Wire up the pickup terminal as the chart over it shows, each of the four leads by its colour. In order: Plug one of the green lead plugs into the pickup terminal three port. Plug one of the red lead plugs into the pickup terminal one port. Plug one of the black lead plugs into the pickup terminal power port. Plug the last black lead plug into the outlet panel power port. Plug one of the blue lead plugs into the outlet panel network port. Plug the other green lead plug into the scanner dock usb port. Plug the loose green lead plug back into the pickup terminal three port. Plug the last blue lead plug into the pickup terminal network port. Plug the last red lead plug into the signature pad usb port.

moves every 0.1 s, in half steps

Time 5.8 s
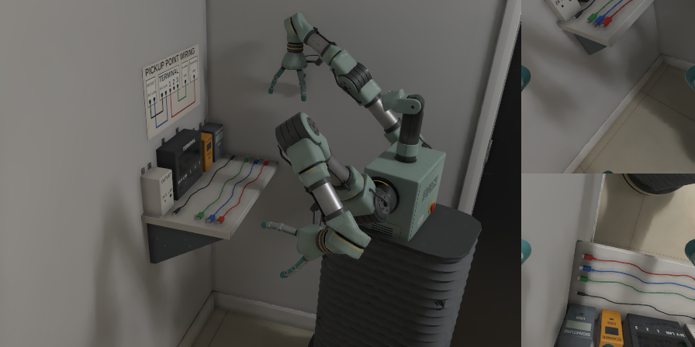C526 R533624685500600500443500418142t500418647i571541647m429541647e584602655 L522681519443551564573496568142t500582647i571459647m429459647e527604523

R504500500t500501500i499500500m501500500 L503498501
R504498500t500509500i492496500m508496500
R506496499t500512500i490494500m510494500
Rt500511500i491494500m509494500
Rt500508499i491495499m509495499
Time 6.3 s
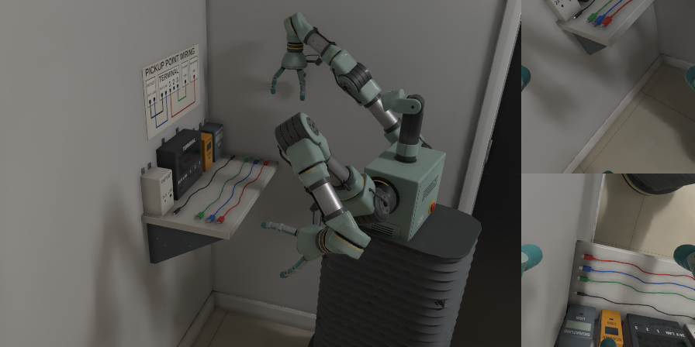C526 R533624685500600500443500418125t500429647i561535647m439535647e585602655 L522681519443551564573496568142t500582647i571459647m429459647e526604523

R506498499501500502500t500506500i491495500m509495500
Rt500505500i491495500m509495500
R504498500t500506500i490494500m510494500
R504498500t500507500i490494500m510494500
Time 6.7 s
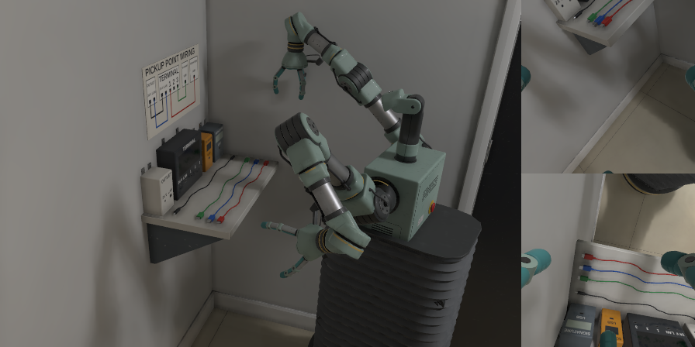C526 R533624685500600500443500418105t500437647i551529647m449529647e585602654 L522681519443551564573496568142t500582647i571459647m429459647e526604523

Rt500508500i490494500m510494500
Rt500508500i490494500m510494500
Rt500508500i490494500m510494500
Rt500508500i490494500m510494500
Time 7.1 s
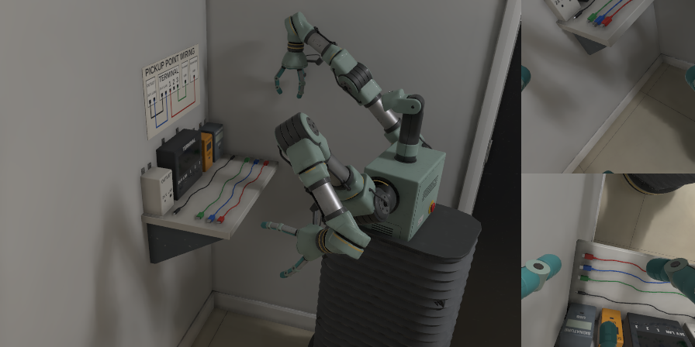C526 R533624685500600500443500418080t500446647i539523647m461523647e585602655 L522681519443551564573496568142t500582647i571459647m429459647e526604523

R509498500t500508500i489494500m511494500
Rt500511500i489494500m511494500
Rt500512500i489494500m511494500
Rt500512500i489494500m511494500
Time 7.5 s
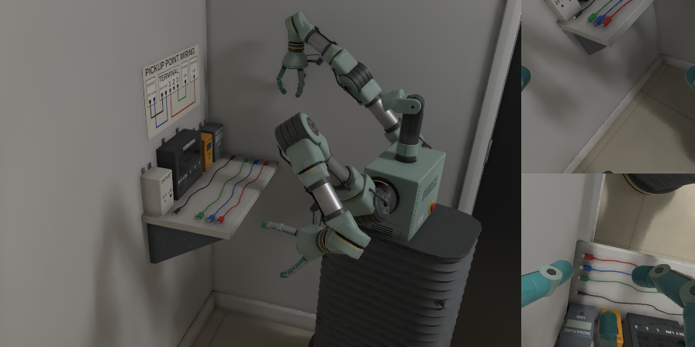C526 R534623685500600500443500418053t500458647i527516647m473516647e585602654 L522681519443551564573496568142t500582647i571459647m429459647e526604523

R504498500t500512500i495497500m505497500
R504498500t500512500i495497500m505497500
Rt500513500
Rt500503499i493496498m507496498
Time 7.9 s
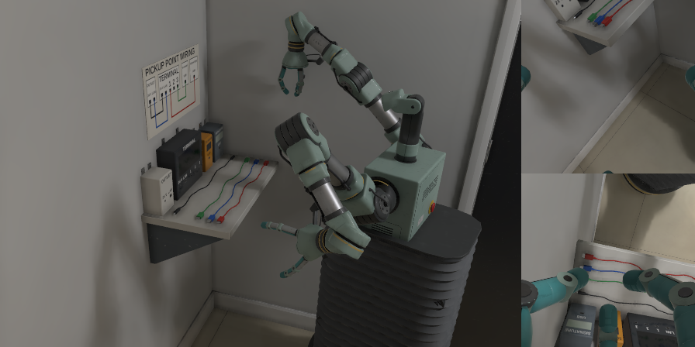C526 R534623685500600500443500418033t500473647i520512647m480512647e585602654 L522681519443551564573496568142t500582647i571459647m429459647e526604523

R504498500t500501500i498499500m502499500 L504494500
R504492500t500505499i495497498m505497498e498498505 L504490500e497494504
R504484500t500515495i486492492m514492492e498488505 L503480501e497486504
R504470500t500504500i502501500m498501500e497474504 L503468501e496474502
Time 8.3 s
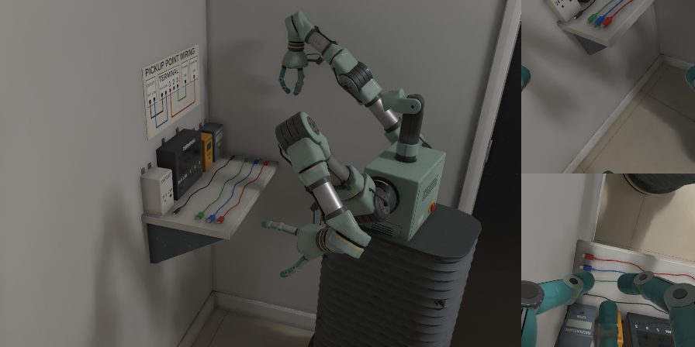C526 R534623685500600500443500418018t500480645i513508645m487508645e585601655 L522680519443551564573496568142t500582647i571459647m429459647e527603523

R504458500e497460504 L503456501e496460502
R504444500e497452508 L504444498e497448504
R504434500e499444507 L504432498e501440506
R505426502e501440506 L503424501e503434510
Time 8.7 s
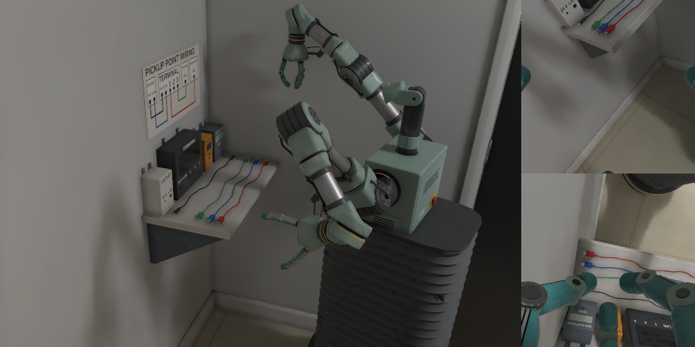C526 R534615685500600500443500418026t500479646i518511646m482511646e585594655 L522673519443551564573496568142t500582647i571459647m429459647e527596523

R505426502e500438504 L503424501e500432509
R504430500e499438503 L503430501e498436505
R504432500e499440503 L503432501e497438504
R504434498e496440502 L503434501e496438502
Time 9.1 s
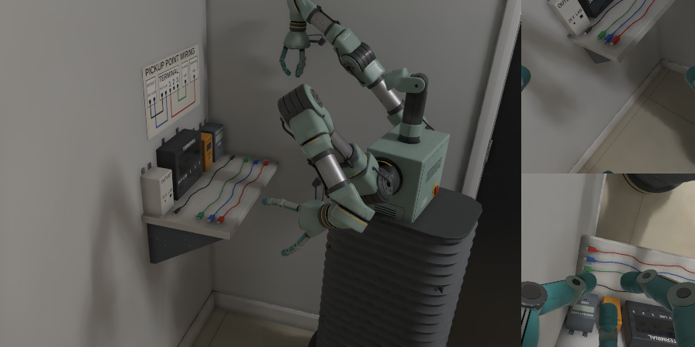C526 R534605685499600501443500418026t500479646i518511646m482511646e586584655 L522662519443551564573496568142t500582647i571459647m429459647e527585524

R503434501e497440504 L503434501e496438502
R503434501e497440504 L504434500e496440502
R503434501e497440504 L504434500e496440502
R504432500e497438504 L504430500e497438504
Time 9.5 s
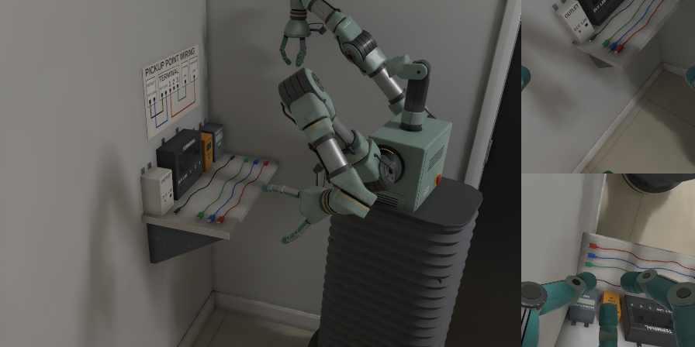C526 R534595685499600501443500418026t500479646i518511646m482511646e586574655 L522652519443551564573496568142t500582647i571459647m429459647e527575524

R504432500e497438504 L503430501e497436504
R504432500e497438504 L503432501e497438504
R504432500e497438504 L503432501e497436504
R504432500e497438504 L504432500e497436504
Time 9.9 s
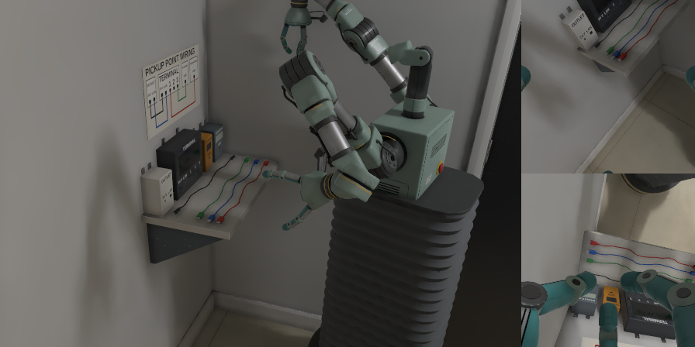C526 R534585685499600501443500418026t500479646i518511646m482511646e586564655 L522642519443551564573496568142t500582647i571459647m429459647e527565524

R504432500e497438504 L504432500e497436504
R504434500e497438504 L504432500e495438503
R504432500e497438504 L503432501e495438503
R504432500e497438504 L503430501e495438504
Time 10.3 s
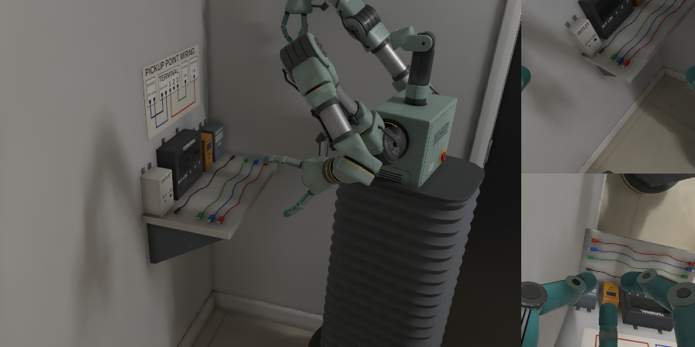C526 R534575685499600501443500418026t500479646i518511646m482511646e586554655 L522632519443551564573496568142t500582647i571459647m429459647e527555524

R504434500e495440504 L503434501e495438503
R505442502e493442503 L504442500e492444497
R505454502e493450499 L504454500e490454494
R504468500e493466499 L504466500e491468495
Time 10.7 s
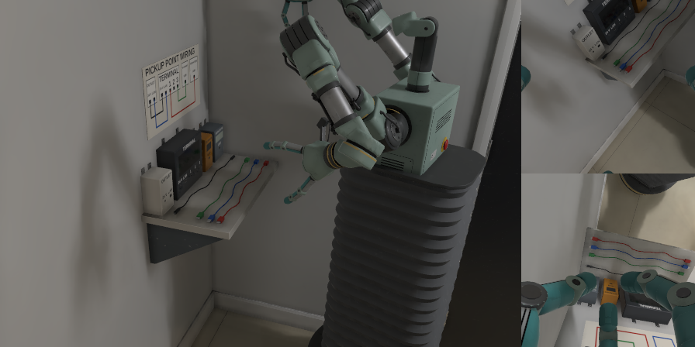C526 R534565685499600500443500418026t500479646i518511646m482511646e585545655 L522623519443551564573496568142t500582647i571459647m429459647e527546523

R504482500e494482501
hold
hold
hold
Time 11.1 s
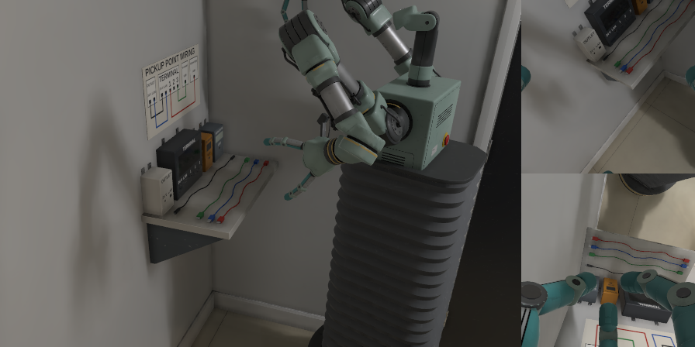C526 R533563685500600500443500418026t500479646i518511646m482511646e585542655 L522621519443551565573496568142t500582647i571459647m429459647e526544523

hold
B500504502
B500511506
B500519510
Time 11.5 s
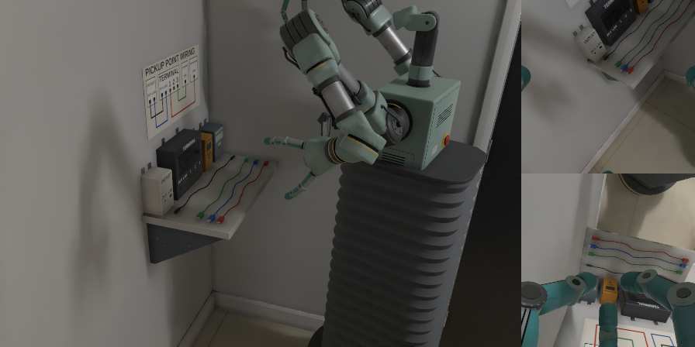C526 R533563685499600500443500418026t500479646i518511646m482511646e584542653 L522621518442551564573496569142t500582647i571459647m429459647e526544521

B500527514
B500534517
B500541521
B499546524
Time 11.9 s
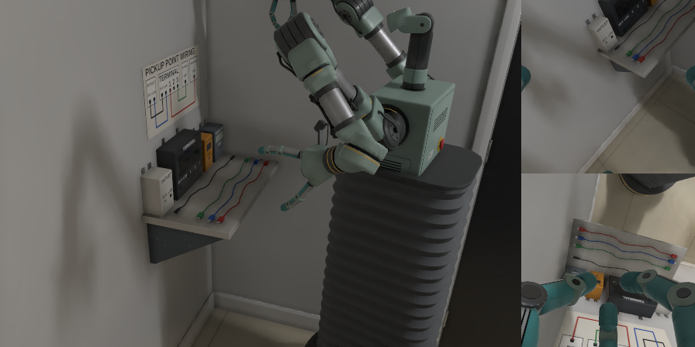C526 R521563669500600500447500415026t500479646i518511646m482511646e574542640 L518621502439551561569496572142t500582647i571459647m429459647e522544506

B499552527
B499556529
B499559530
B498561532
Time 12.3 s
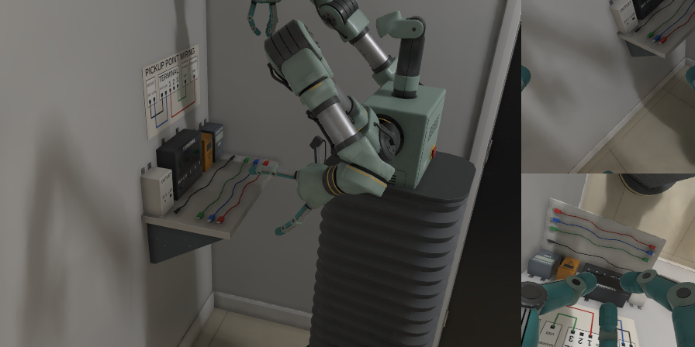C526 R503563642500600500454500411026t500479646i518511646m482511646e558542618 L513621476435551556563496577142t500582647i571459647m429459647e517544480

B498563533
B499564533
B499563532
B499562532
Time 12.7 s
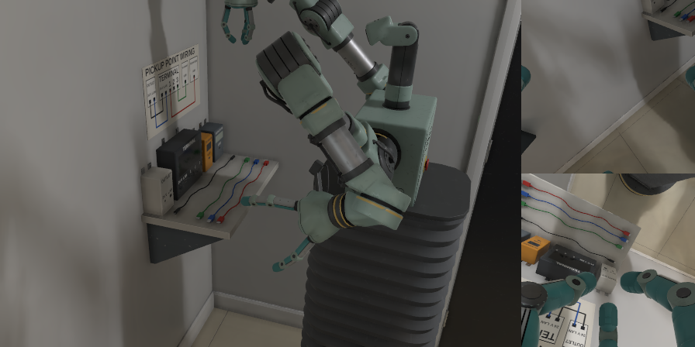C526 R485563609500600500462500407026t500479646i518511646m482511646e542542590 L510621444430551550556496583142t500582647i571459647m429459647e514544449

B499559530
B499555528
B499551526
B499546524
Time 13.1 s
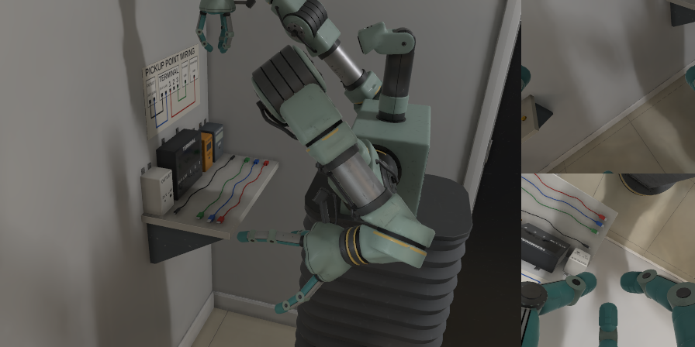C526 R471563578500600500470500405026t500479646i518511646m482511646e530542565 L510621416426551544549496587142t500582647i571459647m429459647e514543422

B499540521
B499533517
B500526514
B500518510
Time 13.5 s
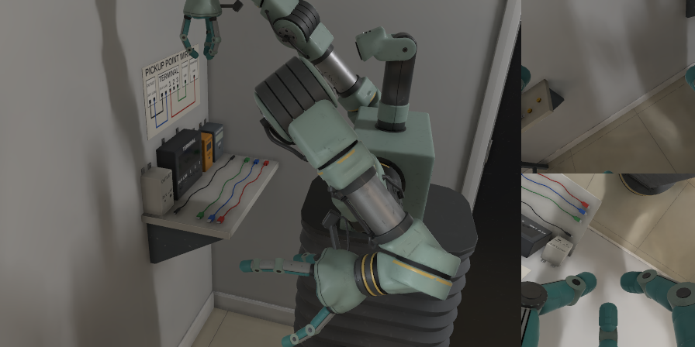C526 R464563559500600500475500403026t500479646i518511646m482511646e524542549 L511621399424551541545495589142t500582647i571459647m429459647e515543405

B500510505
hold
hold
hold
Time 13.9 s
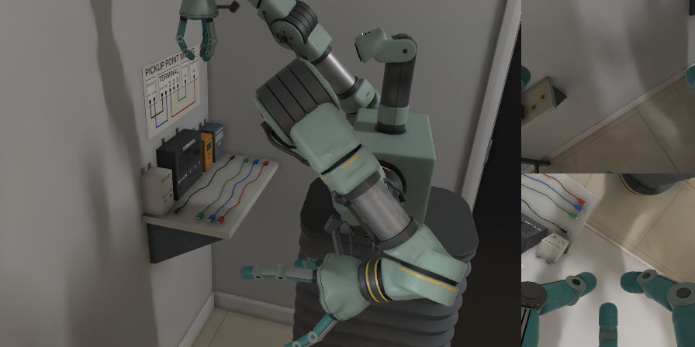C526 R463563556500600500476500403026t500479646i518511646m482511646e522542546 L512621397424551540544496590142t500582647i571459647m429459647e515543402

hold
hold
hold
hold
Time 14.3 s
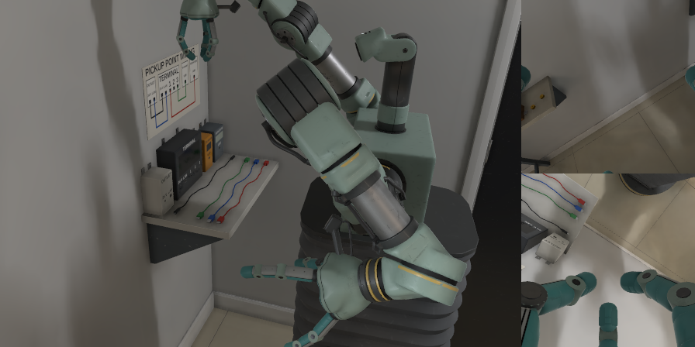C526 R463563556500600500476500403026t500479646i518511646m482511646e522542546 L512621396424551540544496590142t500582647i571459647m429459647e515544402

hold
hold
R504514522504500498500
R500528540509498493500
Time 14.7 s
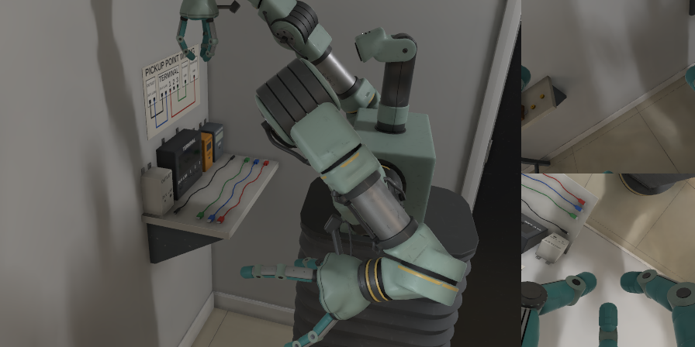C526 R463563556500600500476500403026t500479646i518511646m482511646e522542546 L512621397424551540544496590142t500582647i571459647m429459647e515544402

R494548565517498488500
R489564585523496484500
R489576605528494479500
R492582617530492477500 L502498502
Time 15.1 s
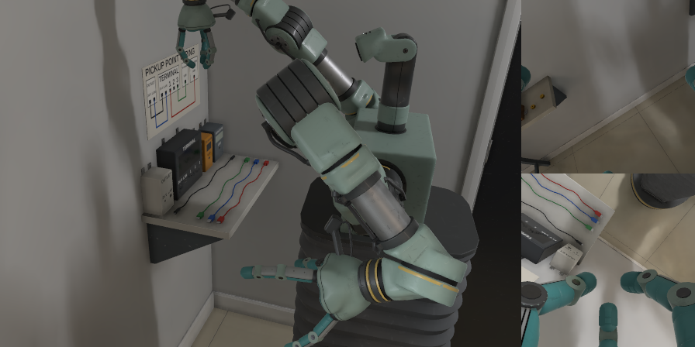C526 R462572568507599510478512403026t500479646i518511646m482511646e518546546 L512621396424551540544496590142t500582647i571459647m429459647e515544402

R497582625532492477500
R499582627532490477500
R503580626532490477500
R503578628534488477500
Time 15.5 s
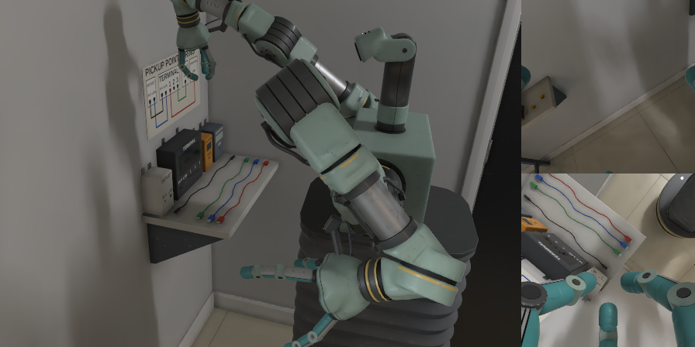C526 R461585587518595527485530406026t500479646i518511646m482511646e513552548 L511621396424551540544496590142t500582647i571459647m429459647e515544402

R507578630534486475500
R507576630534486475500
R512576631534484475500
R514574631534482475500
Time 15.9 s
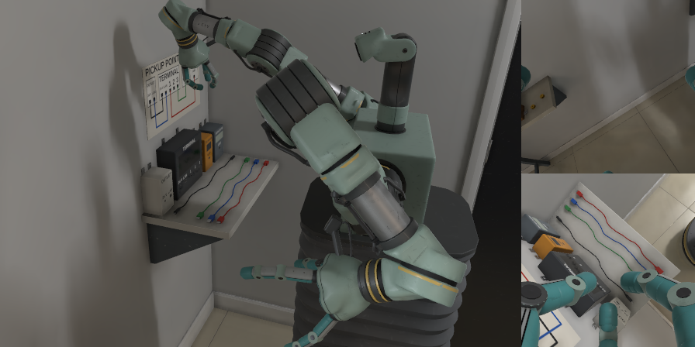C526 R462596607528585544497547412027t500479646i518511646m482511646e507560550 L511621396424551540544496590142t500582647i571459647m429459647e515544401

R516572633534480473500
R518570633532478471500
R522568633531478469500e470558527
R524568632531476469500
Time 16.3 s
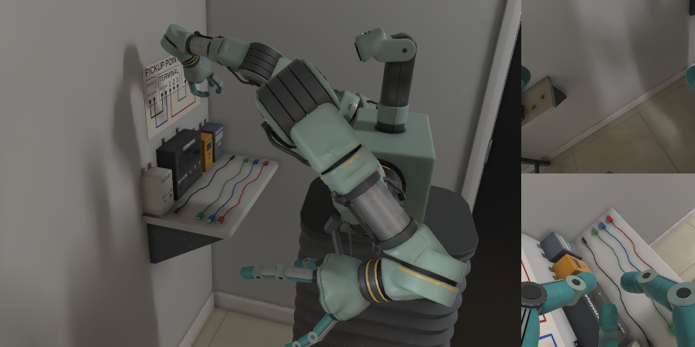C526 R464607627534572560513560421027t500479646i518511646m482511646e502568552 L512621396424551540544496590142t500582647i571459647m429459647e515544401

R528566632531474469500
R530564630531472467500
R531560626529470465500
R533558622527468465500e478562526
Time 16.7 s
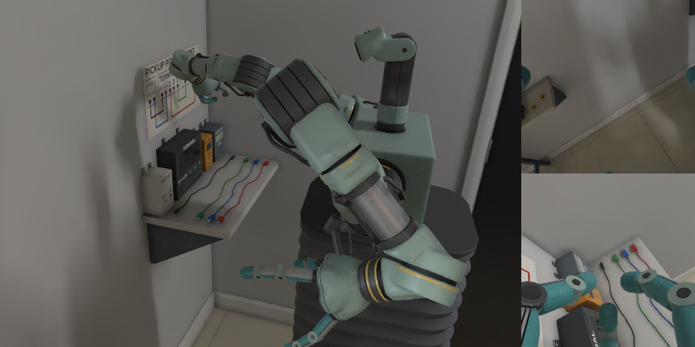C526 R468617647536555575534567434027t500479646i518511646m482511646e498577556 L511621396424551540544496590142t500582647i571459647m429459647e515544401

R534556615525468464500e482560528
R536552611523468464500
R539550605521468462500
R541546599519466462500
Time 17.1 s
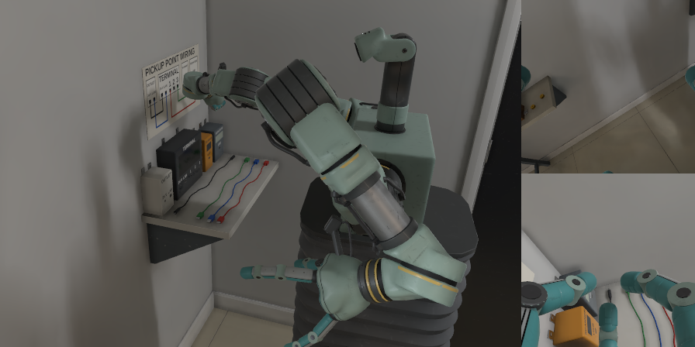C526 R472624665532538587557566450027t500479646i518511646m482511646e496585560 L511621396424551540544496590142t500582647i571459647m429459647e515544401

R544544590517466460500
R546538584515466461500
R547534576513468461500
R546530570510468459500
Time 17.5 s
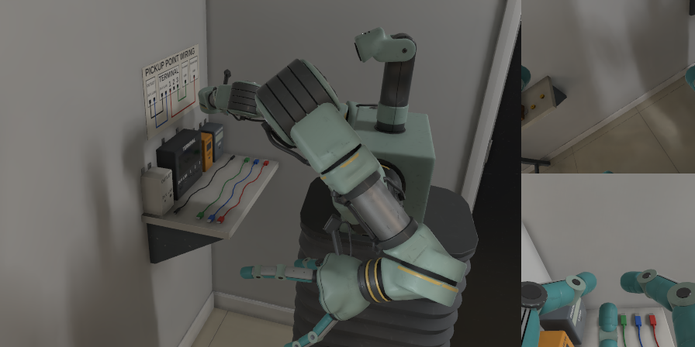C526 R478630678523525594577555467027t500479646i518511646m482511646e494595562 L511621396424551540544496590142t500582647i571459647m429459647e515544401

R546524562508468459500
R545518554508468457500
R542510542506468457500
R535502531506468457500
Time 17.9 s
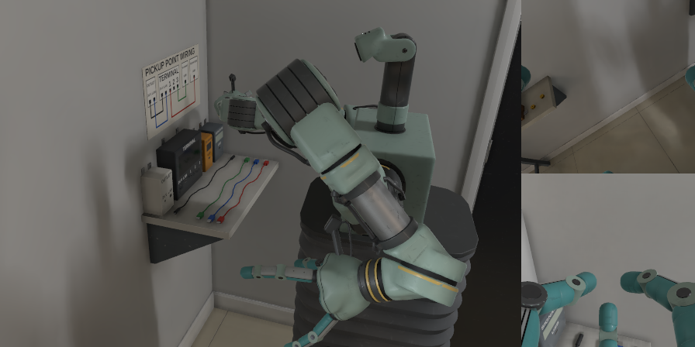C526 R484634687511517598591537483027t500479646i518511646m482511646e493606564 L512621396424551540544496590142t500582647i571459647m429459647e515544401

R522492516504466459500
R508484503505464461500
R489476485507462463500e506592473
R471472470509460465500e509598471
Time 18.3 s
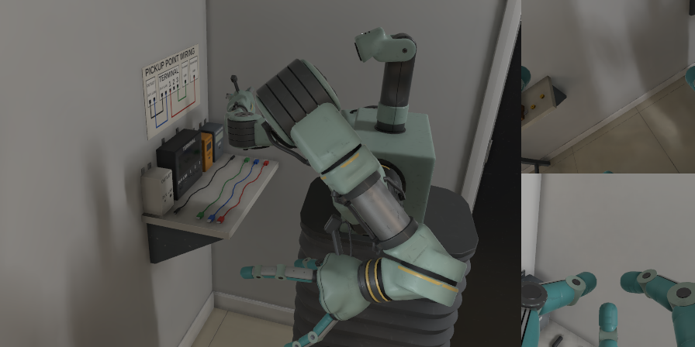C526 R486632689497514599599517501027t500479646i518511646m482511646e493618561 L512621396424551540544496590142t500582647i571459647m429459647e515544401

R452470456511458467500e515600463
R439470445511456469500
R430470434513454471500
R425472426514452473500
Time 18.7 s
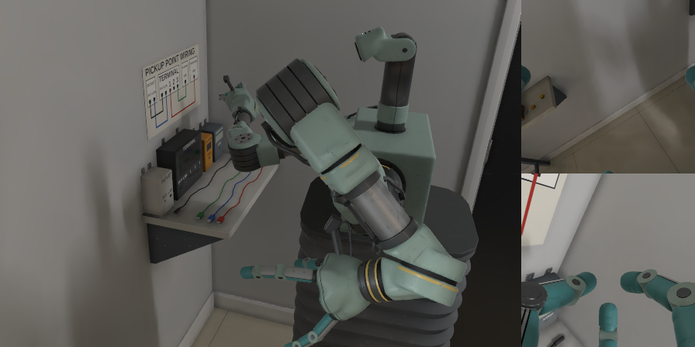C526 R477627681477510597597500524027t500479646i518511646m482511646e495631555 L511621396424551540544496590142t500582647i571459647m429459647e515544401

R425476420516452473500
R424476416516452475500
R428478414518454474500
R434480415520456476500e529570483
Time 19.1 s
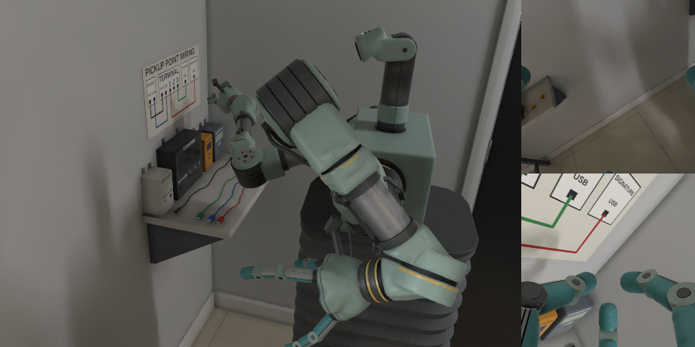C526 R464624669455508589587484546027t500479646i518511646m482511646e498640550 L512621396424551540544496590142t500582647i571459647m429459647e515544401

R445480423524458474500e536588503
R458484435526462474500e544596524
R476488456522474480500e537574527
R488494477513484489500
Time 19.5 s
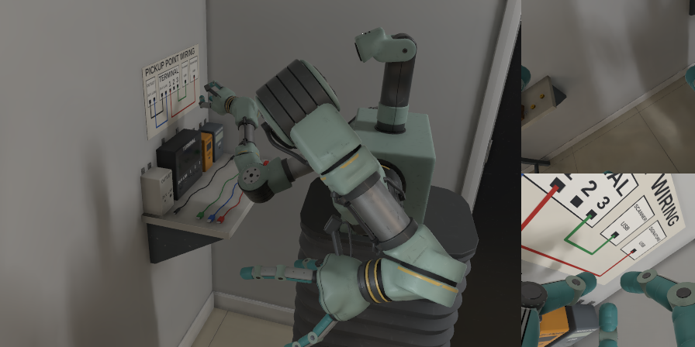C526 R456621658439505579573466559027t500479646i518511646m482511646e503653551 L511621396424551540544496590142t500582647i571459647m429459647e515544401

hold
hold
hold
hold
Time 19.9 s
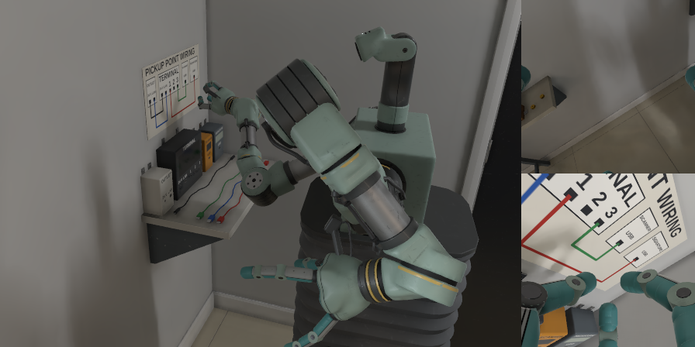C526 R455621656437504577571463560027t500479646i518511646m482511646e505655552 L511621396424551540544496590142t500582647i571459647m429459647e515544401

R506492499511494491500e519530528
R508486497524488482500e532550547
R512482497536484475500e544562564
R516480501540484472500e544558566
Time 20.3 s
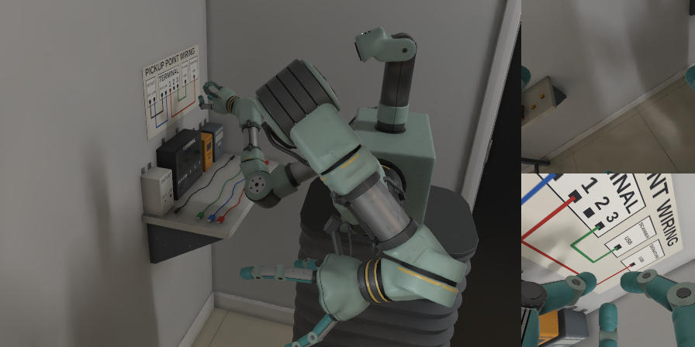C526 R456620656434502575566453559027t500479646i518511646m482511646e508661557 L511621396424551540544496590142t500582647i571459647m429459647e515544401

R518480500542484470500
R518482498542484470500
R516484495544484470500
R513486491544484470500
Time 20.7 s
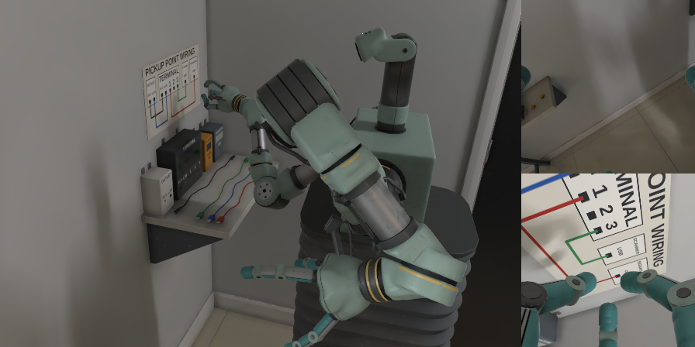C526 R458617655428497569552432551027t500479646i518511646m482511646e515668567 L512621396424551540544496590142t500582647i571459647m429459647e515544401

R509492485541484468500
R508494481541482468500
R504500478541482468500
R504504474541482468500
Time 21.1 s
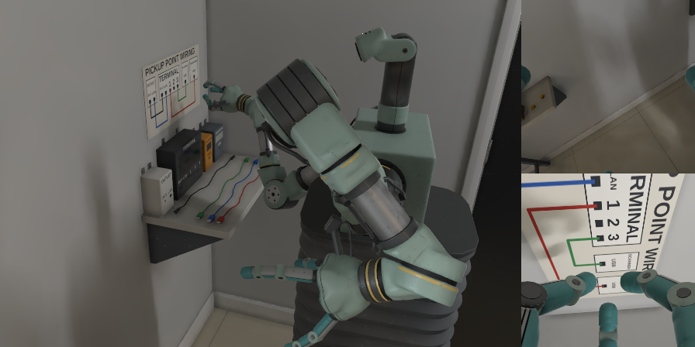C526 R458616652421495561535414538027t500479646i518511646m482511646e523674576 L512621396424551540544496590142t500582647i571459647m429459647e515544401

R501508470539480468500
R501512468539480468500
R505520463537478469500
R509532461537476469500
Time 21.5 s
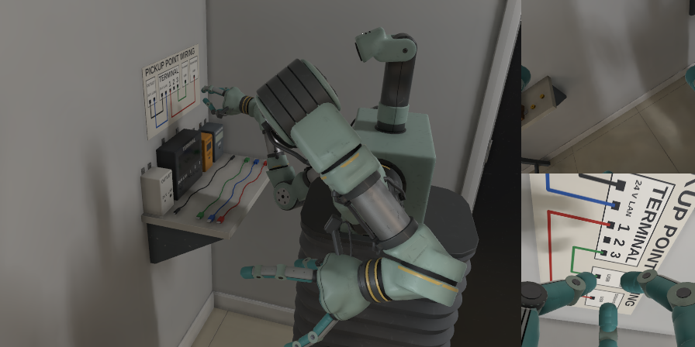C526 R458618647415497552517404521027t500479646i518511646m482511646e531678584 L512621396424551540544496590142t500582647i571459647m429459647e515544401

R516544456535474469500
R522554456533470469500
R526560454531470469500
R528564453531468469500
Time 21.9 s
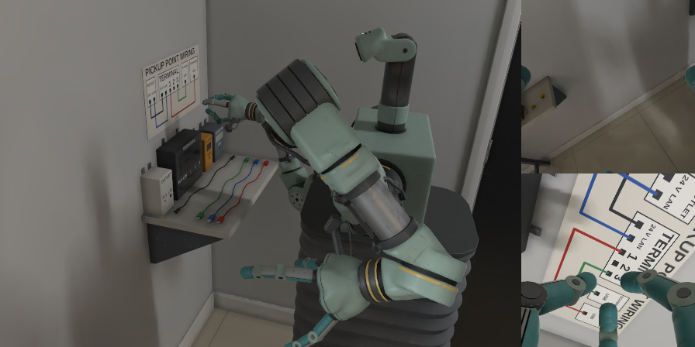C526 R460626640408503540499400504027t500479646i518511646m482511646e544682592 L512621396424551540544496590142t500582647i571459647m429459647e515544401

R528566453531468469500
R528566453531468469500
R528566453531468469500e584504545
R528564453531468469500
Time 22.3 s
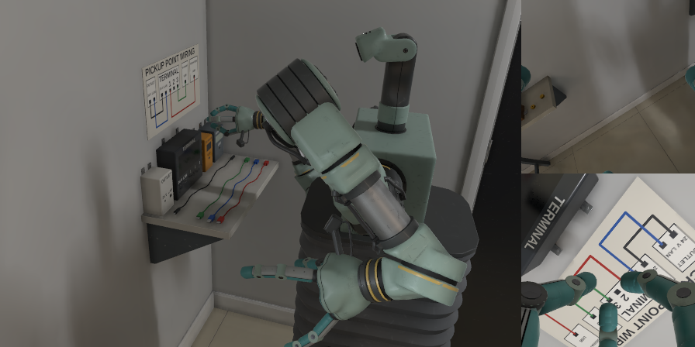C526 R464636632404513526483402486027t500479646i518511646m482511646e559685600 L512621396424551540544496590142t500582647i571459647m429459647e515544402

R526564454531468469500
R526564456531470469500
R526564456531470469500
R528564455531470467500e557482537
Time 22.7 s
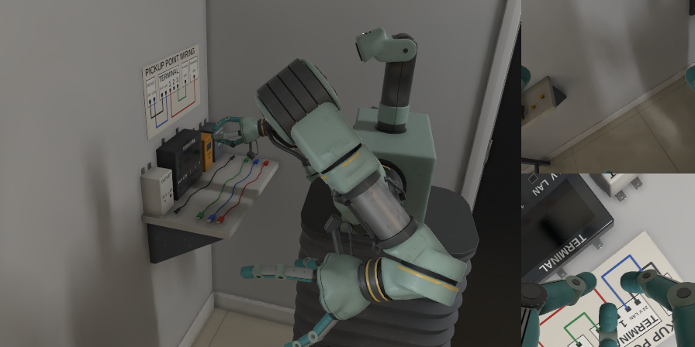C526 R467647625404525514472410467027t500479646i518511646m482511646e570684606 L512621396424551540544496590142t500582647i571459647m429459647e515544402

R528564455533470467500
R526562454533468469500
R526564454533468469500
R526564454531470469500
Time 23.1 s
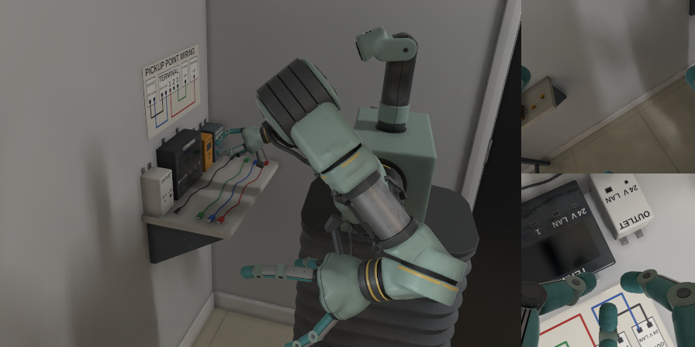C526 R471657618408539505465423447027t500479646i518511646m482511646e577681611 L512621396424551540544496590142t500582647i571459647m429459647e514544401

R526562454531470469500e523476532
R526562456531470469500e515478529
R524562456531470469500e508478527
R524562456531470469500e504476526
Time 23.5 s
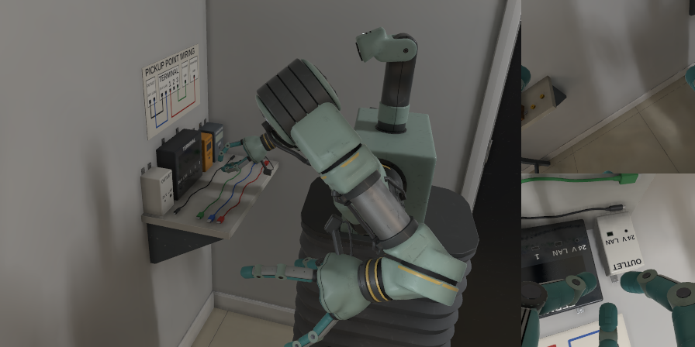C526 R475667611416554498463440429027t500479646i518511646m482511646e581678615 L512621396424551540544496590142t500582647i571459647m429459647e514544402

R522558456531472469500e496478522
R520554458530474471500
R517546462524478476500
R513538471520482480500
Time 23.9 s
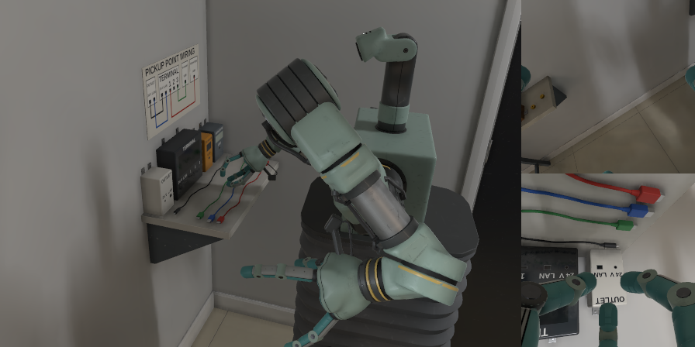C526 R478677604425566497466457416027t500479646i518511646m482511646e581675618 L512621396424551540544496590142t500582647i571459647m429459647e514544402

R508524481513488487500
hold
R504502496
hold
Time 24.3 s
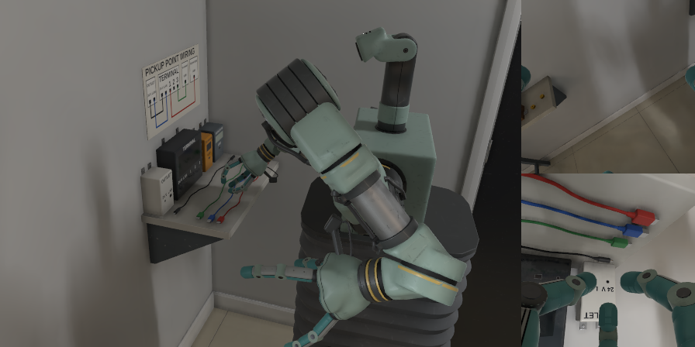C526 R479680602429570497468464412027t500479646i518511646m482511646e580674619 L512621396424551540544496590142t500582647i571459647m429459647e514544402

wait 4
R502498498
R500498498
hold
hold
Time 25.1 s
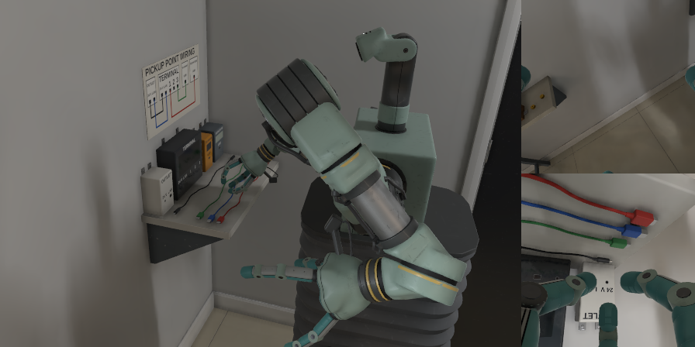C526 R479680601429571497468464412027t500479646i518511646m482511646e579674619 L512621396424551540544496590142t500582647i571459647m429459647e514544402

hold
B501499500
B506493500
B516483499
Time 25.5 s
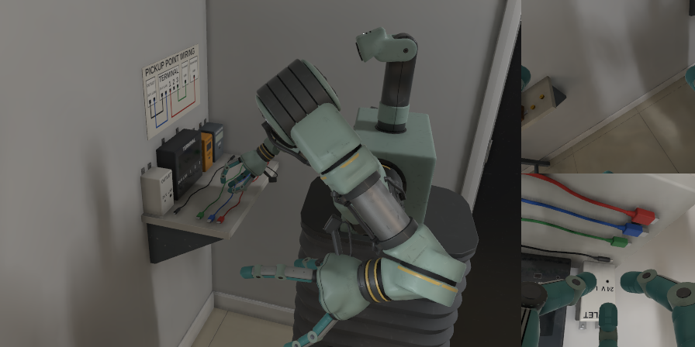C526 R478679602429570497468464412027t500479646i518511646m482511646e579674620 L511621397423550540544495590142t500582647i571459647m429459647e514544403

B528471499
B536463499
B539459499
B537461498
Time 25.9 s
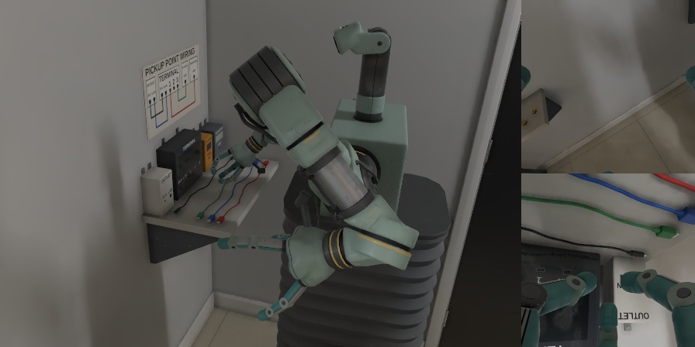C526 R468681622429571497468464413027t500479646i518511646m482511646e570674636 L500621417424551540544496590142t500582647i571459647m429459647e504544420

B530469498
B519481499
hold
hold
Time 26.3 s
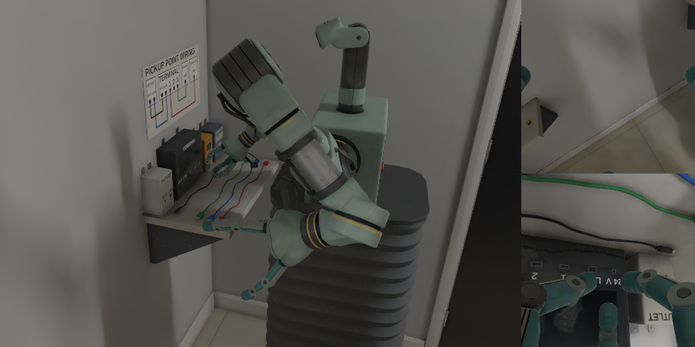C526 R463681630429571497468464413027t500479646i518511646m482511646e564674647 L495621426424551540544496589142t500582647i571459647m429459647e499544429

hold
hold
hold
hold
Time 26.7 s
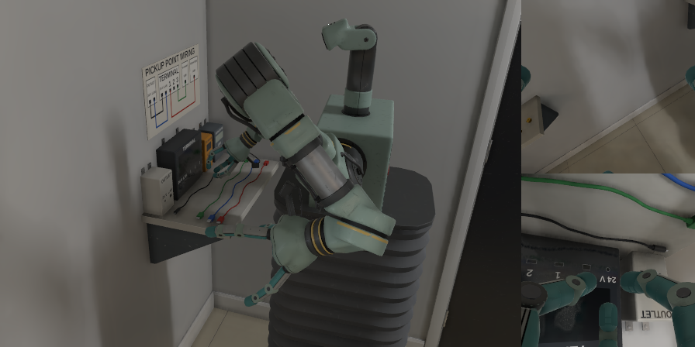C526 R464680629429571497468464412027t500479646i518511646m482511646e564674647 L495621424424551540545496589142t500582647i571459647m429459647e498544430

hold
hold
hold
hold
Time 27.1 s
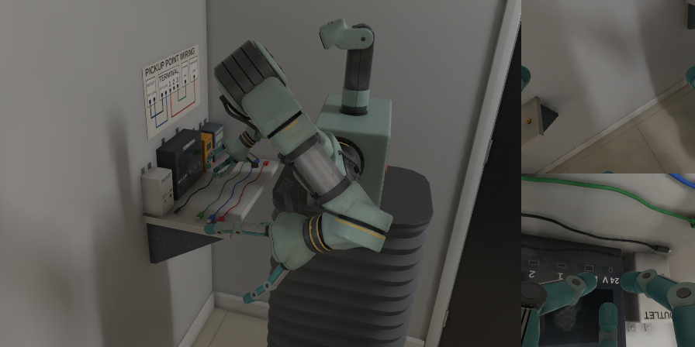C526 R464680629429571497468464413027t500479646i518511646m482511646e564674647 L495621425424551540544496589142t500582647i571459647m429459647e498544430

hold
hold
hold
hold
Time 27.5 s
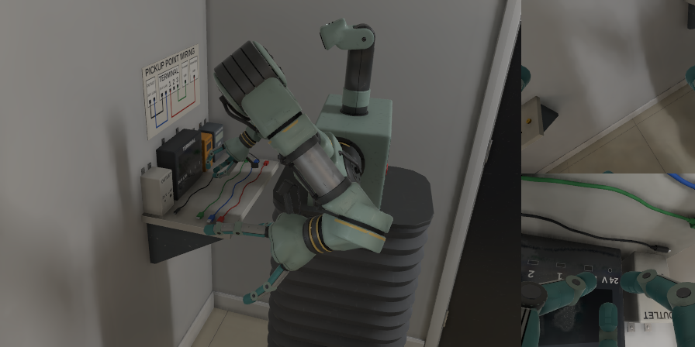C526 R464680629429571497468464412027t500479646i518511646m482511646e564674647 L495621425424551540545496589142t500582647i571459647m429459647e498544430

E495502
E475509
E443520
E407533
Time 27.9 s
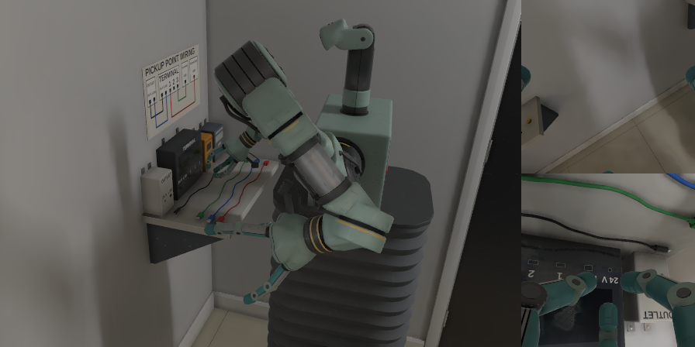C526 R464680629429571497468464412027t500479646i518511646m482511646e564674647 L495621424424551540544496589142t500582647i571459647m429459647e498544430

E379543
E364548
E366547
E385541
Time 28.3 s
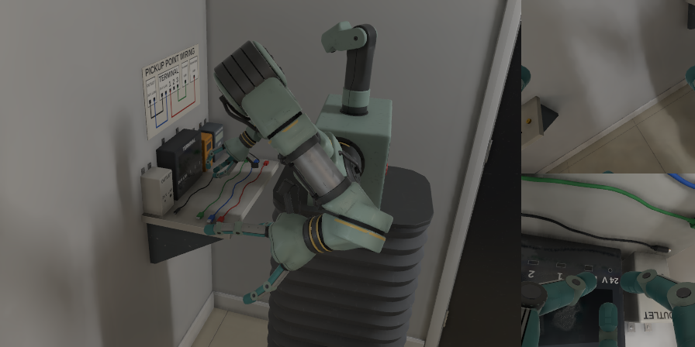C526 R464680629429571497468464412027t500479646i518511646m482511646e564674647 L495621425424551540544496589142t500582647i571459647m429459647e498544430

E418529
hold
hold
hold
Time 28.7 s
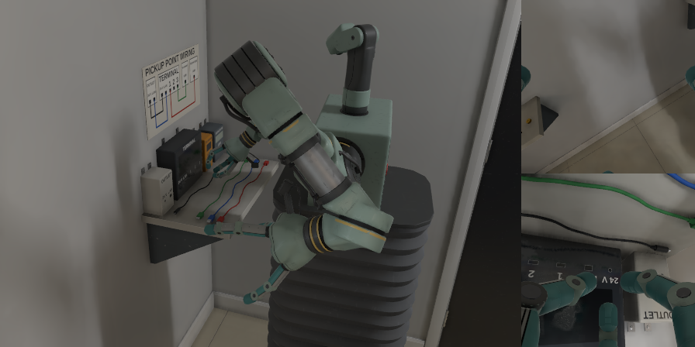C526 R464680629429571497468464412027t500479646i518511646m482511646e564674647 L495621424424551540544496589142t500582647i571459647m429459647e498544430

hold
hold
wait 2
R501498496500490500500t500499500
R500498490500480500500
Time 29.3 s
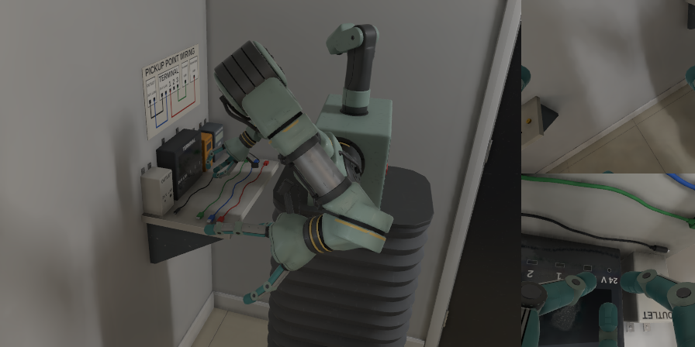C526 R464680629429571496469464412027t500479646i518511646m482511646e564674647 L495621424424551540544496589142t500582647i571459647m429459647e498544430

R497498483500468500500
R496500478500458500500
R495500475500452500500
R494500474499450502500e488484514
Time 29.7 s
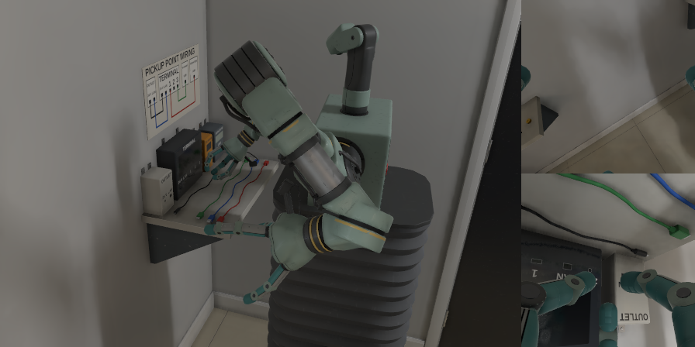C526 R463681625432571481488464407027t500478646i518511646m482511646e564671649 L495621424424551540545496589142t500582647i571459647m429459647e498544430

R494500474499448502500e483486510
R494500474499448502500e475488507
R492500473502448501500
R492500473502448501500
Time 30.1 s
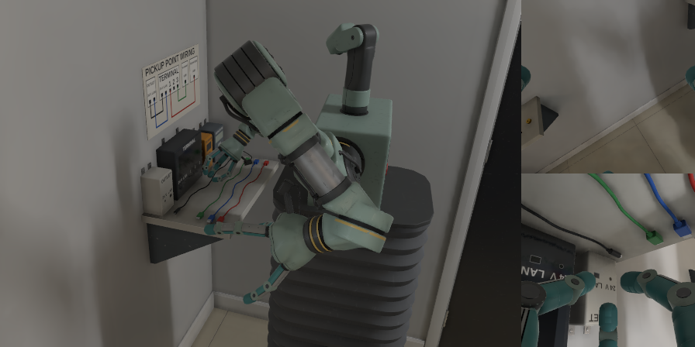C526 R462681621439571464514464408027t500478646i518511646m482511646e561669651 L495621425424551540544496589142t500582647i571459647m429459647e498544430

R493500471502448501500
R493500471500448500500
R492498473500448500500
R492498473500448500500
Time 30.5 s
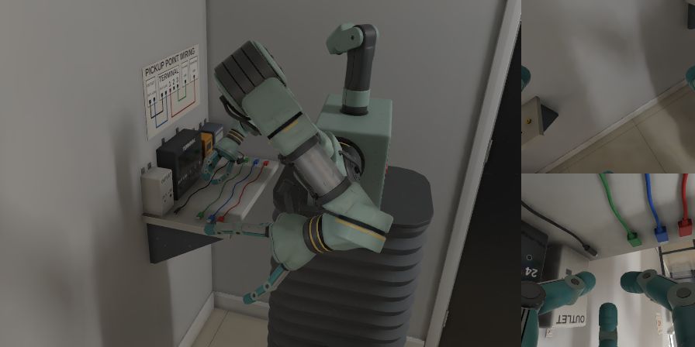C526 R460682616451571449538465415027t500478646i518511646m482511646e555666652 L495621425424551540544496589142t500582647i571459647m429459647e498544429

R490500472499448502500
R492500470500450500500
R492500470500450500500
R492504470500450500500e433490485
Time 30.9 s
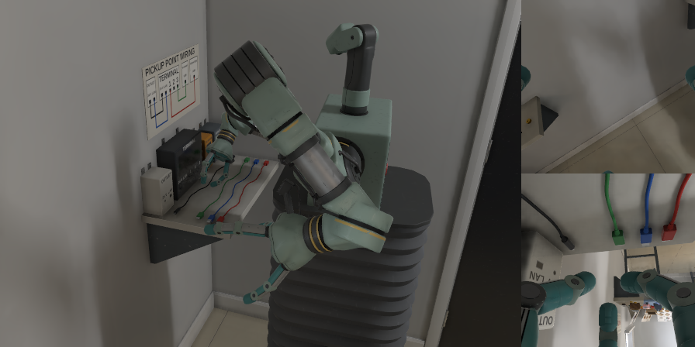C526 R459682611467571438560465428027t500478646i518511646m482511646e547663652 L495621425424551540544496589142t500582647i571459647m429459647e498544429

R492522470500454500500e437502476
R493544468500460500500
R493560471500474500500
R496562478
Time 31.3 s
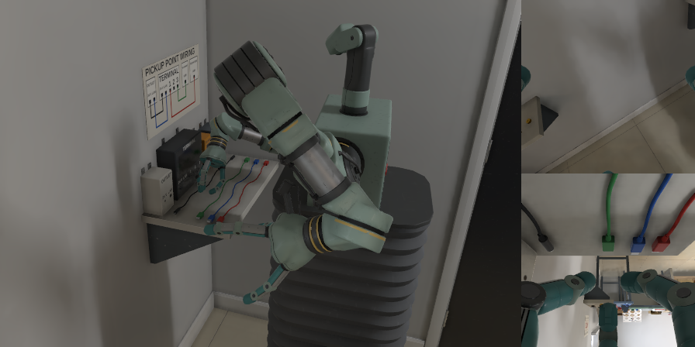C526 R458688607480571432573464441027t500478646i518511646m482511646e538665648 L495621424424551540544496589142t500582647i571459647m429459647e498544430

R499546484
R500526493
hold
hold
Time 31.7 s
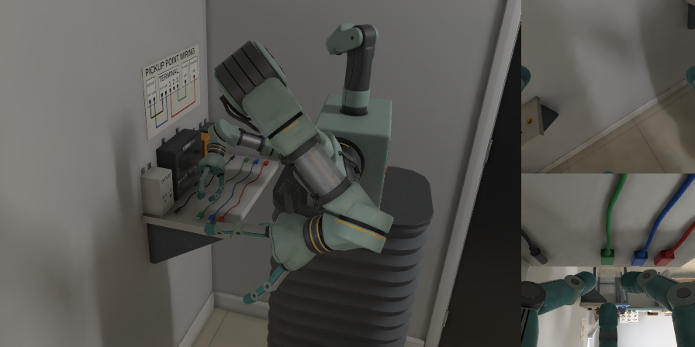C526 R458693605480571432573465442027t500478646i518511646m482511646e538668645 L495621424424551540545496589142t500582647i571459647m429459647e498544430

hold
R503498499
R502500497
R500514486499502497500
R495530472498504496500
R494544467499504494500
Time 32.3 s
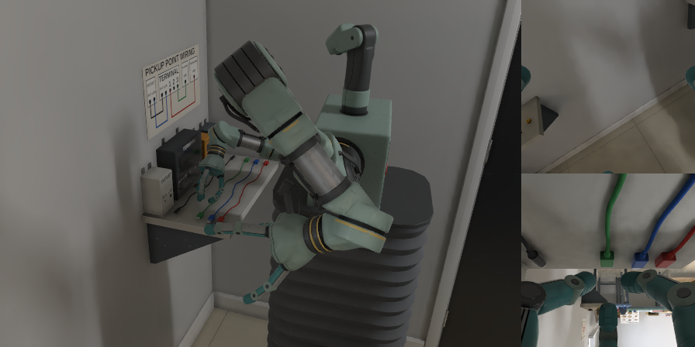C526 R457695604481571432573464442027t500478646i518511646m482511646e538669644 L495621424424551540544496589142t500582647i571459647m429459647e498544430

R494548467499504494500
R494544474
R495536475
R496524478
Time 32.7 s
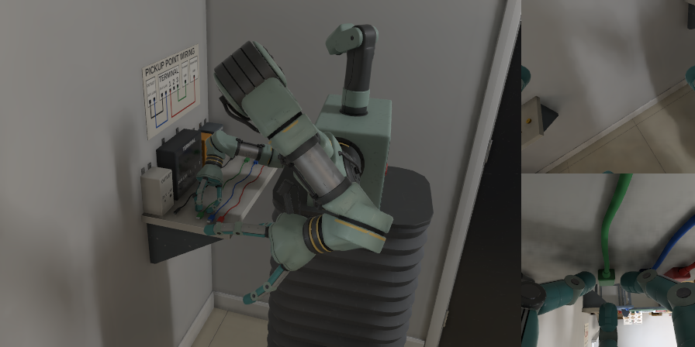C526 R456702599481571432571462441027t500478646i518511646m482511646e537672640 L495621424424551540544496589142t500582647i571459647m429459647e498544430

R496512478
R497506483
Rt500497501
Rt500496502
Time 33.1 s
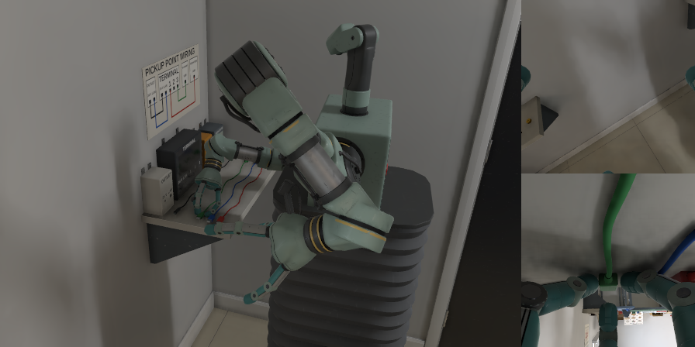C526 R455703597481571432571462440025t500481645i518511646m482511646e536674638 L495621424424551540545496589142t500582647i571459647m429459647e498544430

Rt500495502
Rt500494503
Rt500493503
Rt500499502i497498500m503498500
R503504495t500501501
R505504493t500502501i496498500m504498500
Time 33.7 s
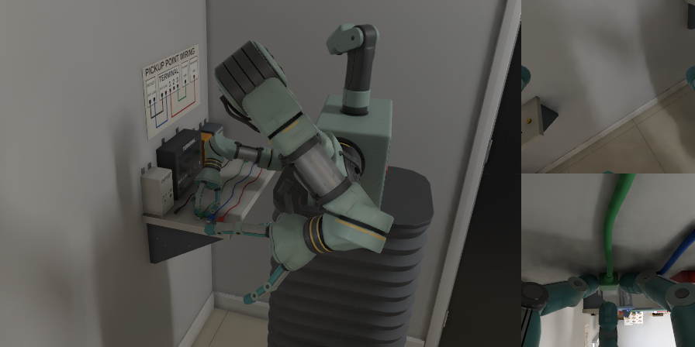C526 R455703596481571432571462440022t500483646i517510646m483510646e536674638 L495621424424551540544496589142t500582647i571459647m429459647e498544430

R507504493t500503501i496498500m504498500
Rt500497501i501500500m504498500
Rt500500499i496496497m503498498
R506500499t500504498i491493495m507496496
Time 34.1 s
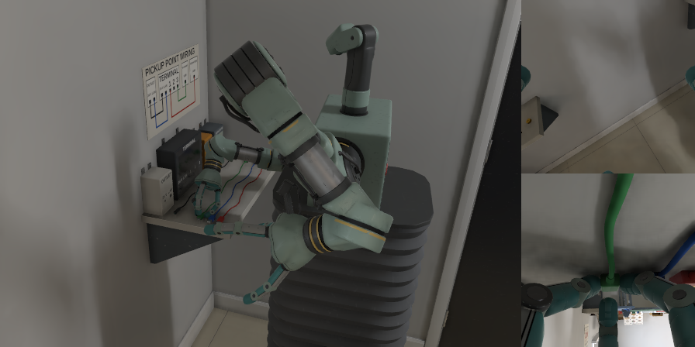C526 R455704596481571432571462440017t500484645i516510647m487508646e536674638 L495621424424551540544496589142t500582647i571459647m429459647e498544430

R503484499500502500500t500507497i488492493m509494494
R503462499500504500500i489492494e497492508
R503428502500512500500i493492496m503498498e502482521
R504402505500522500500t500504499i499494499m497502502
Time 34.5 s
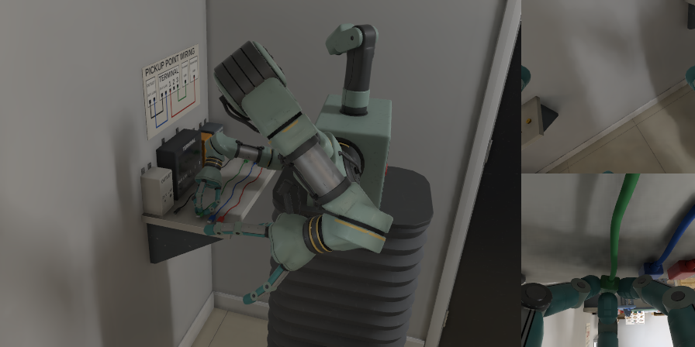C526 R455700595480571432569462439009t500485645i512510645m495503641e536673639 L495621424424551540544496589142t500582647i571459647m429459647e498544430

R508396517500532500500t500505498i498493498
R511404530500540500500t500504499i499493499
R513430552500544500500t500503499i499494499m497502502
R514458571499548502500
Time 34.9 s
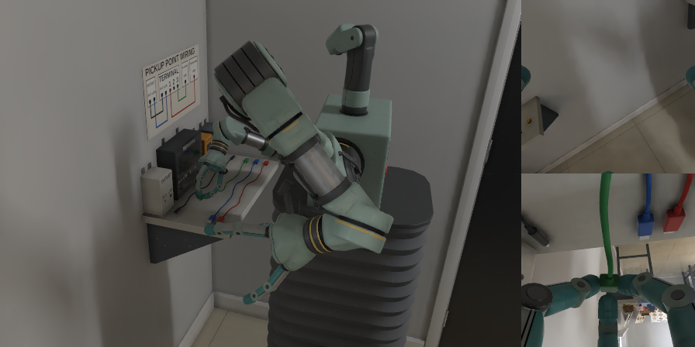C526 R456686599467571438557462427013t500484646i515509646m492505643e540668646 L495621424424551540545496589142t500582647i571459647m429459647e498544430

R517480585499550502500i497495498e567496527
R518492590501550503500e570502519
R519496593502550501500e567502515
R517498595502550501500
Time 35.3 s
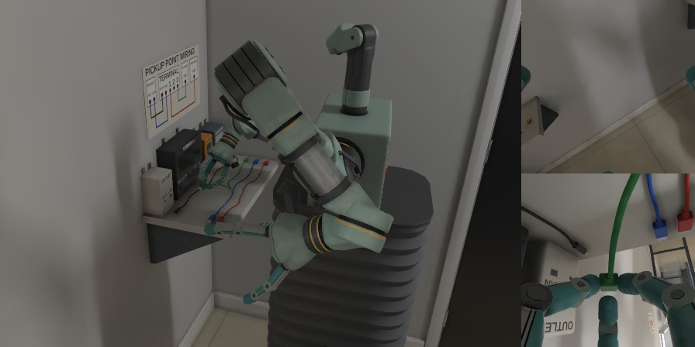C526 R458683613452571448536463415014t500484646i515509647m490506644e551668650 L495621425424551540545496589142t500582647i571459647m429459647e498544429

R517498595502552501500
R517498595502552501500
R516498593502552501500e553500507
R516498593502552501500e545502505
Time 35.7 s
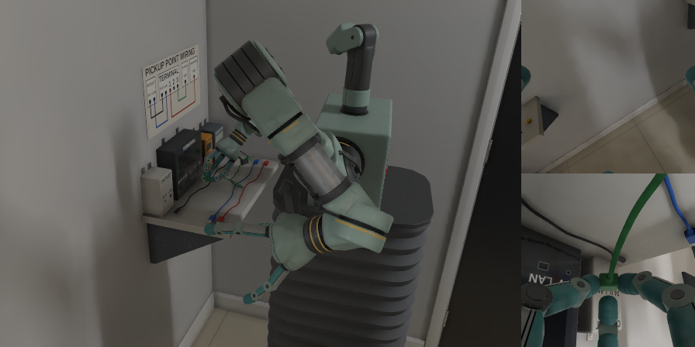C526 R460684627440571464512463408014t500484646i515509647m490506644e561667652 L495621424424551540544496589142t500582647i571459647m429459647e498544429

R516498593502550501500e540504501
R516498593502552501500e536504501
R516498593502552501500e530504499
R516500593500552500500e527504497
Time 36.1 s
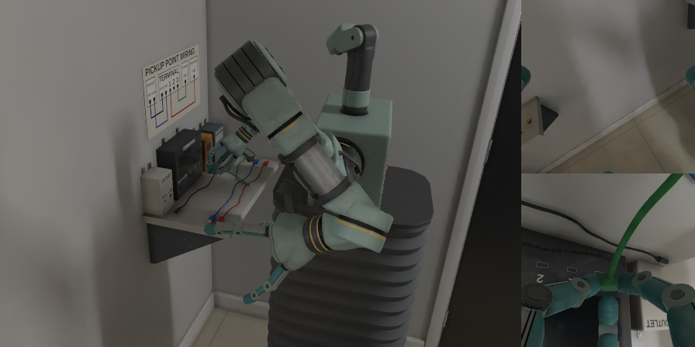C526 R462684642432571482487464408014t500484646i515509647m490506644e567668652 L495621425424551540545496589142t500582647i571459647m429459647e498544430

R514498592502552501500e519504496
R514498590502550501500e512506494
R506500579502548501500e500510490
R498502567502546501500e485516487
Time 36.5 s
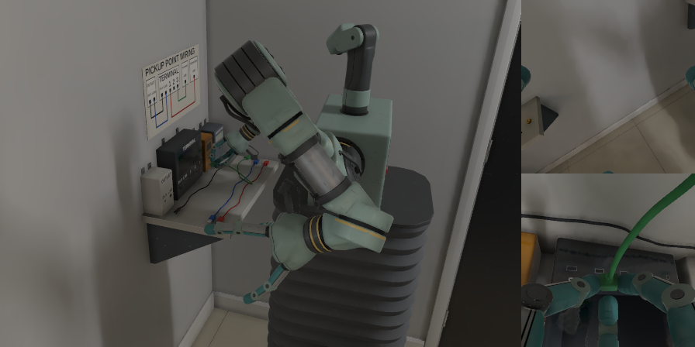C526 R463684656429571500464464414014t500484646i515509647m490506644e570668652 L495621425424551540545496589142t500582647i571459647m429459647e498544430

R484502547502542501500e468520483
R473504532502538501500e454522478
R469506517500532500500e448522476
R469504510500528500500
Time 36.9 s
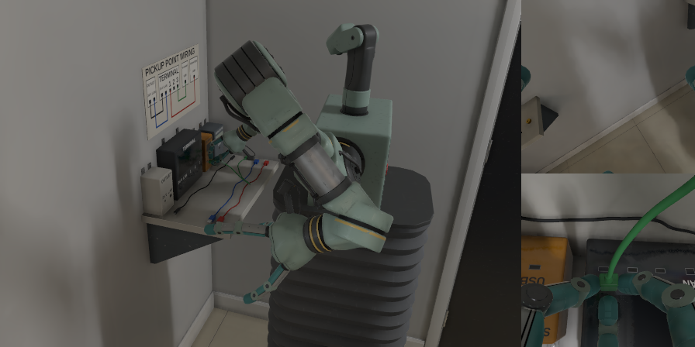C526 R460685663431571515447464423014t500484646i515509647m490506644e565671649 L495621425424551540544496589142t500582647i571459647m429459647e498544430

R479502505
hold
R497498501502504501500
hold
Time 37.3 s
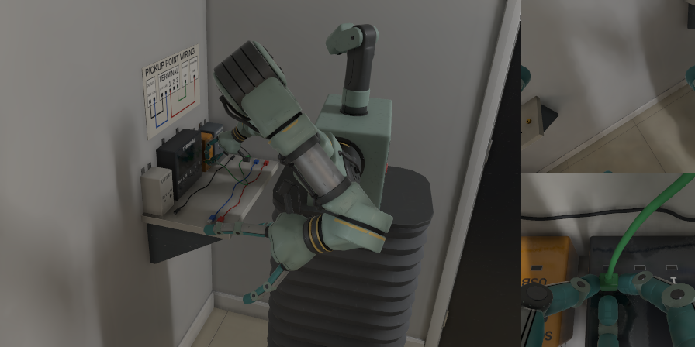C526 R457685664432571520441464428014t500484646i515509647m490506644e561673647 L495621424424551540544496589142t500582647i571459647m429459647e498544430

hold
hold
R500514500
R500530500
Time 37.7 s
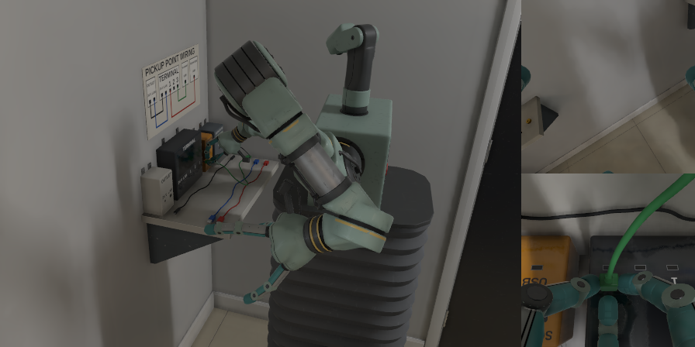C526 R457686664432570521441464428014t500484646i515509647m490506644e561673647 L495621425424551540544496589142t500582647i571459647m429459647e498544429

R496542502499500502500
R492538504501500503500
R487526505
R484514506
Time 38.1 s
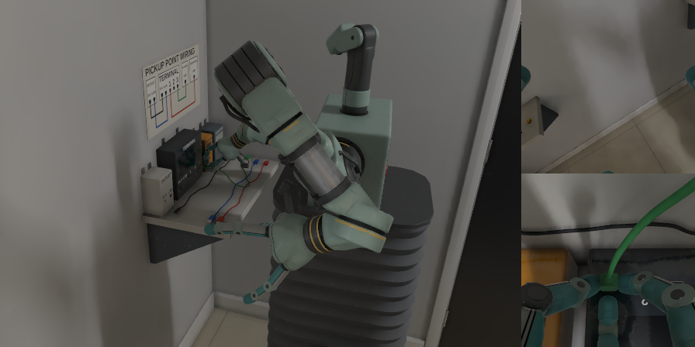C526 R456692665432570521441464428014t500484646i515509647m490506644e561676644 L495621425424551540544496589142t500582647i571459647m429459647e498544430

R482504505
R485500504
hold
Rt500504498i497496499
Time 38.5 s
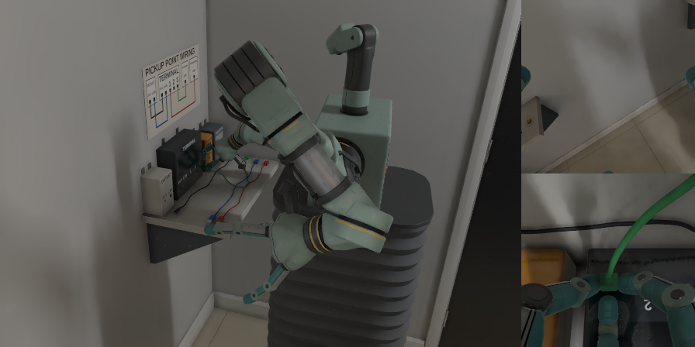C526 R453693666431570521441464428014t500484646i515509646m490506644e559676644 L495621425424551540545496589142t500582647i571459647m429459647e498544430

hold
Rt500505497i496496498m501499499
Rt500503499m500500499
Rt500503499
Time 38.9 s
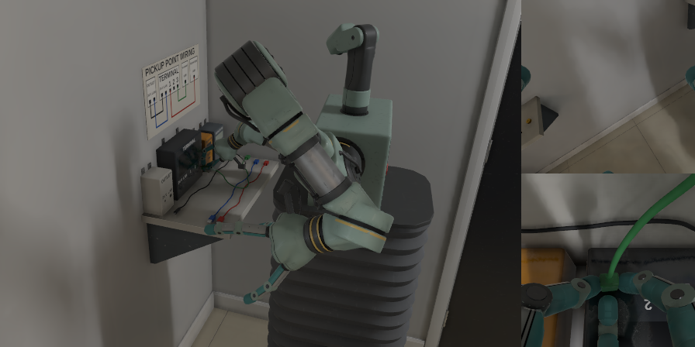C526 R453693666431570521441464428014t500485645i516509647m491505644e559676644 L495621424424551540545496589142t500582647i571459647m429459647e498544430

Rm499500500
R500496500t500505498i495496497m501500500
Rt500506497i493495496m503499499
R500498500501500503500t500511494i486491492m509495495
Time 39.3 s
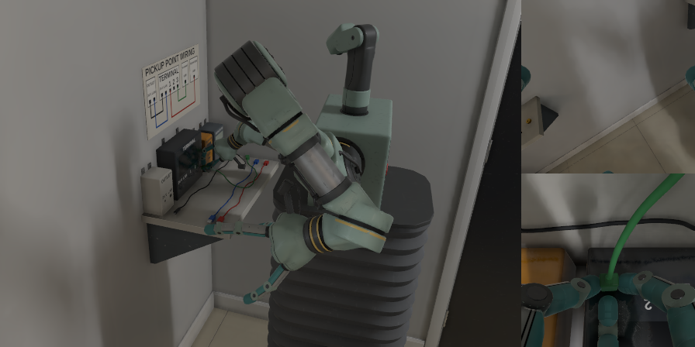C526 R453692666431570521441464428013t500485645i515509647m491505643e559676644 L495621424424551540544496589142t500582647i571459647m429459647e498544430

R502500501t500517490i478486486m516491489
R502500501501500506500t500521487i473482480m519489485
R502500501503500507500t500521487i474479479m515491488
R499502502503500507500m513492490
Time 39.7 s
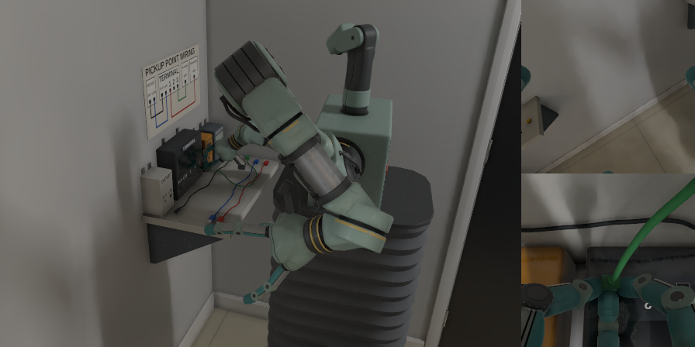C526 R453693666430568521442463428004t500487644i513510646m499501638e559676643 L495621424424551540544496589142t500582647i571459647m429459647e498544430

R495500504502502508500m512493491
R492500504502502508500m511494492
R489500505503500509500
R487500505503500509500
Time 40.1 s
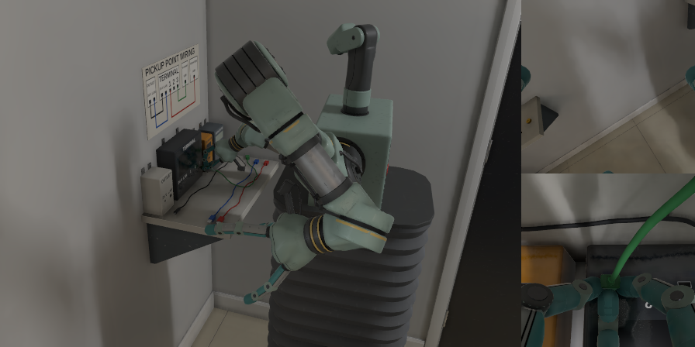C526 R452693666427565522443461427004t500487644i513510646m500500637e560678642 L495621424424551540545496589142t500582647i571459647m429459647e498544430

R484500509503500509500i475479479
R483500508503500509500
R482500509503500509500i475478479m510495494
hold
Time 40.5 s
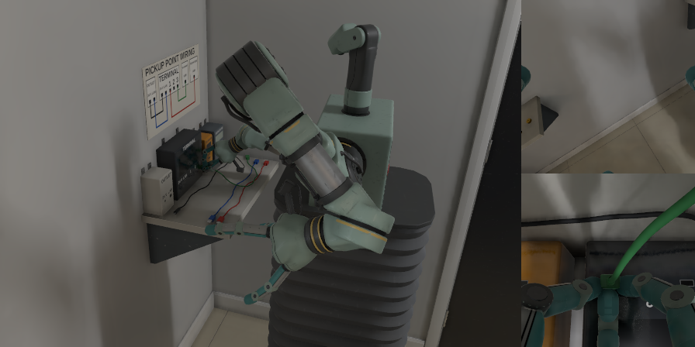C526 R451693666425561523445460426005t500486644i514509646m501500637e560679641 L496621424424551540545496589142t500582647i571459647m429459647e498544430

R488500506
Rt500522487m508496495
hold
hold
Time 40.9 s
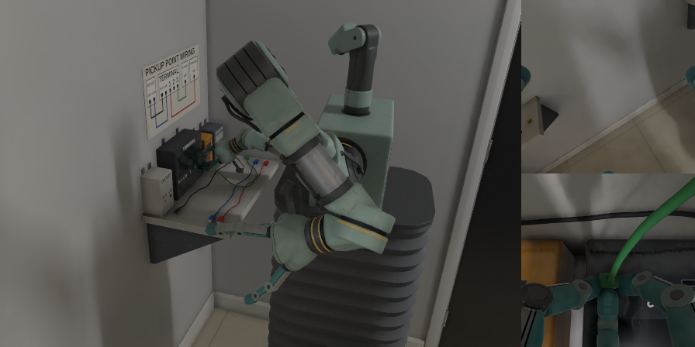C526 R451693666424560523446460426005t500486644i514508646m501499637e561679641 L496621424424551540545496589142t500582647i571459647m429459647e498544430

R499498502e498508492
R506498499e506508492
R508498498
hold
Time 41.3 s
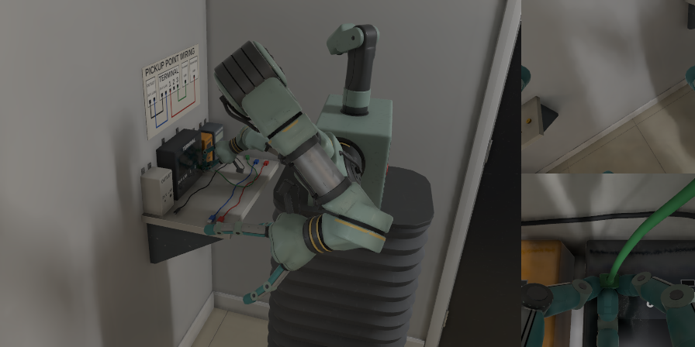C526 R451693666424560523446460426005t500486645i514509646m501499638e561680640 L495621425424551540544496589142t500582647i571459647m429459647e498544430

Rt500522487i476478479m507497495
hold
Rt500516491i483480486m501501500
Rt500515492i485481487m499502501
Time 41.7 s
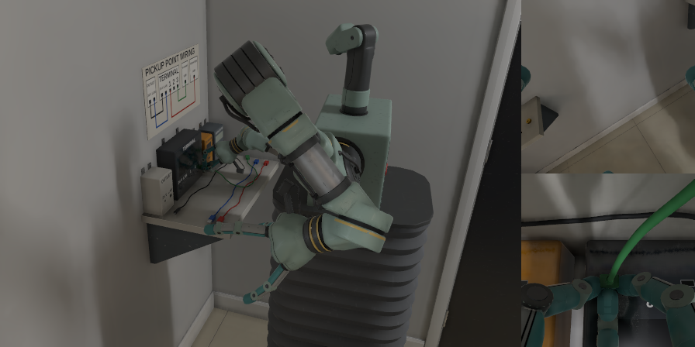C526 R451693666423560524446460426005t500486645i514509646m500500638e562680640 L495621425424551540544496589142t500582647i571459647m429459647e498544430

Rt500517490i482480485m502501500
Rt500511494i487489491m499501501
Rt500504498i496495498m500499500
Rt500499500i501500500
Rt500498500i502500500m498500500
Rt500497500i503501500m497502500
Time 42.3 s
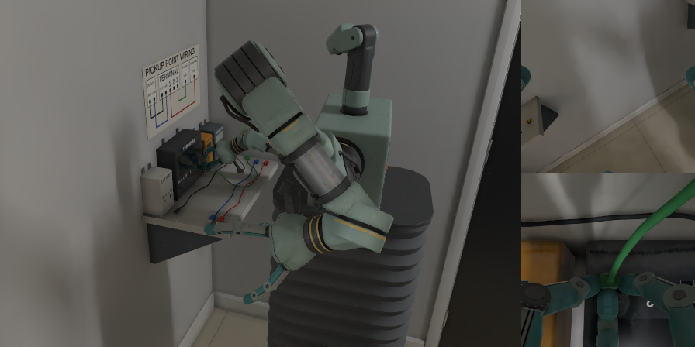C526 R452693666423560524446460426008t500483645i516510646m499500639e562680640 L495621424424551540545496589142t500582647i571459647m429459647e498544430

Rt500497499m496502500
hold
Rt500499500m497502501
Rt500499501i501500500m491505505
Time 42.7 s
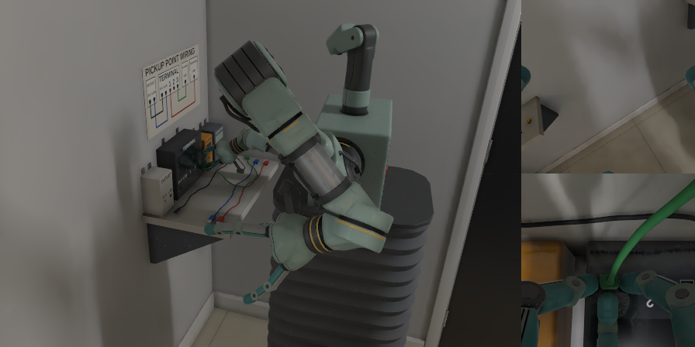C526 R452693666424560524446460426014t500481645i517511646m496502639e562680640 L495621424424551540544496589142t500582647i571459647m429459647e498544430

Rt500498502m489507506
R503496499i501500500m489507506
R513490495t500498501i501500500m492505504
R527480492498500499500m495503502
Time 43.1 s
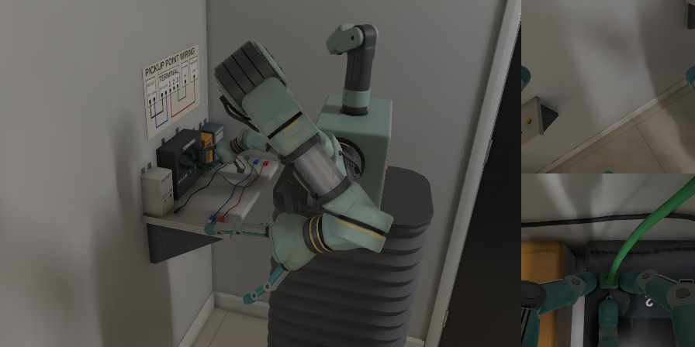C526 R452692666423560524446460426025t500479646i518511646m484509645e562680640 L495621425424551540544496589142t500582647i571459647m429459647e498544430

R542454485497498493500m496502501
R552432477496494488500m498501501
R553428461496482485500
R549440446497470486500e530448552
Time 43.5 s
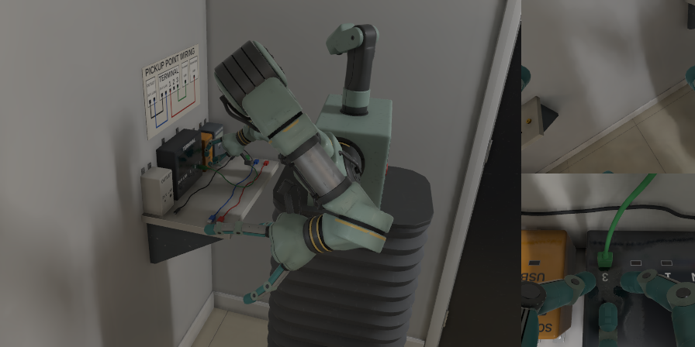C526 R459684662426564519447461425027t500478646i519511647m481511647e566675645 L495621424424551540544496589142t500582647i571459647m429459647e498544430

R540464435500458490500e532456542
R532482429500452493500e533466530
R526492428501448496500e529472525
R523498428501446498500
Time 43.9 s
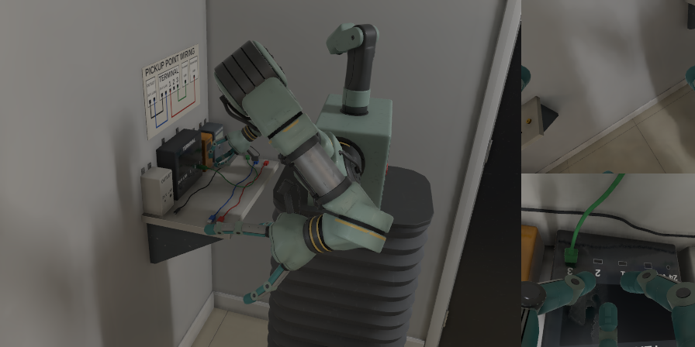C526 R464681651426567502465463414027t500478646i519511647m481511647e572669651 L495621425424551540544496589142t500582647i571459647m429459647e498544430

R521498427501446498500
R521500427501446498500
R521500427501446498500
R521500427501446498500e500482514
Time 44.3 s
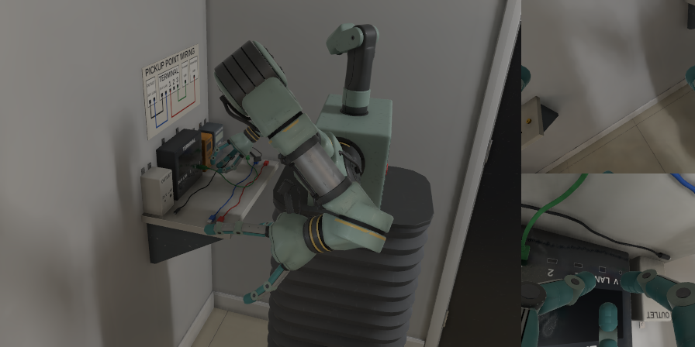C526 R467681640429568482490465407027t500478646i519511647m481511647e574666654 L495621425424551540544496589142t500582647i571459647m429459647e498544430

R521500427499446497500e493486510
R521498427499446497500
R521498427499446497500
R519500426501446498500
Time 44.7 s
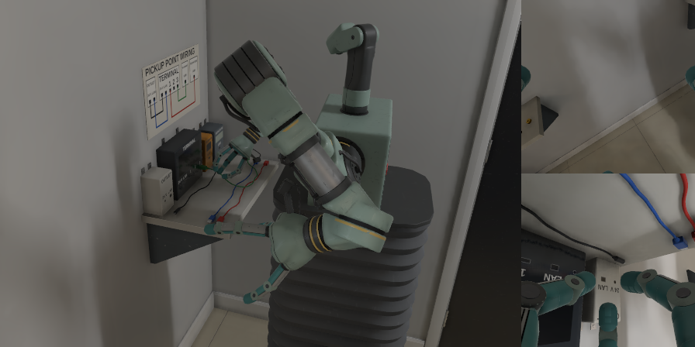C526 R470682628438569463516465408027t500478646i519511647m481511647e573663655 L495621425424551540544496589142t500582647i571459647m429459647e498544429

R519500426501446498500
R519500426501446498500
R518500428501448498500
R518500428501448498500
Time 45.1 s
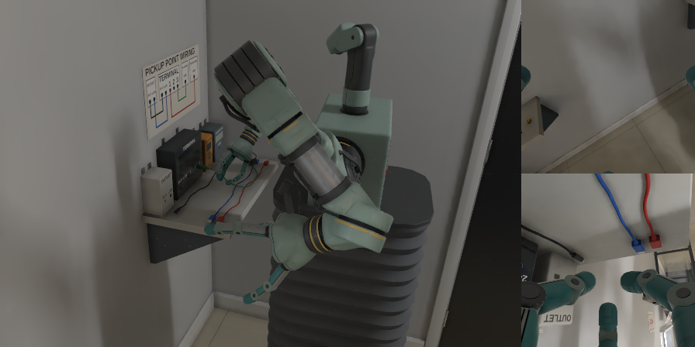C526 R473682616451570448540465415027t500478646i519511647m481511647e569662657 L495621425424551540544496589142t500582647i571459647m429459647e498544429

R519500426501448498500e449504496
R519502426501448498500e445508491
R516520428499452497500
R512540433498458499500
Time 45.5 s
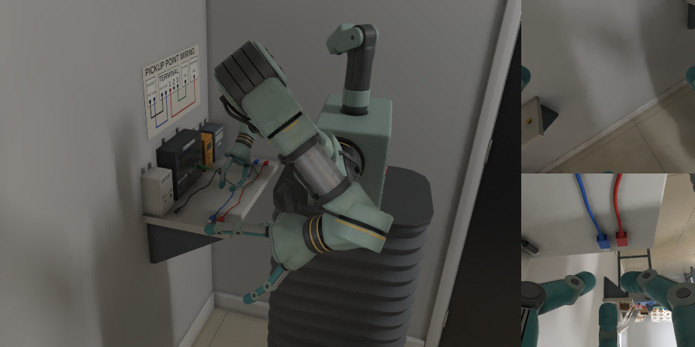C526 R476684605467571437561465429027t500478646i519511647m481511647e562663656 L495621425424551540544496589142t500582647i571459647m429459647e498544430

R505558447500470500500
R502562462
R499548480
hold
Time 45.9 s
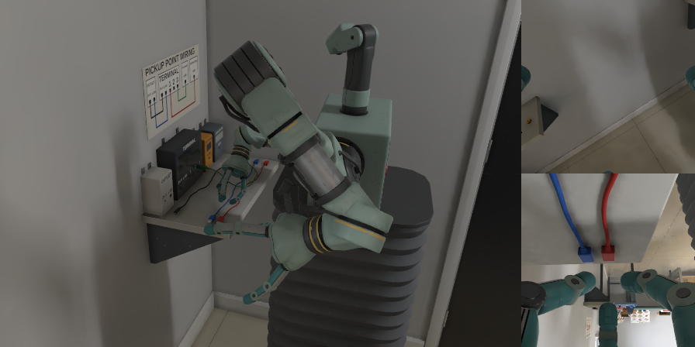C526 R476692599474571434568465435027t500478646i519511647m481511647e558668651 L495621424424551540545496589142t500582647i571459647m429459647e498544429

R502510497500500500500
R503502499
hold
hold
R499514494499498497500t500504500i497498500m504498500
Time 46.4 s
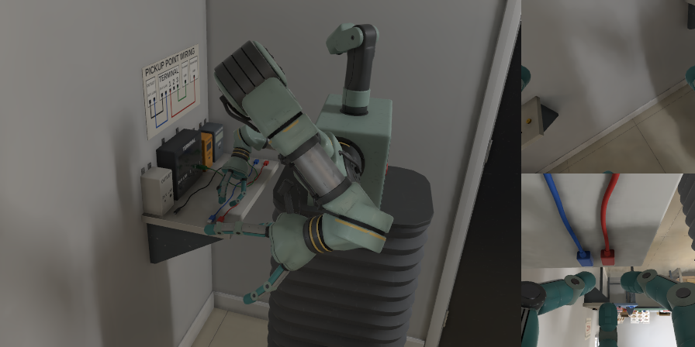C526 R476693599474571434568465435027t500478646i519511647m481511647e558669650 L495621424424551540544496589142t500582647i571459647m429459647e498544429

R497528491498494496500t500505500i496497500
R496542485499492494500m504497500
R496546485499492494500t500503499i496498498m505497498
R496544488t500509496i488493494m513493494
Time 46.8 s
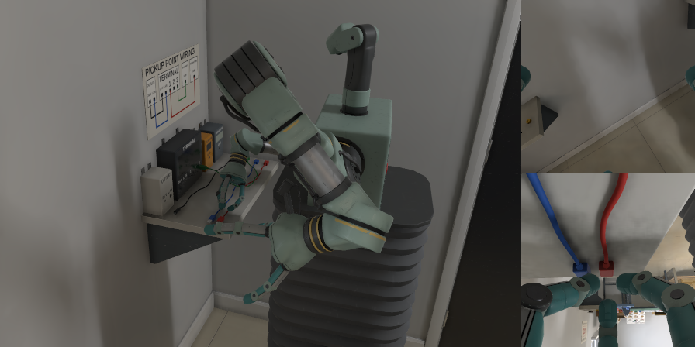C526 R475699597478571433569463438018t500483646i515508646m486508647e556671648 L495621424424551540544496589142t500582647i571459647m429459647e498544429

R497536493499496497500t500503499i496498498m504498498
R501524496t500507497i492495496m508495496
Rt500496502i505503503m494503503
Rt500496502
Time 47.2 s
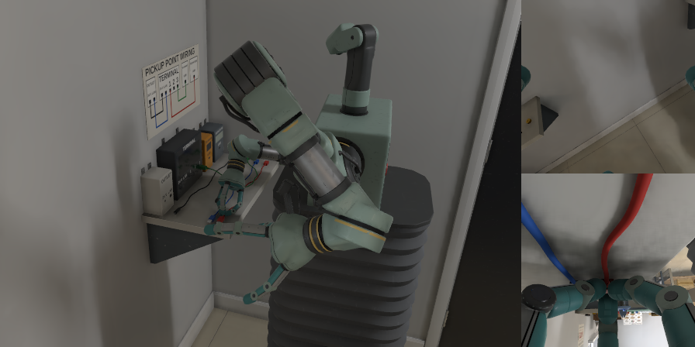C526 R475704596480571432569461439003t500489644i508504643m493504643e556673646 L495621424424551540545496589142t500582647i571459647m429459647e498544429

Ri506504504
hold
hold
Rt500490501i507504500m493504501
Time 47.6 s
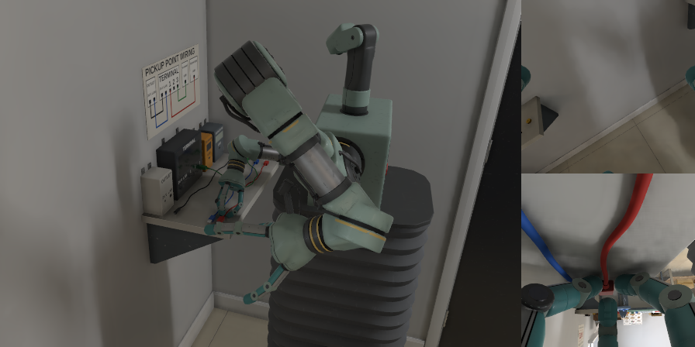C526 R475704596480571432569461439015t500485646i514508647m487507646e556673646 L495621424424551540544496589142t500582647i571459647m429459647e498544429

Rt500488501
Rt500488501
Rt500489502m497502500
hold
Rt500491503
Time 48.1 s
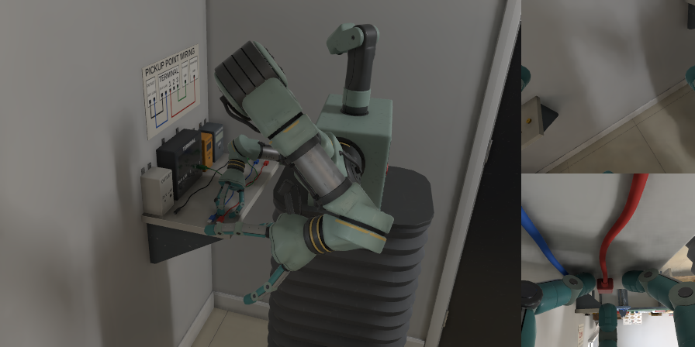C526 R475703596480571432570462439030t500478645i520512646m480511647e556673646 L495621424424551540544496589142t500582647i571459647m429459647e498544429

Rt500491503
hold
R499504497t500491504
R497504491e494512488
R494504481
R493504475500500500500t500491504
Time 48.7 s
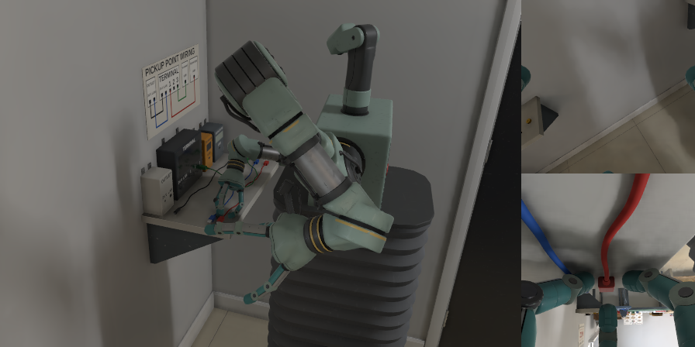C526 R474703595479571432569462439030t500477646i520512646m480511647e555674646 L495621425424551540545496589142t500582647i571459647m429459647e498544430

R492506470
R493508468
R495510472t500491503
hold
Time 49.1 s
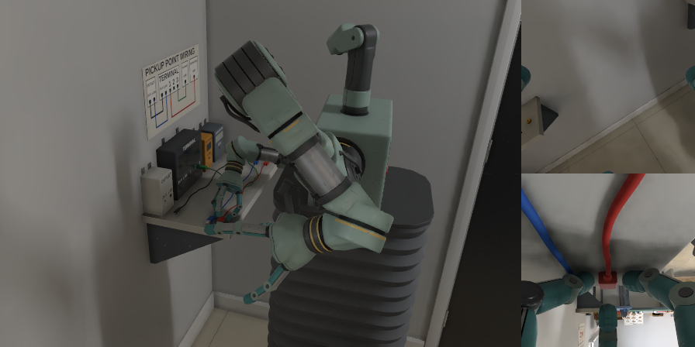C526 R473703591479571433570463439030t500477646i520512646m480511647e553675644 L495621424424551540545496589142t500582647i571459647m429459647e498544430

hold
hold
hold
hold
hold
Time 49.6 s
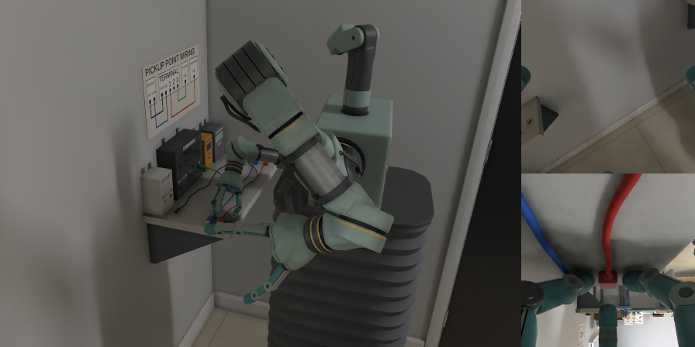C526 R473703591478571433570463439030t500477646i520512646m480511647e553675643 L495621425424551540544496589142t500582647i571459647m429459647e498544430

R501508491t500500502i496498500m505497500
R502508489t500503501
Rt500504500i496498500
R503504492t500504501i496497500m505497500
Rt500503501i496497500
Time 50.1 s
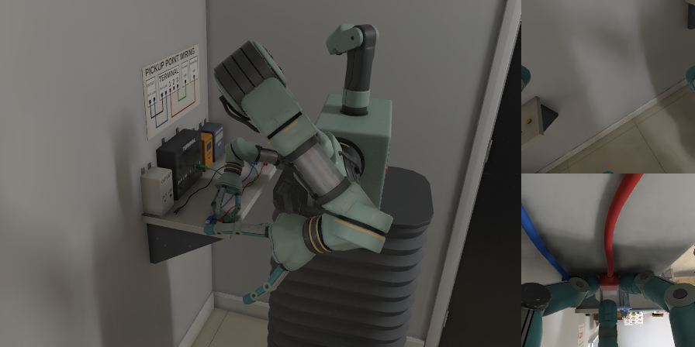C526 R472704590479571433570462439019t500484646i516510647m485509647e552676643 L495621424424551540544496589142t500582647i571459647m429459647e498544430

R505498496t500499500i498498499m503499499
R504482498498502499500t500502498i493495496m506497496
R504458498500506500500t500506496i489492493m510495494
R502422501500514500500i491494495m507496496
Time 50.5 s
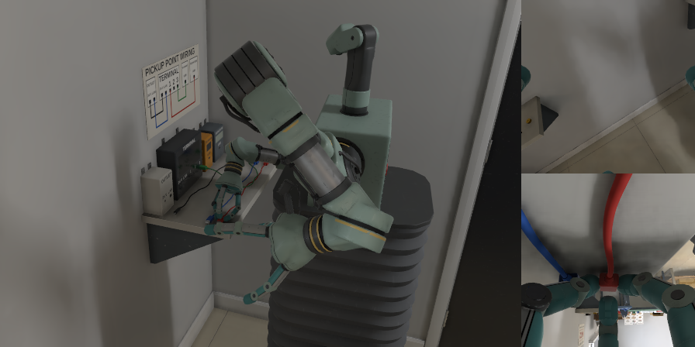C526 R473702590479571433569462438013t500484646i514509646m491505644e552675643 L495621424424551540544496589142t500582647i571459647m429459647e498544430

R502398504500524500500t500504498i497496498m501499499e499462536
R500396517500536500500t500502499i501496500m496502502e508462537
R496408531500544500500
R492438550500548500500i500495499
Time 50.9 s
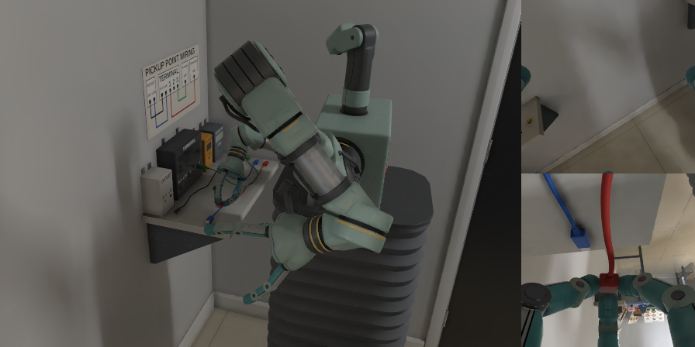C526 R472688592469571437558462428013t500484646i514509646m492505644e553669649 L495621424424551540545496589142t500582647i571459647m429459647e498544430

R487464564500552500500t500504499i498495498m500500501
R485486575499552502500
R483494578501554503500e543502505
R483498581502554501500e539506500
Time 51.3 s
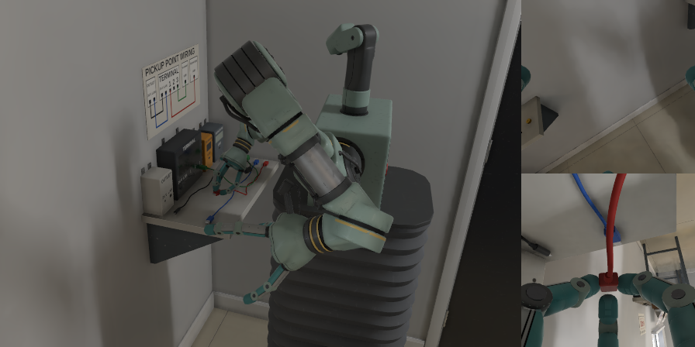C526 R469684602453571448537462415013t500484646i515509646m491505645e560667652 L495621424424551540545496589142t500582647i571459647m429459647e498544430

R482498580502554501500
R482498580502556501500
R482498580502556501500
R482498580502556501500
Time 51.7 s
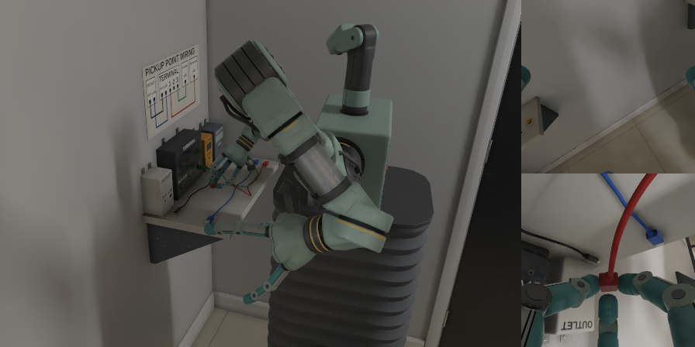C526 R466684615440571464511463408013t500484646i515509646m492505645e564668652 L495621424424551540545496589142t500582647i571459647m429459647e498544430

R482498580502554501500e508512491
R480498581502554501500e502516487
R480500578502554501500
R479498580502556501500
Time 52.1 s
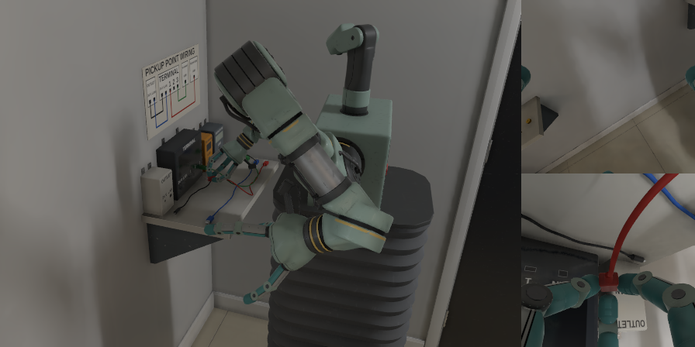C526 R462684627432571483485464408013t500484646i515509646m492505645e565670651 L495621425424551540544496589142t500582647i571459647m429459647e498544430

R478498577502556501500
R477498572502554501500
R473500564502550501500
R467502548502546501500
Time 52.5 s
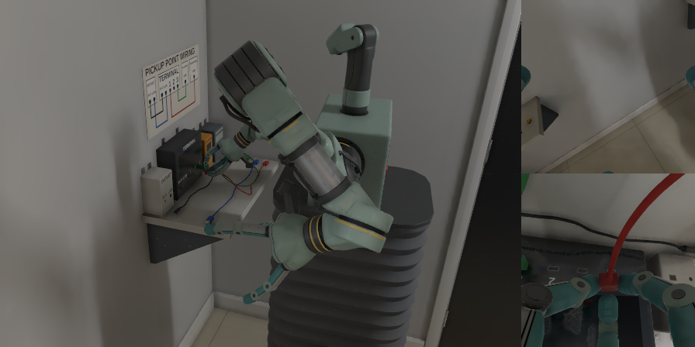C526 R458684639430571503460464416013t500484646i515509646m492505645e563672649 L495621425424551540545496589142t500582647i571459647m429459647e498544430

R463504533502542501500e444530461
R462504520502536501500
R467506513502530501500
R477502506
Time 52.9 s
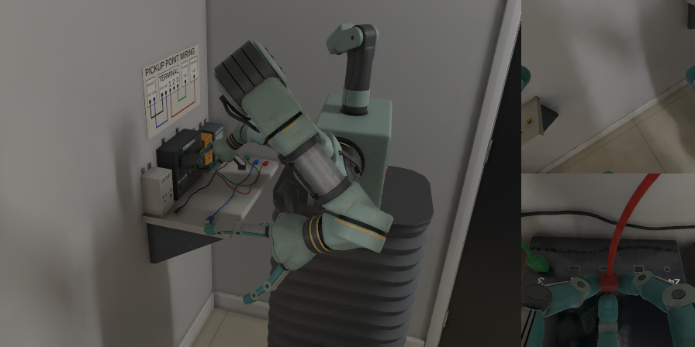C526 R453685644431571517444464425013t500484646i515509646m492505645e555676643 L495621424424551540544496589142t500582647i571459647m429459647e498544430

hold
R497498501
R502498501500502500500
hold
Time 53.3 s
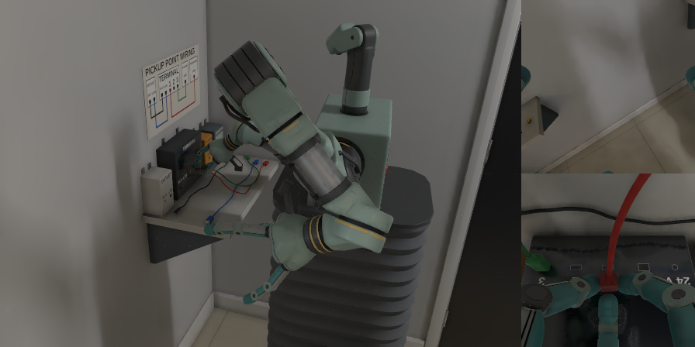C526 R451685645432571521441464428013t500484646i515509646m492505645e552677641 L495621424424551540544496589142t500582647i571459647m429459647e498544429

hold
R499514502498500499500
R498530503495500497500
R494542505492502497500
R490540508492502497500
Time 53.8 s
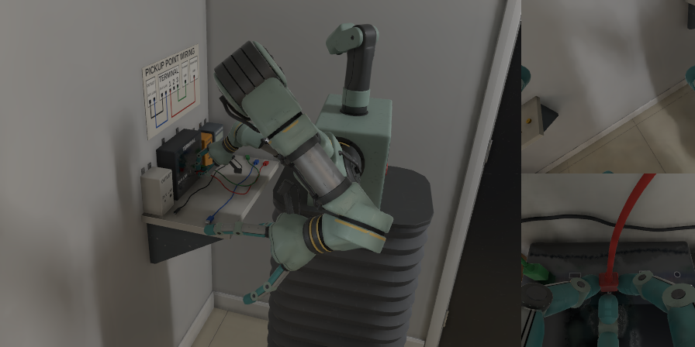C526 R450689645433572520440464429013t500484646i515509646m492505645e552677641 L495621424424551540544496589142t500582647i571459647m429459647e498544429

R485526507
R483514508
R481504506
R484500506
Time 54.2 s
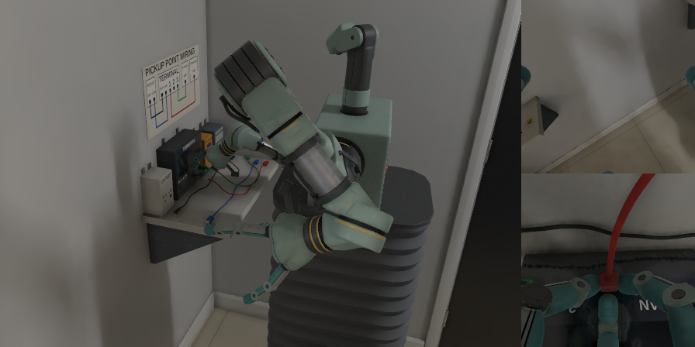C526 R448693646434573519439463430013t500484646i515509646m492505645e551678640 L495621424424551540544496589142t500582647i571459647m429459647e498544429

hold
R496496502
hold
Rt500505498i496496498m501499499
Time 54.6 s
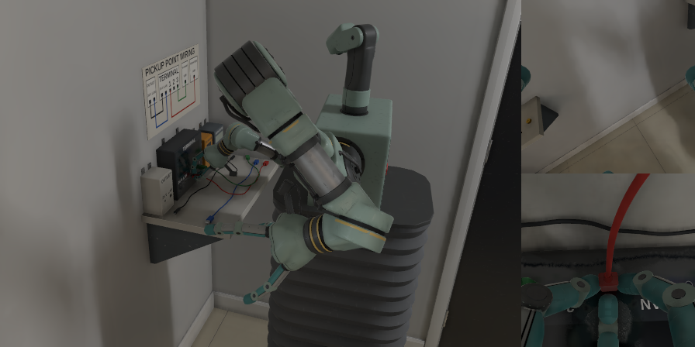C526 R446692647434573519439463430013t500484646i516509646m492505645e550677640 L495621424424551540545496589142t500582647i571459647m429459647e498544429

Rt500506497i494495497m502499498
Rt500507497i493494497m503498498
Rt500510495i489492495m506496496
R502500501501500503500t500516491i481487488m514492490
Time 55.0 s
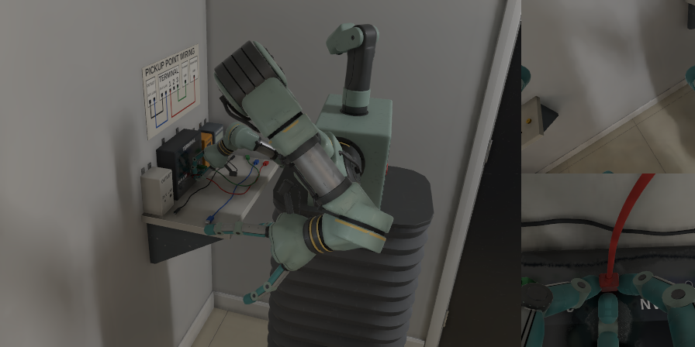C526 R446693647434573519439463430010t500485645i515509646m494503642e550677640 L495621424424551540544496589142t500582647i571459647m429459647e498544430

R502500501501500506500t500521487i474482481m519489485
R502502501503500509500i476481482m514492489
R502502501503500509500t500520488m512493491
R501502503503500509500i478481483m511494492
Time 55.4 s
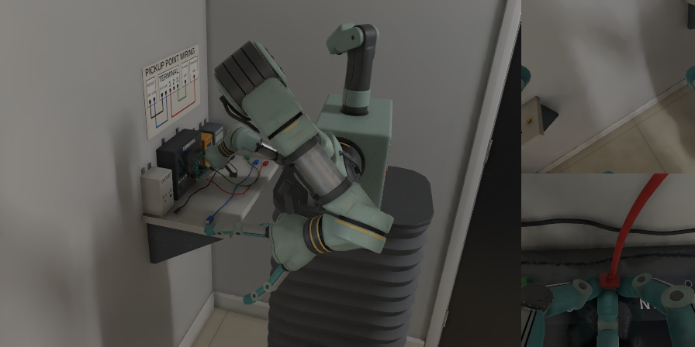C526 R446693646431570519441461429005t500486645i513509646m499500639e551678639 L495621424424551540544496589142t500582647i571459647m429459647e498544429

R496500502503500509500
R493500503503500509500i478481482
R492500504503500509500
R489500505502500511500i478480482m510495493
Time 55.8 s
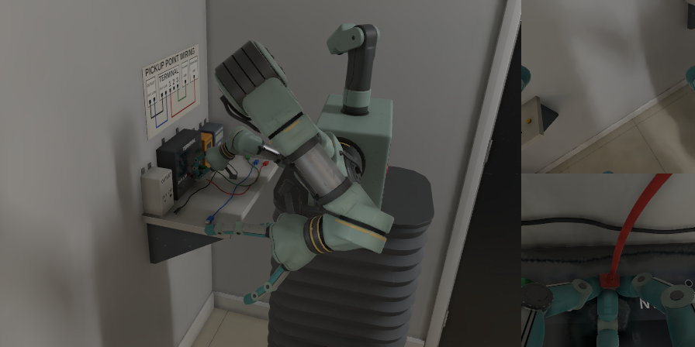C526 R446693646428567520443460429005t500486645i513509646m500500638e553679638 L495621424424551540545496589142t500582647i571459647m429459647e498544430

R488500506502500511500
R485500507502500511500
R485500507505500511500m509496494
R484500509505500511500
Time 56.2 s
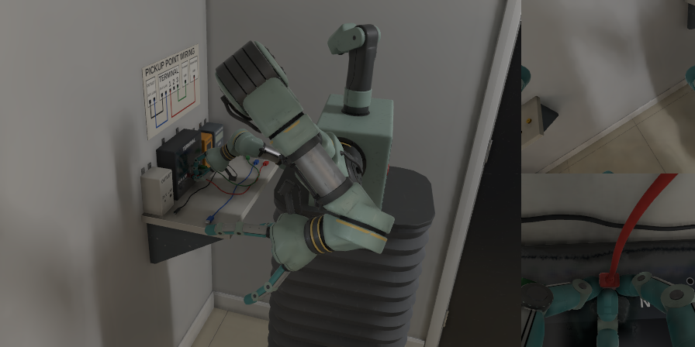C526 R445693647425563521445458428005t500486645i514508646m500499638e554680638 L496621424424551540545496589142t500582647i571459647m429459647e498544430

R483500508505500511500
hold
R489500505501502506500t500521487i477480481m507496496
hold
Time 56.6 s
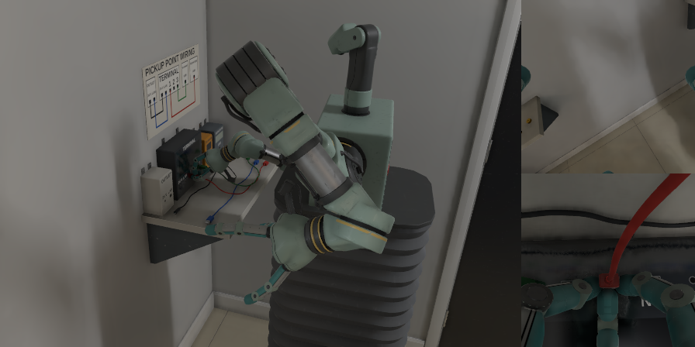C526 R444693647423560522446457427005t500486645i514508645m501499638e555681637 L496621424424551540545496589142t500582647i571459647m429459647e498544430

hold
hold
R499498502t500522486i476479480m507497496
R507498500
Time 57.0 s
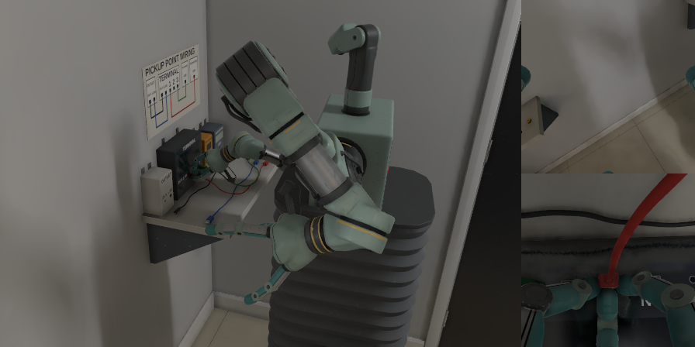C526 R444693647423559522446457428005t500486645i514508645m501499638e555681636 L496621424424551540545496589142t500582647i571459647m429459647e498544430

R508498498
hold
hold
hold
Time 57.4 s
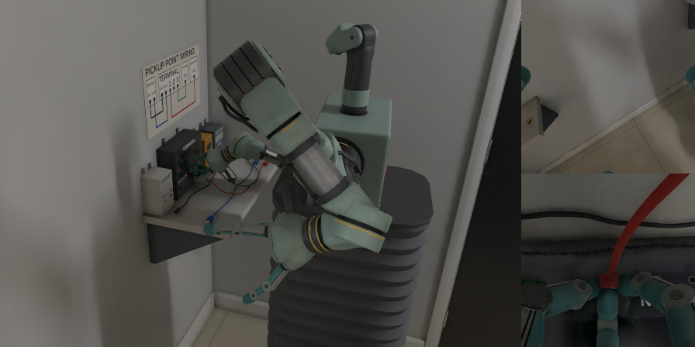C526 R444693647422559522446457428005t500486645i514508645m500499639e556682637 L495621425424551540544496589142t500582647i571459647m429459647e498544430

Rt500517490i483481486m501501500
Rt500517491i484481487m500501501
Rt500514493i485488490m501500500
Rt500505498i495494497m501500500
Rt500499500i501500500m499500500
Rt500498500i502500500m498501500
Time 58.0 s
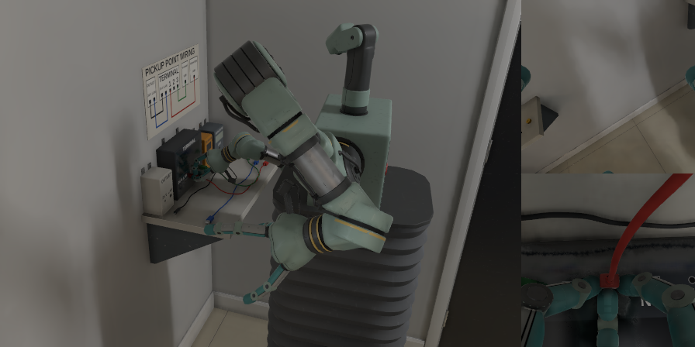C526 R445693647422559522446457428006t500485646i514509646m500500639e557682636 L495621424424551540544496589142t500582647i571459647m429459647e498544429

hold
hold
Rt500500499
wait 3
R504496501i500499499
R514490497e504504498
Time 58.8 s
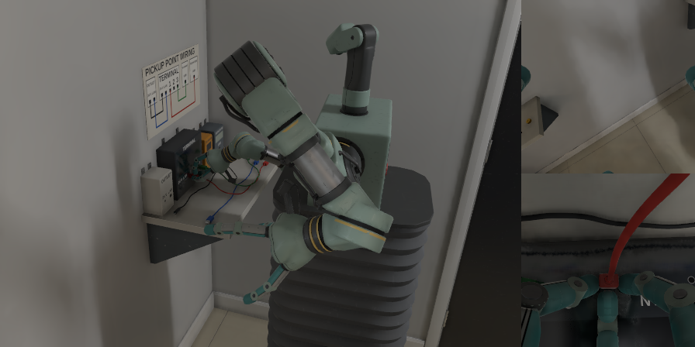C526 R445693647422559522446457428010t500482645i516510646m498501639e557682636 L495621424424551540544496589142t500582647i571459647m429459647e498544429

R526480494498500499500e511500502
R541456487497498493500e508488517
R548432480496494488500e499470536
R541428472497482483500m494504502e493458549
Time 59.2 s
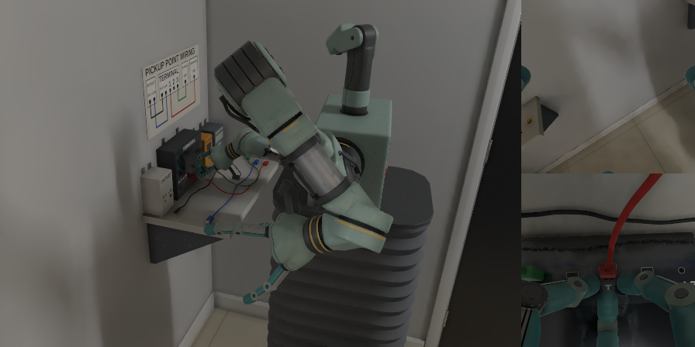C526 R449688645424561521446457428010t500483645i516509645m498501639e558681638 L495621424424551540544496589142t500582647i571459647m429459647e498544430

R528440463499470484500t500499501i501500501m490506505
R511462459501458488500t500498502i501501501m488507506
R498482457500452493500m490506505
R489492456502448497500
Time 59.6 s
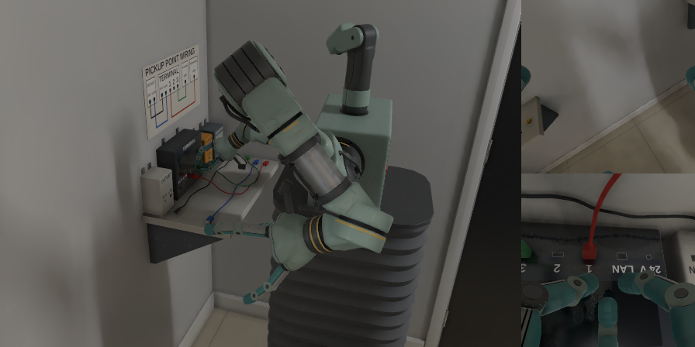C526 R452681639426566508456461419020t500481646i517510646m487507645e558674645 L495621424424551540545496589142t500582647i571459647m429459647e498544430

R486498457502448497500
R485500455501448498500m498502501e485478519
R485500455501448498500e478480514
R483500457501448498500e473482511
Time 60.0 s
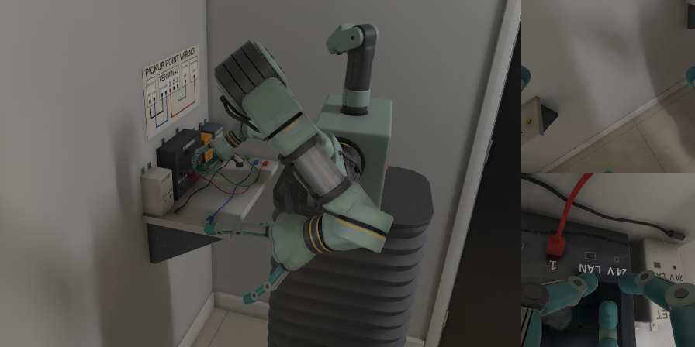C526 R450681632427568488479462410023t500480647i517510646m484510646e556670649 L495621425424551540544496589142t500582647i571459647m429459647e498544429

R483500457503448499500e467482509
R483500457503448499500e461482507
R485500455503446499500e456482504
R485500455502448497500e448482501
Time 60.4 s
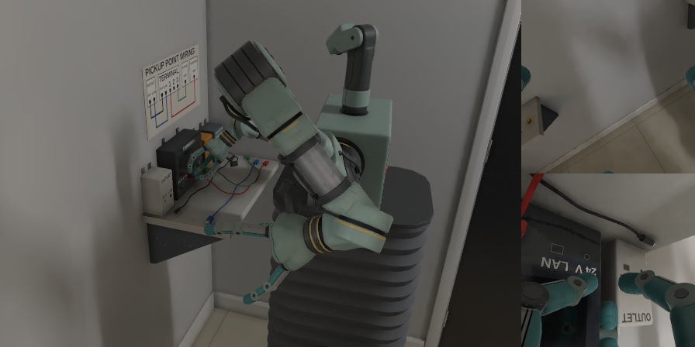C526 R447682625434568470504463407023t500480647i517510646m483510646e551667650 L495621424424551540545496589142t500582647i571459647m429459647e498544430

R483500454502448497500
R482500456502448497500
R482504456501448498500
R482522456501452498500
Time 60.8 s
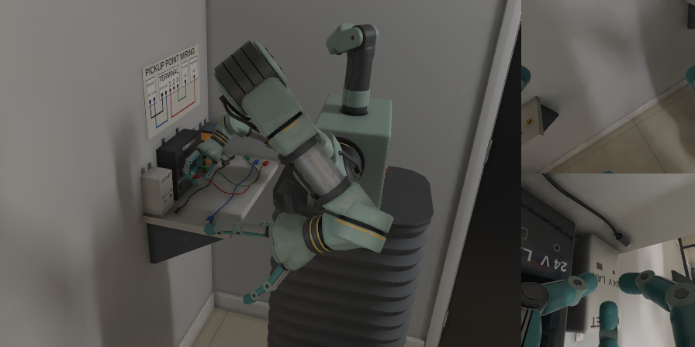C526 R444683617445570454529464411023t500480647i517510646m483510646e543665650 L495621424424551540544496589142t500582647i571459647m429459647e498544430

R481542458501460498500
R483558464503472499500
R488562475
R494548484
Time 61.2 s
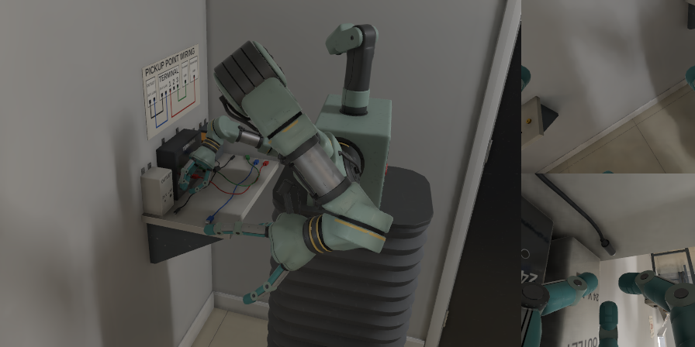C526 R442690611455571446544465418023t500480647i517510646m483510646e536666646 L495621424424551540544496589142t500582647i571459647m429459647e498544429

hold
hold
R502502501
hold
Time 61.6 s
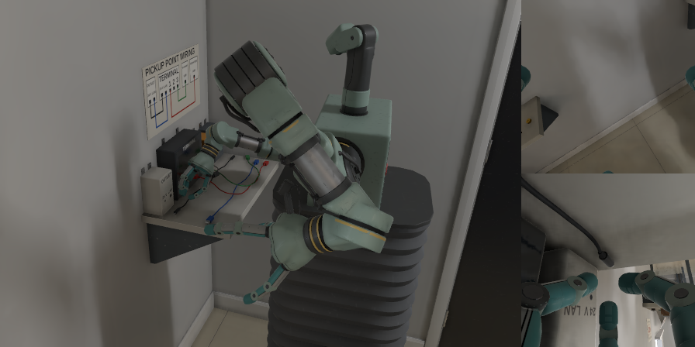C526 R441694610455571445545465418023t500480647i517510646m483510646e536668644 L495621424424551540544496589142t500582647i571459647m429459647e498544429

hold
R489512498495506504500t500502500i498499500m502498500
R478528492491510506500t500505498i495497498m505496498
R475542490490510508500t500502500i498499500m502499500
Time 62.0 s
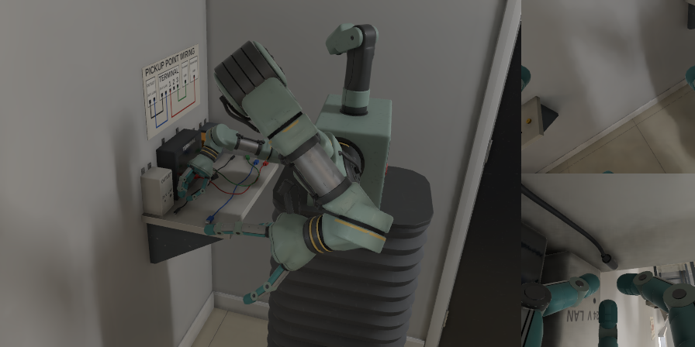C526 R439696610453569445543464417017t500483646i514508645m486508646e536669643 L495621424424551540544496589142t500582647i571459647m429459647e498544429

R479548488493508507500t500506498i494496497m506496497
R487546491t500511495i488493493m513493493e497532462
R492542490498504503500t500499501i501501501m499501501e498526467
R497528493i505503503m495503503e499518477
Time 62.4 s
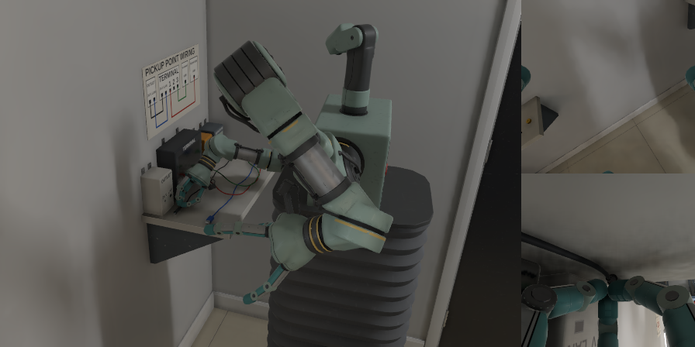C526 R437703608450566444542462417006t500488644i509505643m491505643e536674637 L495621424424551540544496589142t500582647i571459647m429459647e498544429

hold
hold
Rt500496501
Rt500495501
Rt500495502i502500501
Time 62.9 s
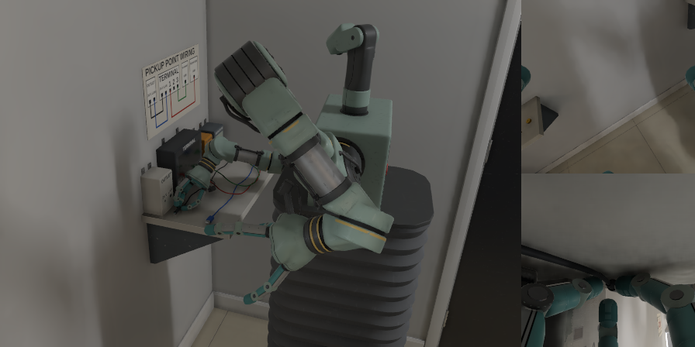C526 R436704608449566445542463417015t500486645i513508646m486508646e536675636 L495621424424551540544496589142t500582647i571459647m429459647e498544429

Rt500500502i499499501m503498500
Rt500501502i498498501m504498500
Rt500502501
Rt500503501i497497500m504497500
Rt500501500i499498499m502499499
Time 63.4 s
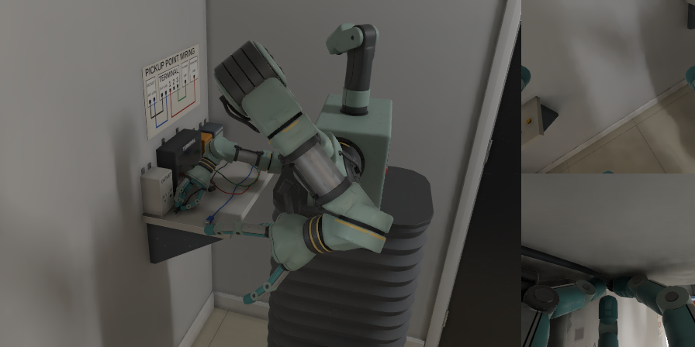C526 R436704608449566445541463417008t500489646i511507646m489506647e536675636 L495621424424551540544496589142t500582647i571459647m429459647e498544430

Rt500503499i495496497m506496497
Rt500504498i493495496m507496496
hold
hold
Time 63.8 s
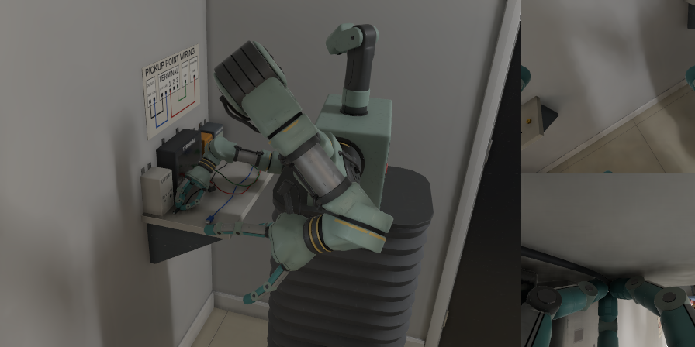C526 R436704608449566445541463417002t500491645i508506645m493504645e536676636 L495621424424551540545496589142t500582647i571459647m429459647e498544429

hold
R506500499
R512500496
R521500490
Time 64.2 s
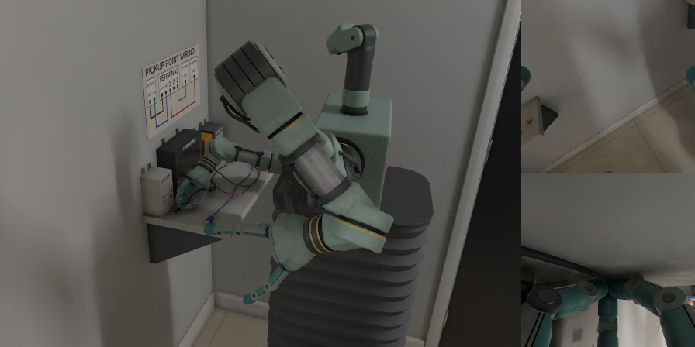C526 R437704608449566445541463417002t500491645i508506645m493504645e536676636 L495621424424551540544496589142t500582647i571459647m429459647e498544429

R529500486
R535500485
R535500485
R531500487
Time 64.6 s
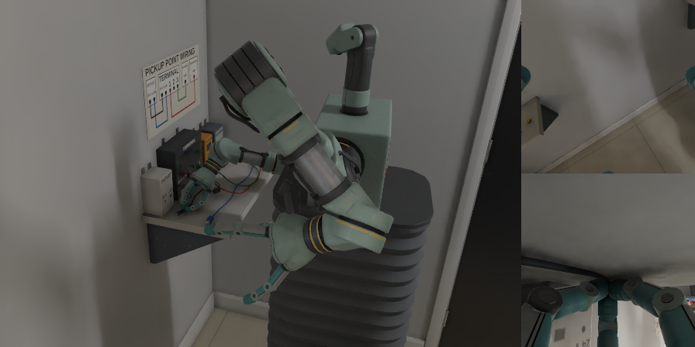C526 R441705606449566445541463417000t500492645i507505645m493503645e540677637 L495621424424551540544496589142t500582647i571459647m429459647e498544429

R523498491
hold
hold
R504498498
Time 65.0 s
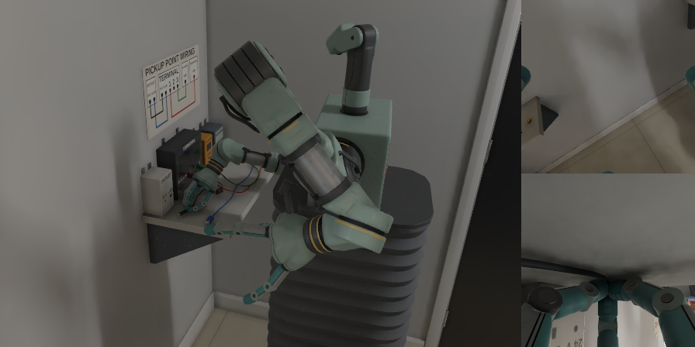C526 R443705605449566445541463417000t500492645i507505645m493503644e543677637 L495621424424551540544496589142t500582647i571459647m429459647e498544429

hold
Rt500499501i502500501m499501501
Rt500501500i500499500m501500500
Rt500497501i502500501m498502501
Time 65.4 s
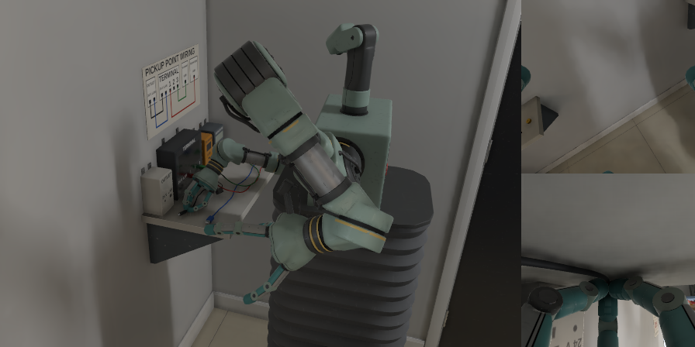C526 R443704605449566445541463417001t500492646i508505645m493504645e543677637 L495621424424551540545496589142t500582647i571459647m429459647e498544429

Rt500492501i506503501m493504501
Rt500489501i509505501m490506501
Rt500489501i509505501m491505501
Rt500489502i508504501
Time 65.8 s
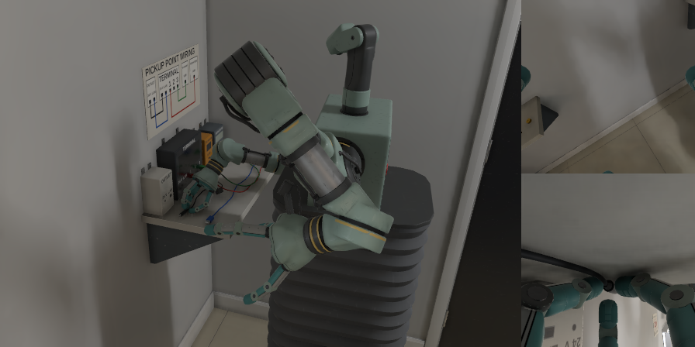C526 R443704604449566445542462417017t500485645i513509645m484509646e543677637 L495621424424551540544496589142t500582647i571459647m429459647e498544429

Rt500490503i507503502
Rt500490503i506502502
Rt500490503i506502502
Rt500490503i506501502
R502502504t500490503
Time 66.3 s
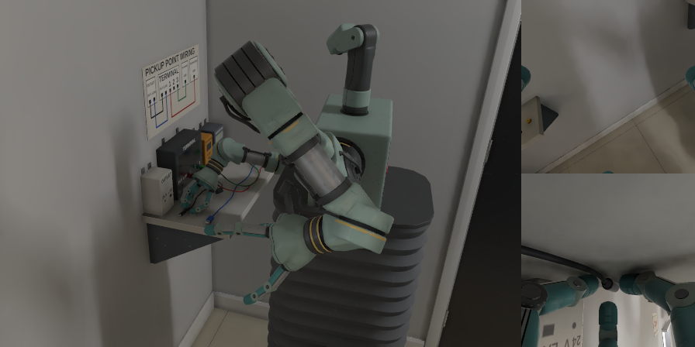C526 R443704604449565444542462417023t500482645i517511646m483510646e543677637 L495621424424551540544496589142t500582647i571459647m429459647e498544430

R502486504501496498500t500493503i503500501m501499500
R503468507501492498500t500500501i496497498m505497498
R503460509504482498500t500504499i493495497m507496497
R504458512504474498500
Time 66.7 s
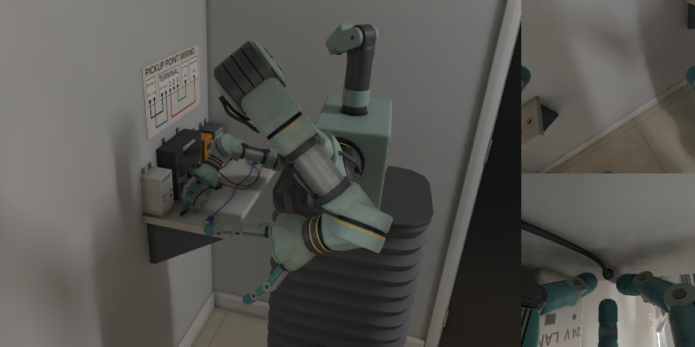C526 R443700605452567443545463419016t500482646i513508645m487507644e541675639 L495621424424551540544496589142t500582647i571459647m429459647e498544430

R503466514504466498500t500500501i502501501m496502501
R504472515504464498500i505503502
R504474515505462496500
R504476515505462496500t500499500
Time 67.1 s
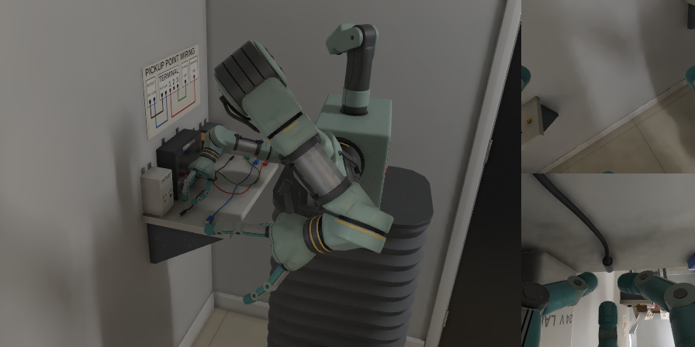C526 R444696607465569437559464428023t500480647i517510646m483510646e535669643 L495621424424551540545496589142t500582647i571459647m429459647e498544429

R504478512505464496500m499501501
R503482509504470498500
R503486507503480499500
hold
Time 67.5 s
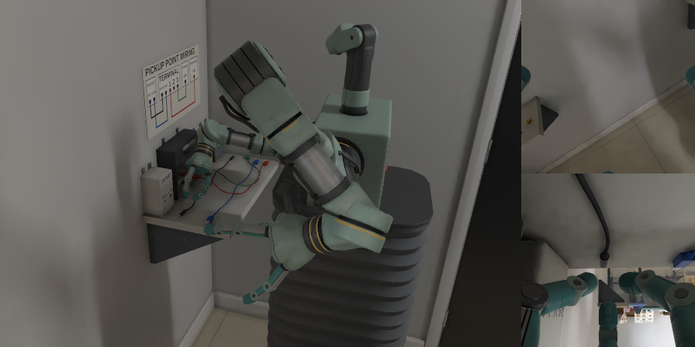C526 R444694608475570433569465437024t500480646i517510646m482510647e529664644 L495621424424551540544496589142t500582647i571459647m429459647e498544429

hold
hold
hold
hold
R492510480500506500500
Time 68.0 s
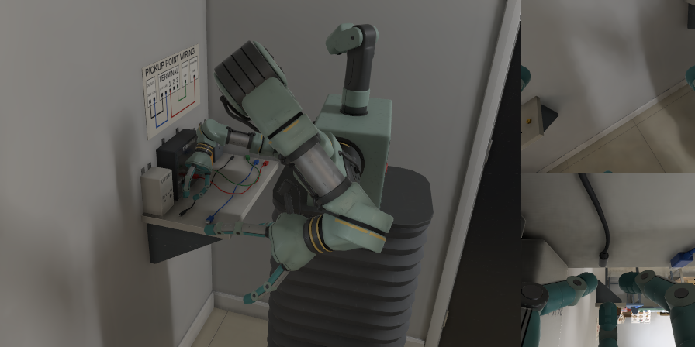C526 R445694608476571433570465438024t500480646i517510646m482510647e528663644 L495621424424551540544496589142t500582647i571459647m429459647e498544429

R484522463500514500500
R481536450500518500500
R481544453500518500500e498542457
R486546464
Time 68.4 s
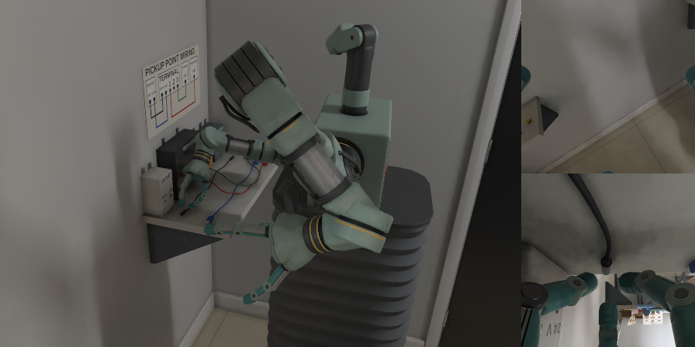C526 R441699602471571435564465432024t500480646i517510646m482510647e528667640 L495621424424551540544496589142t500582647i571459647m429459647e498544429

R491544477
R496532488
hold
hold
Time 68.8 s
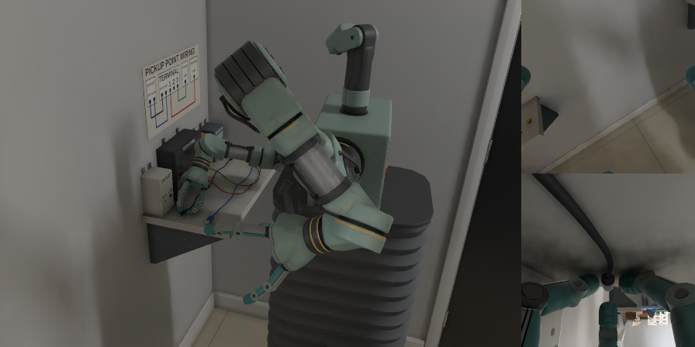C526 R440704600469570436563465431023t500482646i517510646m482510647e528671636 L495621424424551540545496589142t500582647i571459647m429459647e498544429

hold
Rt500497502
Ri501500501
Rt500501502i498498501m504498500
Rt500503501i497497501
Rt500504501i496497500m504497500
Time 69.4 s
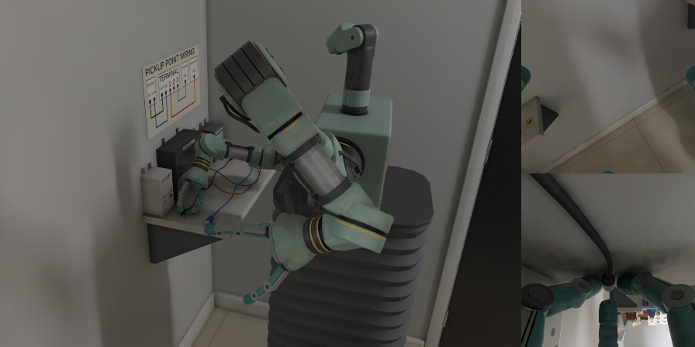C526 R440704600469570436563465431016t500486646i514509647m485509647e528671636 L495621424424551540544496589142t500582647i571459647m429459647e498544429

Ri496497500m505497500
Rt500502499i497497498m504498498
Rt500502498i495496497m505497497
hold
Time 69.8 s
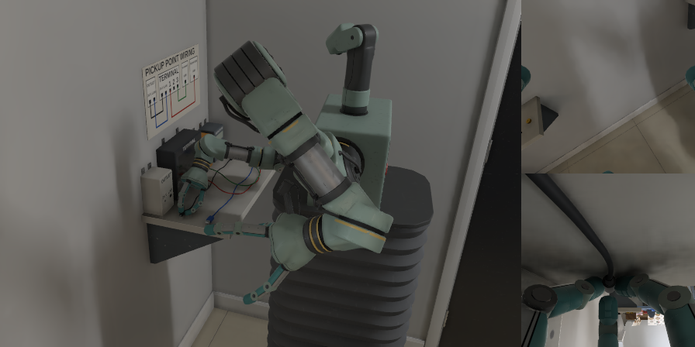C526 R440704600469570436563465431009t500488645i512508646m490506645e528671636 L495621424424551540544496589142t500582647i571459647m429459647e498544429

Rt500504499i495495497m504498498
hold
hold
R504496501
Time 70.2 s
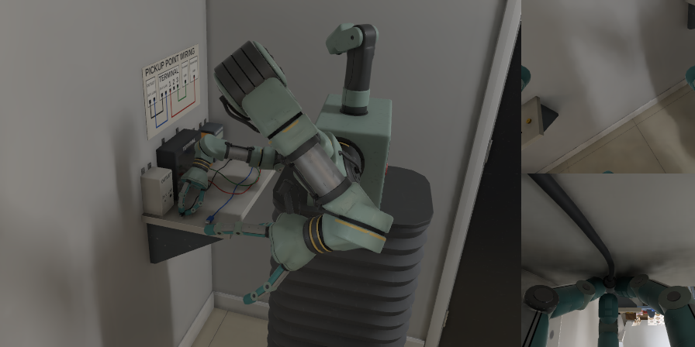C526 R440704600469570436563465431006t500489646i511508646m493504643e528671636 L495621424424551540544496589142t500582647i571459647m429459647e498544429

R507482500502502501500
R510462500503506502500
R518434495508514506500t500502499i496495498m499500501
R526412494513522509500i497496498m498501501
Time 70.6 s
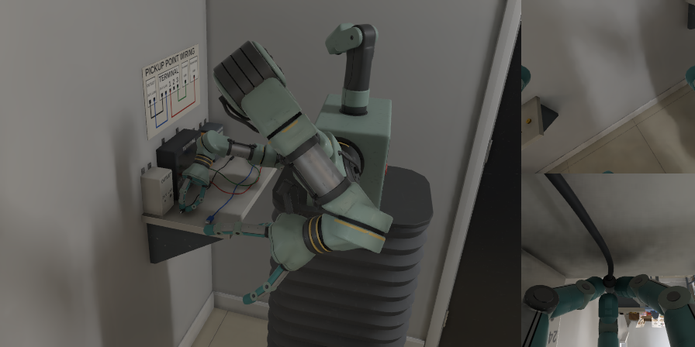C526 R441699599466572439561467428007t500488646i511508646m493504644e530670638 L495621424424551540544496589142t500582647i571459647m429459647e498544429

R534400489516530511500i497496499
R534398489517534514500
R530404492519536515500e526484530
R524414497519536515500e514486522
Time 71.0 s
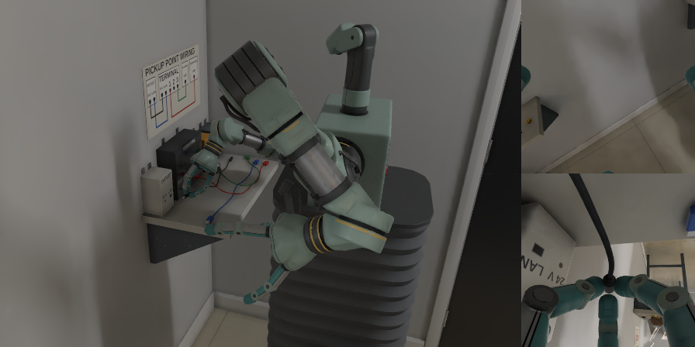C526 R445684599451574454549479415008t500488646i511508647m491505644e536667644 L495621424424551540544496589142t500582647i571459647m429459647e498544429

R515426503520538516500
R507436507520540516500
R501446513522542518500
R497452515522542518500
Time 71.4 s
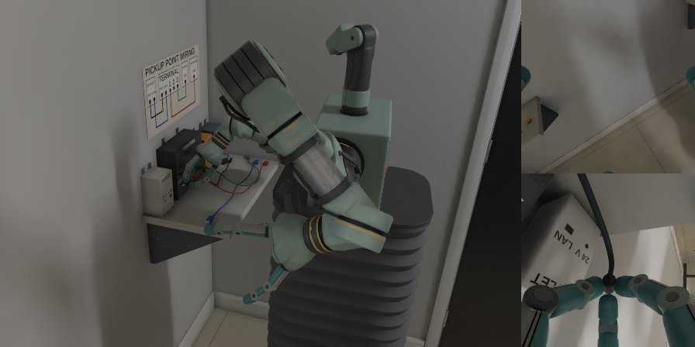C526 R446675600438574474531493405008t500488646i511508647m491505644e536666646 L495621424424551540544496589142t500582647i571459647m429459647e498544430

R495456518522542518500
R493456517524542519500
R494456520524544519500i497495498e464508471
R493456517524544519500
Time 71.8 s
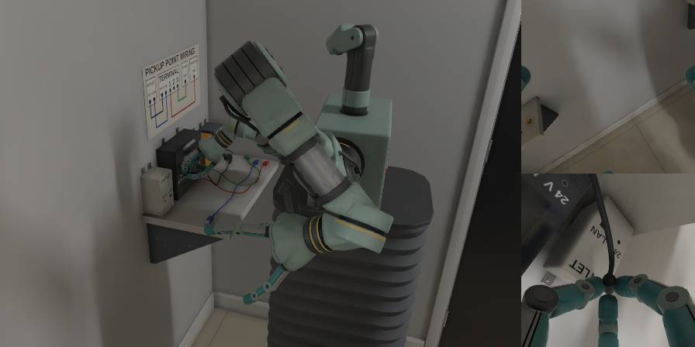C526 R444669604428569498510507401008t500488646i511508647m491505644e532666644 L495621424424551540544496589142t500582647i571459647m429459647e498544430

R493456517522544518500
R493456517522542518500
R493458517522542518500
R492458519524542519500
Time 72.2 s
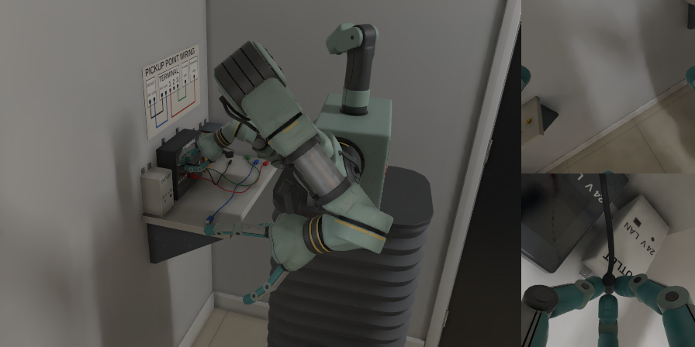C526 R443662607424561522486518403008t500488646i512508647m491505644e526667638 L495621424424551540544496589142t500582647i571459647m429459647e498544429

R492458519524544519500
R491460520524544519500
R481464521522542518500i497499498
R466470525521538515500t500498501i502502501m498501502
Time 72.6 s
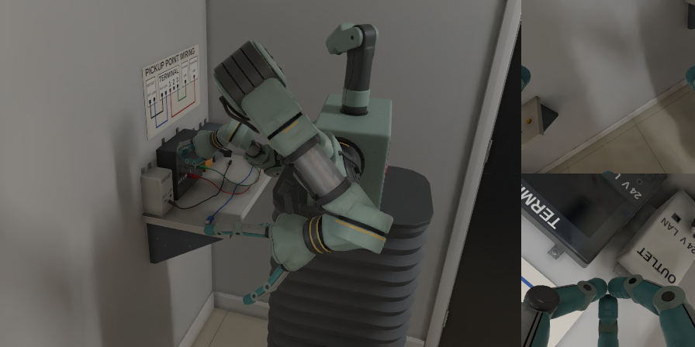C526 R440657611426550545463527411004t500490645i508504645m491505644e519670628 L495621424424551540544496589142t500582647i571459647m429459647e498544429

R446480529520534514500
R434490532516528511500
R435502535512522511500i501501501
R445510535507514507500
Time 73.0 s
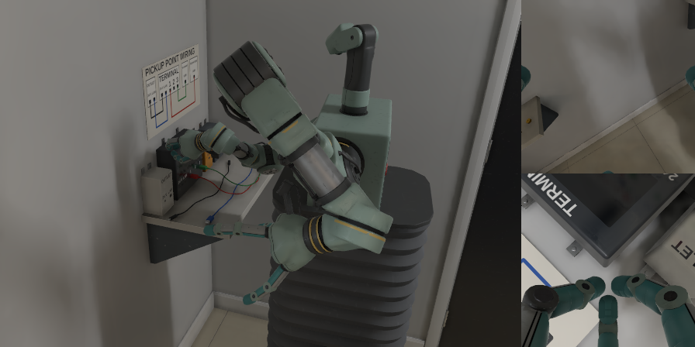C526 R431655616432541560449531420009t500488646i511506646m489506646e512667625 L495621424424551540544496589142t500582647i571459647m429459647e498544429

R467514531504508505500
R486516527
hold
hold
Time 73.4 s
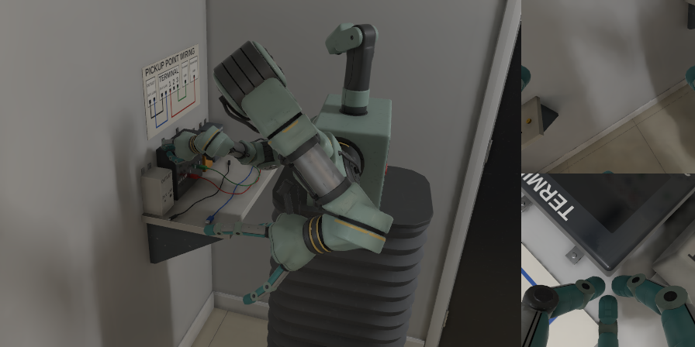C526 R428658619433540562446532422009t500488646i511506647m489506646e512664628 L495621424424551540545496589142t500582647i571459647m429459647e498544429

R504502505500500500500
hold
hold
hold
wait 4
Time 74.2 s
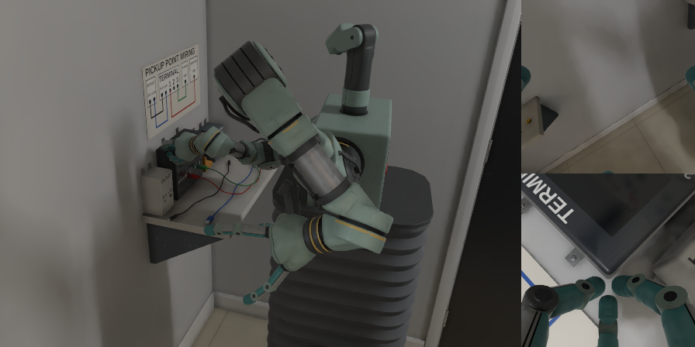C526 R428658620433540562446532422009t500488646i511506647m489506646e512664629 L495621424424551540544496589142t500582647i571459647m429459647e498544429

R503498502
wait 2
R520490489500498500500t500492500i506504500m493504500
R537484474498496499500e503516485
R563482458492486494500
R580486451484478491500
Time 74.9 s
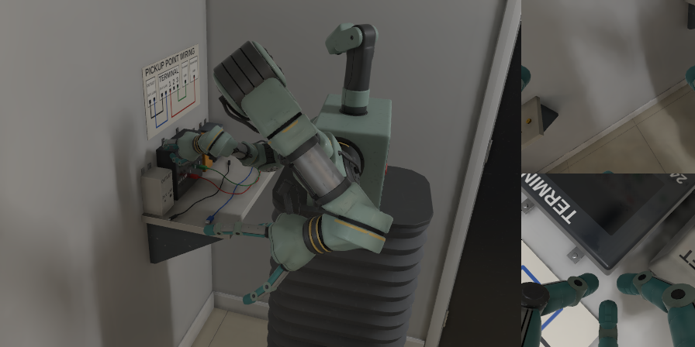C526 R431657617432541560448531420022t500481646i516509646m484510646e513666627 L495621424424551540545496589142t500582647i571459647m429459647e498544429

R583494453479468488500
R574504459476464486500
R551516472475462483500
R530528482475460483500
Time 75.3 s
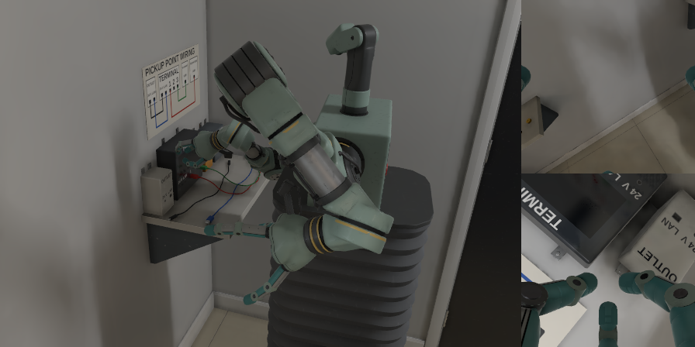C526 R443657609426552542465524409024t500480646i517510647m482510646e519672626 L495621424424551540545496589142t500582647i571459647m429459647e498544429

R514534490475460483500
R506538492473458483500
R503538495473458483500
R503538495473458483500
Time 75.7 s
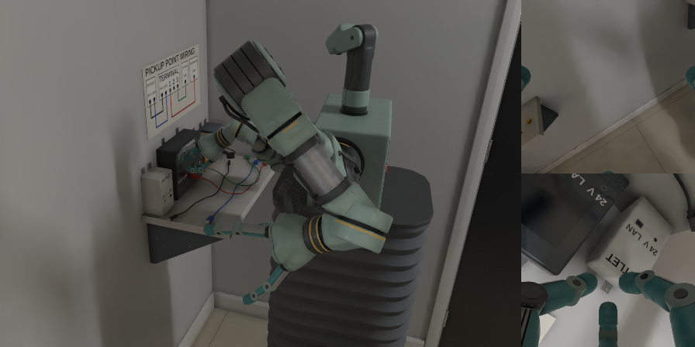C526 R444664607425563519487514402024t500480646i517510647m482510646e526669636 L495621424424551540545496589142t500582647i571459647m429459647e498544429

R502538497473458483500
R501538496473458483500
R501538496471458485500
R499538497471460485500
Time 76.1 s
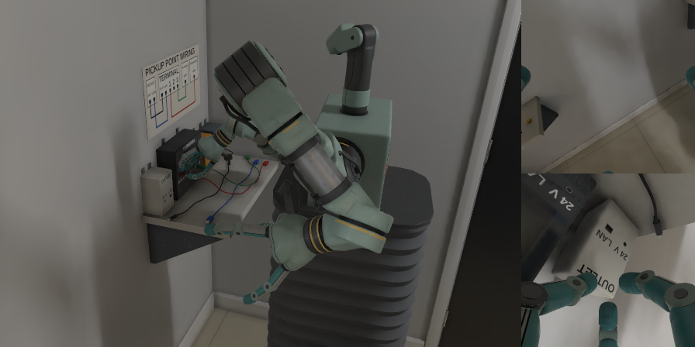C526 R444670605429570493510500400024t500480646i517510647m482510646e533666644 L495621424424551540545496589142t500582647i571459647m429459647e498544429

R501540496471460485500
R499538497473460483500
R499540494473458483500
R496544495474460485500
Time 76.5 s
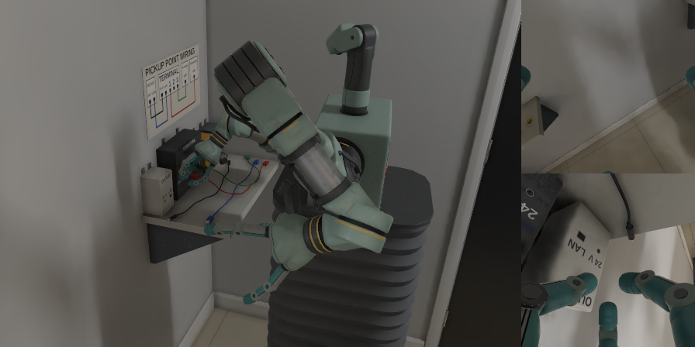C526 R444677604440573469530484406024t500480646i517510647m482510646e537665647 L495621424424551540545496589142t500582647i571459647m429459647e498544429

R487560491473460486500
R479574488475464487500
R473580486479470488500
R475572487484476491500
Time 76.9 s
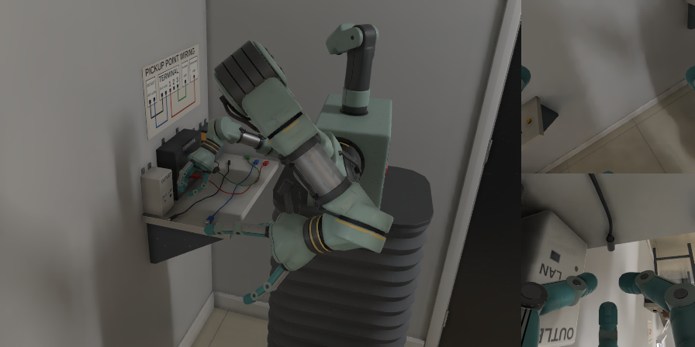C526 R441687602454572448546469417024t500480646i517510647m482510646e534667644 L495621424424551540545496589142t500582647i571459647m429459647e498544429

R482550490
hold
hold
hold
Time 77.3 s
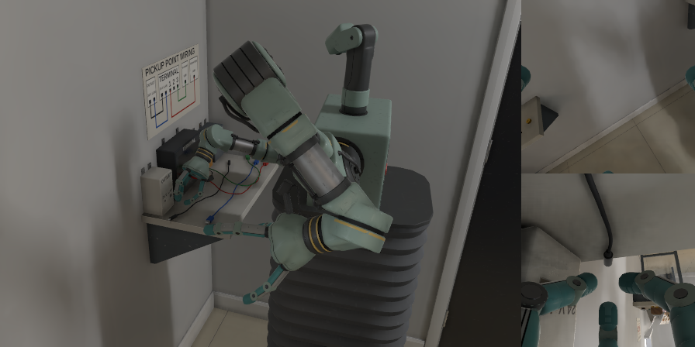C526 R439694600459571442550465421024t500480646i517510647m482510646e532668641 L495621424424551540544496589142t500582647i571459647m429459647e498544429

hold
hold
hold
hold
hold
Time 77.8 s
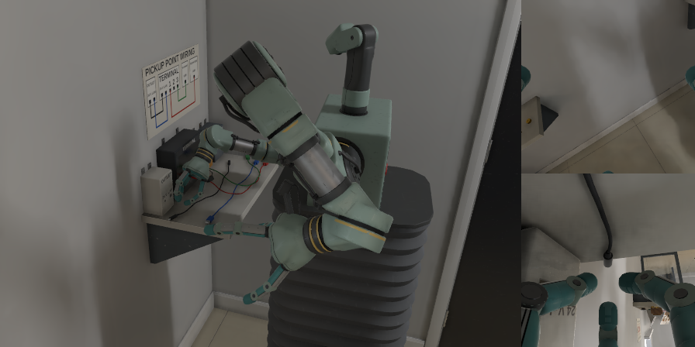C526 R439694600459571443550465421024t500480646i517510647m482510646e532668641 L495621424424551540544496589142t500582647i571459647m429459647e498544429

R500496500
hold
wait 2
R490510483
R479522466500502500500e477520462
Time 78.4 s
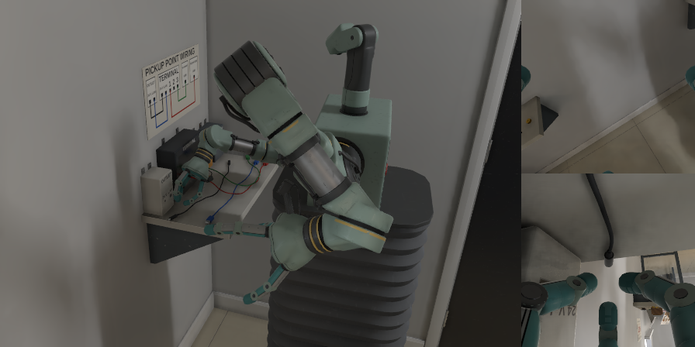C526 R438694600459571443550465421024t500480646i517510647m482510646e531668641 L495621424424551540544496589142t500582647i571459647m429459647e498544429

R473538455500504500500
R473544457
R483546469
R489542480
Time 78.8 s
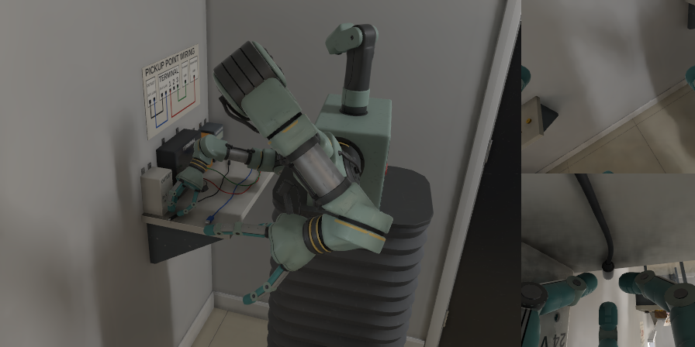C526 R434701593458571443549465420024t500480646i517510647m482510646e528672634 L495621424424551540544496589142t500582647i571459647m429459647e498544429

R497530491
hold
hold
Rt500499501
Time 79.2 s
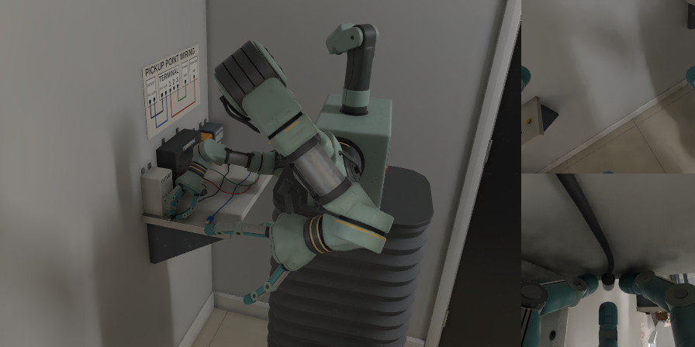C526 R433704593457570443549465420023t500482646i517510646m482510646e528674632 L495621424424551540545496589142t500582647i571459647m429459647e498544429

Ri501500500
R503504499t500498502
Rt500501501i497497500m503498500
Rt500503501m504498500
Rt500503501
Rt500503501i496497500m504498500
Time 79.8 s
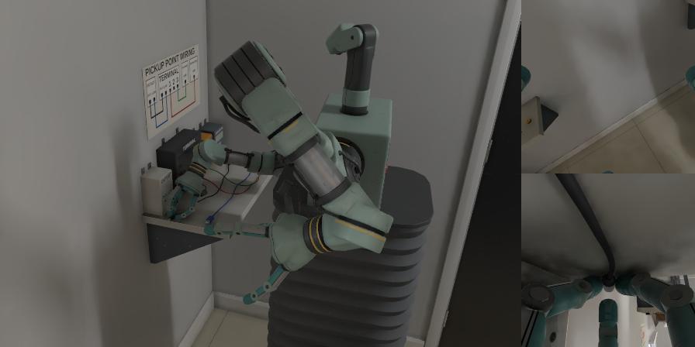C526 R433704593457571443549465420015t500486646i514508646m486508646e527674632 L495621424424551540544496589142t500582647i571459647m429459647e498544429

Rt500499501i499499500m501499500
Rt500502499i495497498m505497498
Rt500502498i495497497m504497497
Rt500504498i494496497m505497497
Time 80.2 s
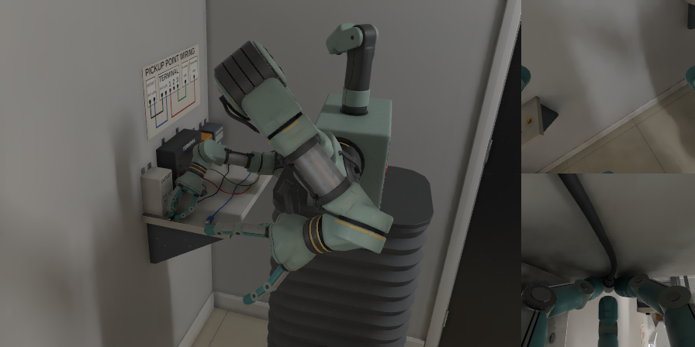C526 R433704593457571443549465420010t500487645i511508646m490506645e527674632 L495621424424551540544496589142t500582647i571459647m429459647e498544429

Rt500503499i496496498m503498499
hold
R504498501i497495498
R506488499
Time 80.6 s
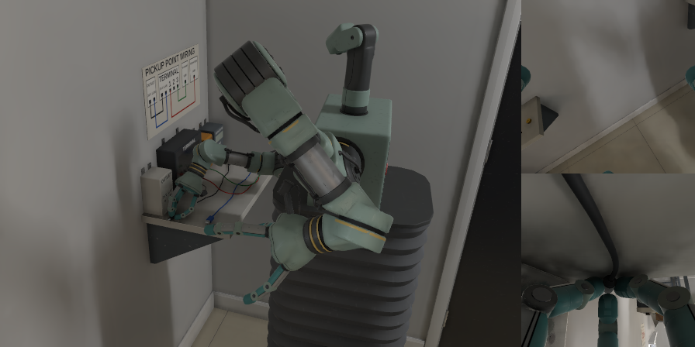C526 R433704593457571443549465420007t500488646i511508646m492504644e528674632 L495621424424551540545496589142t500582647i571459647m429459647e498544429

R508478498
R508468498i497495498m499501500
R507464500t500502499i498496498
R507472500
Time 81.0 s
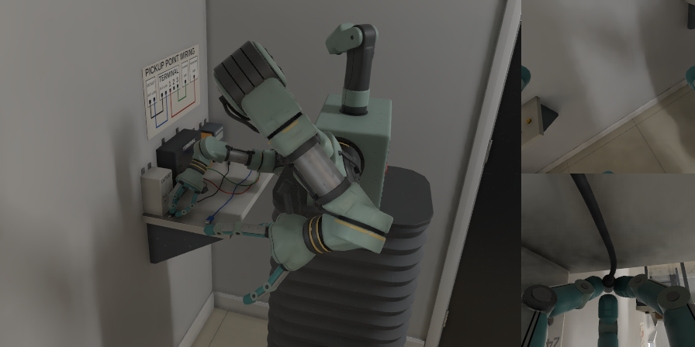C526 R434700592458571443549465420008t500487646i511507646m492505644e528673633 L495621424424551540544496589142t500582647i571459647m429459647e498544429

Ri498496499
hold
hold
hold
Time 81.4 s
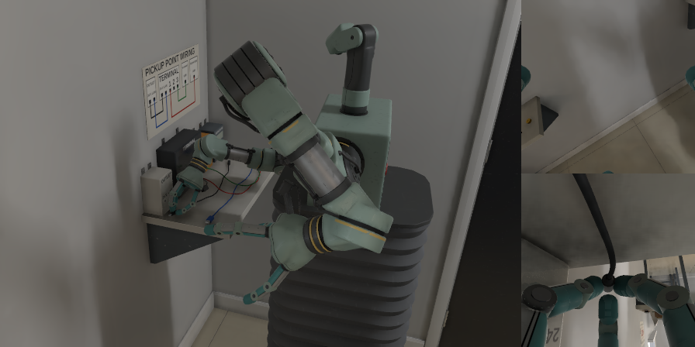C526 R434699592458571443548465420009t500487646i512507646m491505644e528672634 L495621424424551540544496589142t500582647i571459647m429459647e498544429

R514476507505508503500
R527454514510516507500
R542430520515524510500
R553418522518528512500e544488542
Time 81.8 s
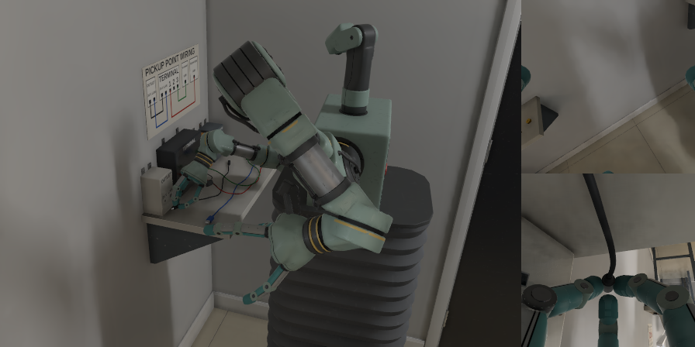C526 R438693594451572451543471415009t500487646i512507646m491505644e531672637 L495621424424551540545496589142t500582647i571459647m429459647e498544429

R555412523521532512500e540486540
R550414522523534513500
R540420523523534513500
R530428523523536513500
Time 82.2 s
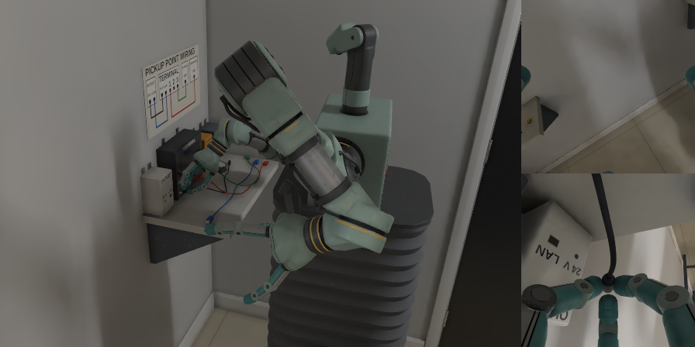C526 R444680598439573469529484406009t500487646i512507646m491505644e537669643 L495621424424551540544496589142t500582647i571459647m429459647e498544429

R517436521523536516500
R508444520523536516500
R499450519523536516500
R496454519524536514500
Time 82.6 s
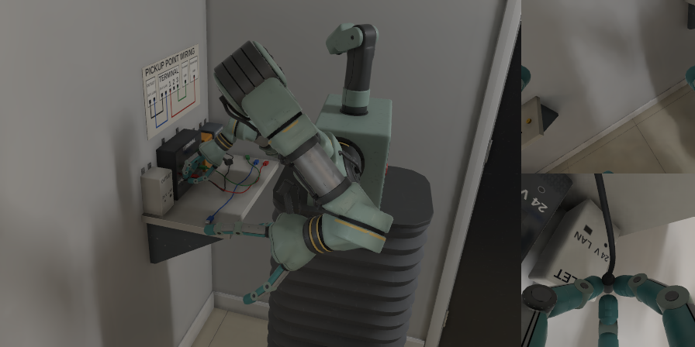C526 R445672602430571490511497401009t500487646i512507647m491505644e535667644 L495621424424551540544496589142t500582647i571459647m429459647e498544429

R495456518524538514500
R492456519526538515500e452508464
R492456519525538517500
R492456519526538515500
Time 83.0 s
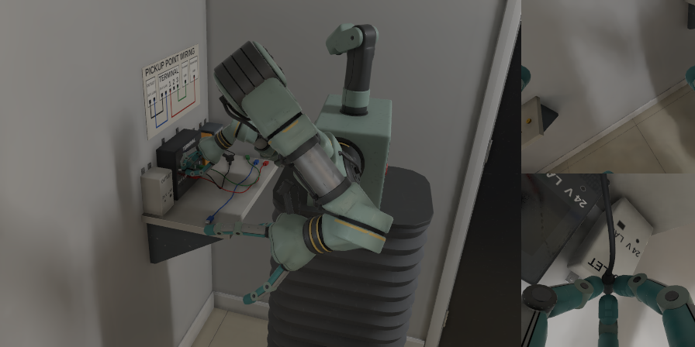C526 R444666605425564513491510401009t500487646i512507646m491505644e529668640 L495621424424551540544496589142t500582647i571459647m429459647e498544430

R492456519526538515500
R492456519526538515500
R492456519526538515500i497499498
R489458519525538517500t500501500
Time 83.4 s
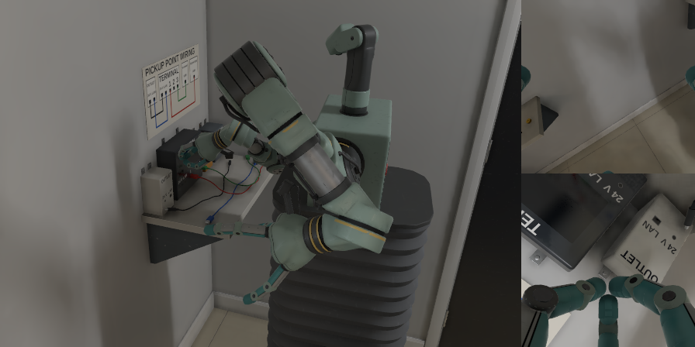C526 R442659609425555536471522407005t500489645i509504645m491505644e521670632 L495621424424551540544496589142t500582647i571459647m429459647e498544430

R480462522523536516500t500498501i501502501m498501502
R466468525521534515500t500500501i499500500m500500501
R448480530519530511500t500501500i498499500m501499500
R434492532518524510500t500503499i496498499m503498499
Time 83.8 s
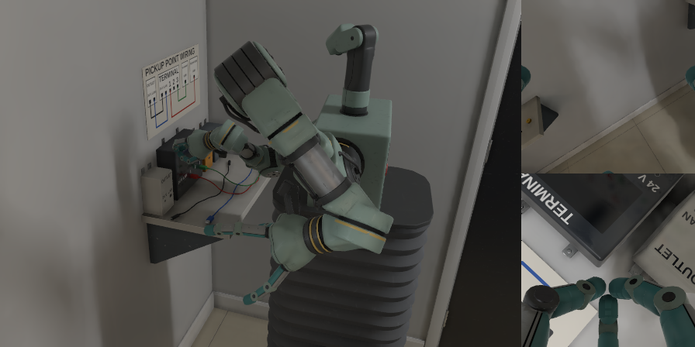C526 R436655613430545555453529416004t500489646i508504645m491505645e515669625 L495621424424551540544496589142t500582647i571459647m429459647e498544430

R433502534514518507500t500499501i502502502m498501502
R443510536510512507500i504502502m498501502
R466514532
R486514527
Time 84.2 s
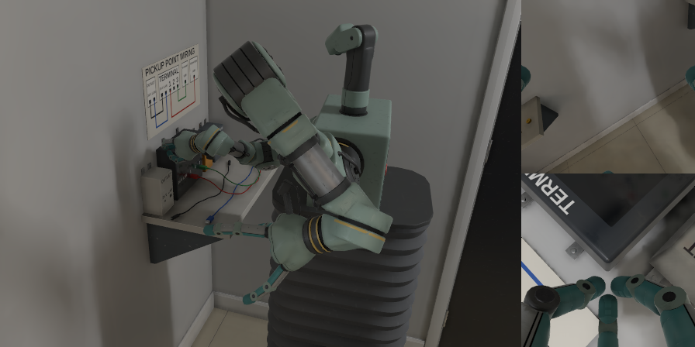C526 R428657618432540562447532422008t500488647i510506646m490506647e511664627 L495621424424551540544496589142t500582647i571459647m429459647e498544430

Rt500499500
R504504508500500500500
R503500502
hold
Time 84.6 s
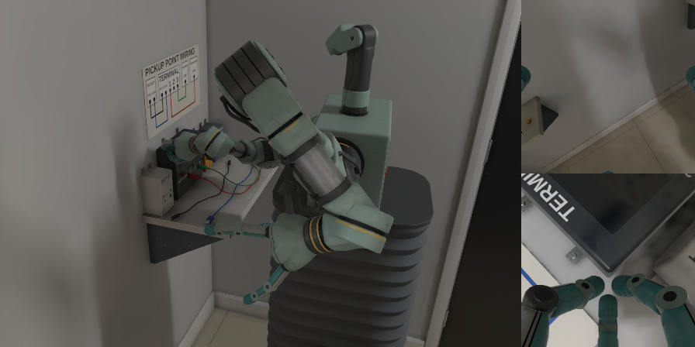C526 R428658619432539562447532422009t500487647i511506647m490506647e512663629 L495621424424551540545496589142t500582647i571459647m429459647e498544430

Rt500499500i501501500m498501500
R515492493t500493500i506504500m493504500
R530486482498498499500
R554484464492490497500t500494500
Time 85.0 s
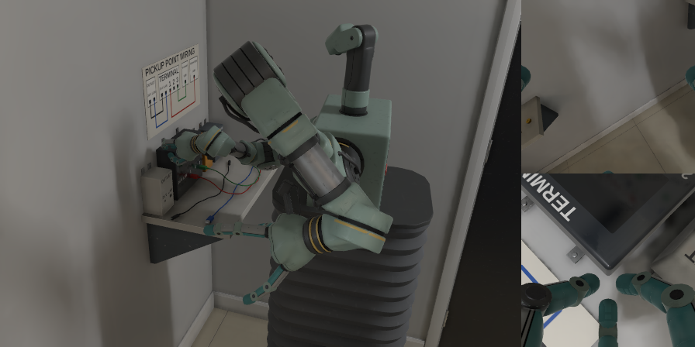C526 R429657618432540562447532421021t500481647i515509647m484509647e512664628 L495621424424551540544496589142t500582647i571459647m429459647e498544430

R575484452486480493500
R583492450481472489500
R579502455477468487500e538542490
R562514467476464486500
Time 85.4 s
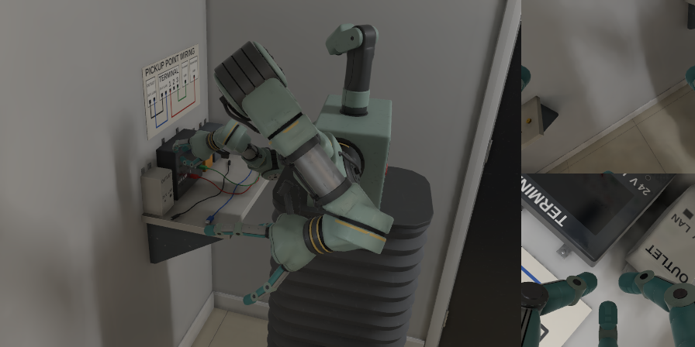C526 R441656610427549547460526412024t500480647i517510647m483510647e516671624 L495621424424551540545496589142t500582647i571459647m429459647e498544430

R539524478474462485500
R521534490473462483500
R511538495473462483500
R508540496473462483500
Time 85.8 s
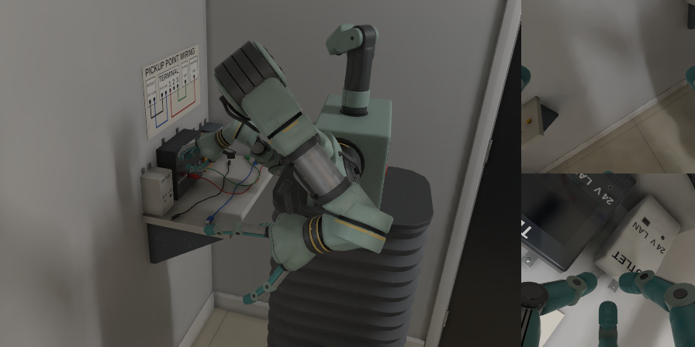C526 R444662607424560525481516403024t500480647i517510647m483510647e523671632 L495621424424551540545496589142t500582647i571459647m429459647e498544430

R508540496473460483500
R505538496471460485500
R505538496471460485500
R504538498471460485500
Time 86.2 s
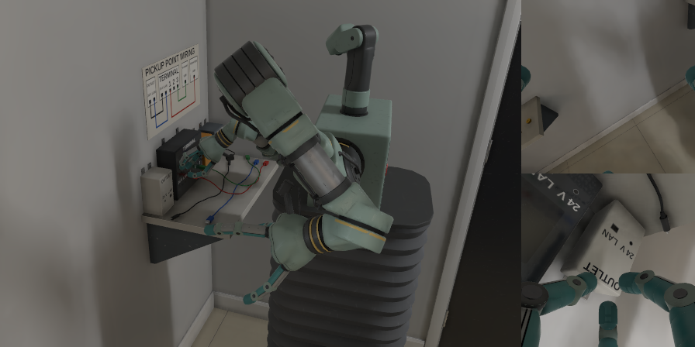C526 R444669605427569500502502400024t500480647i517510647m483510647e531668641 L495621424424551540545496589142t500582647i571459647m429459647e498544430

R504540498471460485500
R504540498471460485500
R504540498471462485500
R503542495471462485500
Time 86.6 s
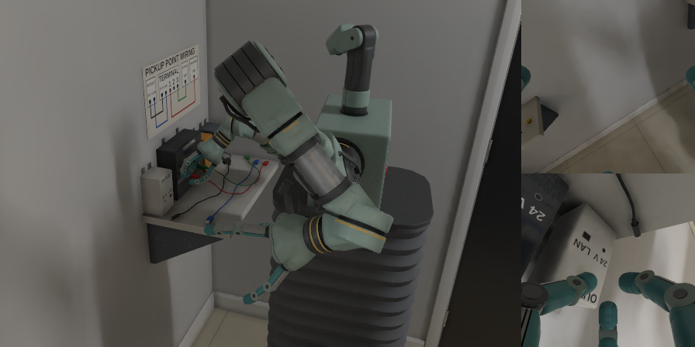C526 R445676604436573475522487403024t500480647i517510647m483510647e537667646 L495621424424551540545496589142t500582647i571459647m429459647e498544430

R501544496473462486500
R493556493473462486500e496512488
R482572490475464487500
R475580487479470488500
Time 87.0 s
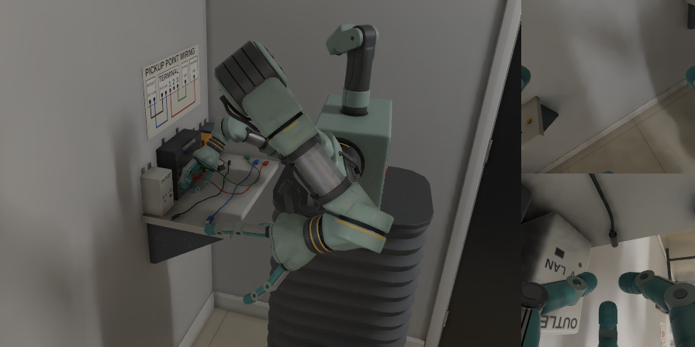C526 R444685603449572454539471412024t500480647i517510647m483510647e538668646 L495621424424551540545496589142t500582647i571459647m429459647e498544430

R475576487482476490500
R481556489489484495500
hold
hold
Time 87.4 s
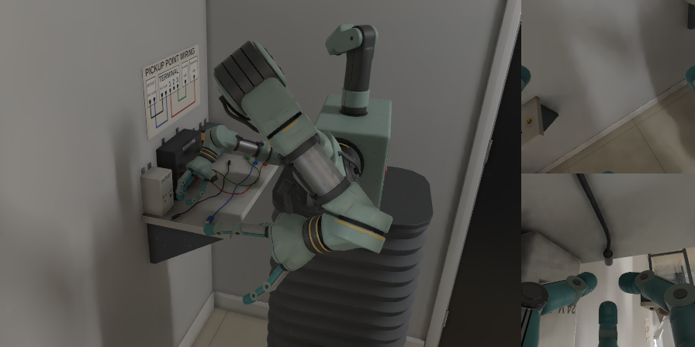C526 R441694601455571445545465418024t500480647i517510647m483510647e535670641 L495621424424551540544496589142t500582647i571459647m429459647e498544430

hold
hold
R502498501
hold
R492506490500498500500
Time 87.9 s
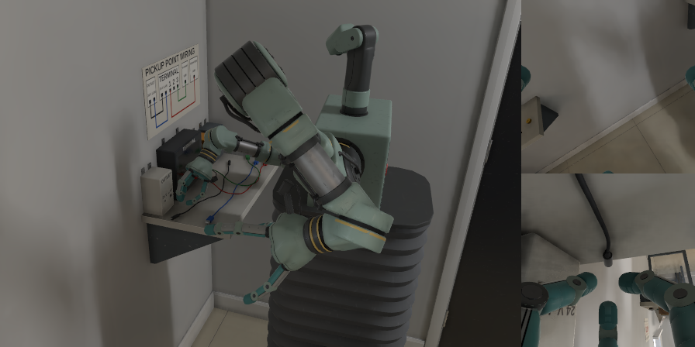C526 R441694601455571445545465418024t500480647i517510647m483510647e534671641 L495621424424551540544496589142t500582647i571459647m429459647e498544430

R479518474500496500500
R473532462500494500500
R471542461500494500500
R478546468
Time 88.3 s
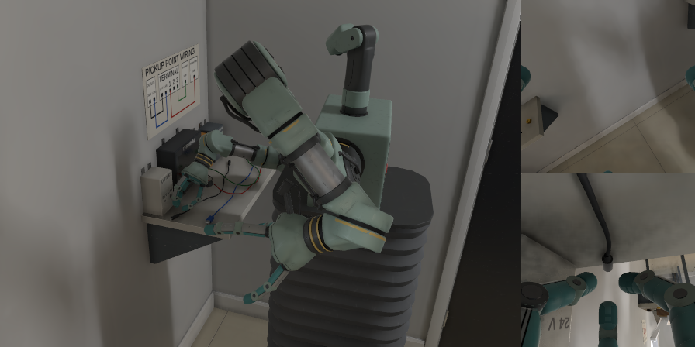C526 R437698596457571444547464419024t500480647i517510647m483510647e531672637 L495621424424551540544496589142t500582647i571459647m429459647e498544430

R486546478
R494536488
hold
hold
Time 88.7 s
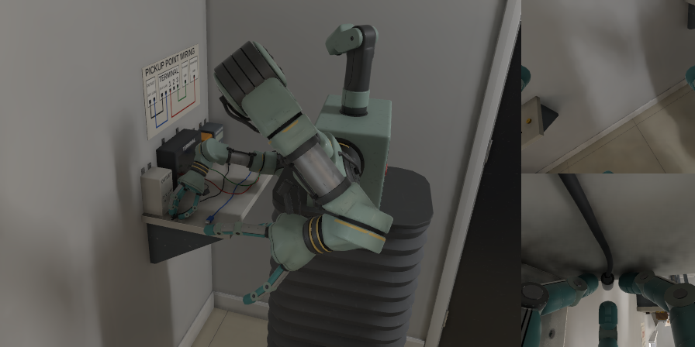C526 R435703594457570443548465420023t500482646i517510647m483510647e529674633 L495621424424551540545496589142t500582647i571459647m429459647e498544430

hold
Ri501500500
Rt500497501
Rt500498502i499499500m502499500
Rt500502501i497497500m505497500
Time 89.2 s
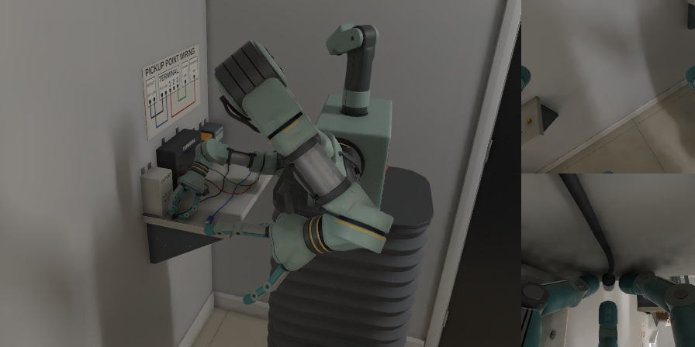C526 R435704594457570443548465420021t500483646i516510646m483510647e529675633 L495621424424551540544496589142t500582647i571459647m429459647e498544430

hold
Rt500503501i496497500m505497500
Rt500499501i500499500m502499499
Rt500502499i496497498m505497497
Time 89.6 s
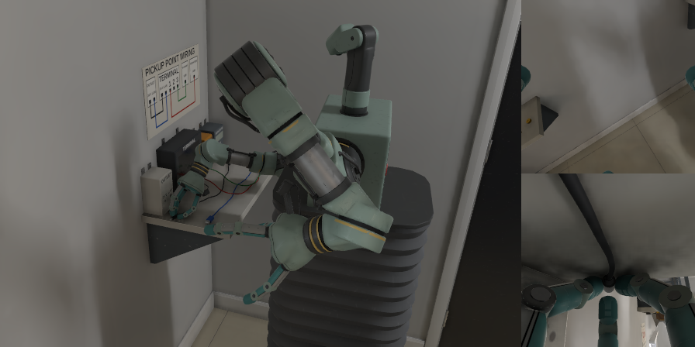C526 R435704594457570443548465420012t500486646i513508646m488507646e529675633 L495621424424551540544496589142t500582647i571459647m429459647e498544430

Ri495497497m505497497
Rt500503499m505497498
Rt500502500i496497498
hold
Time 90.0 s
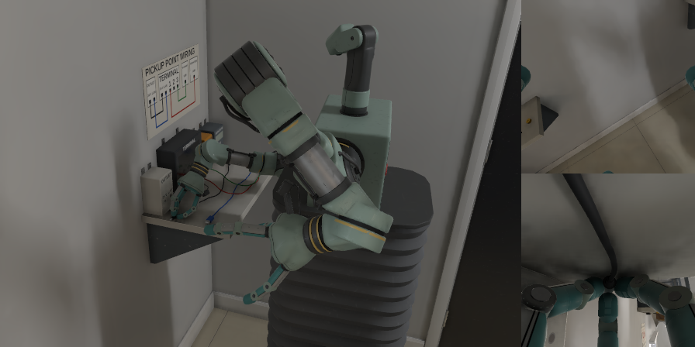C526 R435704593457570443548465420007t500488645i511508646m493504644e529675633 L495621424424551540544496589142t500582647i571459647m429459647e498544430

Ri497496499
R506500499501502498500i496495498
R506498499501506498500
R507496497501510498500
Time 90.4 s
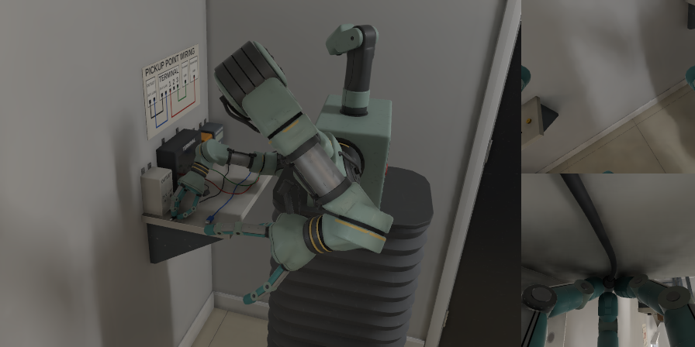C526 R435704593457571444547465419006t500488646i511508646m494503644e529675633 L495621424424551540544496589142t500582647i571459647m429459647e498544430

R505496496501512498500
R505494496500516500500e511512491
R506494495500522500500i499496499m499500501
R506496495500530500500
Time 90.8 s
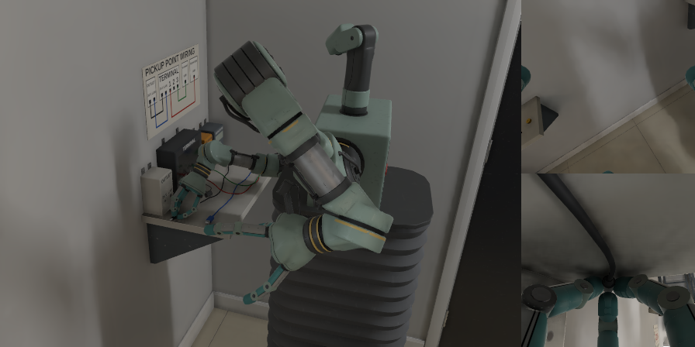C526 R435704593452571449539465415007t500487646i511507646m493504644e531676632 L495621424424551540544496589142t500582647i571459647m429459647e498544430

R506496492501540498500
R506498492501546498500
R504496491503550499500
R505496489503552499500e520536458
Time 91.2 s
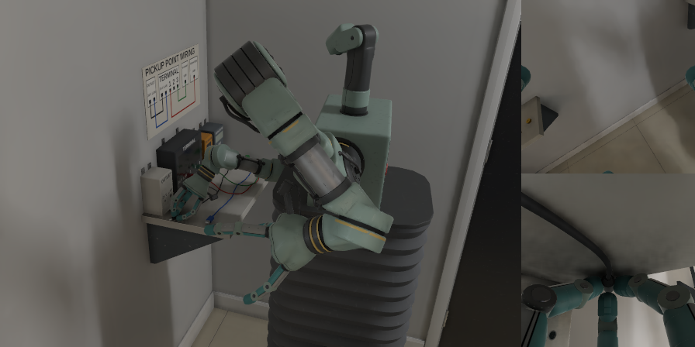C526 R435704592442572462518466408008t500487646i512507646m493504645e535680629 L495621424424551540544496589142t500582647i571459647m429459647e498544430

R505496489502552501500e514538449
R504496491500552500500e511540442
R504496491500552500500
R504496491500554500500
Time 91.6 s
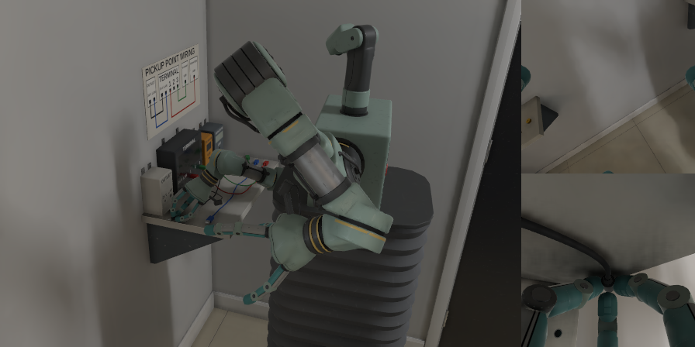C526 R436704591435573479493466406008t500487646i512507646m493504645e537686622 L495621424424551540544496589142t500582647i571459647m429459647e498544430

R504498491503554499500
R504496491503554499500
R504498491503552499500
R502496489503552499500
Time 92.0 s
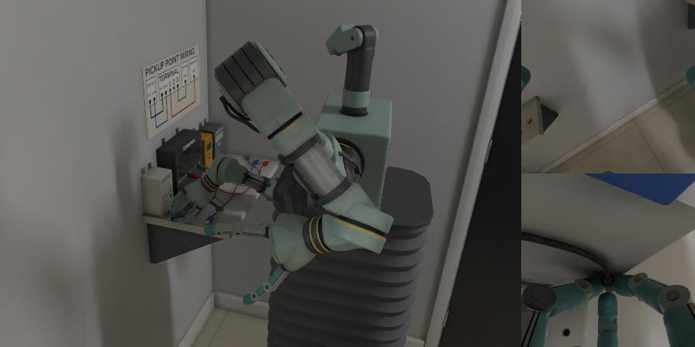C526 R436704590432573498467467412008t500487646i512507646m493504645e537691610 L495621424424551540544496589142t500582647i571459647m429459647e498544430

R502496489503552499500
R502498489503554499500
R504498491503554499500
R502498489507548500500
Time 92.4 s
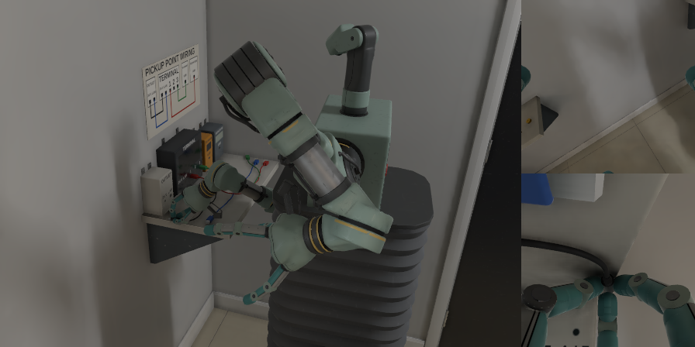C526 R436704589434573518444468424008t500487646i512507646m493504645e535694596 L495621424424551540544496589142t500582647i571459647m429459647e498544430

R502498489517542500500
R501498488527530499500
R501498488536518498500
R501498488541508497500
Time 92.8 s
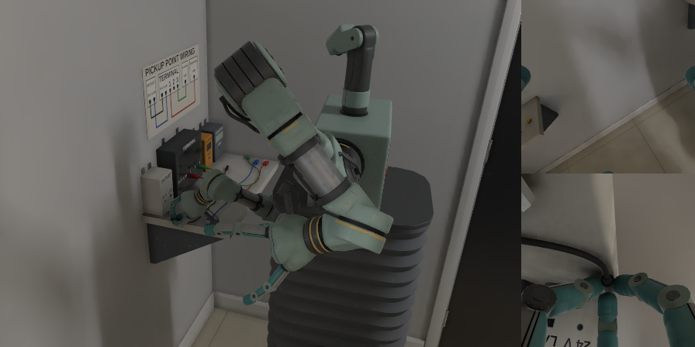C526 R436704587439570538432479430008t500487646i512507646m493504645e532694585 L495621424424551540544496589142t500582647i571459647m429459647e498544430

R501500488542504495500
R501500488542502495500
R501500488542500495500
R500502490542500495500
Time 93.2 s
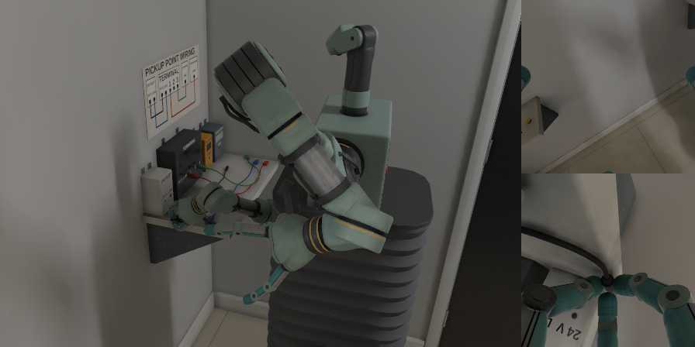C526 R436704586441561553431497428008t500487646i512507646m493504645e530693583 L495621424424551540544496589142t500582647i571459647m429459647e498544430

R500502490542500495500i497498499
R500502493539500496500
R500500493534500497500
R501500496524500497500
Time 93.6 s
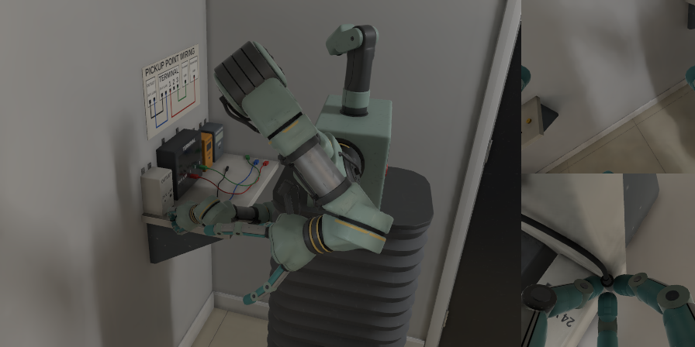C526 R435704585443550565431513429008t500487646i512507647m493504645e528692581 L495621424424551540544496589142t500582647i571459647m429459647e498544430

R502498497
hold
hold
Rt500504499m501500500
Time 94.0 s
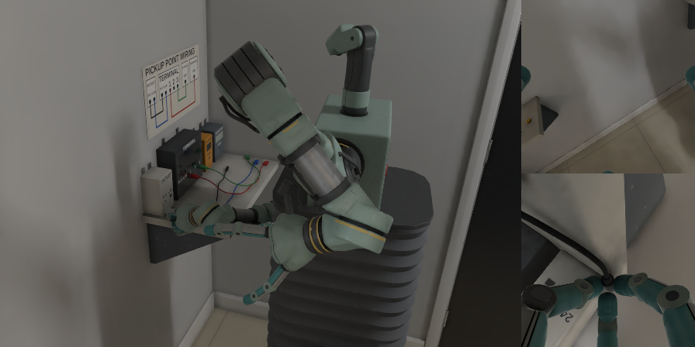C526 R435704584443548567431516429008t500487646i512507647m493504645e528692581 L495621424424551540544496589142t500582647i571459647m429459647e498544430

hold
hold
hold
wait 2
Rt500501499i497498499m499501500
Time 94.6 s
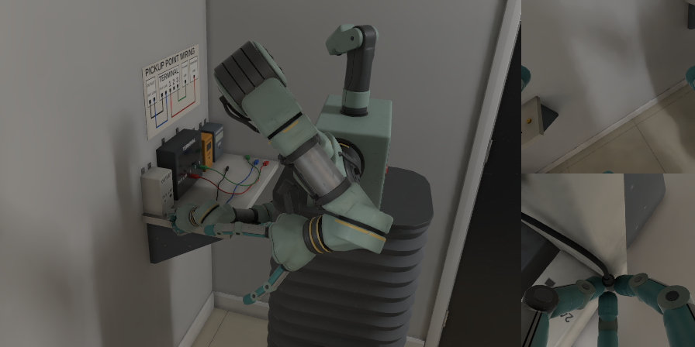C526 R435704584443548567431516429007t500488646i512507647m494504645e528692580 L495621424424551540545496589142t500582647i571459647m429459647e498544430

Ri498498499
Rm498501501
Ri497498498m499500500
Rt500503499i496497498m501499500
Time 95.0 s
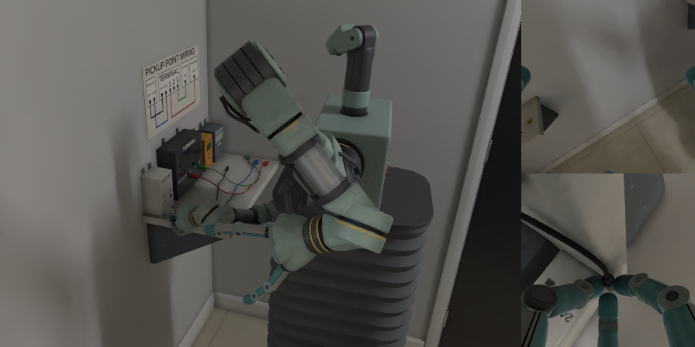C526 R435704584443548567431516429008t500487646i512507647m492504645e528692580 L495621424424551540544496589142t500582647i571459647m429459647e498544430

hold
Rt500502499i497498499
R503502502t500500499i500499500m499500500
R504506505t500498500i501501500m498501500
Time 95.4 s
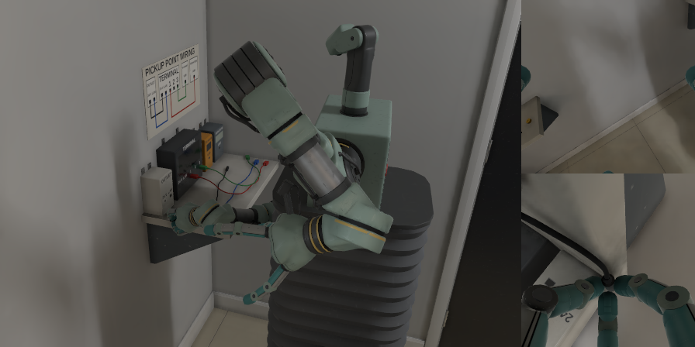C526 R435704584443548567431516429007t500487646i512508647m493503645e528692581 L495621424424551540544496589142t500582647i571459647m429459647e498544430

R505508506i502501500m497502500
R505508506
Ri501500500
hold
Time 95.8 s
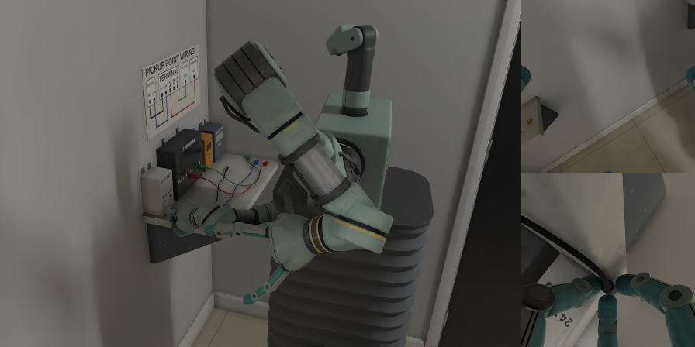C526 R436705585443548567431516429012t500485646i514509647m490505645e528692581 L495621424424551540544496589142t500582647i571459647m429459647e498544430

R503502502m501500500
hold
hold
R502500504m502499500
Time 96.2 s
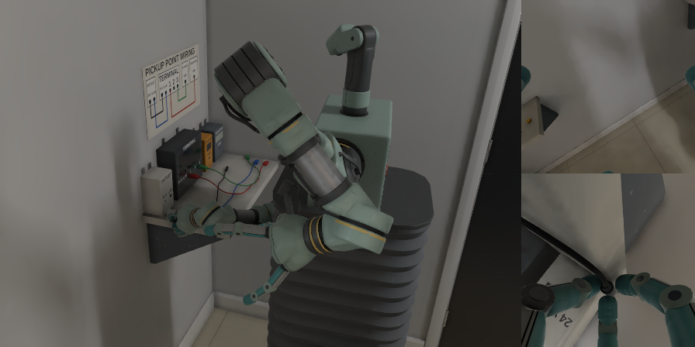C526 R436706585443548567431516429013t500485646i514508647m489506646e528692581 L495621424424551540544496589142t500582647i571459647m429459647e498544430

hold
Rt500501499m503499499
Rt500502499
hold
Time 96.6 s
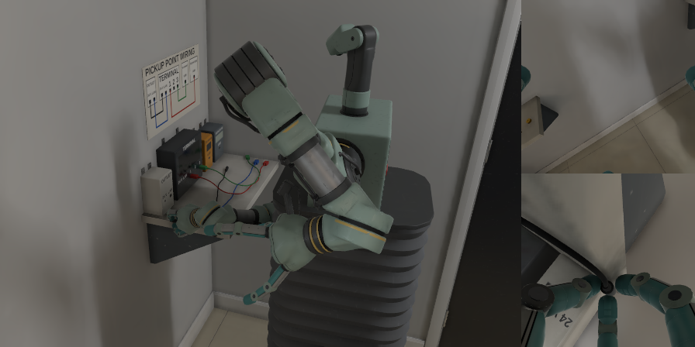C526 R436706585443548567431516429013t500485646i514508647m489506646e528692581 L495621424424551540544496589142t500582647i571459647m429459647e498544430

Rm504499499
R503500502m504498499
R503502499
R502502497m504498498
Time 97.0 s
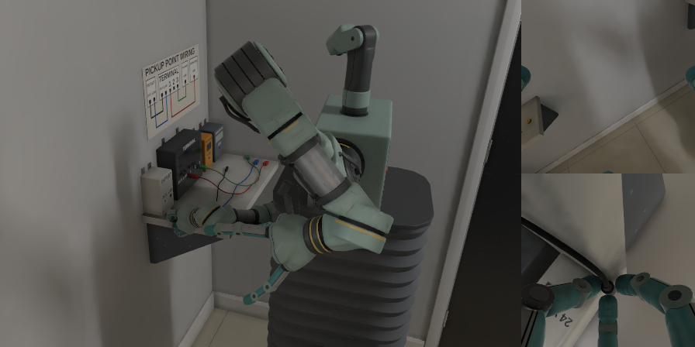C526 R436705585443548567431516429013t500485646i514508647m490506646e528692581 L495621424424551540544496589142t500582647i571459647m429459647e498544430

hold
R501502498
Rm504498498
hold
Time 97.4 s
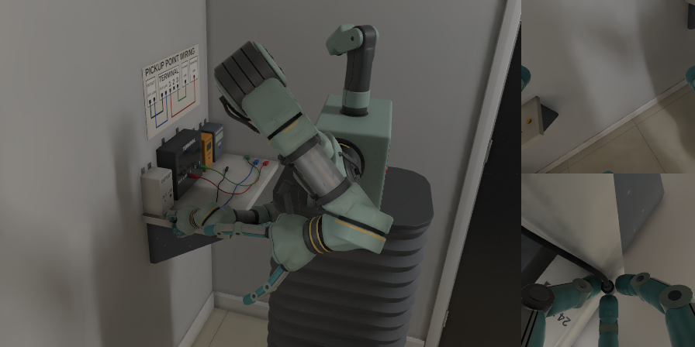C526 R436706584443548567431516429012t500485646i514508647m490506646e528692581 L495621424424551540544496589142t500582647i571459647m429459647e498544430

Rm504497498
Rt500502499m504497497
Rm504496497
hold
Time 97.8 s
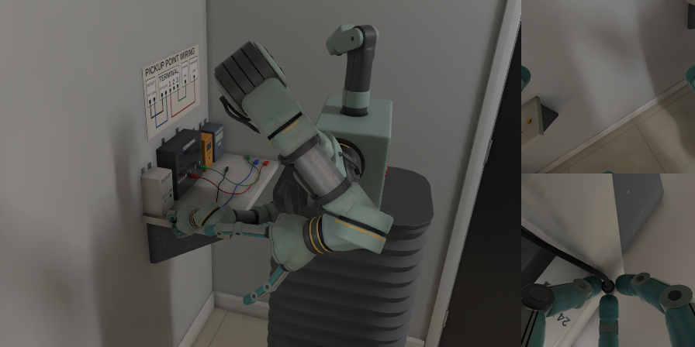C526 R436706584443548567431516429012t500486646i514508647m491506645e528692581 L495621424424551540544496589142t500582647i571459647m429459647e498544430

Rt500502500
hold
hold
Rt500501500
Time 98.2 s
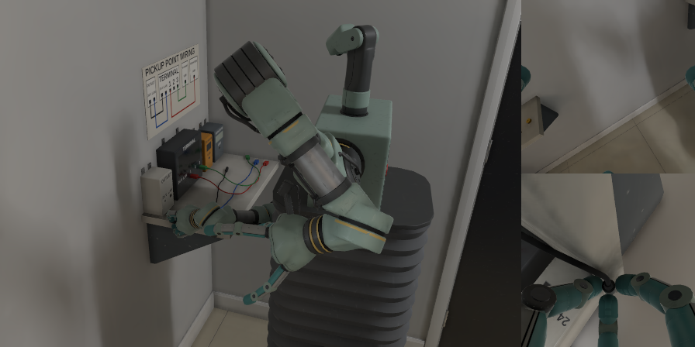C526 R436706584443548567431516429011t500486646i514509647m491505645e528692581 L495621424424551540544496589142t500582647i571459647m429459647e498544430

hold
Rt500499500i501500500m502497499
R502500504505500496500t500499499m501499499
R502498501511500495500t500498499m499500500
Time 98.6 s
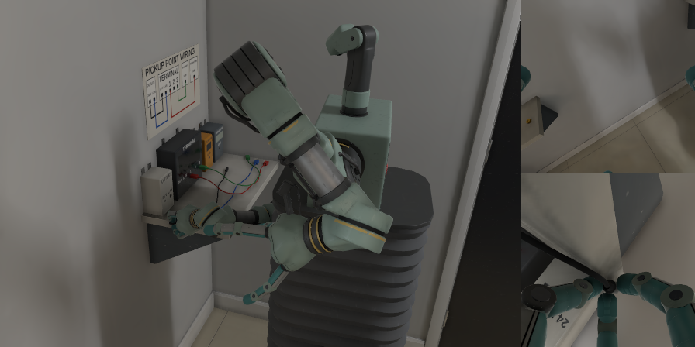C526 R436706584443548567431517429011t500486646i515509647m493503644e528692581 L495621424424551540544496589142t500582647i571459647m429459647e498544430

R502498501516500491500m498501501
R502498501518500491500t500499500m497502501
R502498501518500491500i499499499
R502498501517500492500t500500501m498502501
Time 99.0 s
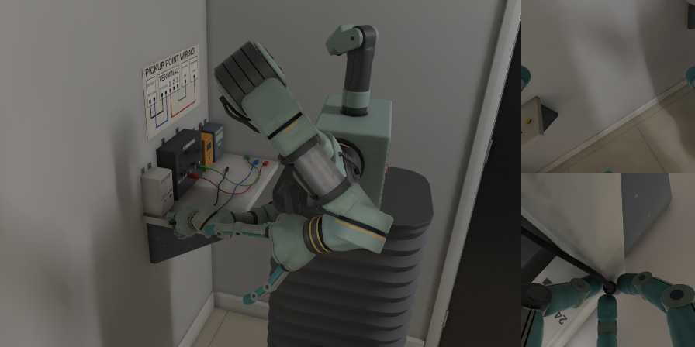C526 R436706584445545571432526431013t500484645i515509647m490505645e527691579 L495621424424551540544496589142t500582647i571459647m429459647e498544430

hold
hold
hold
hold
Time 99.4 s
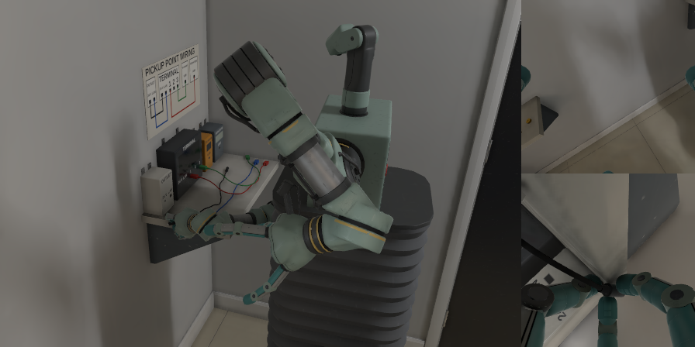C526 R436706584446542573433531433014t500484646i514509646m489506645e526691579 L495621424424551540544496589142t500582647i571459647m429459647e498544430

hold
hold
R503498502499494494500
R502498501495488489500
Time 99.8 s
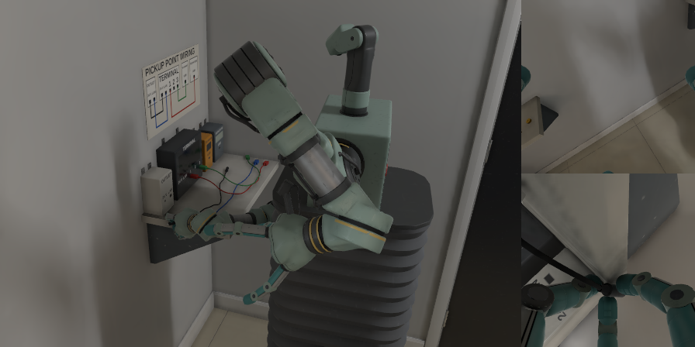C526 R436706584446543573433531432014t500484646i514509646m489506645e526691579 L495621424424551540544496589142t500582647i571459647m429459647e498544430

R502496504492482483500e500498529
R501496503489478480500
R501494503489476480500
R501496503489476480500
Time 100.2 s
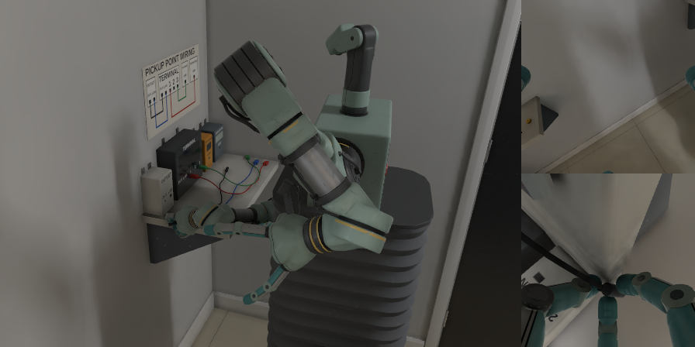C526 R435706584443551565443534425014t500484646i514509646m489506645e527691583 L495621424424551540545496589142t500582647i571459647m429459647e498544430

R501496503490476479500
R499494504489476478500
R499494504489474478500
R499494504488474479500
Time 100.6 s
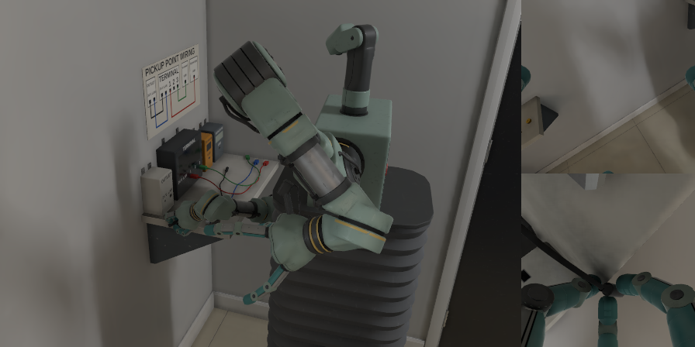C526 R435706584442561555458535416014t500484646i514509646m489506645e527691587 L495621424424551540545496589142t500582647i571459647m429459647e498544430

R499494502489476480500
R501494503491480484500
hold
R502496501
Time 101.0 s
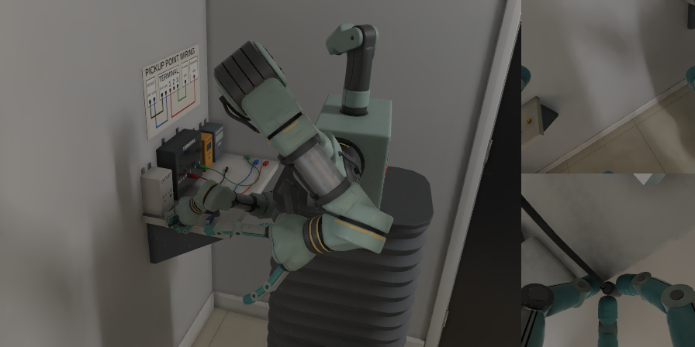C526 R435706584442568545471534411014t500484646i514509646m489506645e526690591 L495621424424551540545496589142t500582647i571459647m429459647e498544430

hold
hold
hold
hold
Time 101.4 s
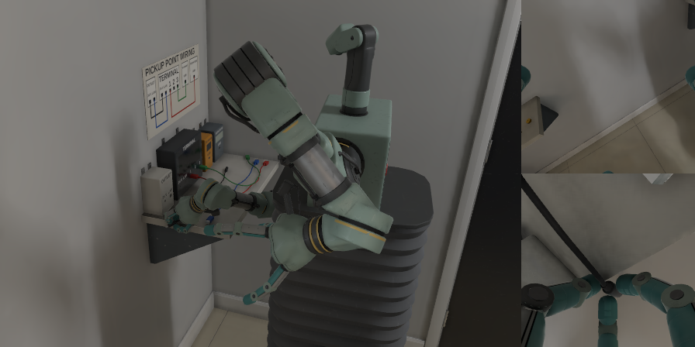C526 R435706584442569544472534410014t500484646i514509646m489506645e526690591 L495621424424551540544496589142t500582647i571459647m429459647e498544430

hold
R502500504
Rm499501500
Rm498501500
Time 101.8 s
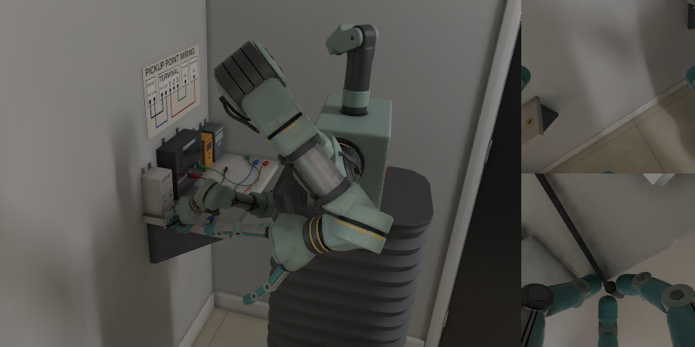C526 R435706584443569544472534410014t500484646i514509646m489506645e526690591 L495621424424551540544496589142t500582647i571459647m429459647e498544430

hold
Rm498501501
hold
hold
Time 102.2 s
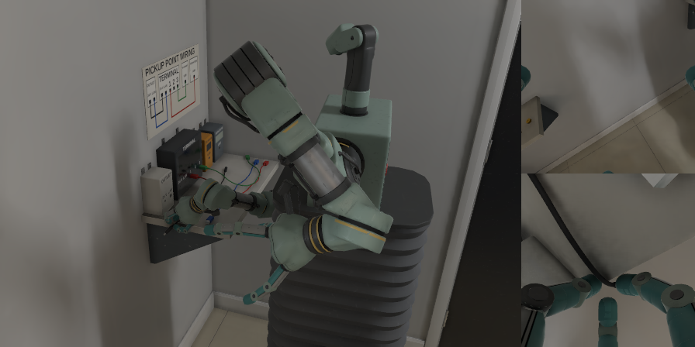C526 R435707584443569544472534410016t500484646i514509646m487507646e526690591 L495621424424551540544496589142t500582647i571459647m429459647e498544430

Rt500499500
hold
Rt500498500i501500500m498501500
R502488494498500499500t500494500i505502500m494503500
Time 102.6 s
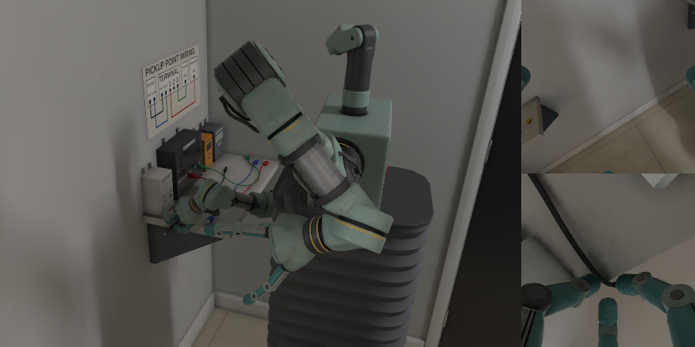C526 R435707585443569544472534410017t500483646i515509646m486508646e526690591 L495621424424551540544496589142t500582647i571459647m429459647e498544430

R500478483499498497500
R498472479501492491500m496503500
R495476482504484481500
R497484491507478473500
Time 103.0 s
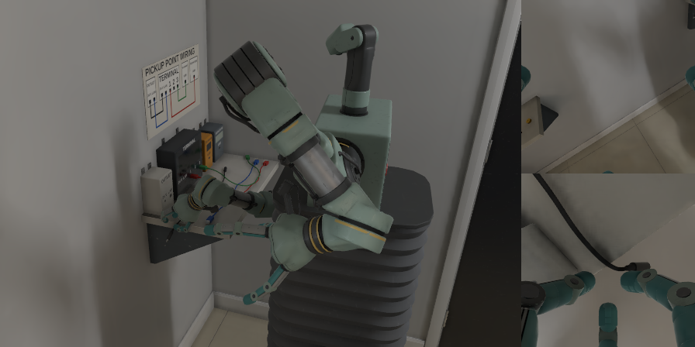C526 R434703582444572542478536409028t500478646i519511646m482511646e524689588 L495621424424551540544496589142t500582647i571459647m429459647e498544430

R496488495507474466500
R497490498508472464500
R496492499507470461500
R498492499509470462500
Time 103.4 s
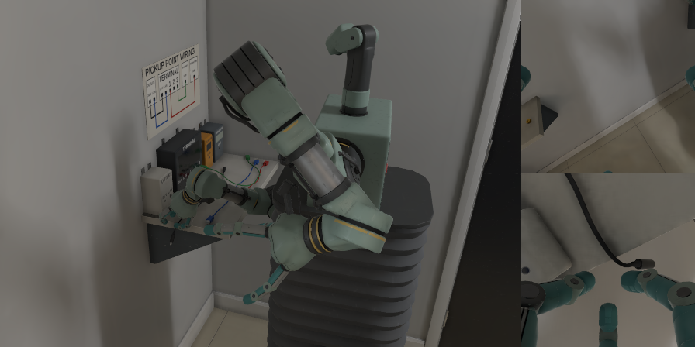C526 R433703581453580538498542409028t500478646i519511646m481511646e519686586 L495621424424551540544496589142t500582647i571459647m429459647e498544430

R498492499509470462500
R498492499508470464500
R497492498506472463500
R497494498507472461500
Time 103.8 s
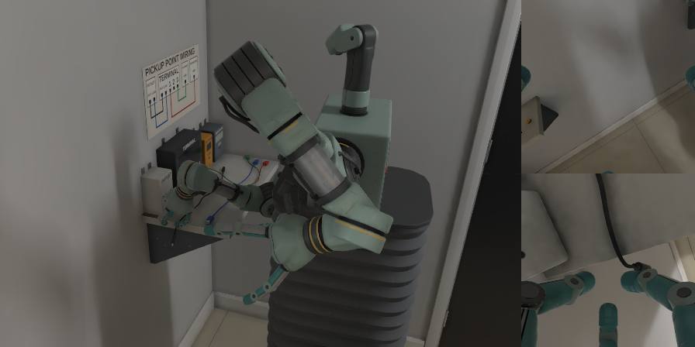C526 R433702581464587535521544413028t500478646i519511646m481511646e514683583 L495621424424551540544496589142t500582647i571459647m429459647e498544430

R497492498507472461500
R497494498509470462500
R496492499508470464500
R497494498508470464500
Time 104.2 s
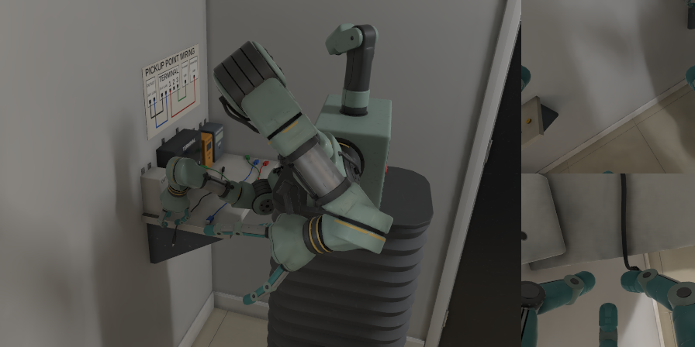C526 R432702580477591534542541419028t500478646i519511646m481511646e508678579 L495621424424551540544496589142t500582647i571459647m429459647e498544430

R498492499506470463500
R497492498507470461500
R498492499507470461500
R497494498507474466500
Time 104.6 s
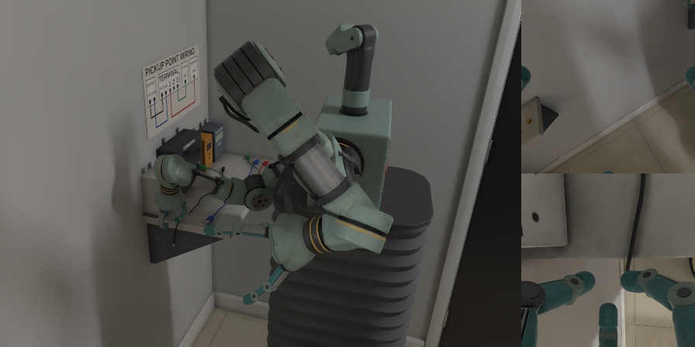C526 R432701580490593535562533429028t500478646i519511646m481511646e502672576 L495621424424551540544496589142t500582647i571459647m429459647e498544430

R498494499507478473500
R500494500505484482500
hold
R504496501501496496500
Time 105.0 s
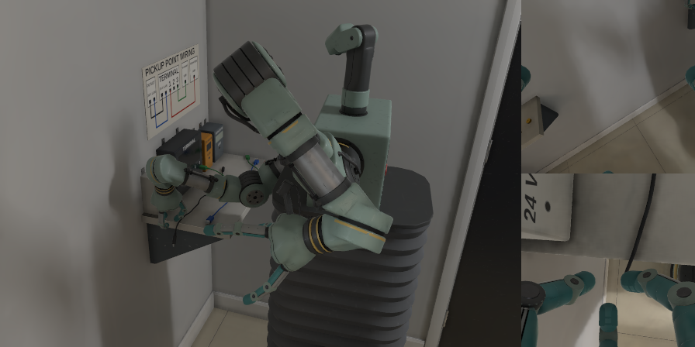C526 R432701579496593537571528435028t500478646i519511646m481511646e499668574 L495621424424551540544496589142t500582647i571459647m429459647e498544430

hold
hold
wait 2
R504502501497506498500
R506506499494510498500
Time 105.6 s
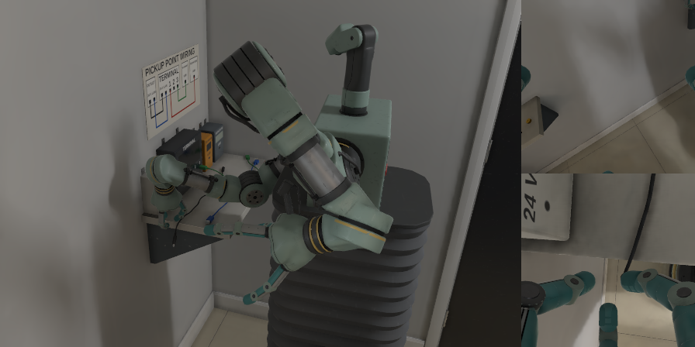C526 R432701579497593536571528435028t500478646i519511646m481511646e499668573 L495621424424551540544496589142t500582647i571459647m429459647e498544430

R507508500491516496500
R508510498491516496500
R508510498489518495500
R508510498491518496500
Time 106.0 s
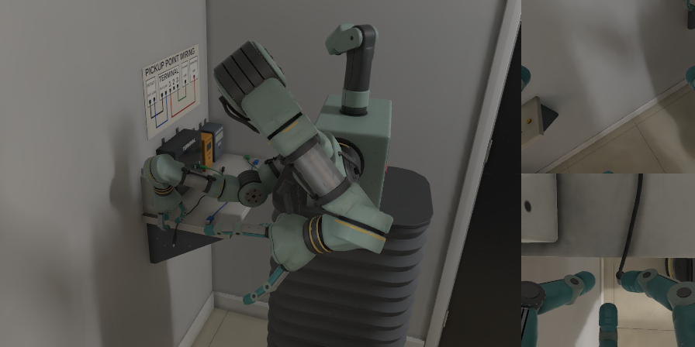C526 R433703579502595532566523428028t500478646i519511646m481511646e498667572 L495621424424551540544496589142t500582647i571459647m429459647e498544430

R507510500488518496500
R508510498489518498500e492492509
R510510500488518496500e492492509
R510510500489518495500e493492507
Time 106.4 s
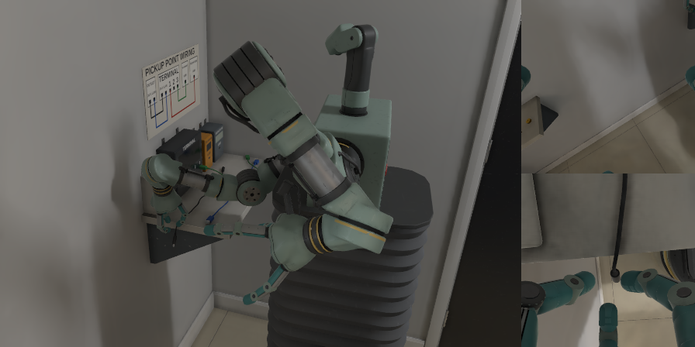C526 R433705578507596526559517421028t500478646i519511646m481511646e497666572 L495621424424551540544496589142t500582647i571459647m429459647e498544430

R509510501489518495500e493490503
R508510498491516496500
hold
R506502499496506499500
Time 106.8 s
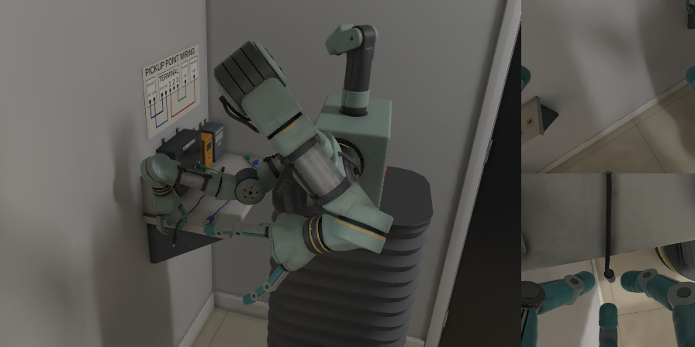C526 R434707578511597521552512416028t500478646i519511646m481511646e497665572 L495621424424551540544496589142t500582647i571459647m429459647e499544430

hold
hold
hold
hold
hold
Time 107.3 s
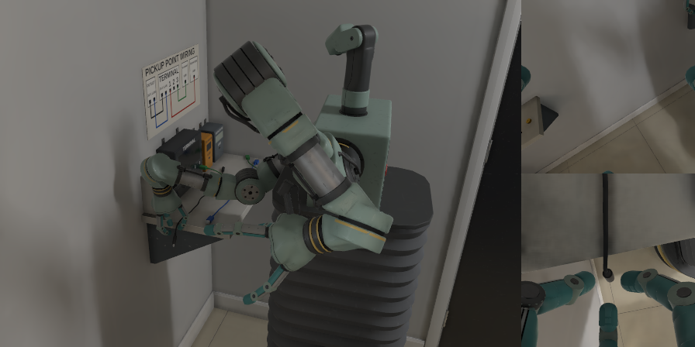C526 R434707578511597519552511415028t500478646i519511646m481511646e497665572 L495621424424551540544496589142t500582647i571459647m429459647e499544430

hold
R504494501
hold
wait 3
R504506501500494500500
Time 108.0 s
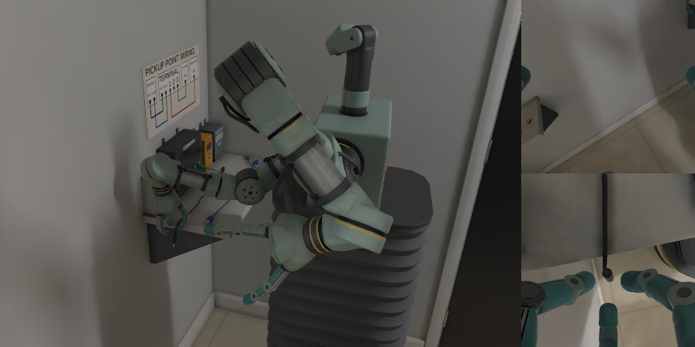C526 R435707578511597519552511415028t500478646i519511646m481511646e497665572 L495621424424551540544496589142t500582647i571459647m429459647e499544430

R504514501503488499500
R506520499503482499500
R506524499503480499500
R506524499503478499500
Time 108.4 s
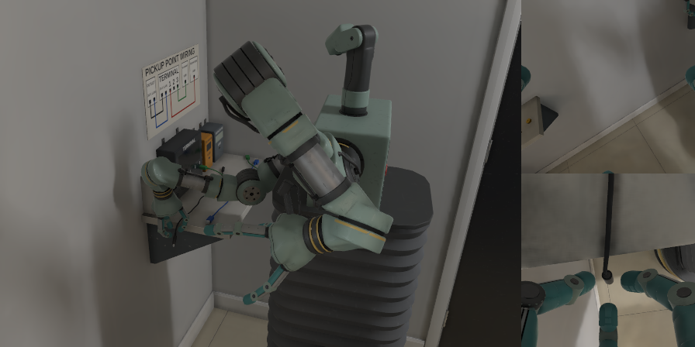C526 R435710578510597522558512419028t500478646i519511646m481511646e497667574 L495621424424551540544496589142t500582647i571459647m429459647e499544430

R506526499501478498500
R506528499501480498500
R504530501500484500500
R506530502500488500500
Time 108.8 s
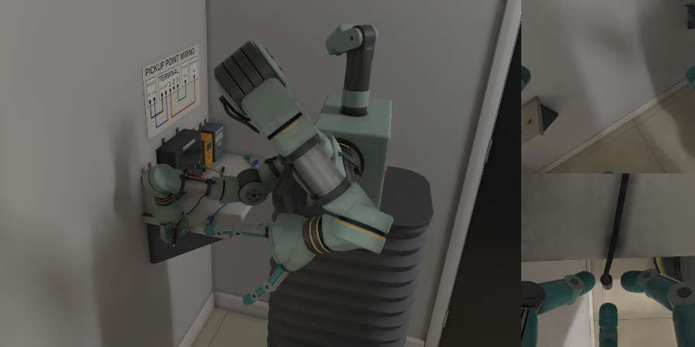C526 R435714577509597523566512426028t500478646i519511646m481511646e498668577 L495621424424551540545496589142t500582647i571459647m429459647e499544430

R505528503
R505520506
hold
hold
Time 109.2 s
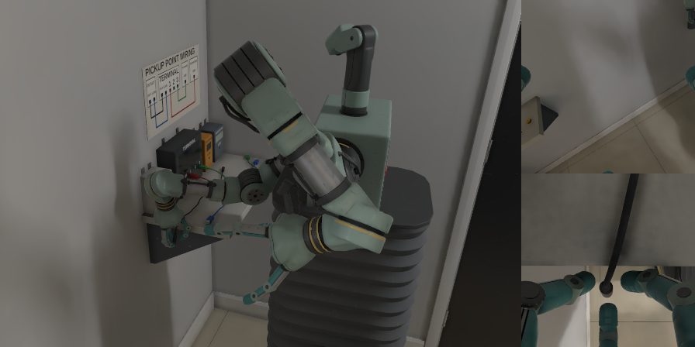C526 R435718578508597524568512428028t500478646i519511646m481511646e499669579 L495621424424551540545496589142t500582647i571459647m429459647e499544430

hold
hold
Rt500504500i497498500m503498500
Rt500512500i490495500m509494500
Rt500505499i494497498m506497498
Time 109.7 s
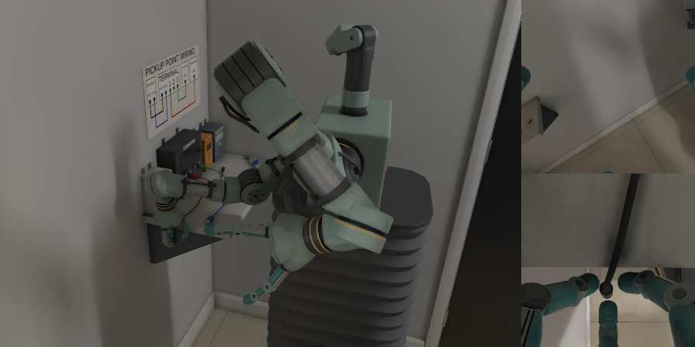C526 R435719578508597524568512428017t500485647i515508647m486508647e499669579 L495621424424551540544496589142t500582647i571459647m429459647e499544430

Rt500502500i498499500m501499500
Rt500502500i498499500m504498500
Rt500499500i502501501m502499501
Rt500499500
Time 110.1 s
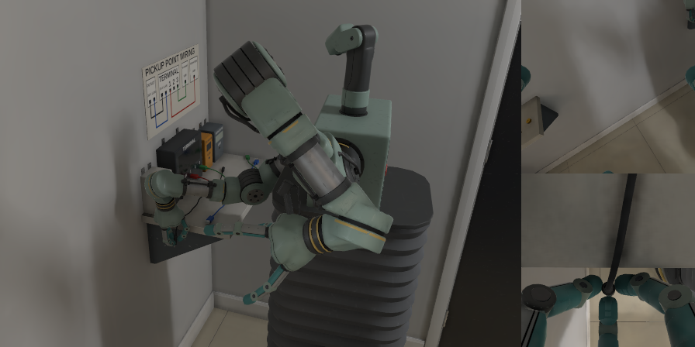C526 R435719578508597524568512428014t500485646i514508647m488507647e499669579 L495621424424551540544496589142t500582647i571459647m429459647e499544430

Rt500504498i495497497m504497497
Rt500513494i484491491m513492491
Rt500520490i476486484m521488484
Rt500520489i476485483m521488485
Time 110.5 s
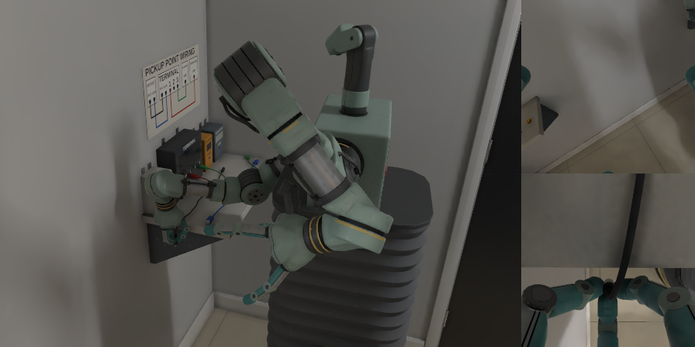C526 R435719578508597524568512428000t500490644i506508644m498501640e499669579 L495621424424551540544496589142t500582647i571459647m429459647e499544430

Rt500517491i481485486m513493492
Rt500511494i488489491m509496495
Rt500513493i486488489m511494493
Rt500497501i504499502m493505505
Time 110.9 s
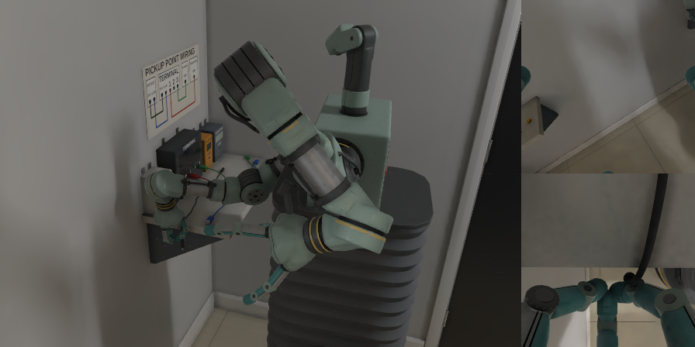C526 R435719578508597524568512428000t500490645i506507644m498500640e499669579 L495621424424551540544496589142t500582647i571459647m429459647e499544430

Rt500506497i494493496m502500500
R503494499t500514493i485488489m511495493
R503484499498506506500t500518489i479486483m517491487
R503472499494512513500t500499501i500499501m497503503
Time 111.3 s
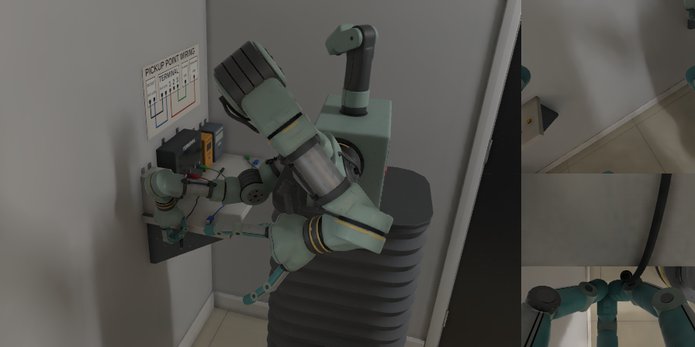C526 R435718578507597523567513427000t500492644i506504644m496501641e499669579 L495621424424551540544496589142t500582647i571459647m429459647e499544430

R503460499490518518500t500506497i491495495m506498498
R503460499490518518500t500499500i500499500m497503503
R503468499t500508496i490494494m507497497
Rt500501499i498499499m499502501
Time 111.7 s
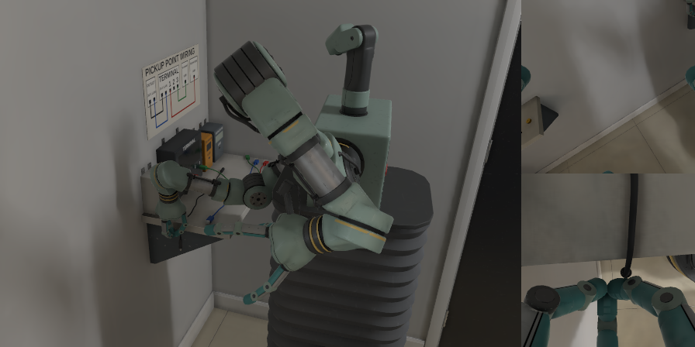C526 R435713577501598518560514421000t500491645i507503645m495502643e502672578 L495621424424551540544496589142t500582647i571459647m429459647e499544430

Rt500507497i491495495m507497497
Rt500512494i485492490m513494492
Rt500506497i492496495m505498497
Rt500497502i503502502m495503503
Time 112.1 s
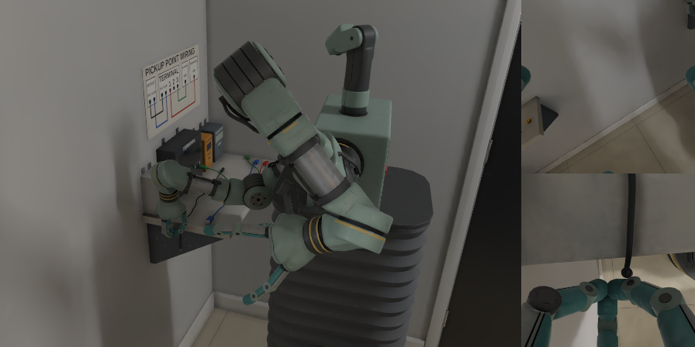C526 R435712577500598518559515421000t500492645i506503645m495502643e502672577 L495621424424551540544496589142t500582647i571459647m429459647e498544430

R504498501i504502502
R508498496501496496500t500494502i507504502m492505503
R510500492503492492500t500491501i509505501m491506502
R512500489504490488500t500490500i509505501m491506501
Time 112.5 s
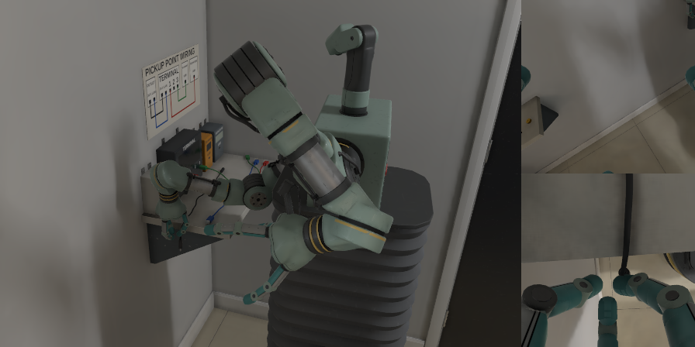C526 R436713576502598519561514422016t500484647i514508647m486508647e502672577 L495621424424551540544496589142t500582647i571459647m429459647e498544430

R512500489505490486500i506504500m494504500
R512500489505490486500
R512502489505490486500t500499500
R514502490506490487500
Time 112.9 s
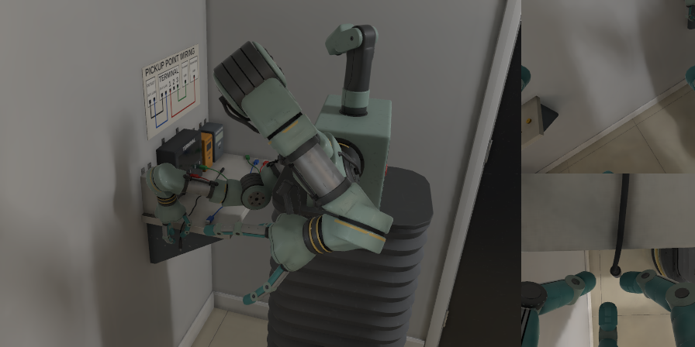C526 R437713575508597522566511426026t500479647i518510647m482510647e501670574 L495621424424551540544496589142t500582647i571459647m429459647e498544430

R513504492505490486500
R513512495504492488500
R513518502501494491500
R512526508498496496500
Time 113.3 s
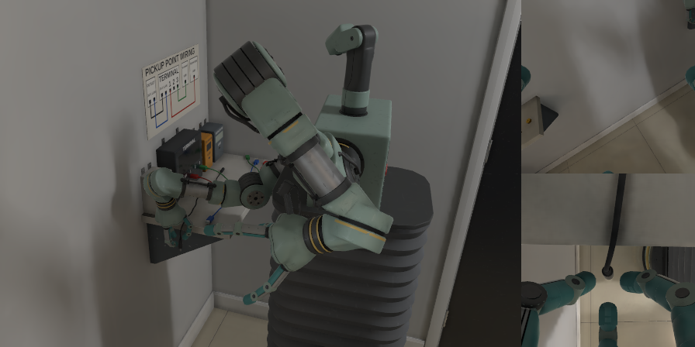C526 R439715574513596524570508429027t500479647i518511647m482510647e500669573 L495621424424551540544496589142t500582647i571459647m429459647e498544430

R510526514
R509528516496498502500
R507524515496500502500
hold
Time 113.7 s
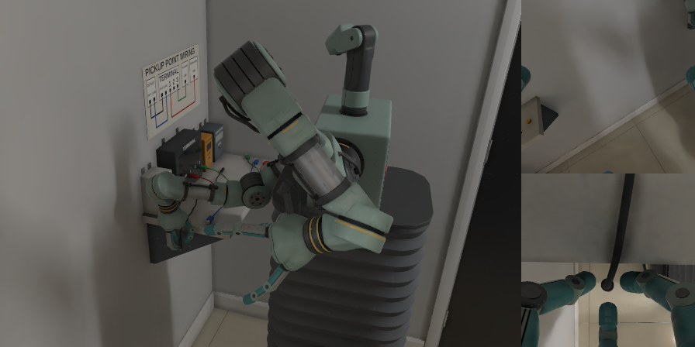C526 R440720576513597523571507430027t500479647i518511647m482510647e501671576 L495621424424551540545496589142t500582647i571459647m429459647e498544430

hold
R505502503
hold
hold
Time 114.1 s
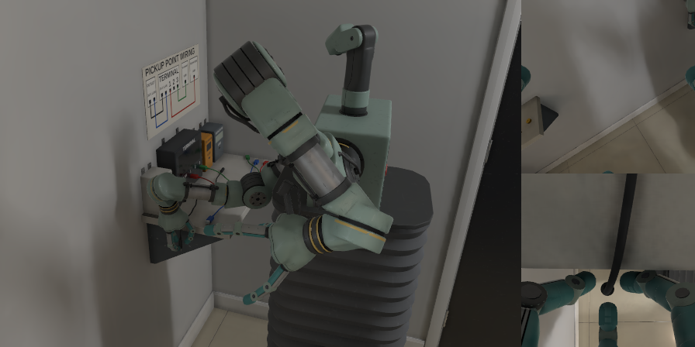C526 R440721576513597522570507429027t500479647i518511647m482510647e501671577 L495621424424551540545496589142t500582647i571459647m429459647e499544430

hold
Rt500506500i496497500m504498500
hold
R503498499t500506500i496497500m504498500
Rt500506500i495498500m504497500
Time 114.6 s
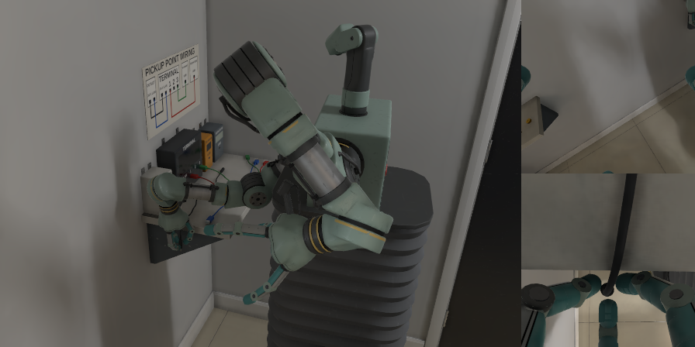C526 R440721576513597522570507429017t500485647i515508647m485509647e501671577 L495621424424551540544496589142t500582647i571459647m429459647e498544430

Ri495498500m504497500
Rt500501500i498499500m502499500
Rt500503498i496497497m504498498
Rt500507496i492494494m507496495
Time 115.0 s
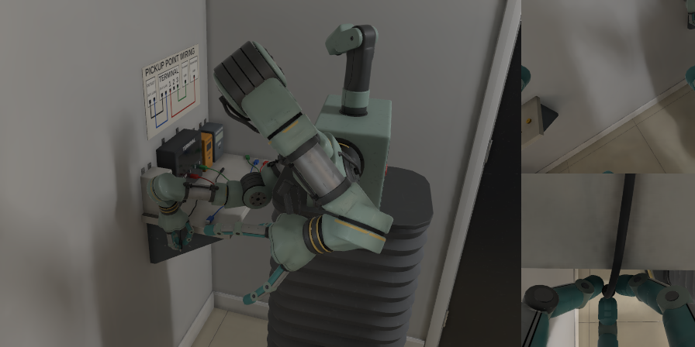C526 R440721576513597522570507429011t500487647i512507647m488506646e501671577 L495621424424551540544496589142t500582647i571459647m429459647e498544430

Rt500508496i491494494m508496495
hold
hold
Rm506497497
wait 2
R503492502
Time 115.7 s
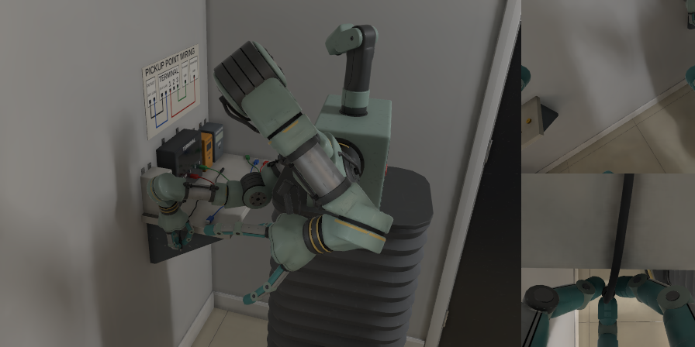C526 R440721576513597522570507429009t500488646i511507646m490506645e501671577 L495621424424551540544496589142t500582647i571459647m429459647e498544430

R503480499
R503468499
R502460497
R501462498t500507496i493493495
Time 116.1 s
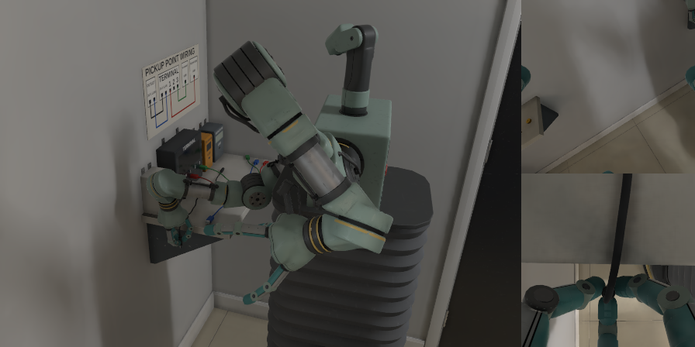C526 R440717576513597522570507429009t500488646i511507646m490506645e501671575 L495621424424551540544496589142t500582647i571459647m429459647e498544430

R503472499
hold
hold
hold
R503496499
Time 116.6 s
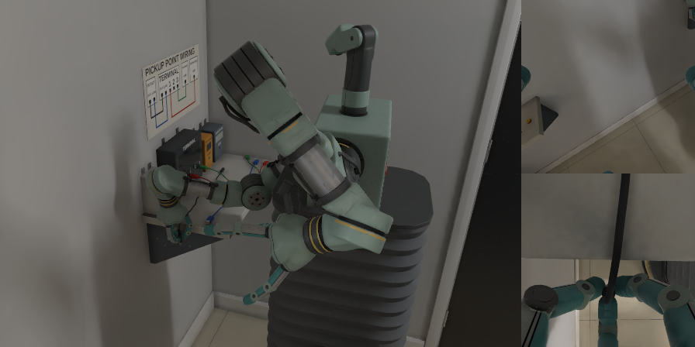C526 R440715576513597522570507429009t500488646i511507645m490506645e501671573 L495621424424551540544496589142t500582647i571459647m429459647e498544430

hold
Rt500510495i489491493m509495495e493494510
Rt500514492i483488489m514492492e491494523
Rt500515492e490492539
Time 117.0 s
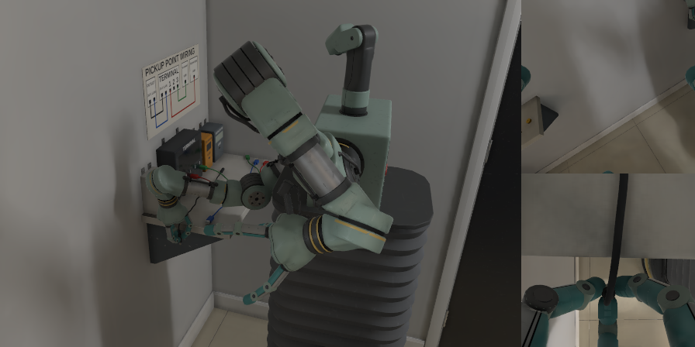C526 R439715575513597522571507429007t500489645i511506645m491505645e501670574 L495621424424551540545496589142t500582647i571459647m429459647e498544430

Rt500513493i485488490m512493493e488490550
Rt500511494i488490492m508495495e486486556
Re484480559
Re481476560
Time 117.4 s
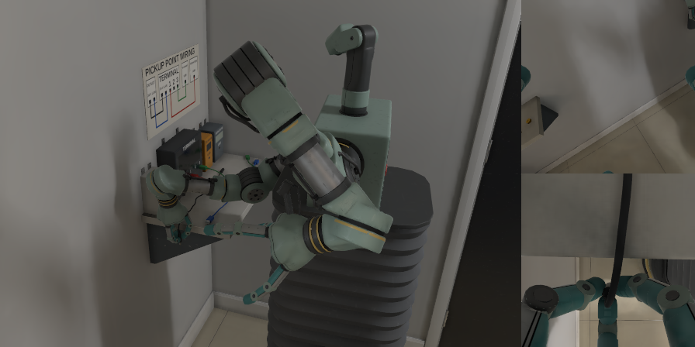C526 R439715576512597522571507430007t500489645i511506645m490505645e499669582 L495621424424551540544496589142t500582647i571459647m429459647e498544430

Re480470561
Re478466560
Ri487489491m510494494e477462557
Rm509495495e475458553
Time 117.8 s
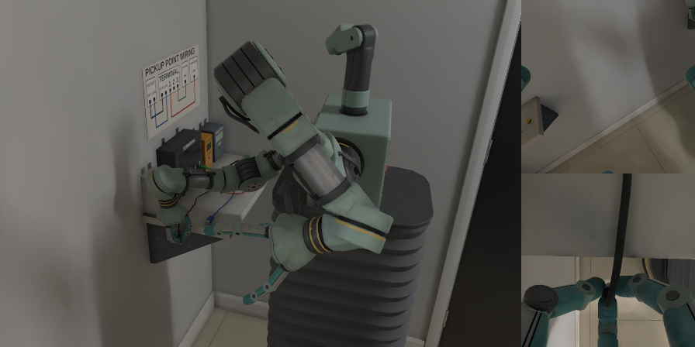C526 R439715576512597523571507430007t500489645i511506645m490505645e496665591 L495621424424551540545496589142t500582647i571459647m429459647e498544430

Ri488489492e475454551
Rt500512494i487489491m510494494e474452545
R503490502496504502500t501514493i484487489m512493493
R503482502494510508500t501514492m512493492e496476541
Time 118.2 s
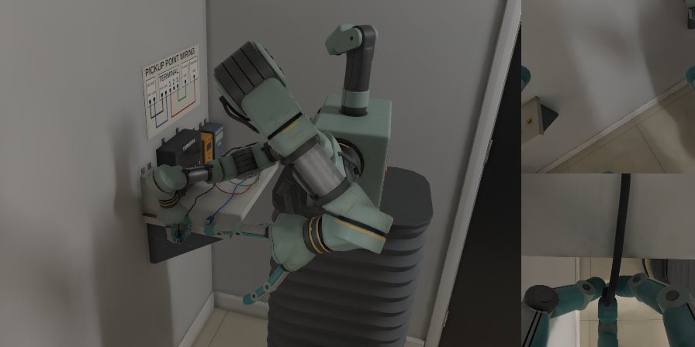C526 R439714576512597522570507429007t500489646i511506645m491505645e493658599 L495621424424551540544496589142t500582647i571459647m429459647e499544430

R504472501490516515500
R504468501489520519500t501511494i487489492m508495495
R504464501488522521500i488489492
R504464501490522522500m508495496
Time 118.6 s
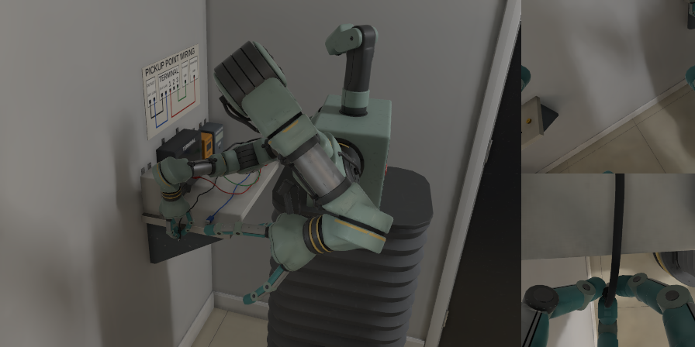C526 R439710575505599516562510422007t500489646i512506646m491505645e494657606 L495621424424551540545496589142t500582647i571459647m429459647e499544430

R504464501490522522500t501511494i487489491
R504464501489522524500
R504462501489524524500
R507458505487526525500
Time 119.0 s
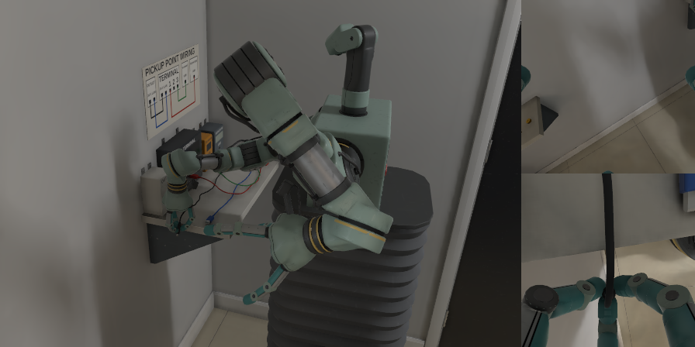C526 R439705575494599510551512415007t500489646i512506646m491505645e497658612 L495621424424551540545496589142t500582647i571459647m429459647e499544430

R509454508485528529500
R510450517483532532500
R512446521482534534500
R516444523481534535500
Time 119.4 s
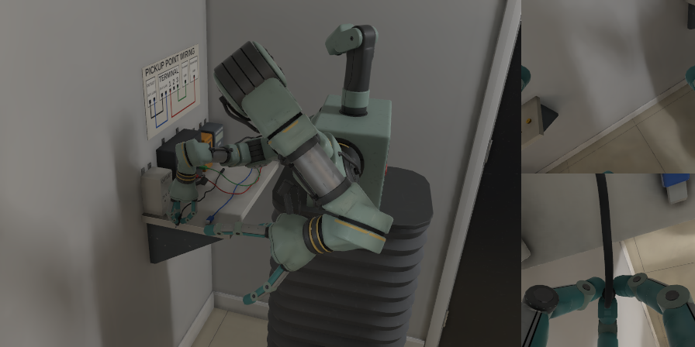C526 R440698577479598504534512407007t500489646i512506646m491505645e501659620 L495621424424551540545496589142t500582647i571459647m429459647e499544430

R516444523482536536500
R516444523482536536500e544518542
R516448526482536536500
R516452533482536536500t501511494m507496496
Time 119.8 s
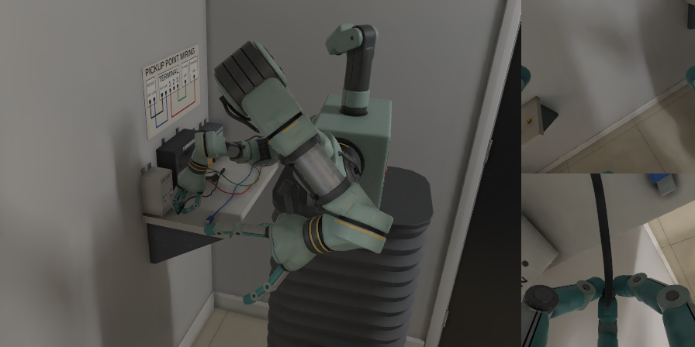C526 R441690580461592501514507401007t500489646i512506646m491505645e508661627 L495621424424551540545496589142t500582647i571459647m429459647e498544430

R517460543482536536500
R519470554482536536500
R521480565482536536500
R519488574482536536500
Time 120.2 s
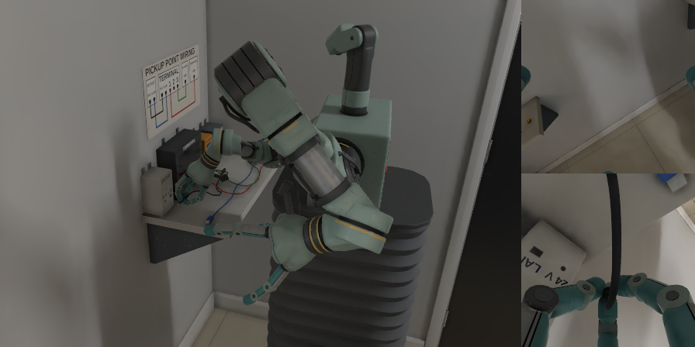C526 R443685588444583502494498400007t500489645i512506646m491505645e517665634 L495621424424551540545496589142t500582647i571459647m429459647e498544430

R519492579482536536500
R519494581481536538500e598538534
R519494581483536539500e601534530
R519496581483536539500e600532528
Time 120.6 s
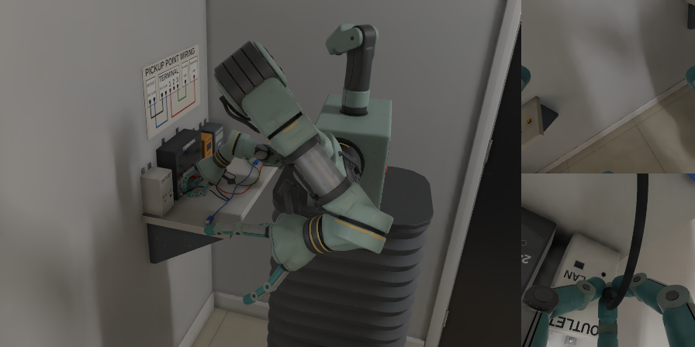C526 R445684600430571506477486404007t500489645i512506646m491505645e532670639 L495621424424551540545496589142t500582647i571459647m429459647e498544430

R519496581484536537500t501512493i485488489m507495495
R519496581482536536500t501512493
R519496579482534536500t501512494m507495496
R515498576482534536500t501512493
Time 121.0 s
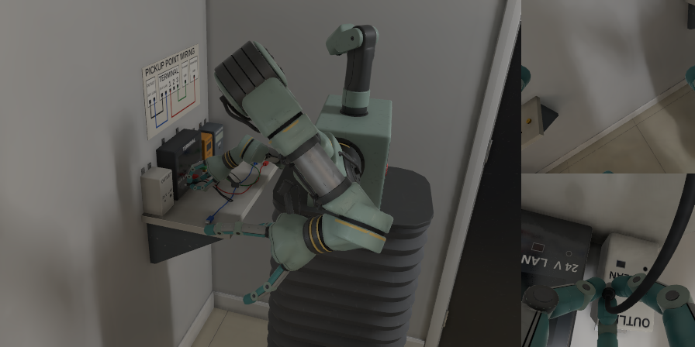C526 R448684613420558515463471412007t500489645i511506645m490505645e546674643 L495621424424551540545496589142t500582647i571459647m429459647e498544430

R508502566485532533500t501513493
R497508557487530530500t501513493i485487489m509495495
R491512545489526526500t501513493
R488514535490522522500t501514492i484487488m510494494
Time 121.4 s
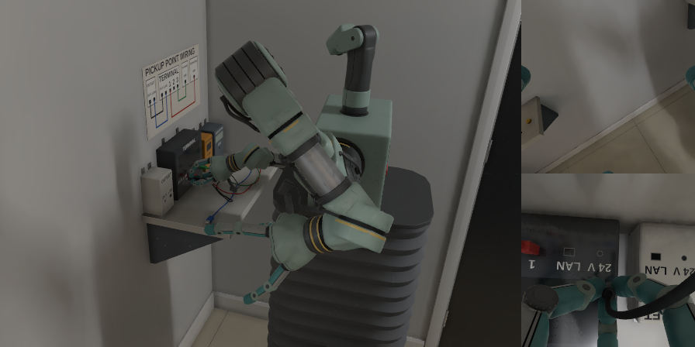C526 R447685622415546524456459420007t500489645i511506645m490505645e555677642 L495621424424551540545496589142t500582647i571459647m429459647e498544430

R489510524t501514492
R494504513496508509500t501514492i483486488
R498500506t501515492
Rt501515491i483486487m511493493
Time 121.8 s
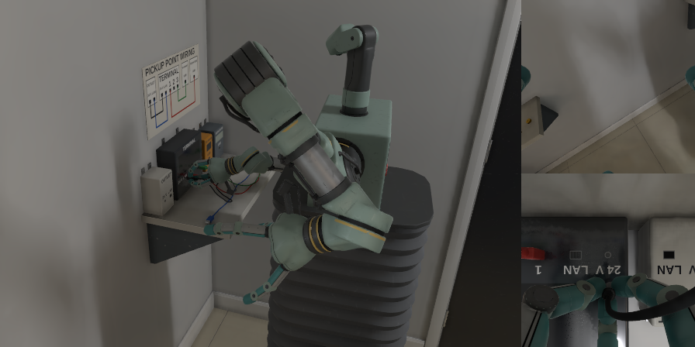C526 R446686624414543527454455423007t500489645i511506645m490505645e556679640 L495621424424551540545496589142t500582647i571459647m429459647e498544430

Rt501515491
Rt501516491i482485486
Rt501516491m512493493
Rt501516491i481485486
Rt501516491
Rt501516491
Rt501516491
Rt501516491
R500498500t501516491i481485485
Rt502516491
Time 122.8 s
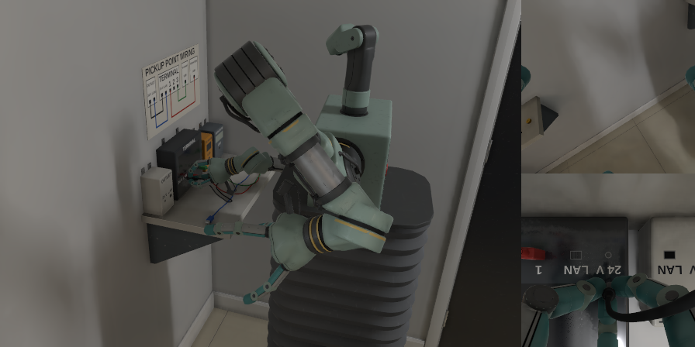C526 R446686624413542527454455424007t500489645i511506645m491505645e557679640 L495621424424551540544496589142t500582647i571459647m429459647e498544430

Rt502516491
R503498499t502516490
R503502499501502503500t502516490m511493493
R503518499501504506500t502516490
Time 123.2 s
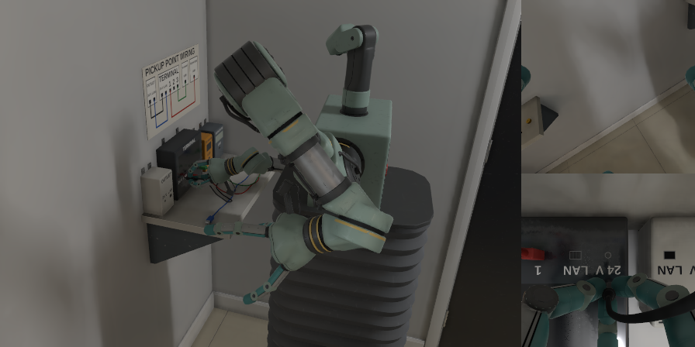C526 R445686624413542527454455424007t500489645i511506645m491505645e556680639 L495621424424551540544496589142t500582647i571459647m429459647e498544430

R500536500502506508500t502516491
R499550502503508509500t502515491
R496552502503508509500t502515491
R489538505t502516491
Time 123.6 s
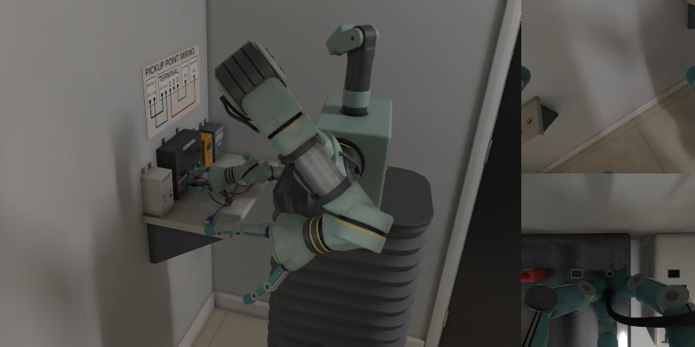C526 R445693624413538531453453425007t500489645i511506645m491505645e559683635 L495621424424551540544496589142t500582647i571459647m429459647e498544430

R484522506501504506500t502516491
R481508506t502516491
R481502506t502516491
R484502506t502516491
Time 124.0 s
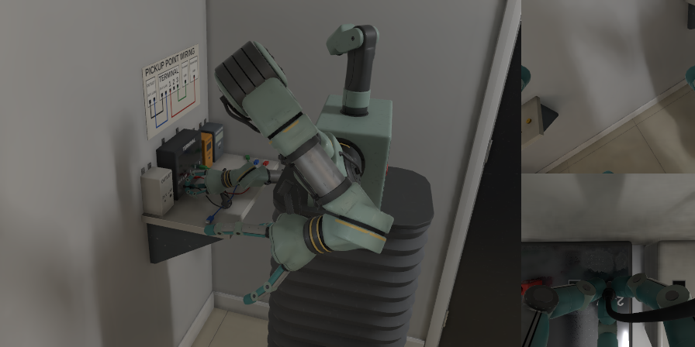C526 R442695625413537532453453425007t500489645i511506645m491505645e557684633 L495621424424551540544496589142t500582647i571459647m429459647e498544430

R487500505t502516491
R492498504t502515491i481484485m511493494
Rt502516491
Rt502516491i481485485
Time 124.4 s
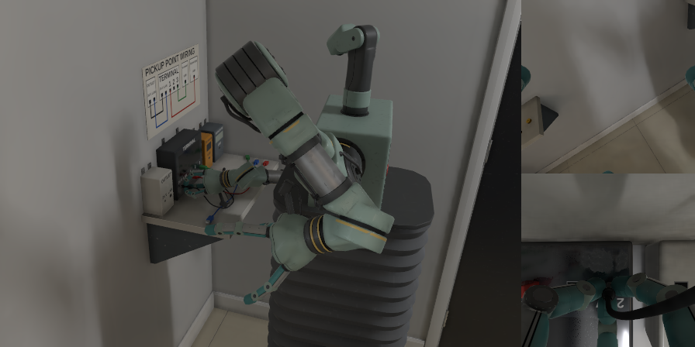C526 R441695625413537532453453425007t500489645i511505645m491505645e556684633 L495621424424551540545496589142t500582647i571459647m429459647e498544430

Rt502516491
Rt502516491
Rt502516491
Rt502519488i477483481m514492491
R495498504502498501500t502520487i476482480m515491490
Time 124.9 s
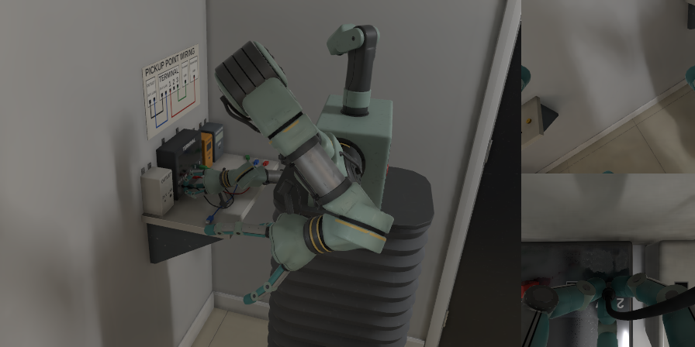C526 R441695625413536532453453425007t500489645i511505645m491505645e556684633 L495621424424551540545496589142t500582647i571459647m429459647e498544430

R491498506501496503500t502520487
R487500508501494503500t502519488
R482500509t502519489i477483481
R478500511t502519489
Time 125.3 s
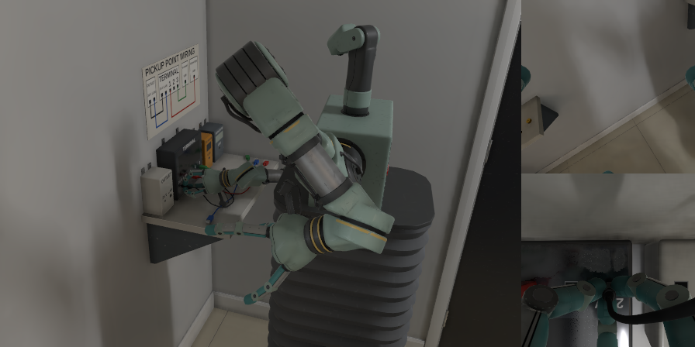C526 R440695626412536530455453424006t500489645i511505645m491504644e556683634 L496621424424551540545496589142t500582647i571459647m429459647e498544430

R475500512t502519489
Rt500518489i476488483m521489484
hold
hold
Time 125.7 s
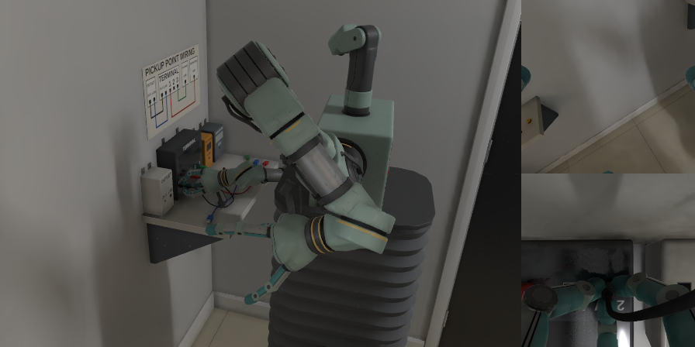C526 R439695626412536530455453424006t500489645i511505645m491504644e555683635 L496621424424551540545496589142t500582647i571459647m429459647e498544430

hold
R495500504
R504500501
R507500500
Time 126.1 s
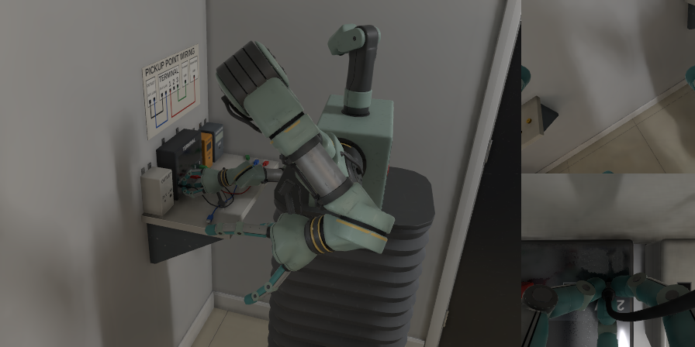C526 R439695626412536530455453424006t500489645i511505645m491504644e555683635 L495621424424551540544496589142t500582647i571459647m429459647e498544430

hold
hold
hold
hold
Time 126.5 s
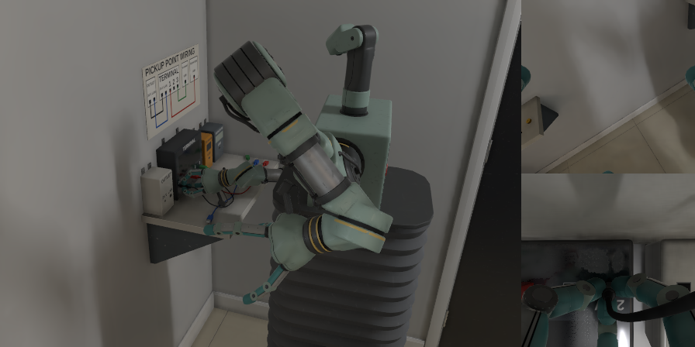C526 R439695626412536530455453424006t500489645i511506645m491505644e555683635 L495621424424551540544496589142t500582647i571459647m429459647e498544430

hold
Rt500514492i482490488m516491489
Rt500505498i494496497m506497497
Rt500499500i501500500m499500500
Rt500498500i502501500m498501500
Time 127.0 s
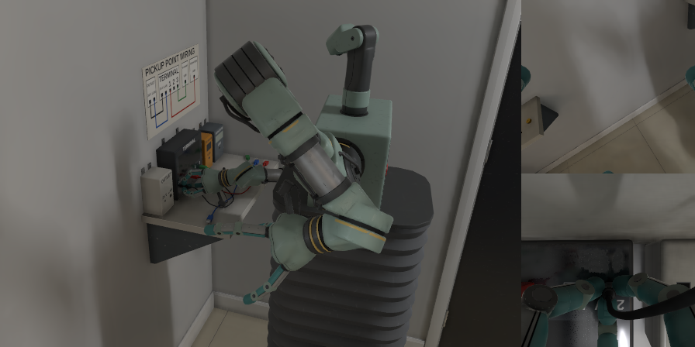C526 R439695626412536530455453424009t500487646i512507646m490505644e556683635 L495621424424551540544496589142t500582647i571459647m429459647e498544430

Rt500497500i502501500m497502500
Rt500497500i502501500
Rm498501500
R503498502502500501500t500497500m498501501
Rt500497500i502502500m497502501
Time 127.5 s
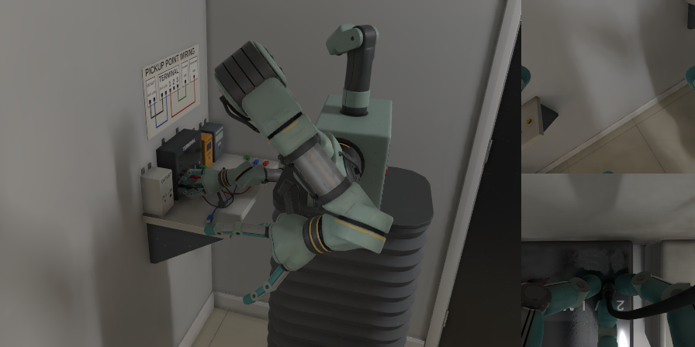C526 R439695626412536530455453424016t500483645i515508645m487507645e556683635 L495621424424551540544496589142t500582647i571459647m429459647e498544430

Rt500497501i502502501m496503502
R504496501i502502501
R514492497500500500500t500498501
R523484494499500497500
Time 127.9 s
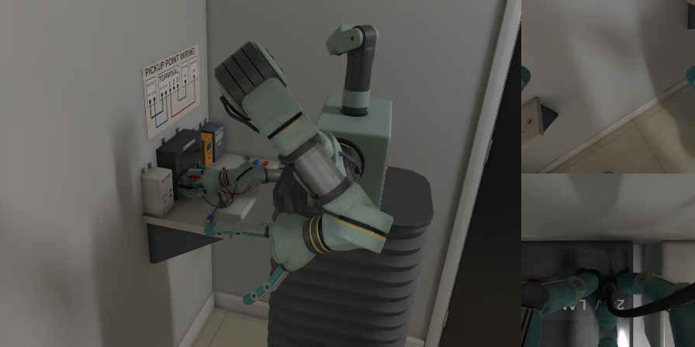C526 R440695626412536530455453424022t500481646i516510646m484509646e556683635 L495621424424551540544496589142t500582647i571459647m429459647e498544430

R532462493496500488500
R536440491491500477500i501500500e481478524
R538424494488502468500e460472523
R539422500488506465500e445474516
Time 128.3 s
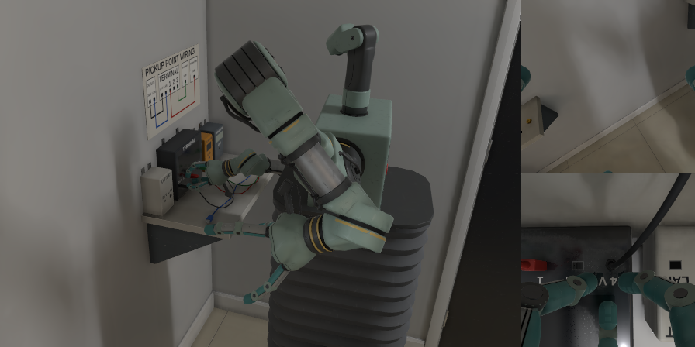C526 R445687625417547529449455426023t500480647i517510646m483509646e555681637 L495621424424551540544496589142t500582647i571459647m429459647e498544430

R537436516487518469500e448488498
R538454533490530476500
R535474551490540483500
R535488563492546490500
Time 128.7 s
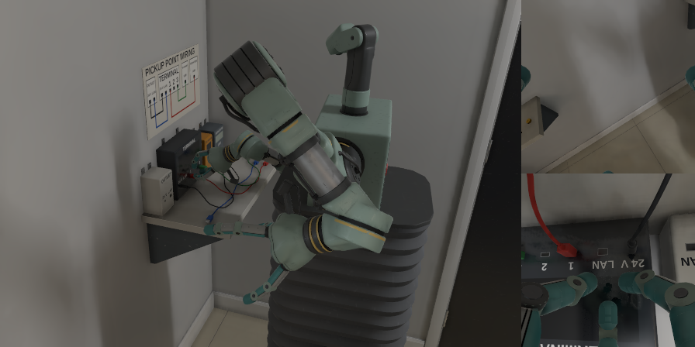C526 R451681630428559537434459437023t500480647i517510646m483510646e548680636 L495621424424551540544496589142t500582647i571459647m429459647e498544430

R531496568493550493500
R532500570493552495500
R532500570493552495500
R532502570493552495500
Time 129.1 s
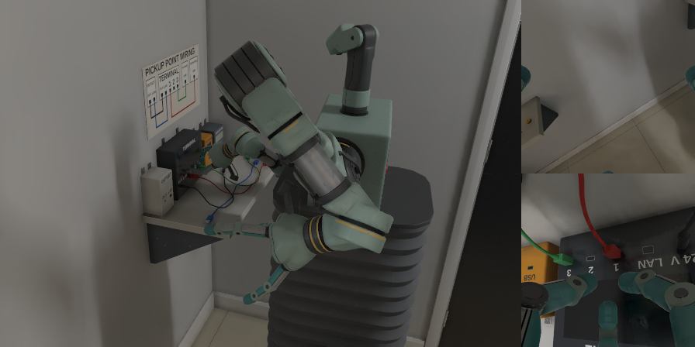C526 R455681641442563552419459459023t500480647i517510646m483510646e545683630 L495621424424551540544496589142t500582647i571459647m429459647e498544430

R530502569493552495500
R529502571495552494500
R529500571495552494500e461506466
R531500572495552494500
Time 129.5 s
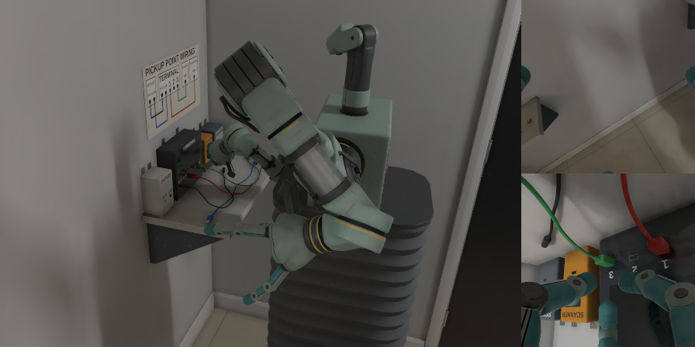C526 R460682652459566563410460483023t500480647i517510646m483510646e540685624 L495621424424551540544496589142t500582647i571459647m429459647e498544430

R531500572495552497500
R531502572495552497500
R531502572495550497500
R530506569493550495500
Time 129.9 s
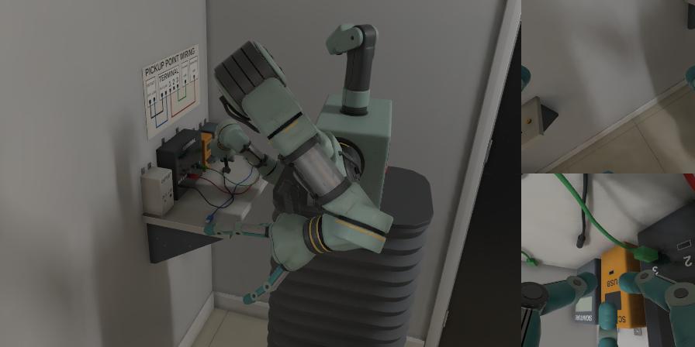C526 R465682663479569570408462509023t500480647i517510646m483510646e534685620 L495621424424551540544496589142t500582647i571459647m429459647e498544430

R528522568493544495500
R523544562495538497500
R516560550498526496500e511492527
R509564536
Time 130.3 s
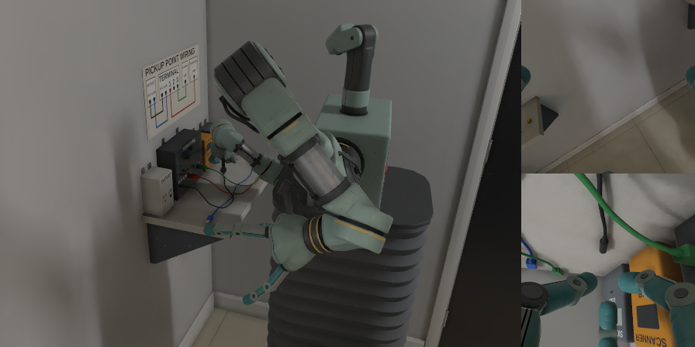C526 R468689672494571570411465528023t500480647i517510646m483510646e531683620 L495621424424551540545496589142t500582647i571459647m429459647e498544430

R505548521
hold
hold
hold
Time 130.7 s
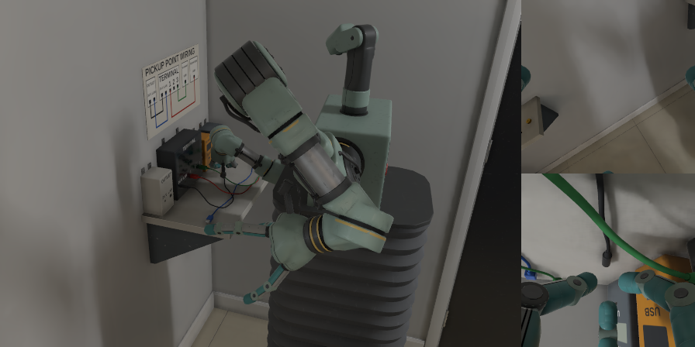C526 R468694674495571571411465529023t500480647i517510646m483510646e533683623 L495621424424551540544496589142t500582647i571459647m429459647e498544430

hold
hold
R503514507499504502500t500504500i497498500m503498500
R501528513499506502500t500505498i494497498m506497498
R500542517500508500500t500503500i498499500m502499500
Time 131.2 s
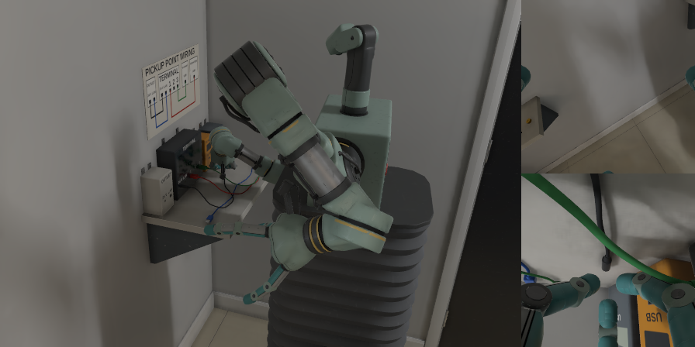C526 R468696675496571570412465531016t500484646i514508646m487508646e534683623 L495621424424551540545496589142t500582647i571459647m429459647e498544430

R502546518500508500500t500506498i493496497m507496497
R503544514t500511495i486492492m513492492
R503538509t500501499i498499499m502499499
R503526507t500496502i504503503m495503503
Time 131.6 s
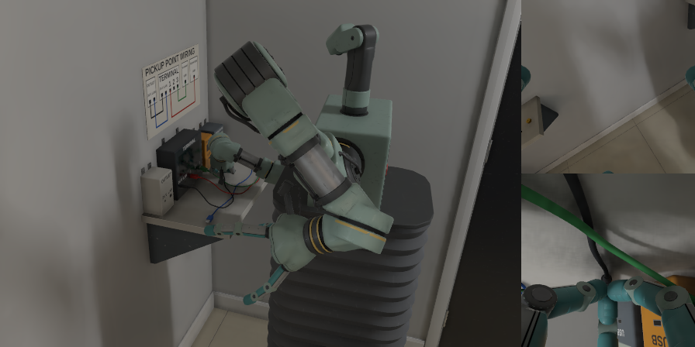C526 R468702676498571570413464533003t500489644i508505643m493504643e535683624 L495621424424551540544496589142t500582647i571459647m429459647e498544430

Ri508505506
R502506504i506504504
R502500501t500498501i502501501
hold
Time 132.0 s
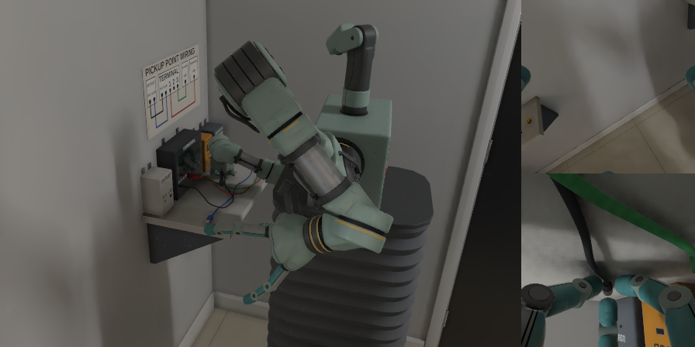C526 R468704677498571571413465533014t500486646i513508647m487508646e536683625 L495621424424551540545496589142t500582647i571459647m429459647e498544430

hold
Rt500497502
Rt500491502i506502500m495503501
Rt500490502i507503500
Rt500489501i508503499m496502500
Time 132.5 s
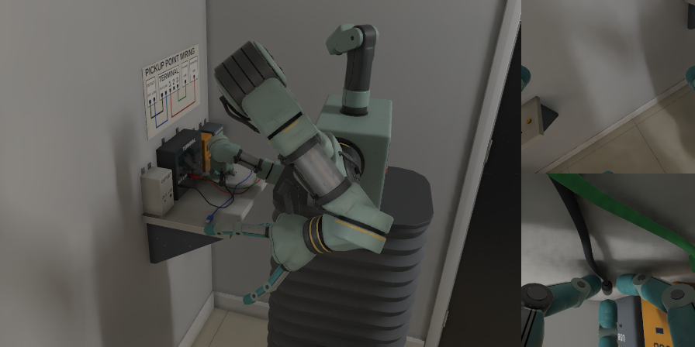C526 R468704677498571571413465533020t500483646i516509646m484509647e535683625 L495621424424551540544496589142t500582647i571459647m429459647e498544430

Rt500490502i506502500
Rt500491502
Rt500491503i504501501
R503504502t500499500i499499499m504498498
R503504509t500505498i492496497m509495495
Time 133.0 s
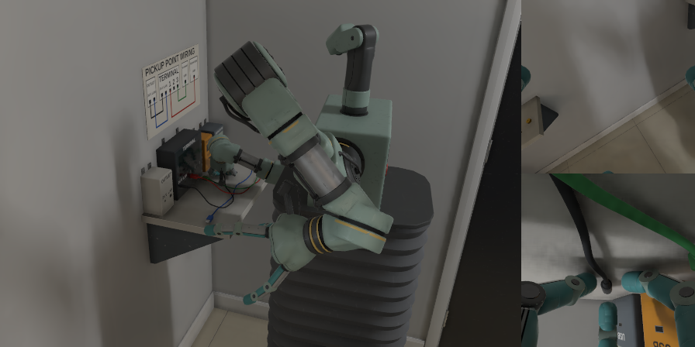C526 R468703677498571571413465533026t500480645i520511646m483510646e535683625 L495621424424551540544496589142t500582647i571459647m429459647e498544430

R502504518t500510496i486492494m515492492
R502502526t500512495i484491492m516491491
R501498530i489494495m510494495
R502498528t500491505i510506506m487507507
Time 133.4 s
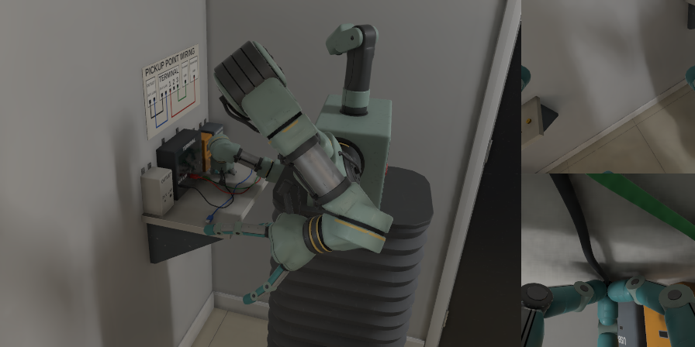C526 R468704680499571571412465533000t500490641i508504640m496502639e536682627 L495621424424551540545496589142t500582647i571459647m429459647e498544430

R502500526
R502500518
Rt500493503
Rt500493502
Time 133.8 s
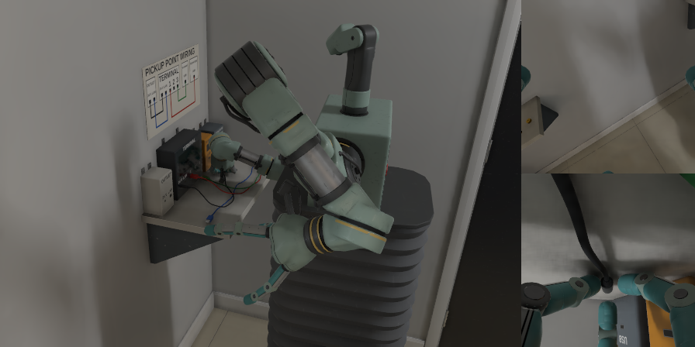C526 R468704683498571571413465533021t500484645i516510646m483510646e536681629 L495621424424551540544496589142t500582647i571459647m429459647e498544430

Rt500493502i503501501
Rt500492502i504501501
Rt500492503
Rt500491503
R506504502t500491504i504501502e504498508
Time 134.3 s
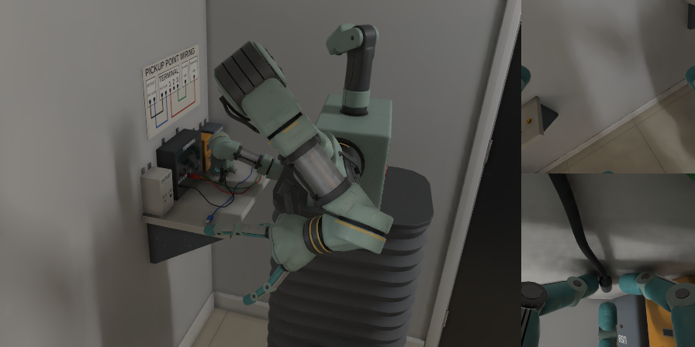C526 R468704683498571571413465533024t500482645i517511646m482510647e536681629 L495621424424551540544496589142t500582647i571459647m429459647e498544430

R508504503t500491504i504501502
R507506507t500491504
R506508509t500491503
Rt500491503
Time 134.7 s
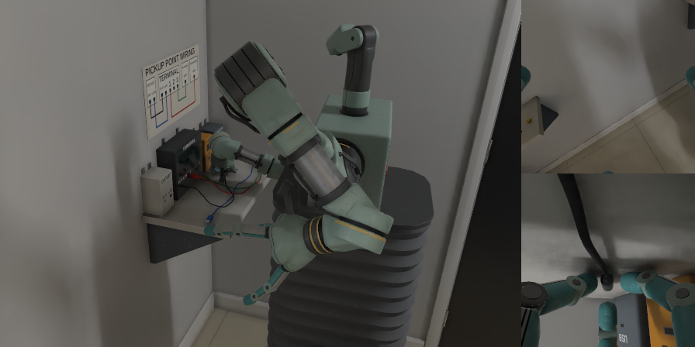C526 R468703684498571571413465533025t500480646i518511647m482510647e536680630 L495621424424551540544496589142t500582647i571459647m429459647e498544430

R504508508t500490503i503500501
hold
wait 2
R505504506
R505500506t500491504
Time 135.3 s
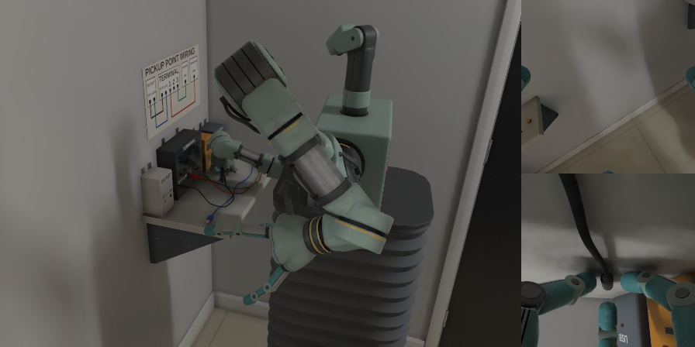C526 R468703684498571571413465533026t500479646i519511647m482510647e536680630 L495621424424551540544496589142t500582647i571459647m429459647e498544430

R504498508
R504500508i502500500
R503506507i500500499
R504512505i498500499
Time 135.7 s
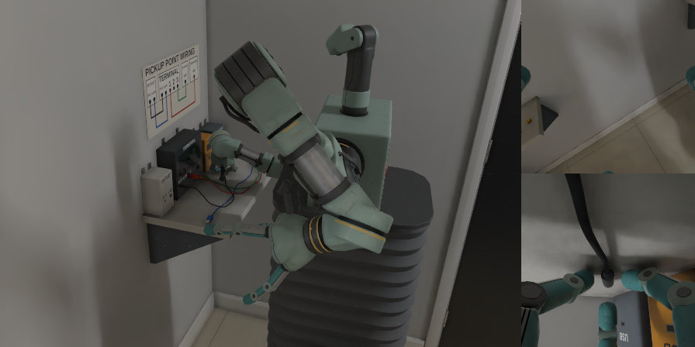C526 R468703685498571571413465533029t500477648i521511647m482510647e536680631 L495621424424551540545496589142t500582647i571459647m429459647e498544430

R505514503t500494501
Rt500495501
hold
hold
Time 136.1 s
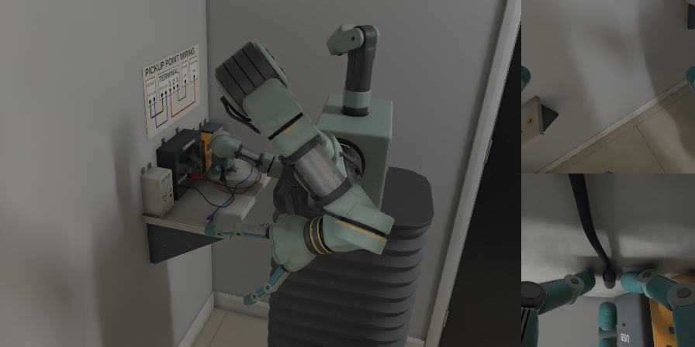C526 R469703685499571571413465533027t500478647i519511647m482510647e536680631 L495621424424551540545496589142t500582647i571459647m429459647e498544430

Rt500494502
hold
Rt500501501i496498500m504498500
Rt500504501m505498500
Rt500505500i496497500m505498500
Rt500504501i496497500m505497500
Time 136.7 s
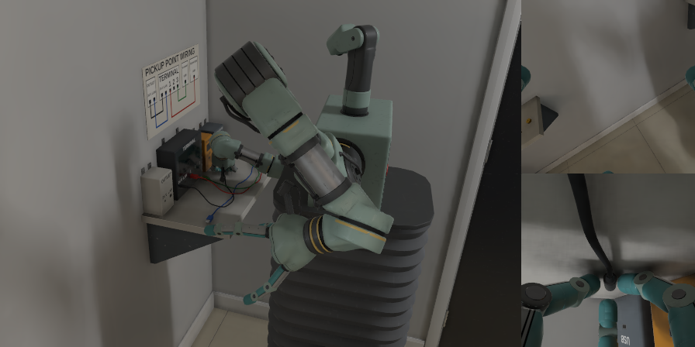C526 R469704685499571571412465533017t500484646i515509646m486508647e536680631 L495621424424551540545496589142t500582647i571459647m429459647e498544430

Rt500503501i496497500
Rt500500501i498498499m503498498
Rt500502499i495497497m505497497
Ri496496497
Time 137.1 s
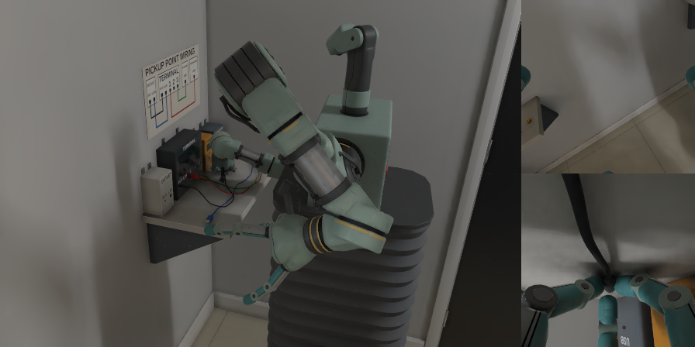C526 R469704685498571571412465533010t500487646i512508646m490506645e537680631 L495621424424551540544496589142t500582647i571459647m429459647e498544430

Rt500503498i495496497m505497498
Rt500503499
hold
Rt500502500i496495498
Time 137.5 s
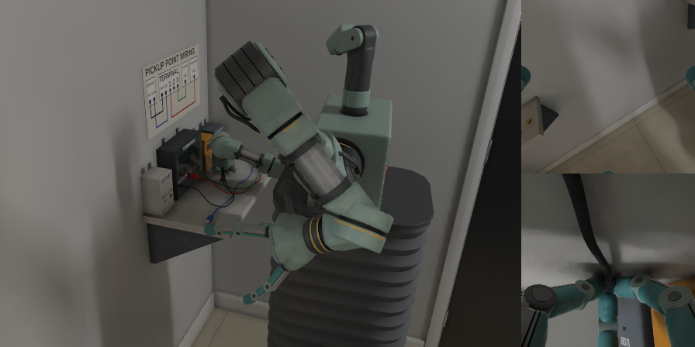C526 R469704685498571571412465533006t500488645i511508646m494504644e537680631 L495621424424551540544496589142t500582647i571459647m429459647e498544430

R501498498
R506484499501500503500
R514466497502500504500
R539446493506502512500t500502499i497495498m499500500
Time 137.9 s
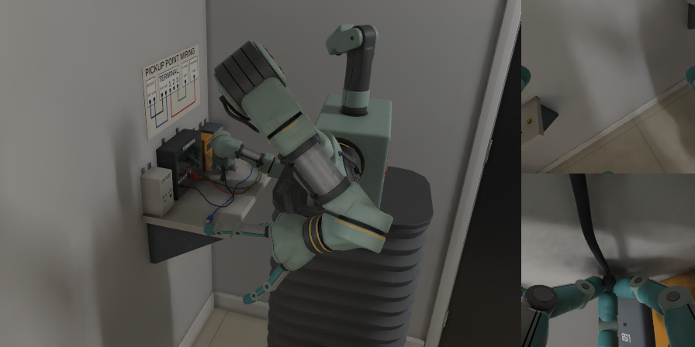C526 R469702685498570571413464533006t500488646i511508646m495503644e537680631 L495621425424551540544496589142t500582647i571459647m429459647e498544430

R567436488512502521500t500502499i498496499m499501501
R595448483517504531500e608536499
R616466480521504536500m499501501e644536502
R624488479523504540500e670528503
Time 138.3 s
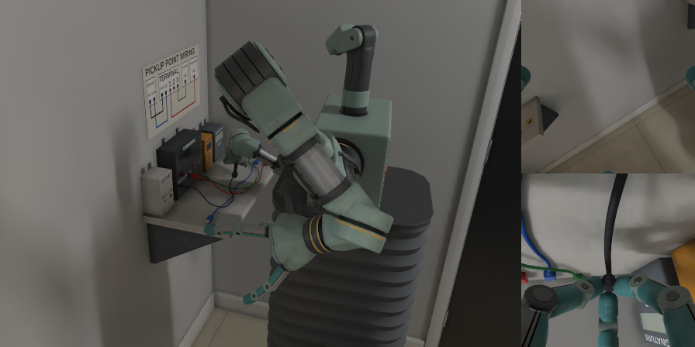C526 R483695683488563577420448531007t500487646i512508647m494504644e550685630 L495621424424551540544496589142t500582647i571459647m429459647e498544430

R630502478525504541500e684516501
R630508478524504543500t500503499i496496498m501499500e689500497
R628510476524504543500t500504498i496495497m502499499e690486492
R628510476524504543500i495495497e686472487
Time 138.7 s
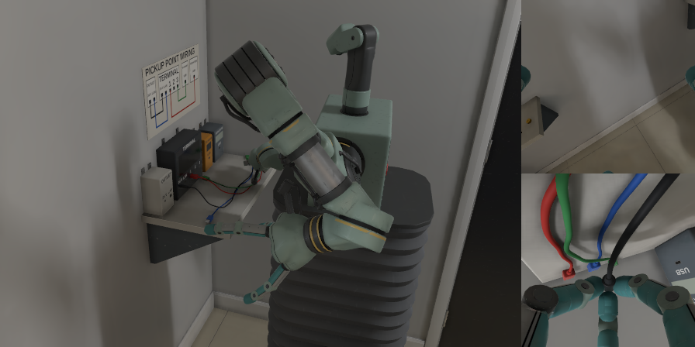C526 R502696680478549584435428524006t500488646i511507646m494503644e579687630 L495621424424551540544496589142t500582647i571459647m429459647e498544430

R625512477524504543500e676464480
R611518480525504541500i496495498e652462473
R589524484522504539500
R553534490521502534500
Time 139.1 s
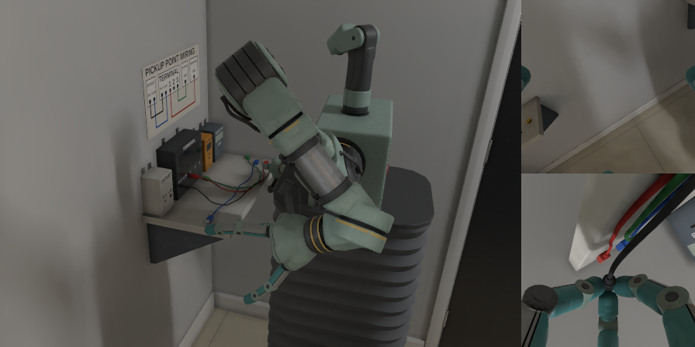C526 R518698677471533590453413516005t500488646i511508647m495503644e603681627 L495621424424551540544496589142t500582647i571459647m429459647e498544430

R521542498517502529500t500503499i497495498m500500501
R498544503512500521500m499500501
R488538504510500514500
R485528504i498495498
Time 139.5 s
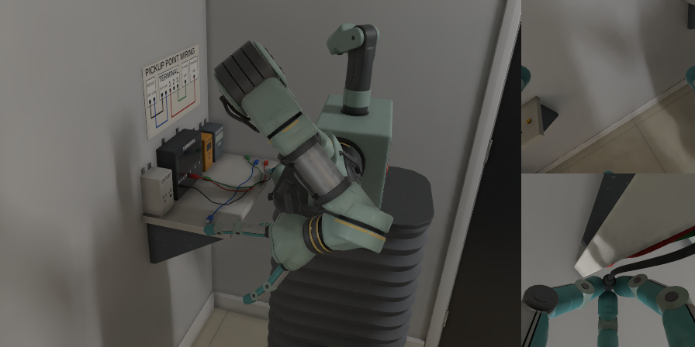C526 R518704677468523592463408510006t500488646i511507647m494503645e607682623 L495621424424551540544496589142t500582647i571459647m429459647e498544430

R486520503502500504500t500502499i499496498m499501500
R491512503i499497499m498501501
Rt500501499m498502501
Rt500502499m499501500
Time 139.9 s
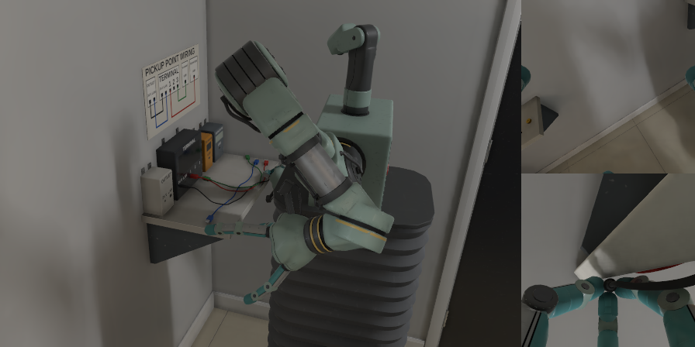C526 R517706677468522592464407509007t500488646i510509646m493504645e605683622 L495621424424551540545496589142t500582647i571459647m429459647e498544430

Ri499494498m501500499
Rt500503499i499493498
Rt500503499i498492498
Rt500505498i497491497m504498498
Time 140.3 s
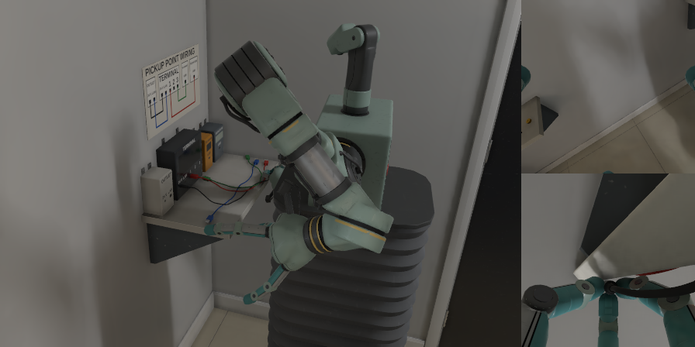C526 R516706678468522592464407509007t500488646i510509646m493504645e605683622 L495621424424551540545496589142t500582647i571459647m429459647e498544430

Rt500507497i493488495m507496496
Rt500508497i493488494m507496496
Ri493487494
Rt500508496
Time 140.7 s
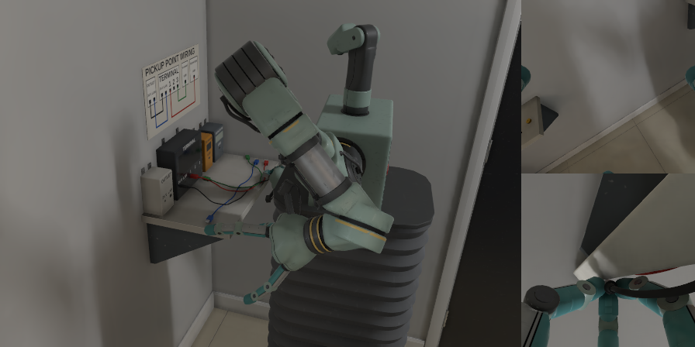C526 R516706678468522592464407509005t500489646i510509646m495503644e605683622 L495621424424551540544496589142t500582647i571459647m429459647e498544430

hold
hold
Rt500507496i494487494m505498497
R503500499
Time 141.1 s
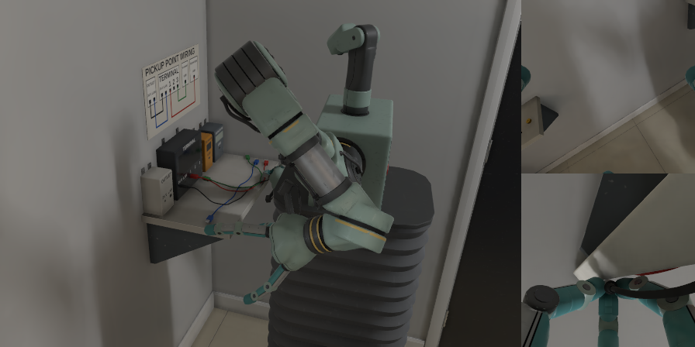C526 R516706678468522592464407509005t500489646i510509646m495503644e605683622 L495621424424551540545496589142t500582647i571459647m429459647e498544430

R509490497t500508496i493485493m506497497
R513476492t500509495i492484492m507497496e515490506
R502456482498496499500t500510495i490484491m508496496
R487438474500492500500t500507497i494488495m501500500
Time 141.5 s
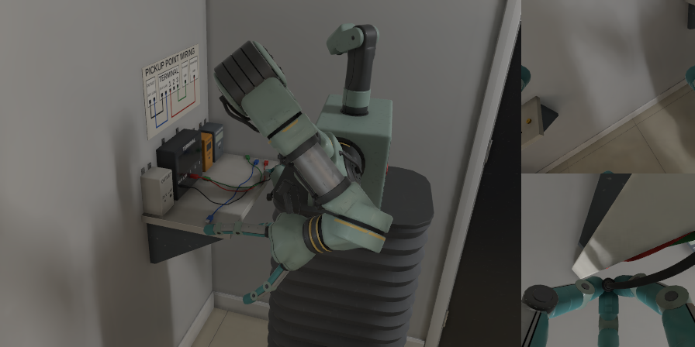C526 R517702676467522592463407510003t500488646i512506646m497502643e606682623 L495621425424551540544496589142t500582647i571459647m429459647e498544430

R469430464500488500500i493490495m499501501
R456428455500484500500
R444438440499480497500i493491495m498501501e470508511
R440448425499474497500i493492495e469508510
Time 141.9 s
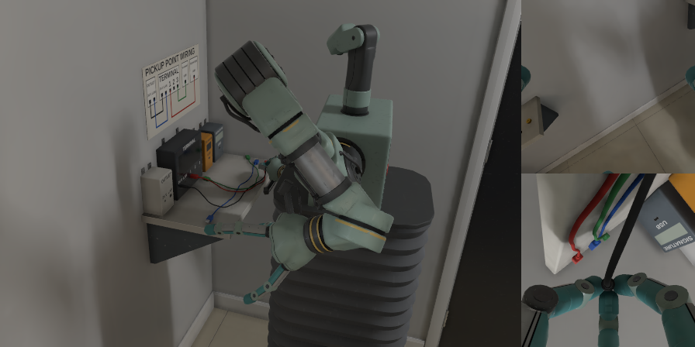C526 R510693669460523589462408507005t500487646i512506647m496503644e604683624 L495621424424551540544496589142t500582647i571459647m429459647e498544430

R435460411499468497500t500507497i494493496m501499499e469508510
R435470404499466497500t500504498i496496498m499500500e470510508
R434476399499464497500e467512506
R433478396499462497500t500505498e462512506
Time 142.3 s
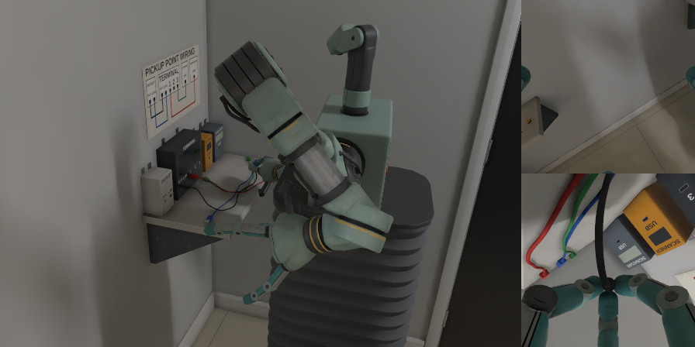C526 R499688654446524580460408500006t500487646i512507647m495503644e599684625 L495621424424551540544496589142t500582647i571459647m429459647e498544430

R432480395498462496500e459514503
R432480395498460496500e454514503
R432482397498460496500e449514504
R431482399497460498500e445514506
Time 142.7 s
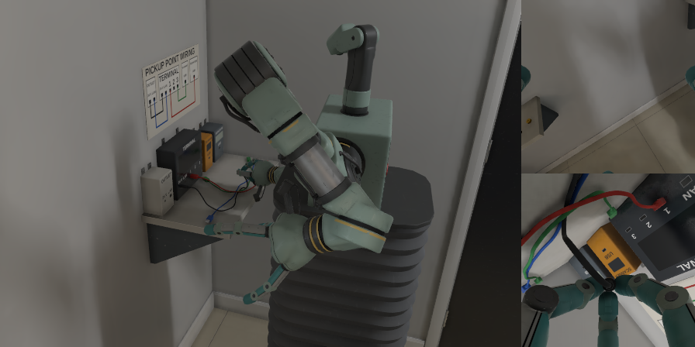C526 R488686638431526567459409493006t500488646i512508647m495503644e592687625 L495621424424551540544496589142t500582647i571459647m429459647e498544430

R428484404497460498500e438512508
R423486408497460498500t500504498e435508513
R421490414498458496500
R419496420498458496500
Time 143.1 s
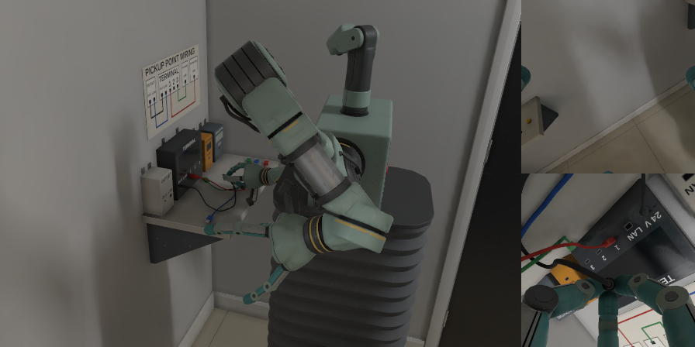C526 R476684623419528551459410486006t500488646i512507647m495503644e583688626 L495621424424551540544496589142t500582647i571459647m429459647e498544430

R418500429498458496500
R417502433498458496500
R417504438498458496500t500505498e428480541
R418504439498458496500t500506497i494494496m501499499e426474541
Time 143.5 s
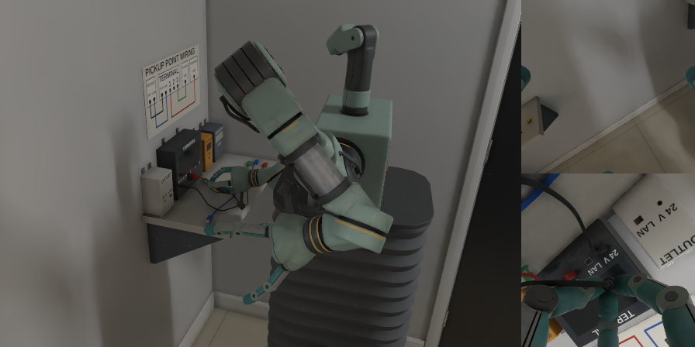C526 R462685612411531533461411478006t500488646i512507647m495503644e572687630 L495621424424551540544496589142t500582647i571459647m429459647e498544430

R417504440498458496500m502499499e424472540
R418504443498460496500t500507497i493493495m503498499e423470537
R416506452498462496500i490494494m504498498
R417508462497466498500t500508496i489493493m505497497
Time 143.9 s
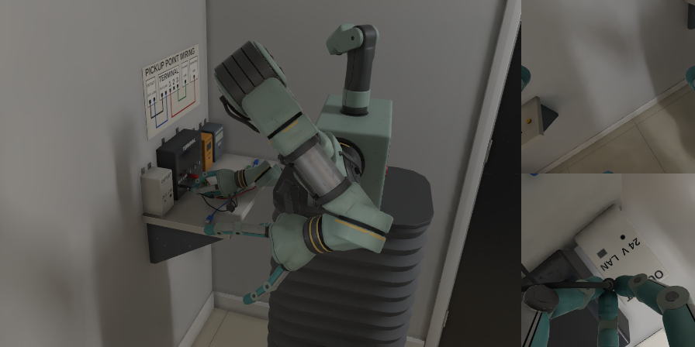C526 R449686603406533514465411471004t500488646i511508646m496502643e561683635 L495621424424551540544496589142t500582647i571459647m429459647e498544430

R424510484498472499500i489493494
R435510499498478499500i491493495m503498498
R457508507t500507497
Rt500506497i492493496m502499499
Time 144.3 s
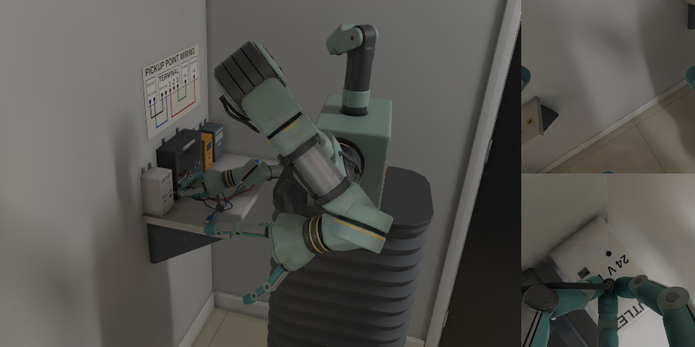C526 R439688602406533503468411468004t500488646i511508646m496502643e553679639 L495621424424551540544496589142t500582647i571459647m429459647e498544430

R493500503t500505498i494494497m501500500
hold
hold
Rt500505498i494495497m501500500
Rt500504498i495495497m499500500
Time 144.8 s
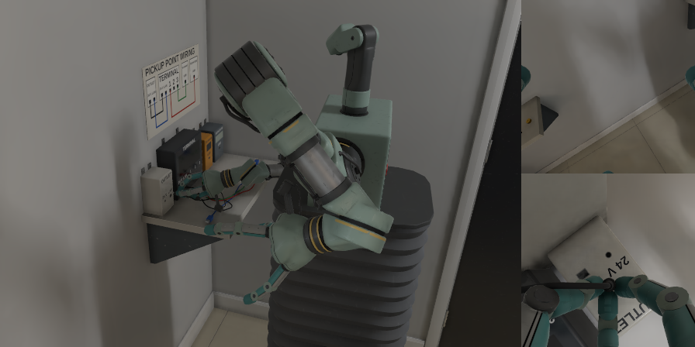C526 R439688602406533502468411468005t500488647i511508647m496502644e552678640 L495621424424551540544496589142t500582647i571459647m429459647e498544430

R502498494509502497500
R502498487520506492500
R501498477532508488500
R500498471540512484500
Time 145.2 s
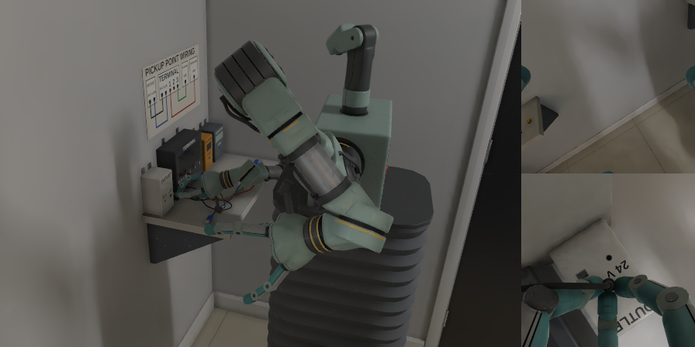C526 R439688600407537508463416460005t500487647i511508647m495502644e550680638 L495621424424551540544496589142t500582647i571459647m429459647e498544430

R500498468546512483500e440524442
R499500466548514480500e439526434
R501500467548514480500
R501500467548514480500
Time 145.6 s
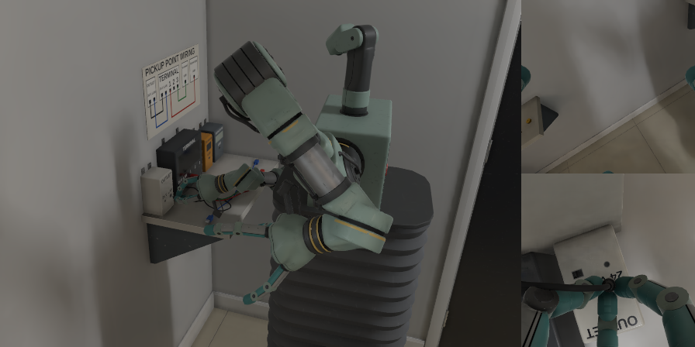C526 R438689596412542524452433444005t500487647i511508647m495502644e541683628 L495621424424551540544496589142t500582647i571459647m429459647e498544430

R501500467550514481500
R499500466550514481500
R499506466550514481500
R499514466548514480500
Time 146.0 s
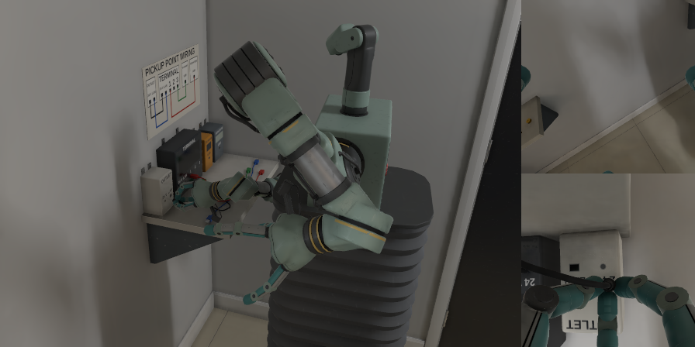C526 R438690591419542541442454432005t500487647i511508647m495502644e534687616 L495621424424551540544496589142t500582647i571459647m429459647e498544430

R498522464548514480500
R496528463548514480500e461506422
R496532463550514481500
R496534463550514481500
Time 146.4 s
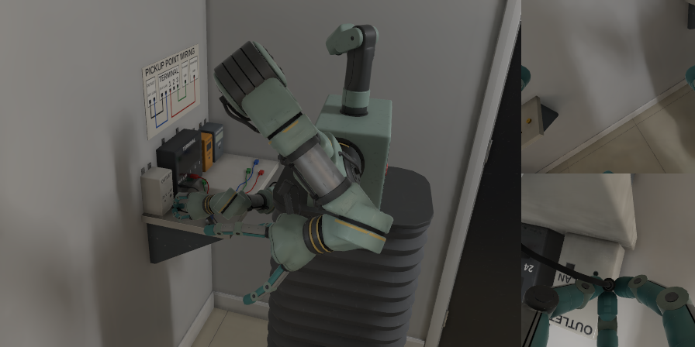C526 R438694586427538557433479428005t500487647i511508647m495502644e528689603 L495621424424551540544496589142t500582647i571459647m429459647e498544430

R496536463550514481500
R497536466547514481500
R498536472546512483500
R501536481543512483500
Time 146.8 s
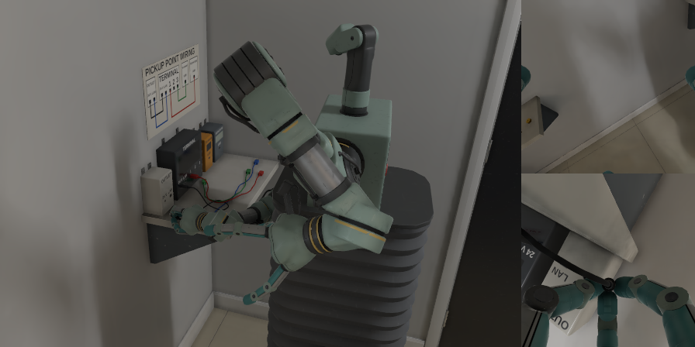C526 R437700581435528570428504431005t500487647i511508647m495502644e524689592 L495621424424551540544496589142t500582647i571459647m429459647e498544430

R505538496537510484500
R506536512530508489500
R508532517518506491500
R508524520
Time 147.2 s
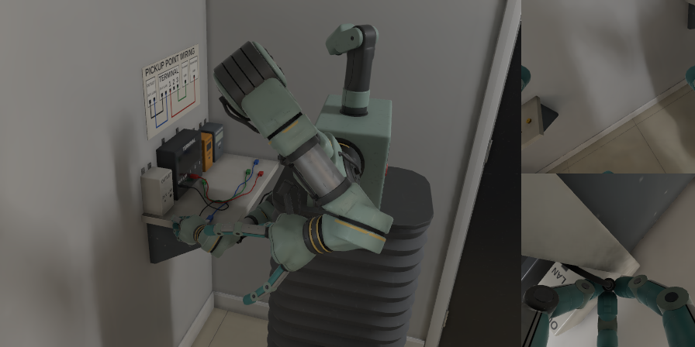C526 R438705582439520577425519436005t500487647i511508647m495502644e523689587 L495621424424551540544496589142t500582647i571459647m429459647e498544430

R507514515
hold
R504506508500500500500i497495498m501500500
R503504507
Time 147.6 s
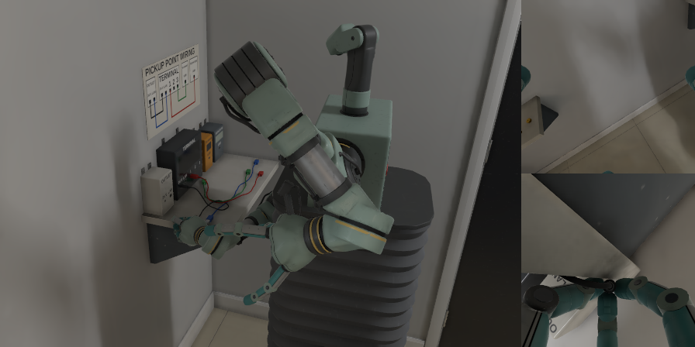C526 R438706583440520577425520437006t500488646i510509646m494503644e523689587 L495621424424551540544496589142t500582647i571459647m429459647e498544430

Ri497494498m503499499
Ri497493498
hold
hold
hold
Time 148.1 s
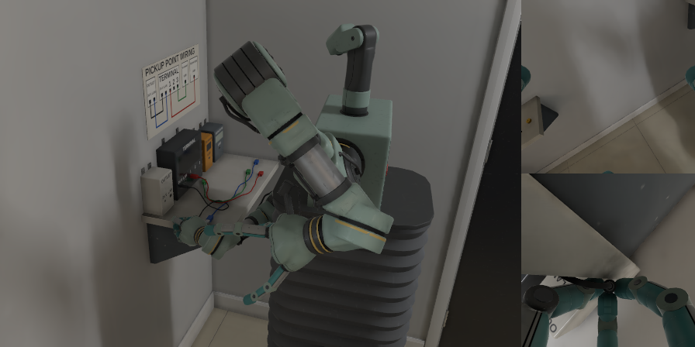C526 R438706583440520577425520436006t500488646i510509647m494503645e523689587 L495621424424551540544496589142t500582647i571459647m429459647e498544430

hold
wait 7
Rm504499498
hold
hold
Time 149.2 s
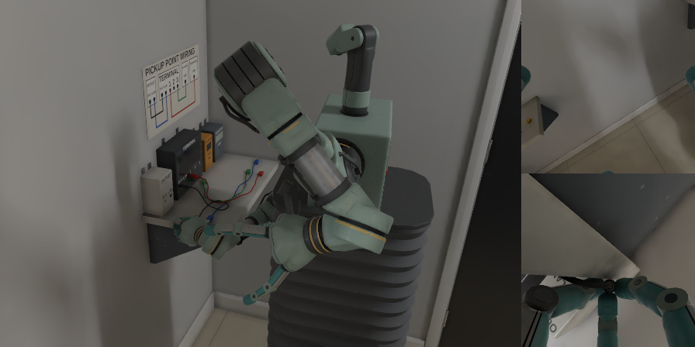C526 R438706583439520577425520436006t500488646i510509647m494503644e523689587 L495621424424551540544496589142t500582647i571459647m429459647e498544430

hold
Rt500503499i498495498m503499499
R504502508t500501500i499498500m501500500
Rt500499500i501500500m499500500
Rt500498500i501501500m499501500
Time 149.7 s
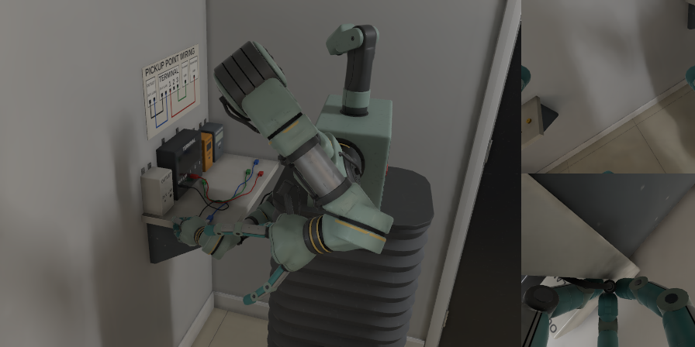C526 R438706583440520577425520436008t500487647i510510647m493504645e523689587 L495621424424551540544496589142t500582647i571459647m429459647e498544430

hold
R503500507
hold
hold
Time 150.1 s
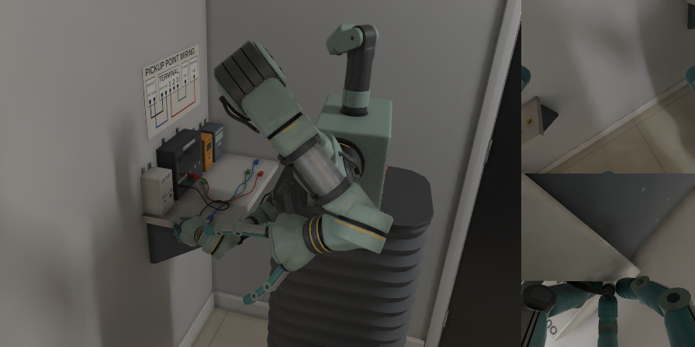C526 R438707583440520577425520437011t500486647i511511647m491505645e523689587 L495621424424551540545496589142t500582647i571459647m429459647e498544430

Rm502499499
Rt500502499i499495499m500500501
Rt500505498i495493497m504498498
Rt500508496i491491494m508496496
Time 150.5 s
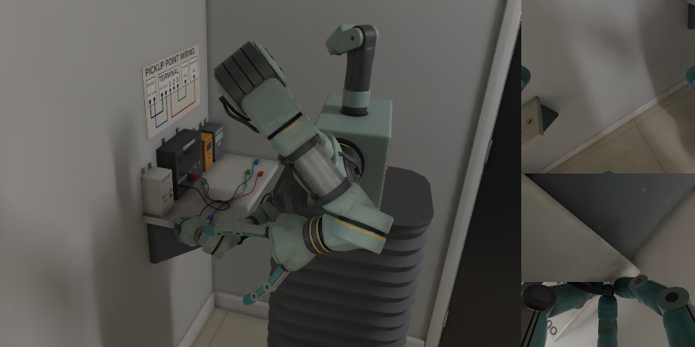C526 R438707583440520577425520437009t500487646i510508646m490505646e523689588 L495621424424551540544496589142t500582647i571459647m429459647e498544430

Rt500509496i490492494m510495494
Rt500508496i491493494m510495494
hold
hold
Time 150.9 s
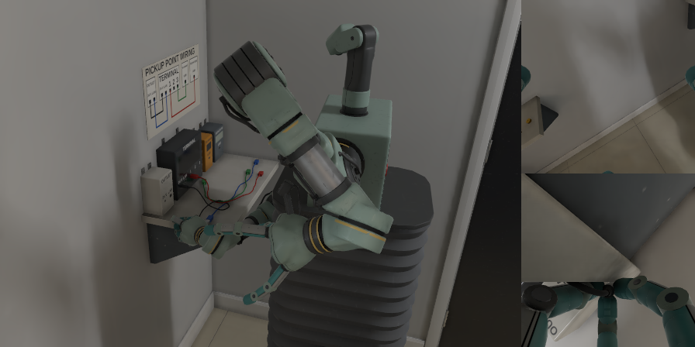C526 R438707583440520577425520437008t500487646i509508646m491505645e523689588 L495621424424551540544496589142t500582647i571459647m429459647e498544430

R500484493494498501500
R496468485488496504500e490494500
R496456488477494509500e494496515
R498452499468492512500t500505498i494496497m506498497
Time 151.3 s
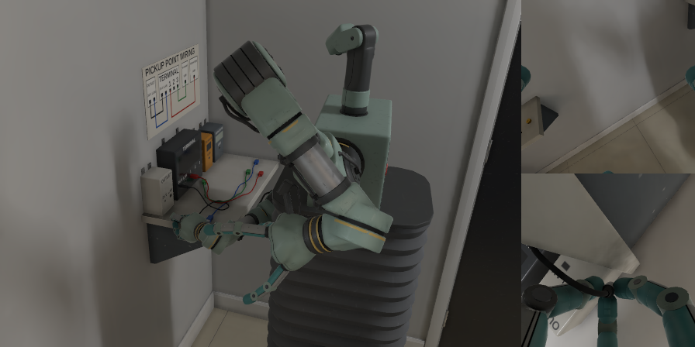C526 R437703582438524575426514434008t500487646i510508646m491504645e523689588 L495621424424551540545496589142t500582647i571459647m429459647e498544430

R504454512460490516500
R507456522455488515500
R508456527454488517500
R507456529454488517500
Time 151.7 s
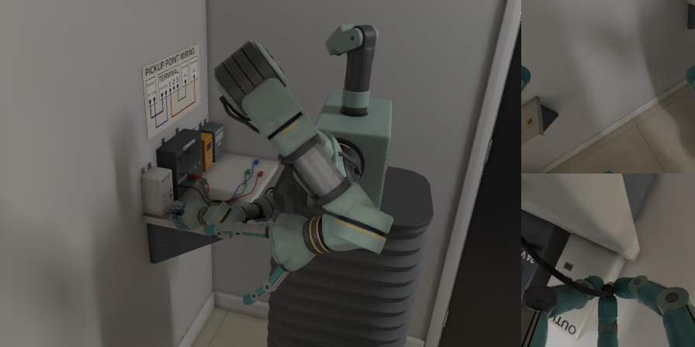C526 R438697584431535564430492429008t500487646i510508646m491505645e525689596 L495621424424551540545496589142t500582647i571459647m429459647e498544430

R507458529454488517500
R507460529454488517500e521494565
R508464530454488517500
R507468532454488517500
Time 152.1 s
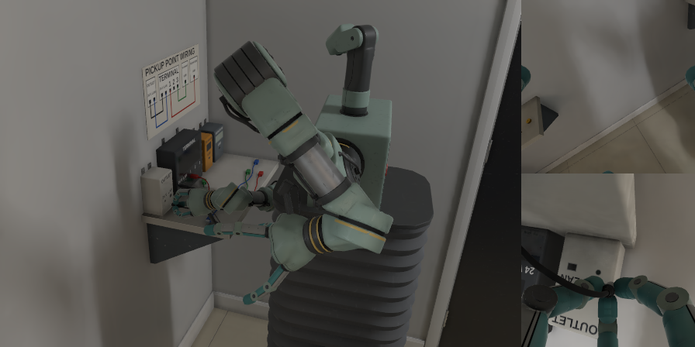C526 R438692588424542550436469429008t500487646i510508646m491505645e529689605 L495621424424551540545496589142t500582647i571459647m429459647e498544430

R506476533454488517500
R505484532454488517500
R505488532454488517500
R505492532454488517500e538476582
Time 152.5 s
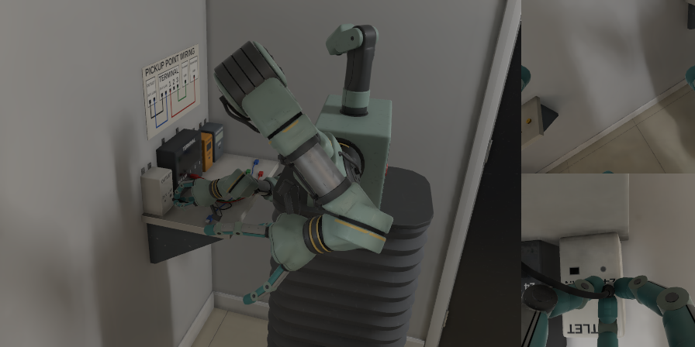C526 R438690592418545535444448436008t500487646i510508646m491505645e534687616 L495621424424551540545496589142t500582647i571459647m429459647e498544430

R503492534454486517500e541472584
R503494534454486517500e543468586
R503494534454486517500
R503494534454488517500
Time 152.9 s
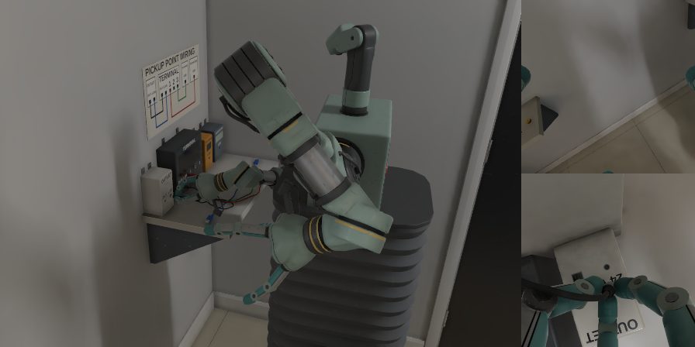C526 R438689597412544518453429447008t500487646i510508646m491505645e541683628 L495621424424551540545496589142t500582647i571459647m429459647e498544430

R505492532454488517500
R505492532454488517500i494494496
R505494528461488514500
R505494525469490513500
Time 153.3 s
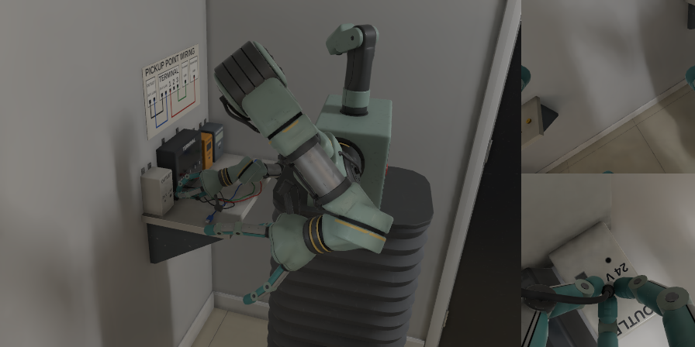C526 R438688601408539503463415463008t500487646i510508646m491505645e549679638 L495621424424551540545496589142t500582647i571459647m429459647e498544430

R504496515480494508500
hold
hold
hold
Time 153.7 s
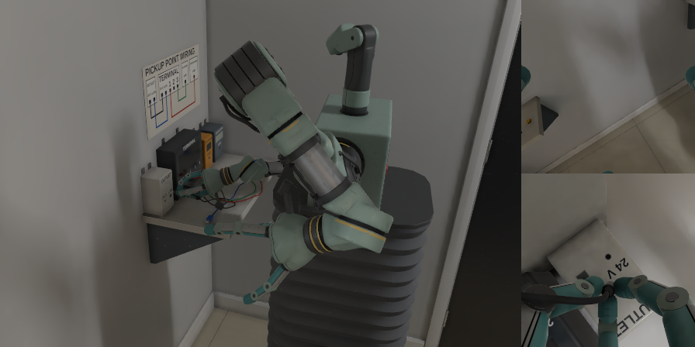C526 R439688602407537499466412468008t500487646i510508646m491505645e552678640 L495621424424551540544496589142t500582647i571459647m429459647e498544430

hold
hold
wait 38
R498514489500506500500
R493530475500512500500
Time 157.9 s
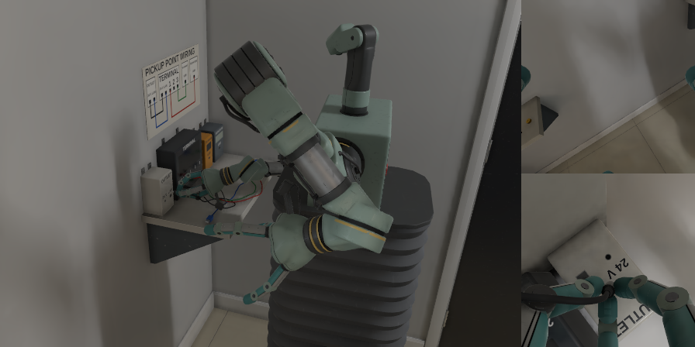C526 R438688602407537499465412468008t500487646i510508646m492505645e552678640 L495621424424551540544496589142t500582647i571459647m429459647e498544430

R484540470498516499500
R478538472498516499500
R476524486500512500500
R476514496e475508476
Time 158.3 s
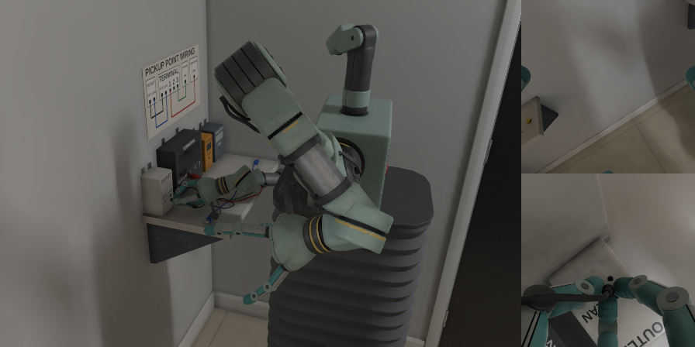C526 R435694598407537506463412471008t500487646i510508646m492505645e549685630 L495621424424551540544496589142t500582647i571459647m429459647e498544430

R479504502
R481500506
hold
hold
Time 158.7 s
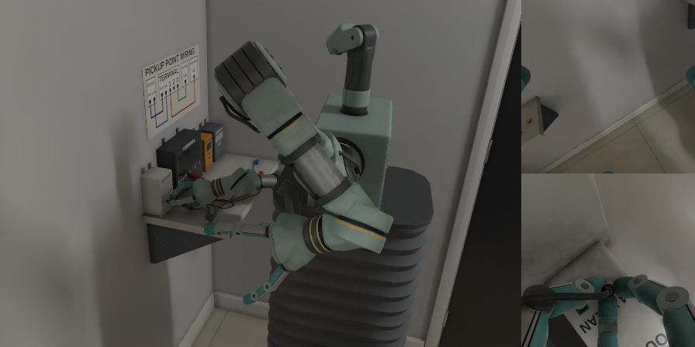C526 R432695598407537507462412471007t500487646i511508646m492504644e547684629 L495621424424551540545496589142t500582647i571459647m429459647e498544430

Rt500506497i492494495m506497497
Rt500507497i491493495m507497497
Rt500508496i490493494m508496496
hold
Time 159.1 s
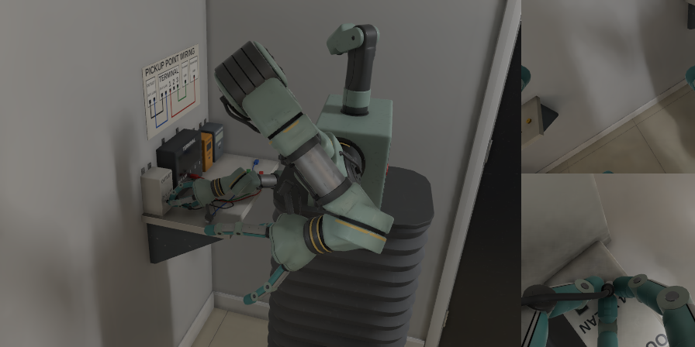C526 R432695598407537508462412471007t500487646i511507646m492504644e546684629 L495621424424551540545496589142t500582647i571459647m429459647e498544430

R498498503t500510495i487492493m510495495
R492496504498498499500t500515492i481488488m516491490
R485496507499498497500t500516491i479487486m517490488
R479498510i480487486m517491488
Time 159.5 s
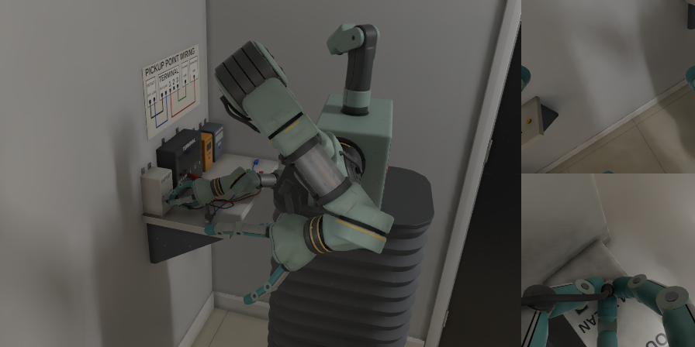C526 R432695599408537507462412471006t500488646i510507646m493503644e546684630 L495621424424551540545496589142t500582647i571459647m429459647e498544430

R473500511
R476500510
hold
Rt500517490i479487485m518491488
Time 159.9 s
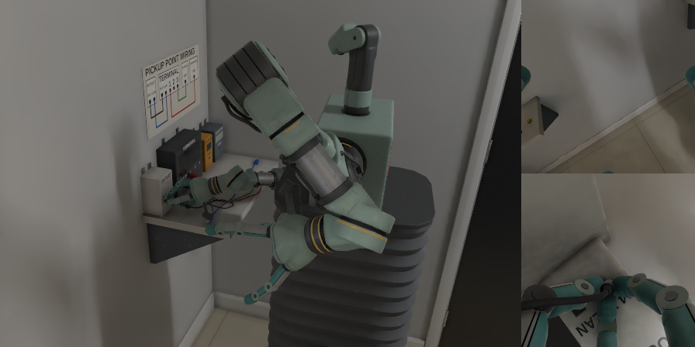C526 R430694599408538506462412471005t500487646i511506645m494502643e544683630 L496621424424551540545496589142t500582647i571459647m429459647e498544430

Rt500518490i478487485m518491488
Ri477487484m518491487
Rt500519489m519491487
hold
R496502502
R504500501
R506500499
R506500499
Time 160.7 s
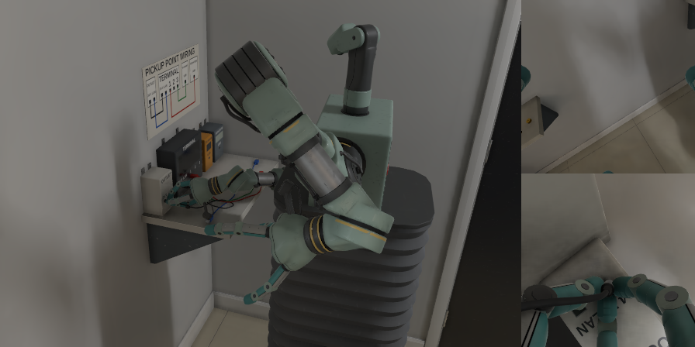C526 R430695599408538507462412471005t500487646i510506645m493503644e544683630 L495621424424551540544496589142t500582647i571459647m429459647e498544430

hold
hold
Rt500518490i478487485m519490487
hold
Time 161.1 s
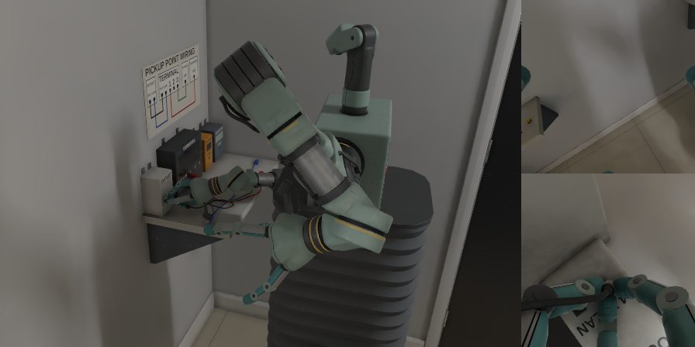C526 R430695599408538507462412471005t500488646i510507646m493503644e545683630 L495621424424551540544496589142t500582647i571459647m429459647e498544430

Rt500517490i479487485m518490487
Re506512485
Rt500516491i480487486m517491488e512526465
Re519540445
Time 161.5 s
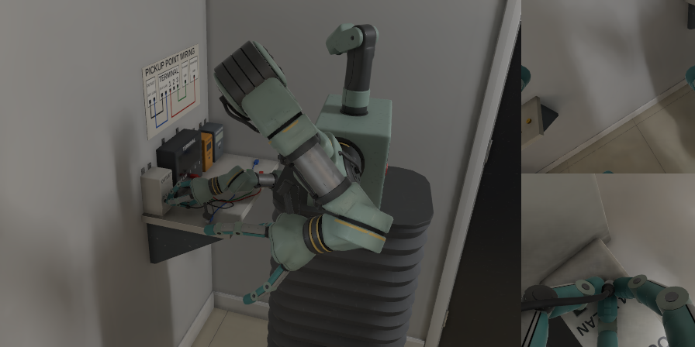C526 R430695599408538507462412471006t500488646i510507646m493503644e545685628 L495621424424551540544496589142t500582647i571459647m429459647e498544430

Re519544430
Rt500515492i481488487m516491489e519544423
Re514536430
Rm516492489
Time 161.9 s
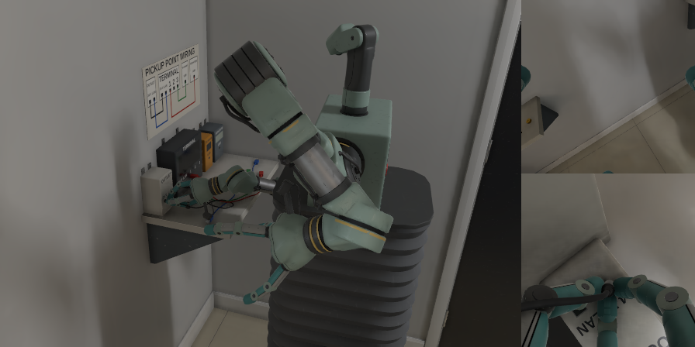C526 R430695599408538507462412471006t500488646i510507646m493503644e548691618 L495621424424551540544496589142t500582647i571459647m429459647e498544430

hold
Ri482488488
Rm515492490
hold
hold
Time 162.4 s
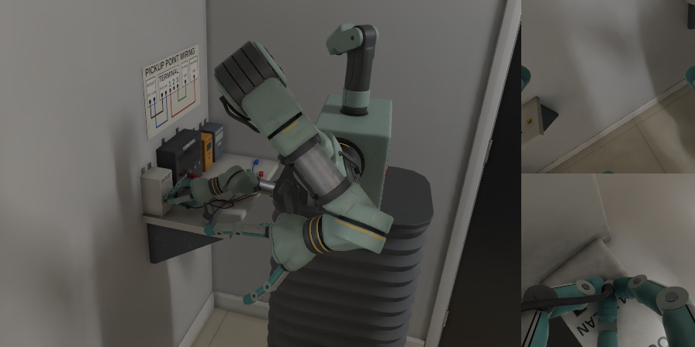C526 R430695599408538507462412471006t500488646i510507646m493503644e549693615 L495621424424551540544496589142t500582647i571459647m429459647e498544430

Rt500512494i484489490m513493492
Rt500504497i494495495m503499497
Rt500494500i505501500m492505502
Rt500491500i509504500m488508502
Rt500490501i509504501m487508503
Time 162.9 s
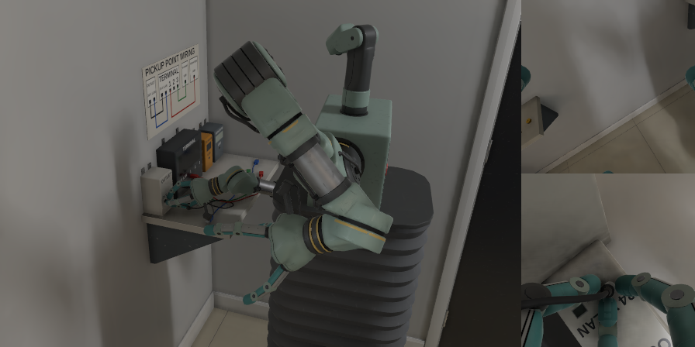C526 R430695599408538507461412471019t500481646i515509646m486508646e549693615 L495621424424551540544496589142t500582647i571459647m429459647e498544430

Rt500492501i507503501m492505502
Rt500494501i503501501m497502501
hold
Rt500499500i499500500
Ri499500500
R507492505t500501500
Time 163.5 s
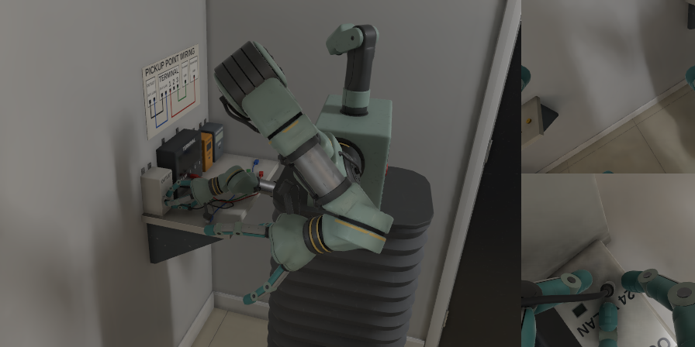C526 R431695599408538507461412471030t500475647i519511647m482511646e549693615 L495621424424551540544496589142t500582647i571459647m429459647e498544430

R519482508500498500500t500502500
R536464515503492499500
R556442524507480500500t500502500
R566434528513470502500
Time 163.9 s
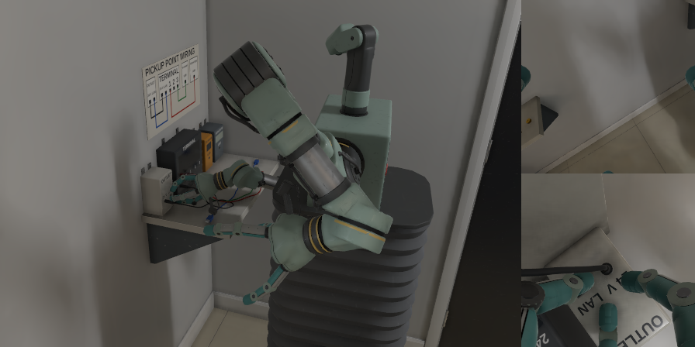C526 R435690601408538503463413467029t500477647i519511647m481511647e552691620 L495621424424551540545496589142t500582647i571459647m429459647e498544430

R565440525518462502500t500501500
R555458519520456502500
R544474511520452502500
R534486507522450503500
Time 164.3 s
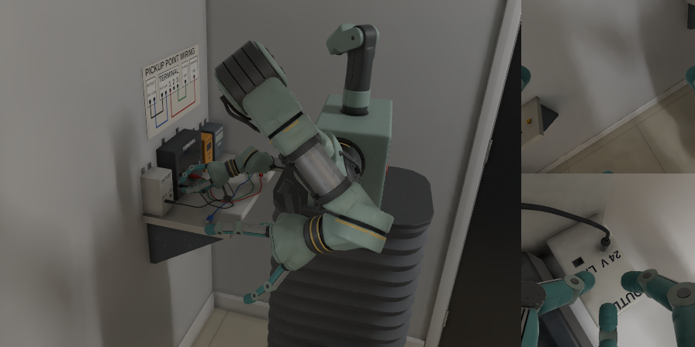C526 R444683603409538486473417451029t500478647i519511647m481511647e558680639 L495621424424551540545496589142t500582647i571459647m429459647e498544430

R528492505522450503500
R528496505523450501500
R527496507523450501500
R527496507523450501500
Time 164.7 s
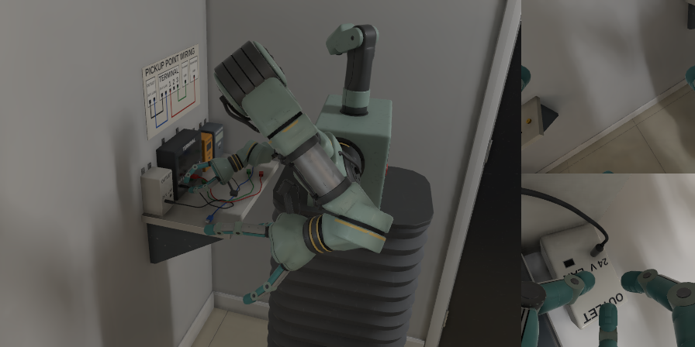C526 R447683603414540467489424436029t500478647i519511647m481511647e560665654 L495621424424551540545496589142t500582647i571459647m429459647e498544430

R527496507522452503500
R527496507520452502500
R528496505520452502500e471382553
R527496507522452500500e465382544
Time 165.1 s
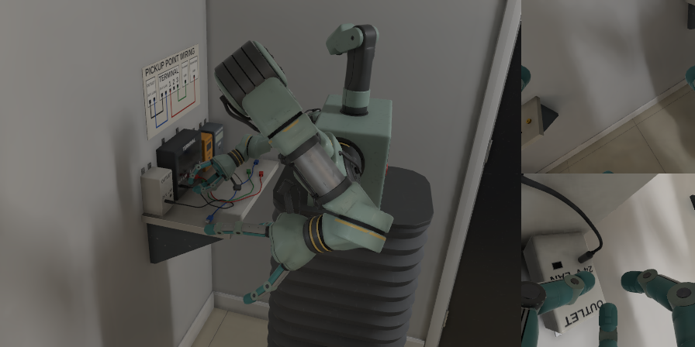C526 R452683603425544451507431428029t500478647i519511647m481511647e557647664 L495621425424551540544496589142t500582647i571459647m429459647e498544430

R523494509520456502500e470406530
R522494508522458503500e478436519
R523494506522456503500e485470507
R524494500522452503500
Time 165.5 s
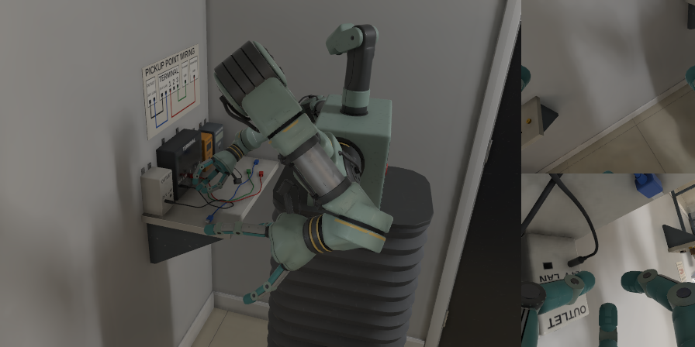C526 R455683604436550441524440423029t500478647i519511647m481511647e554635668 L495621425424551540544496589142t500582647i571459647m429459647e498544430

R526492498520450502500
R527492497520448502500
R526494498520448502500
R526494498522450503500
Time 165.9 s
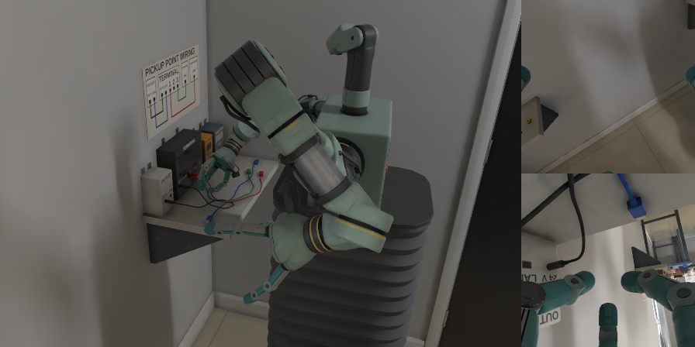C526 R459683604453556432545449427029t500478647i519511647m481511647e552635668 L495621425424551540545496589142t500582647i571459647m429459647e498544430

R523494499522450503500
R526494498523450501500
R524494500523450501500
R524500500523452501500
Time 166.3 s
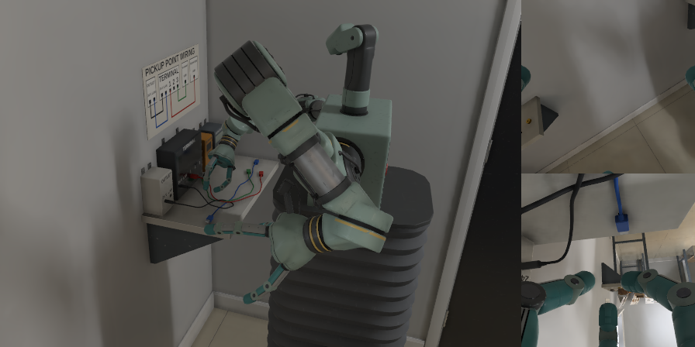C526 R463682604470564429564458435029t500478647i519511647m481511647e548635667 L495621425424551540545496589142t500582647i571459647m429459647e498544430

R521518495520456502500
R517538490518462502500
R510558485512474501500e465520483
R506562485
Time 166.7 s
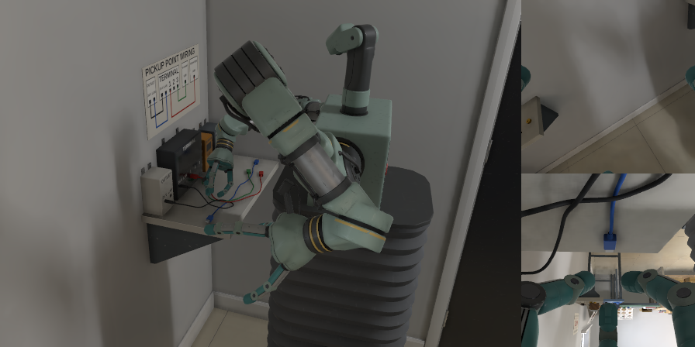C526 R466689602483570431576464445029t500478647i519511647m481511647e542636665 L495621424424551540544496589142t500582647i571459647m429459647e498544430

R502548489
hold
hold
hold
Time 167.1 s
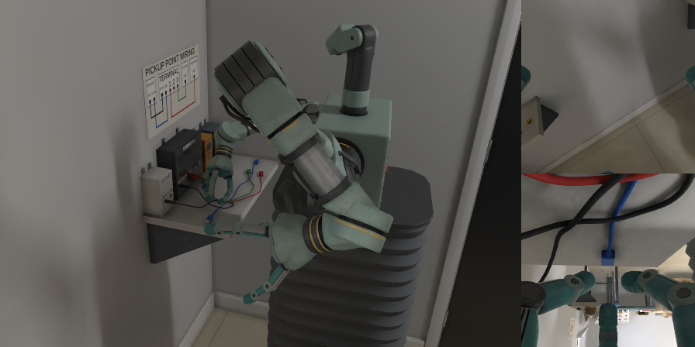C526 R466693601484570431576464446029t500478647i519511647m481511647e541638664 L495621425424551540544496589142t500582647i571459647m429459647e498544430

hold
R502500494
R499510477501502498500
R495522458501506496500
R493536447499508494500
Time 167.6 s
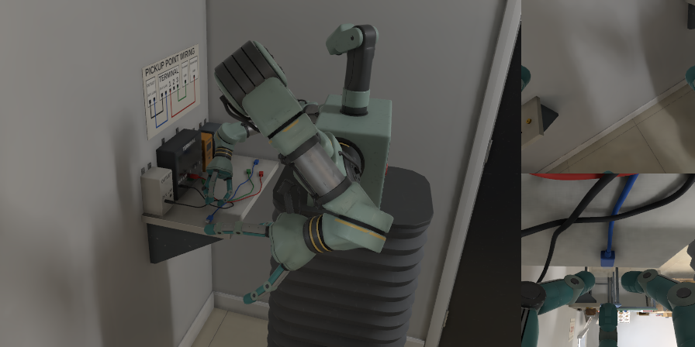C526 R465695599484571431575464445029t500478647i519511647m481511647e540639663 L495621425424551540544496589142t500582647i571459647m429459647e498544430

R494544449499508494500
R496548461
R497544476
R499532487
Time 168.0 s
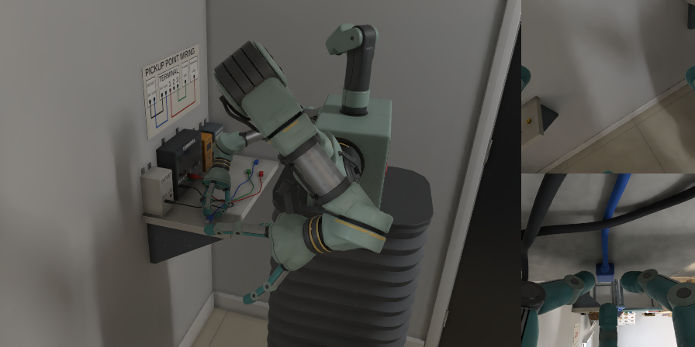C526 R464702592483571431573462443029t500478647i519511647m481511647e536644660 L495621424424551540544496589142t500582647i571459647m429459647e498544430

hold
hold
hold
hold
Rt500502501i496497500m505497500
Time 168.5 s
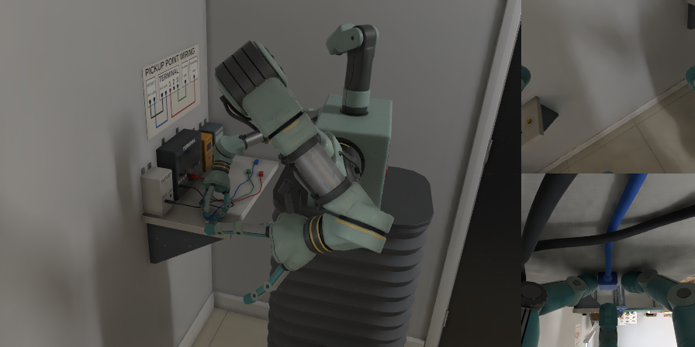C526 R463703592482571431573462442026t500481645i519511647m481511647e536645660 L495621424424551540545496589142t500582647i571459647m429459647e498544430

hold
Rt500502501i496497500
Rt500498501i499499499m502499499
Rt500501499i495496497m505497497
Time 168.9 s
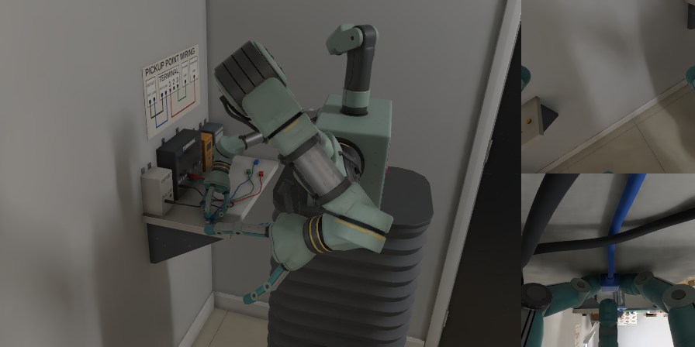C526 R463704592483571431573462443018t500484646i516510647m485508647e536645660 L495621424424551540544496589142t500582647i571459647m429459647e498544430

Rt500505498i491493495m509495495
Rt500507497i489492494m511494494
hold
Ri490491495
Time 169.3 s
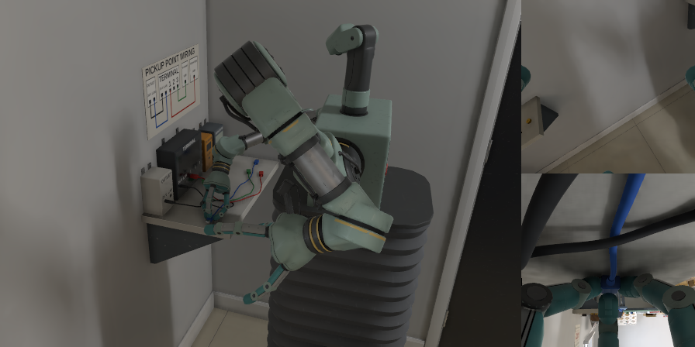C526 R463704592483571431573462443009t500486645i513511646m495503641e536645660 L495621424424551540544496589142t500582647i571459647m429459647e498544430

Rt500506498i491490495
Rm501499500
hold
R504490498500502500500i491489494
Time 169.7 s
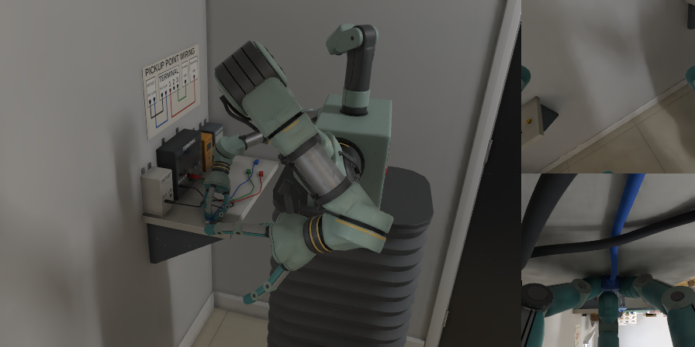C526 R464704592483571431573462443008t500486645i513511646m496502641e536645660 L495621424424551540545496589142t500582647i571459647m429459647e498544430

R506472499
R504444498500510500500
R503410499500518500500t500504498i496491496m497502502
R501396503500528500500
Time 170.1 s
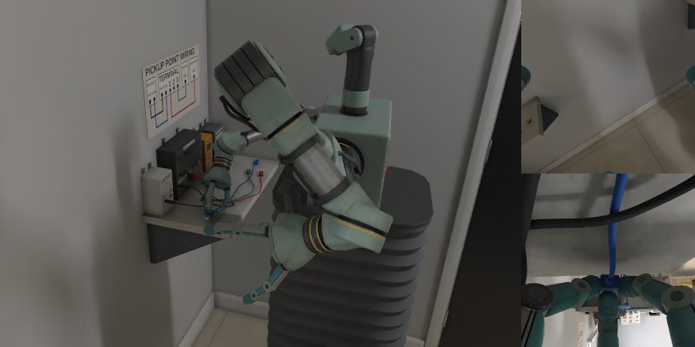C526 R464698591480571432570462440008t500485645i513510646m496502641e538642661 L495621425424551540544496589142t500582647i571459647m429459647e498544430

R499398504500536500500i496491496
R494420508500544500500t500503499i499494498m496502502
R489448509500548500500e519462518
R482472512500550500500
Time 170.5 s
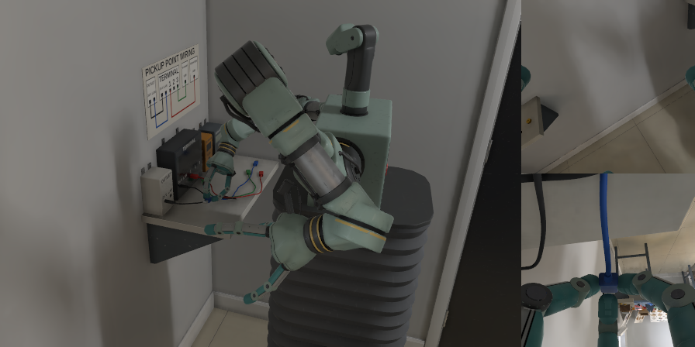C526 R462685593467571438556462426013t500484646i515508646m492505644e542634666 L495621424424551540545496589142t500582647i571459647m429459647e498544430

R481486514500550500500i497495498
R479494512499552502500
R481496514501552503500
R481498514501552503500
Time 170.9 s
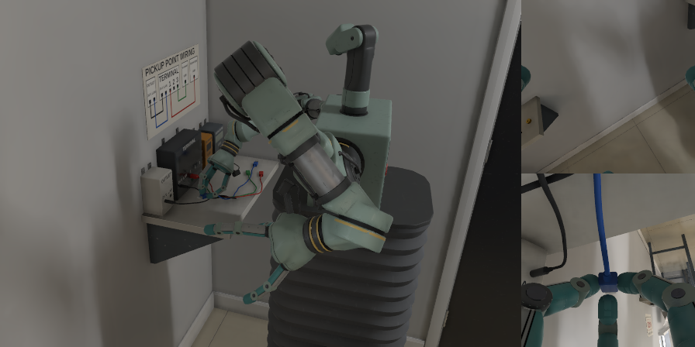C526 R459684595452571449535463414014t500484646i516508646m491505644e543633667 L495621425424551540544496589142t500582647i571459647m429459647e498544430

R478496514502552501500
R478496514502552501500
R475496515500554500500i496497498
R475498515499554502500
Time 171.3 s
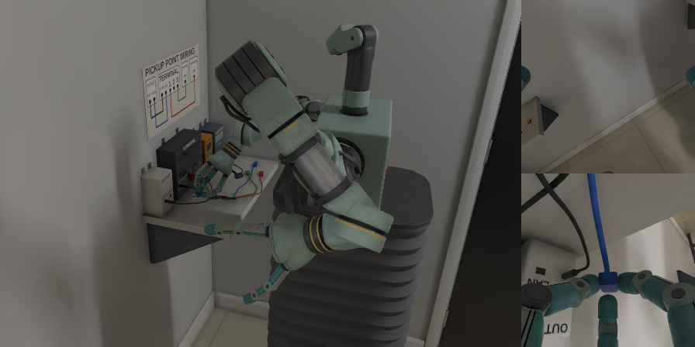C526 R455684598440572465511464407014t500484646i516508646m491505644e543636665 L495621424424551540544496589142t500582647i571459647m429459647e498544430

R475498515501554503500
R478498514501554503500
R477496513502554501500
R475496515502554501500
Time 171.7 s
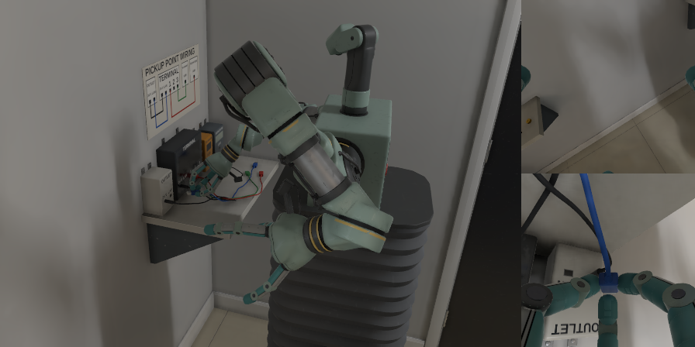C526 R451684601432571483485464408014t500484646i515509646m491505644e539641662 L495621424424551540544496589142t500582647i571459647m429459647e498544430

R475496515502552501500t500504498i496495498
R474498513502552501500i497496498
R472498512501548503500
R469502513502546501500
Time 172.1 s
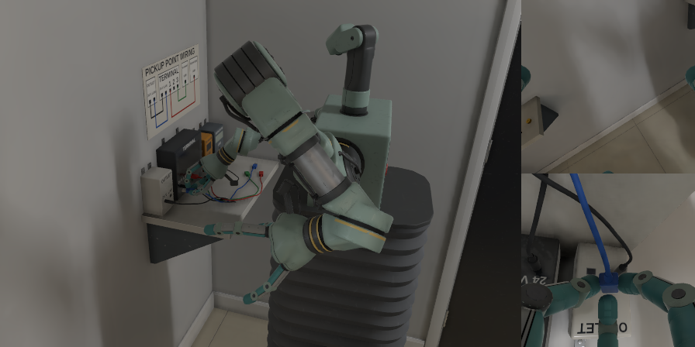C526 R446684603430571502461464415014t500484646i516509646m491505644e531646657 L495621424424551540544496589142t500582647i571459647m429459647e498544430

R465504512502540501500i496496498
R465506512500536500500
R466504511500530500500
R473502508500524500500
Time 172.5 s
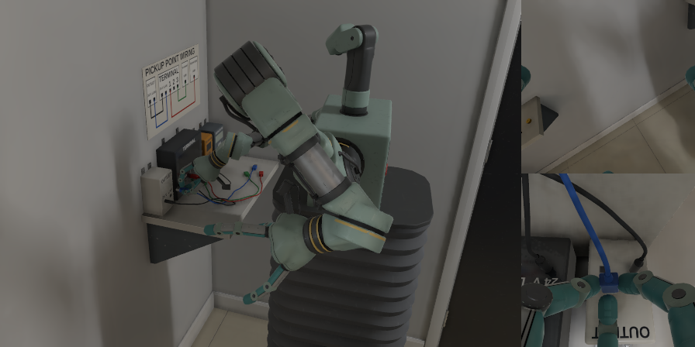C526 R441685605431571516445464424014t500484646i516509646m491505644e524650651 L495621424424551540544496589142t500582647i571459647m429459647e498544430

hold
hold
hold
hold
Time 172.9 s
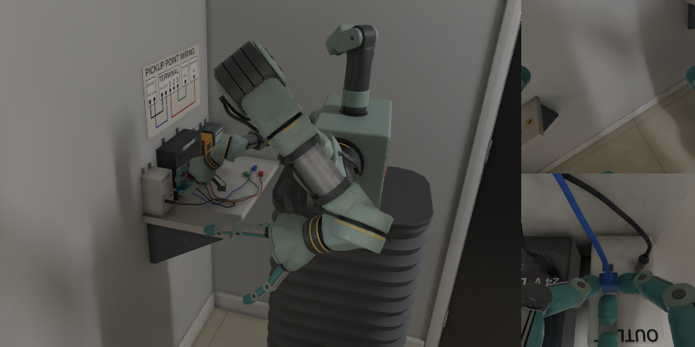C526 R439685606433571521440465428014t500484646i516509646m491505644e522651649 L495621424424551540544496589142t500582647i571459647m429459647e498544430

hold
hold
hold
hold
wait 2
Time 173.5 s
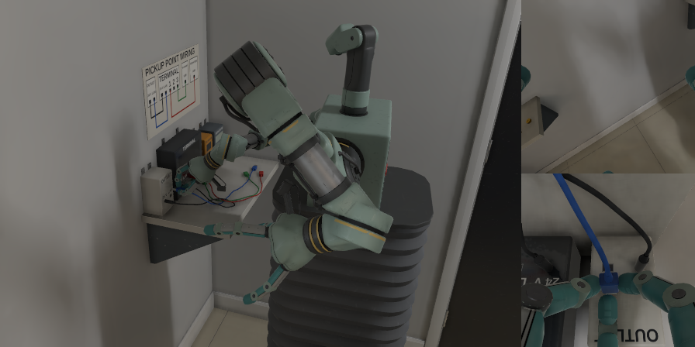C526 R439685606433571521440465428014t500484646i516509646m491505644e522651649 L495621424424551540544496589142t500582647i571459647m429459647e498544430

hold
R503500502
R503514502498504496500
R503530502494506491500
R498540503492508487500
R494538505492508487500
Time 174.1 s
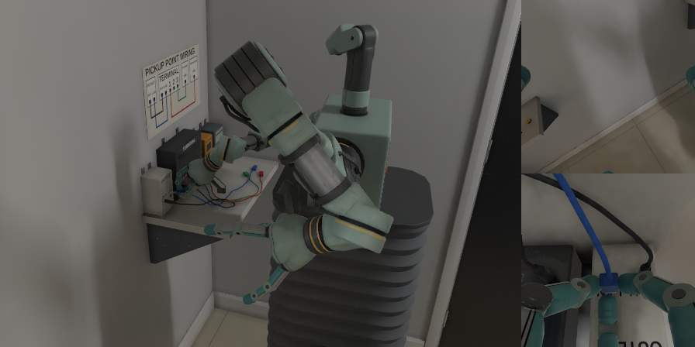C526 R439689606436574521438465430013t500484646i516509646m491505644e521652648 L495621424424551540544496589142t500582647i571459647m429459647e498544430

R485526507i496497499
R483512508
R482504509
R484498506
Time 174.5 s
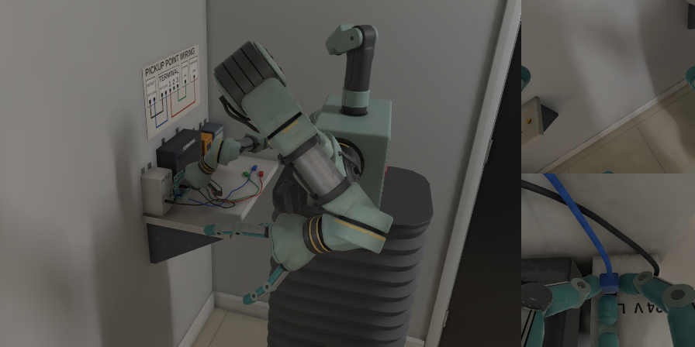C526 R436693607439576521435466432013t500485645i515510647m491505644e520652646 L495621424424551540544496589142t500582647i571459647m429459647e498544430

R489498505
hold
hold
hold
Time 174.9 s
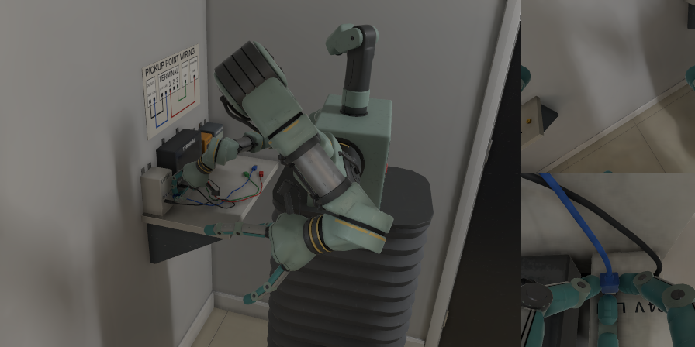C526 R435693608439576521435466432013t500485645i516510647m491505644e519652646 L495621424424551540545496589142t500582647i571459647m429459647e498544430

R502498501501500503500t500504498i494495497m501499499
R502500501501500506500t500508496i489493494m506497496
R503500502503500509500t500512494i483490490m511494493
R503500502502500511500t500511495i485490492m509495495
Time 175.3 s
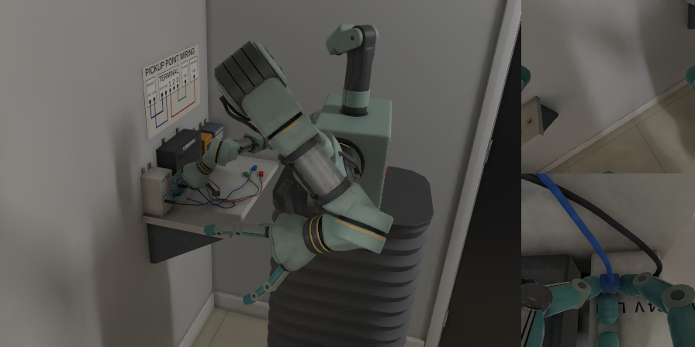C526 R435693608437575521435465432008t500486645i514510646m496502641e520653646 L495621424424551540544496589142t500582647i571459647m429459647e498544430

R502498501502500511500t500509496i488490493m504498498
R501498503502500511500t500511494i486487491m505498497
R498498503503500509500t500514493i483486489m507496496
R497498505503500509500t500516491i480484486m509495494
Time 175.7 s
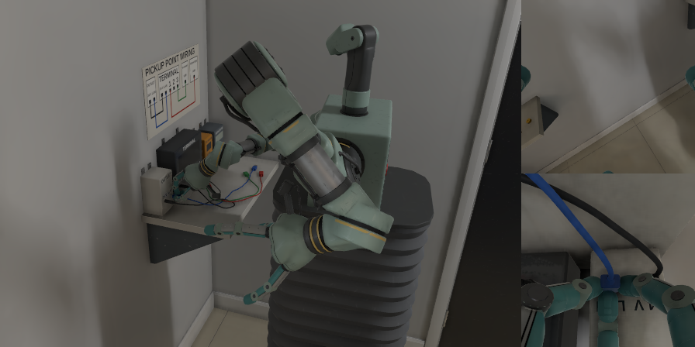C526 R435693608433571522438463431007t500486645i514510646m498501640e522654646 L495621424424551540544496589142t500582647i571459647m429459647e498544430

R495498504t500518490i478482484m511494492
R495500504502500508500t500520488i475481481m512493490
R495500504502500508500m512494491
R494500505503502509500m511494492
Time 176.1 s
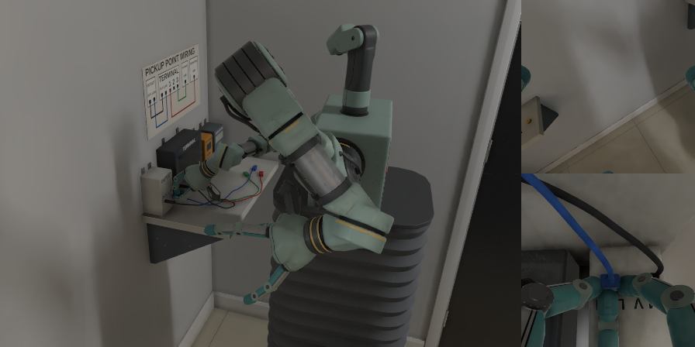C526 R434693608430568522439461431005t500486645i513510646m499500638e522655646 L495621424424551540545496589142t500582647i571459647m429459647e498544430

R494500505i476481481m509495494
R495498504503502507500
R494498505502500508500
R494498505503500509500
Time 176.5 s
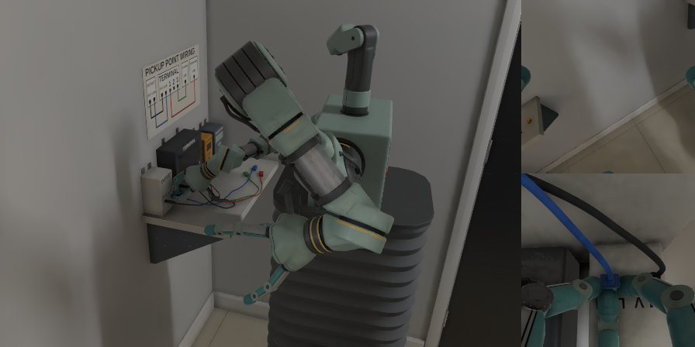C526 R434693608428566524440460431004t500486645i514509646m500500638e523656646 L495621424424551540545496589142t500582647i571459647m429459647e498544430

R491500506503500509500t500520487i476480481m508496495
R491498506503500509500
hold
hold
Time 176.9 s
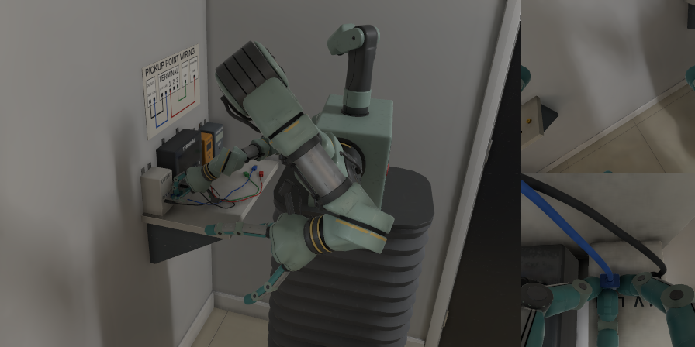C526 R433693608426562524442458430005t500486644i514509646m500500638e524657646 L495621424424551540545496589142t500582647i571459647m429459647e498544430

Ri476480480m507497496
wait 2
R498498503t500511495i487489492m503499499
R502498501500500500500t500501500i500500501m501500500
Rt500499500i501501500m499501500
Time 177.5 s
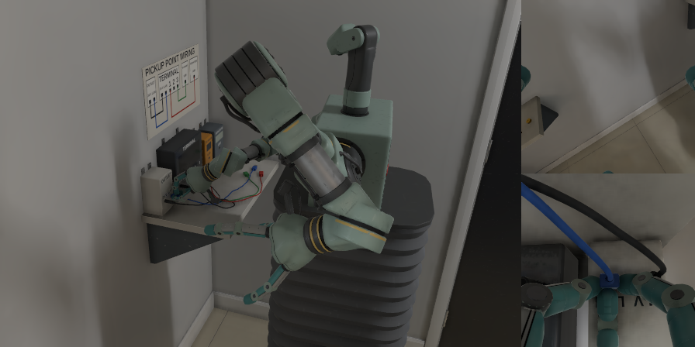C526 R433693608425562524443458430007t500485645i515509647m501499638e524658646 L495621424424551540544496589142t500582647i571459647m429459647e498544430

R502498501t500498500i502501500m497502501
R506500499497500501500t500498499i502501499m496502500e501494506
R512500496494498501500
R517500497491498503500t500499500
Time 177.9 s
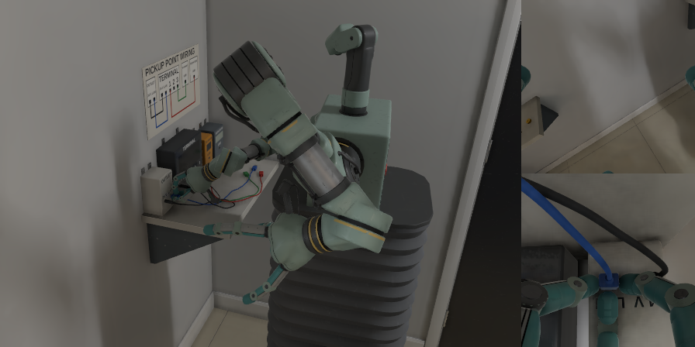C526 R434693608425562523443457430011t500482644i516510646m497501638e524657646 L495621424424551540544496589142t500582647i571459647m429459647e498544430

R517500497488498504500t500499500
R516500499485498504500
R516502499485496504500
R516502499485496504500
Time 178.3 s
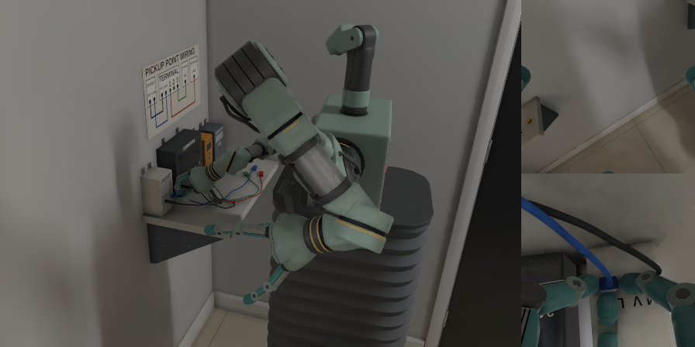C526 R436693607424562517445451433012t500482645i517511646m497501638e527657649 L495621424424551540544496589142t500582647i571459647m429459647e498544430

R516502499485496504500m497502502
R514502500485498504500t500500501m492505505
R513502502485498504500m492505505
Rt500499501i501500500m491505505
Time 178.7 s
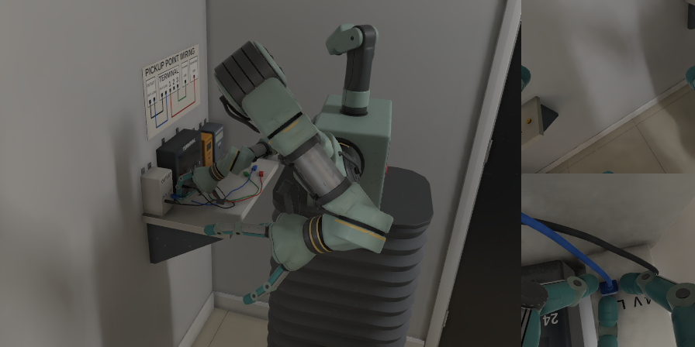C526 R438694607422562511447444436018t500481645i517511646m490506642e531657651 L495621424424551540545496589142t500582647i571459647m429459647e498544430

Rt500498501i501500501m492505504
hold
R503498499t500498501m495503502
hold
Rm498501501
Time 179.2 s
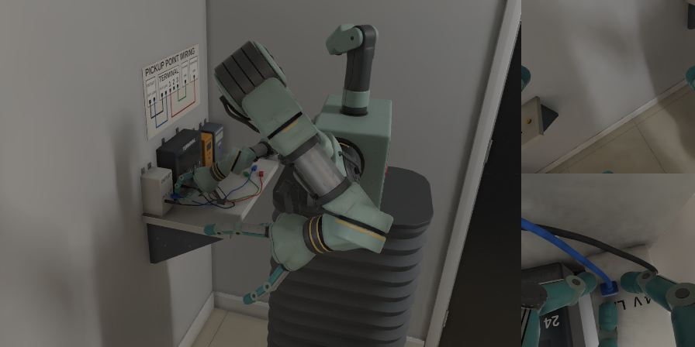C526 R438694607422561510447443437026t500479647i518511647m482510646e533656652 L495621424424551540545496589142t500582647i571459647m429459647e498544430

Rt500504500i496497500m502499501
Rt500505500m508495501
Rt500505500i495497500
Rt500505500i495497500m505497500
Rt500505500i495497500m503498499
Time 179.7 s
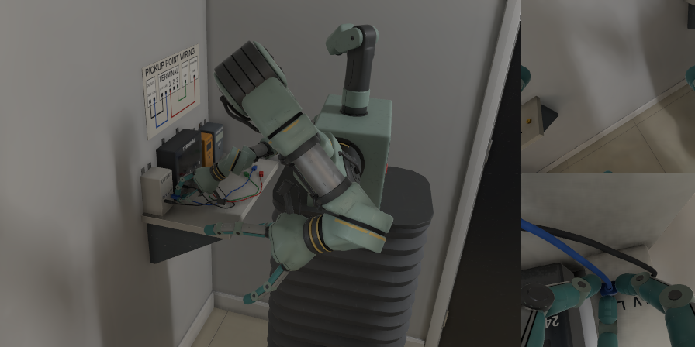C526 R438694607422561510447443437014t500485647i513508647m488506647e533657652 L495621424424551540544496589142t500582647i571459647m429459647e498544430

Rt500501499i498499498m503498498
Rt500503498i495497496m508496496
Ri495497496m508495496
hold
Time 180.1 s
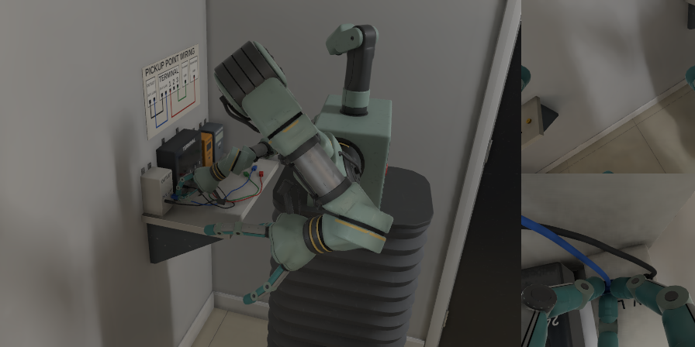C526 R438694607422561510447443437006t500488645i509505645m491505646e532656652 L495621424424551540544496589142t500582647i571459647m429459647e498544430

hold
Rm505497497
hold
R502500501
R496500502
R489498505
R482498509
R476498510
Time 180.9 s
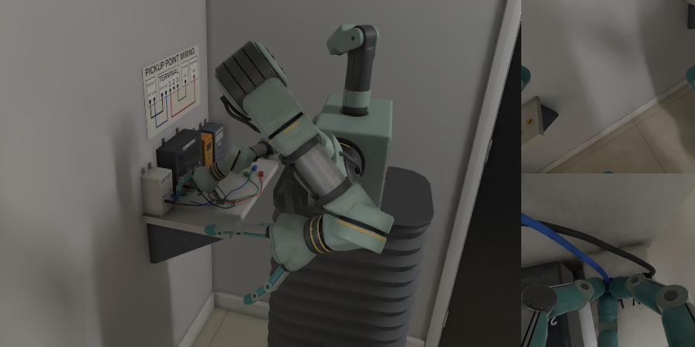C526 R437694606422561510447443437005t500488645i510504645m493503644e532656651 L495621424424551540545496589142t500582647i571459647m429459647e498544430

R477500513t500502499
hold
hold
R480500511
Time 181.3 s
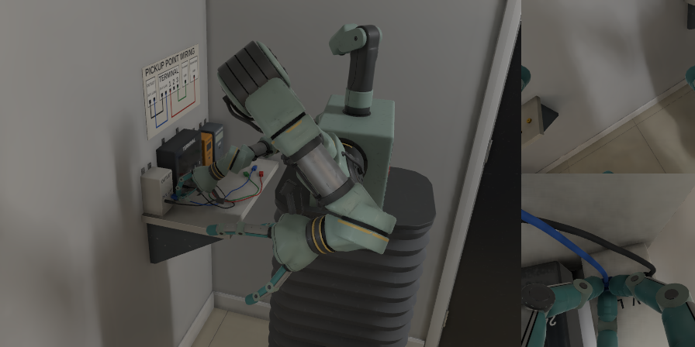C526 R437694607422562509447443437005t500487645i511503644m494503644e531656651 L496621424424550540545496589142t500582647i571459647m429459647e498544430

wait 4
R477500513
R474500513
hold
R474500513
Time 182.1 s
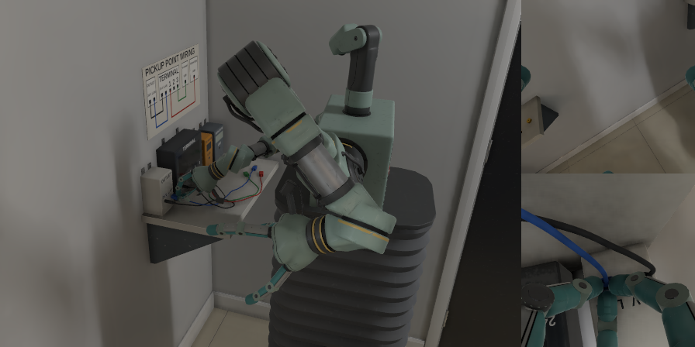C526 R437694607422562509447443437005t500486645i511503644m495502643e531656651 L496621424424550540545496589142t500582647i571459647m429459647e498544430

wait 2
R485500511
R495502507
R505502503
R512502501
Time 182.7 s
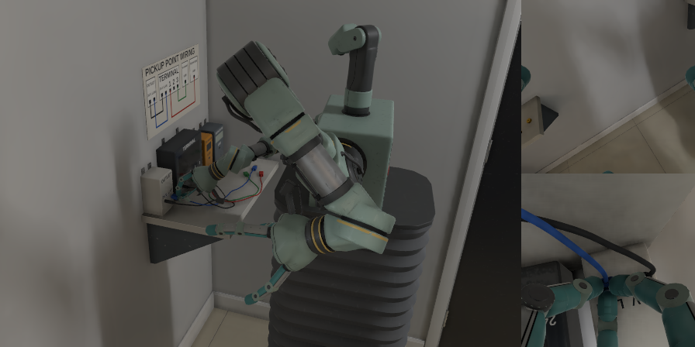C526 R437694607422562510447443437005t500487645i511503644m494503644e531656651 L496621424424551540544496589142t500582647i571459647m429459647e498544430

R512502501
hold
R509500501
R507500500
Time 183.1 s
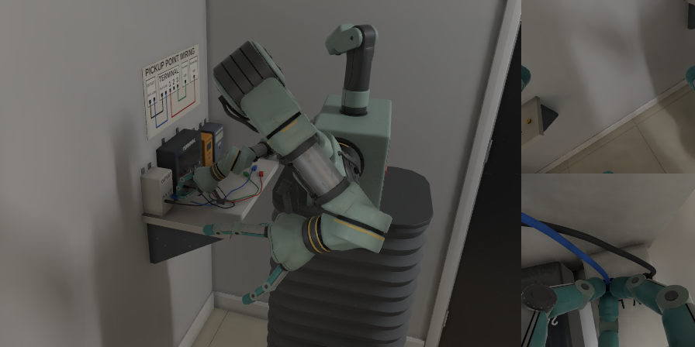C526 R438694607422561510447443437004t500489645i510505645m494504645e533657651 L495621424424551540544496589142t500582647i571459647m429459647e498544430

hold
hold
hold
Rt500498501i501500500m499500500
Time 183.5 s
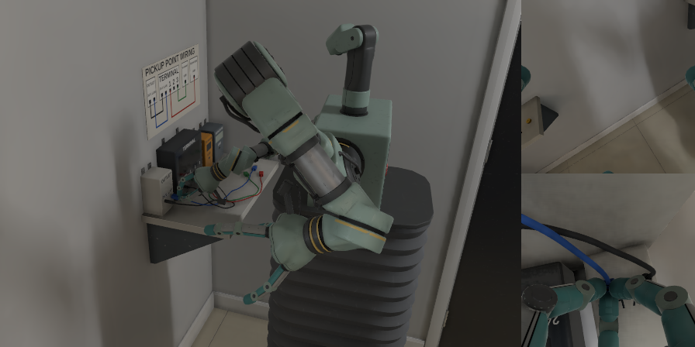C526 R438694607422561510447443437003t500489645i509505644m494504645e533657651 L495621424424551540544496589142t500582647i571459647m429459647e498544430

Rt500493501i506503501m493503501
Rt500490502i509505502m488506502
Ri509505502m488506502
Rt500495501
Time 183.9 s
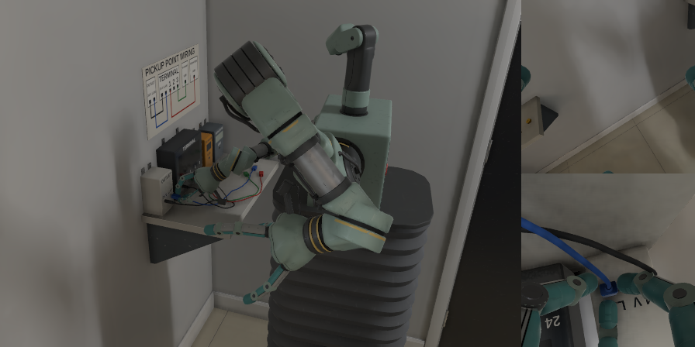C526 R438694607422561510447443437023t500480646i517509646m483510646e533657651 L495621424424551540545496589142t500582647i571459647m429459647e498544430

hold
Rm499500500
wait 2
R502498501t500509500i493496500m507496500
R499500502t500502499i498499499m503499499
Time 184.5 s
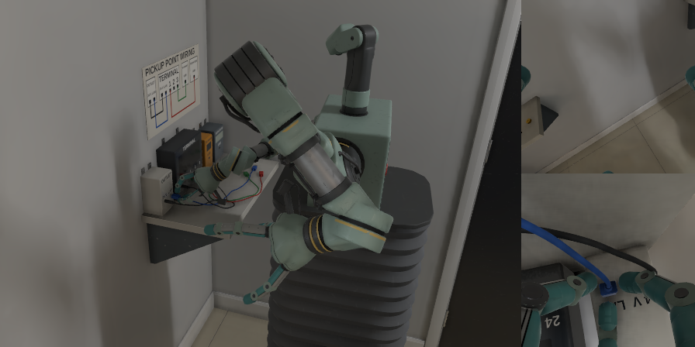C526 R438694607422561510447443437021t500482647i516509647m483509647e533657652 L495621424424551540544496589142t500582647i571459647m429459647e498544430

Rt500506498i493496497m507496497
Rt500505500i496498500m505498500
Rt500503501i498499501m502499501
Rt500503501i499500502m501499502
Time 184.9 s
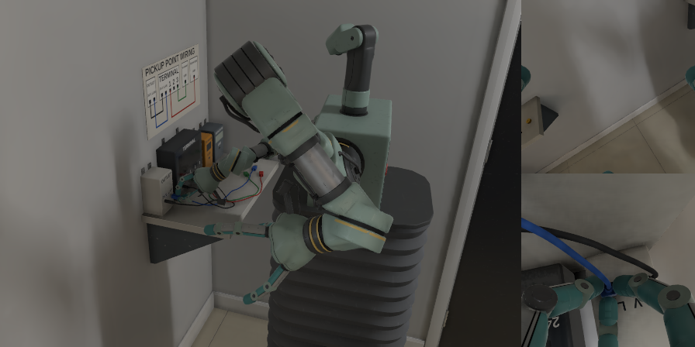C526 R438695607422561510447443437012t500487647i512507646m488507647e533657651 L495621424424551540544496589142t500582647i571459647m429459647e498544430

R499498502t500500499i500501500m500499500
R496498502t500505498i495497497m505497497
Ri494497497m506496497
Ri496497498m505497498
Ri496498498m506497497
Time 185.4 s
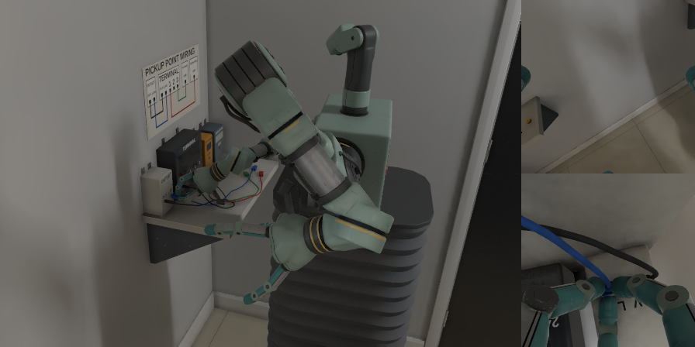C526 R438694607422561510447443437009t500488646i510506645m489507646e533657651 L495621424424551540545496589142t500582647i571459647m429459647e498544430

Rt500504498i495498498m507496497
hold
Rm506496497
hold
R498500503
R493498503
R489496505
R483496508
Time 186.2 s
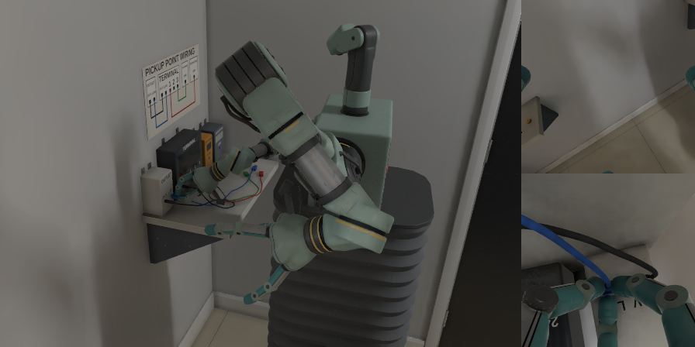C526 R437694607422562510447443437008t500488646i511505645m489506646e532657651 L495621424424551540545496589142t500582647i571459647m429459647e498544430

R477496509
R476498510
hold
R479498510
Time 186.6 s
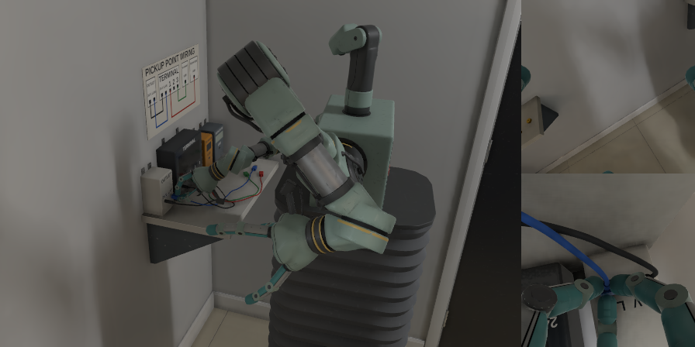C526 R437694607422562510447443437008t500487646i511504645m490505645e532657651 L496621424424550540545496589142t500582647i571459647m429459647e498544430

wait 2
R485496507
R490494508
R491494506
R491494506
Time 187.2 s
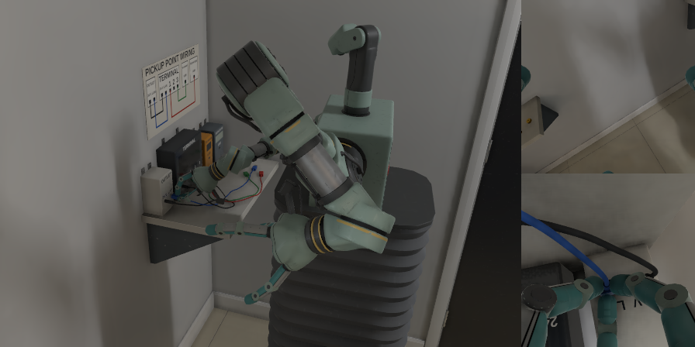C526 R437694607422562510447443437008t500487646i511504645m490505645e532656651 L496621424424551540544496589142t500582647i571459647m429459647e498544430

R485494507
R482494509
Re488490499
hold
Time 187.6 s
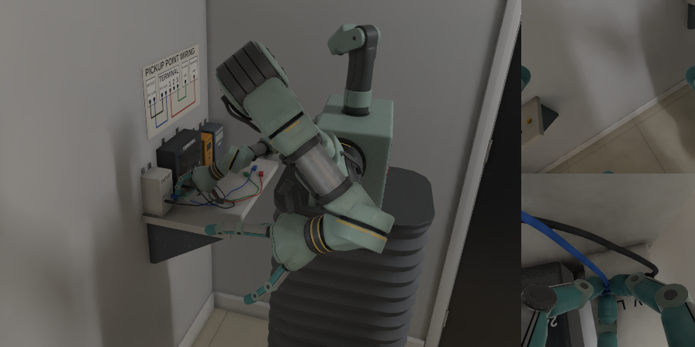C526 R437694607422562510447443437008t500487646i511503645m490505645e531656651 L496621424424551540545496589142t500582647i571459647m429459647e498544430

R483494508
hold
hold
hold
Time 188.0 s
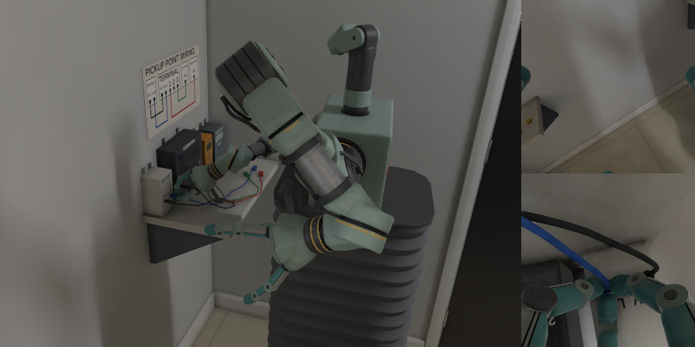C526 R436694607422562510447443437007t500487646i511504645m492505645e531655651 L495621424424551540545496589142t500582647i571459647m429459647e498544430

R501498503
R510500500
R513500499
Ri495498498
hold
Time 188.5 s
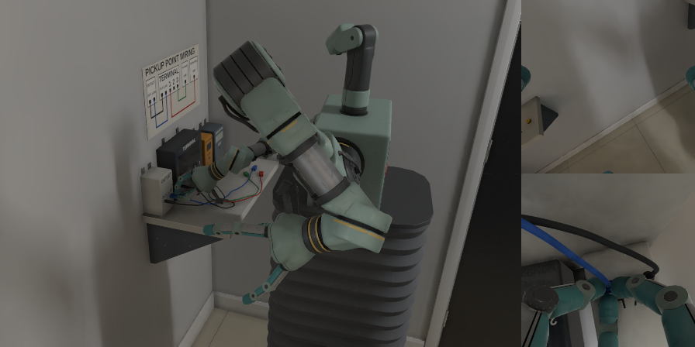C526 R437694607422561510447443437006t500489645i510506645m491505645e532656652 L495621424424551540544496589142t500582647i571459647m429459647e498544430

hold
hold
Rt500504499i496497498
Rt500503499m503498498
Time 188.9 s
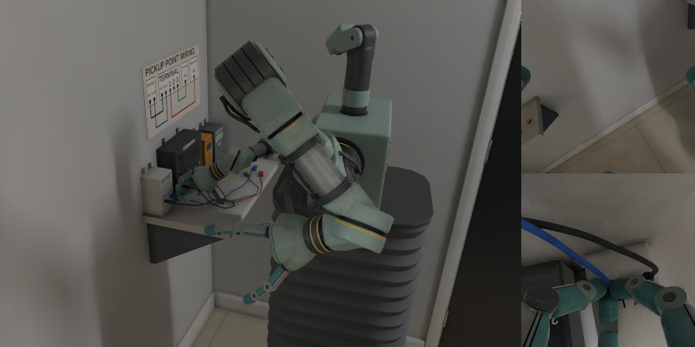C526 R437694607422561510447443437004t500490645i509506645m492505645e532656652 L495621424424551540544496589142t500582647i571459647m429459647e498544429

Rt500500499i500499499m500500499
Rt500493501i506503501m493503501
R503498499t500489501i510505501m489506502
Rt500489501i511505501
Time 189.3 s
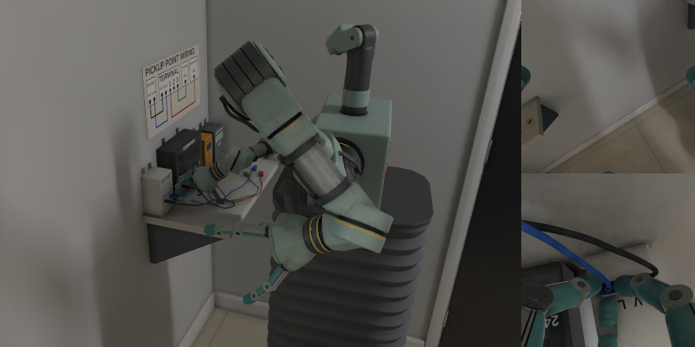C526 R437694607422562510447443437018t500482646i514509646m485508646e532656652 L495621424424551540544496589142t500582647i571459647m429459647e498544430

Ri507503501
hold
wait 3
R504496501
R514490497
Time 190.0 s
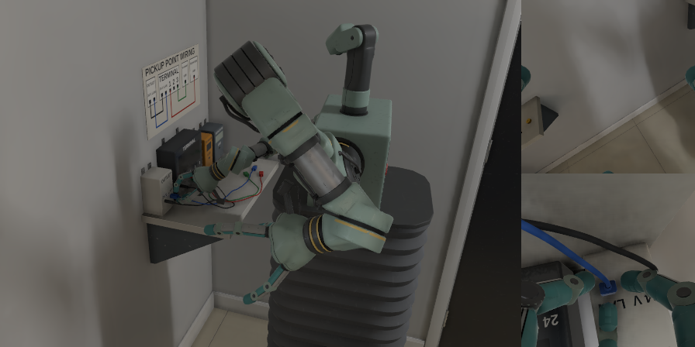C526 R437694607422561510447443437028t500478646i519511646m481511647e532656652 L495621424424551540544496589142t500582647i571459647m429459647e498544430

R526480494498500499500
R543454491499500494500
R553430493498504489500
R566422514497514486500
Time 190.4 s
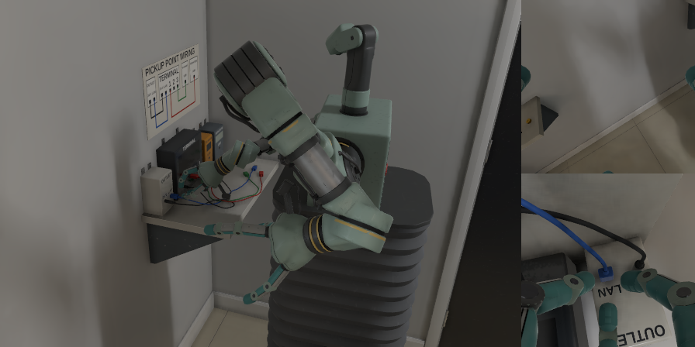C526 R443687606424564510445444438028t500478646i519511646m481511647e533654653 L495621424424551540545496589142t500582647i571459647m429459647e498544430

R575434539499526484500
R578456566500538486500e518468527
R577478585504546488500
R575492595505552489500
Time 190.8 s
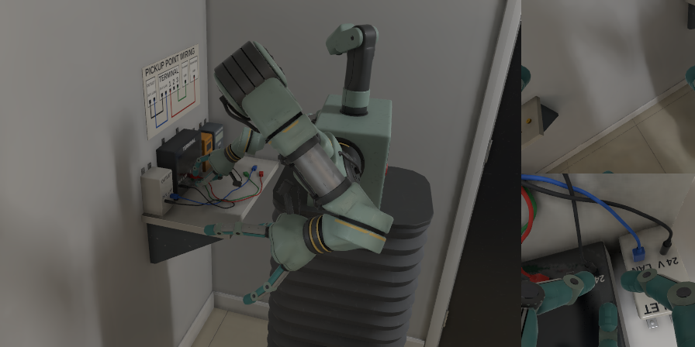C526 R455681615432569524431449449028t500478646i519511646m481511647e535649657 L495621424424551540544496589142t500582647i571459647m429459647e498544430

R573498599507554490500
R573500599506554492500
R573500599506552492500
R573500599506552492500
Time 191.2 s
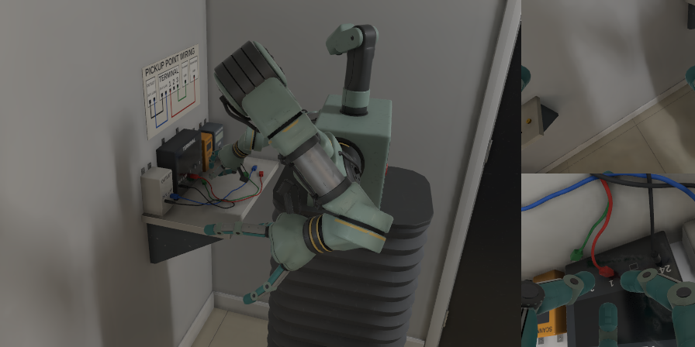C526 R466681631444571543417453469028t500478646i519511646m481511647e541648660 L495621424424551540545496589142t500582647i571459647m429459647e498544430

R572500600507552490500
R570502599505554489500
R570502599507554490500
R570500599506554492500
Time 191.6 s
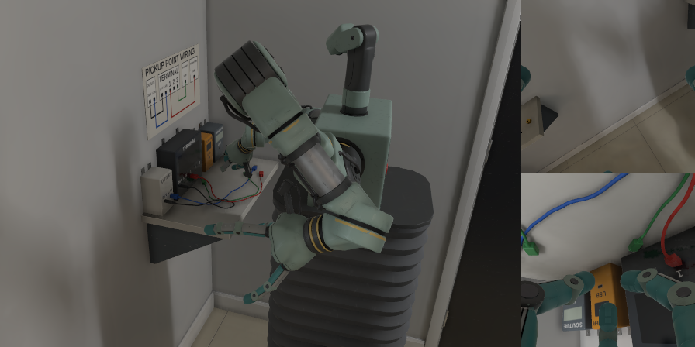C526 R477682646462572558409458492028t500478646i519511646m481511647e546644663 L495621424424551540545496589142t500582647i571459647m429459647e498544430

R570500599506552492500
R572500600506552492500
R570504599504550491500
R563522595506546492500
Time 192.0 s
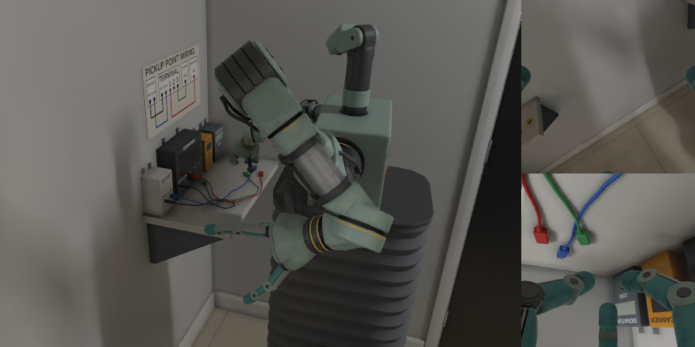C526 R488683662482572567409462516028t500478646i519511646m481511647e552640667 L495621425424551540545496589142t500582647i571459647m429459647e498544430

R553542585505540493500
R536560564503528495500
R521564544
R509548523
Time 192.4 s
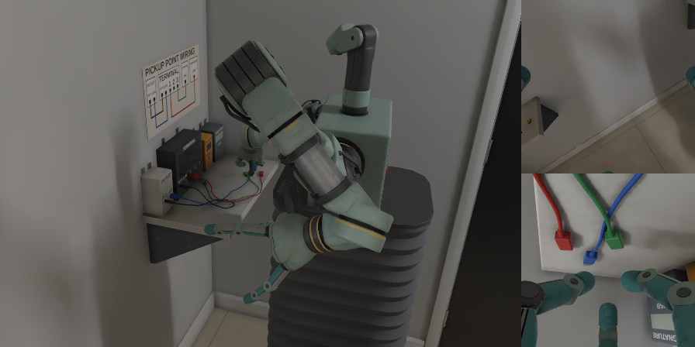C526 R494691672495571570411464529028t500478646i519511646m481511647e556640667 L495621425424551540545496589142t500582647i571459647m429459647e498544430

hold
hold
hold
hold
hold
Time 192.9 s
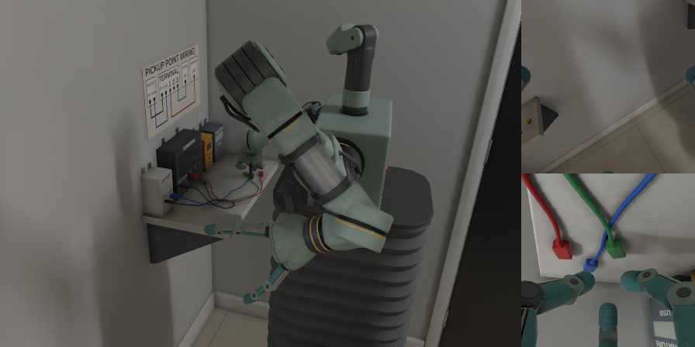C526 R494693673495571570411464529028t500478646i519511646m481511647e556641667 L495621425424551540545496589142t500582647i571459647m429459647e498544430

R499504504500492500500
R496510512499484502500
R494516520499476502500
R493518524499470504500
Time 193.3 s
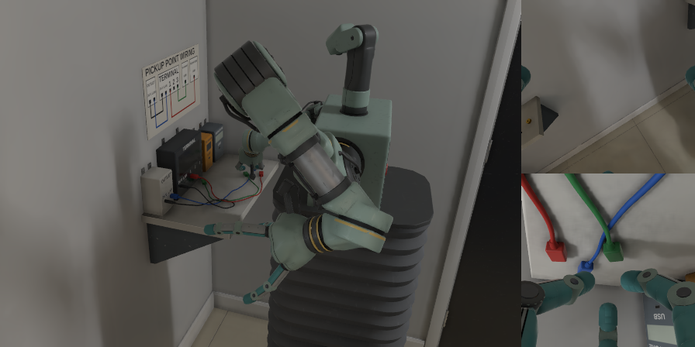C526 R493695674489571570409464522028t500478646i519511646m481511647e559641667 L495621425424551540545496589142t500582647i571459647m429459647e498544430

R491518528499468504500
R491518528499466504500
R489522526499470504500
R491528523501474503500
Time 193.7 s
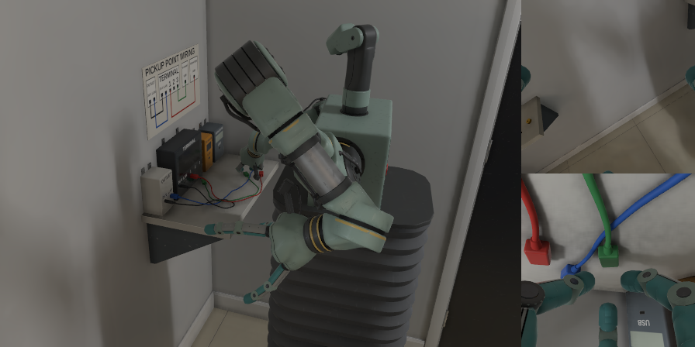C526 R491699679477571567408462508028t500478646i519511646m481511647e565637669 L495621425424551540545496589142t500582647i571459647m429459647e498544430

R493534517501482503500
R497532508
R503524495
R507514483
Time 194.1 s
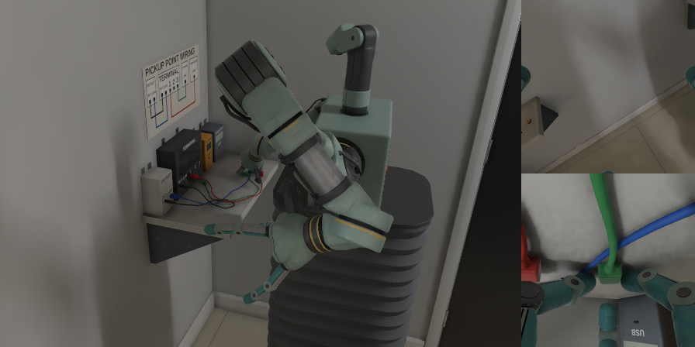C526 R490703680472570566408462502027t500479645i519511646m481511647e566638669 L495621425424551540545496589142t500582647i571459647m429459647e498544430

R511510474t500499501
R510508471
R510508475t500496502
Rt500495503
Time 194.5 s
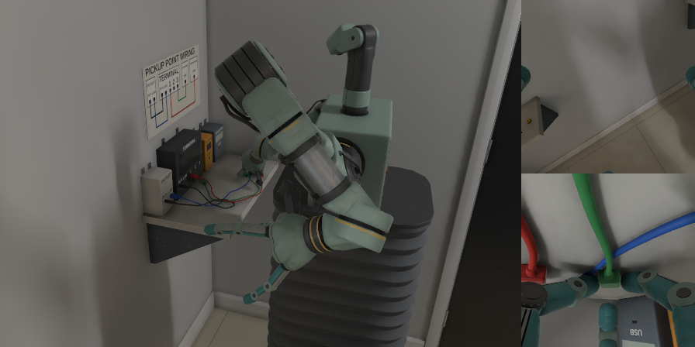C526 R491703677472570566408461501025t500482645i519511646m481511647e567639669 L495621425424551540544496589142t500582647i571459647m429459647e498544430

Rt500493503
hold
Rt500491503
hold
Rt500490503
R497504493t500489504
R492504494t500488504
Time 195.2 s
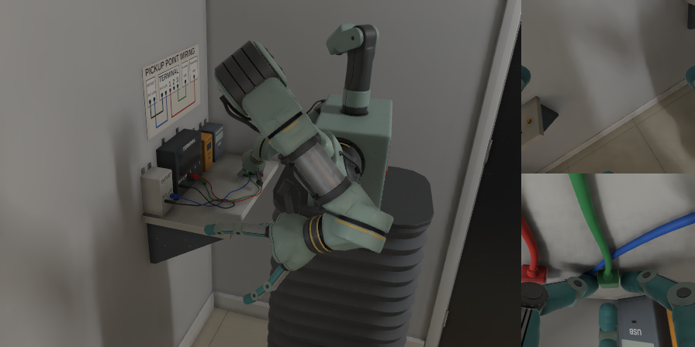C526 R491703677472570566408461501026t500481646i519511646m481511647e566639668 L495621424424551540544496589142t500582647i571459647m429459647e498544430

R490504493
R491506489t500489503
R496510488
R501512484
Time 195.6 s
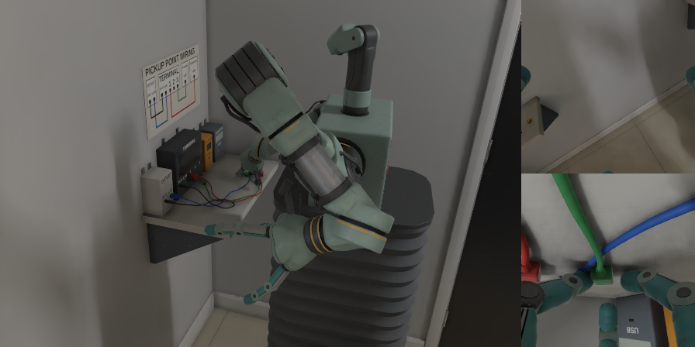C526 R489702677472569566408462501029t500476647i519511646m481511647e565640668 L495621424424551540545496589142t500582647i571459647m429459647e498544430

Rt500494502
R503514485494500501500
Rt500494502
Rt500494502
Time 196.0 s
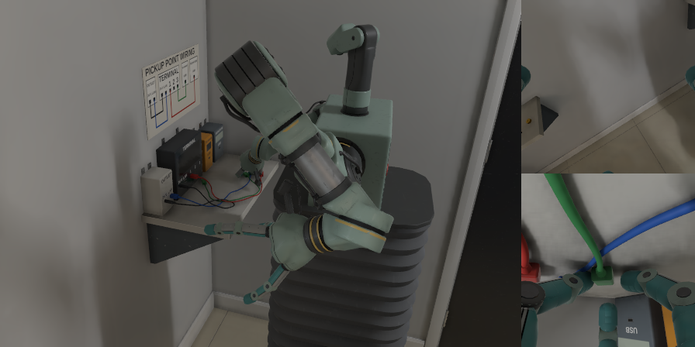C526 R489703676472569566408462501029t500477647i519511646m481511647e565640668 L495621424424551540545496589142t500582647i571459647m429459647e498544430

R502512489t500494502
hold
Rt500494502
hold
R503510492
R506504495t500494502
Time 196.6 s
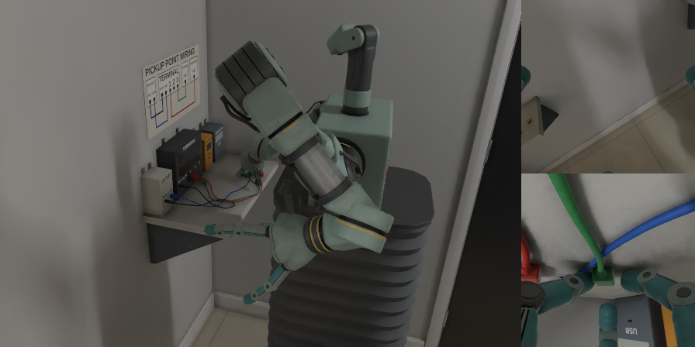C526 R489703676472570566407462501028t500477647i519511646m481511647e565640668 L495621424424551540544496589142t500582647i571459647m429459647e498544430

R505498496
R497496493
R487494491t500495502e484500499
R479496488
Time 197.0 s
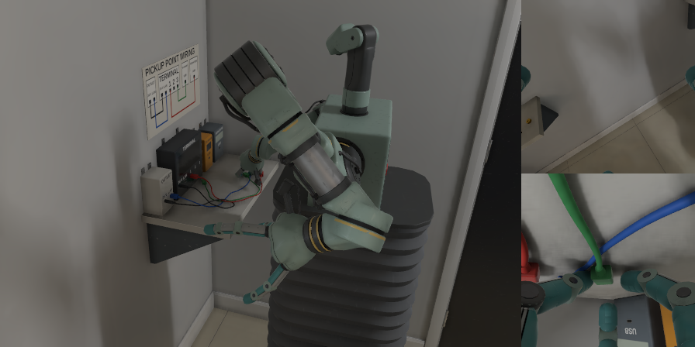C526 R489702675472570565408462501030t500475648i519511646m481511647e565639668 L495621425424551540544496589142t500582647i571459647m429459647e498544430

R474498485t500498500
R470500484
R470500484t500501499
R479498485
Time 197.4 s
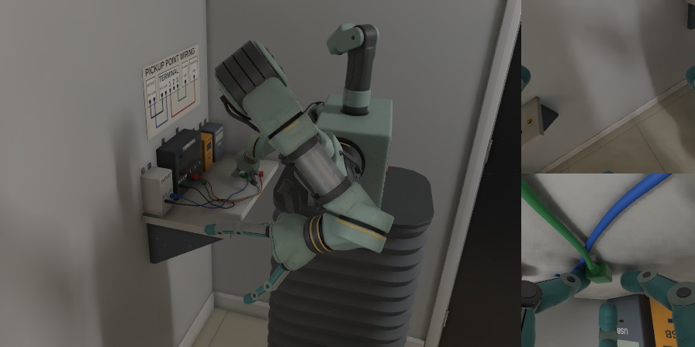C526 R485702673472571565408462501031t500474648i519511646m481511647e561641667 L495621424424551540544496589142t500582647i571459647m429459647e498544430

R491496489t500502499
R498494492t500503499
hold
Rt500503500
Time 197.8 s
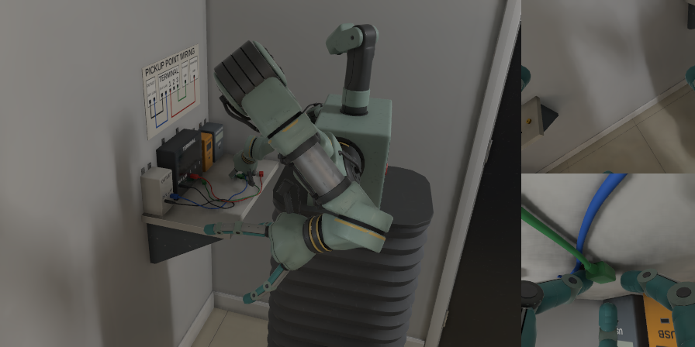C526 R483702672472571565408462502029t500476647i519511646m481511647e559642667 L495621425424551540544496589142t500582647i571459647m429459647e498544430

hold
Rt500501500
hold
hold
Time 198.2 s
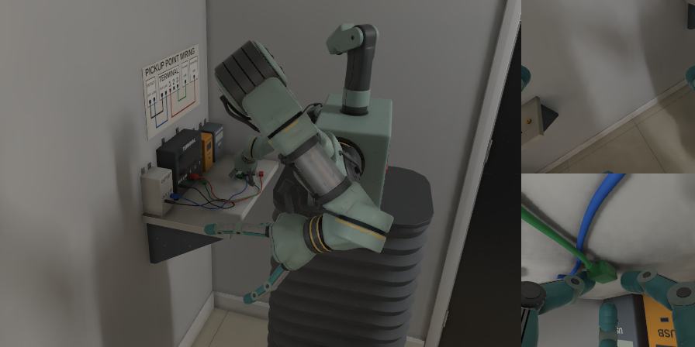C526 R483702672472571565408462502028t500478647i519511646m481511647e559642667 L495621425424551540544496589142t500582647i571459647m429459647e498544430

R503482499500498500500
R507468497500494500500
R511466495501486498500
R515474493501480498500
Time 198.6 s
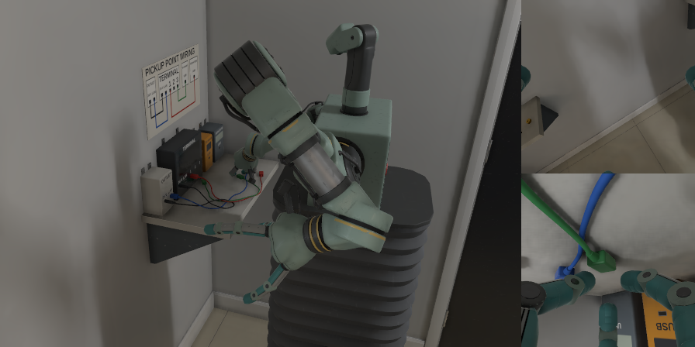C526 R484699672470571564408462499028t500478647i519511646m481511647e561640668 L495621425424551540544496589142t500582647i571459647m429459647e498544430

R518486491501474498500
R520492489501472498500
R520494489501470498500
R520494489501470498500
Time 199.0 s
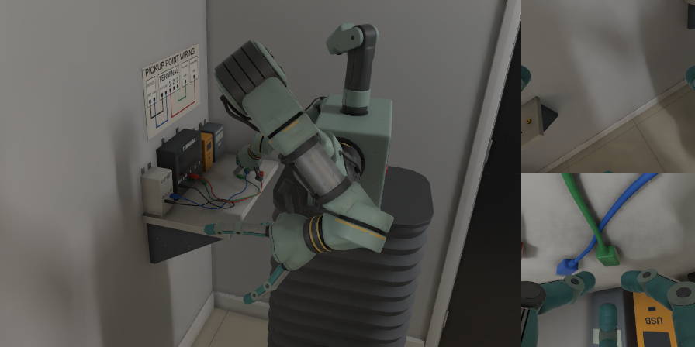C526 R486697670463571560408463486028t500478647i519511646m481511647e566636669 L495621425424551540544496589142t500582647i571459647m429459647e498544430

R518494491501470498500
R520494489501470498500
R520494489501470498500
R520494489501470498500
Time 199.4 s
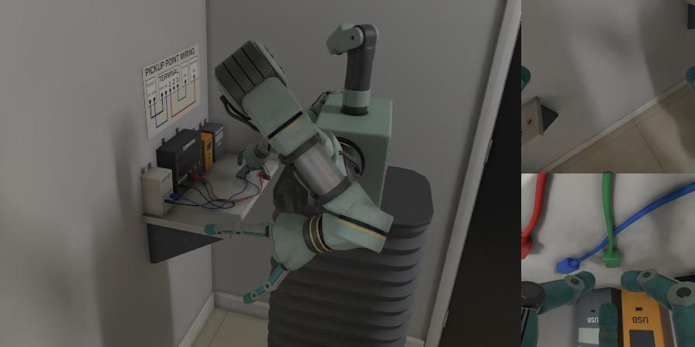C526 R488697669454571554411464472028t500478647i519511646m481511647e572631671 L495621425424551540544496589142t500582647i571459647m429459647e498544430

R517494490501472498500
R516494491500476500500
R511494495500484500500
hold
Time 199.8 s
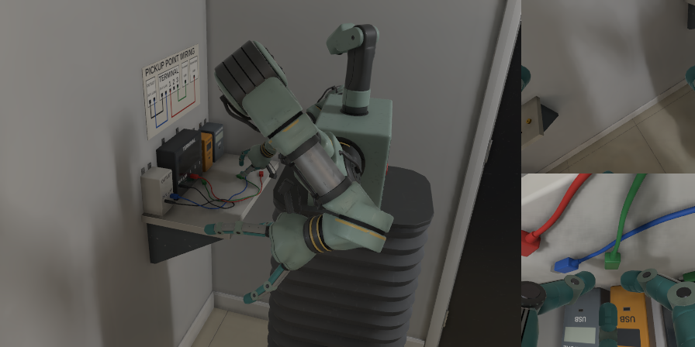C526 R490696667448571548415465460028t500478647i519511646m481511647e577626671 L495621425424551540544496589142t500582647i571459647m429459647e498544430

R504496498
hold
hold
R482504512499504502500
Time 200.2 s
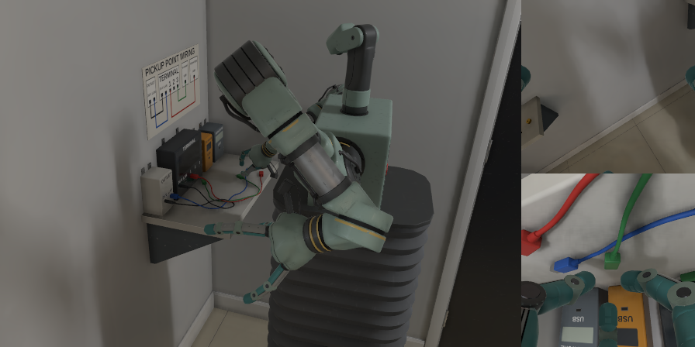C526 R491696667447571547416465459028t500478647i519511646m481511647e577625671 L495621425424551540544496589142t500582647i571459647m429459647e498544430

R464512524498510503500
R454524531497512505500
R458532529497512505500
R471538521
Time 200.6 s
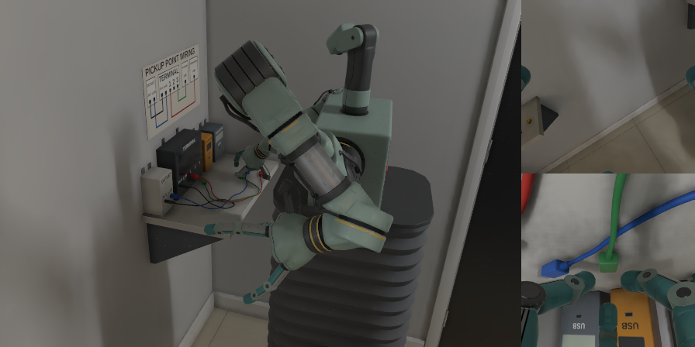C526 R484700671449571549415462464028t500478647i519511646m481511647e573630671 L495621425424551540545496589142t500582647i571459647m429459647e498544430

R482538512
R493528507
hold
hold
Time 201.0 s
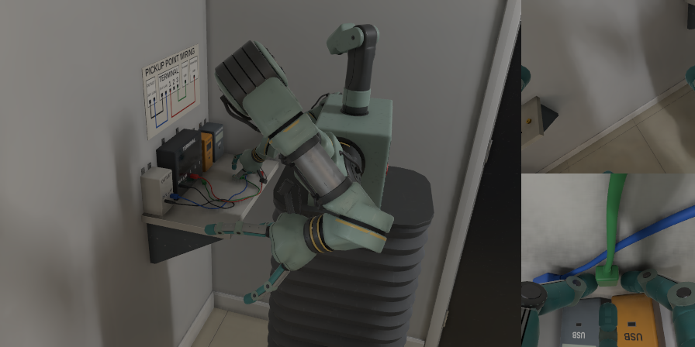C526 R483703673449570549414462465026t500481645i519511646m481511647e571633670 L495621424424551540545496589142t500582647i571459647m429459647e498544430

hold
Rt500496502
Rt500495502
R502506497t500500502i497498500m504498500
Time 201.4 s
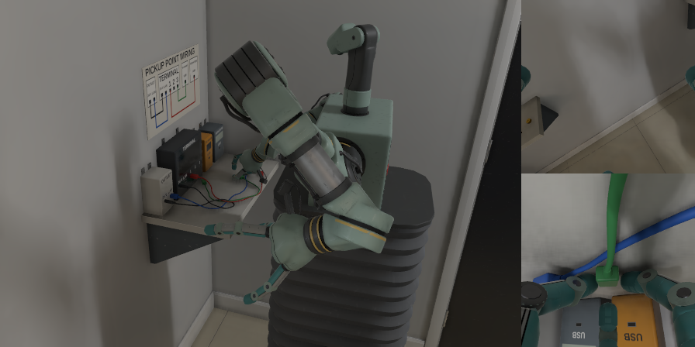C526 R483703673449570550414462465026t500481645i519511646m481511647e571633670 L495621424424551540545496589142t500582647i571459647m429459647e498544430

R505506493t500502501i496498500
R508506491m504497500
Rt500500501i496497500m504497500
Rt500499500i497497498m503498498
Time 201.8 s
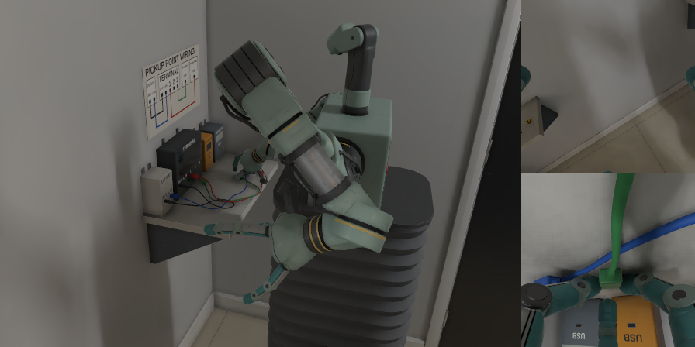C526 R483704672449570549414462465017t500485645i515511647m486508647e571633670 L495621425424551540544496589142t500582647i571459647m429459647e498544430

Rt500502499i494494496m506497496
R505500493t500503499i493493495m506497496
R503490495t500503499
R498478496498496499500
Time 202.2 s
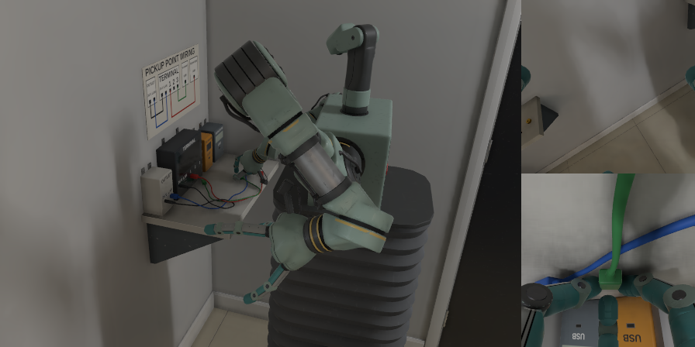C526 R483704672449571549414462465012t500485645i514510646m492505643e571633670 L495621425424551540544496589142t500582647i571459647m429459647e498544430

R487476498498490499500i494493497
R476480500500482500500t500502499i497495498m499501501
R468490500500476500500t500501500i500496500m497502502
R463494501500472500500
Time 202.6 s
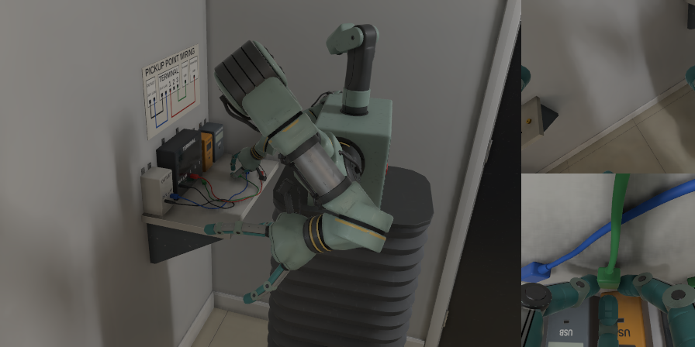C526 R479701672445571544418462458014t500483646i515509646m491506644e572632670 L495621425424551540545496589142t500582647i571459647m429459647e498544430

R460496502499470502500
R460496502499470502500t500503499
R463498501499470502500
R464498502502472501500
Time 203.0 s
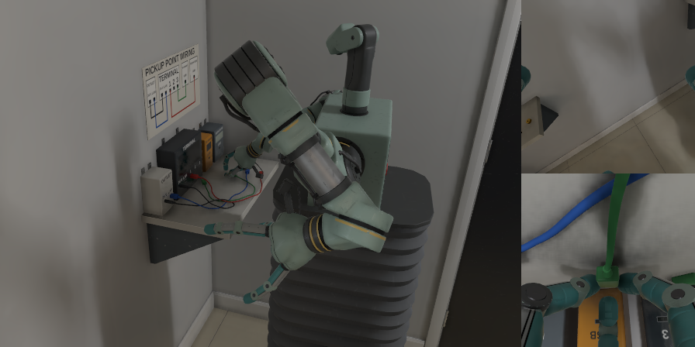C526 R473701672439571535425461446015t500484646i516509647m489506644e571631671 L495621425424551540545496589142t500582647i571459647m429459647e498544430

R473506501500478500500
R484516499
R494516498
hold
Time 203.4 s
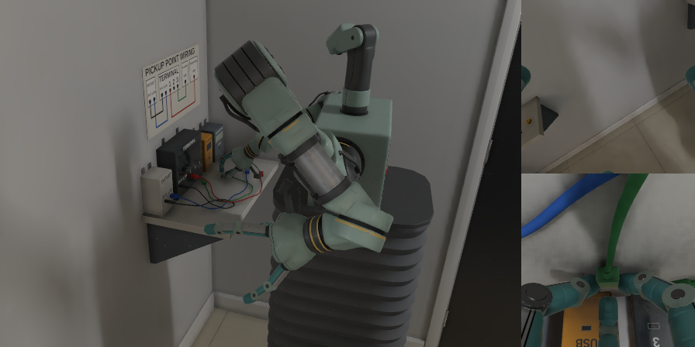C526 R470703672436571530429462440015t500484646i516509647m489506644e569632670 L495621425424551540545496589142t500582647i571459647m429459647e498544430

hold
R501500498i497496498
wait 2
R501500498t500501500i498498499
Rt500499500i500500501
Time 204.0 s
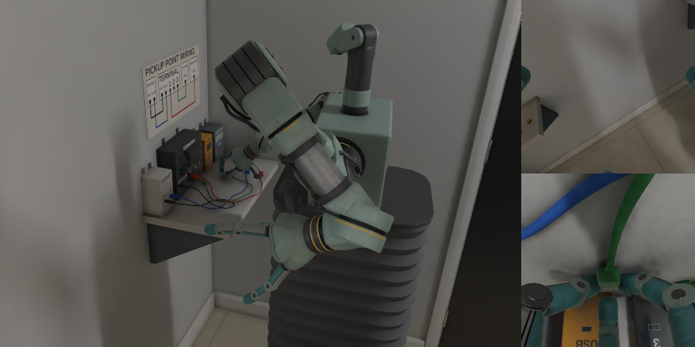C526 R470704672436571530429462440015t500484646i516509647m489506644e569632670 L495621425424551540544496589142t500582647i571459647m429459647e498544430

Rt500498500i501501500m499501500
Rt500497500i503501500m497502500
Rt500496500i504501499m496502500
hold
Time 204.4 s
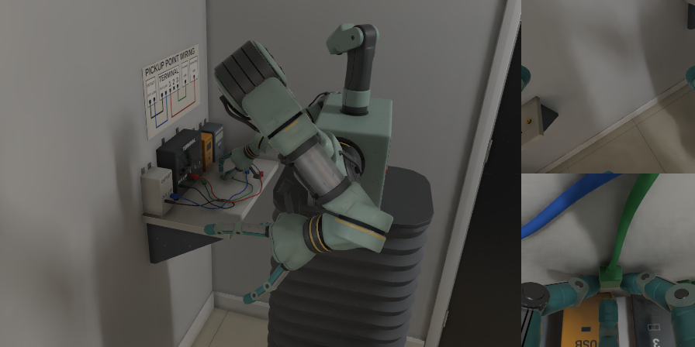C526 R470704672436571530430462440020t500483645i517511646m487508644e569632670 L495621425424551540544496589142t500582647i571459647m429459647e498544430

Rt500496501
Rt500496501i503501501
Rt500495502
Ri503500501
R506500499t500495502i503500501
R511498495t500495502i503500501
R517496492500500500500t500495502
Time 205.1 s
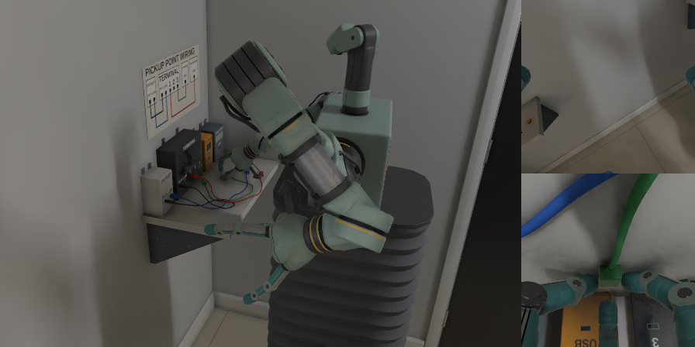C526 R470703672436571530430462440023t500481645i519511646m485509645e569632670 L495621424424551540544496589142t500582647i571459647m429459647e498544430

R522496489t500495502i503500501
R524500490
R521506490
R516508491
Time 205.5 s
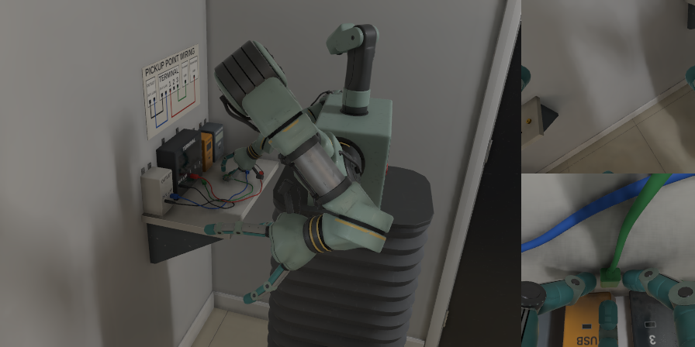C526 R473703670436571530430461440025t500479646i521512647m485509645e571631671 L495621425424551540545496589142t500582647i571459647m429459647e498544430

hold
Ri501499500
hold
hold
R506506495t500502502i496497500m500500502
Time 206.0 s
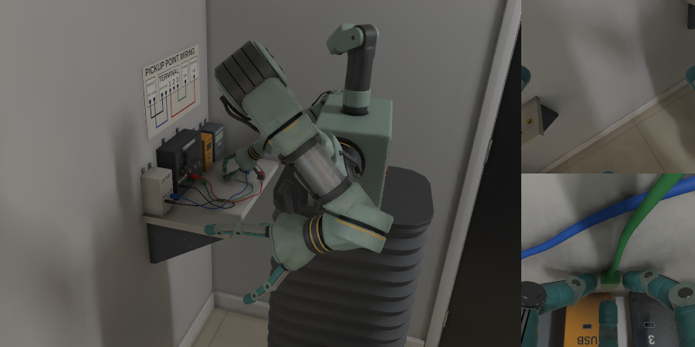C526 R473703670436570530430462440024t500480646i520512647m485509645e572631671 L495621424424551540544496589142t500582647i571459647m429459647e498544430

R508506491t500502501
Rt500503501i496497500m501499502
Rt500503501i495497500m503498501
Rt500501500i497497498m503498498
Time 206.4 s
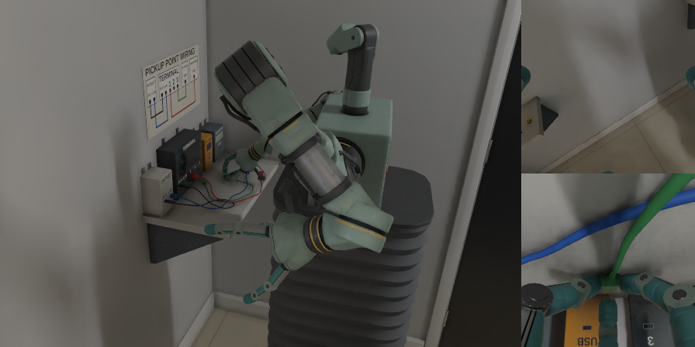C526 R474704669436570530430462440018t500485646i516511647m486508647e572631671 L495621425424551540545496589142t500582647i571459647m429459647e498544430

R502500497t500503498i493494496m507496496
R502484497t500506496i488491492m510494493
R502460497
R503426499500498500500t500508497i489491494m506497497
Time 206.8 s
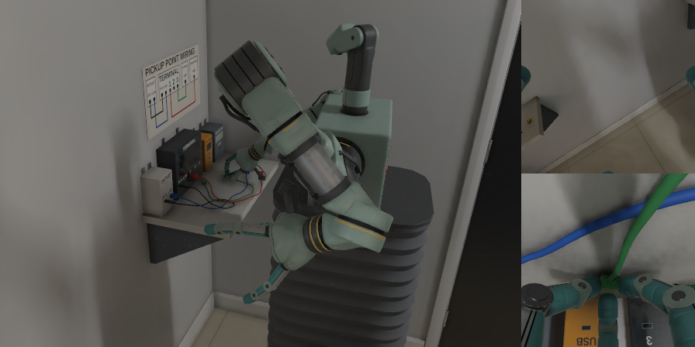C526 R474703669436571530430462440009t500485645i513511645m495503641e572630671 L495621425424551540544496589142t500582647i571459647m429459647e498544430

R501400506502496501500t500505498i496492497m499501501
R496396527503490499500m497502502
R490406554503484499500i496491497
R475436582504478498500t500504498i498493498m497502502
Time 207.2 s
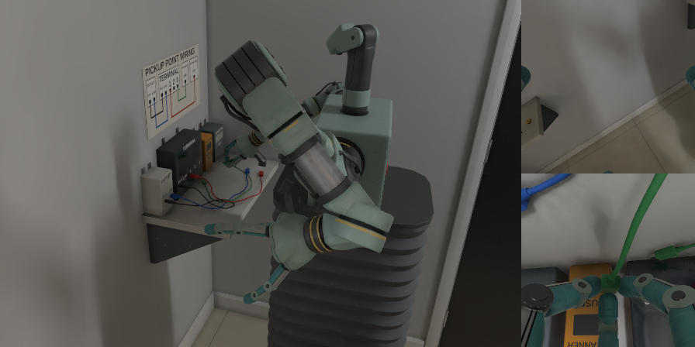C526 R474688672435571528432463437010t500485646i513510646m494504642e576622672 L495621425424551540544496589142t500582647i571459647m429459647e498544430

R460468596504474498500t500503499i499494499m497502502
R448490583503478499500
R443502558503484502500
R457502531
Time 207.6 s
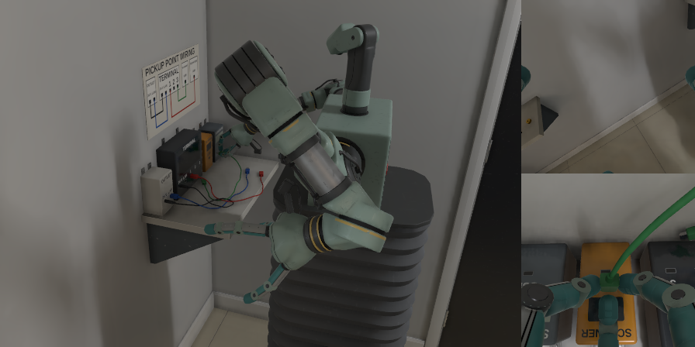C526 R467685685433571521439464429014t500484646i515509647m491505644e573622672 L495621425424551540544496589142t500582647i571459647m429459647e498544430

hold
hold
hold
hold
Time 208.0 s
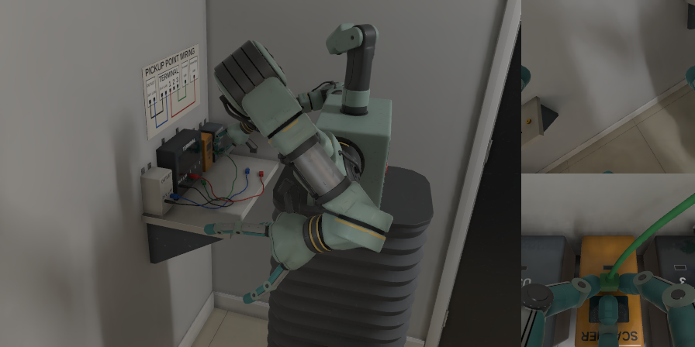C526 R464685686432570521441464428014t500485646i515509647m491506644e571623672 L495621425424551540545496589142t500582647i571459647m429459647e498544430

hold
hold
hold
hold
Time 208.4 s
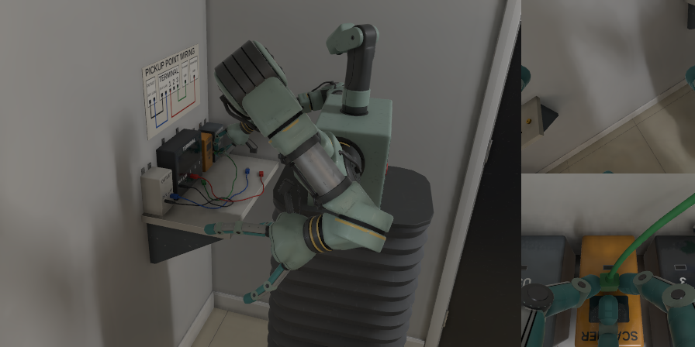C526 R463686686432570521441464428014t500485646i516509647m491506644e571623672 L495621425424551540544496589142t500582647i571459647m429459647e498544430

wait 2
R501514498498498499500
R500530500
R493542503498496499500e480514498
R489540505498496499500
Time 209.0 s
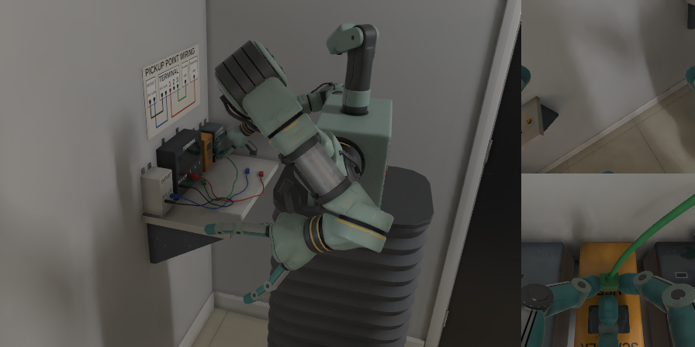C526 R463689686432571520441464428014t500485646i516509647m491506644e570625672 L495621425424551540544496589142t500582647i571459647m429459647e498544430

R484526506
R481512504
R482502505
R485498504
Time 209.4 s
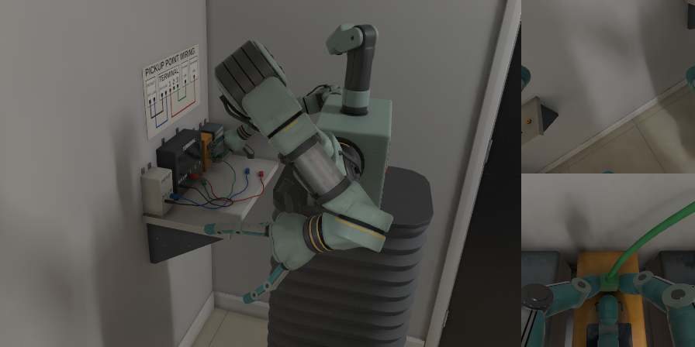C526 R460693687432571518442464427014t500485646i516509647m491506644e566626672 L495621425424551540544496589142t500582647i571459647m429459647e498544430

hold
hold
Rt500505498i496495498m501499500
Ri494494497m502499499
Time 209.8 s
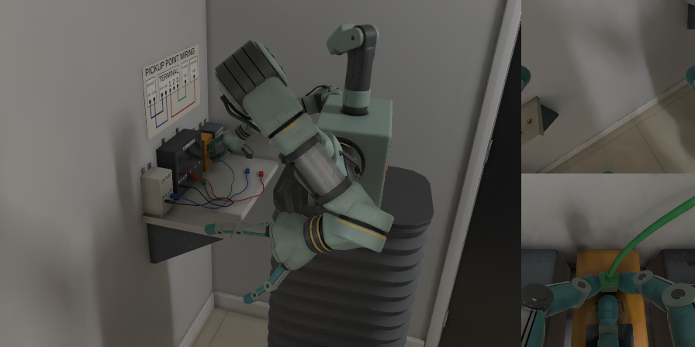C526 R459693688432571518442464427014t500485646i516509647m491505644e565627671 L495621425424551540545496589142t500582647i571459647m429459647e498544430

Rt500507497i493494496m503498498
R498496499i491493495m504498497
Rt500508496i490492495m504498498
Rt500512494i486489492m507496496
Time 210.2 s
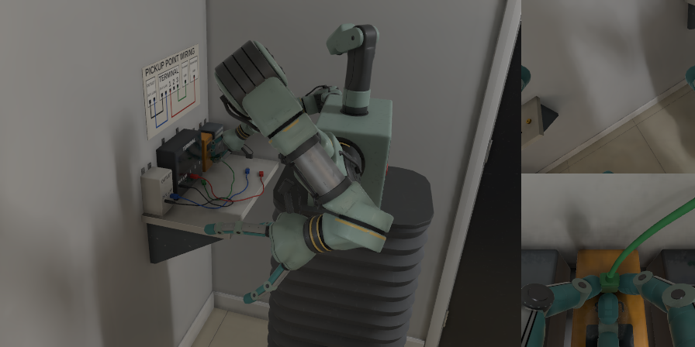C526 R459693688432571518442464427010t500485646i515509646m495503642e565627671 L495621425424551540545496589142t500582647i571459647m429459647e498544430

R499496497502500504500t500518490i478485485m513492490
R499496497503500507500t500519490i477483484m513492490
R501498498503500509500m510494493
R500500500502500508500m507496496
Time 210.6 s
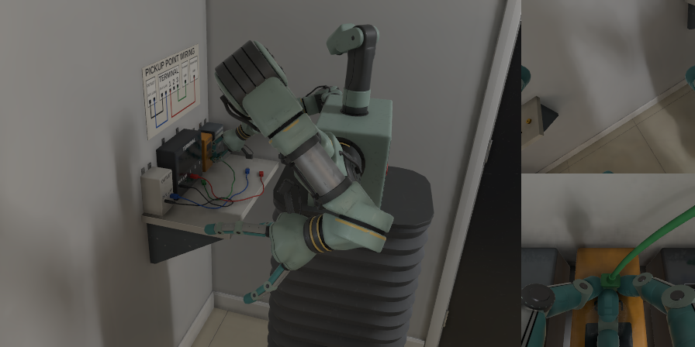C526 R459693688431570519443463427004t500486645i514510646m500500638e566627671 L495621425424551540545496589142t500582647i571459647m429459647e498544430

R497500501502500508500t500518490i479482485m505497497
R494498501502500508500t500517491i480483486m504497498
R492498502503500509500i481483487m504498499
R489498502503500509500t500516491m503498499
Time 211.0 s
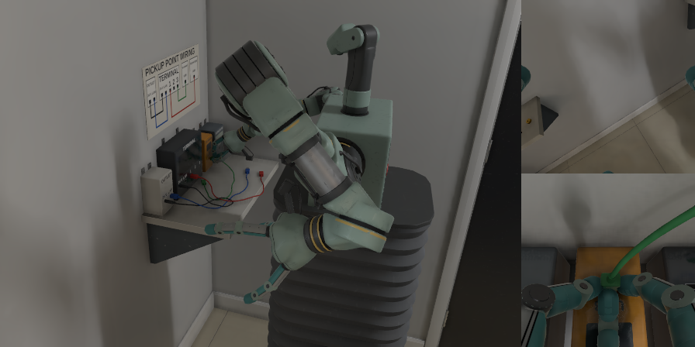C526 R459693688428567520444462426005t500486645i514509646m500500638e567628671 L495621425424551540545496589142t500582647i571459647m429459647e498544430

R486498503503500509500i482483487m502499500
R485498504503500509500t500515492i483484488m501500501
R483498503502500511500m500500501
R482496505502500511500m499501502
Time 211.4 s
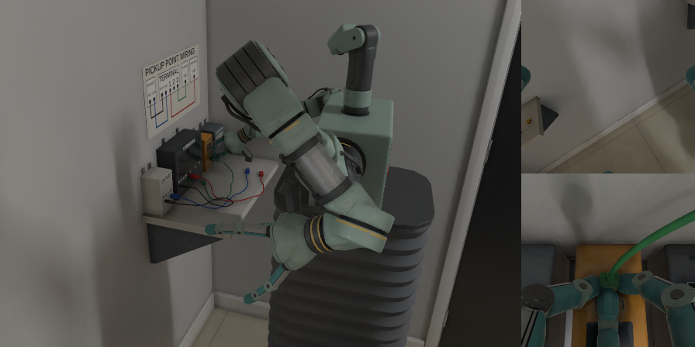C526 R459693688426563521446460426006t500486646i515508646m501500638e567629671 L496621425424551540545496589142t500582647i571459647m429459647e498544430

R481498504502500511500
R479496505503500509500
R483500503
Rt500514493i480489489m504497497
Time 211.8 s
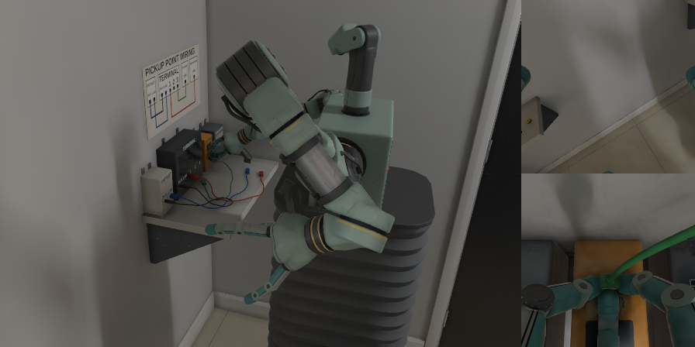C526 R457693688423560521447459425005t500486646i515508646m499501640e567631671 L496621424424551540545496589142t500582647i571459647m429459647e498544430

hold
hold
Ri482487489
hold
R492500502
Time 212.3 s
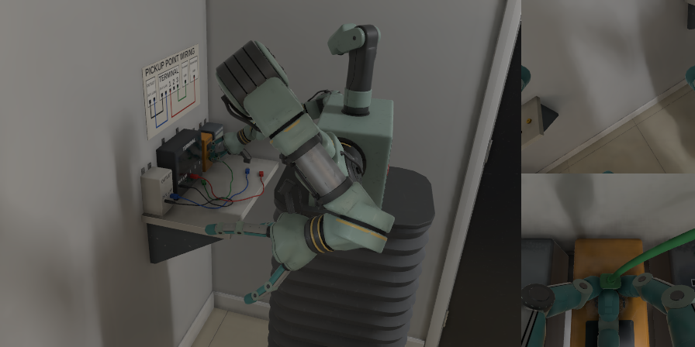C526 R457693689423560522448459425005t500486645i513510646m500500638e567631671 L496621424424551540545496589142t500582647i571459647m429459647e498544430

R500500500i483486488
R506498499
R506498499501500503500
hold
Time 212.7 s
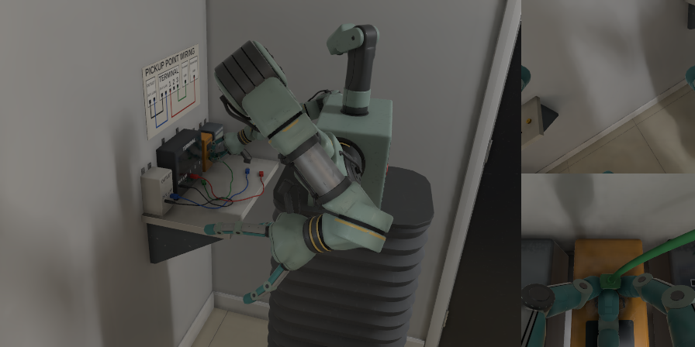C526 R457693688422559522448459425005t500486645i513510646m500501639e568631671 L495621425424551540544496589142t500582647i571459647m429459647e498544430

R504498498i483484488
hold
Ri485484489m503498498
Rt500509496i490487493m499500501
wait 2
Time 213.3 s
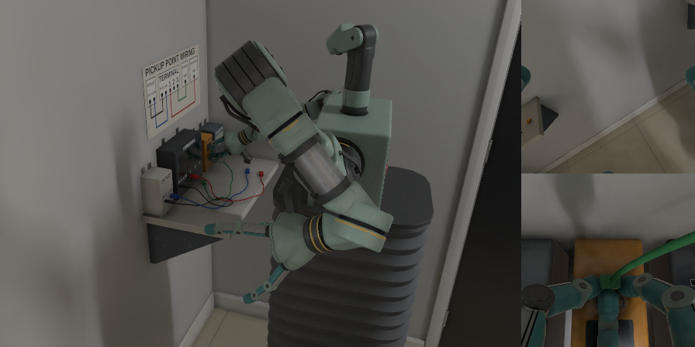C526 R457693688422559522448459425006t500486646i513510646m499501640e568631671 L495621425424551540544496589142t500582647i571459647m429459647e498544430

R504498498i491486493m499501501
R506500499t500507497i494488495m497502502
hold
Rm497501501
Rt500509496i493487494m499500500
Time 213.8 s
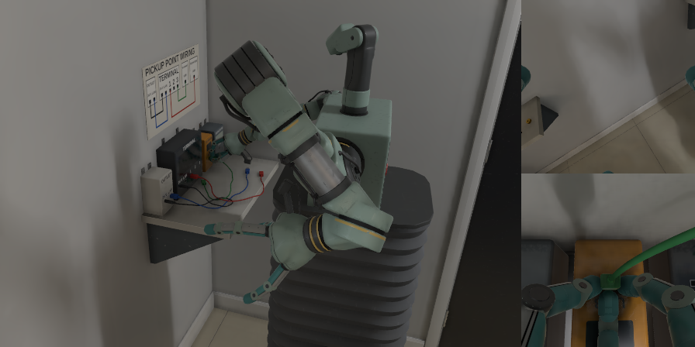C526 R457693688422559522448459425008t500486646i514510646m496502642e569631671 L495621425424551540544496589142t500582647i571459647m429459647e498544430

Rt500510495i492486493m502499498
Rt500511495i490485492m504498498
R504498498i488488492m504498498
Rt500505498i495493497m501500500
Rt500499500i501500500m497501501
Rt500498500i502500500m496502501
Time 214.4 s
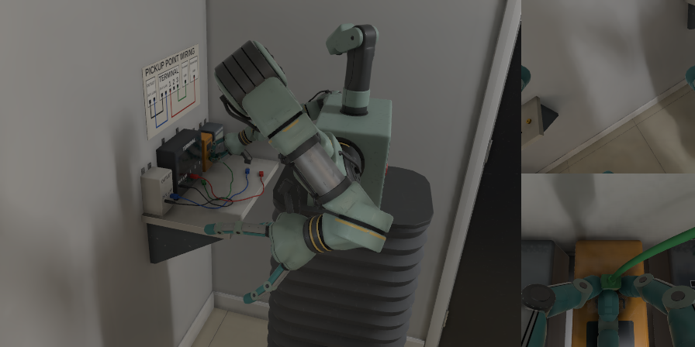C526 R458693688422559522448459425008t500485646i514512647m498501640e569631671 L495621425424551540544496589142t500582647i571459647m429459647e498544430

Rt500496500i503501500m495503501
Rt500496500i504501500m495503501
Rt500493500i506502500m490506503
Ri505501500m489506504
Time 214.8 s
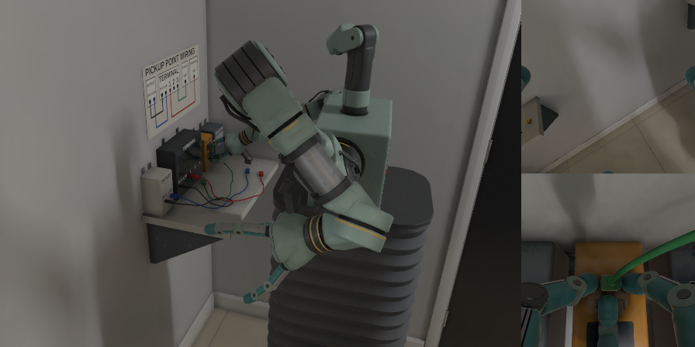C526 R458693688422559522448459425021t500479646i519513647m490506642e569631671 L495621425424551540545496589142t500582647i571459647m429459647e498544430

Ri502499500m489506504
Rm491505503
Ri500499500m490505504
Rm490506504
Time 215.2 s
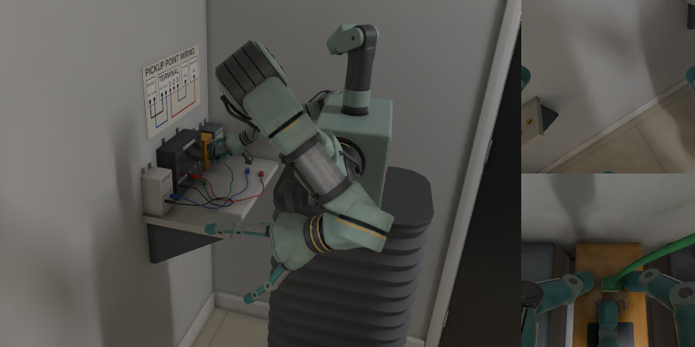C526 R459694688422559522448459425027t500477646i520512647m485509645e569631671 L495621425424551540545496589142t500582647i571459647m429459647e498544430

Rm489506504
R505490496m489506504
R515484493m488507504
R530470482499502497500m487507504
R545454466498502492500m489506503
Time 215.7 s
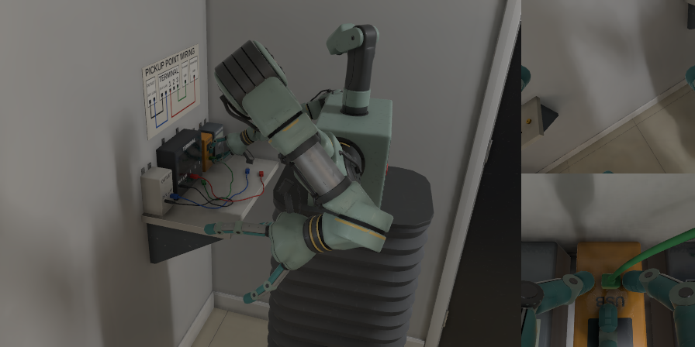C526 R460692688422559522448459425032t500477646i520512647m478513647e571630671 L495621425424551540544496589142t500582647i571459647m429459647e498544430

R547446442496504488500
R543450420496506485500m503499499
R526466402497508486500m507496498
R510486390496508488500
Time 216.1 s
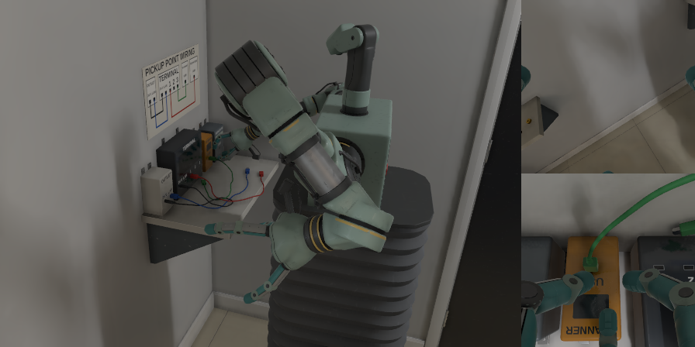C526 R466685678427564523443461427034t500477646i520512647m475515648e575624672 L495621425424551540544496589142t500582647i571459647m429459647e498544430

R495510395497508491500
R487532406497506493500
R487546428
R491552450
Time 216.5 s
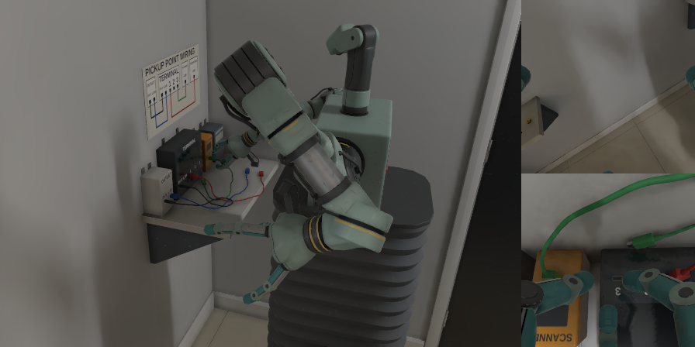C526 R465689663431568525439463430031t500477646i520512647m479512647e570630671 L495621425424551540544496589142t500582647i571459647m429459647e498544430

R496544471
hold
hold
hold
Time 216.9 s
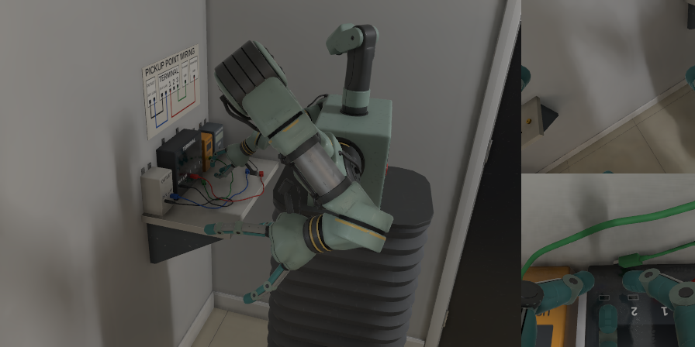C526 R464695659431568525439463430031t500477646i520512647m479512647e568635670 L495621425424551540545496589142t500582647i571459647m429459647e498544430

hold
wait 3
R498496499
hold
hold
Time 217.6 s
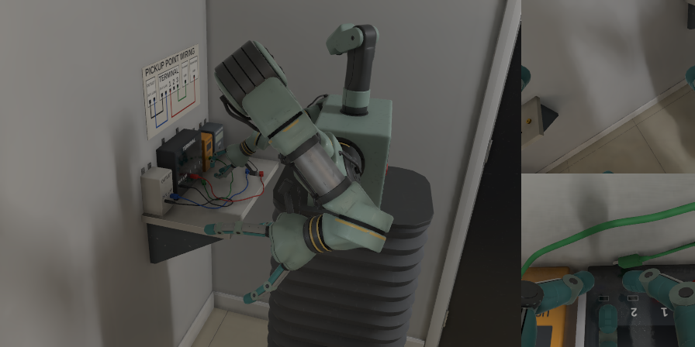C526 R464695659431568525439463430031t500477646i520512647m479512647e568635670 L495621425424551540544496589142t500582647i571459647m429459647e498544430

R500496500
hold
hold
R488502504501508503500
R473506508498514506500
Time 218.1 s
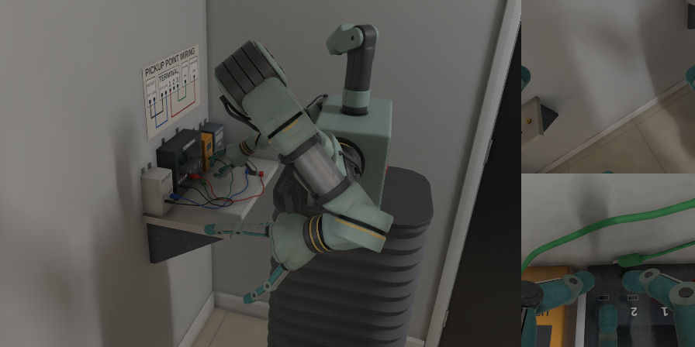C526 R464694660431568525438463431031t500477646i520512647m479512647e567635670 L495621425424551540545496589142t500582647i571459647m429459647e498544430

R459512510499520509500
R455514513498522511500
R459516506499522509500
R468516500502520508500
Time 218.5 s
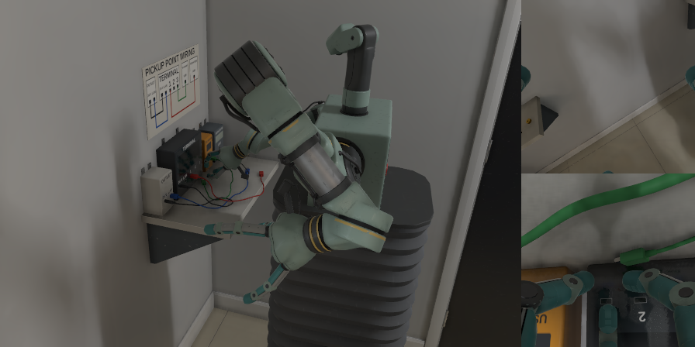C526 R457697662431565532433459438031t500477646i520512647m479512647e562642667 L495621425424551540544496589142t500582647i571459647m429459647e498544430

R477514491501518506500
R483512486502516504500
R485508480501514503500e466530482
R485504475502510501500e465524483
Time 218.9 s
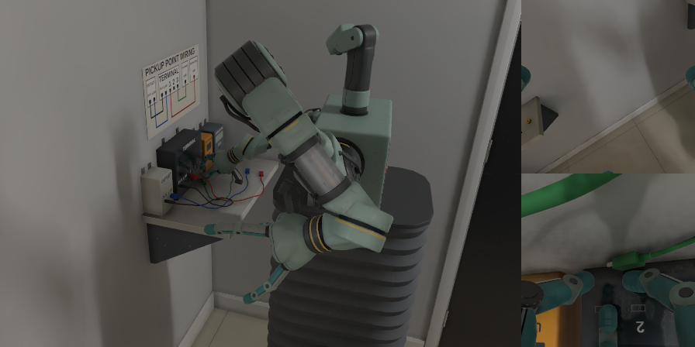C526 R454699660433563538429458444031t500477646i520512647m479512647e557648664 L495621425424551540545496589142t500582647i571459647m429459647e498544430

R484502474502510501500
R484502474500508500500
R488506479498506499500
R492512487498504496500
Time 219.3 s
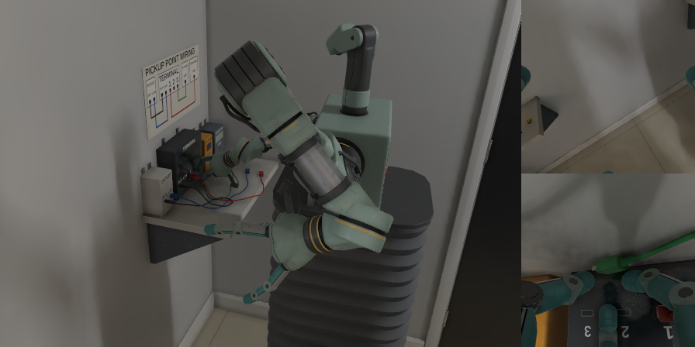C526 R451700657434563541426458447031t500477646i520512647m479512647e553651662 L495621425424551540544496589142t500582647i571459647m429459647e498544430

R495518494498502496500
R497520498498500496500
R498516499498500496500
hold
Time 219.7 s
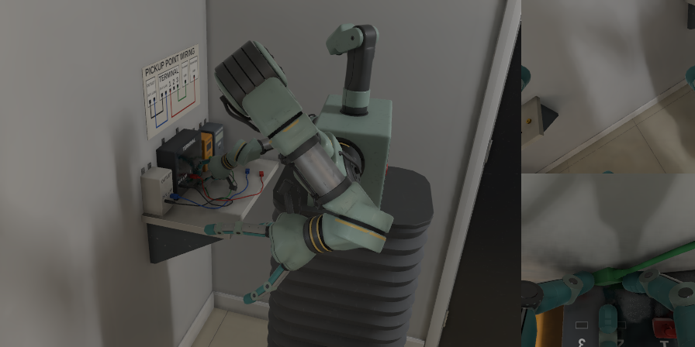C526 R450703656436565541425459448031t500478646i520512647m479512647e551652661 L495621424424551540545496589142t500582647i571459647m429459647e498544430

Rt500499501
Ri501499500
R501502498t500497502
hold
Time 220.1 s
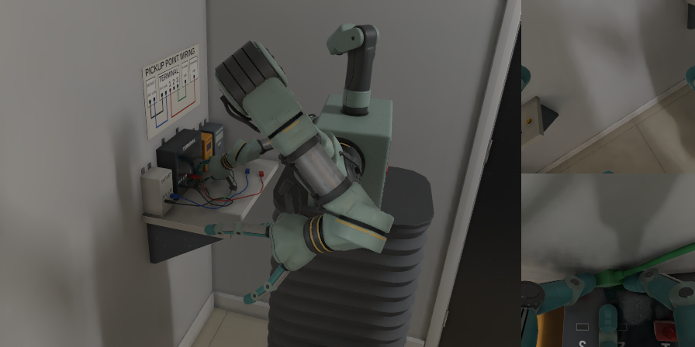C526 R450703656436565541425459448030t500479646i521512647m479512647e551652661 L495621424424551540545496589142t500582647i571459647m429459647e498544430

hold
Rt500496502
Rt500503501i496498500m505497500
Rt500504501
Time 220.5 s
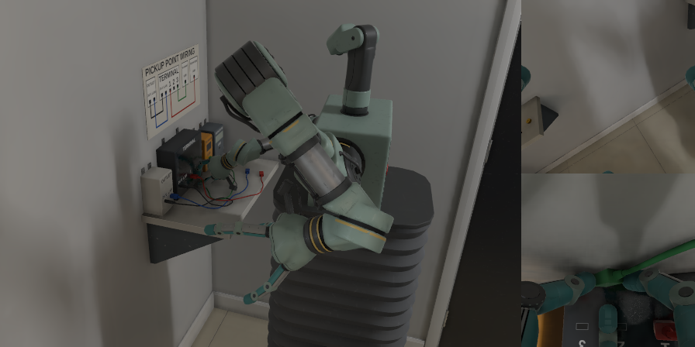C526 R450703656436566541425460448030t500479646i520511647m480512647e551652661 L495621424424551540544496589142t500582647i571459647m429459647e498544430

R500504500t500505500i495498500m505497500
Rt500499500i500500499m505497500
Rt500501500i497498499m502499499
Rt500505498i493495497m506497497
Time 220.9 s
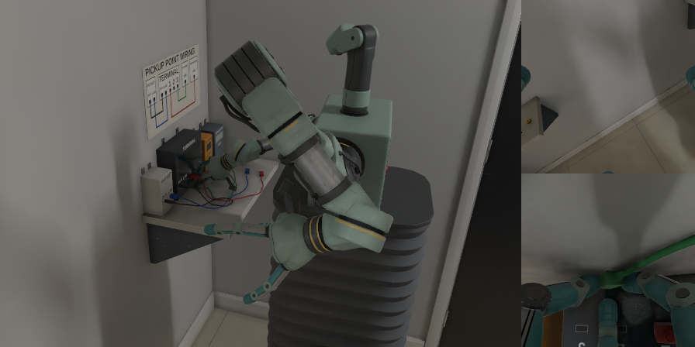C526 R450703656436566541425459448021t500483646i518511647m485508647e551652661 L495621424424551540544496589142t500582647i571459647m429459647e498544430

Rt500508497i489493495m509495495
Rt500509496i488493494m509495495
R503498499t500505498i493495496m503498498
R508494503t500502500i497496499m497501502
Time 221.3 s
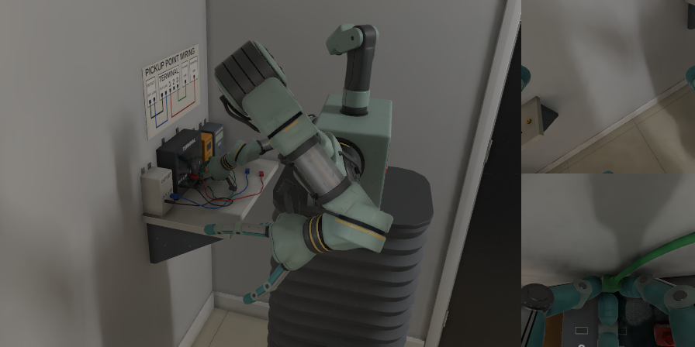C526 R450704656436566541425459448010t500486645i513511645m494504642e551652661 L495621425424551540544496589142t500582647i571459647m429459647e498544430

R514490507
R521486512500498500500t500502499m497502502
R526486515498494499500t500504498i496495498m500501500
R528488519499492497500
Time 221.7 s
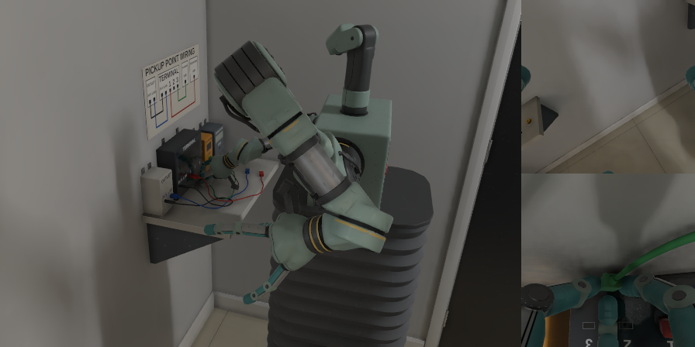C526 R452703657436566540425459447014t500485646i514511646m490506644e553650662 L495621424424551540544496589142t500582647i571459647m429459647e498544430

R531492519498488496500
R531494519498488496500
R529494518498488496500
R521494512
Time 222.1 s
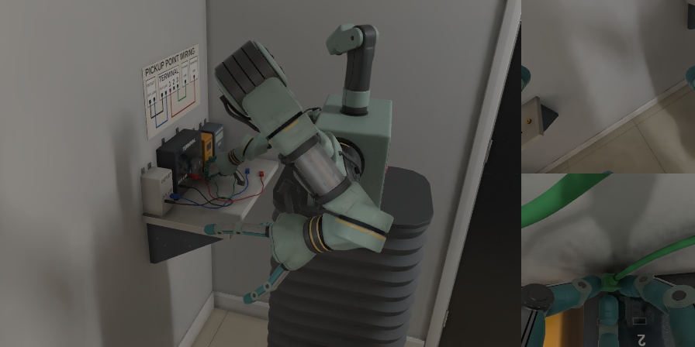C526 R457702660435567535428460444014t500485646i514511646m491506644e558646665 L495621425424551540544496589142t500582647i571459647m429459647e498544430

hold
hold
hold
hold
hold
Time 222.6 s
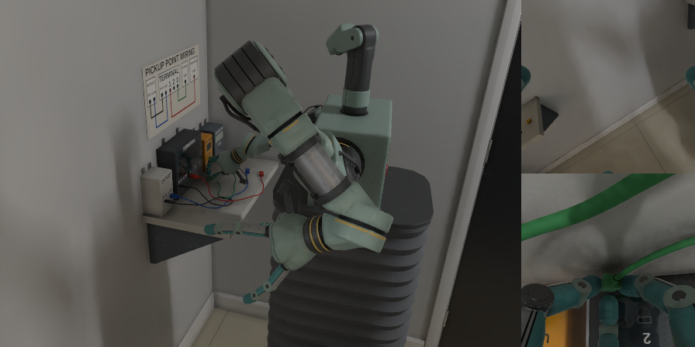C526 R458702661435568534429461442014t500485646i514511646m491506644e560644666 L495621425424551540544496589142t500582647i571459647m429459647e498544430

hold
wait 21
R502480501500496500500t500505498i495494497m502499499
R502462501500492500500t500506498i493493497m503498499
R501444506501488498500
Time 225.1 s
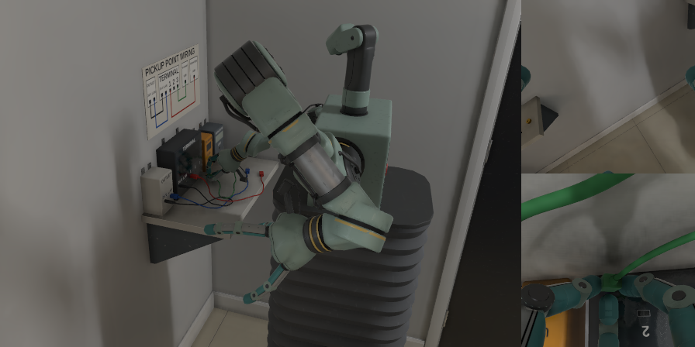C526 R458699661434568533430461441012t500485646i514511646m492505643e560643667 L495621425424551540544496589142t500582647i571459647m429459647e498544430

R500436507503482499500i493493496
R498436513503478499500
R497440515503476499500
R499448516504476498500i495493497
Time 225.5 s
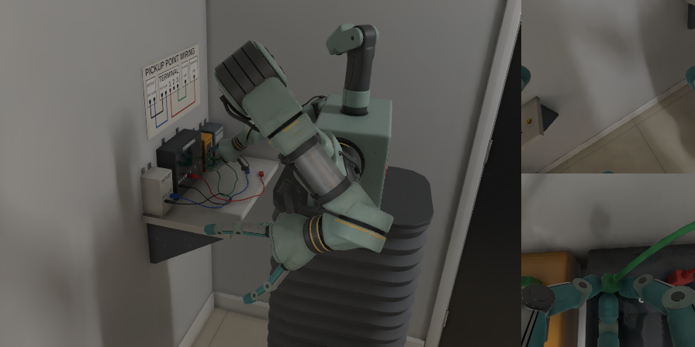C526 R457690663432568526436462433011t500485646i513511646m494504643e563636669 L495621425424551540544496589142t500582647i571459647m429459647e498544430

R500458514504480498500
R500470510503484499500
hold
hold
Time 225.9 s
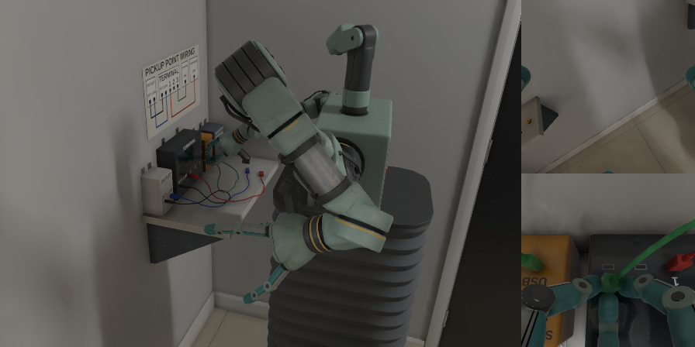C526 R457686664430568522442463427011t500485646i513511646m494504643e564632670 L495621425424551540544496589142t500582647i571459647m429459647e498544430

hold
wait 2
Ri496492497m499500500
hold
hold
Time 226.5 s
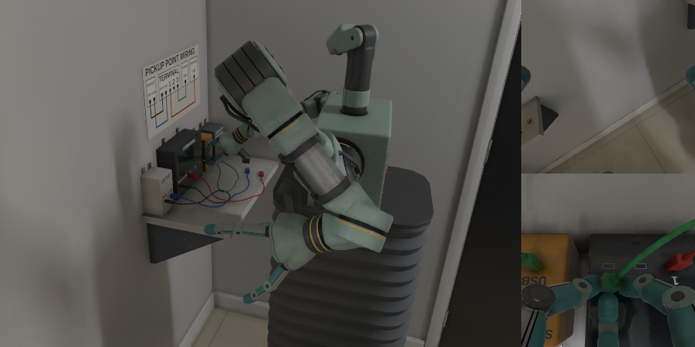C526 R457685664430568521442463427011t500485646i513511646m493504643e565632670 L495621425424551540544496589142t500582647i571459647m429459647e498544430

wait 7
R501496498
hold
hold
hold
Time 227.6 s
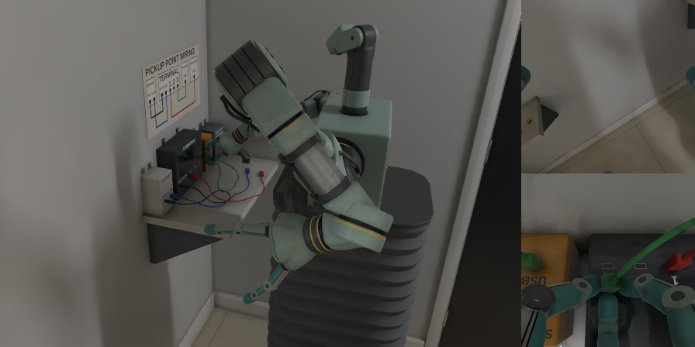C526 R457685664430568521442463427011t500485646i513511646m493504643e565632670 L495621425424551540544496589142t500582647i571459647m429459647e498544430

hold
hold
Rt500507497i496492497m501500500
hold
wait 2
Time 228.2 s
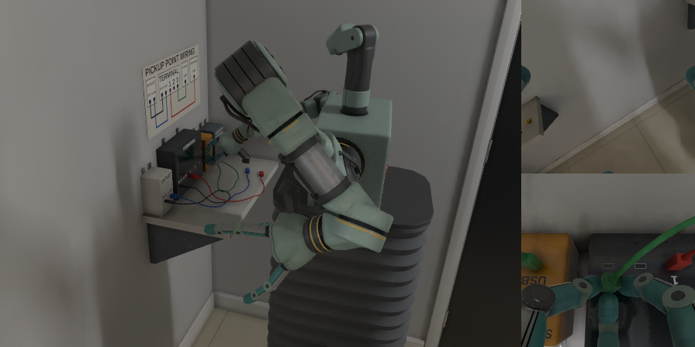C526 R457685664430568521442463427011t500485646i514511646m493504643e565632670 L495621425424551540544496589142t500582647i571459647m429459647e498544430

hold
hold
hold
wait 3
Rt500506497m499500500
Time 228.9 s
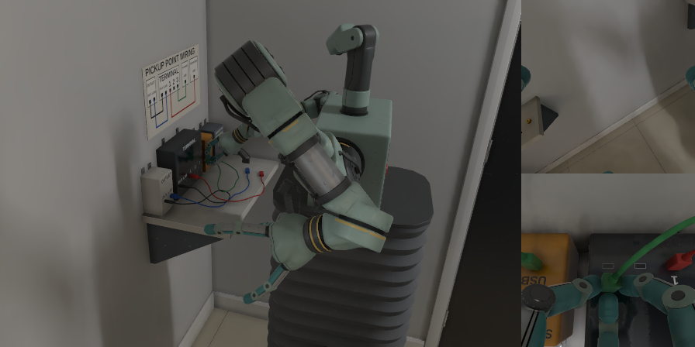C526 R457685664430568521442463427011t500486646i514511646m494504643e565632670 L495621425424551540544496589142t500582647i571459647m429459647e498544430

hold
Ri495493497
hold
hold
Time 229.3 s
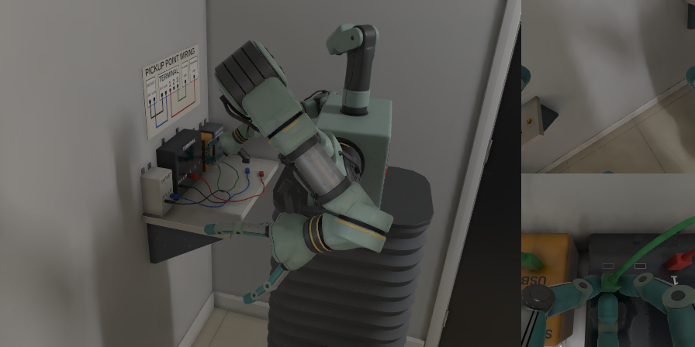C526 R457685664430568521442463427011t500486646i514511647m493504643e565632670 L495621425424551540544496589142t500582647i571459647m429459647e498544430

Ri494492496m501500499
hold
Rm501500500
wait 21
Ri494493496
hold
hold
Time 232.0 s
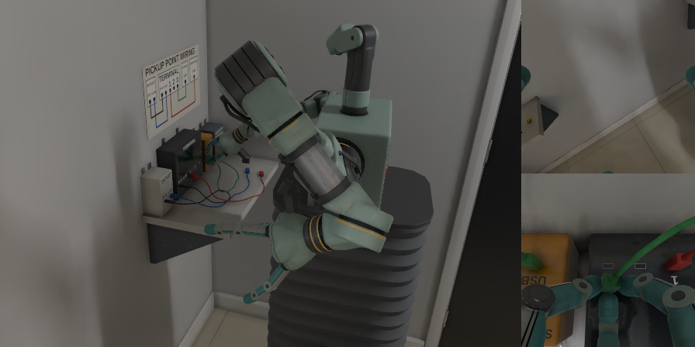C526 R457685664430568521442463427011t500486646i514511646m494504643e565632670 L495621425424551540544496589142t500582647i571459647m429459647e498544430

hold
hold
R500508500501494498500
R499518502502488497500
R498528503502482494500
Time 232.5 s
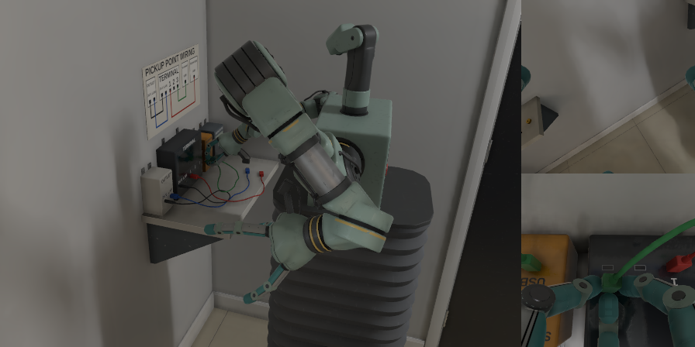C526 R457687664430569520443464426010t500486646i514511646m494504643e564632670 L495621425424551540544496589142t500582647i571459647m429459647e498544430

R496530502502480494500
R492530504502480494500
R489526505502482497500
R485518507
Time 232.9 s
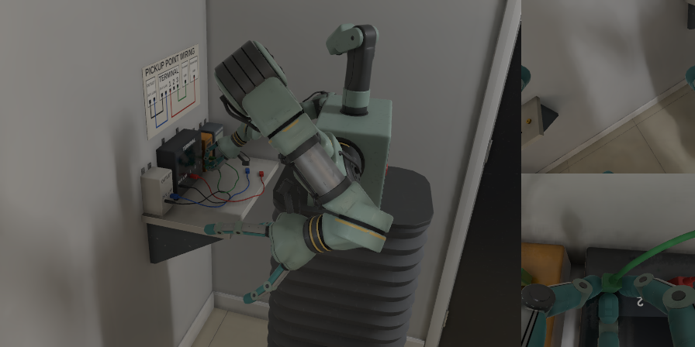C526 R455692665431571514450466420010t500486646i514511646m494504643e563632670 L495621425424551540545496589142t500582647i571459647m429459647e498544430

R483508508
R482500505
R483498503
R489498502
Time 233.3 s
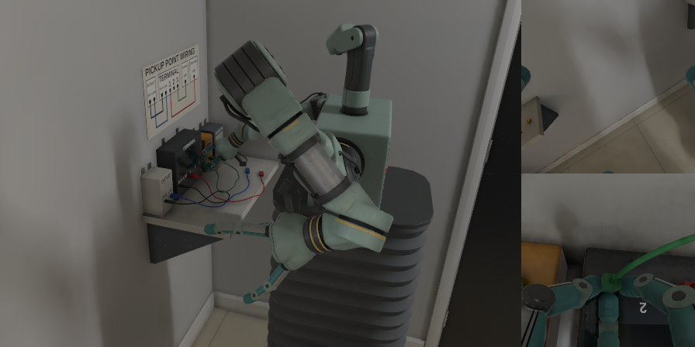C526 R453693666430571512452467419010t500486646i514511646m494504643e561634670 L495621425424551540545496589142t500582647i571459647m429459647e498544430

R494498501
Rt500507497i493492497m501499500
Rt500508496i491491495m502498498
Rt500509495i490490494m504497497
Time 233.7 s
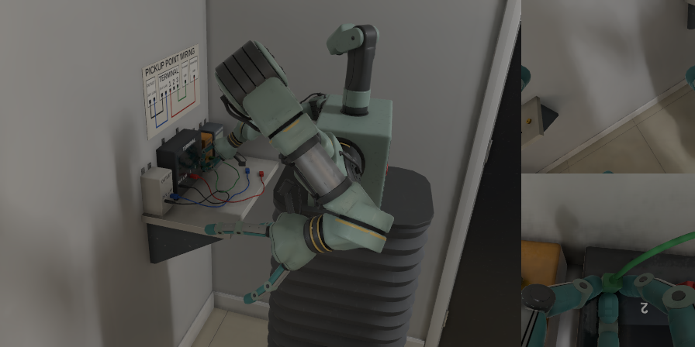C526 R452693666430571512452467419010t500486646i514511646m494503643e560634670 L495621425424551540545496589142t500582647i571459647m429459647e498544430

Rt500511495i488489493m505497497
R500496500500500500500t500511495i486488492m505497497
R503496499t500513493i484487490m506497496
R513496495
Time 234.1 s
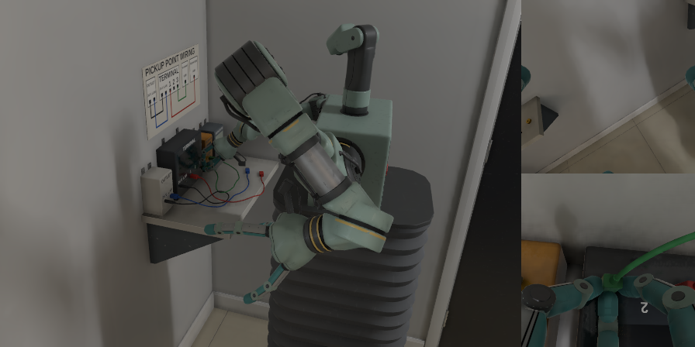C526 R452693666430571512452467419007t500487646i513511646m496502641e560634670 L495621425424551540545496589142t500582647i571459647m429459647e498544430

R525494493i485487490
R530488489499506502500t500510495i488488492m503499499
R527478489498512503500t500508496i491489494m500500501
R520468492499518504500m499501501
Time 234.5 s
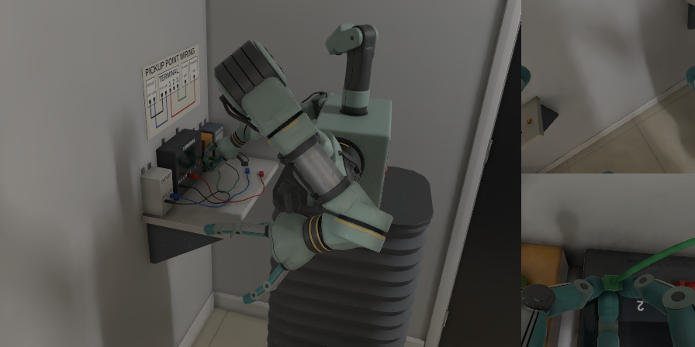C526 R455692665430570513451466420007t500487645i513512646m497502640e563633670 L495621425424551540544496589142t500582647i571459647m429459647e498544430

R513462495498520506500i491488494
R508464496498520506500
R505468496498518506500
hold
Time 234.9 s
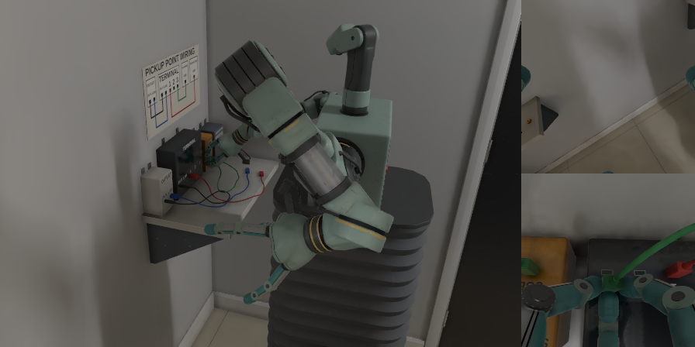C526 R457687664430569520444464426008t500487646i513511646m496503641e565632670 L495621425424551540544496589142t500582647i571459647m429459647e498544430

R504486498
hold
hold
hold
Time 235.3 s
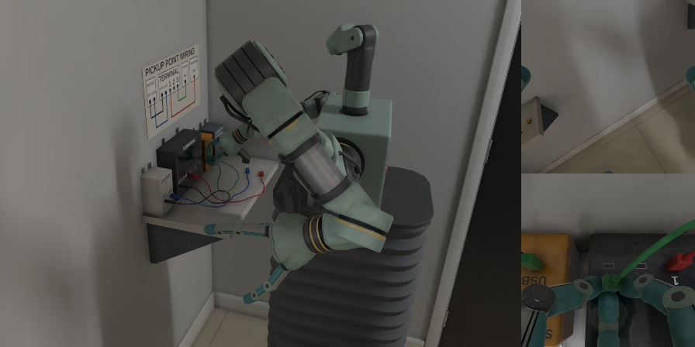C526 R457686664430568522442463427008t500487646i513511646m496503641e565632670 L495621425424551540545496589142t500582647i571459647m429459647e498544430

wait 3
R501498498
hold
hold
R501508498501494498500
R500516500502486497500
R499526502502480497500
R495530504502476497500i491487494m501500500
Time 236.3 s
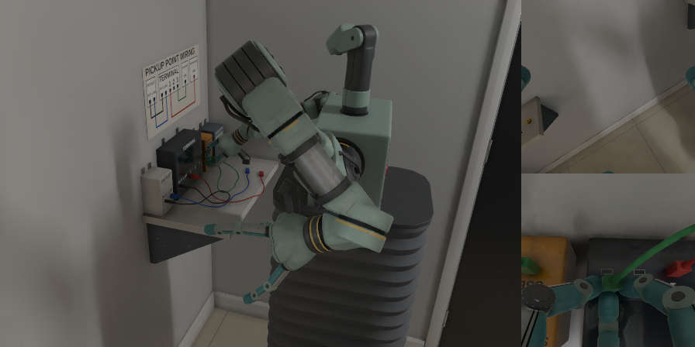C526 R456688664430569519445465424008t500487646i513511646m496503641e565632670 L495621425424551540545496589142t500582647i571459647m429459647e498544430

R494530505504474498500
R492528504504476498500
R487520505504482498500
R481510506501488498500
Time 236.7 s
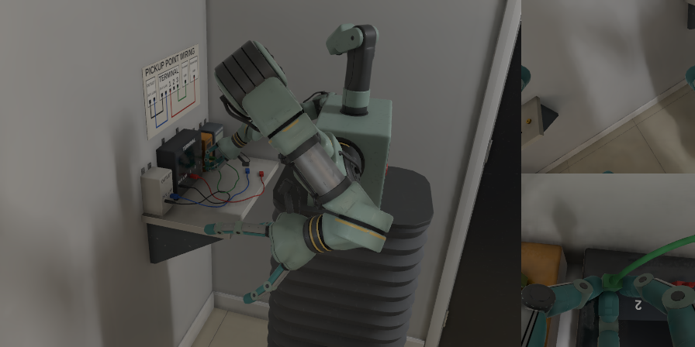C526 R455693665429569511455467417008t500486646i514511646m497503641e564633670 L495621425424551540545496589142t500582647i571459647m429459647e498544430

R478502507
R481500506
R488498504
hold
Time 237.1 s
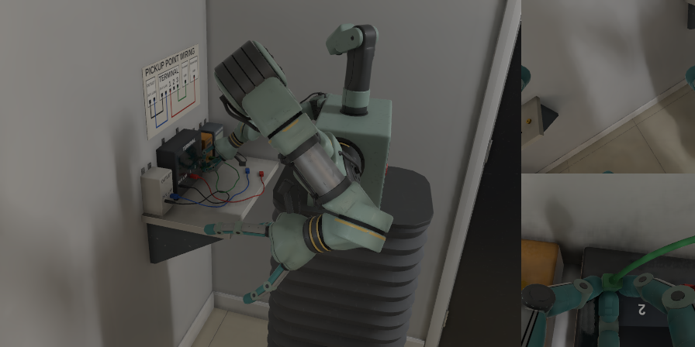C526 R452693666429570509457467416008t500486646i514510646m497503641e561633670 L495621425424551540545496589142t500582647i571459647m429459647e498544430

R496496499i489488493m501499500
Rt500511495i487487491m502498498
Rt500512494i486486490m504497497
Rt500513494i485485490
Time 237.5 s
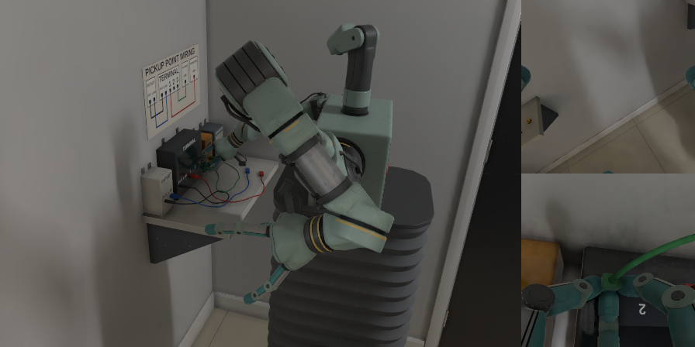C526 R452693666429570509457467416007t500486646i514510646m497502641e561634670 L495621425424551540545496589142t500582647i571459647m429459647e498544430

Rt500513493m504497497
R498498499501500503500t500514493i484485489m505497497
R500498500501500506500
R500500500502500508500
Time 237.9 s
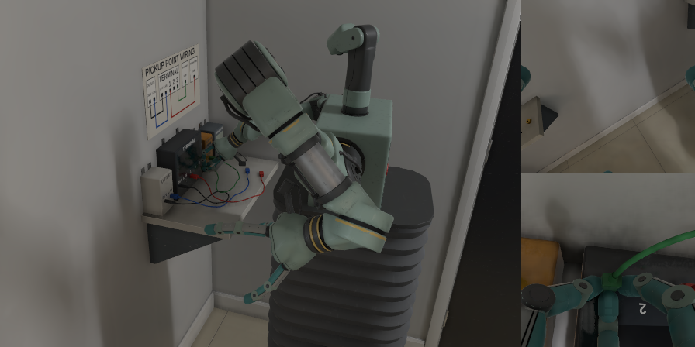C526 R452693666429569509457467416007t500486646i514510646m497502640e561634670 L495621425424551540545496589142t500582647i571459647m429459647e498544430

R500500500503500509500
R496500499503500509500
R492500502503500509500
R489500502503500509500
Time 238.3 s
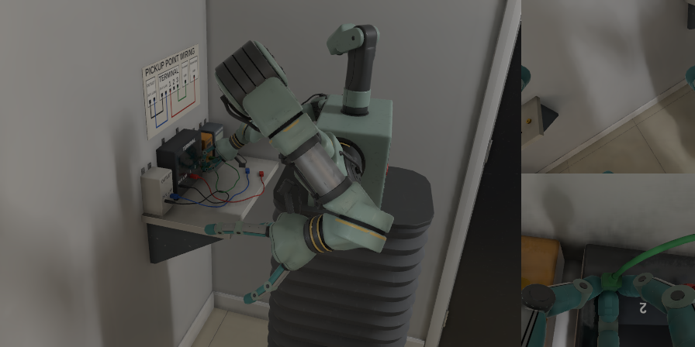C526 R452693666426566510459466415007t500486646i514510646m498502640e562635670 L495621425424551540545496589142t500582647i571459647m429459647e498544430

R486498503503500509500t501514493m503498498
R483498503503500509500
R481498504503500509500
R478498504502500511500
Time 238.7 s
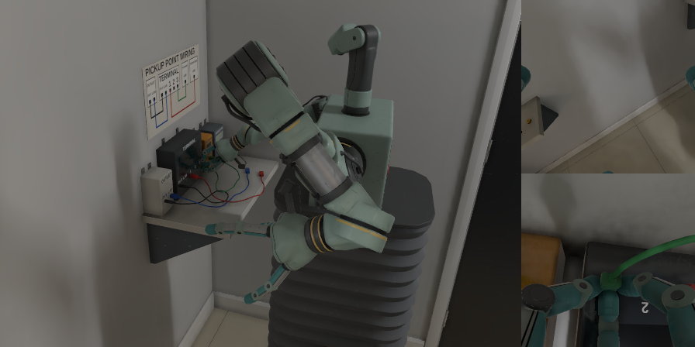C526 R451693667423563511460466415006t500486646i514509646m499501639e563636669 L496621425424551540545496589142t500582647i571459647m429459647e498544430

R478498504502500511500t501516491i483486488m502498499
Rt501516491i482485488m501498500
Rt501516492m505497497
R487500501t500516492i481486488m506496496
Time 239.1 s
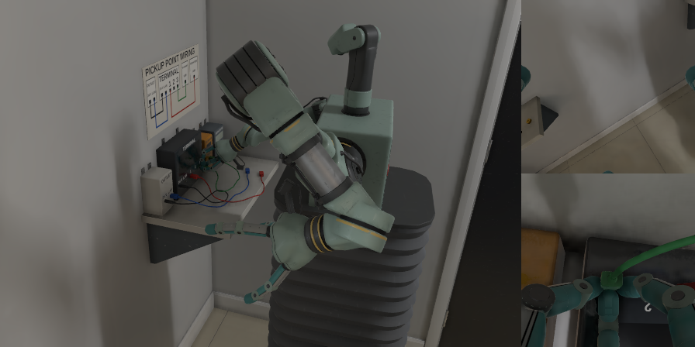C526 R450693667421560512461465415005t500486645i513510645m499501639e563637669 L496621425424551540545496589142t500582647i571459647m429459647e498544430

Rt500517491i480486487m507496495
hold
Rt500516491m506496496
R488500499
R497500498
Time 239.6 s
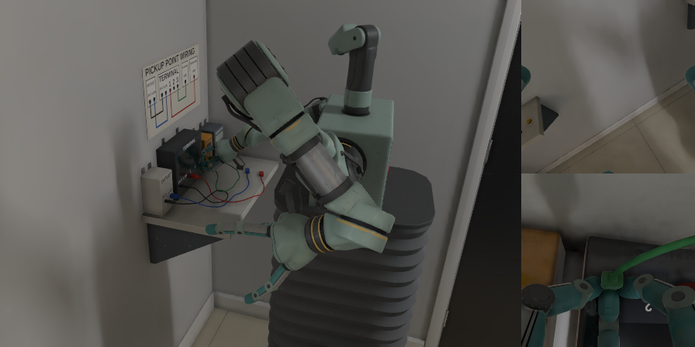C526 R450693667420559512461465415004t500487645i512511645m500501638e563637669 L496621424424551540545496589142t500582647i571459647m429459647e498544430

R505500496t500517491i480484486m507495495
R507500497
hold
hold
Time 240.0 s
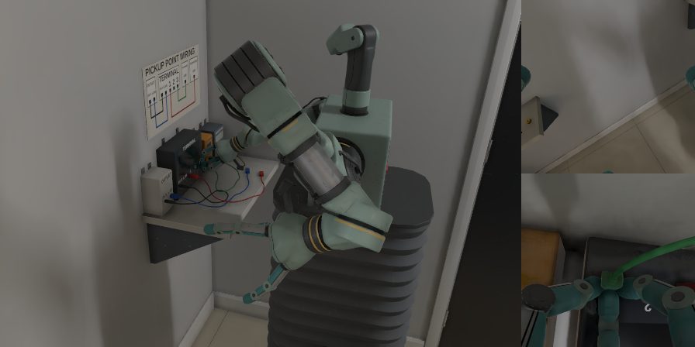C526 R450693667420559512462465415005t500487645i512511645m499501639e564637669 L495621425424551540544496589142t500582647i571459647m429459647e498544430

hold
Rt500512494i486488491m506496496
R499500497t500504498i495495497m502499498
R498500499t500499500i501500500m499500500
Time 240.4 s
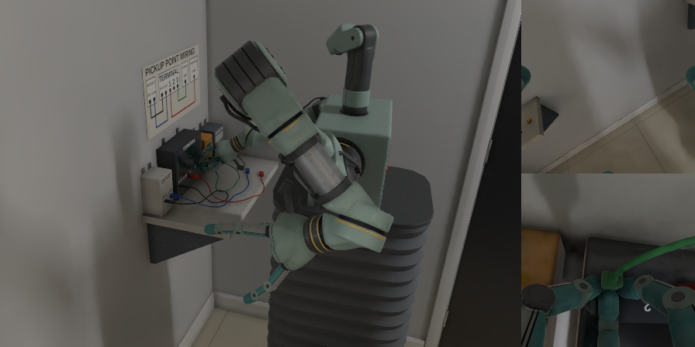C526 R450693667420559512462465415006t500486646i512511646m499501639e564637669 L495621425424551540544496589142t500582647i571459647m429459647e498544430

Rt500498500i502501500m498501500
R505498496500502500500t500497500i503501500m497502501
R512498494497506501500t500497500i503501500m496502501
R517498492497510501500t500497500
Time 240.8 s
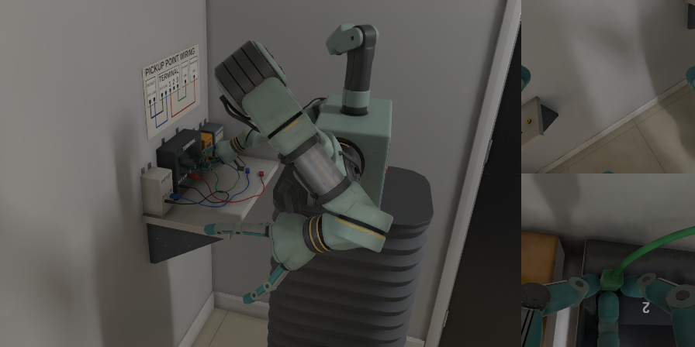C526 R450694667420559512460464415012t500483646i516513646m496503639e564638669 L495621425424551540544496589142t500582647i571459647m429459647e498544430

R520498492496514502500i501500500m498501500
R518500491496516502500t500498500i500499500m494504503
R518500491496516502500i500498500m492504504
R517500490496518502500t500498500i501498500m491505505
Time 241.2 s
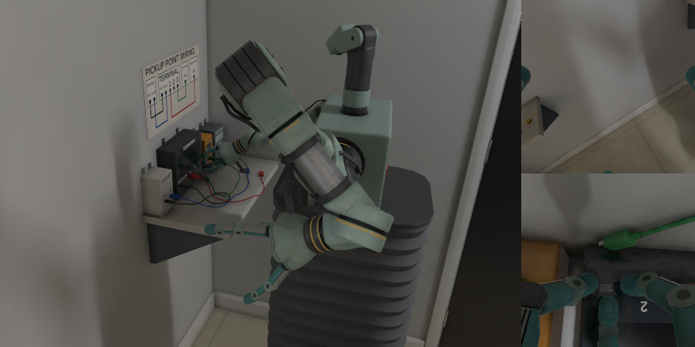C526 R453694666421559517454462420018t500480646i516512646m490506642e566639668 L495621425424551540544496589142t500582647i571459647m429459647e498544430

R517500490494518501500t500498501i502499501m492504504
R517498490494518501500i502499501m494504503e502508497
R516500491494516501500m495503502e501506498
R512498494
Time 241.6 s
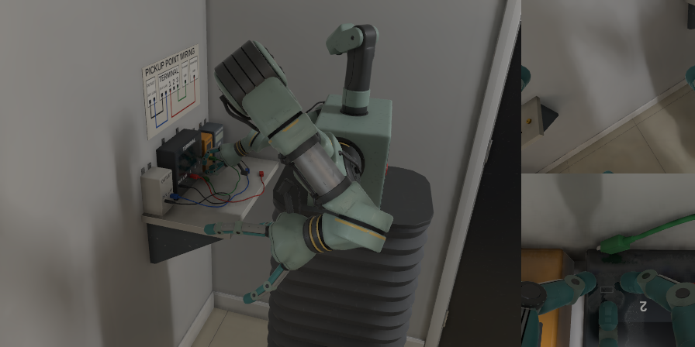C526 R455694665422559523447460425026t500479647i518511647m483510646e567641668 L495621425424551540545496589142t500582647i571459647m429459647e498544430

hold
hold
hold
hold
R503500499500508500500t500499500i501500500
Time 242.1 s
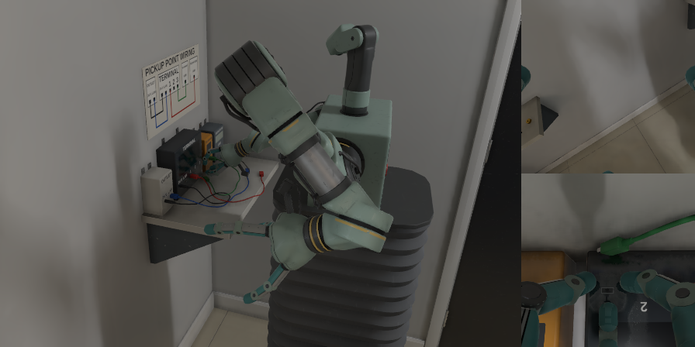C526 R456694664423559524446459426027t500479647i518511647m482511646e567641668 L495621425424551540544496589142t500582647i571459647m429459647e498544430

R503502499498514499500
R501504498497522498500
R501506498495524497500
R501506498496526495500
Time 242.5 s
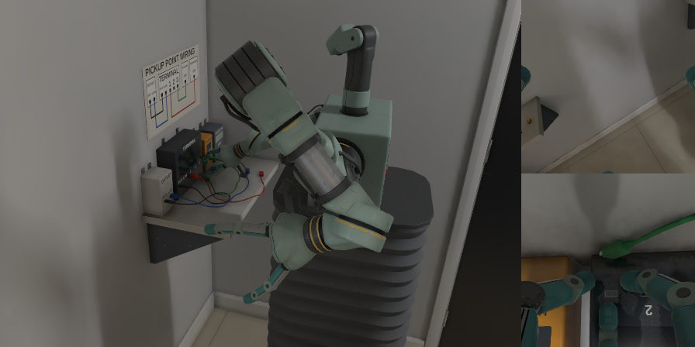C526 R456695665426560530438459433028t500478647i519511647m482511646e566644667 L495621425424551540544496589142t500582647i571459647m429459647e498544430

R503506499496526495500
R501506498496526495500
R503506499495528497500
R501506498495528497500
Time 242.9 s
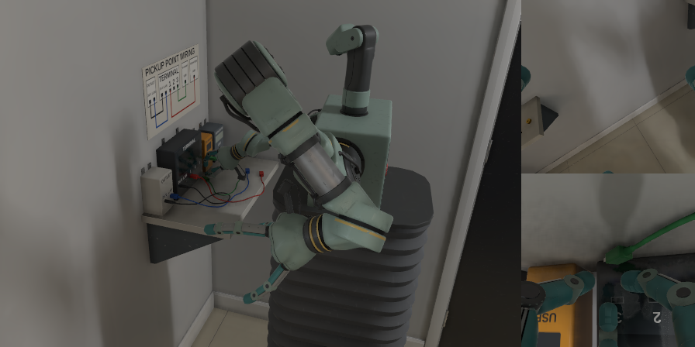C526 R456697665433563539429459443028t500478647i519511647m482511646e562648665 L495621425424551540544496589142t500582647i571459647m429459647e498544430

R501506498495526497500
R498506499495524497500
R495506497496524495500
R492506494496522495500
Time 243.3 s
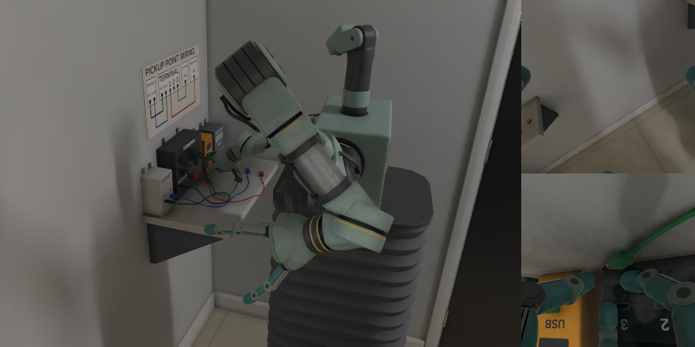C526 R456698665440565546421459454028t500478647i519511647m482511646e558652662 L495621425424551540544496589142t500582647i571459647m429459647e498544430

R488506489496518495500
R485504490496516495500
R486506488495514497500
R487510491495512497500
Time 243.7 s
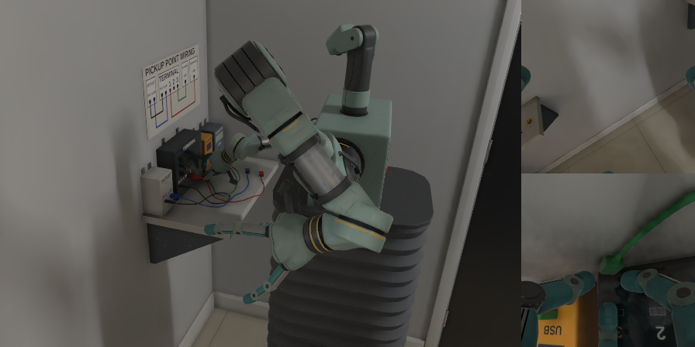C526 R454700664445568549417460462028t500478647i519511647m482511646e553656659 L495621425424551540544496589142t500582647i571459647m429459647e498544430

R492518494496508495500
R498520499496506495500
R505516506496504495500
R514510512497506498500
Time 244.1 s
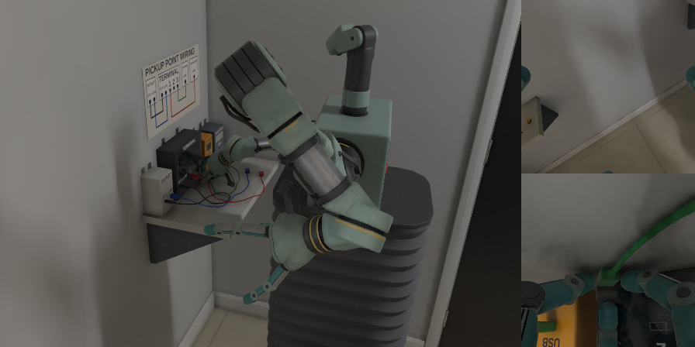C526 R453703664449570549414461466028t500478647i519511647m482511646e550658657 L495621424424551540544496589142t500582647i571459647m429459647e498544430

R520504516498506499500
R522502518500508500500
R520500516500506500500
hold
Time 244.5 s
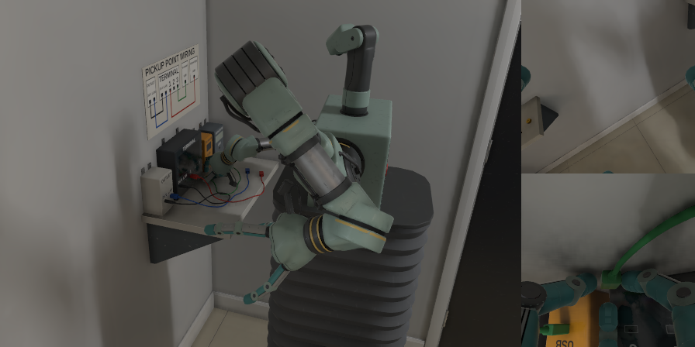C526 R456703666451571551413462469026t500480646i519511647m482511646e552657658 L495621424424551540544496589142t500582647i571459647m429459647e498544430

hold
hold
Rt500497502
Rt500496502
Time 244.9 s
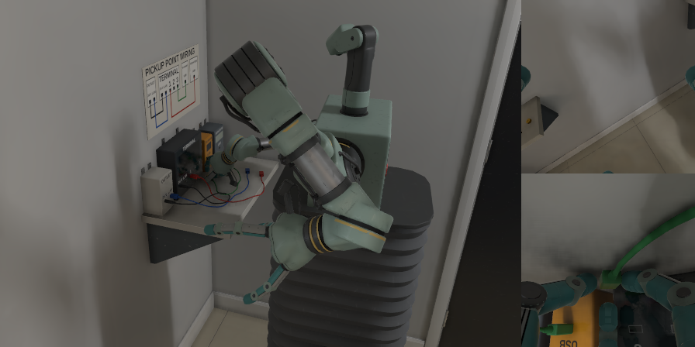C526 R456703666451571551413462469026t500480646i519511647m482511646e552657658 L495621424424551540544496589142t500582647i571459647m429459647e498544430

hold
hold
R502500501500508500500t500495502
R500500500500514500500
R498500499500518500500
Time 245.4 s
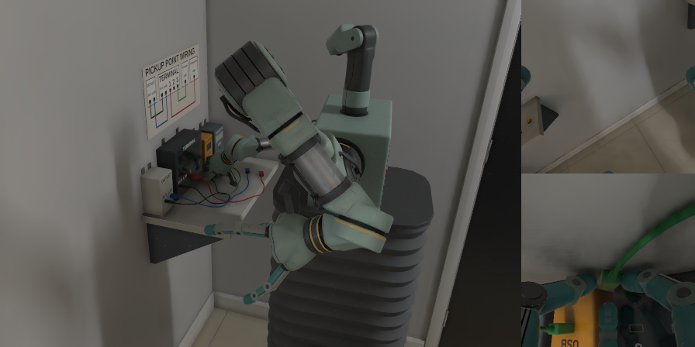C526 R456703666452571552412462471027t500479646i519511647m482511646e551658658 L495621424424551540544496589142t500582647i571459647m429459647e498544430

R498500496500520500500t500495502
R498500496500522500500t500494502
R498502496500522500500t500494501
R498506496500518500500
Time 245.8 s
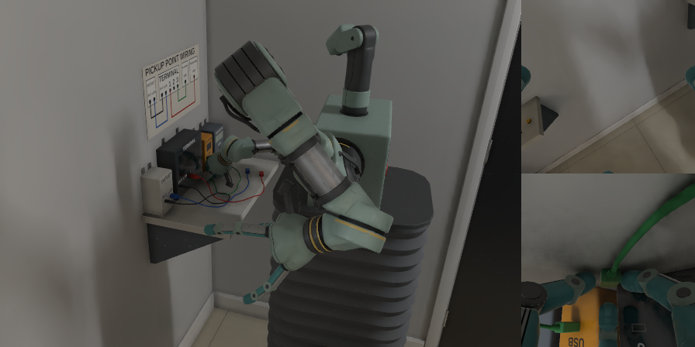C526 R456703666458570557410462481028t500478647i519511647m482511646e548661655 L495621424424551540545496589142t500582647i571459647m429459647e498544430

R498510496497514501500
R501510496497510501500
hold
hold
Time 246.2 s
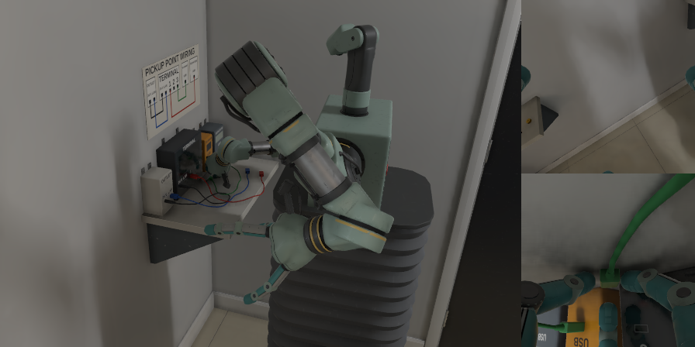C526 R456703667462570560409462487028t500478646i519511647m482511646e545663653 L495621424424551540545496589142t500582647i571459647m429459647e498544430

Rt500495502
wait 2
R503504492t500502502i495497500m503498501
R502502489t500503501
Rt500504501m504498501
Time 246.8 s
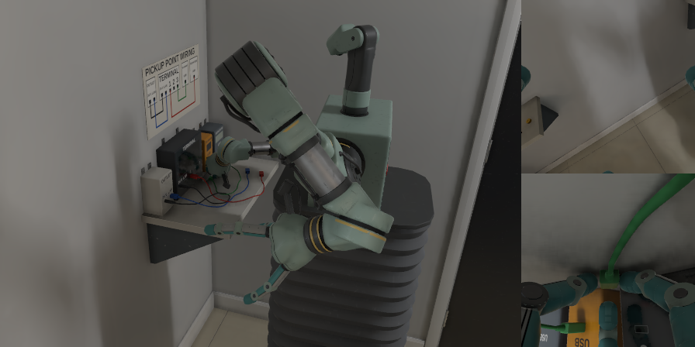C526 R456703666462571560408462487022t500482646i517509647m483510647e545663652 L495621424424551540544496589142t500582647i571459647m429459647e498544430

R502504494t500502500m503498499
R502504497t500503499i495497497m505497497
Rt500506497i490494494m509495495
Rt500508496i487491492m511494494
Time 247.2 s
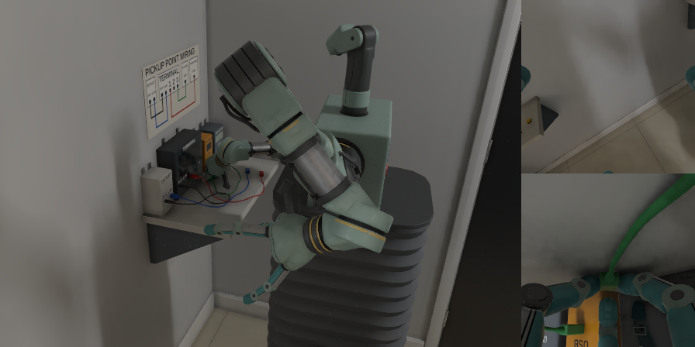C526 R456704666462571560409462488015t500484646i514510646m489507645e545663652 L495621424424551540544496589142t500582647i571459647m429459647e498544430

R503502499500498500500i489491493m508495495
R504498501500494500500i491490495
R507494500500490500500t500507497i492489495m502499499e513482516
R509490501500486500500i492488495m501500501
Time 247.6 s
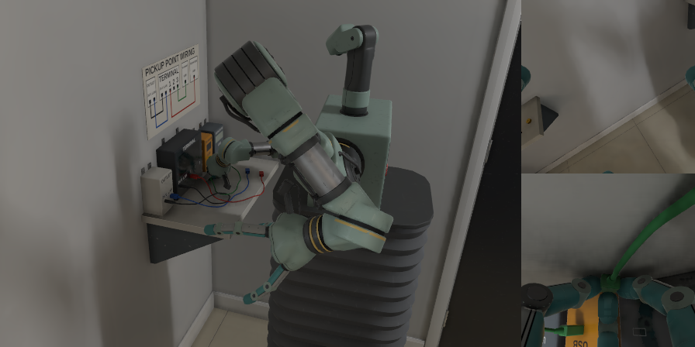C526 R456704666461571559409462486008t500485645i512511646m496502640e546662653 L495621424424551540544496589142t500582647i571459647m429459647e498544430

R512484504500482500500t500504499i496490497m497502503
R512480504500476500500t500505498i497490497
R514476505501470498500t500505498i498492498m496502502
R514472505503462499500t500504498i499493498m496502502
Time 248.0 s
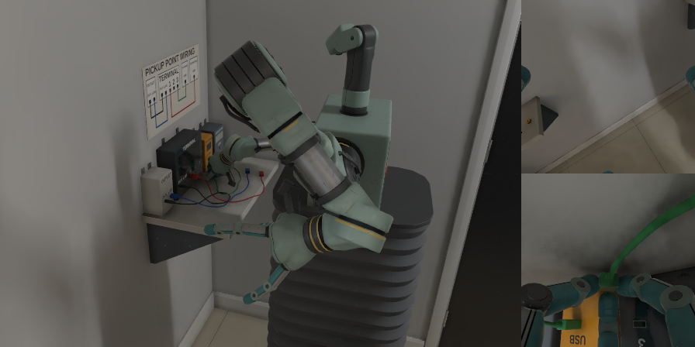C526 R458702666455571554411462476011t500484646i513509646m494504643e551658657 L495621425424551540545496589142t500582647i571459647m429459647e498544430

R514470505503458499500
R514468505503456499500
R512466504501456498500i496494497
R509462501501456498500
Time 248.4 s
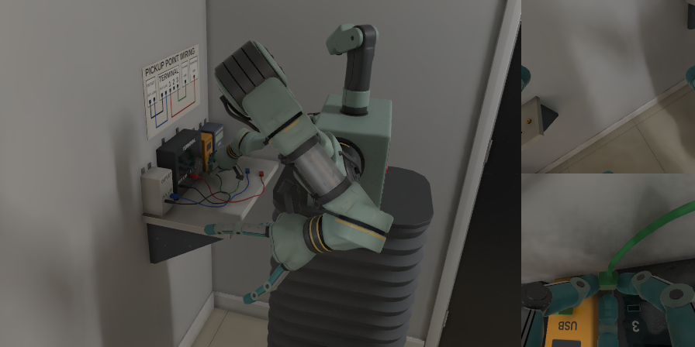C526 R459697666445570544418463456014t500483646i515508647m491505644e558650663 L495621425424551540544496589142t500582647i571459647m429459647e498544430

R503458499500454500500
R496450495500454500500
R491448492500456500500
R488448489503460499500
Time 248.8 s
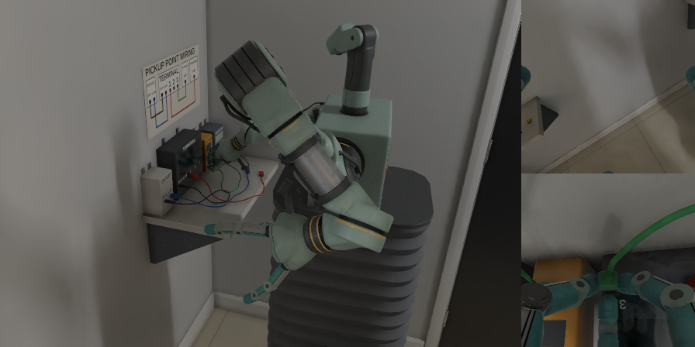C526 R459691666436571530430464438014t500483646i515508647m491505644e563641667 L495621425424551540544496589142t500582647i571459647m429459647e498544430

R490456490503468499500
R492468494502478501500
R497482498500488500500
hold
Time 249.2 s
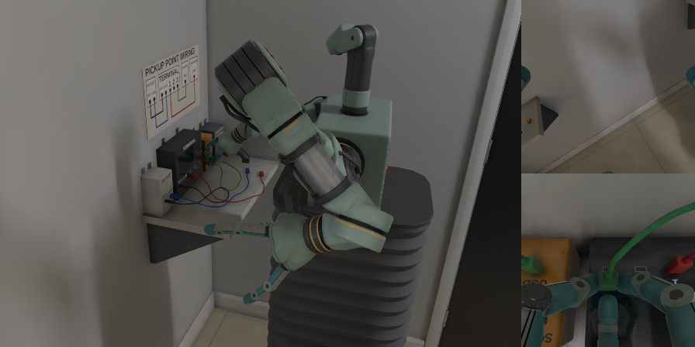C526 R457686664432570522440465428014t500483646i515508647m491505644e564637669 L495621425424551540544496589142t500582647i571459647m429459647e498544430

hold
hold
hold
hold
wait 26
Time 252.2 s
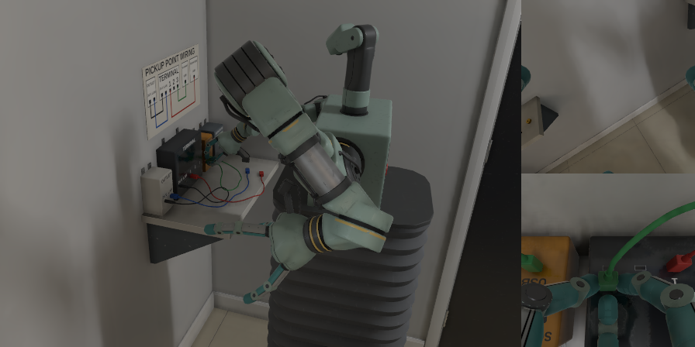C526 R457686664432571521440465428014t500483646i515508647m491505644e564636669 L495621425424551540544496589142t500582647i571459647m429459647e498544430

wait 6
R501500498
R498514499498498499500
R496530499496498495500
R491538503496496495500i497495498
R485536504496496495500
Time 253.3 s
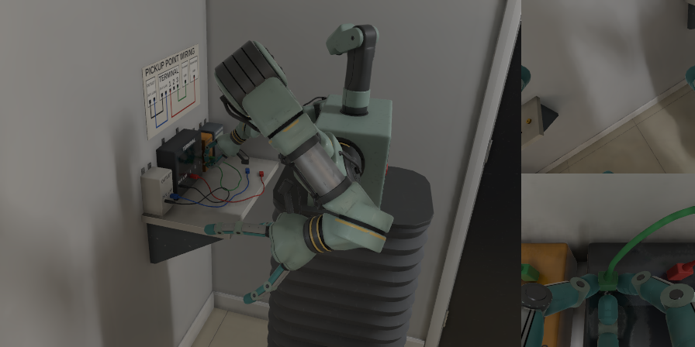C526 R456689664433572520440465428014t500483646i515508647m491505644e563638669 L495621425424551540544496589142t500582647i571459647m429459647e498544430

R481524506498498496500
R479512505
R482502505
R485498504
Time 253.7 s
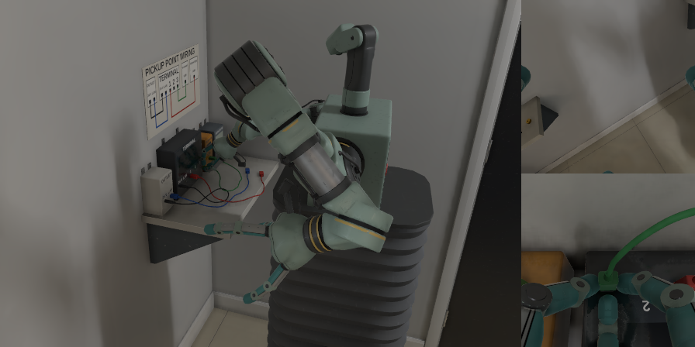C526 R453693665435573518440465428014t500483646i515508647m491505644e560640668 L495621425424551540545496589142t500582647i571459647m429459647e498544430

R491496503
hold
Ri495495497m500500499
Rt500505498i493494497m501499499
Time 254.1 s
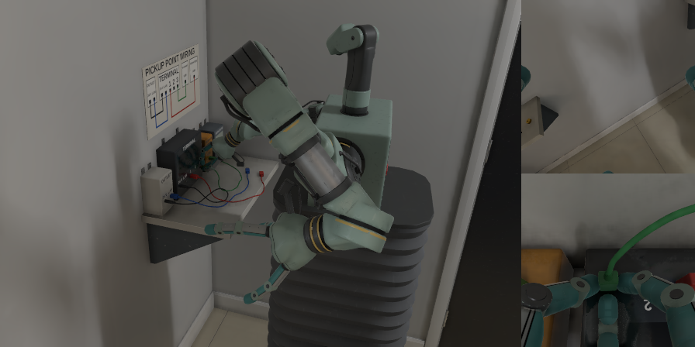C526 R452692666435573518440465428013t500484646i515508647m491505644e559641667 L495621425424551540545496589142t500582647i571459647m429459647e498544430

Rt500507497i492493495m502499498
Ri491492495m503499499
Rt500508497i490492495m504498498
Rt500509496i490491494m504497498
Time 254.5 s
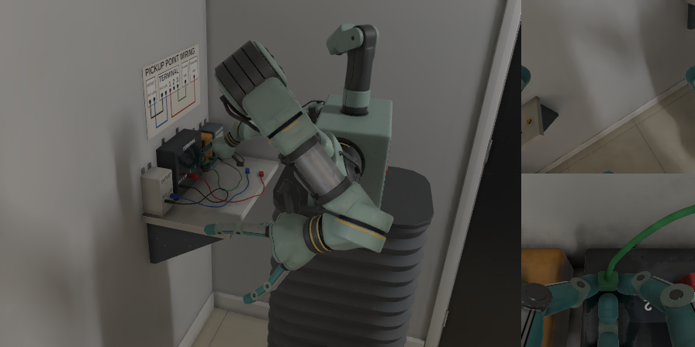C526 R452693666435574518440465428011t500484646i514508646m494504642e559641667 L495621425424551540544496589142t500582647i571459647m429459647e498544430

Rm503498498
R500498500501500503500t500515493i483486489m509495494
R500498500501500506500t500518490i478484485m512493491
R502500501502500508500t500518490i478483484
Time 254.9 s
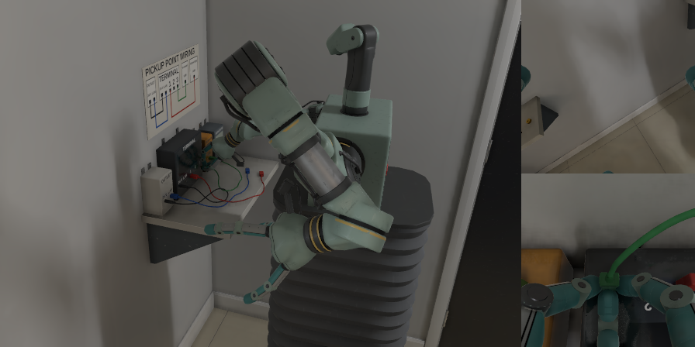C526 R452693666434573518441465428005t500485646i513509646m500500639e559641667 L495621425424551540545496589142t500582647i571459647m429459647e498544430

R502500501502500511500t500519490m508496495
R500500500502500511500t500518490i479483485m506497496
R497500501505500511500i480483485m505497497
R494500501503500509500t500517491i481483486m504498498
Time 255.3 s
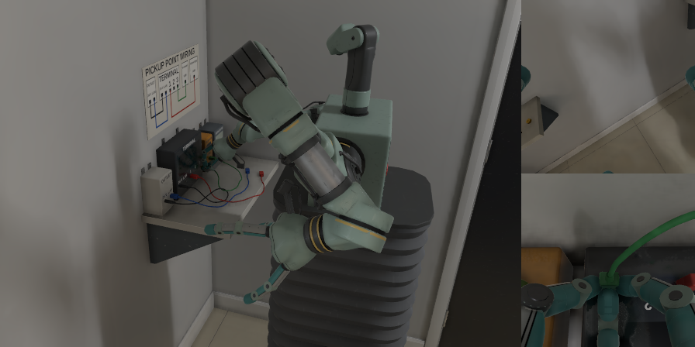C526 R452693666431569519442463427005t500485646i513509646m501500638e561642667 L495621425424551540545496589142t500582647i571459647m429459647e498544430

R492498502503500509500
R491498503503500509500
R488498504503500509500i481482486m503499499
R488498504503500509500
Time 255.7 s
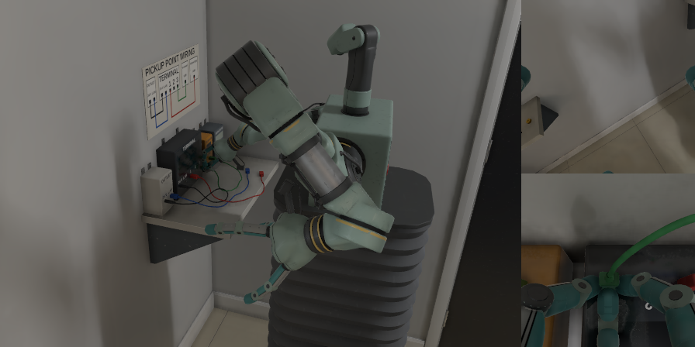C526 R451693666428566520444462427005t500485646i513508646m501499638e562643667 L495621424424551540545496589142t500582647i571459647m429459647e498544430

R488498504502500511500
R485498504502500511500
R484498506502500511500t500517491i481483486m501500500
R482496505503500509500
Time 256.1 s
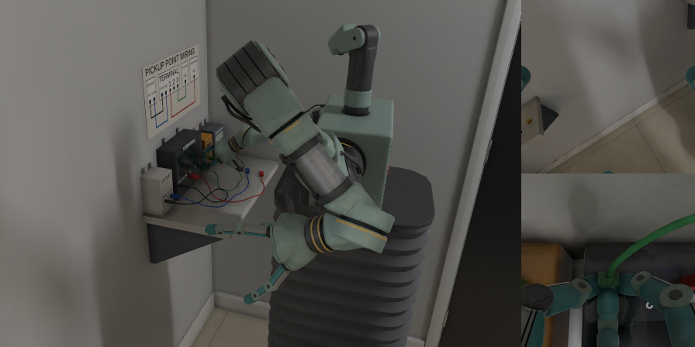C526 R450693666425563521446460426006t500485646i514508646m501499638e562644666 L496621424424551540545496589142t500582647i571459647m429459647e498544430

R485500504503500509500
R485498504i482482487m501500501
Ri482482486
R485500504501500506500
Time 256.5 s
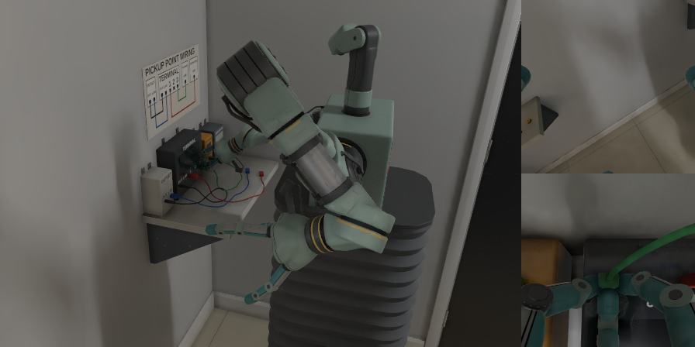C526 R450693666423560522447459426006t500485646i514508646m501499638e563645666 L496621424424551540545496589142t500582647i571459647m429459647e498544430

hold
Rt500516491i478488486m504498497
hold
R488500504
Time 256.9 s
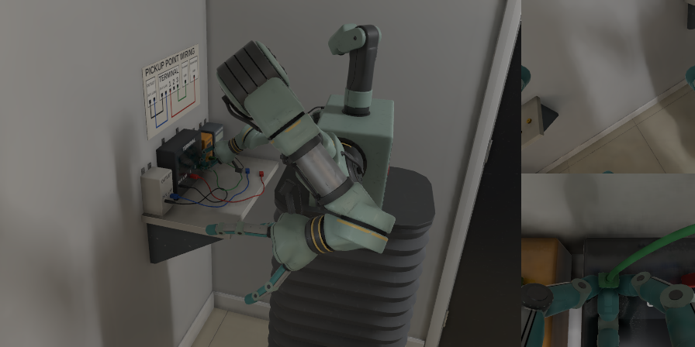C526 R450693667422559522448459425006t500485645i513509646m502499637e563646666 L496621424424551540545496589142t500582647i571459647m429459647e498544430

R494500501t500517491i478485485m505497497
R505500496t500519490i476484483m506496496
R508500496t500520489i475483482m507495495
Ri476482482
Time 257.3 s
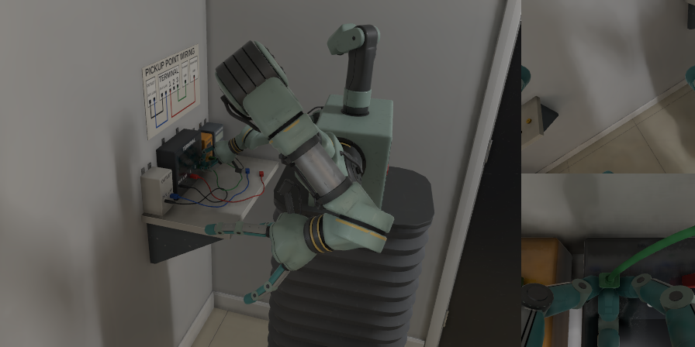C526 R450693667422559522448459425005t500486645i512509646m501500637e564646666 L495621425424551540544496589142t500582647i571459647m429459647e498544430

Rm508495494
R503498495t500519490i478482483
hold
R503498495t500518491i479482484m507495495
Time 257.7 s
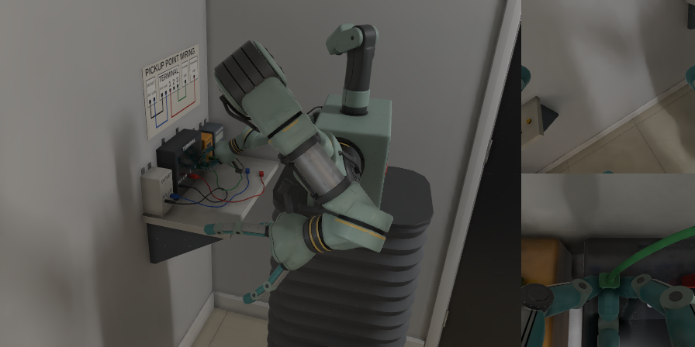C526 R450693667422559522448459425005t500485645i512509646m501500638e564645666 L495621425424551540544496589142t500582647i571459647m429459647e498544430

Rt500517491i479484485m507496495
Rt500508496i490491494m503498498
Rt500500499i500499500m500500499
Rt500498500i501501500m499501500
Rt500497499i502501499m497502500
Rt500497500i503502499m496502501
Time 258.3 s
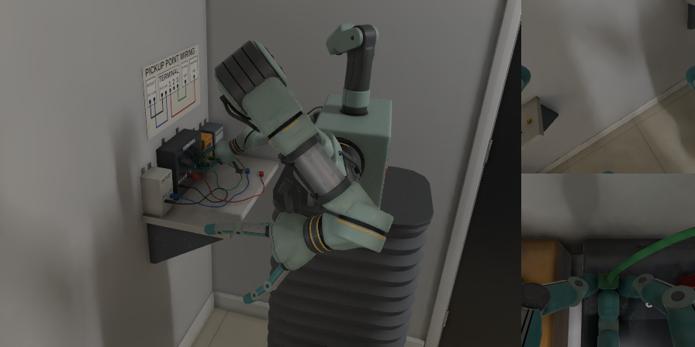C526 R450693666422559522448458425008t500482646i513511646m500501638e565646666 L495621425424551540544496589142t500582647i571459647m429459647e498544430

Ri503501500m496502501
Rt500498500
Rt500499500
hold
Ri502500500m492505504
R509492497t500499501m489506506
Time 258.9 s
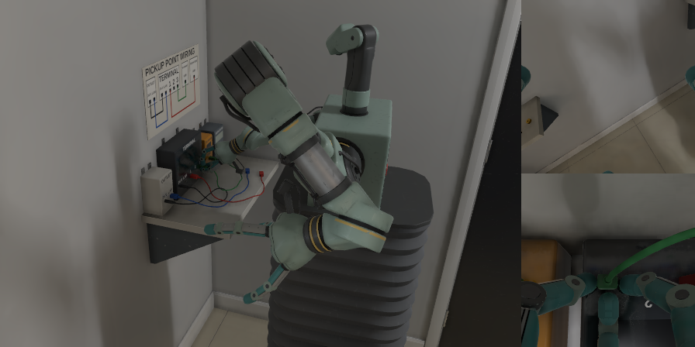C526 R450693666422559522448458425015t500480646i516512646m495503639e565646666 L495621425424551540544496589142t500582647i571459647m429459647e498544430

R522486493499500497500i503499501m488507507
R538464490497502493500m491505505
R553436486496504488500m494503502
R562426487494514484500m496502501
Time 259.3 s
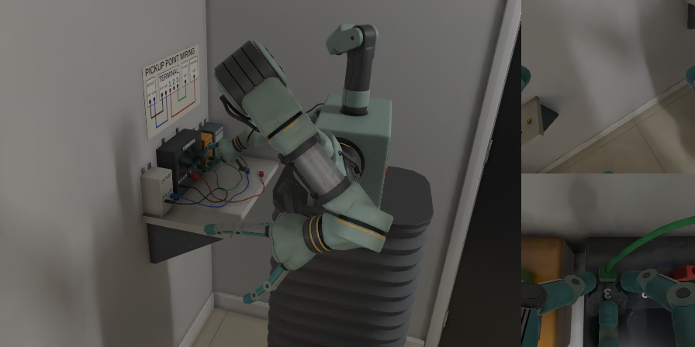C526 R454689665424561522446459426026t500479647i519511647m483510646e567642667 L495621425424551540545496589142t500582647i571459647m429459647e498544430

R564434491494528484500t500499500
R563456497494540488500
R557478503496548492500
R551490506498552496500
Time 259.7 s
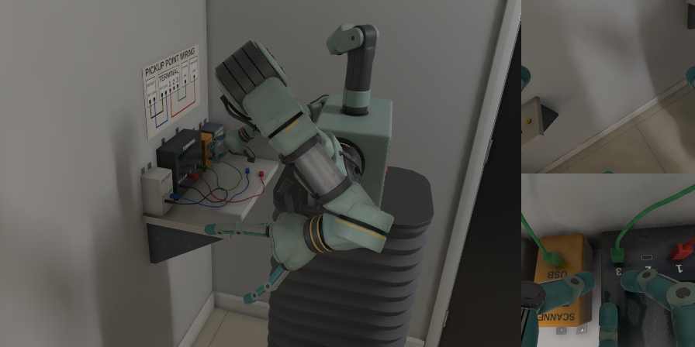C526 R464681664433567532432461438028t500478647i519511647m481511646e570636669 L495621425424551540544496589142t500582647i571459647m429459647e498544430

R548498508499554497500
R546498510498554499500
R546500510498556499500
R548500508498556499500
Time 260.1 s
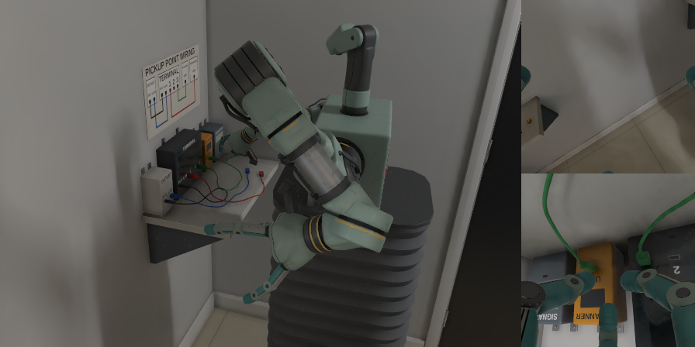C526 R471681666445568548417461460028t500478647i519511647m481511646e567639668 L495621425424551540544496589142t500582647i571459647m429459647e498544430

R548500508499556497500
R545498509499554497500
R544498511499554497500e464532485
R545500512499554497500e463528484
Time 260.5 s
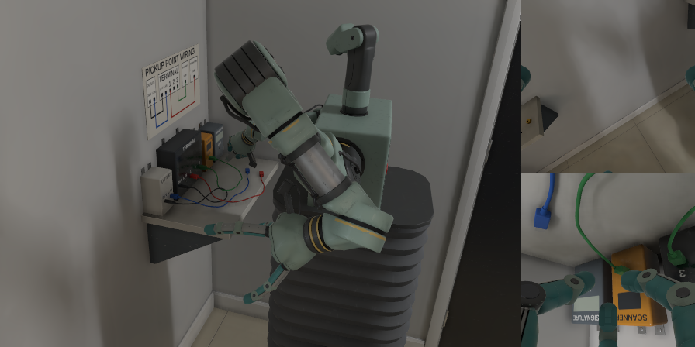C526 R479682668461569561409462485028t500478647i519511647m481511646e563645666 L495621425424551540544496589142t500582647i571459647m429459647e498544430

R546500510499556497500
R548500511499556497500
R546500510499556497500e462512491
R541512514499552497500e467494499
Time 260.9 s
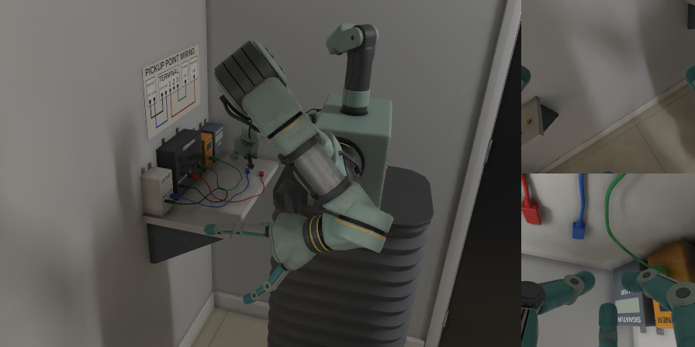C526 R486682670482570569408464513028t500478647i519511647m481511646e558648664 L495621425424551540544496589142t500582647i571459647m429459647e498544430

R536530518499546497500e473486503
R529550522498536499500e484490501
R520564521e497504498
R511558515
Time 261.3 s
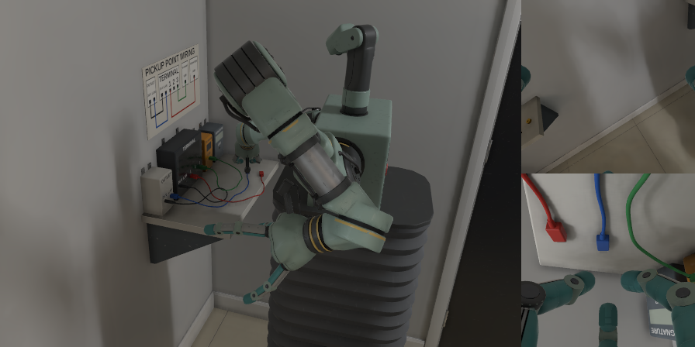C526 R491689673497571571412465532028t500478647i519511647m481511646e555647664 L495621425424551540544496589142t500582647i571459647m429459647e498544430

R506538509500504500500
hold
hold
hold
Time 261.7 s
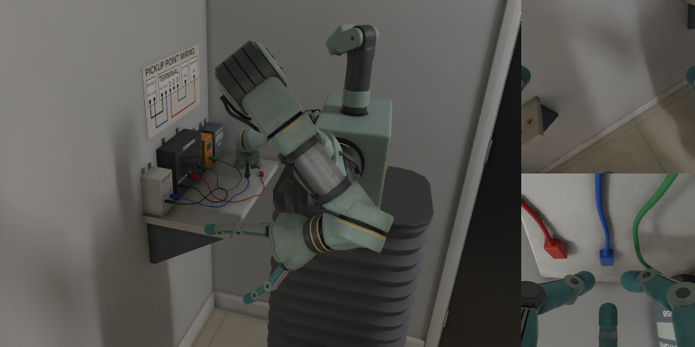C526 R492694674499571571413465534028t500478647i519511647m481511646e556648664 L495621425424551540544496589142t500582647i571459647m429459647e498544430

hold
R504512505501498503500t500505500i495497500m504498500
R505528511499496504500
R507542515500494507500t500505500m504498500
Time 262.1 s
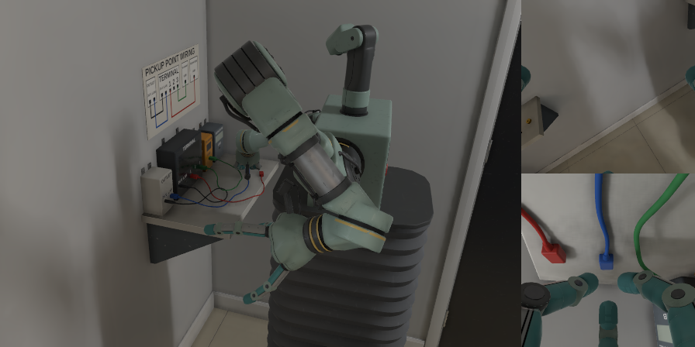C526 R492696675497571571413464533020t500482647i515509647m484509646e557649664 L495621424424551540545496589142t500582647i571459647m429459647e498544430

R507546515t500503499i495498498m503498499
R505542511t500509496i488494494m510494495
R504536508501496503500t500502499i496498498m502498499
R502524504t500505498i493496497m506496497
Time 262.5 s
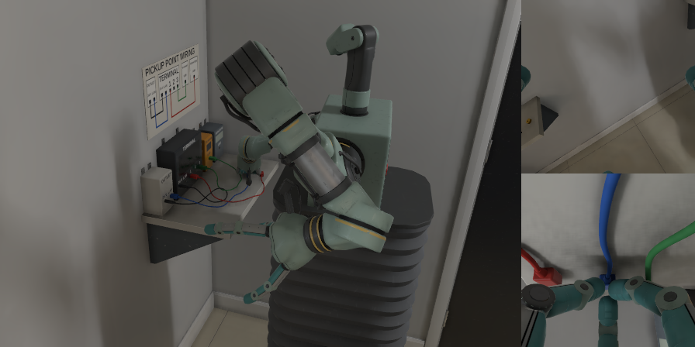C526 R492703677494571571413462531006t500488645i508505644m490506644e559650663 L495621425424551540544496589142t500582647i571459647m429459647e498544430

Rt500496502i506503503m496502503
hold
Rt500496502
hold
Rt500497502
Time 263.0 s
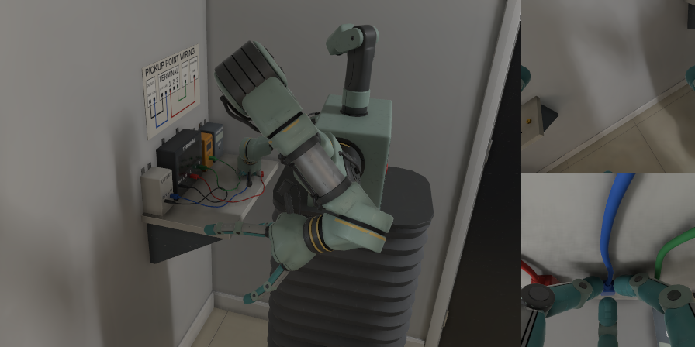C526 R492704677493570571413461530013t500486645i513508646m487507647e560650663 L495621424424551540544496589142t500582647i571459647m429459647e498544430

R501500498t500492502i505503500m496503500
Rt500487502i507504500m493504500
Rt500485502
Rt500486502
Rt500487502
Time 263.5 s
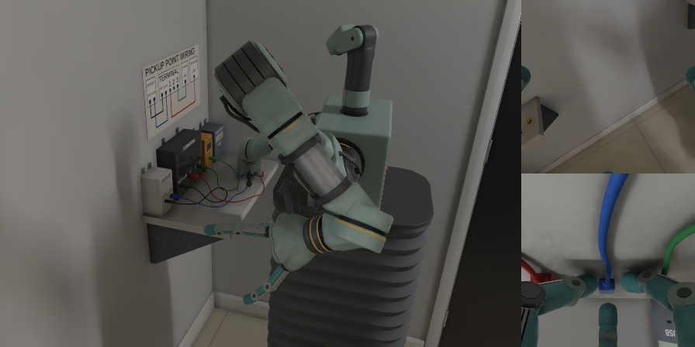C526 R492703677493570571413461530027t500480645i519511646m480511646e560650663 L495621424424551540544496589142t500582647i571459647m429459647e498544430

Rt500488503
Rt500491503i499500500m501499500
Rt500500501i494497498m507496497
R504504501t500507499i487493495m513493494
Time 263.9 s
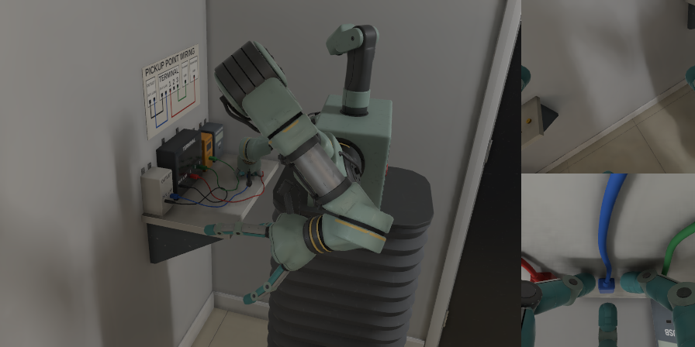C526 R492703677493570571413462530024t500479644i517510645m483510645e560650663 L495621424424551540545496589142t500582647i571459647m429459647e498544430

R503504507t500511496i483490491m517490491
R500502517t500496503i505503502m495503502
R500498524
R501496527t500491504
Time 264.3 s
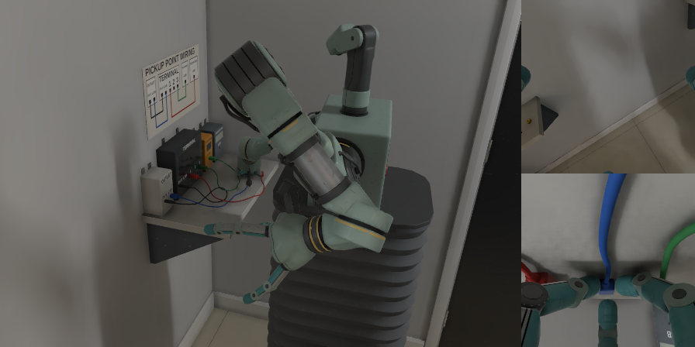C526 R492704679493570571413461530021t500483644i516509645m484509645e560650664 L495621425424551540545496589142t500582647i571459647m429459647e498544430

R502502528t500492503
R502506528t500492503
R501506523t500492503
Rt500491504i502501501
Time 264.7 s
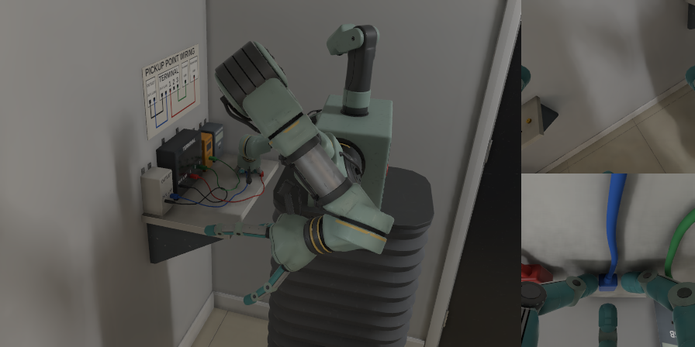C526 R492703683493570571413461530026t500481645i519511646m481511646e561648664 L495621424424551540544496589142t500582647i571459647m429459647e498544430

Rt500490504
Rt500490504
Rt500489503i502500500
Rt500489503
Rt500498503i497498500m503499500
R505508506t500501502i496498500m503498500
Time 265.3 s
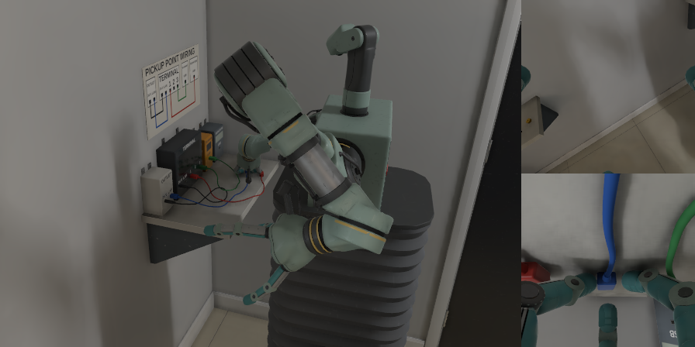C526 R492703683493570571413461530028t500480645i520511646m481511646e561648664 L495621424424551540544496589142t500582647i571459647m429459647e498544430

Rt500502501m504498500
R503506507t500503501i496497500m504498500
Rt500498501i500499500m504498500
Rm504498500
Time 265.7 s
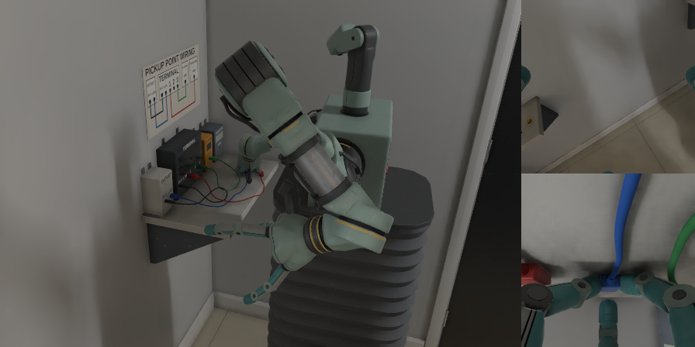C526 R492704684493570571413462530018t500485646i516511647m485509646e561648665 L495621424424551540545496589142t500582647i571459647m429459647e498544430

R502500501t500501499i495496497m504498498
R503484502t500505498i490493495m507496496
R504460501500496500500t500508497i487491493m510494494
R503426499500490500500t500507498i490492495m506496497
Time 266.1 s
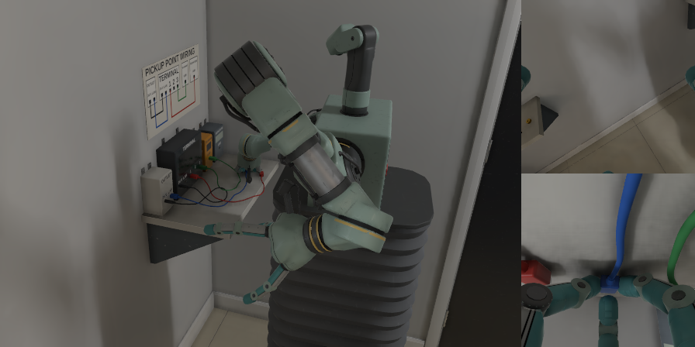C526 R492702684493571571413462530011t500485645i513510646m492505643e561647665 L495621425424551540545496589142t500582647i571459647m429459647e498544430

R499400494500482500500t500503499i495494498m499500501
R489394478500470500500i497494498m496502502
R475406459500462500500t500504498i495494497m498502501
R458436434501454498500t500503499i497495498m498502501
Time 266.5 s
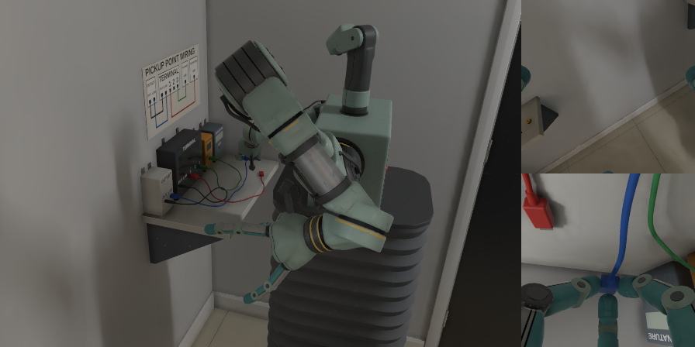C526 R490688682484571569410462519012t500484646i513510646m492505643e564640668 L495621425424551540544496589142t500582647i571459647m429459647e498544430

R446462417501450498500
R437484405501448498500
R433494400501446498500
R433496400502446501500
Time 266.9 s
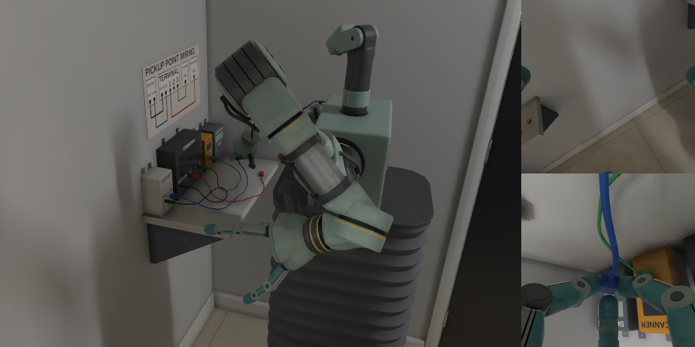C526 R481684669468571563407463494013t500484646i513510646m491506644e560642667 L495621425424551540544496589142t500582647i571459647m429459647e498544430

R434498399502446501500e458526483
R434498399500448500500e455522484
R432498397501448498500
R431498399501448498500
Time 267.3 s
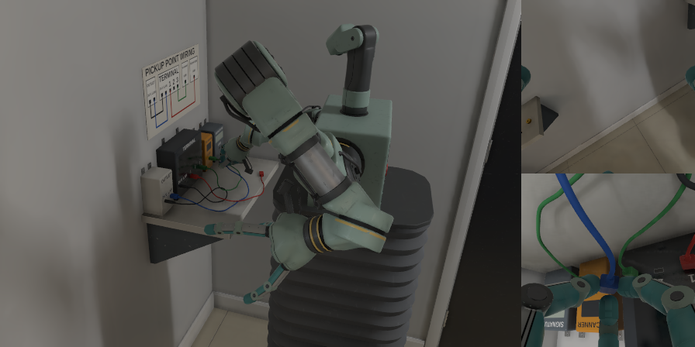C526 R470684653452570552412463469013t500484646i513510646m491506644e554645665 L495621425424551540544496589142t500582647i571459647m429459647e498544430

R431498399501446498500
R432498405500446500500
R432498412500448500500
R435500436500452500500
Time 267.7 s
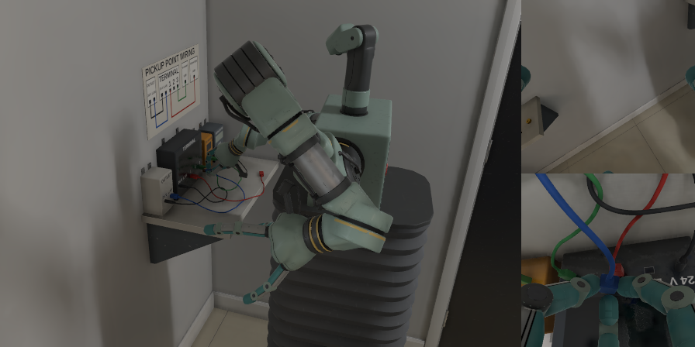C526 R459684638440571537424464446013t500484646i513510646m491506644e547649662 L495621424424551540544496589142t500582647i571459647m429459647e498544430

R440504461500456500500
R446504487502462501500
R454504503502470501500t500505498i496495498m501499500
R471502507502480501500t500504498i497496498m499500500
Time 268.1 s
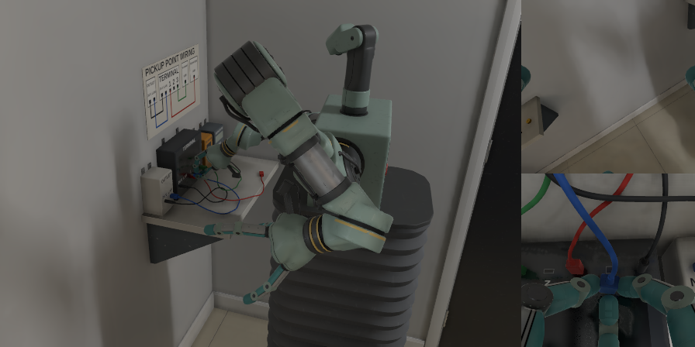C526 R449685633434571524437465431013t500484646i513510646m491506644e544648661 L495621424424551540544496589142t500582647i571459647m429459647e498544430

hold
R496498502
hold
hold
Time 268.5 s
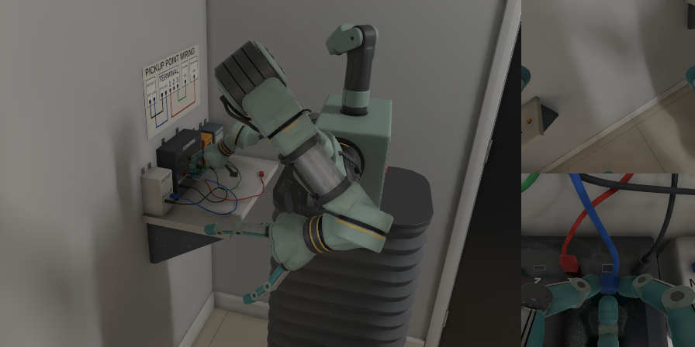C526 R447686634432571521441465428013t500484646i513510646m490506644e544648661 L495621424424551540544496589142t500582647i571459647m429459647e498544430

hold
R503514499502496497500
R503528499506492492500
R501540498508488488500
R497540501508488488500
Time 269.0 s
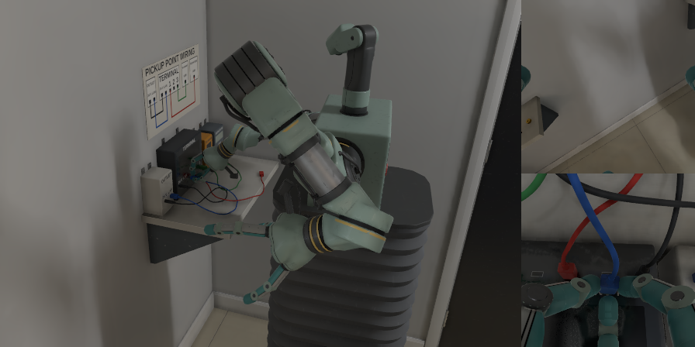C526 R447689633434572521442468425013t500484646i513510646m490506644e544648661 L495621424424551540544496589142t500582647i571459647m429459647e498544430

R491530503506490492500
R484516506503494495500
R481504506
R482498505
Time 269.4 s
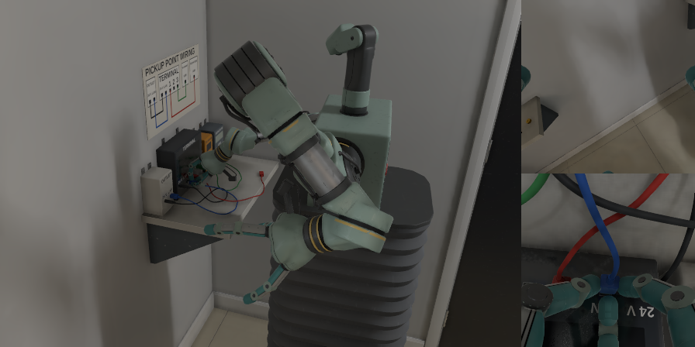C526 R445693634436574520444472422013t500484646i513510646m490506644e542649660 L495621424424551540544496589142t500582647i571459647m429459647e498544430

R488498504
hold
hold
Rt500504498i495496497m501499499
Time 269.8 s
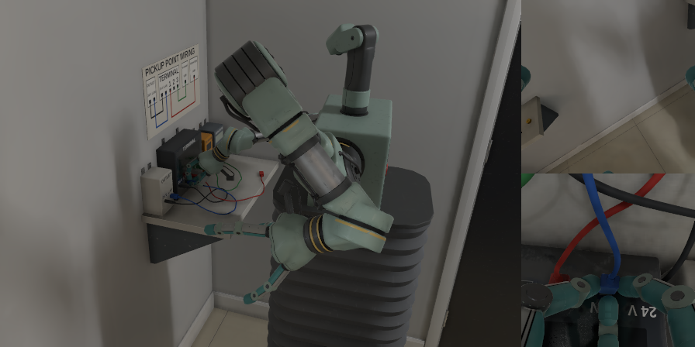C526 R444693635436574520444473422013t500484646i513510646m490506644e541649660 L495621424424551540545496589142t500582647i571459647m429459647e498544430

Rt500505498i493495497m503498499
Rt500506497i492494496m504498498
R500496500502500501500t500509496i489492494m507496496
R502498501502500504500t500516492i481487488m513492491
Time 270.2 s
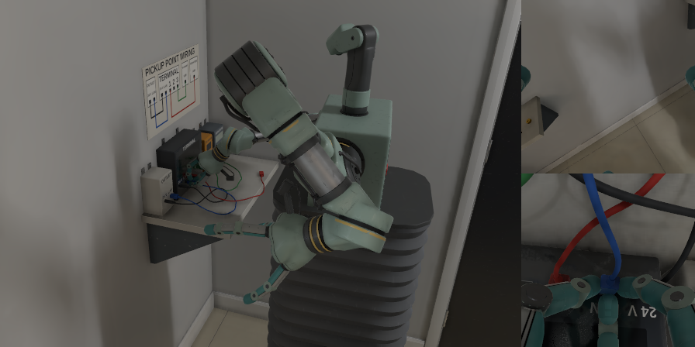C526 R444693635436574520444473422010t500485645i512511646m494504642e541649660 L495621424424551540544496589142t500582647i571459647m429459647e498544430

R503498502503500507500t500521488i475483481m517490486
R503500502502500508500i475482481m515491488
R503500502502500508500t500520488m513493491
R501500503503500509500t500518490i479482484m507497497
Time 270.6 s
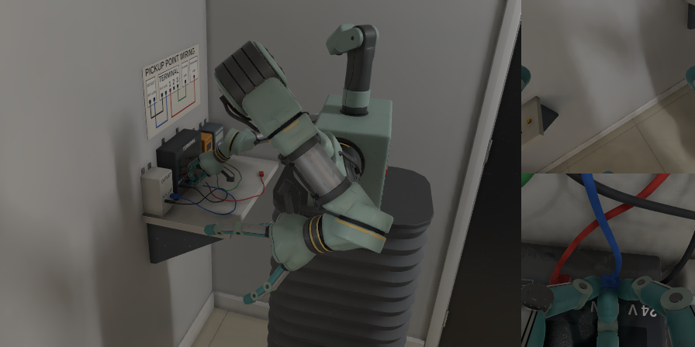C526 R444693635433572521445472422004t500486645i510511645m499500637e543650660 L495621424424551540544496589142t500582647i571459647m429459647e498544430

R498498503503500509500t500515492i483484487m502500501
R496498502503500509500t500518490i480482484m503499500
R493498503503500509500t500520488i478480481m506498498
R491498503503502509500t500521487i477479480m507497497
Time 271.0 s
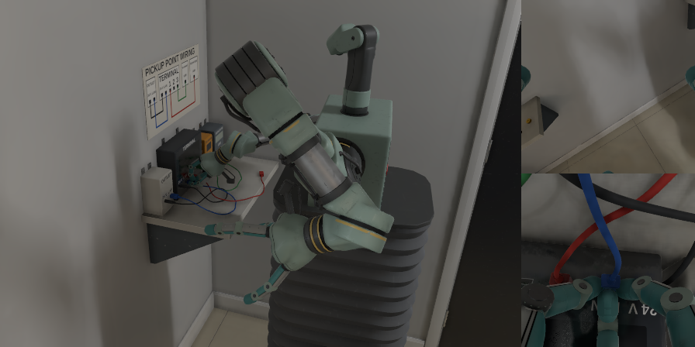C526 R444693635430568522446470421004t500486645i511511645m500500637e544651659 L495621424424551540545496589142t500582647i571459647m429459647e498544430

R489498505503502509500m506498498
R489498505503502509500
R491500503503500509500i477479479
R489498505503500509500i477478479m505499499
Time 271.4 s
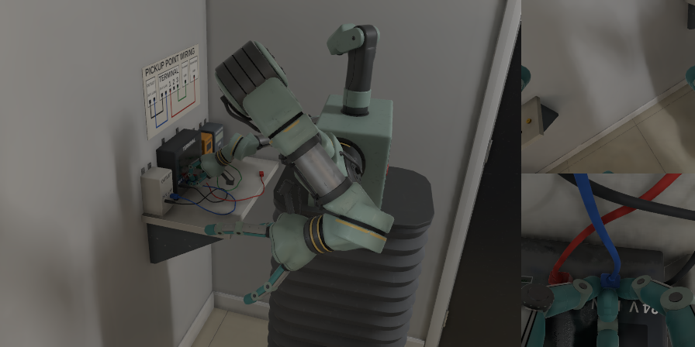C526 R443693635428565523447469421004t500486645i511510645m500499637e545653659 L495621424424551540545496589142t500582647i571459647m429459647e498544430

R487498505503500509500
Rt501522487m504500500
hold
Rt501522487i477477479m503501501
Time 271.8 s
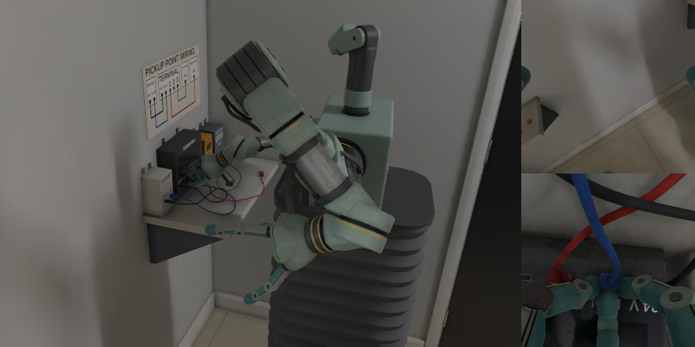C526 R442693635425562524448468420004t500486645i511510645m500499637e545653659 L496621424424551540545496589142t500582647i571459647m429459647e498544430

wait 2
R496500502t500512494i487489491m501500501
R500500500500500500500t500501500i499500500m500499499
R501500498t500498500i501501500m499500499
R501500498t500497500i502501500m498501500
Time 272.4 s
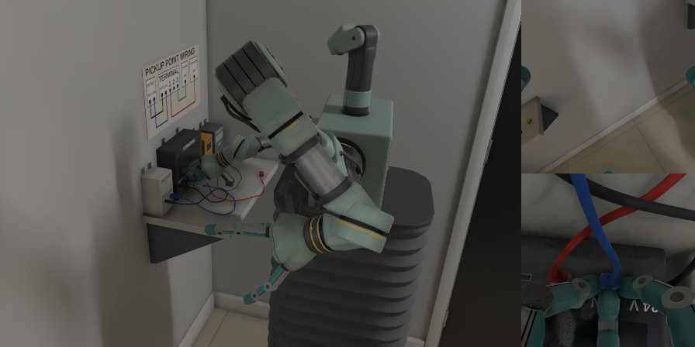C526 R442693635425562524448468420006t500484646i512511646m500500637e545653659 L495621424424551540544496589142t500582647i571459647m429459647e498544430

R507500497497500501500t500497500i503501500m496502501
R512498496493500503500
R515498496488502504500t500499499i503501500m498501500
R514498497485502504500
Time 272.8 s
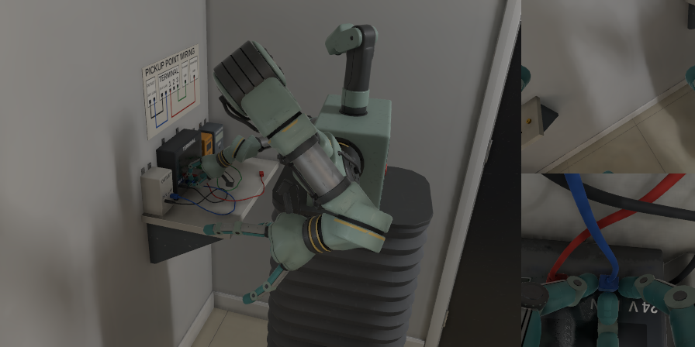C526 R443693635425562522448466421011t500481646i514512645m497502638e547653659 L495621425424551540544496589142t500582647i571459647m429459647e498544430

R511500498485504504500i503501500m498501500
R510500500485504504500t500499501i504500501m492505505
R510500500484504506500t500498502i505500502m489507507
R510500500482504505500i506499502m489507507
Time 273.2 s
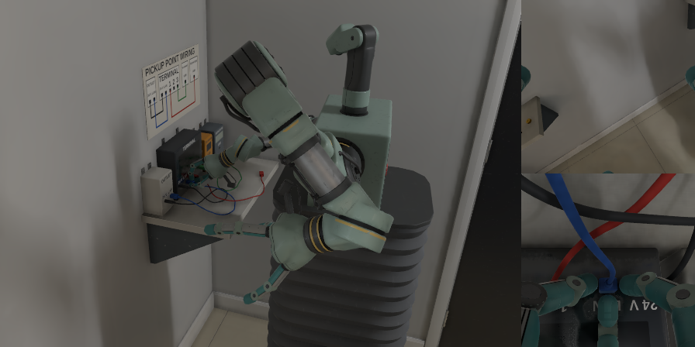C526 R444694635424562519448459426018t500480646i516511646m491505642e549653660 L495621424424551540544496589142t500582647i571459647m429459647e498544430

R510500500482504505500m492505505
R510500500482504505500t500499500i504500501m495503503
R510500500482502505500
R510500500482502505500m498501500
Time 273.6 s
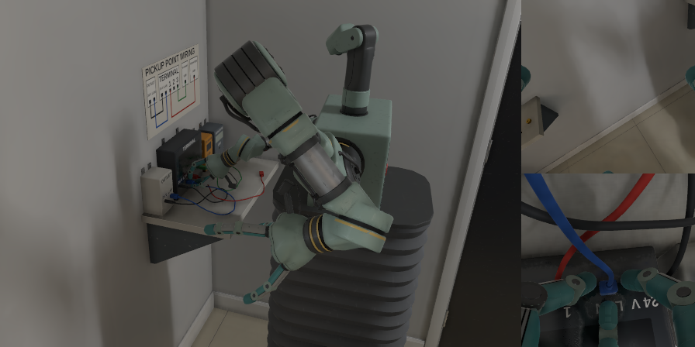C526 R446694634423562514447450431027t500479647i520510647m483510647e552653661 L495621425424551540545496589142t500582647i571459647m429459647e498544430

R510500500485502504500
R510500500485504504500
Ri500501500
Ri498500499
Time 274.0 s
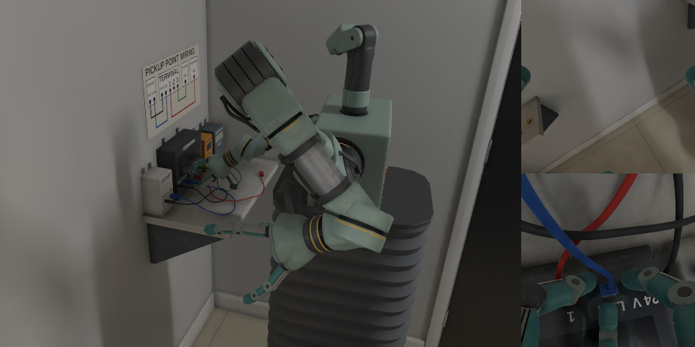C526 R447694634422561511447444436028t500479646i521511647m482511646e554652661 L495621425424551540544496589142t500582647i571459647m429459647e498544430

hold
hold
R501500498t500504500i496498500m503498500
Rt500510500i490495500m509495500
Rt500503499i496498499m504498499
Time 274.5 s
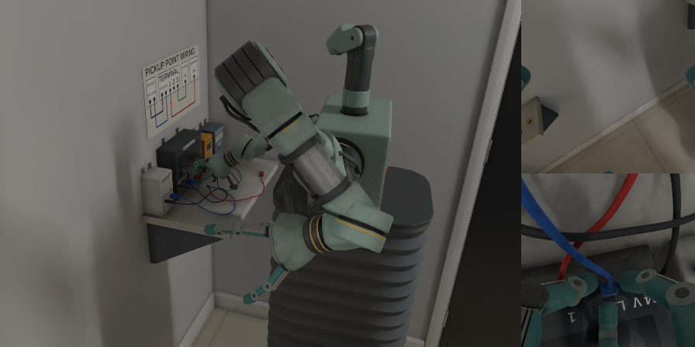C526 R447694634422561510447443437021t500482647i517509647m484509646e555652661 L495621424424551540544496589142t500582647i571459647m429459647e498544430

R503500499t500502500i498499500m501499500
Rt500501500i499500500m500499500
R502498501t500505499i495497498m505497498
R497496501t500502500i498499500m502499500
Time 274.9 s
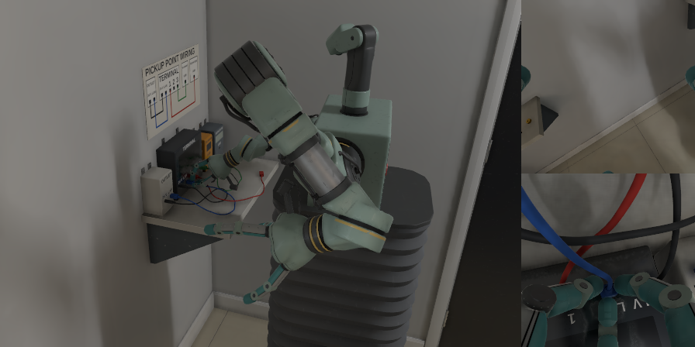C526 R447695634422561510447443437011t500487646i512507646m488507646e555653661 L495621424424551540545496589142t500582647i571459647m429459647e498544430

R493496503m500501500
R492494502t500502499i497498499m503498499
R491492503t500504498i494497497m506497497
R485490507
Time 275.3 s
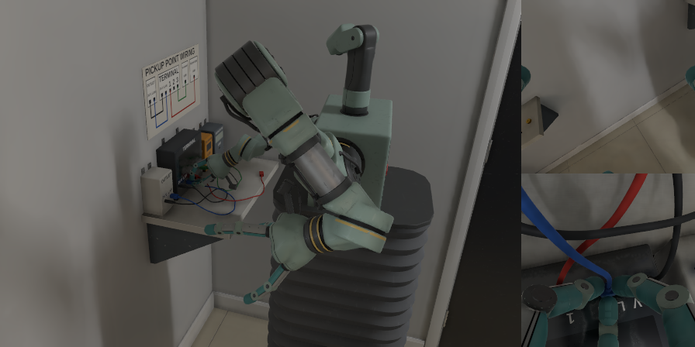C526 R446694634422562510447443437009t500487646i511506646m489507645e554653661 L495621424424551540545496589142t500582647i571459647m429459647e498544430

R480492508
R480492508
R481494506
Rt500505498
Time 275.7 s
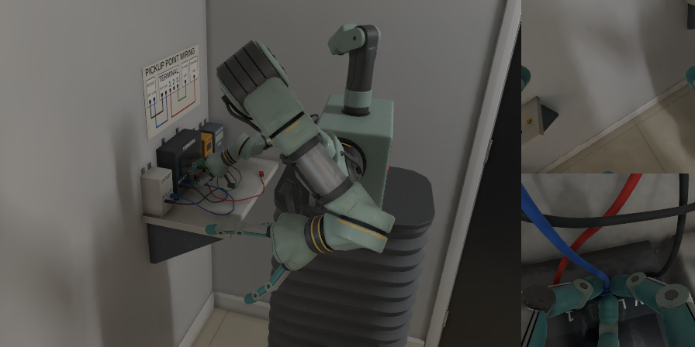C526 R445694635422562510447443437008t500487646i511504645m491506644e553652661 L496621424424551540545496589142t500582647i571459647m429459647e498544430

Rm502498499
hold
hold
R502498501
R511498498
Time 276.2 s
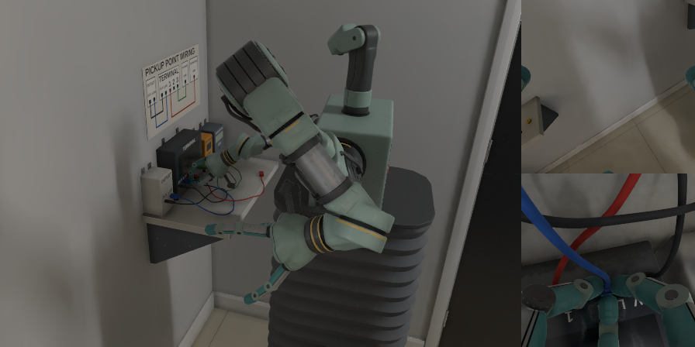C526 R445694635422562510447443437008t500487646i511505645m491506645e552652661 L495621424424551540544496589142t500582647i571459647m429459647e498544430

R512498496
hold
Rm503497498
Rt500504499i496498498m504497498
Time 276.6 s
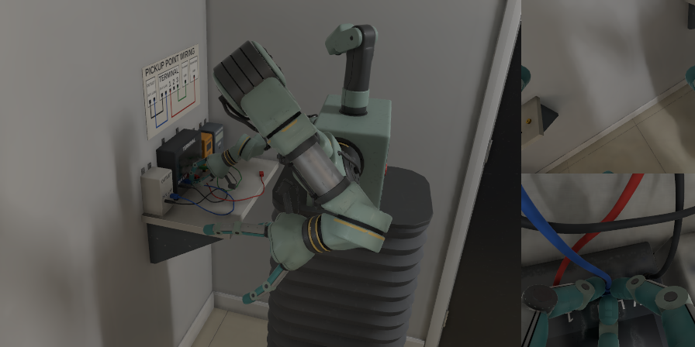C526 R445694634422561510447443437006t500488645i509506645m491506645e554652661 L495621425424551540544496589142t500582647i571459647m429459647e498544430

Ri496497498
hold
Rt500504498i496497498m504497498
Rt500501499i500499499m501499499
Rt500494500i506502501m494503501
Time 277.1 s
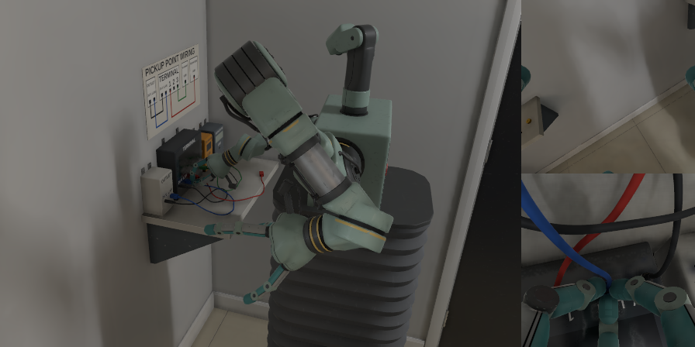C526 R446694634422561510447443437005t500489646i508506645m492505644e554652661 L495621424424551540544496589142t500582647i571459647m429459647e498544430

Rt500490501i511505502m490505502
Rt500489501i511505502m489506502
Rt500494501m493504502
hold
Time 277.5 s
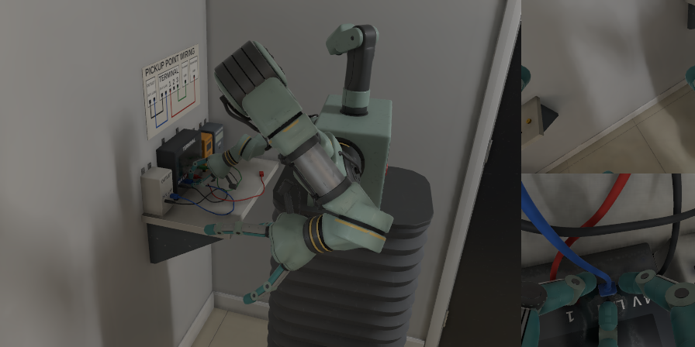C526 R446694634422561510447443437026t500478647i518510646m482510646e554652661 L495621424424551540545496589142t500582647i571459647m429459647e498544430

Ri501501500
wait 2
R504496501
R514492497e503488507
R526482494498500499500e509480511
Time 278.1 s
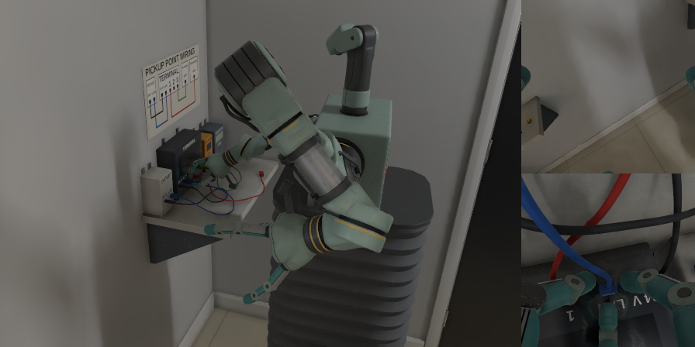C526 R446694634422561510447443437028t500478647i519511646m481511647e554652661 L495621424424551540544496589142t500582647i571459647m429459647e498544430

R541456490497500493500
R553432490495504489500
R565426501497514486500
R573436514499526484500
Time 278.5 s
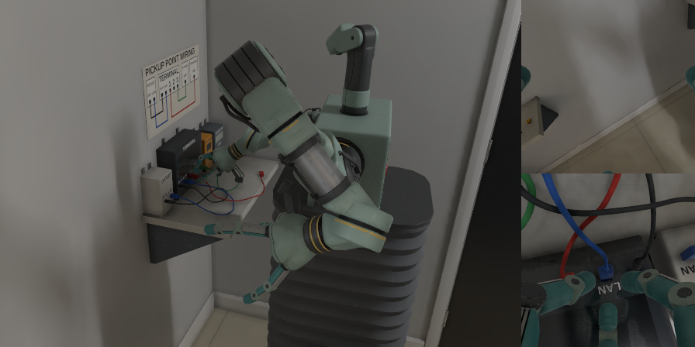C526 R453686633424565511444444439028t500478647i519511646m481511647e557646665 L495621425424551540544496589142t500582647i571459647m429459647e498544430

R574460529500536486500
R572480540502544489500
R569496548504548491500
R567504551504552491500
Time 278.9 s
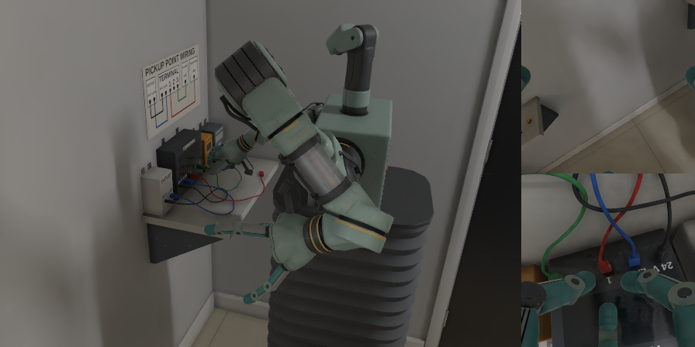C526 R464682639433569526429449451028t500478647i519511646m481511647e559642667 L495621424424551540544496589142t500582647i571459647m429459647e498544430

R567506551504552491500
R565506550504552491500
R565506550506552492500
R564506551506552492500
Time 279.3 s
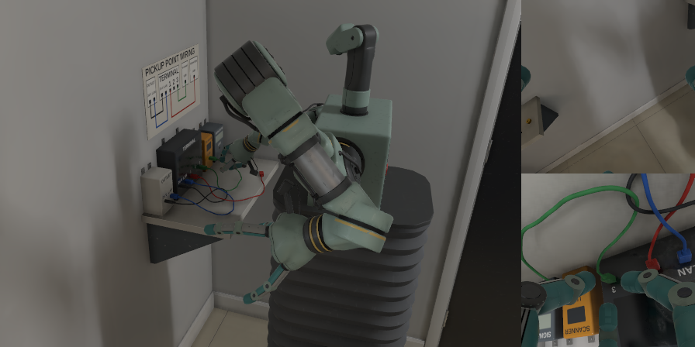C526 R474683647445572544416453472028t500478647i519511646m481511647e560643666 L495621425424551540544496589142t500582647i571459647m429459647e498544430

R564506551506552492500
R566506553506552492500
R566506553505552493500
R566506553505550493500
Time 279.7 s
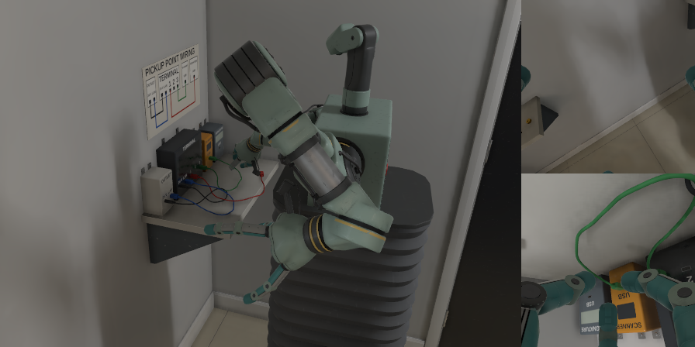C526 R484685655462572558410457494028t500478647i519511646m481511647e561644666 L495621425424551540545496589142t500582647i571459647m429459647e498544430

R565506554504550491500
R565506554504550491500
R565506554504552491500
R564508551506552492500
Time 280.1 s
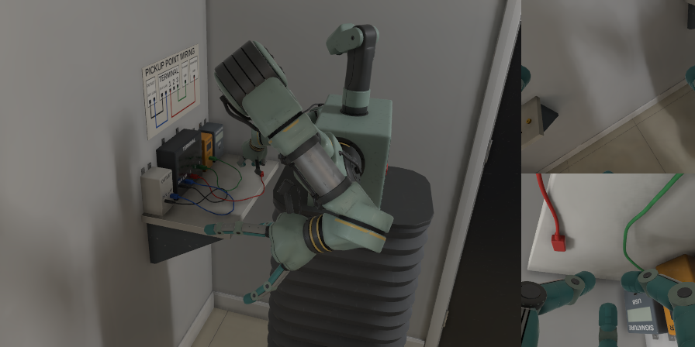C526 R495686664482572567409461517028t500478647i519511646m481511647e561643667 L495621425424551540545496589142t500582647i571459647m429459647e498544430

R560514546506550492500e492476509
R557522537505546493500e489472509
R541534514503536495500e479482505
R526540491e472496498
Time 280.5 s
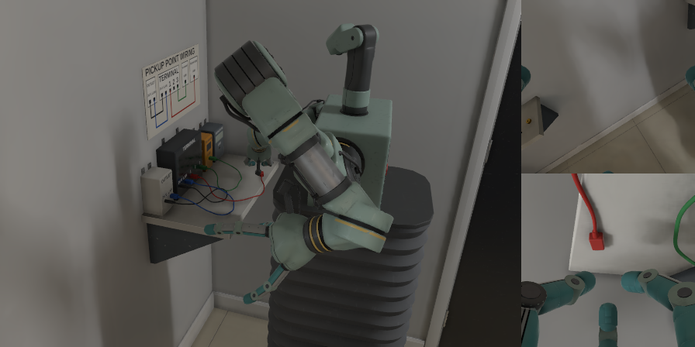C526 R504689670502571571415464538028t500478647i519511646m481511647e560639668 L495621425424551540544496589142t500582647i571459647m429459647e498544430

R511534481e473504496
R504520483
hold
hold
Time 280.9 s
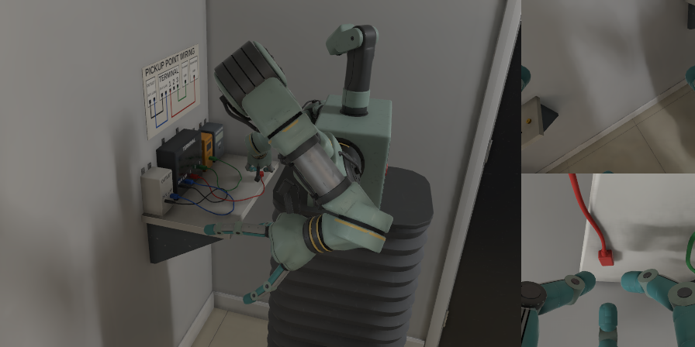C526 R505694668505571571417464542028t500478647i519511646m481511647e557640667 L495621425424551540544496589142t500582647i571459647m429459647e498544430

hold
hold
R506510519499492502500
R508522537499484504500
R513536552499478504500
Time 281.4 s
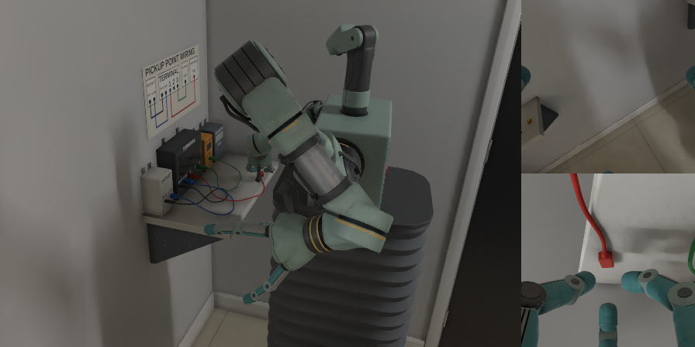C526 R505695670504571570416464540028t500478647i519511646m481511647e560640668 L495621424424551540545496589142t500582647i571459647m429459647e498544430

R510544553500476507500
R505546542
R501544527
R499532512
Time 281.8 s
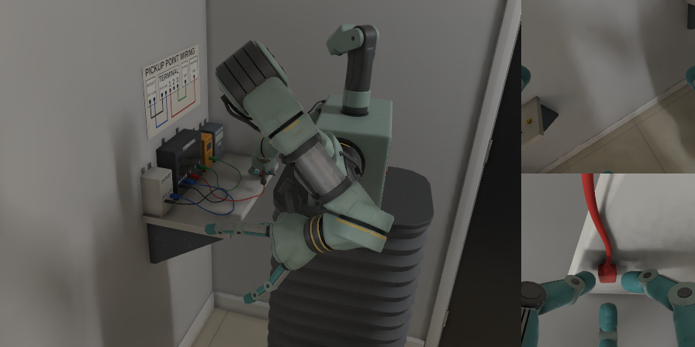C526 R506702677495571570413462532028t500478647i519511646m481511647e567639668 L495621425424551540545496589142t500582647i571459647m429459647e498544430

hold
R501510498
Rt500496502
Rt500495502
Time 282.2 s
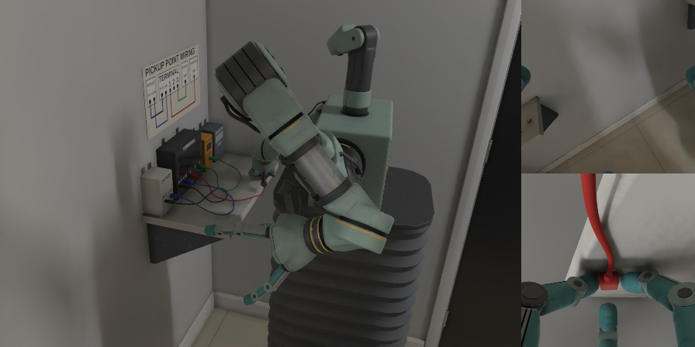C526 R506703677494570571413462531026t500482645i519512646m481511647e568640668 L495621424424551540545496589142t500582647i571459647m429459647e498544430

Rt500494503i500499501
Rt500500502i498498501m504498500
Rt500501502i497497501m505497500
R501508496499500502500t500502501i496497500
R502506497t500498501i500499500
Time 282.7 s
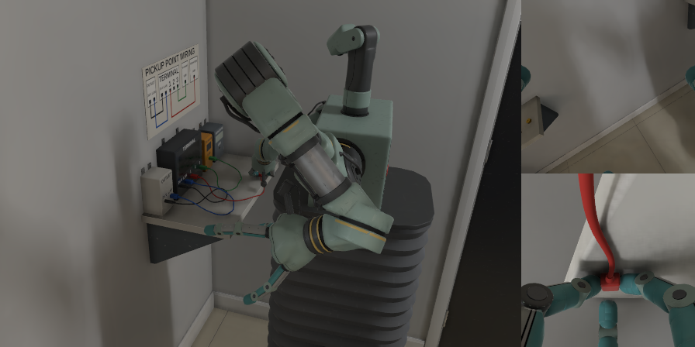C526 R506704677494570571413462531019t500485646i516511647m485509647e568640668 L495621424424551540544496589142t500582647i571459647m429459647e498544430

Rt500501499i496496497m504497497
Rt500504498i491493495m508495495
R502502497t500507497i488491493m511494493
R502484497t500506498
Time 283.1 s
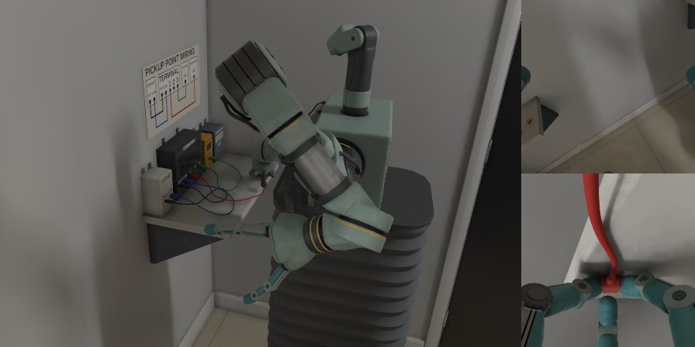C526 R506704677494570571413461530011t500486644i514511646m492504643e568640668 L495621425424551540545496589142t500582647i571459647m429459647e498544430

R501460498500496500500i490490494m505497498
R502426501500490500500
R501398503500480500500t500504498i496491497m497502502
R494394513500470500500i497491497
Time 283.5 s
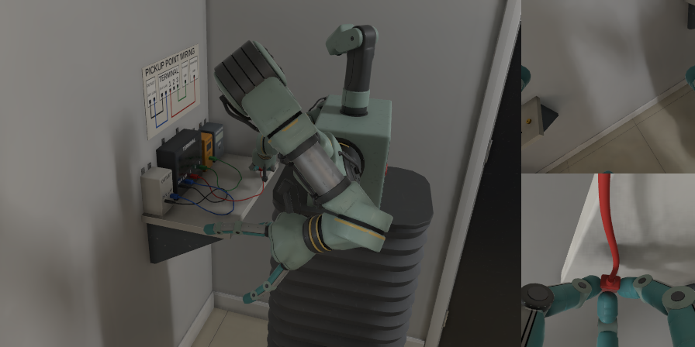C526 R506696677491571570412462527008t500485646i512511646m496502641e570635670 L495621425424551540544496589142t500582647i571459647m429459647e498544430

R486404524500462500500
R473434540501454498500t500504498i498493498m497502502
R462462552501450498500t500503499i499495499m497502502
R456484560501448498500
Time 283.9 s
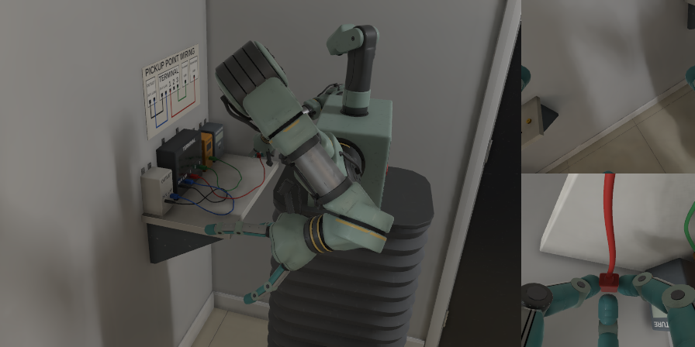C526 R502685682477571567408462508012t500484646i514509646m492505643e577624672 L495621424424551540545496589142t500582647i571459647m429459647e498544430

R453492565503446499500t500504498i498494498
R453496565503446499500t500505498i496494497m501499500
R453496565502444501500t500506497i494493496m502498498
R453498565500444500500t500507497i492493496m504498498
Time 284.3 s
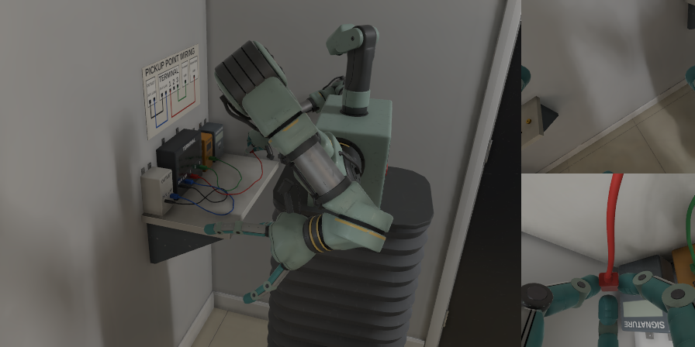C526 R494684692460571559409463482013t500484646i515509646m492505644e582617672 L495621425424551540545496589142t500582647i571459647m429459647e498544430

R452498566500444500500t500508496i491492495m504498497
R452496566501446498500t500508496i490491494m504498498
R452496566503446499500i491490494
R452496562502448501500
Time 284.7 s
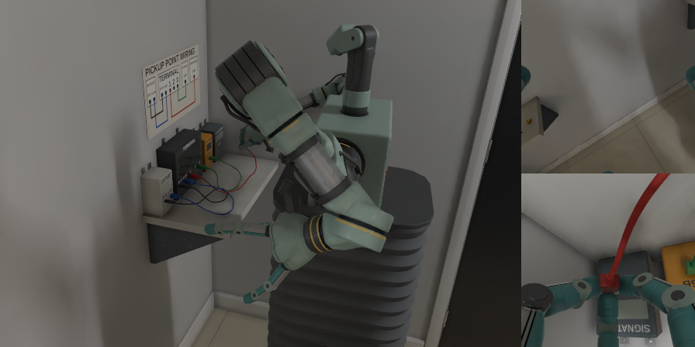C526 R486685701446571545417464457008t500485645i514510646m496503641e583615672 L495621425424551540545496589142t500582647i571459647m429459647e498544430

R452498559502450501500
R452498552502454501500t500506498i494491496m499501501
R449498542502456501500t500503499i498493498m495503503
R450500531503462502500i499494498m494503503
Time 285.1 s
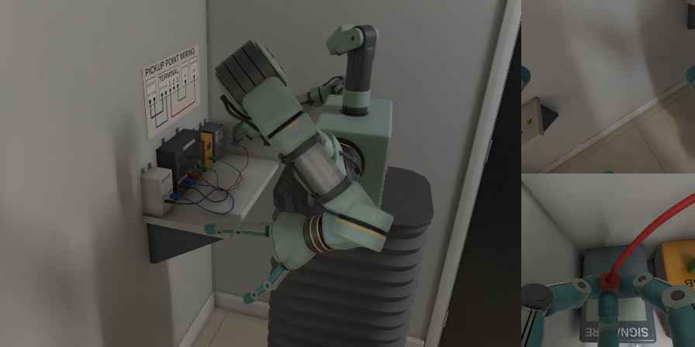C526 R478685709437571530430464438009t500485646i514510646m495503641e579619672 L495621425424551540545496589142t500582647i571459647m429459647e498544430

R454502521503468502500
R465500512502478501500
R482500505502486501500t500503499
R493498500
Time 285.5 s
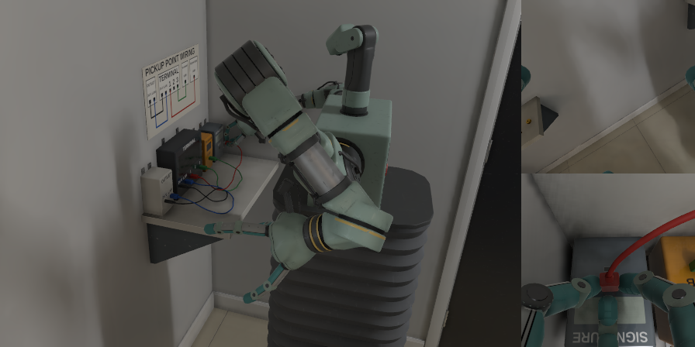C526 R472686712433571521440464429014t500485646i516509646m491505644e574624672 L495621425424551540545496589142t500582647i571459647m429459647e498544430

hold
hold
hold
hold
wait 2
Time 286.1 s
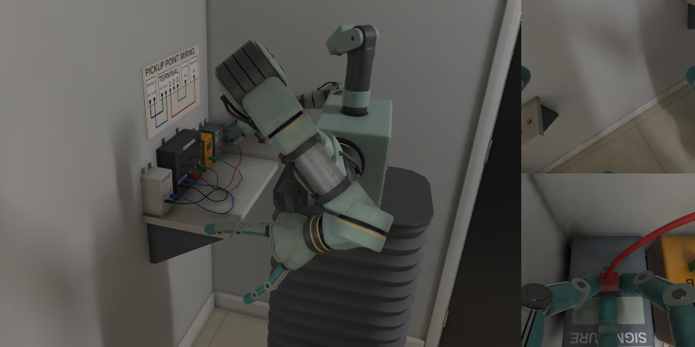C526 R472686712432570521441464428014t500484646i516509646m491505644e573624672 L495621425424551540544496589142t500582647i571459647m429459647e498544430

hold
hold
hold
Ri497496498
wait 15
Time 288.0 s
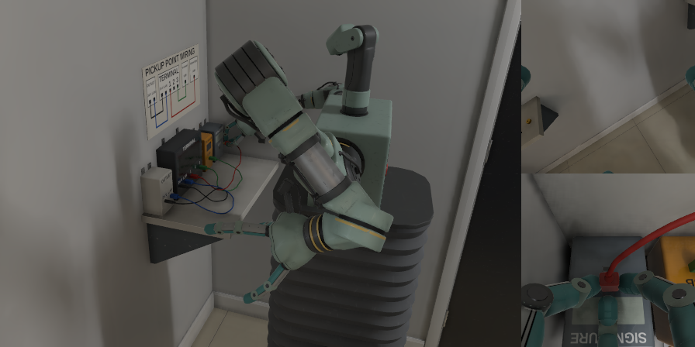C526 R472686712432570521441464428014t500485646i516509646m491505644e573624672 L495621425424551540544496589142t500582647i571459647m429459647e498544430

Rt500504498i496497499
hold
hold
hold
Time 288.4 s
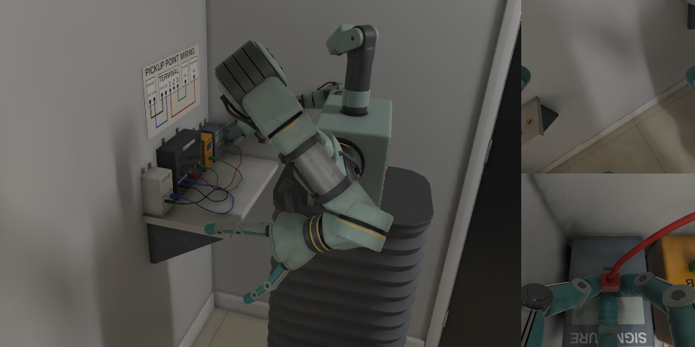C526 R472686712432570521441464428013t500485645i515510647m491505644e573624672 L495621425424551540544496589142t500582647i571459647m429459647e498544430

R500512500498500499500i497495498
R496528502
R491540503497502498500
R487538505
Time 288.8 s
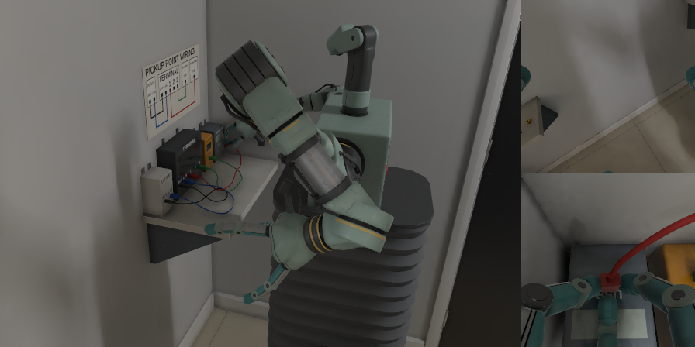C526 R471690713433571520440464429013t500485645i515510647m491505644e572626672 L495621425424551540544496589142t500582647i571459647m429459647e498544430

R484524506
R482512505
R482502505
R483498503
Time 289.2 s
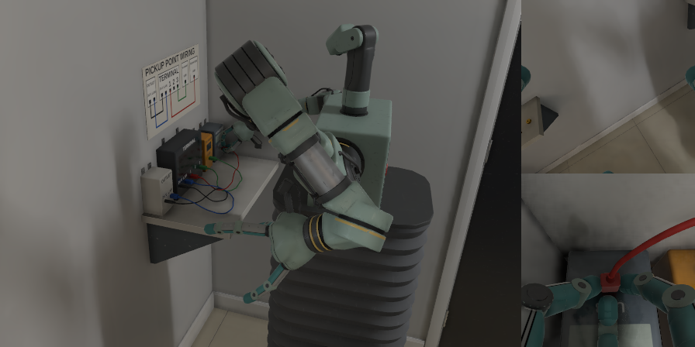C526 R468693714433572520440464429013t500485645i515510647m491505644e568630671 L495621425424551540545496589142t500582647i571459647m429459647e498544430

hold
hold
Ri494495497m501500500
Rt500504498i493494496m502499499
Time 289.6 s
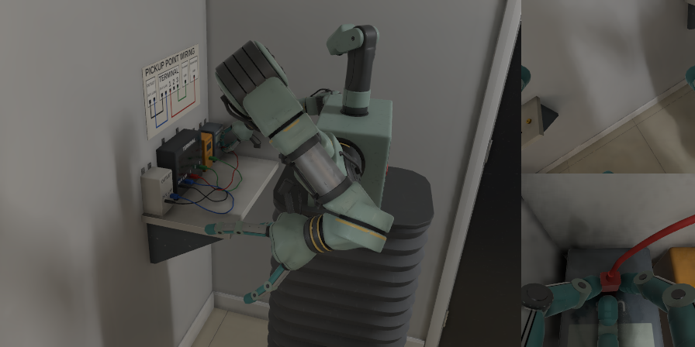C526 R467693714433572520440464429013t500485645i516510647m491505644e566631671 L495621425424551540545496589142t500582647i571459647m429459647e498544430

Rt500505498i491494496m503498499
Rt500506497i491493495m504498498
Rt500510496i487491493m507496496
R500498500501500503500t500517490i478485485m515492489
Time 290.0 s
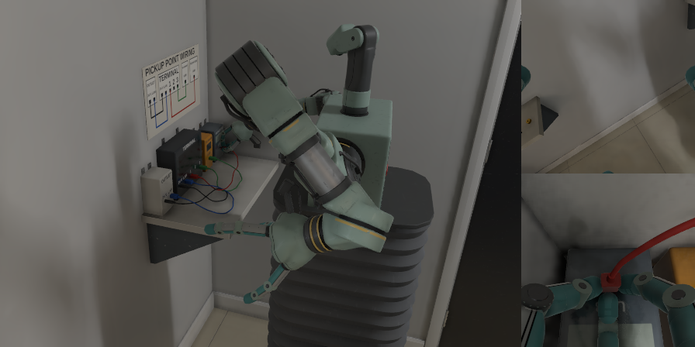C526 R467693714433572520440464429008t500487645i515510646m496502641e566631671 L495621425424551540545496589142t500582647i571459647m429459647e498544430

R500498500501500506500t500521487i473482479m518490485
R500500500503500507500t500520488i474481480m514492489
R500500500503500509500m511493492
R499500502503500509500t500520488i474480480m511493492
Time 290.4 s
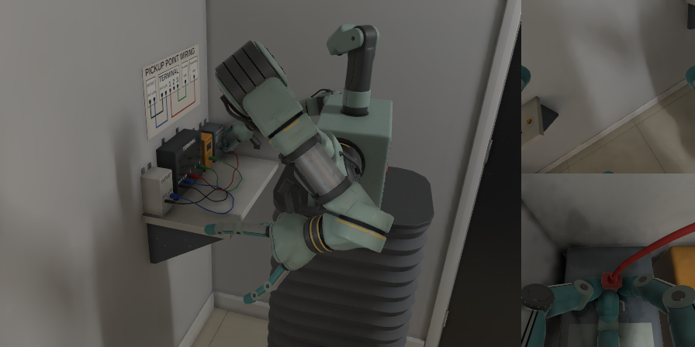C526 R467693714431569521441463429005t500487644i513510646m499501638e567631671 L495621425424551540545496589142t500582647i571459647m429459647e498544430

R494500501503500509500t500521487i474479479
R492500502503500509500
R491500503503500509500
R488500504503502509500m510494493
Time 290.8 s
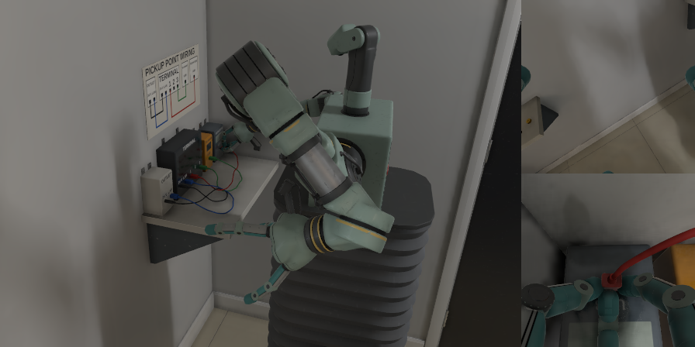C526 R467693714428566522443461428004t500487644i514510646m500500638e568631671 L496621424424551540545496589142t500582647i571459647m429459647e498544430

R484500506503502509500
R484498506505502511500i474479479m509495494
R484498506505500511500
R484498506504500512500
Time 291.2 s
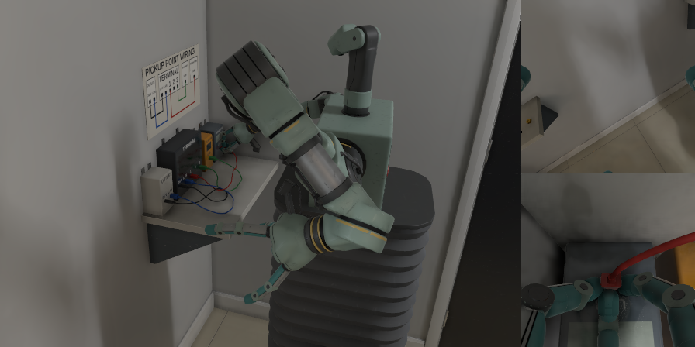C526 R466693715425562523444460427004t500487644i514510646m500500638e568632670 L496621424424551540545496589142t500582647i571459647m429459647e498544430

R481498506502500511500
hold
Ri475479480m507495496
hold
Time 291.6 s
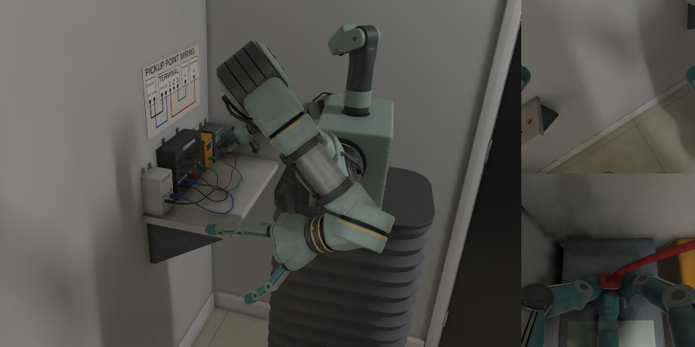C526 R465693715423560523446459427004t500487644i514509646m500500638e568634670 L496621424424551540545496589142t500582647i571459647m429459647e498544430

Ri474478479m507496496
R488500504
Ri475478480m506496497
hold
R489500502
R497500501m505497497
R504500498
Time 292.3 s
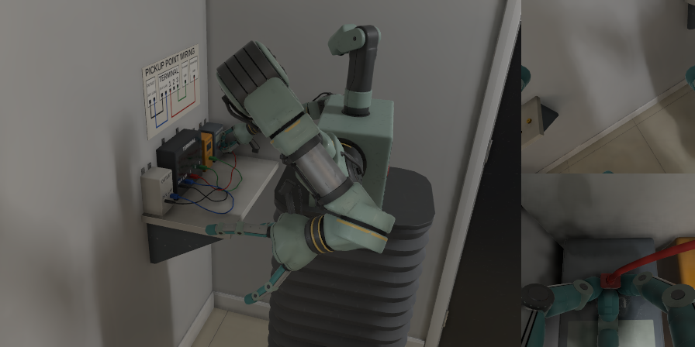C526 R465693715423559523446458427004t500487644i514509646m500500638e568634670 L496621424424551540545496589142t500582647i571459647m429459647e498544430

R505500496t501520487i476478480m504497498
R505500496
hold
Rt501521486m504498498
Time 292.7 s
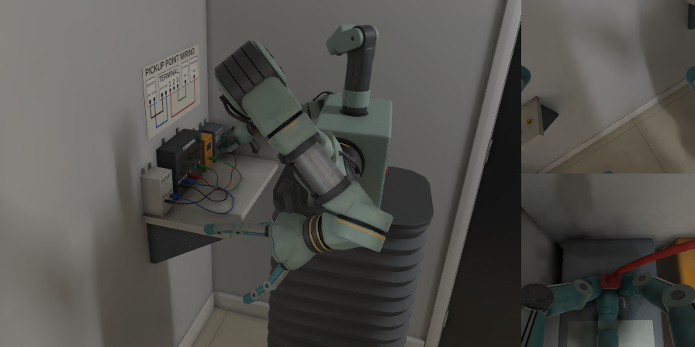C526 R465693715423559524446458427004t500487645i514509646m500500638e569633670 L495621425424551540544496590142t500582647i571459647m429459647e498544430

hold
hold
Rt501516491i481482486m503498499
Rt500506497i493493496m501499499
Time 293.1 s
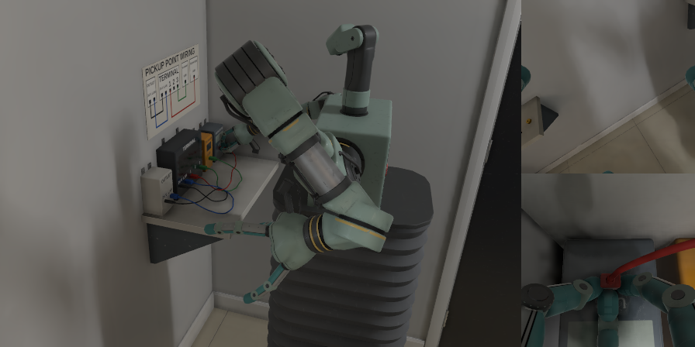C526 R465693715423559524446458427005t500487645i514509646m500500638e569633670 L495621425424551540544496589142t500582647i571459647m429459647e498544430

Rt500499500i501500500m499500500
Rt500498500i502501500m498501500
Rt500497500i503501500m497502501
Rt500496500i504501500m496503501
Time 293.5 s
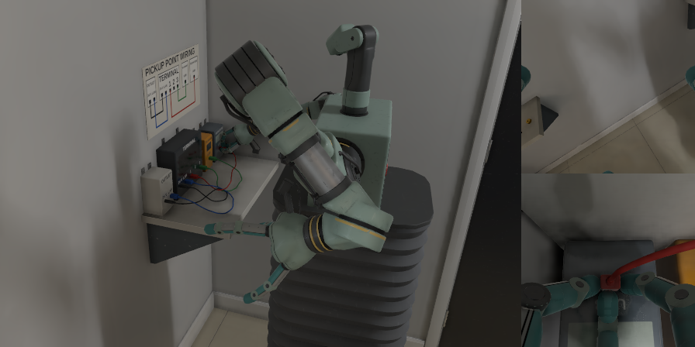C526 R466693715423559524446458427010t500483645i516511646m498501639e570633670 L495621425424551540544496589142t500582647i571459647m429459647e498544430

Rt500486501i512505500m482511505
Rt500480501i517508500m474515506
Rt500483501i513507500m475514506
Rm476514505
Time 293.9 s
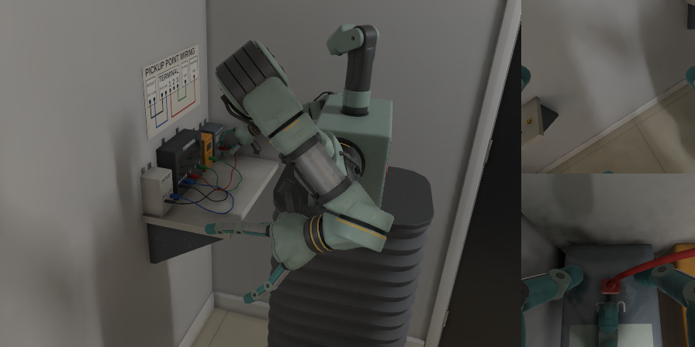C526 R467694714423559524446458427045t500464646i531518646m483510642e570633670 L496621425424551540545496589142t500582647i571459647m429459647e498544430

Rm475514505
Rt500498500m475514504
Rm474515504
Rm472516504
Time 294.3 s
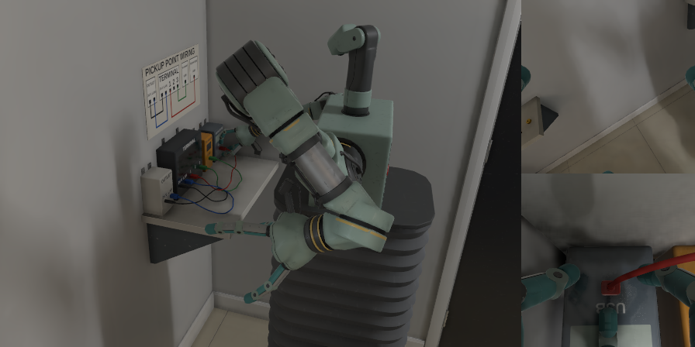C526 R468694714423559524446458427051t500463646i532519646m478513643e570633670 L495621425424551540545496589142t500582647i571459647m429459647e498544430

Rm470517503
Rt500498500m468518503
R489486502t500498501m466519503
R497480501m465520503
R508474496m463521502
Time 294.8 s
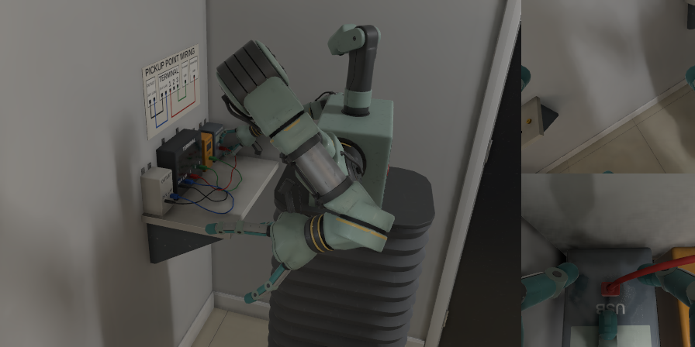C526 R468694714423559524446459427055t500461647i532519646m474515644e571632670 L496621425424551540545496589142t500582647i571459647m429459647e498544430

R521462488500506500500m463522502
R530452477501508498500m464521501
R538446470501512498500t500500499
R542448461501514496500t500501499
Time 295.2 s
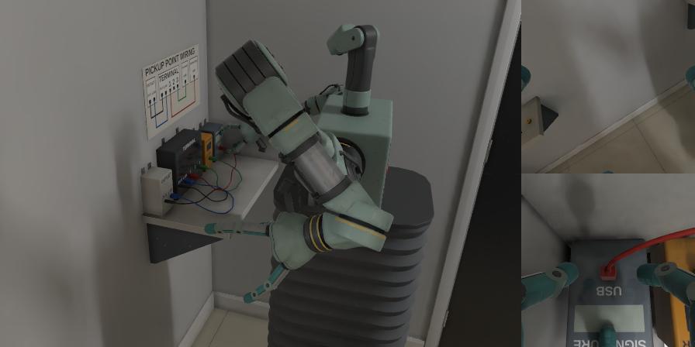C526 R473689711424560527442459429075t500461647i532519646m448530648e576626672 L495621425424551540544496590142t500582647i571459647m429459647e498544430

R546454451501516496500m486509498
R551460443499518494500m502500500
R559460436498522496500m522487501
R569456421498526496500m526485501
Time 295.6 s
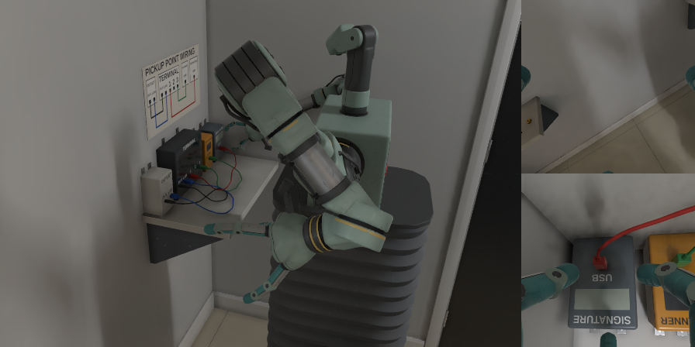C526 R481683703430562534434461435073t500462646i532519646m451529647e583616672 L495621425424551540544496590142t500582647i571459647m429459647e498544430

R575456413497530498500m521487500
R568460418497528498500m512493499
R554470435497522498500
R534480461
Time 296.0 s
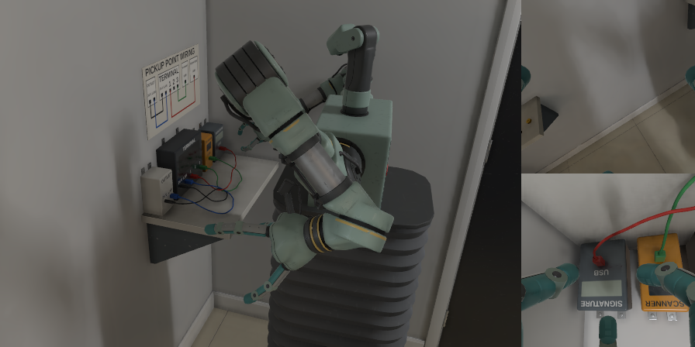C526 R491678692436564542426461445060t500462646i532519646m467519647e588604671 L495621425424551540544496589142t500582647i571459647m429459647e498544430

hold
hold
hold
hold
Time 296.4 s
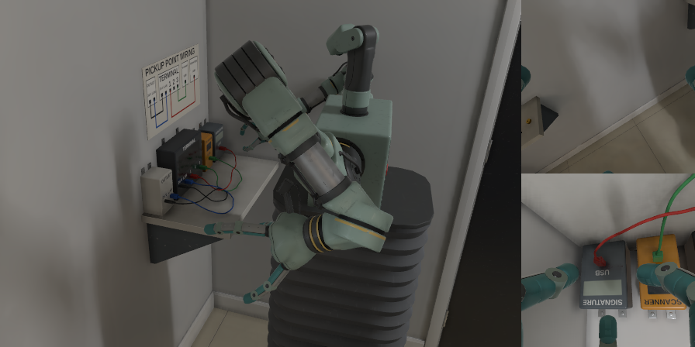C526 R492677691437564543425462447060t500462646i532519646m467519646e589602671 L495621425424551540544496589142t500582647i571459647m429459647e498544430

hold
hold
hold
hold
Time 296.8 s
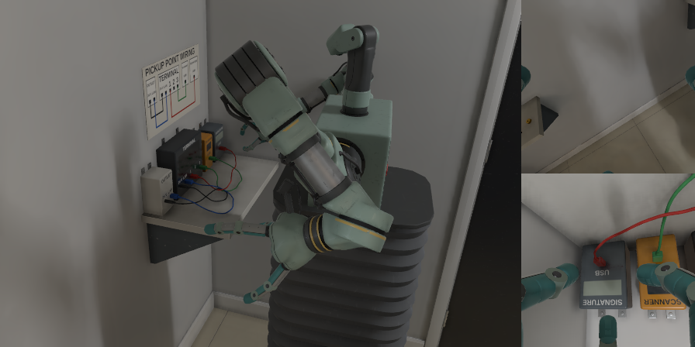C526 R492677691437564543425462447060t500462646i532519646m467519646e589602671 L495621425424551540545496589142t500582647i571459647m429459647e498544430

hold
hold
hold
hold
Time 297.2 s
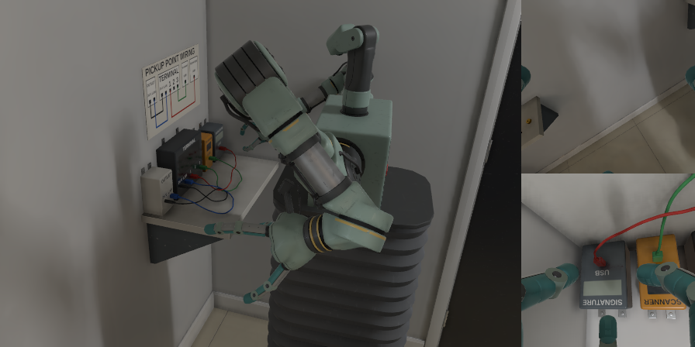C526 R492677691437564543425462447060t500462646i532519646m467519646e589602671 L495621425424551540545496589142t500582647i571459647m429459647e498544430

done
